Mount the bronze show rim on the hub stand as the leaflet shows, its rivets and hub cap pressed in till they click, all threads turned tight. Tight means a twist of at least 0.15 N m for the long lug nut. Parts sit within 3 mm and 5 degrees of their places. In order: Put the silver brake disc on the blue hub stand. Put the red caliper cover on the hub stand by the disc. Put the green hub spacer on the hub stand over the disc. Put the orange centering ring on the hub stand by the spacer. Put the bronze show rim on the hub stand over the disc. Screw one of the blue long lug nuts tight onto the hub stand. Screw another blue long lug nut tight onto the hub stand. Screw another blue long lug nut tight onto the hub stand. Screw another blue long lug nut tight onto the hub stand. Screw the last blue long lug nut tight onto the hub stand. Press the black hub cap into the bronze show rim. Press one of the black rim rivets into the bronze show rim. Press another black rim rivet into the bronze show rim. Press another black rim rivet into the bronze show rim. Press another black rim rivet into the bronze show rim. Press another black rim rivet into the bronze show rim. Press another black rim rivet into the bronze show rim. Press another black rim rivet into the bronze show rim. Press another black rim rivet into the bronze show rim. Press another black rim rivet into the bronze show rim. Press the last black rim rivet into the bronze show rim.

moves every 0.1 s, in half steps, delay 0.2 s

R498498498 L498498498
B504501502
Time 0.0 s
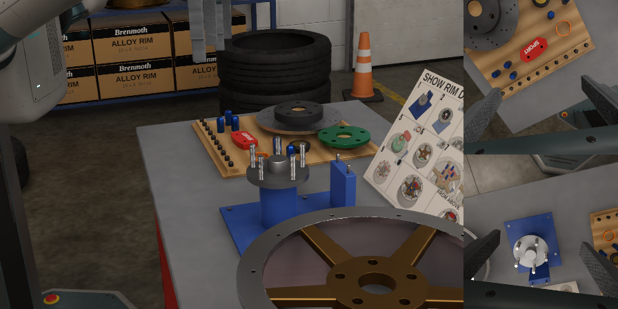C523 R482577556500600500514500599128e447521479 L490597661500600500486500401128e452542736

B515502507
B528504513
B538507518
B543508521
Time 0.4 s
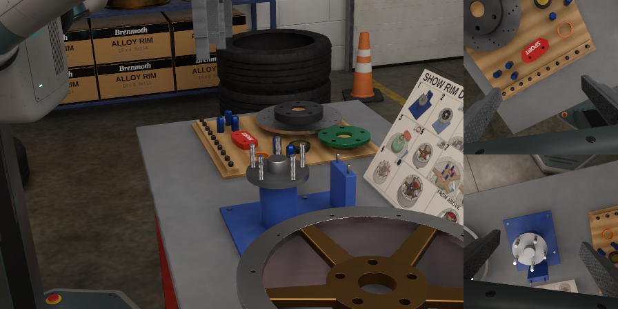C523 R486576557501600500513500599128e451521480 L492597662500600500487500401128e453542736

B542507520
B534505516
B521504510
hold
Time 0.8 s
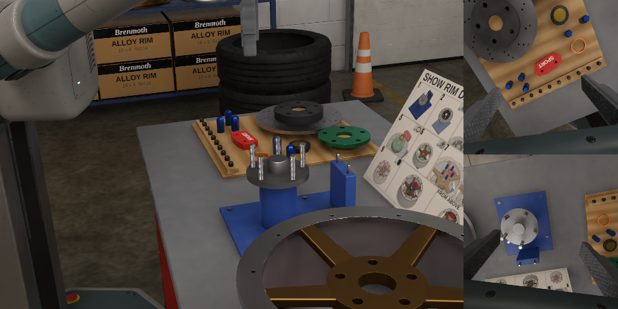C523 R508578565499600500508500600128e474521486 L508598671499600500493500400128e463542742

hold
hold
hold
hold
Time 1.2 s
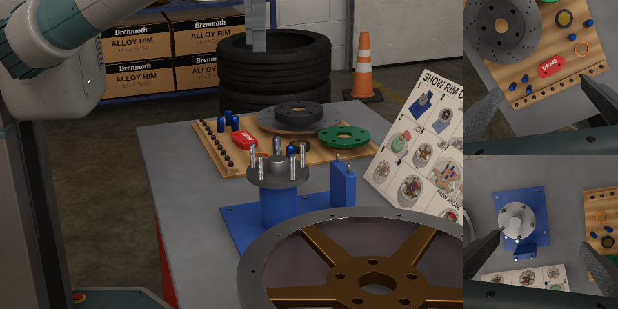C523 R509577567500600500506500600128e481520488 L508597672500600500494500400128e465542744

hold
hold
hold
hold
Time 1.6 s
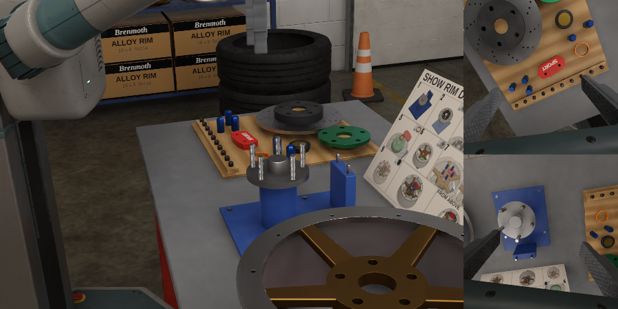C523 R511577567500600500506500600128e481521488 L509598672499600500494500400128e465542744

hold
hold
R498478500 L498480498
R498462504500502500495 L498466500500500500497
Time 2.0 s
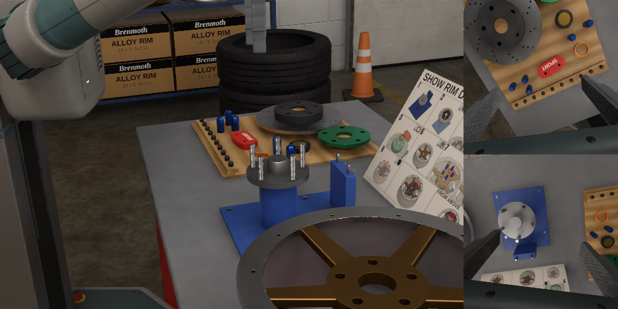C523 R510577567500600500506500600128e481521488 L509597672500600500494500400128e465542744

R504468528502508500500 L506464512498496500500
R513496556504516498490 L514478526498490500491
R525538592508528498500e539508566 L532508548494480502500
R535570620512542498485e551520582 L545536568492470502485
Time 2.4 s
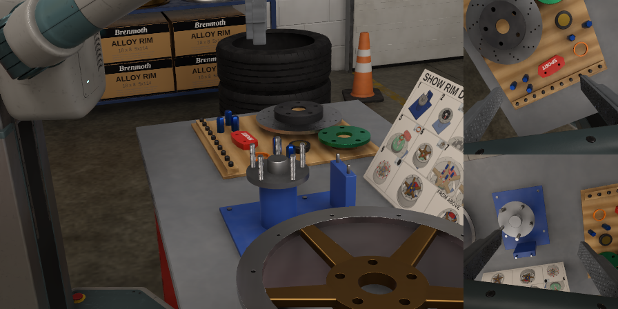C523 R511573569500600500508500600113e481519489 L509593673500600499495499400116e465541744

R541594638516556500500e557532593 L555562585488456504500
R543606646518566502484e557542595 L561578597486444506483
R541614650522574502500 L563588601484434508500
R541618650524580504482 L565594601482428510482
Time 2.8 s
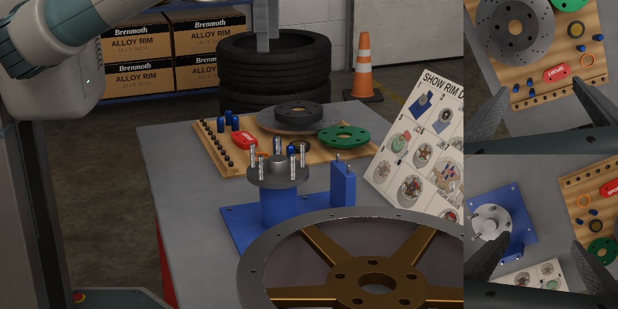C523 R516584587501600506531494595084e488520501 L517599683498600494512494401087e461545748

R541620648526584506500 L565596601482424512500
R541622646526588510490 L565600601480420516488
R541624644528588512500 L565602599480418520500e502534502
R541626644528588514500 L565602599482418522500e514532494
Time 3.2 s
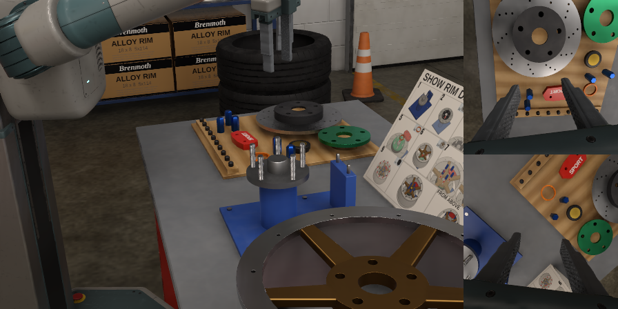C523 R523602611502599516567487573054e496529516 L527614699496598483548487413054e456553752

R541628642528584516500 L565602597484422524500
R539630638528582518500e525596604 L563604595484424524500
R539632634528576518500 L563606593486430524500
R537634630526570518500 L561608589488436524500
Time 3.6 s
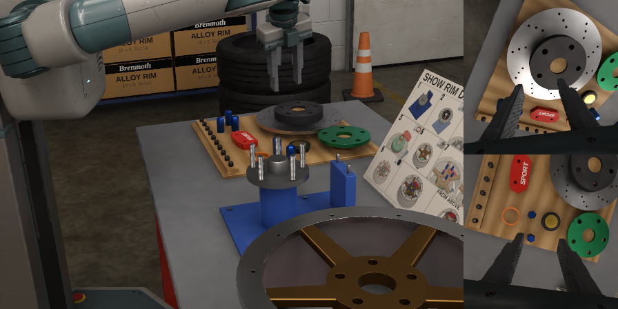C523 R529622633504596528594487533054e502541531 L537630715493595470581488443054e457559752

R533636616522560516500 L553604581490448520500
R527632600520548514500 L545598566492458516500
R519614570514534510500 L530582544496472510500
R510588540510522506500 L518564522498484506500
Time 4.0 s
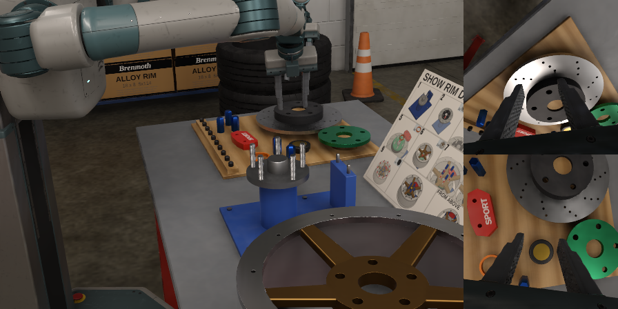C523 R535643653506593538600496496054e504557547 L546647729492592460596497473054e466566746

R504554516 L506538506
hold
hold
R498502500
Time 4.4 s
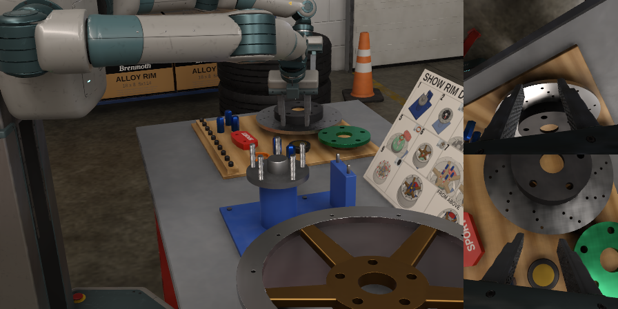C523 R537657660507591541599500484054e503570556 L549657734492590458599500483054e474574740

hold
hold
hold
L498496498
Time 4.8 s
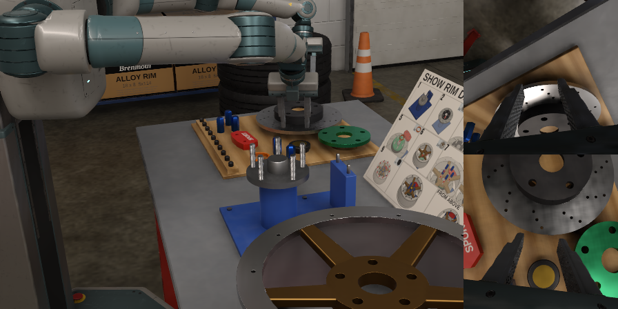C523 R537657661507591542599500483054e503571556 L549657734493590458599500483054e474574740

R496496498
R496494496
hold
hold
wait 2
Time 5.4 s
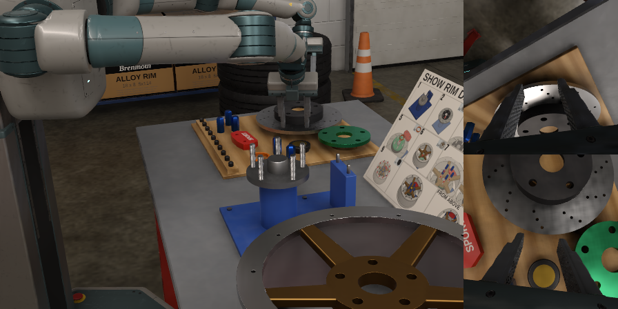C523 R537657660507591542599500483054e503571556 L550657734493591458599500483054e474574739

R498516498 L496516496
R498534500 L496532494
R498548502 L496546492
R498550504 L496548490
R498546506 L494544488
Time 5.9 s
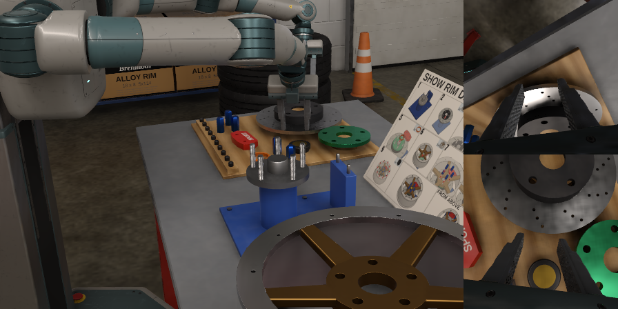C523 R537660660507591542599500483054e503572556 L549660733493591458599500483054e475576739

R498536506 L494534488
R498524504 L494522490
R500512502
R500502506 L496502490
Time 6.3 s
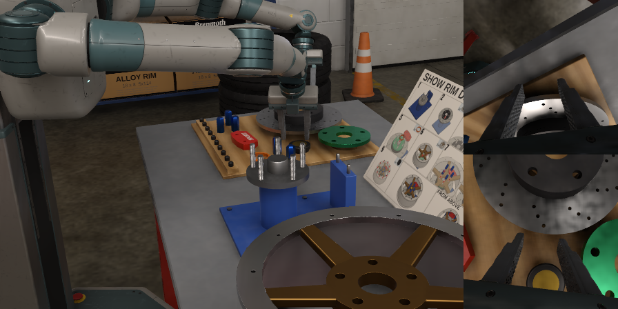C523 R537667662507591542599500483054e502577558 L549668732493591458599500483054e475579738

R500498512 L496498486
R500496516 L494496480
R502498520 L494496478
R502498520 L492496476
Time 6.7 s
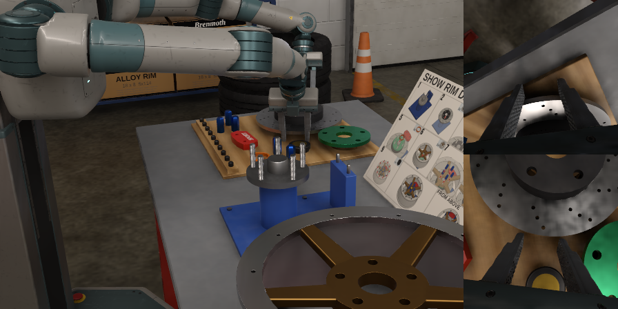C523 R537668663507591542599500483054e502579559 L549669731493591458599500483054e475580738

R502496526 L492496470500500500500
R502496526
hold
R500494526
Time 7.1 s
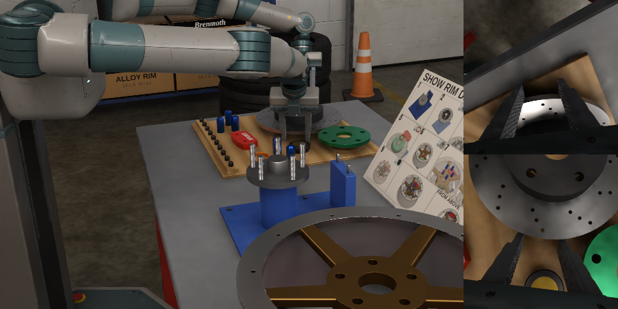C523 R538669663506592540599500485055e501580562 L549669730494592460599500485055e473579740

hold
hold
R500468526 L492470470
R500442524 L492444468e506474500
R498412516 L490416460e498462508
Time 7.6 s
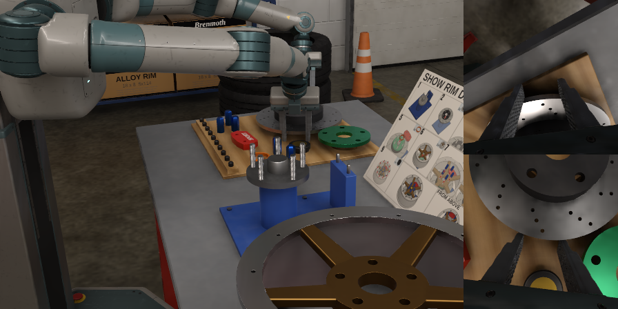C523 R538669664505592539599500486055e501580563 L549669730495592461599500486055e472578740

R496386502e512430478 L491392446
R488382472e515424442 L483386414
R483390442 L479394386
R481400418 L477404362
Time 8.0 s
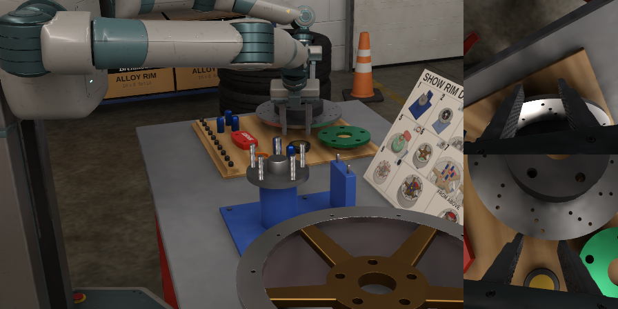C523 R538662663505593537599500486055e502574561 L548662730494592462599501486055e470573743

R479404404 L475410348
R475406398 L472412340
R473408394 L469412338
R471412394512506500500 L470414336e512474490
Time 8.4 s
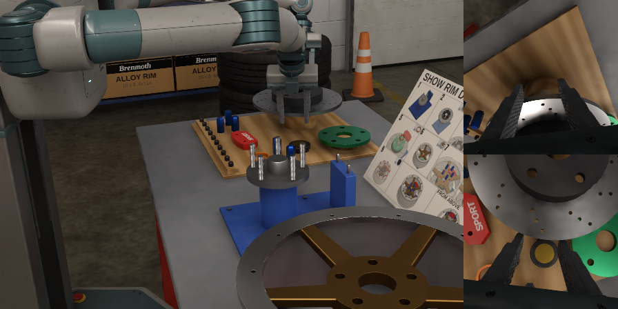C523 R535649649506593537599499485055e504561546 L546649716494593463599501486055e466566746

R473414392 L470416336488508498500e520470484
R473416392e473454374 L470418334
R473418390 L470420332
R473420390512506498500 L468422332488506500500
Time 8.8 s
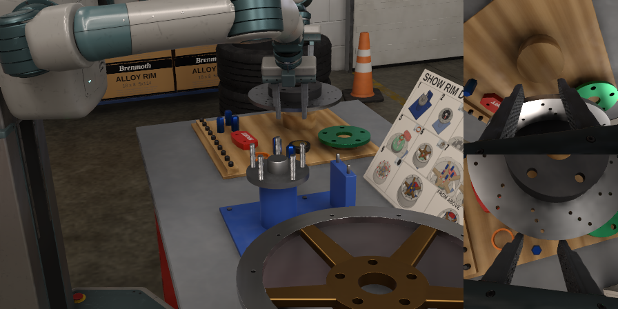C523 R531639629506593537599499485055e503552525 L543639695493593463599501485055e466562746

R473422390 L468424332
R473424388 L468428332
R475426388 L468430332
R475430386e433484379 L466432330488506500500
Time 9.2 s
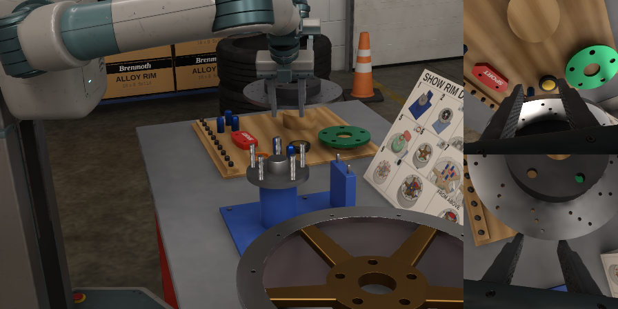C523 R527630608507593537599500484055e497545504 L539630674493593463599501484055e470557743

R475432386510504498500 L466432330
R473434384 L466434328e563470433
R473436386 L464438328e565468425
R473440384512504498500 L464442328e565466419
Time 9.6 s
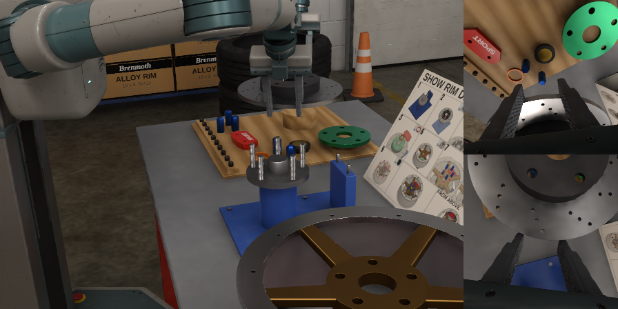C523 R523622587507593537599500483055e487541484 L536622653493593463599501484055e478553736

R473446384 L464446326
R473450382 L464450326
R473456380 L464454324488506498500
R471464380510504498500e395524413 L464462324e565478391
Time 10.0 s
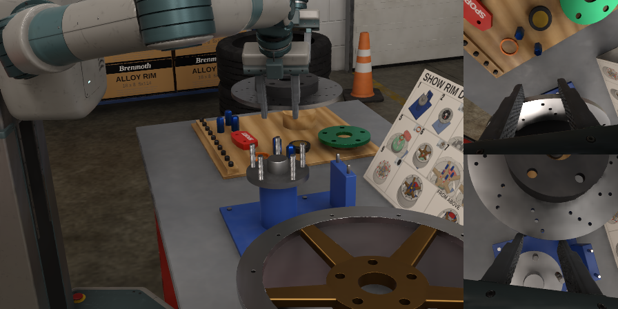C523 R519616565506593537598500483055e473541466 L532616631492593463599502483055e487547725

R471472380e395526419 L464470324e561482385
R473484382510504496500e395530427 L464480326e557488383
R473498384e399538435 L464494328e553500382
R475520394 L464518338e549514386
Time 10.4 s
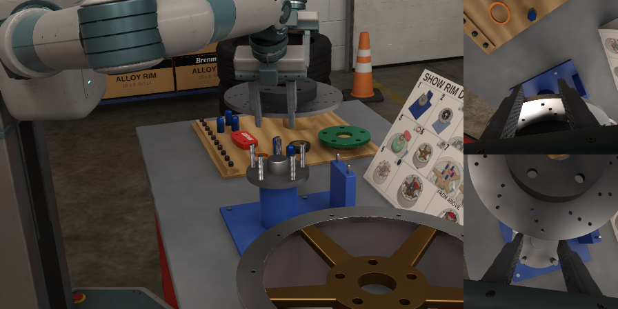C523 R515613542507593537598500482055e456544451 L529613608492593464598502482055e496542709

R479544410 L467542354
R485566438 L471562382
R490576468 L479572412
R496568496 L483564440
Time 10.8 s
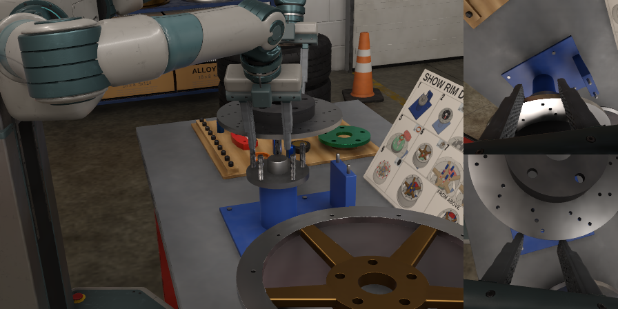C523 R511617521507592538598500481055e440550441 L525618587492593464598501482055e504541692

R498552514510502498500 L484550458
R500526524 L486524468
hold
hold
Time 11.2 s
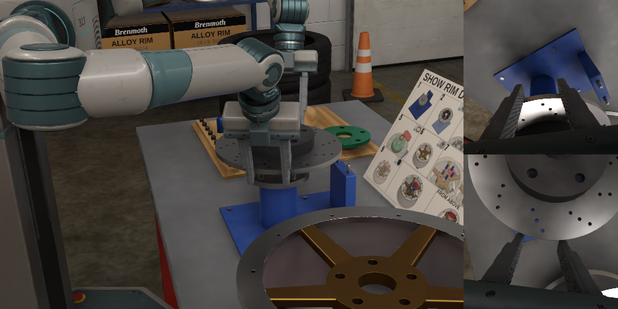C523 R510629513507592538598500481055e436556439 L524630580492593464598501481055e508548685

hold
hold
hold
R506482528510500496500 L488478474488500498500
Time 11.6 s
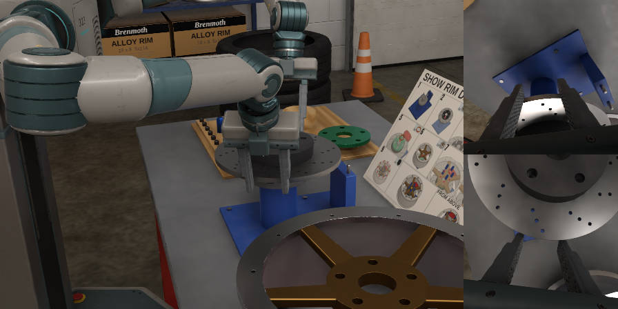C523 R509633513507592538598500481055e436558438 L523634579492593464598501481055e508550684

R508482530510498494500 L486476476488500496500
R508484530 L486478476
R506486530512500494500 L488480474488500496500
R504488528 L488484474
R504490528 L488488472
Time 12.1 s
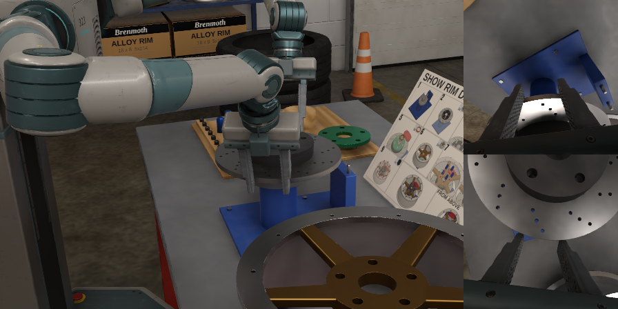C523 R510634513508592538598499482055e436558438 L523634579493593464598500482055e508550684

R504494528 L488492472
R504498528 L490498472
R504496528
L490490472
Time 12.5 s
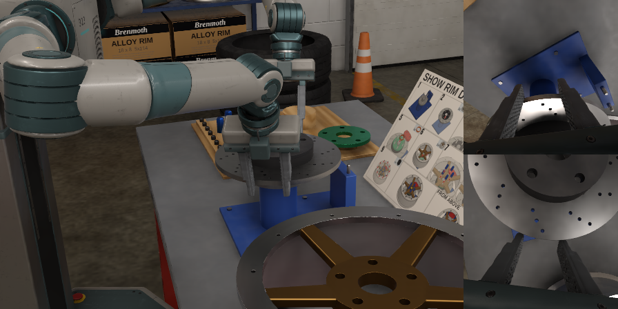C523 R510635513508592538598498482055e435558438 L523635580494593465598500483055e508550684

hold
hold
hold
R504492530 L488490474e502510498
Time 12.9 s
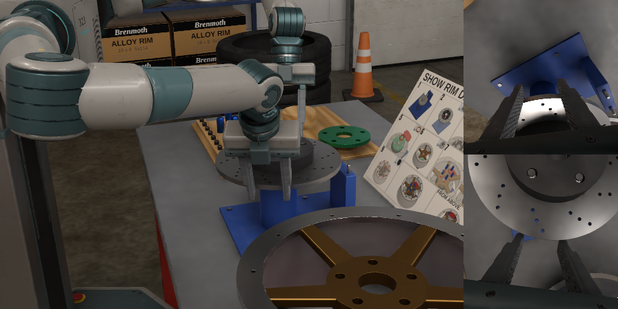C523 R510637513508592538598498482055e436559438 L523637580494593464598500483055e508551684

R504506530 L488502474e502514498
R502516530e516508506 L488514474
R504520530e516508506 L490518474
R504520528 L490518474
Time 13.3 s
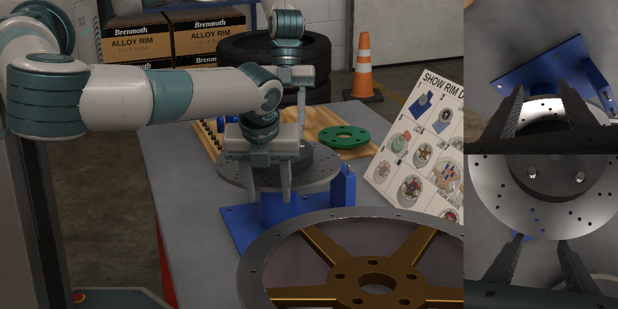C523 R510639513508592538598498482055e436560438 L523639580494593464599500483055e508551684

R504520530 L490518474
R504516528 L490514474
R502510528 L490508472
R504504528 L490502472
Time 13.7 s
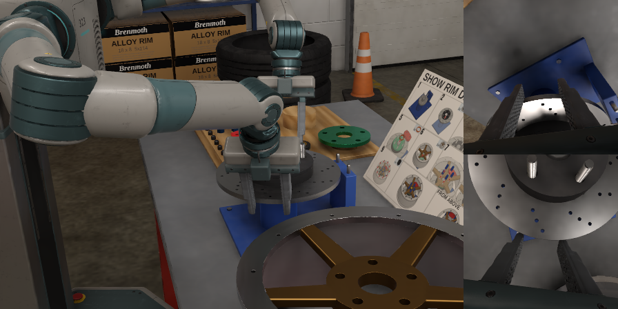C523 R510646514508592539598498482055e437561439 L523645580494593464598500483055e509555683

R504498528 L490496472
R504494528 L490494474
R504496530 L488494474
L488496474488502500500
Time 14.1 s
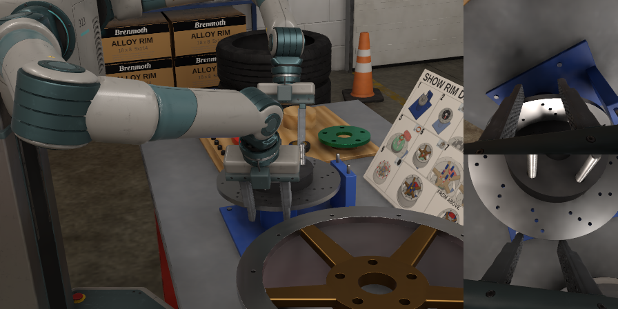C523 R510649513509592539598498482055e438562439 L523649580495593464598499482055e509557683

hold
hold
hold
R500496514504500498500 L494496486496502500500
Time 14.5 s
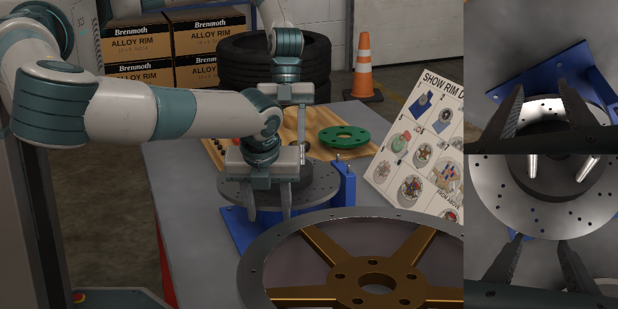C523 R510649513509591539598498482055e438563439 L523649580495593463598498483055e509558683

R498496500500500500506 L500498496500500500506
R496496496 L500498500
R496496492 L502498504
R494494486 L502496512
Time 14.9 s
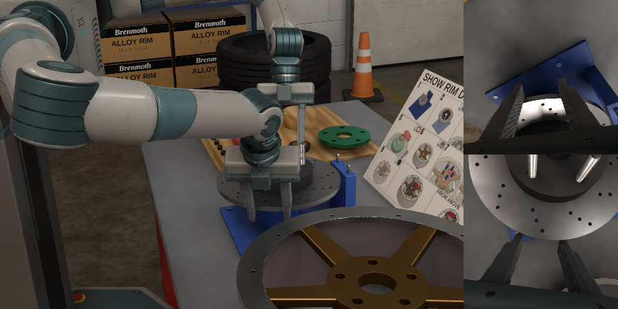C523 R510649514509592539598498483061e438563439 L523649579495593463598498483061e509558683

R494490484 L502490516
R496478490 L500472514500500500500
R496466494 L498456514
R496456492 L492450530502496500500
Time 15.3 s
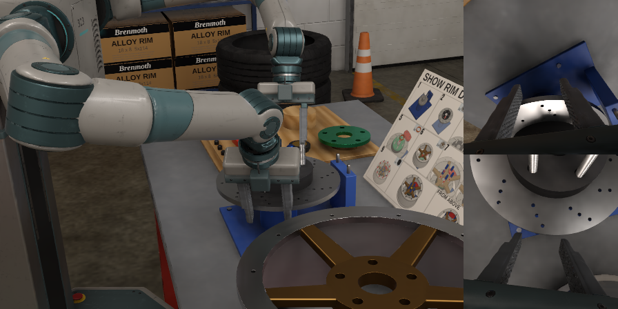C523 R509648511508591540598499482061e436563438 L524648581495593463598498483061e509558684

R494450484 L483458556506494502503
R494442466e474482492 L473474594510488502500e475462568
R492436448 L463492628514482504504e467466584
R491430428 L457506656520476506500e459468596
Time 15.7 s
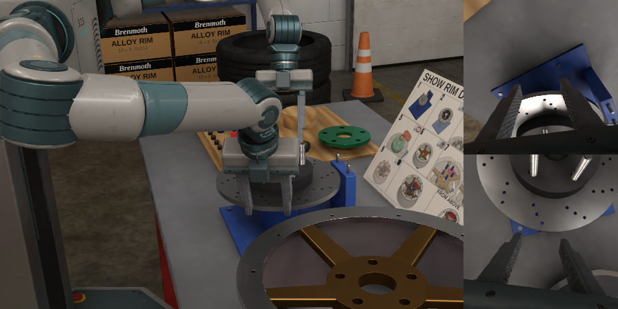C523 R509642509509591540598498482061e434562438 L522642586496593464599499485064e507554688

R489426414 L452516668524472506500e453474602
R487424404 L450524674526468506500e449480598
R487424400 L448530676528464506503e445482597
R487426398 L448534678528464504500e443492591
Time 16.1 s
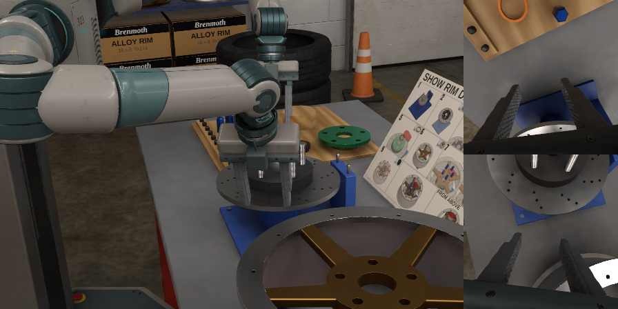C523 R508632498509591540598498482061e427559435 L516643609497596473600502497065e501548702

R487434398 L448538678528464502500e439498591
R489444406 L450544676528466502500
R489458418 L452548672526468500500e429538599
R491476436 L457552656522472500500e429550593
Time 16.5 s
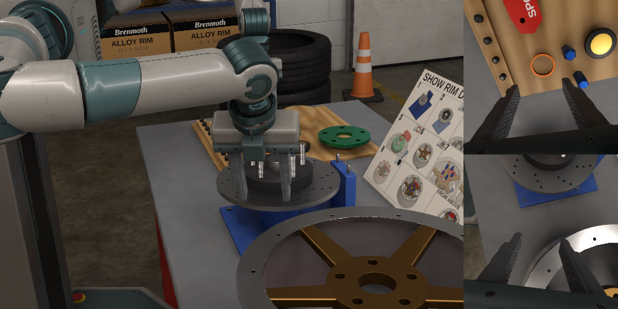C523 R506621482509591540598498482061e419558433 L508648636499599487598503517068e492546718

R492496452 L461556634518478500500e433564583
R494512470 L471558594512486500500e451566558
R496522486 L483554556508492500500e474558532
R498518494 L492538526e490538514
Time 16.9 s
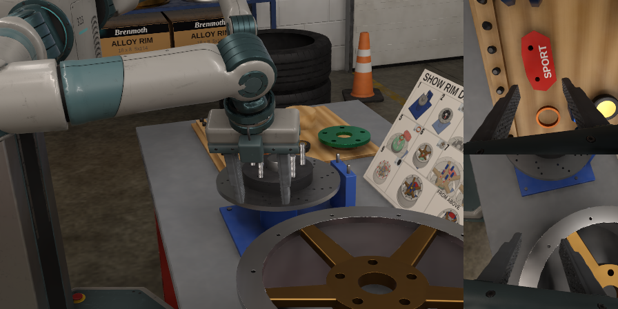C523 R505618472509591540598498482061e415559433 L502656659500600497595501531068e480553733

L498520512e500520500
Le502506498
R498500502
R498498502
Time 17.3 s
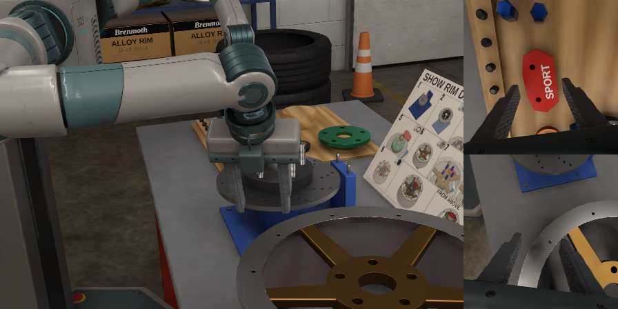C523 R505621470508591540598499482061e415559433 L500662664500600500594500534068e477560738

hold
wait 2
R498498504
R500496506 L496498502
hold
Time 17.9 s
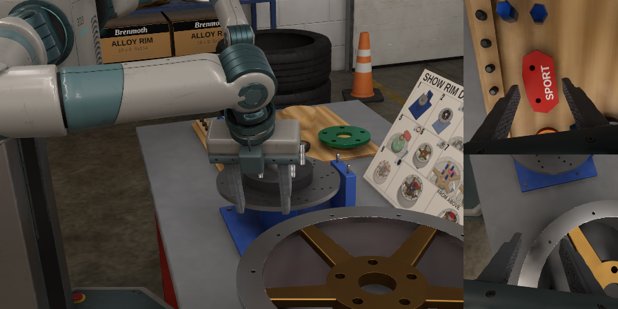C523 R505621470508591540598499482061e415559433 L500662664500600500594500534068e477560738

hold
R498498502
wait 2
L498512502500498500500
L498526502
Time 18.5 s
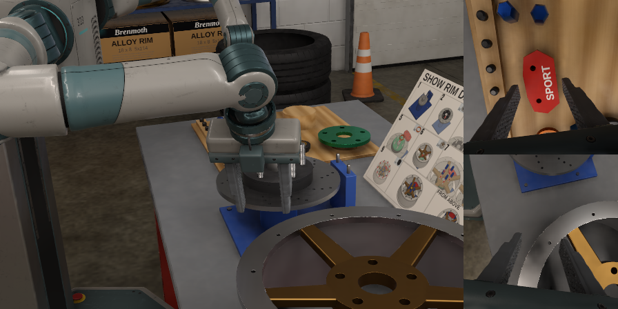C523 R505621471508591540598499482061e415559433 L500662664500600500594500534068e477560738

L498538502
L498538502500498500500
L498528502
hold
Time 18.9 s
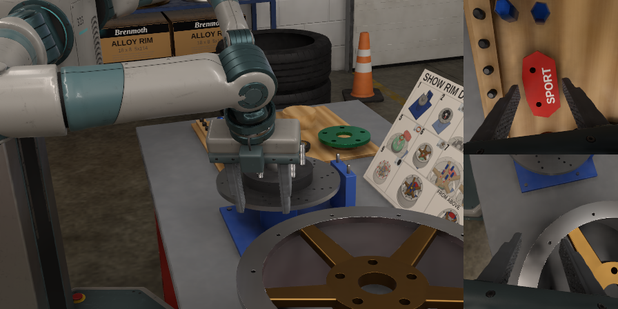C523 R505621471508591540598499482061e415559433 L500666664500600500594500535068e477562737

hold
L500500500500500498460
L500500500500500498460
L500500500500500500460
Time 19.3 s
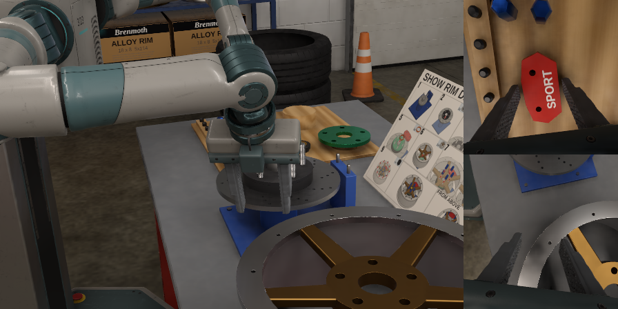C523 R505621471508591540598499482061e415559433 L500669664500600500594500535068e478564737

L498500500500500500490
L498500500500500500490
L498500502500500500490
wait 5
L500478498500496500500
L504452490500490500500e504472496
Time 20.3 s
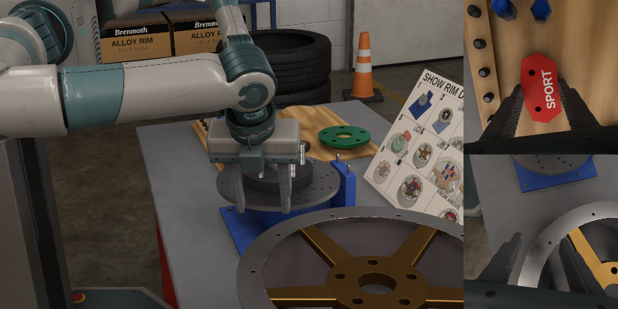C523 R505621471508591540598499482061e415559433 L500669664500600500594500535054e478564737

L518426458500470498500e526460472
L533410424500448500500e553452442
L547408386500424500500e579454409
L559410363500404500500e591454387
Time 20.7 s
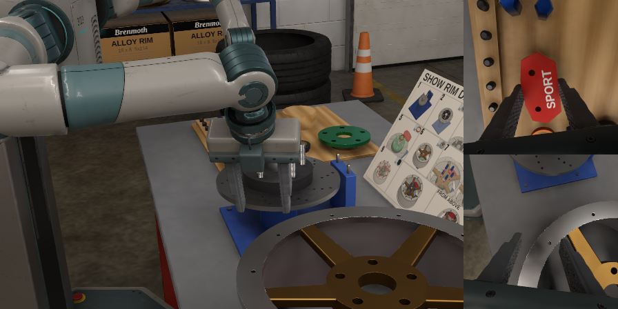C523 R505621471508591540598499482061e415559433 L502662661500600500590500543054e478561736

L565418347500386500500e595460367
L567424341498372498500e589460355
L568432339498362498500
L570436339498356498500
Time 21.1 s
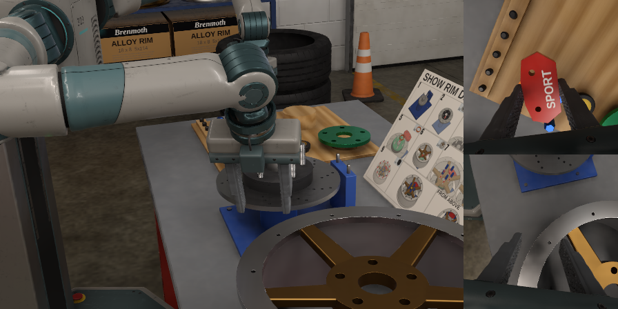C523 R505621471508591540598499482061e415559433 L510650643500600501564499577054e491554721

L570440339498354498500
L568446341498352498500e552472338
L568450339500352498500e542472336
L570452337498352498500e532472330
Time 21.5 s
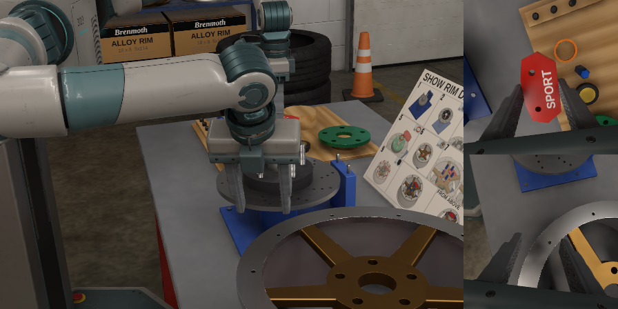C523 R505621471508591540598499482061e415559433 L523639615500600501484499599054e503549698

L572456335498356498500
L574460331498360498500
L574468329498368498500
L574476331500378498500
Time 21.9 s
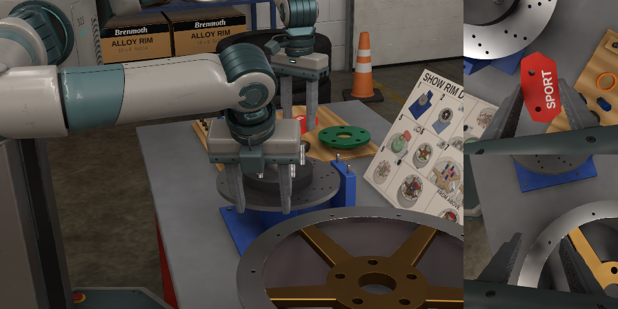C523 R505621471508591540598499482061e415559433 L534632590499600501419499558054e509544672

L567492345500398496500
L557508365500418496500
L541528406498444496500
L525540446498466496500
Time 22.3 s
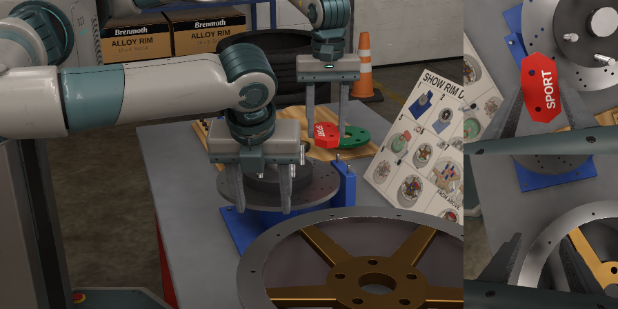C523 R505621471508591540598499482061e415559433 L544629566499600501400499504054e509545642

L512534480
L506522496
hold
hold
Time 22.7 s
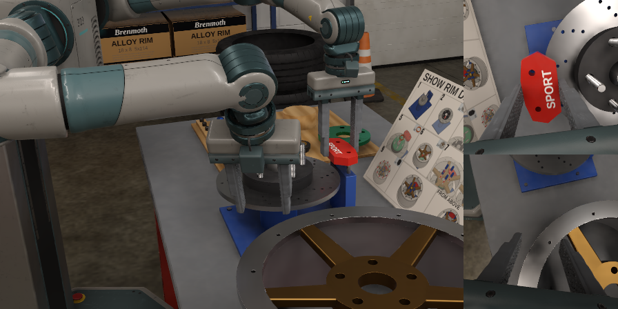C523 R505621471508591540598499482061e415559433 L550635554500600500402500479054e507552627

hold
hold
hold
hold
L496496506
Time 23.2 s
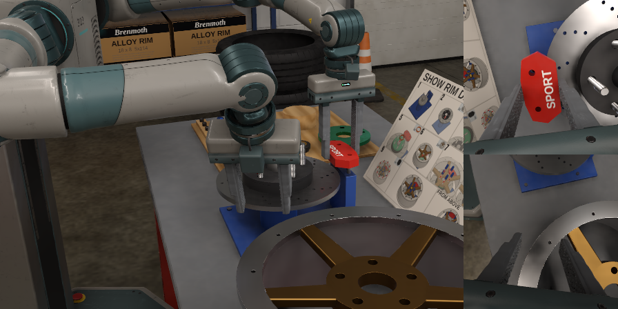C523 R505621471508591540598499482061e415559433 L550636554500600500402500479054e507552626

hold
hold
L498496504
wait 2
L496500502
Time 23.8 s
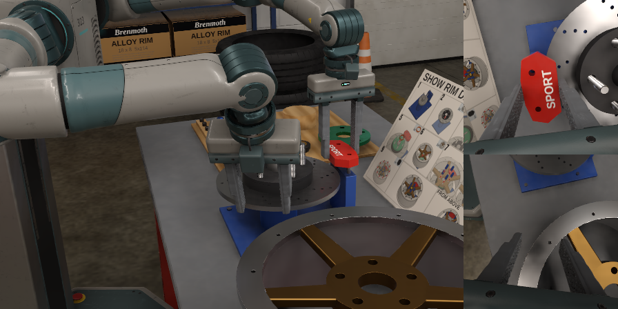C523 R505621471508591540598499482061e415559433 L550636554500600500402500479054e507552627

L496502502
L496506502
L496508502
L498514502
L498520502
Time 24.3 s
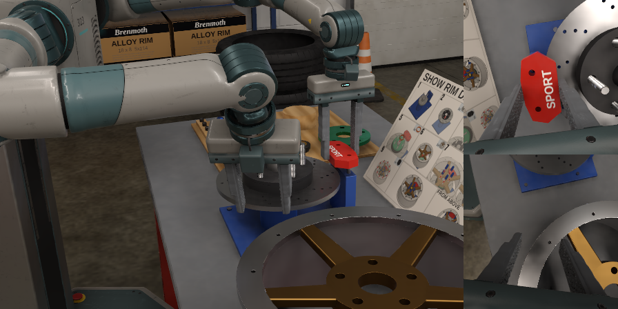C523 R505621471508591540598499482061e415559433 L550636554500600500402500479054e507553627

L498524504
L498526504
hold
L498508502
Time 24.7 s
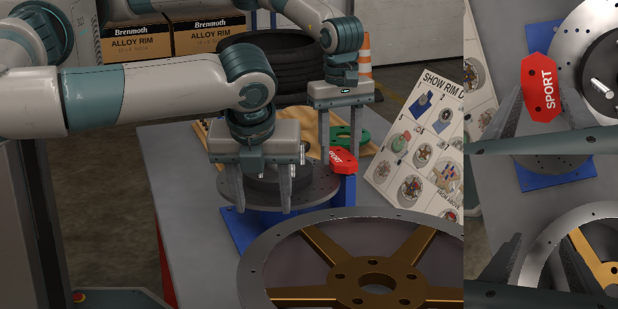C523 R505621471508591540598499482061e415559433 L550640554500600500402500479054e507554626

hold
hold
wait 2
R498474504 L498498502500500500512
R500454510 L498494502
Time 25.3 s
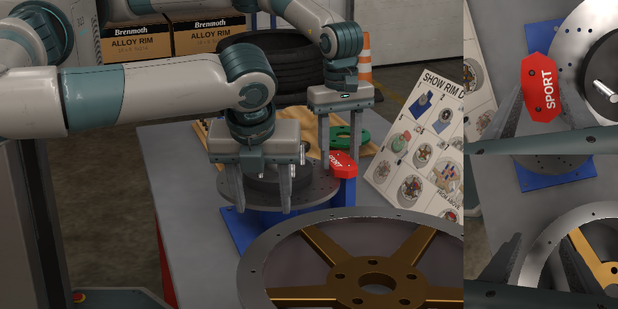C523 R505621471508591540598499482061e415559433 L550642554500600500402500479054e507556626

R512442536 L498480502
R525446570500500500503 L498464506
R541462610 L502454522498510500500
R551478642e586468523 L506456544496522500500
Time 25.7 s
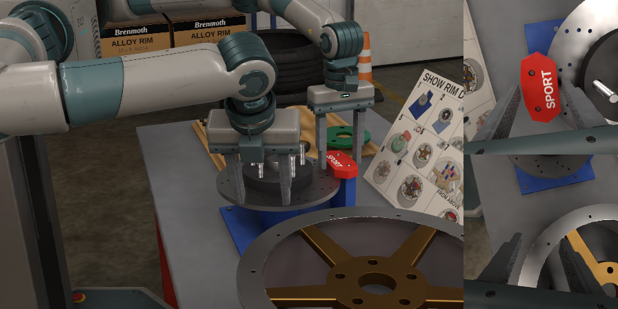C523 R506616472509591540598498482061e415558433 L550641554500600500402500479066e507556626

R558492663e602464531 L513468576494540502500
R562504673 L519478604492560502500
R562510675 L525488626490580500500
R562518677502502500504 L527496638488596498503
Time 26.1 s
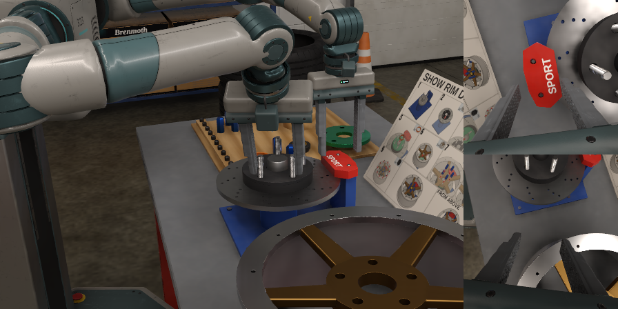C523 R512612487508592539598499482064e427554436 L550636557500600499401500485066e508551633

R562520675e631480567 L527500640486606496500
R562524675e633482577 L525504636486612494504
R562528675e633484587 L525506632484616492500
R562530675502502498504e633492597 L523508626484616490500
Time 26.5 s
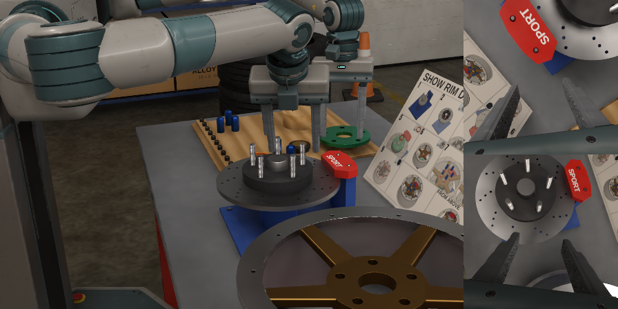C523 R523614517508592539598499482068e446550444 L555634579499600493406502534069e511551655

R562534675e631498607 L523510622484616488500
R564536675e627502617 L523510618482616484500
R564538673e621508625 L521512616482616482503
R562540673e615516633 L521512616482616480500
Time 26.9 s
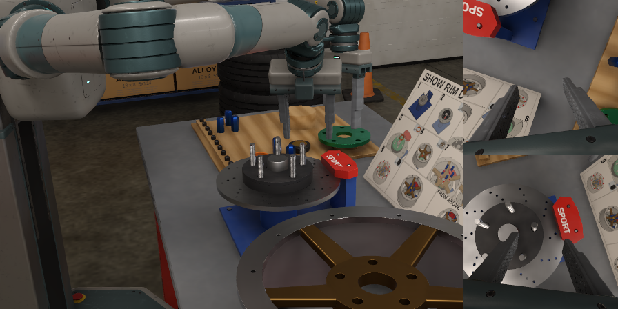C523 R533619544508591540598500481072e467547458 L559635599497599486444510582070e510556676

R562542671502502498500e607522639 L521512616482616478500
R562546671502502498503e601528649 L521514614482616476500
R562550669e591536653 L521516614480614474500
R562552667e581544657 L521518616480614472500
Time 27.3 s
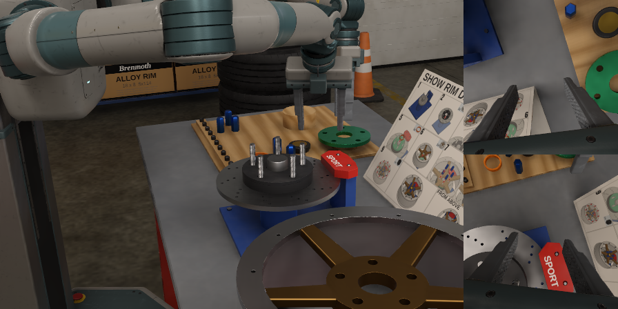C523 R543625571508591540598500481072e485548478 L563637617496598478503522598073e506562693

R562556663e569550659 L523520618480612470500
R560558661502502498500e560556667 L521522618480610468500
R561564655e548564666 L523524620480608466500e476554544
R559570651e536574670 L525528624478606464500e472572538
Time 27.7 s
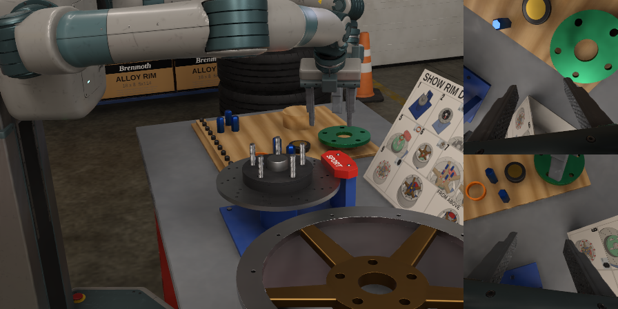C523 R551632594508591540598500481075e498553502 L566640632494596472555527579073e501568705

R553582637e522584662 L525536628480602464500e478576524
R545590620e509590650 L525544632480594466500
R531588584e501584616 L521552618484582468500
R520578548e495566578 L517558600486566474500
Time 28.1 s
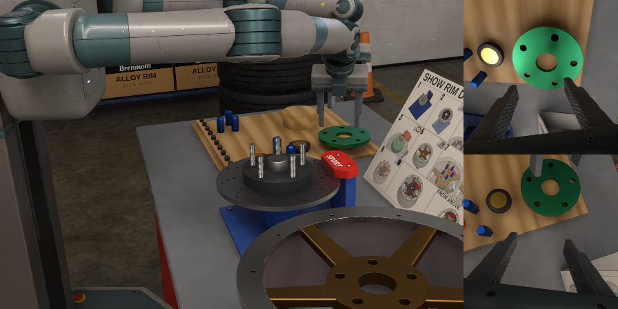C523 R561644621508591541598501480075e504563528 L570645654493593464595517525073e497577712

R510556518 L509556566492546480500
L504550536496528488500
L500534514
L498520504500506496500
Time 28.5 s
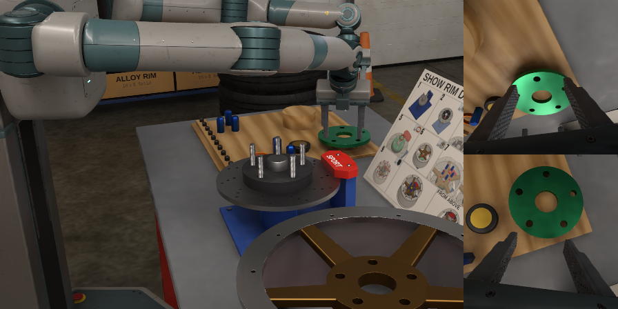C523 R565657632508591541598500480075e504574543 L574654671491591459599503486073e495584713

hold
hold
hold
hold
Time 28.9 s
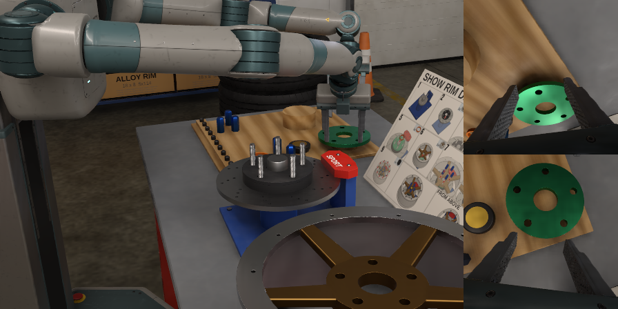C523 R566658632509591541598500480075e504575543 L574658673491591458598500480073e495586712

hold
hold
R496498496 L496496494
R496498494 L496496492
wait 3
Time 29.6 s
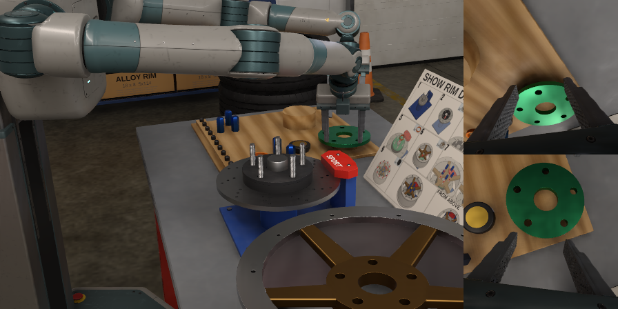C523 R566659632509591541598500480075e504575543 L574658673492591459598500480073e495586712

hold
R498512500 L498514496
R498528504502500500500 L496530492
R498540506 L496540490
R500538508 L496538490
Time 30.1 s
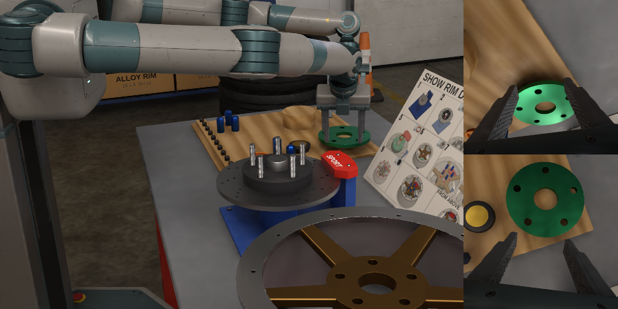C523 R566659632509591541598499480075e504575543 L574659672492591459598500480073e495586712

R500526506 L496526492
hold
R498502504 L494502492
R500500508 L494498486
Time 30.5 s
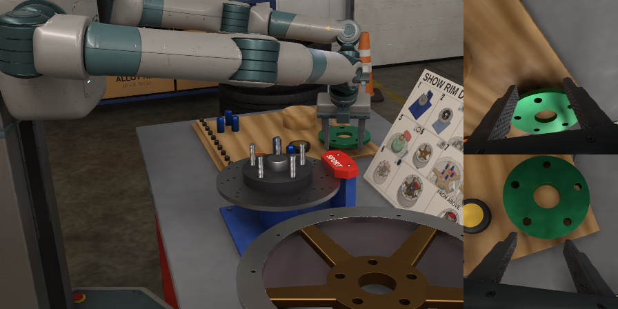C523 R566665633509591542598500480075e504579545 L574665671492591458598500480073e495589710

R500498512 L494498484
R500498514 L494498484
R500496514 L494498484
R500496516 L494498480
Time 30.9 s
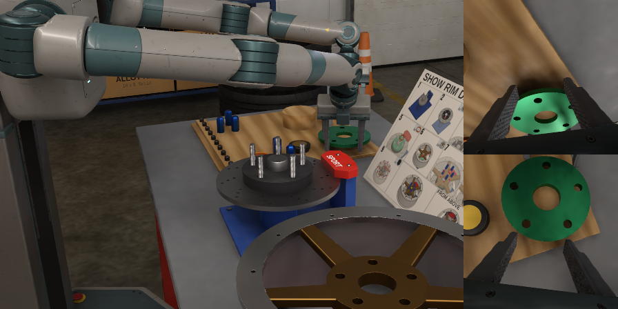C523 R566666634509591542598500480075e503580547 L574665670492591459598500480074e495590710

R500496516
hold
R500496516
hold
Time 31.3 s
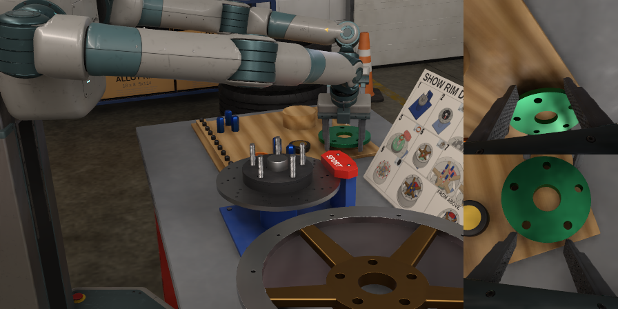C523 R566666634508591540598500480075e503580548 L574665670492591460598500480074e495590710

hold
R500476516 L494478480
R498454514 L492456476
R490426498 L484428462
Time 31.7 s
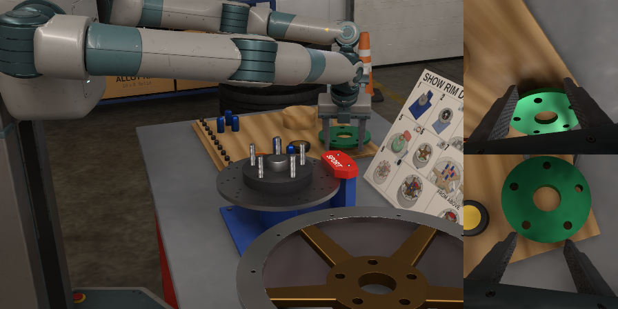C523 R567666634508591540598500481076e503580549 L574665670492591460598500480074e495590710

R476408478 L473410440
R462400450 L459402412
R453402428 L447404391
R445406413506502500500 L441408375
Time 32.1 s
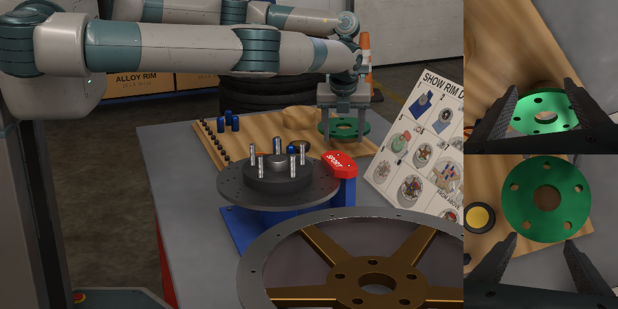C523 R565657631508592539598500480076e504574544 L572656667493592461598500481074e494586714

R439412405 L435414367494504502500
R437416401e475434370 L433418363
R435422397506502500500 L431422361
R433426395 L429426359
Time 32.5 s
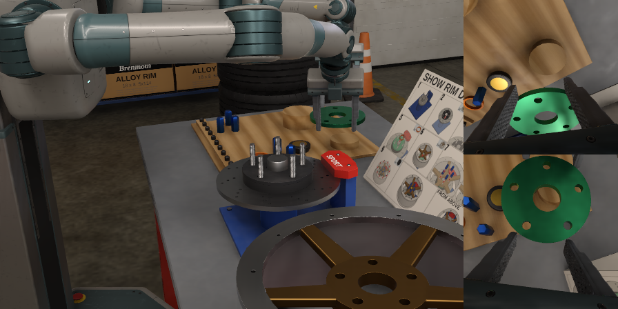C523 R557643616509592539598499480076e504562524 L564643651493592461598500481074e493581717

R433428393506502500500 L429430357
R431432393 L427434355492504502500
R431434391 L427436353e532480448
R431438391506502502500 L427438353e535476442
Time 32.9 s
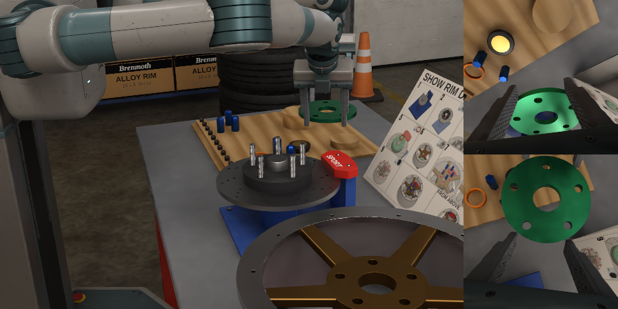C523 R548633597510591539598499479076e498552503 L555633633492592461598500480074e495577715

R431438391 L427440353494504502500
R431442389e421478387 L427442353
R429446389 L425446353
R429450389506500500500 L425450351492504500500
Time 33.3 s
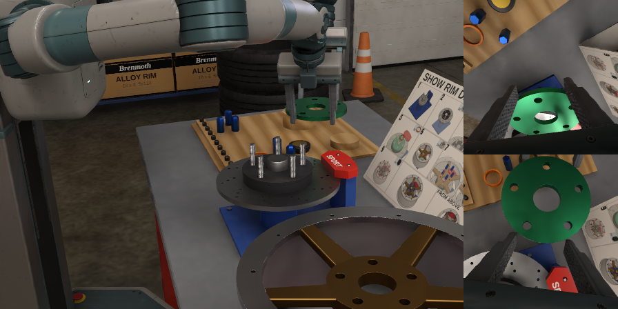C523 R538624578510592539597499478076e488546484 L546624613492592462598500479074e500573708

R429456387 L423456351
R429460387 L423460351492504500500
R429468387506500500500e393510405 L423466349
R429478387 L423478351
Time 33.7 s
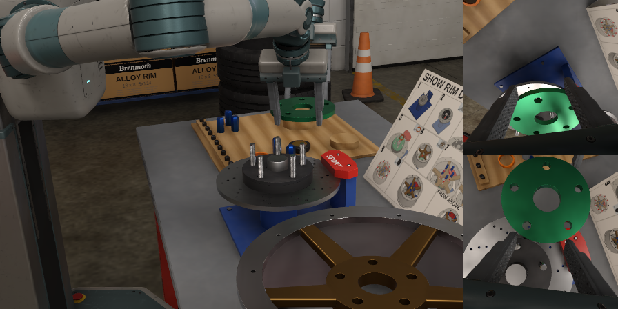C523 R528618558510591539597499477076e473543466 L536618593491592462598500479074e505569697

R431492391 L425490355
R439514409504500500500 L433512373
R451532432 L447532395
R468546464 L463544428
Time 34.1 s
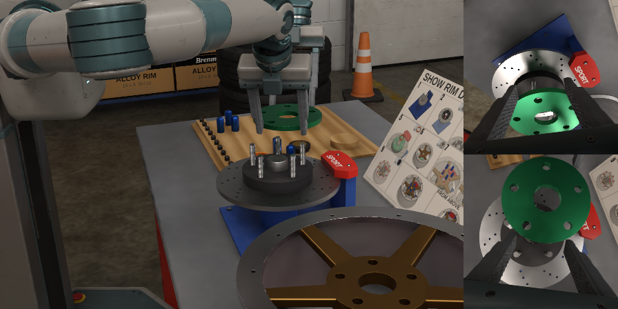C523 R517615538510591539597499477076e455545450 L525615573491592462598500478075e510566682

R484546490 L476544454
R492534508 L484532472492502502500
L488516480
L490502482492502500500
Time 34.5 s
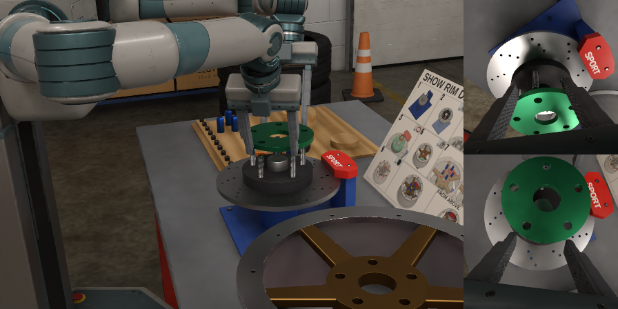C523 R513621529510592539597499476076e446550444 L521621564491592462597500477075e511570673

hold
hold
hold
R498496522 L490496486
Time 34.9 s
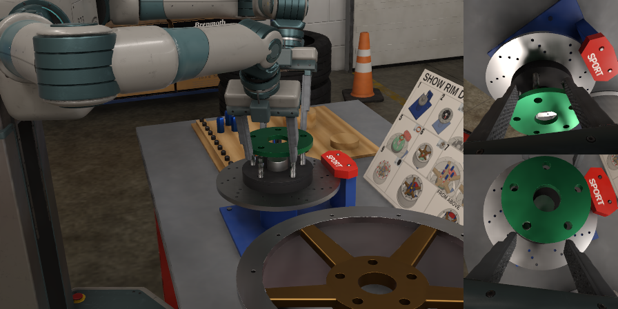C523 R512624529510592538597500476076e446551443 L521624564491592462597501477075e511571672

R496498524 L490498488
R496502524 L488500488
R498504522 L490504486
R498508520 L490508484
R500512520e510504504 L492510484
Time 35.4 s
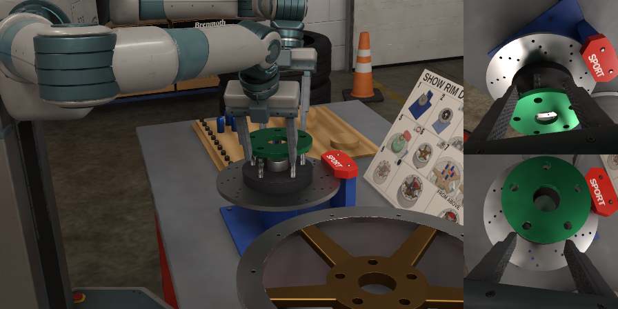C523 R512625529510592538597500476076e446551443 L520625564491592462597500477075e511572673

L492508484
hold
hold
hold
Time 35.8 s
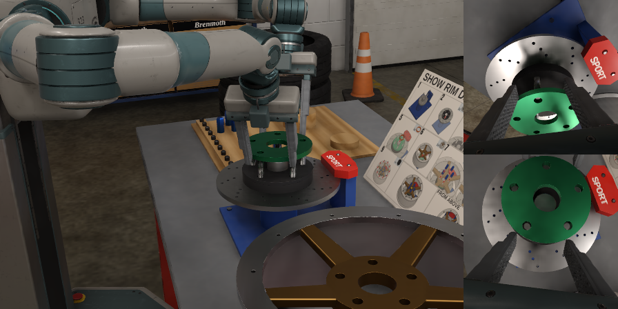C523 R512627529510592538597500476076e446552444 L520627564491592462597501477075e511573673

hold
R498506520 L490504484
R498518520 L490516484
R498526520 L490526484
R500530518 L492530484
R500530520 L492530484
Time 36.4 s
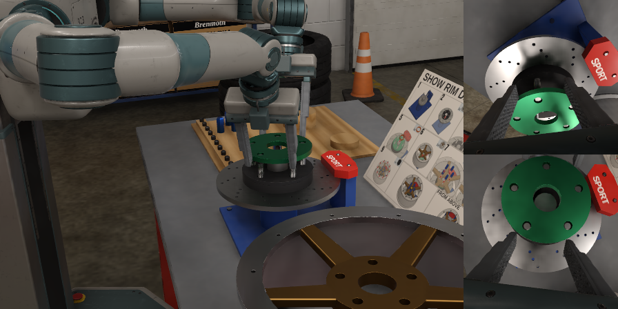C523 R512628529510592538597500476076e446552444 L520628564491592462597500477075e511574673

R500530520 L492530484
R500528520 L492526484
R500522518 L492522482
R498516518 L492514482
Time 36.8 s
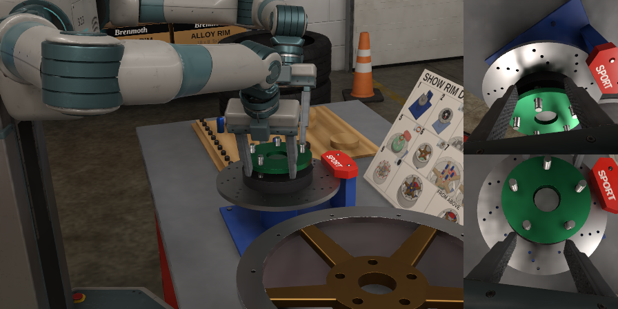C523 R512633529510592538597500476076e447554444 L520633564490592462597501477075e510577673

R498508518
L490500484
hold
hold
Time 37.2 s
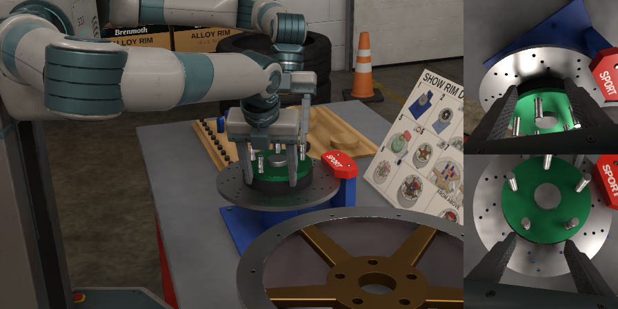C523 R512637529510592538597500476076e447556444 L520637564491592462597500477075e510580673

hold
R498498508504500500505 L494496490496500500506
R498498500500500500500 L498496496500500500500
R496498492 L500498502e502492496
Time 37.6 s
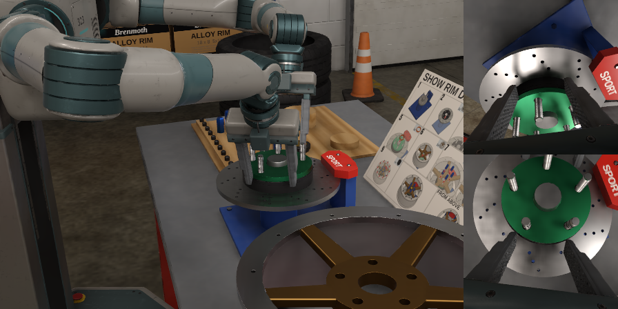C523 R512637529510592539597499476077e447556444 L520637564491592461597500477079e510580674

R496498490e496496498 L500498506
R494496486 L502496512
R494488486 L502488516
R494474490 L502472516
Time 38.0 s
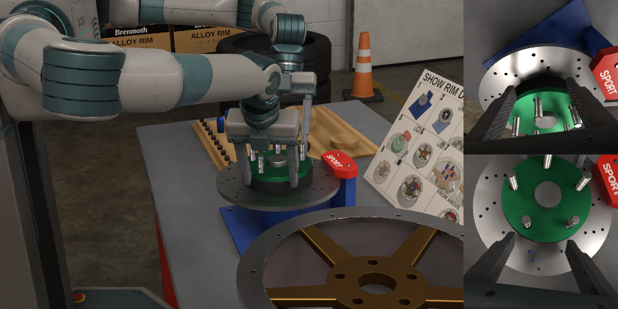C523 R512637528510592538597500476081e447556444 L520637564491592462597500477081e510579673

R494458492 L500456514
R492444484 L496456528502500500500
R486438466 L492468552506500498496
R477436434 L483494592512500498500
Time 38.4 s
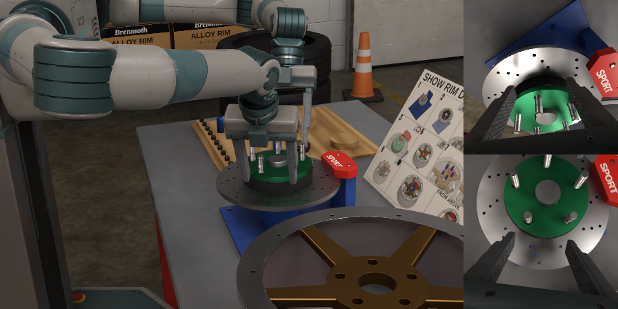C523 R511634526510592539597499476081e444555442 L521633566491592461597500477081e510577675

R469438406 L479516624516500496495
R461442382 L475540652524500494500
R455448368e394512467 L472554666528500492496
R455454360e394516471 L472566672532500492500
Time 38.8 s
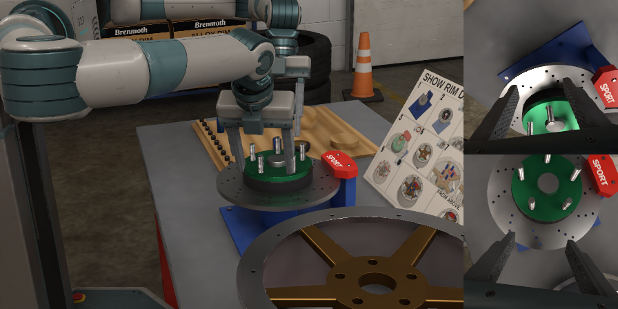C523 R509625518511592539597499476081e436554439 L519632577492594466597500477071e509574683

R453462356e402520477 L472572674534500492500
R453470356e412524483 L474578672534500494500
R455480362 L474582668532500494500
R459496380 L477586654528500494500
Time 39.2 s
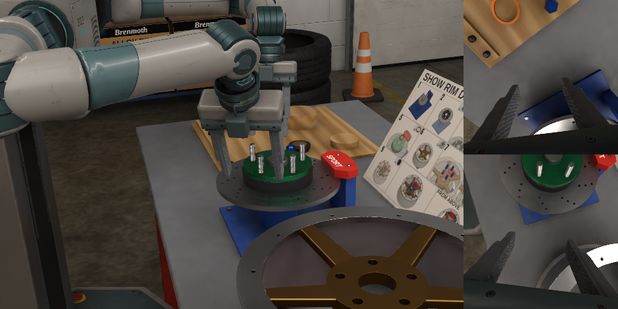C523 R502617494511591539597499476081e418557433 L514643605497598483597499477067e504574699

R467510404 L479586632522500494500
R479524438 L483578594516500496500e472526542
R486532466 L489566556
R494526486 L494544526
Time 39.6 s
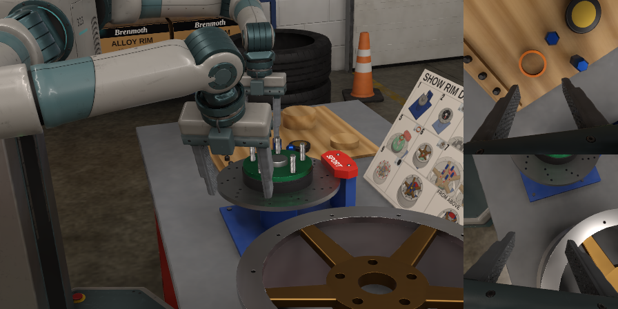C523 R496617475511591539597499476081e406561432 L511656628500600497597499477067e497577712

L496524512
hold
hold
R498498502
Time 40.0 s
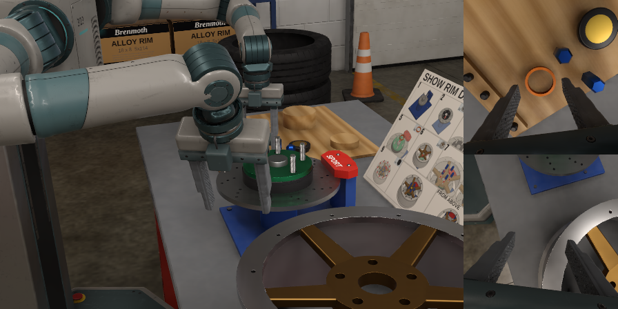C523 R495621472510592539597500476081e404562431 L510663633500600500597500477067e494580715

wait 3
R498498504 L500498502
R498498506 L500500504
hold
L500500504
hold
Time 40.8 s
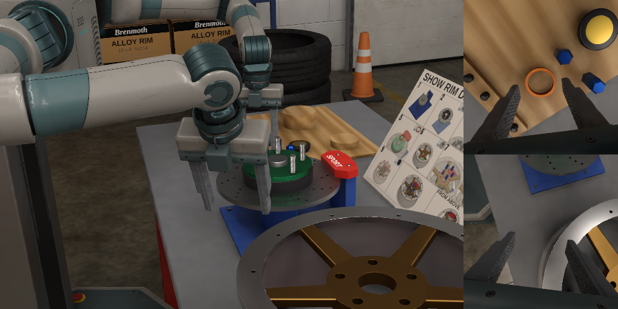C523 R495621472510592539597500476081e404562431 L510663633500600500597500477067e494580716

hold
hold
L498512502
L498524502
L498534502
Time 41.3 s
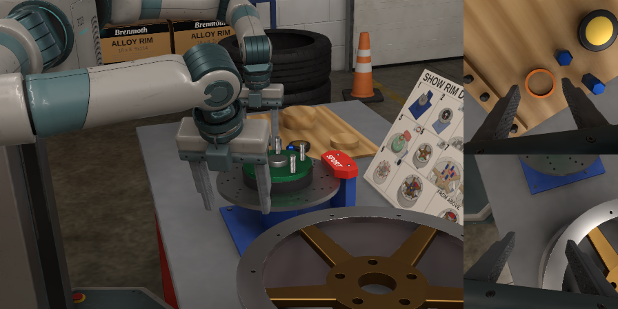C523 R495621473510592539597500476081e404562431 L510664634500600500597500477067e494580716

L498534502
L498526502
hold
hold
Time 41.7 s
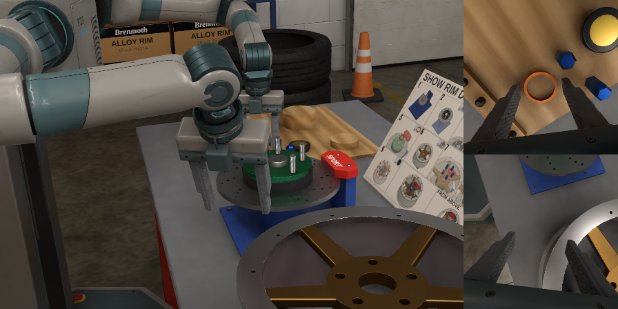C523 R495621473510592539597500476081e404562431 L510669634500600500597500477067e494583715

L498500500500500500460
L498500500500500500460
L498500500500500500460
L500500502500500500490
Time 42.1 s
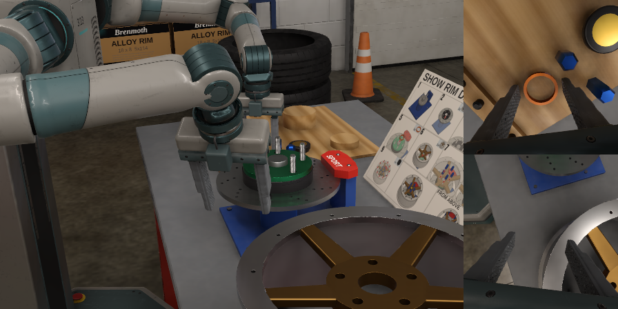C523 R495621473510592539597499476081e404562431 L510670634500600500597500477054e494584715

L500500502500500500490
L500500502500500500490
hold
L498500502
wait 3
L498478498
L498456488
L502424460500502500500
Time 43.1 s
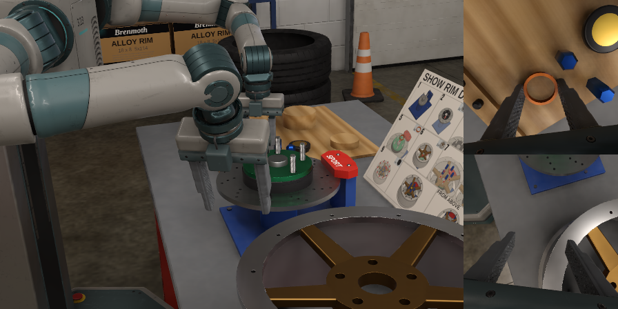C523 R495621473510592539597500476081e404562431 L510670634500600500597500477052e494584715

L503404428500504500500
L505390396500506500500e557442409
L505384376500508500500e563432383
L505384364500508500500e561430369
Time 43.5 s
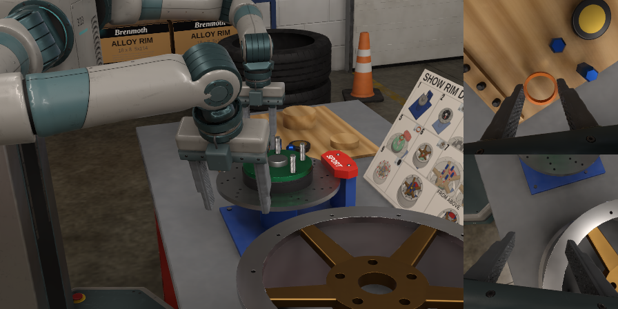C523 R495621473510592539597499476081e404562431 L511659627500600500597500476052e497580712

L505386358500510500500e553438364
Re504490500 L505390354500510500500e545440356
R498496504e504492500 L507392352500510500500e537440350
Re504500500 L505400346500510500500e527442346
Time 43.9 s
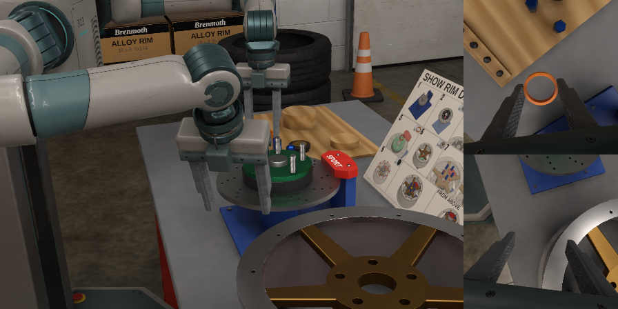C523 R495621473510592539597500476081e404563431 L512641606500600500596500472052e506570693

L506406342498510500500
L506414338498510498500
L508424336498510498500
L508446338498508498500
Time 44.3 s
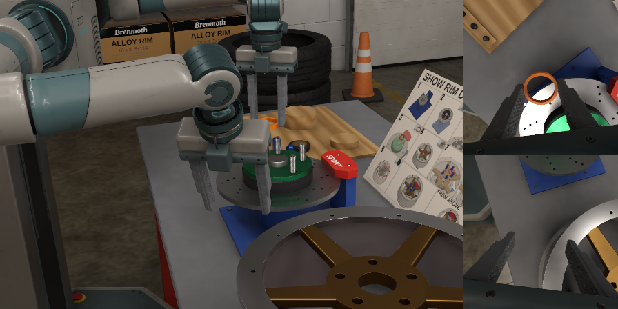C523 R495621473510592539597500476081e404562431 L514626582499600501594501467052e512560669

L505474344498508498500
L505514370498506498500
L503550404498506498500
L503568444
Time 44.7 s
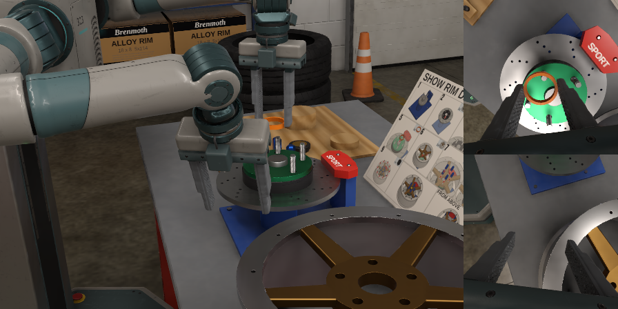C523 R495621473510592539597500476081e404562431 L516618557499600501593501463052e511555644

L502568474
L500548492
hold
hold
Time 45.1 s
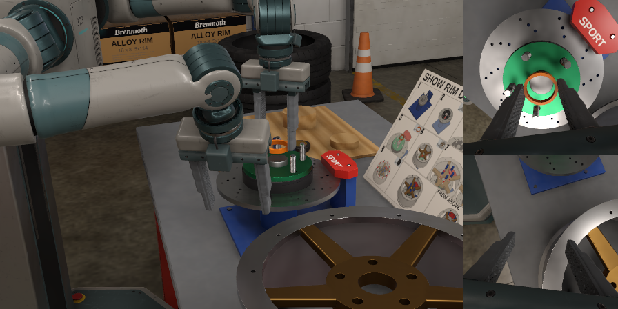C523 R495621473510592539597500476081e405562431 L516628547500600501592500461052e509560632

L498502502
hold
hold
hold
hold
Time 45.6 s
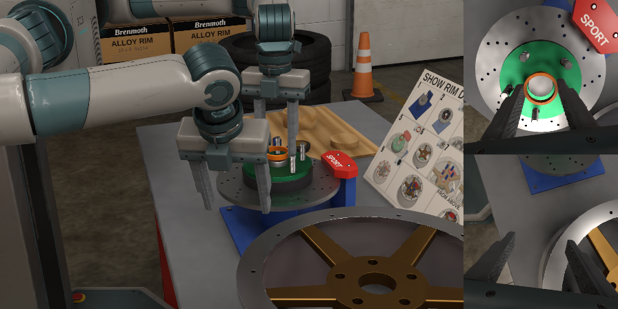C523 R495621473510592539597500476081e404562431 L516630546500600500592500460052e509562631

hold
L498498504
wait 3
L498500502
L498502502
L498506502
L498508502
L498512502
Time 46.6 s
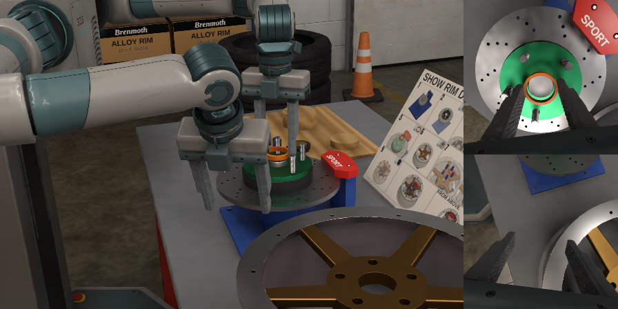C523 R495621473510592539597500476081e404562431 L516630547500600500592500461052e509562632

L498514502
L498516502
L498516502
hold
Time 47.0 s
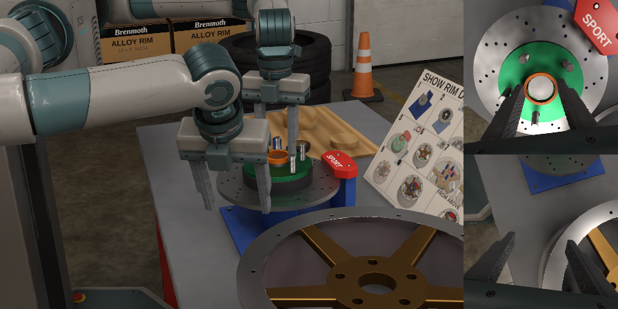C523 R495621473510592539597500476081e404562431 L516632547500600500592500461052e509563632

L498506502
hold
hold
hold
L498498504500500500512
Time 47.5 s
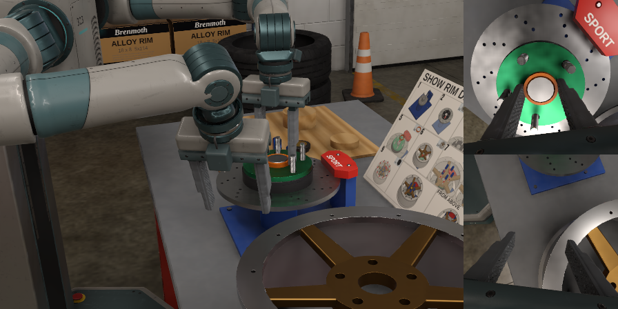C523 R495621473510592539597499476081e404562431 L516634547500600500592500461052e509564632

L498494504
L498476504
L498454502
L498428502
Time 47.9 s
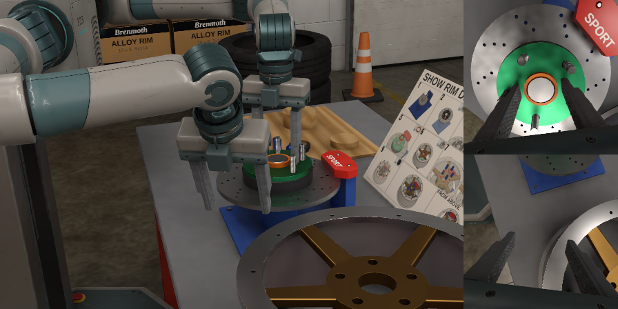C523 R495621473510592539597500476081e404562431 L516634547500600500592500461064e509564632

L498412502
L498414502
L498430502
L498454502
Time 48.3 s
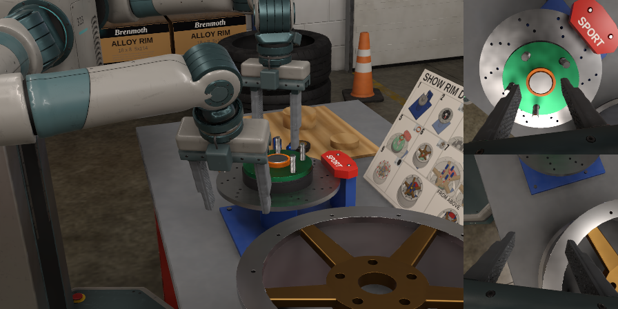C523 R495621473510592539597500476081e404562431 L516624547500600500592500461064e509559632

hold
hold
hold
hold
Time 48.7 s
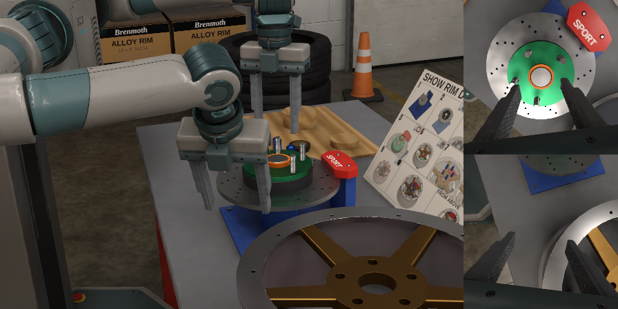C523 R495621473510592539597499476081e404562431 L516617547500600500592500461064e509554632

hold
B499495501
B498487503
B497477505
B495469507
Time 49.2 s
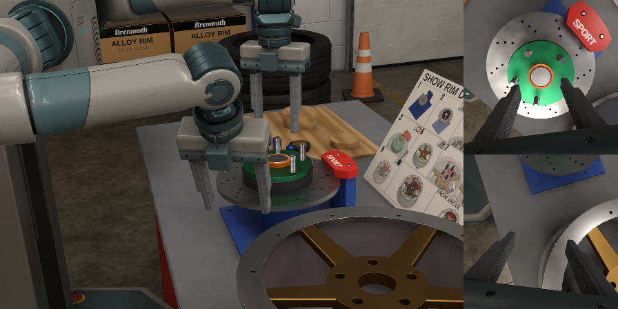C523 R495621473510592538597500476081e404562431 L516617547500600500592500461064e508554631

B494460509
B493453510
B492447511
B491443513
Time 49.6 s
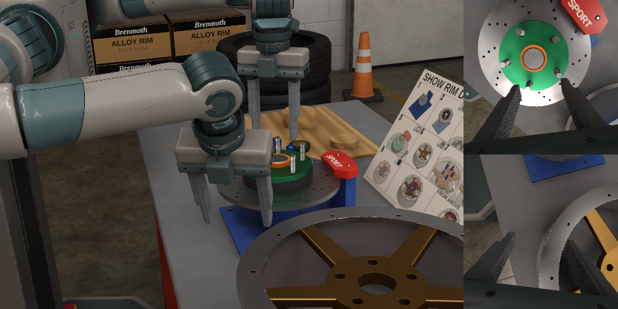C523 R495621460509592539598500478081e405562419 L514617535500600500593500463064e505554621

B491439514
B491437514
B491437514
B491439514
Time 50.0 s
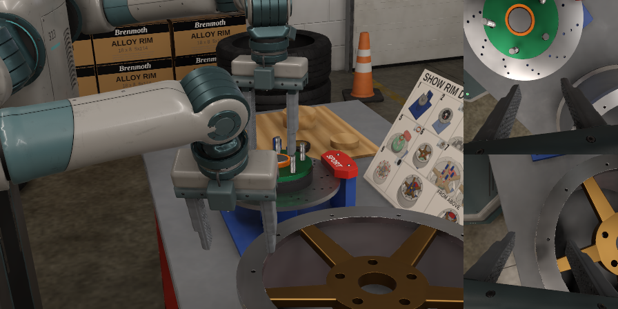C523 R495621441508592539598499482081e407562397 L512617516500600500594500466064e499554602

B491441513
B492445512
B493451511
B494458509
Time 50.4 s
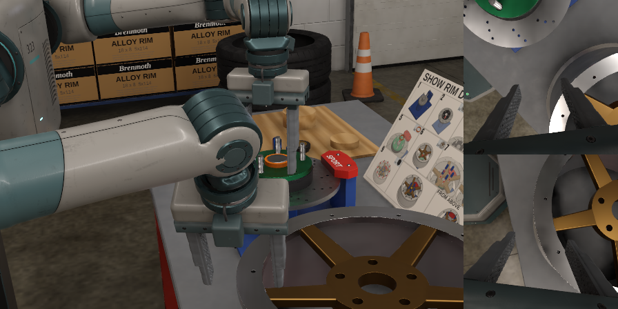C523 R496621420506592539599500486081e410562372 L510617495500600500595500470064e494554582

B495465508
B496474506
B497483504
hold
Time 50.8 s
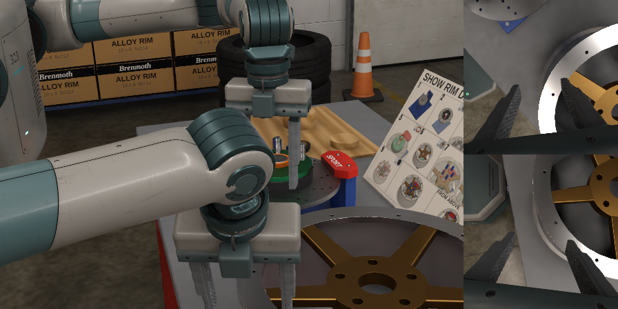C523 R497621406505592540599500488081e413562355 L509617482500600500596500473064e491554567

hold
hold
hold
hold
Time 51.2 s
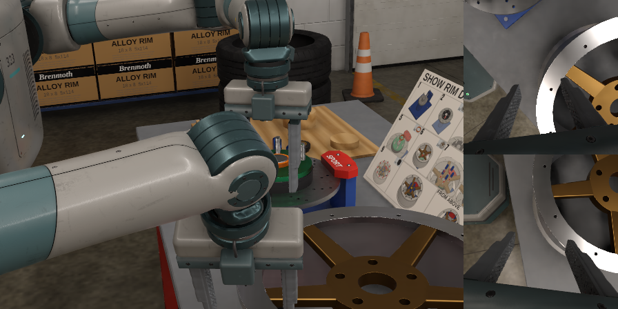C523 R498621404505592540599499489081e413562351 L509617480500600500596500473064e490554564

hold
hold
hold
hold
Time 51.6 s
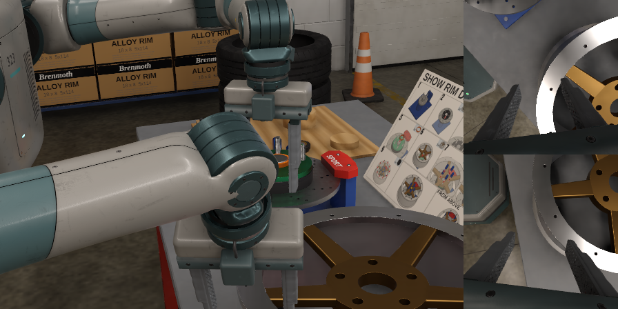C523 R498621404505592540599500489081e413562351 L509617480500600500596500473064e490554563

R498480502 L498480502
R500466500 L500466502
R511460495 L513462508496500499500
R526468488502500500495 L532472517492498501503
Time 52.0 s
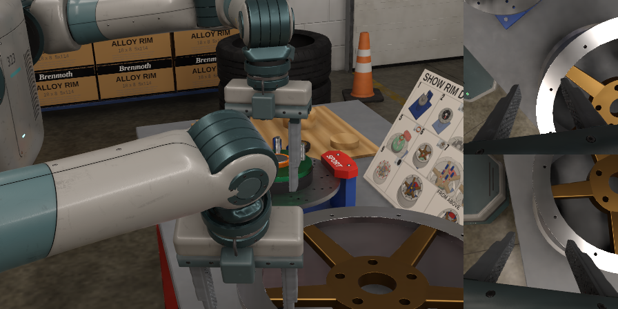C523 R498621404505592540599500489081e413562351 L509616480500600500596500473064e490554563

R554482475506500499500 L564492529479496503500
R582496463510502499495 L594508538467492505500
R606508450514502498500 L617522545454490510500
R623516443519502497500 L632532549444486510500
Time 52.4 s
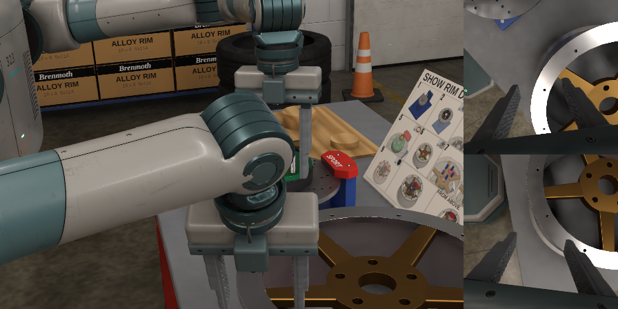C523 R503615401505591541599500489071e416560352 L515612482499600494597499474067e490552566

R632526440521502497500 L638538552438486511500
R630534440521504495500e628498551 L638546552438486511503
R615544446517504496500e625508556 L624552550446488510500
R593550455511504495500e609516554 L603558543456490508500
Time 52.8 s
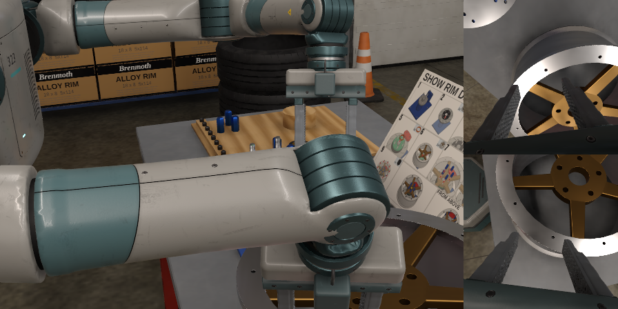C523 R522618393505586551599501488071e430558356 L535617489494594466598499481067e491564581

R561552470507502497500 L569558528471492506500
R533546484 L538552518484496502500
R511532493 L515534506
hold
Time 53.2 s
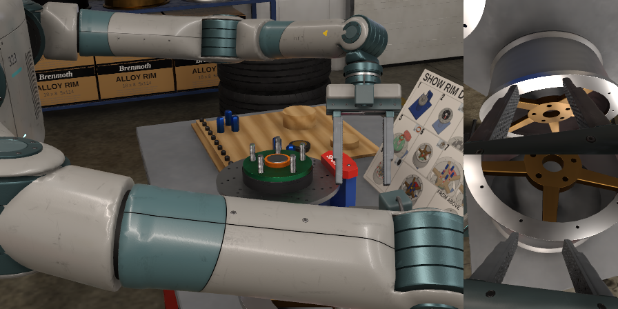C523 R536626386507582557599501487071e447560364 L551626496492583445599501486070e490577586

hold
hold
hold
hold
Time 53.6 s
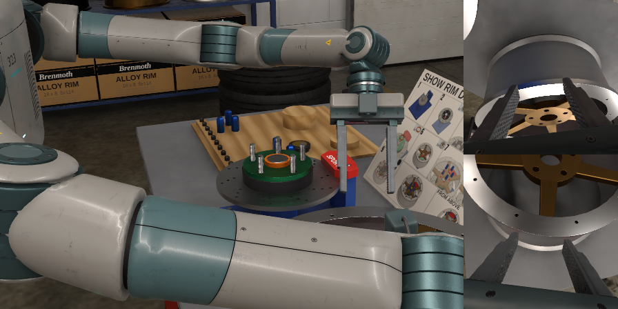C523 R537629386507582557599500487071e449561365 L552629496492582443599500486070e489581586

hold
L496498501
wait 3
R497518504 L498520502498498500500
R497538508 L496540497
R498552512 L495554493
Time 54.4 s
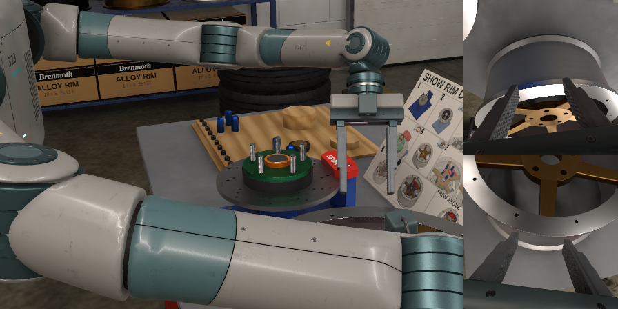C523 R537630385507582557599500487071e449562365 L552630496492582444599500486070e489581586

R500552516 L495554489
R499544518 L496546483
R499536520 L495538481
R499522518
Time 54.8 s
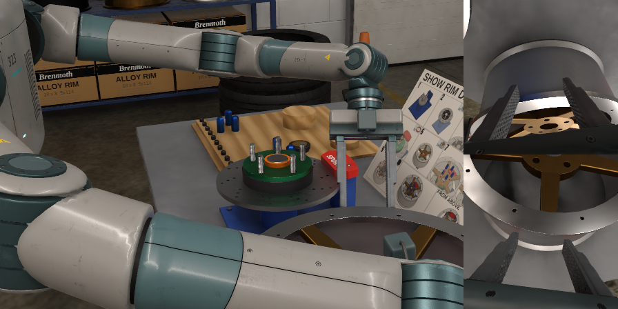C523 R537637387507582557599500487071e450564366 L552638495493582443599500487070e489585586

L495510493500500500500
R500502512 L497502493
R498498516 L495500489
R499498520 L494498483
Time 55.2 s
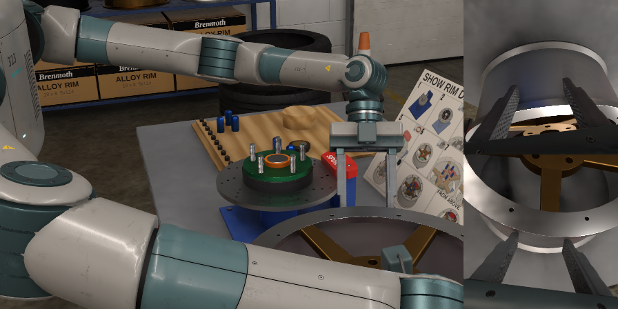C523 R538641389507582557599500487071e450566366 L552642492493582443599500487070e488587583

R501498524 L493498477
R502496529 L493496475
R503496535 L492494471
R503494537 L492492469
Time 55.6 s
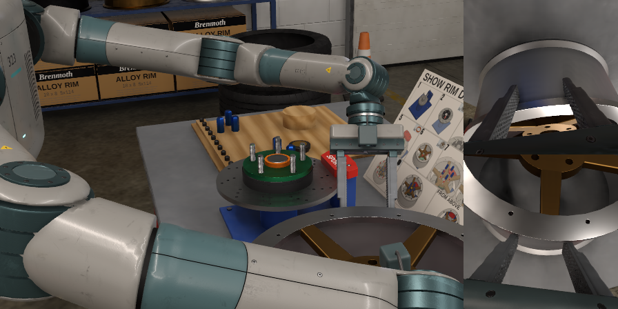C523 R538642391508582556599500486071e450566366 L551642491492582443599500487071e488587581

hold
L490490470496498499497
hold
L490490470494498501500
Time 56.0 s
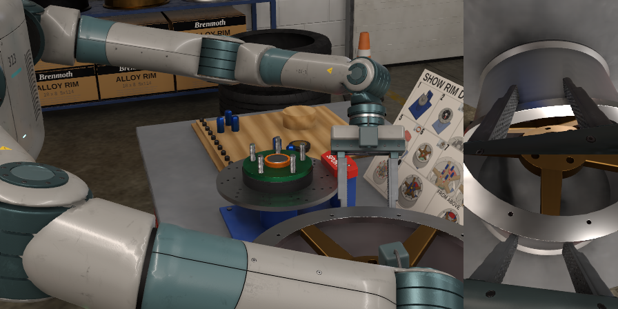C523 R538642391508583555599500486071e449566365 L552643490492583445599500486072e489587580

hold
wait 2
R503458535 L490458470
R503424535e506472503 L490424472e503486478
R503386535e502458502 L490386472e510448485
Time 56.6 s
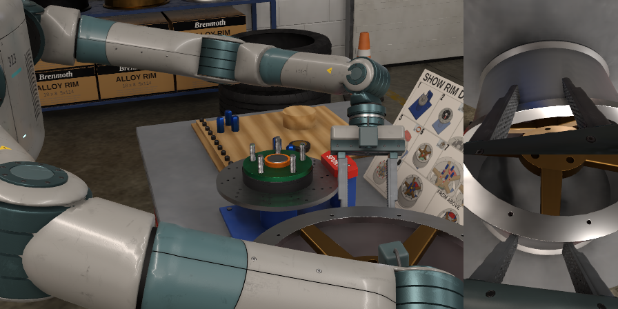C523 R537642391508583555599500486071e449566365 L552643490492583445599500486069e489587580

R503350537e503450505 L486350474
R498330544e505450505 L480326481
R494324554e503448507 L477322491
R495328566 L477326503
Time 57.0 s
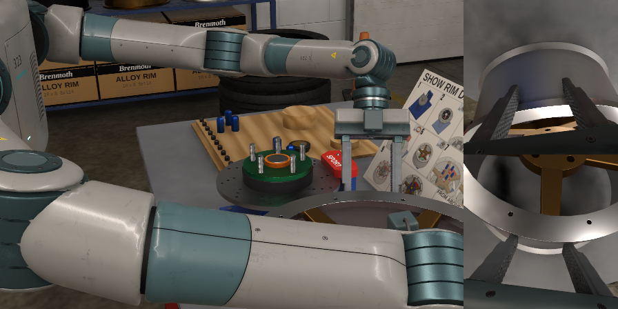C523 R538634391506584554599502485071e448561364 L553635490491584446599501486069e490582581

R493334578 L478332515
R488340597 L471340534
R482348615 L464348551
R475360632 L458362569
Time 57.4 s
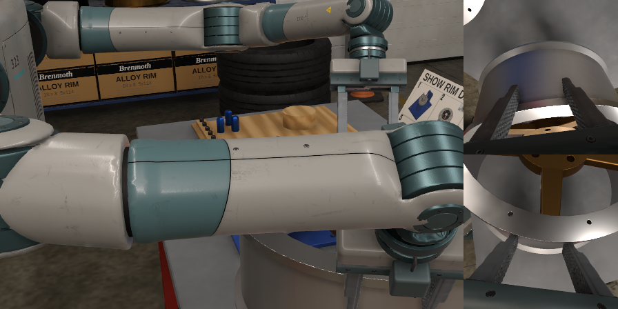C523 R537610396506584554599503485071e445554364 L551611495491584446599501486069e491570585

R471374643 L454374580
R468390655e505466509 L453392592
R467406661e508466511 L452406598
R464420667e514468514 L449422604
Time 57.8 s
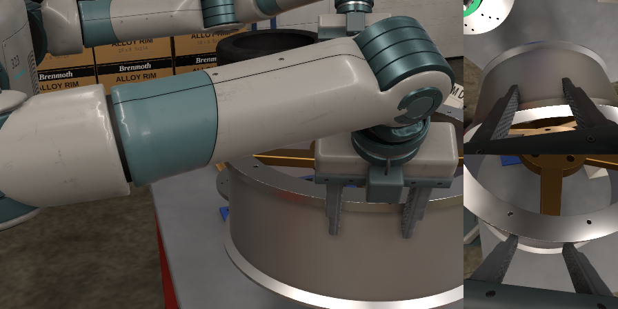C523 R533594410506584553599502485071e443548363 L547595510492584446599501487069e489562598

R462430670e523470520 L449432606
R459442672e527472522 L446444608
R459450674e535472527 L448452610
R459460674e538472530 L448462610
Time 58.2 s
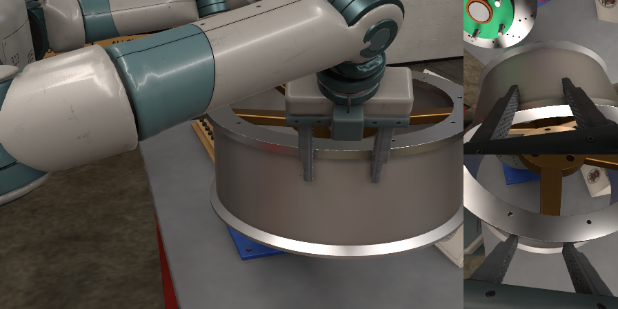C523 R528587431507584553599501485071e443544364 L542587531492584446599500487069e483560615

R459466674e547470537 L448472610
R459476674 L448480610
R459482672 L448486608
R459490672 L448492608
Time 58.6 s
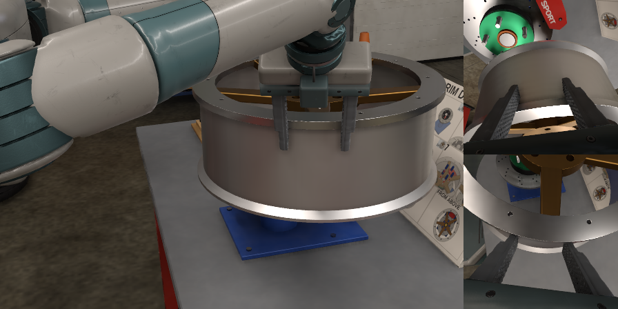C523 R522586453507585553599501485071e446540367 L536586552492584446599500487069e475561632

R460496670e566472558 L451500606
R460506668e570470564 L451510604
R460514664 L452518598
R464524654 L455528589
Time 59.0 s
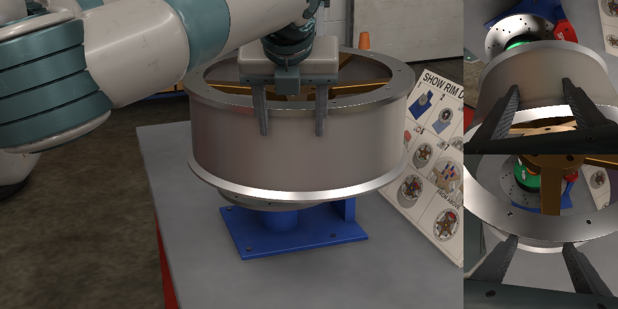C523 R516589474507585553599501485071e454537373 L530589574493584446599501487069e465564646

R468536639 L459540573
R477552608 L468556542
R485568579e551524540 L476572513
R491578551 L484582486
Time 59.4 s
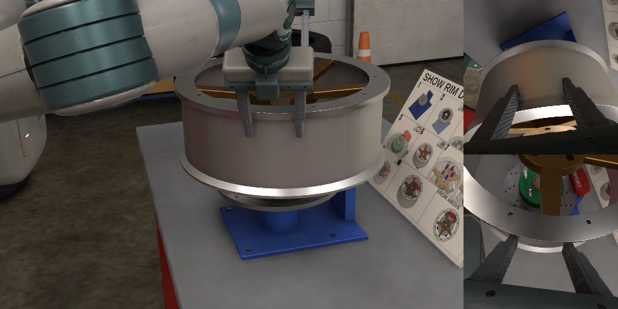C523 R511598493507585552599500485071e463533382 L524598593493583445599500487069e454569657

R495578536 L488582470
R498562530 L491566462
R498540528 L491544462
R498512530 L491516462
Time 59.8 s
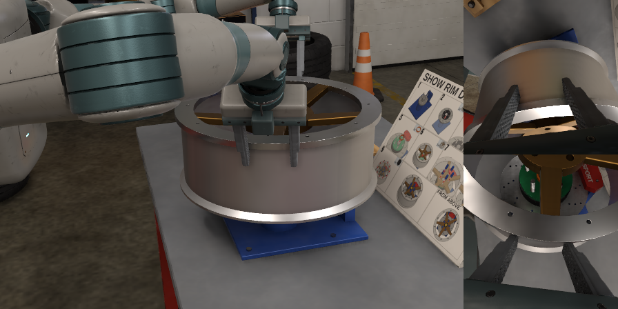C523 R510614498507585553599501486071e469537386 L523614598493584446599501487069e449576661

hold
hold
hold
hold
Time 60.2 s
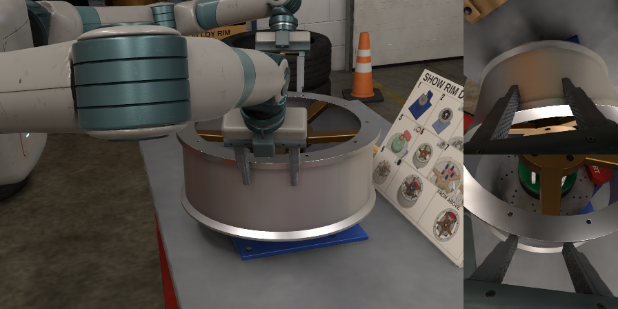C523 R510622498507585553599501486071e470542386 L523622598492584446599501487069e447580661

hold
R499468524509500493500 L496472457491504495500
R497468522509500491500 L497472453
R497470522 L497474453
R497474524 L494478457
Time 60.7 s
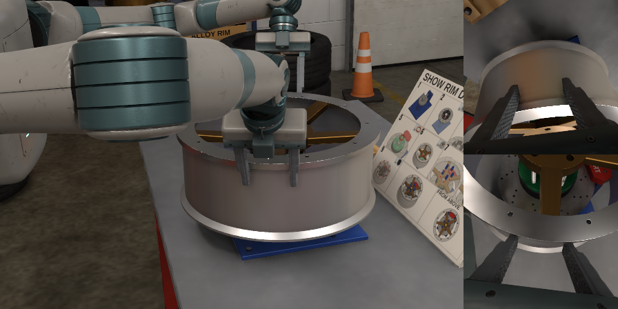C523 R509622497507585552599501485071e470542386 L523622597492584446599501487069e447581661

R500480526 L494482459490502497500
R500484528 L493486461
R502490529e512506512 L493492463e512504490
R500492528 L493494463
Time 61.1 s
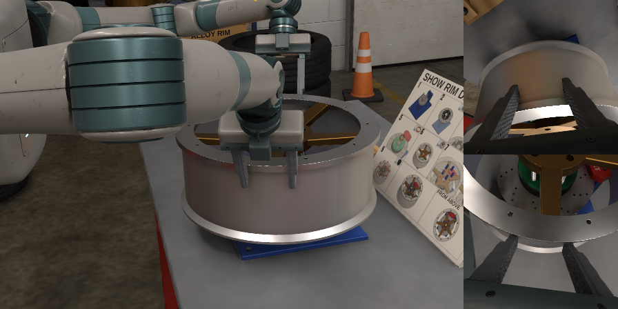C523 R509623497508585552599500485071e470542386 L523623596493584446599500486069e448581660

R500486528 L493490463
R500480528
hold
hold
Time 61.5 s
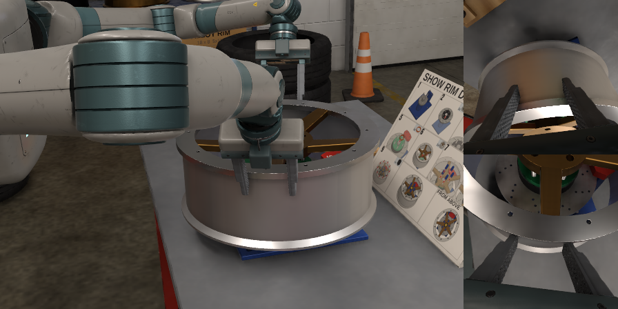C523 R509626497509585552599499485071e470543386 L523627596493584445599500487069e447582661

hold
R502478529 L495480463
R502488529 L495492463
R502498529 L495502463
R500500528 L495504463
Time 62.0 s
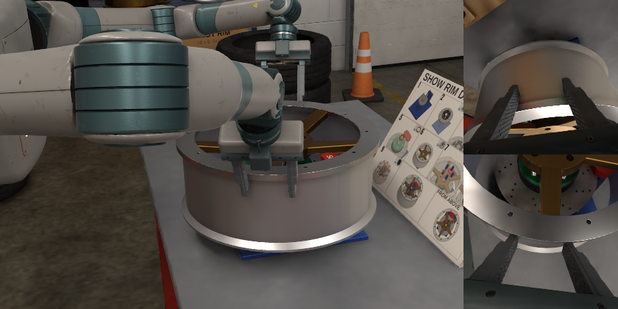C523 R509627497509585552599499485071e470543386 L523627596493583445599500486069e447582661

R500498528 L495502463
R500494528 L495496463
R500492528 L495494463
R502492531511498495500 L495494463
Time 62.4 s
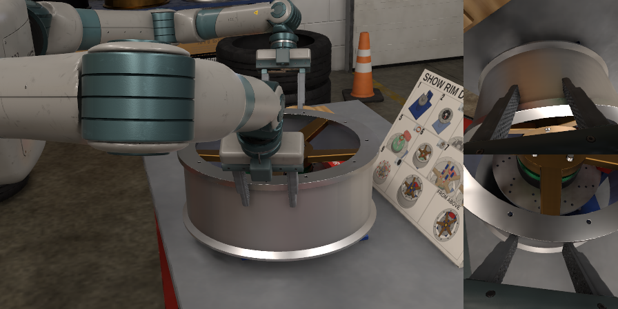C523 R509632497509585552599499485071e471545386 L523632596493583445599500486069e446584661

R500492530 L495494463
R502494529 L495496463492502499500
R502496529 L495498463
hold
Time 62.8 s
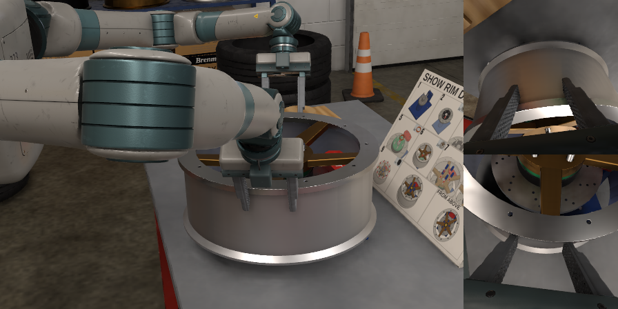C523 R509634497509584553599499485072e472547386 L523634596493583445599499486069e446585660

hold
hold
R498496516502500498500 L494500483496500499500
R497496506500500500500e507494509 L496502499498500500500
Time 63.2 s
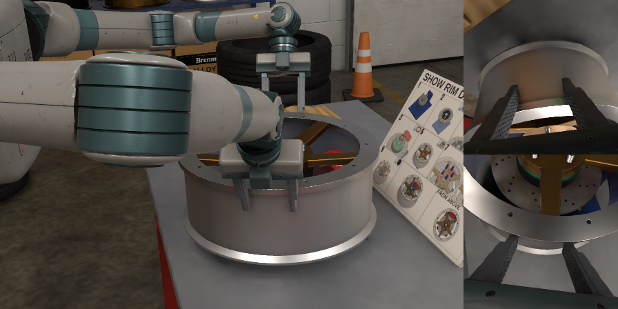C523 R509634497509583554599499485071e472548386 L523634596493583445599499486069e447586660

R496496501 L495502505
R497496495 L497502510500500500500
R494494483 L499498522
R494488471 L502488531
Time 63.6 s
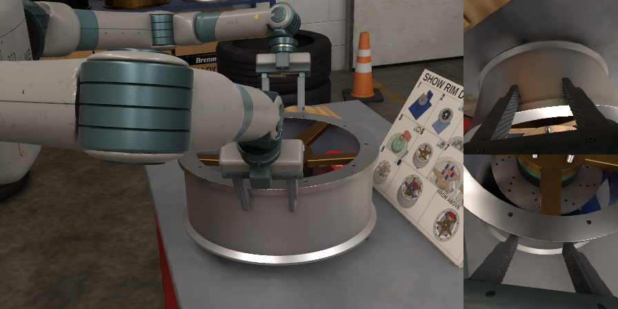C523 R509634497509584554599499485071e472548387 L523634596493583444599499486068e447586660

R494470473 L502472527
R495450477 L501460518502496502496
R491436462 L503472523508480511500
R489432436e442480451 L507496537519458523490
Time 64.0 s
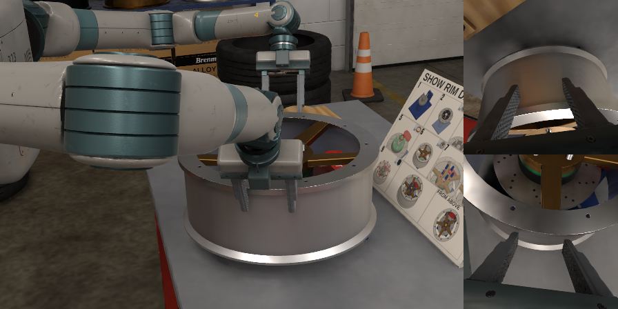C523 R508632493509583554599499485071e469548384 L524633600493583444599499486068e446585661

R483434395 L510526554531428537500
R476440359 L515542563542402546490
R471448336500500500500 L515552567548382549500
R468456324 L515554565550372546495
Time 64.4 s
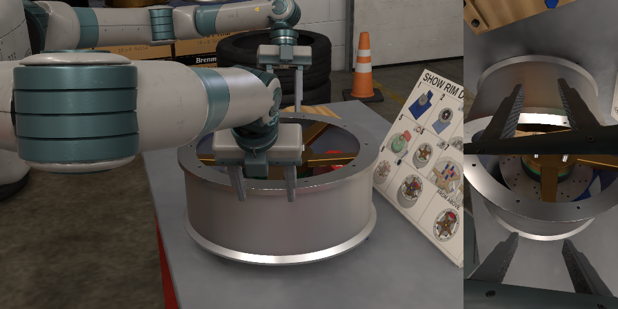C523 R507622483510583554599499484071e461545376 L525633606494587451599512511045e446583661

R469466320e358542419 L515556565549366537500
R469476320e364544432 L515558565550362531500e516486490
R471492336e382542449 L515562567548360521500
R476506359 L515564567546364515500
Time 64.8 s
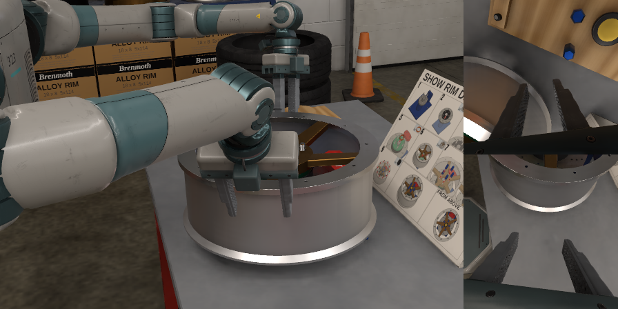C523 R503615456510583554599498484071e439551361 L527642616497596473564523574040e448580660

R482524400 L510564554537392507500
R490534440 L508560540526424502500
R494532473 L505544523514458498500
hold
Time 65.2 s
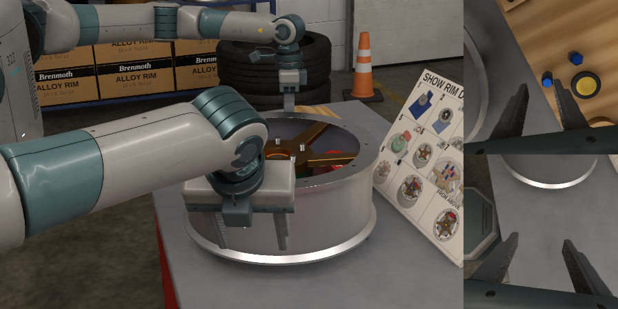C523 R500616435510583555599499484071e422557353 L530652626499600495501505600040e450580659

hold
hold
hold
hold
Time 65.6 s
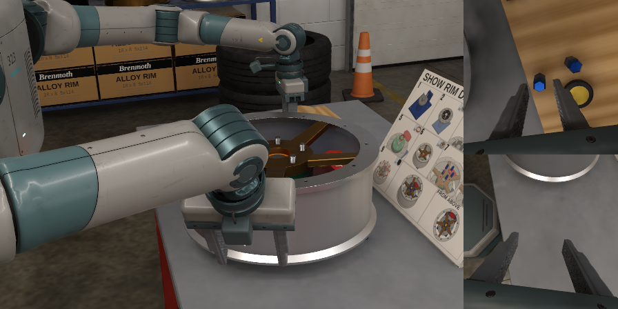C523 R500620433510583554599499484071e420559353 L530657628500600500488500599040e450582658

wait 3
R500498500 L498498498
hold
hold
L498498500
hold
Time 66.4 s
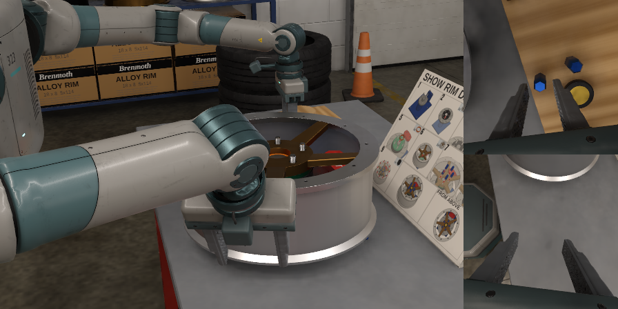C523 R500620433510584554599499484071e420559353 L530657628500600500488500599040e450582658

hold
L498502500500512500500
L498510500500524500500
L498522498500526500500
L500534500500522500500
L500538500
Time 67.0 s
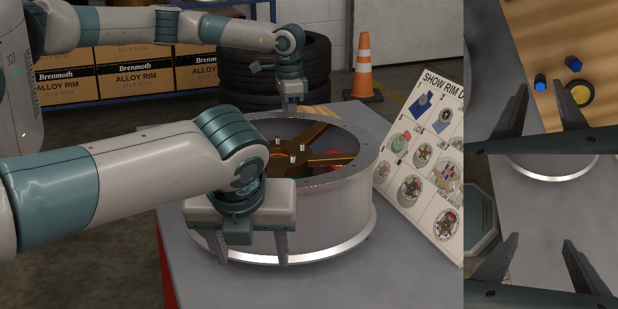C523 R500620433510584554599499484071e420559353 L530657627500600500493500600040e450582658

L498538500
L498526500
hold
hold
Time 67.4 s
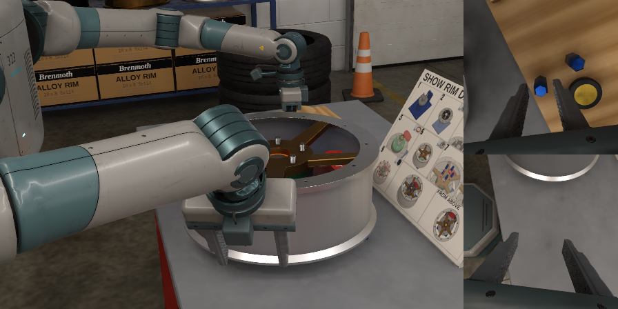C523 R500620433509584554599499484071e420559353 L530663627500600500502500600040e451584657

L498500502500500500460
L498500502
hold
hold
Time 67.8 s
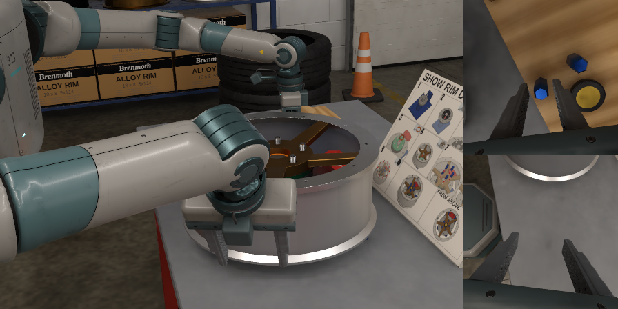C523 R500620433510584554599499484071e420559353 L530665627500600500502500600025e451585657

hold
hold
L498502502
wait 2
L498478502
L498450500500496500500
L497404493500486500500
L494368483500476500500
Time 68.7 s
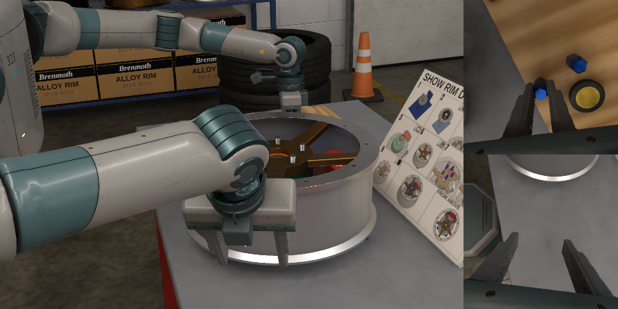C523 R500620433509584554599499484071e420559353 L530664627500600500502500600020e451585657

L488342468500464500500
L483332449500456500500
L478332426500448502500
L473340405500442502500
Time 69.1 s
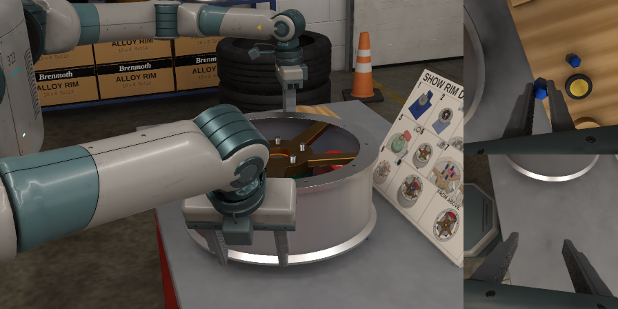C523 R500620433509584554599499484071e420559353 L530644624501600500489500599020e451578658

L468354384500436502500
Re504498501 L462368367500432502500e549436456
L456386352500430502500e554422447
L454404342500430502500e557426439
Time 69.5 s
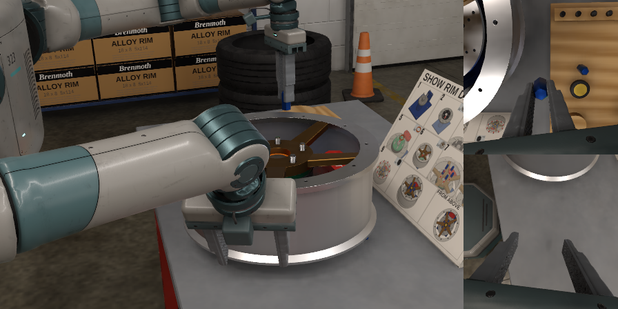C523 R500620433509584554599499484071e420559353 L527623612501600500463500593020e454569656

L451422331500430502500e559418430
L450440325498430502500e562424418
L449458321498430502500e563436410
L447476319498434502500e567454398
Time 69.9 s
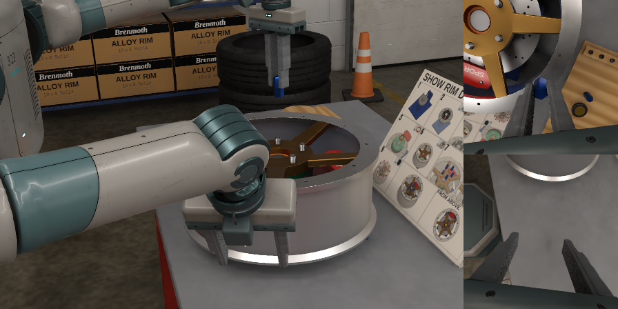C523 R500620433509584554599499484071e420559353 L520605585501600500428500570020e462557648

L447500319498438502500
L450522323498444500500
L456552344498450500500
L462574371498460500500
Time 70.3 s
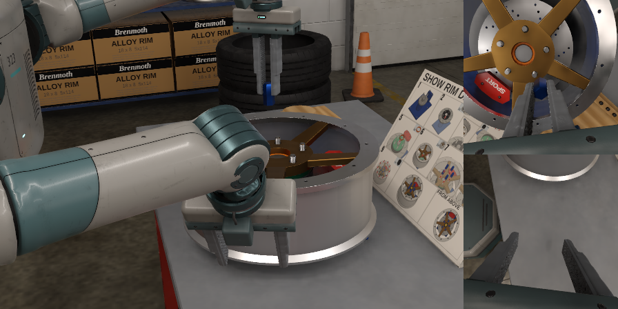C523 R500620432509584554599499484071e420559353 L513602557500600500408500540020e472548634

L472582415498472502500
L482574453498482500500
L490550482
L495526495
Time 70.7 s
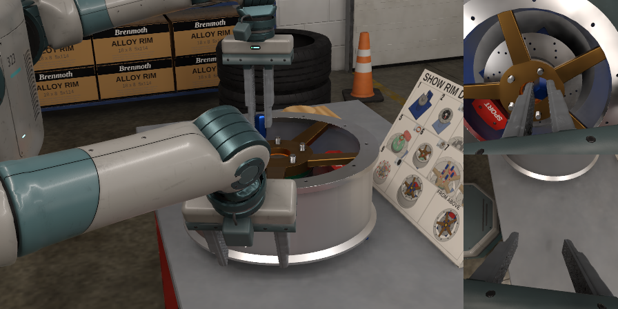C523 R500620432509583554599499484071e420559353 L507613538500600500402500520020e481551619

hold
hold
hold
hold
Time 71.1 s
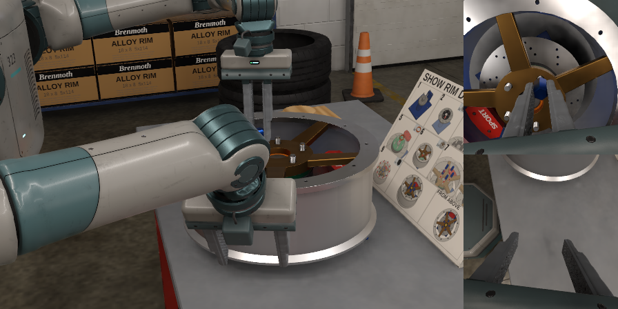C523 R500620433509584554599499484071e420559353 L507618536500600500402500517020e482555618

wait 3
L499496504
hold
hold
L498498502
hold
hold
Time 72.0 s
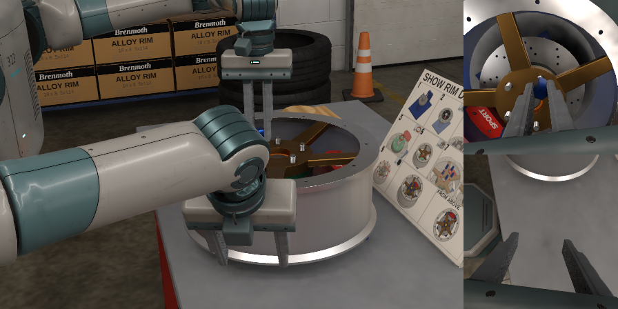C523 R500620433509583554599499484071e420559353 L507618536500600500402500518020e482555618

L498502502500488500500
L498504502500476500500
L498508502500476500500
L498510502
L498514502
L498516502
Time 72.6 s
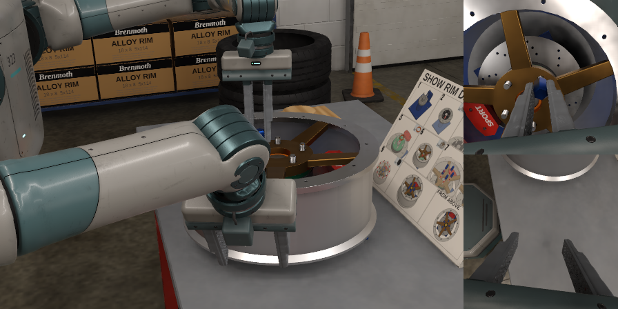C523 R500620433509583554599499484071e420559353 L507618536500600500400500509020e482555618

L498514502
L498512502500508500500
L498506502500546500500
L498504502500592500500
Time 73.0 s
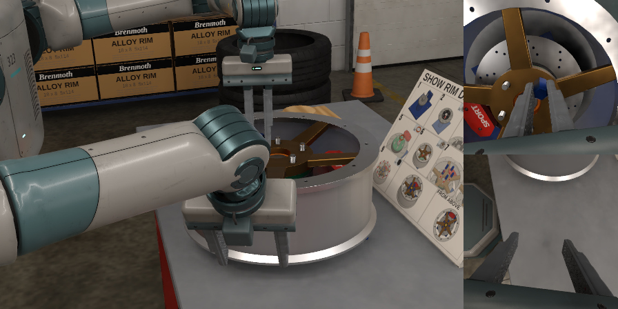C523 R500620433509583554599499484071e420559353 L507621536500600500400500506020e482556618

L498500502500630500500
L497500504500648500500
L497500504500654500500e500504502
L497500504500656500500
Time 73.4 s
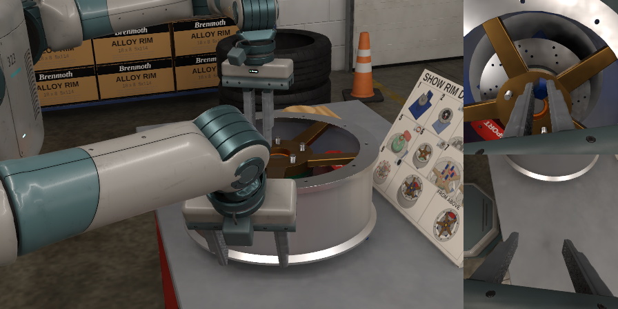C523 R500620432509583554599499484071e420559353 L507622536500600500409500542020e482558618

L497500504500658500500
L497500504500658500500
L498500502500658500500
L498500502500658500500
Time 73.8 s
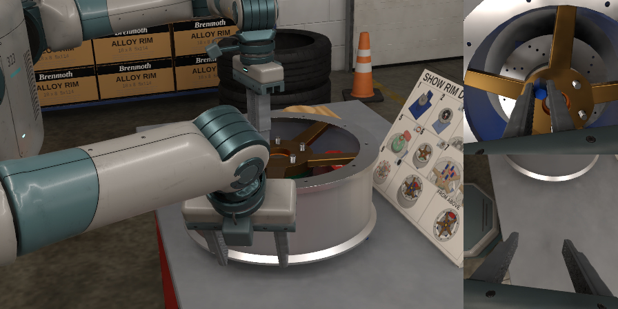C523 R500620432510583554599499484071e420559353 L507622536500600500470500595020e482558618

L498500502500658500500
L498500502500658500500
L498500502500658500500
L498500502500658500500
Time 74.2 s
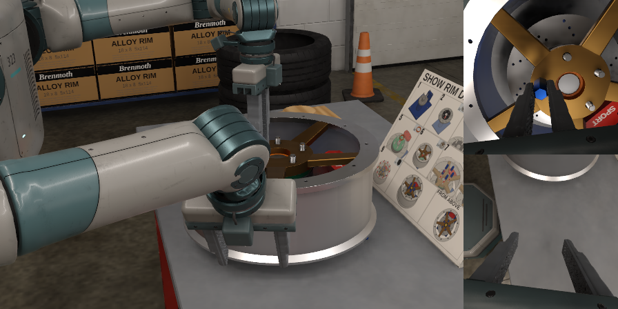C523 R500620433509583554599499484071e420559353 L507622536500600500542500591020e482560618

L498498502500660500500e500502500
Re506492503 L498498502500660500500
L498500502500658500500
L498500502500658500500
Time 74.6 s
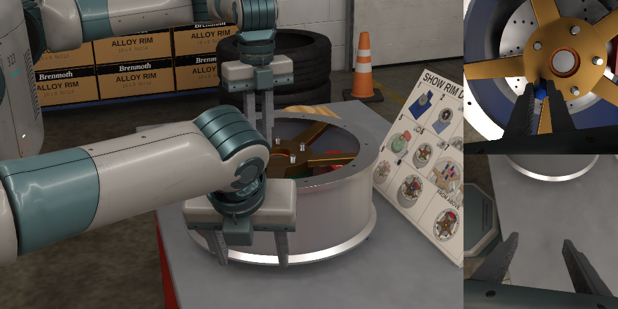C523 R500620433509583554599499484071e420559353 L507622536500600500596500528020e483561618

L498500502500658500500
L498500502500658500500
L498500502500658500500
L498500502500658500500
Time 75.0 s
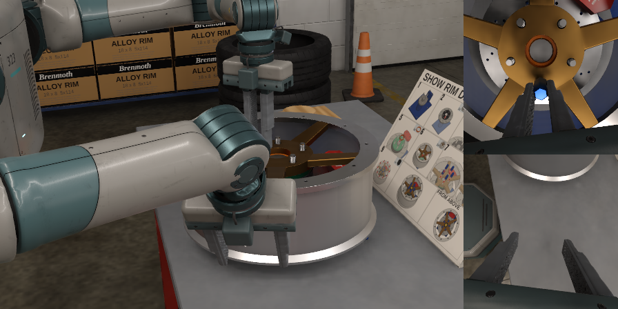C523 R500620433510583554599499484071e420558353 L507622536500600500578500438020e483561618

L498500502500658500500
L498500502500658500500
L498500502500658500500
L498500502500658500500
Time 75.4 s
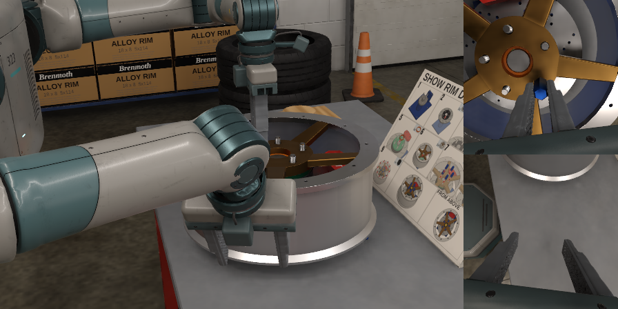C523 R500620432509583554599499484071e420558353 L507622536500600500505500400020e483563618

L496500501500656500500
L496500501500624500500
L496498501500578500500
L498498502500538500500
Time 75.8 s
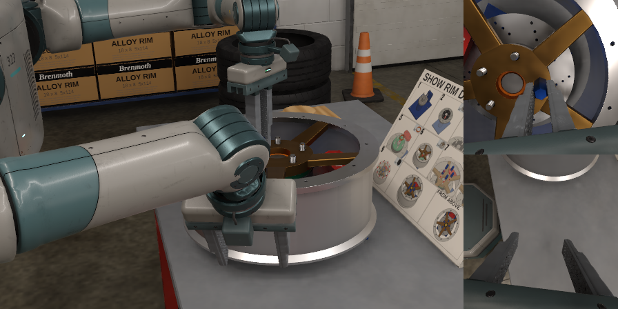C523 R500620432510583554599499484071e420558353 L507622536500600500428500430020e483564617

hold
hold
hold
L498498502500452500513e500494498
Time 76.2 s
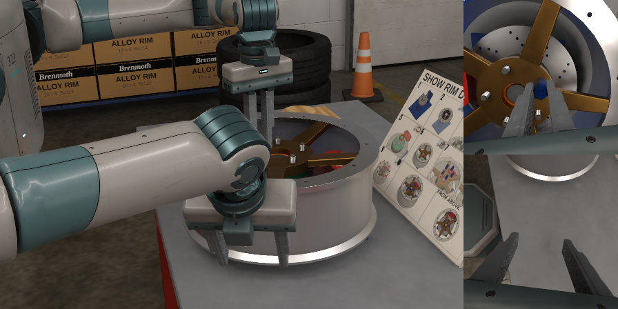C523 R500620433509583554599499484071e420558353 L507622536500600500409500458020e483564617

L498500502500406500500
L498498502500366500500
L498498502500350500500
L498498502500344500500
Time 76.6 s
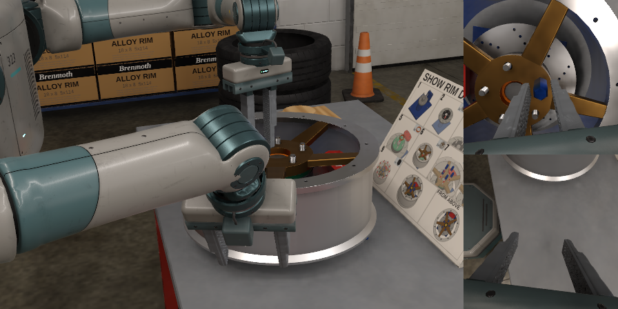C523 R500620433509583554599499484071e420558353 L507622536500600500418500443033e483564617

L498498502500342500500
L498498502500340500500
L498498502500340500500e500494500
L498498502500340500500
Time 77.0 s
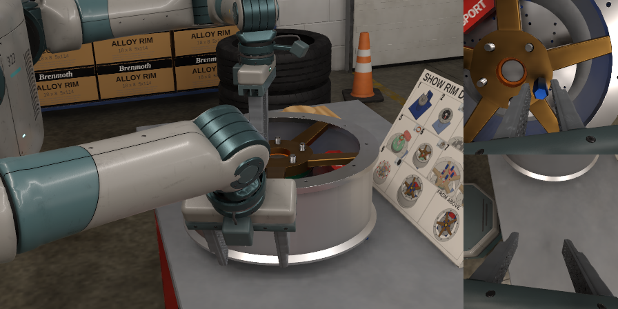C523 R500620433510583554599499484071e420559353 L507622536500600500485500401033e483563617

L498498502500342500500
L498500502500342500500
L498500502500342500500
L498498502500340500500
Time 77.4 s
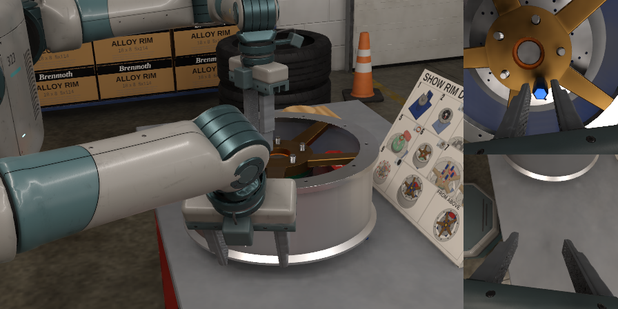C523 R500620433510583554599499484071e420558353 L507622536500600500565501424033e483562617

L498498502500340498500e500494500
L498498502500340498500
L498498502500342498500
L498498502500342500500
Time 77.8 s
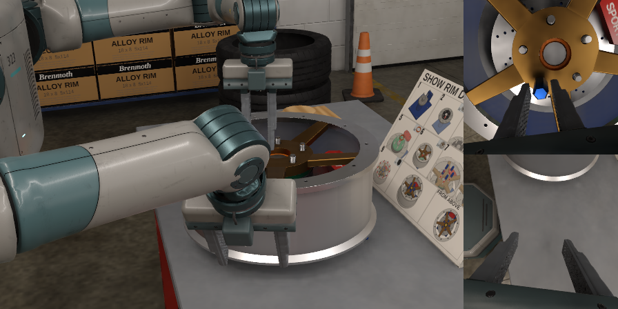C523 R500620433509583554599499484071e420558353 L507622536499600500600501499033e483562617

L498498502498342500500e500494498
L498498502500342500500
L498498502500342500500
L498498502500340500500
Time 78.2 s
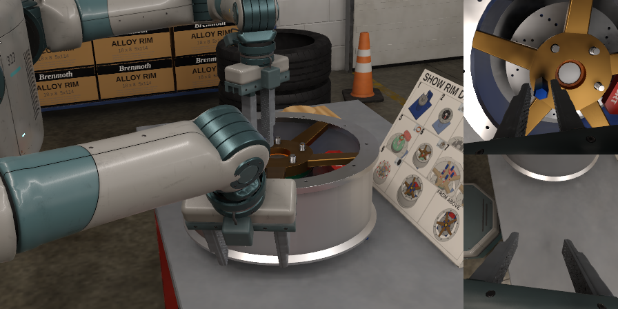C523 R500620432510583554599499484071e420558353 L507622536500600500566500575033e483561617

L498498502500340500500e500492498
L498498502500340500500
L498498502500342500500
L498498502500348500493
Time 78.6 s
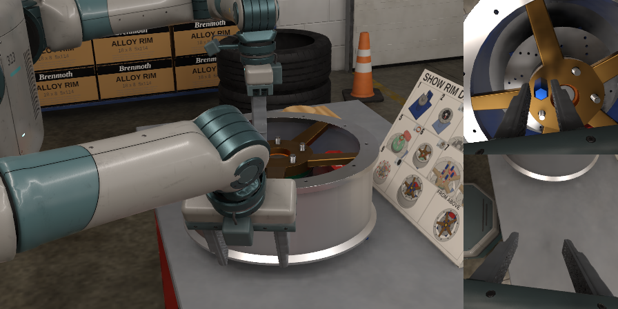C523 R500620432509583554599499484071e420558353 L507622536500600500487500599033e483560618

L498498502500418500500
L498498502500510500469
L498498502500592500500
L498498502500636500500e503504494
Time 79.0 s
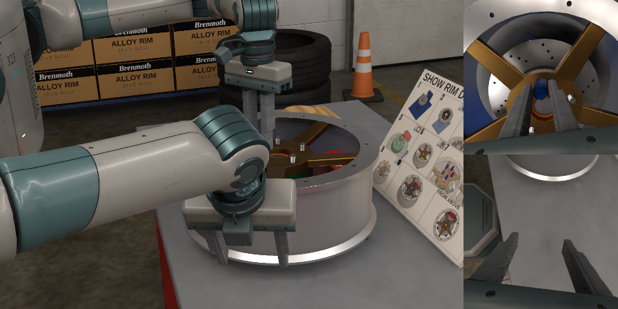C523 R500620433509583554599499484071e420558353 L507622536500600500421500562026e482559618

Re504502501 L498498502500652500500
L498498502500656500500
L498498502500658500500
L498498502500658500500e500504500
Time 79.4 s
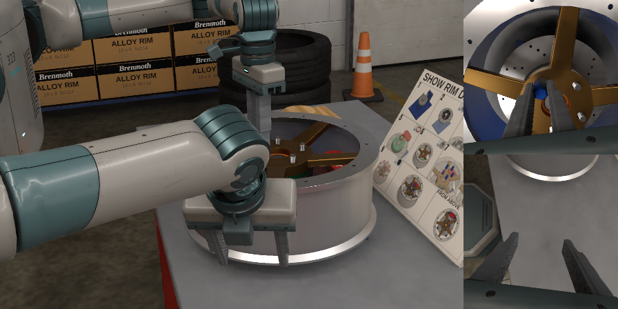C523 R500620433510583554599499484071e420558353 L507622536500600500466500594020e482559618

L498498502498660500500
L498498502498660500500
L498498502498660500500
L498498502498658500500
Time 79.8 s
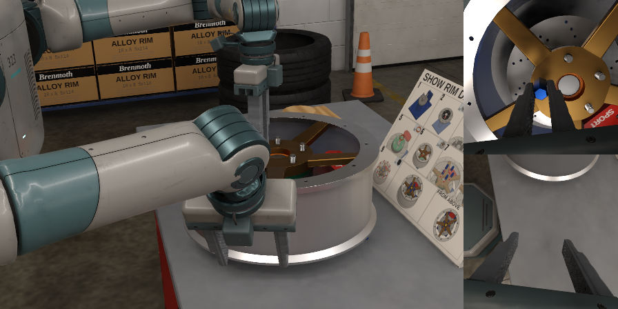C523 R500620433509584554599499484071e420559353 L507622536500600500548500587020e483560618

L498498502498658500500
L498498502498658500500e500502500
L498498502500660500500
L498498502500660500500
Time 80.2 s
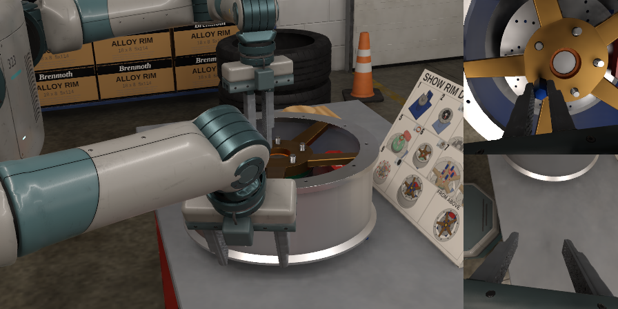C523 R500620432510583554599499484071e420560353 L507622536500600500595500531020e483562618

L498500502500660500500
L498500502500658500500
L496500501500658500500
L496500501500658500500
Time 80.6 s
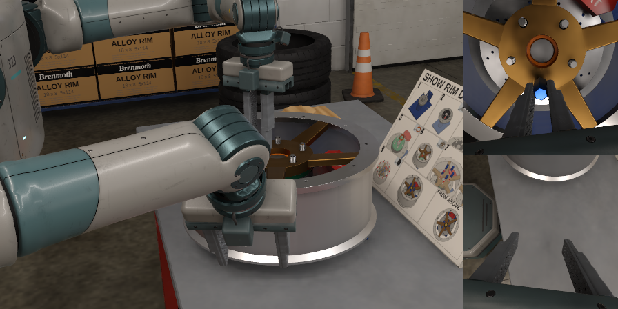C523 R500620432509583554599499484071e420560353 L507622536500600500580500440020e483562618

L496500501500660500500
L496500501500660500500e502504498
L496500501500660500500
L496500501500658500500
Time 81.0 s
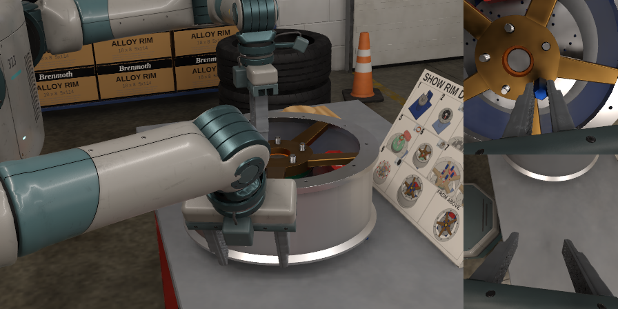C523 R500620432510583554599499484071e420560353 L507622536500600500507500400020e483563617

L496500501500658500500
L498498502500630500500
L498498502500584500500
hold
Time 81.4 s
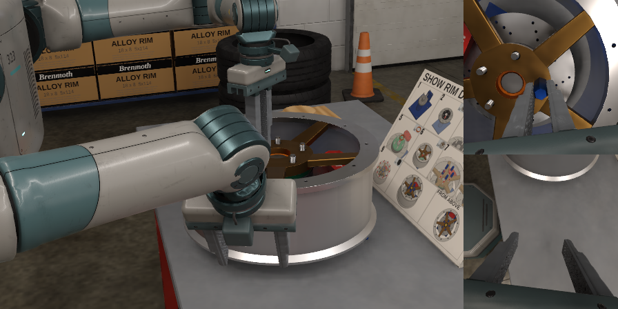C523 R500620433509583554599499484071e420558353 L507623536500600500430500429020e483564617

hold
hold
hold
L498498502500492500513
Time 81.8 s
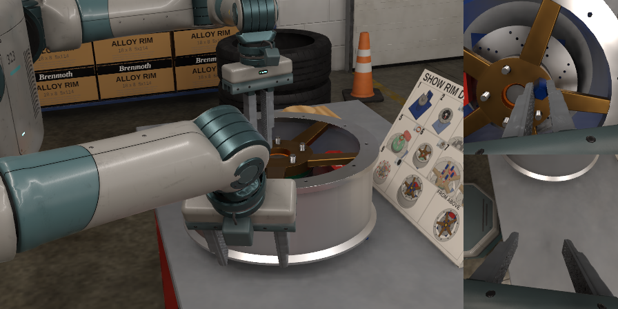C523 R500620433509583554599499484071e420558353 L507623536500600500409500458020e483564617

L498498502500454500500
L498498502500406500500
L498498502500370500500
Re506498503 L498498502500350500500e500494498
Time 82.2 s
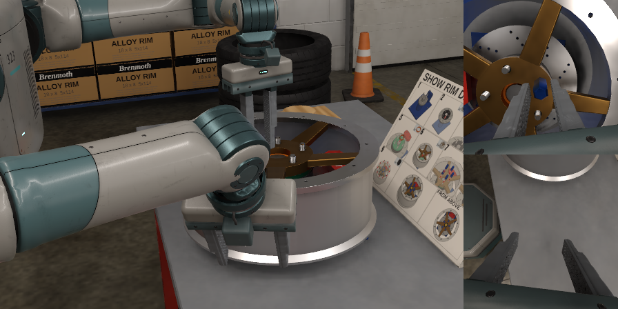C523 R500620433510583554599499484071e420558353 L507623536500600500410500457033e483564617

L498500502500344500500
L498498502500342500500
L498498502498342500500
L498498502498342500500
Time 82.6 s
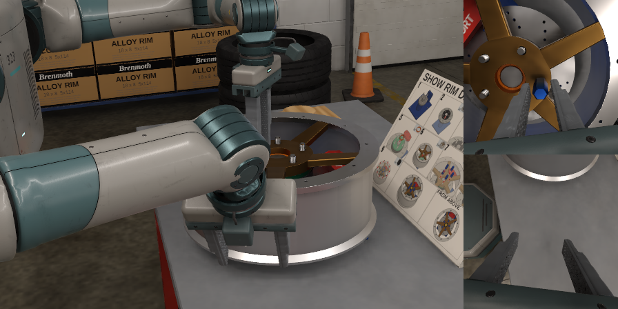C523 R500620433510583554599499484071e420558353 L507623536500600500465500406033e483563617

L498498502498342500500
L498498502500342500500e500492500
L498498502500340500500
L498498502500340500500
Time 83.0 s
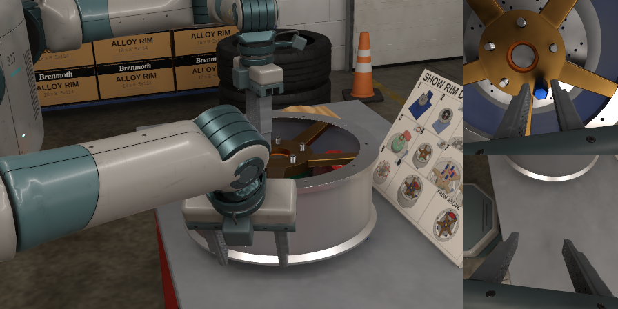C523 R500620433510583554599499484071e420558353 L507623536500600500547500412033e483563618

L496500501500340500500
L498498502500342500500
L498498502498342500500
L498498502498342500500
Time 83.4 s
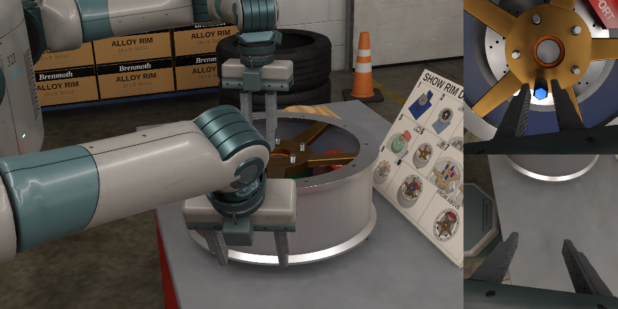C523 R500620432509583554599499484071e420558353 L507623536500600500598500478033e483562617

L498498502500340500500
L498498502500340500500e500492500
L498498502500340500500
L498498502500342500500
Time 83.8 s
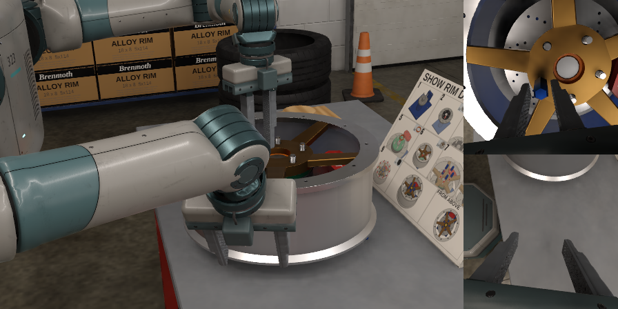C523 R500620433510583554599499484071e420558353 L507623536500600500581500559033e483562618

L498498502500342500500
L498498502500342500500
L498498502500342500500
L498500502500342500500e500490498
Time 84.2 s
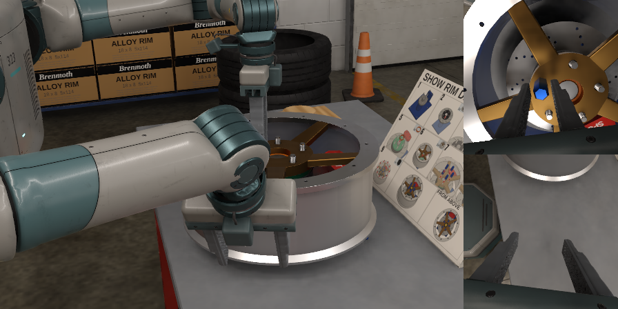C523 R500620432510583554599499484071e420558353 L507623536500600500508500600033e482560618

L498500502500346500493
L498498502500418500500
L498498502500510500474
L498498502500592500500
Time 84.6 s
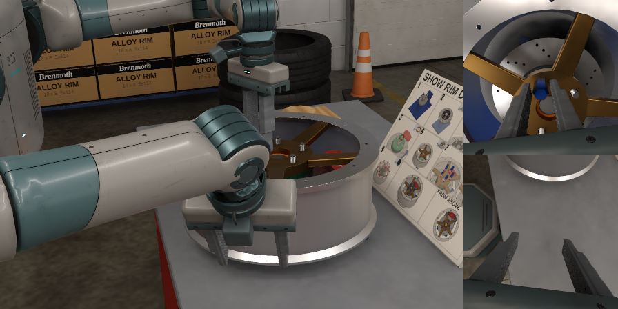C523 R500620433509583554599499484071e420558353 L507623536500600500439500579031e482559618

L498498502500634500500
L498498502500652500500
L498498502500656500500
L498498502500658500500
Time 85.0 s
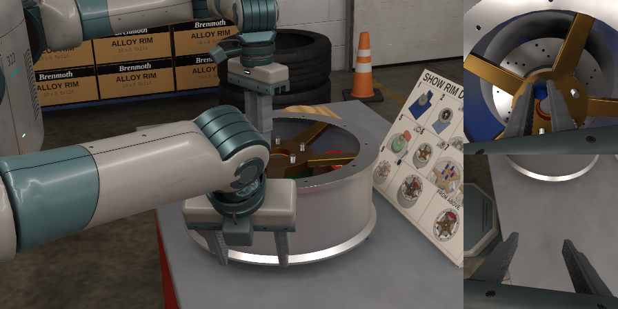C523 R500620432510583554599499484071e420558353 L507623536500600500448500585020e482559618

L498498502500658500500
L498498502500660500500e500500500
L498498502500660500500
L498498502500660500500
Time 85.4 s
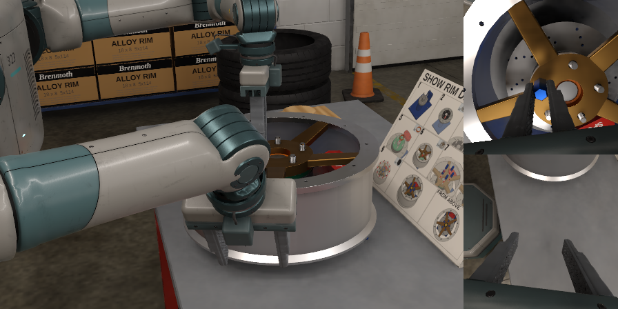C523 R500620433509583554599499484071e420558353 L507623536500600500529500596020e483561618

L498498502498658500500
L498498500498658500500
L498498500498658500500
L498498500500660500500
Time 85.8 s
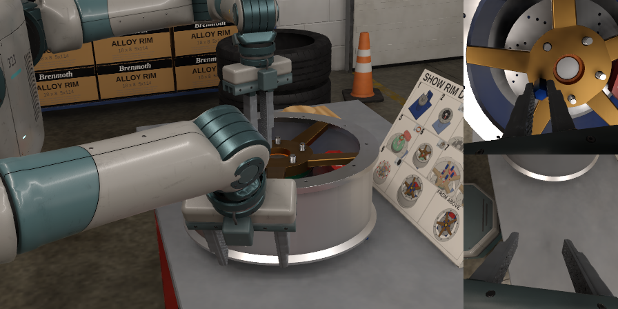C523 R500620433509583554599499484071e420559353 L507623536500600500591500541020e483561618

L498498500500660500500
L496498499500660500500e502506498
Re506498501 L496498499498660500500
L496498501498660500500
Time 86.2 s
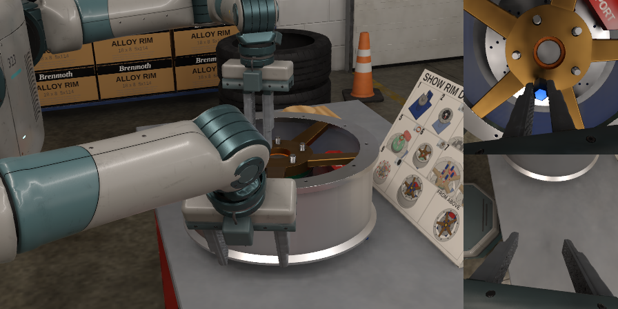C523 R500620433509583554599499484071e420559353 L507623536500600500591500458020e483563617

L496498501500658500500e500504500
L496498501500658500500
L496498501500658500500
L496498501500660500500
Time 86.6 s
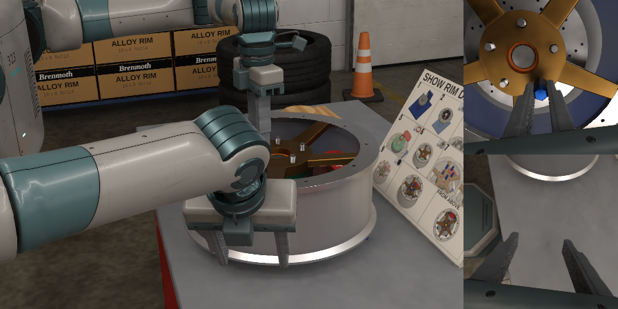C523 R500620432509583554599499484071e420559353 L507623536500600500528500404020e483563617

L496498501500660500500
L496498501500658500500
L496498501500630500500
L496498501500584500500
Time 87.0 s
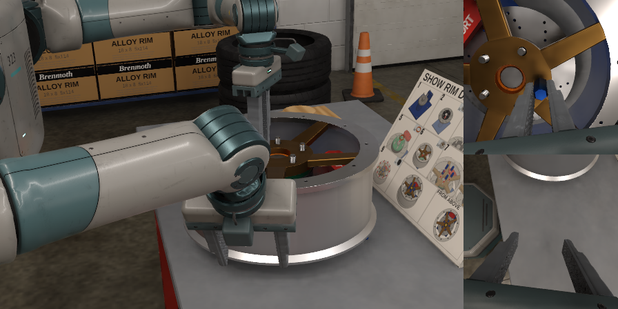C523 R500620432509583554599499484071e420559353 L507623536500600500446500416020e483564617

hold
hold
hold
hold
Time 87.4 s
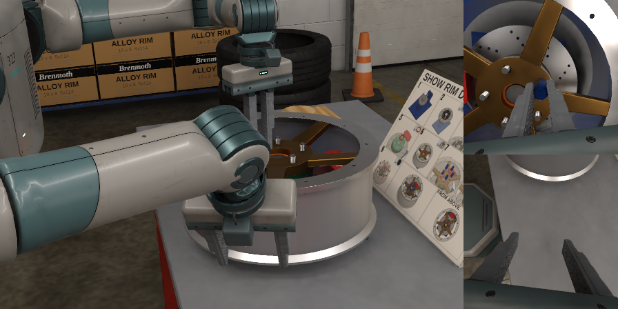C523 R500620432509583554599499484071e420559353 L507623536500600500410500457020e483565617

L495498503500492500513
L495498503500452500500
L497498504500406500500e502496498
L500498502500368500500
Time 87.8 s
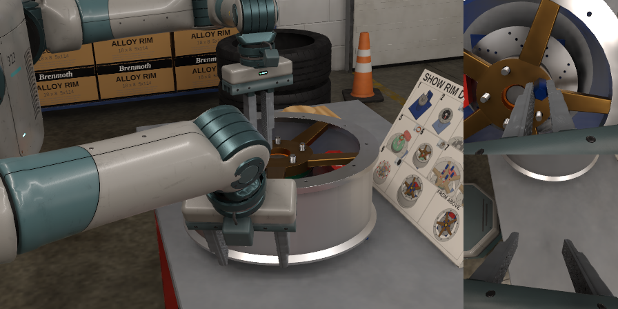C523 R500620433509583554599499484071e420559353 L507623536500600500409500459028e483565617

L500498502500350502500
L498498502500344500500
L498498502500342500500e500496498
L498498502500342500500
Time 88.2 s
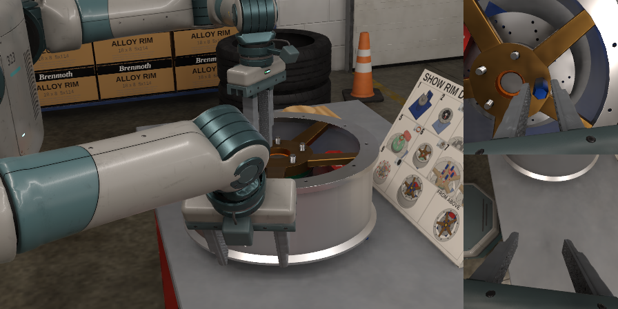C523 R500620433510583554599499484071e420558353 L507623536500600500446500416033e483564617

L498498502498342500500
L498498502498340500500
L498498502500340500500e500492500
L498498502500340500500
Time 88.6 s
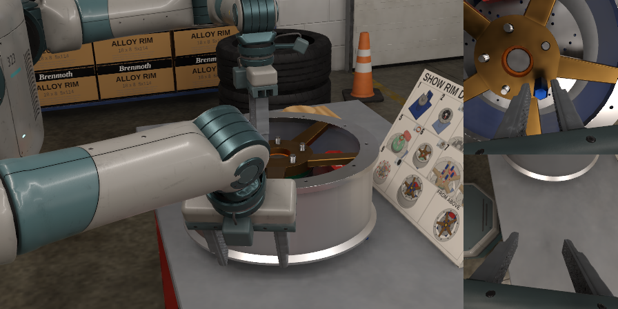C523 R500620432510583554599499484071e420559353 L507623536500600500527500404033e483563617

L498498502500342500500
L498500502500342500500
L498498502500342500500
L498498502500340500500
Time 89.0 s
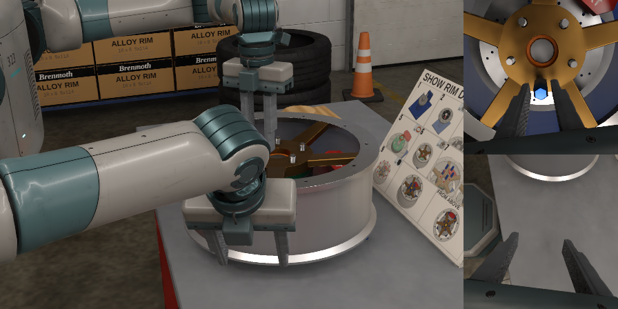C523 R500620433510583554599499484071e420559353 L507623536500600500591500458033e483562617

L498498502500340500500
L498498502500342500500
L498498502500342500500e500494500
L498498502500342498500
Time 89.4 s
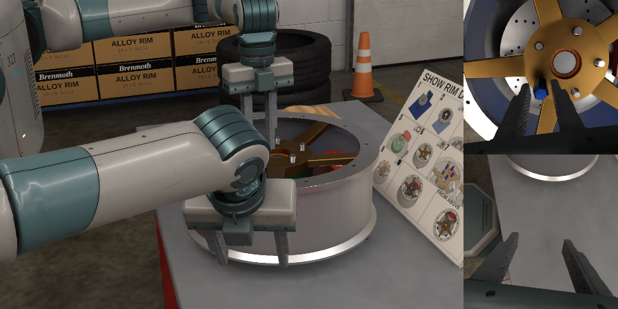C523 R500620433509583554599499484071e420559353 L507623536500600500591500541033e483562617

L498498502500340498500
L498498502500340498500
L498498502500340500500
L498498502500342500500e500490498
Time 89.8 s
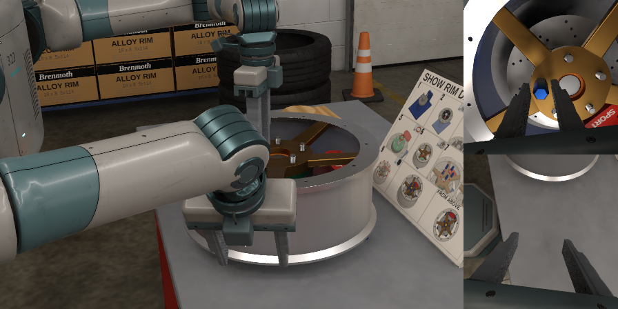C523 R500620433509583554599499484071e420558353 L507623536500600500529500596033e483561618

L498498502500342500500
L498498502500348500493
L498498502500418500500
L498498502500510500474
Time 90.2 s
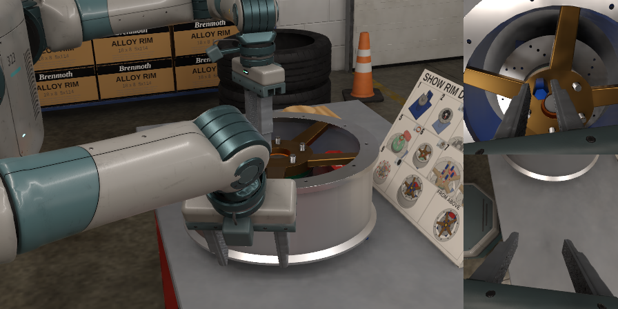C523 R500620433509584554599499484071e420559353 L507623536500600500447500585033e482559618

L498500502500592500500
L498500502500636500500
L498500502500652500500
L498500502500656500500
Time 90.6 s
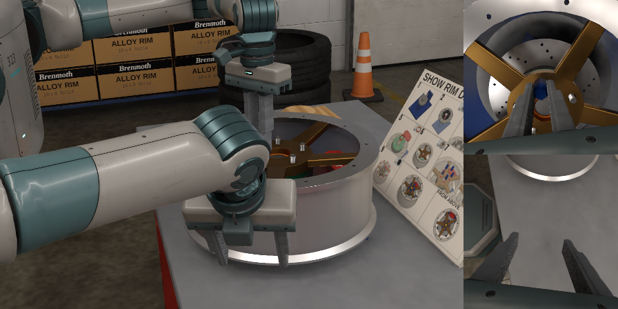C523 R500620432510583554599499484071e420559353 L507623536500600500432500574020e482559618

L498500502500658500500
L498500502500658500500e500504502
L498500502500660500500
L498500502500660500500
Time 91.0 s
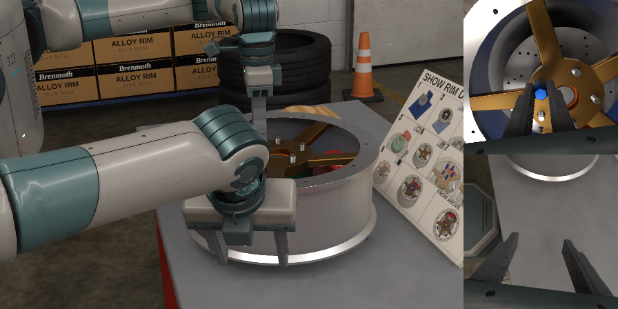C523 R500620433510583554599499484071e420559353 L507623536500600500508500600020e483561618

L498500502500660500500
L498500502500658500500
L498500502500658500500
L498500502500658500500
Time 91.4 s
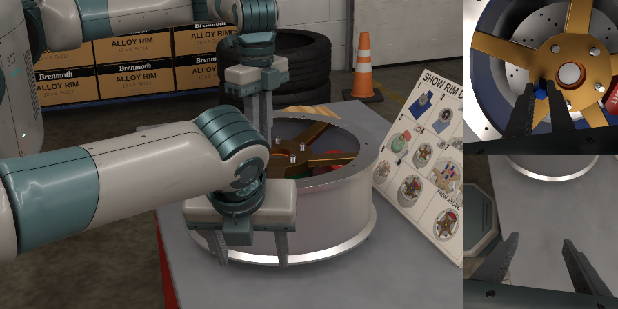C523 R500620433510583554599499484071e420559353 L507623536500600500581500559020e483561618

L498500502500660500500
L498500502500660500500
L498500502500660500500e500500500
L496500501500658500500
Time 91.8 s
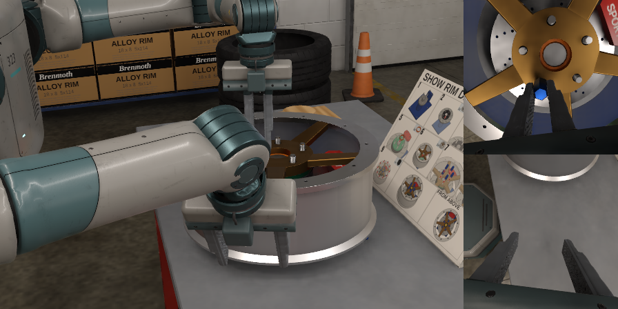C523 R500620433509583554599499484071e420559353 L507623536500600500598500479020e483563618

L496500501500658500500
L496500501500658500500
L496500501500660500500
L496500501500660500500
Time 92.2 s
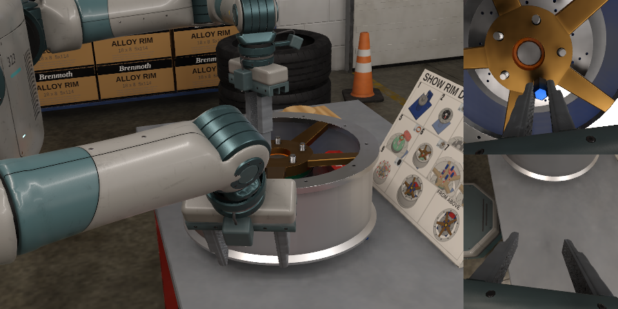C523 R500620432509583554599499484071e420559353 L507623536500600500548500412020e483563618

L496500501500660500500
L496500501500658500500
L496500501500658500500
L496500501500630500500
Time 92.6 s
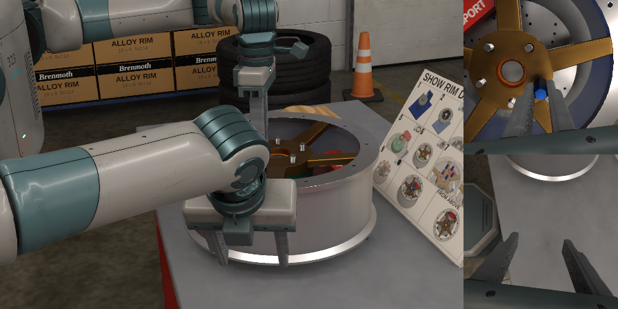C523 R500620432509583554599499484071e420559353 L507623536500600500465500406020e483564618

L496500501500584500500
hold
hold
hold
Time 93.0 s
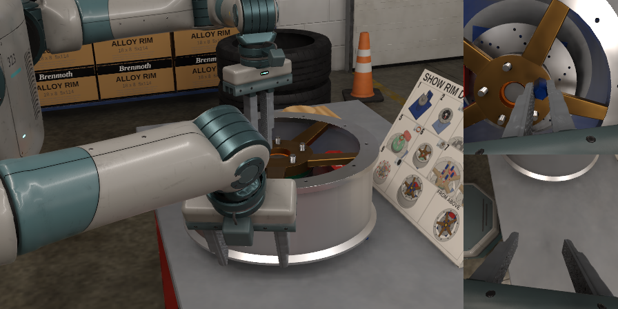C523 R500620432509583554599499484071e420559353 L507623536500600500412500453020e483565617

hold
L498498502
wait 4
L498498502500452500513
L498498502500406500500
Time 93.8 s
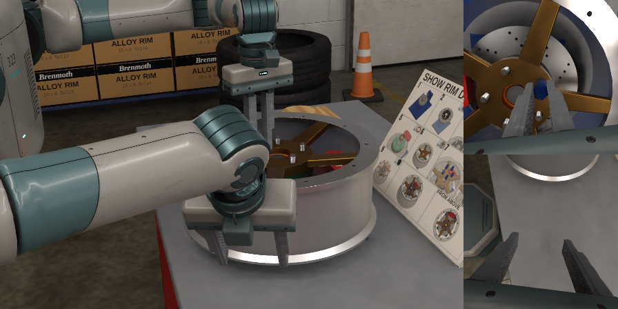C523 R500620433509583554599499484071e420559353 L507623536500600500409500459020e483565617

L498500502500366500500
L498500502500350500500
L498500502500344500500
L498498502500342500500
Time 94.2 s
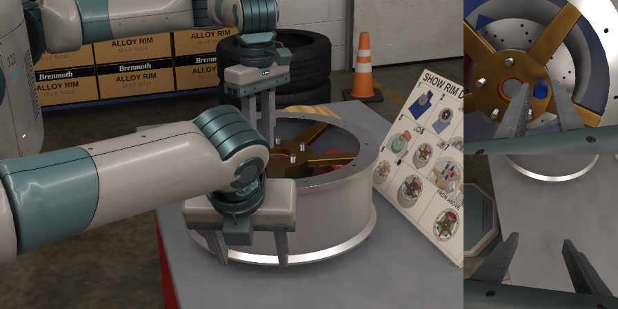C523 R500620433510583554599499484071e420559353 L507623536500600500423500436033e483565617

L498498502500340500500
L498498502500340500500e502496500
L498498502500340500500
L498498502500342500500
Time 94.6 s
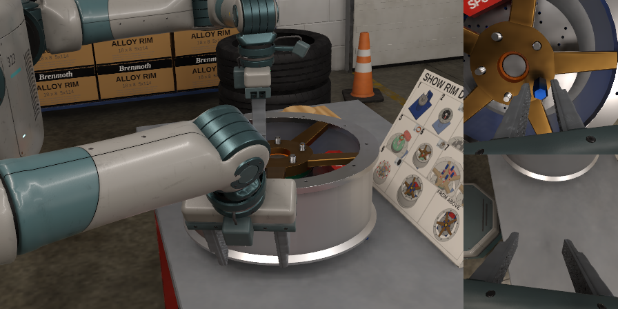C523 R500620433509583554599499484071e420559353 L507623536500600500506500400033e483565617

L498498502500342500500
L498498502500342500500
L498498502500340500500e500494498
L498498502500340498500
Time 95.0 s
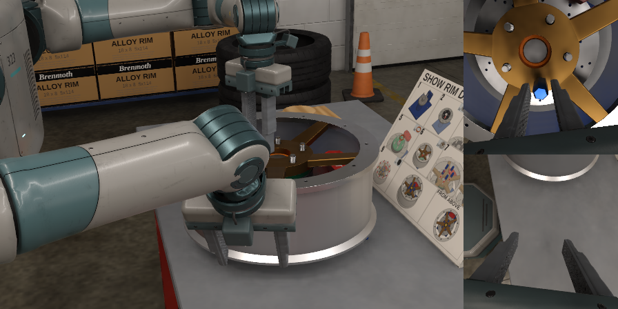C523 R500620433509583554599499484071e420559353 L507623536500600500580501439033e483564617

L498498502500340498500
L498498502500342500500
L498498502498342500500
L498498502500342500500
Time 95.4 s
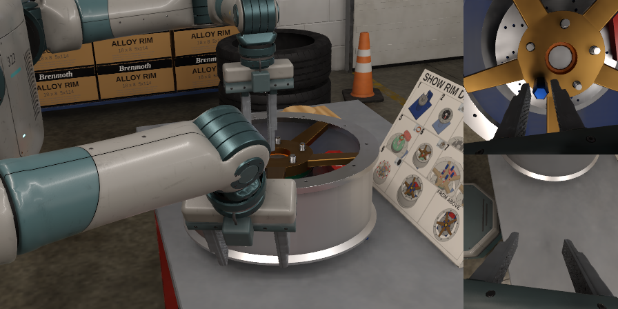C523 R500620433509583554599499484071e420559353 L507623536500600500598500521033e483563617

L498498502500342500500
L498498502500342500500
L498500502500340500500e500490498
L498500502500340500500
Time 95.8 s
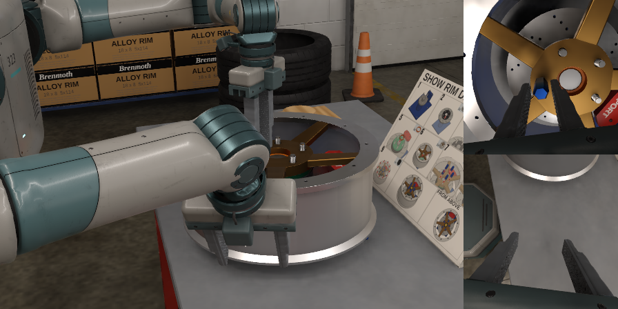C523 R500620433509583554599499484071e420559353 L507623536500600500558500581033e483563617

L498498502500340500500
L498496502500342500500
L498498502500348500493
L497498504500418500500
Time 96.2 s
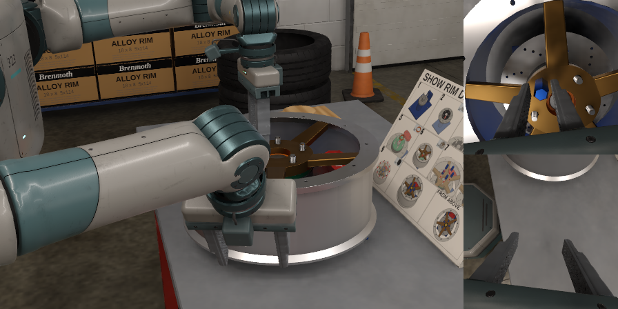C523 R500620433510583554599499484071e420559353 L507623536500600500466500594033e483562618

L498500502500510500474
L498498502500592500500
L498498502500634500500
L498498502500652500500
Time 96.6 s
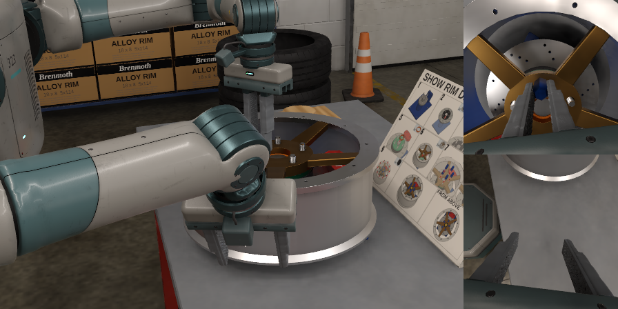C523 R500620432510583554599499484071e420559353 L507623536500600500423500563020e482561618

L498498502500656498500
L498498502500658498500
L498498502500658498500e500500500
L498498502500660500500
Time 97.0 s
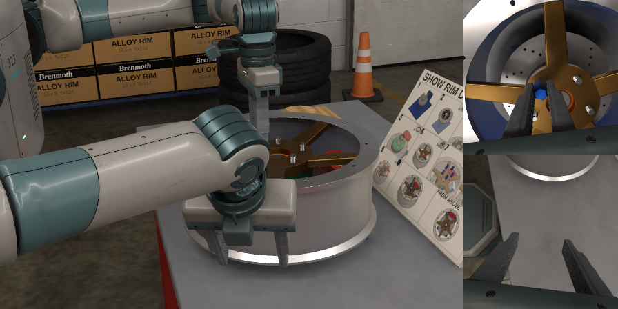C523 R500620433510583554599499484071e420559353 L507623536500600500487500599020e483562618

L498498502500660500500
L498498500498660500500
L498498500498660500500
L498498500498658500500
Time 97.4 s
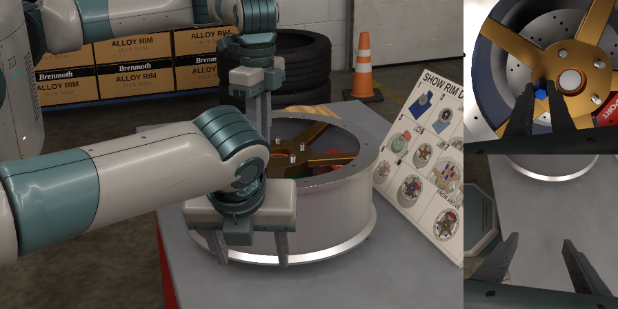C523 R500620433510583554599499484071e420560353 L507623536500600500566500575020e483563617

L498498500498658500500e500504502
L498498500498658500500
L498498500498660500500
L496498499498660500500
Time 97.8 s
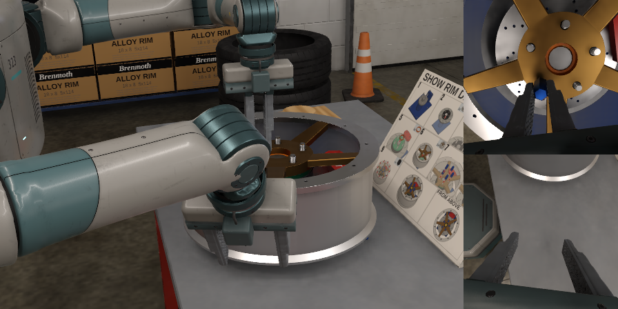C523 R500620433510583554599499484071e420560353 L507623536500600501600500500020e483564617

L496498499498660500500
L496498499498658500500
L496498499500658500500
L496498501500658502500
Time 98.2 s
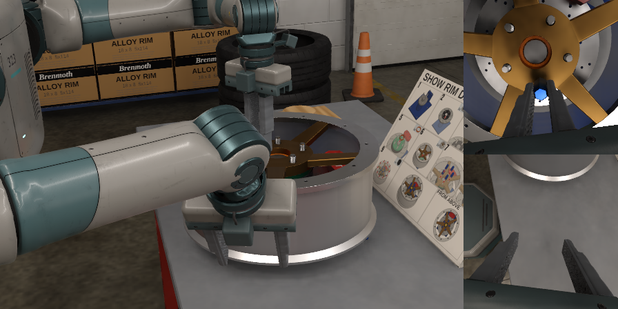C523 R500620433509583554599499484071e420559353 L507623536500600500573500432020e483564617

L496498501500660502500
L496498501500660502500e502498498
L496498501500660502500
L496498501500658500500
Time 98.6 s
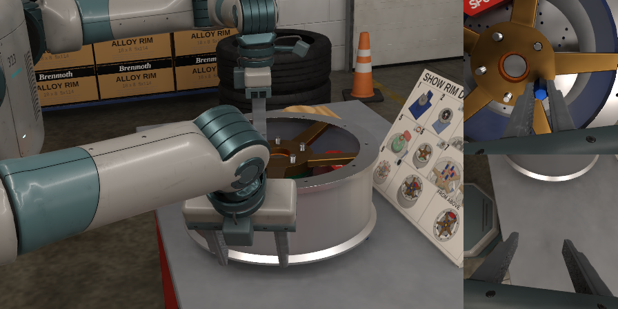C523 R500620433509583554599499484071e420559353 L507623536500600500486500401020e483565617

L496498501500630500500
L496498501500584500500
hold
hold
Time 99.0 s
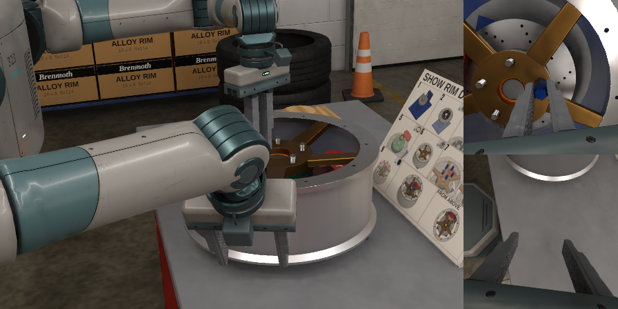C523 R500620432509583554599499484071e420559353 L507624536500600500418500443020e483565618

hold
hold
L496498501500492500513
L496498501500452500500
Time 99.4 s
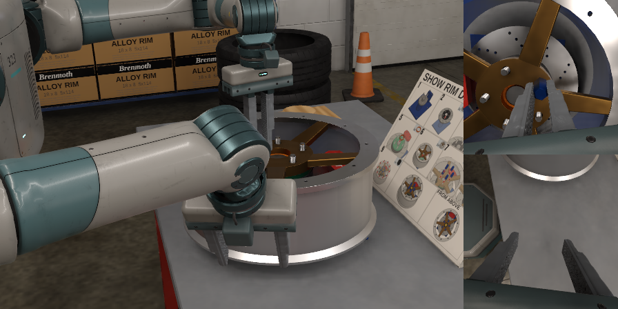C523 R500620432509583554599499484071e420559353 L507624536500600500409500459020e483565618

L498498502500406500500
L500498502500368500500
L500500502500350502500
L498500502500344502500
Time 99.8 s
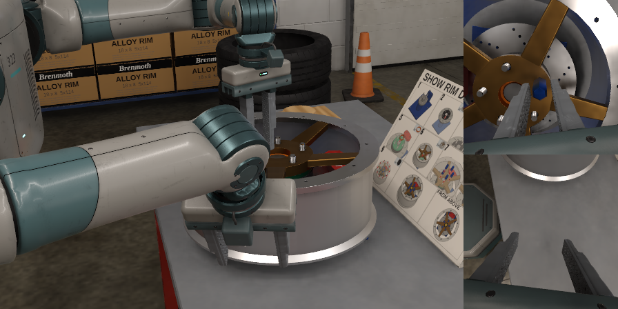C523 R500620433510583554599499484071e420559353 L507623536500600500418500443033e483565617

L498498502500342500500e502496498
L498498502500342500500
L498498502500340500500
L498498502500340500500
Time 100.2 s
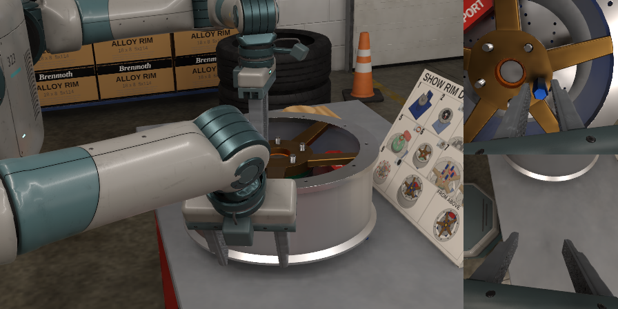C523 R500620433509583554599499484071e420559353 L507624536500600500485500401033e483565617

L498498502500340500500
L498498502500342500500
L498498502500342500500e500492498
L498498502500342500500
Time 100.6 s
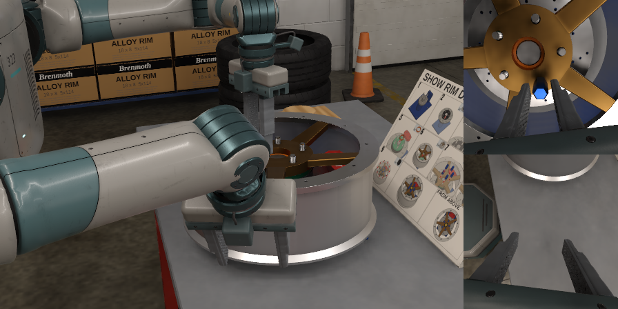C523 R500620433509583554599499484071e420559353 L507624536500600500557500418033e483564617

L498498502500340500500
L497498504500340500500
L497498504500340500500
L498498502500342498500
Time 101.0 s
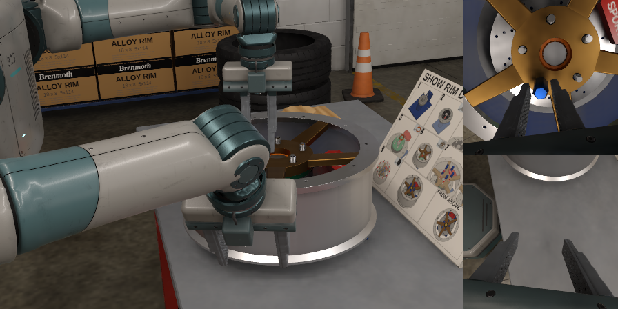C523 R500620433510583554599499484071e420559353 L507623536500600500599500488033e483563617

L498498502500342498500
L498500502500342500500
L498500502500342500500
L498500502500342500500e500496500
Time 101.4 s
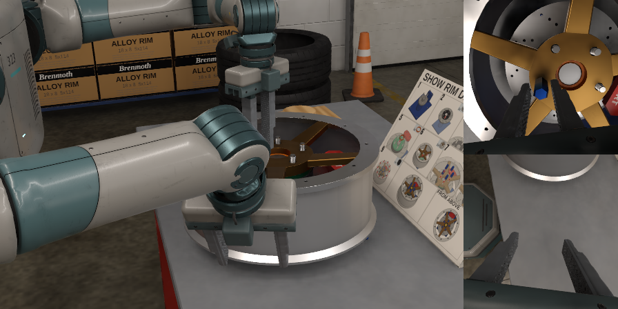C523 R500620433509583554599499484071e420559353 L507623536500600500566500575033e483563617

L498498502500340500500
L498498502500340500500
L498496502500340500500
L498498502500348500493
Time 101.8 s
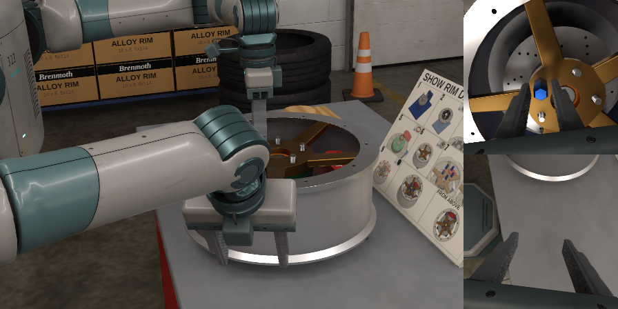C523 R500620433509583554599499484071e420559353 L507624536500600500487500599033e483563618

L498498502500418500500
L498498502500510500474
L498498502500592500500e500496498
Re504500501 L498498502500636500500
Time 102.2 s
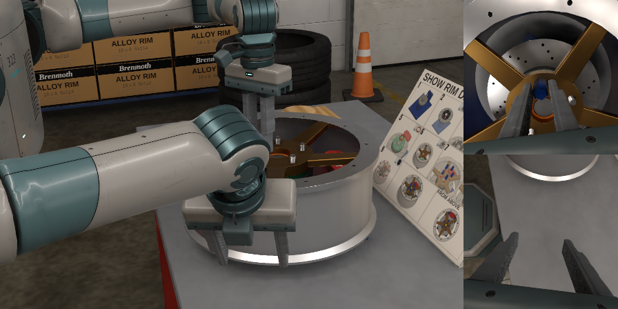C523 R500620433510583554599499484071e420559353 L507624536500600500421500562026e483562618

L498498502500652500500
L498498502500656500500
L498498502500658500500
L498498502500658500500
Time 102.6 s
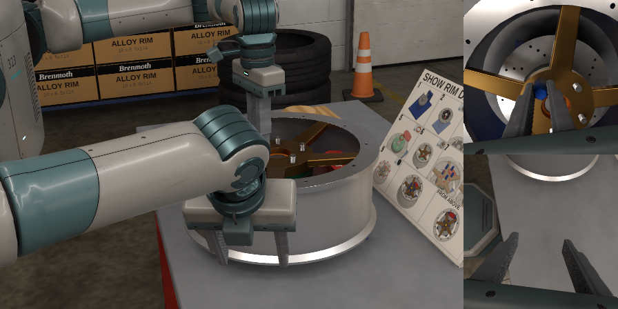C523 R500620433510583554599499484071e420559353 L507624536500600500466500594020e482561618

L498498502500660500500
L498498502498660500500
L498498502498660500500
L498498502498658500500
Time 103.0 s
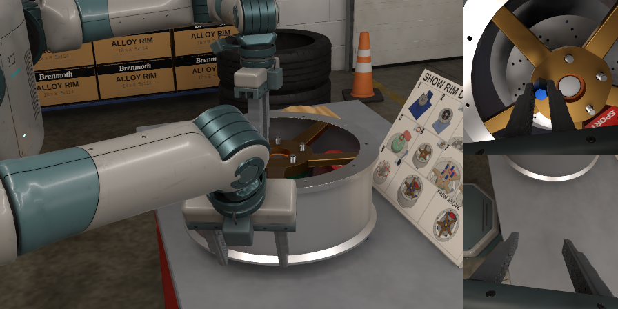C523 R500620433510583554599499484071e420559353 L507624536500600500539500592020e483562617

L498498500498658500500
L498498500498658500500
L498498500500660500500
L498498500500660500500
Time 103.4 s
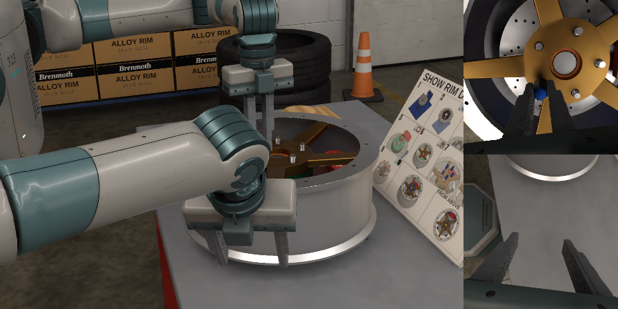C523 R500620432509583554599499484071e420559353 L507624536500600500595500531020e483564617

L498498500498660500500
L496498501500658500500
L496498501500658500500e502500500
L496498501500658500500
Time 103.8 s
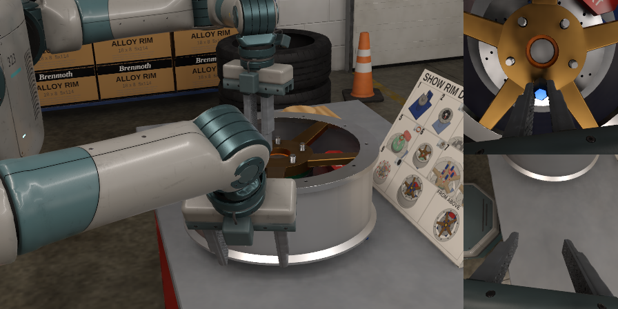C523 R500620433509583554599499484071e420559353 L507624536500600500580500440020e483565617

L496498501500660500500
L496498501500660500500
L496498501500660500500
L496498501500660500500
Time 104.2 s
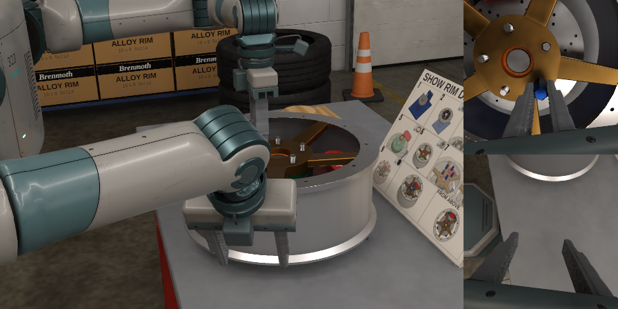C523 R500620432509583554599499484071e420559353 L507624536500600500508500400020e483565617

L496498501500658500500
L496498501500630500500
L496498501500584500500
hold
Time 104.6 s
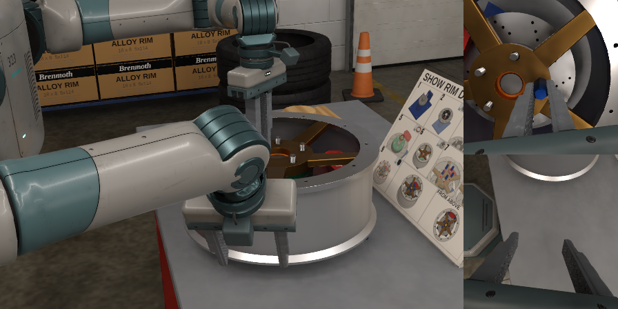C523 R500620432509583554599499484071e420559353 L507624536500600500430500429020e483565617

L498498502500482500500
hold
hold
hold
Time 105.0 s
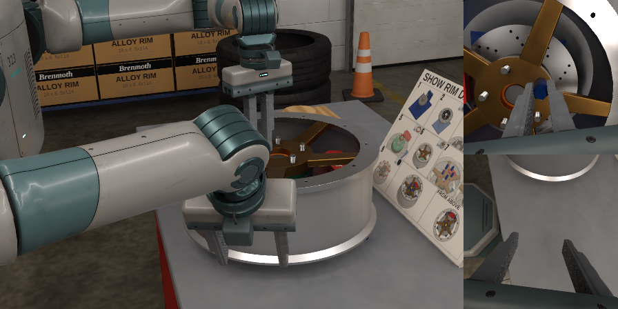C523 R500620433510583554599499484071e420559353 L507624536500600500411500455020e483566617

hold
L498498502500494500514
hold
hold
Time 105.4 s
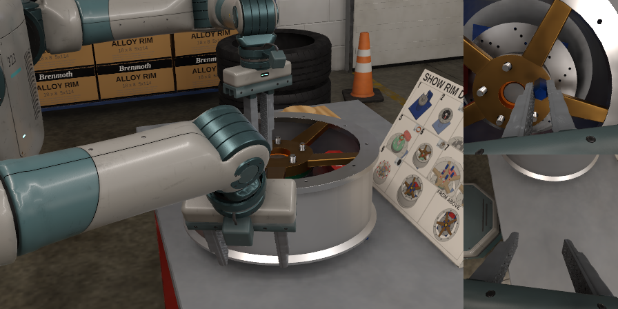C523 R500620432510583554599499484071e420559353 L507624536500600500415500447020e483566617

hold
hold
hold
L497476504500498500500
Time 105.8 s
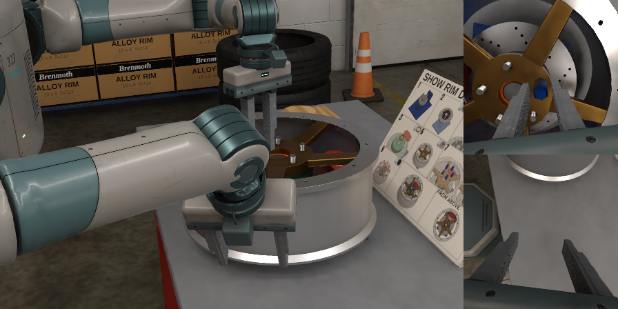C523 R500620433509583554599499484071e420559353 L507624536500600500416500445034e483566617

L497450506500494500500
L499420520500476500500
L504404543500452500500
L510410584498422500500
L515430621498398500503
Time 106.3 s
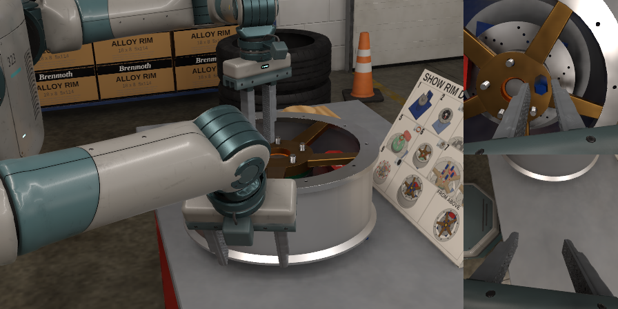C523 R500620433509583554599499484071e420559353 L507618537500600500418500442034e483562617

L519460648498380500500
L520486656500368500500e434490608
L520508654500362502500e433500600
L519522648500360502500e432508593
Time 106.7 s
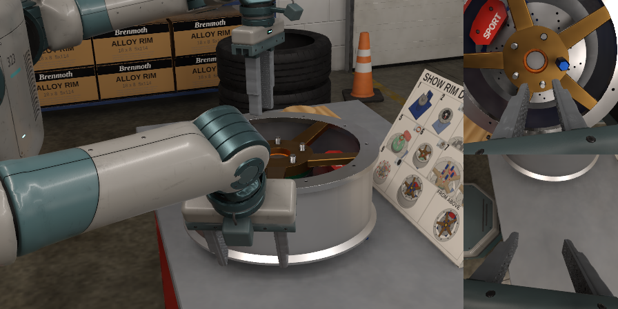C523 R500620433509583554599499484071e420559353 L509607552501600499454500411037e476556629

L518530640500360500500e436514582
L517536636500360500500e439518572
L516542632502358500503e440520566
L516546630500358500500e443522559
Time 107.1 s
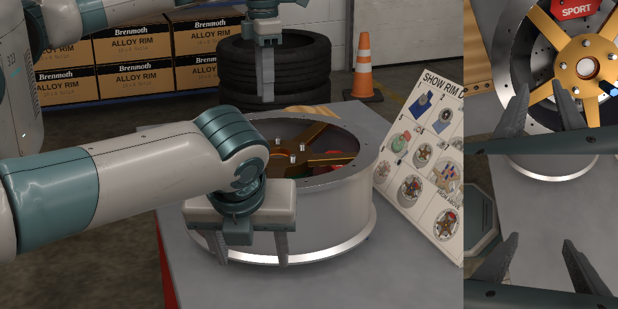C523 R500620433510583554599499484071e420559353 L512608573500600499517499402037e465557645

L516548628500358500500e444524555
L516552626500358500500e449526547
L517556624500358500500e451528544
L516562626500358500500e454530540
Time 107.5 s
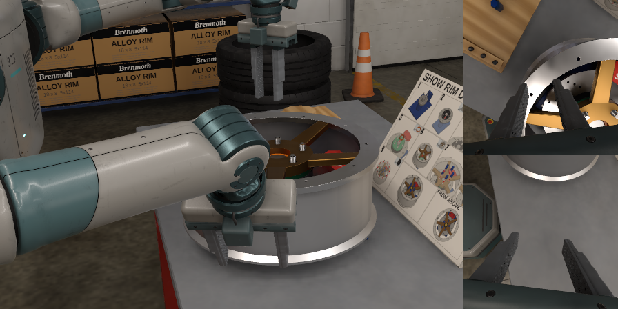C523 R500620433510583554599499484071e420559353 L516616595500600500586500449040e456560655

L516570628500360500500e454528536
L516578630500360500500
L518590632500360500500
L518600630502364498500
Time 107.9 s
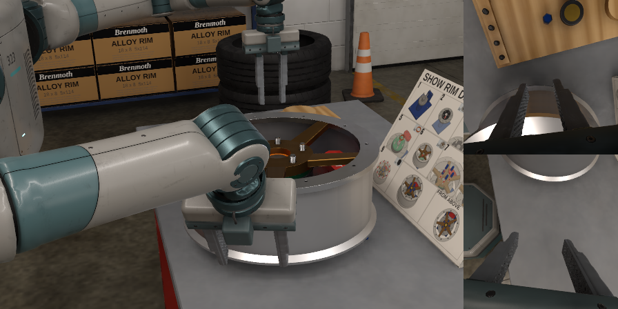C523 R500620433510583554599499484071e420559353 L518625614500600499597501523040e448564662

L516614617502378498500
L512616599502398498500
L507604566500428498500
L503582537500456498500
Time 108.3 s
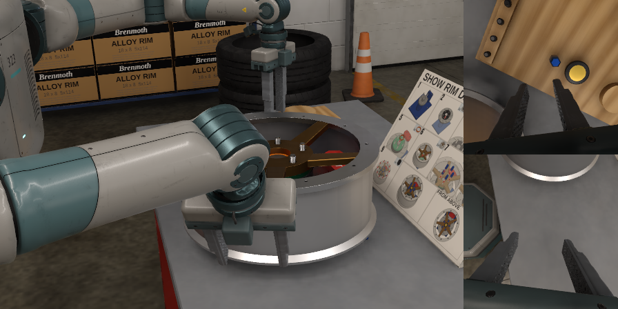C523 R500620433510584554599499484071e420559353 L521640634500600499557501582040e442570666

L502552514
hold
hold
L498502500
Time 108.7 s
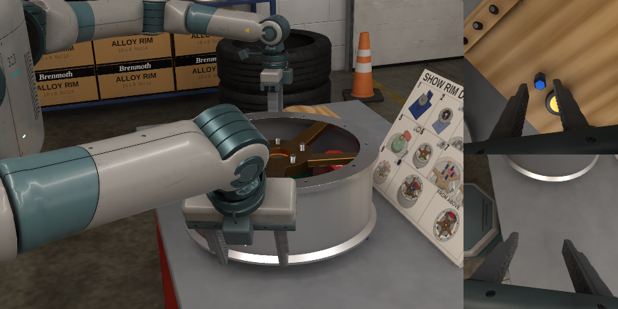C523 R500620433510584554599499484071e420559353 L522655643500600499528501596040e441576666

hold
L498498500500500500500
L498500500
L498516498
L499532496500502500500
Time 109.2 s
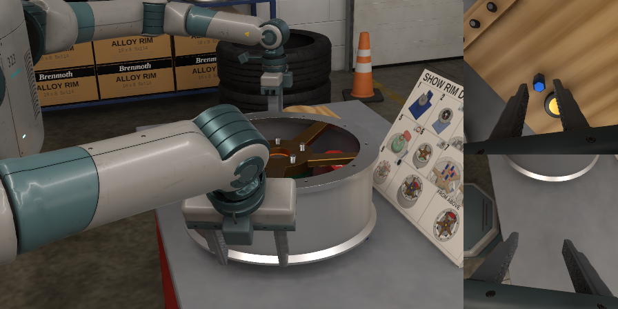C523 R500620433510584554599499484071e420559353 L522656643500600500527500596040e440577666

L499546496
L501546496502504500500
L498534498
hold
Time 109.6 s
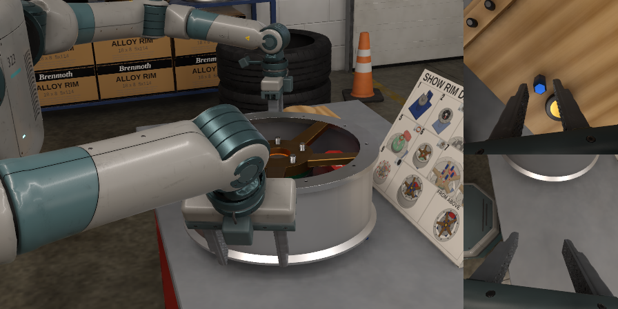C523 R500620433510584554599499484071e420559353 L522660642500600499528500596040e441578665

L498506500
L498502500500500500460
hold
hold
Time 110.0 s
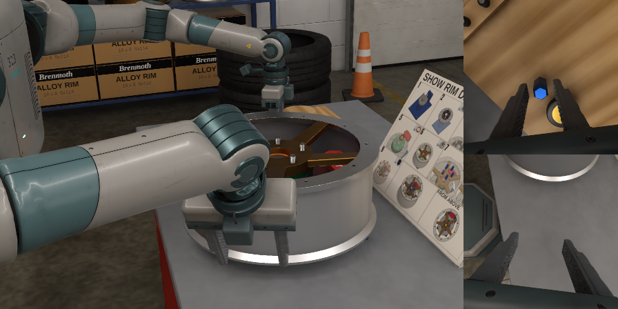C523 R500620433509584554599499484071e420559353 L523664642500600500529500596040e442580665

hold
L498500502
hold
L498502502
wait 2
L498480500500498500500
L498454498500494500500
L499412490500482500500e501460504
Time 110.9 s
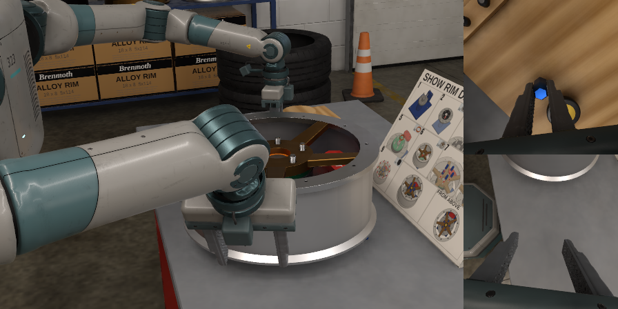C523 R500620433510584554599499484071e420559353 L523665642500600500529500596020e442580665

L499378478500468500500
L500356456500450500500
L502348432500436500500
L505352408500424500500
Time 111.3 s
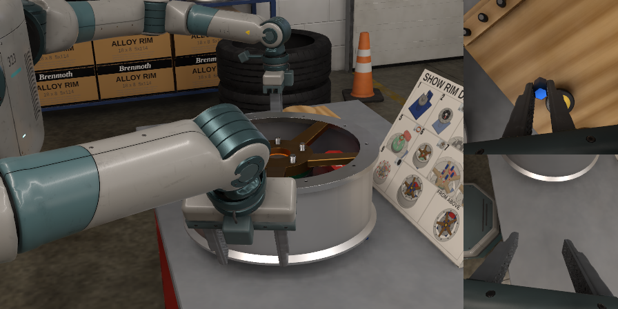C523 R500620433509584554599499484071e420559353 L523655641500600500521500598020e441576666

L506360390500416500500
L506372374498408502500
Re504500501 L506384361498404502500e568448445
L507398350498400502500
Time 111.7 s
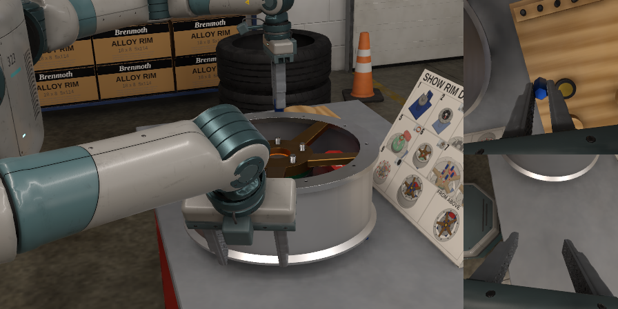C523 R500620433509584554599499484071e420559353 L524629626501600500478500598020e445568664

L508410344500398500500
L509424336500398500500
L508434331500398500500
L508448327500402500500
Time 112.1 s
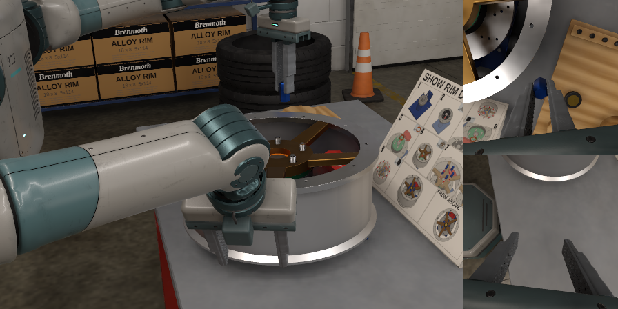C523 R500620433509584554599499484071e420559353 L526614603500600500432500573020e456560655

L509462325498406500500
L509480324498412500500e580472380
L508500327498420500500e574482377
L507530350498434500500e562502392
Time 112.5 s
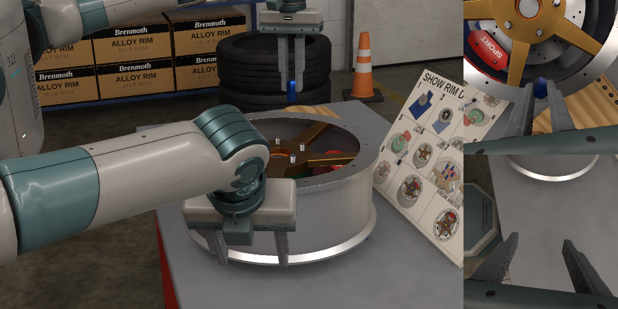C523 R500620433509584554599499484071e420559353 L528606576500600501404500529020e469554640

L505554378498446500500
L503566424498464500500
L500564460498478500500
L498544486
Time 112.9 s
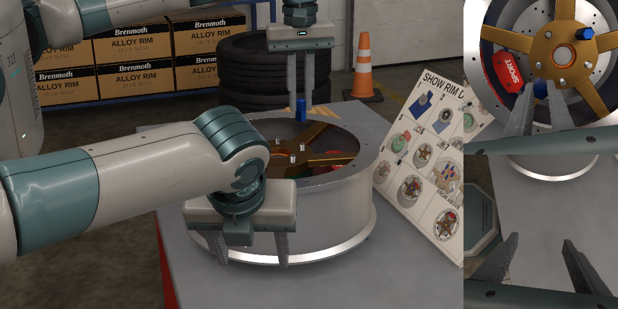C523 R500620432509583554599499484071e420559353 L529609555500600501400500497020e479553623

hold
hold
hold
hold
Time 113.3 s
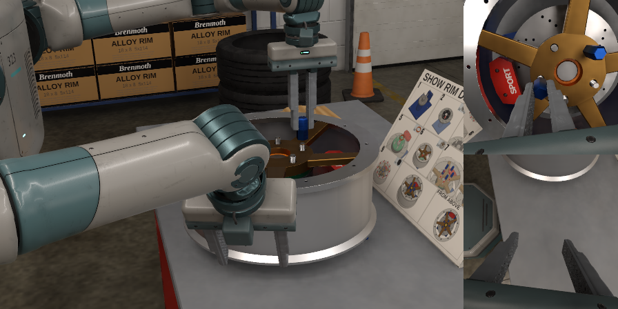C523 R500620433509584554599499484071e420559353 L530618549500600500401500487020e481558620

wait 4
L500496502
hold
hold
hold
L498500502500486498500
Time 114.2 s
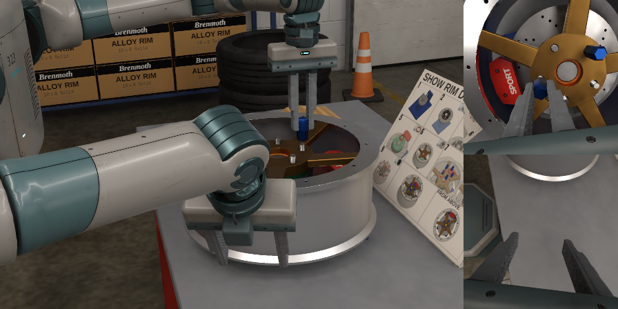C523 R500620432510583554599499484071e420559353 L530618549500600500401500487020e482558620

L498504502500476498500
L497508504500476500500
L497510504500484500500
L498514502
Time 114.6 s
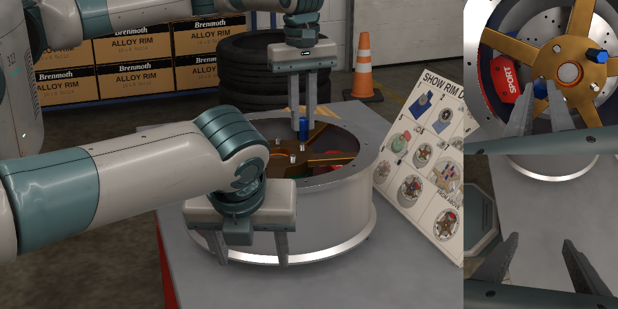C523 R500620433509583554599499484071e420559353 L530618549500600500402500482020e481558620

L498514502
L496514501
L496510501500508500500
L498508502500548500500
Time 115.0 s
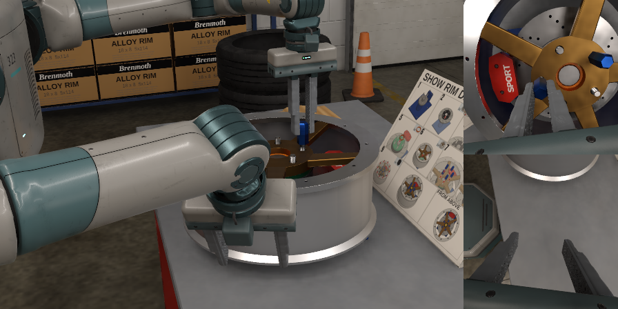C523 R500620433509583554599499484071e420559353 L530620550500600500403500475020e482559620

L498504502500594500500
L498500502500630500500
L498498502500648498500
L498498502500654498500
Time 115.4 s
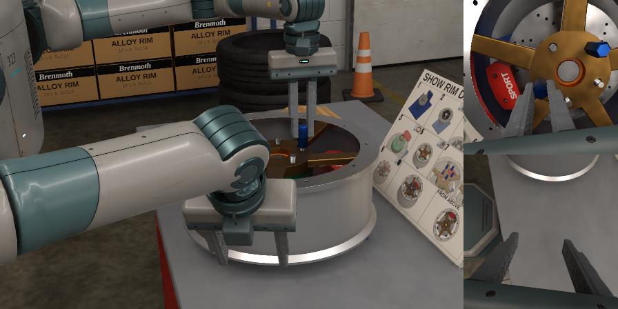C523 R500620433509583554599499484071e420559353 L530622550500600500400500503020e482560620

L498498502500656500500
L498498502500656500500
L498498502500658500500
L498498502500658500500
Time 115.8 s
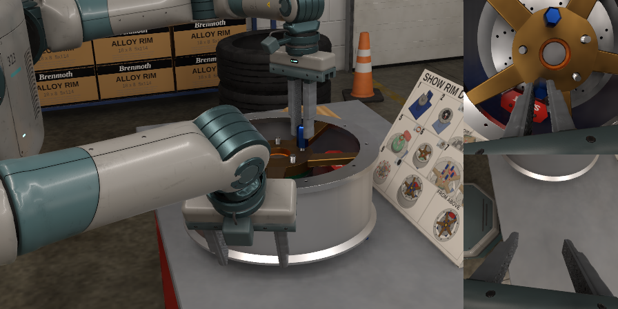C523 R500620432509583554599499484071e420559353 L530622550500600500434500575020e482561620

L498498502500658500500
L498498502500658500500
L498498502500658500500
L498498502500658500500
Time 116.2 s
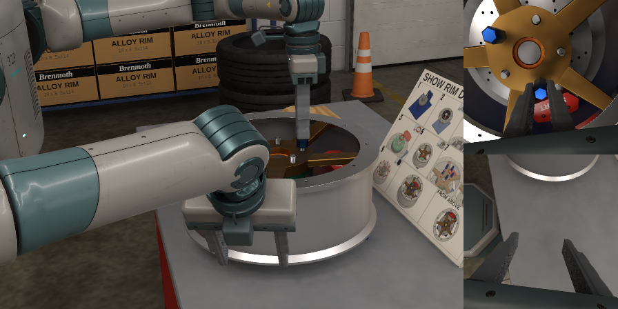C523 R500620433510583554599499484071e420559353 L530622550500600500513500599020e482561620

L498498502500658500500
L498498502500658500500
L498498502500658500500e500496498
L498498502500658500500
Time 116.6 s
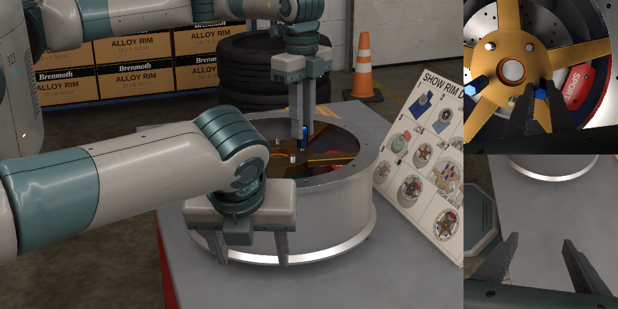C523 R500620433510583554599499484071e420559353 L530622549500600500583500556020e482562620

L498498502500658500500
L498498502500658500500
L498498502500658500500
L498498502500658500500
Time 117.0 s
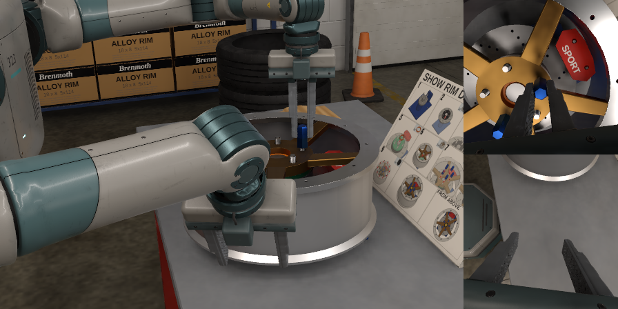C523 R500620432510583554599499484071e420559353 L530622549500600500597500475020e482562620

L498498502500658500500
L498498502500658500500
L498498502500658500500
L498498502500658498500
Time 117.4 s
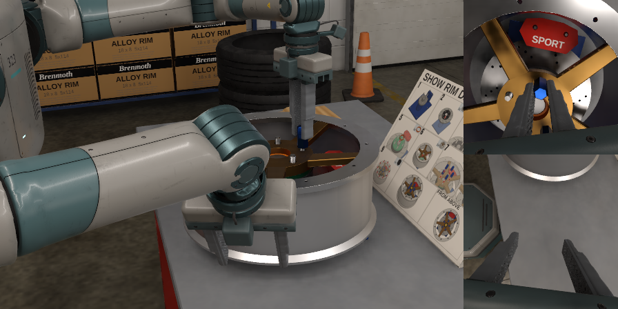C523 R500620433510583554599499484071e420559353 L530622550500600500545500411020e482562620

L498498502500658498500
L498498502500658500500
L498498502500626498500
L498498502500580498500
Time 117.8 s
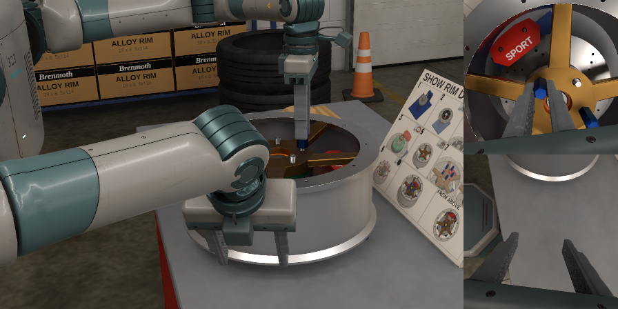C523 R500620433510583554599499484071e420559353 L530622550500600500463500407020e482563620

hold
hold
hold
hold
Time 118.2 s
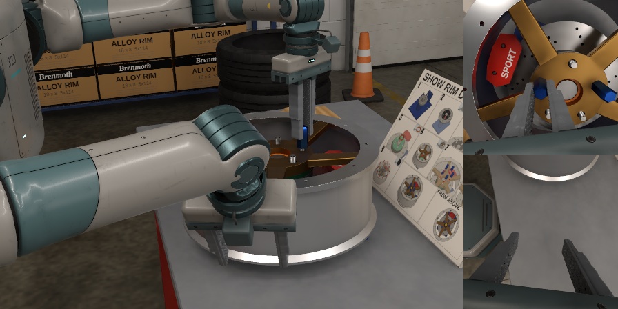C523 R500620432510583554599499484071e420559353 L530622550500600500426500432020e482563620

L498498502500452498513e500492498
Re504498501 L498498502500406500500
L498498502500366500500
L500498502498350500500
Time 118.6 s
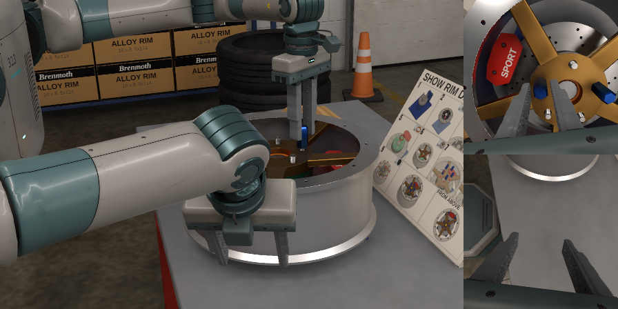C523 R500620433510583554599499484071e420560353 L530622549500600500433500426033e482563620

L500498502498344500500
L497500504498342500500
L498498502500342500500
L498498502500340500500
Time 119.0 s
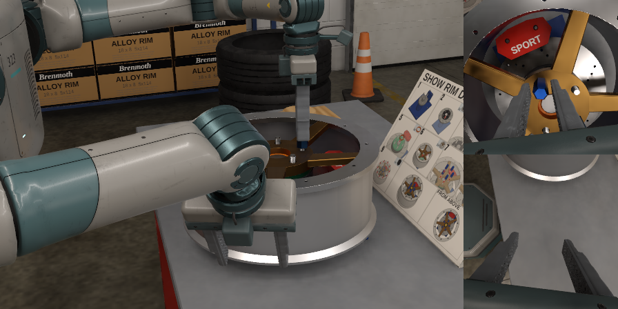C523 R500620432509583554599499484071e420559353 L530622550500600500506500400033e482561620

L498498502500340500500
L498498502500340500500
L498498502498342500500
L498498502498342500500
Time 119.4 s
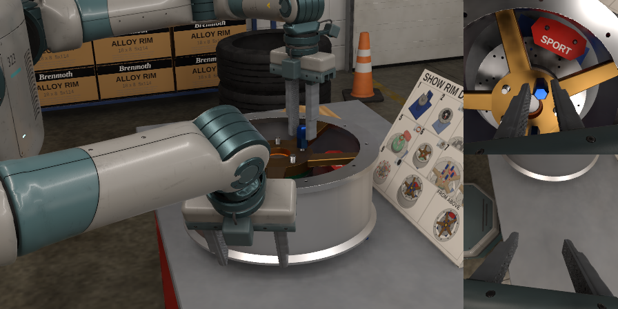C523 R500620432509583554599499484071e420559353 L530622550500600500579500439033e482561620

L498498502498342500500
L498498502500342500500
L498498502500340500500
L498498502500340500500
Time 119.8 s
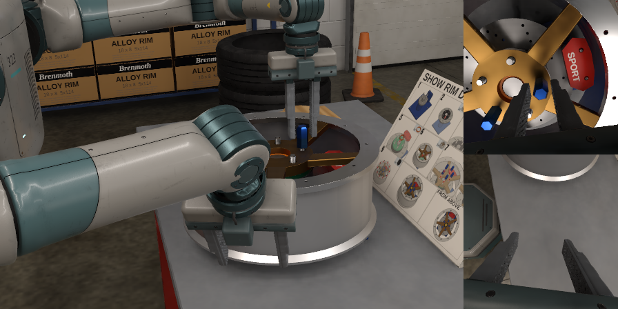C523 R500620433509583554599499484071e420559353 L530622550500600500598500519033e482562620

L498498502500340500500
L498498502500342500500
L498498502500342500500
L498498502500342500500
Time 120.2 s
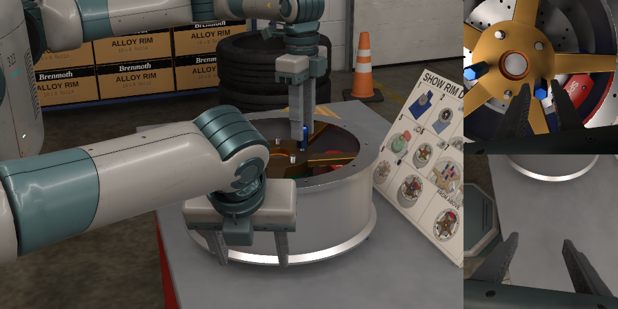C523 R500620432510583554599499484071e420559353 L530622550500600500550500587033e482562620

L498498502500342500500
L498498502500340500500e500492498
L498498502500340500500
L498498502500340500500
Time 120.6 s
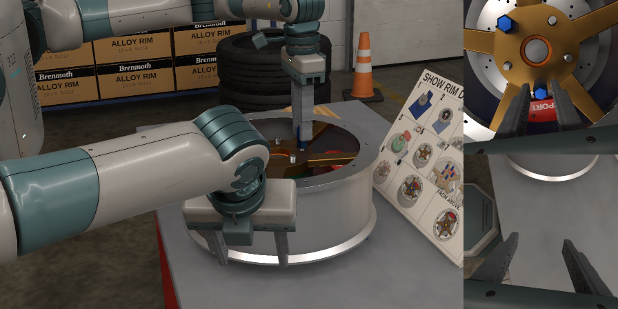C523 R500620433510583554599499484071e420559353 L530622550500600500468500595033e482562620

L498498502500348500493
L498500502500418500500
L498500502500510500474
L498500502500592500500
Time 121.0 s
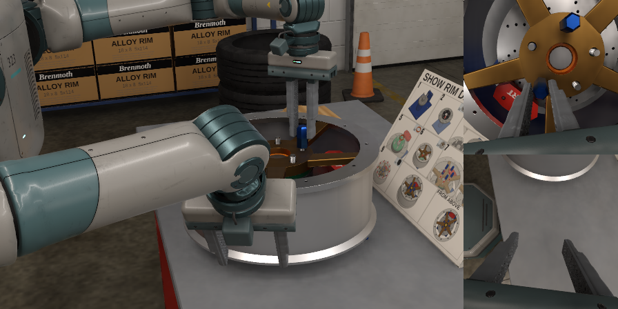C523 R500620432510583554599499484071e420560353 L530622550500600500408500539026e481560620

L498500502500636500500
L498500502500652500500
L498500502500656498500
L498500502500658498500
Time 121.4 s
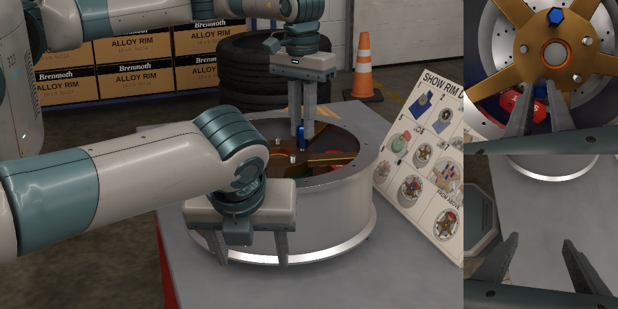C523 R500620433510583554599499484071e420560353 L530622550500600500431500573020e482561620

L498500502500658500500
L498500502500660500500
L498500502500660500500
L498500502500660500500
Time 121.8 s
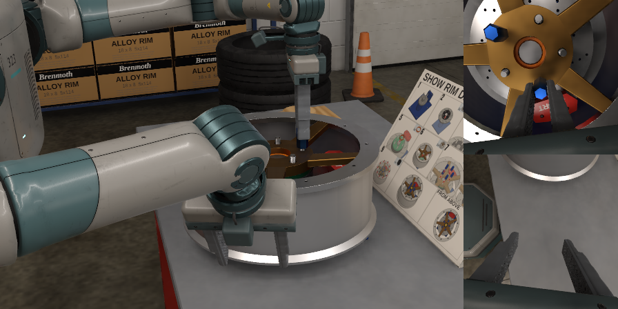C523 R500620432510583554599499484071e420560353 L530622550500600500498500600020e482562620

L498500502500658500500
L498500502500658500500
L497500504500658500500e500500500
L497500504500660500500
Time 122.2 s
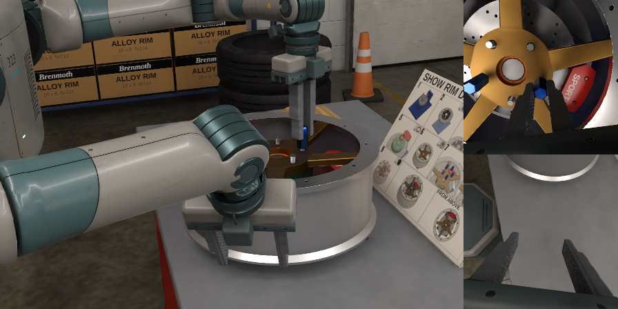C523 R500620433510583554599499484071e420560353 L530622549500600500581500559020e482562620

L497500504500660500500
L497500504500660498500
L498500502500658500500
L498500502500658500500
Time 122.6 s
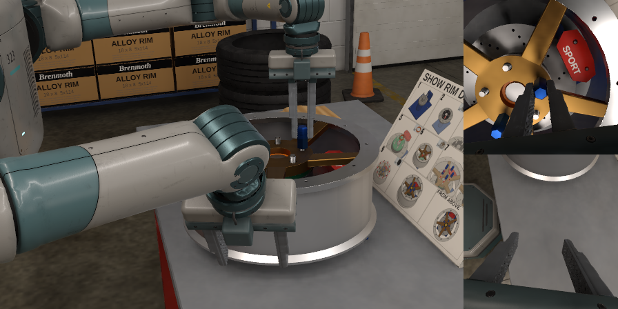C523 R500620432509583554599499484071e420558353 L530622549500600500597500477020e482562620

L498500502500658500500
L498500502500660500500
L498500502500660500500
L498500502500660500500
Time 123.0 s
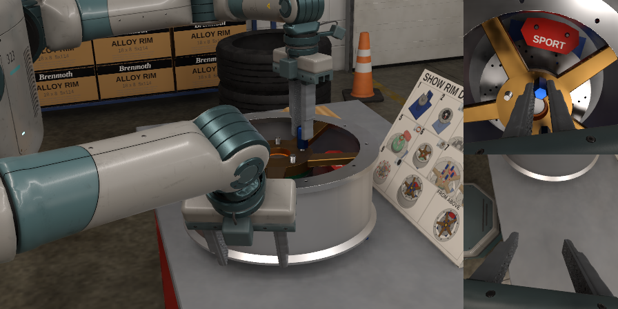C523 R500620433509583554599499484071e420558353 L530622549500600500547500412020e482562620

L498500502500658500500
L498500502500658500500
L498500502500630500500
L498500502500584500500
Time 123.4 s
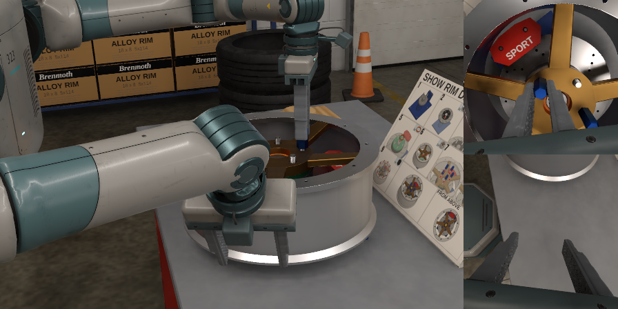C523 R500620433509583554599499484071e420558353 L530622550500600500474500403020e482563620

hold
hold
hold
hold
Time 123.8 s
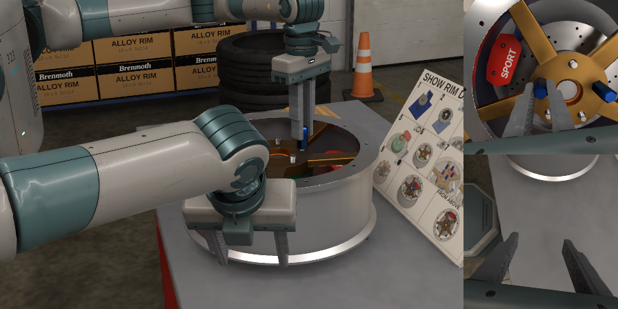C523 R500620433510583554599499484071e420558353 L530622550500600500426500432020e482563620

L498498502500492500513
L498498502500452500500
L498498502500406500500
L498498502500368500500
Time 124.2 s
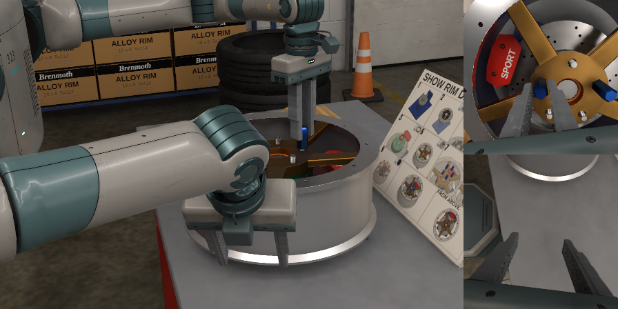C523 R500620433510583554599499484071e420558353 L530622550500600500427500432033e482563620

L498498502498350500500
L498498502498344498500
L500498502498342498500
L500498502500342500500
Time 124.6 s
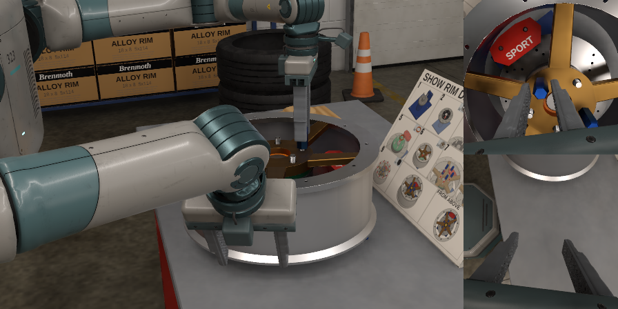C523 R500620432509583554599499484071e420558353 L529623550500600500485500401033e482563620

L498498502500342500500
L498498500500342500500
L498498502498342500500
L498498502498340500500
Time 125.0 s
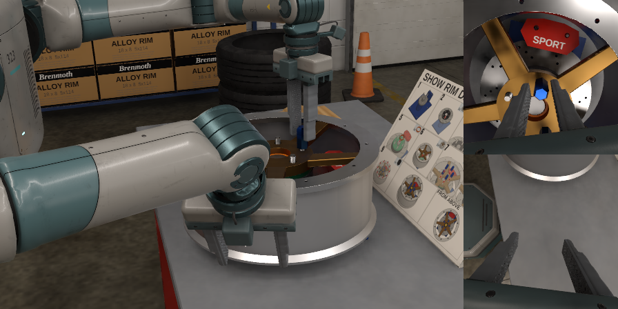C523 R500620433510583554599499484071e420558353 L530622550500600500564500423033e482563620

L498498502498340500500
L498498502500340500500e503496496
L498498502500342500500
L498498502500342500500
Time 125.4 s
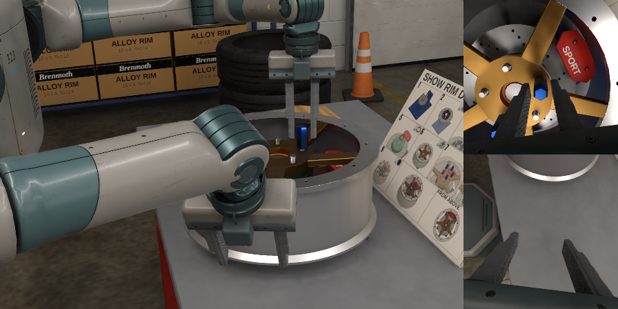C523 R500620433510583554599499484071e420558353 L530622550500600500600500498033e482564620

L498498502498342500500
L498498502498340500500
L498498502500340500500
L498498502500340500500
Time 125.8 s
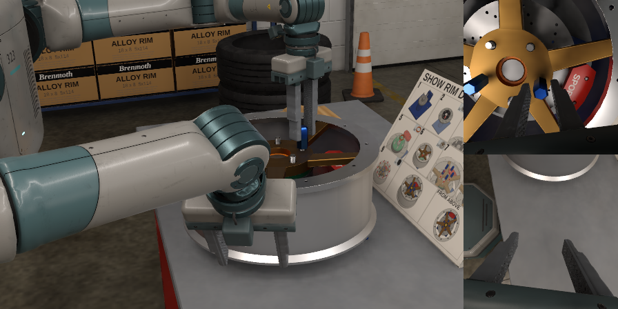C523 R500620432510583554599499484071e420558353 L530622550500600500575500566033e482563620

L498498502500342500500
L498500502500342500500
L498500502500342500500
L498500502500342500500
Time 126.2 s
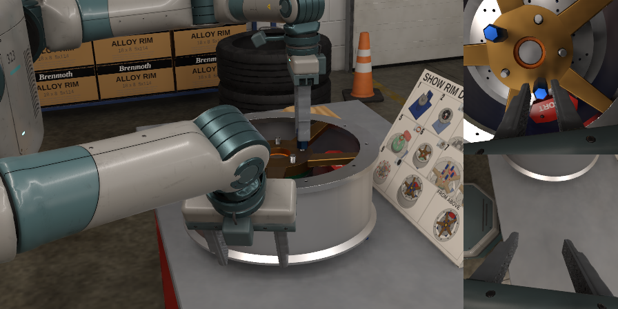C523 R500620432509583554599499484071e420558353 L530622550500600500488500599033e482564620

L498498502500340500500
L498498502500346500493
L498498502500418500500
L498498502500510500474
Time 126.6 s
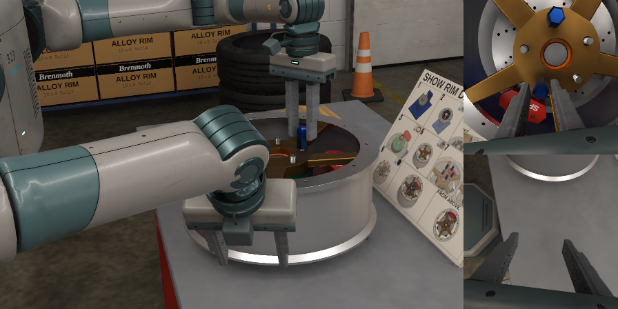C523 R500620433509583554599499484071e420558353 L530623550500600500424500565033e482565620

L498498502500592500500
L498498502500636500500
L498498502500652500500
L498498502500656500500
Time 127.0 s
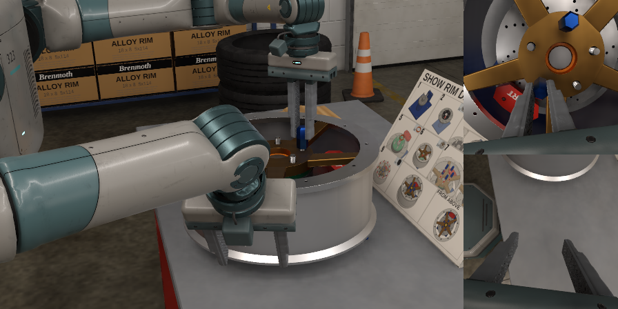C523 R500620433510583554599499484071e420558353 L530623550500600500418500557020e482565620

L498498502500658500500e500492500
L498498502500658500500
L498498502500660498500
L498498502500660498500
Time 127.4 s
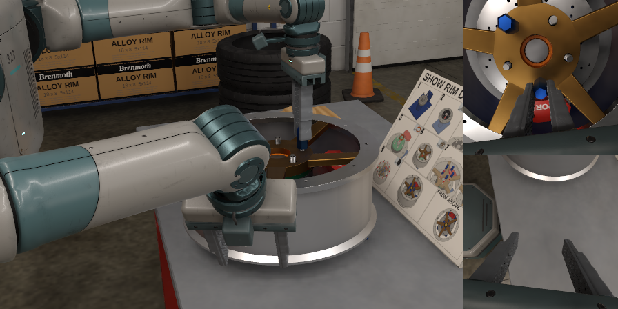C523 R500620433509583554599499484071e420558353 L530623550500600500487500599020e482565620

L498498502500660500500
L498498502500658500500
L498498502500658500500
L498498502500658500500
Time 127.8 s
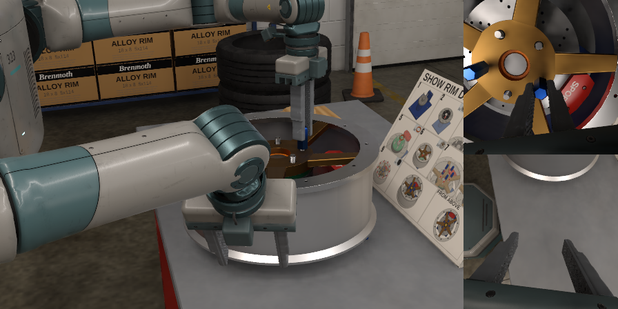C523 R500620432509583554599499484071e420558353 L530623549500600500567500574020e482564620

L498498502500660498500
L498498502500660498500
L497498504500660500500
L497498504500658500500
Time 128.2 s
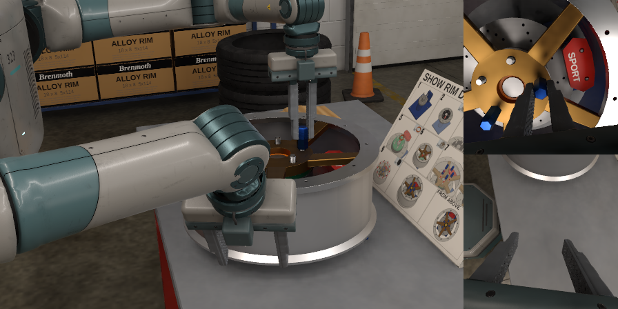C523 R500620432510583554599499484071e420558353 L530623549500600500600500499020e482564620

L498498502500658500500
L498498502500658500500
L498498502500660500500
L498498502500660500500
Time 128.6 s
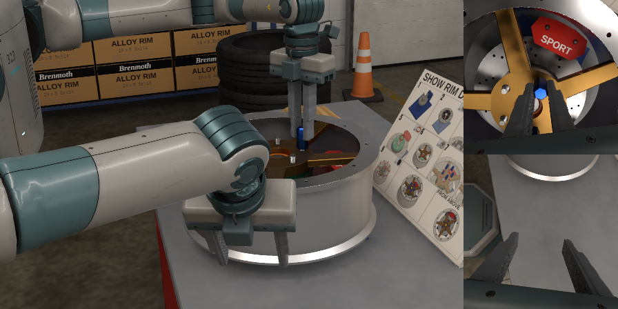C523 R500620432510583554599499484071e420558353 L530623549500600500573500431020e482564620

L498498502500660500500
L498498502500658500500
L498498502500658500500
L498498502500630500500
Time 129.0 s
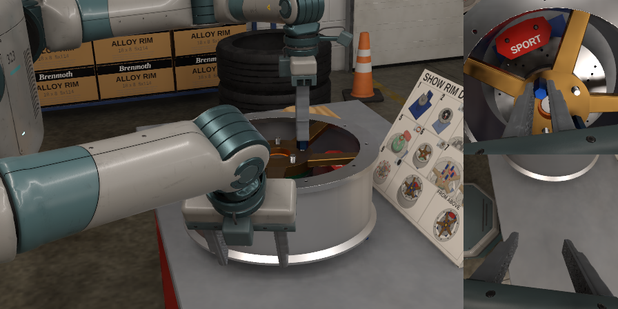C523 R500620433509583554599499484071e420558353 L530623550500600500485500401020e482564620

L498498502500584500500
hold
hold
hold
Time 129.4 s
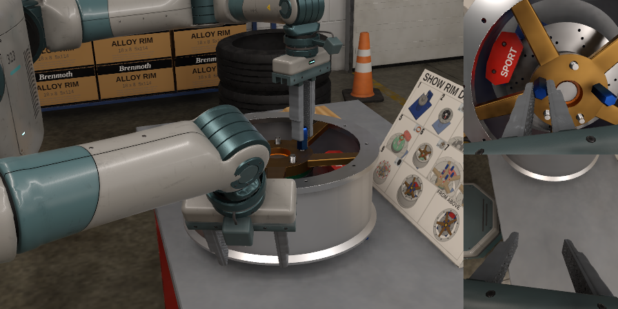C523 R500620433509583554599499484071e420558353 L530623550500600500428500430020e482564620

hold
L498498502500492500513
L498498502500452500500
L498498502500406500500e502496498
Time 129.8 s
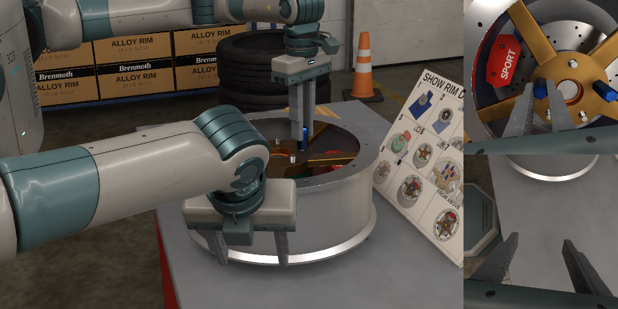C523 R500620433509583554599499484071e420558353 L530623550500600500426500433020e482564620

L498498502500370500500
L498498502500352500500
L498498502500346500500
L498498502498342500500
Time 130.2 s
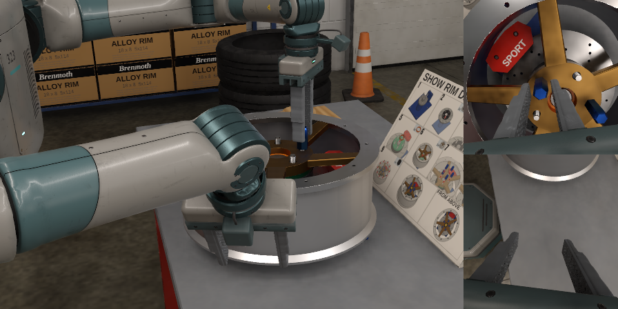C523 R500620432510583554599499484071e420558353 L530623549500600500456500410033e482563620

L498498502498342498500
L498498502500340498500
L498498502500340500500
L498498502500340500500
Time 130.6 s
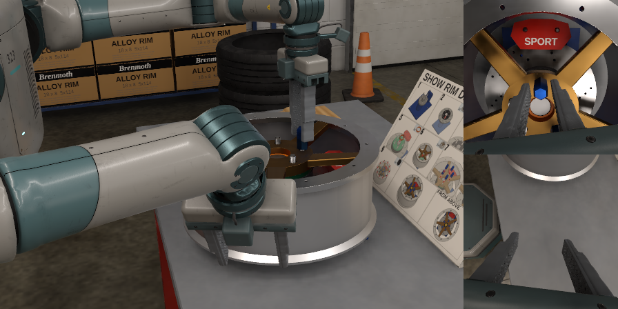C523 R500620432509583554599499484071e420558353 L530623549500600500537500407033e482564620

L498498502498342500500
L498498502498342500500
L498500502498342500500e503498496
L498500502500340500500
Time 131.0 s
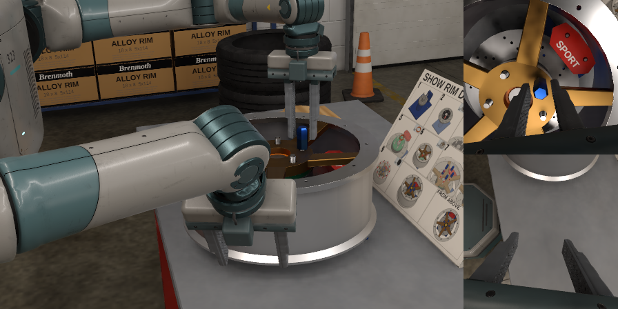C523 R500620432509583554599499484071e420558353 L530623549500600500597500477033e482564620

L498498502500340500500
L498498502500342500500
L498498502498342500500
L498498502498342500500
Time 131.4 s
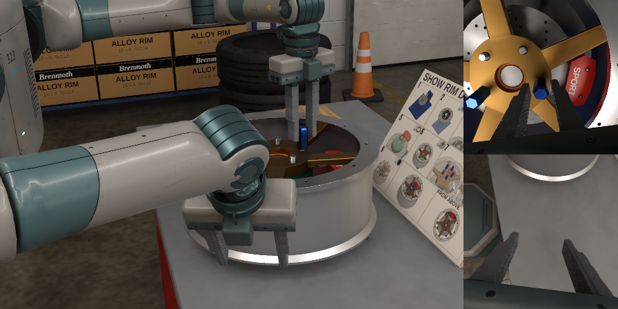C523 R500620433509583554599499484071e420558353 L530623549500600500581500558033e482564620

L498498502500340498500
L498498502500340500500
L498498502500342500500
L498498502500342500500
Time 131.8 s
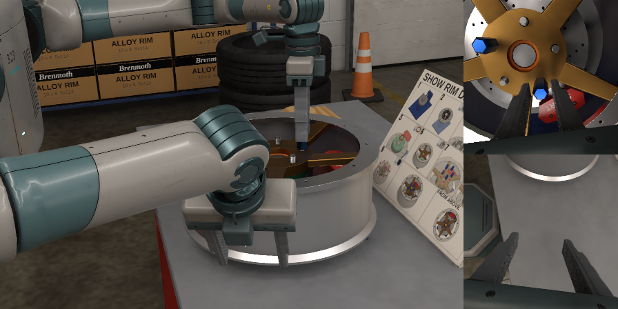C523 R500620433509583554599499484071e420558353 L530623550500600500509500600033e482564620

L497498504500342500500
L498498502500340500500
L498498502500346500493
L498498502500418500500
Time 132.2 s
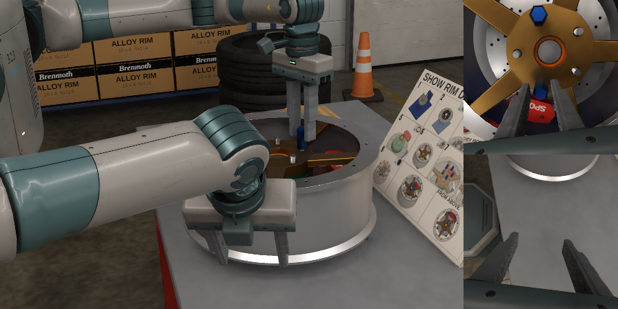C523 R500620433510583554599499484071e420558353 L530623550500600500431500573033e482565620

L498500502500510500474
L498500502500592500500
L498500502500636500500
L498500502500652500500
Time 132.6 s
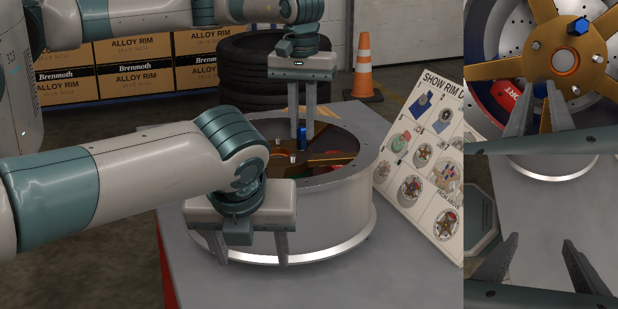C523 R500620432510583554599499484071e420558353 L530623550500600500409500542020e482565619

L498500502500656500500
L498500502500658500500
L498500502500658500500
L498500502500660500500e500492500
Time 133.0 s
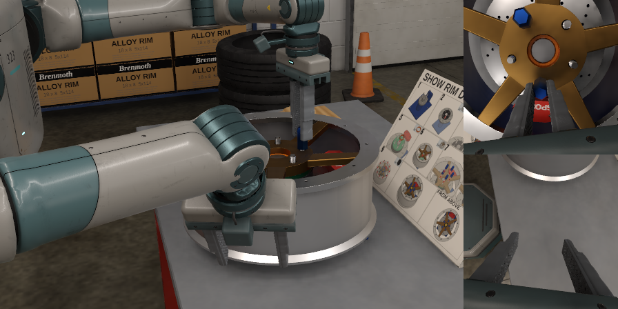C523 R500620433510583554599499484071e420558353 L530623550500600500467500594020e482565620

L498500502500660500500
L498500502500660500500
L498500502500658500500
L498500502500658500500
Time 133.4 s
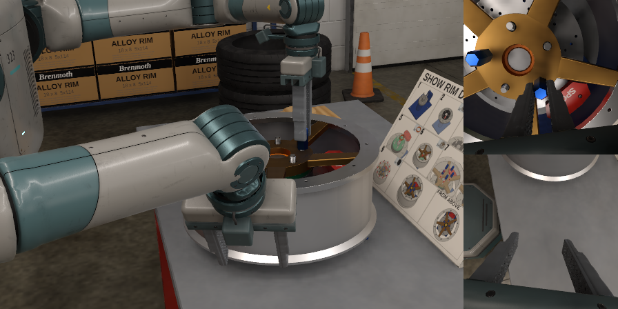C523 R500620432510583554599499484071e420558353 L530623549500600500549500587020e482564620

L498500502500658500500
L498500502500660498500
L498500502500660498500
L498500502500660498500
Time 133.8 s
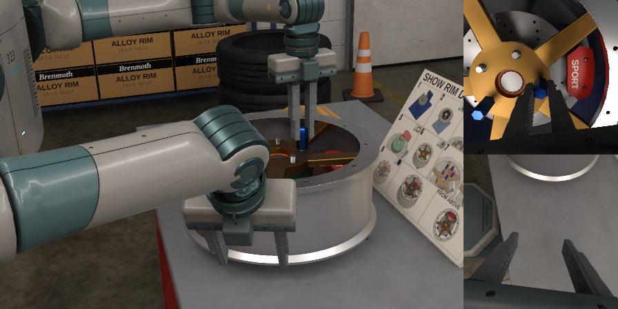C523 R500620432509583554599499484071e420558353 L530623549500600500598500520020e482564620

L498500502500658498500
L498500502500658498500
L498500502500658498500
L498500502500660498500
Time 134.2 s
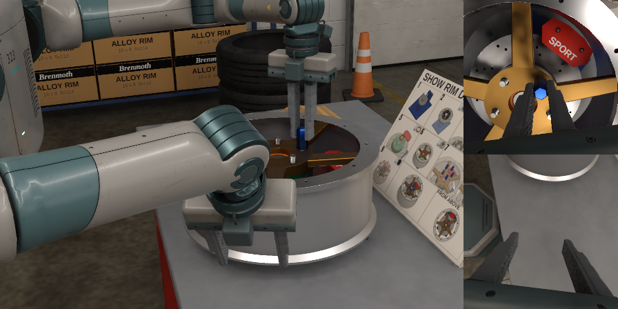C523 R500620432509583554599499484071e420558353 L530623549500600500579500439020e482564620

L498500502500660498500
L498500502500660500500
L498500502500660500500
L498500502500658500500
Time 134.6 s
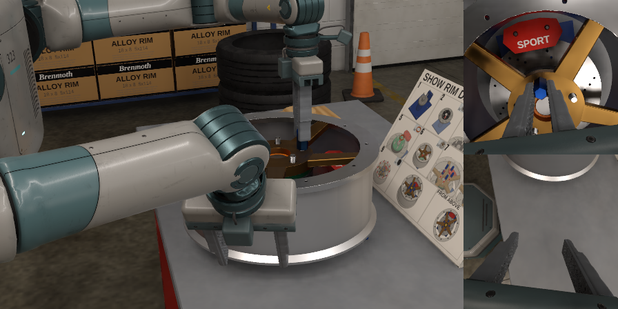C523 R500620433509583554599499484071e420558353 L530623550500600500506500400020e482564620

L498500502500630500500
L498500502500584500500
hold
hold
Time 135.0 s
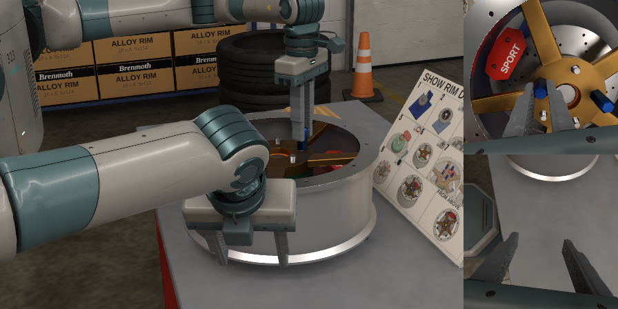C523 R500620433510583554599499484071e420558353 L530623550500600500434500425020e482564620

hold
hold
L498500502500492500513
L498500502500452500500
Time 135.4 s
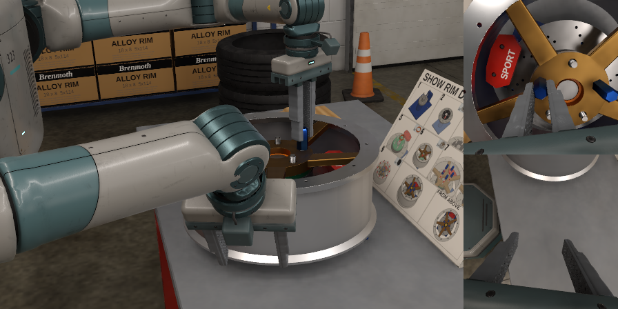C523 R500620432510583554599499484071e420558353 L530623550500600500425500433020e482564620

L498498502500404500500
L500496502498368498500
L500496502498350498500
L498498502498344500500e502496498
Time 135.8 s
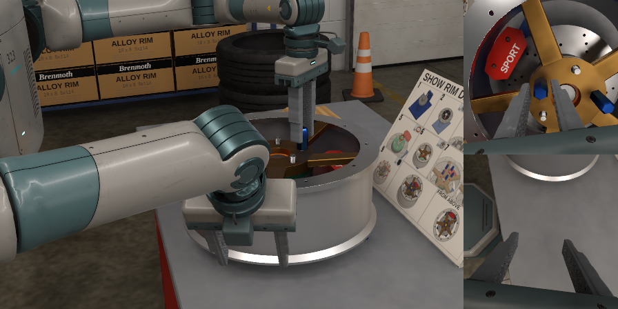C523 R500620433509583554599499484071e420558353 L530623550500600500447500415033e482564620

L498498502500342500500
L498498502500342500500
L498498502500342500500
L498498502498342500500
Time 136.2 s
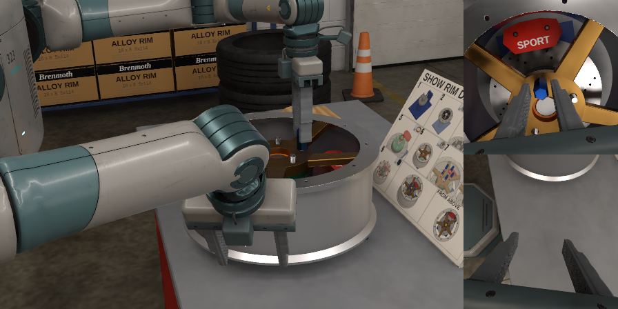C523 R500620433509583554599499484071e420558353 L530623550500600500516500401033e482563620

L498498502498340500500
L498498502498340500500
L498498502500340500500
L498498502500342500500
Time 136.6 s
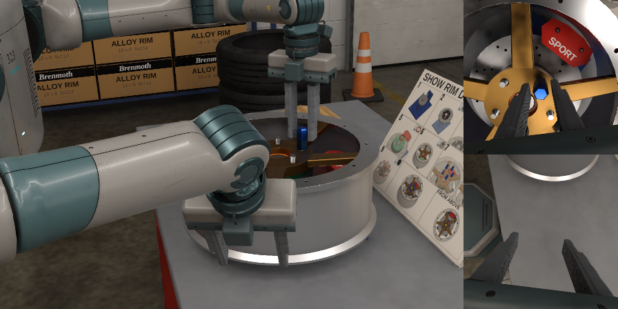C523 R500620433509583554599499484071e420558353 L530623550500600500590500457033e482563620

L498498502500342500500
L498498502498342500500
L498498502498340500500
L498500502500340500500
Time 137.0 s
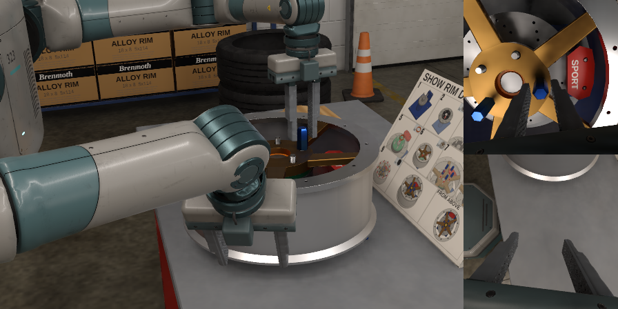C523 R500620432510583554599499484071e420558353 L530623550500600500592500540033e482564620

L498500502500340500500
L498500502500342500500
L498498502500342500500
L498498502500342500500e500496500
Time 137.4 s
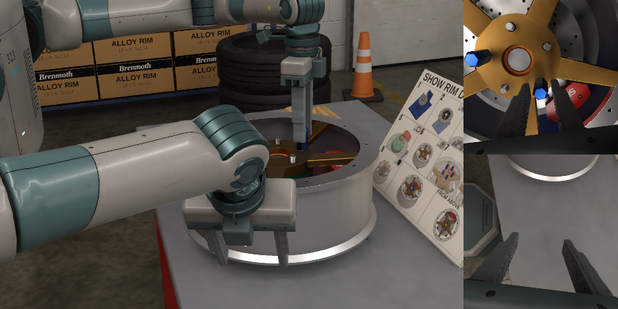C523 R500620433510583554599499484071e420558353 L530623550500600500530500595033e482565620

L498498502500342500500
L498498502500340500500
L498498502500340500500
L498498502500346500493
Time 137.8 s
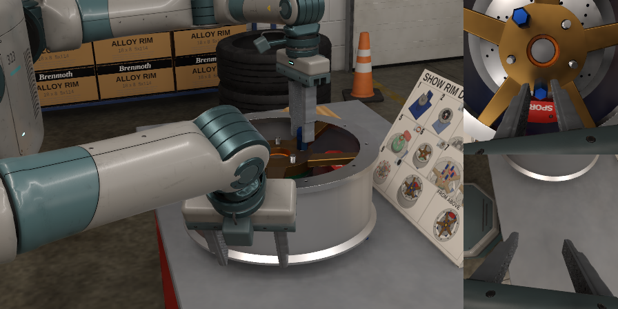C523 R500620433509584554599499484071e420559353 L530623550500600500448500586033e482564620

L498498502500418500500
L498498502500512500469
L498498502500592500500
L498498502500636500500
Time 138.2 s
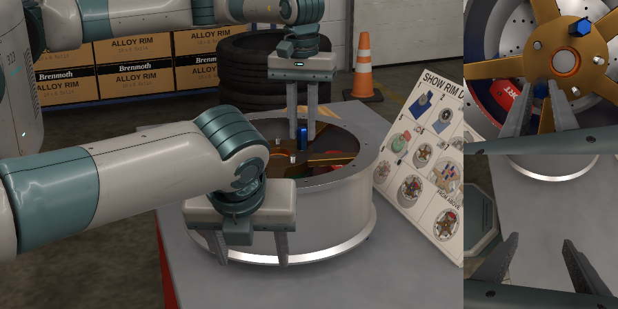C523 R500620433510583554599499484071e420559353 L530623550500600500406500534026e482564620

L498498502500652498500
L498498502500656498500
L498498502500658500500
L498498502500658500500
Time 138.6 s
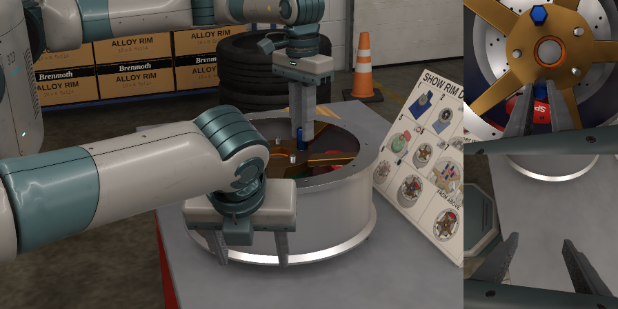C523 R500620432509583554599499484071e420559353 L530623550500600500448500585020e482565620

L498498502500660500500
L498498502500660498500
L498498502500660498500
L498498502500658500500
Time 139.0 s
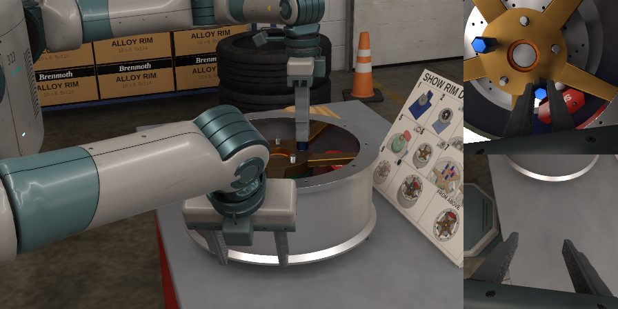C523 R500620432509583554599499484071e420559353 L530623549500600500530500595020e482565620

L498498502500658500500
L498498502500658498500
L498498502500660498500
L497498504500660498500
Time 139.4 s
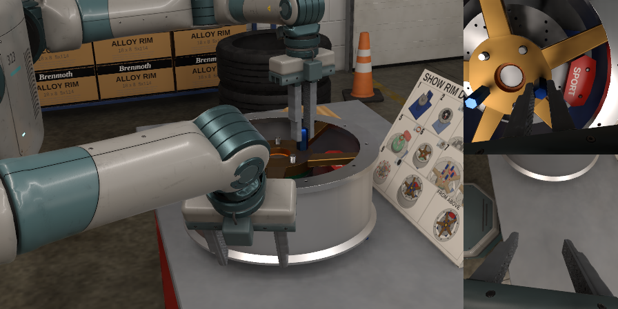C523 R500620432510583554599499484071e420559353 L530623549500600500592500540020e482565620

L497498504500660500500
L497498504500658500500e500494500
L498498502500658500500
L498498502500658500500
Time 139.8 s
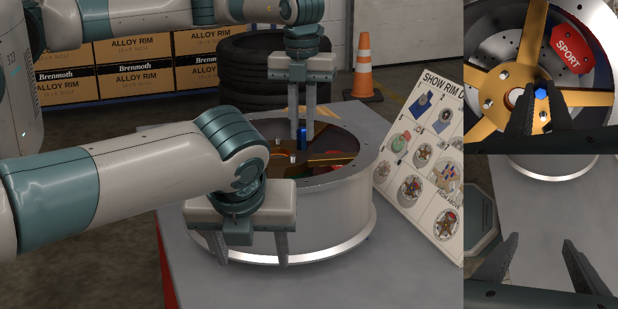C523 R500620432510583554599499484071e420559353 L530623549500600500590500457020e482564620

L498498502500658500500
L498498502500660500500
L498498502500660500500
L498498502500660500500
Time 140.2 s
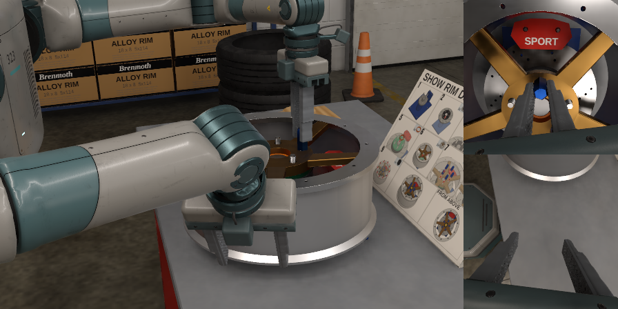C523 R500620433509583554599499484071e420558353 L530623549500600500528500404020e482564620

L498498502500658500500
L498498502500630500500
L498498502500584500500
hold
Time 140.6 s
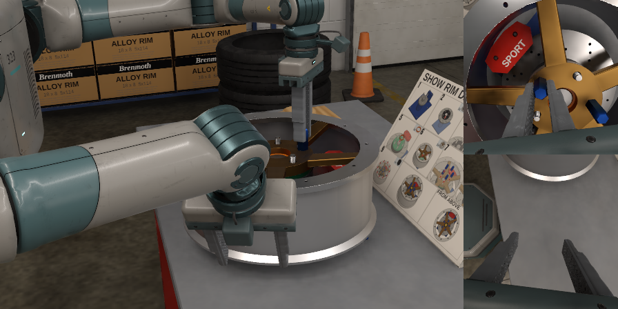C523 R500620433509583554599499484071e420558353 L530623550500600500446500416020e482564620

hold
hold
hold
L498498502500492500513
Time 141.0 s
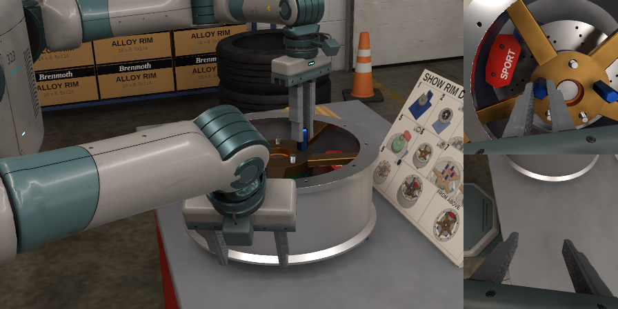C523 R500620433509583554599499484071e420558353 L530623550500600500426500433020e482564620

L498498502500452500500
L498498502500406500500
L498498502500370500500
L498498502500352500500
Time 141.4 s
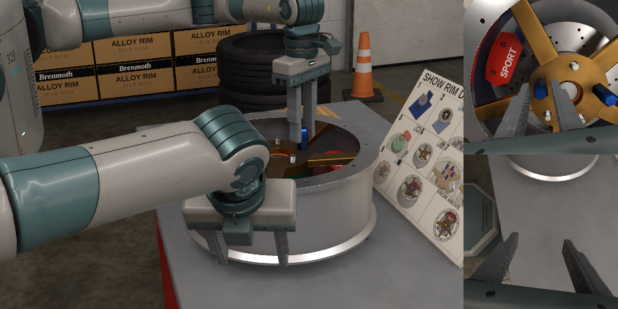C523 R500620432510583554599499484071e420558353 L530623550500600500434500425033e482564620

L498498502500344500500
L498498502498342500500e503498496
L498500502498340498500
L498500502500340498500
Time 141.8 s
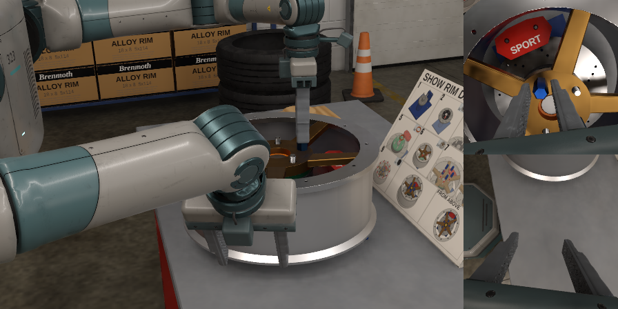C523 R500620432510583554599499484071e420558353 L530623550500600500506500400033e482564620

L498498502500342500500
L498498502498342500500
L498498502498342500500
L498498502498340500500
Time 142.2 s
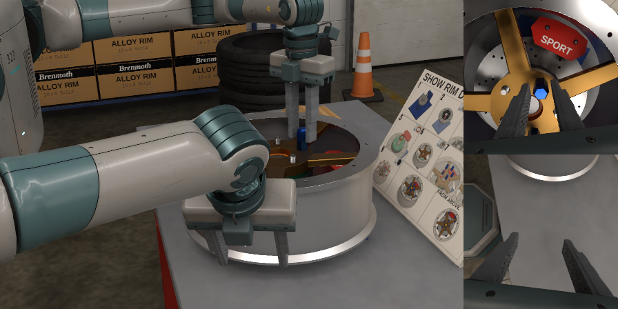C523 R500620433510583554599499484071e420558353 L530623550500600500579500439033e482564620

L498498502500340500500
L498498502500340500500
L498498502500342500500
L498498502498342500500
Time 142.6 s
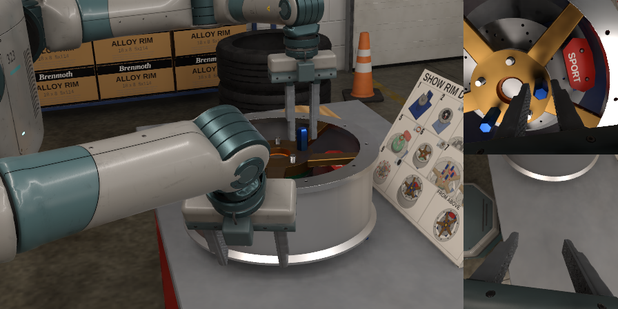C523 R500620433509583554599499484071e420558353 L530623550500600500598500520033e482564620

L498498502498342500500e500500500
L498500502500342500500
L498500502500342500500
L498498502500340500500
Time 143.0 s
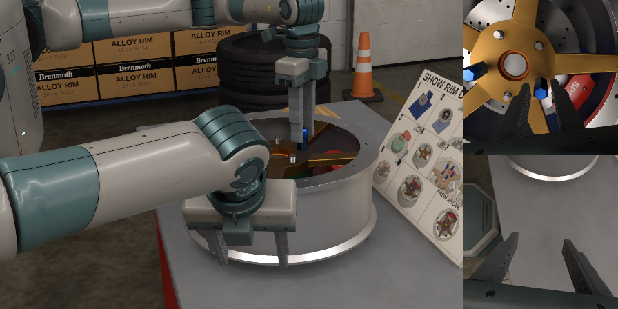C523 R500620433510583554599499484071e420558353 L530623550500600500550500587033e482565620

L498498502500340500500
L498498502500340500500
L498498502500342500500
L498498502500342500500
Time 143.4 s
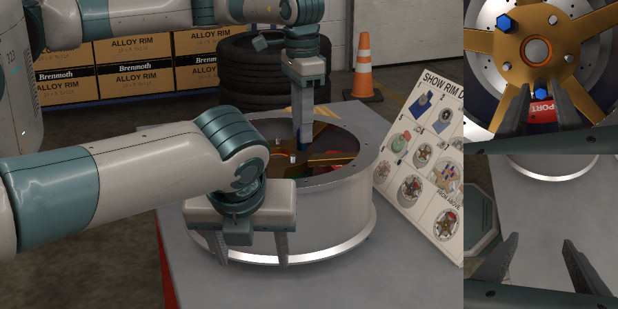C523 R500620432509583554599499484071e420558353 L530623550500600500467500594033e482565620

L498498502500348500493
L498498502500418500500
L498498502500510500467
L498498502500592498500
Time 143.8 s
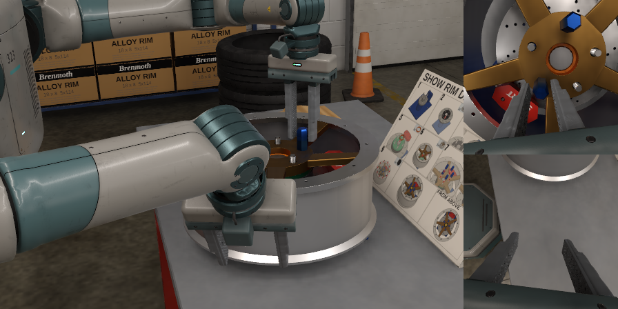C523 R500620433509583554599499484071e420558353 L530623550500600500408500539026e482565620

L498498502500634498500
L498498502500652498500
L498498502500656500500
L498498502500658500500
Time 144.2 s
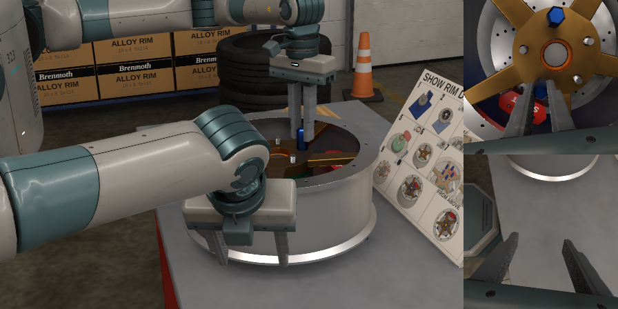C523 R500620433509583554599499484071e420558353 L530624550500600500431500572020e482566620

L498498502500658500500
L498498502500660500500e500490500
L498498502500660500500
L498498502500660500500
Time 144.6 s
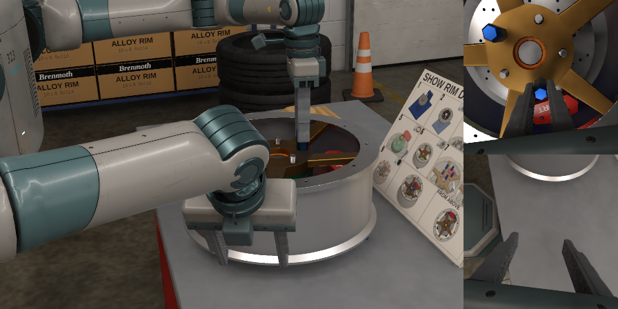C523 R500620433509583554599499484071e420558353 L530624550500600500509500600020e482565620

L498498502500658500500
L498498502500658500500
L498498502500658500500
L498498502500660500500
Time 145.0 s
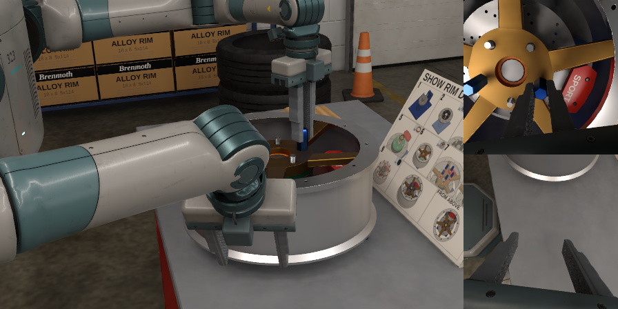C523 R500620433509583554599499484071e420558353 L530624550500600500581500559020e482564620

L498498502500660500500
L498498502500660500500
L498498502500658500500
L498498502500658500500
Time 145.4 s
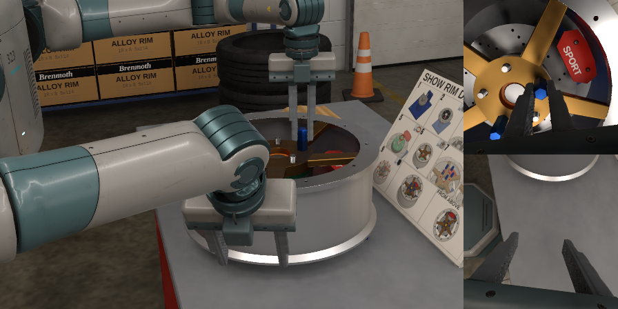C523 R500620433510583554599499484071e420558353 L530624550500600500597500477020e482564620

L498498502500658500500
L498498502500660500500
L498498502500660500500
L498498502500660500500
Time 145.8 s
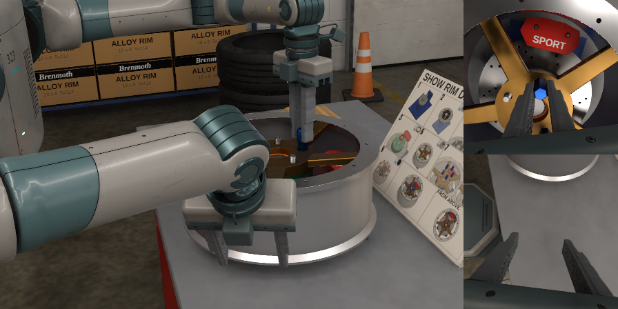C523 R500620433510583554599499484071e420558353 L530624550500600500547500412020e482564620

L498498502500658500500
L498498502500658500500
L498498502500630500500
L498498502500584500500
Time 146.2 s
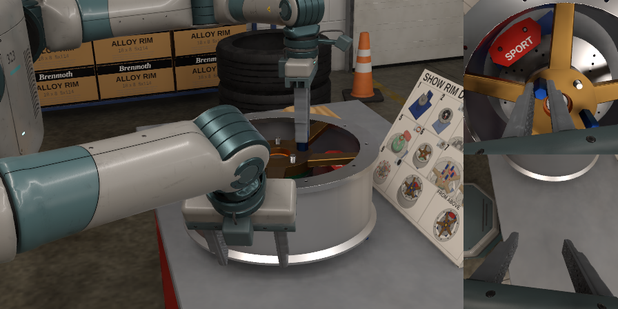C523 R500620433510583554599499484071e420558353 L530624550500600500464500407020e482564620

hold
L498498502500488500500
hold
hold
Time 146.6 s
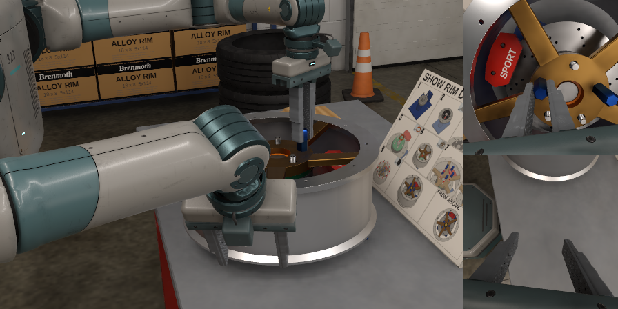C523 R500620432509583554599499484071e420558353 L530624549500600500429500430020e482564620

hold
hold
L498498502500494500514
hold
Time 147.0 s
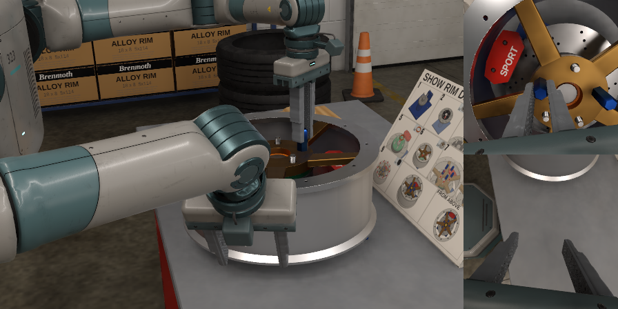C523 R500620433509583554599499484071e420558353 L530624549500600500433500425020e482564620

hold
hold
hold
hold
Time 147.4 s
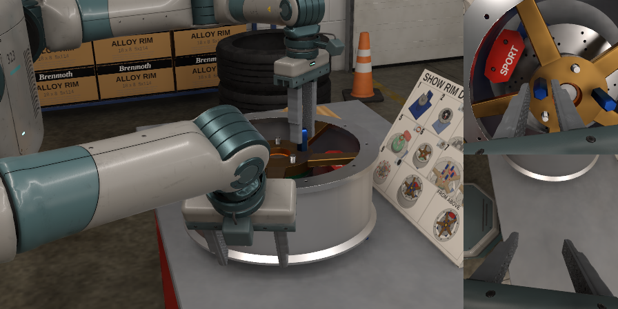C523 R500620433510583554599499484071e420558353 L530624549500600500435500424034e482564620

L498476502
L497452506500496500500
L493422523500480500500
L485408550500462500500
L475418593500438500500
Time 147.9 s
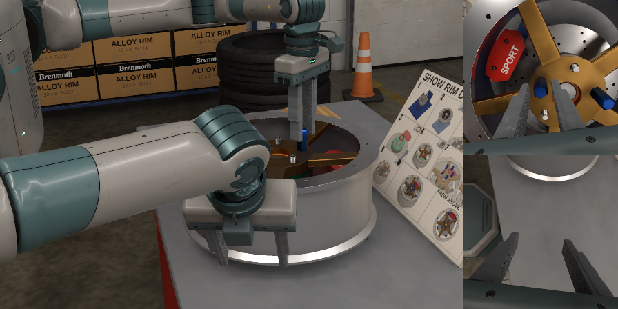C523 R500620433509583554599499484071e420558353 L530621550500600500436500424034e482563619

L465438630498418500503
L459466660498398500500
L457490674500384500500
L455508677500374502500
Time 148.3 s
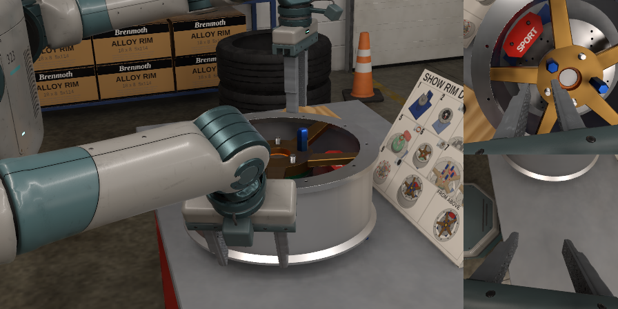C523 R500620432509583554599499484071e420558353 L527609561500600500459500409037e477556628

L455520675500366502500e401508615
L455528671500362502500
L456534667500358502500
L459540662500358500500
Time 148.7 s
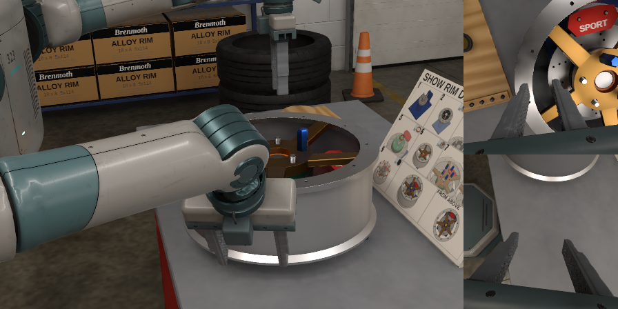C523 R500620433510583554599499484071e420558353 L520609587500600500522499402037e462557648

L459544658500358500503
L460546656500358500500
L460548654500358502500
L460550654500356502500e408516554
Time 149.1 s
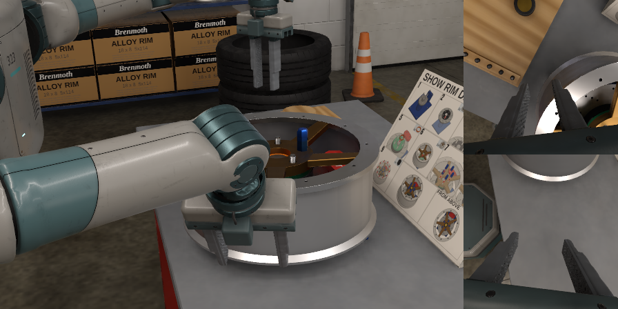C523 R500620433510583554599499484071e420559353 L514615613500600499583499445037e446560663

L460554654500356502500
L460558656502358500500
L461564658502358500500
L459568660502362500500
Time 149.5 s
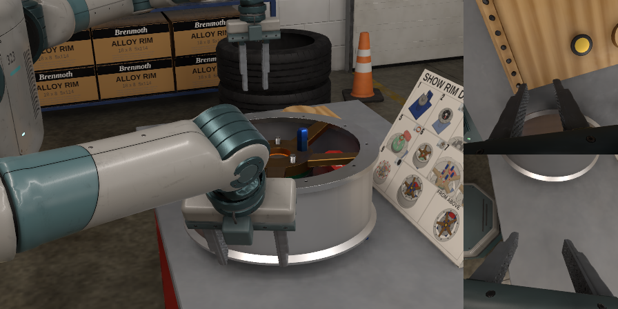C523 R500620433510583554599499484071e420558353 L509621634500600499600500509040e431563672

L459574662500364500500
L459580662500374500500
L459584658502384498500
L463590644502400498500
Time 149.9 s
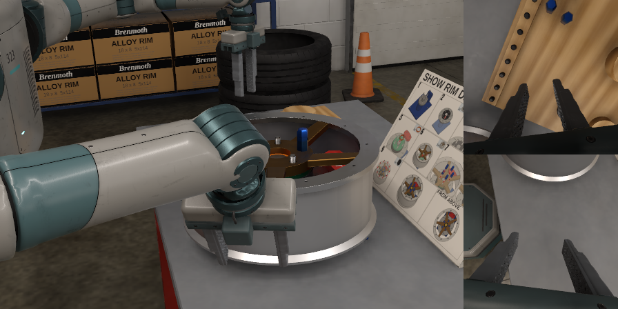C523 R500620433510583554599499484071e420558353 L503632658500600499566501575040e418566677

L468590625502416498500
L477584588502442500500
L484570552502464500500e502510498
L493546523e507506497
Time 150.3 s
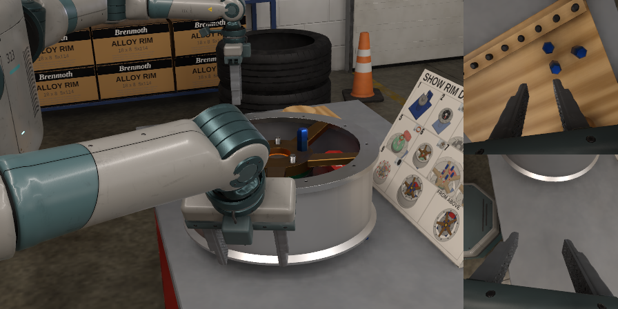C523 R500620433510584554599499484071e420558353 L496647684500600499504501600040e412570679

L497524508
hold
hold
hold
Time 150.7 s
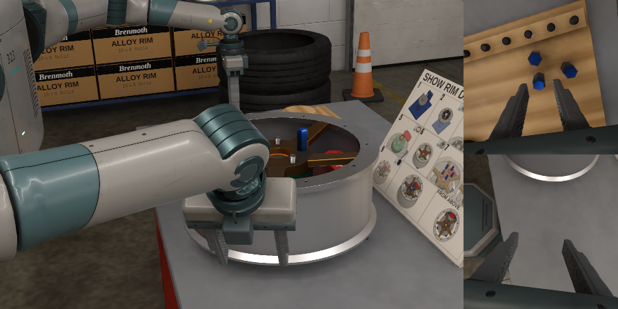C523 R500620433510584554599499484071e420558353 L495656691500600499488501599040e412571679

hold
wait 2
L499498496
hold
hold
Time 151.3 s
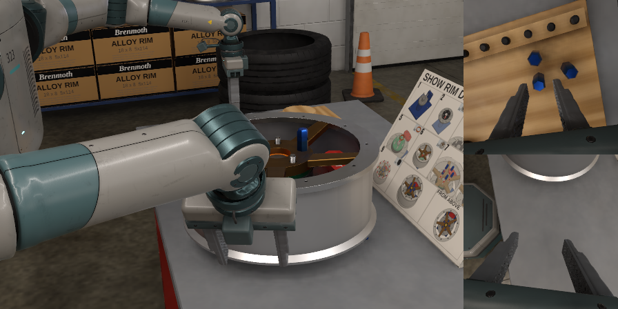C523 R500620433509584554599499484071e420558353 L495657691500600500488500599040e412571679

hold
hold
L498514498500498498500
L498530498
L496544497
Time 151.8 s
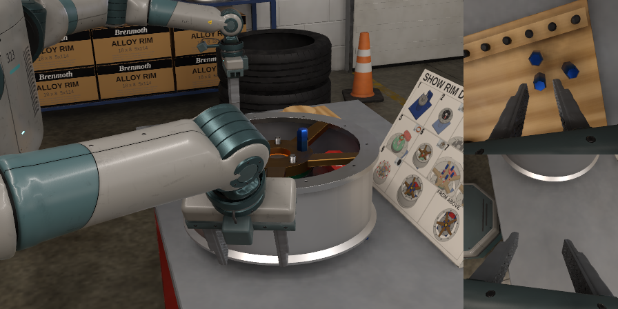C523 R500620433510584554599499484071e420558353 L495657690500600500489500599040e412571679

L499544496500498500500
L499532496
hold
hold
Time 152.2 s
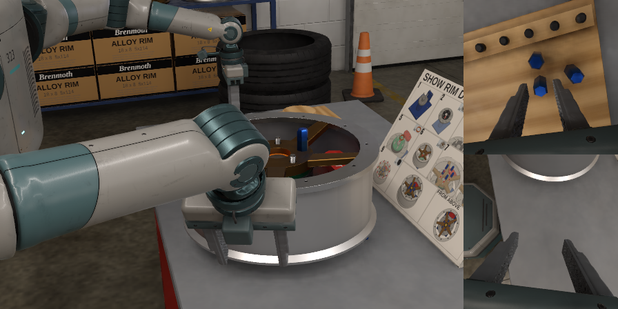C523 R500620433510584554599499484071e420558353 L495663690500600500487500599040e412573679

L498500500500500500460
hold
hold
hold
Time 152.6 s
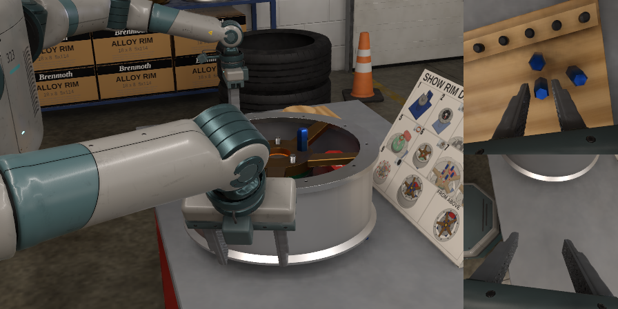C523 R500620433510584554599499484071e420558353 L495665690500600500487500599021e413574678

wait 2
L498476500
L499450494500496500500
L499414476500490498500
L501388450500484500500
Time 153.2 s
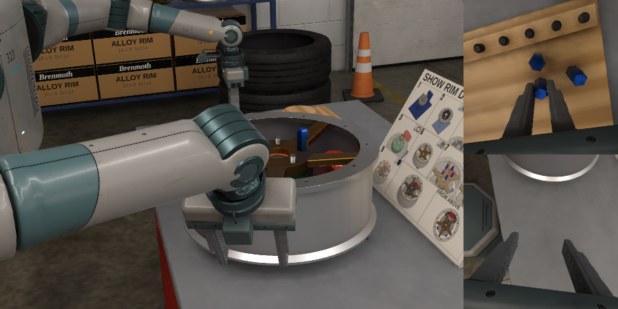C523 R500620433509584554599499484071e420558353 L495664690500600500487500599020e413574678

L502376415500476500500
L504376385500468502500
L506388361500462502500
L508398348500458502500
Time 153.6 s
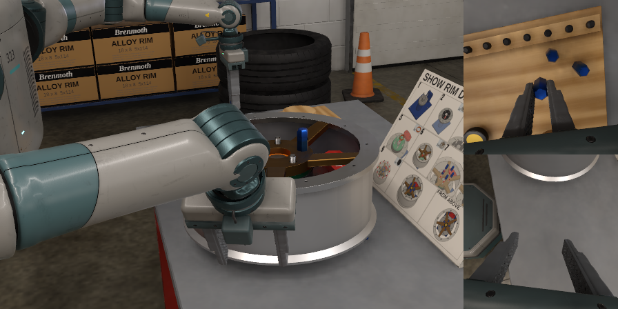C523 R500620433510584554599499484071e420558353 L495647682501600500478500598020e410570680

L507410337498456502500e542478490
L506418331498452502500
L506426327498450502500
L507434325498448502500
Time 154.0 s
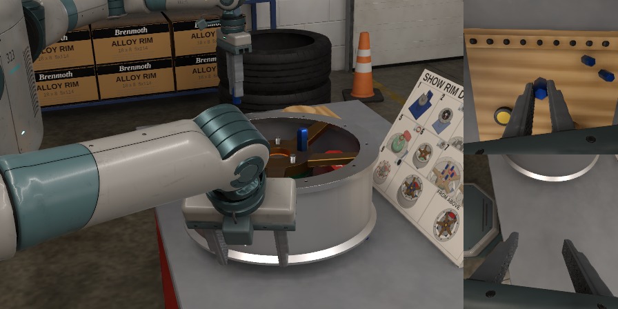C523 R500620433509584554599499484071e420558353 L497632659501600501457500590020e413567679

L507440323498448500500
L507446321498446500500e599482456
L508448319500446500500e609478447
L508452319498446502500e616474436
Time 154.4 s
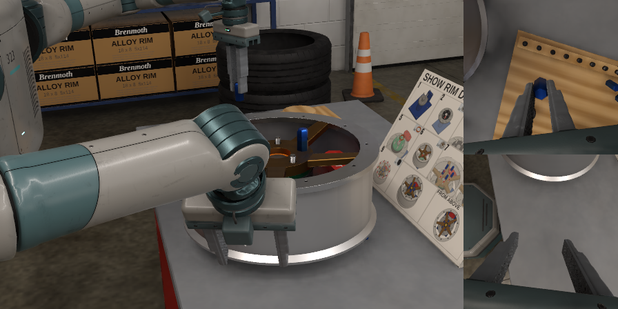C523 R500620433509584554599499484071e420558353 L499622632501600500434500575020e423564676

L506458319498448502500
L506462319498450502500
L508466317498452500500
L508472317500454500500
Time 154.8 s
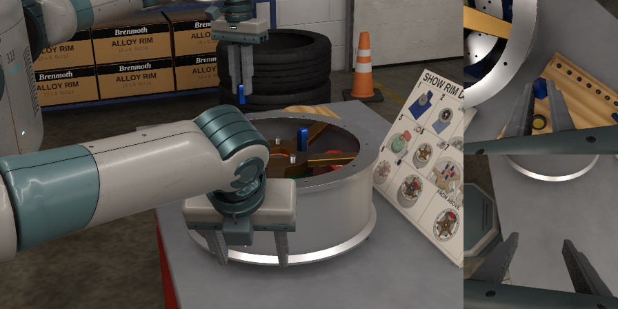C523 R500620433509584554599499484071e420558353 L500616607501600500417500556020e440560667

L508480317500456500500e620476382
L508490319498460500500e613478373
L506504333498466500500
L504518357498474500500
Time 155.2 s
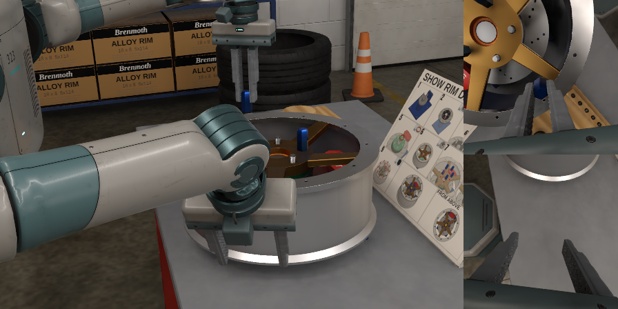C523 R500620433509584554599499484071e420558353 L502611579500600501406500534020e460557651

L502534399498482500500
L500542441
L497536475
hold
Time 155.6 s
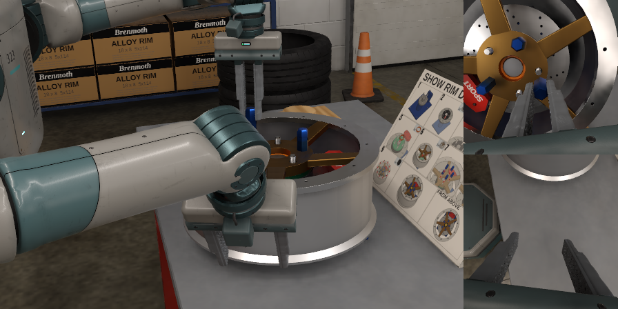C523 R500620432509583554599499484071e420558353 L504614554500600501401500517020e474555634

hold
hold
hold
hold
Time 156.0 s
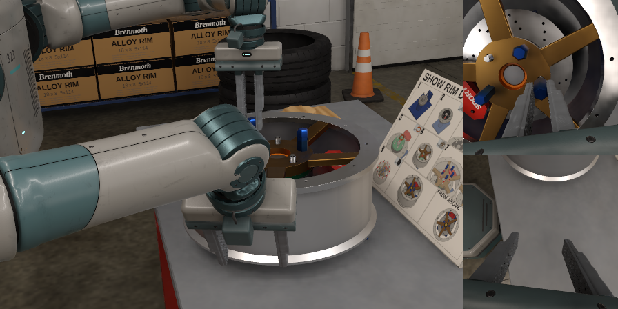C523 R500620433509584554599499484071e420558353 L504618552500600500401500516020e475558632

hold
hold
L497500506
hold
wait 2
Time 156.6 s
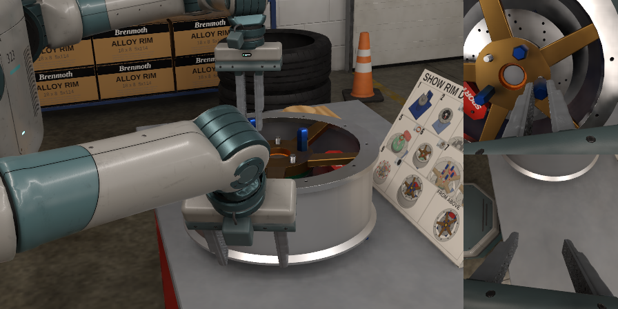C523 R500620432510583554599499484071e420558353 L504618552500600500401500516020e475558632

L498498502
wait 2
L498500502500482500500
L500504502500470500500
L500508502500470500500
L498510502
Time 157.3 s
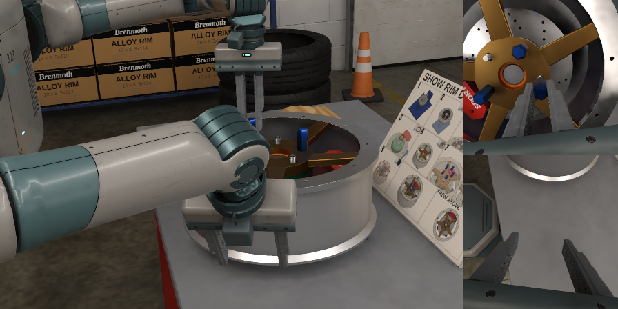C523 R500620433509583554599499484071e420558353 L503618552500600500401500515020e475558632

L498512502
L498514502
L498514502
L498512502500506498500
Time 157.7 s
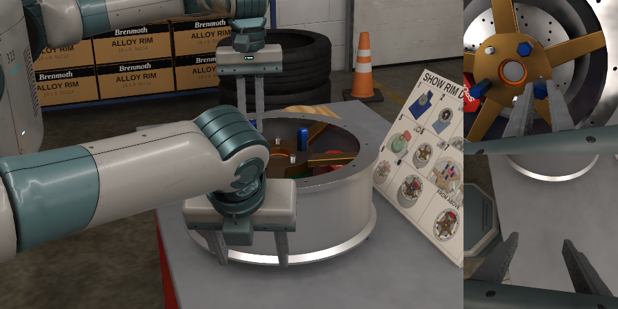C523 R500620433509583554599499484071e420558353 L504619552500600500400500502020e475559632

L498506502500546498500
L498502502500592498500
L498500502500630500500
L498500502500648500500
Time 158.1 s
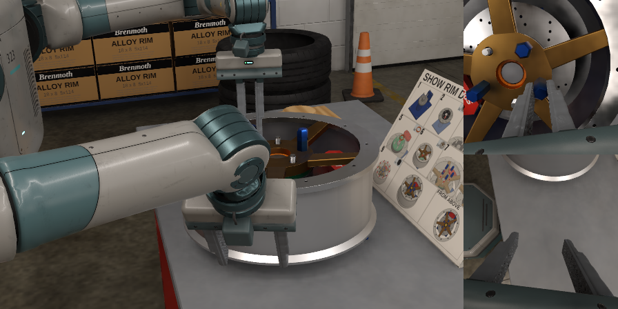C523 R500620432509583554599499484071e420558353 L504622552500600500400500507020e475561632

L498500502500654500500e500500500
L498500502500658500500
L498500502500658500500
L498500502500658500500
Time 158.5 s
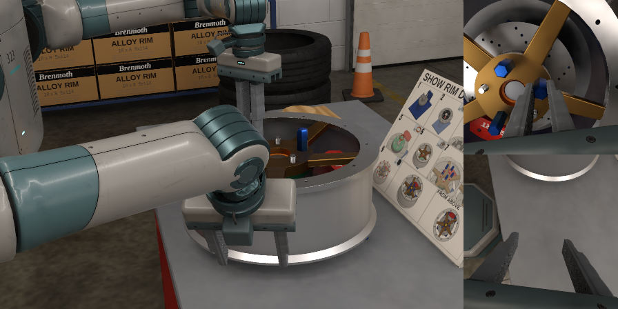C523 R500620433510583554599499484071e420558353 L504622552500600500430500571020e475562632

L498500502500658500500
L498500502500658500500
L498500502500658500500
L498500502500658500500e503504496
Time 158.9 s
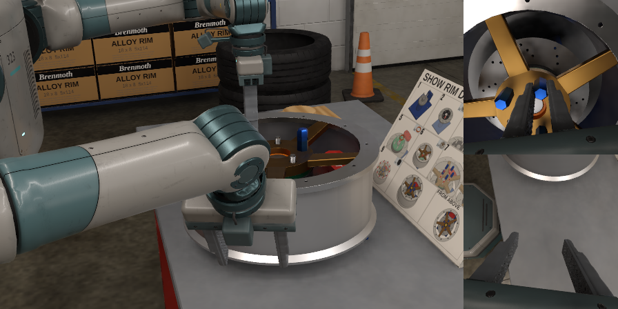C523 R500620433509583554599499484071e420559353 L504622552500600500507500600020e475562632

L498500502500658500500
L498500502500658498500
L498500502500658498500
L498500502502658498500
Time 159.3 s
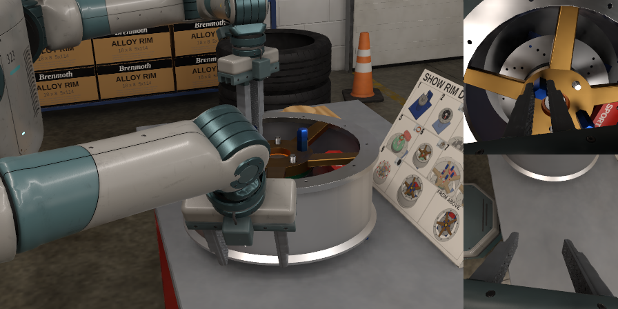C523 R500620433510583554599499484071e420558353 L504622552500600500580500560020e475563632

L498500502502658498500
L498500502500658498500
L498500502500660498500e502498498
L498500502500660498500
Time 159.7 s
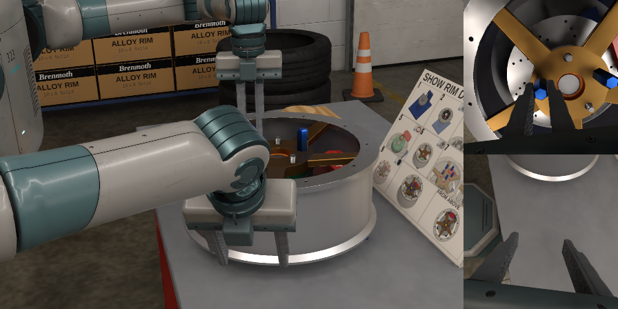C523 R500620433509583554599499484071e420558353 L504622552500600500598500480020e475564632

L498500502500658498500
L498500502500658498500
L498500502500658498500
L498500502500658498500
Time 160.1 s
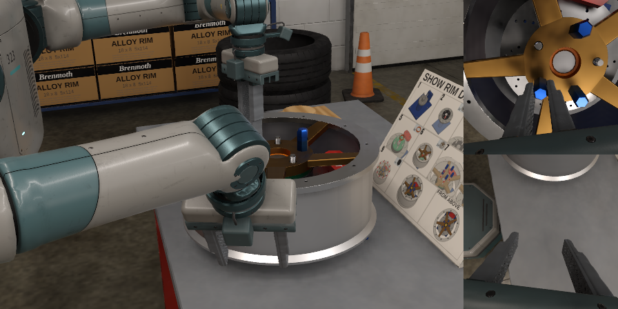C523 R500620432509583554599499484071e420558353 L504622552500600500549500413020e475564632

L498500502500658498500
L498500502500658498500
L498500502500658498500e500502500
L498500502500624498500
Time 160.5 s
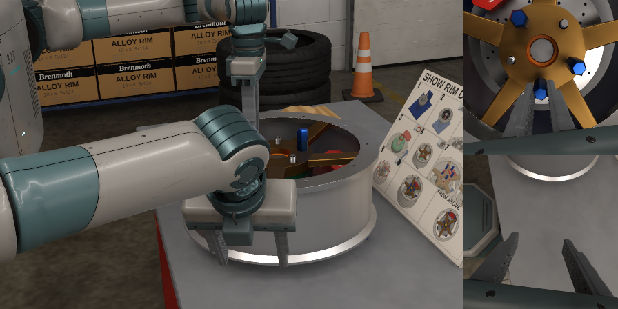C523 R500620432509583554599499484071e420558353 L504622552500600500478500403020e475565632

L498500502500578498500
hold
hold
hold
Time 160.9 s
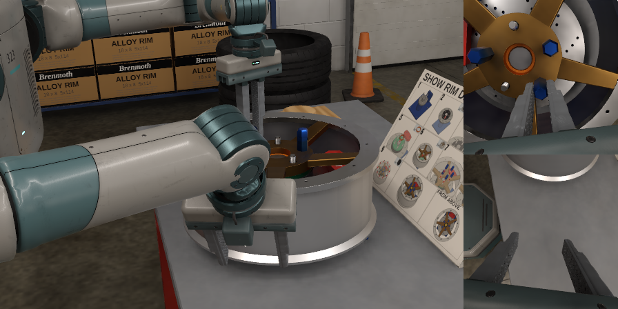C523 R500620433510583554599499484071e420558353 L504622552500600500414500449020e475565632

hold
L498498502498454500513
L498500502498406500500
L500498502498366500500
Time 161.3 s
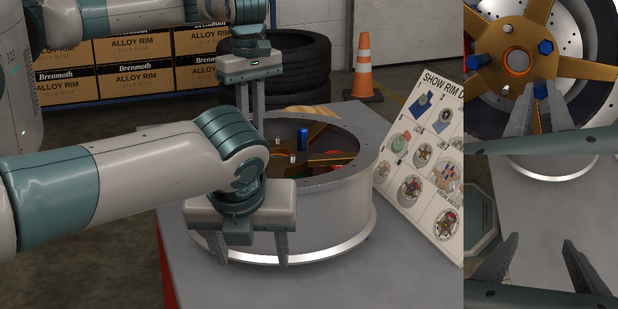C523 R500620433509583554599499484071e420558353 L504622552500600500411500455020e475565632

L500498502500348500500e503496496
L500498502500344500500
L498498502500342500500
L498498502500342500500
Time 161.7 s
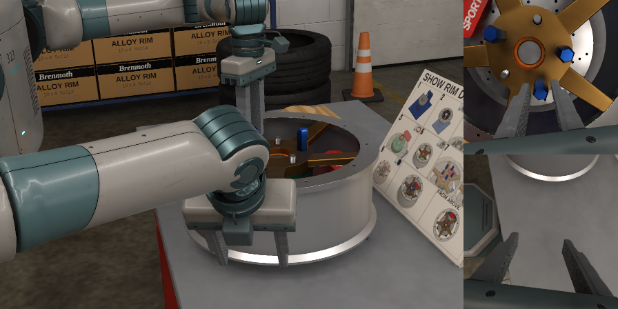C523 R500620433509583554599499484071e420558353 L504622552500600500450500414033e475565632

L498498502500340500500
L498498502500340500500
L498498502498340500500e500494500
L498498502498342500500
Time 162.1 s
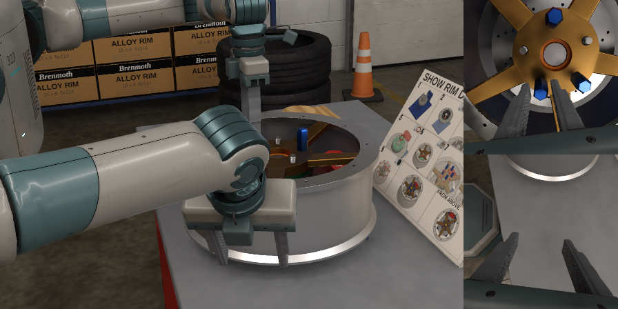C523 R500620432510583554599499484071e420559353 L504622552500600500532500405033e475564632

L498498502498342500500
L498500502500342500500
L498498502500340500500
L498498502500340500500
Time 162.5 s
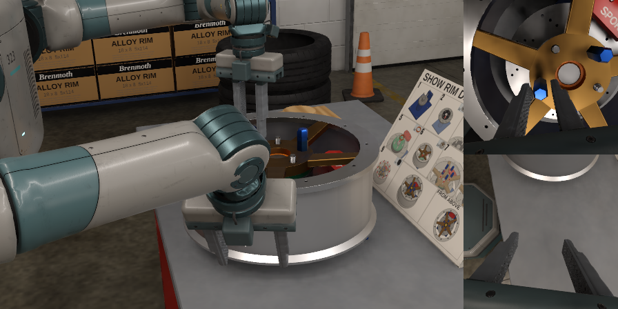C523 R500620433509583554599499484071e420558353 L504622552500600500592500462033e475563632

L498498502500340500500
L498498502500342498500e500496502
L498500502500342498500
L498498502498342498500
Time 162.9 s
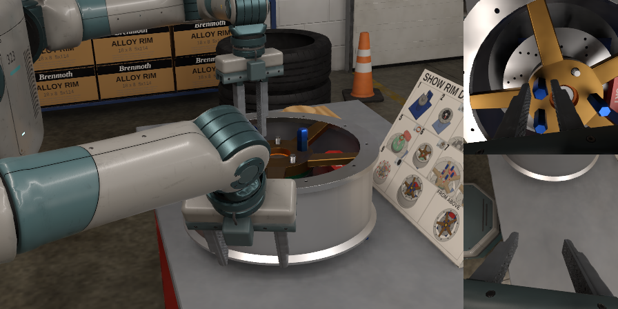C523 R500620432509583554599499484071e420558353 L504622552500600500589500545033e475563632

L498498502498342500500e500496498
L498498502498340500500
L498498502500340500500
L498498502500340500500
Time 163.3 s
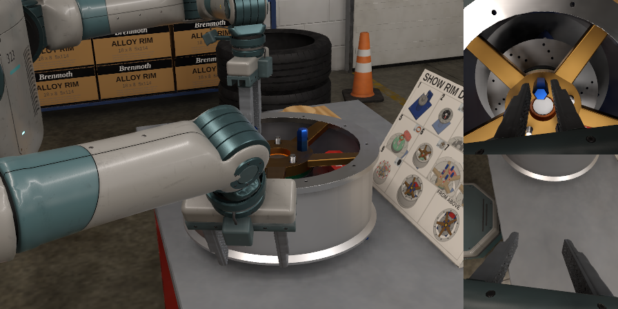C523 R500620433509583554599499484071e420558353 L504622552501600500525500597033e475563632

L498498502500342500500e500492500
L498498502500348500493
L498500502500418500500
L498500502500510500475
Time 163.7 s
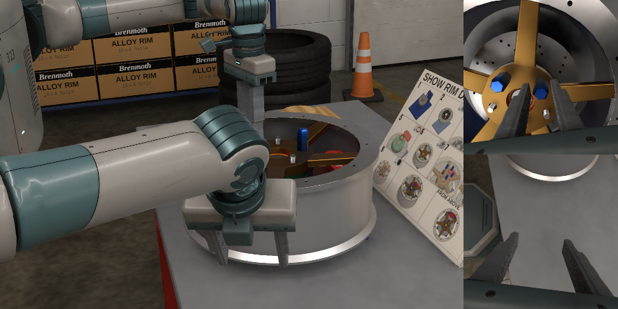C523 R500620433509583554599499484071e420558353 L504622552500600500443500582033e475562632

L498498502500592500500
L498498502500636500500
L498498502500652500500
L498498502500656500500e500504502
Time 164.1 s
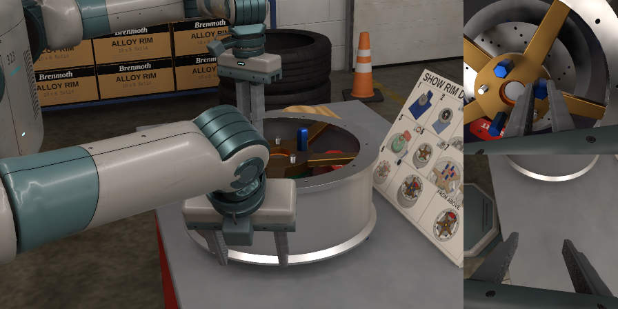C523 R500620432509583554599499484071e420559353 L504622552500600500429500570020e475562632

L498498502500658500500
L498498502500658500500
L498498502500660500500
L498498502500660500500
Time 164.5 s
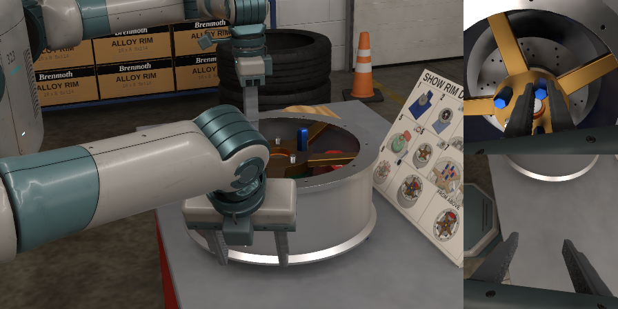C523 R500620433510583554599499484071e420558353 L504622552500600500503500600020e475562632

L498498502500660500500e502504498
L498498502500658500500
L498498502500658500500
L498498502500658498500
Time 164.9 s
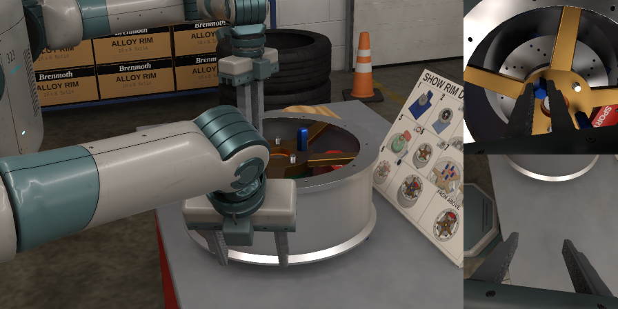C523 R500620432509583554599499484071e420558353 L504622552500600500578500563020e475563632

L498498502500660498500e502498498
L498498502500660498500
L498500502500660498500
L500500502500658498500
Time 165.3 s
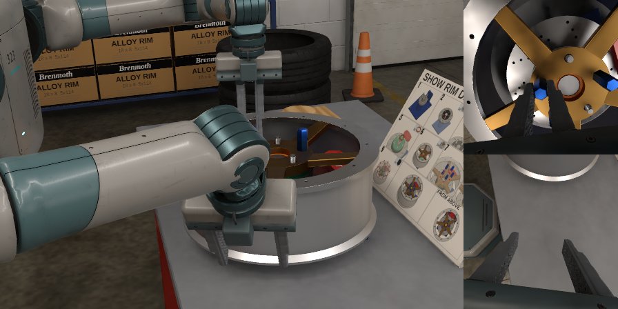C523 R500620433509583554599499484071e420558353 L504622552500600500600500494020e475564632

L500500502500658498500
L500500502500658498500
L500500502500660498500
L500500502500660498500
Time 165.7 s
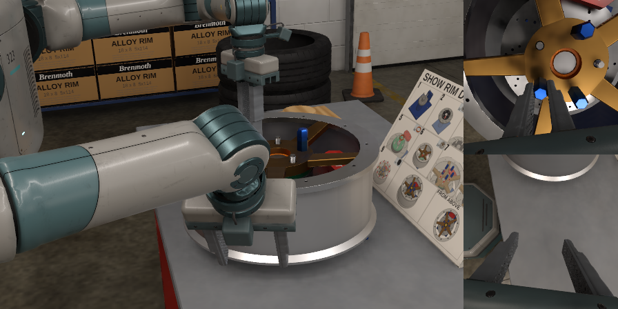C523 R500620432510583554599499484071e420558353 L504623552500600500552500415020e475564632

L500500502500660498500e500498502
L500500502500658498500
L500500502500658498500
L498498502500628498500
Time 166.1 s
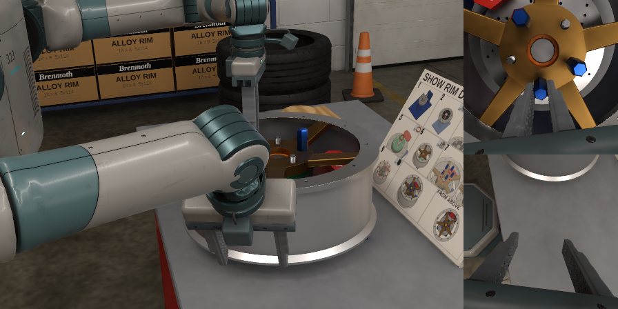C523 R500620433510583554599499484071e420558353 L504623552500600500480500402020e475565632

L498498502500584498500
hold
hold
hold
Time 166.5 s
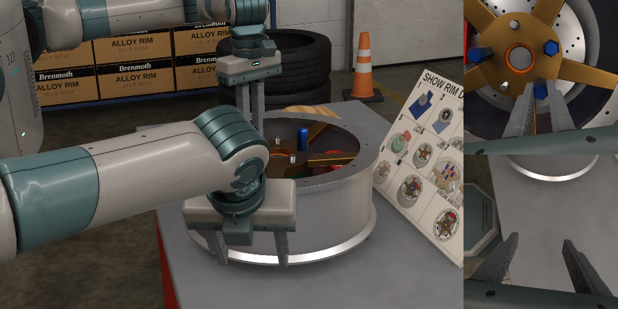C523 R500620432509583554599499484071e420559353 L504623552500600500414500449020e475565632

hold
L498498502500492500513
L500498502498452500500
L500498502498406498500
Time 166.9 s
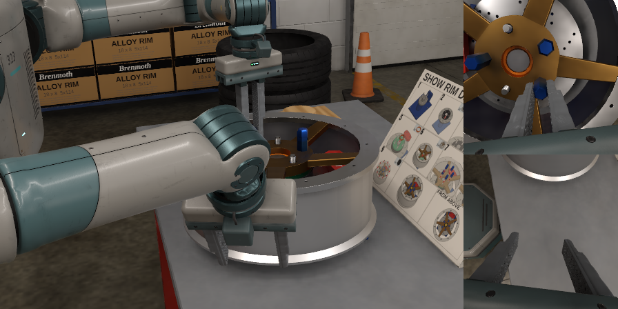C523 R500620433509583554599499484071e420559353 L504623552500600500411500455020e475565632

L498500502500370498500
L498500502500352500500
L498500502500344500500e503496496
L498498502498342500500
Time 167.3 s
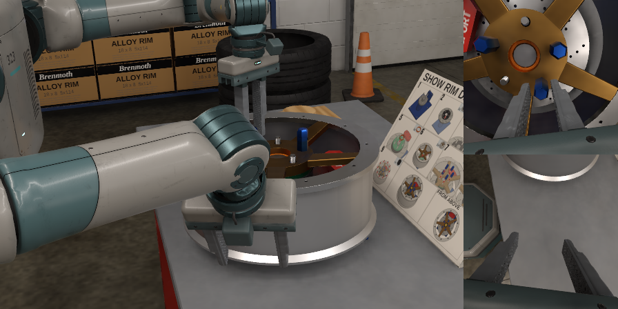C523 R500620433510583554599499484071e420559353 L504623552500600500434500425033e475565632

L498498502498342500500
L498498502498342500500
L498498502498340500500
L498498502500340500500
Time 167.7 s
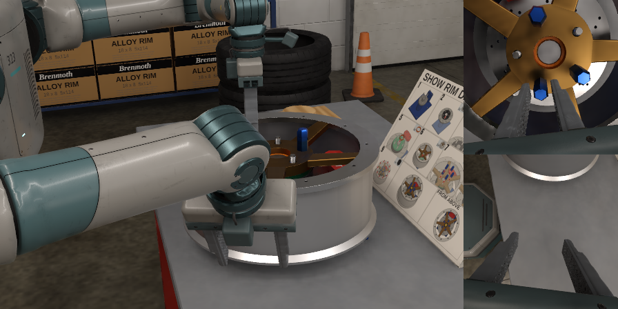C523 R500620432509583554599499484071e420559353 L504623552500600500511500401033e475564632

L498498502500340500500e502492498
L498498502500342500500
L498498502498342500500
L498498502498342500500
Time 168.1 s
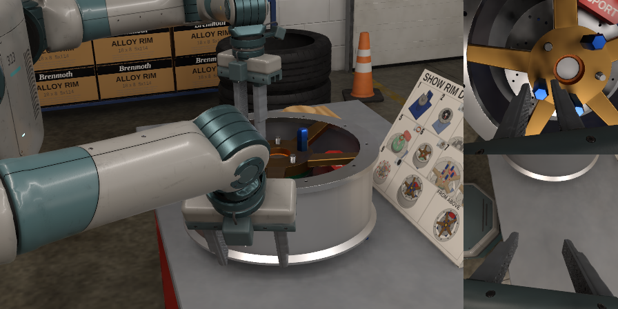C523 R500620433510583554599499484071e420559353 L504623552500600500582500443033e475564632

L498498502498342500500
L498498502498340500500
L498498502500340500500
L498498502500340500500e500492498
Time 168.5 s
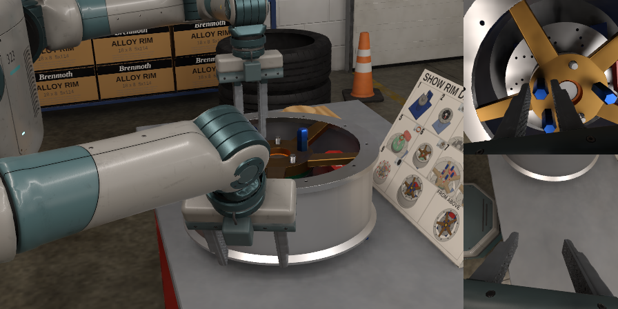C523 R500620433509583554599499484071e420558353 L504623552500600500597500525033e475563632

L498498502500342500500
L498498502500342500500
L498498502500342500500
L498500502500342500500
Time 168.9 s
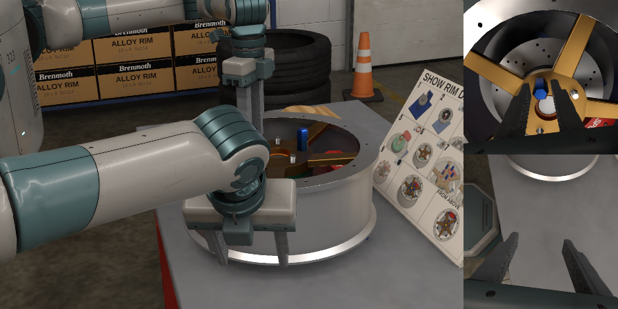C523 R500620433509583554599499484071e420558353 L504623552500600500545500589033e475563632

L498500502500340500500
L498500502500340500500
L498498502500346500493e500492500
L498498502500418498500
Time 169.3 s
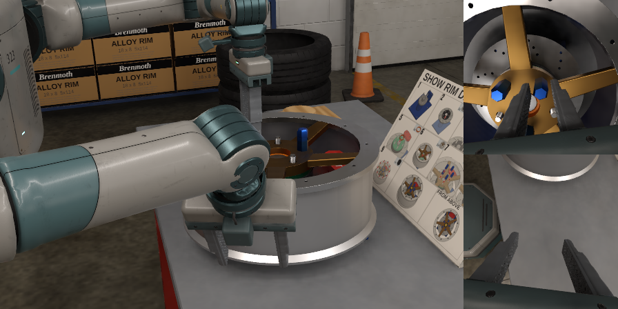C523 R500620433510583554599499484071e420558353 L504623552500600500462500593033e475562632

L498498502500512498474
L498498502500592500500
L498498502500636500500
L498498502500652500500
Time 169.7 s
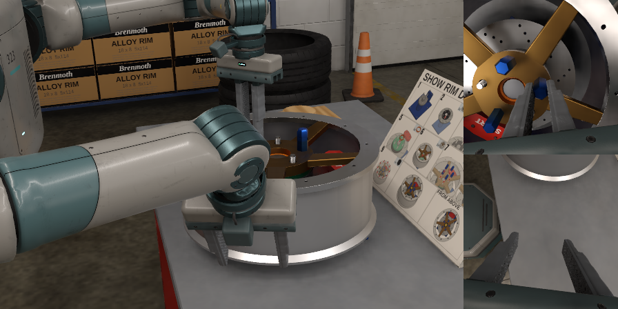C523 R500620433509583554599499484071e420558353 L504623552500600500420500560020e475561632

L498498502500656500500
L498498502500658500500
L498498502500658500500e500502498
L498498502500660500500
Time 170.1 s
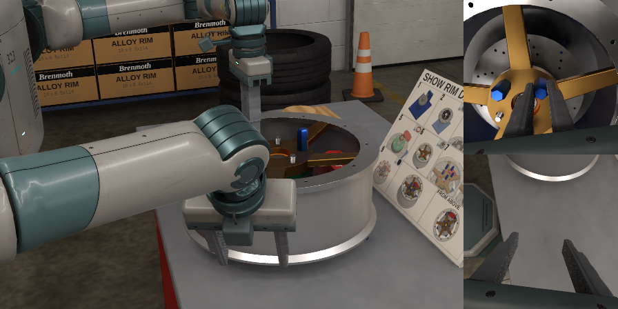C523 R500620432509583554599499484071e420558353 L504623552500600500482500598020e475563632

L498498502500660500500
L497498504500660500500
L497498504500658498500
L497498504500658498500e500502500
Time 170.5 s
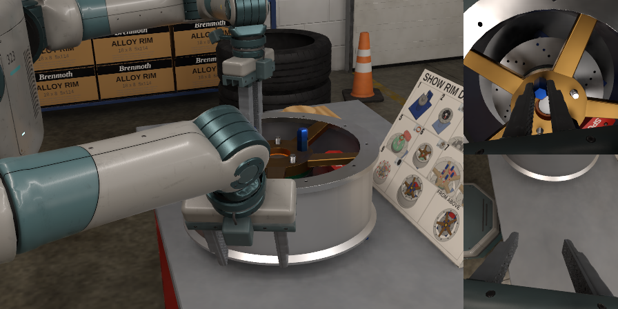C523 R500620432509583554599499484071e420558353 L504623552500600500563500578020e475563632

L497498504502658498500
L497498504500658498500
L497500504500660498500
L499500504500660498500
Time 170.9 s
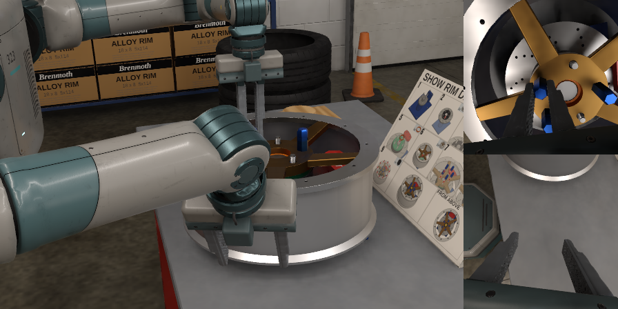C523 R500620432510583554599499484071e420558353 L504623552500600500600500504020e475564632

L499500504500660498500
L499500504500658498500e503496494
L500500502500658498500
L500500502500658498500
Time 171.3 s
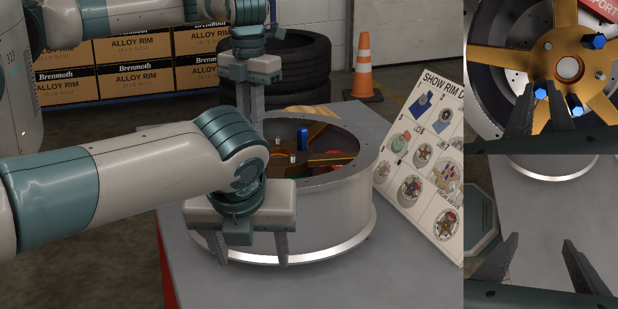C523 R500620432510583554599499484071e420558353 L504623552500600500569500427020e475565632

L500500502500660498500
L500500502500660498500
L500500502500660498500
L500500502500658498500
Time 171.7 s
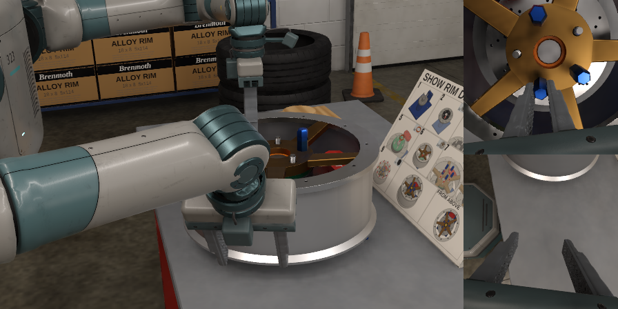C523 R500620433509583554599499484071e420559353 L503623552500600500491500400020e475564632

L500498502500628498500
L500498502500582498500
hold
L500498502500516498500
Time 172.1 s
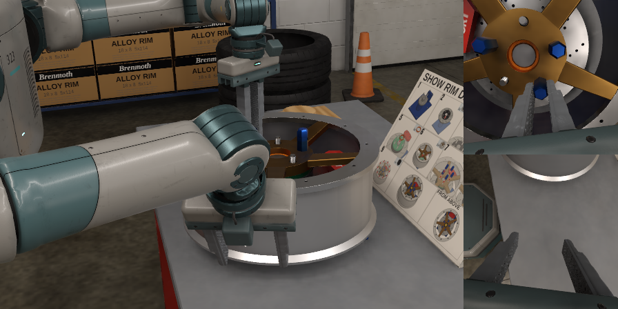C523 R500620433510583554599499484071e420559353 L504623552500600500420500440020e475565632

hold
hold
hold
L500498502500492498513
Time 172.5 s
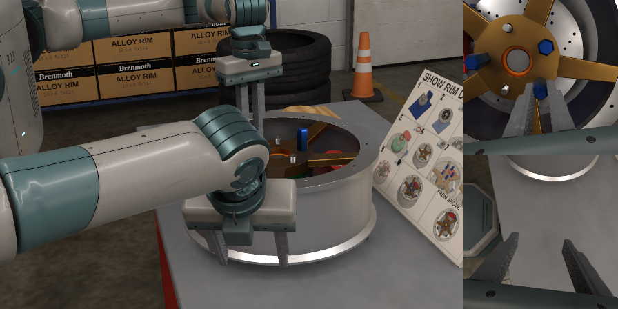C523 R500620433510583554599499484071e420559353 L504623552500600500411500455020e475566632

L500498502500452498500e500492502
L498498502498406500500
L498498502498368500500
L496500501498350500500
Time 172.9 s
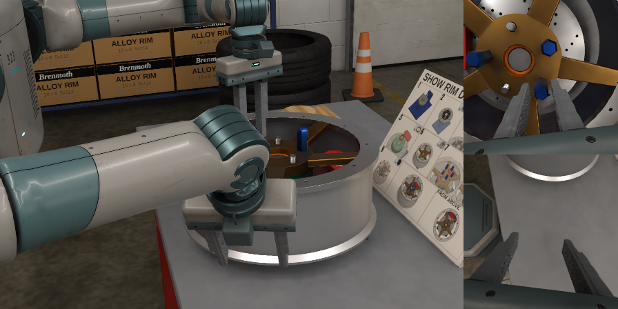C523 R500620433509583554599499484071e420559353 L504623552500600500416501445033e475565632

L498500502500344500500
L498500502500342500500
L498498502500342500500
L498498502498342500500e500496500
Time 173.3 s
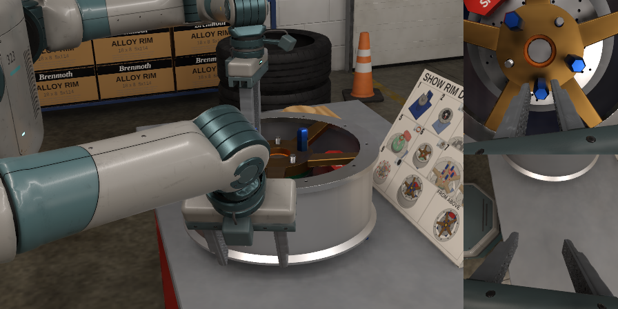C523 R500620433510583554599499484071e420559353 L504623552500600500480500402033e475565632

L498498502498342500500
L498498502498342500500
L498498502498340500500
L498498502500340500500
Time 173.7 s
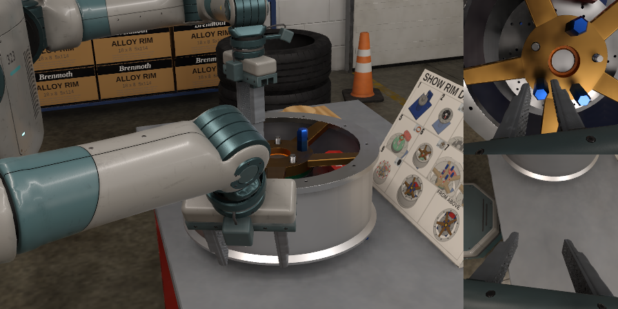C523 R500620432510583554599499484071e420559353 L504623552500600500560500420033e475564632

L498498502500340500500
L498500502500342500500e502494498
L498500502498342500500
L498498502498342500500
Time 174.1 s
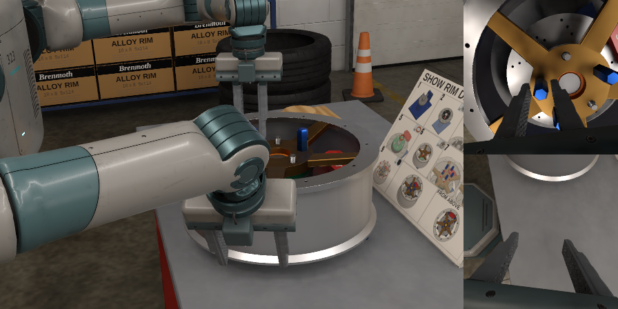C523 R500620433509583554599499484071e420559353 L504623552500600500600500493033e475564632

L498498502498340500500
L498498502500340500500
L498498502500342500500
L498498502500342500500
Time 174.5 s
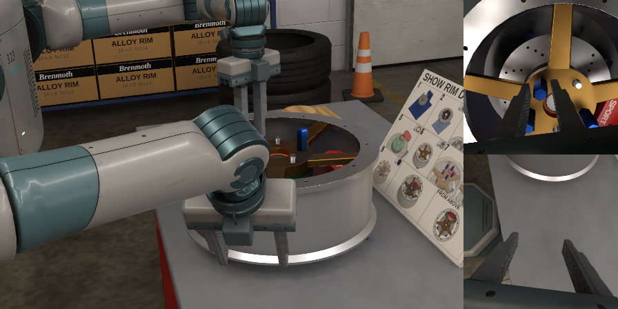C523 R500620433510583554599499484071e420558353 L504623552500600500571500571033e475563632

L498498502500342500500e502496498
L498498502500340500500
L498498502500340500500
L498498502500340500500
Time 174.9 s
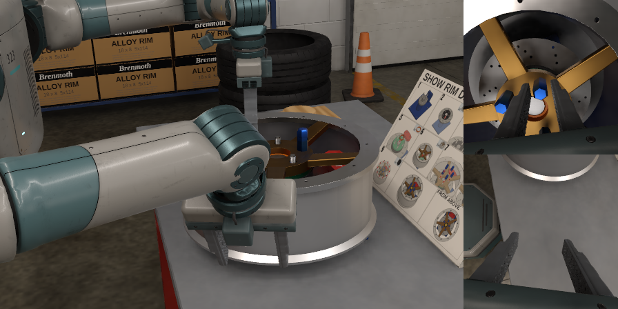C523 R500620433510583554599499484071e420558353 L504623552500600500493500600033e475564632

L498498502500348500493e500496498
L498498502500418498500
L498498502500510498469
L498498502500592500500
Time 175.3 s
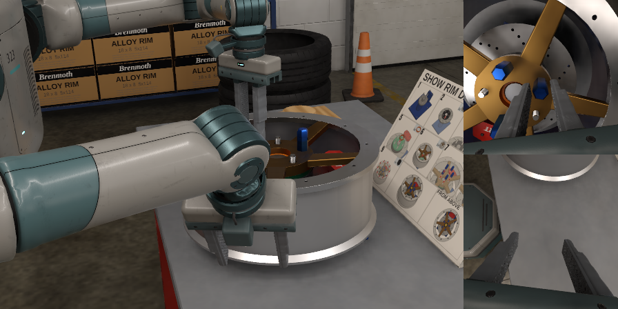C523 R500620433509583554599499484071e420558353 L504623552500600500421500562026e475563632

L498500502500636500500
L498500502500652500500e500502500
L498500502500656500500
L498500502500658500500
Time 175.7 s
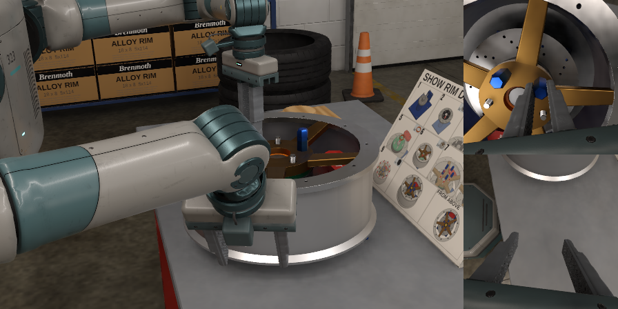C523 R500620432509583554599499484071e420559353 L504623552500600500452500588020e475563632

L498500502500658500500
L498500502500660500500
L497500504502660500500
L497500504500660498500e502500498
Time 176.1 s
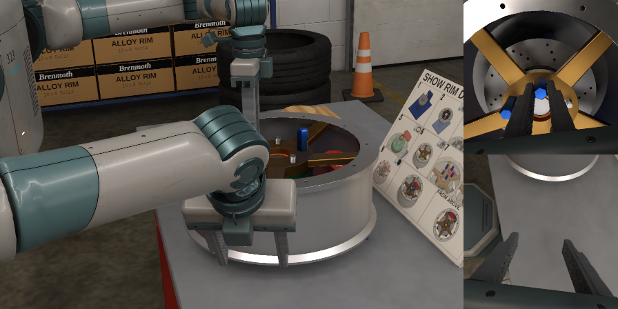C523 R500620432510583554599499484071e420558353 L504623552500600500534500594020e475563632

L497500504500658498500
L497500504500658498500
L497500504500658498500
L497500504500660498500
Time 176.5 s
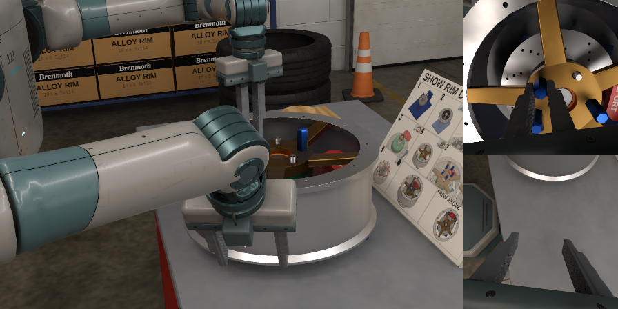C523 R500620432509583554599499484071e420558353 L504623552500600500593500536020e475564632

L499500504500660498500
L499500504500660498500
L499500504500658498500e500502500
L499500504500658498500
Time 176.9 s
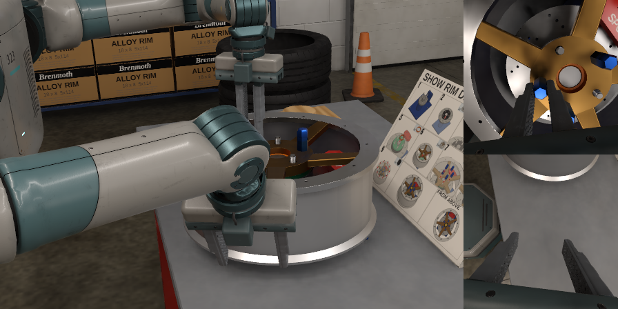C523 R500620432510583554599499484071e420558353 L504623552500600500588500453020e475564632

L499500504500658498500
L499500504500660498500
L500500502500660498500
L500500502500660498500
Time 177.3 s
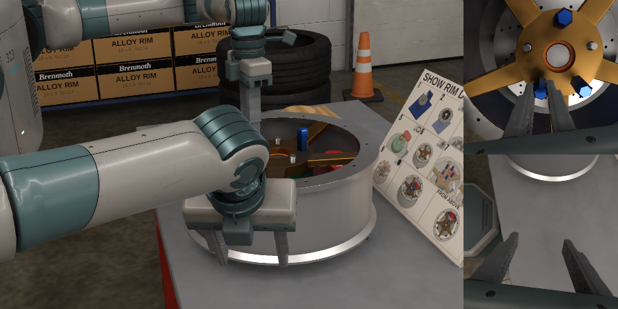C523 R500620433510583554599499484071e420558353 L503623552500600500523500403020e475565632

L500500502500658498500e502496498
L500500502500658498500
L500500502500628498500
L500500502500584498500
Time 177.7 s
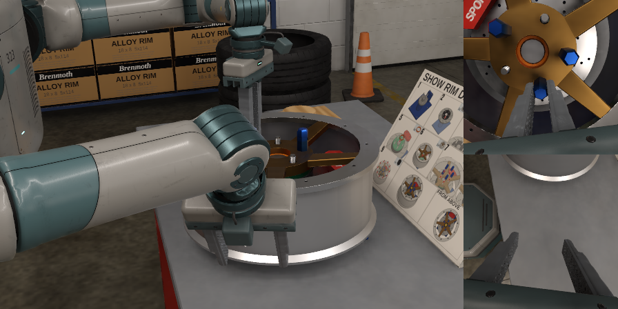C523 R500620433509584554599499484071e420558353 L503623552500600500441500419020e475565632

hold
hold
hold
hold
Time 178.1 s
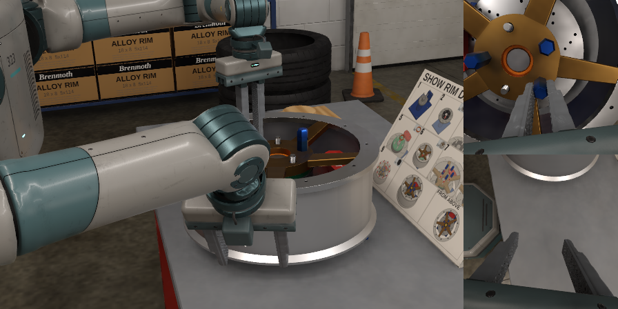C523 R500620433510583554599499484071e420559353 L504623552500600500411500454020e475565632

L500498502500492500513
L500498502500452500500
L498498502498406500500
L498498502498370498500
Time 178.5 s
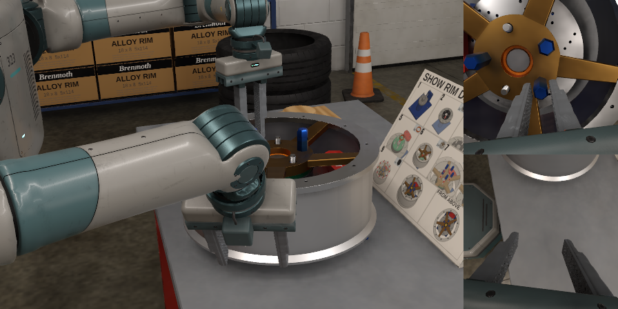C523 R500620433510583554599499484071e420559353 L504623552500600500412500453033e475565632

L496498501500352498500
L498500502500344500500
L498500500500342500500e504496499
L498500502498342500500
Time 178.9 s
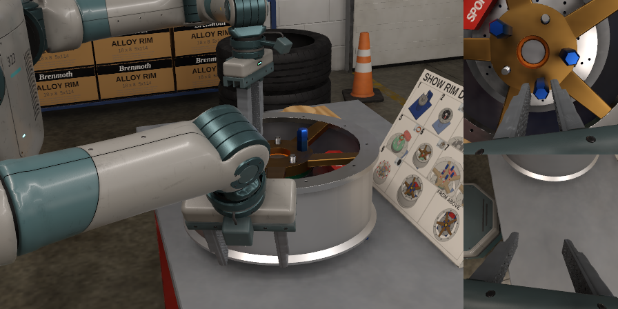C523 R500620433510583554599499484071e420559353 L504623552500600500459500409033e475565632

L498498502498342500500
L498498502498340500500
L498498502498340500500e501494496
L498498502500340500500
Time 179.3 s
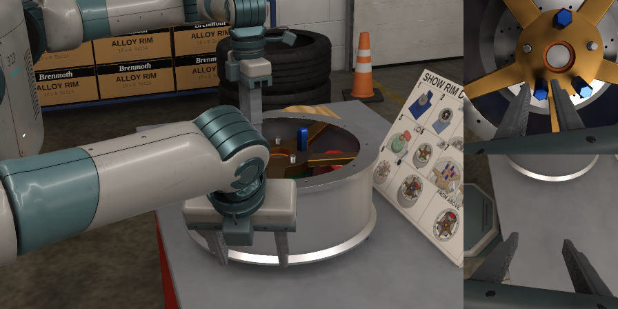C523 R500620432510583554599499484071e420559353 L504623552500600500542500409033e475564632

L498498502500342500500
L498498502500342500500
L498498502498342500500
L498498502498342500500
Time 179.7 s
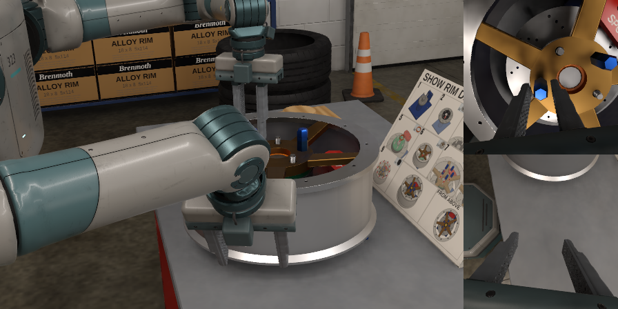C523 R500620432509583554599499484071e420559353 L504623552500600500596500472033e475563632

L498498502498340500500e500492498
L498498502500340500500
L498498502500340500500
L498500502500342500500
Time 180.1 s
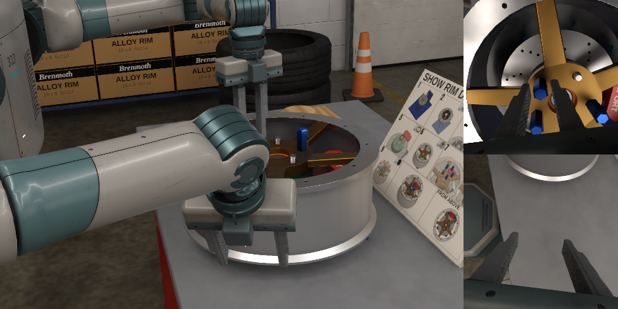C523 R500620433510583554599499484071e420559353 L504623552500600500584500554033e475563632

L498498502498342498500
L498498502498342498500
L498498502500342500500
L498498502500340500500e500490500
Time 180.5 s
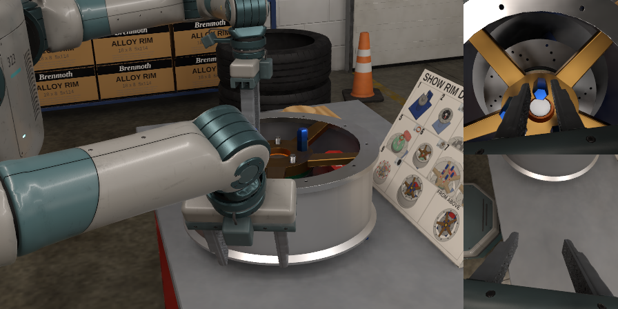C523 R500620432509583554599499484071e420559353 L504623552500600500515500599033e475562632

L500498502500340500500
L500498502500346500493
L498498502500418500500
L498500502500510500467
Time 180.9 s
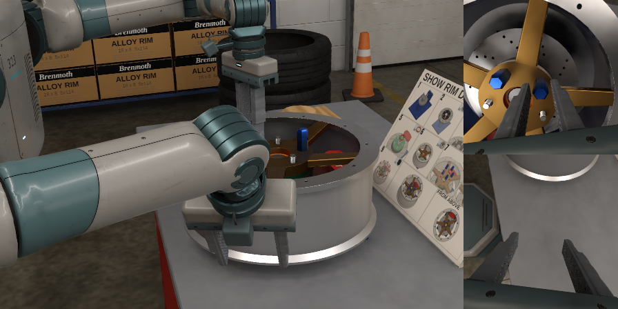C523 R500620433510583554599499484071e420560353 L504623552500600500435500576033e475561632

L498500502500592500500
L498500502500636500500
L498500502500652500500e503506496
L498500502500658500500
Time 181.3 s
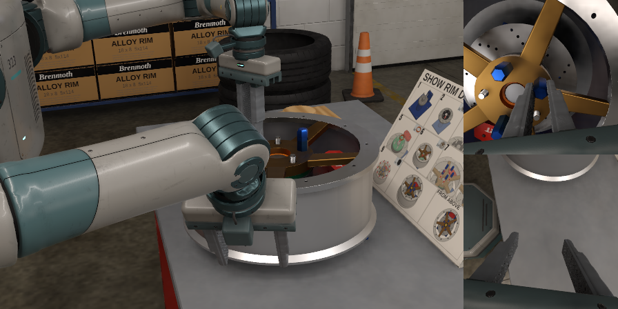C523 R500620433510583554599499484071e420560353 L504623552500600500436500576020e475561632

L498500502500658500500
L498500502500658500500
L498500502500658500500
L497500504500660500500
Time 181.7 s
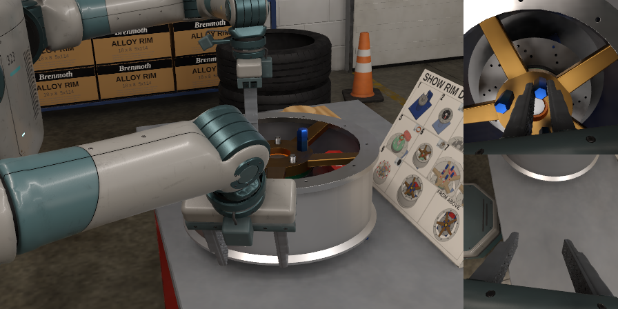C523 R500620432509583554599499484071e420559353 L504623552500600500514500599020e475562632

L497500504500660500500e500504498
L497500504500660500500
L497500504500658498500
L497500504500658498500
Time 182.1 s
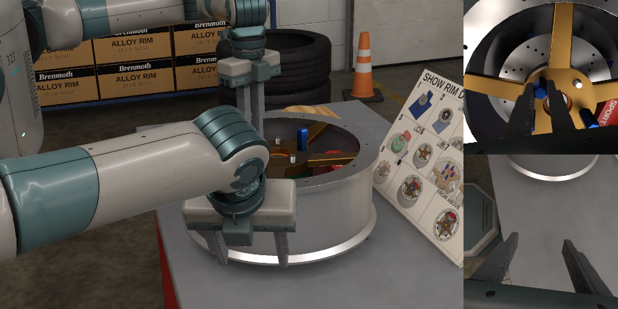C523 R500620432509583554599499484071e420559353 L504623552500600500578500563020e475563632

L497500504500658498500
L497500504500660498500e500500500
L499500504500660498500
L499500504500660498500
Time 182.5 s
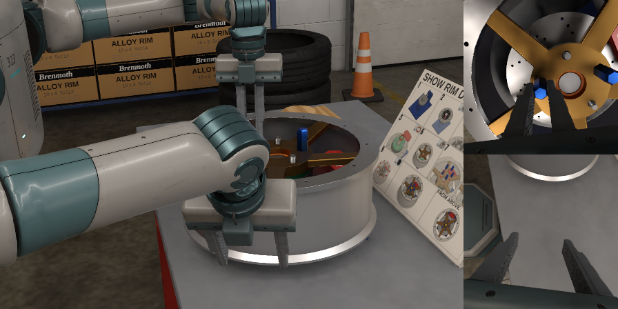C523 R500620432510583554599499484071e420559353 L504623552500600500596500473020e475564632

L499500504500658498500
L499500504500658498500
L499500504500658498500
L500500502500658498500
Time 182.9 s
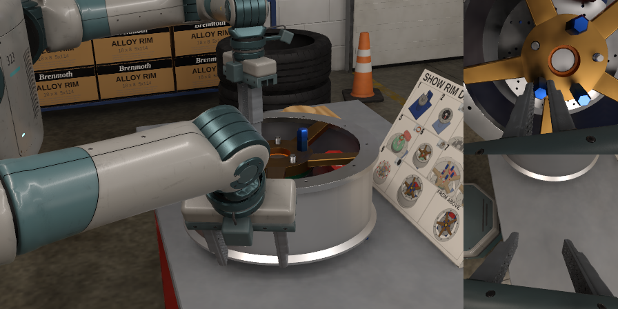C523 R500620432509583554599499484071e420559353 L503623552500600500542500409020e475564632

L500500502500658498500
L500500502500660498500
L500500502500660498500e503496496
L500500502500630498500
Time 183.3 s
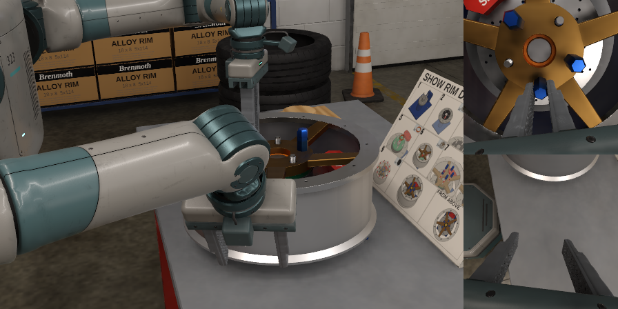C523 R500620433509583554599499484071e420559353 L503623552500600500460500408020e475565632

L500500502500584498500
hold
hold
hold
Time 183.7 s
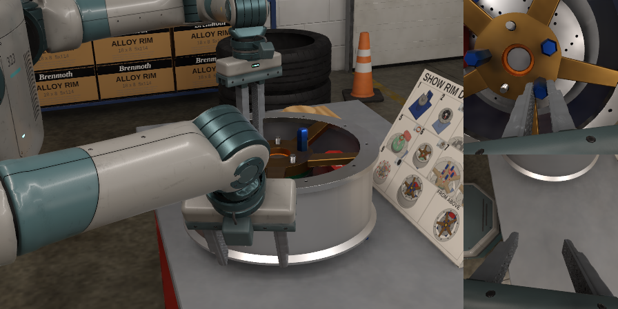C523 R500620433510583554599499484071e420559353 L503624552500600500412500452020e475565632

hold
L500500502500492498513
L500500502500452498500
L500500502500406498500
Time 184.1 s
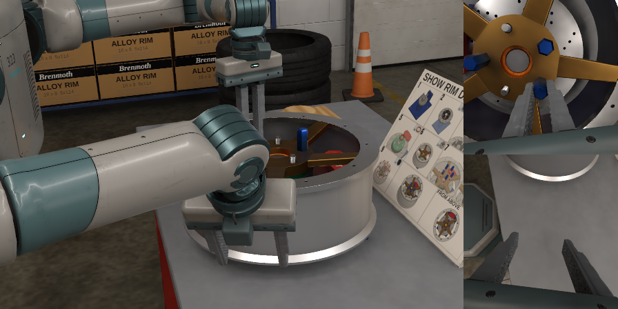C523 R500620433510583554599499484071e420559353 L504624552500600500411500455020e475565632

L498498500498368500500
L498496502498350500500
L498496502498344500500
L498498502500342500500
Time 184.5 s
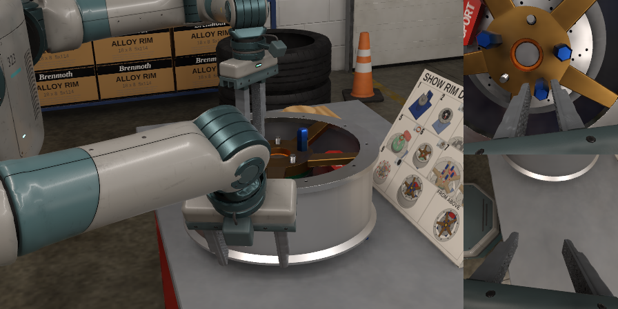C523 R500620433509583554599499484071e420559353 L504624552500600500441500419033e475565632

L498498502500342500500e502496498
L498500502500340500500
L498498502498340500500
L498498502498340500500
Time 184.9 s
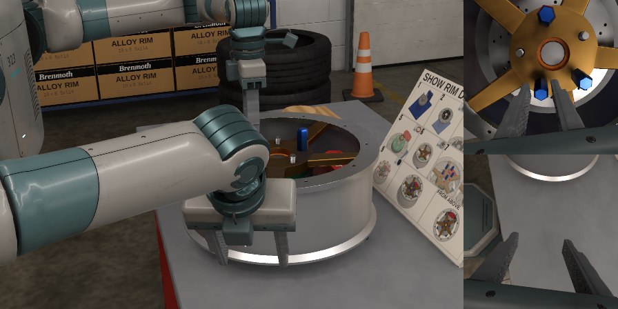C523 R500620433510583554599499484071e420559353 L504624552500600500522500402033e475565632

L498498502498342500500e498494502
L498498502498342500500
L498498502500342500500
L498498502500342500500
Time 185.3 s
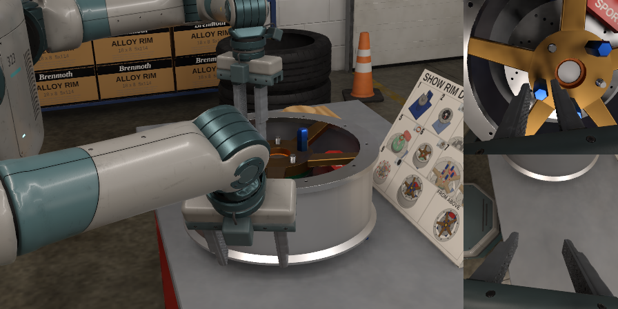C523 R500620433509583554599499484071e420559353 L504624552500600500588500452033e475564632

L498500502500340500500
L498500502498340500500
L498500502498340500500e500492498
L498498502498342500500
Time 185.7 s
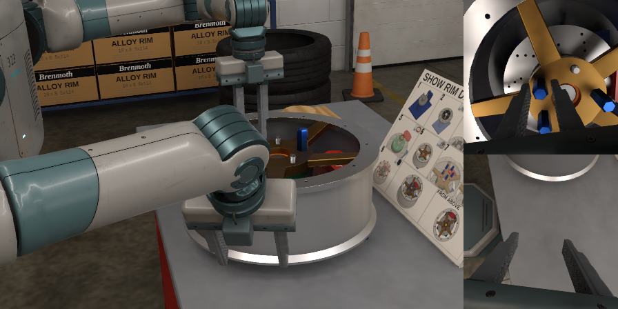C523 R500620432510583554599499484071e420559353 L504624552500600500594500535033e475563632

L498498502500342500500
L498498502500342500500
L498498502500342500500
L498498502500340500500
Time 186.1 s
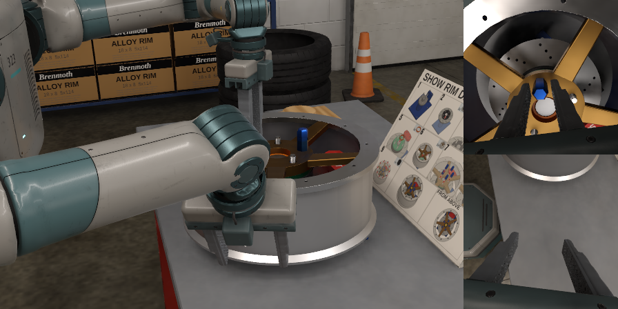C523 R500620433510583554599499484071e420559353 L504624552500600500535500594033e475562632

L498498502500340500500
L498498502500340500500
L498498502500348498493
L498498502500418498500e500492500
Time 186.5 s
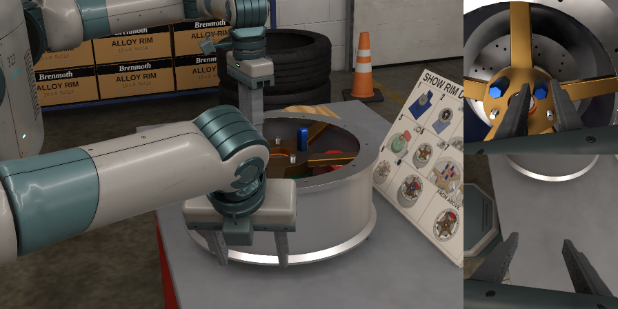C523 R500620433510583554599499484071e420559353 L504624552500600500452500588033e475562632

L498498502500510498474
L498498502500592500500
L498498502500636500500
L498498502500652500500
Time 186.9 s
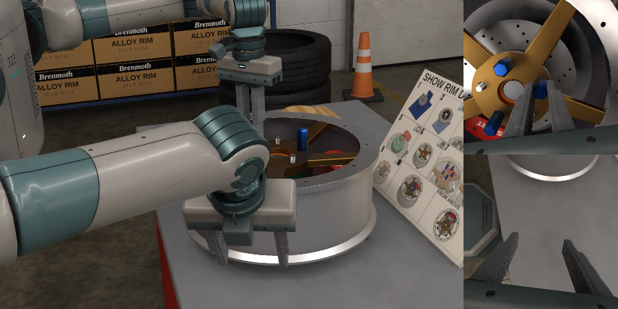C523 R500620433509583554599499484071e420560353 L504624552501600500420500560020e475561632

L498498502500656500500
L498498502502658500500e503502496
L498498502502658500500
L498498502502660500500
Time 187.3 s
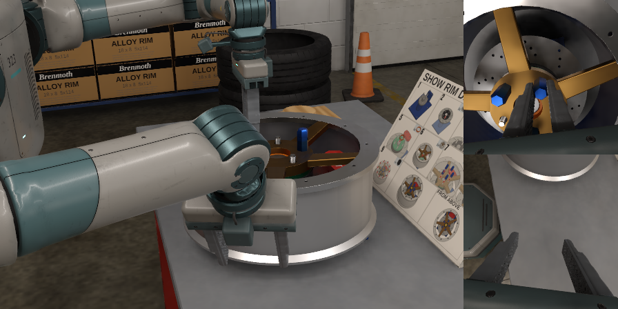C523 R500620432509583554599499484071e420560353 L504624552501600500493500600020e475562632

L498498502502660500500
L497498504502660500500
L497498504502658500500
L497498504502658498500e502502498
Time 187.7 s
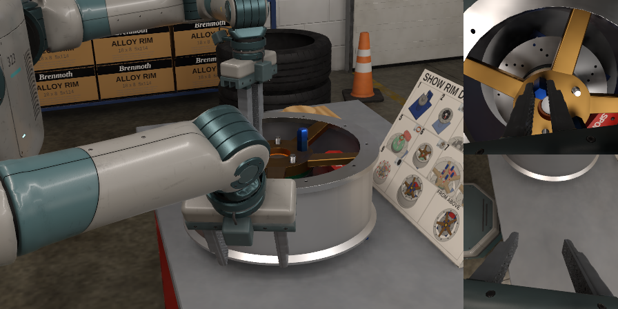C523 R500620432509583554599499484071e420559353 L504624552500600500570500571020e475563632

L497498504500658498500
L497498504500660498500
L497498504500660498500
L499498504500660498500
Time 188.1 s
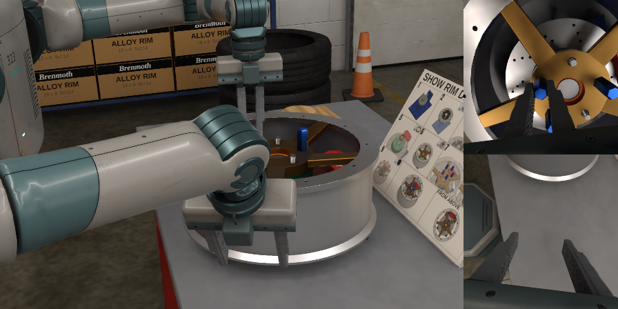C523 R500620432509583554599499484071e420559353 L504624552500600500600500494020e475564632

L499498504500658498500
L499498504500658498500e502500498
L499498504500658498500
L500498502500660498500
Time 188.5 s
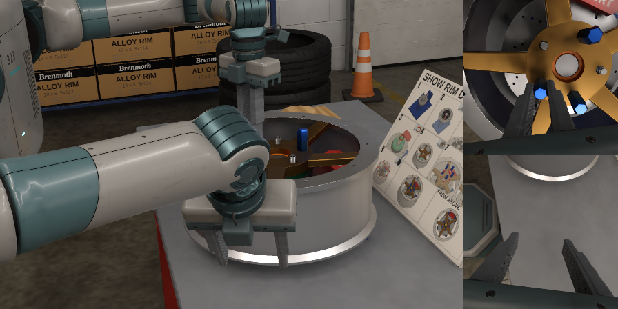C523 R500620432509583554599499484071e420559353 L503624552500600500561500421020e475565632

L500498502500660498500
L500498502500660498500
L500498502500658498500e502498498
L500498502500658498500
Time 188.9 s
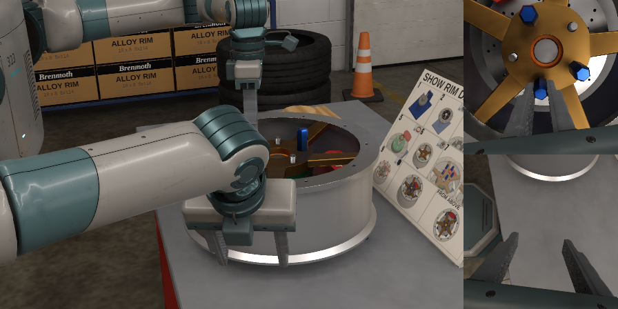C523 R500620433510583554599499484071e420559353 L503624552500600500480500402020e475565632

L500498502500630498500
L500498502500584498500
hold
L498498502500482500500
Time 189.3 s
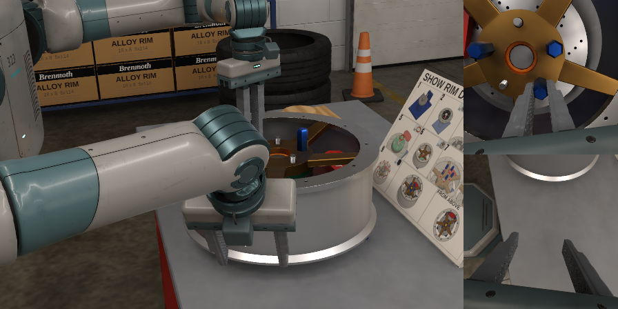C523 R500620433510583554599499484071e420559353 L504624552500600500417500444020e475565632

hold
hold
hold
hold
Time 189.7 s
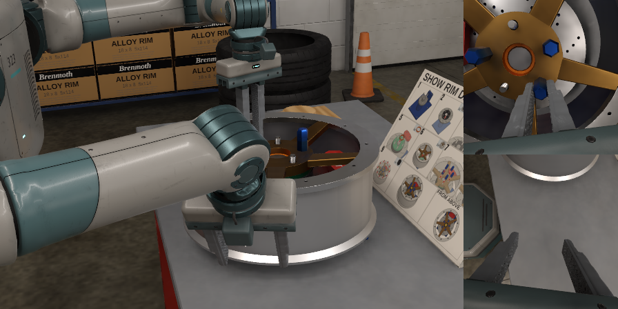C523 R500620433510583554599499484071e420559353 L504624552500600500417500445020e475565632

L498498502500494500514
hold
hold
hold
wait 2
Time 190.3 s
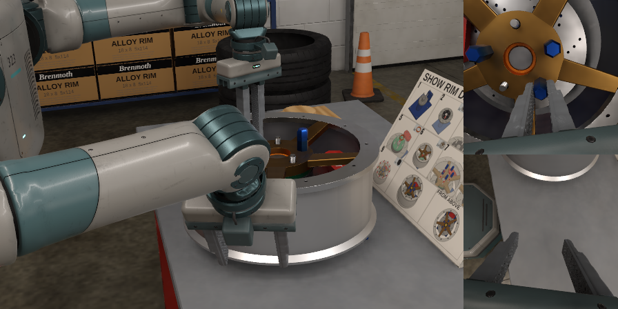C523 R500620433510583554599499484071e420559353 L504624552500600500418500443020e475565632

hold
hold
L498476502
L497454508500496500500
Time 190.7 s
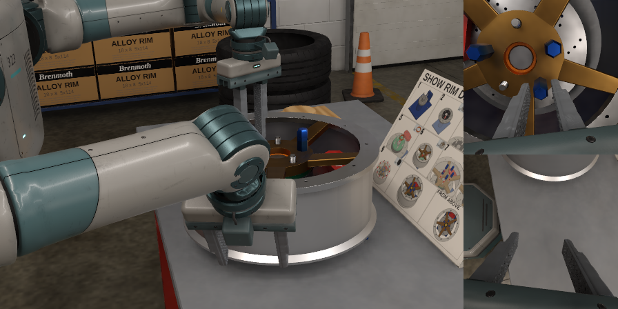C523 R500620433510583554599499484071e420559353 L504624552500600500419500441034e475565632

L494434529500482500500
L489430561500464500500
L483444607500442500500
L478464642500422500503
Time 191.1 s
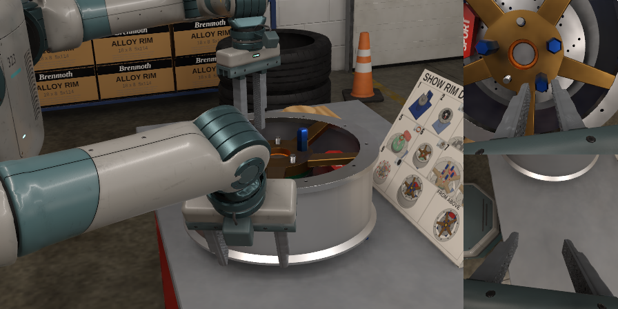C523 R500620432509583554599499484071e420559353 L503617554500600501422500438034e475562632

L474488670500402500500e395496624
L472506680500388500500e381504626
L472518682500374500500e374508617
L470528682500366500500e370514607
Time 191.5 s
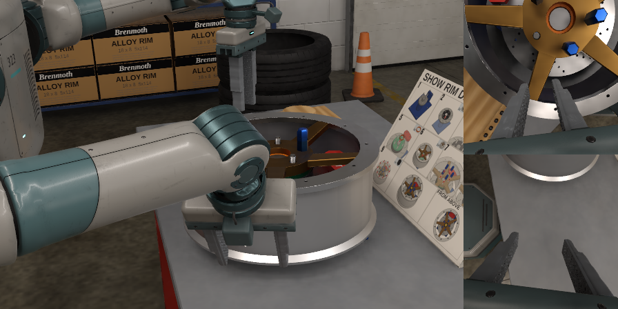C523 R500620433509583554599499484071e420559353 L500612575500600500454500411037e464559647

L473534678500362500500e369516595
L473538674500358500503
L474540670500358500500
L472544668500356500500
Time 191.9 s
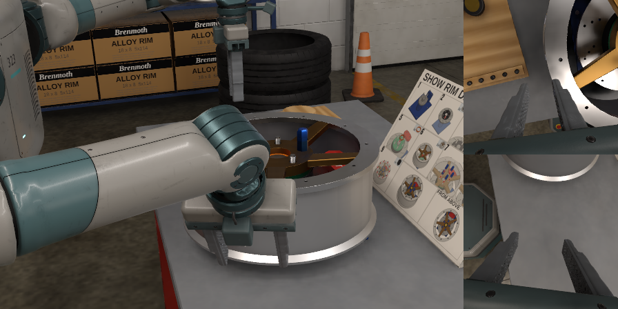C523 R500620433510583554599499484071e420560353 L496616603500600500524500403037e443561665

L472546666502356500500
L475550664502356500500
L474554666502358500500
L474556668500358500500e411508528
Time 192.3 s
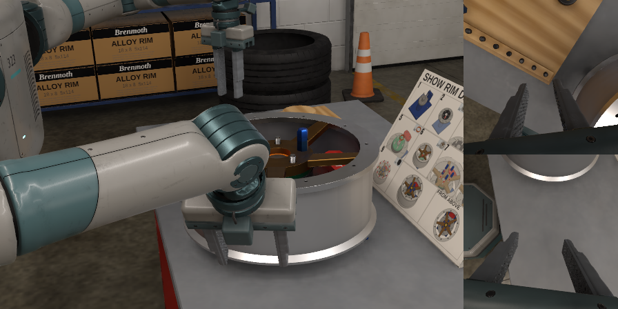C523 R500620433510583554599499484071e420560353 L492623629500600499585500447040e424564675

L474562670500362500500
L473566672500366500500
L472574670502374500500
L474578666502384498500
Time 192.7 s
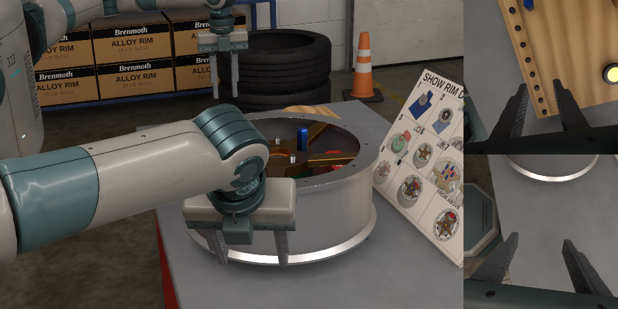C523 R500620433510583554599499484071e420560353 L489633655500600499598501521040e409566680

L476584652502400498500
L479586632502418498500
L485582593502442498500
L490570555502464498500
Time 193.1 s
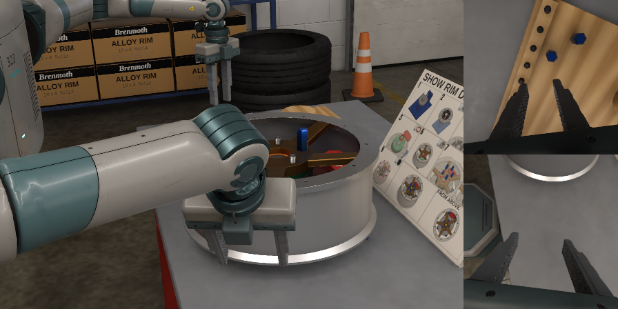C523 R500620433510584554599499484071e420559353 L485644677500600499572501570040e400568682

L497546524
hold
hold
hold
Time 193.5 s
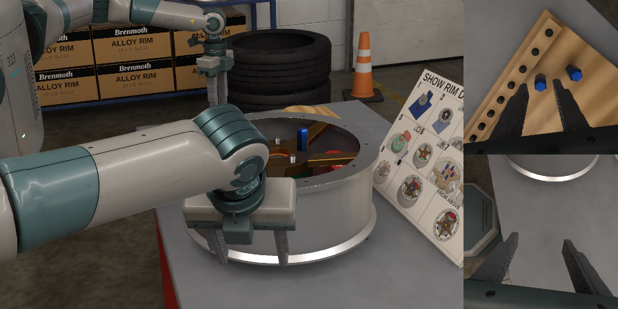C523 R500620433510584554599499484071e420559353 L483656690500600499551501586040e400570682

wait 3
L498498498
L499498496
hold
hold
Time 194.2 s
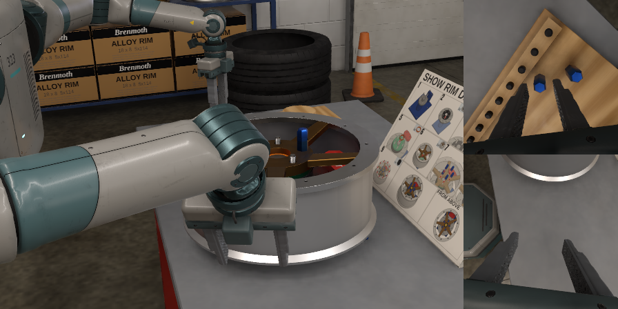C523 R500620433510584554599499484071e420559353 L483656690501600500551500586040e400570682

hold
L500514498500504502500
L501532496500508502500
L501544496502512502500
L501546496502512500500
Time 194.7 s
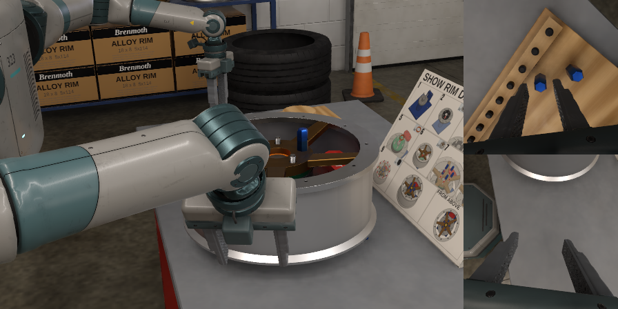C523 R500620433510584554599499484071e420559353 L483657689501600500551500586040e400571682

L498532498
hold
hold
L498500498500500500460
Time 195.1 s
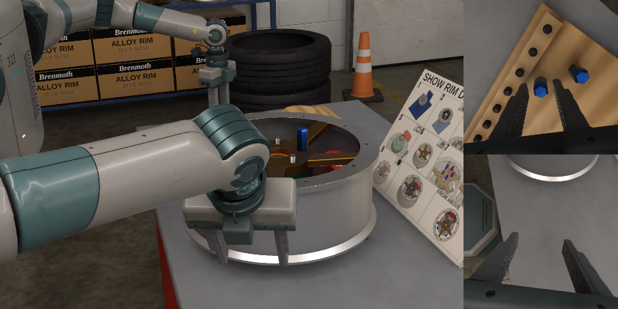C523 R500620433509584554599499484071e420559353 L484664689499600500556500583040e402573681

L500500498
hold
L500500500
hold
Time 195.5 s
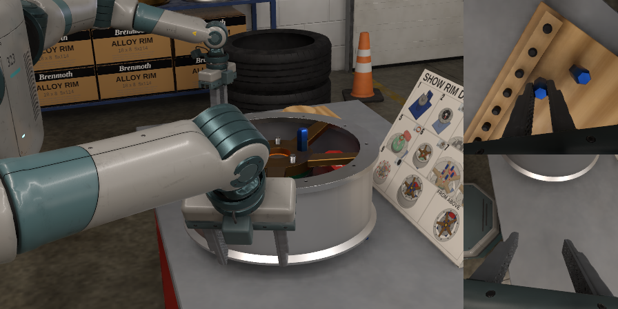C523 R500620433510584554599499484071e420559353 L484665689500600500556500583020e402573681

hold
L499478496
L502452488500496498500
L510422455500486498500
L517404420500474500500e506476501
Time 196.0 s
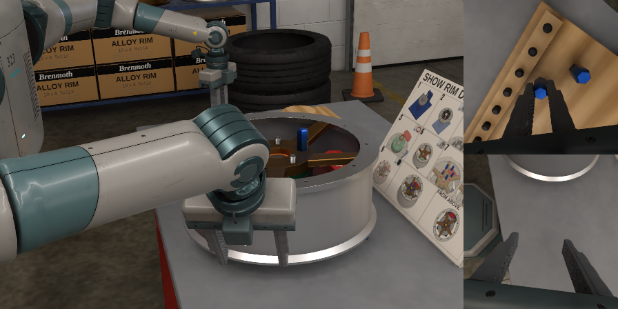C523 R500620433510584554599499484071e420559353 L484664688499600500556500583020e403573681

L527396383500462500500e523476497
L532396359500452502500
L536402346498444502500
L537408338498438502500
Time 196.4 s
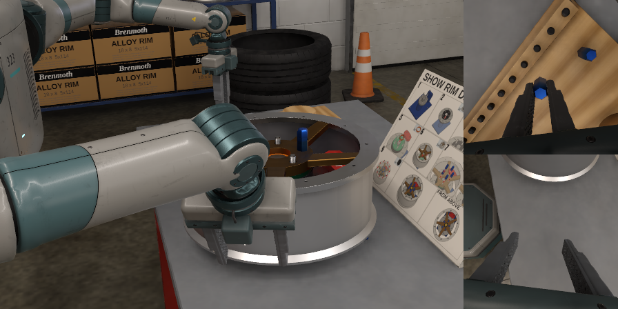C523 R500620433510584554599499484071e420559353 L487650676501600501544499590020e402570681

L538412334498432500500
L538416330500428500500
L540418330500424500500e608480465
L541422328500422502500e616474454
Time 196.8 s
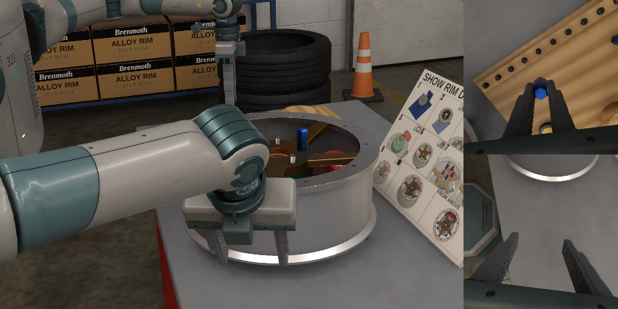C523 R500620433509584554599499484071e420559353 L493636651500600500512500599020e411568679

L541426328498420500500
L539428328498418500500
L539432326500418500500
L539434324500416500500
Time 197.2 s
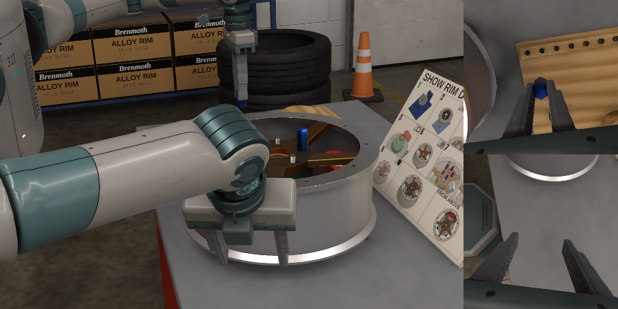C523 R500620433509584554599499484071e420559353 L500625628500600500476500597020e428564674

L542438322500418500500e631464403
L541442322498418500500e626460393
L542446322498420500500e622458382
L540452322498422500500e615460373
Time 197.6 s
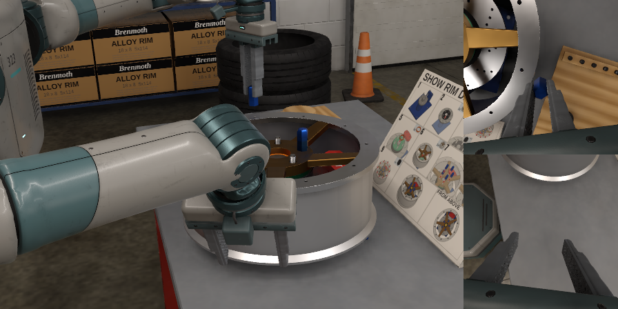C523 R500620433509584554599499484071e420559353 L507614597500600501433499574020e448560661

L542458320500426500500e608462364
L542466318500432500500
L542480316500436498500
L541498322500442498500
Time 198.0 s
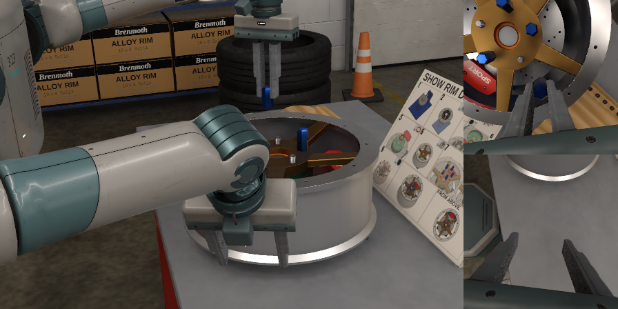C523 R500620433509584554599499484071e420559353 L514607570499600500409499540020e467553643

L534528343498450498500
L528554375498460498500
L518568418498472498500
L510568457498482498500
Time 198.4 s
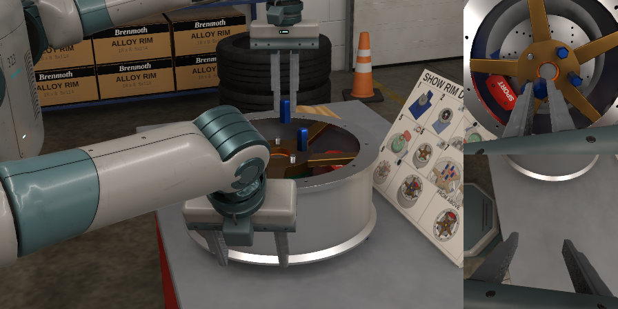C523 R500620432509584554599499484071e420560353 L521606545499600501401499514020e481550619

L502548484
hold
hold
hold
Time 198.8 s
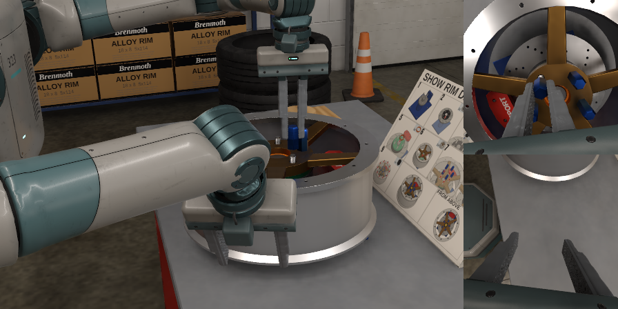C523 R500620433509584554599499484071e420559353 L523617535500600500400500501020e485555610

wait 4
L497498504
L497498506
hold
hold
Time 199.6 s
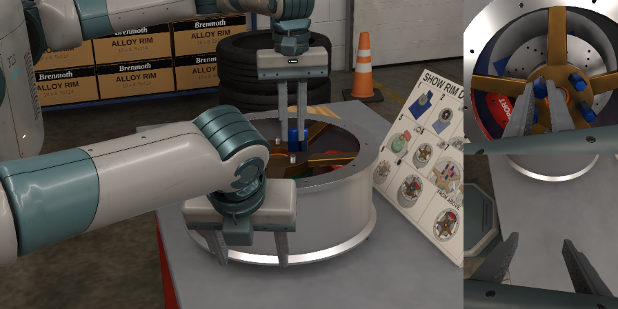C523 R500620432510583554599499484071e420560353 L523617534500600500400500501020e485556610

hold
hold
L498502502500488500500
L498504502500476500500
L498508502500476500500
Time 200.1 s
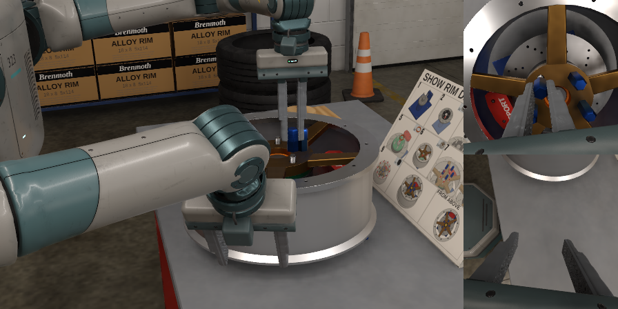C523 R500620433509583554599499484071e420560353 L523617535500600500400500501020e485556611

L498510502
L498514502
L498516502
L498514502
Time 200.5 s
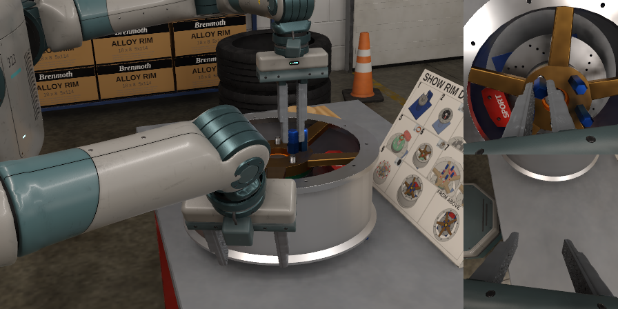C523 R500620433510583554599499484071e420560353 L523619535500600500400500490020e485556611

L498512502500508500500
L498508502500546500500
L498504502500592500500
L498500502500630500500
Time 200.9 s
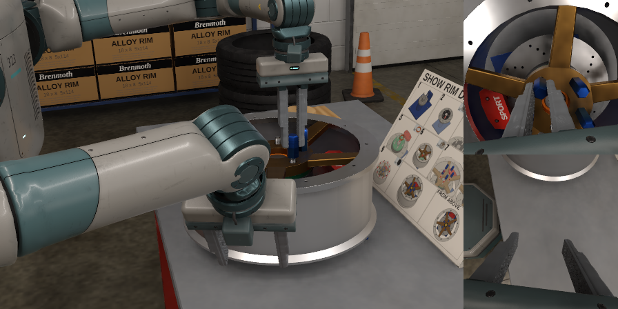C523 R500620432510583554599499484071e420560353 L523621535500600500401500490020e485558611

L498500502498648500500
L498500502500656500500
L498500502500658500500
L498500502500658500500
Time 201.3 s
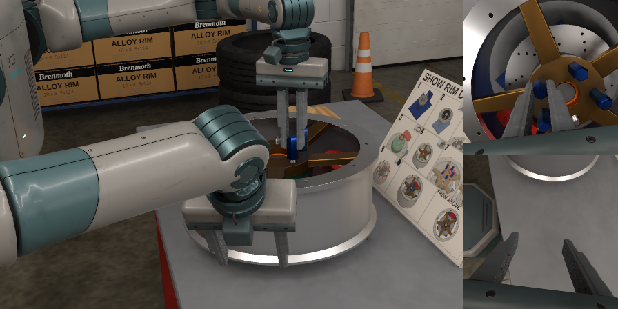C523 R500620432510583554599499484071e420560353 L523622535500600500407500536020e485559611

L498500502500658500500
L498500502500658500500
L498500502500658500500
L498500502500658500500e500498498
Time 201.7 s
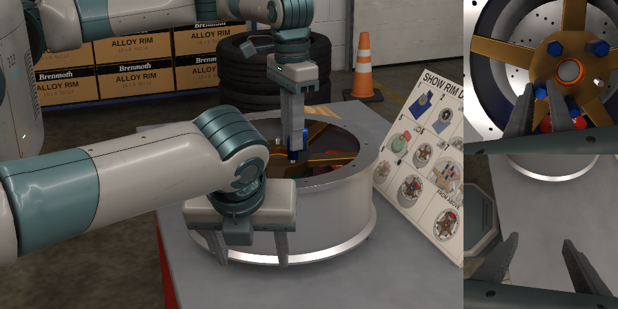C523 R500620433510583554599499484071e420560353 L523622535500600500475500597020e485560611

L498500502500658500500
L498500502500658500500
L497500504500658500500
L497500504500658500500
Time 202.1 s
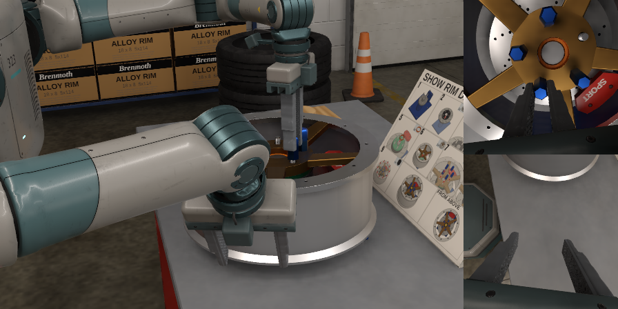C523 R500620433510583554599499484071e420560353 L523622535500600500556500583020e485560611

L497500504500658500500
L497500504500658500500
L497500504500658500500
L498500502500658500500
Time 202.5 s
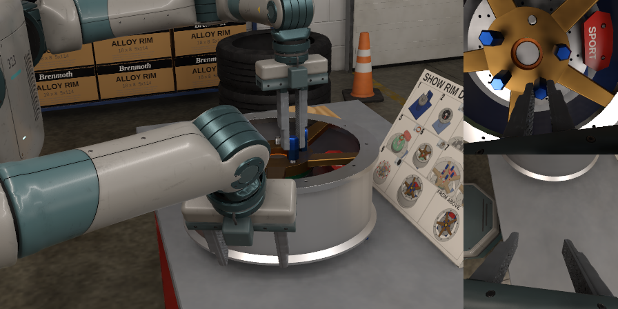C523 R500620432510583554599499484071e420560353 L523622535500600500599500513020e485561611

L498500502502658500500
L497500504500658500500
L497500504500658500500
L497500504500658500500
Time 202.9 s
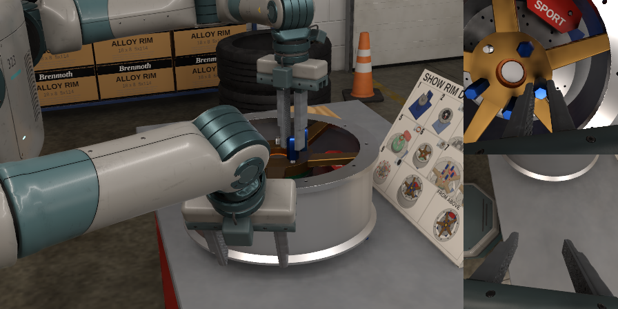C523 R500620432510583554599499484071e420560353 L523622535500600500575500434020e485562611

L497500504500658500500
L497500504500658498500
L497500504500658498500e503498494
Re504496501 L497500504500658500500
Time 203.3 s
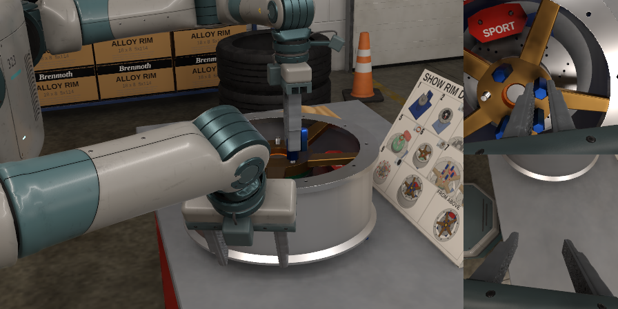C523 R500620432510583554599499484071e420560353 L523622535500600500500500400020e485562611

L497500504500626500500
hold
L498500502500536500500
hold
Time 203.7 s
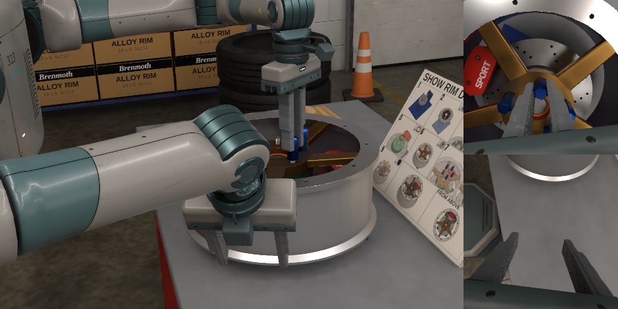C523 R500620433509583554599499484071e420559353 L523622535500600500427500432020e485562611

hold
hold
L497500504500454500513
L497500504500406500500
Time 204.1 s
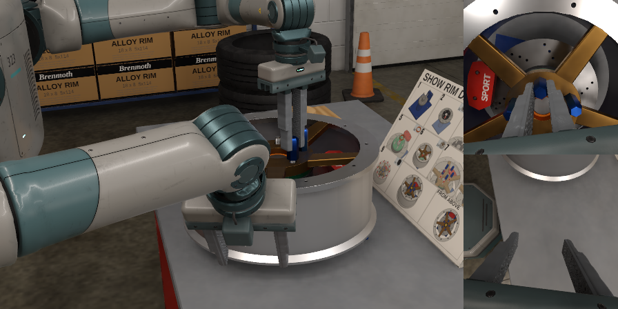C523 R500620433510583554599499484071e420560353 L523622535500600500417500444020e485563611

L497500504500364500500
L498498502500348500500
L498496500500344500500e500494498
L498496500500342500500
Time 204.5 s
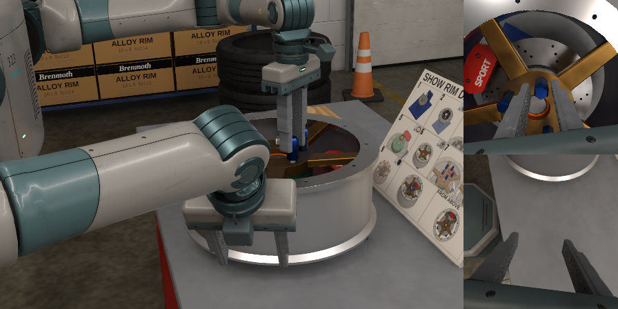C523 R500620433509583554599499484071e420560353 L523622535500600500443500418033e485563611

L498496502500342500500
L498498502500340500500
L498498502500340500500
L498498502500340500500
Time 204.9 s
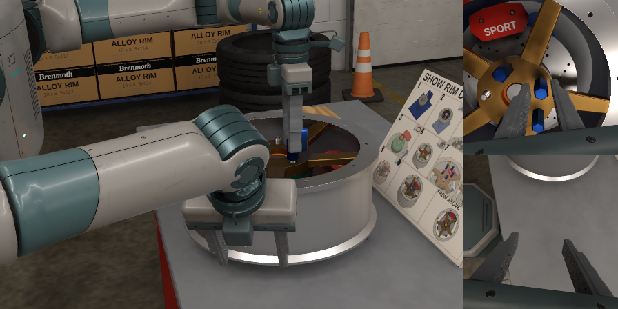C523 R500620433510583554599499484071e420559353 L523622535500600500513500401033e485562611

L498498502500342500500
L498498502500342500500
L498498502500342498500
L498498502500342498500
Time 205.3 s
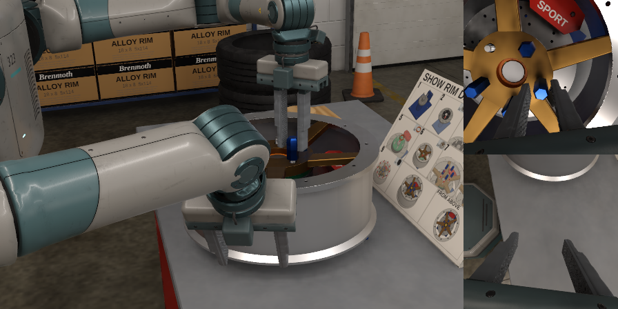C523 R500620433509583554599499484071e420559353 L523622535500600500589500454033e485562611

L498498502500342500500e500494498
L498498502500340500500
L498498502500340500500
L498498502500340500500
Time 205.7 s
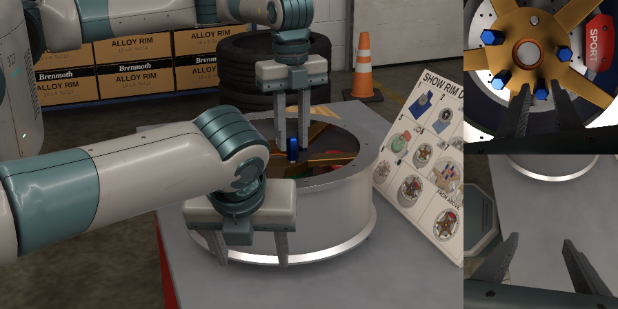C523 R500620433509583554599499484071e420559353 L523622535500600500593500536033e485561611

L498498502500342500500
L498498502500342500500
L498498502500342500500
L498498502500340500500
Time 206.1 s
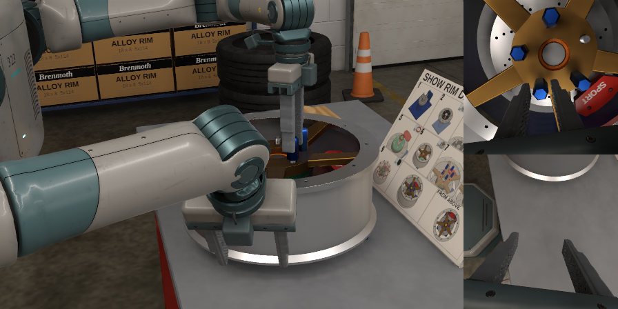C523 R500620432510583554599499484071e420560353 L523622535500600500534500594033e485560611

L498498502500340500500
L498500502500340500500e500492498
L498500502500348500493
L498498502500418500500
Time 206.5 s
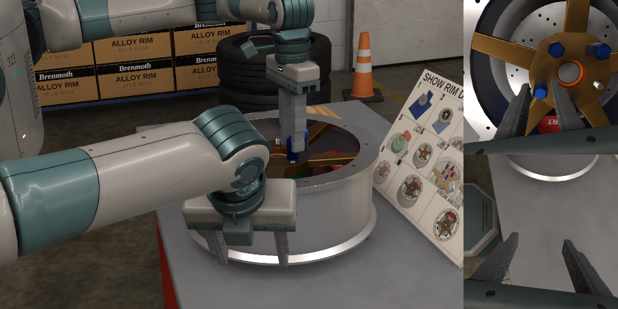C523 R500620433510583554599499484071e420560353 L523622535500600500451500587033e485560611

L498498502500510500467
L498498502500592500500
L498498502500636500500
L498498502500652500500
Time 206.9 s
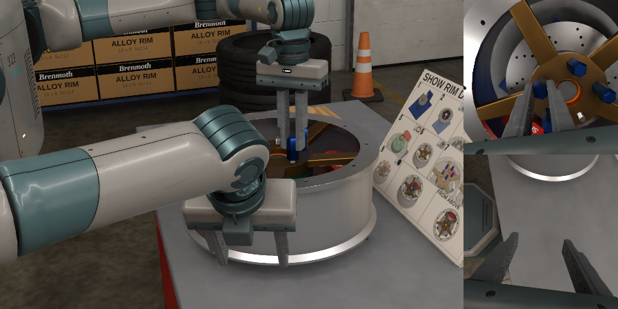C523 R500620432509583554599499484071e420559353 L523622535500600500413500549020e485559611

L498498502500656500500
L497498504500658498500
L497498504500660498500
L497498504500660500500
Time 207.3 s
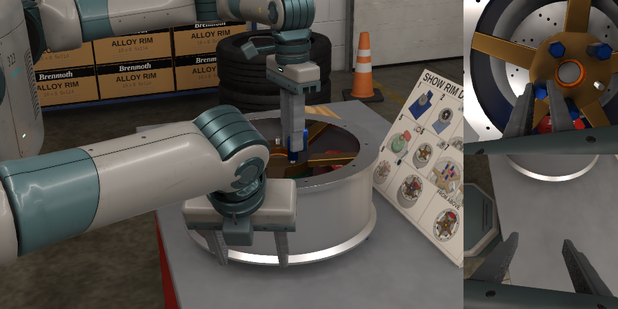C523 R500620433509583554599499484071e420559353 L523622535500600500470500595020e485560611

L497498504500660500500
L497498504500658500500
L497498504500658500500
L497498504500658500500
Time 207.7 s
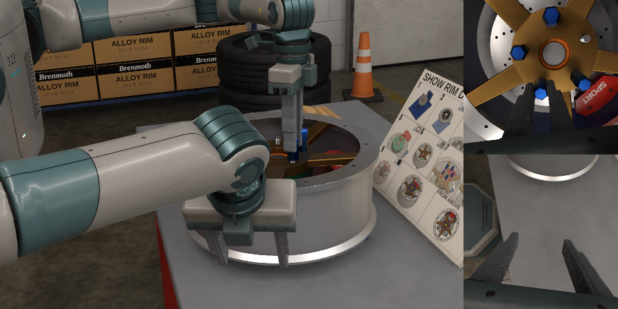C523 R500620432510583554599499484071e420559353 L523622535500600500553500585020e485561611

L497498504500660500500
L497498504500660500500
L497498504500660500500
L497498504500658500500
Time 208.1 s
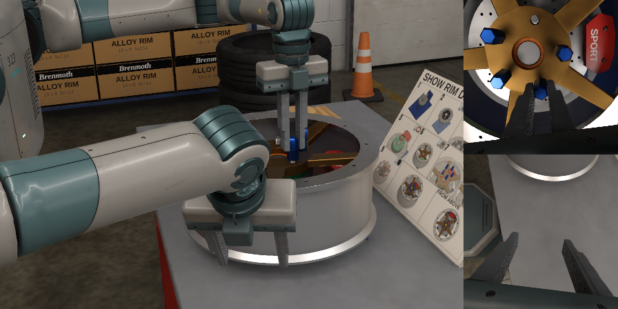C523 R500620432510583554599499484071e420559353 L523622535500600500599500517020e485562611

L497498504500658500500
L497498504500658500500
L497498504500658500500
L497498504500660500500
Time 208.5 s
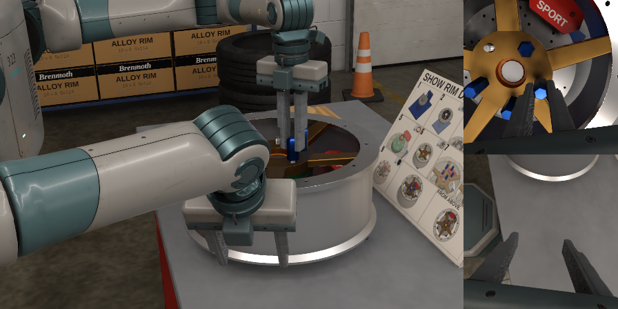C523 R500620432509583554599499484071e420559353 L523622535500600500577500436020e485562611

L497498504500660500500
L497498504500660500500
L497498504500658500500
L497498504500658500500
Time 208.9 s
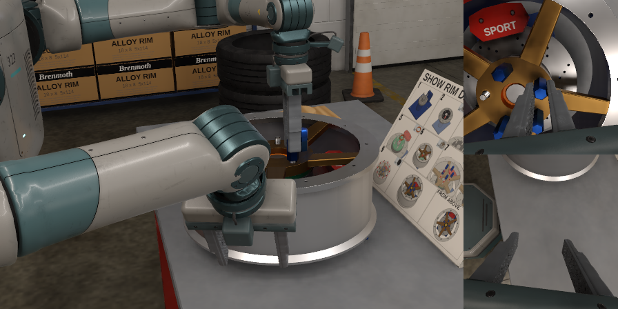C523 R500620432509583554599499484071e420559353 L523623535500600500503500400020e485563611

L497498504500628500500
L497498504500584500500
hold
hold
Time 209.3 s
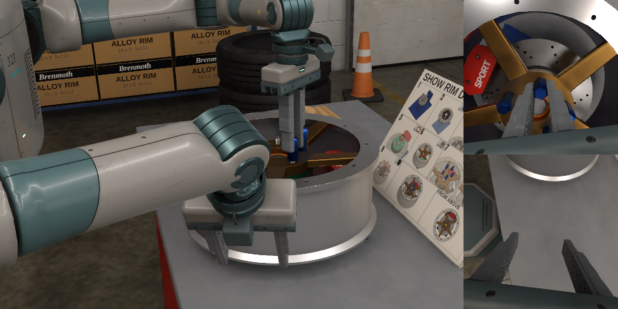C523 R500620432510583554599499484071e420559353 L523623535500600500428500430020e485563611

hold
hold
L498498502500492500513
Re504498503 L498498502500452500500e503492494
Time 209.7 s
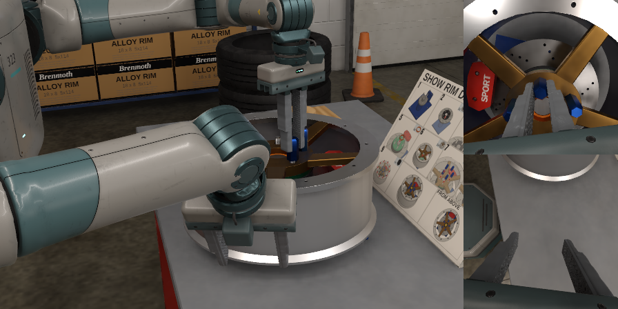C523 R500620432510583554599499484071e420559353 L523623535500600500417500444020e485563611

L498498502500406500500
L498498502500368500500
L498498502500350500500
L498496502500344500500
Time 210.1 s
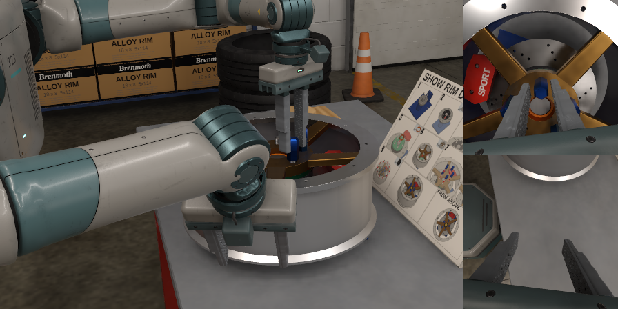C523 R500620433510584554599499484071e420559353 L523623535500600500429500430033e485563611

L498498502500342500500
L498498502500342500500
L498498502500342500500
L498498502498340500500
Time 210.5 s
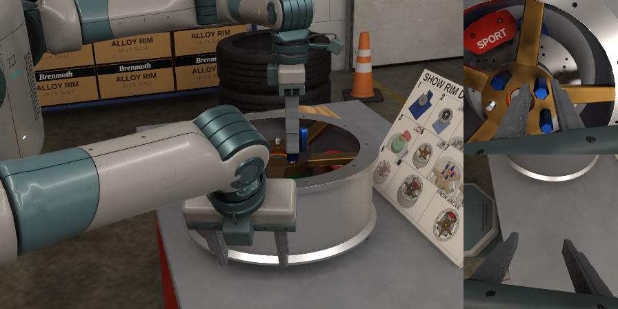C523 R500620433510583554599499484071e420559353 L523622535500600500502500400033e485562611

L498498502498340500500
L498498502498340500500
L498498502500342500500
L498498502500342500500
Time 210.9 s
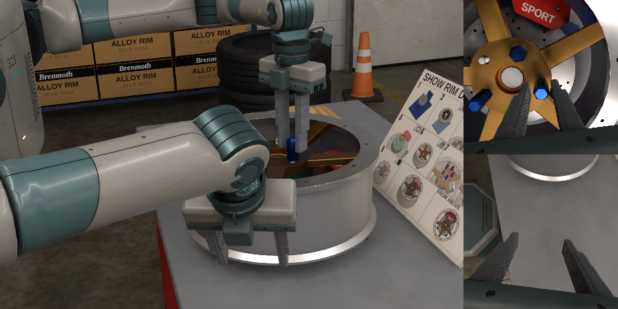C523 R500620432510583554599499484071e420559353 L523623535500600500570500428033e485562611

L498498502500342500500e500490498
L498498502500342500500
L498498502500340500500
L498498502500340500500
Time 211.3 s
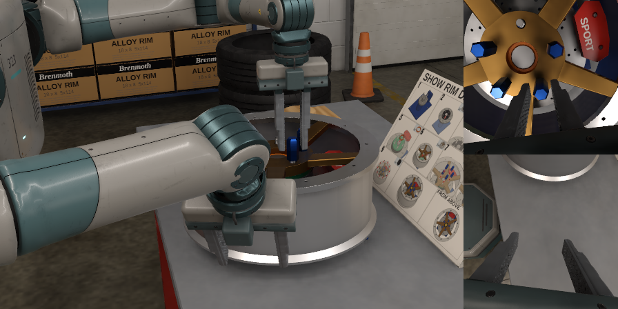C523 R500620432509583554599499484071e420559353 L523623535500600500599500516033e485562611

L498498502500340500500
L498498502500342500500
L498498502500342500500
L498498502500342498500
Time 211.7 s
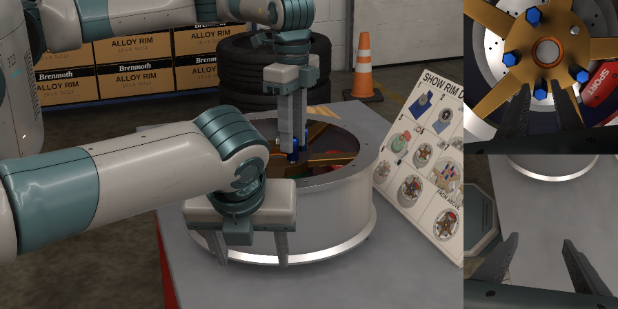C523 R500620433509583554599499484071e420559353 L523622535500600500553500585033e485560611

L498498502500342498500
L498498502500340500500
L498498502500340500500
L498498502500346500493
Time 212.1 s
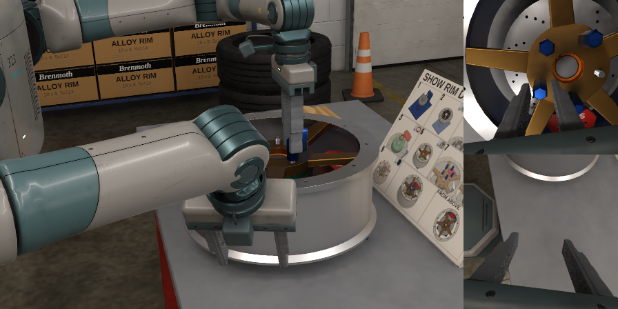C523 R500620433509583554599499484071e420559353 L523622535500600500471500596033e485560611

L498498502500418500500
L498498502500510500474
L498498502500592500500
L498498502500636500500
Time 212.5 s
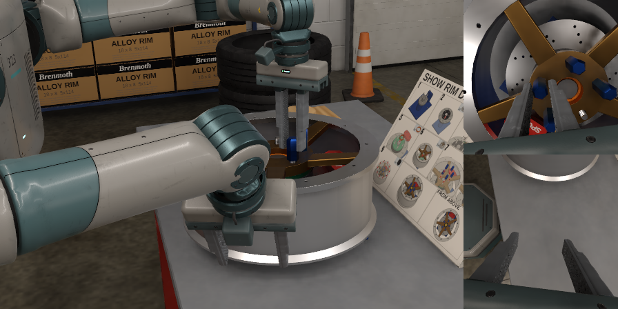C523 R500620433509583554599499484071e420559353 L523622535500600500412500547026e485559611

L498498502500652500500
L498498502500658500500
L498498502500658500500
L497498504500658500500
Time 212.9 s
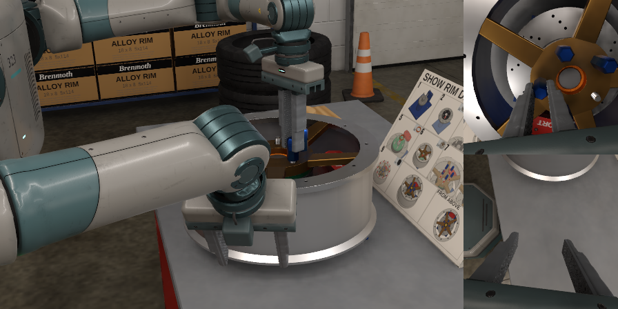C523 R500620432509583554599499484071e420559353 L523623535500600500451500587020e485560611

L497498504500658500500
L497498504500660500500e500498498
L497498504500660500500
L497498504500660500500
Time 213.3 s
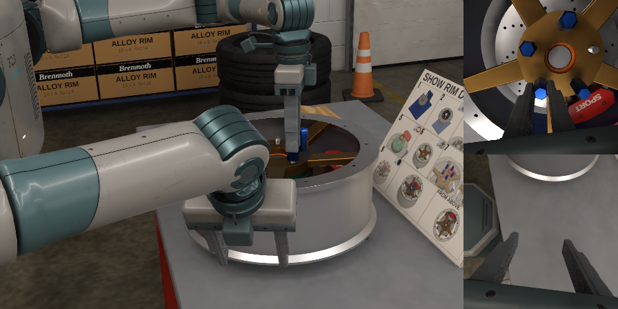C523 R500620432510583554599499484071e420559353 L523623535500600500533500594020e485561611

L497498504500658500500
L497498504500658500500
L497498504500658500500
L497498504500660500500
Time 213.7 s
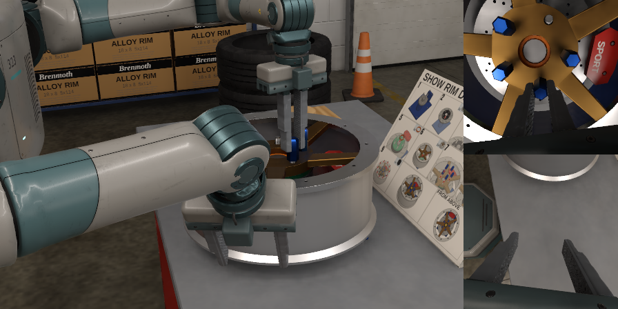C523 R500620432510583554599499484071e420560353 L523623535500600500593500537020e485561611

L497498504500660500500
L497498504500660500500
L497498504500658500500
L497498504500658500500
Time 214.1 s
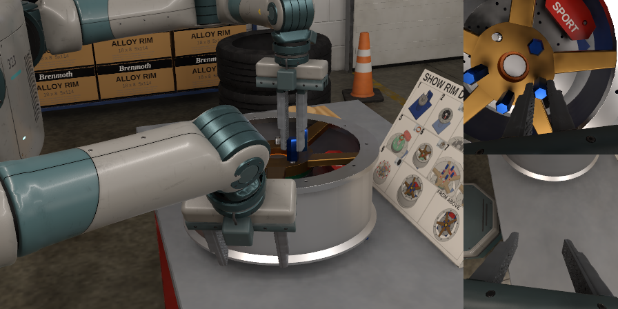C523 R500620432510583554599499484071e420559353 L523623535500600500589500454020e485562611

L497498504500658500500
L497498504500658500500e500496498
L497498504500660500500
L497498504500660500500
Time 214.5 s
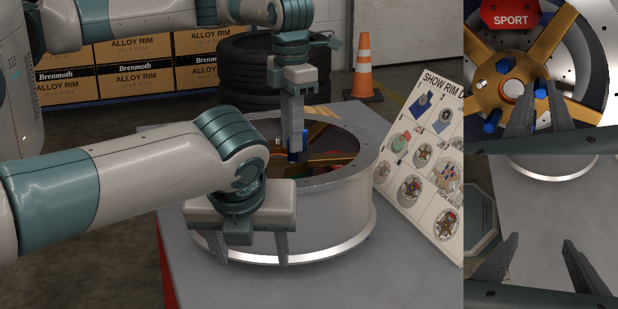C523 R500620432509583554599499484071e420559353 L523623535500600500524500403020e485563611

L497498504500658500500
L498498502500630500500
L498498502500584500500
hold
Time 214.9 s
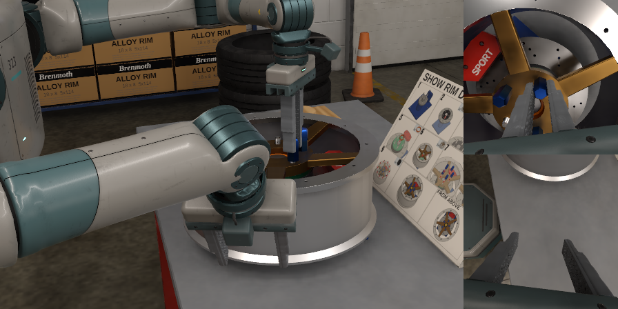C523 R500620432509583554599499484071e420560353 L523623535500600500442500418020e485562611

hold
hold
hold
L498498502500492500513
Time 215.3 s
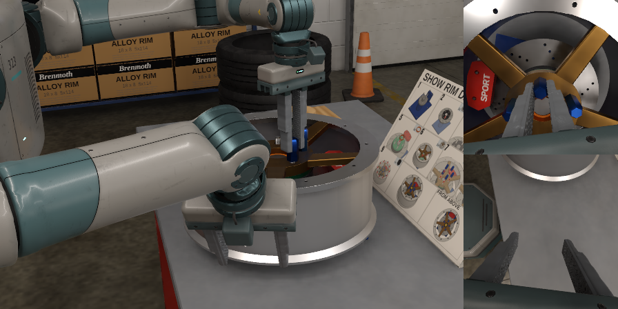C523 R500620433509583554599499484071e420560353 L523623535500600500417500444020e485563611

L498498502500452500500
L498498502500406500500
L498498502500370500500
L498498502500352500500
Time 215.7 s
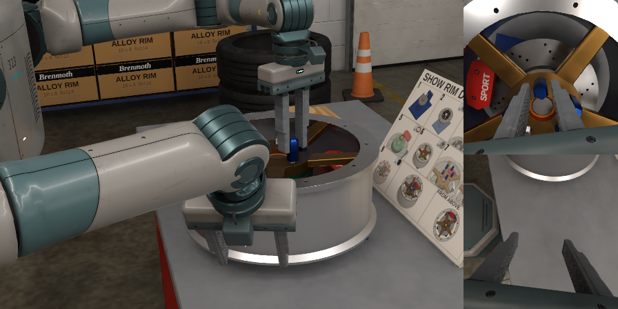C523 R500620433510583554599499484071e420560353 L523623535500600500420500440033e485563611

L498498502500344500500
L498498502500342500500
L498498502500340500500
L498498502500342500500
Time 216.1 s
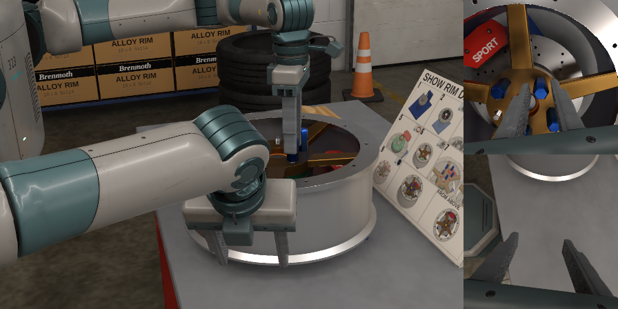C523 R500620432510583554599499484071e420560353 L523623535500600500481500402033e485563611

L498498502500342500500
L498498502500342500500
L498498502500340500500e500492498
L498498502500340498500
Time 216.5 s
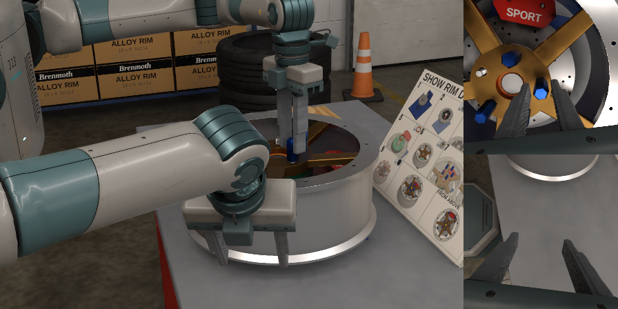C523 R500620432510583554599499484071e420560353 L523623535500600500561501421033e485562611

L498498502500340498500
L498498502500342498500
L498500502498342500500
L498498502498342500500
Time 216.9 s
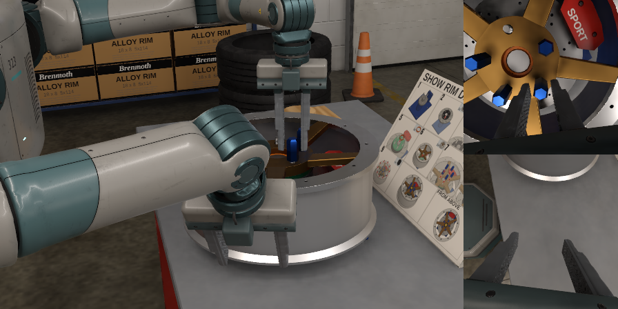C523 R500620433509583554599499484071e420560353 L523623535500600501600500495033e485561611

L497498504500340500500
L498498502500340500500
L498498502500340500500
L498498502500342500500
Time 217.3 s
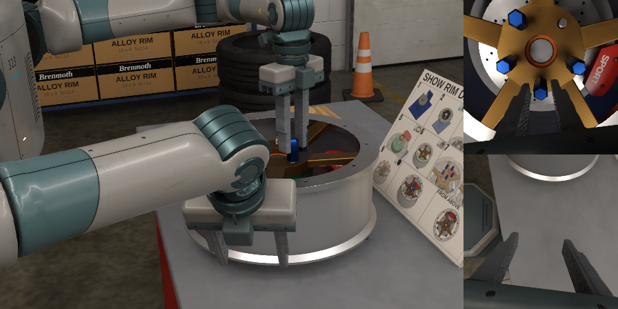C523 R500620433509583554599499484071e420560353 L523623535500600500577500564033e485561611

L498498502500342500500
L498498502500342500500
L498498502500342500500e501486496
L498498502500342500500
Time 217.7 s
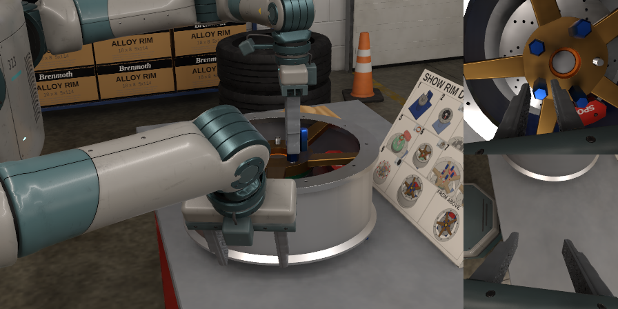C523 R500620432510583554599499484071e420560353 L523623535500600500492500600033e485560611

L498498502500346500493
L498498502500418500500
L498498502500510500474
L498498502500592500500
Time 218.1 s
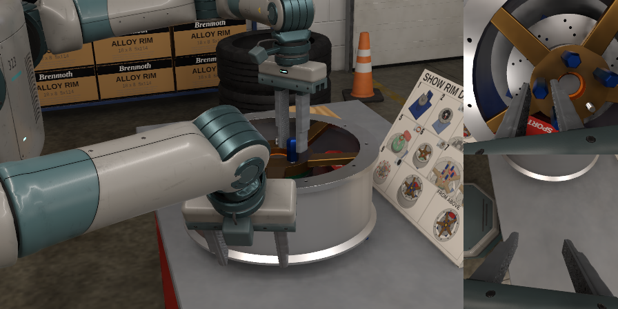C523 R500620432509583554599499484071e420560353 L523623535500600500420500560026e485558611

L498498502500634500500
L498498502500652500500
L497498504500656500500
L497498504500658500500
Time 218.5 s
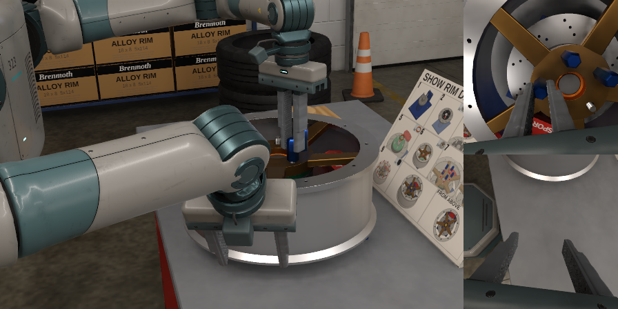C523 R500620432509583554599499484071e420560353 L523623535500600500434500575020e485559611

L497498504500658500500
L497498504500660498500
L497498504500660498500
L497498504500660500500
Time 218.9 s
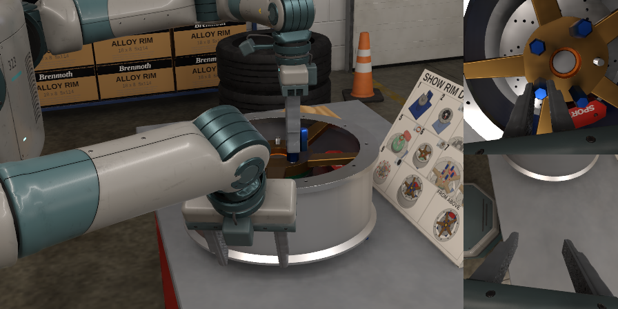C523 R500620432510583554599499484071e420560353 L523623535500600500512500599020e485560611

L497498504500658500500
L497498504500658500500
L497498504500658500500
L497498504500660500500
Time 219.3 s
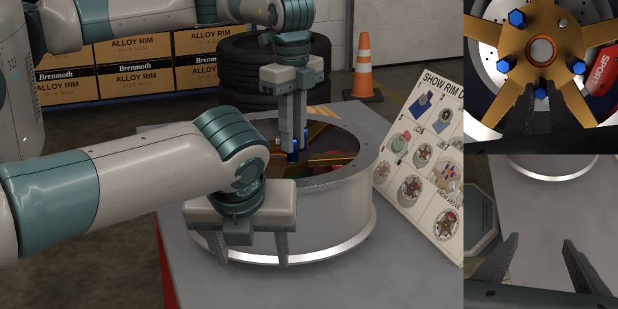C523 R500620432510583554599499484071e420560353 L523623535500600500583500556020e485561611

L497498504500660500500e500498498
L497498504500660500500
L497498504500658500500
L497498504500658500500
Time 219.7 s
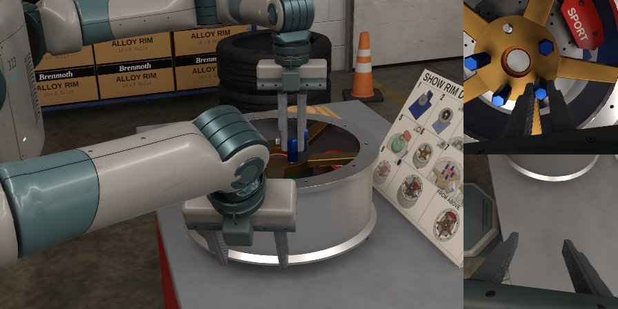C523 R500620432510583554599499484071e420560353 L523623535500600500597500474020e485562611

L497498504500658500500
L497498504500660500500
L497498504500660500500
L497498504500658500500
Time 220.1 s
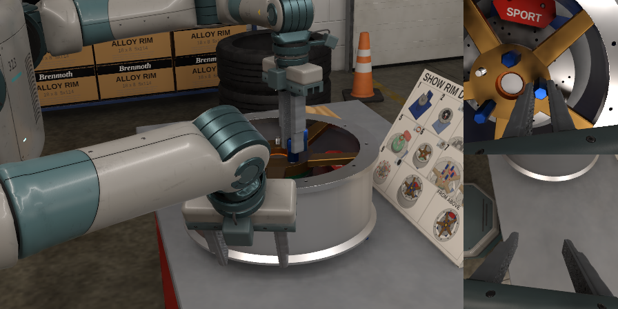C523 R500620432509583554599499484071e420560353 L523623535500600500544500410020e485562611

L497498504500658500500
L497498504500658500500
L497498504500630500500
L497498504500584500500
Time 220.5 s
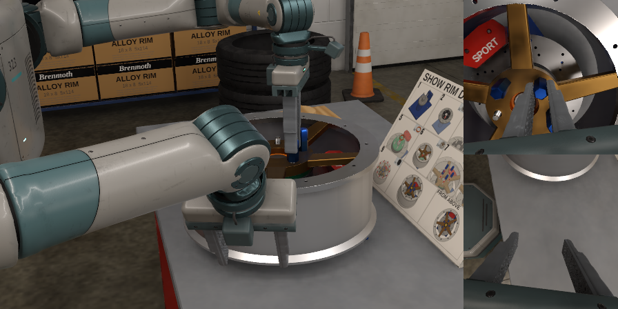C523 R500620432510583554599499484071e420560353 L523623535500600500461500408020e485563611

hold
hold
hold
hold
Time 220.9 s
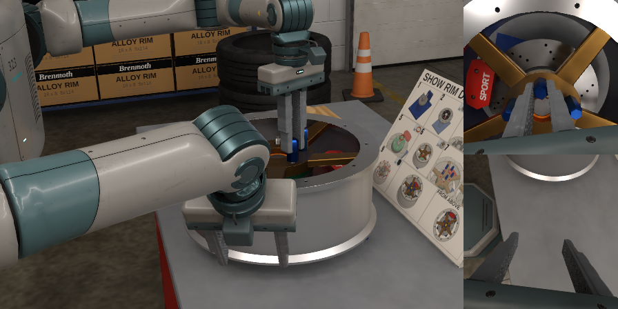C523 R500620432509583554599499484071e420560353 L523623535500600500419500441020e485564611

L498498502500492500513
L498498502500452500500
L498498502500406500500
L498498502500368500500e503494492
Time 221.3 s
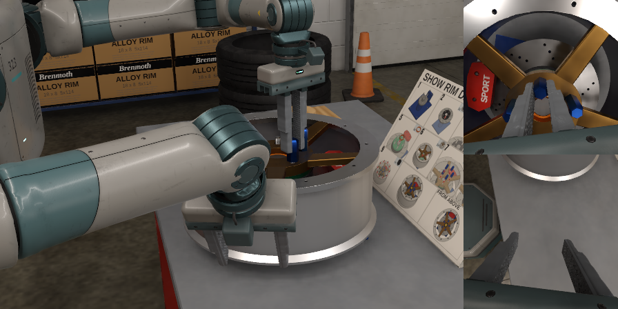C523 R500620432510583554599499484071e420560353 L523623535500600500417500444020e485564611

L498498502500350500500
L498498502500344500500
L498500502500342500500
L498500502500342500500
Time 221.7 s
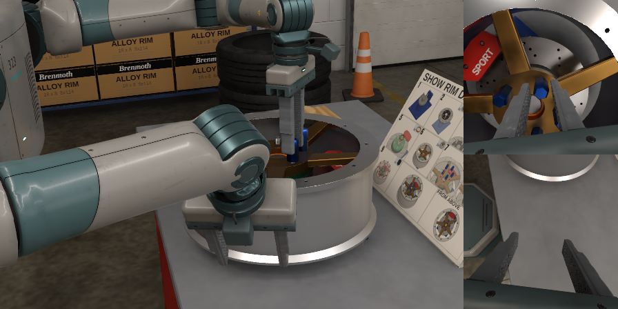C523 R500620433509583554599499484071e420559353 L523623535500600500461500408033e485563611

L498498502498342500500
L498498502498342500500e500492498
L498498502498340500500
L498498502500340500500
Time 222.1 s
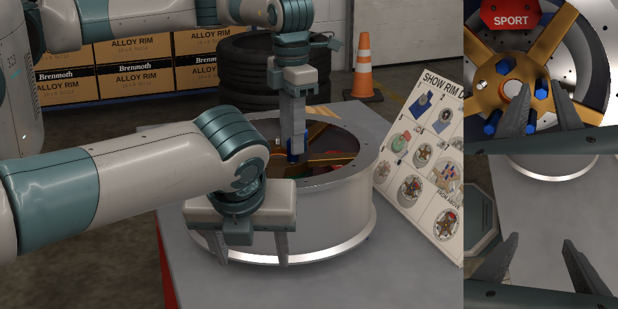C523 R500620433509583554599499484071e420559353 L523623535500600501534501406033e485563611

L498496502500340500500
L498498502500342500500
L498498502500342500500
L498498502500342500500
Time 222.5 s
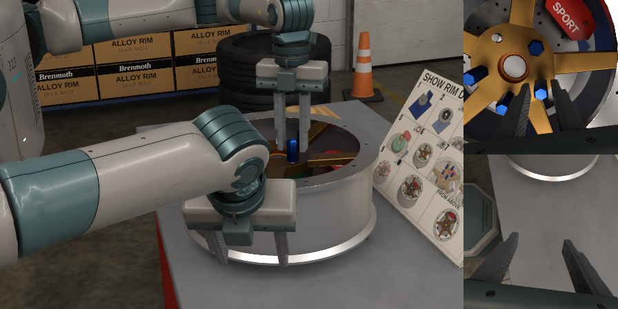C523 R500620433510583554599499484071e420560353 L523623535500600500597500474033e485561611

L498498502500342500500
L498498502500340498500
L498498502500340498500
L498498502500340498500
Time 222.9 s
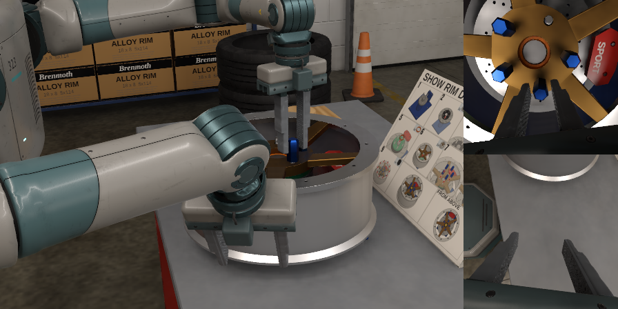C523 R500620433510583554599499484071e420560353 L523623535499600500583500555033e485561611

L498498502500342500500
L498498502500342500500
L498498502500342500500
L498498502500342500500
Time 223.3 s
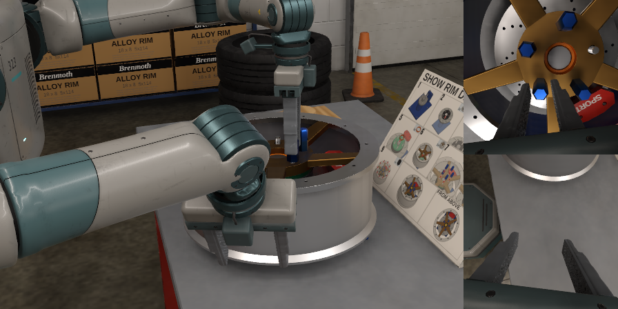C523 R500620433510583554599499484071e420560353 L523623535500600500513500599033e485560611

L498498502500340500500
L498498502500346500493
L498498502500418500500
L498498502500510500474e500494498
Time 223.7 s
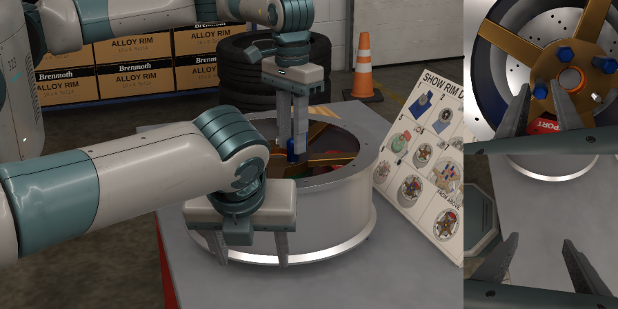C523 R500620432510583554599499484071e420560353 L523623535500600500434500575033e485560611

L498498502500592500500
L498498502500636500500
L498498502500652500500
L498498502500656500500
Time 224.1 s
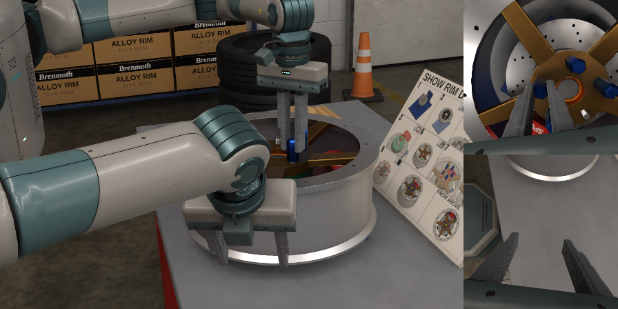C523 R500620432510583554599499484071e420560353 L523623535500600500421500561020e485559611

L498498502500658500500
L497498504500658500500
L497498504500660500500
L497498504500660500500
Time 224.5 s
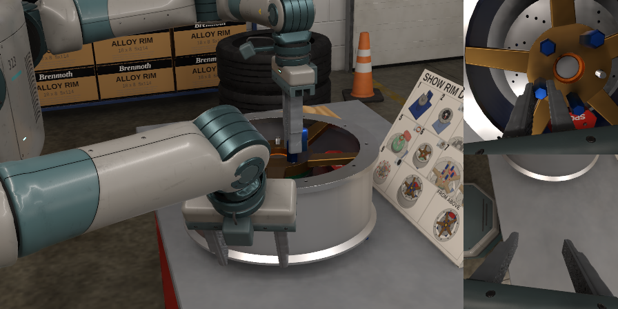C523 R500620432509583554599499484071e420560353 L523623535500600500491500600020e485560611

L497498504500660500500
L497498504500658500500
L497498504500658500500
L497498504500658500500
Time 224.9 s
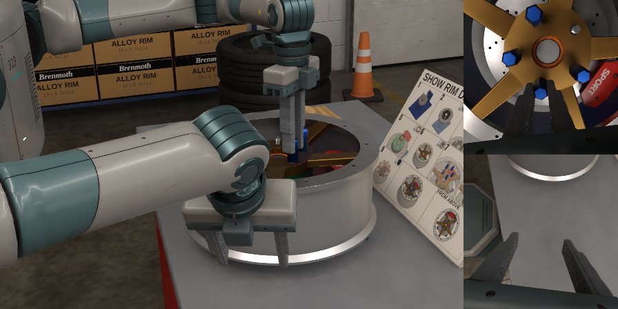C523 R500620432509583554599499484071e420560353 L523623535500600500569500572020e485561611

L497498504500660500500
L497498504500660500500
L497498504500658500500
L497498504500658500500
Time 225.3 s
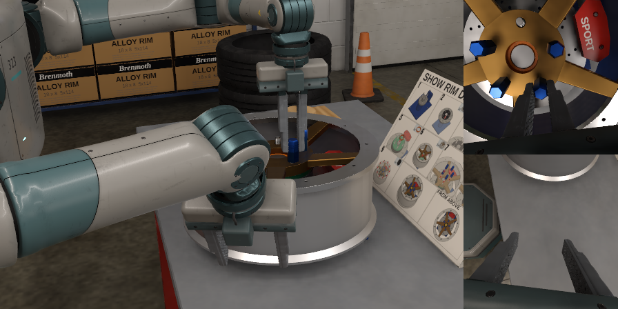C523 R500620432510583554599499484071e420560353 L523623535500600500600500495020e485562611

L497498504500658500500
L497498504500660500500
L497498504500660500500e500496498
L497498504500660500500
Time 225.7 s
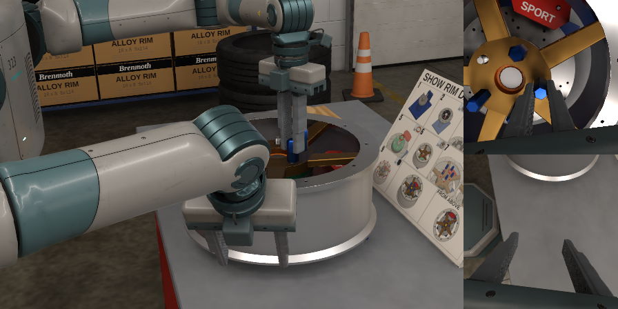C523 R500620432509583554599499484071e420560353 L523623535500600500562500422020e485563611

L497498504500658500500
L497498504500658500500
L497498504500658500500
L498498502500630500500
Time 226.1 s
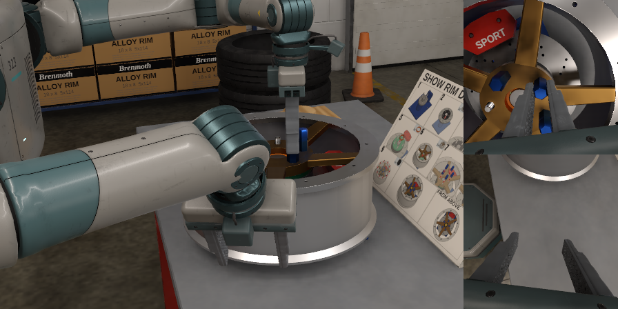C523 R500620432509583554599499484071e420560353 L523623535500600500481500402020e485563611

L498498502500584500500
hold
hold
hold
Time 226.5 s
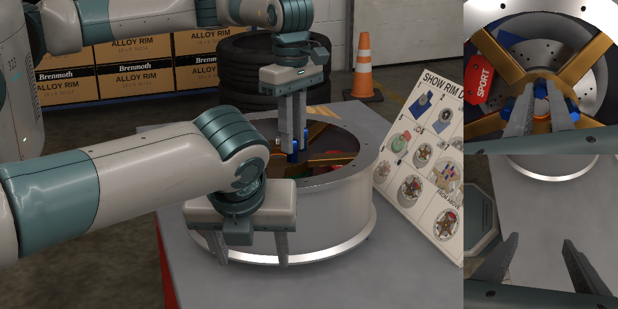C523 R500620433509583554599499484071e420560353 L523623535500600500421500439020e485563611

hold
L498498502500492500513
L498498502500452500500
L498498502500406500500
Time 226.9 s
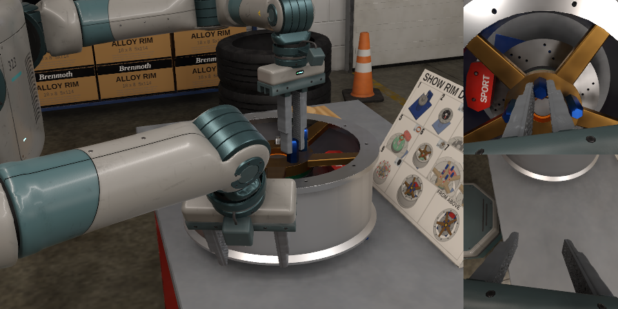C523 R500620433510583554599499484071e420560353 L523623535500600500417500444020e485563611

L498498502500370500500
L498498502500352500500
L498498502500344500500
L498498502500342500500
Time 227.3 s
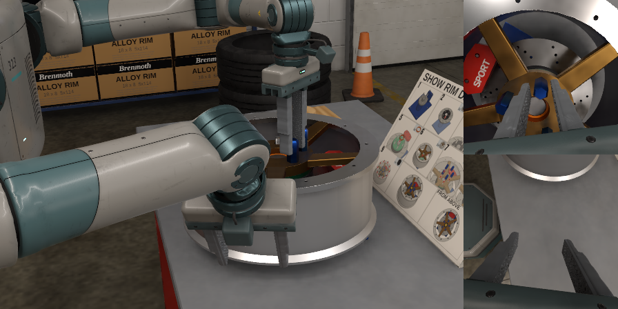C523 R500620433510583554599499484071e420560353 L523623535500600500443500418033e485563611

L498498502500342500500
L498498502500342500500
L498498502500342500500e500494498
L498498502500340500500
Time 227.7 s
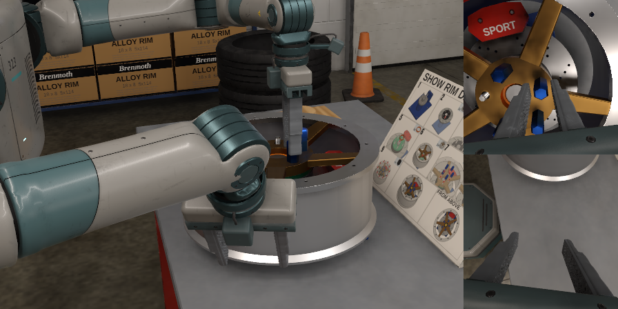C523 R500620432510583554599499484071e420560353 L523623535500600500513500401033e485563611

L498498502500340500500
L498498502498340500500
L498500502498342500500
L497500504500342500500
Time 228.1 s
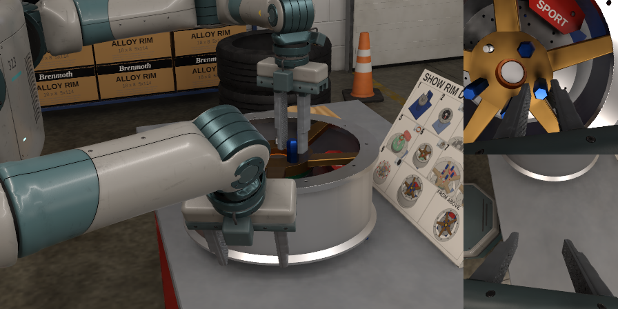C523 R500620432510583554599499484071e420560353 L523623535500600501589500454033e485562611

L498498502500342500500
L498498502500340500500
L498498502500340498500
L498498502500340500500e500492498
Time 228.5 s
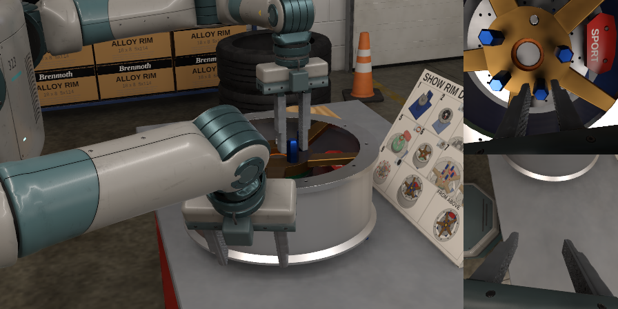C523 R500620433510583554599499484071e420560353 L523624535500600500593500536033e485562611

L498498502500342500500
L498498502500342500500
L498498502500342500500
L498498502500342500500
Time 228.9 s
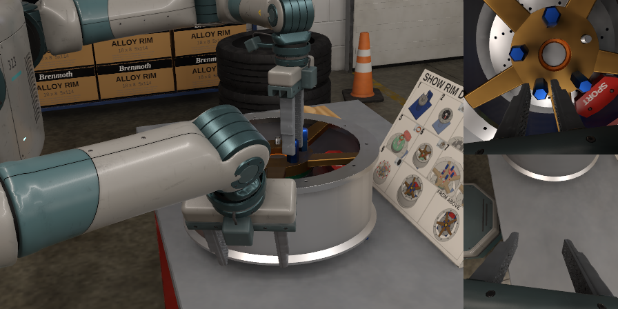C523 R500620433510583554599499484071e420560353 L523623535500600500533500594033e485561611

L498498502500340500500
L498498502500340500500
L498498502500346500493
L498498502500418500500
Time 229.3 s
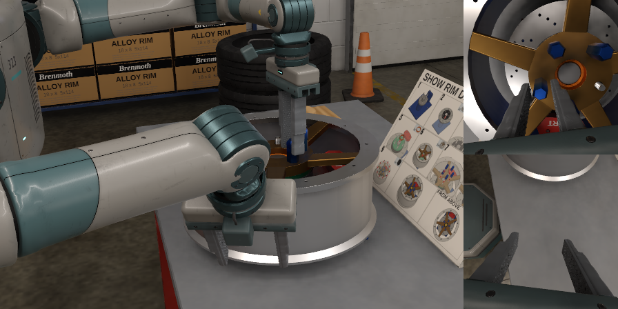C523 R500620432509583554599499484071e420560353 L523623535500600500451500587033e485560611

L498498502500512500474
L498498502500592500500
L497498504500636500500
L497498504500652500500
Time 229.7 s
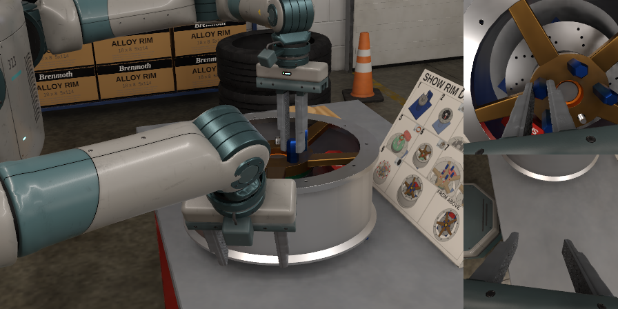C523 R500620432509583554599499484071e420560353 L523623535500600500413500549020e485560611

L497498504500656500500
L497498504500658500500e503500492
L497498504500658498500
L497498504500660498500
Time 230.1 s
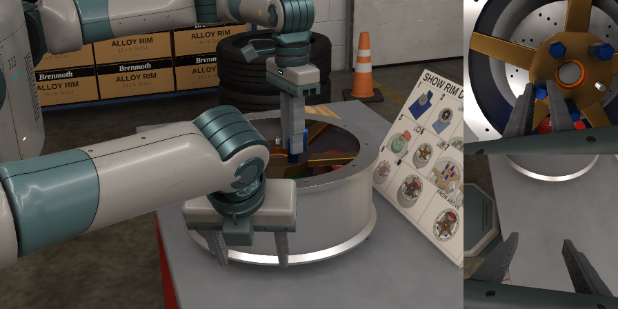C523 R500620432509583554599499484071e420560353 L523624535500600500460500592020e485561611

L497498504500660498500
L497498504500660500500
L497498504500658500500
L497498504500658500500
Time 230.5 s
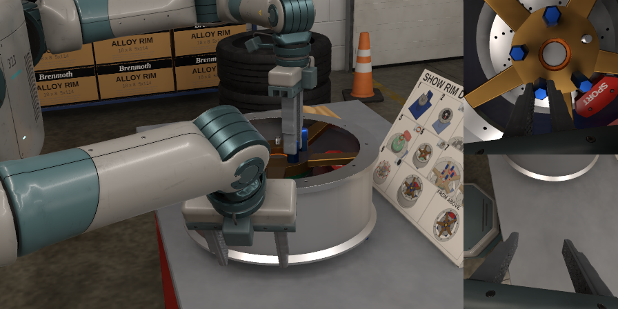C523 R500620432510583554599499484071e420559353 L523624535500600500543500590020e485561611

L497498504500658500500
L497498504498660500500
L497498504498660500500
L497498504498660500500
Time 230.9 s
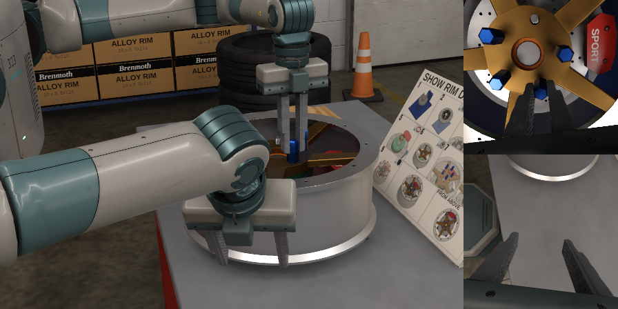C523 R500620432509583554599499484071e420559353 L523624535500600500599500517020e485562611

L497498504500658500500
L497498504500658500500
L497498504500658500500
L497498504500658500500
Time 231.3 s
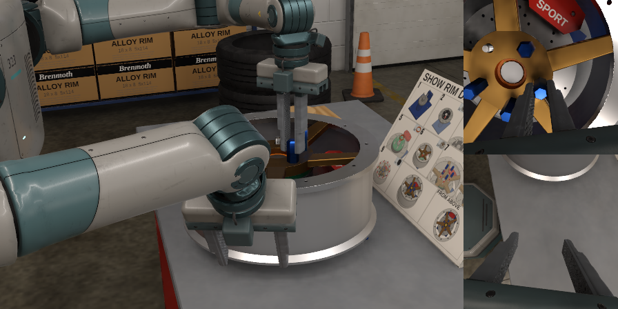C523 R500620432509583554599499484071e420559353 L523624535500600500577500436020e485563611

L497498504500658500500
L497498504500660500500
L497498504500660500500
L497498504500660500500
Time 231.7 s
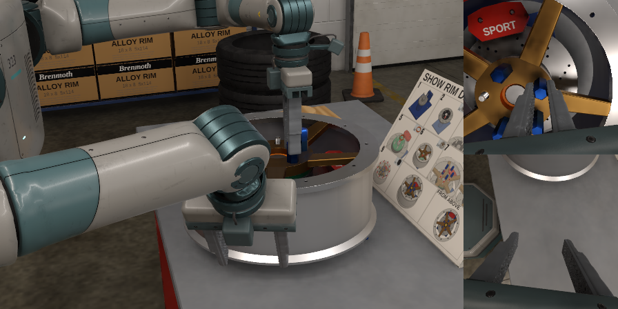C523 R500620432509583554599499484071e420559353 L523624535500600500503500400020e485563611

L497498504500630500500
L497498504500584500500
hold
L498498502500488500500
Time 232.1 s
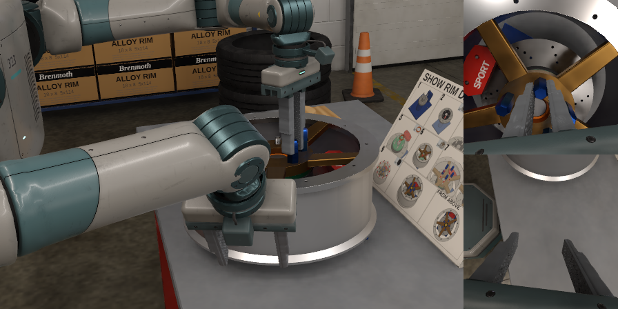C523 R500620432509583554599499484071e420559353 L523624535500600500428500430020e485564611

hold
hold
hold
hold
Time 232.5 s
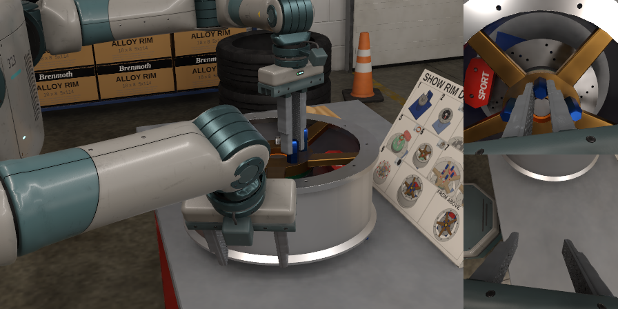C523 R500620433510583554599499484071e420559353 L523624535500600500422500438020e485564611

L498498502500494500514
hold
hold
hold
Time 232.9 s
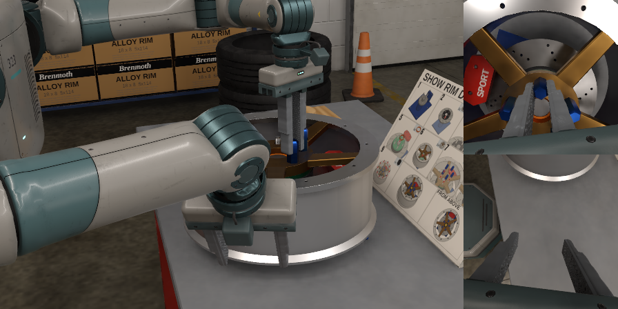C523 R500620433509583554599499484071e420559353 L523624535500600500424500435031e485564611

hold
hold
L498474502
L497450506500496500500
L494422527500482500500
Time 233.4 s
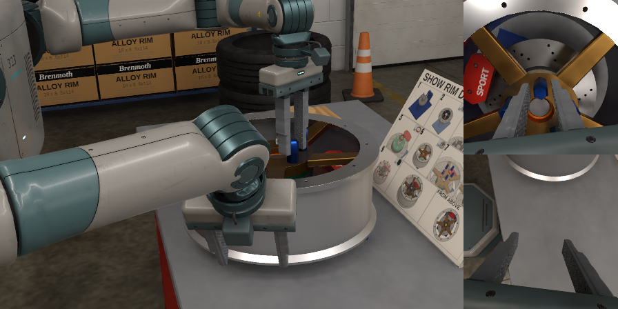C523 R500620433509583554599499484071e420559353 L523624535500600500425500434034e485564611

L488410557500468500500
L477418602498448500500
L470438641498434500500
L464464669500418500500
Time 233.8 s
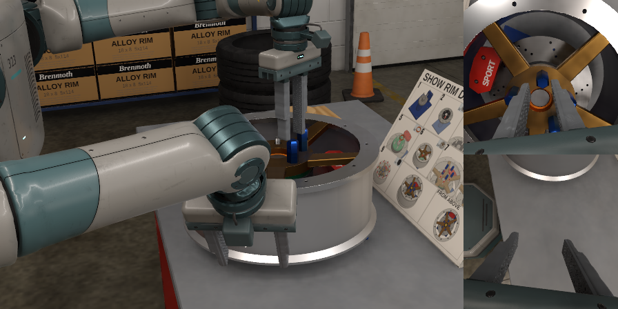C523 R500620432509583554599499484071e420559353 L523615538500600500430500429034e484559613

L464486681500408500503
L462502684500398502500e408504638
L462514684500392502500e400508631
L462522684500384502500e393512624
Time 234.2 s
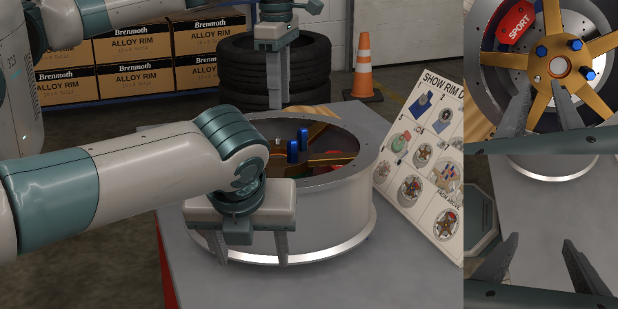C523 R500620433510583554599499484071e420559353 L518607561501600500463500407037e474556633

L462528684500380502500e389520615
L462532684500374502500e384520607
L462536684500372502503
L462540682500370502500
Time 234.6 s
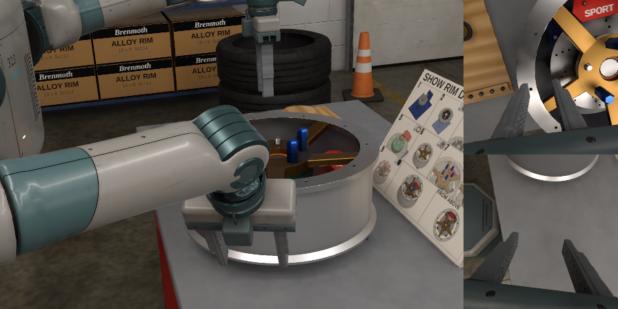C523 R500620433510583554599499484071e420559353 L512610589501600499522499403037e457557653

L462544680500368500500
L462548680502368500500
L462550680502368500500
L462552678500370500500
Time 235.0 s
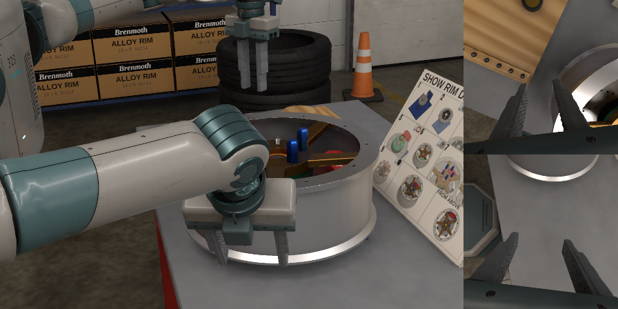C523 R500620433510583554599499484071e420559353 L507616617500600499580499440040e438561668

L464554679500372500500e407516541
L465558677500374500500e417512533
L465560677502380500500
L463564675502384500500
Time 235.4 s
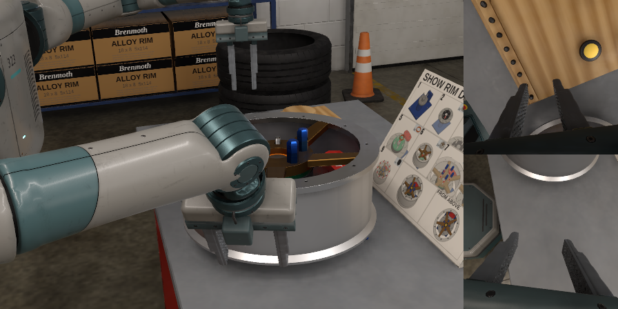C523 R500620433510583554599499484071e420559353 L502623642500600499600499498040e422565676

L463568673502392500500
L464572671500400500500
L466578667502408500500
L470582655502420498500
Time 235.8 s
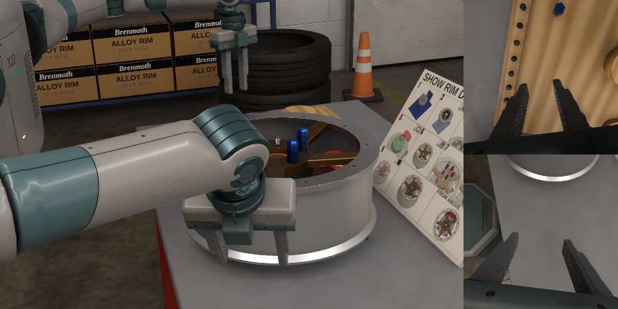C523 R500620433510584554599499484071e420559353 L496634672500600499576501565040e411567680

L473586635502434498500
L480580596502454498500
L488570557502472498500
L494546525502486500500
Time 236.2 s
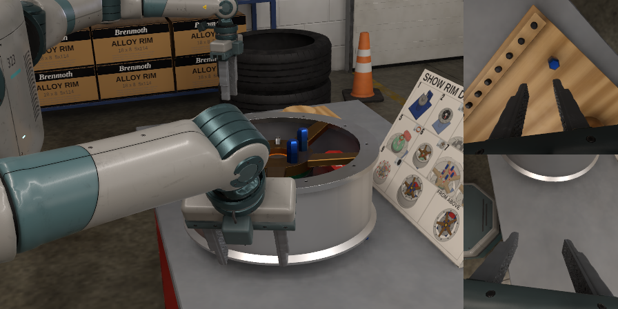C523 R500620433510584554599499484071e420559353 L491645694500600499543501590040e408570680

hold
hold
hold
hold
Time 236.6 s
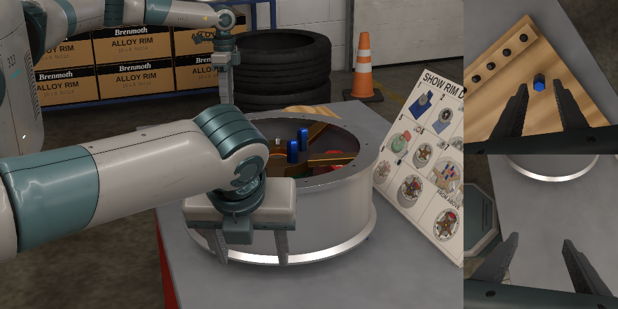C523 R500620433510584554599499484071e420559353 L489656704500600499527501596040e409573680

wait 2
L501498496
L501498494
hold
L499498496
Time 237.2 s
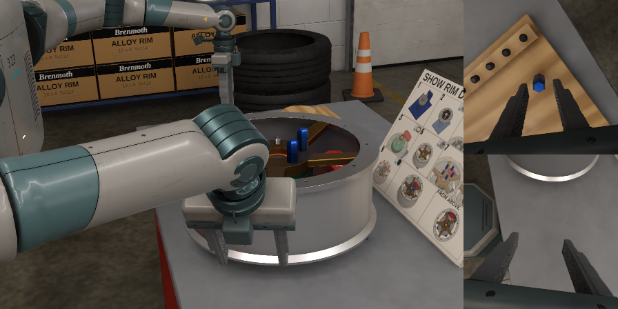C523 R500620433510584554599499484071e420559353 L489657704500600499527501596040e409573680

hold
hold
L498514498500506498500
L498532498500512498500
L499544496502518498500e510508497
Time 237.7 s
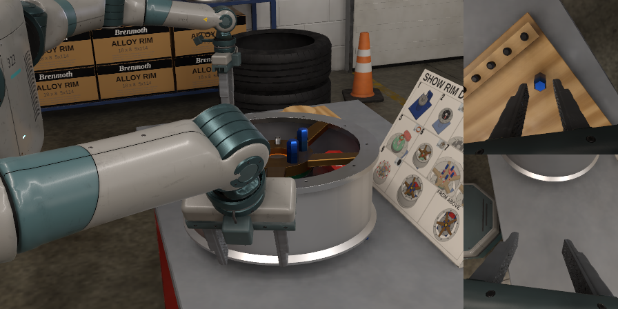C523 R500620433510584554599499484071e420559353 L490657704500600499527501596040e409573680

L499544496502518500500
L499530496
L498516498
hold
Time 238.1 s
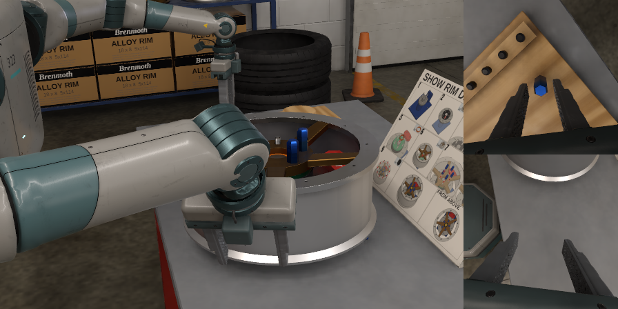C523 R500620433510584554599499484071e420559353 L490662703500600500534500594040e410574679

L498500500500502500460
hold
L498500500
hold
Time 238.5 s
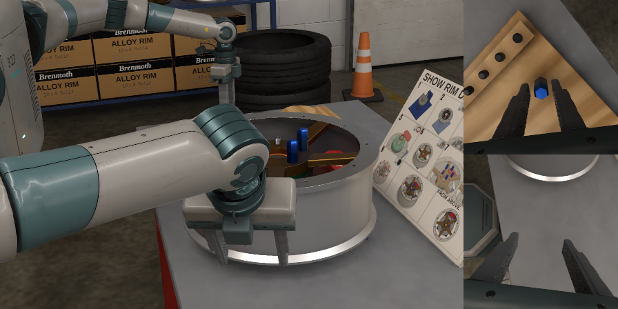C523 R500620433510584554599499484071e420559353 L490665703500600500537500593020e411574679

hold
L498476498500498498500
L499450490500494498500
L505418462500484498500
L512398429500474500500
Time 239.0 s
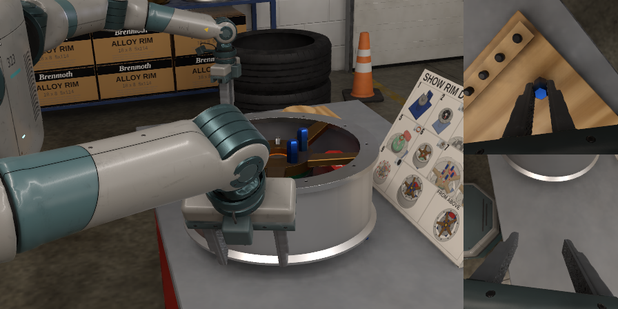C523 R500620433510584554599499484071e420559353 L490664703500600500537500593020e411574679

L517392391500462502500
L523394366498452502500
L526402346498442502500
L529410336498436500500e535480493
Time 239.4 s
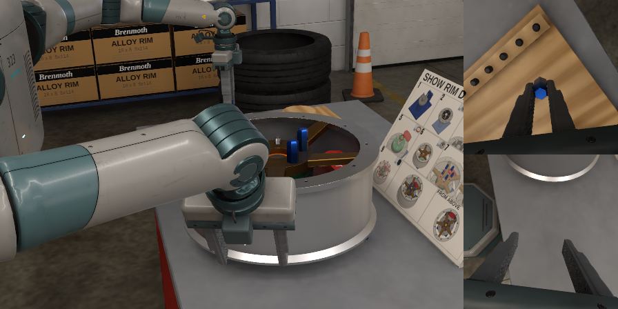C523 R500620433510584554599499484071e420559353 L491651695501600501526499596020e407570680

L528420330498430502500e548478489
L529426326498426500500
L529430324498422502500
L529434322498420502500
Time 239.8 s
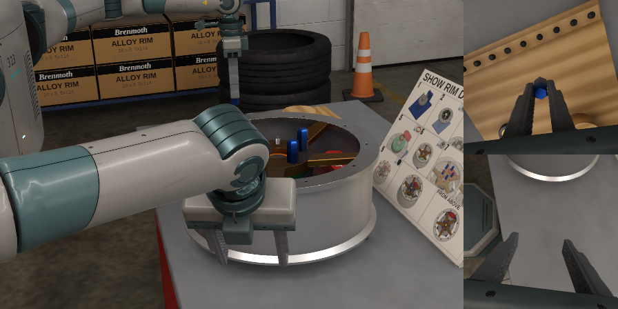C523 R500620433509584554599499484071e420559353 L496637671501600501494499600020e411567680

L532438321498418500500
L530442320498416500500
Re502498500 L530446320498416500500e611478447
L530448320498418500500e616476438
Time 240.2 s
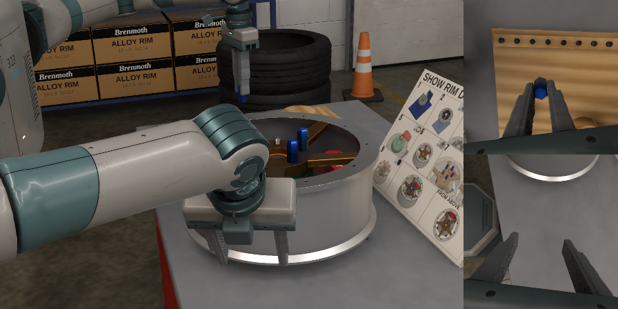C523 R500620433509584554599499484071e420559353 L501627644501600501453500589020e422565676

L530452320498420502500e619472428
L532456319498422500500e621472418
L532460319498424500500
L532464317500428500500
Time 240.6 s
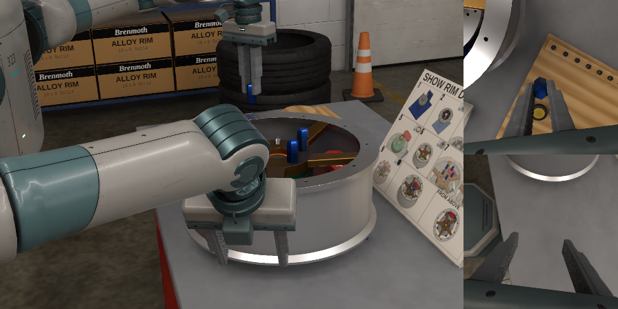C523 R500620433509584554599499484071e420559353 L506619620501600501423500564020e439561667

L530470316498434500500
L530478318498440500500
L528492332498448500500
L523506354498458500500
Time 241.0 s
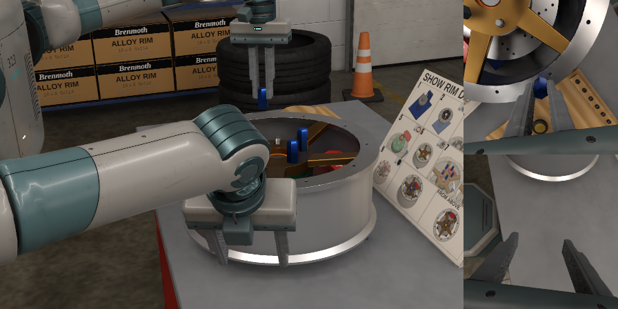C523 R500620433510584554599499484071e420559353 L512613588500600501403500525020e459557652

L517526397498472500500
L509538439498482498500e533514452
L504534474
hold
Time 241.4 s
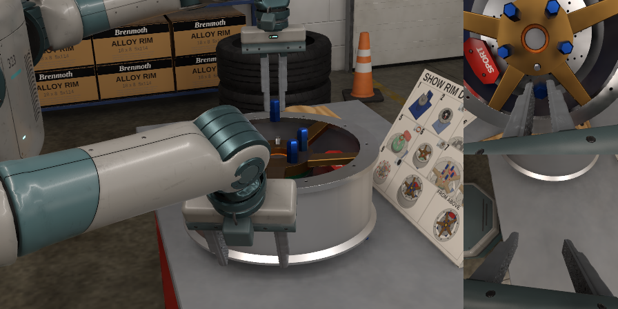C523 R500620432509584554599499484071e420559353 L517613563500600501400500500020e473556635

hold
L498502500500500500500
hold
hold
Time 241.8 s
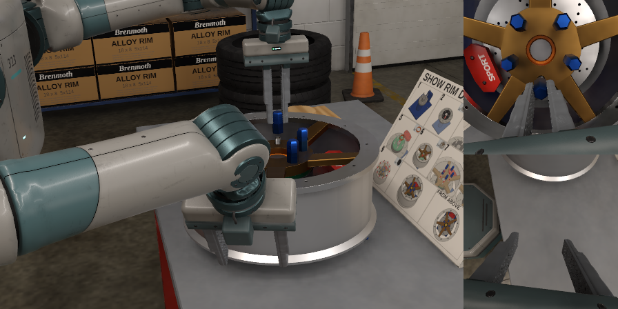C523 R500620433510584554599499484071e420560353 L518618560501600500400501496020e474557633

L498498502
hold
L497498504
L497498506
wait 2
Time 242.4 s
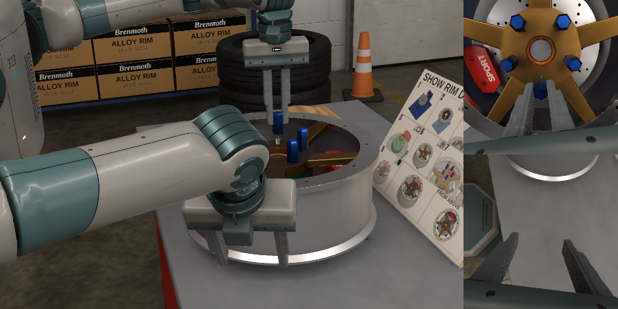C523 R500620432510583554599499484071e420560353 L518618560501600500400501496020e474557633

hold
hold
L496500501500484500500
L495504503500472500500
L495508503500472500500
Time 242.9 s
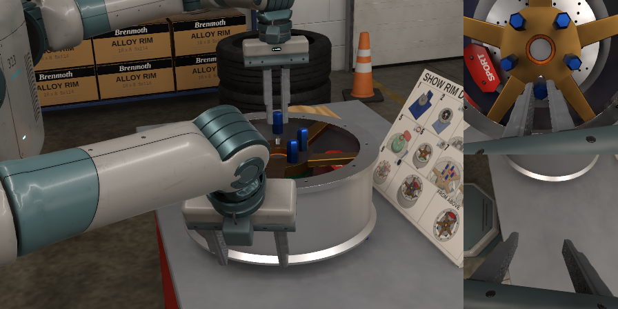C523 R500620433509583554599499484071e420560353 L518618560501600500400501496020e474557633

L498510502
L498514502
L498514502
L498514502
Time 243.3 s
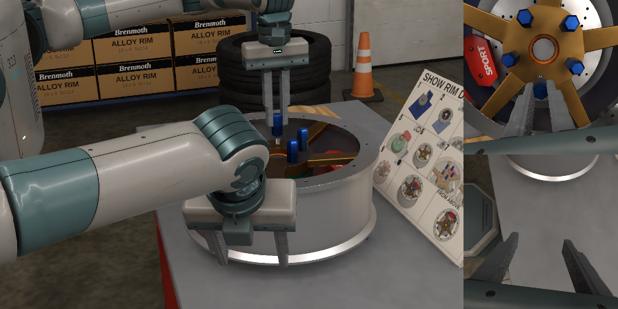C523 R500620433510583554599499484071e420560353 L517619561500600500401501483020e474558634

L498510502500506500500
L498506502500546500500
L498502502500592500500
L498500502500630500500
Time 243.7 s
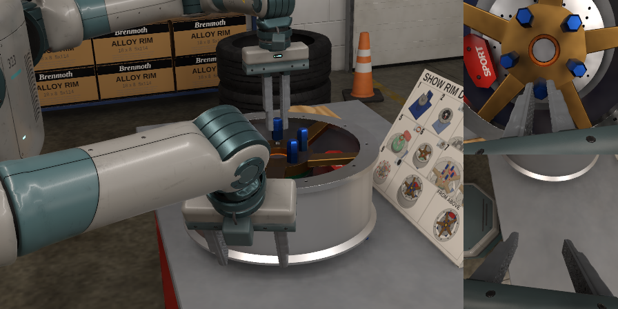C523 R500620433509583554599499484071e420560353 L517621560500600500401500483020e474559634

L497498504500648500500
L497498504500654500500e503506496
L498498502500658500500
L498498502500658500500
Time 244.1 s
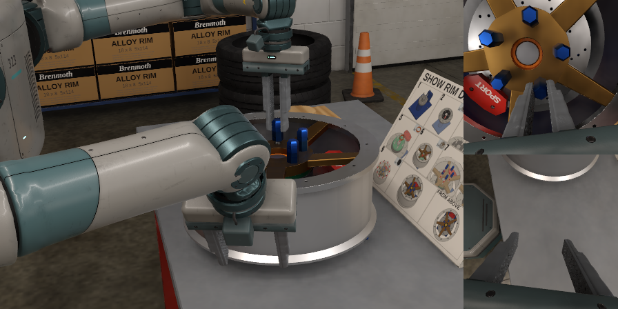C523 R500620432509583554599499484071e420560353 L518622560500600500412500548020e474561634

L498498502500658500500
L498498502500658500500e503504496
L498498502500658500500
L498498502500658500500
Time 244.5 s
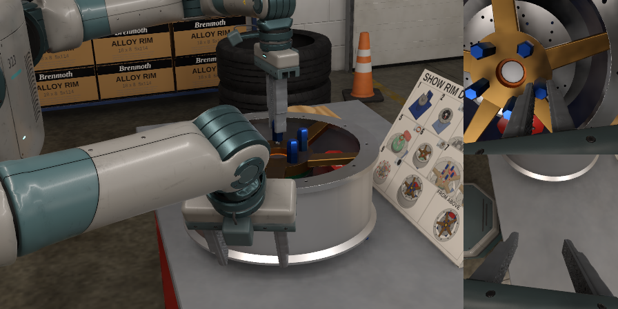C523 R500620432510583554599499484071e420560353 L518622560500600500478500598020e474562634

L498498502500658500500
L498498502500658500500
L498498502500658500500
L498498502500658498500e503498494
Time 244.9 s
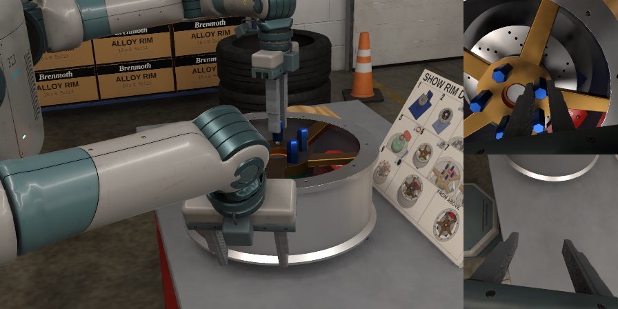C523 R500620432509583554599499484071e420559353 L518622560500600500550500587020e474562633

Re508498503 L498498502500658498500
L498498502500658498500
L498498502500658498500
L498498502500658498500
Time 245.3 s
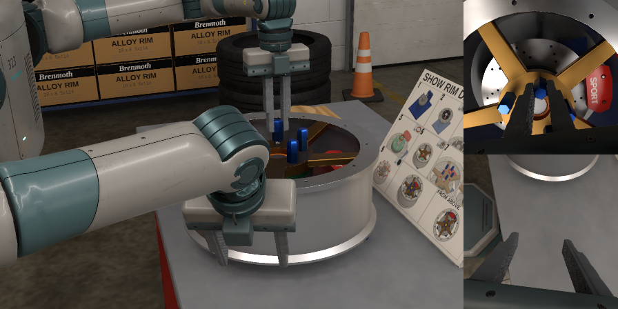C523 R500620433509583554599499484071e420560353 L518622560500600500600500509020e474562633

L498498502500658498500
L498498502500658498500
L498498502500658498500
L498498502500658498500
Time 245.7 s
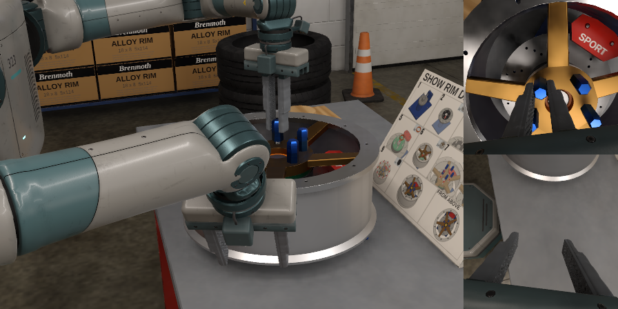C523 R500620433509583554599499484071e420559353 L517622560500600500573500432020e474563633

L498498502500658498500
L498498502500658498500
L498498502500658498500
L498498502500656498500e500502500
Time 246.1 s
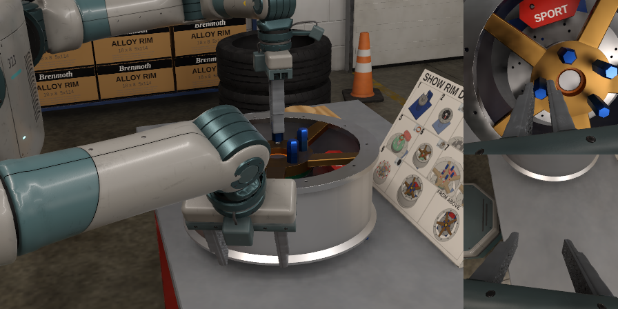C523 R500620433509583554599499484071e420559353 L517622560500600500497500400020e474564633

L498498502500624498500
L498498502500580498500
hold
hold
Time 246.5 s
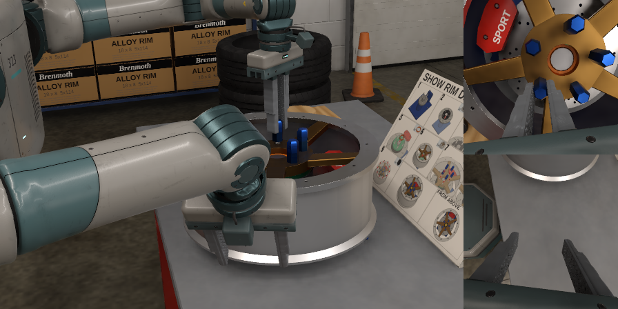C523 R500620433509583554599499484071e420559353 L517622560500600500428500431020e474564633

hold
hold
L498498502498452498513
L496498501500406500500
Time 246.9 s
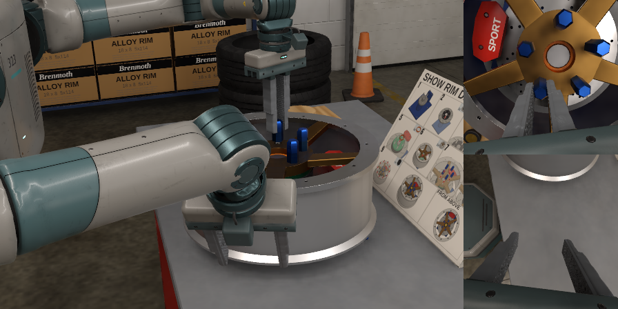C523 R500620433509583554599499484071e420559353 L517622560500600500421500439020e474564633

L498498502500366500500
L498500502500350500500e500496500
L498500502498344500500
L498498502498342500500
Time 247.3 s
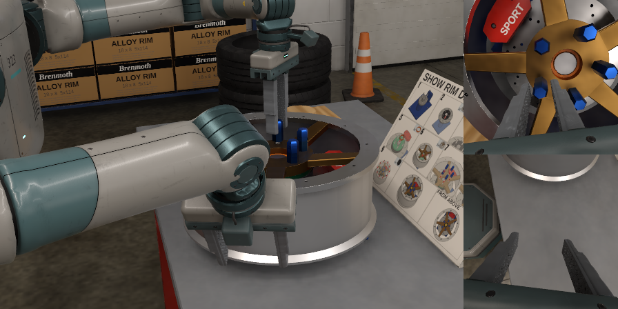C523 R500620432510583554599499484071e420559353 L517622560500600500458500409033e474564633

L498498502498340500500
L498498502500340500500
Re506498503 L498498502500340500500e500494498
L498498502500342500500
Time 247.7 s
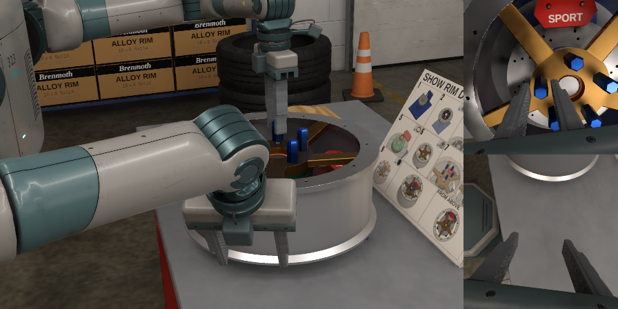C523 R500620433510583554599499484071e420559353 L517622560500600500540500408033e474564633

L498498502498342500500
L498498502498342500500
L497498504498342500500
L498498502500340500500
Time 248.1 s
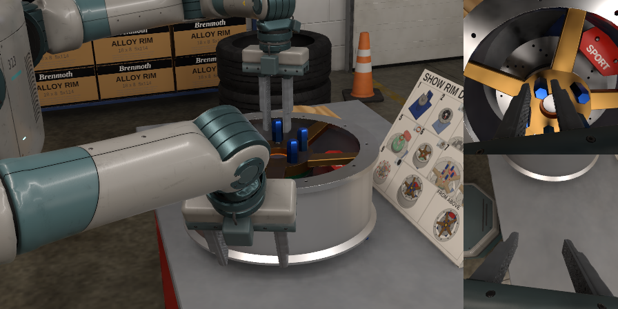C523 R500620432510583554599499484071e420559353 L517622560500600500592500460033e474563633

L498498502500340500500
L498498502500340500500e503496496
Re506502501 L498498502500342500500
L498500502500342500500
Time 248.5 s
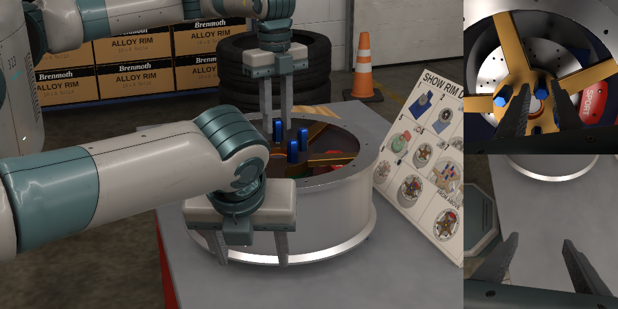C523 R500620433509583554599499484071e420559353 L517622560500600500585500552033e474563633

L498500502500342500500e500496500
L498498502500342500500
L498498502500340498500
L498498502500340498500
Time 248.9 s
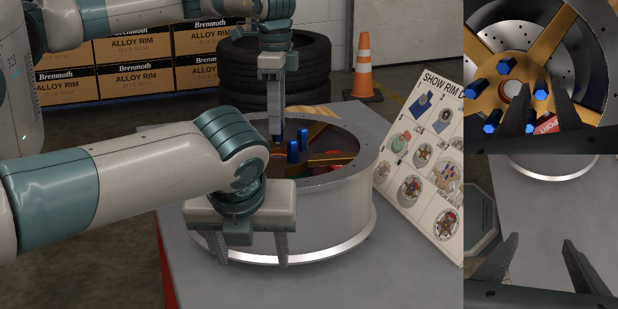C523 R500620432509584554599499484071e420559353 L517622560500600500517500599033e474562633

L498498502500340498500
L498498502498342500500e500490498
L498498502498348500493
L498498502500418500500
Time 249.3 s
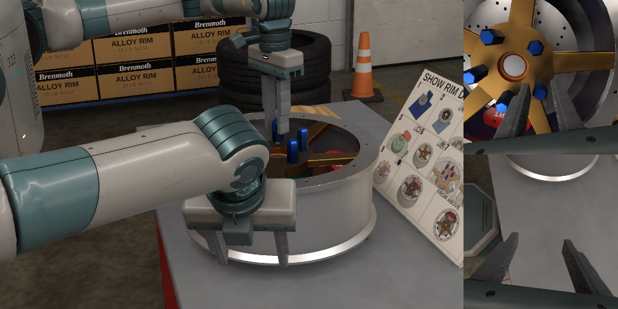C523 R500620433510583554599499484071e420559353 L517622560500600500436500577033e474562634

L498498502500510500475
L498498502500592500500
L497498504500636500500
L497498504500652500500
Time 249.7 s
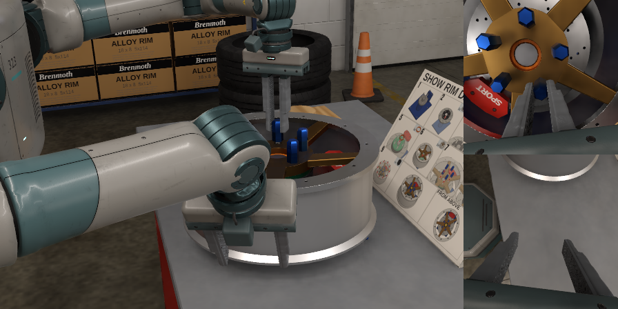C523 R500620432510583554599499484071e420560353 L517622560500600500413500549020e474560633

L497498504502658500500
L497498504500658500500
L497498504502658500500e503500496
L497498504500658500500
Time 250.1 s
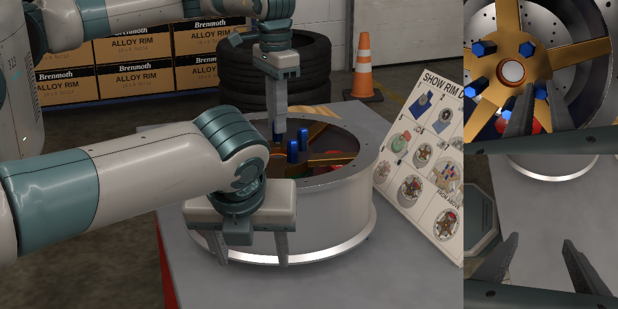C523 R500620432510583554599499484071e420560353 L517622560500600500474500597020e474562634

L497498504502660500500
L498498502500660500500
L498498502502660500500
L498498502500658498500
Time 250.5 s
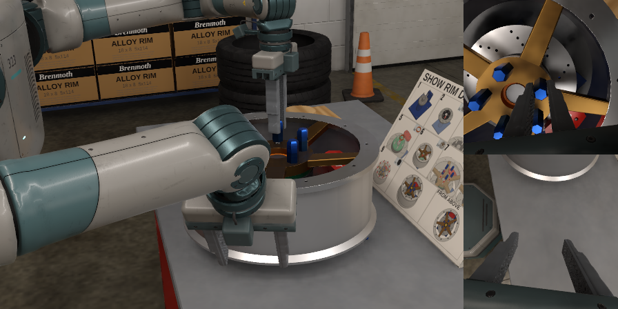C523 R500620432509583554599499484071e420559353 L517622560500600500556500583020e474562634

L498498502500658498500
L496498501500658498500
L496498501500660498500e500500500
L496498501500660498500
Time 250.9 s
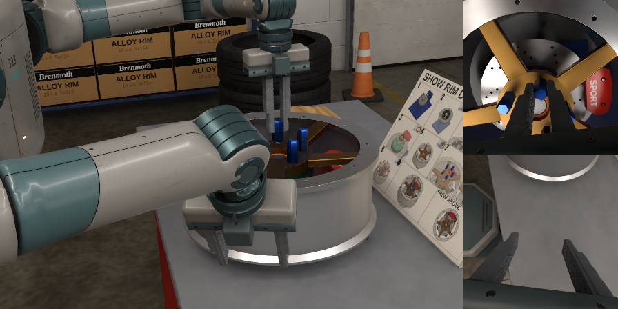C523 R500620433509583554599499484071e420559353 L518622560500600500599500513020e474563634

L496498501500660500500
L496498501500660500500
L496498501500660500500
L496498501500660500500
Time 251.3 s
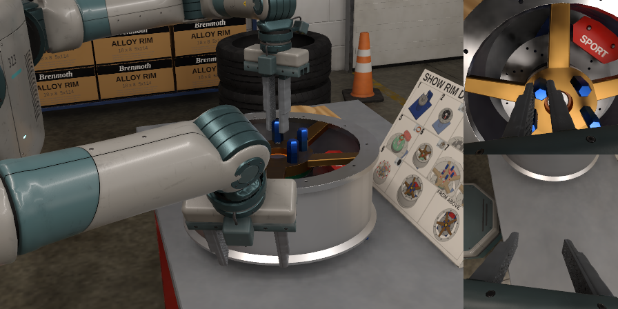C523 R500620433509583554599499484071e420559353 L518622560500600500581500442020e474563633

L496498501500658500500
L496498501500658500500e500502500
L495498503500658500500
L495498503500658500500
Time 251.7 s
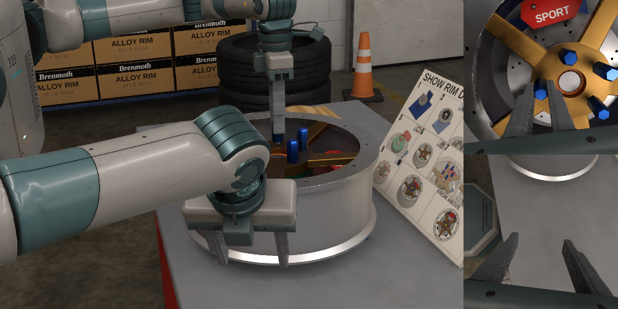C523 R500620432509583554599499484071e420559353 L518622560500600500509500400020e474564633

L495498503500630500500
L495498503500584500500
hold
hold
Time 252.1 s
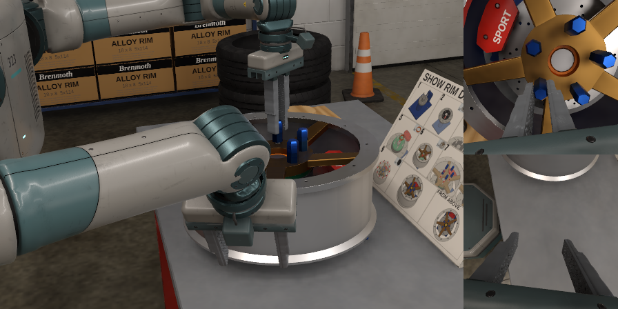C523 R500620432509583554599499484071e420559353 L518623560500600500428500430020e474564633

hold
hold
L498498502
hold
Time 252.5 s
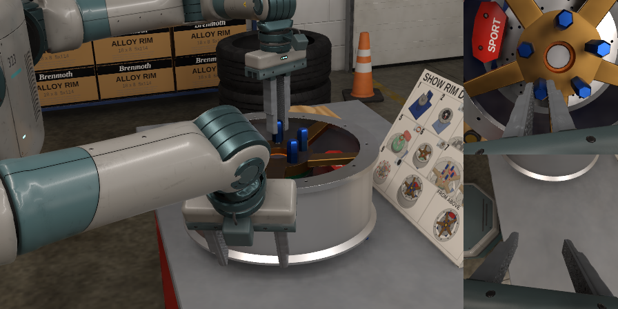C523 R500620432509583554599499484071e420559353 L518623560500600500421500439020e474565633

hold
hold
hold
L498498502500500500500
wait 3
L497498504500454500513
L495498503500410500500
L495498503500370500500
L495498503500352500500
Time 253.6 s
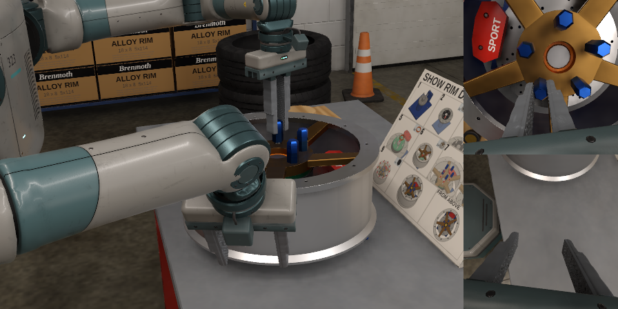C523 R500620433509583554599499484071e420559353 L518623560500600500423500436021e475565633

L498498502500344500500
L498498502500342500500
L498500502500342498500
L498500502500342498500e502498500
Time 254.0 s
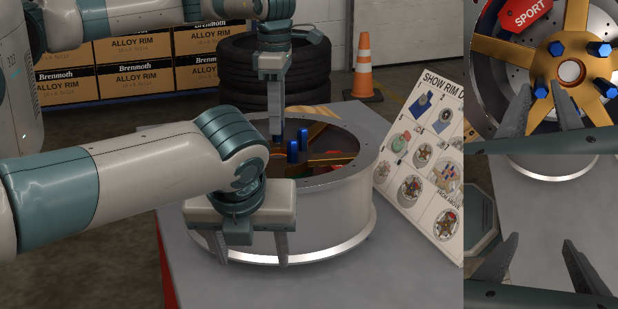C523 R500620433509583554599499484071e420559353 L517622560500600500475500403033e474565633

L498498502498342498500
L498498502498340500500
L498498502498340500500
L498498502498340500500e502498498
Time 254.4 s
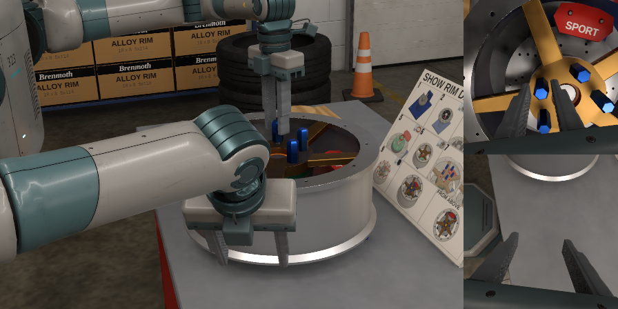C523 R500620433510583554599499484071e420559353 L517623560500600501565500424033e474565633

L498498502500342500500
L498498502500342500500
L498498502500342500500
L498498502498342500500
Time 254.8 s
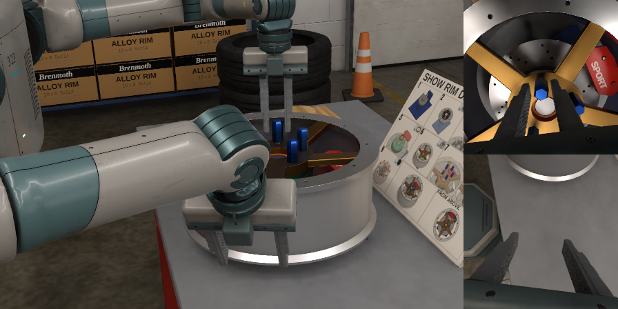C523 R500620433509583554599499484071e420558353 L517622560500600500600500500033e474564633

Re506498503 L498498502498342498500e500496500
L498500502500340498500
L498498502500340500500
L498498502500340500500
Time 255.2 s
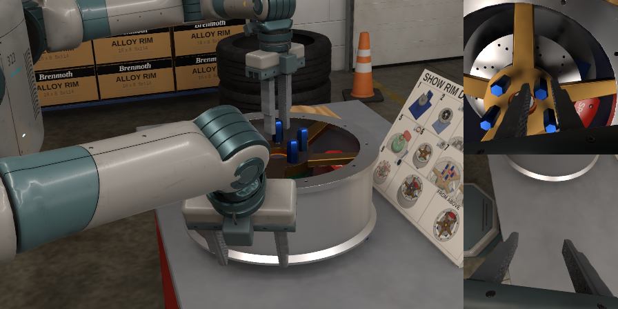C523 R500620432509583554599499484071e420558353 L517622560500600500566500575033e474564633

L498498502498342500500
L498498502500342500500
L498498502500342500500e500496500
L498498502500340500500
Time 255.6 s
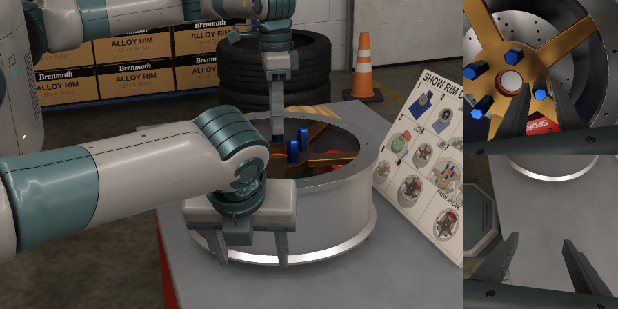C523 R500620432509583554599499484071e420558353 L517622560500600500487500599033e474564633

L498498502500344500493
L498500502500408500500
L498500502500502500472
L498500502500586500500
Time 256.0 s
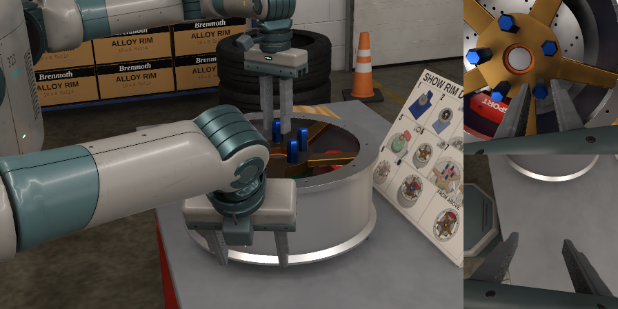C523 R500620433510583554599499484071e420558353 L517622560500600500417500555028e474563634

L495500503500632500500
L495500503500650500500e500500500
Re506504501 L495500503500658500500
L495500503500660500500
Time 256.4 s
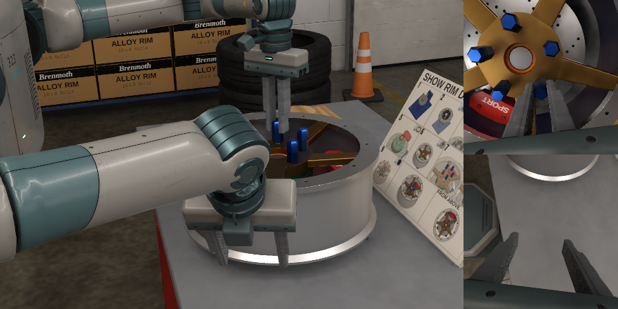C523 R500620432509583554599499484071e420558353 L518622560500600500427500569020e474564633

L497500504500660500500
L498500502500660500500
L498500502500660500500
L498500502500660498500
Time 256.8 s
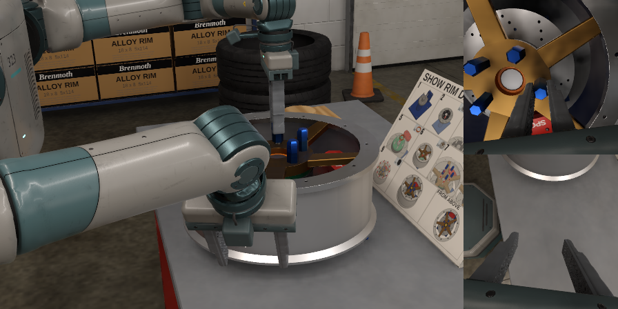C523 R500620432509583554599499484071e420559353 L518623560500600500503500600020e474563634

L496500501500660498500
L496500501500660498500e501498496
L495500503500660500500
L495500503500658500500
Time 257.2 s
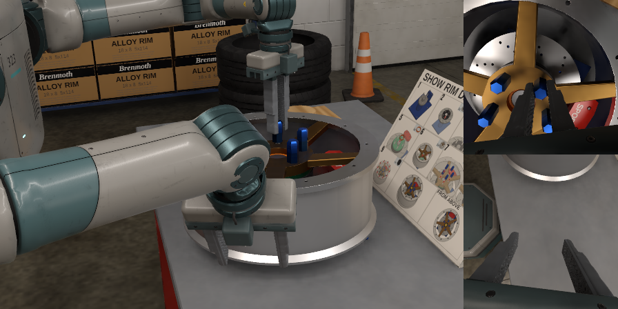C523 R500620433510583554599499484071e420559353 L518623560500600500578500563020e474564633

L495500503500658500500
L496500501500658500500
L496500501500660500500
L496500501500660500500
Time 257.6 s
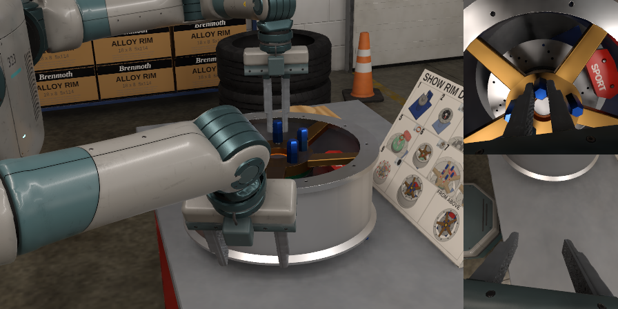C523 R500620432509583554599499484071e420559353 L518623560500600500600500494020e474564633

L496500501500660500500
L496500501500660500500e502500498
L495500503500658500500
L495500503500658500500
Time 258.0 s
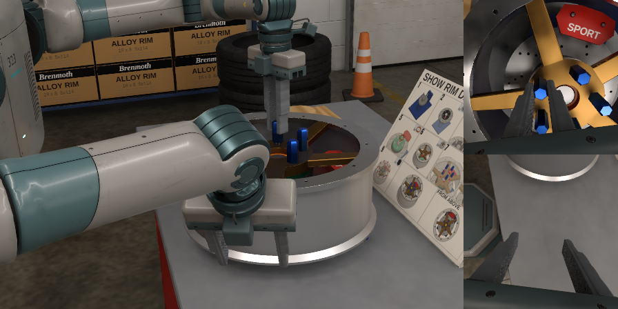C523 R500620433509583554599499484071e420559353 L518623560500600500561500420020e474565633

L495500503500658500500
L495500503500660500500
L495500503500634500500
L495500503500588500500
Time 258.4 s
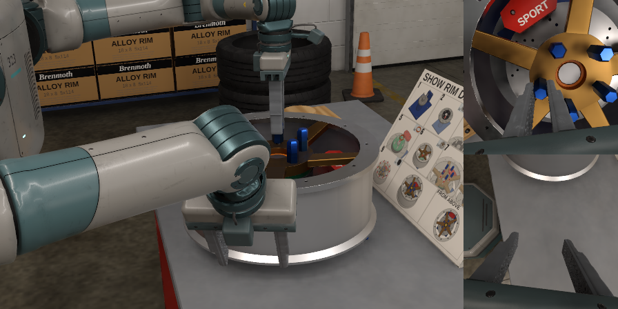C523 R500620432510583554599499484071e420559353 L518623560500600500470500405020e474565633

L495500503500544500500
hold
L495500503500506500500
hold
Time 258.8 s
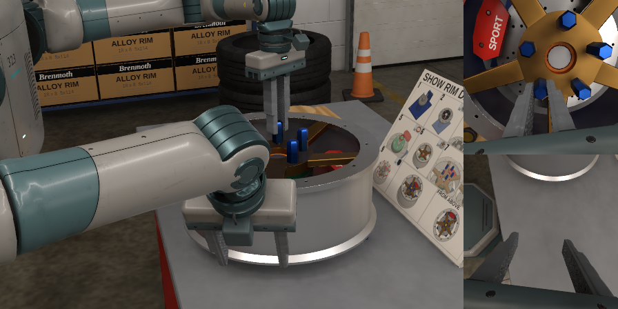C523 R500620432510583554599499484071e420559353 L518623560500600500423500437020e474565633

hold
hold
L498498502
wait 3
L498498502500500500500
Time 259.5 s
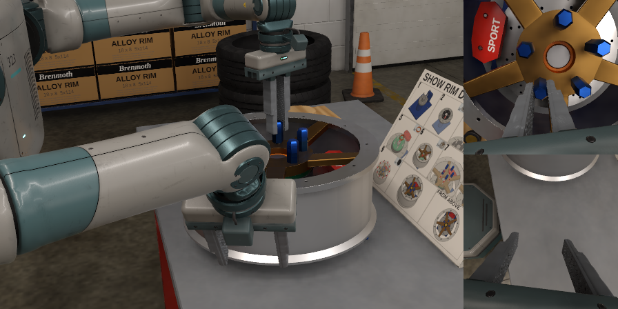C523 R500620433509583554599499484071e420559353 L518623560500600500421500439020e474565633

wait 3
L498498502500456500513
L495500503500412500500
L495500503500374500500
L495500503500356500500
L498498502500346500500
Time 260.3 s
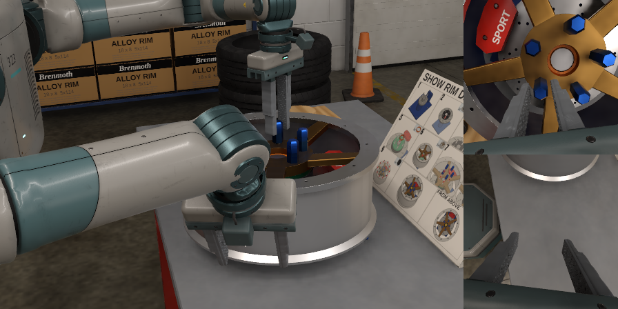C523 R500620433510583554599499484071e420559353 L517623560500600500439500421033e474565633

L498498502500342500500
L498498502500342500500
L498498502500342500500e500494502
L498498502498342498500
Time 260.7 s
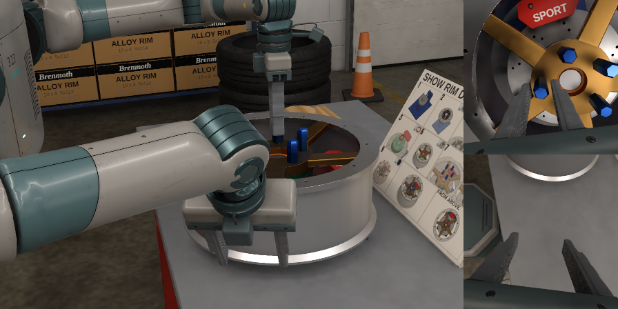C523 R500620433510583554599499484071e420559353 L517623560500600500516500401033e474566633

L498498502498340498500
L498498502500340500500
L498498502500340500500
L498498502500342500500
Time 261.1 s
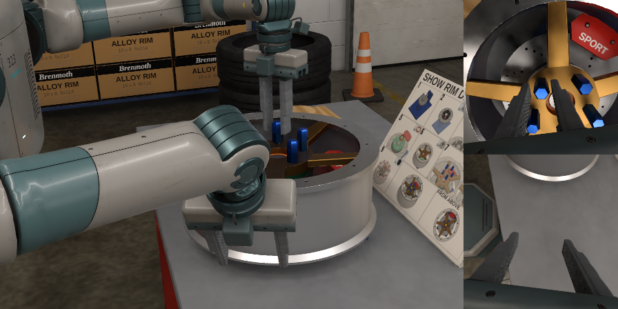C523 R500620432509583554599499484071e420559353 L517623560501600500585500447033e474565633

L498500502498342500500
L498498502498342500500
L498498502498340500500
L498498502500340500500
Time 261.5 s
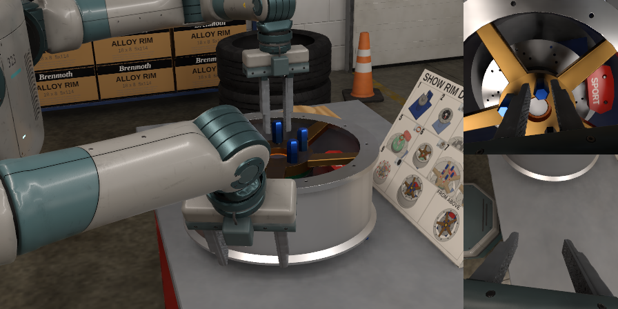C523 R500620432509583554599499484071e420559353 L517623560500600500598500518033e474565633

L498498502500342500500e503496496
L498500502500342500500
L498498502500342500500
L498498502500340500500
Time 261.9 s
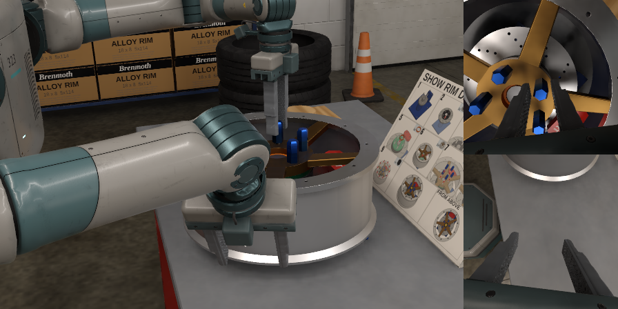C523 R500620433510583554599499484071e420559353 L517623560500600500550500586033e474566633

L498498502500340500500
L498498502500340500500
L498500502500342500500
L498498502500342500493e502496498
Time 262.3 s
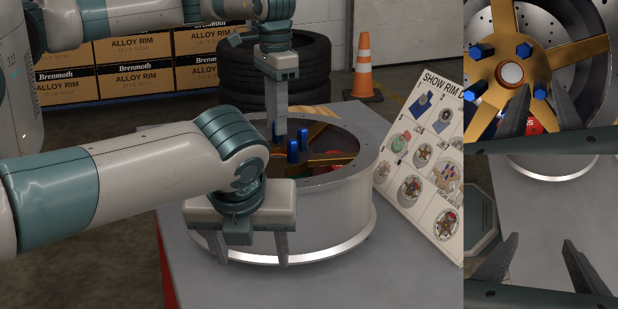C523 R500620433510583554599499484071e420559353 L517623560500600500458500591033e474565633

L498498502500400500500
L498498502500492500500
L498498502500578500474
L498500502500630500500
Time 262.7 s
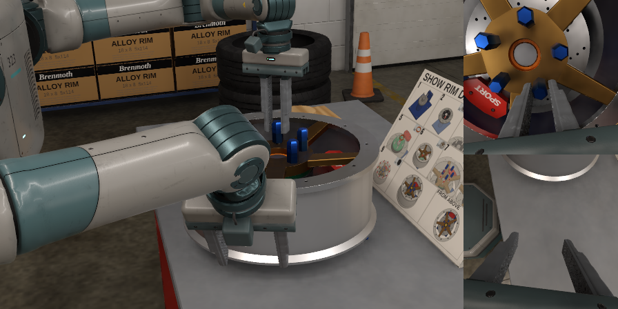C523 R500620433509583554599499484071e420559353 L517623560500600500408500540026e474565633

L497500504500650500500
L497500504500656500500
L497500504502660500500
L497500504500660498500e503496496
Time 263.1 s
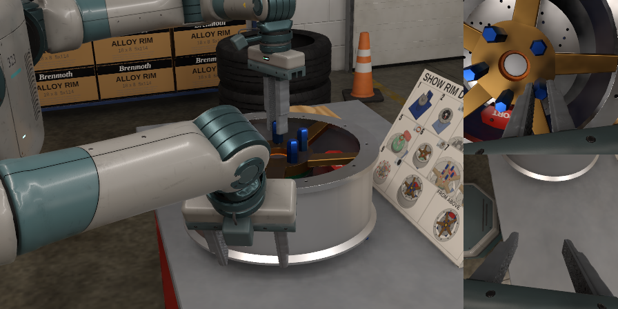C523 R500620432510583554599499484071e420559353 L517623560500600500450500587020e474565633

L497500504500660498500
L497500504500658498500
L498500502500658498500
L498500502500660498500
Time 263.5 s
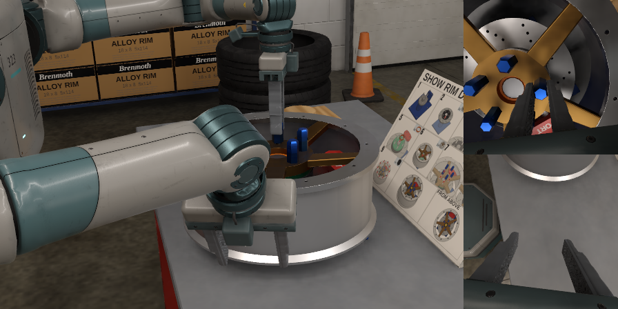C523 R500620432510583554599499484071e420559353 L517623560500600500533500595020e474565633

L498500502500660498500
L498500502500660498500
L496500501500658500500
L496500501500658500500
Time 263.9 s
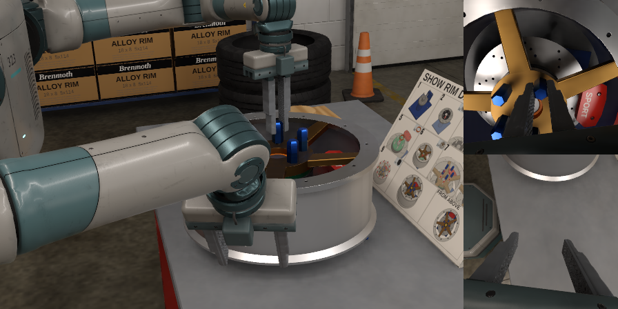C523 R500620433509583554599499484071e420559353 L517623560500600500593500537020e474565633

L496500501500658500500
L496500501500660500500
L496500501500660500500e503498496
L496500501500660500500
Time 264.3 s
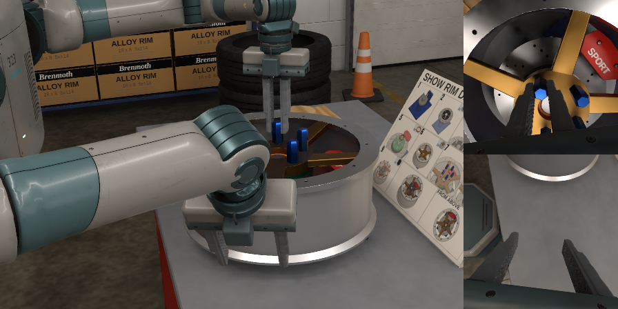C523 R500620433509583554599499484071e420559353 L518623560500600500589500455020e474566633

L496500501500660500500
L495500503500660500500
L495500503500660500500
L495500503500658500500
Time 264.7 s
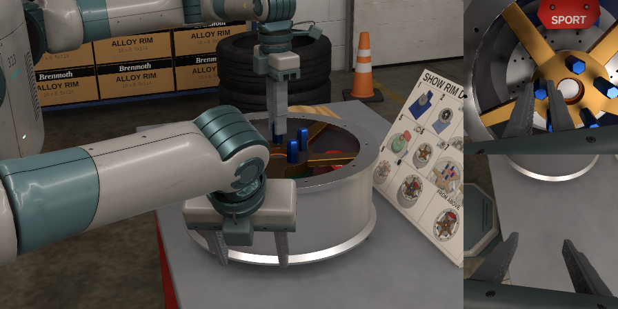C523 R500620432509583554599499484071e420559353 L518623560500600500524500403020e474566633

L495500503500658500500
L495500503500636500500
L495500503500594500500
hold
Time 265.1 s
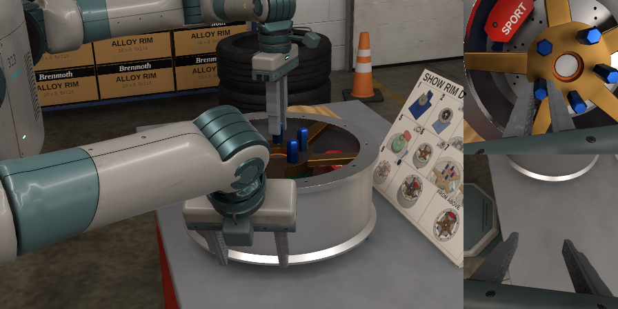C523 R500620432510583554599499484071e420559353 L518623560500600500443500418020e474566633

hold
hold
hold
hold
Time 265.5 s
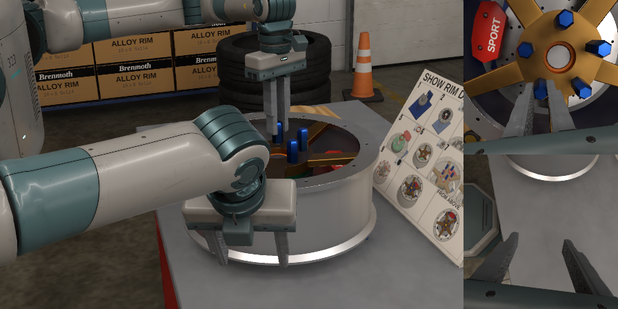C523 R500620432510583554599499484071e420559353 L518623560500600500421500439020e474566633

L498498502
hold
hold
hold
L498498502500500500500
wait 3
L497498504500458500513
L495498503500416500500
L495500503500378500500
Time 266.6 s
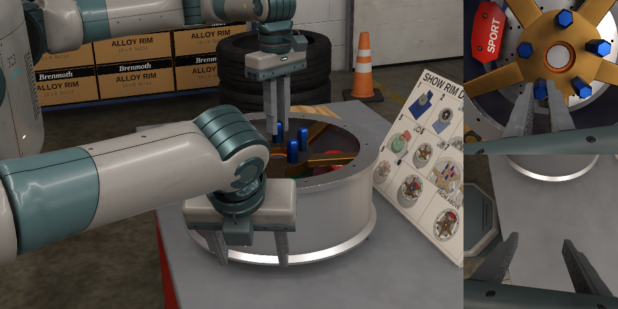C523 R500620433509583554599499484071e420559353 L518623560500600500421500439020e475566633

L496500501500358500500
L498500502500348500500
L498498502500344500500
L498498502500342500500
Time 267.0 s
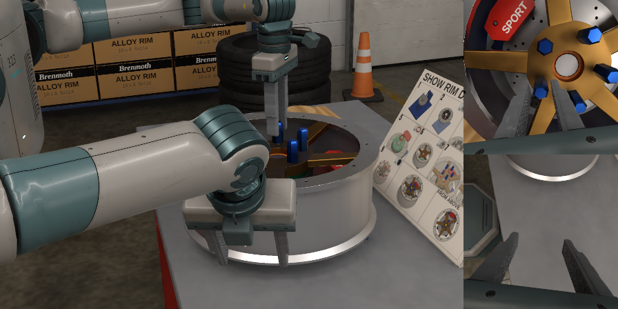C523 R500620433510583554599499484071e420559353 L517623560500600500462500408033e474567633

L498498502498342500500
L498498502498340498500e500498500
L498498502500340498500
L498498502500340500500
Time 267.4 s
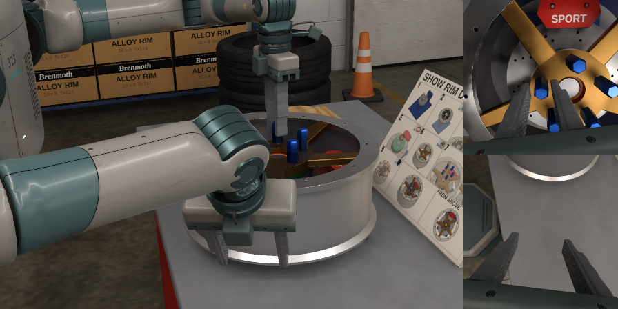C523 R500620432509583554599499484071e420559353 L517623560500600500544500410033e475567633

L498498502500342500500
L498498502498342500500
L498498502498342500500
L498498502498340500500e500500500
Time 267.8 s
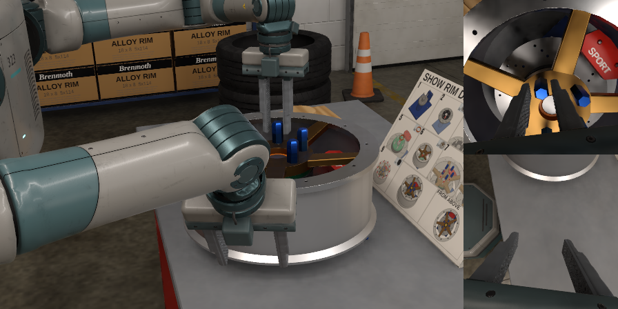C523 R500620432510583554599499484071e420559353 L517623560500600500597500474033e475567633

L498498502500340500500
L498498502500340500500
L498498502500342500500
L498500502500342500500
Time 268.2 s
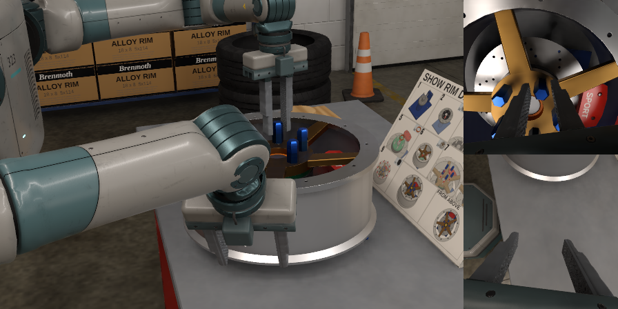C523 R500620433510583554599499484071e420559353 L517623560500600500583500556033e474567633

L498500502500342498500
L498498502500342498500e503496496
L498498502500342500500
L498498502500340500500
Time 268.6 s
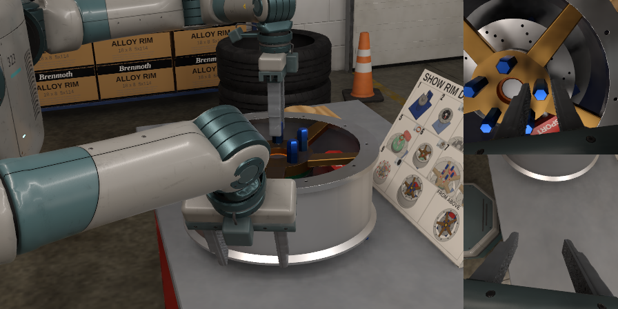C523 R500620433509583554599499484071e420559353 L517623560500600500513500599033e474567633

L498498502498340500500
L498498502500340500500
L498498502500392500493
L498498502500484500500
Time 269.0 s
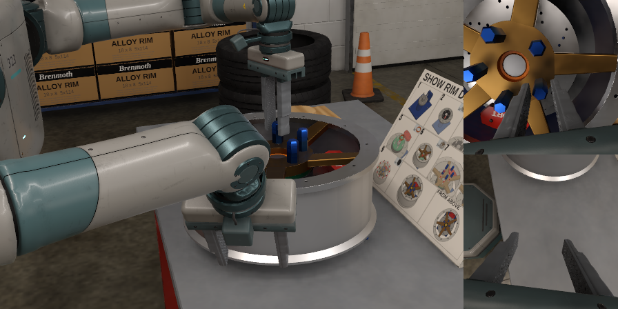C523 R500620432510583554599499484071e420559353 L517623560500600500433500575033e474567633

L498500502500570500472
L498500502500626500500
L497500504500648500500
L497500504500656500500e500498500
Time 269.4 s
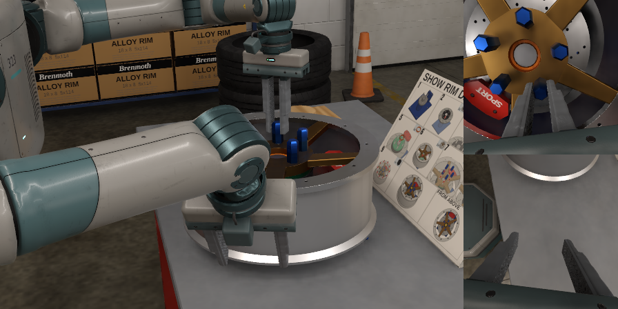C523 R500620432509583554599499484071e420559353 L518623560500600500414500551020e475567633

L497500504500660500500
L497500504500660500500
L497500504500660500500
L497500504500658500500
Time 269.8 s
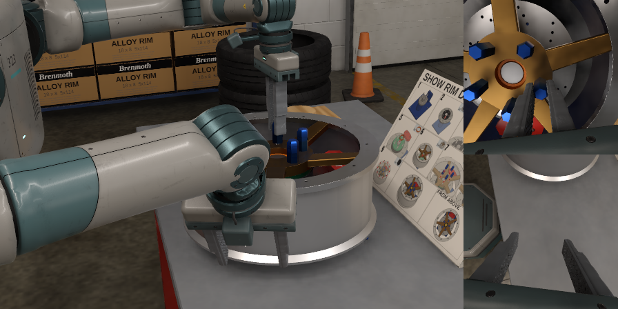C523 R500620432510583554599499484071e420559353 L517623560500600500478500597020e474567633

L498500502500658500500
L498500502500660500500
L498500502500660500500
L496500501500660500500
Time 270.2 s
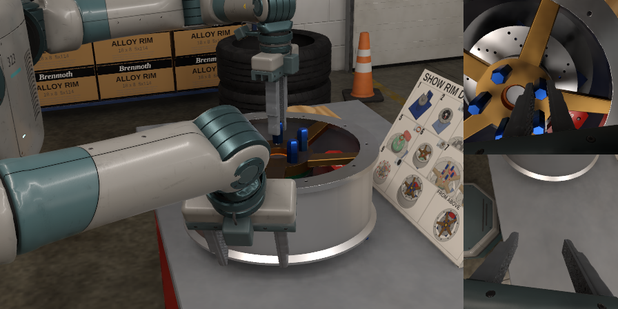C523 R500620432510583554599499484071e420559353 L517623560500600500559500581020e474567633

L496500501500658498500
L496500501500658498500e500498500
L496500501500660500500
L496500501500660500500
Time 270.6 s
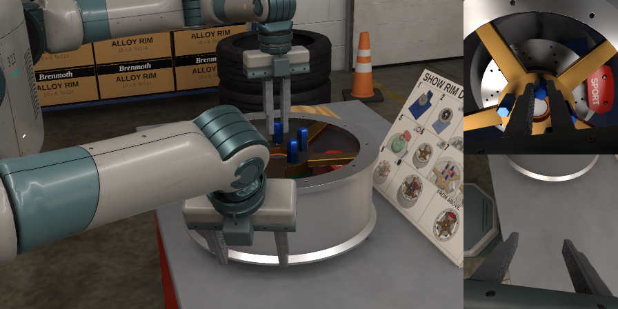C523 R500620433509583554599499484071e420559353 L518623560500600500600500508020e474568633

L496500501500660500500
L496500501500658500500
L496500501500658500500
L496500501500660500500
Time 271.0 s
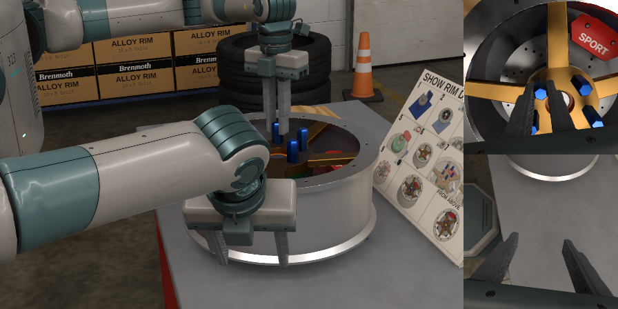C523 R500620433509583554599499484071e420559353 L518623560500600500572500430020e474567633

L495500503500660500500
L495500503500660500500
L495500503500658500500
L495500503500642500500e500494502
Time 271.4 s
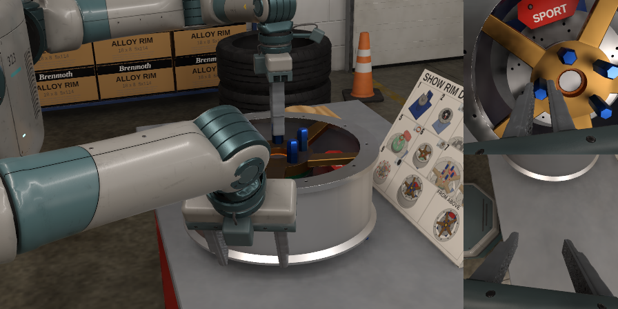C523 R500620432509583554599499484071e420559353 L518623560500600500495500400020e475567633

L495500503500598500500
hold
hold
hold
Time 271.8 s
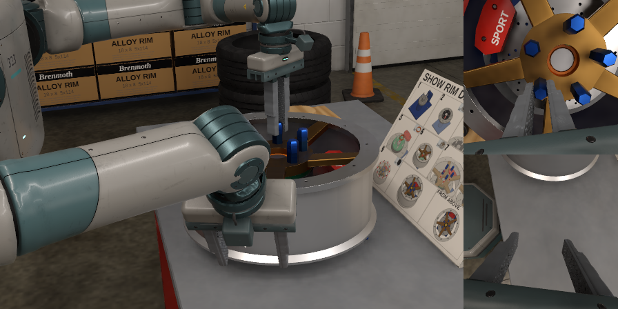C523 R500620432510583554599499484071e420560353 L518623560500600500431500428020e475567633

hold
hold
L498498502
hold
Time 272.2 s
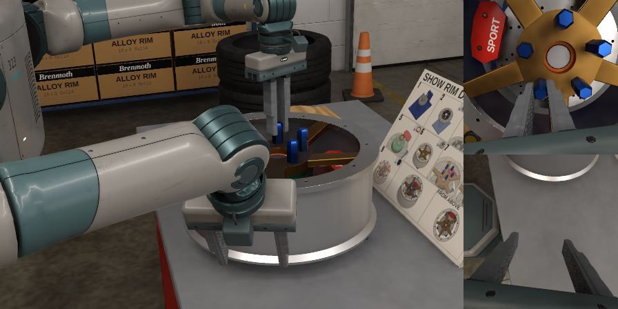C523 R500620433510583554599499484071e420560353 L518623560500600500421500439020e474566633

hold
hold
L498498502500500500500
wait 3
L497498504500454500513
L495498503500410500500
L495500503500370500500
L496500501500352500500
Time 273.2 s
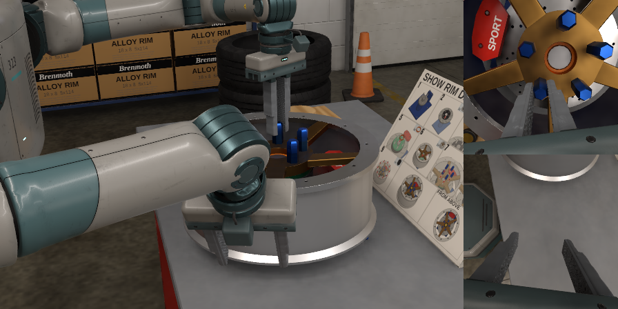C523 R500620433509583554599499484071e420560353 L518623560500600500427500431033e475566633

L498500502500344500500
L498498502500342500500
L498498502500342500500
L498498502500342498500e500494502
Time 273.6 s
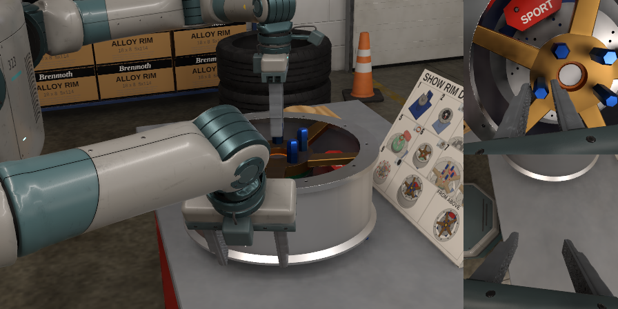C523 R500620433510583554599499484071e420560353 L517624560500600500496500400033e474567633

L498498502498342498500
L498498502498340498500
L498498502498340500500
L498498502498340500500
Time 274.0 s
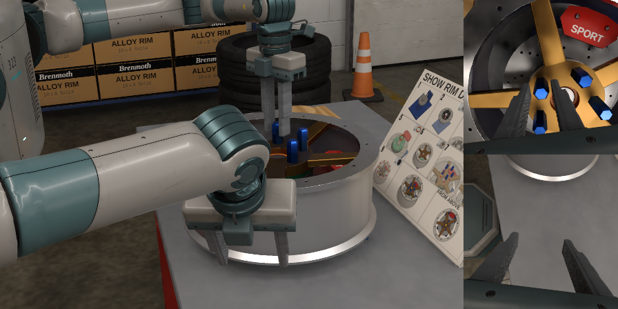C523 R500620432510583554599499484071e420560353 L517624560500600500573500431033e474566633

L498498502500342500500
L498498502500342500500
L498498502500342500500
L498498502498342500500e500498502
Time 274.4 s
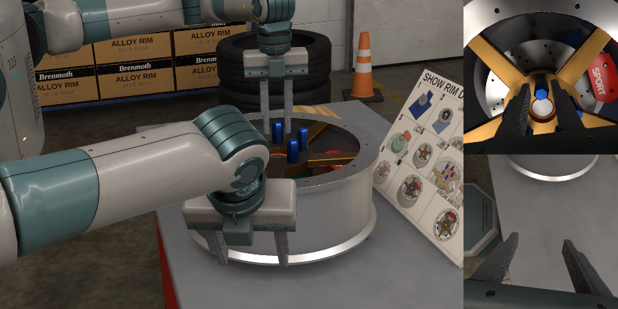C523 R500620433509583554599499484071e420560353 L517623560500600500599500510033e474566633

L498500502498342500500
L498498502498340500500
L498498502500340500500
L498498502500340500500
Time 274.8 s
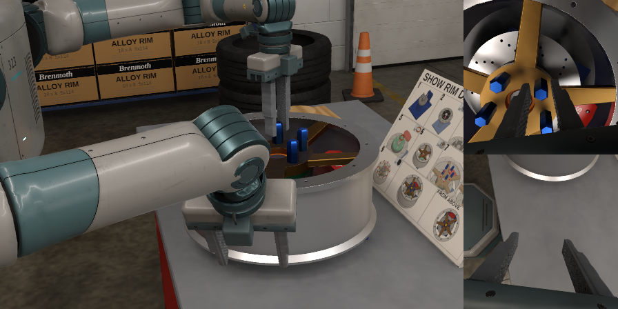C523 R500620433509583554599499484071e420560353 L517624560500600500558500581033e474566633

L498498502500342500500
L498500502500342500500e502498498
L498498502500342500500
L498498502500340500500
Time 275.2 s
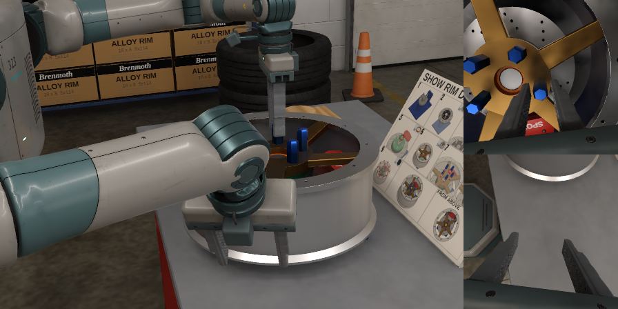C523 R500620432509583554599499484071e420560353 L517623560500600500477500597033e474566633

L498498502500344500493
L498498502500408500500
L498500502500502500474
L498500502500586500500
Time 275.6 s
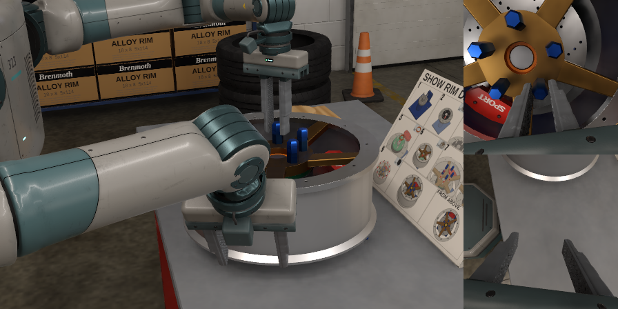C523 R500620432510583554599499484071e420560353 L517623560500600500412500547026e474566633

L497500504500632500500
L497500504500650500500e502500498
L497500504500658500500
L497500504500660500500
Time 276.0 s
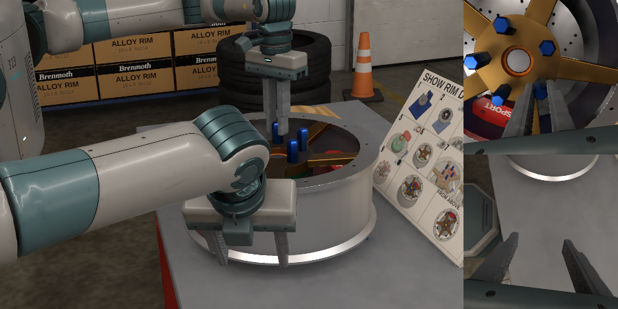C523 R500620432509583554599499484071e420560353 L517623560500600500435500576020e474566633

L497500504500660498500
L497500504500660498500
L497500504500658498500
L498500502500658498500
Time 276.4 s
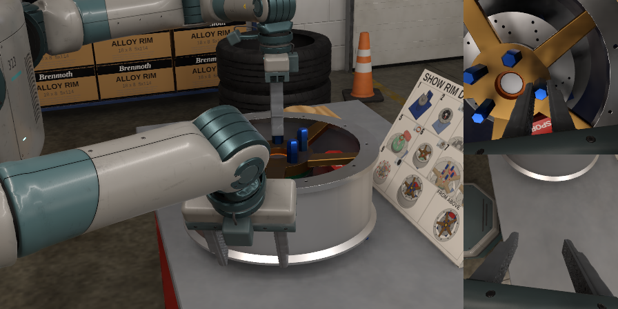C523 R500620432510583554599499484071e420560353 L517624560500600500514500599020e474566633

L498500502500658500500e503500496
L498500502500660500500
L498500502500660498500
L496500501500660498500
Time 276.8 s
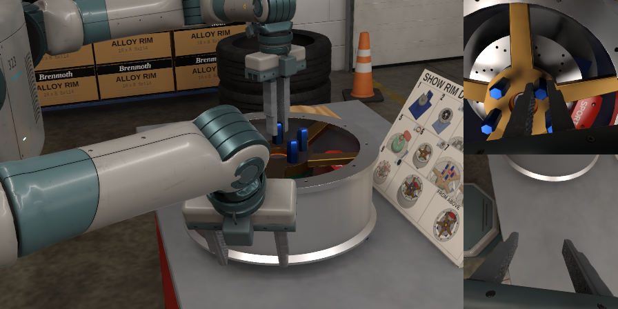C523 R500620432509583554599499484071e420560353 L517624560500600500577500563020e474567633

L496500501500658498500
L496500501500658500500
L496500501500660500500
L496500501500660500500e503498496
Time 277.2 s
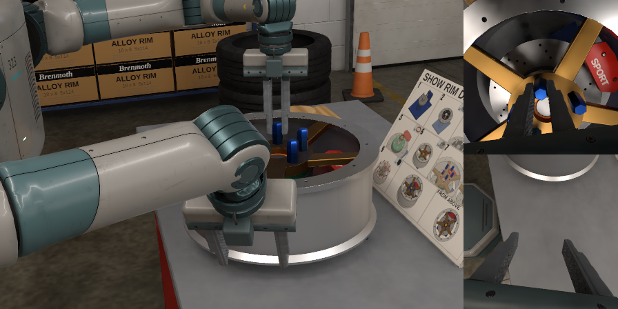C523 R500620433509583554599499484071e420560353 L518624560500600500596500473020e474567633

L496500501500660500500
L496500501500658500500
L495500503500658498500
L495500503500660498500
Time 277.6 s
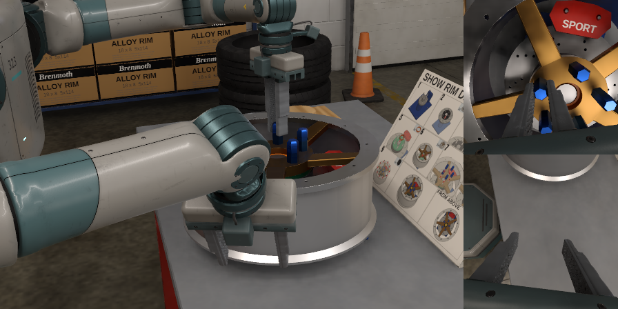C523 R500620433509583554599499484071e420560353 L518624560500600500552500414020e474567633

L495500503500660500500
L495500503500660500500
L495500503500634500500
L495500503500588500500
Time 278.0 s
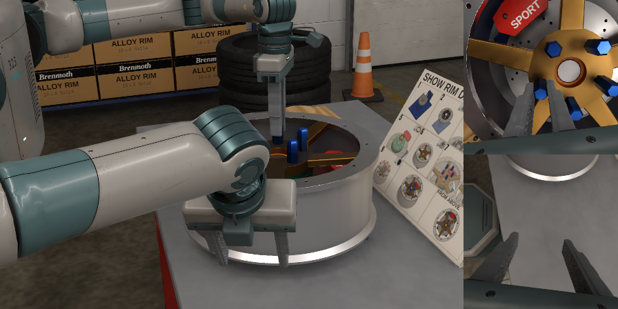C523 R500620432510583554599499484071e420560353 L518624560500600500459500409020e474567633

hold
L498498502500496500500
hold
hold
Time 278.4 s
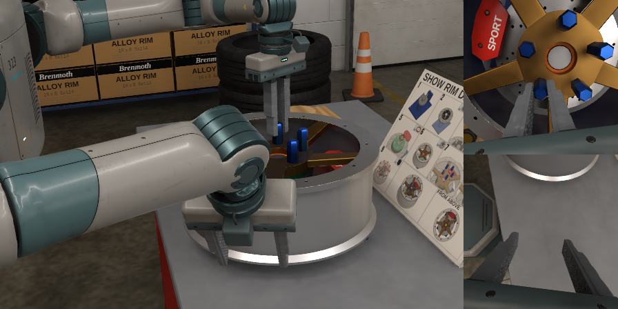C523 R500620432510583554599499484071e420560353 L518624560500600500423500436020e474567633

hold
hold
L498498502500496500514
hold
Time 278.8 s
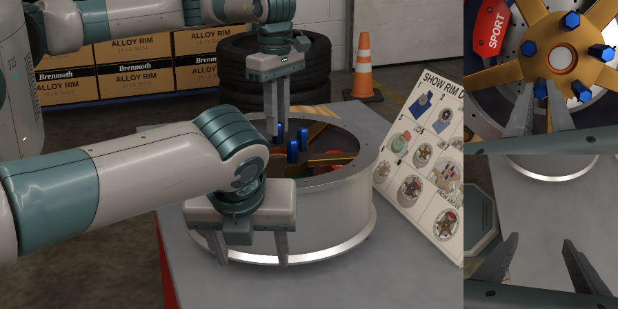C523 R500620433510583554599499484071e420560353 L518624560500600500426500432020e474567633

hold
hold
hold
hold
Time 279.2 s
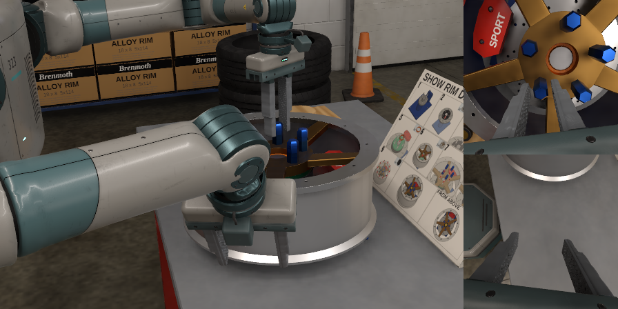C523 R500620433509583554599499484071e420560353 L518624560500600500427500431034e474567633

L498474502
L499448506500496500504
L503416521500486500500
L510402546500476500511
L520416588500462500500
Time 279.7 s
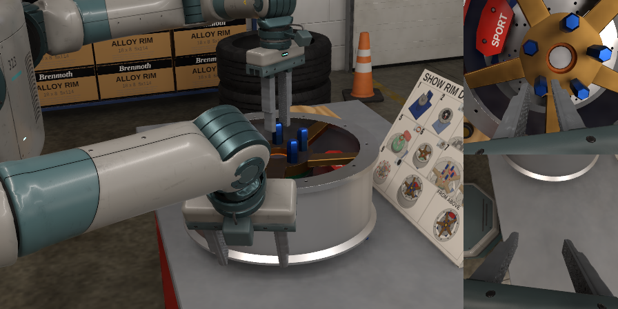C523 R500620433509583554599499484071e420560353 L518621560500600500428500431034e475566633

L530444630500450500509
L538486659500436500500
L542518676500426500509
L543548678500418500500
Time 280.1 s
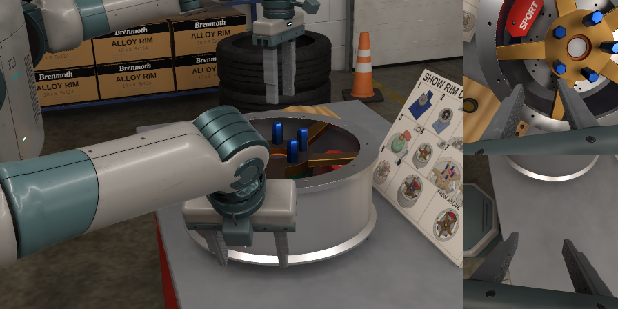C523 R500620432510583554599499484071e420560353 L521608574500600500444500417054e471559638

L542568676500412500509e445528563
L542582672500410500500
L541592667500408498500
L540600661502410498500
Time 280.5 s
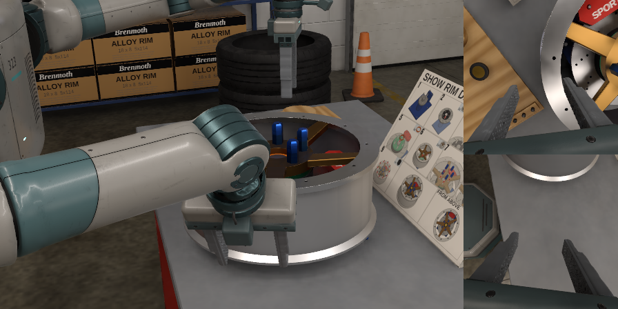C523 R500620433510583554599499484071e420560353 L528615601499600499484499401072e462562650

L536610657502412498500
L535620648502418498500
L535630640502424498500
L529636621502434498500
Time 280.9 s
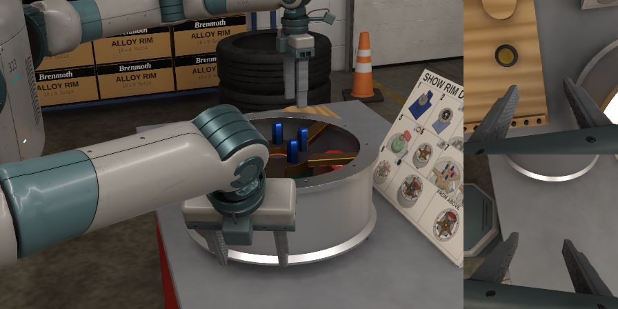C523 R500620433510583554599499484071e420561353 L534631626499600499532499405072e455569656

L522638598502444498500
L515620565502462498500
L507596535502476498500
L504560513
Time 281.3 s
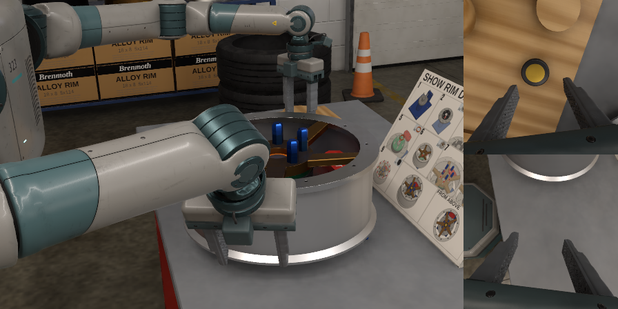C523 R500620433510584554599499484071e420561353 L539651644499600499563500423072e454577656

hold
hold
hold
hold
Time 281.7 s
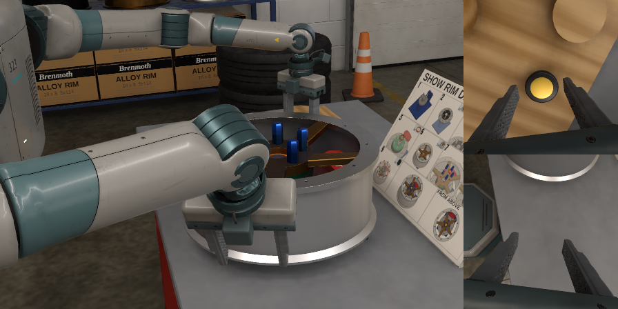C523 R500620433510584554599499484071e420561353 L540661647500600500569500428072e455583654

hold
L498498500
hold
L498498498
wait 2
L498512498
L498526500
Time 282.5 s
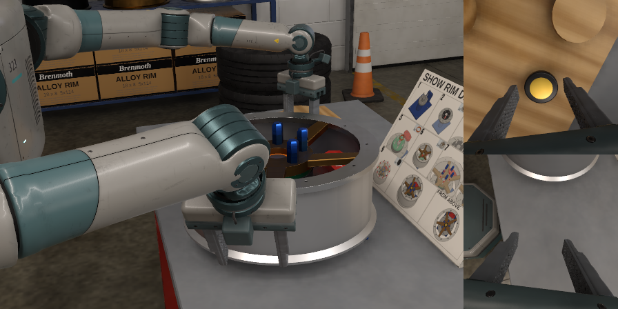C523 R500620433510584554599499484071e420561353 L540662647500600500569500428072e455583654

L498536500
L498536500
L498524500
hold
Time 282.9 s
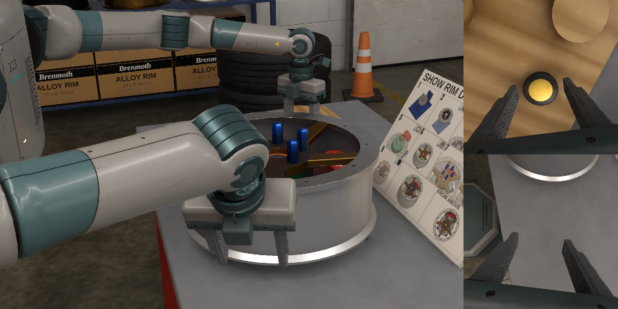C523 R500620433510584554599499484071e420561353 L540665647500600500569500428072e455585654

hold
L498500500500500498460
L498500500500500498460
L498500500500500500460
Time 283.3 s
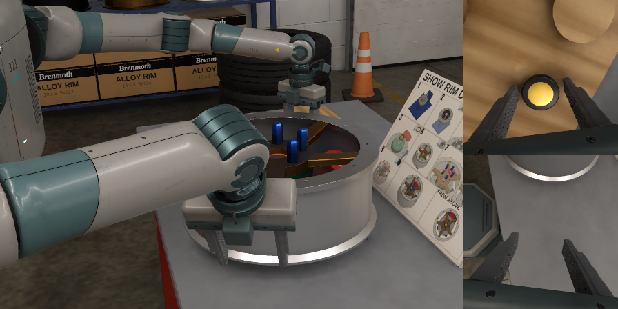C523 R500620433509584554599499484071e420561353 L540668647500600500569500428072e456586653

L498500500500500500490
L498500500500500500490
L498500500500500500490
hold
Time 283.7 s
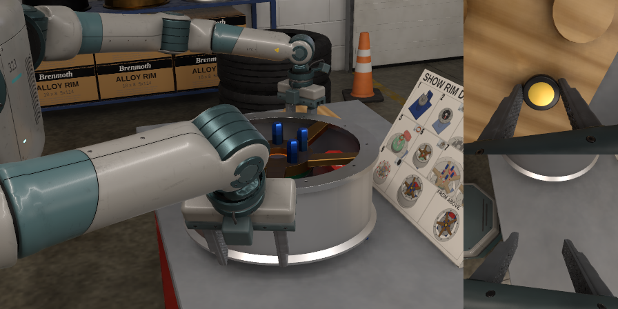C523 R500620433510584554599499484071e420561353 L540668647500600500569500427057e456586653

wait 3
L496478497
L495452491500502500500
L490416468500508500500
L486390441498516500500
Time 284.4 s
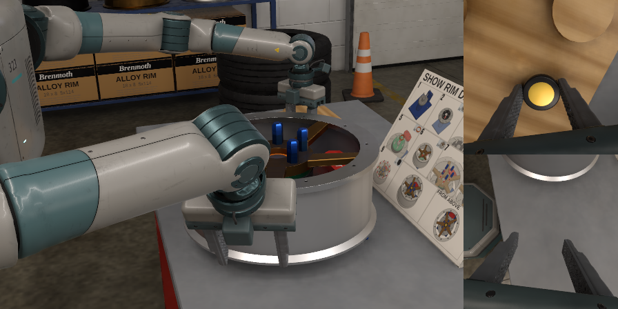C523 R500620433509584554599499484071e420561353 L540667646500600500569500427057e456586653

L480370416500524500500
L474362399500530500500
L471358389500534502500
L470358383500538502500
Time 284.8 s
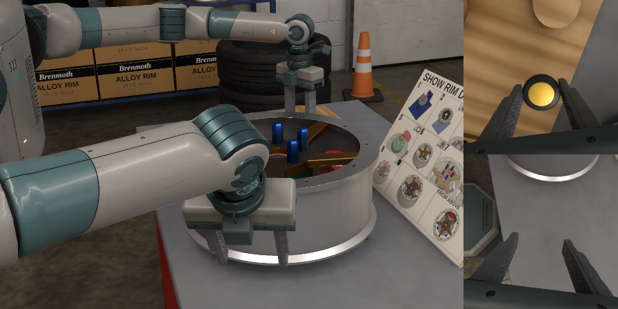C523 R500620433509584554599499484071e420561353 L538651638501600500563500422057e454580656

L469360378498542502500
L467364374498544502500
L468368370500546502500
L466370368500548502500
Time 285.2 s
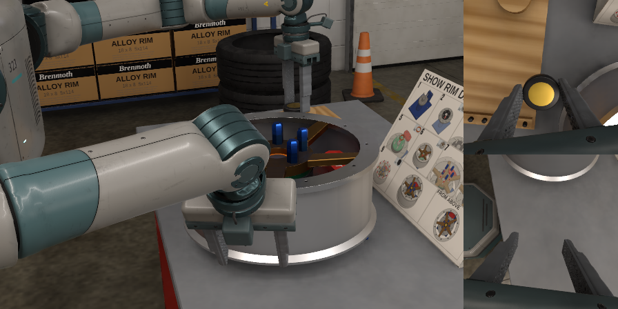C523 R500620433509584554599499484071e420561353 L534629620501600500545500411057e456571655

L467374362500550502500e544420448
L465380360500550500500e542412443
L464388355500550500500e544398432
L461396351500550500500e543406425
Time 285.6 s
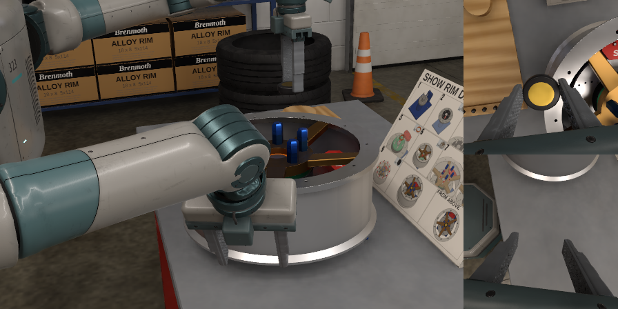C523 R500620433509584554599499484071e420561353 L529610599501600500521500402057e461562650

L460412343500548502500e549420412
L459432337498546502500e547430408
L460472341498542502500e546446407
L463516351498540500500e544474415
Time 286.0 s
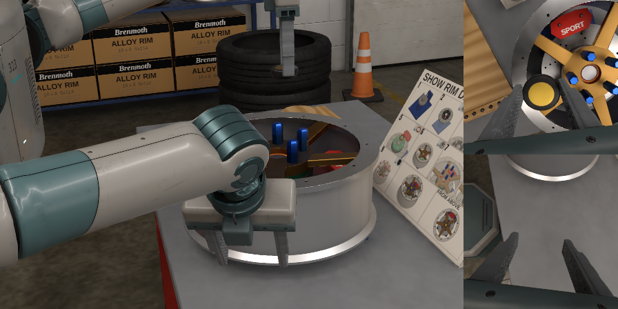C523 R500620433509584554599499484071e420561353 L524594575501600500495500400057e468547639

L469570376498536500500e542516433
L475614404498534500500e542552445
L483640437498530500500e533576470
L489646462498526500500e525582483
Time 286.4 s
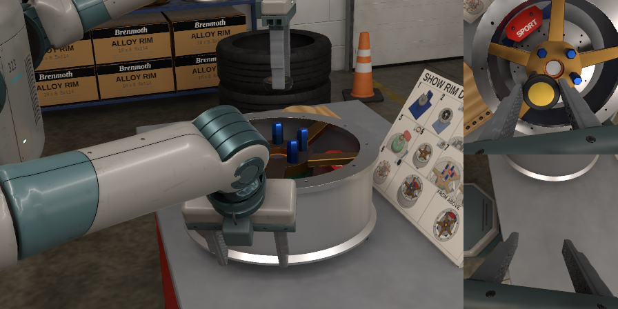C523 R500620432510583554599499484071e420561353 L519597552500600500474500404057e475541626

L492624483498518500500
L495594493
L496556499
hold
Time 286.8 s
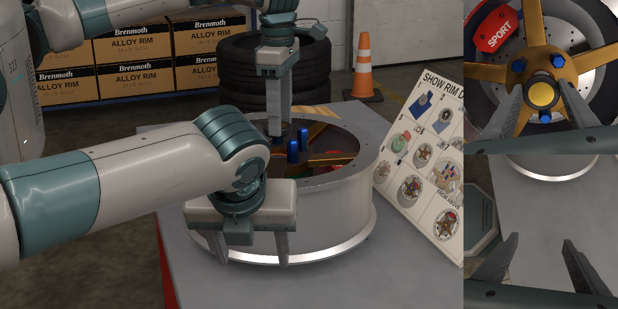C523 R500620433509584554599499484071e420561353 L518619546500600500461500408057e479552622

L498510502
hold
hold
hold
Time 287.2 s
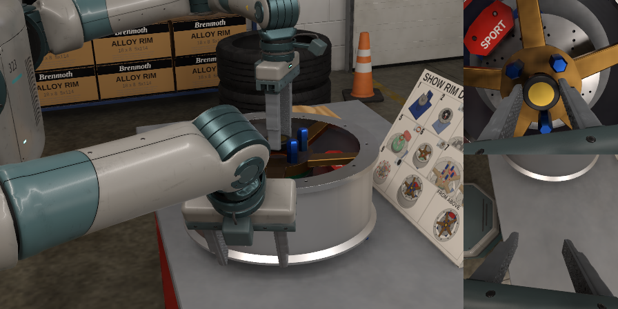C523 R500620433510583554599499484071e420561353 L518624546500600500460500408057e480556622

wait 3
L497498504
hold
hold
L497504504
L497508504
L497514504
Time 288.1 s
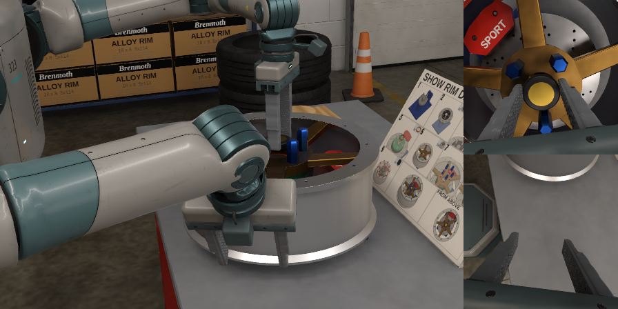C523 R500620433509583554599499484071e420561353 L518624546500600500460500408057e480556622

L497516504
L498520502
L498522502
L498526502
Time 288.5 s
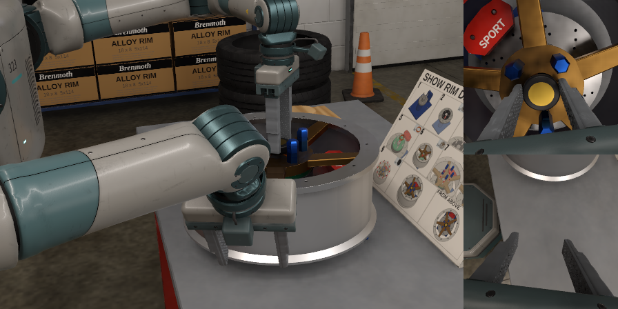C523 R500620433509583554599499484071e420561353 L518626546500600500460500408057e480557623

L498528502
L498522502
L498518502
L498506502
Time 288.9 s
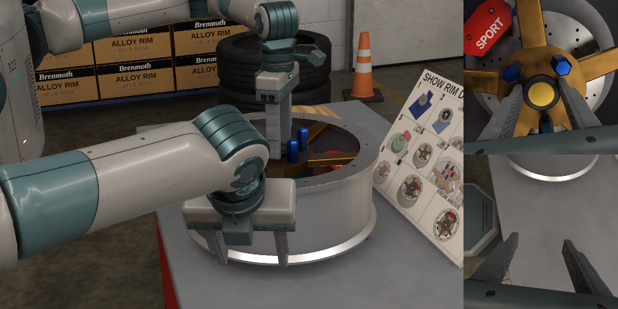C523 R500620432510583554599499484071e420561353 L518629546500600500460500408057e480559623

L496494501
L496492501
hold
hold
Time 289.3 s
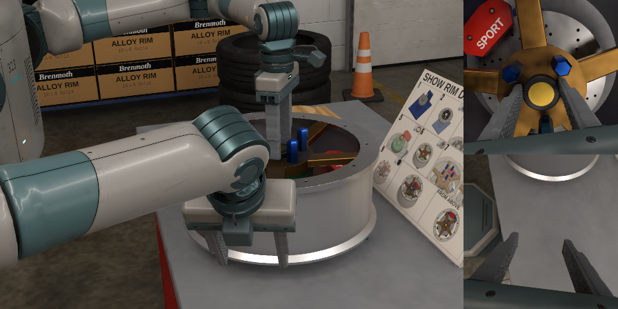C523 R500620432509583554599499484071e420561353 L518629546501600501460501408057e480559622

hold
L498494502498500500510
L498494502498500500509
hold
L498494502
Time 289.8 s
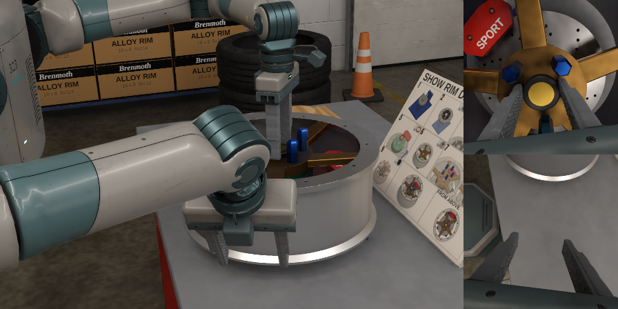C523 R500620432509583554599499484071e420561353 L518629546501600501460501408067e480559622

L498476502
L495450505500498502496
L489414523500494500500
L481388546500488500493
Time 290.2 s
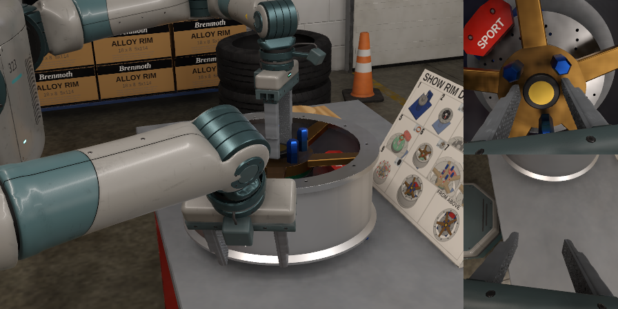C523 R500620433509583554599499484071e420561353 L518628546501600500460500408066e480559623

L468378582500482500500e454434564
L457382615500476500493e437438586
L448402640500470500500e418452610
L441426655500468502491e406472618
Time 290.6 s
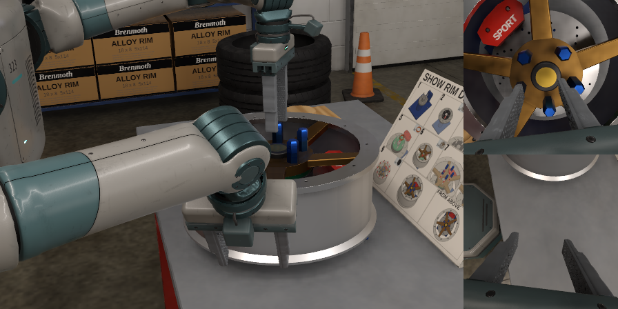C523 R500620432509583554599499484071e420561353 L516616549501600500464500407055e476551627

L438456665500464502500e396492623
L435484671500462502491e388510621
L435520671502462502500e382530619
L438550665502460502496e379542610
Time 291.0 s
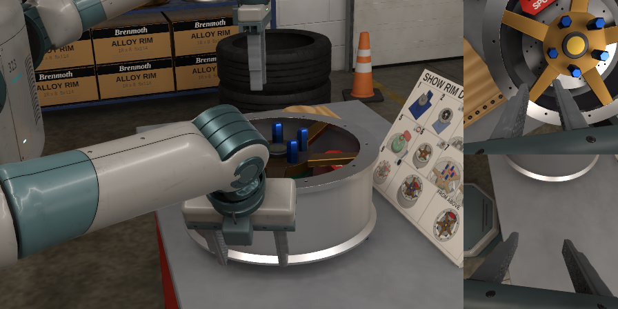C523 R500620433510583554599499484071e420561353 L507600574501600499481500402039e462545646

L444584650502460502500
L451612632500460500500
L458638609500462500500
L465654590500464500500
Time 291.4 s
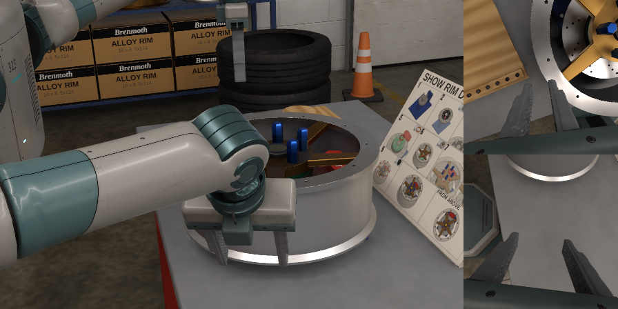C523 R500620433510583554599499484071e420561353 L498605599501600500502500400026e443550663

L472666567500466500500
L479672550502468500500e465564521
L485668532500472500500e480560509
L491658521500478500500e496552501
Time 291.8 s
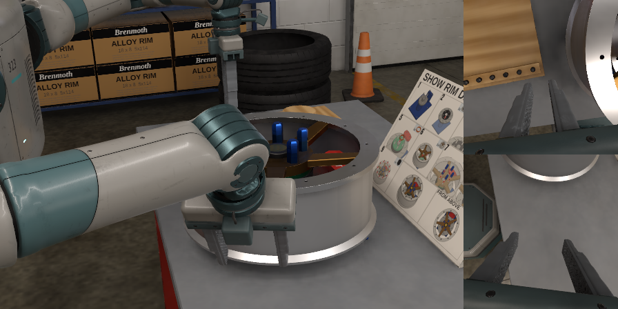C523 R500620433510583554599499484071e420561353 L493628614500600499522499402026e430562673

L494628513500484500500
L495596507
L495556503
L496528499500498498500
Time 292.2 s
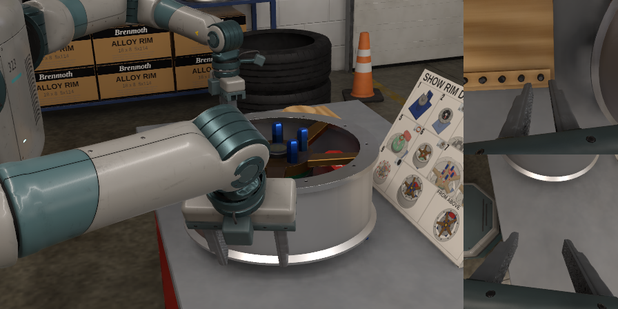C523 R500620433510584554599499484071e420561353 L491651618500600500534500406026e428571674

hold
L498502500
hold
hold
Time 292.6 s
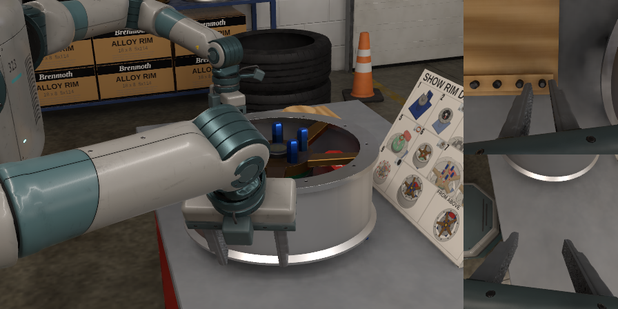C523 R500620433509584554599499484071e420561353 L491661619500600500537500407026e428573673

L498512500
L498524498
L498534498
L500534498
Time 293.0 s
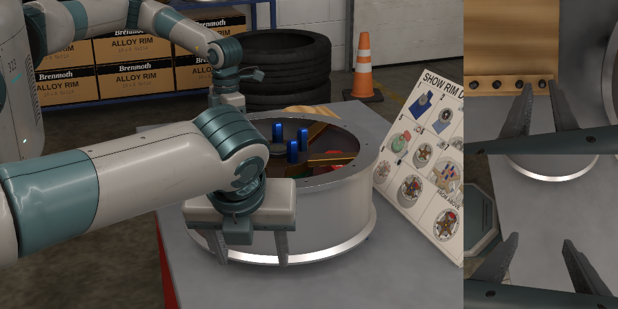C523 R500620433510584554599499484071e420561353 L491661619500600500537500407026e428573673

L500524498
hold
hold
L498500500500500500474
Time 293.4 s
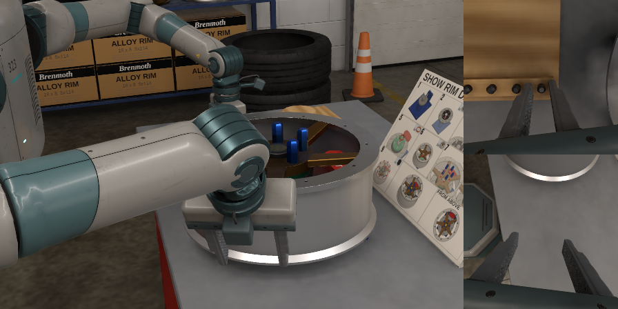C523 R500620433509584554599499484071e420561353 L491667619500600500537500407026e429576673

L498500500
L498502500
hold
hold
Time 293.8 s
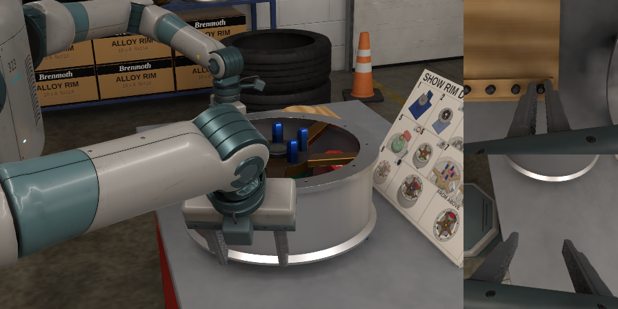C523 R500620433510584554599499484071e420561353 L491667618500600500537500407013e429576673

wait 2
L498476500
L500448498500502500500
L505404491500506500500
L511368479500512500500e512448498
L519342462500516500500
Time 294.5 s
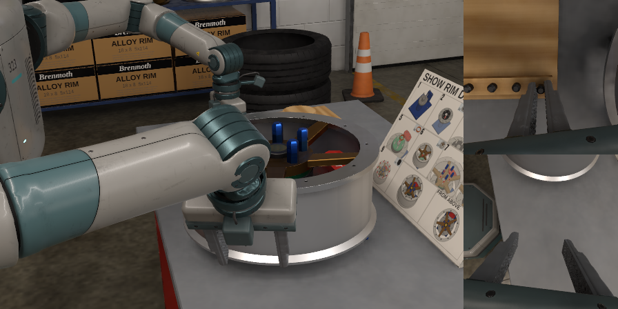C523 R500620433509584554599499484071e420561353 L491663618500600500537500407013e429575673

L526330447500522500500
L536328430500524502500
L542334419500526502500
L547346412500524502500e590426438
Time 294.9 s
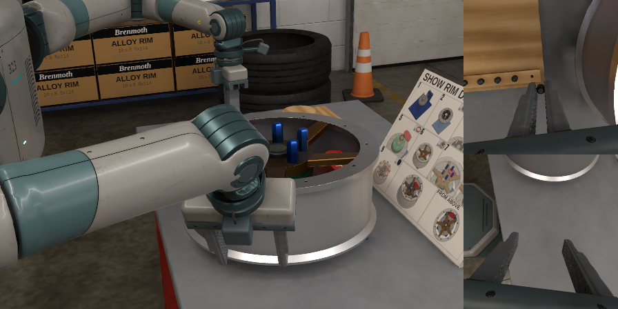C523 R500620433509584554599499484071e420561353 L495639612501600500528499404013e431567672

L547366408500522500500
L544404415500516500500
L537448426500512500500
L525496451
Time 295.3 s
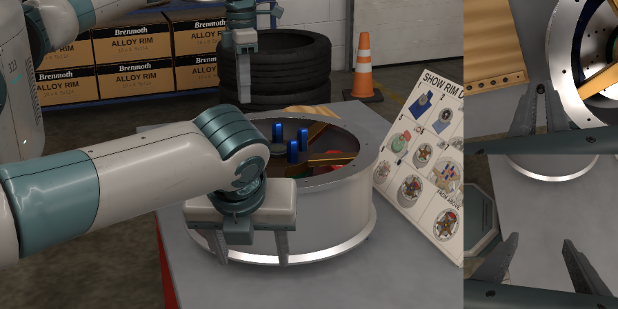C523 R500620433509584554599499484071e420561353 L502616599500600500516500401013e444556664

L514526472
L506532489500502498500
hold
hold
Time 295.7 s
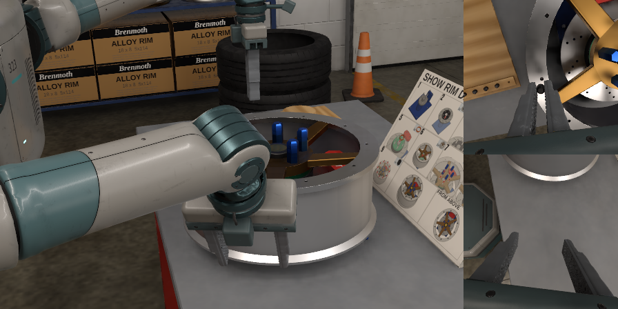C523 R500620432509583554599499484071e420561353 L506615591499600500512500401013e453553657

hold
hold
L498508502
L498518502
L496526501
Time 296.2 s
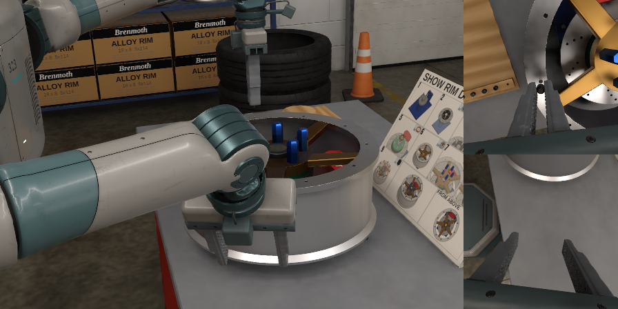C523 R500620433510583554599499484071e420561353 L507617591500600500511500401013e453554657

L498532502
L498532502
L498532502
L498534502
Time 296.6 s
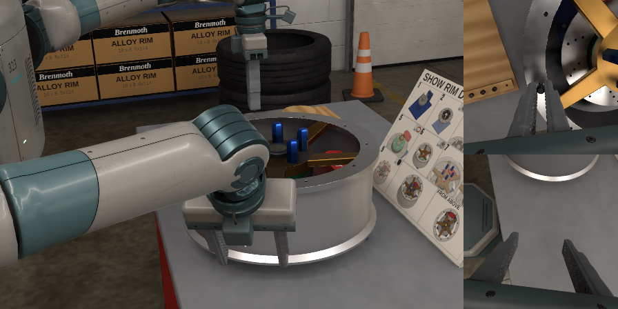C523 R500620433510583554599499484071e420561353 L506620591500600500511500401013e453556657

L498534500
L498526502
L498520502
L498510502
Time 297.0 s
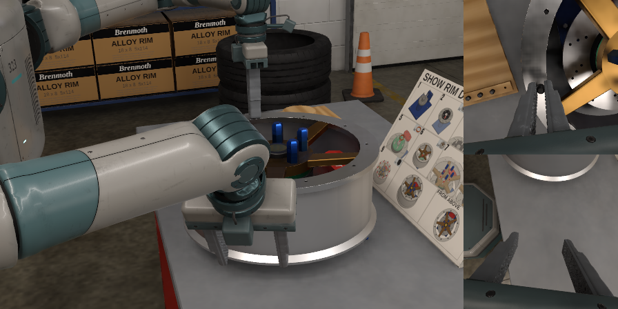C523 R500620433510583554599499484071e420561353 L507624591500600500511500401013e453558657

L498498502
L498496502
hold
hold
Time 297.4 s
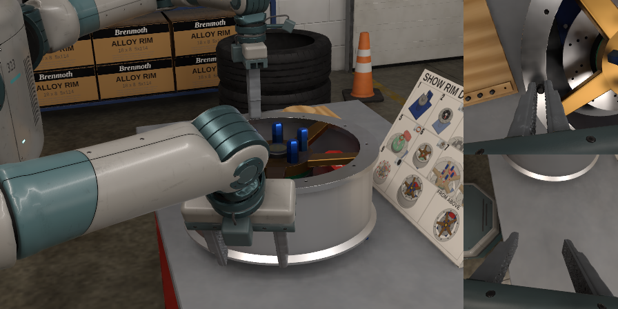C523 R500620432510583554599499484071e420561353 L507624591500600500512500401013e453559657

hold
hold
L498498502500500500511
Le500494500
hold
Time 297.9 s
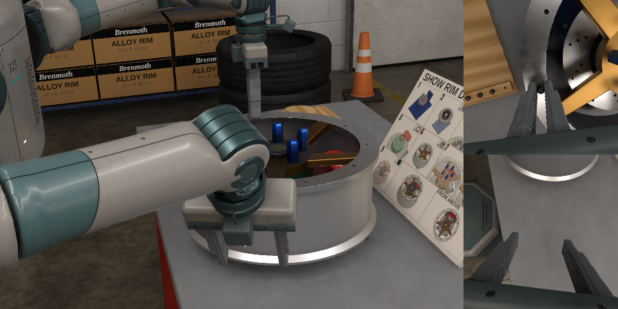C523 R500620433509584554599499484071e420561353 L507624591500600500511500401013e453559657

L498496500
L498478500
L495462503
L489460519500498500500
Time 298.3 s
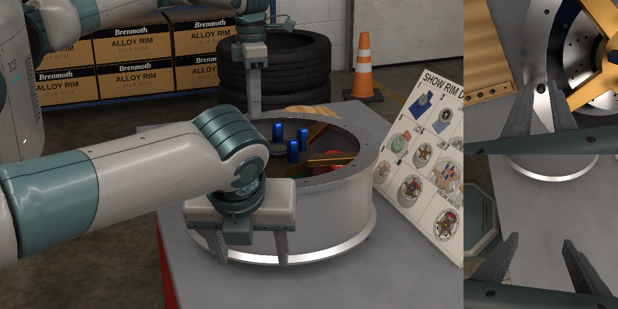C523 R500620433510583554599499484071e420561353 L507624591500600500511500401024e453558657

L478476541500496500500
L466512572500492500500
L454546596498486500503
L443580615498480500500
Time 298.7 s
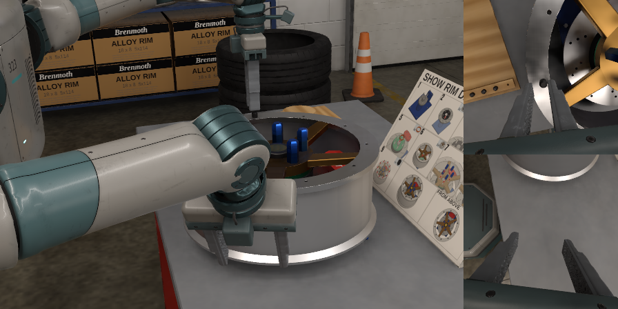C523 R500620432509583554599499484071e420561353 L506619593500600500512500401024e451556658

L440600623500476500500e393548570
L438618622500474500500e392546561
L443628615500474500500
L449634600500478500500
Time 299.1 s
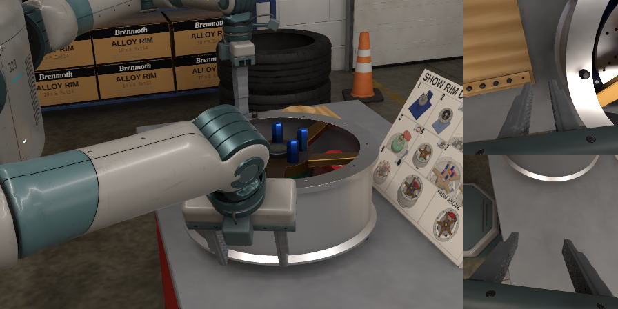C523 R500620433509583554599499484071e420561353 L499627606500600500519500402027e437562669

L458630579500482500500
L472612553502488500500
L484586530502492500500
L492554513
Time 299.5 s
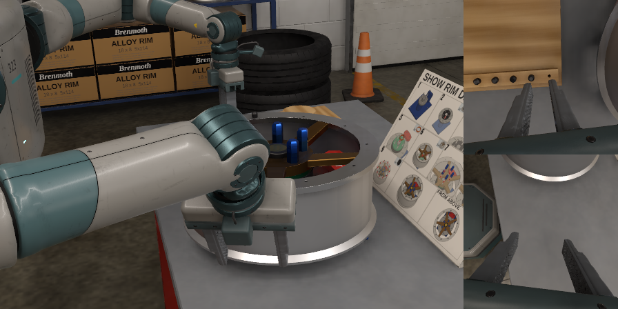C523 R500620433510583554599499484071e420561353 L490649625500600499533499406027e423569676

hold
hold
hold
hold
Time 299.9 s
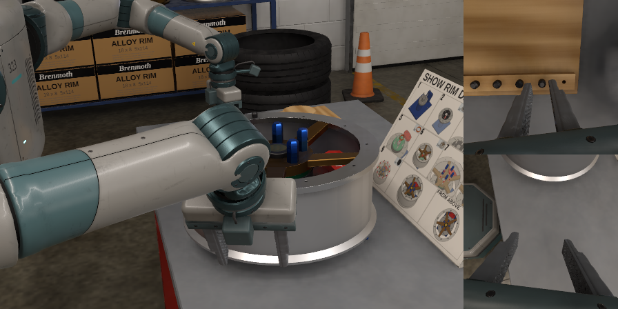C523 R500620433510584554599499484071e420561353 L488660629500600500536500407027e421573676

hold
hold
hold
L500498498
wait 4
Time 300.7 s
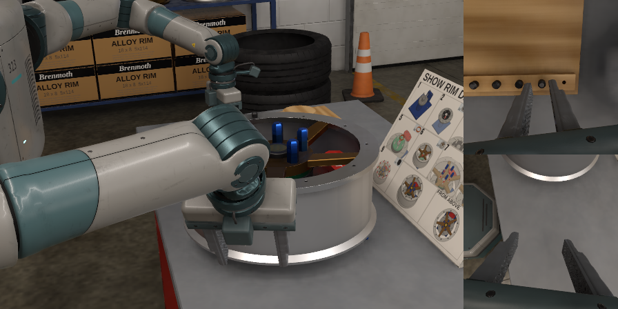C523 R500620433510584554599499484071e420561353 L488661628500600500537500407027e421573676

L498512500
L498526498
L498534498
L498534498
L498524498
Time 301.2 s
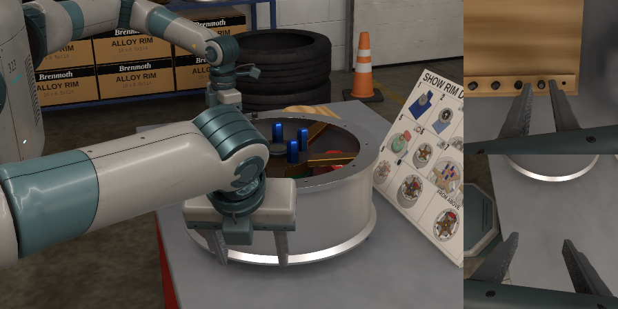C523 R500620433510584554599499484071e420561353 L489662628500600500537500407027e421574676

hold
L498504500
L498500500500500498473
L498500500
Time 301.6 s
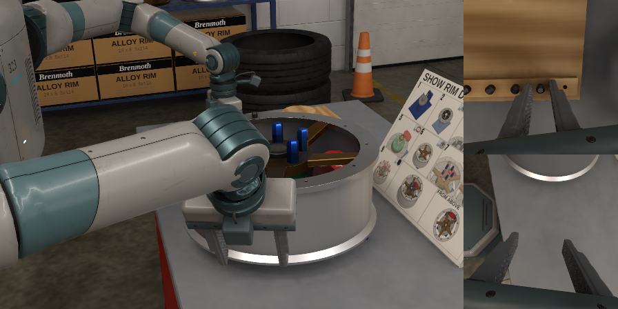C523 R500620433509584554599499484071e420561353 L488667628500600500537500407027e422575676

hold
L498500500
hold
hold
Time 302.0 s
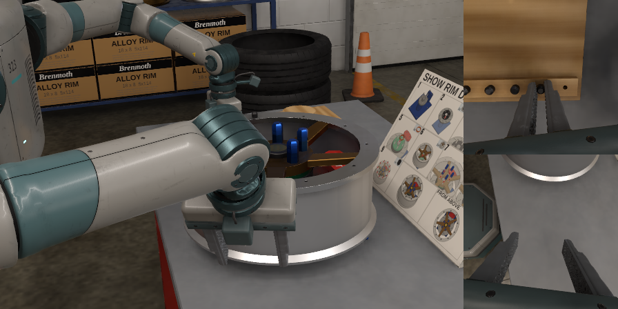C523 R500620433510584554599499484071e420561353 L489667628500600500537500407013e422575676

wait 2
L498478500
L498452498498502500500
L497412490498508500500e495468503
L495380479500516500500e500458502
L492358456500524500500e512450498
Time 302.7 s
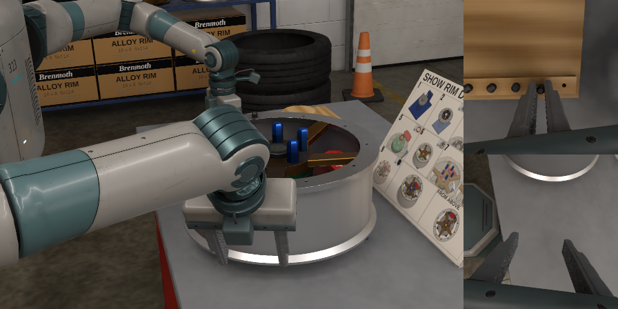C523 R500620433509584554599499484071e420561353 L489663628501600500536500407013e422575676

L489348436500530502500e526446490
L488350411500536502500
L485358393502538502500
L481370376502542502500
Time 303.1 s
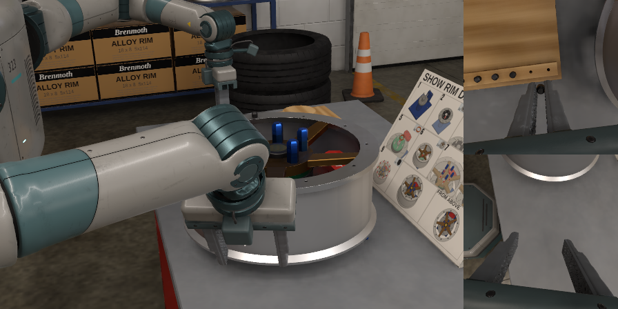C523 R500620433509584554599499484071e420561353 L488642621501600500524499403013e422568676

L479382364500542502500
L478400354500540502500
L479416352500534500500e607446428
L479442362500528500500e602452426
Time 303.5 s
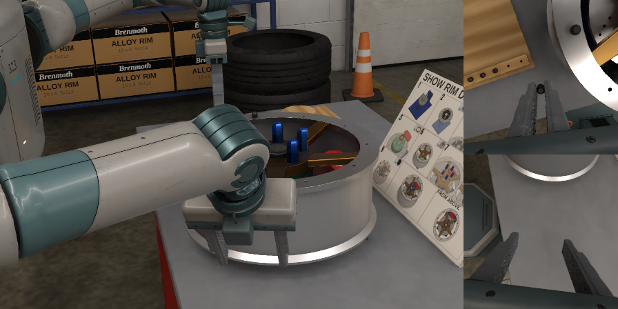C523 R500620433509584554599499484071e420561353 L486622602501600500503500400013e432559671

L480466382498520500500e585464431
L486500417498514502500
L491522452
L495526479
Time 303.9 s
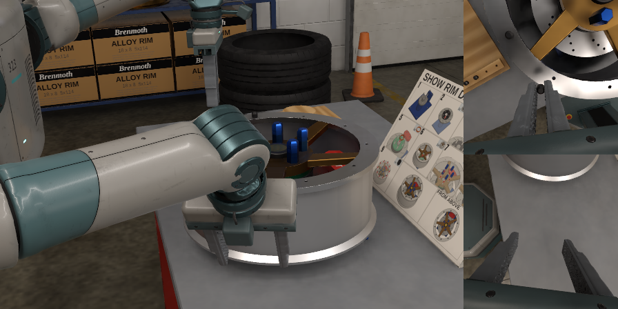C523 R500620432509584554599499484071e420561353 L483613581501600501488501401013e448552660

hold
hold
hold
hold
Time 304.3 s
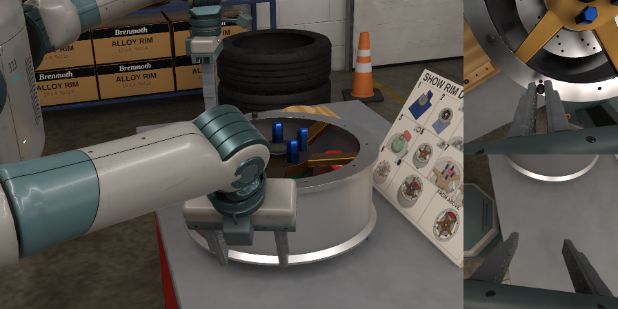C523 R500620433509584554599499484071e420561353 L482617577500600500486500401013e453552656

L498508502
L498518502
L498528502
L498530502
L498532502
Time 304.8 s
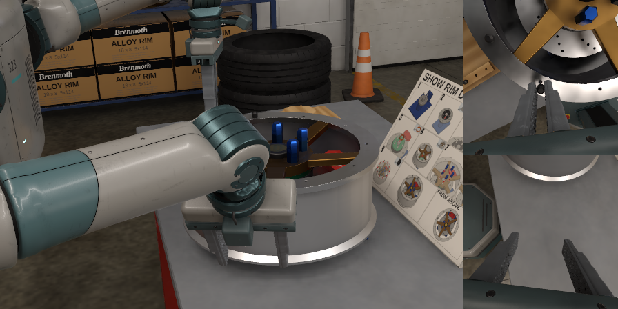C523 R500620433510583554599499484071e420561353 L482617577500600500486500401013e453553656

L498532502
L498534502
L498534502
L498526502
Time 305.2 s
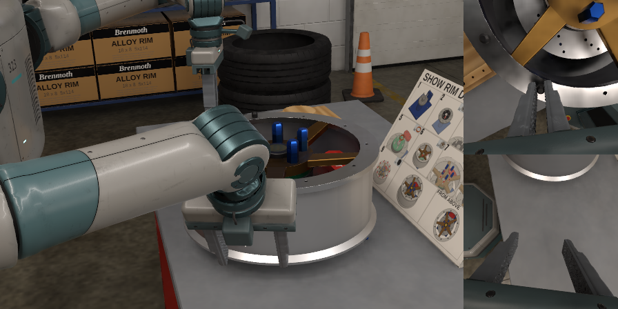C523 R500620433510583554599499484071e420561353 L482623577500600500486500401013e453556657

L498520502
L498510502
L498498502e500492498
L498496502
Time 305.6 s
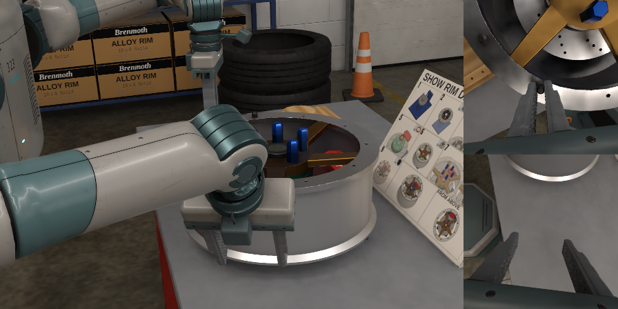C523 R499620432510583554599499484071e420561353 L482625577501600500486500401013e454558657

hold
L498496502500500498500
hold
hold
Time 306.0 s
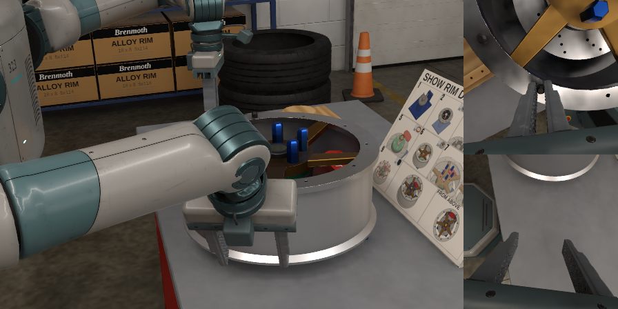C523 R500620433509584554599499484071e420561353 L482625577500600500486500401013e453557657

hold
L498498500500500500511
hold
hold
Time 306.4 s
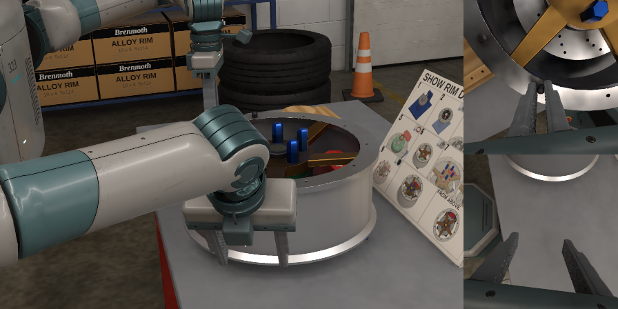C523 R500620433510584554599499484071e420561353 L482625577500600500486500401013e453556657

L498496502
L498476502
L497456506
L499448524500496500500
L499460548500492500500
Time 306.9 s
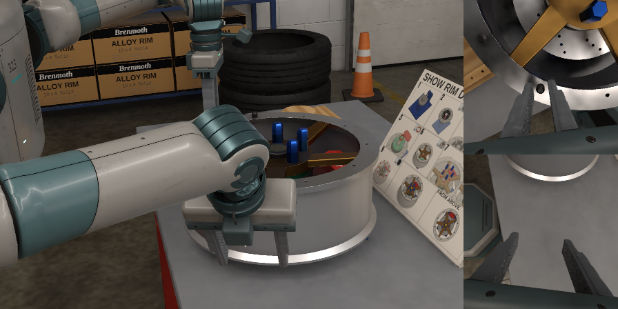C523 R500620433510583554599499484071e420561353 L482624577500600500486500401024e454556657

L504492585500484500500
L505524618500478500500
L508558643500470500500e394542576
L506580654500464500503e384546574
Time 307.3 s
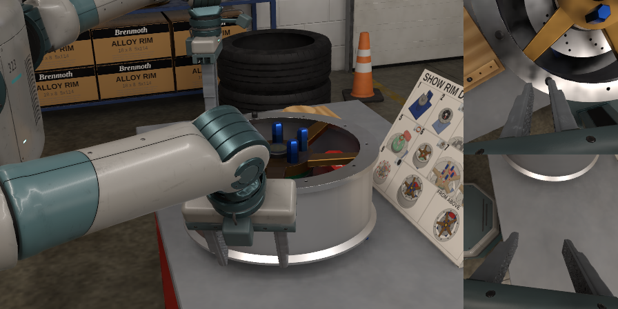C523 R500620432509583554599499484071e420561353 L483618580500600500488500401024e449554660

L506594656500460500500
L506604654500458500500
L507610650502458500500
L507616647502460498500
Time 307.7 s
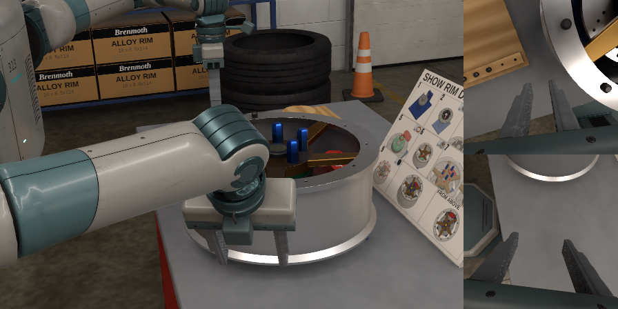C523 R500620433510583554599499484071e420561353 L484628604500600499507499400027e431561672

L507618634502464498500
L505614618502470498500
L502598583502480498500
L501580551
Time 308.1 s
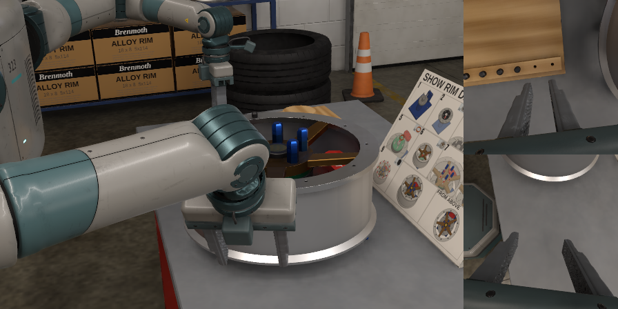C523 R500620433510583554599499484071e420561353 L485646627499600499528499404027e418568678

L501550522e500508500
L501526508500498498500
hold
hold
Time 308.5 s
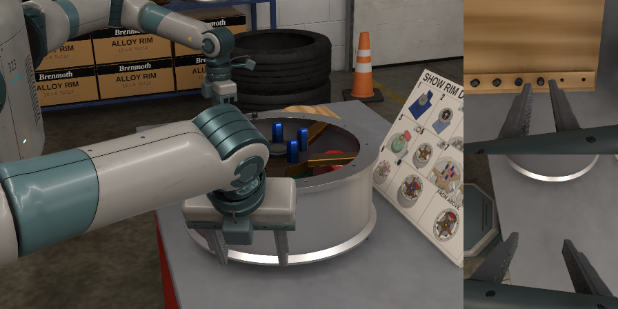C523 R500620433510584554599499484071e420561353 L486660638500600500536500407027e414572679

hold
hold
L498512500
L498524498
L498534498
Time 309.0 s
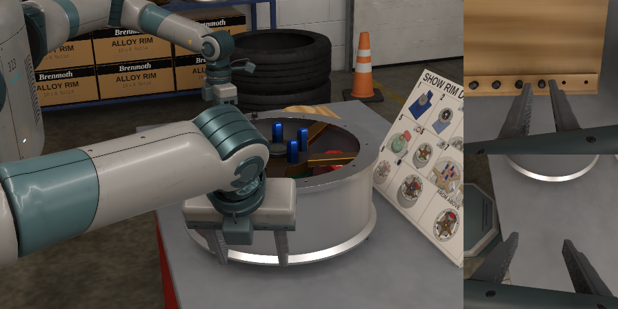C523 R500620433510584554599499484071e420561353 L486661638500600500537500407027e414572679

L498534498
L498524498
hold
L498504500
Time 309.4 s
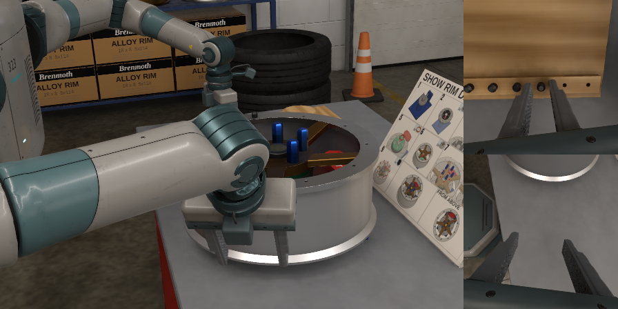C523 R500620433509584554599499484071e420561353 L486665638500600500537500407027e415573678

L498500500500500500473
hold
L500500500
hold
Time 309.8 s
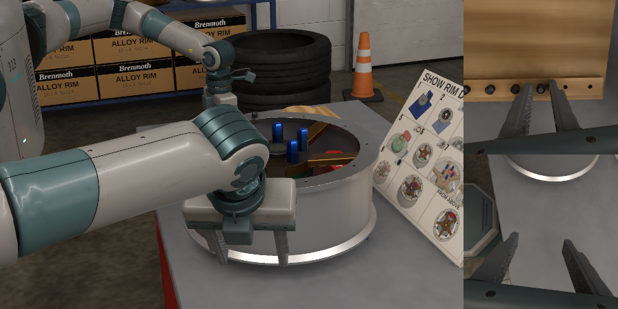C523 R500620433510584554599499484071e420561353 L486667638500600500537500407027e415574678

hold
L498500500
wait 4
L498478500
L497452495500504500500
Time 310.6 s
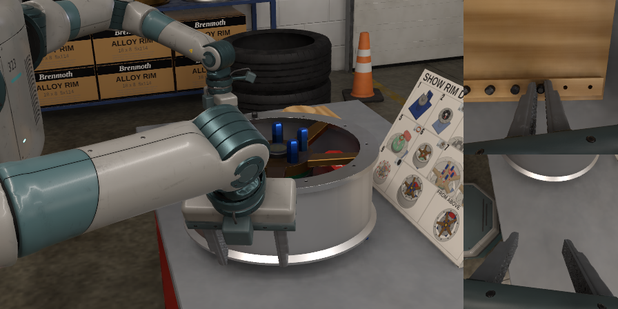C523 R500620433510584554599499484071e420561353 L486667638500600500537500407013e415574678

L495416477500510498500
L488390454500520500500
L485376423500532500500
Re502498500 L478372396502540502500e540460488
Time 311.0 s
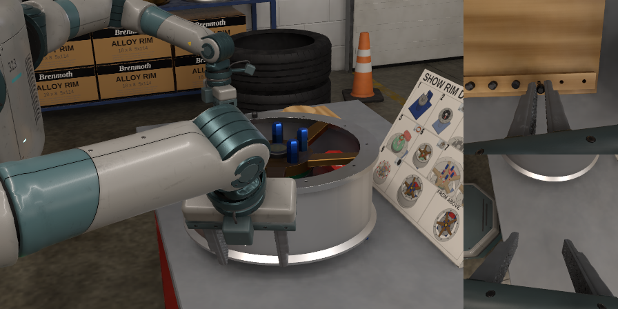C523 R500620433509584554599499484071e420561353 L486660636501600500534499406013e414572678

L477378376502548500500e559460480
L473384363500554502500e575456472
L470394354500558502500e588456464
L469400350500560502500e602452452
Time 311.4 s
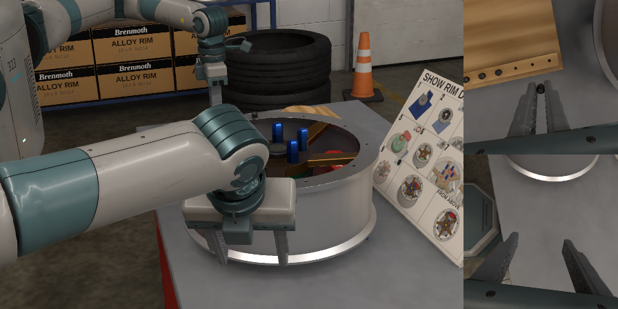C523 R500620433510584554599499484071e420561353 L484643623501600500517500401013e418567677

L468408344500562502500e614448439
L468412340500562502500
L467420338500560502500
L467428334500558502500
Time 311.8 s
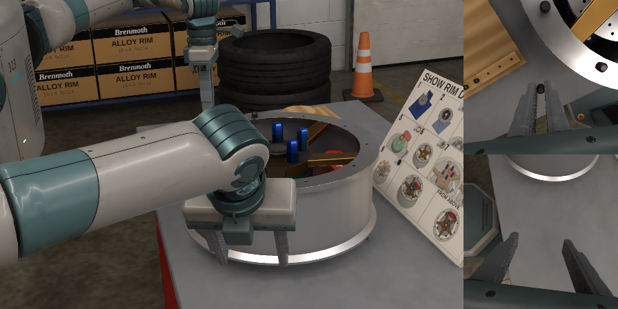C523 R500620433509584554599499484071e420561353 L480627600501600500486500401013e433560671

L467438332498554502500e630442381
L467450334498548502500
L469472350498540500500
L471494375498530500500
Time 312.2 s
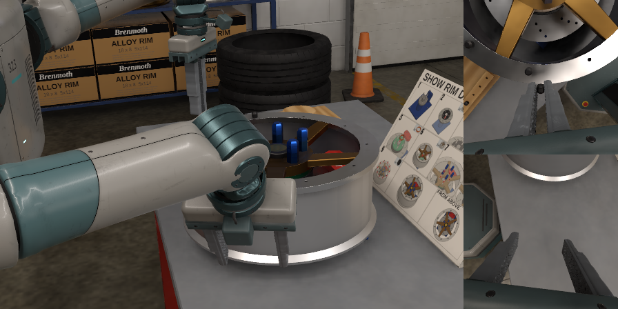C523 R500620433509584554599499484071e420561353 L475614572500600501453501412013e453551656

L480520414498520500500
L489536452
L495534481
hold
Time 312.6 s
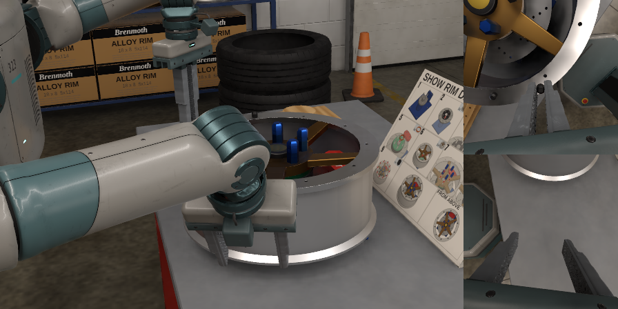C523 R500620432509583554599499484071e420561353 L471613552501600501439501421013e469546638

hold
L496500499500502500500
hold
hold
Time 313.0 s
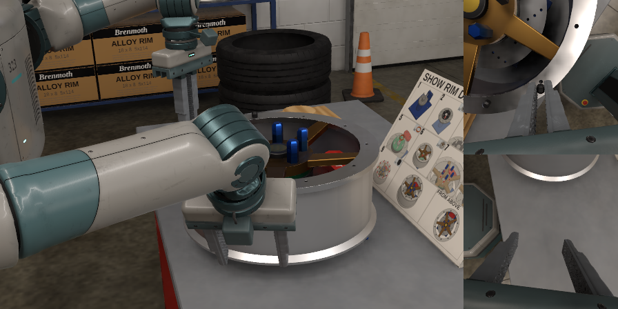C523 R500620433510584554599499484071e420561353 L471617551501600500438500421013e471549636

L498508502e500500500
L498518502
L498528502
L498530502
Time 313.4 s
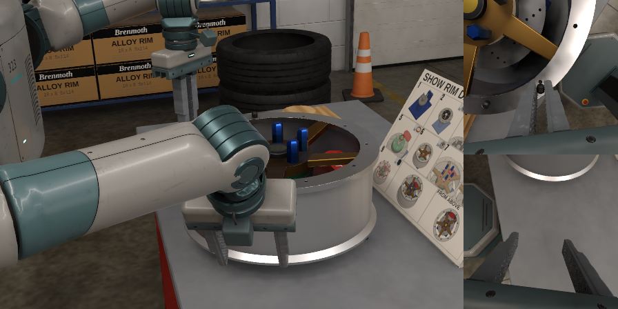C523 R500620432510583554599499484071e420561353 L471617551500600500438500422013e471549636

L498532502
L498532502
L498534502
L498534502
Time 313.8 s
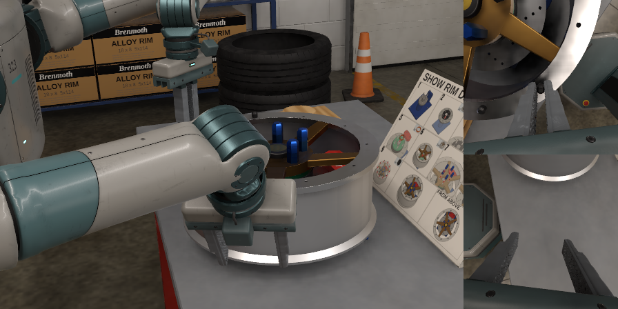C523 R500620432509583554599499484071e420561353 L471622551500600500438500422013e472552636

L498526502
hold
L496510499
L496498499
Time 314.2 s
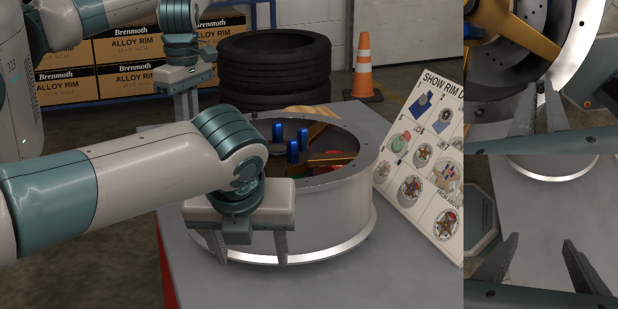C523 R500620433510583554599499484071e420561353 L471625551501600500438501422013e472554636

L496496499
hold
L496494499
hold
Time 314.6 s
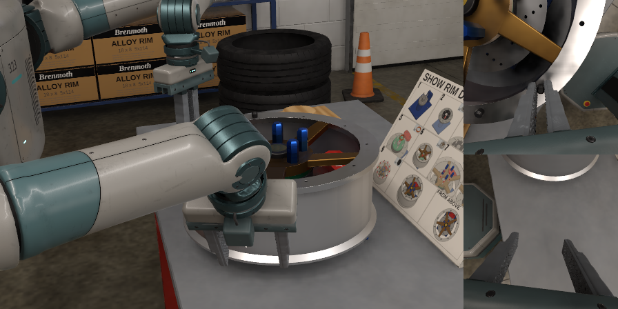C523 R500620433509584554599499484071e420561353 L471625551500600500438501422013e472554636

hold
L496496499498500500511
L496498499
hold
L500496502
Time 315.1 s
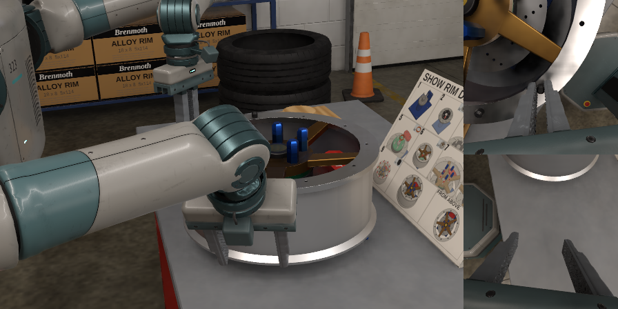C523 R500620433509584554599499484071e420561353 L471625551500600500438501422021e472554635

L499476504
L499454508500498500500e491468505
L501442533500492500500e471460530
L507446566500486500500
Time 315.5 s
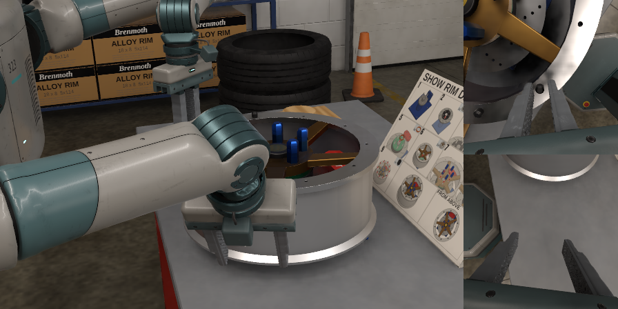C523 R500620432510583554599499484071e420561353 L471624551501600500438500422024e472554636

L512468613500476500500
L517490648500466500500
L520514673500456500500e365534638
L522530683500450500500e354540629
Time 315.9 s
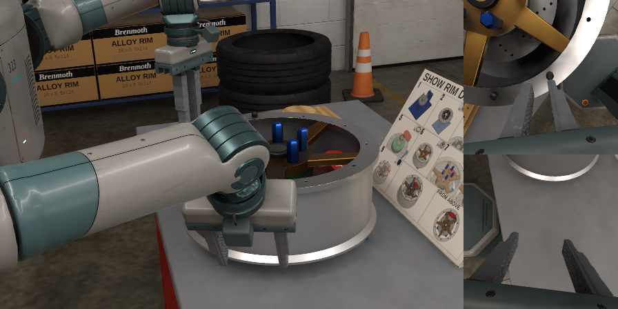C523 R500620432509583554599499484071e420561353 L472616556501600500441500419024e465549644

L522544683502446500500e352544616
L520552683502442500503e352548600
L521560681502440500500e359548583
L521566681502438500500e369548566
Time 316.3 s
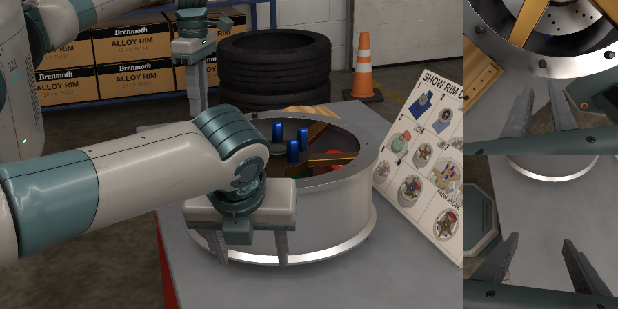C523 R500620433510583554599499484071e420561353 L476619586500600499465499406024e443555664

L521576677502438500500e382540552
L522582675502440500500
L520594669502444498500
L520602660502448498500
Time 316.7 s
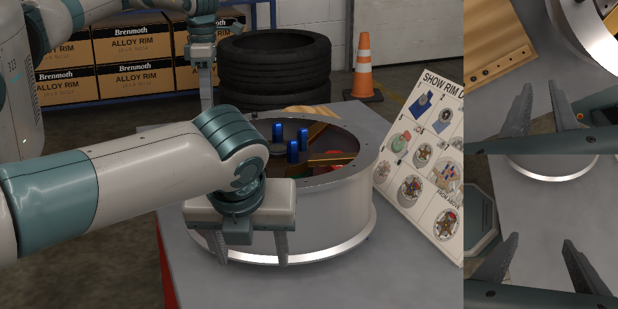C523 R500620433510583554599499484071e420561353 L479629613500600499496499400027e421562676

L516614640502454498500
L514618615502462498500
L509608576502474498500
L506588543502484498500
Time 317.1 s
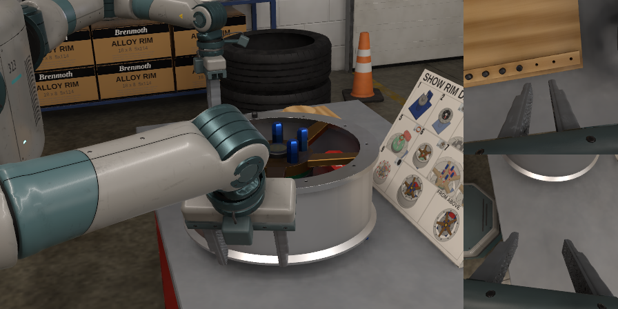C523 R500620433510584554599499484071e420561353 L482644638500600499525499403027e409568680

L502558516
L501530504
hold
hold
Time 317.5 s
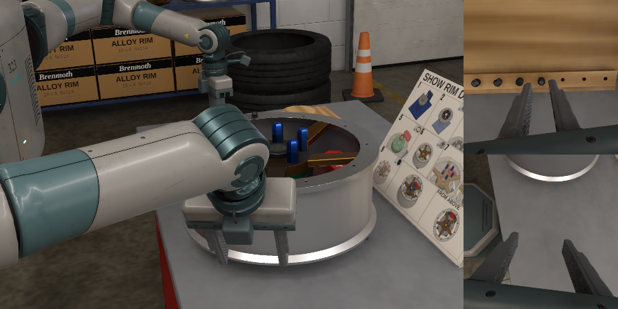C523 R500620433510584554599499484071e420561353 L483659648500600499536500407027e407571680

hold
hold
L498512498
L498524498
L498534498
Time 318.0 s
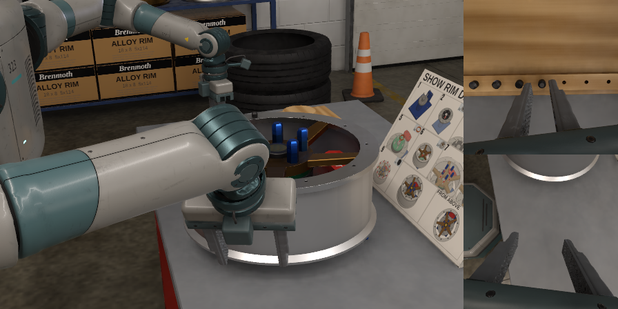C523 R500620433510584554599499484071e420561353 L483661648500600500537500407027e407572680

L500534498
L498524498
hold
hold
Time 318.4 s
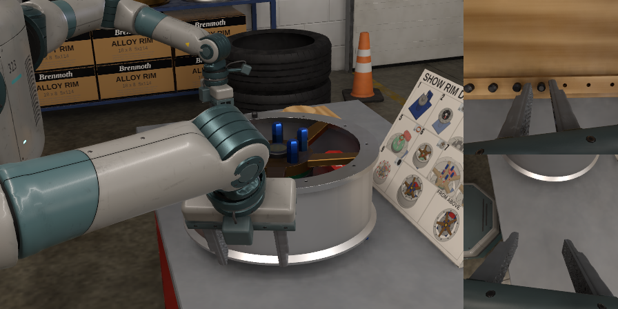C523 R500620433510584554599499484071e420561353 L484665648500600500537500407027e409573680

L498500500500500500473
hold
L500500500
hold
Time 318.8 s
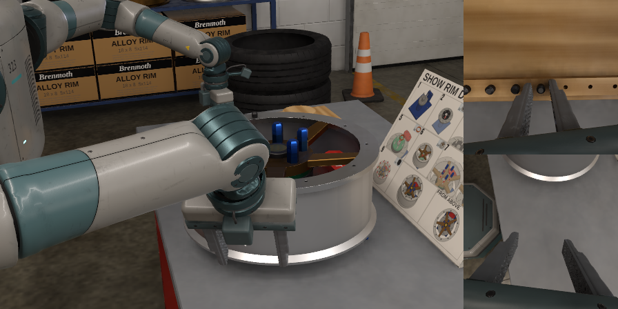C523 R500620433510584554599499484071e420561353 L483667647500600500537500407022e409573680

hold
hold
L498500500
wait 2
L498476500e502486500
L497448493500504500500
L497408475500510498500
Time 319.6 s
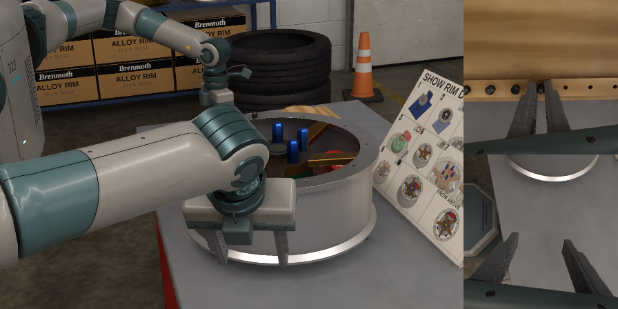C523 R500620433510584554599499484071e420561353 L484667647500600500537500407013e409574680

L495380451500520500500
L493366418500530500500
L491364392500536502500
L491372367500544502500
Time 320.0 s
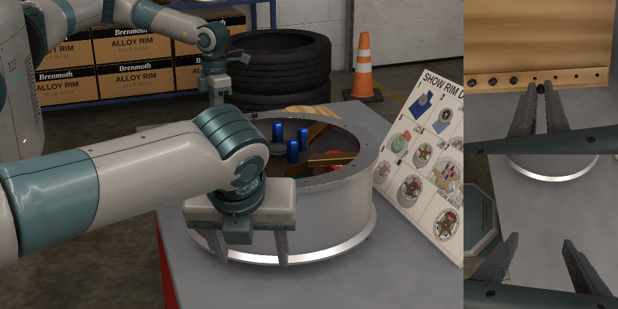C523 R500620433510584554599499484071e420561353 L483654643501600500531500405013e408570680

L489382351500548502500e583458473
L488394341500552502500e600456466
L485402334500556500500e616452450
L486410328500558502500e628450439
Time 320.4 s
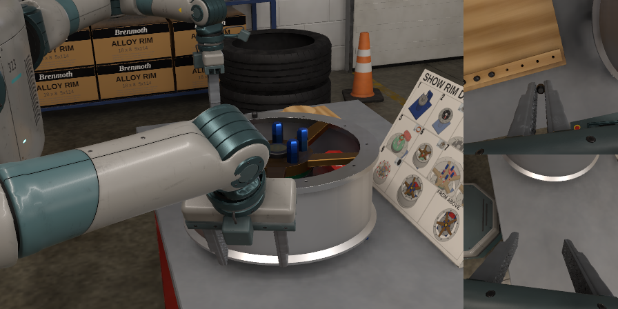C523 R500620433509584554599499484071e420561353 L483634623501600500509500400013e415565678

L484418326500560502500
L485426322500560502500
L485432320500560502500
L486438318498560500500e640444381
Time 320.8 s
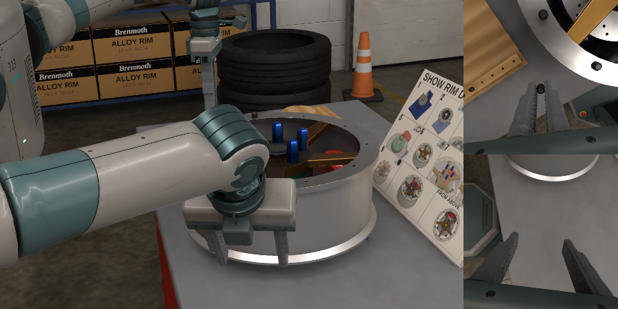C523 R500620433509584554599499484071e420561353 L481620597500600501478501402013e433558670

L486444316498558500500e637444364
L484452314498556500500e630448351
L484460312498554502500e622452338
L484474312498550502500
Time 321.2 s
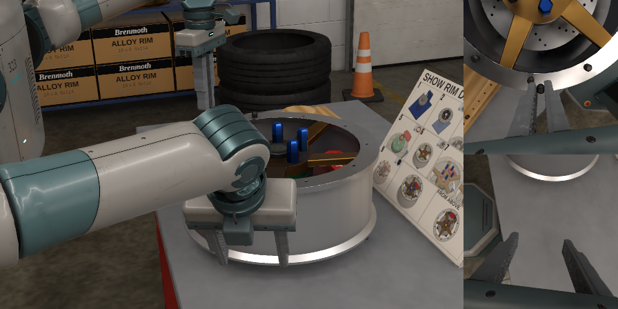C523 R500620433509584554599499484071e420561353 L480611569501600501448501414013e456549653

L486488314498544500500
L486512332498538500500
L486536359498530500500
L489552404498520500500e544528401
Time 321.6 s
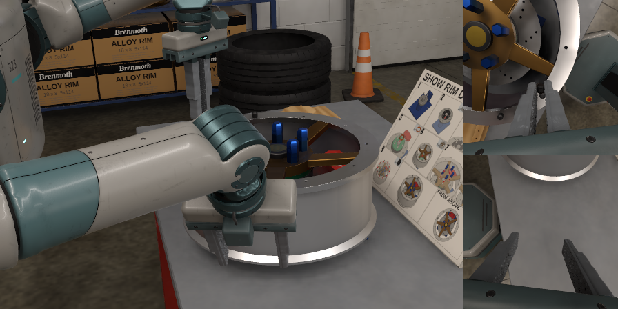C523 R500620432509584554599499484071e420561353 L478607539500600501428501431013e475542627

L493558447498512500500
L497544479
hold
hold
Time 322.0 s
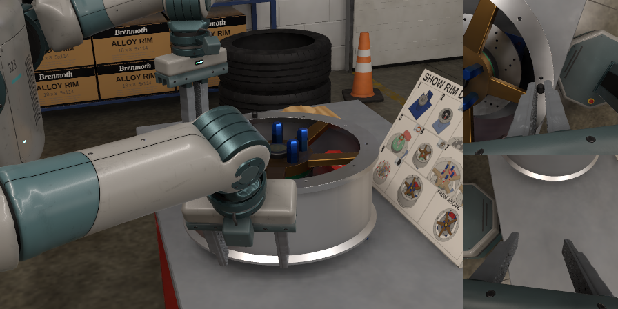C523 R500620432509583554599499484071e420561353 L477614524500600501420500440013e484545608

hold
L498500502
L498500502
hold
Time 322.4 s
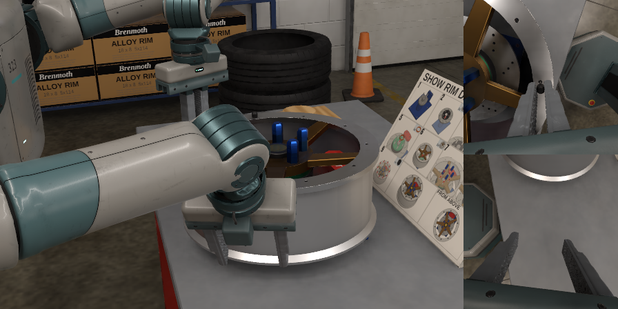C523 R500620433510583554599499484071e420561353 L477617523500600500420500440013e484547608

hold
L497500504
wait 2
L497508504
L497518506
L497526506
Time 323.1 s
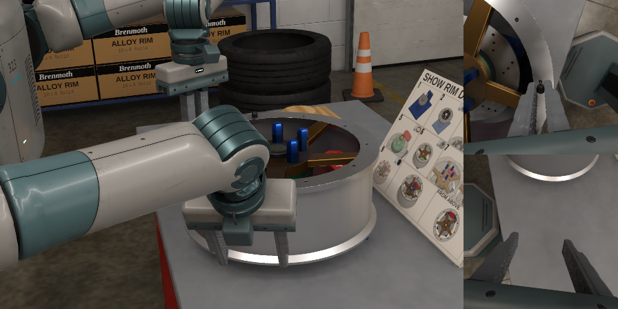C523 R500620432510583554599499484071e420561353 L477617524500600500420500440013e484547608

L499530504
L500530502
L498532502
L498534502498500498500
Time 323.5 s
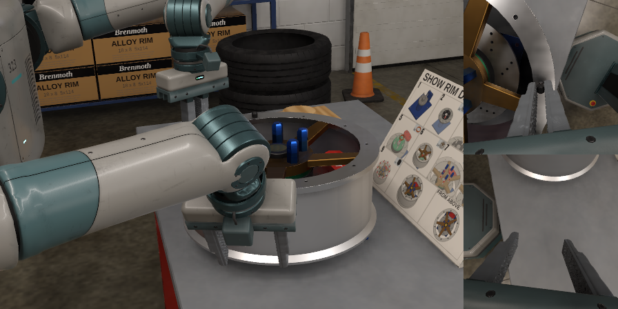C523 R500620433510583554599499484071e420561353 L477621524500600500420500440013e485550608

L498534502
L497526504
L497522504
L497510504
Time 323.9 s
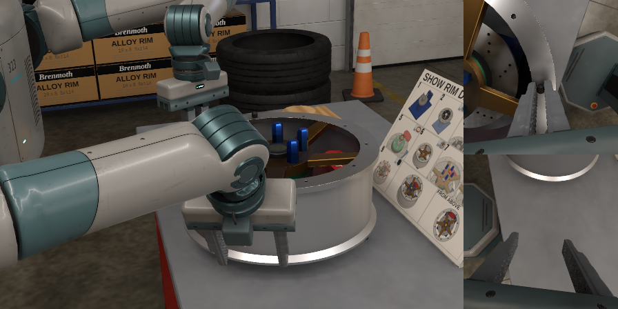C523 R500620432510583554599499484071e420561353 L477624524501600500420500440013e485553608

L497498504
L497496504
hold
hold
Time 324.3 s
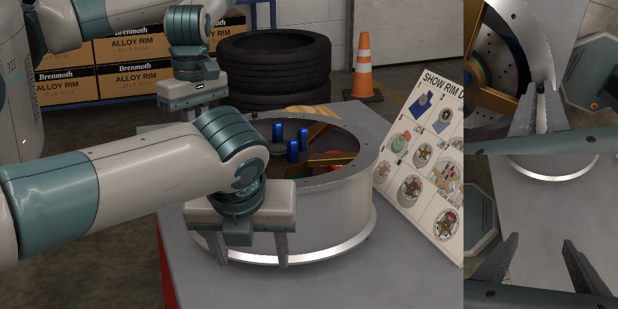C523 R500620432509583554599499484071e420561353 L477625524501600499420500440013e485553609

hold
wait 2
L497498504502500500511
hold
hold
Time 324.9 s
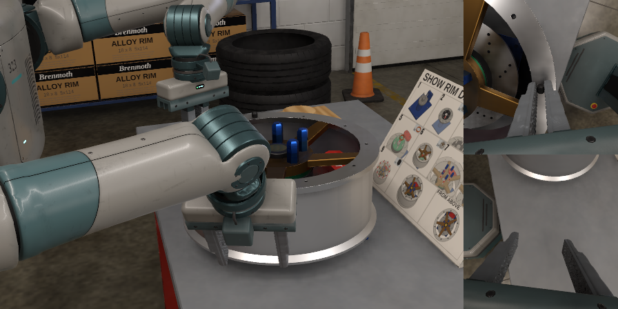C523 R500620432510583554599499484071e420561353 L477625524501600499420500440013e485553609

L498494502
L498476502
L497456506
L499442532498494500500e481460534
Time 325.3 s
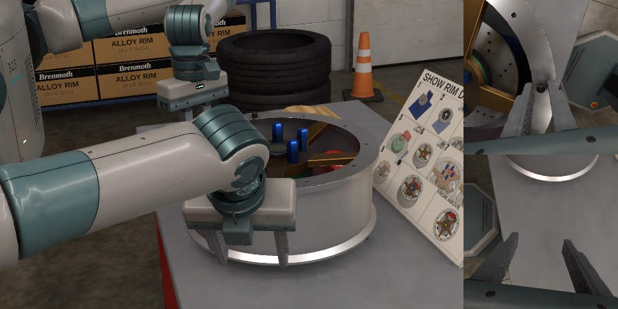C523 R500620433510583554599499484071e420561353 L477624524500600500420501440024e485553608

L501442567500488500500
L502454611500478500500
L502470644500472500500
L502486668500464500500e414510662
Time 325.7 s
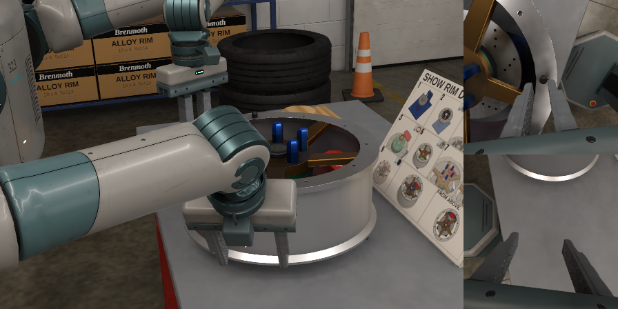C523 R500620432509583554599499484071e420561353 L477618526501600500421501439024e483548612

L503498678500460500500e398518665
L502508682500456500500e382520663
L502516682500452502500e371528653
L505522680500450500500e365536640
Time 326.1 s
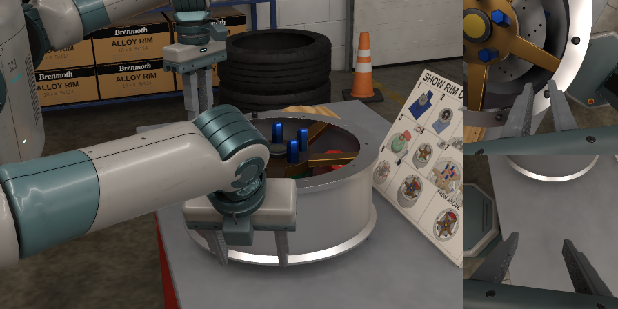C523 R500620433510583554599499484071e420561353 L478614551501600500433500426024e471548636

L505528680502446500500e361540628
L503534680502446500500e357542613
L503538680502444500503e357540597
L503542680502444500500e359540583
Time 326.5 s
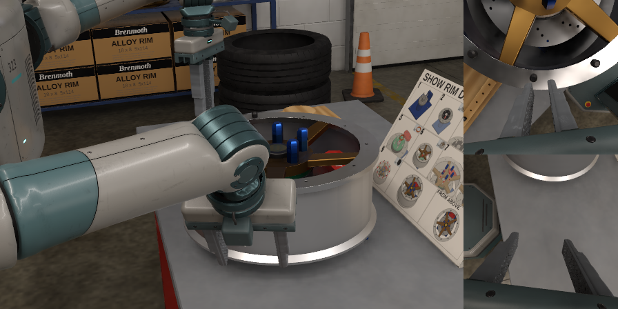C523 R500620433510583554599499484071e420561353 L479617579501600499455499411024e449553659

L503546678502444500500
L503552676502444500500
L503558674502446500500
L504568670502448500500
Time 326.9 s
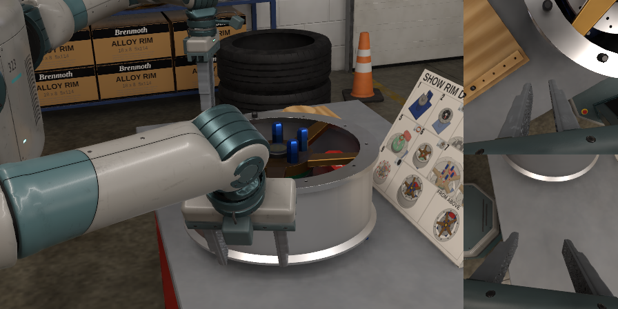C523 R500620433510583554599499484071e420561353 L480623607500600499483499401027e427559674

L505576666502452498500
L505588660502454498500
L505600648502458498500
L503612624502464498500
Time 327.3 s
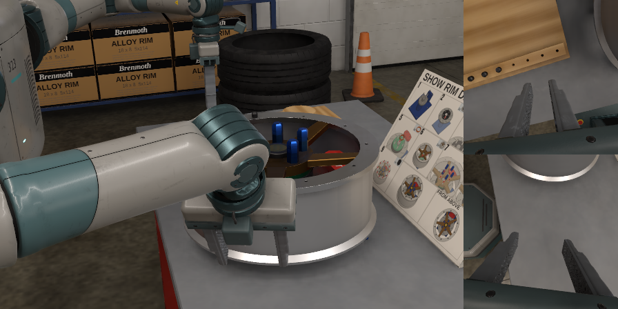C523 R500620433510583554599499484071e420561353 L480633633500600499512499401027e409565680

L503616595502472498500
L501604561502480498500e500512502
L501582533e510510497
L502552512
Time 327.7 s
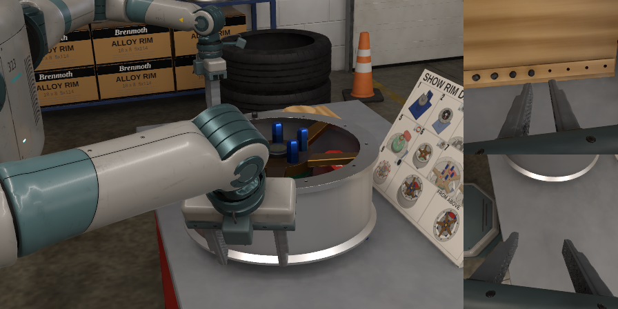C523 R500620433510584554599499484071e420561353 L481650654500600499532499405027e401569682

hold
hold
hold
hold
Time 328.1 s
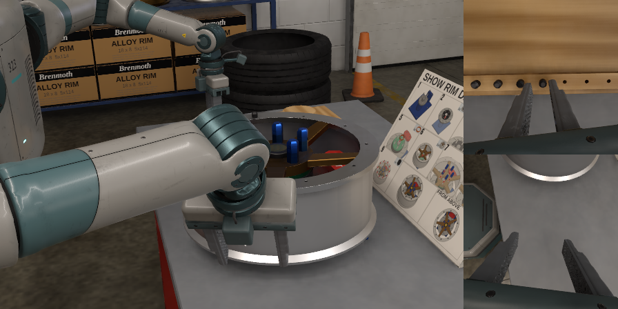C523 R500620433509584554599499484071e420561353 L481660658500600500537500407027e402570681

hold
hold
L498498498
L499498496
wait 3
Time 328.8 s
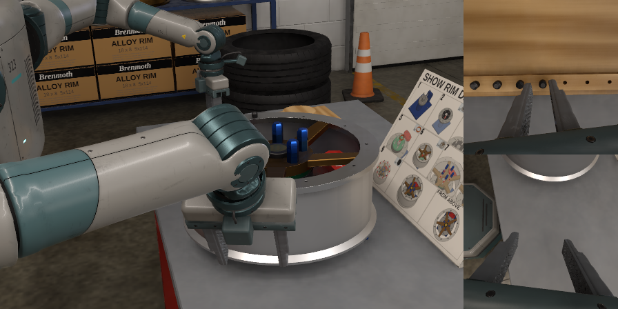C523 R500620433510584554599499484071e420561353 L481661658500600500537500407027e402570681

hold
L498512498
L499524496
L499534496
L498532498
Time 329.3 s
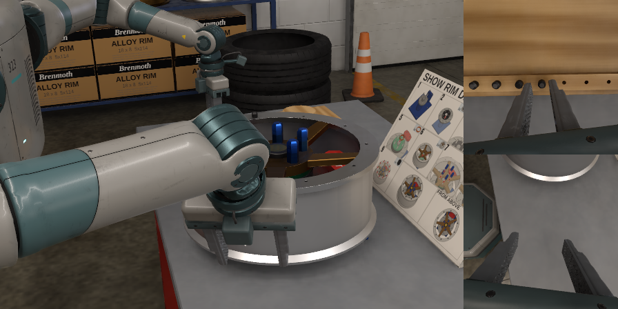C523 R500620433510584554599499484071e420561353 L481661658500600500537500407027e402570681

L500522498
hold
hold
L498500500500500500473
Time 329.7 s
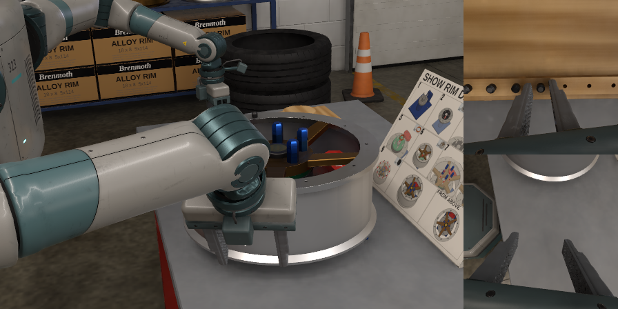C523 R500620433509584554599499484071e420561353 L481666657500600500537500407027e404572681

L498500500
hold
hold
L498478500
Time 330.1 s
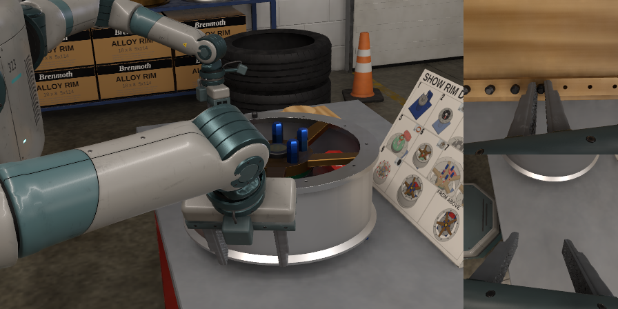C523 R500620433510584554599499484071e420561353 L481667657500600500537500407012e404572681

L499450496500502500500
L501408482500506500500
L503378462500512500500
L506362430500518500500
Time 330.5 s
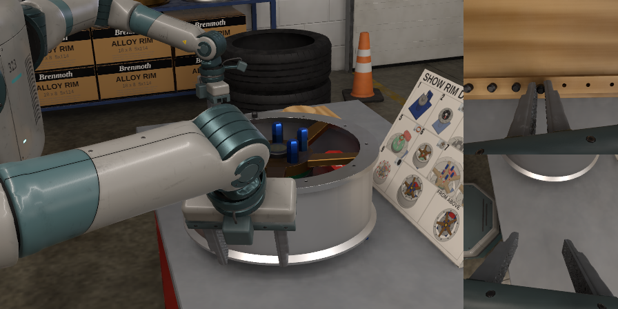C523 R500620433509584554599499484071e420561353 L481663657500600500536500407013e403571681

L508362402500522500500
L510372374500528502500e563468485
L510384356500530502500e582464479
L512398342500534502500e601458470
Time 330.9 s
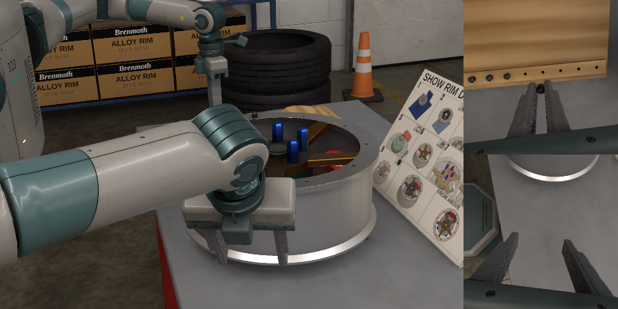C523 R500620433510584554599499484071e420561353 L483643646501600500528500404013e404568681

L513410334500534502500
L514420328500536502500
L515428326500538502500
L515438322498540500500
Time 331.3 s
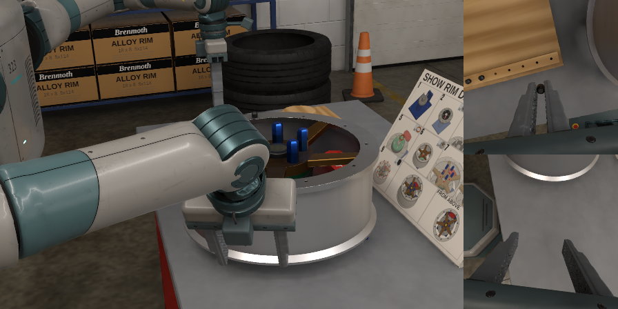C523 R500620433509584554599499484071e420561353 L485629625501600500513500401013e417562678

L515444320498540500500e642458413
L514450318498540500500e642454399
L514454318498540500500e640454385
L514460316498540500500e635460372
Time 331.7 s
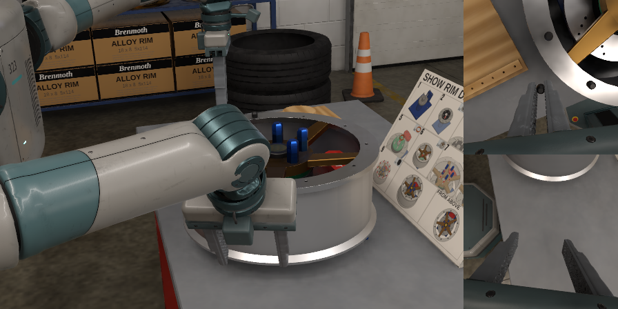C523 R500620433509584554599499484071e420561353 L488617595500600501490501401013e439556667

L516464316498538500500e629464359
L516468314498538500500e620468351
L516474314498536500500e612474340
L514480314498536500500e600480334
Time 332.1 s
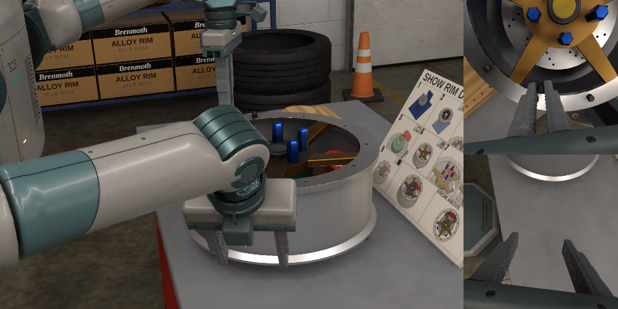C523 R500620433509584554599499484071e420561353 L491611566500600501469501405013e460549649

L514486314498534500500e586482333
L514494314498532500500
L516502316498528498500
L516514329498524498500
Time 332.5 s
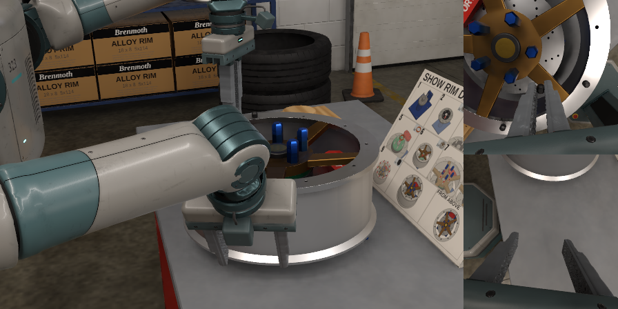C523 R500620432509584554599499484071e420561353 L495608537500600501451500413013e477544623

L513528350498520498500
L509540394
L505548438498508498500
L502538474
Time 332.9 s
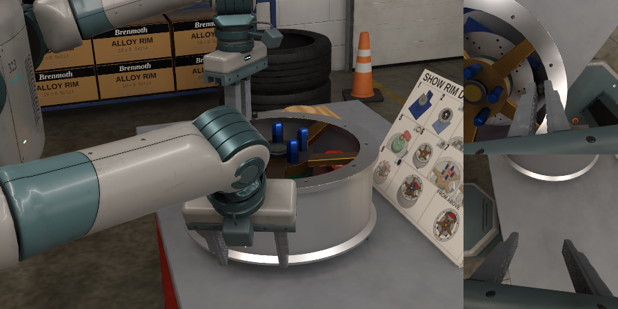C523 R500620432509584554599499484071e420561353 L497611510500600501440500420013e487545597

hold
hold
hold
hold
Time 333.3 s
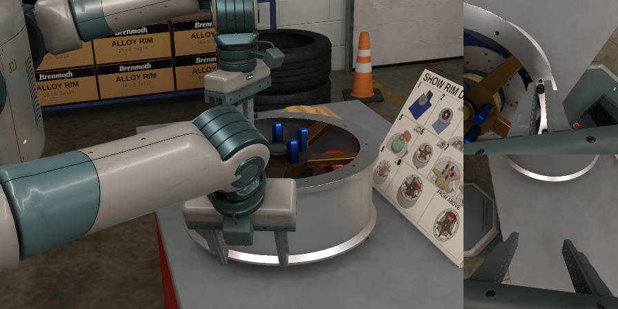C523 R500620433509584554599499484071e420561353 L498616505500600500438500421013e489549590

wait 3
L497498504
L497498506
hold
hold
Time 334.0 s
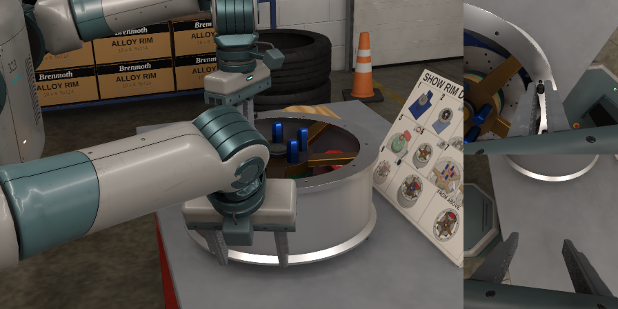C523 R500620432510583554599499484071e420561353 L498617505501600500438500421013e489549590

hold
hold
L498508502
L498518502
L498528502
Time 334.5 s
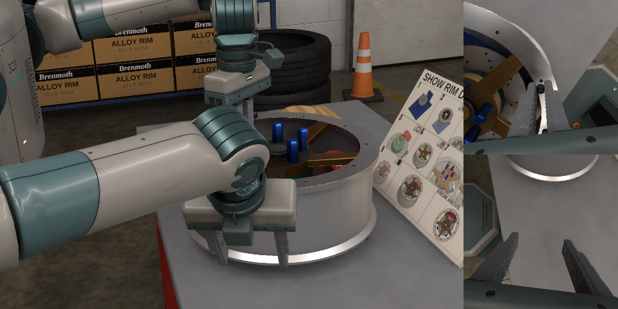C523 R500620432509583554599499484071e420561353 L498617505501600500438501421013e489549590

L498530502e503514496
L498532502
L498532502
L498534502
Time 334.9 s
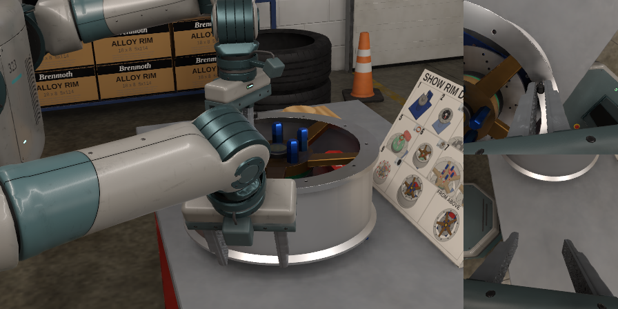C523 R500620433509583554599499484071e420561353 L498621505500600500438500421013e489551590

L498534502
L498526502
L497520504
L497508504500500502500
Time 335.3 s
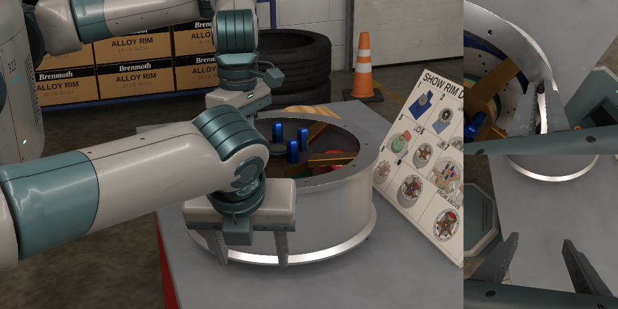C523 R500620433510583554599499484071e420561353 L498624505501600500438501421013e489553590

L497498504
L497494504
hold
hold
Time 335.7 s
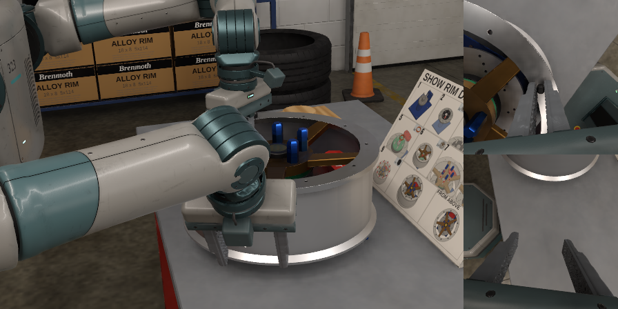C523 R500620432509583554599499484071e420561353 L498624505500600500438500421013e489553590

hold
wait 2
L497496504500500500511
L497498504
hold
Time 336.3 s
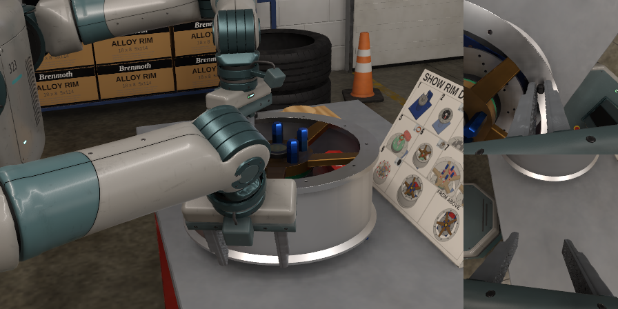C523 R500620432509583554599499484071e420561353 L498624505500600500438500421013e489553590

L498496502
L498474502
L497452510500498500500
L494440542500492500500
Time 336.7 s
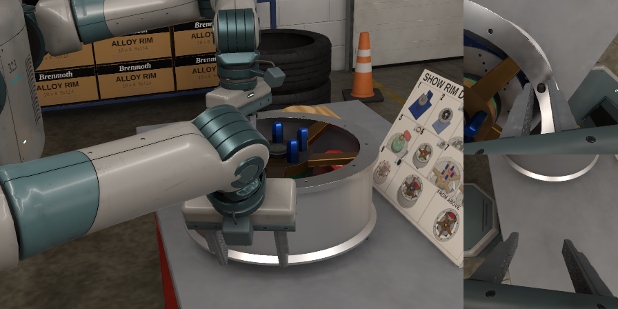C523 R500620433510583554599499484071e420561353 L498624506500600500438500421024e489553590

L488442581500484500500
L484456627500472500500
L479472663500462500500e454478653
L478486683500454500500
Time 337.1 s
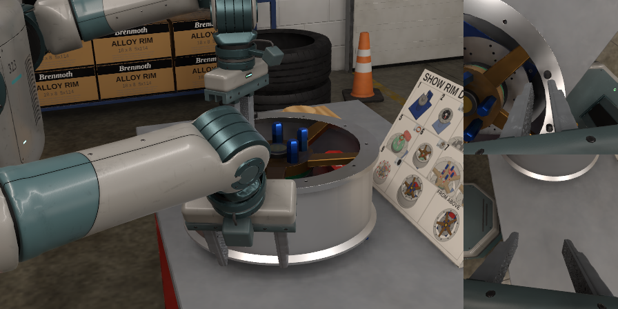C523 R500620432509583554599499484071e420561353 L497616512500600500442500418024e488549595

L477496691500450500500
L475506692502446502500
L474512694502440502500e401514670
L474518694502436502500
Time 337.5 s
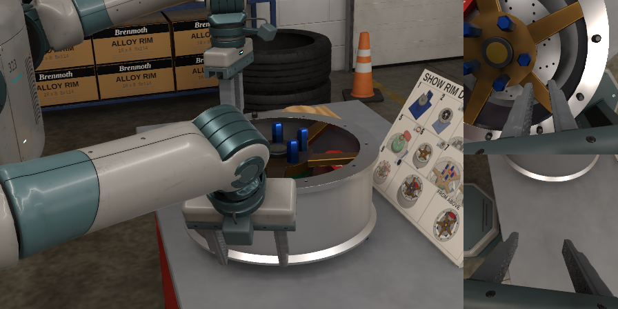C523 R500620433510583554599499484071e420561353 L494614539501600499463500407024e479547620

L474520694502434502503
L474524694500432502500
L474528694502430500500e360534634
L475534692502430500500e354534621
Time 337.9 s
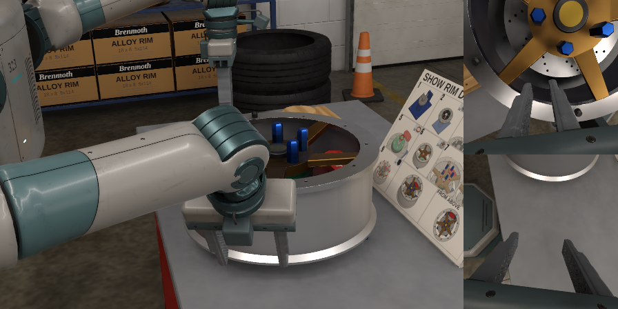C523 R500620433510583554599499484071e420561353 L491616569500600499496499400027e463549646

L475536690502428500500e354534602
L475540690502430500500e352540592
L475544688502430500500e356540576
L475550688502432500500e362540563
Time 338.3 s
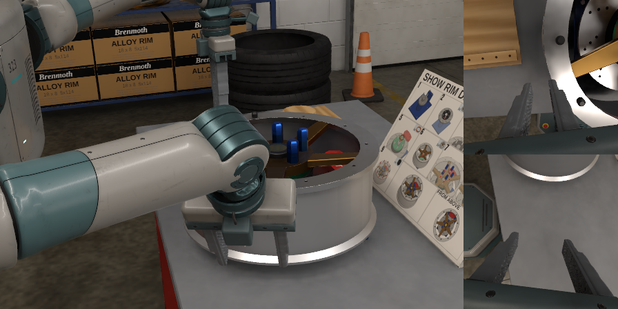C523 R500620433510583554599499484071e420561353 L487622599500600499534499406027e440555666

L475556686500434500500e368536550
L478560685502436500500
L476568680502440500500
L477580675502444500500
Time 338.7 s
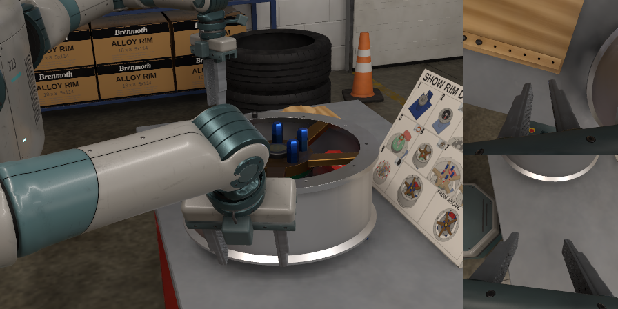C523 R500620433510583554599499484071e420561353 L483629628500600499565499424027e417561678

L478592667502450500500
L481606645502456498500
L485614617502464498500
L489606577502474498500
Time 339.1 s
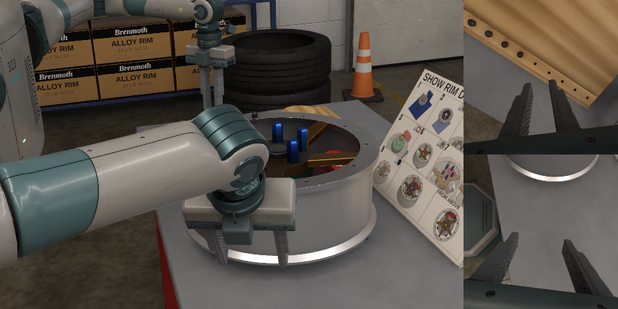C523 R500620433510584554599499484071e420561353 L480642655499600499585500447027e401566682

L494588542502484498500
L497556518
hold
L500510500
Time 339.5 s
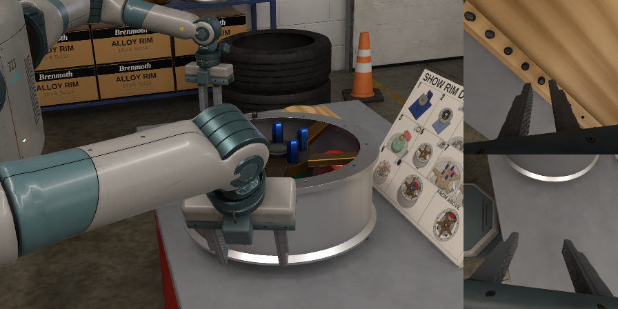C523 R500620433510584554599499484071e420561353 L478658667500600499592500460027e397569682

hold
hold
hold
hold
hold
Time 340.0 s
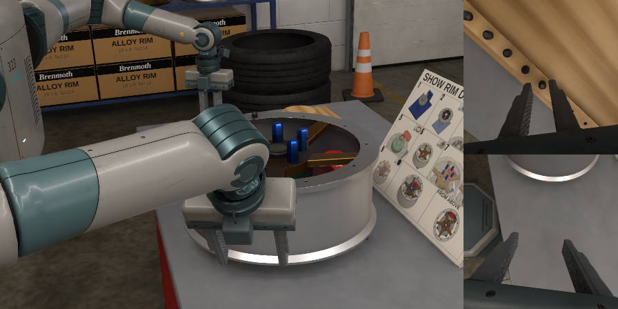C523 R500620433510584554599499484071e420561353 L478661668500600500592500461027e398570682

L498498498
L501498496
hold
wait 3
L498510498
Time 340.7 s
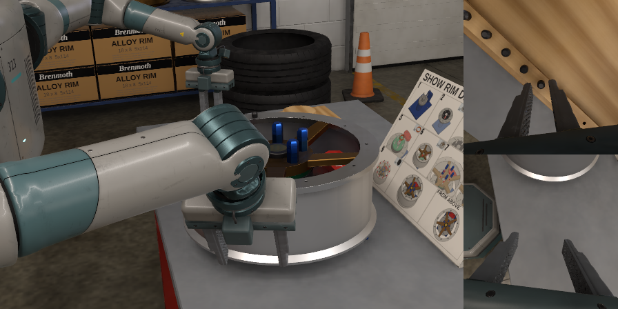C523 R500620433510584554599499484071e420561353 L479661667500600500592500461027e398570682

L498524498
L496534497
L496534497
hold
L498512498
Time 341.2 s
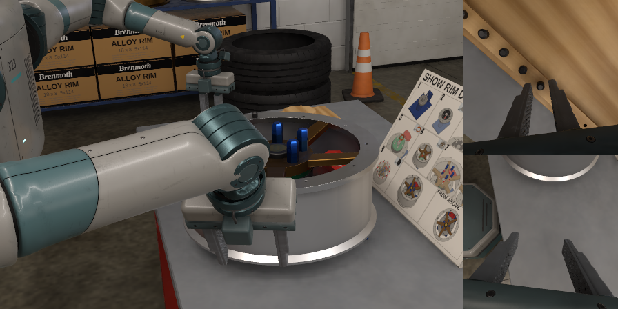C523 R500620433510584554599499484071e420561353 L479664667500600500592500461027e399571682

hold
L498500500500500500473
L498500500
hold
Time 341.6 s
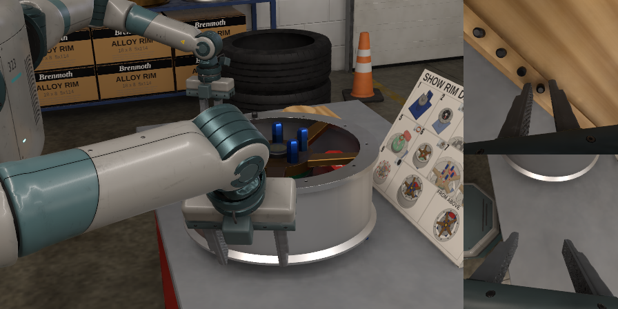C523 R500620433510584554599499484071e420561353 L479667667500600500592500461027e399571682

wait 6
L498500500
hold
hold
L498478500
L499450496500502500500
L505408480500506500500
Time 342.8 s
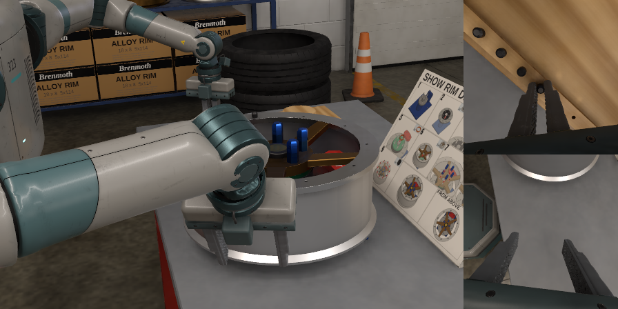C523 R500620433510584554599499484071e420561353 L479667667500600500592500461012e399571682

Re504498503 L510378459500510500500e500474500
L519364426500516500500e520472499
L527364397500520500500e546470490
L532376371500524502500e571468486
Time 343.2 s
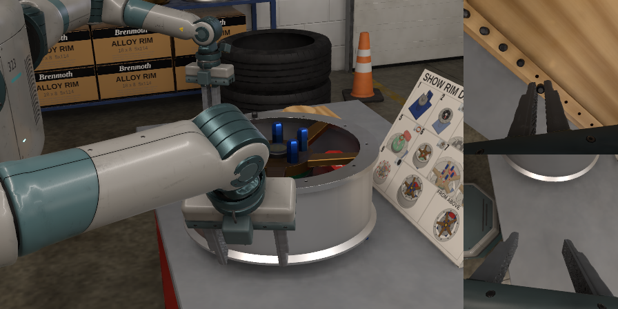C523 R500620433509584554599499484071e420561353 L479656664500600500591500458012e398570682

L539388356500528502500
L540402344500530502500
L541412336500532500500
L542424332500532500500e630462452
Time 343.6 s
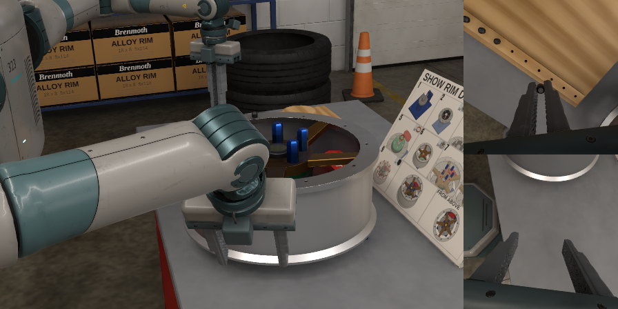C523 R500620433509584554599499484071e420561353 L484637647500600500585500448012e406565681

L545432329498534500500e636456441
L545440325498534500500e642454427
L545444325498536500500e641456417
L545450323498536500500e641458405
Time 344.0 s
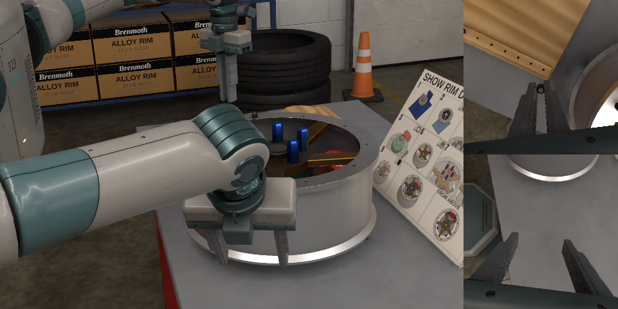C523 R500620433510584554599499484071e420561353 L493623618500600501574500432012e425559674

L545454323498538500500e639460392
L548460321498538500500
L546464319498538500500
L548468319498536500500
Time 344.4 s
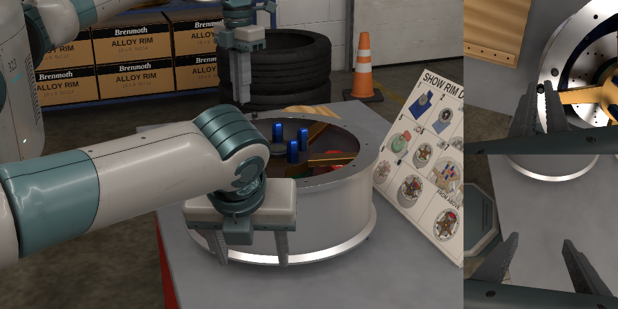C523 R500620433509584554599499484071e420561353 L501615591500600500559500419012e447552661

L546472319500534500500e614474351
L548476319498534498500e603476345
L548480317498532498500e592478339
L548484317498532498500
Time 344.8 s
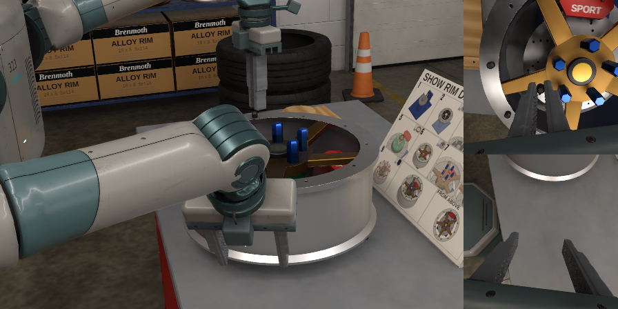C523 R500620433509584554599499484071e420561353 L509610562499600501542501409012e467547640

L548488319498530498500
L548496319498528498500
L548504321498526498500
L544516333498522498500
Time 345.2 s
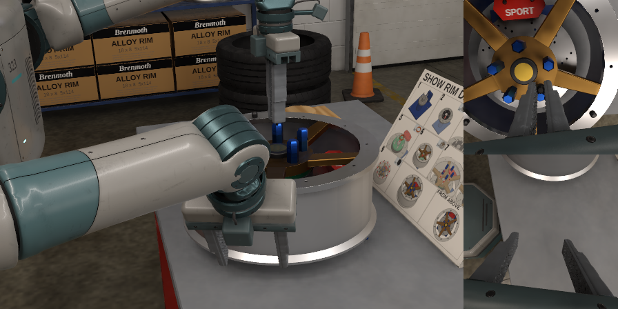C523 R500620432509584554599499484071e420561353 L517608534499600501526501403012e481544615

L539528352498518498500
L527540395498512498500
L517548438
L508538473
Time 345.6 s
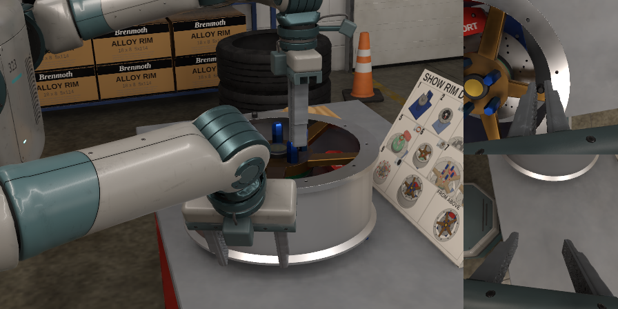C523 R500620432509584554599499484071e420561353 L524611508499600501514501401012e488546588

hold
hold
hold
hold
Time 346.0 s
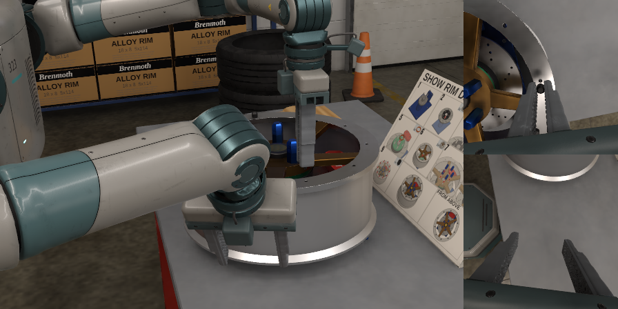C523 R500620433509584554599499484071e420561353 L526616502500600500513500401012e490550580

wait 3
L497498504
L497496506
hold
hold
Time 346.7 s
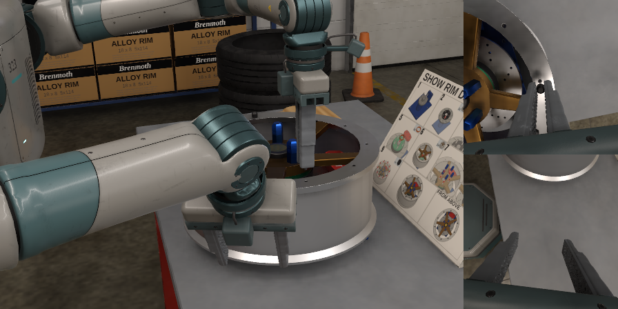C523 R500620432510583554599499484071e420561353 L526617502500600500513500401012e490551580

hold
hold
L498508502
L498518502
L498528502
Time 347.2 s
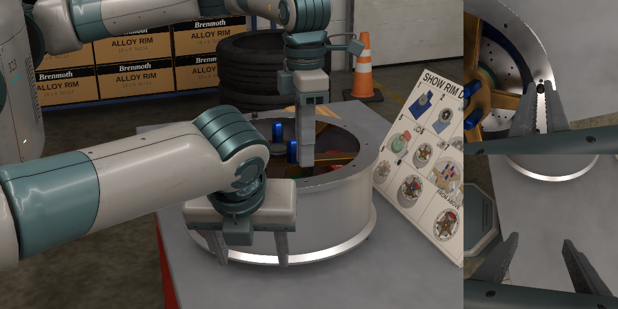C523 R500620432509583554599499484071e420561353 L526616502500600500513500401012e490550580

L498530502
L498532502
L498532502
L498534502
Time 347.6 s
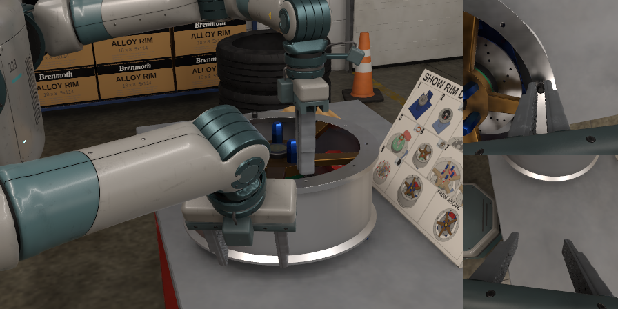C523 R500620432509583554599499484071e420561353 L526621502500600500512500401012e490552580

L498532502
L497524504
L497520504
L497508504
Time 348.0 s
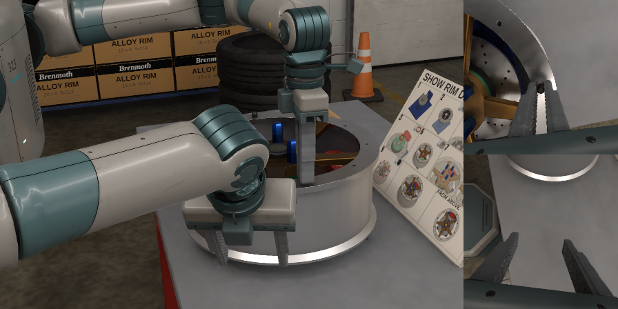C523 R500620433510583554599499484071e420561353 L526624502500600500513500401012e490555580

L497496504
L497494504
L497492504
hold
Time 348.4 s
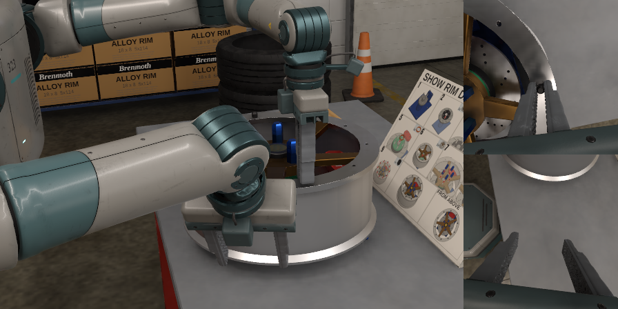C523 R500620432509583554599499484071e420561353 L526625502500600500512500401012e490555580

hold
hold
L497494504500500498512
L497496504
hold
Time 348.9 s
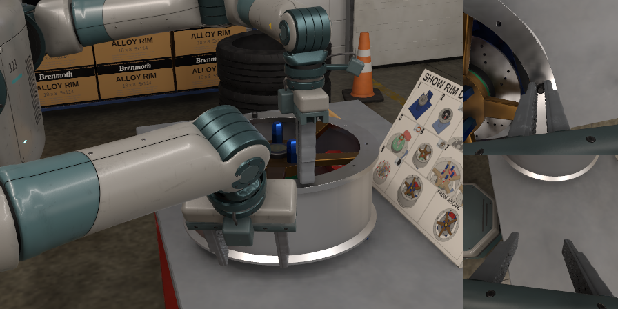C523 R500620432509583554599499484071e420561353 L526625502500600500512500401012e490555581

L498494502
L498476502e499482490
L495452505500498500500
L489432533500496500500
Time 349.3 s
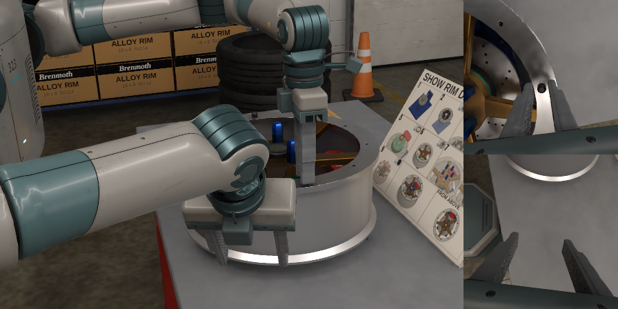C523 R500620433510583554599499484071e420561353 L526624503500600500512500401024e490555581

L479426566500492500500
L468434609500488500500
L460450642500482502500
L452470665500478502500
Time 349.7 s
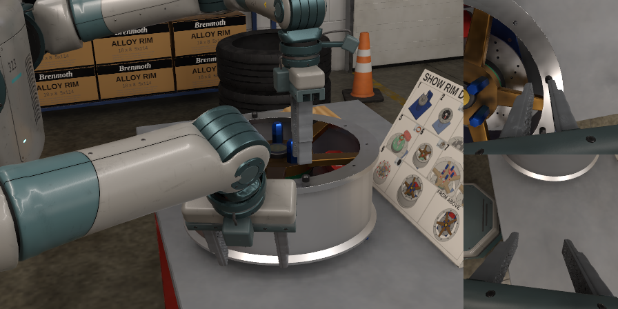C523 R500620432509583554599499484071e420561353 L524615508501600500515500401024e489549584

L449484677500476502500
L446496680500474502500e440496667
L446502682500472502500
L446510680502470502500
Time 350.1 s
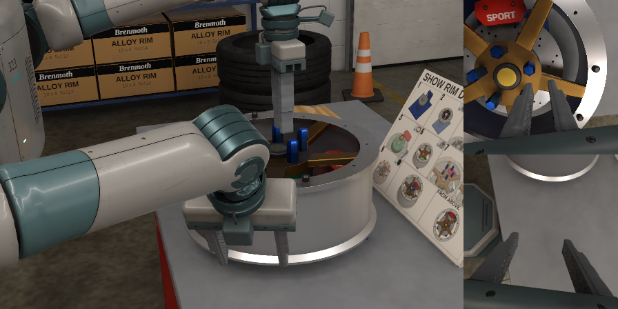C523 R500620433510583554599499484071e420561353 L517610532501600500526499403024e484546608

L446514680502470502500
L448520680502468502500
L448524680500466502500e393528642
L446526680500466502500e384526633
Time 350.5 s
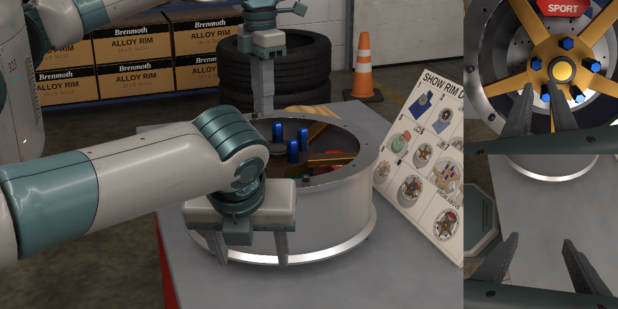C523 R500620433510583554599499484071e420561353 L509611560501600500541499409024e472546633

L446528680500466500500e378526622
L446532678502466500500
L449536677502464500503
L449538677502464502500
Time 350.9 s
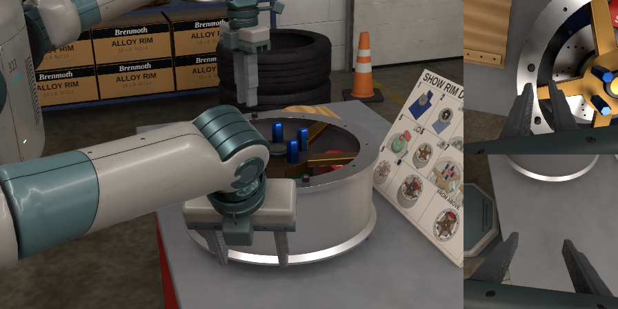C523 R500620433510583554599499484071e420561353 L502615588501600499557499418024e454550655

L449542677502466502500
L449544675500466500500e367536568
L449550673500468500500e366536560
L449554671502468500500e374534549
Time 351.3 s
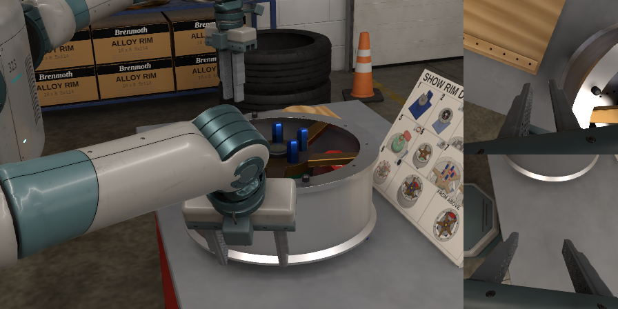C523 R500620433510583554599499484071e420561353 L494621615500600500571500430027e433557671

L449558671502470500500e382530538
L452564669502470500500
L452572665502472500500
L453582659502474500500
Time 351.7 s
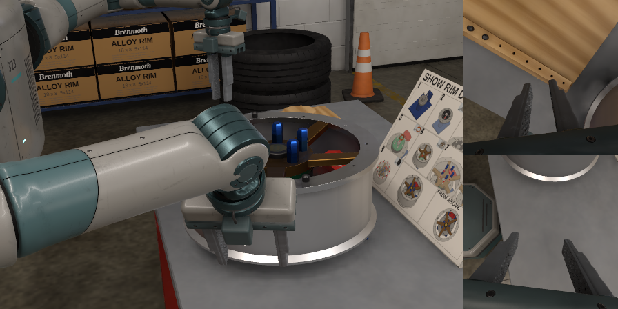C523 R500620433510583554599499484071e420561353 L487629638500600499581499441027e412562679

L454592651502476500500
L461604630502480498500
L469610605502484498500
L478600570502488498500
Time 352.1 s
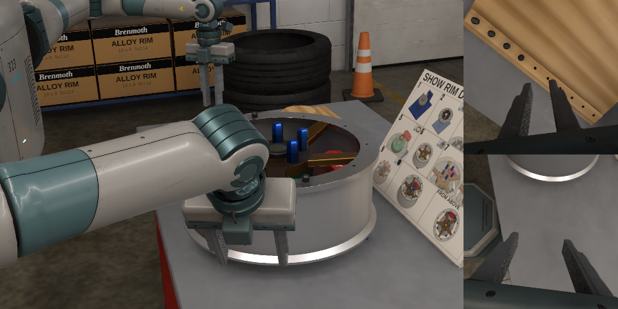C523 R500620433510584554599499484071e420561353 L479643666500600499589500455027e397566682

L486582538
L494550515
L497526504
hold
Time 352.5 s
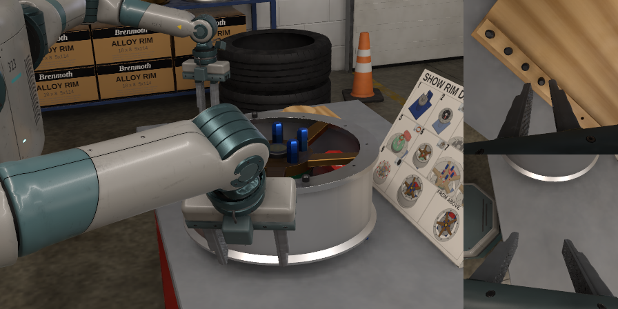C523 R500620433510584554599499484071e420561353 L476659677500600500592500461027e394569683

hold
hold
hold
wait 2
L501498496
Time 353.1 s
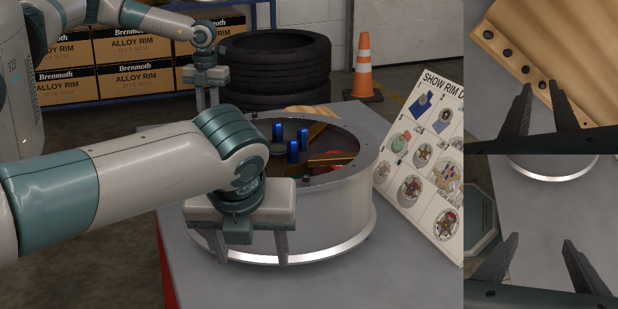C523 R500620433510584554599499484071e420561353 L476661677500600500592500461027e394570683

hold
hold
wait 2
L498510498
L499524496
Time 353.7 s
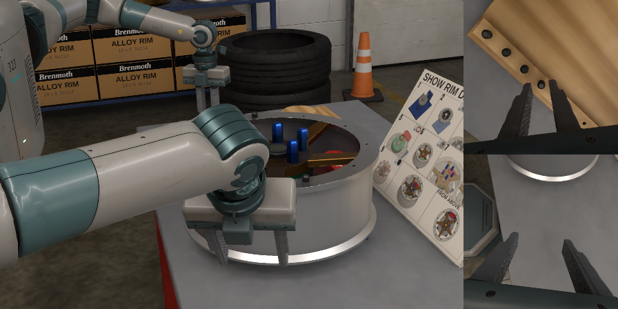C523 R500620433510584554599499484071e420561353 L476661677500600500592500461027e394570683

L499534496
L499534496
L498522498
hold
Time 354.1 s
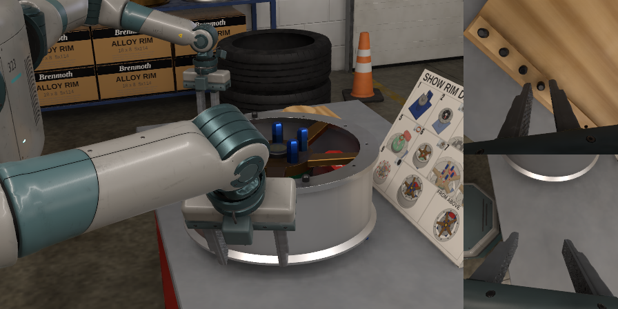C523 R500620433510584554599499484071e420561353 L476665676500600500592500461027e395570682

hold
L498500500500500500473
hold
L498500500
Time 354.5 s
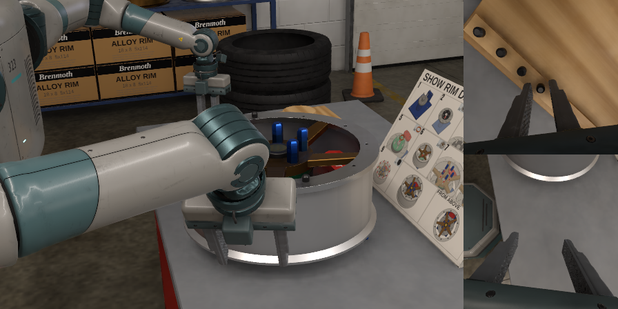C523 R500620433510584554599499484071e420561353 L476667676500600500592500461027e396571682

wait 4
L500476498
L501448492
L512410471500504500500
L522386445500508500500
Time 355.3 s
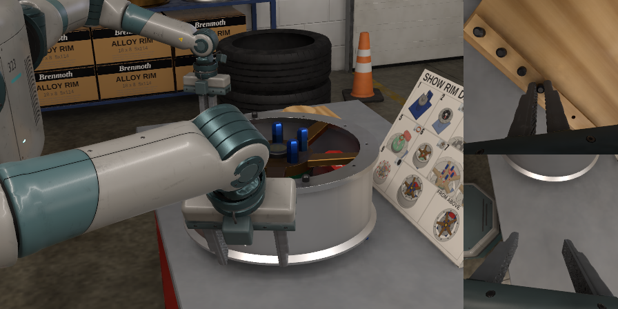C523 R500620433510584554599499484071e420561353 L476667676500600500592500461012e396571682

Re504498503 L539376411500512500500e539474495
L551378382500516500500
L560388363500518502500
L564400349500520502500
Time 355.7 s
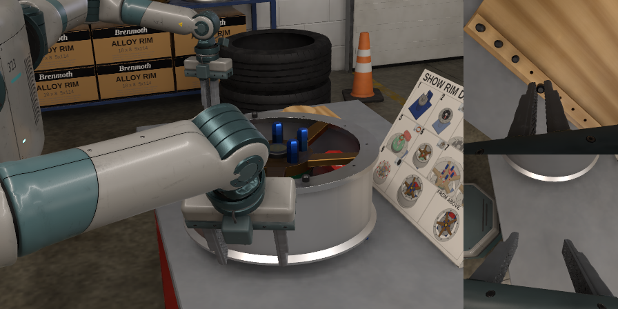C523 R500620433510584554599499484071e420561353 L479652670501600500591499458012e396569682

L567410344500522502500
L569418340500524500500e631462458
L572424336498526500500e632456450
L572428335498526500500e636456441
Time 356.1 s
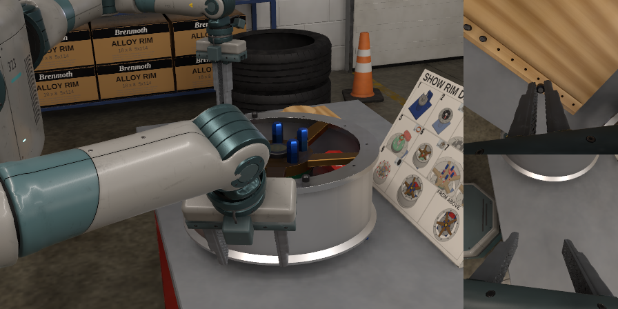C523 R500620433510584554599499484071e420561353 L489635648500600501586500449012e411564680

L572434333498526500500e642462427
L573438331500526500500e641460417
L573444331500528500500e641462405
L573448329500528500500e636462394
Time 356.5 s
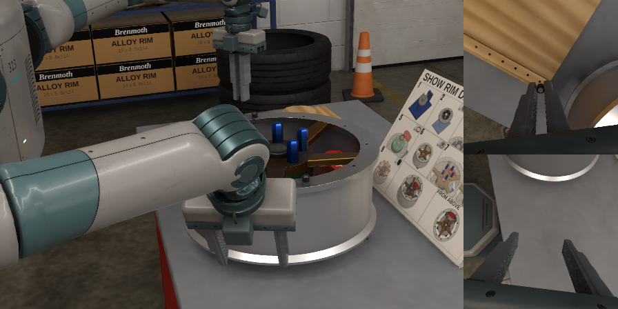C523 R500620433509584554599499484071e420561353 L500625626500600500579500439012e432558671

L575450329498528500500e629464385
L575452327498528498500
L575456327498528498500
L575460327498526498500
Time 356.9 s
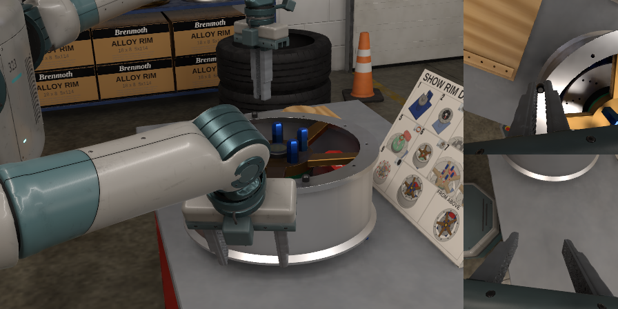C523 R500620433509584554599499484071e420561353 L512617599499600501570501428012e453551656

L575466327498526498500
L575470327498524498500e592480339
L575476325500524498500
L575480325500522498500
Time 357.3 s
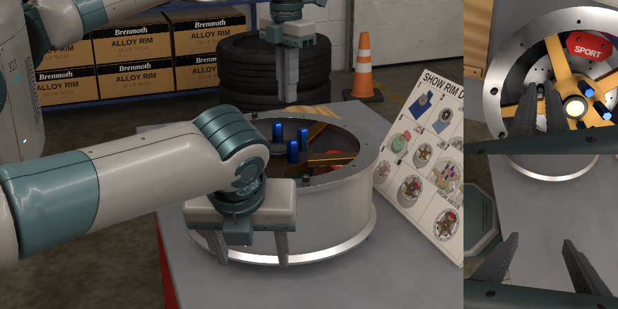C523 R500620433509584554599499484071e420561353 L526609569499600500557501418012e471547634

L575488325500520498500
L575500329498518498500
L571520342498516498500
L562538363499514496500
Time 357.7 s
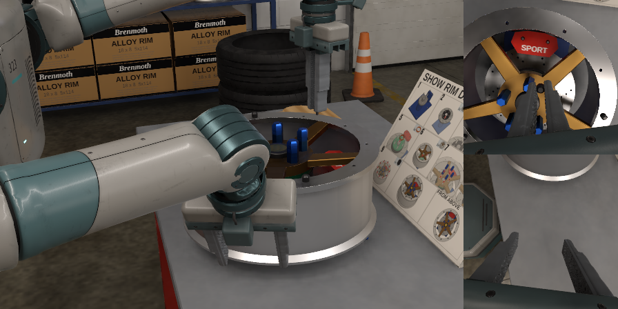C523 R500620432509584554599499484071e420561353 L538606542499600501546501411012e484545607

L542552405499510496500
L524558447
L511542481
L503526496
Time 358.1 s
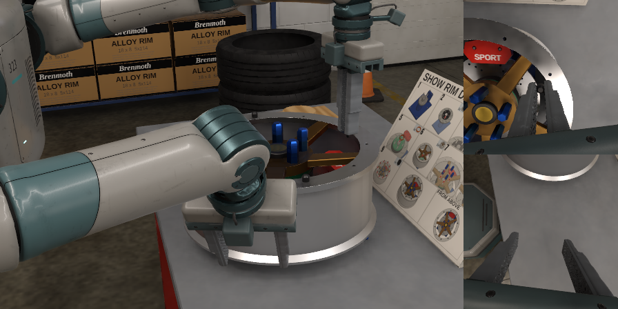C523 R500620432509584554599499484071e420561353 L548611519499600500539501408012e489549580

hold
L498502502
hold
hold
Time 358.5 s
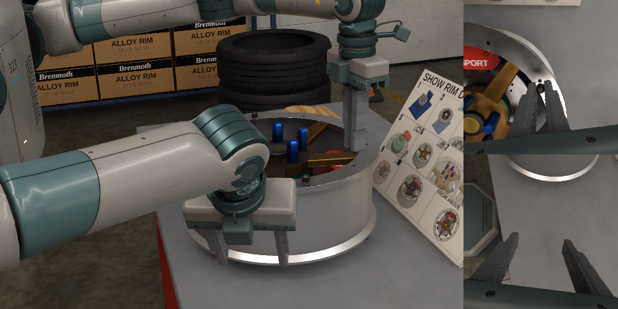C523 R500620433510584554599499484071e420561353 L550616516500600500538500408012e490552577

hold
hold
L497498506
L497498508
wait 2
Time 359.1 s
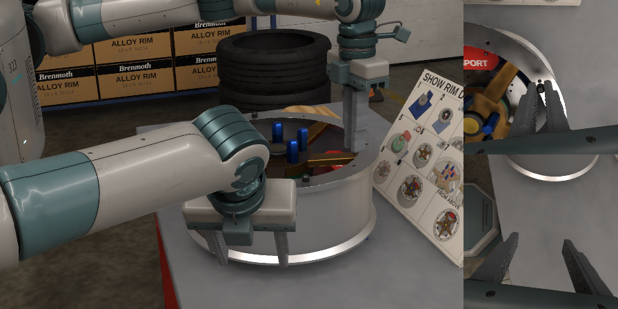C523 R500620432510583554599499484071e420561353 L550616516500600500538500408012e490552577

hold
hold
L496506501
L496516501
L496526501
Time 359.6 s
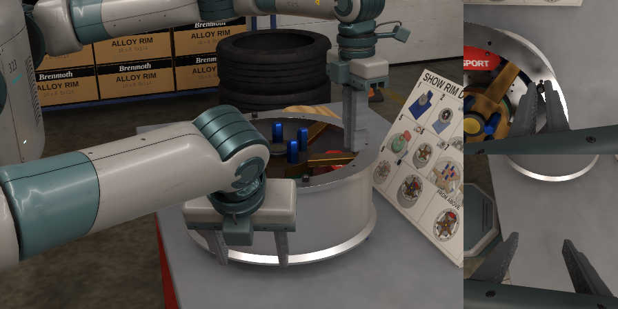C523 R500620432509583554599499484071e420561353 L550616517500600500538500408012e490552578

L496530501
L498532502
L498532502
L498534502
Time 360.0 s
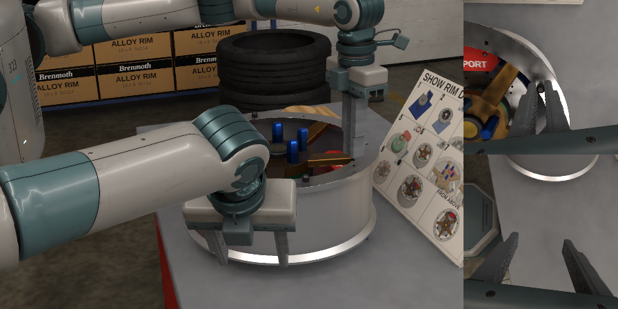C523 R500620433510583554599499484071e420561353 L550620517500600500538500408012e490554579

L496534501
hold
hold
L495508503
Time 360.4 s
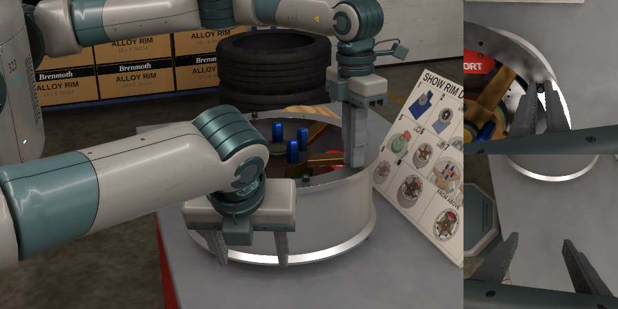C523 R500620432510583554599499484071e420561353 L550624516500600500538500408012e491557579

L495496503
L495494503
hold
hold
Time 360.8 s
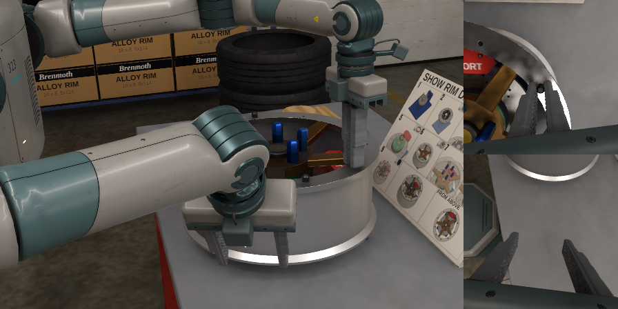C523 R500620432509583554599499484071e420561353 L550624516500600500538500408012e491557579

hold
hold
L495496503500500500512
hold
hold
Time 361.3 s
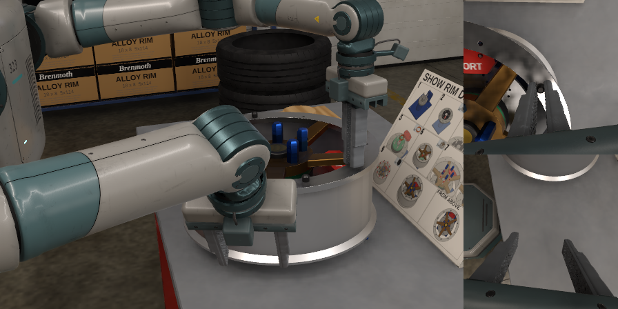C523 R500620432509583554599499484071e420561353 L550624516500600500538500408012e491557579

L498494502
L500476502
L497452508
L485434532500496500500
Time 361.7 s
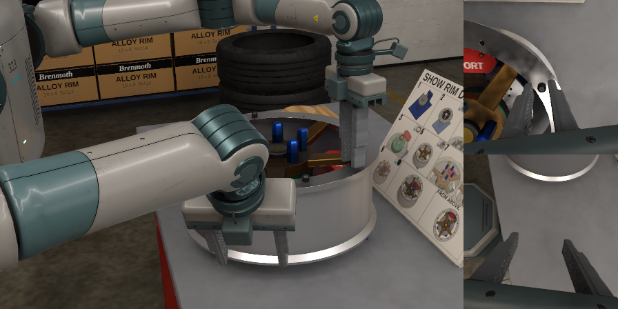C523 R500620433510583554599499484071e420561353 L549624517500600500538500408024e491556579

L469428564500494500500
L453442604500490500500e482458615
L438458637500488500500
L429478660500484502500
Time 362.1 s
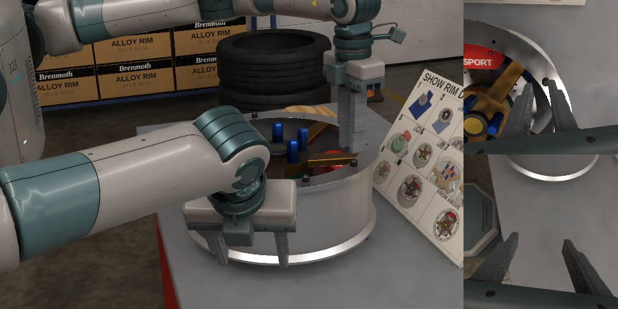C523 R500620432509583554599499484071e420561353 L548616520500600500539500408024e490552583

L421492669500482502500
L421504673500480502500
L421512675500478502500
L421518675500478502500
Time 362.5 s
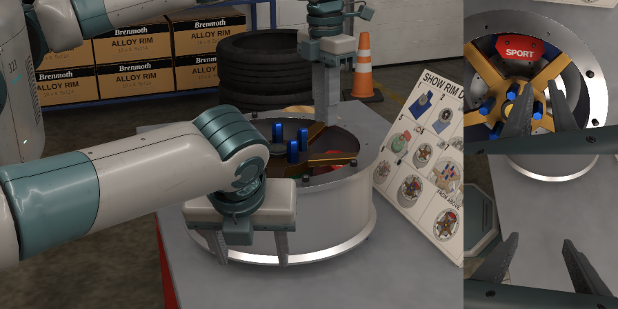C523 R500620433510583554599499484071e420561353 L539611542501600500546499411024e484547608

L421522675500476502500e412516649
L421526673502476502500e403518642
L421530673502476502500e396520633
L421532671500474502500e389528626
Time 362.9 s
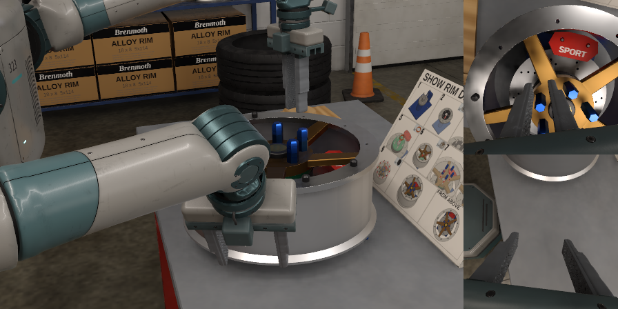C523 R500620433510583554599499484071e420561353 L527613568501600500556499417024e472549635

L421534671500474502500e382532619
L421536671500474502500e378532608
L421540669500474502500e373530597
L423542669502474502500
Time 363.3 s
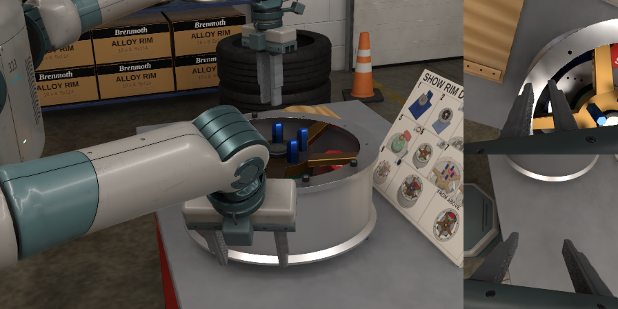C523 R500620433510583554599499484071e420561353 L515618595501600500567499426024e454553656

L424542667502474502500
L426546667502474502500
L424548665500474500500
L426552665500476500500
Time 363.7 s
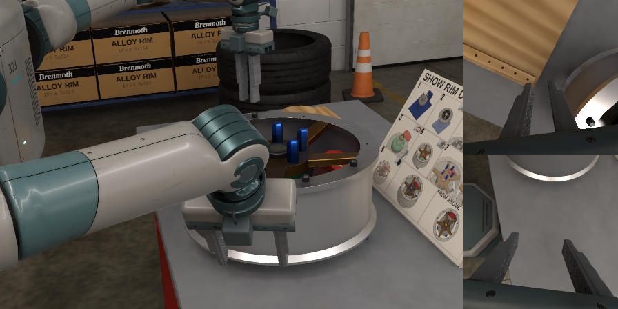C523 R500620433509583554599499484071e420562353 L503625621501600500576499436024e433558670

L426554663500476500500e379526539
L426558663502478500500
L427562659502480500500
L427572657502482500500
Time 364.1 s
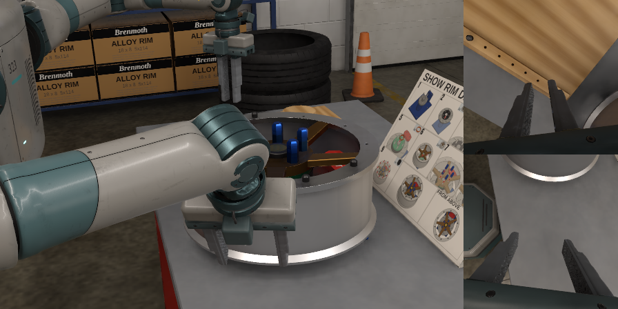C523 R500620433510583554599499484071e420561353 L493632643500600499584499445024e413564679

L430578654502482500500
L436586638502484500500
L445592617502486500500
L462586581
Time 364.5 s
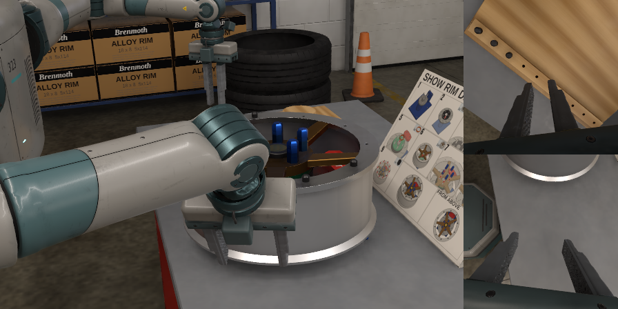C523 R500620433510584554599499484071e420561353 L481644671500600499590500456024e397567682

L477574547
L491548521502498498500
hold
L498508502
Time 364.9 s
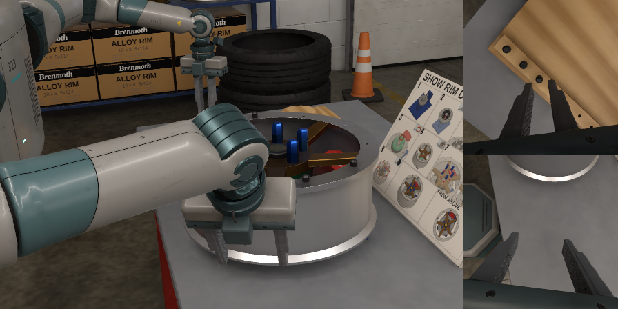C523 R500620433510584554599499484071e420561353 L474657686500600499592500461024e392569683

hold
hold
hold
hold
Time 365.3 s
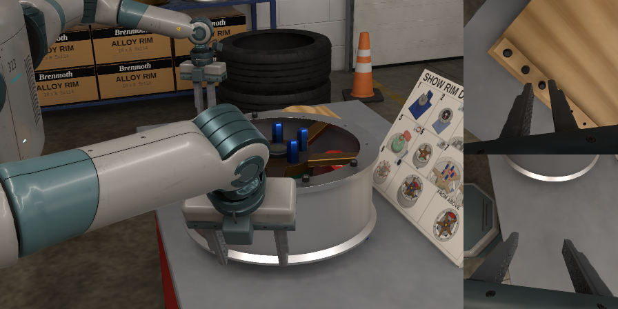C523 R500620433509584554599499484071e420561353 L473661687500600500592500461024e392570683

hold
L498498498
L499498494
hold
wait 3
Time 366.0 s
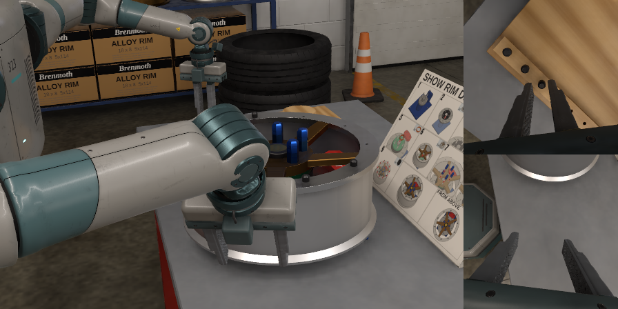C523 R500620433510584554599499484071e420561353 L473661687500600500592500461024e392570683

L500510498
L500524498
L498534498
L498534498
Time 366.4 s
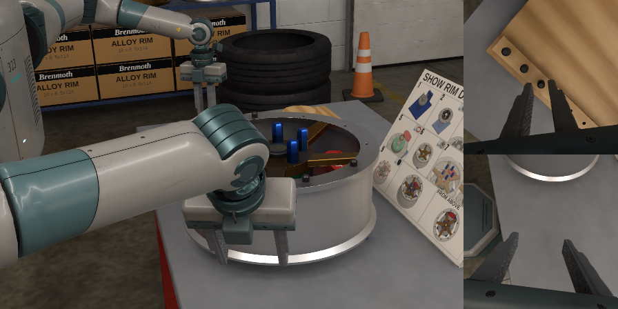C523 R500620433510584554599499484071e420561353 L474661686500600500592500461024e392570683

L498522498
L498512498
hold
L498500498500500500476
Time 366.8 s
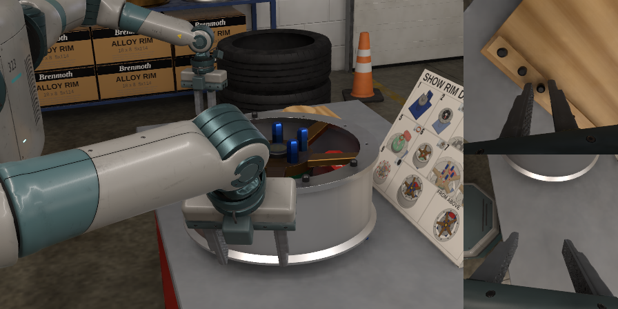C523 R500620433510584554599499484071e420561353 L474666686500600500592500461024e393571683

hold
L500500498
hold
hold
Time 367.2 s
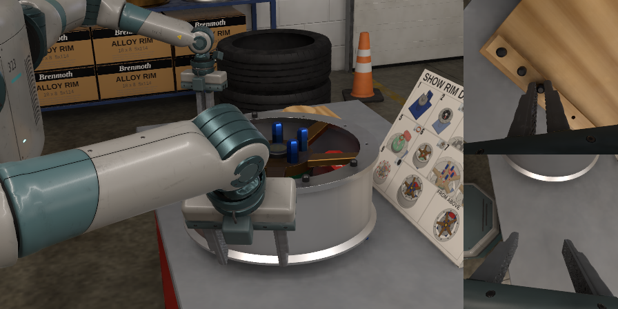C523 R500620433510584554599499484071e420561353 L474667686500600500592500461012e393571683

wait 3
L500478498
L503454490
L519426464500502500500
L538410431498506500500
Re502500502 L557408401500508500500e551480495
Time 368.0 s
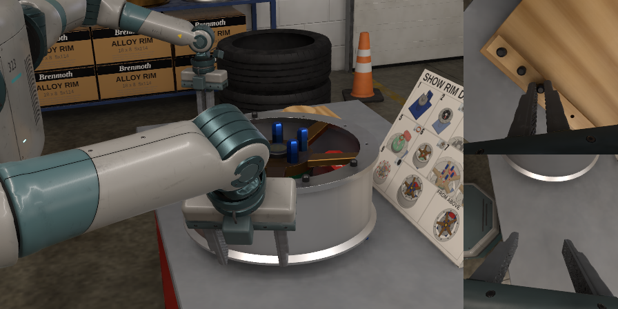C523 R500620433509584554599499484071e420561353 L474665686500600500592500461012e393570683

L570408379500510500500
L578414366500512500500
L580418360500514500500
L581422356500516500500
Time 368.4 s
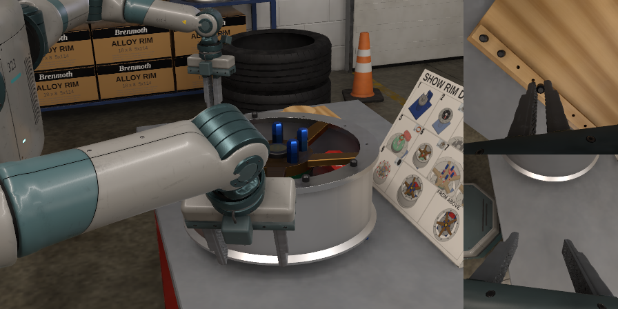C523 R500620433510584554599499484071e420561353 L482651673500600500591500458012e398568682

L583426354500516500500
L584428352498516500500e623468457
L586432353498516500500e631462446
L586434353498518500500
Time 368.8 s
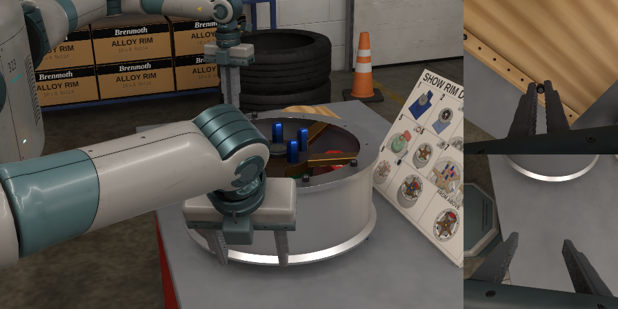C523 R500620433509584554599499484071e420561353 L495639651500600501587500451012e414564679

L586436351500518500500
L586438351500518500500
L586440349500518500500
L586442349500518500500
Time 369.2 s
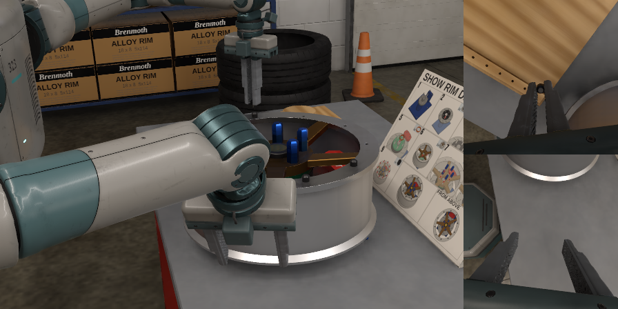C523 R500620433509584554599499484071e420561353 L509629629500600500583500444012e434559670

L586444349498520498500e620466392
L586448349498520498500e616468383
L588450349498518498500e609466374
L588454347500518498500
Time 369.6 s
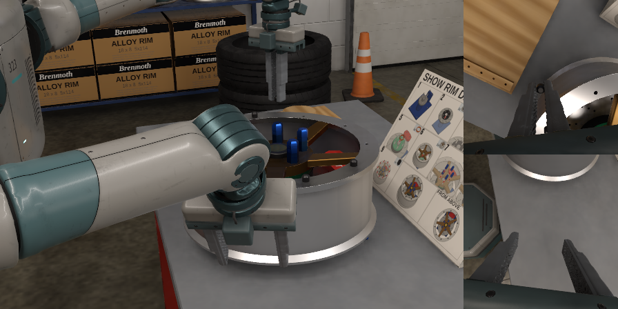C523 R500620433509584554599499484071e420561353 L523620605499600500577501436012e454554655

L588456347500516498500
L589460345500516498500
L589464345500514498500
L589474345500514498500
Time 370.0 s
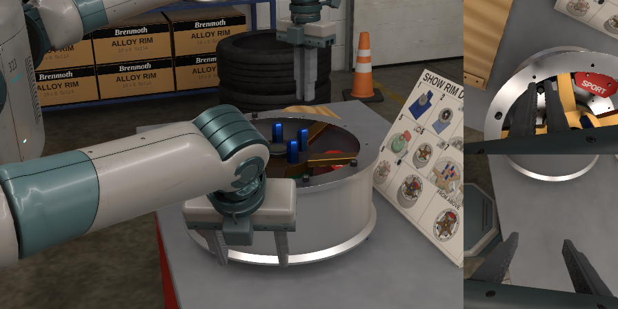C523 R500620433509584554599499484071e420561353 L537613582499600500570501428012e471549635

L588486349500512498500
L580506364498512498500
L567526384
L545542422499506496500
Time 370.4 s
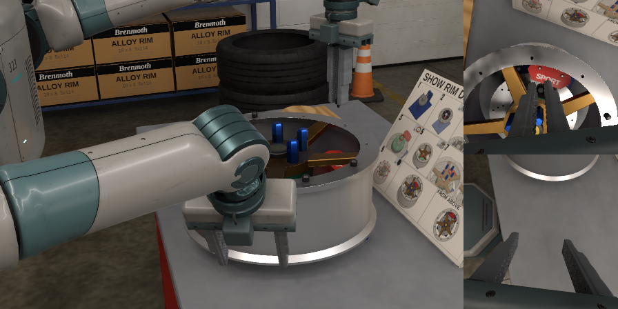C523 R500620432510584554599499484071e420561353 L552608557499600500564501423012e484547608

L526548457
L510540485
hold
hold
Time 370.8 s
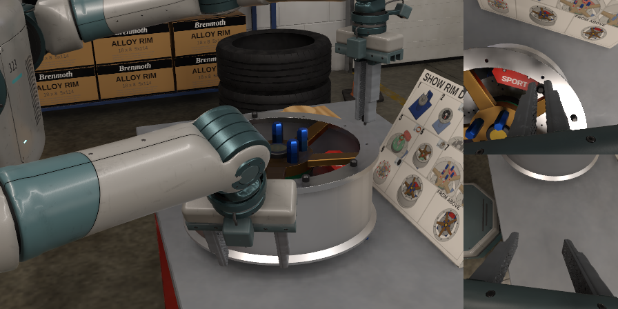C523 R500620432509583554599499484071e420561353 L560612543499600500561500421012e489551589

hold
hold
hold
hold
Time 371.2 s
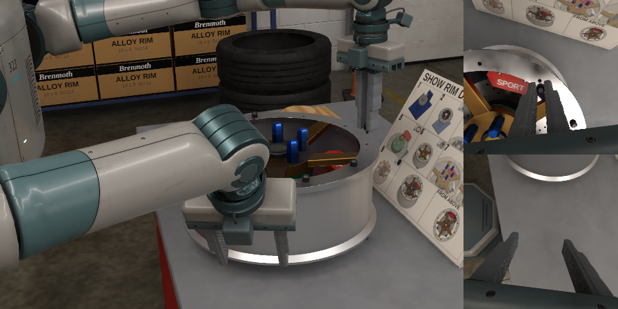C523 R500620433510583554599499484071e420561353 L561616541500600500561500421012e489553589

hold
L495498503
L495498505
hold
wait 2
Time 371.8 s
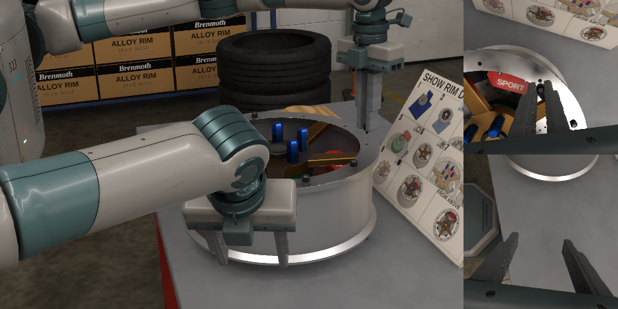C523 R500620432510583554599499484071e420561353 L561617542500600500561500421012e489553589

hold
L497508504
L497518504
L497526504
L498530502
L498532502
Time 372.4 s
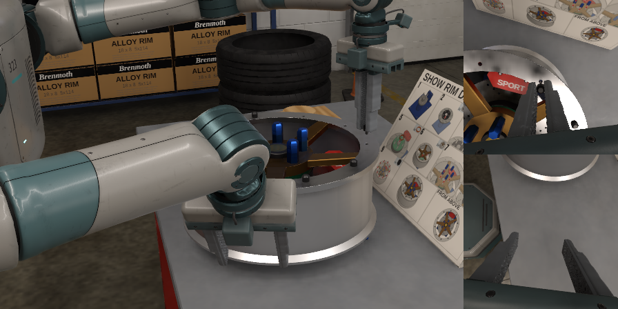C523 R500620432510583554599499484071e420561353 L561617542500600500561500421012e489553589

L496532501
L496534501
L496532501
L498524502
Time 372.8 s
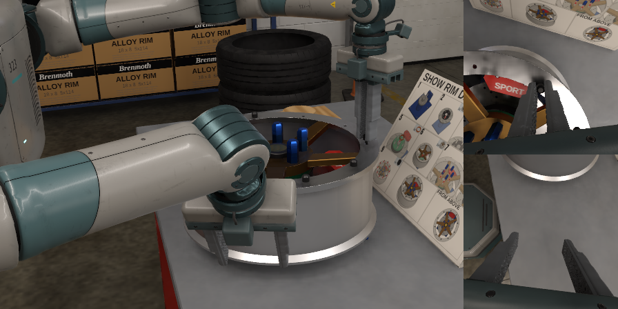C523 R500620432509583554599499484071e420561353 L561623542500600500561500421012e490556590

hold
L495508503
L495496503
L495494503
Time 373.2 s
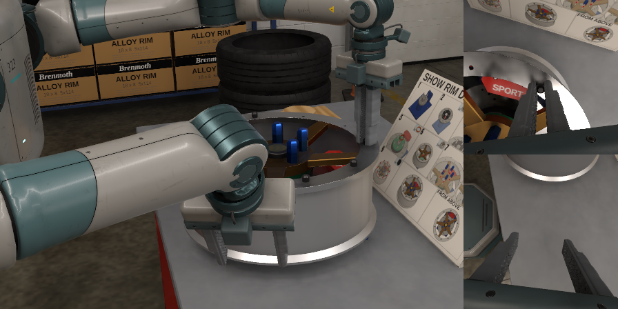C523 R499620432510583554599499484071e420561353 L561624542501600500561499421012e490557590

hold
hold
hold
hold
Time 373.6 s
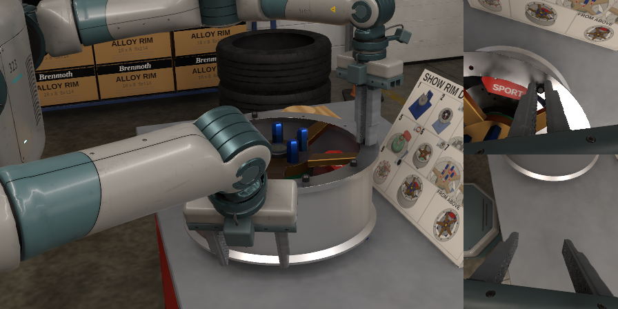C523 R500620432509583554599499484071e420561353 L561624542500600500561500421012e490557590

L496496501500500500512
hold
hold
L498494502
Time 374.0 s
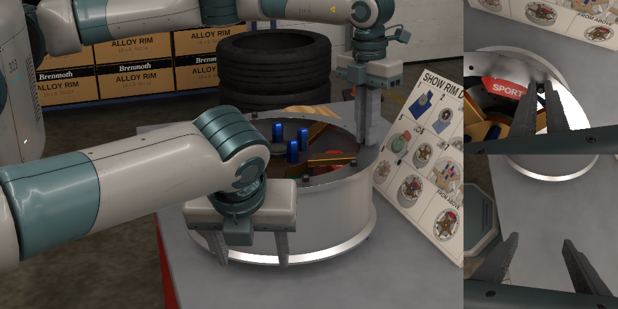C523 R500620432509583554599499484071e420561353 L561624542500600500561500421023e490557590

L497476504
L495454509
L477444537500496500500
L458446571500494500500
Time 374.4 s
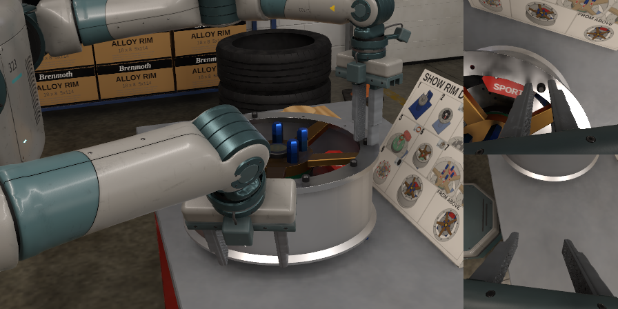C523 R500620433510583554599499484071e420561353 L561624542500600500561500421024e490557590

L436462610500490500500e465470632
L419480640500486500500
L409494659500482502500
L402504664500480502500
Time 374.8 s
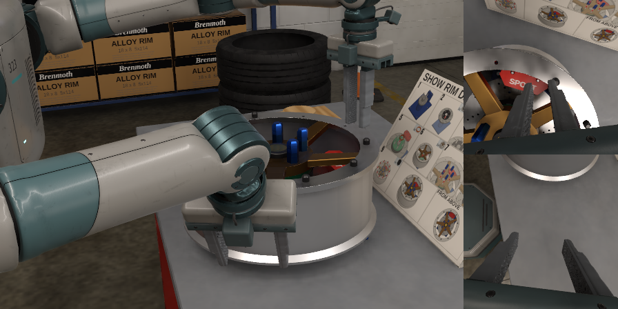C523 R500620432509583554599499484071e420561353 L556616550501600500563500422024e487552601

L402512666500478502500
L402516666500476502500
L401522668500476502500e399512645
L401524668500474502500
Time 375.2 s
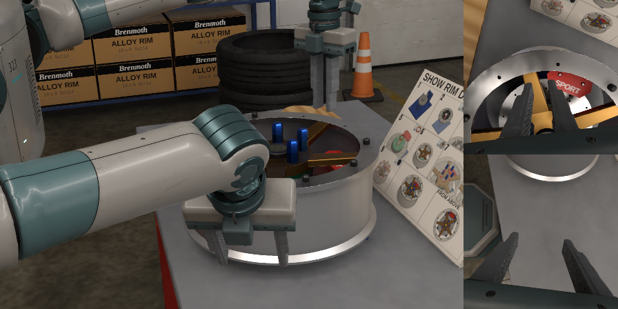C523 R500620433510583554599499484071e420561353 L542616574501600500570499429024e476550629

L401528668500474502500
L402530666500472502500
L402534666500472502500
L402534664500472502500
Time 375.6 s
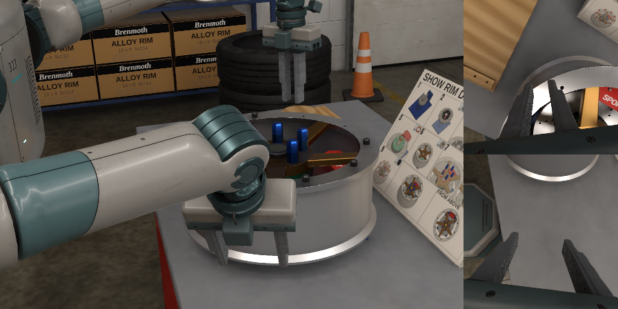C523 R500620433510583554599499484071e420561353 L528619600501600500579499439024e458552651

L404536664500472502500e373526585
L404538662500472502500e368524576
L404542662500472502500
L404544660502472500500
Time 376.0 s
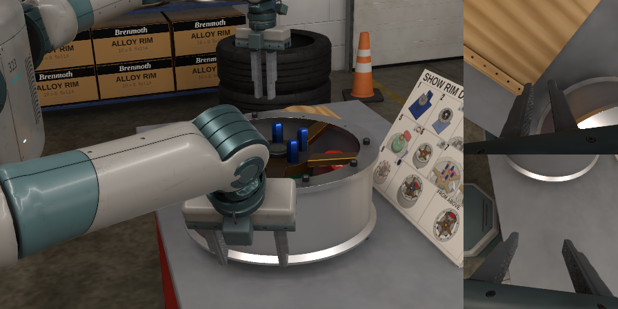C523 R500620433510583554599499484071e420561353 L513625625501600500587499452024e438557668

L404546660502474500500
L406550660502474500500
L407554658500476500500
L407558656500476502500
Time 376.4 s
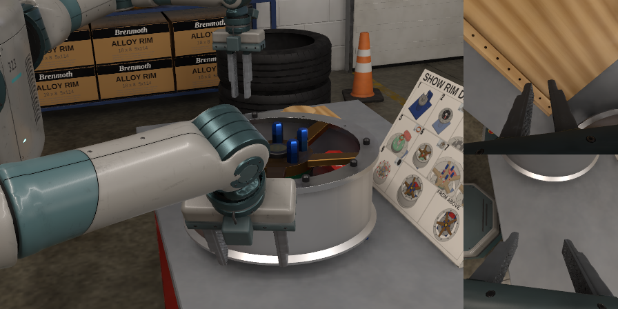C523 R500620433510583554599499484071e420561353 L498631650501600500594499465024e417562678

L409566655502478500500
L412572651502480500500
L418584636502484500500
L429590617502486500500
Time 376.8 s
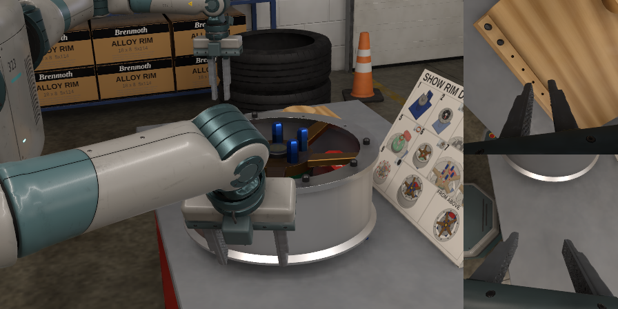C523 R500620433510583554599499484071e420561353 L486639672500600499597500476024e399566682

L450586582502490500500
L471574548
L487548520
hold
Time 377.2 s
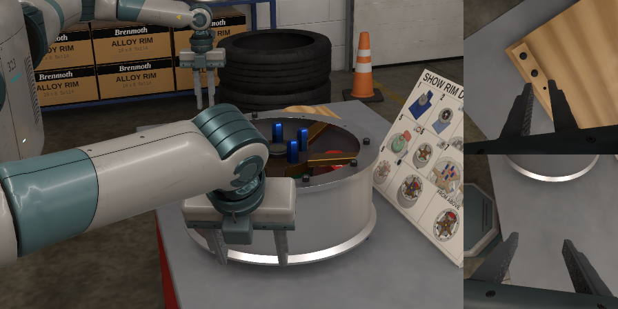C523 R500620433510584554599499484071e420561353 L473652693500600499599500485024e390569683

hold
hold
hold
hold
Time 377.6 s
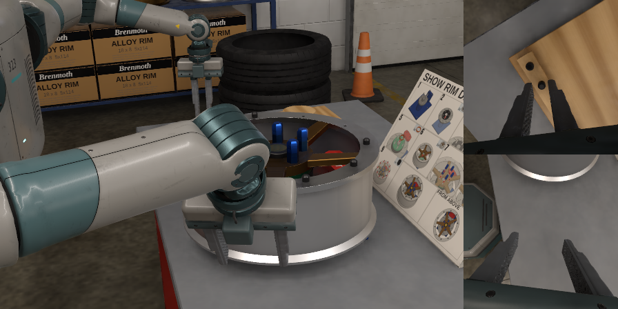C523 R500620433509584554599499484071e420561353 L471660697500600500599500487024e390570683

hold
L498498498
L501498496
hold
L501498496
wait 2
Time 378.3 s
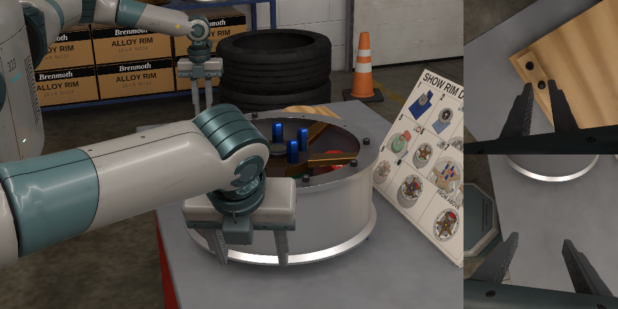C523 R500620433510584554599499484071e420561353 L471661697500600500599500487024e390570683

hold
L498512498
L499526496
L499534496
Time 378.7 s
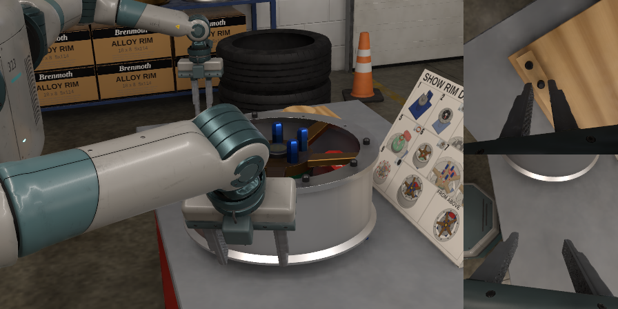C523 R500620433510584554599499484071e420561353 L471661696500600500599500487024e390570683

L499534496
L498524498
hold
hold
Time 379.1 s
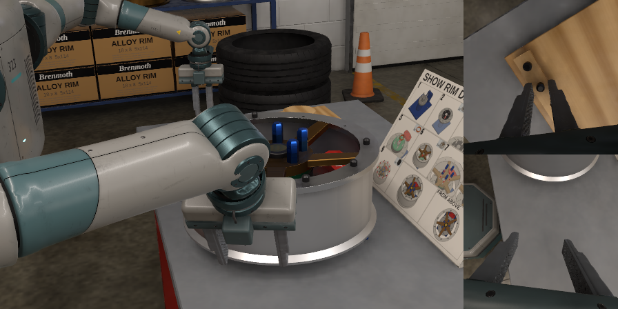C523 R500620433510584554599499484071e420561353 L471666696500600500599500487024e392570683

L498498500500500500476
L498498500
hold
L498500500
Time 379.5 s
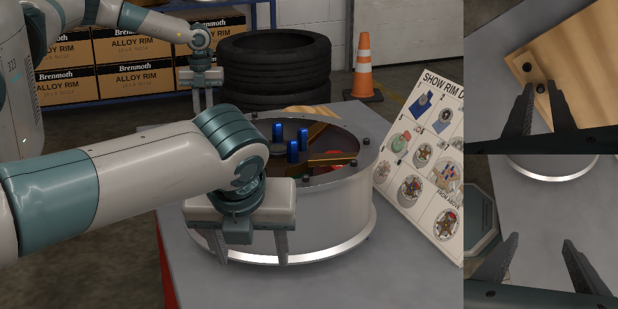C523 R500620433510584554599499484071e420561353 L471667696500600500599500487012e392571683

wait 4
L501478494
L508454485500502500500
L529432454500506498500
Re502498502 L552420419498510498500e531484498
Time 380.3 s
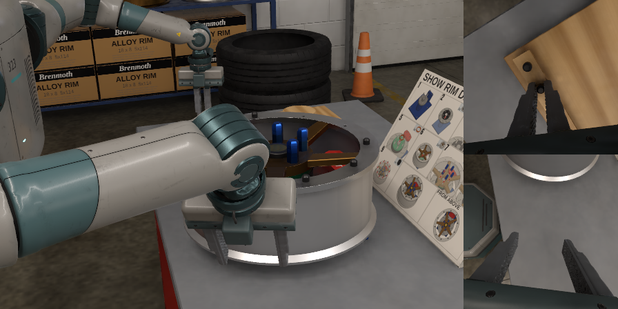C523 R500620433510584554599499484071e420561353 L471666696500600500599500487013e392571683

L570416389500514500500
L585416369500518500500
L591418357500524502500
Re500500500 L594420354500526500500e606476479
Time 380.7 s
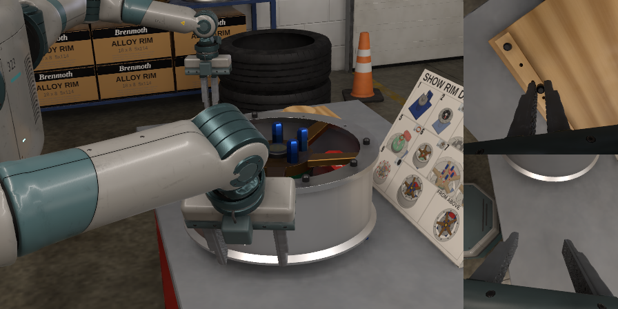C523 R500620433510584554599499484071e420561353 L479654684501600500598500482013e394569683

L594424352500528500500e615474472
L594426350500528500500e620470465
L594428348498530500500e628468456
L594430348498532500500e629464448
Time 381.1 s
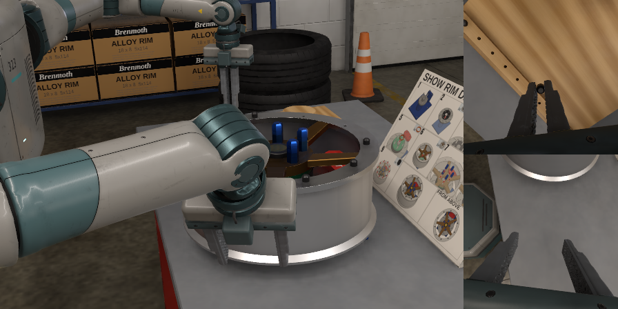C523 R500620433510584554599499484071e420561353 L494642661500600501595500468013e409565680

L596430348498534500500
L597432346500534500500
L597434346500532500500
L597438346500532500500
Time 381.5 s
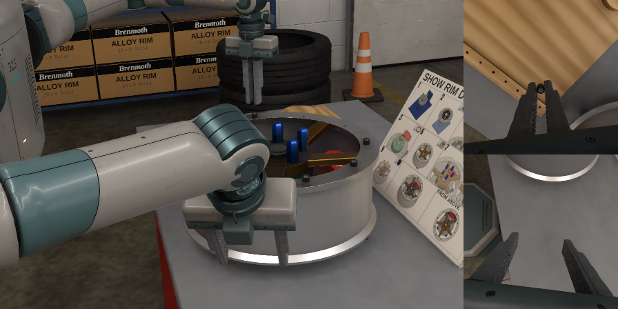C523 R500620433509584554599499484071e420561353 L510632638500600500588500453013e429560673

L597440346500532498500e630464395
L597440344498532498500e628466385
L599444344500530498500e621464374
L599446344498528498500
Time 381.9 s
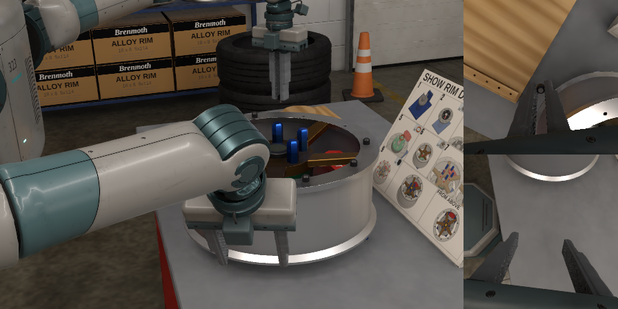C523 R500620433509584554599499484071e420561353 L526622614499600500578501438013e450555659

L599452344500526498500
L599458344500524498500
L591474355500520498500
L579492374500516498500
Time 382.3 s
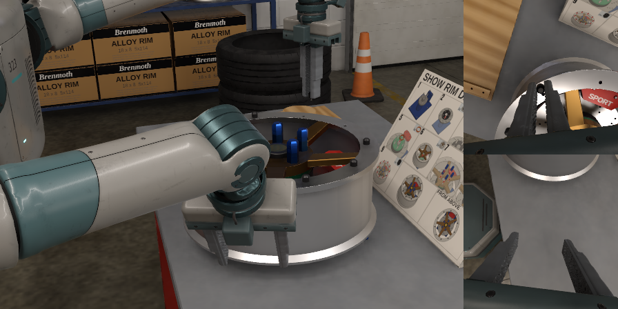C523 R500620433509584554599499484071e420561353 L542614590500600500568500427013e468550640

L555514411
L534532446498506498500
L515530478
hold
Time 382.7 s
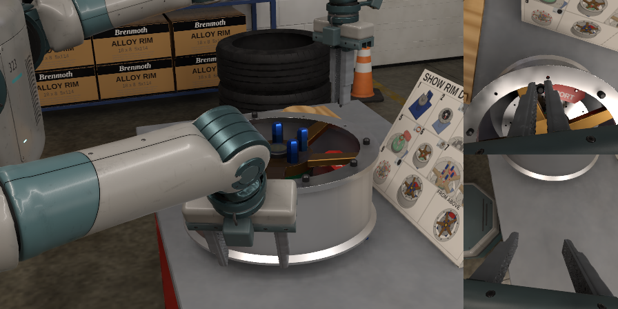C523 R500620432509584554599499484071e420561353 L553612572499600501562501422013e481549617

hold
L498502500
hold
hold
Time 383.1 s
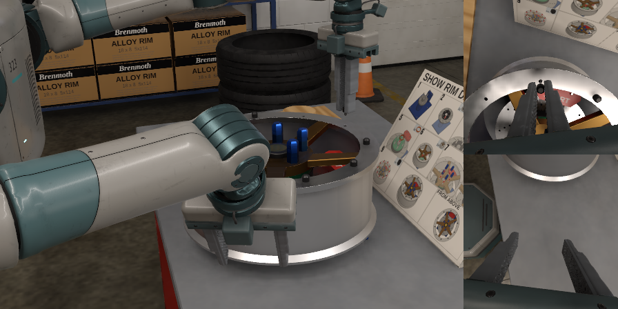C523 R500620433510584554599499484071e420561353 L555616569500600500561500421013e483551615

hold
hold
L495498503
L495498505
hold
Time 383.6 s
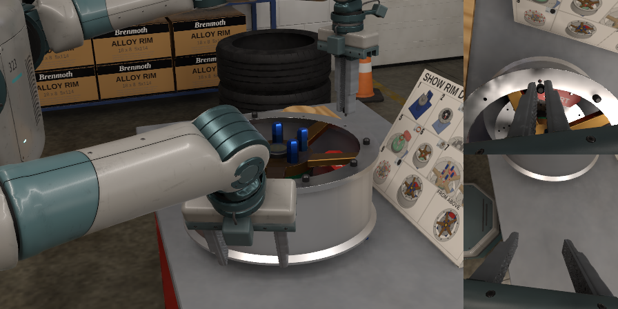C523 R500620432510583554599499484071e420561353 L555617569500600500561500421013e483552614

hold
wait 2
L498508502
L498518502
L498528502
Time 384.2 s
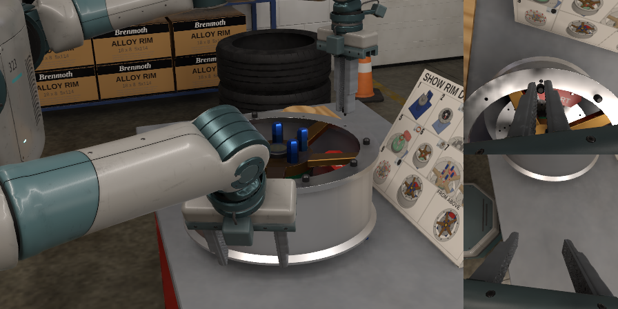C523 R500620433510583554599499484071e420561353 L555617569500600500561500421013e482552615

L498530502
L498532502
L498532502
L498534502
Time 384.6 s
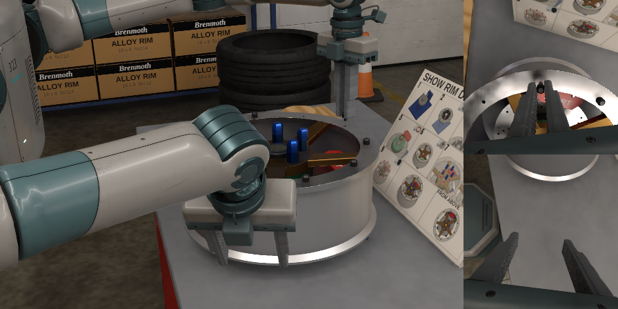C523 R500620433510583554599499484071e420561353 L555620569500600500561500421013e483553615

L498534502
L498526502
L497520504
L497510504
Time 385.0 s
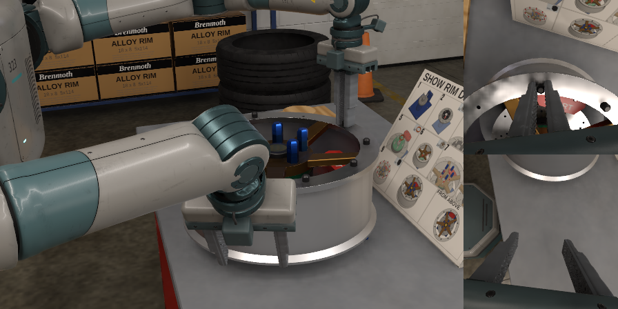C523 R500620432510583554599499484071e420561353 L555625569500600500561500421013e483556615

L497498504
L497496504
hold
hold
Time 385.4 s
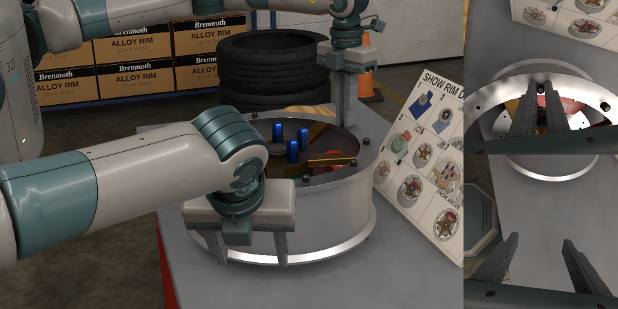C523 R500620432510583554599499484071e420561353 L555625569500600500561500421012e483556615

hold
hold
L498494502
L498492502
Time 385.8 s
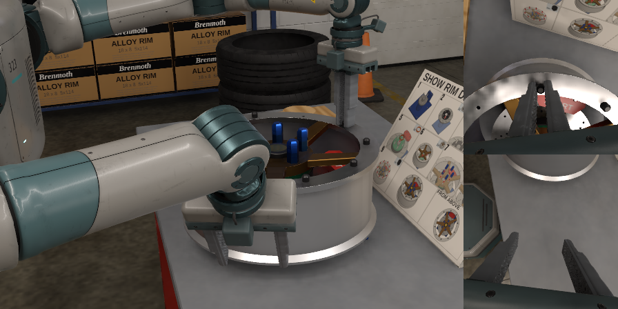C523 R500620432510583554599499484071e420561353 L555625569500600500561500421012e483556616

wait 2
L498494502500500498511
hold
L496496501
L496496501
L495480503
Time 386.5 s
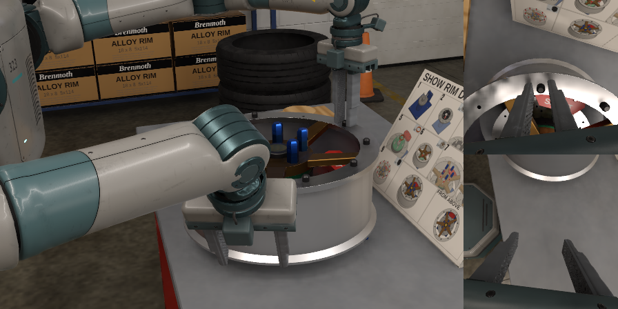C523 R500620433509583554599499484071e420561353 L555624569500600500561500421023e483555616

L493460509
L477456535500496500500e486472526
L456468566500494500500
L432488606500488502500
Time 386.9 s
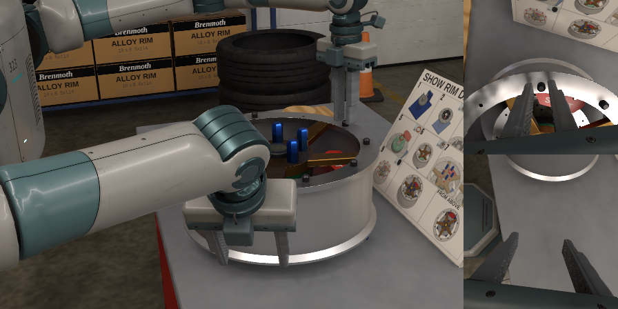C523 R500620433509583554599499484071e420561353 L555622570501600500561500421023e482554616

L416502634500484502500
L406514650500482502500
L401520656500478500500
L399526657500476500500
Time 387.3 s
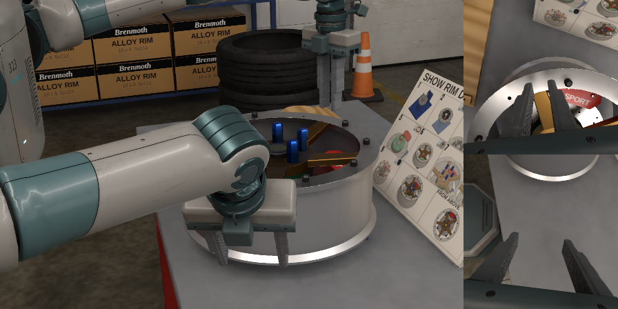C523 R500620433509583554599499484071e420561353 L547618582501600500565500424023e475551630

L399528657500474502500e390518622
L399532657500472502500e383518613
L401532658500472502503e383518600
L401534656500470502500
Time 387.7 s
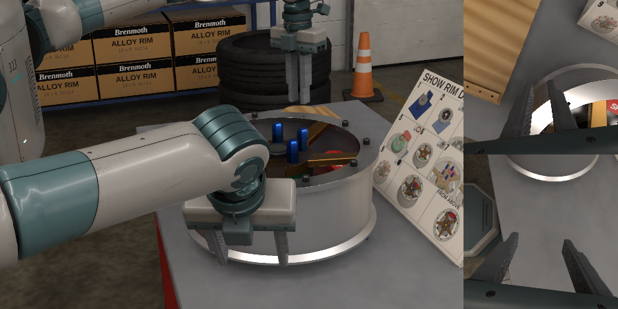C523 R500620433510583554599499484071e420561353 L532622606501600500574499432023e459554652

L401536656500470502500
L401538656500470502500
L399540655500470502500
L401540656500470500500
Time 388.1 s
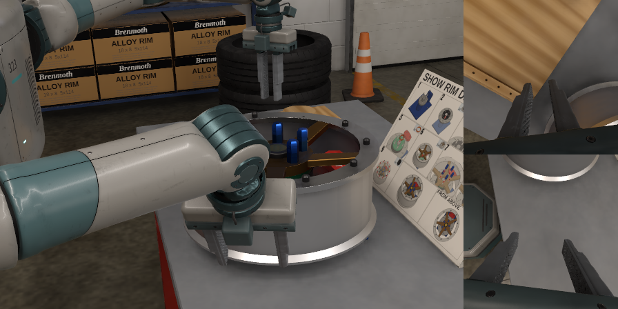C523 R500620433510583554599499484071e420561353 L517627631501600500583499445026e439557667

L401542654500470500500
L402544652502470500500e381524540
L402546652502472500500e391518531
L402550652502472500500
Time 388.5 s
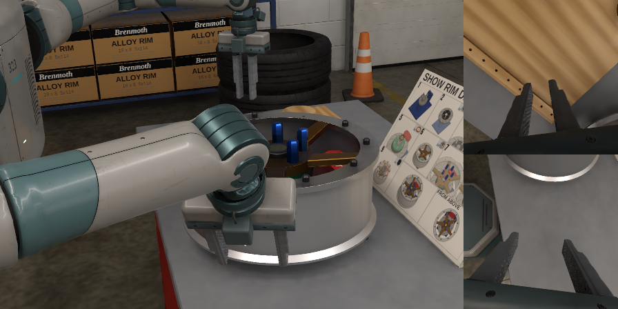C523 R500620433510583554599499484071e420561353 L501634655501600499591499459026e419562677

L404552652500474500500
L404558650500476500500
L406562648502478500500
L412568637502480500500
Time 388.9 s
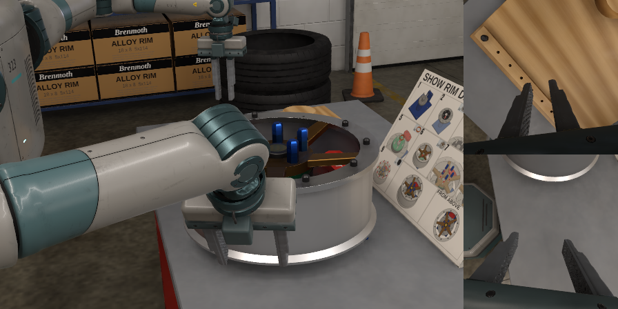C523 R500620433510584554599499484071e420561353 L487642678500600500596499473026e401566682

L422572620502484500500
L443570585502488500500
L464562551
L482542524
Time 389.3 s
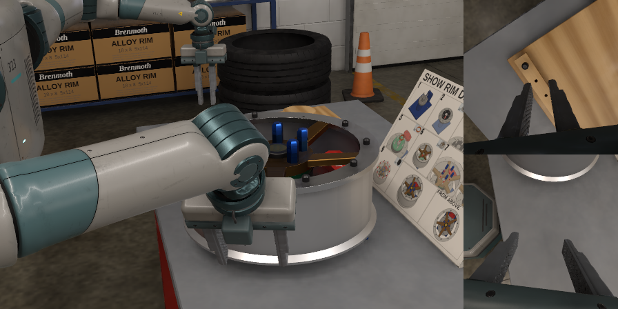C523 R500620433510584554599499484071e420561353 L474651698500600499599500483026e391568683

L493522509
hold
hold
hold
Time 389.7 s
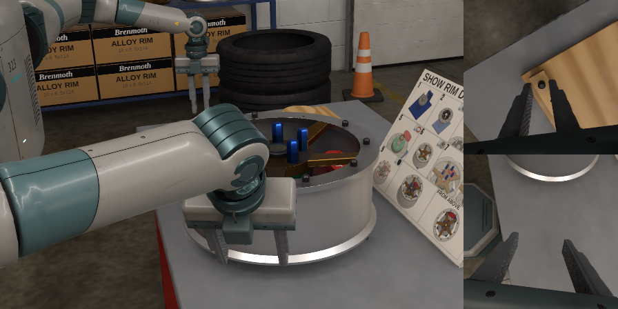C523 R500620433510584554599499484071e420561353 L469660706500600500599500487026e390569683

hold
hold
L501498496
hold
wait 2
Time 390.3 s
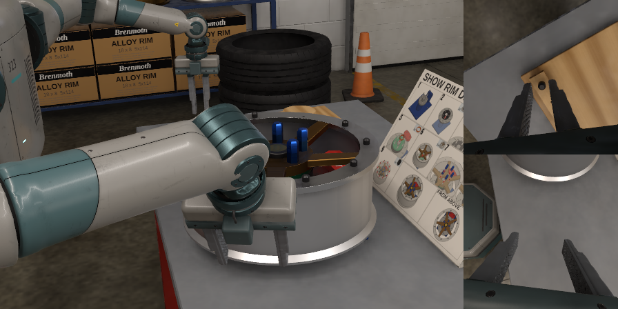C523 R500620433510584554599499484071e420561353 L469661706500600500599500487026e390570683

L498498498
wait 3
L498510498
L499524496
L499532494
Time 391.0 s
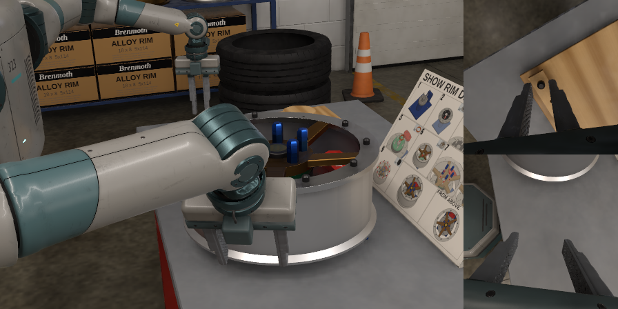C523 R500620433510584554599499484071e420561353 L469661706500600500599500487026e390570683

L499532496
L499522496
L498512498
hold
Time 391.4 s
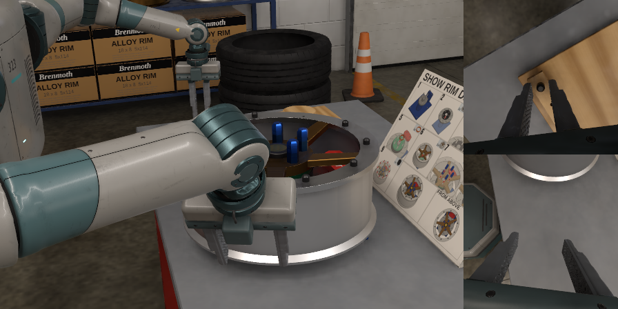C523 R500620433510584554599499484071e420561353 L469666705500600500599500487026e391570683

L498500500500500500473
hold
L498500500
hold
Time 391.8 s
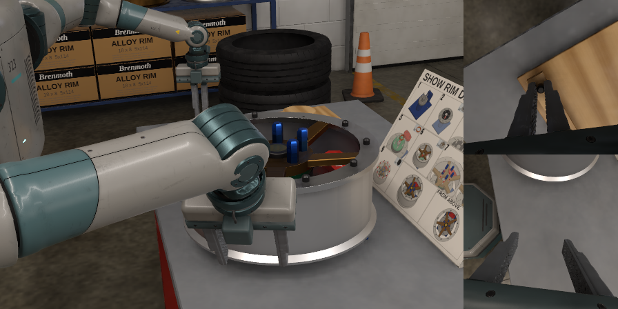C523 R500620433510584554599499484071e420561353 L469667705500600500599500487012e392570683

L498500498
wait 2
L501478494
L506454485500502500500
L525430455500508500500
L544416419498516500500
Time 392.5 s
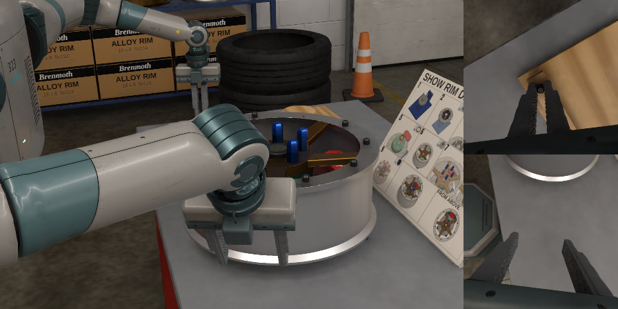C523 R500620433510584554599499484071e420561353 L469666705500600500599500487012e392570683

L560410387500524500500
Re502500502 L571410367500530500500e549480495
L577412355500534500500
L580414350498538500500
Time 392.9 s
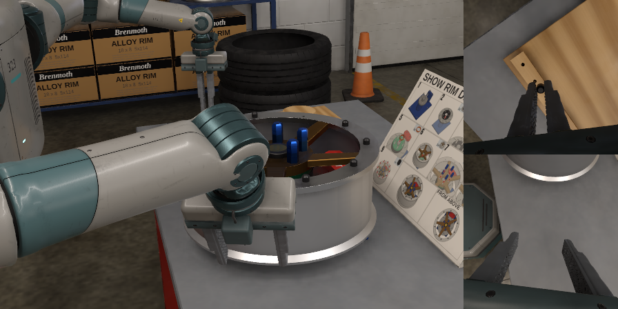C523 R500620433510584554599499484071e420561353 L474655696500600500598500481012e392569683

L581416346498542500500
L581420344498544500500
L583422344500546500500e609468471
L583424344500548500500e618460462
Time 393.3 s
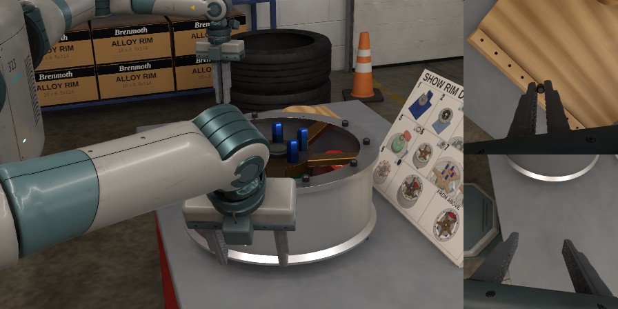C523 R500620433509584554599499484071e420561353 L489641670501600500591500459012e402566681

L583426344500548500500
L583426342500548500500
L583430342500548500500
L583432340498546500500
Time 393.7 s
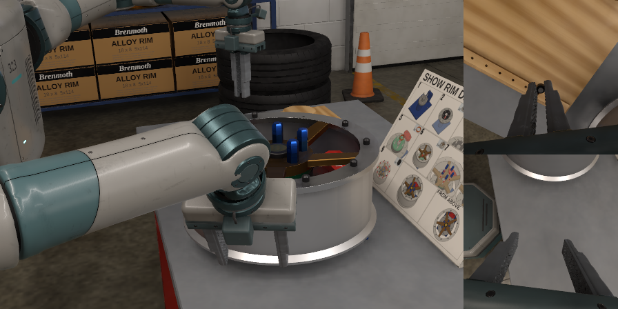C523 R500620433509584554599499484071e420562353 L502629646500600501578500437012e420560677

L583436340498544500500
L584440338498542500500e631460405
L586444338500540500500e628462395
L586452338500536500500e623466386
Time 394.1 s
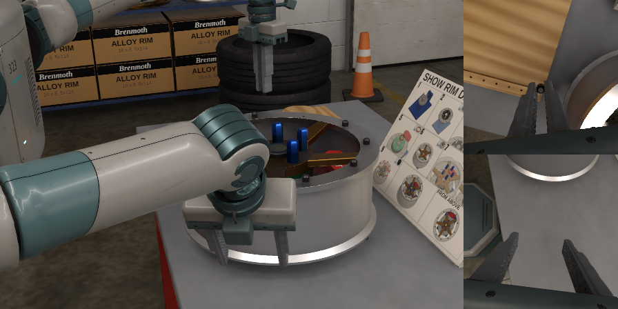C523 R500620433509584554599499484071e420562353 L516619622500600500560500420012e440554666

L580468352500530498500e611476387
L567486370500524498500
L547512408498516498500
L528530445498510498500
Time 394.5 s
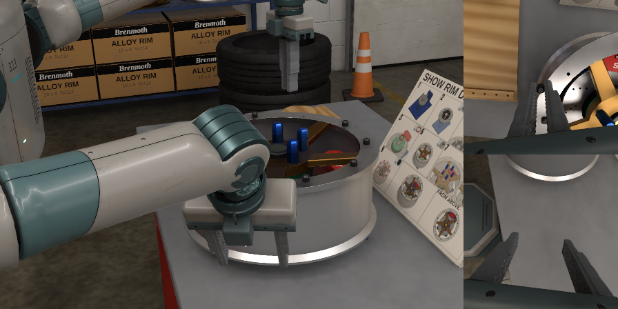C523 R500620433509584554599499484071e420561353 L529612597499600501544501410012e459549650

L512530475
L503520492
hold
hold
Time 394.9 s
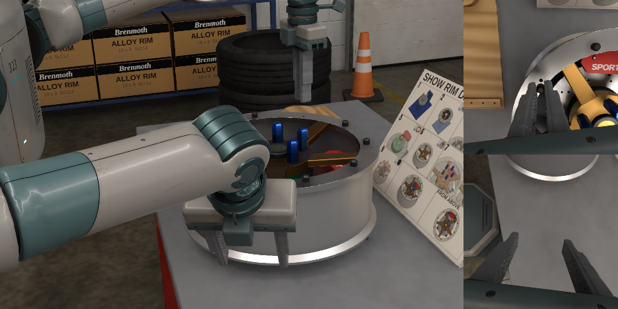C523 R500620433509584554599499484071e420561353 L534616588500600500539500408012e467550641

hold
hold
hold
hold
L497498504
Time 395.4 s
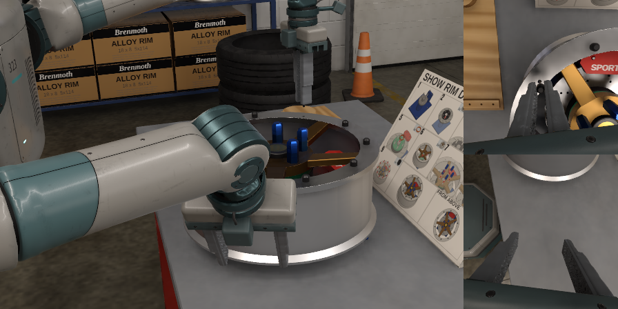C523 R500620433510583554599499484071e420561353 L535616588500600500539500408012e467550641

L497500506
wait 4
L496508501
L494518501
L496526501
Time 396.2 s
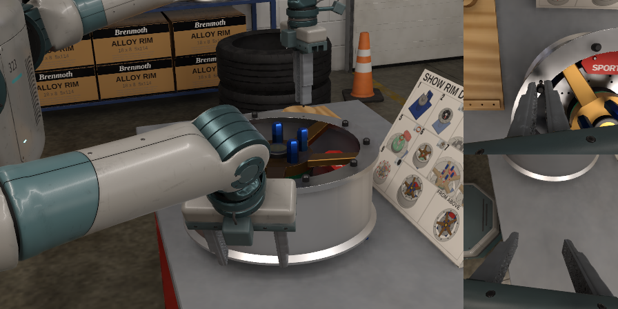C523 R500620433509583554599499484071e420561353 L535617588500600500539500408012e467550641

L496530501
L498530502
L498532502500500500500
L498534502
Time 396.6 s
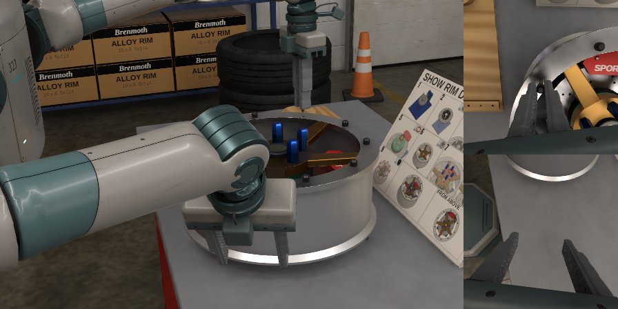C523 R500620433509583554599499484071e420561353 L534620588500600500539500408012e467552642

L498534502
L498526502
L496520501
L495510503
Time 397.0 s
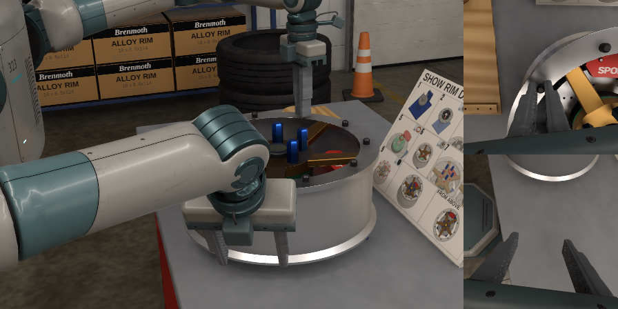C523 R500620432510583554599499484071e420561353 L534624588500600500539500408012e468554642

L495498503
L495496503
hold
hold
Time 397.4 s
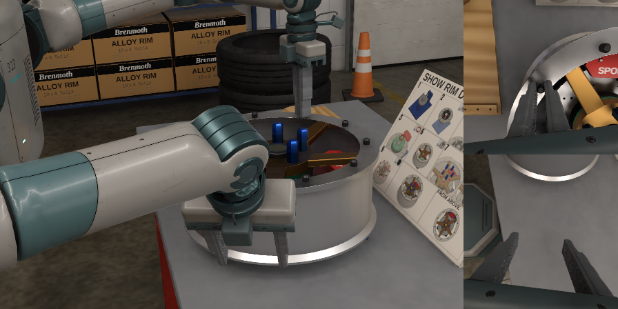C523 R500620432510583554599499484071e420561353 L534624588501600500539500408013e468555642

hold
hold
L498494502
L498492502
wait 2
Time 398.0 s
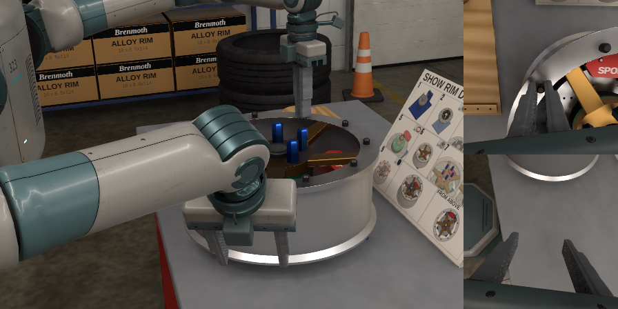C523 R500620432509583554599499484071e420561353 L534624588500600500538500408013e467555642

L496494501500500500511
hold
hold
L498496502
L500476502
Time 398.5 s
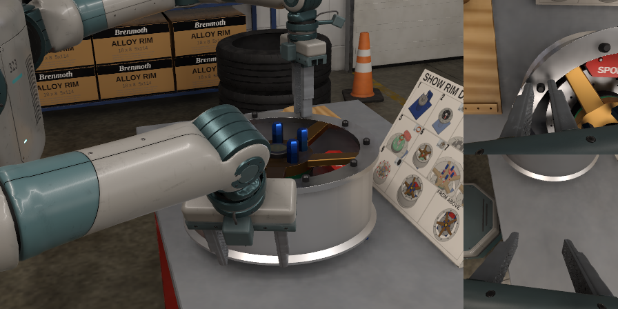C523 R500620433510583554599499484071e420561353 L534624588500600500538500408024e467554642

L499450506500500500503e499474496
L495416518e492458501
L493398537500500500519e482452510
L489402577e466458529
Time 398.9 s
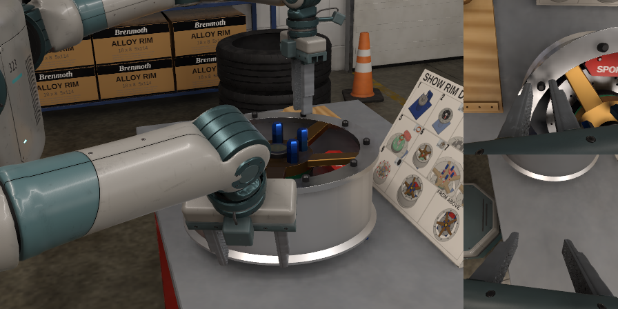C523 R500620433509583554599499484071e420561353 L534621588500600500539500408027e467553642

L485420617500500500517e451470548
L481442649
L478456667500500500517
L478464671
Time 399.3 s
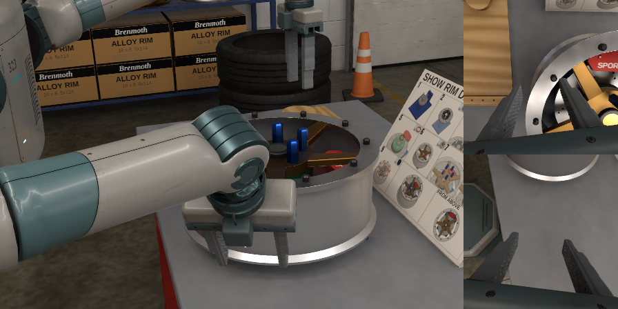C523 R500620432509583554599499484071e420561353 L533607597500600500538500408062e463546645

L477468673500500500514
L479472665
L480474655502500500507e454498536
L482478627
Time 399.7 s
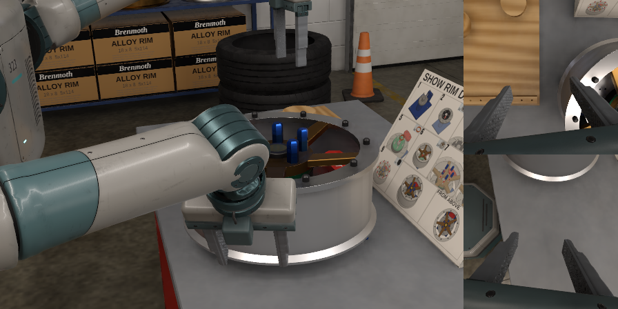C523 R500620433510583554599499484071e420561353 L531601620500600500538500408092e452546656

L486482595
L492488555
L494494529
hold
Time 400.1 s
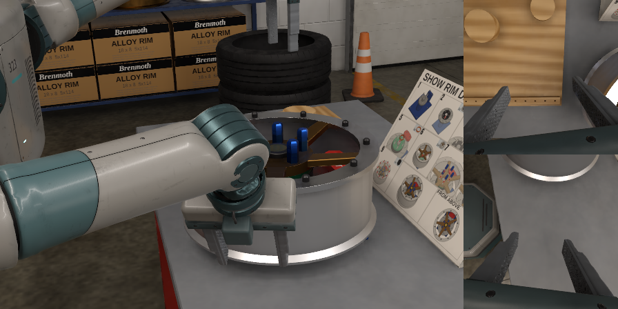C523 R500620433510584554599499484071e420561353 L527597644500600500538500408100e445546661

hold
hold
L498498500
hold
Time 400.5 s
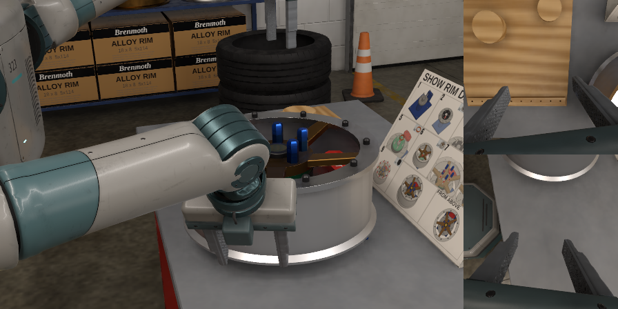C523 R500620433509584554599499484071e420561353 L527596648500600500538500408100e444546662

hold
L498498498
L498498498
hold
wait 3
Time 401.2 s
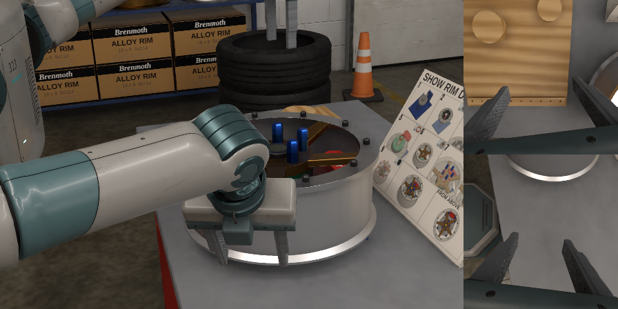C523 R500620433509584554599499484071e420561353 L527596648500600500538500408100e444545662

L498498500
hold
hold
hold
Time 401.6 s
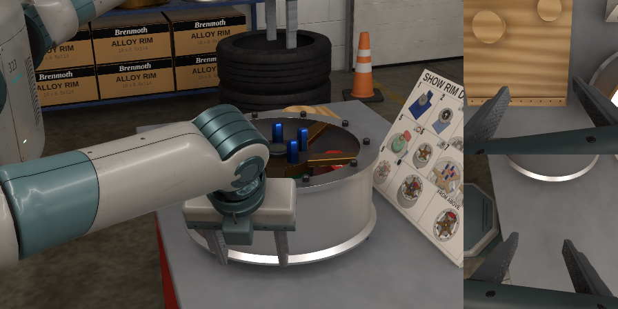C523 R500620433510584554599499484071e420561353 L527596647500600500538500408100e444545662

hold
hold
hold
hold
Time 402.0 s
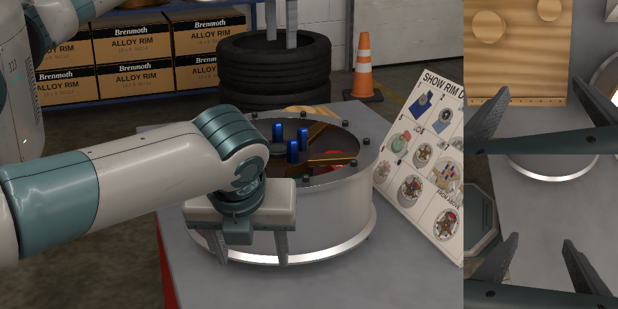C523 R500620433510584554599499484071e420561353 L527596647500600500538500408100e445545661

done
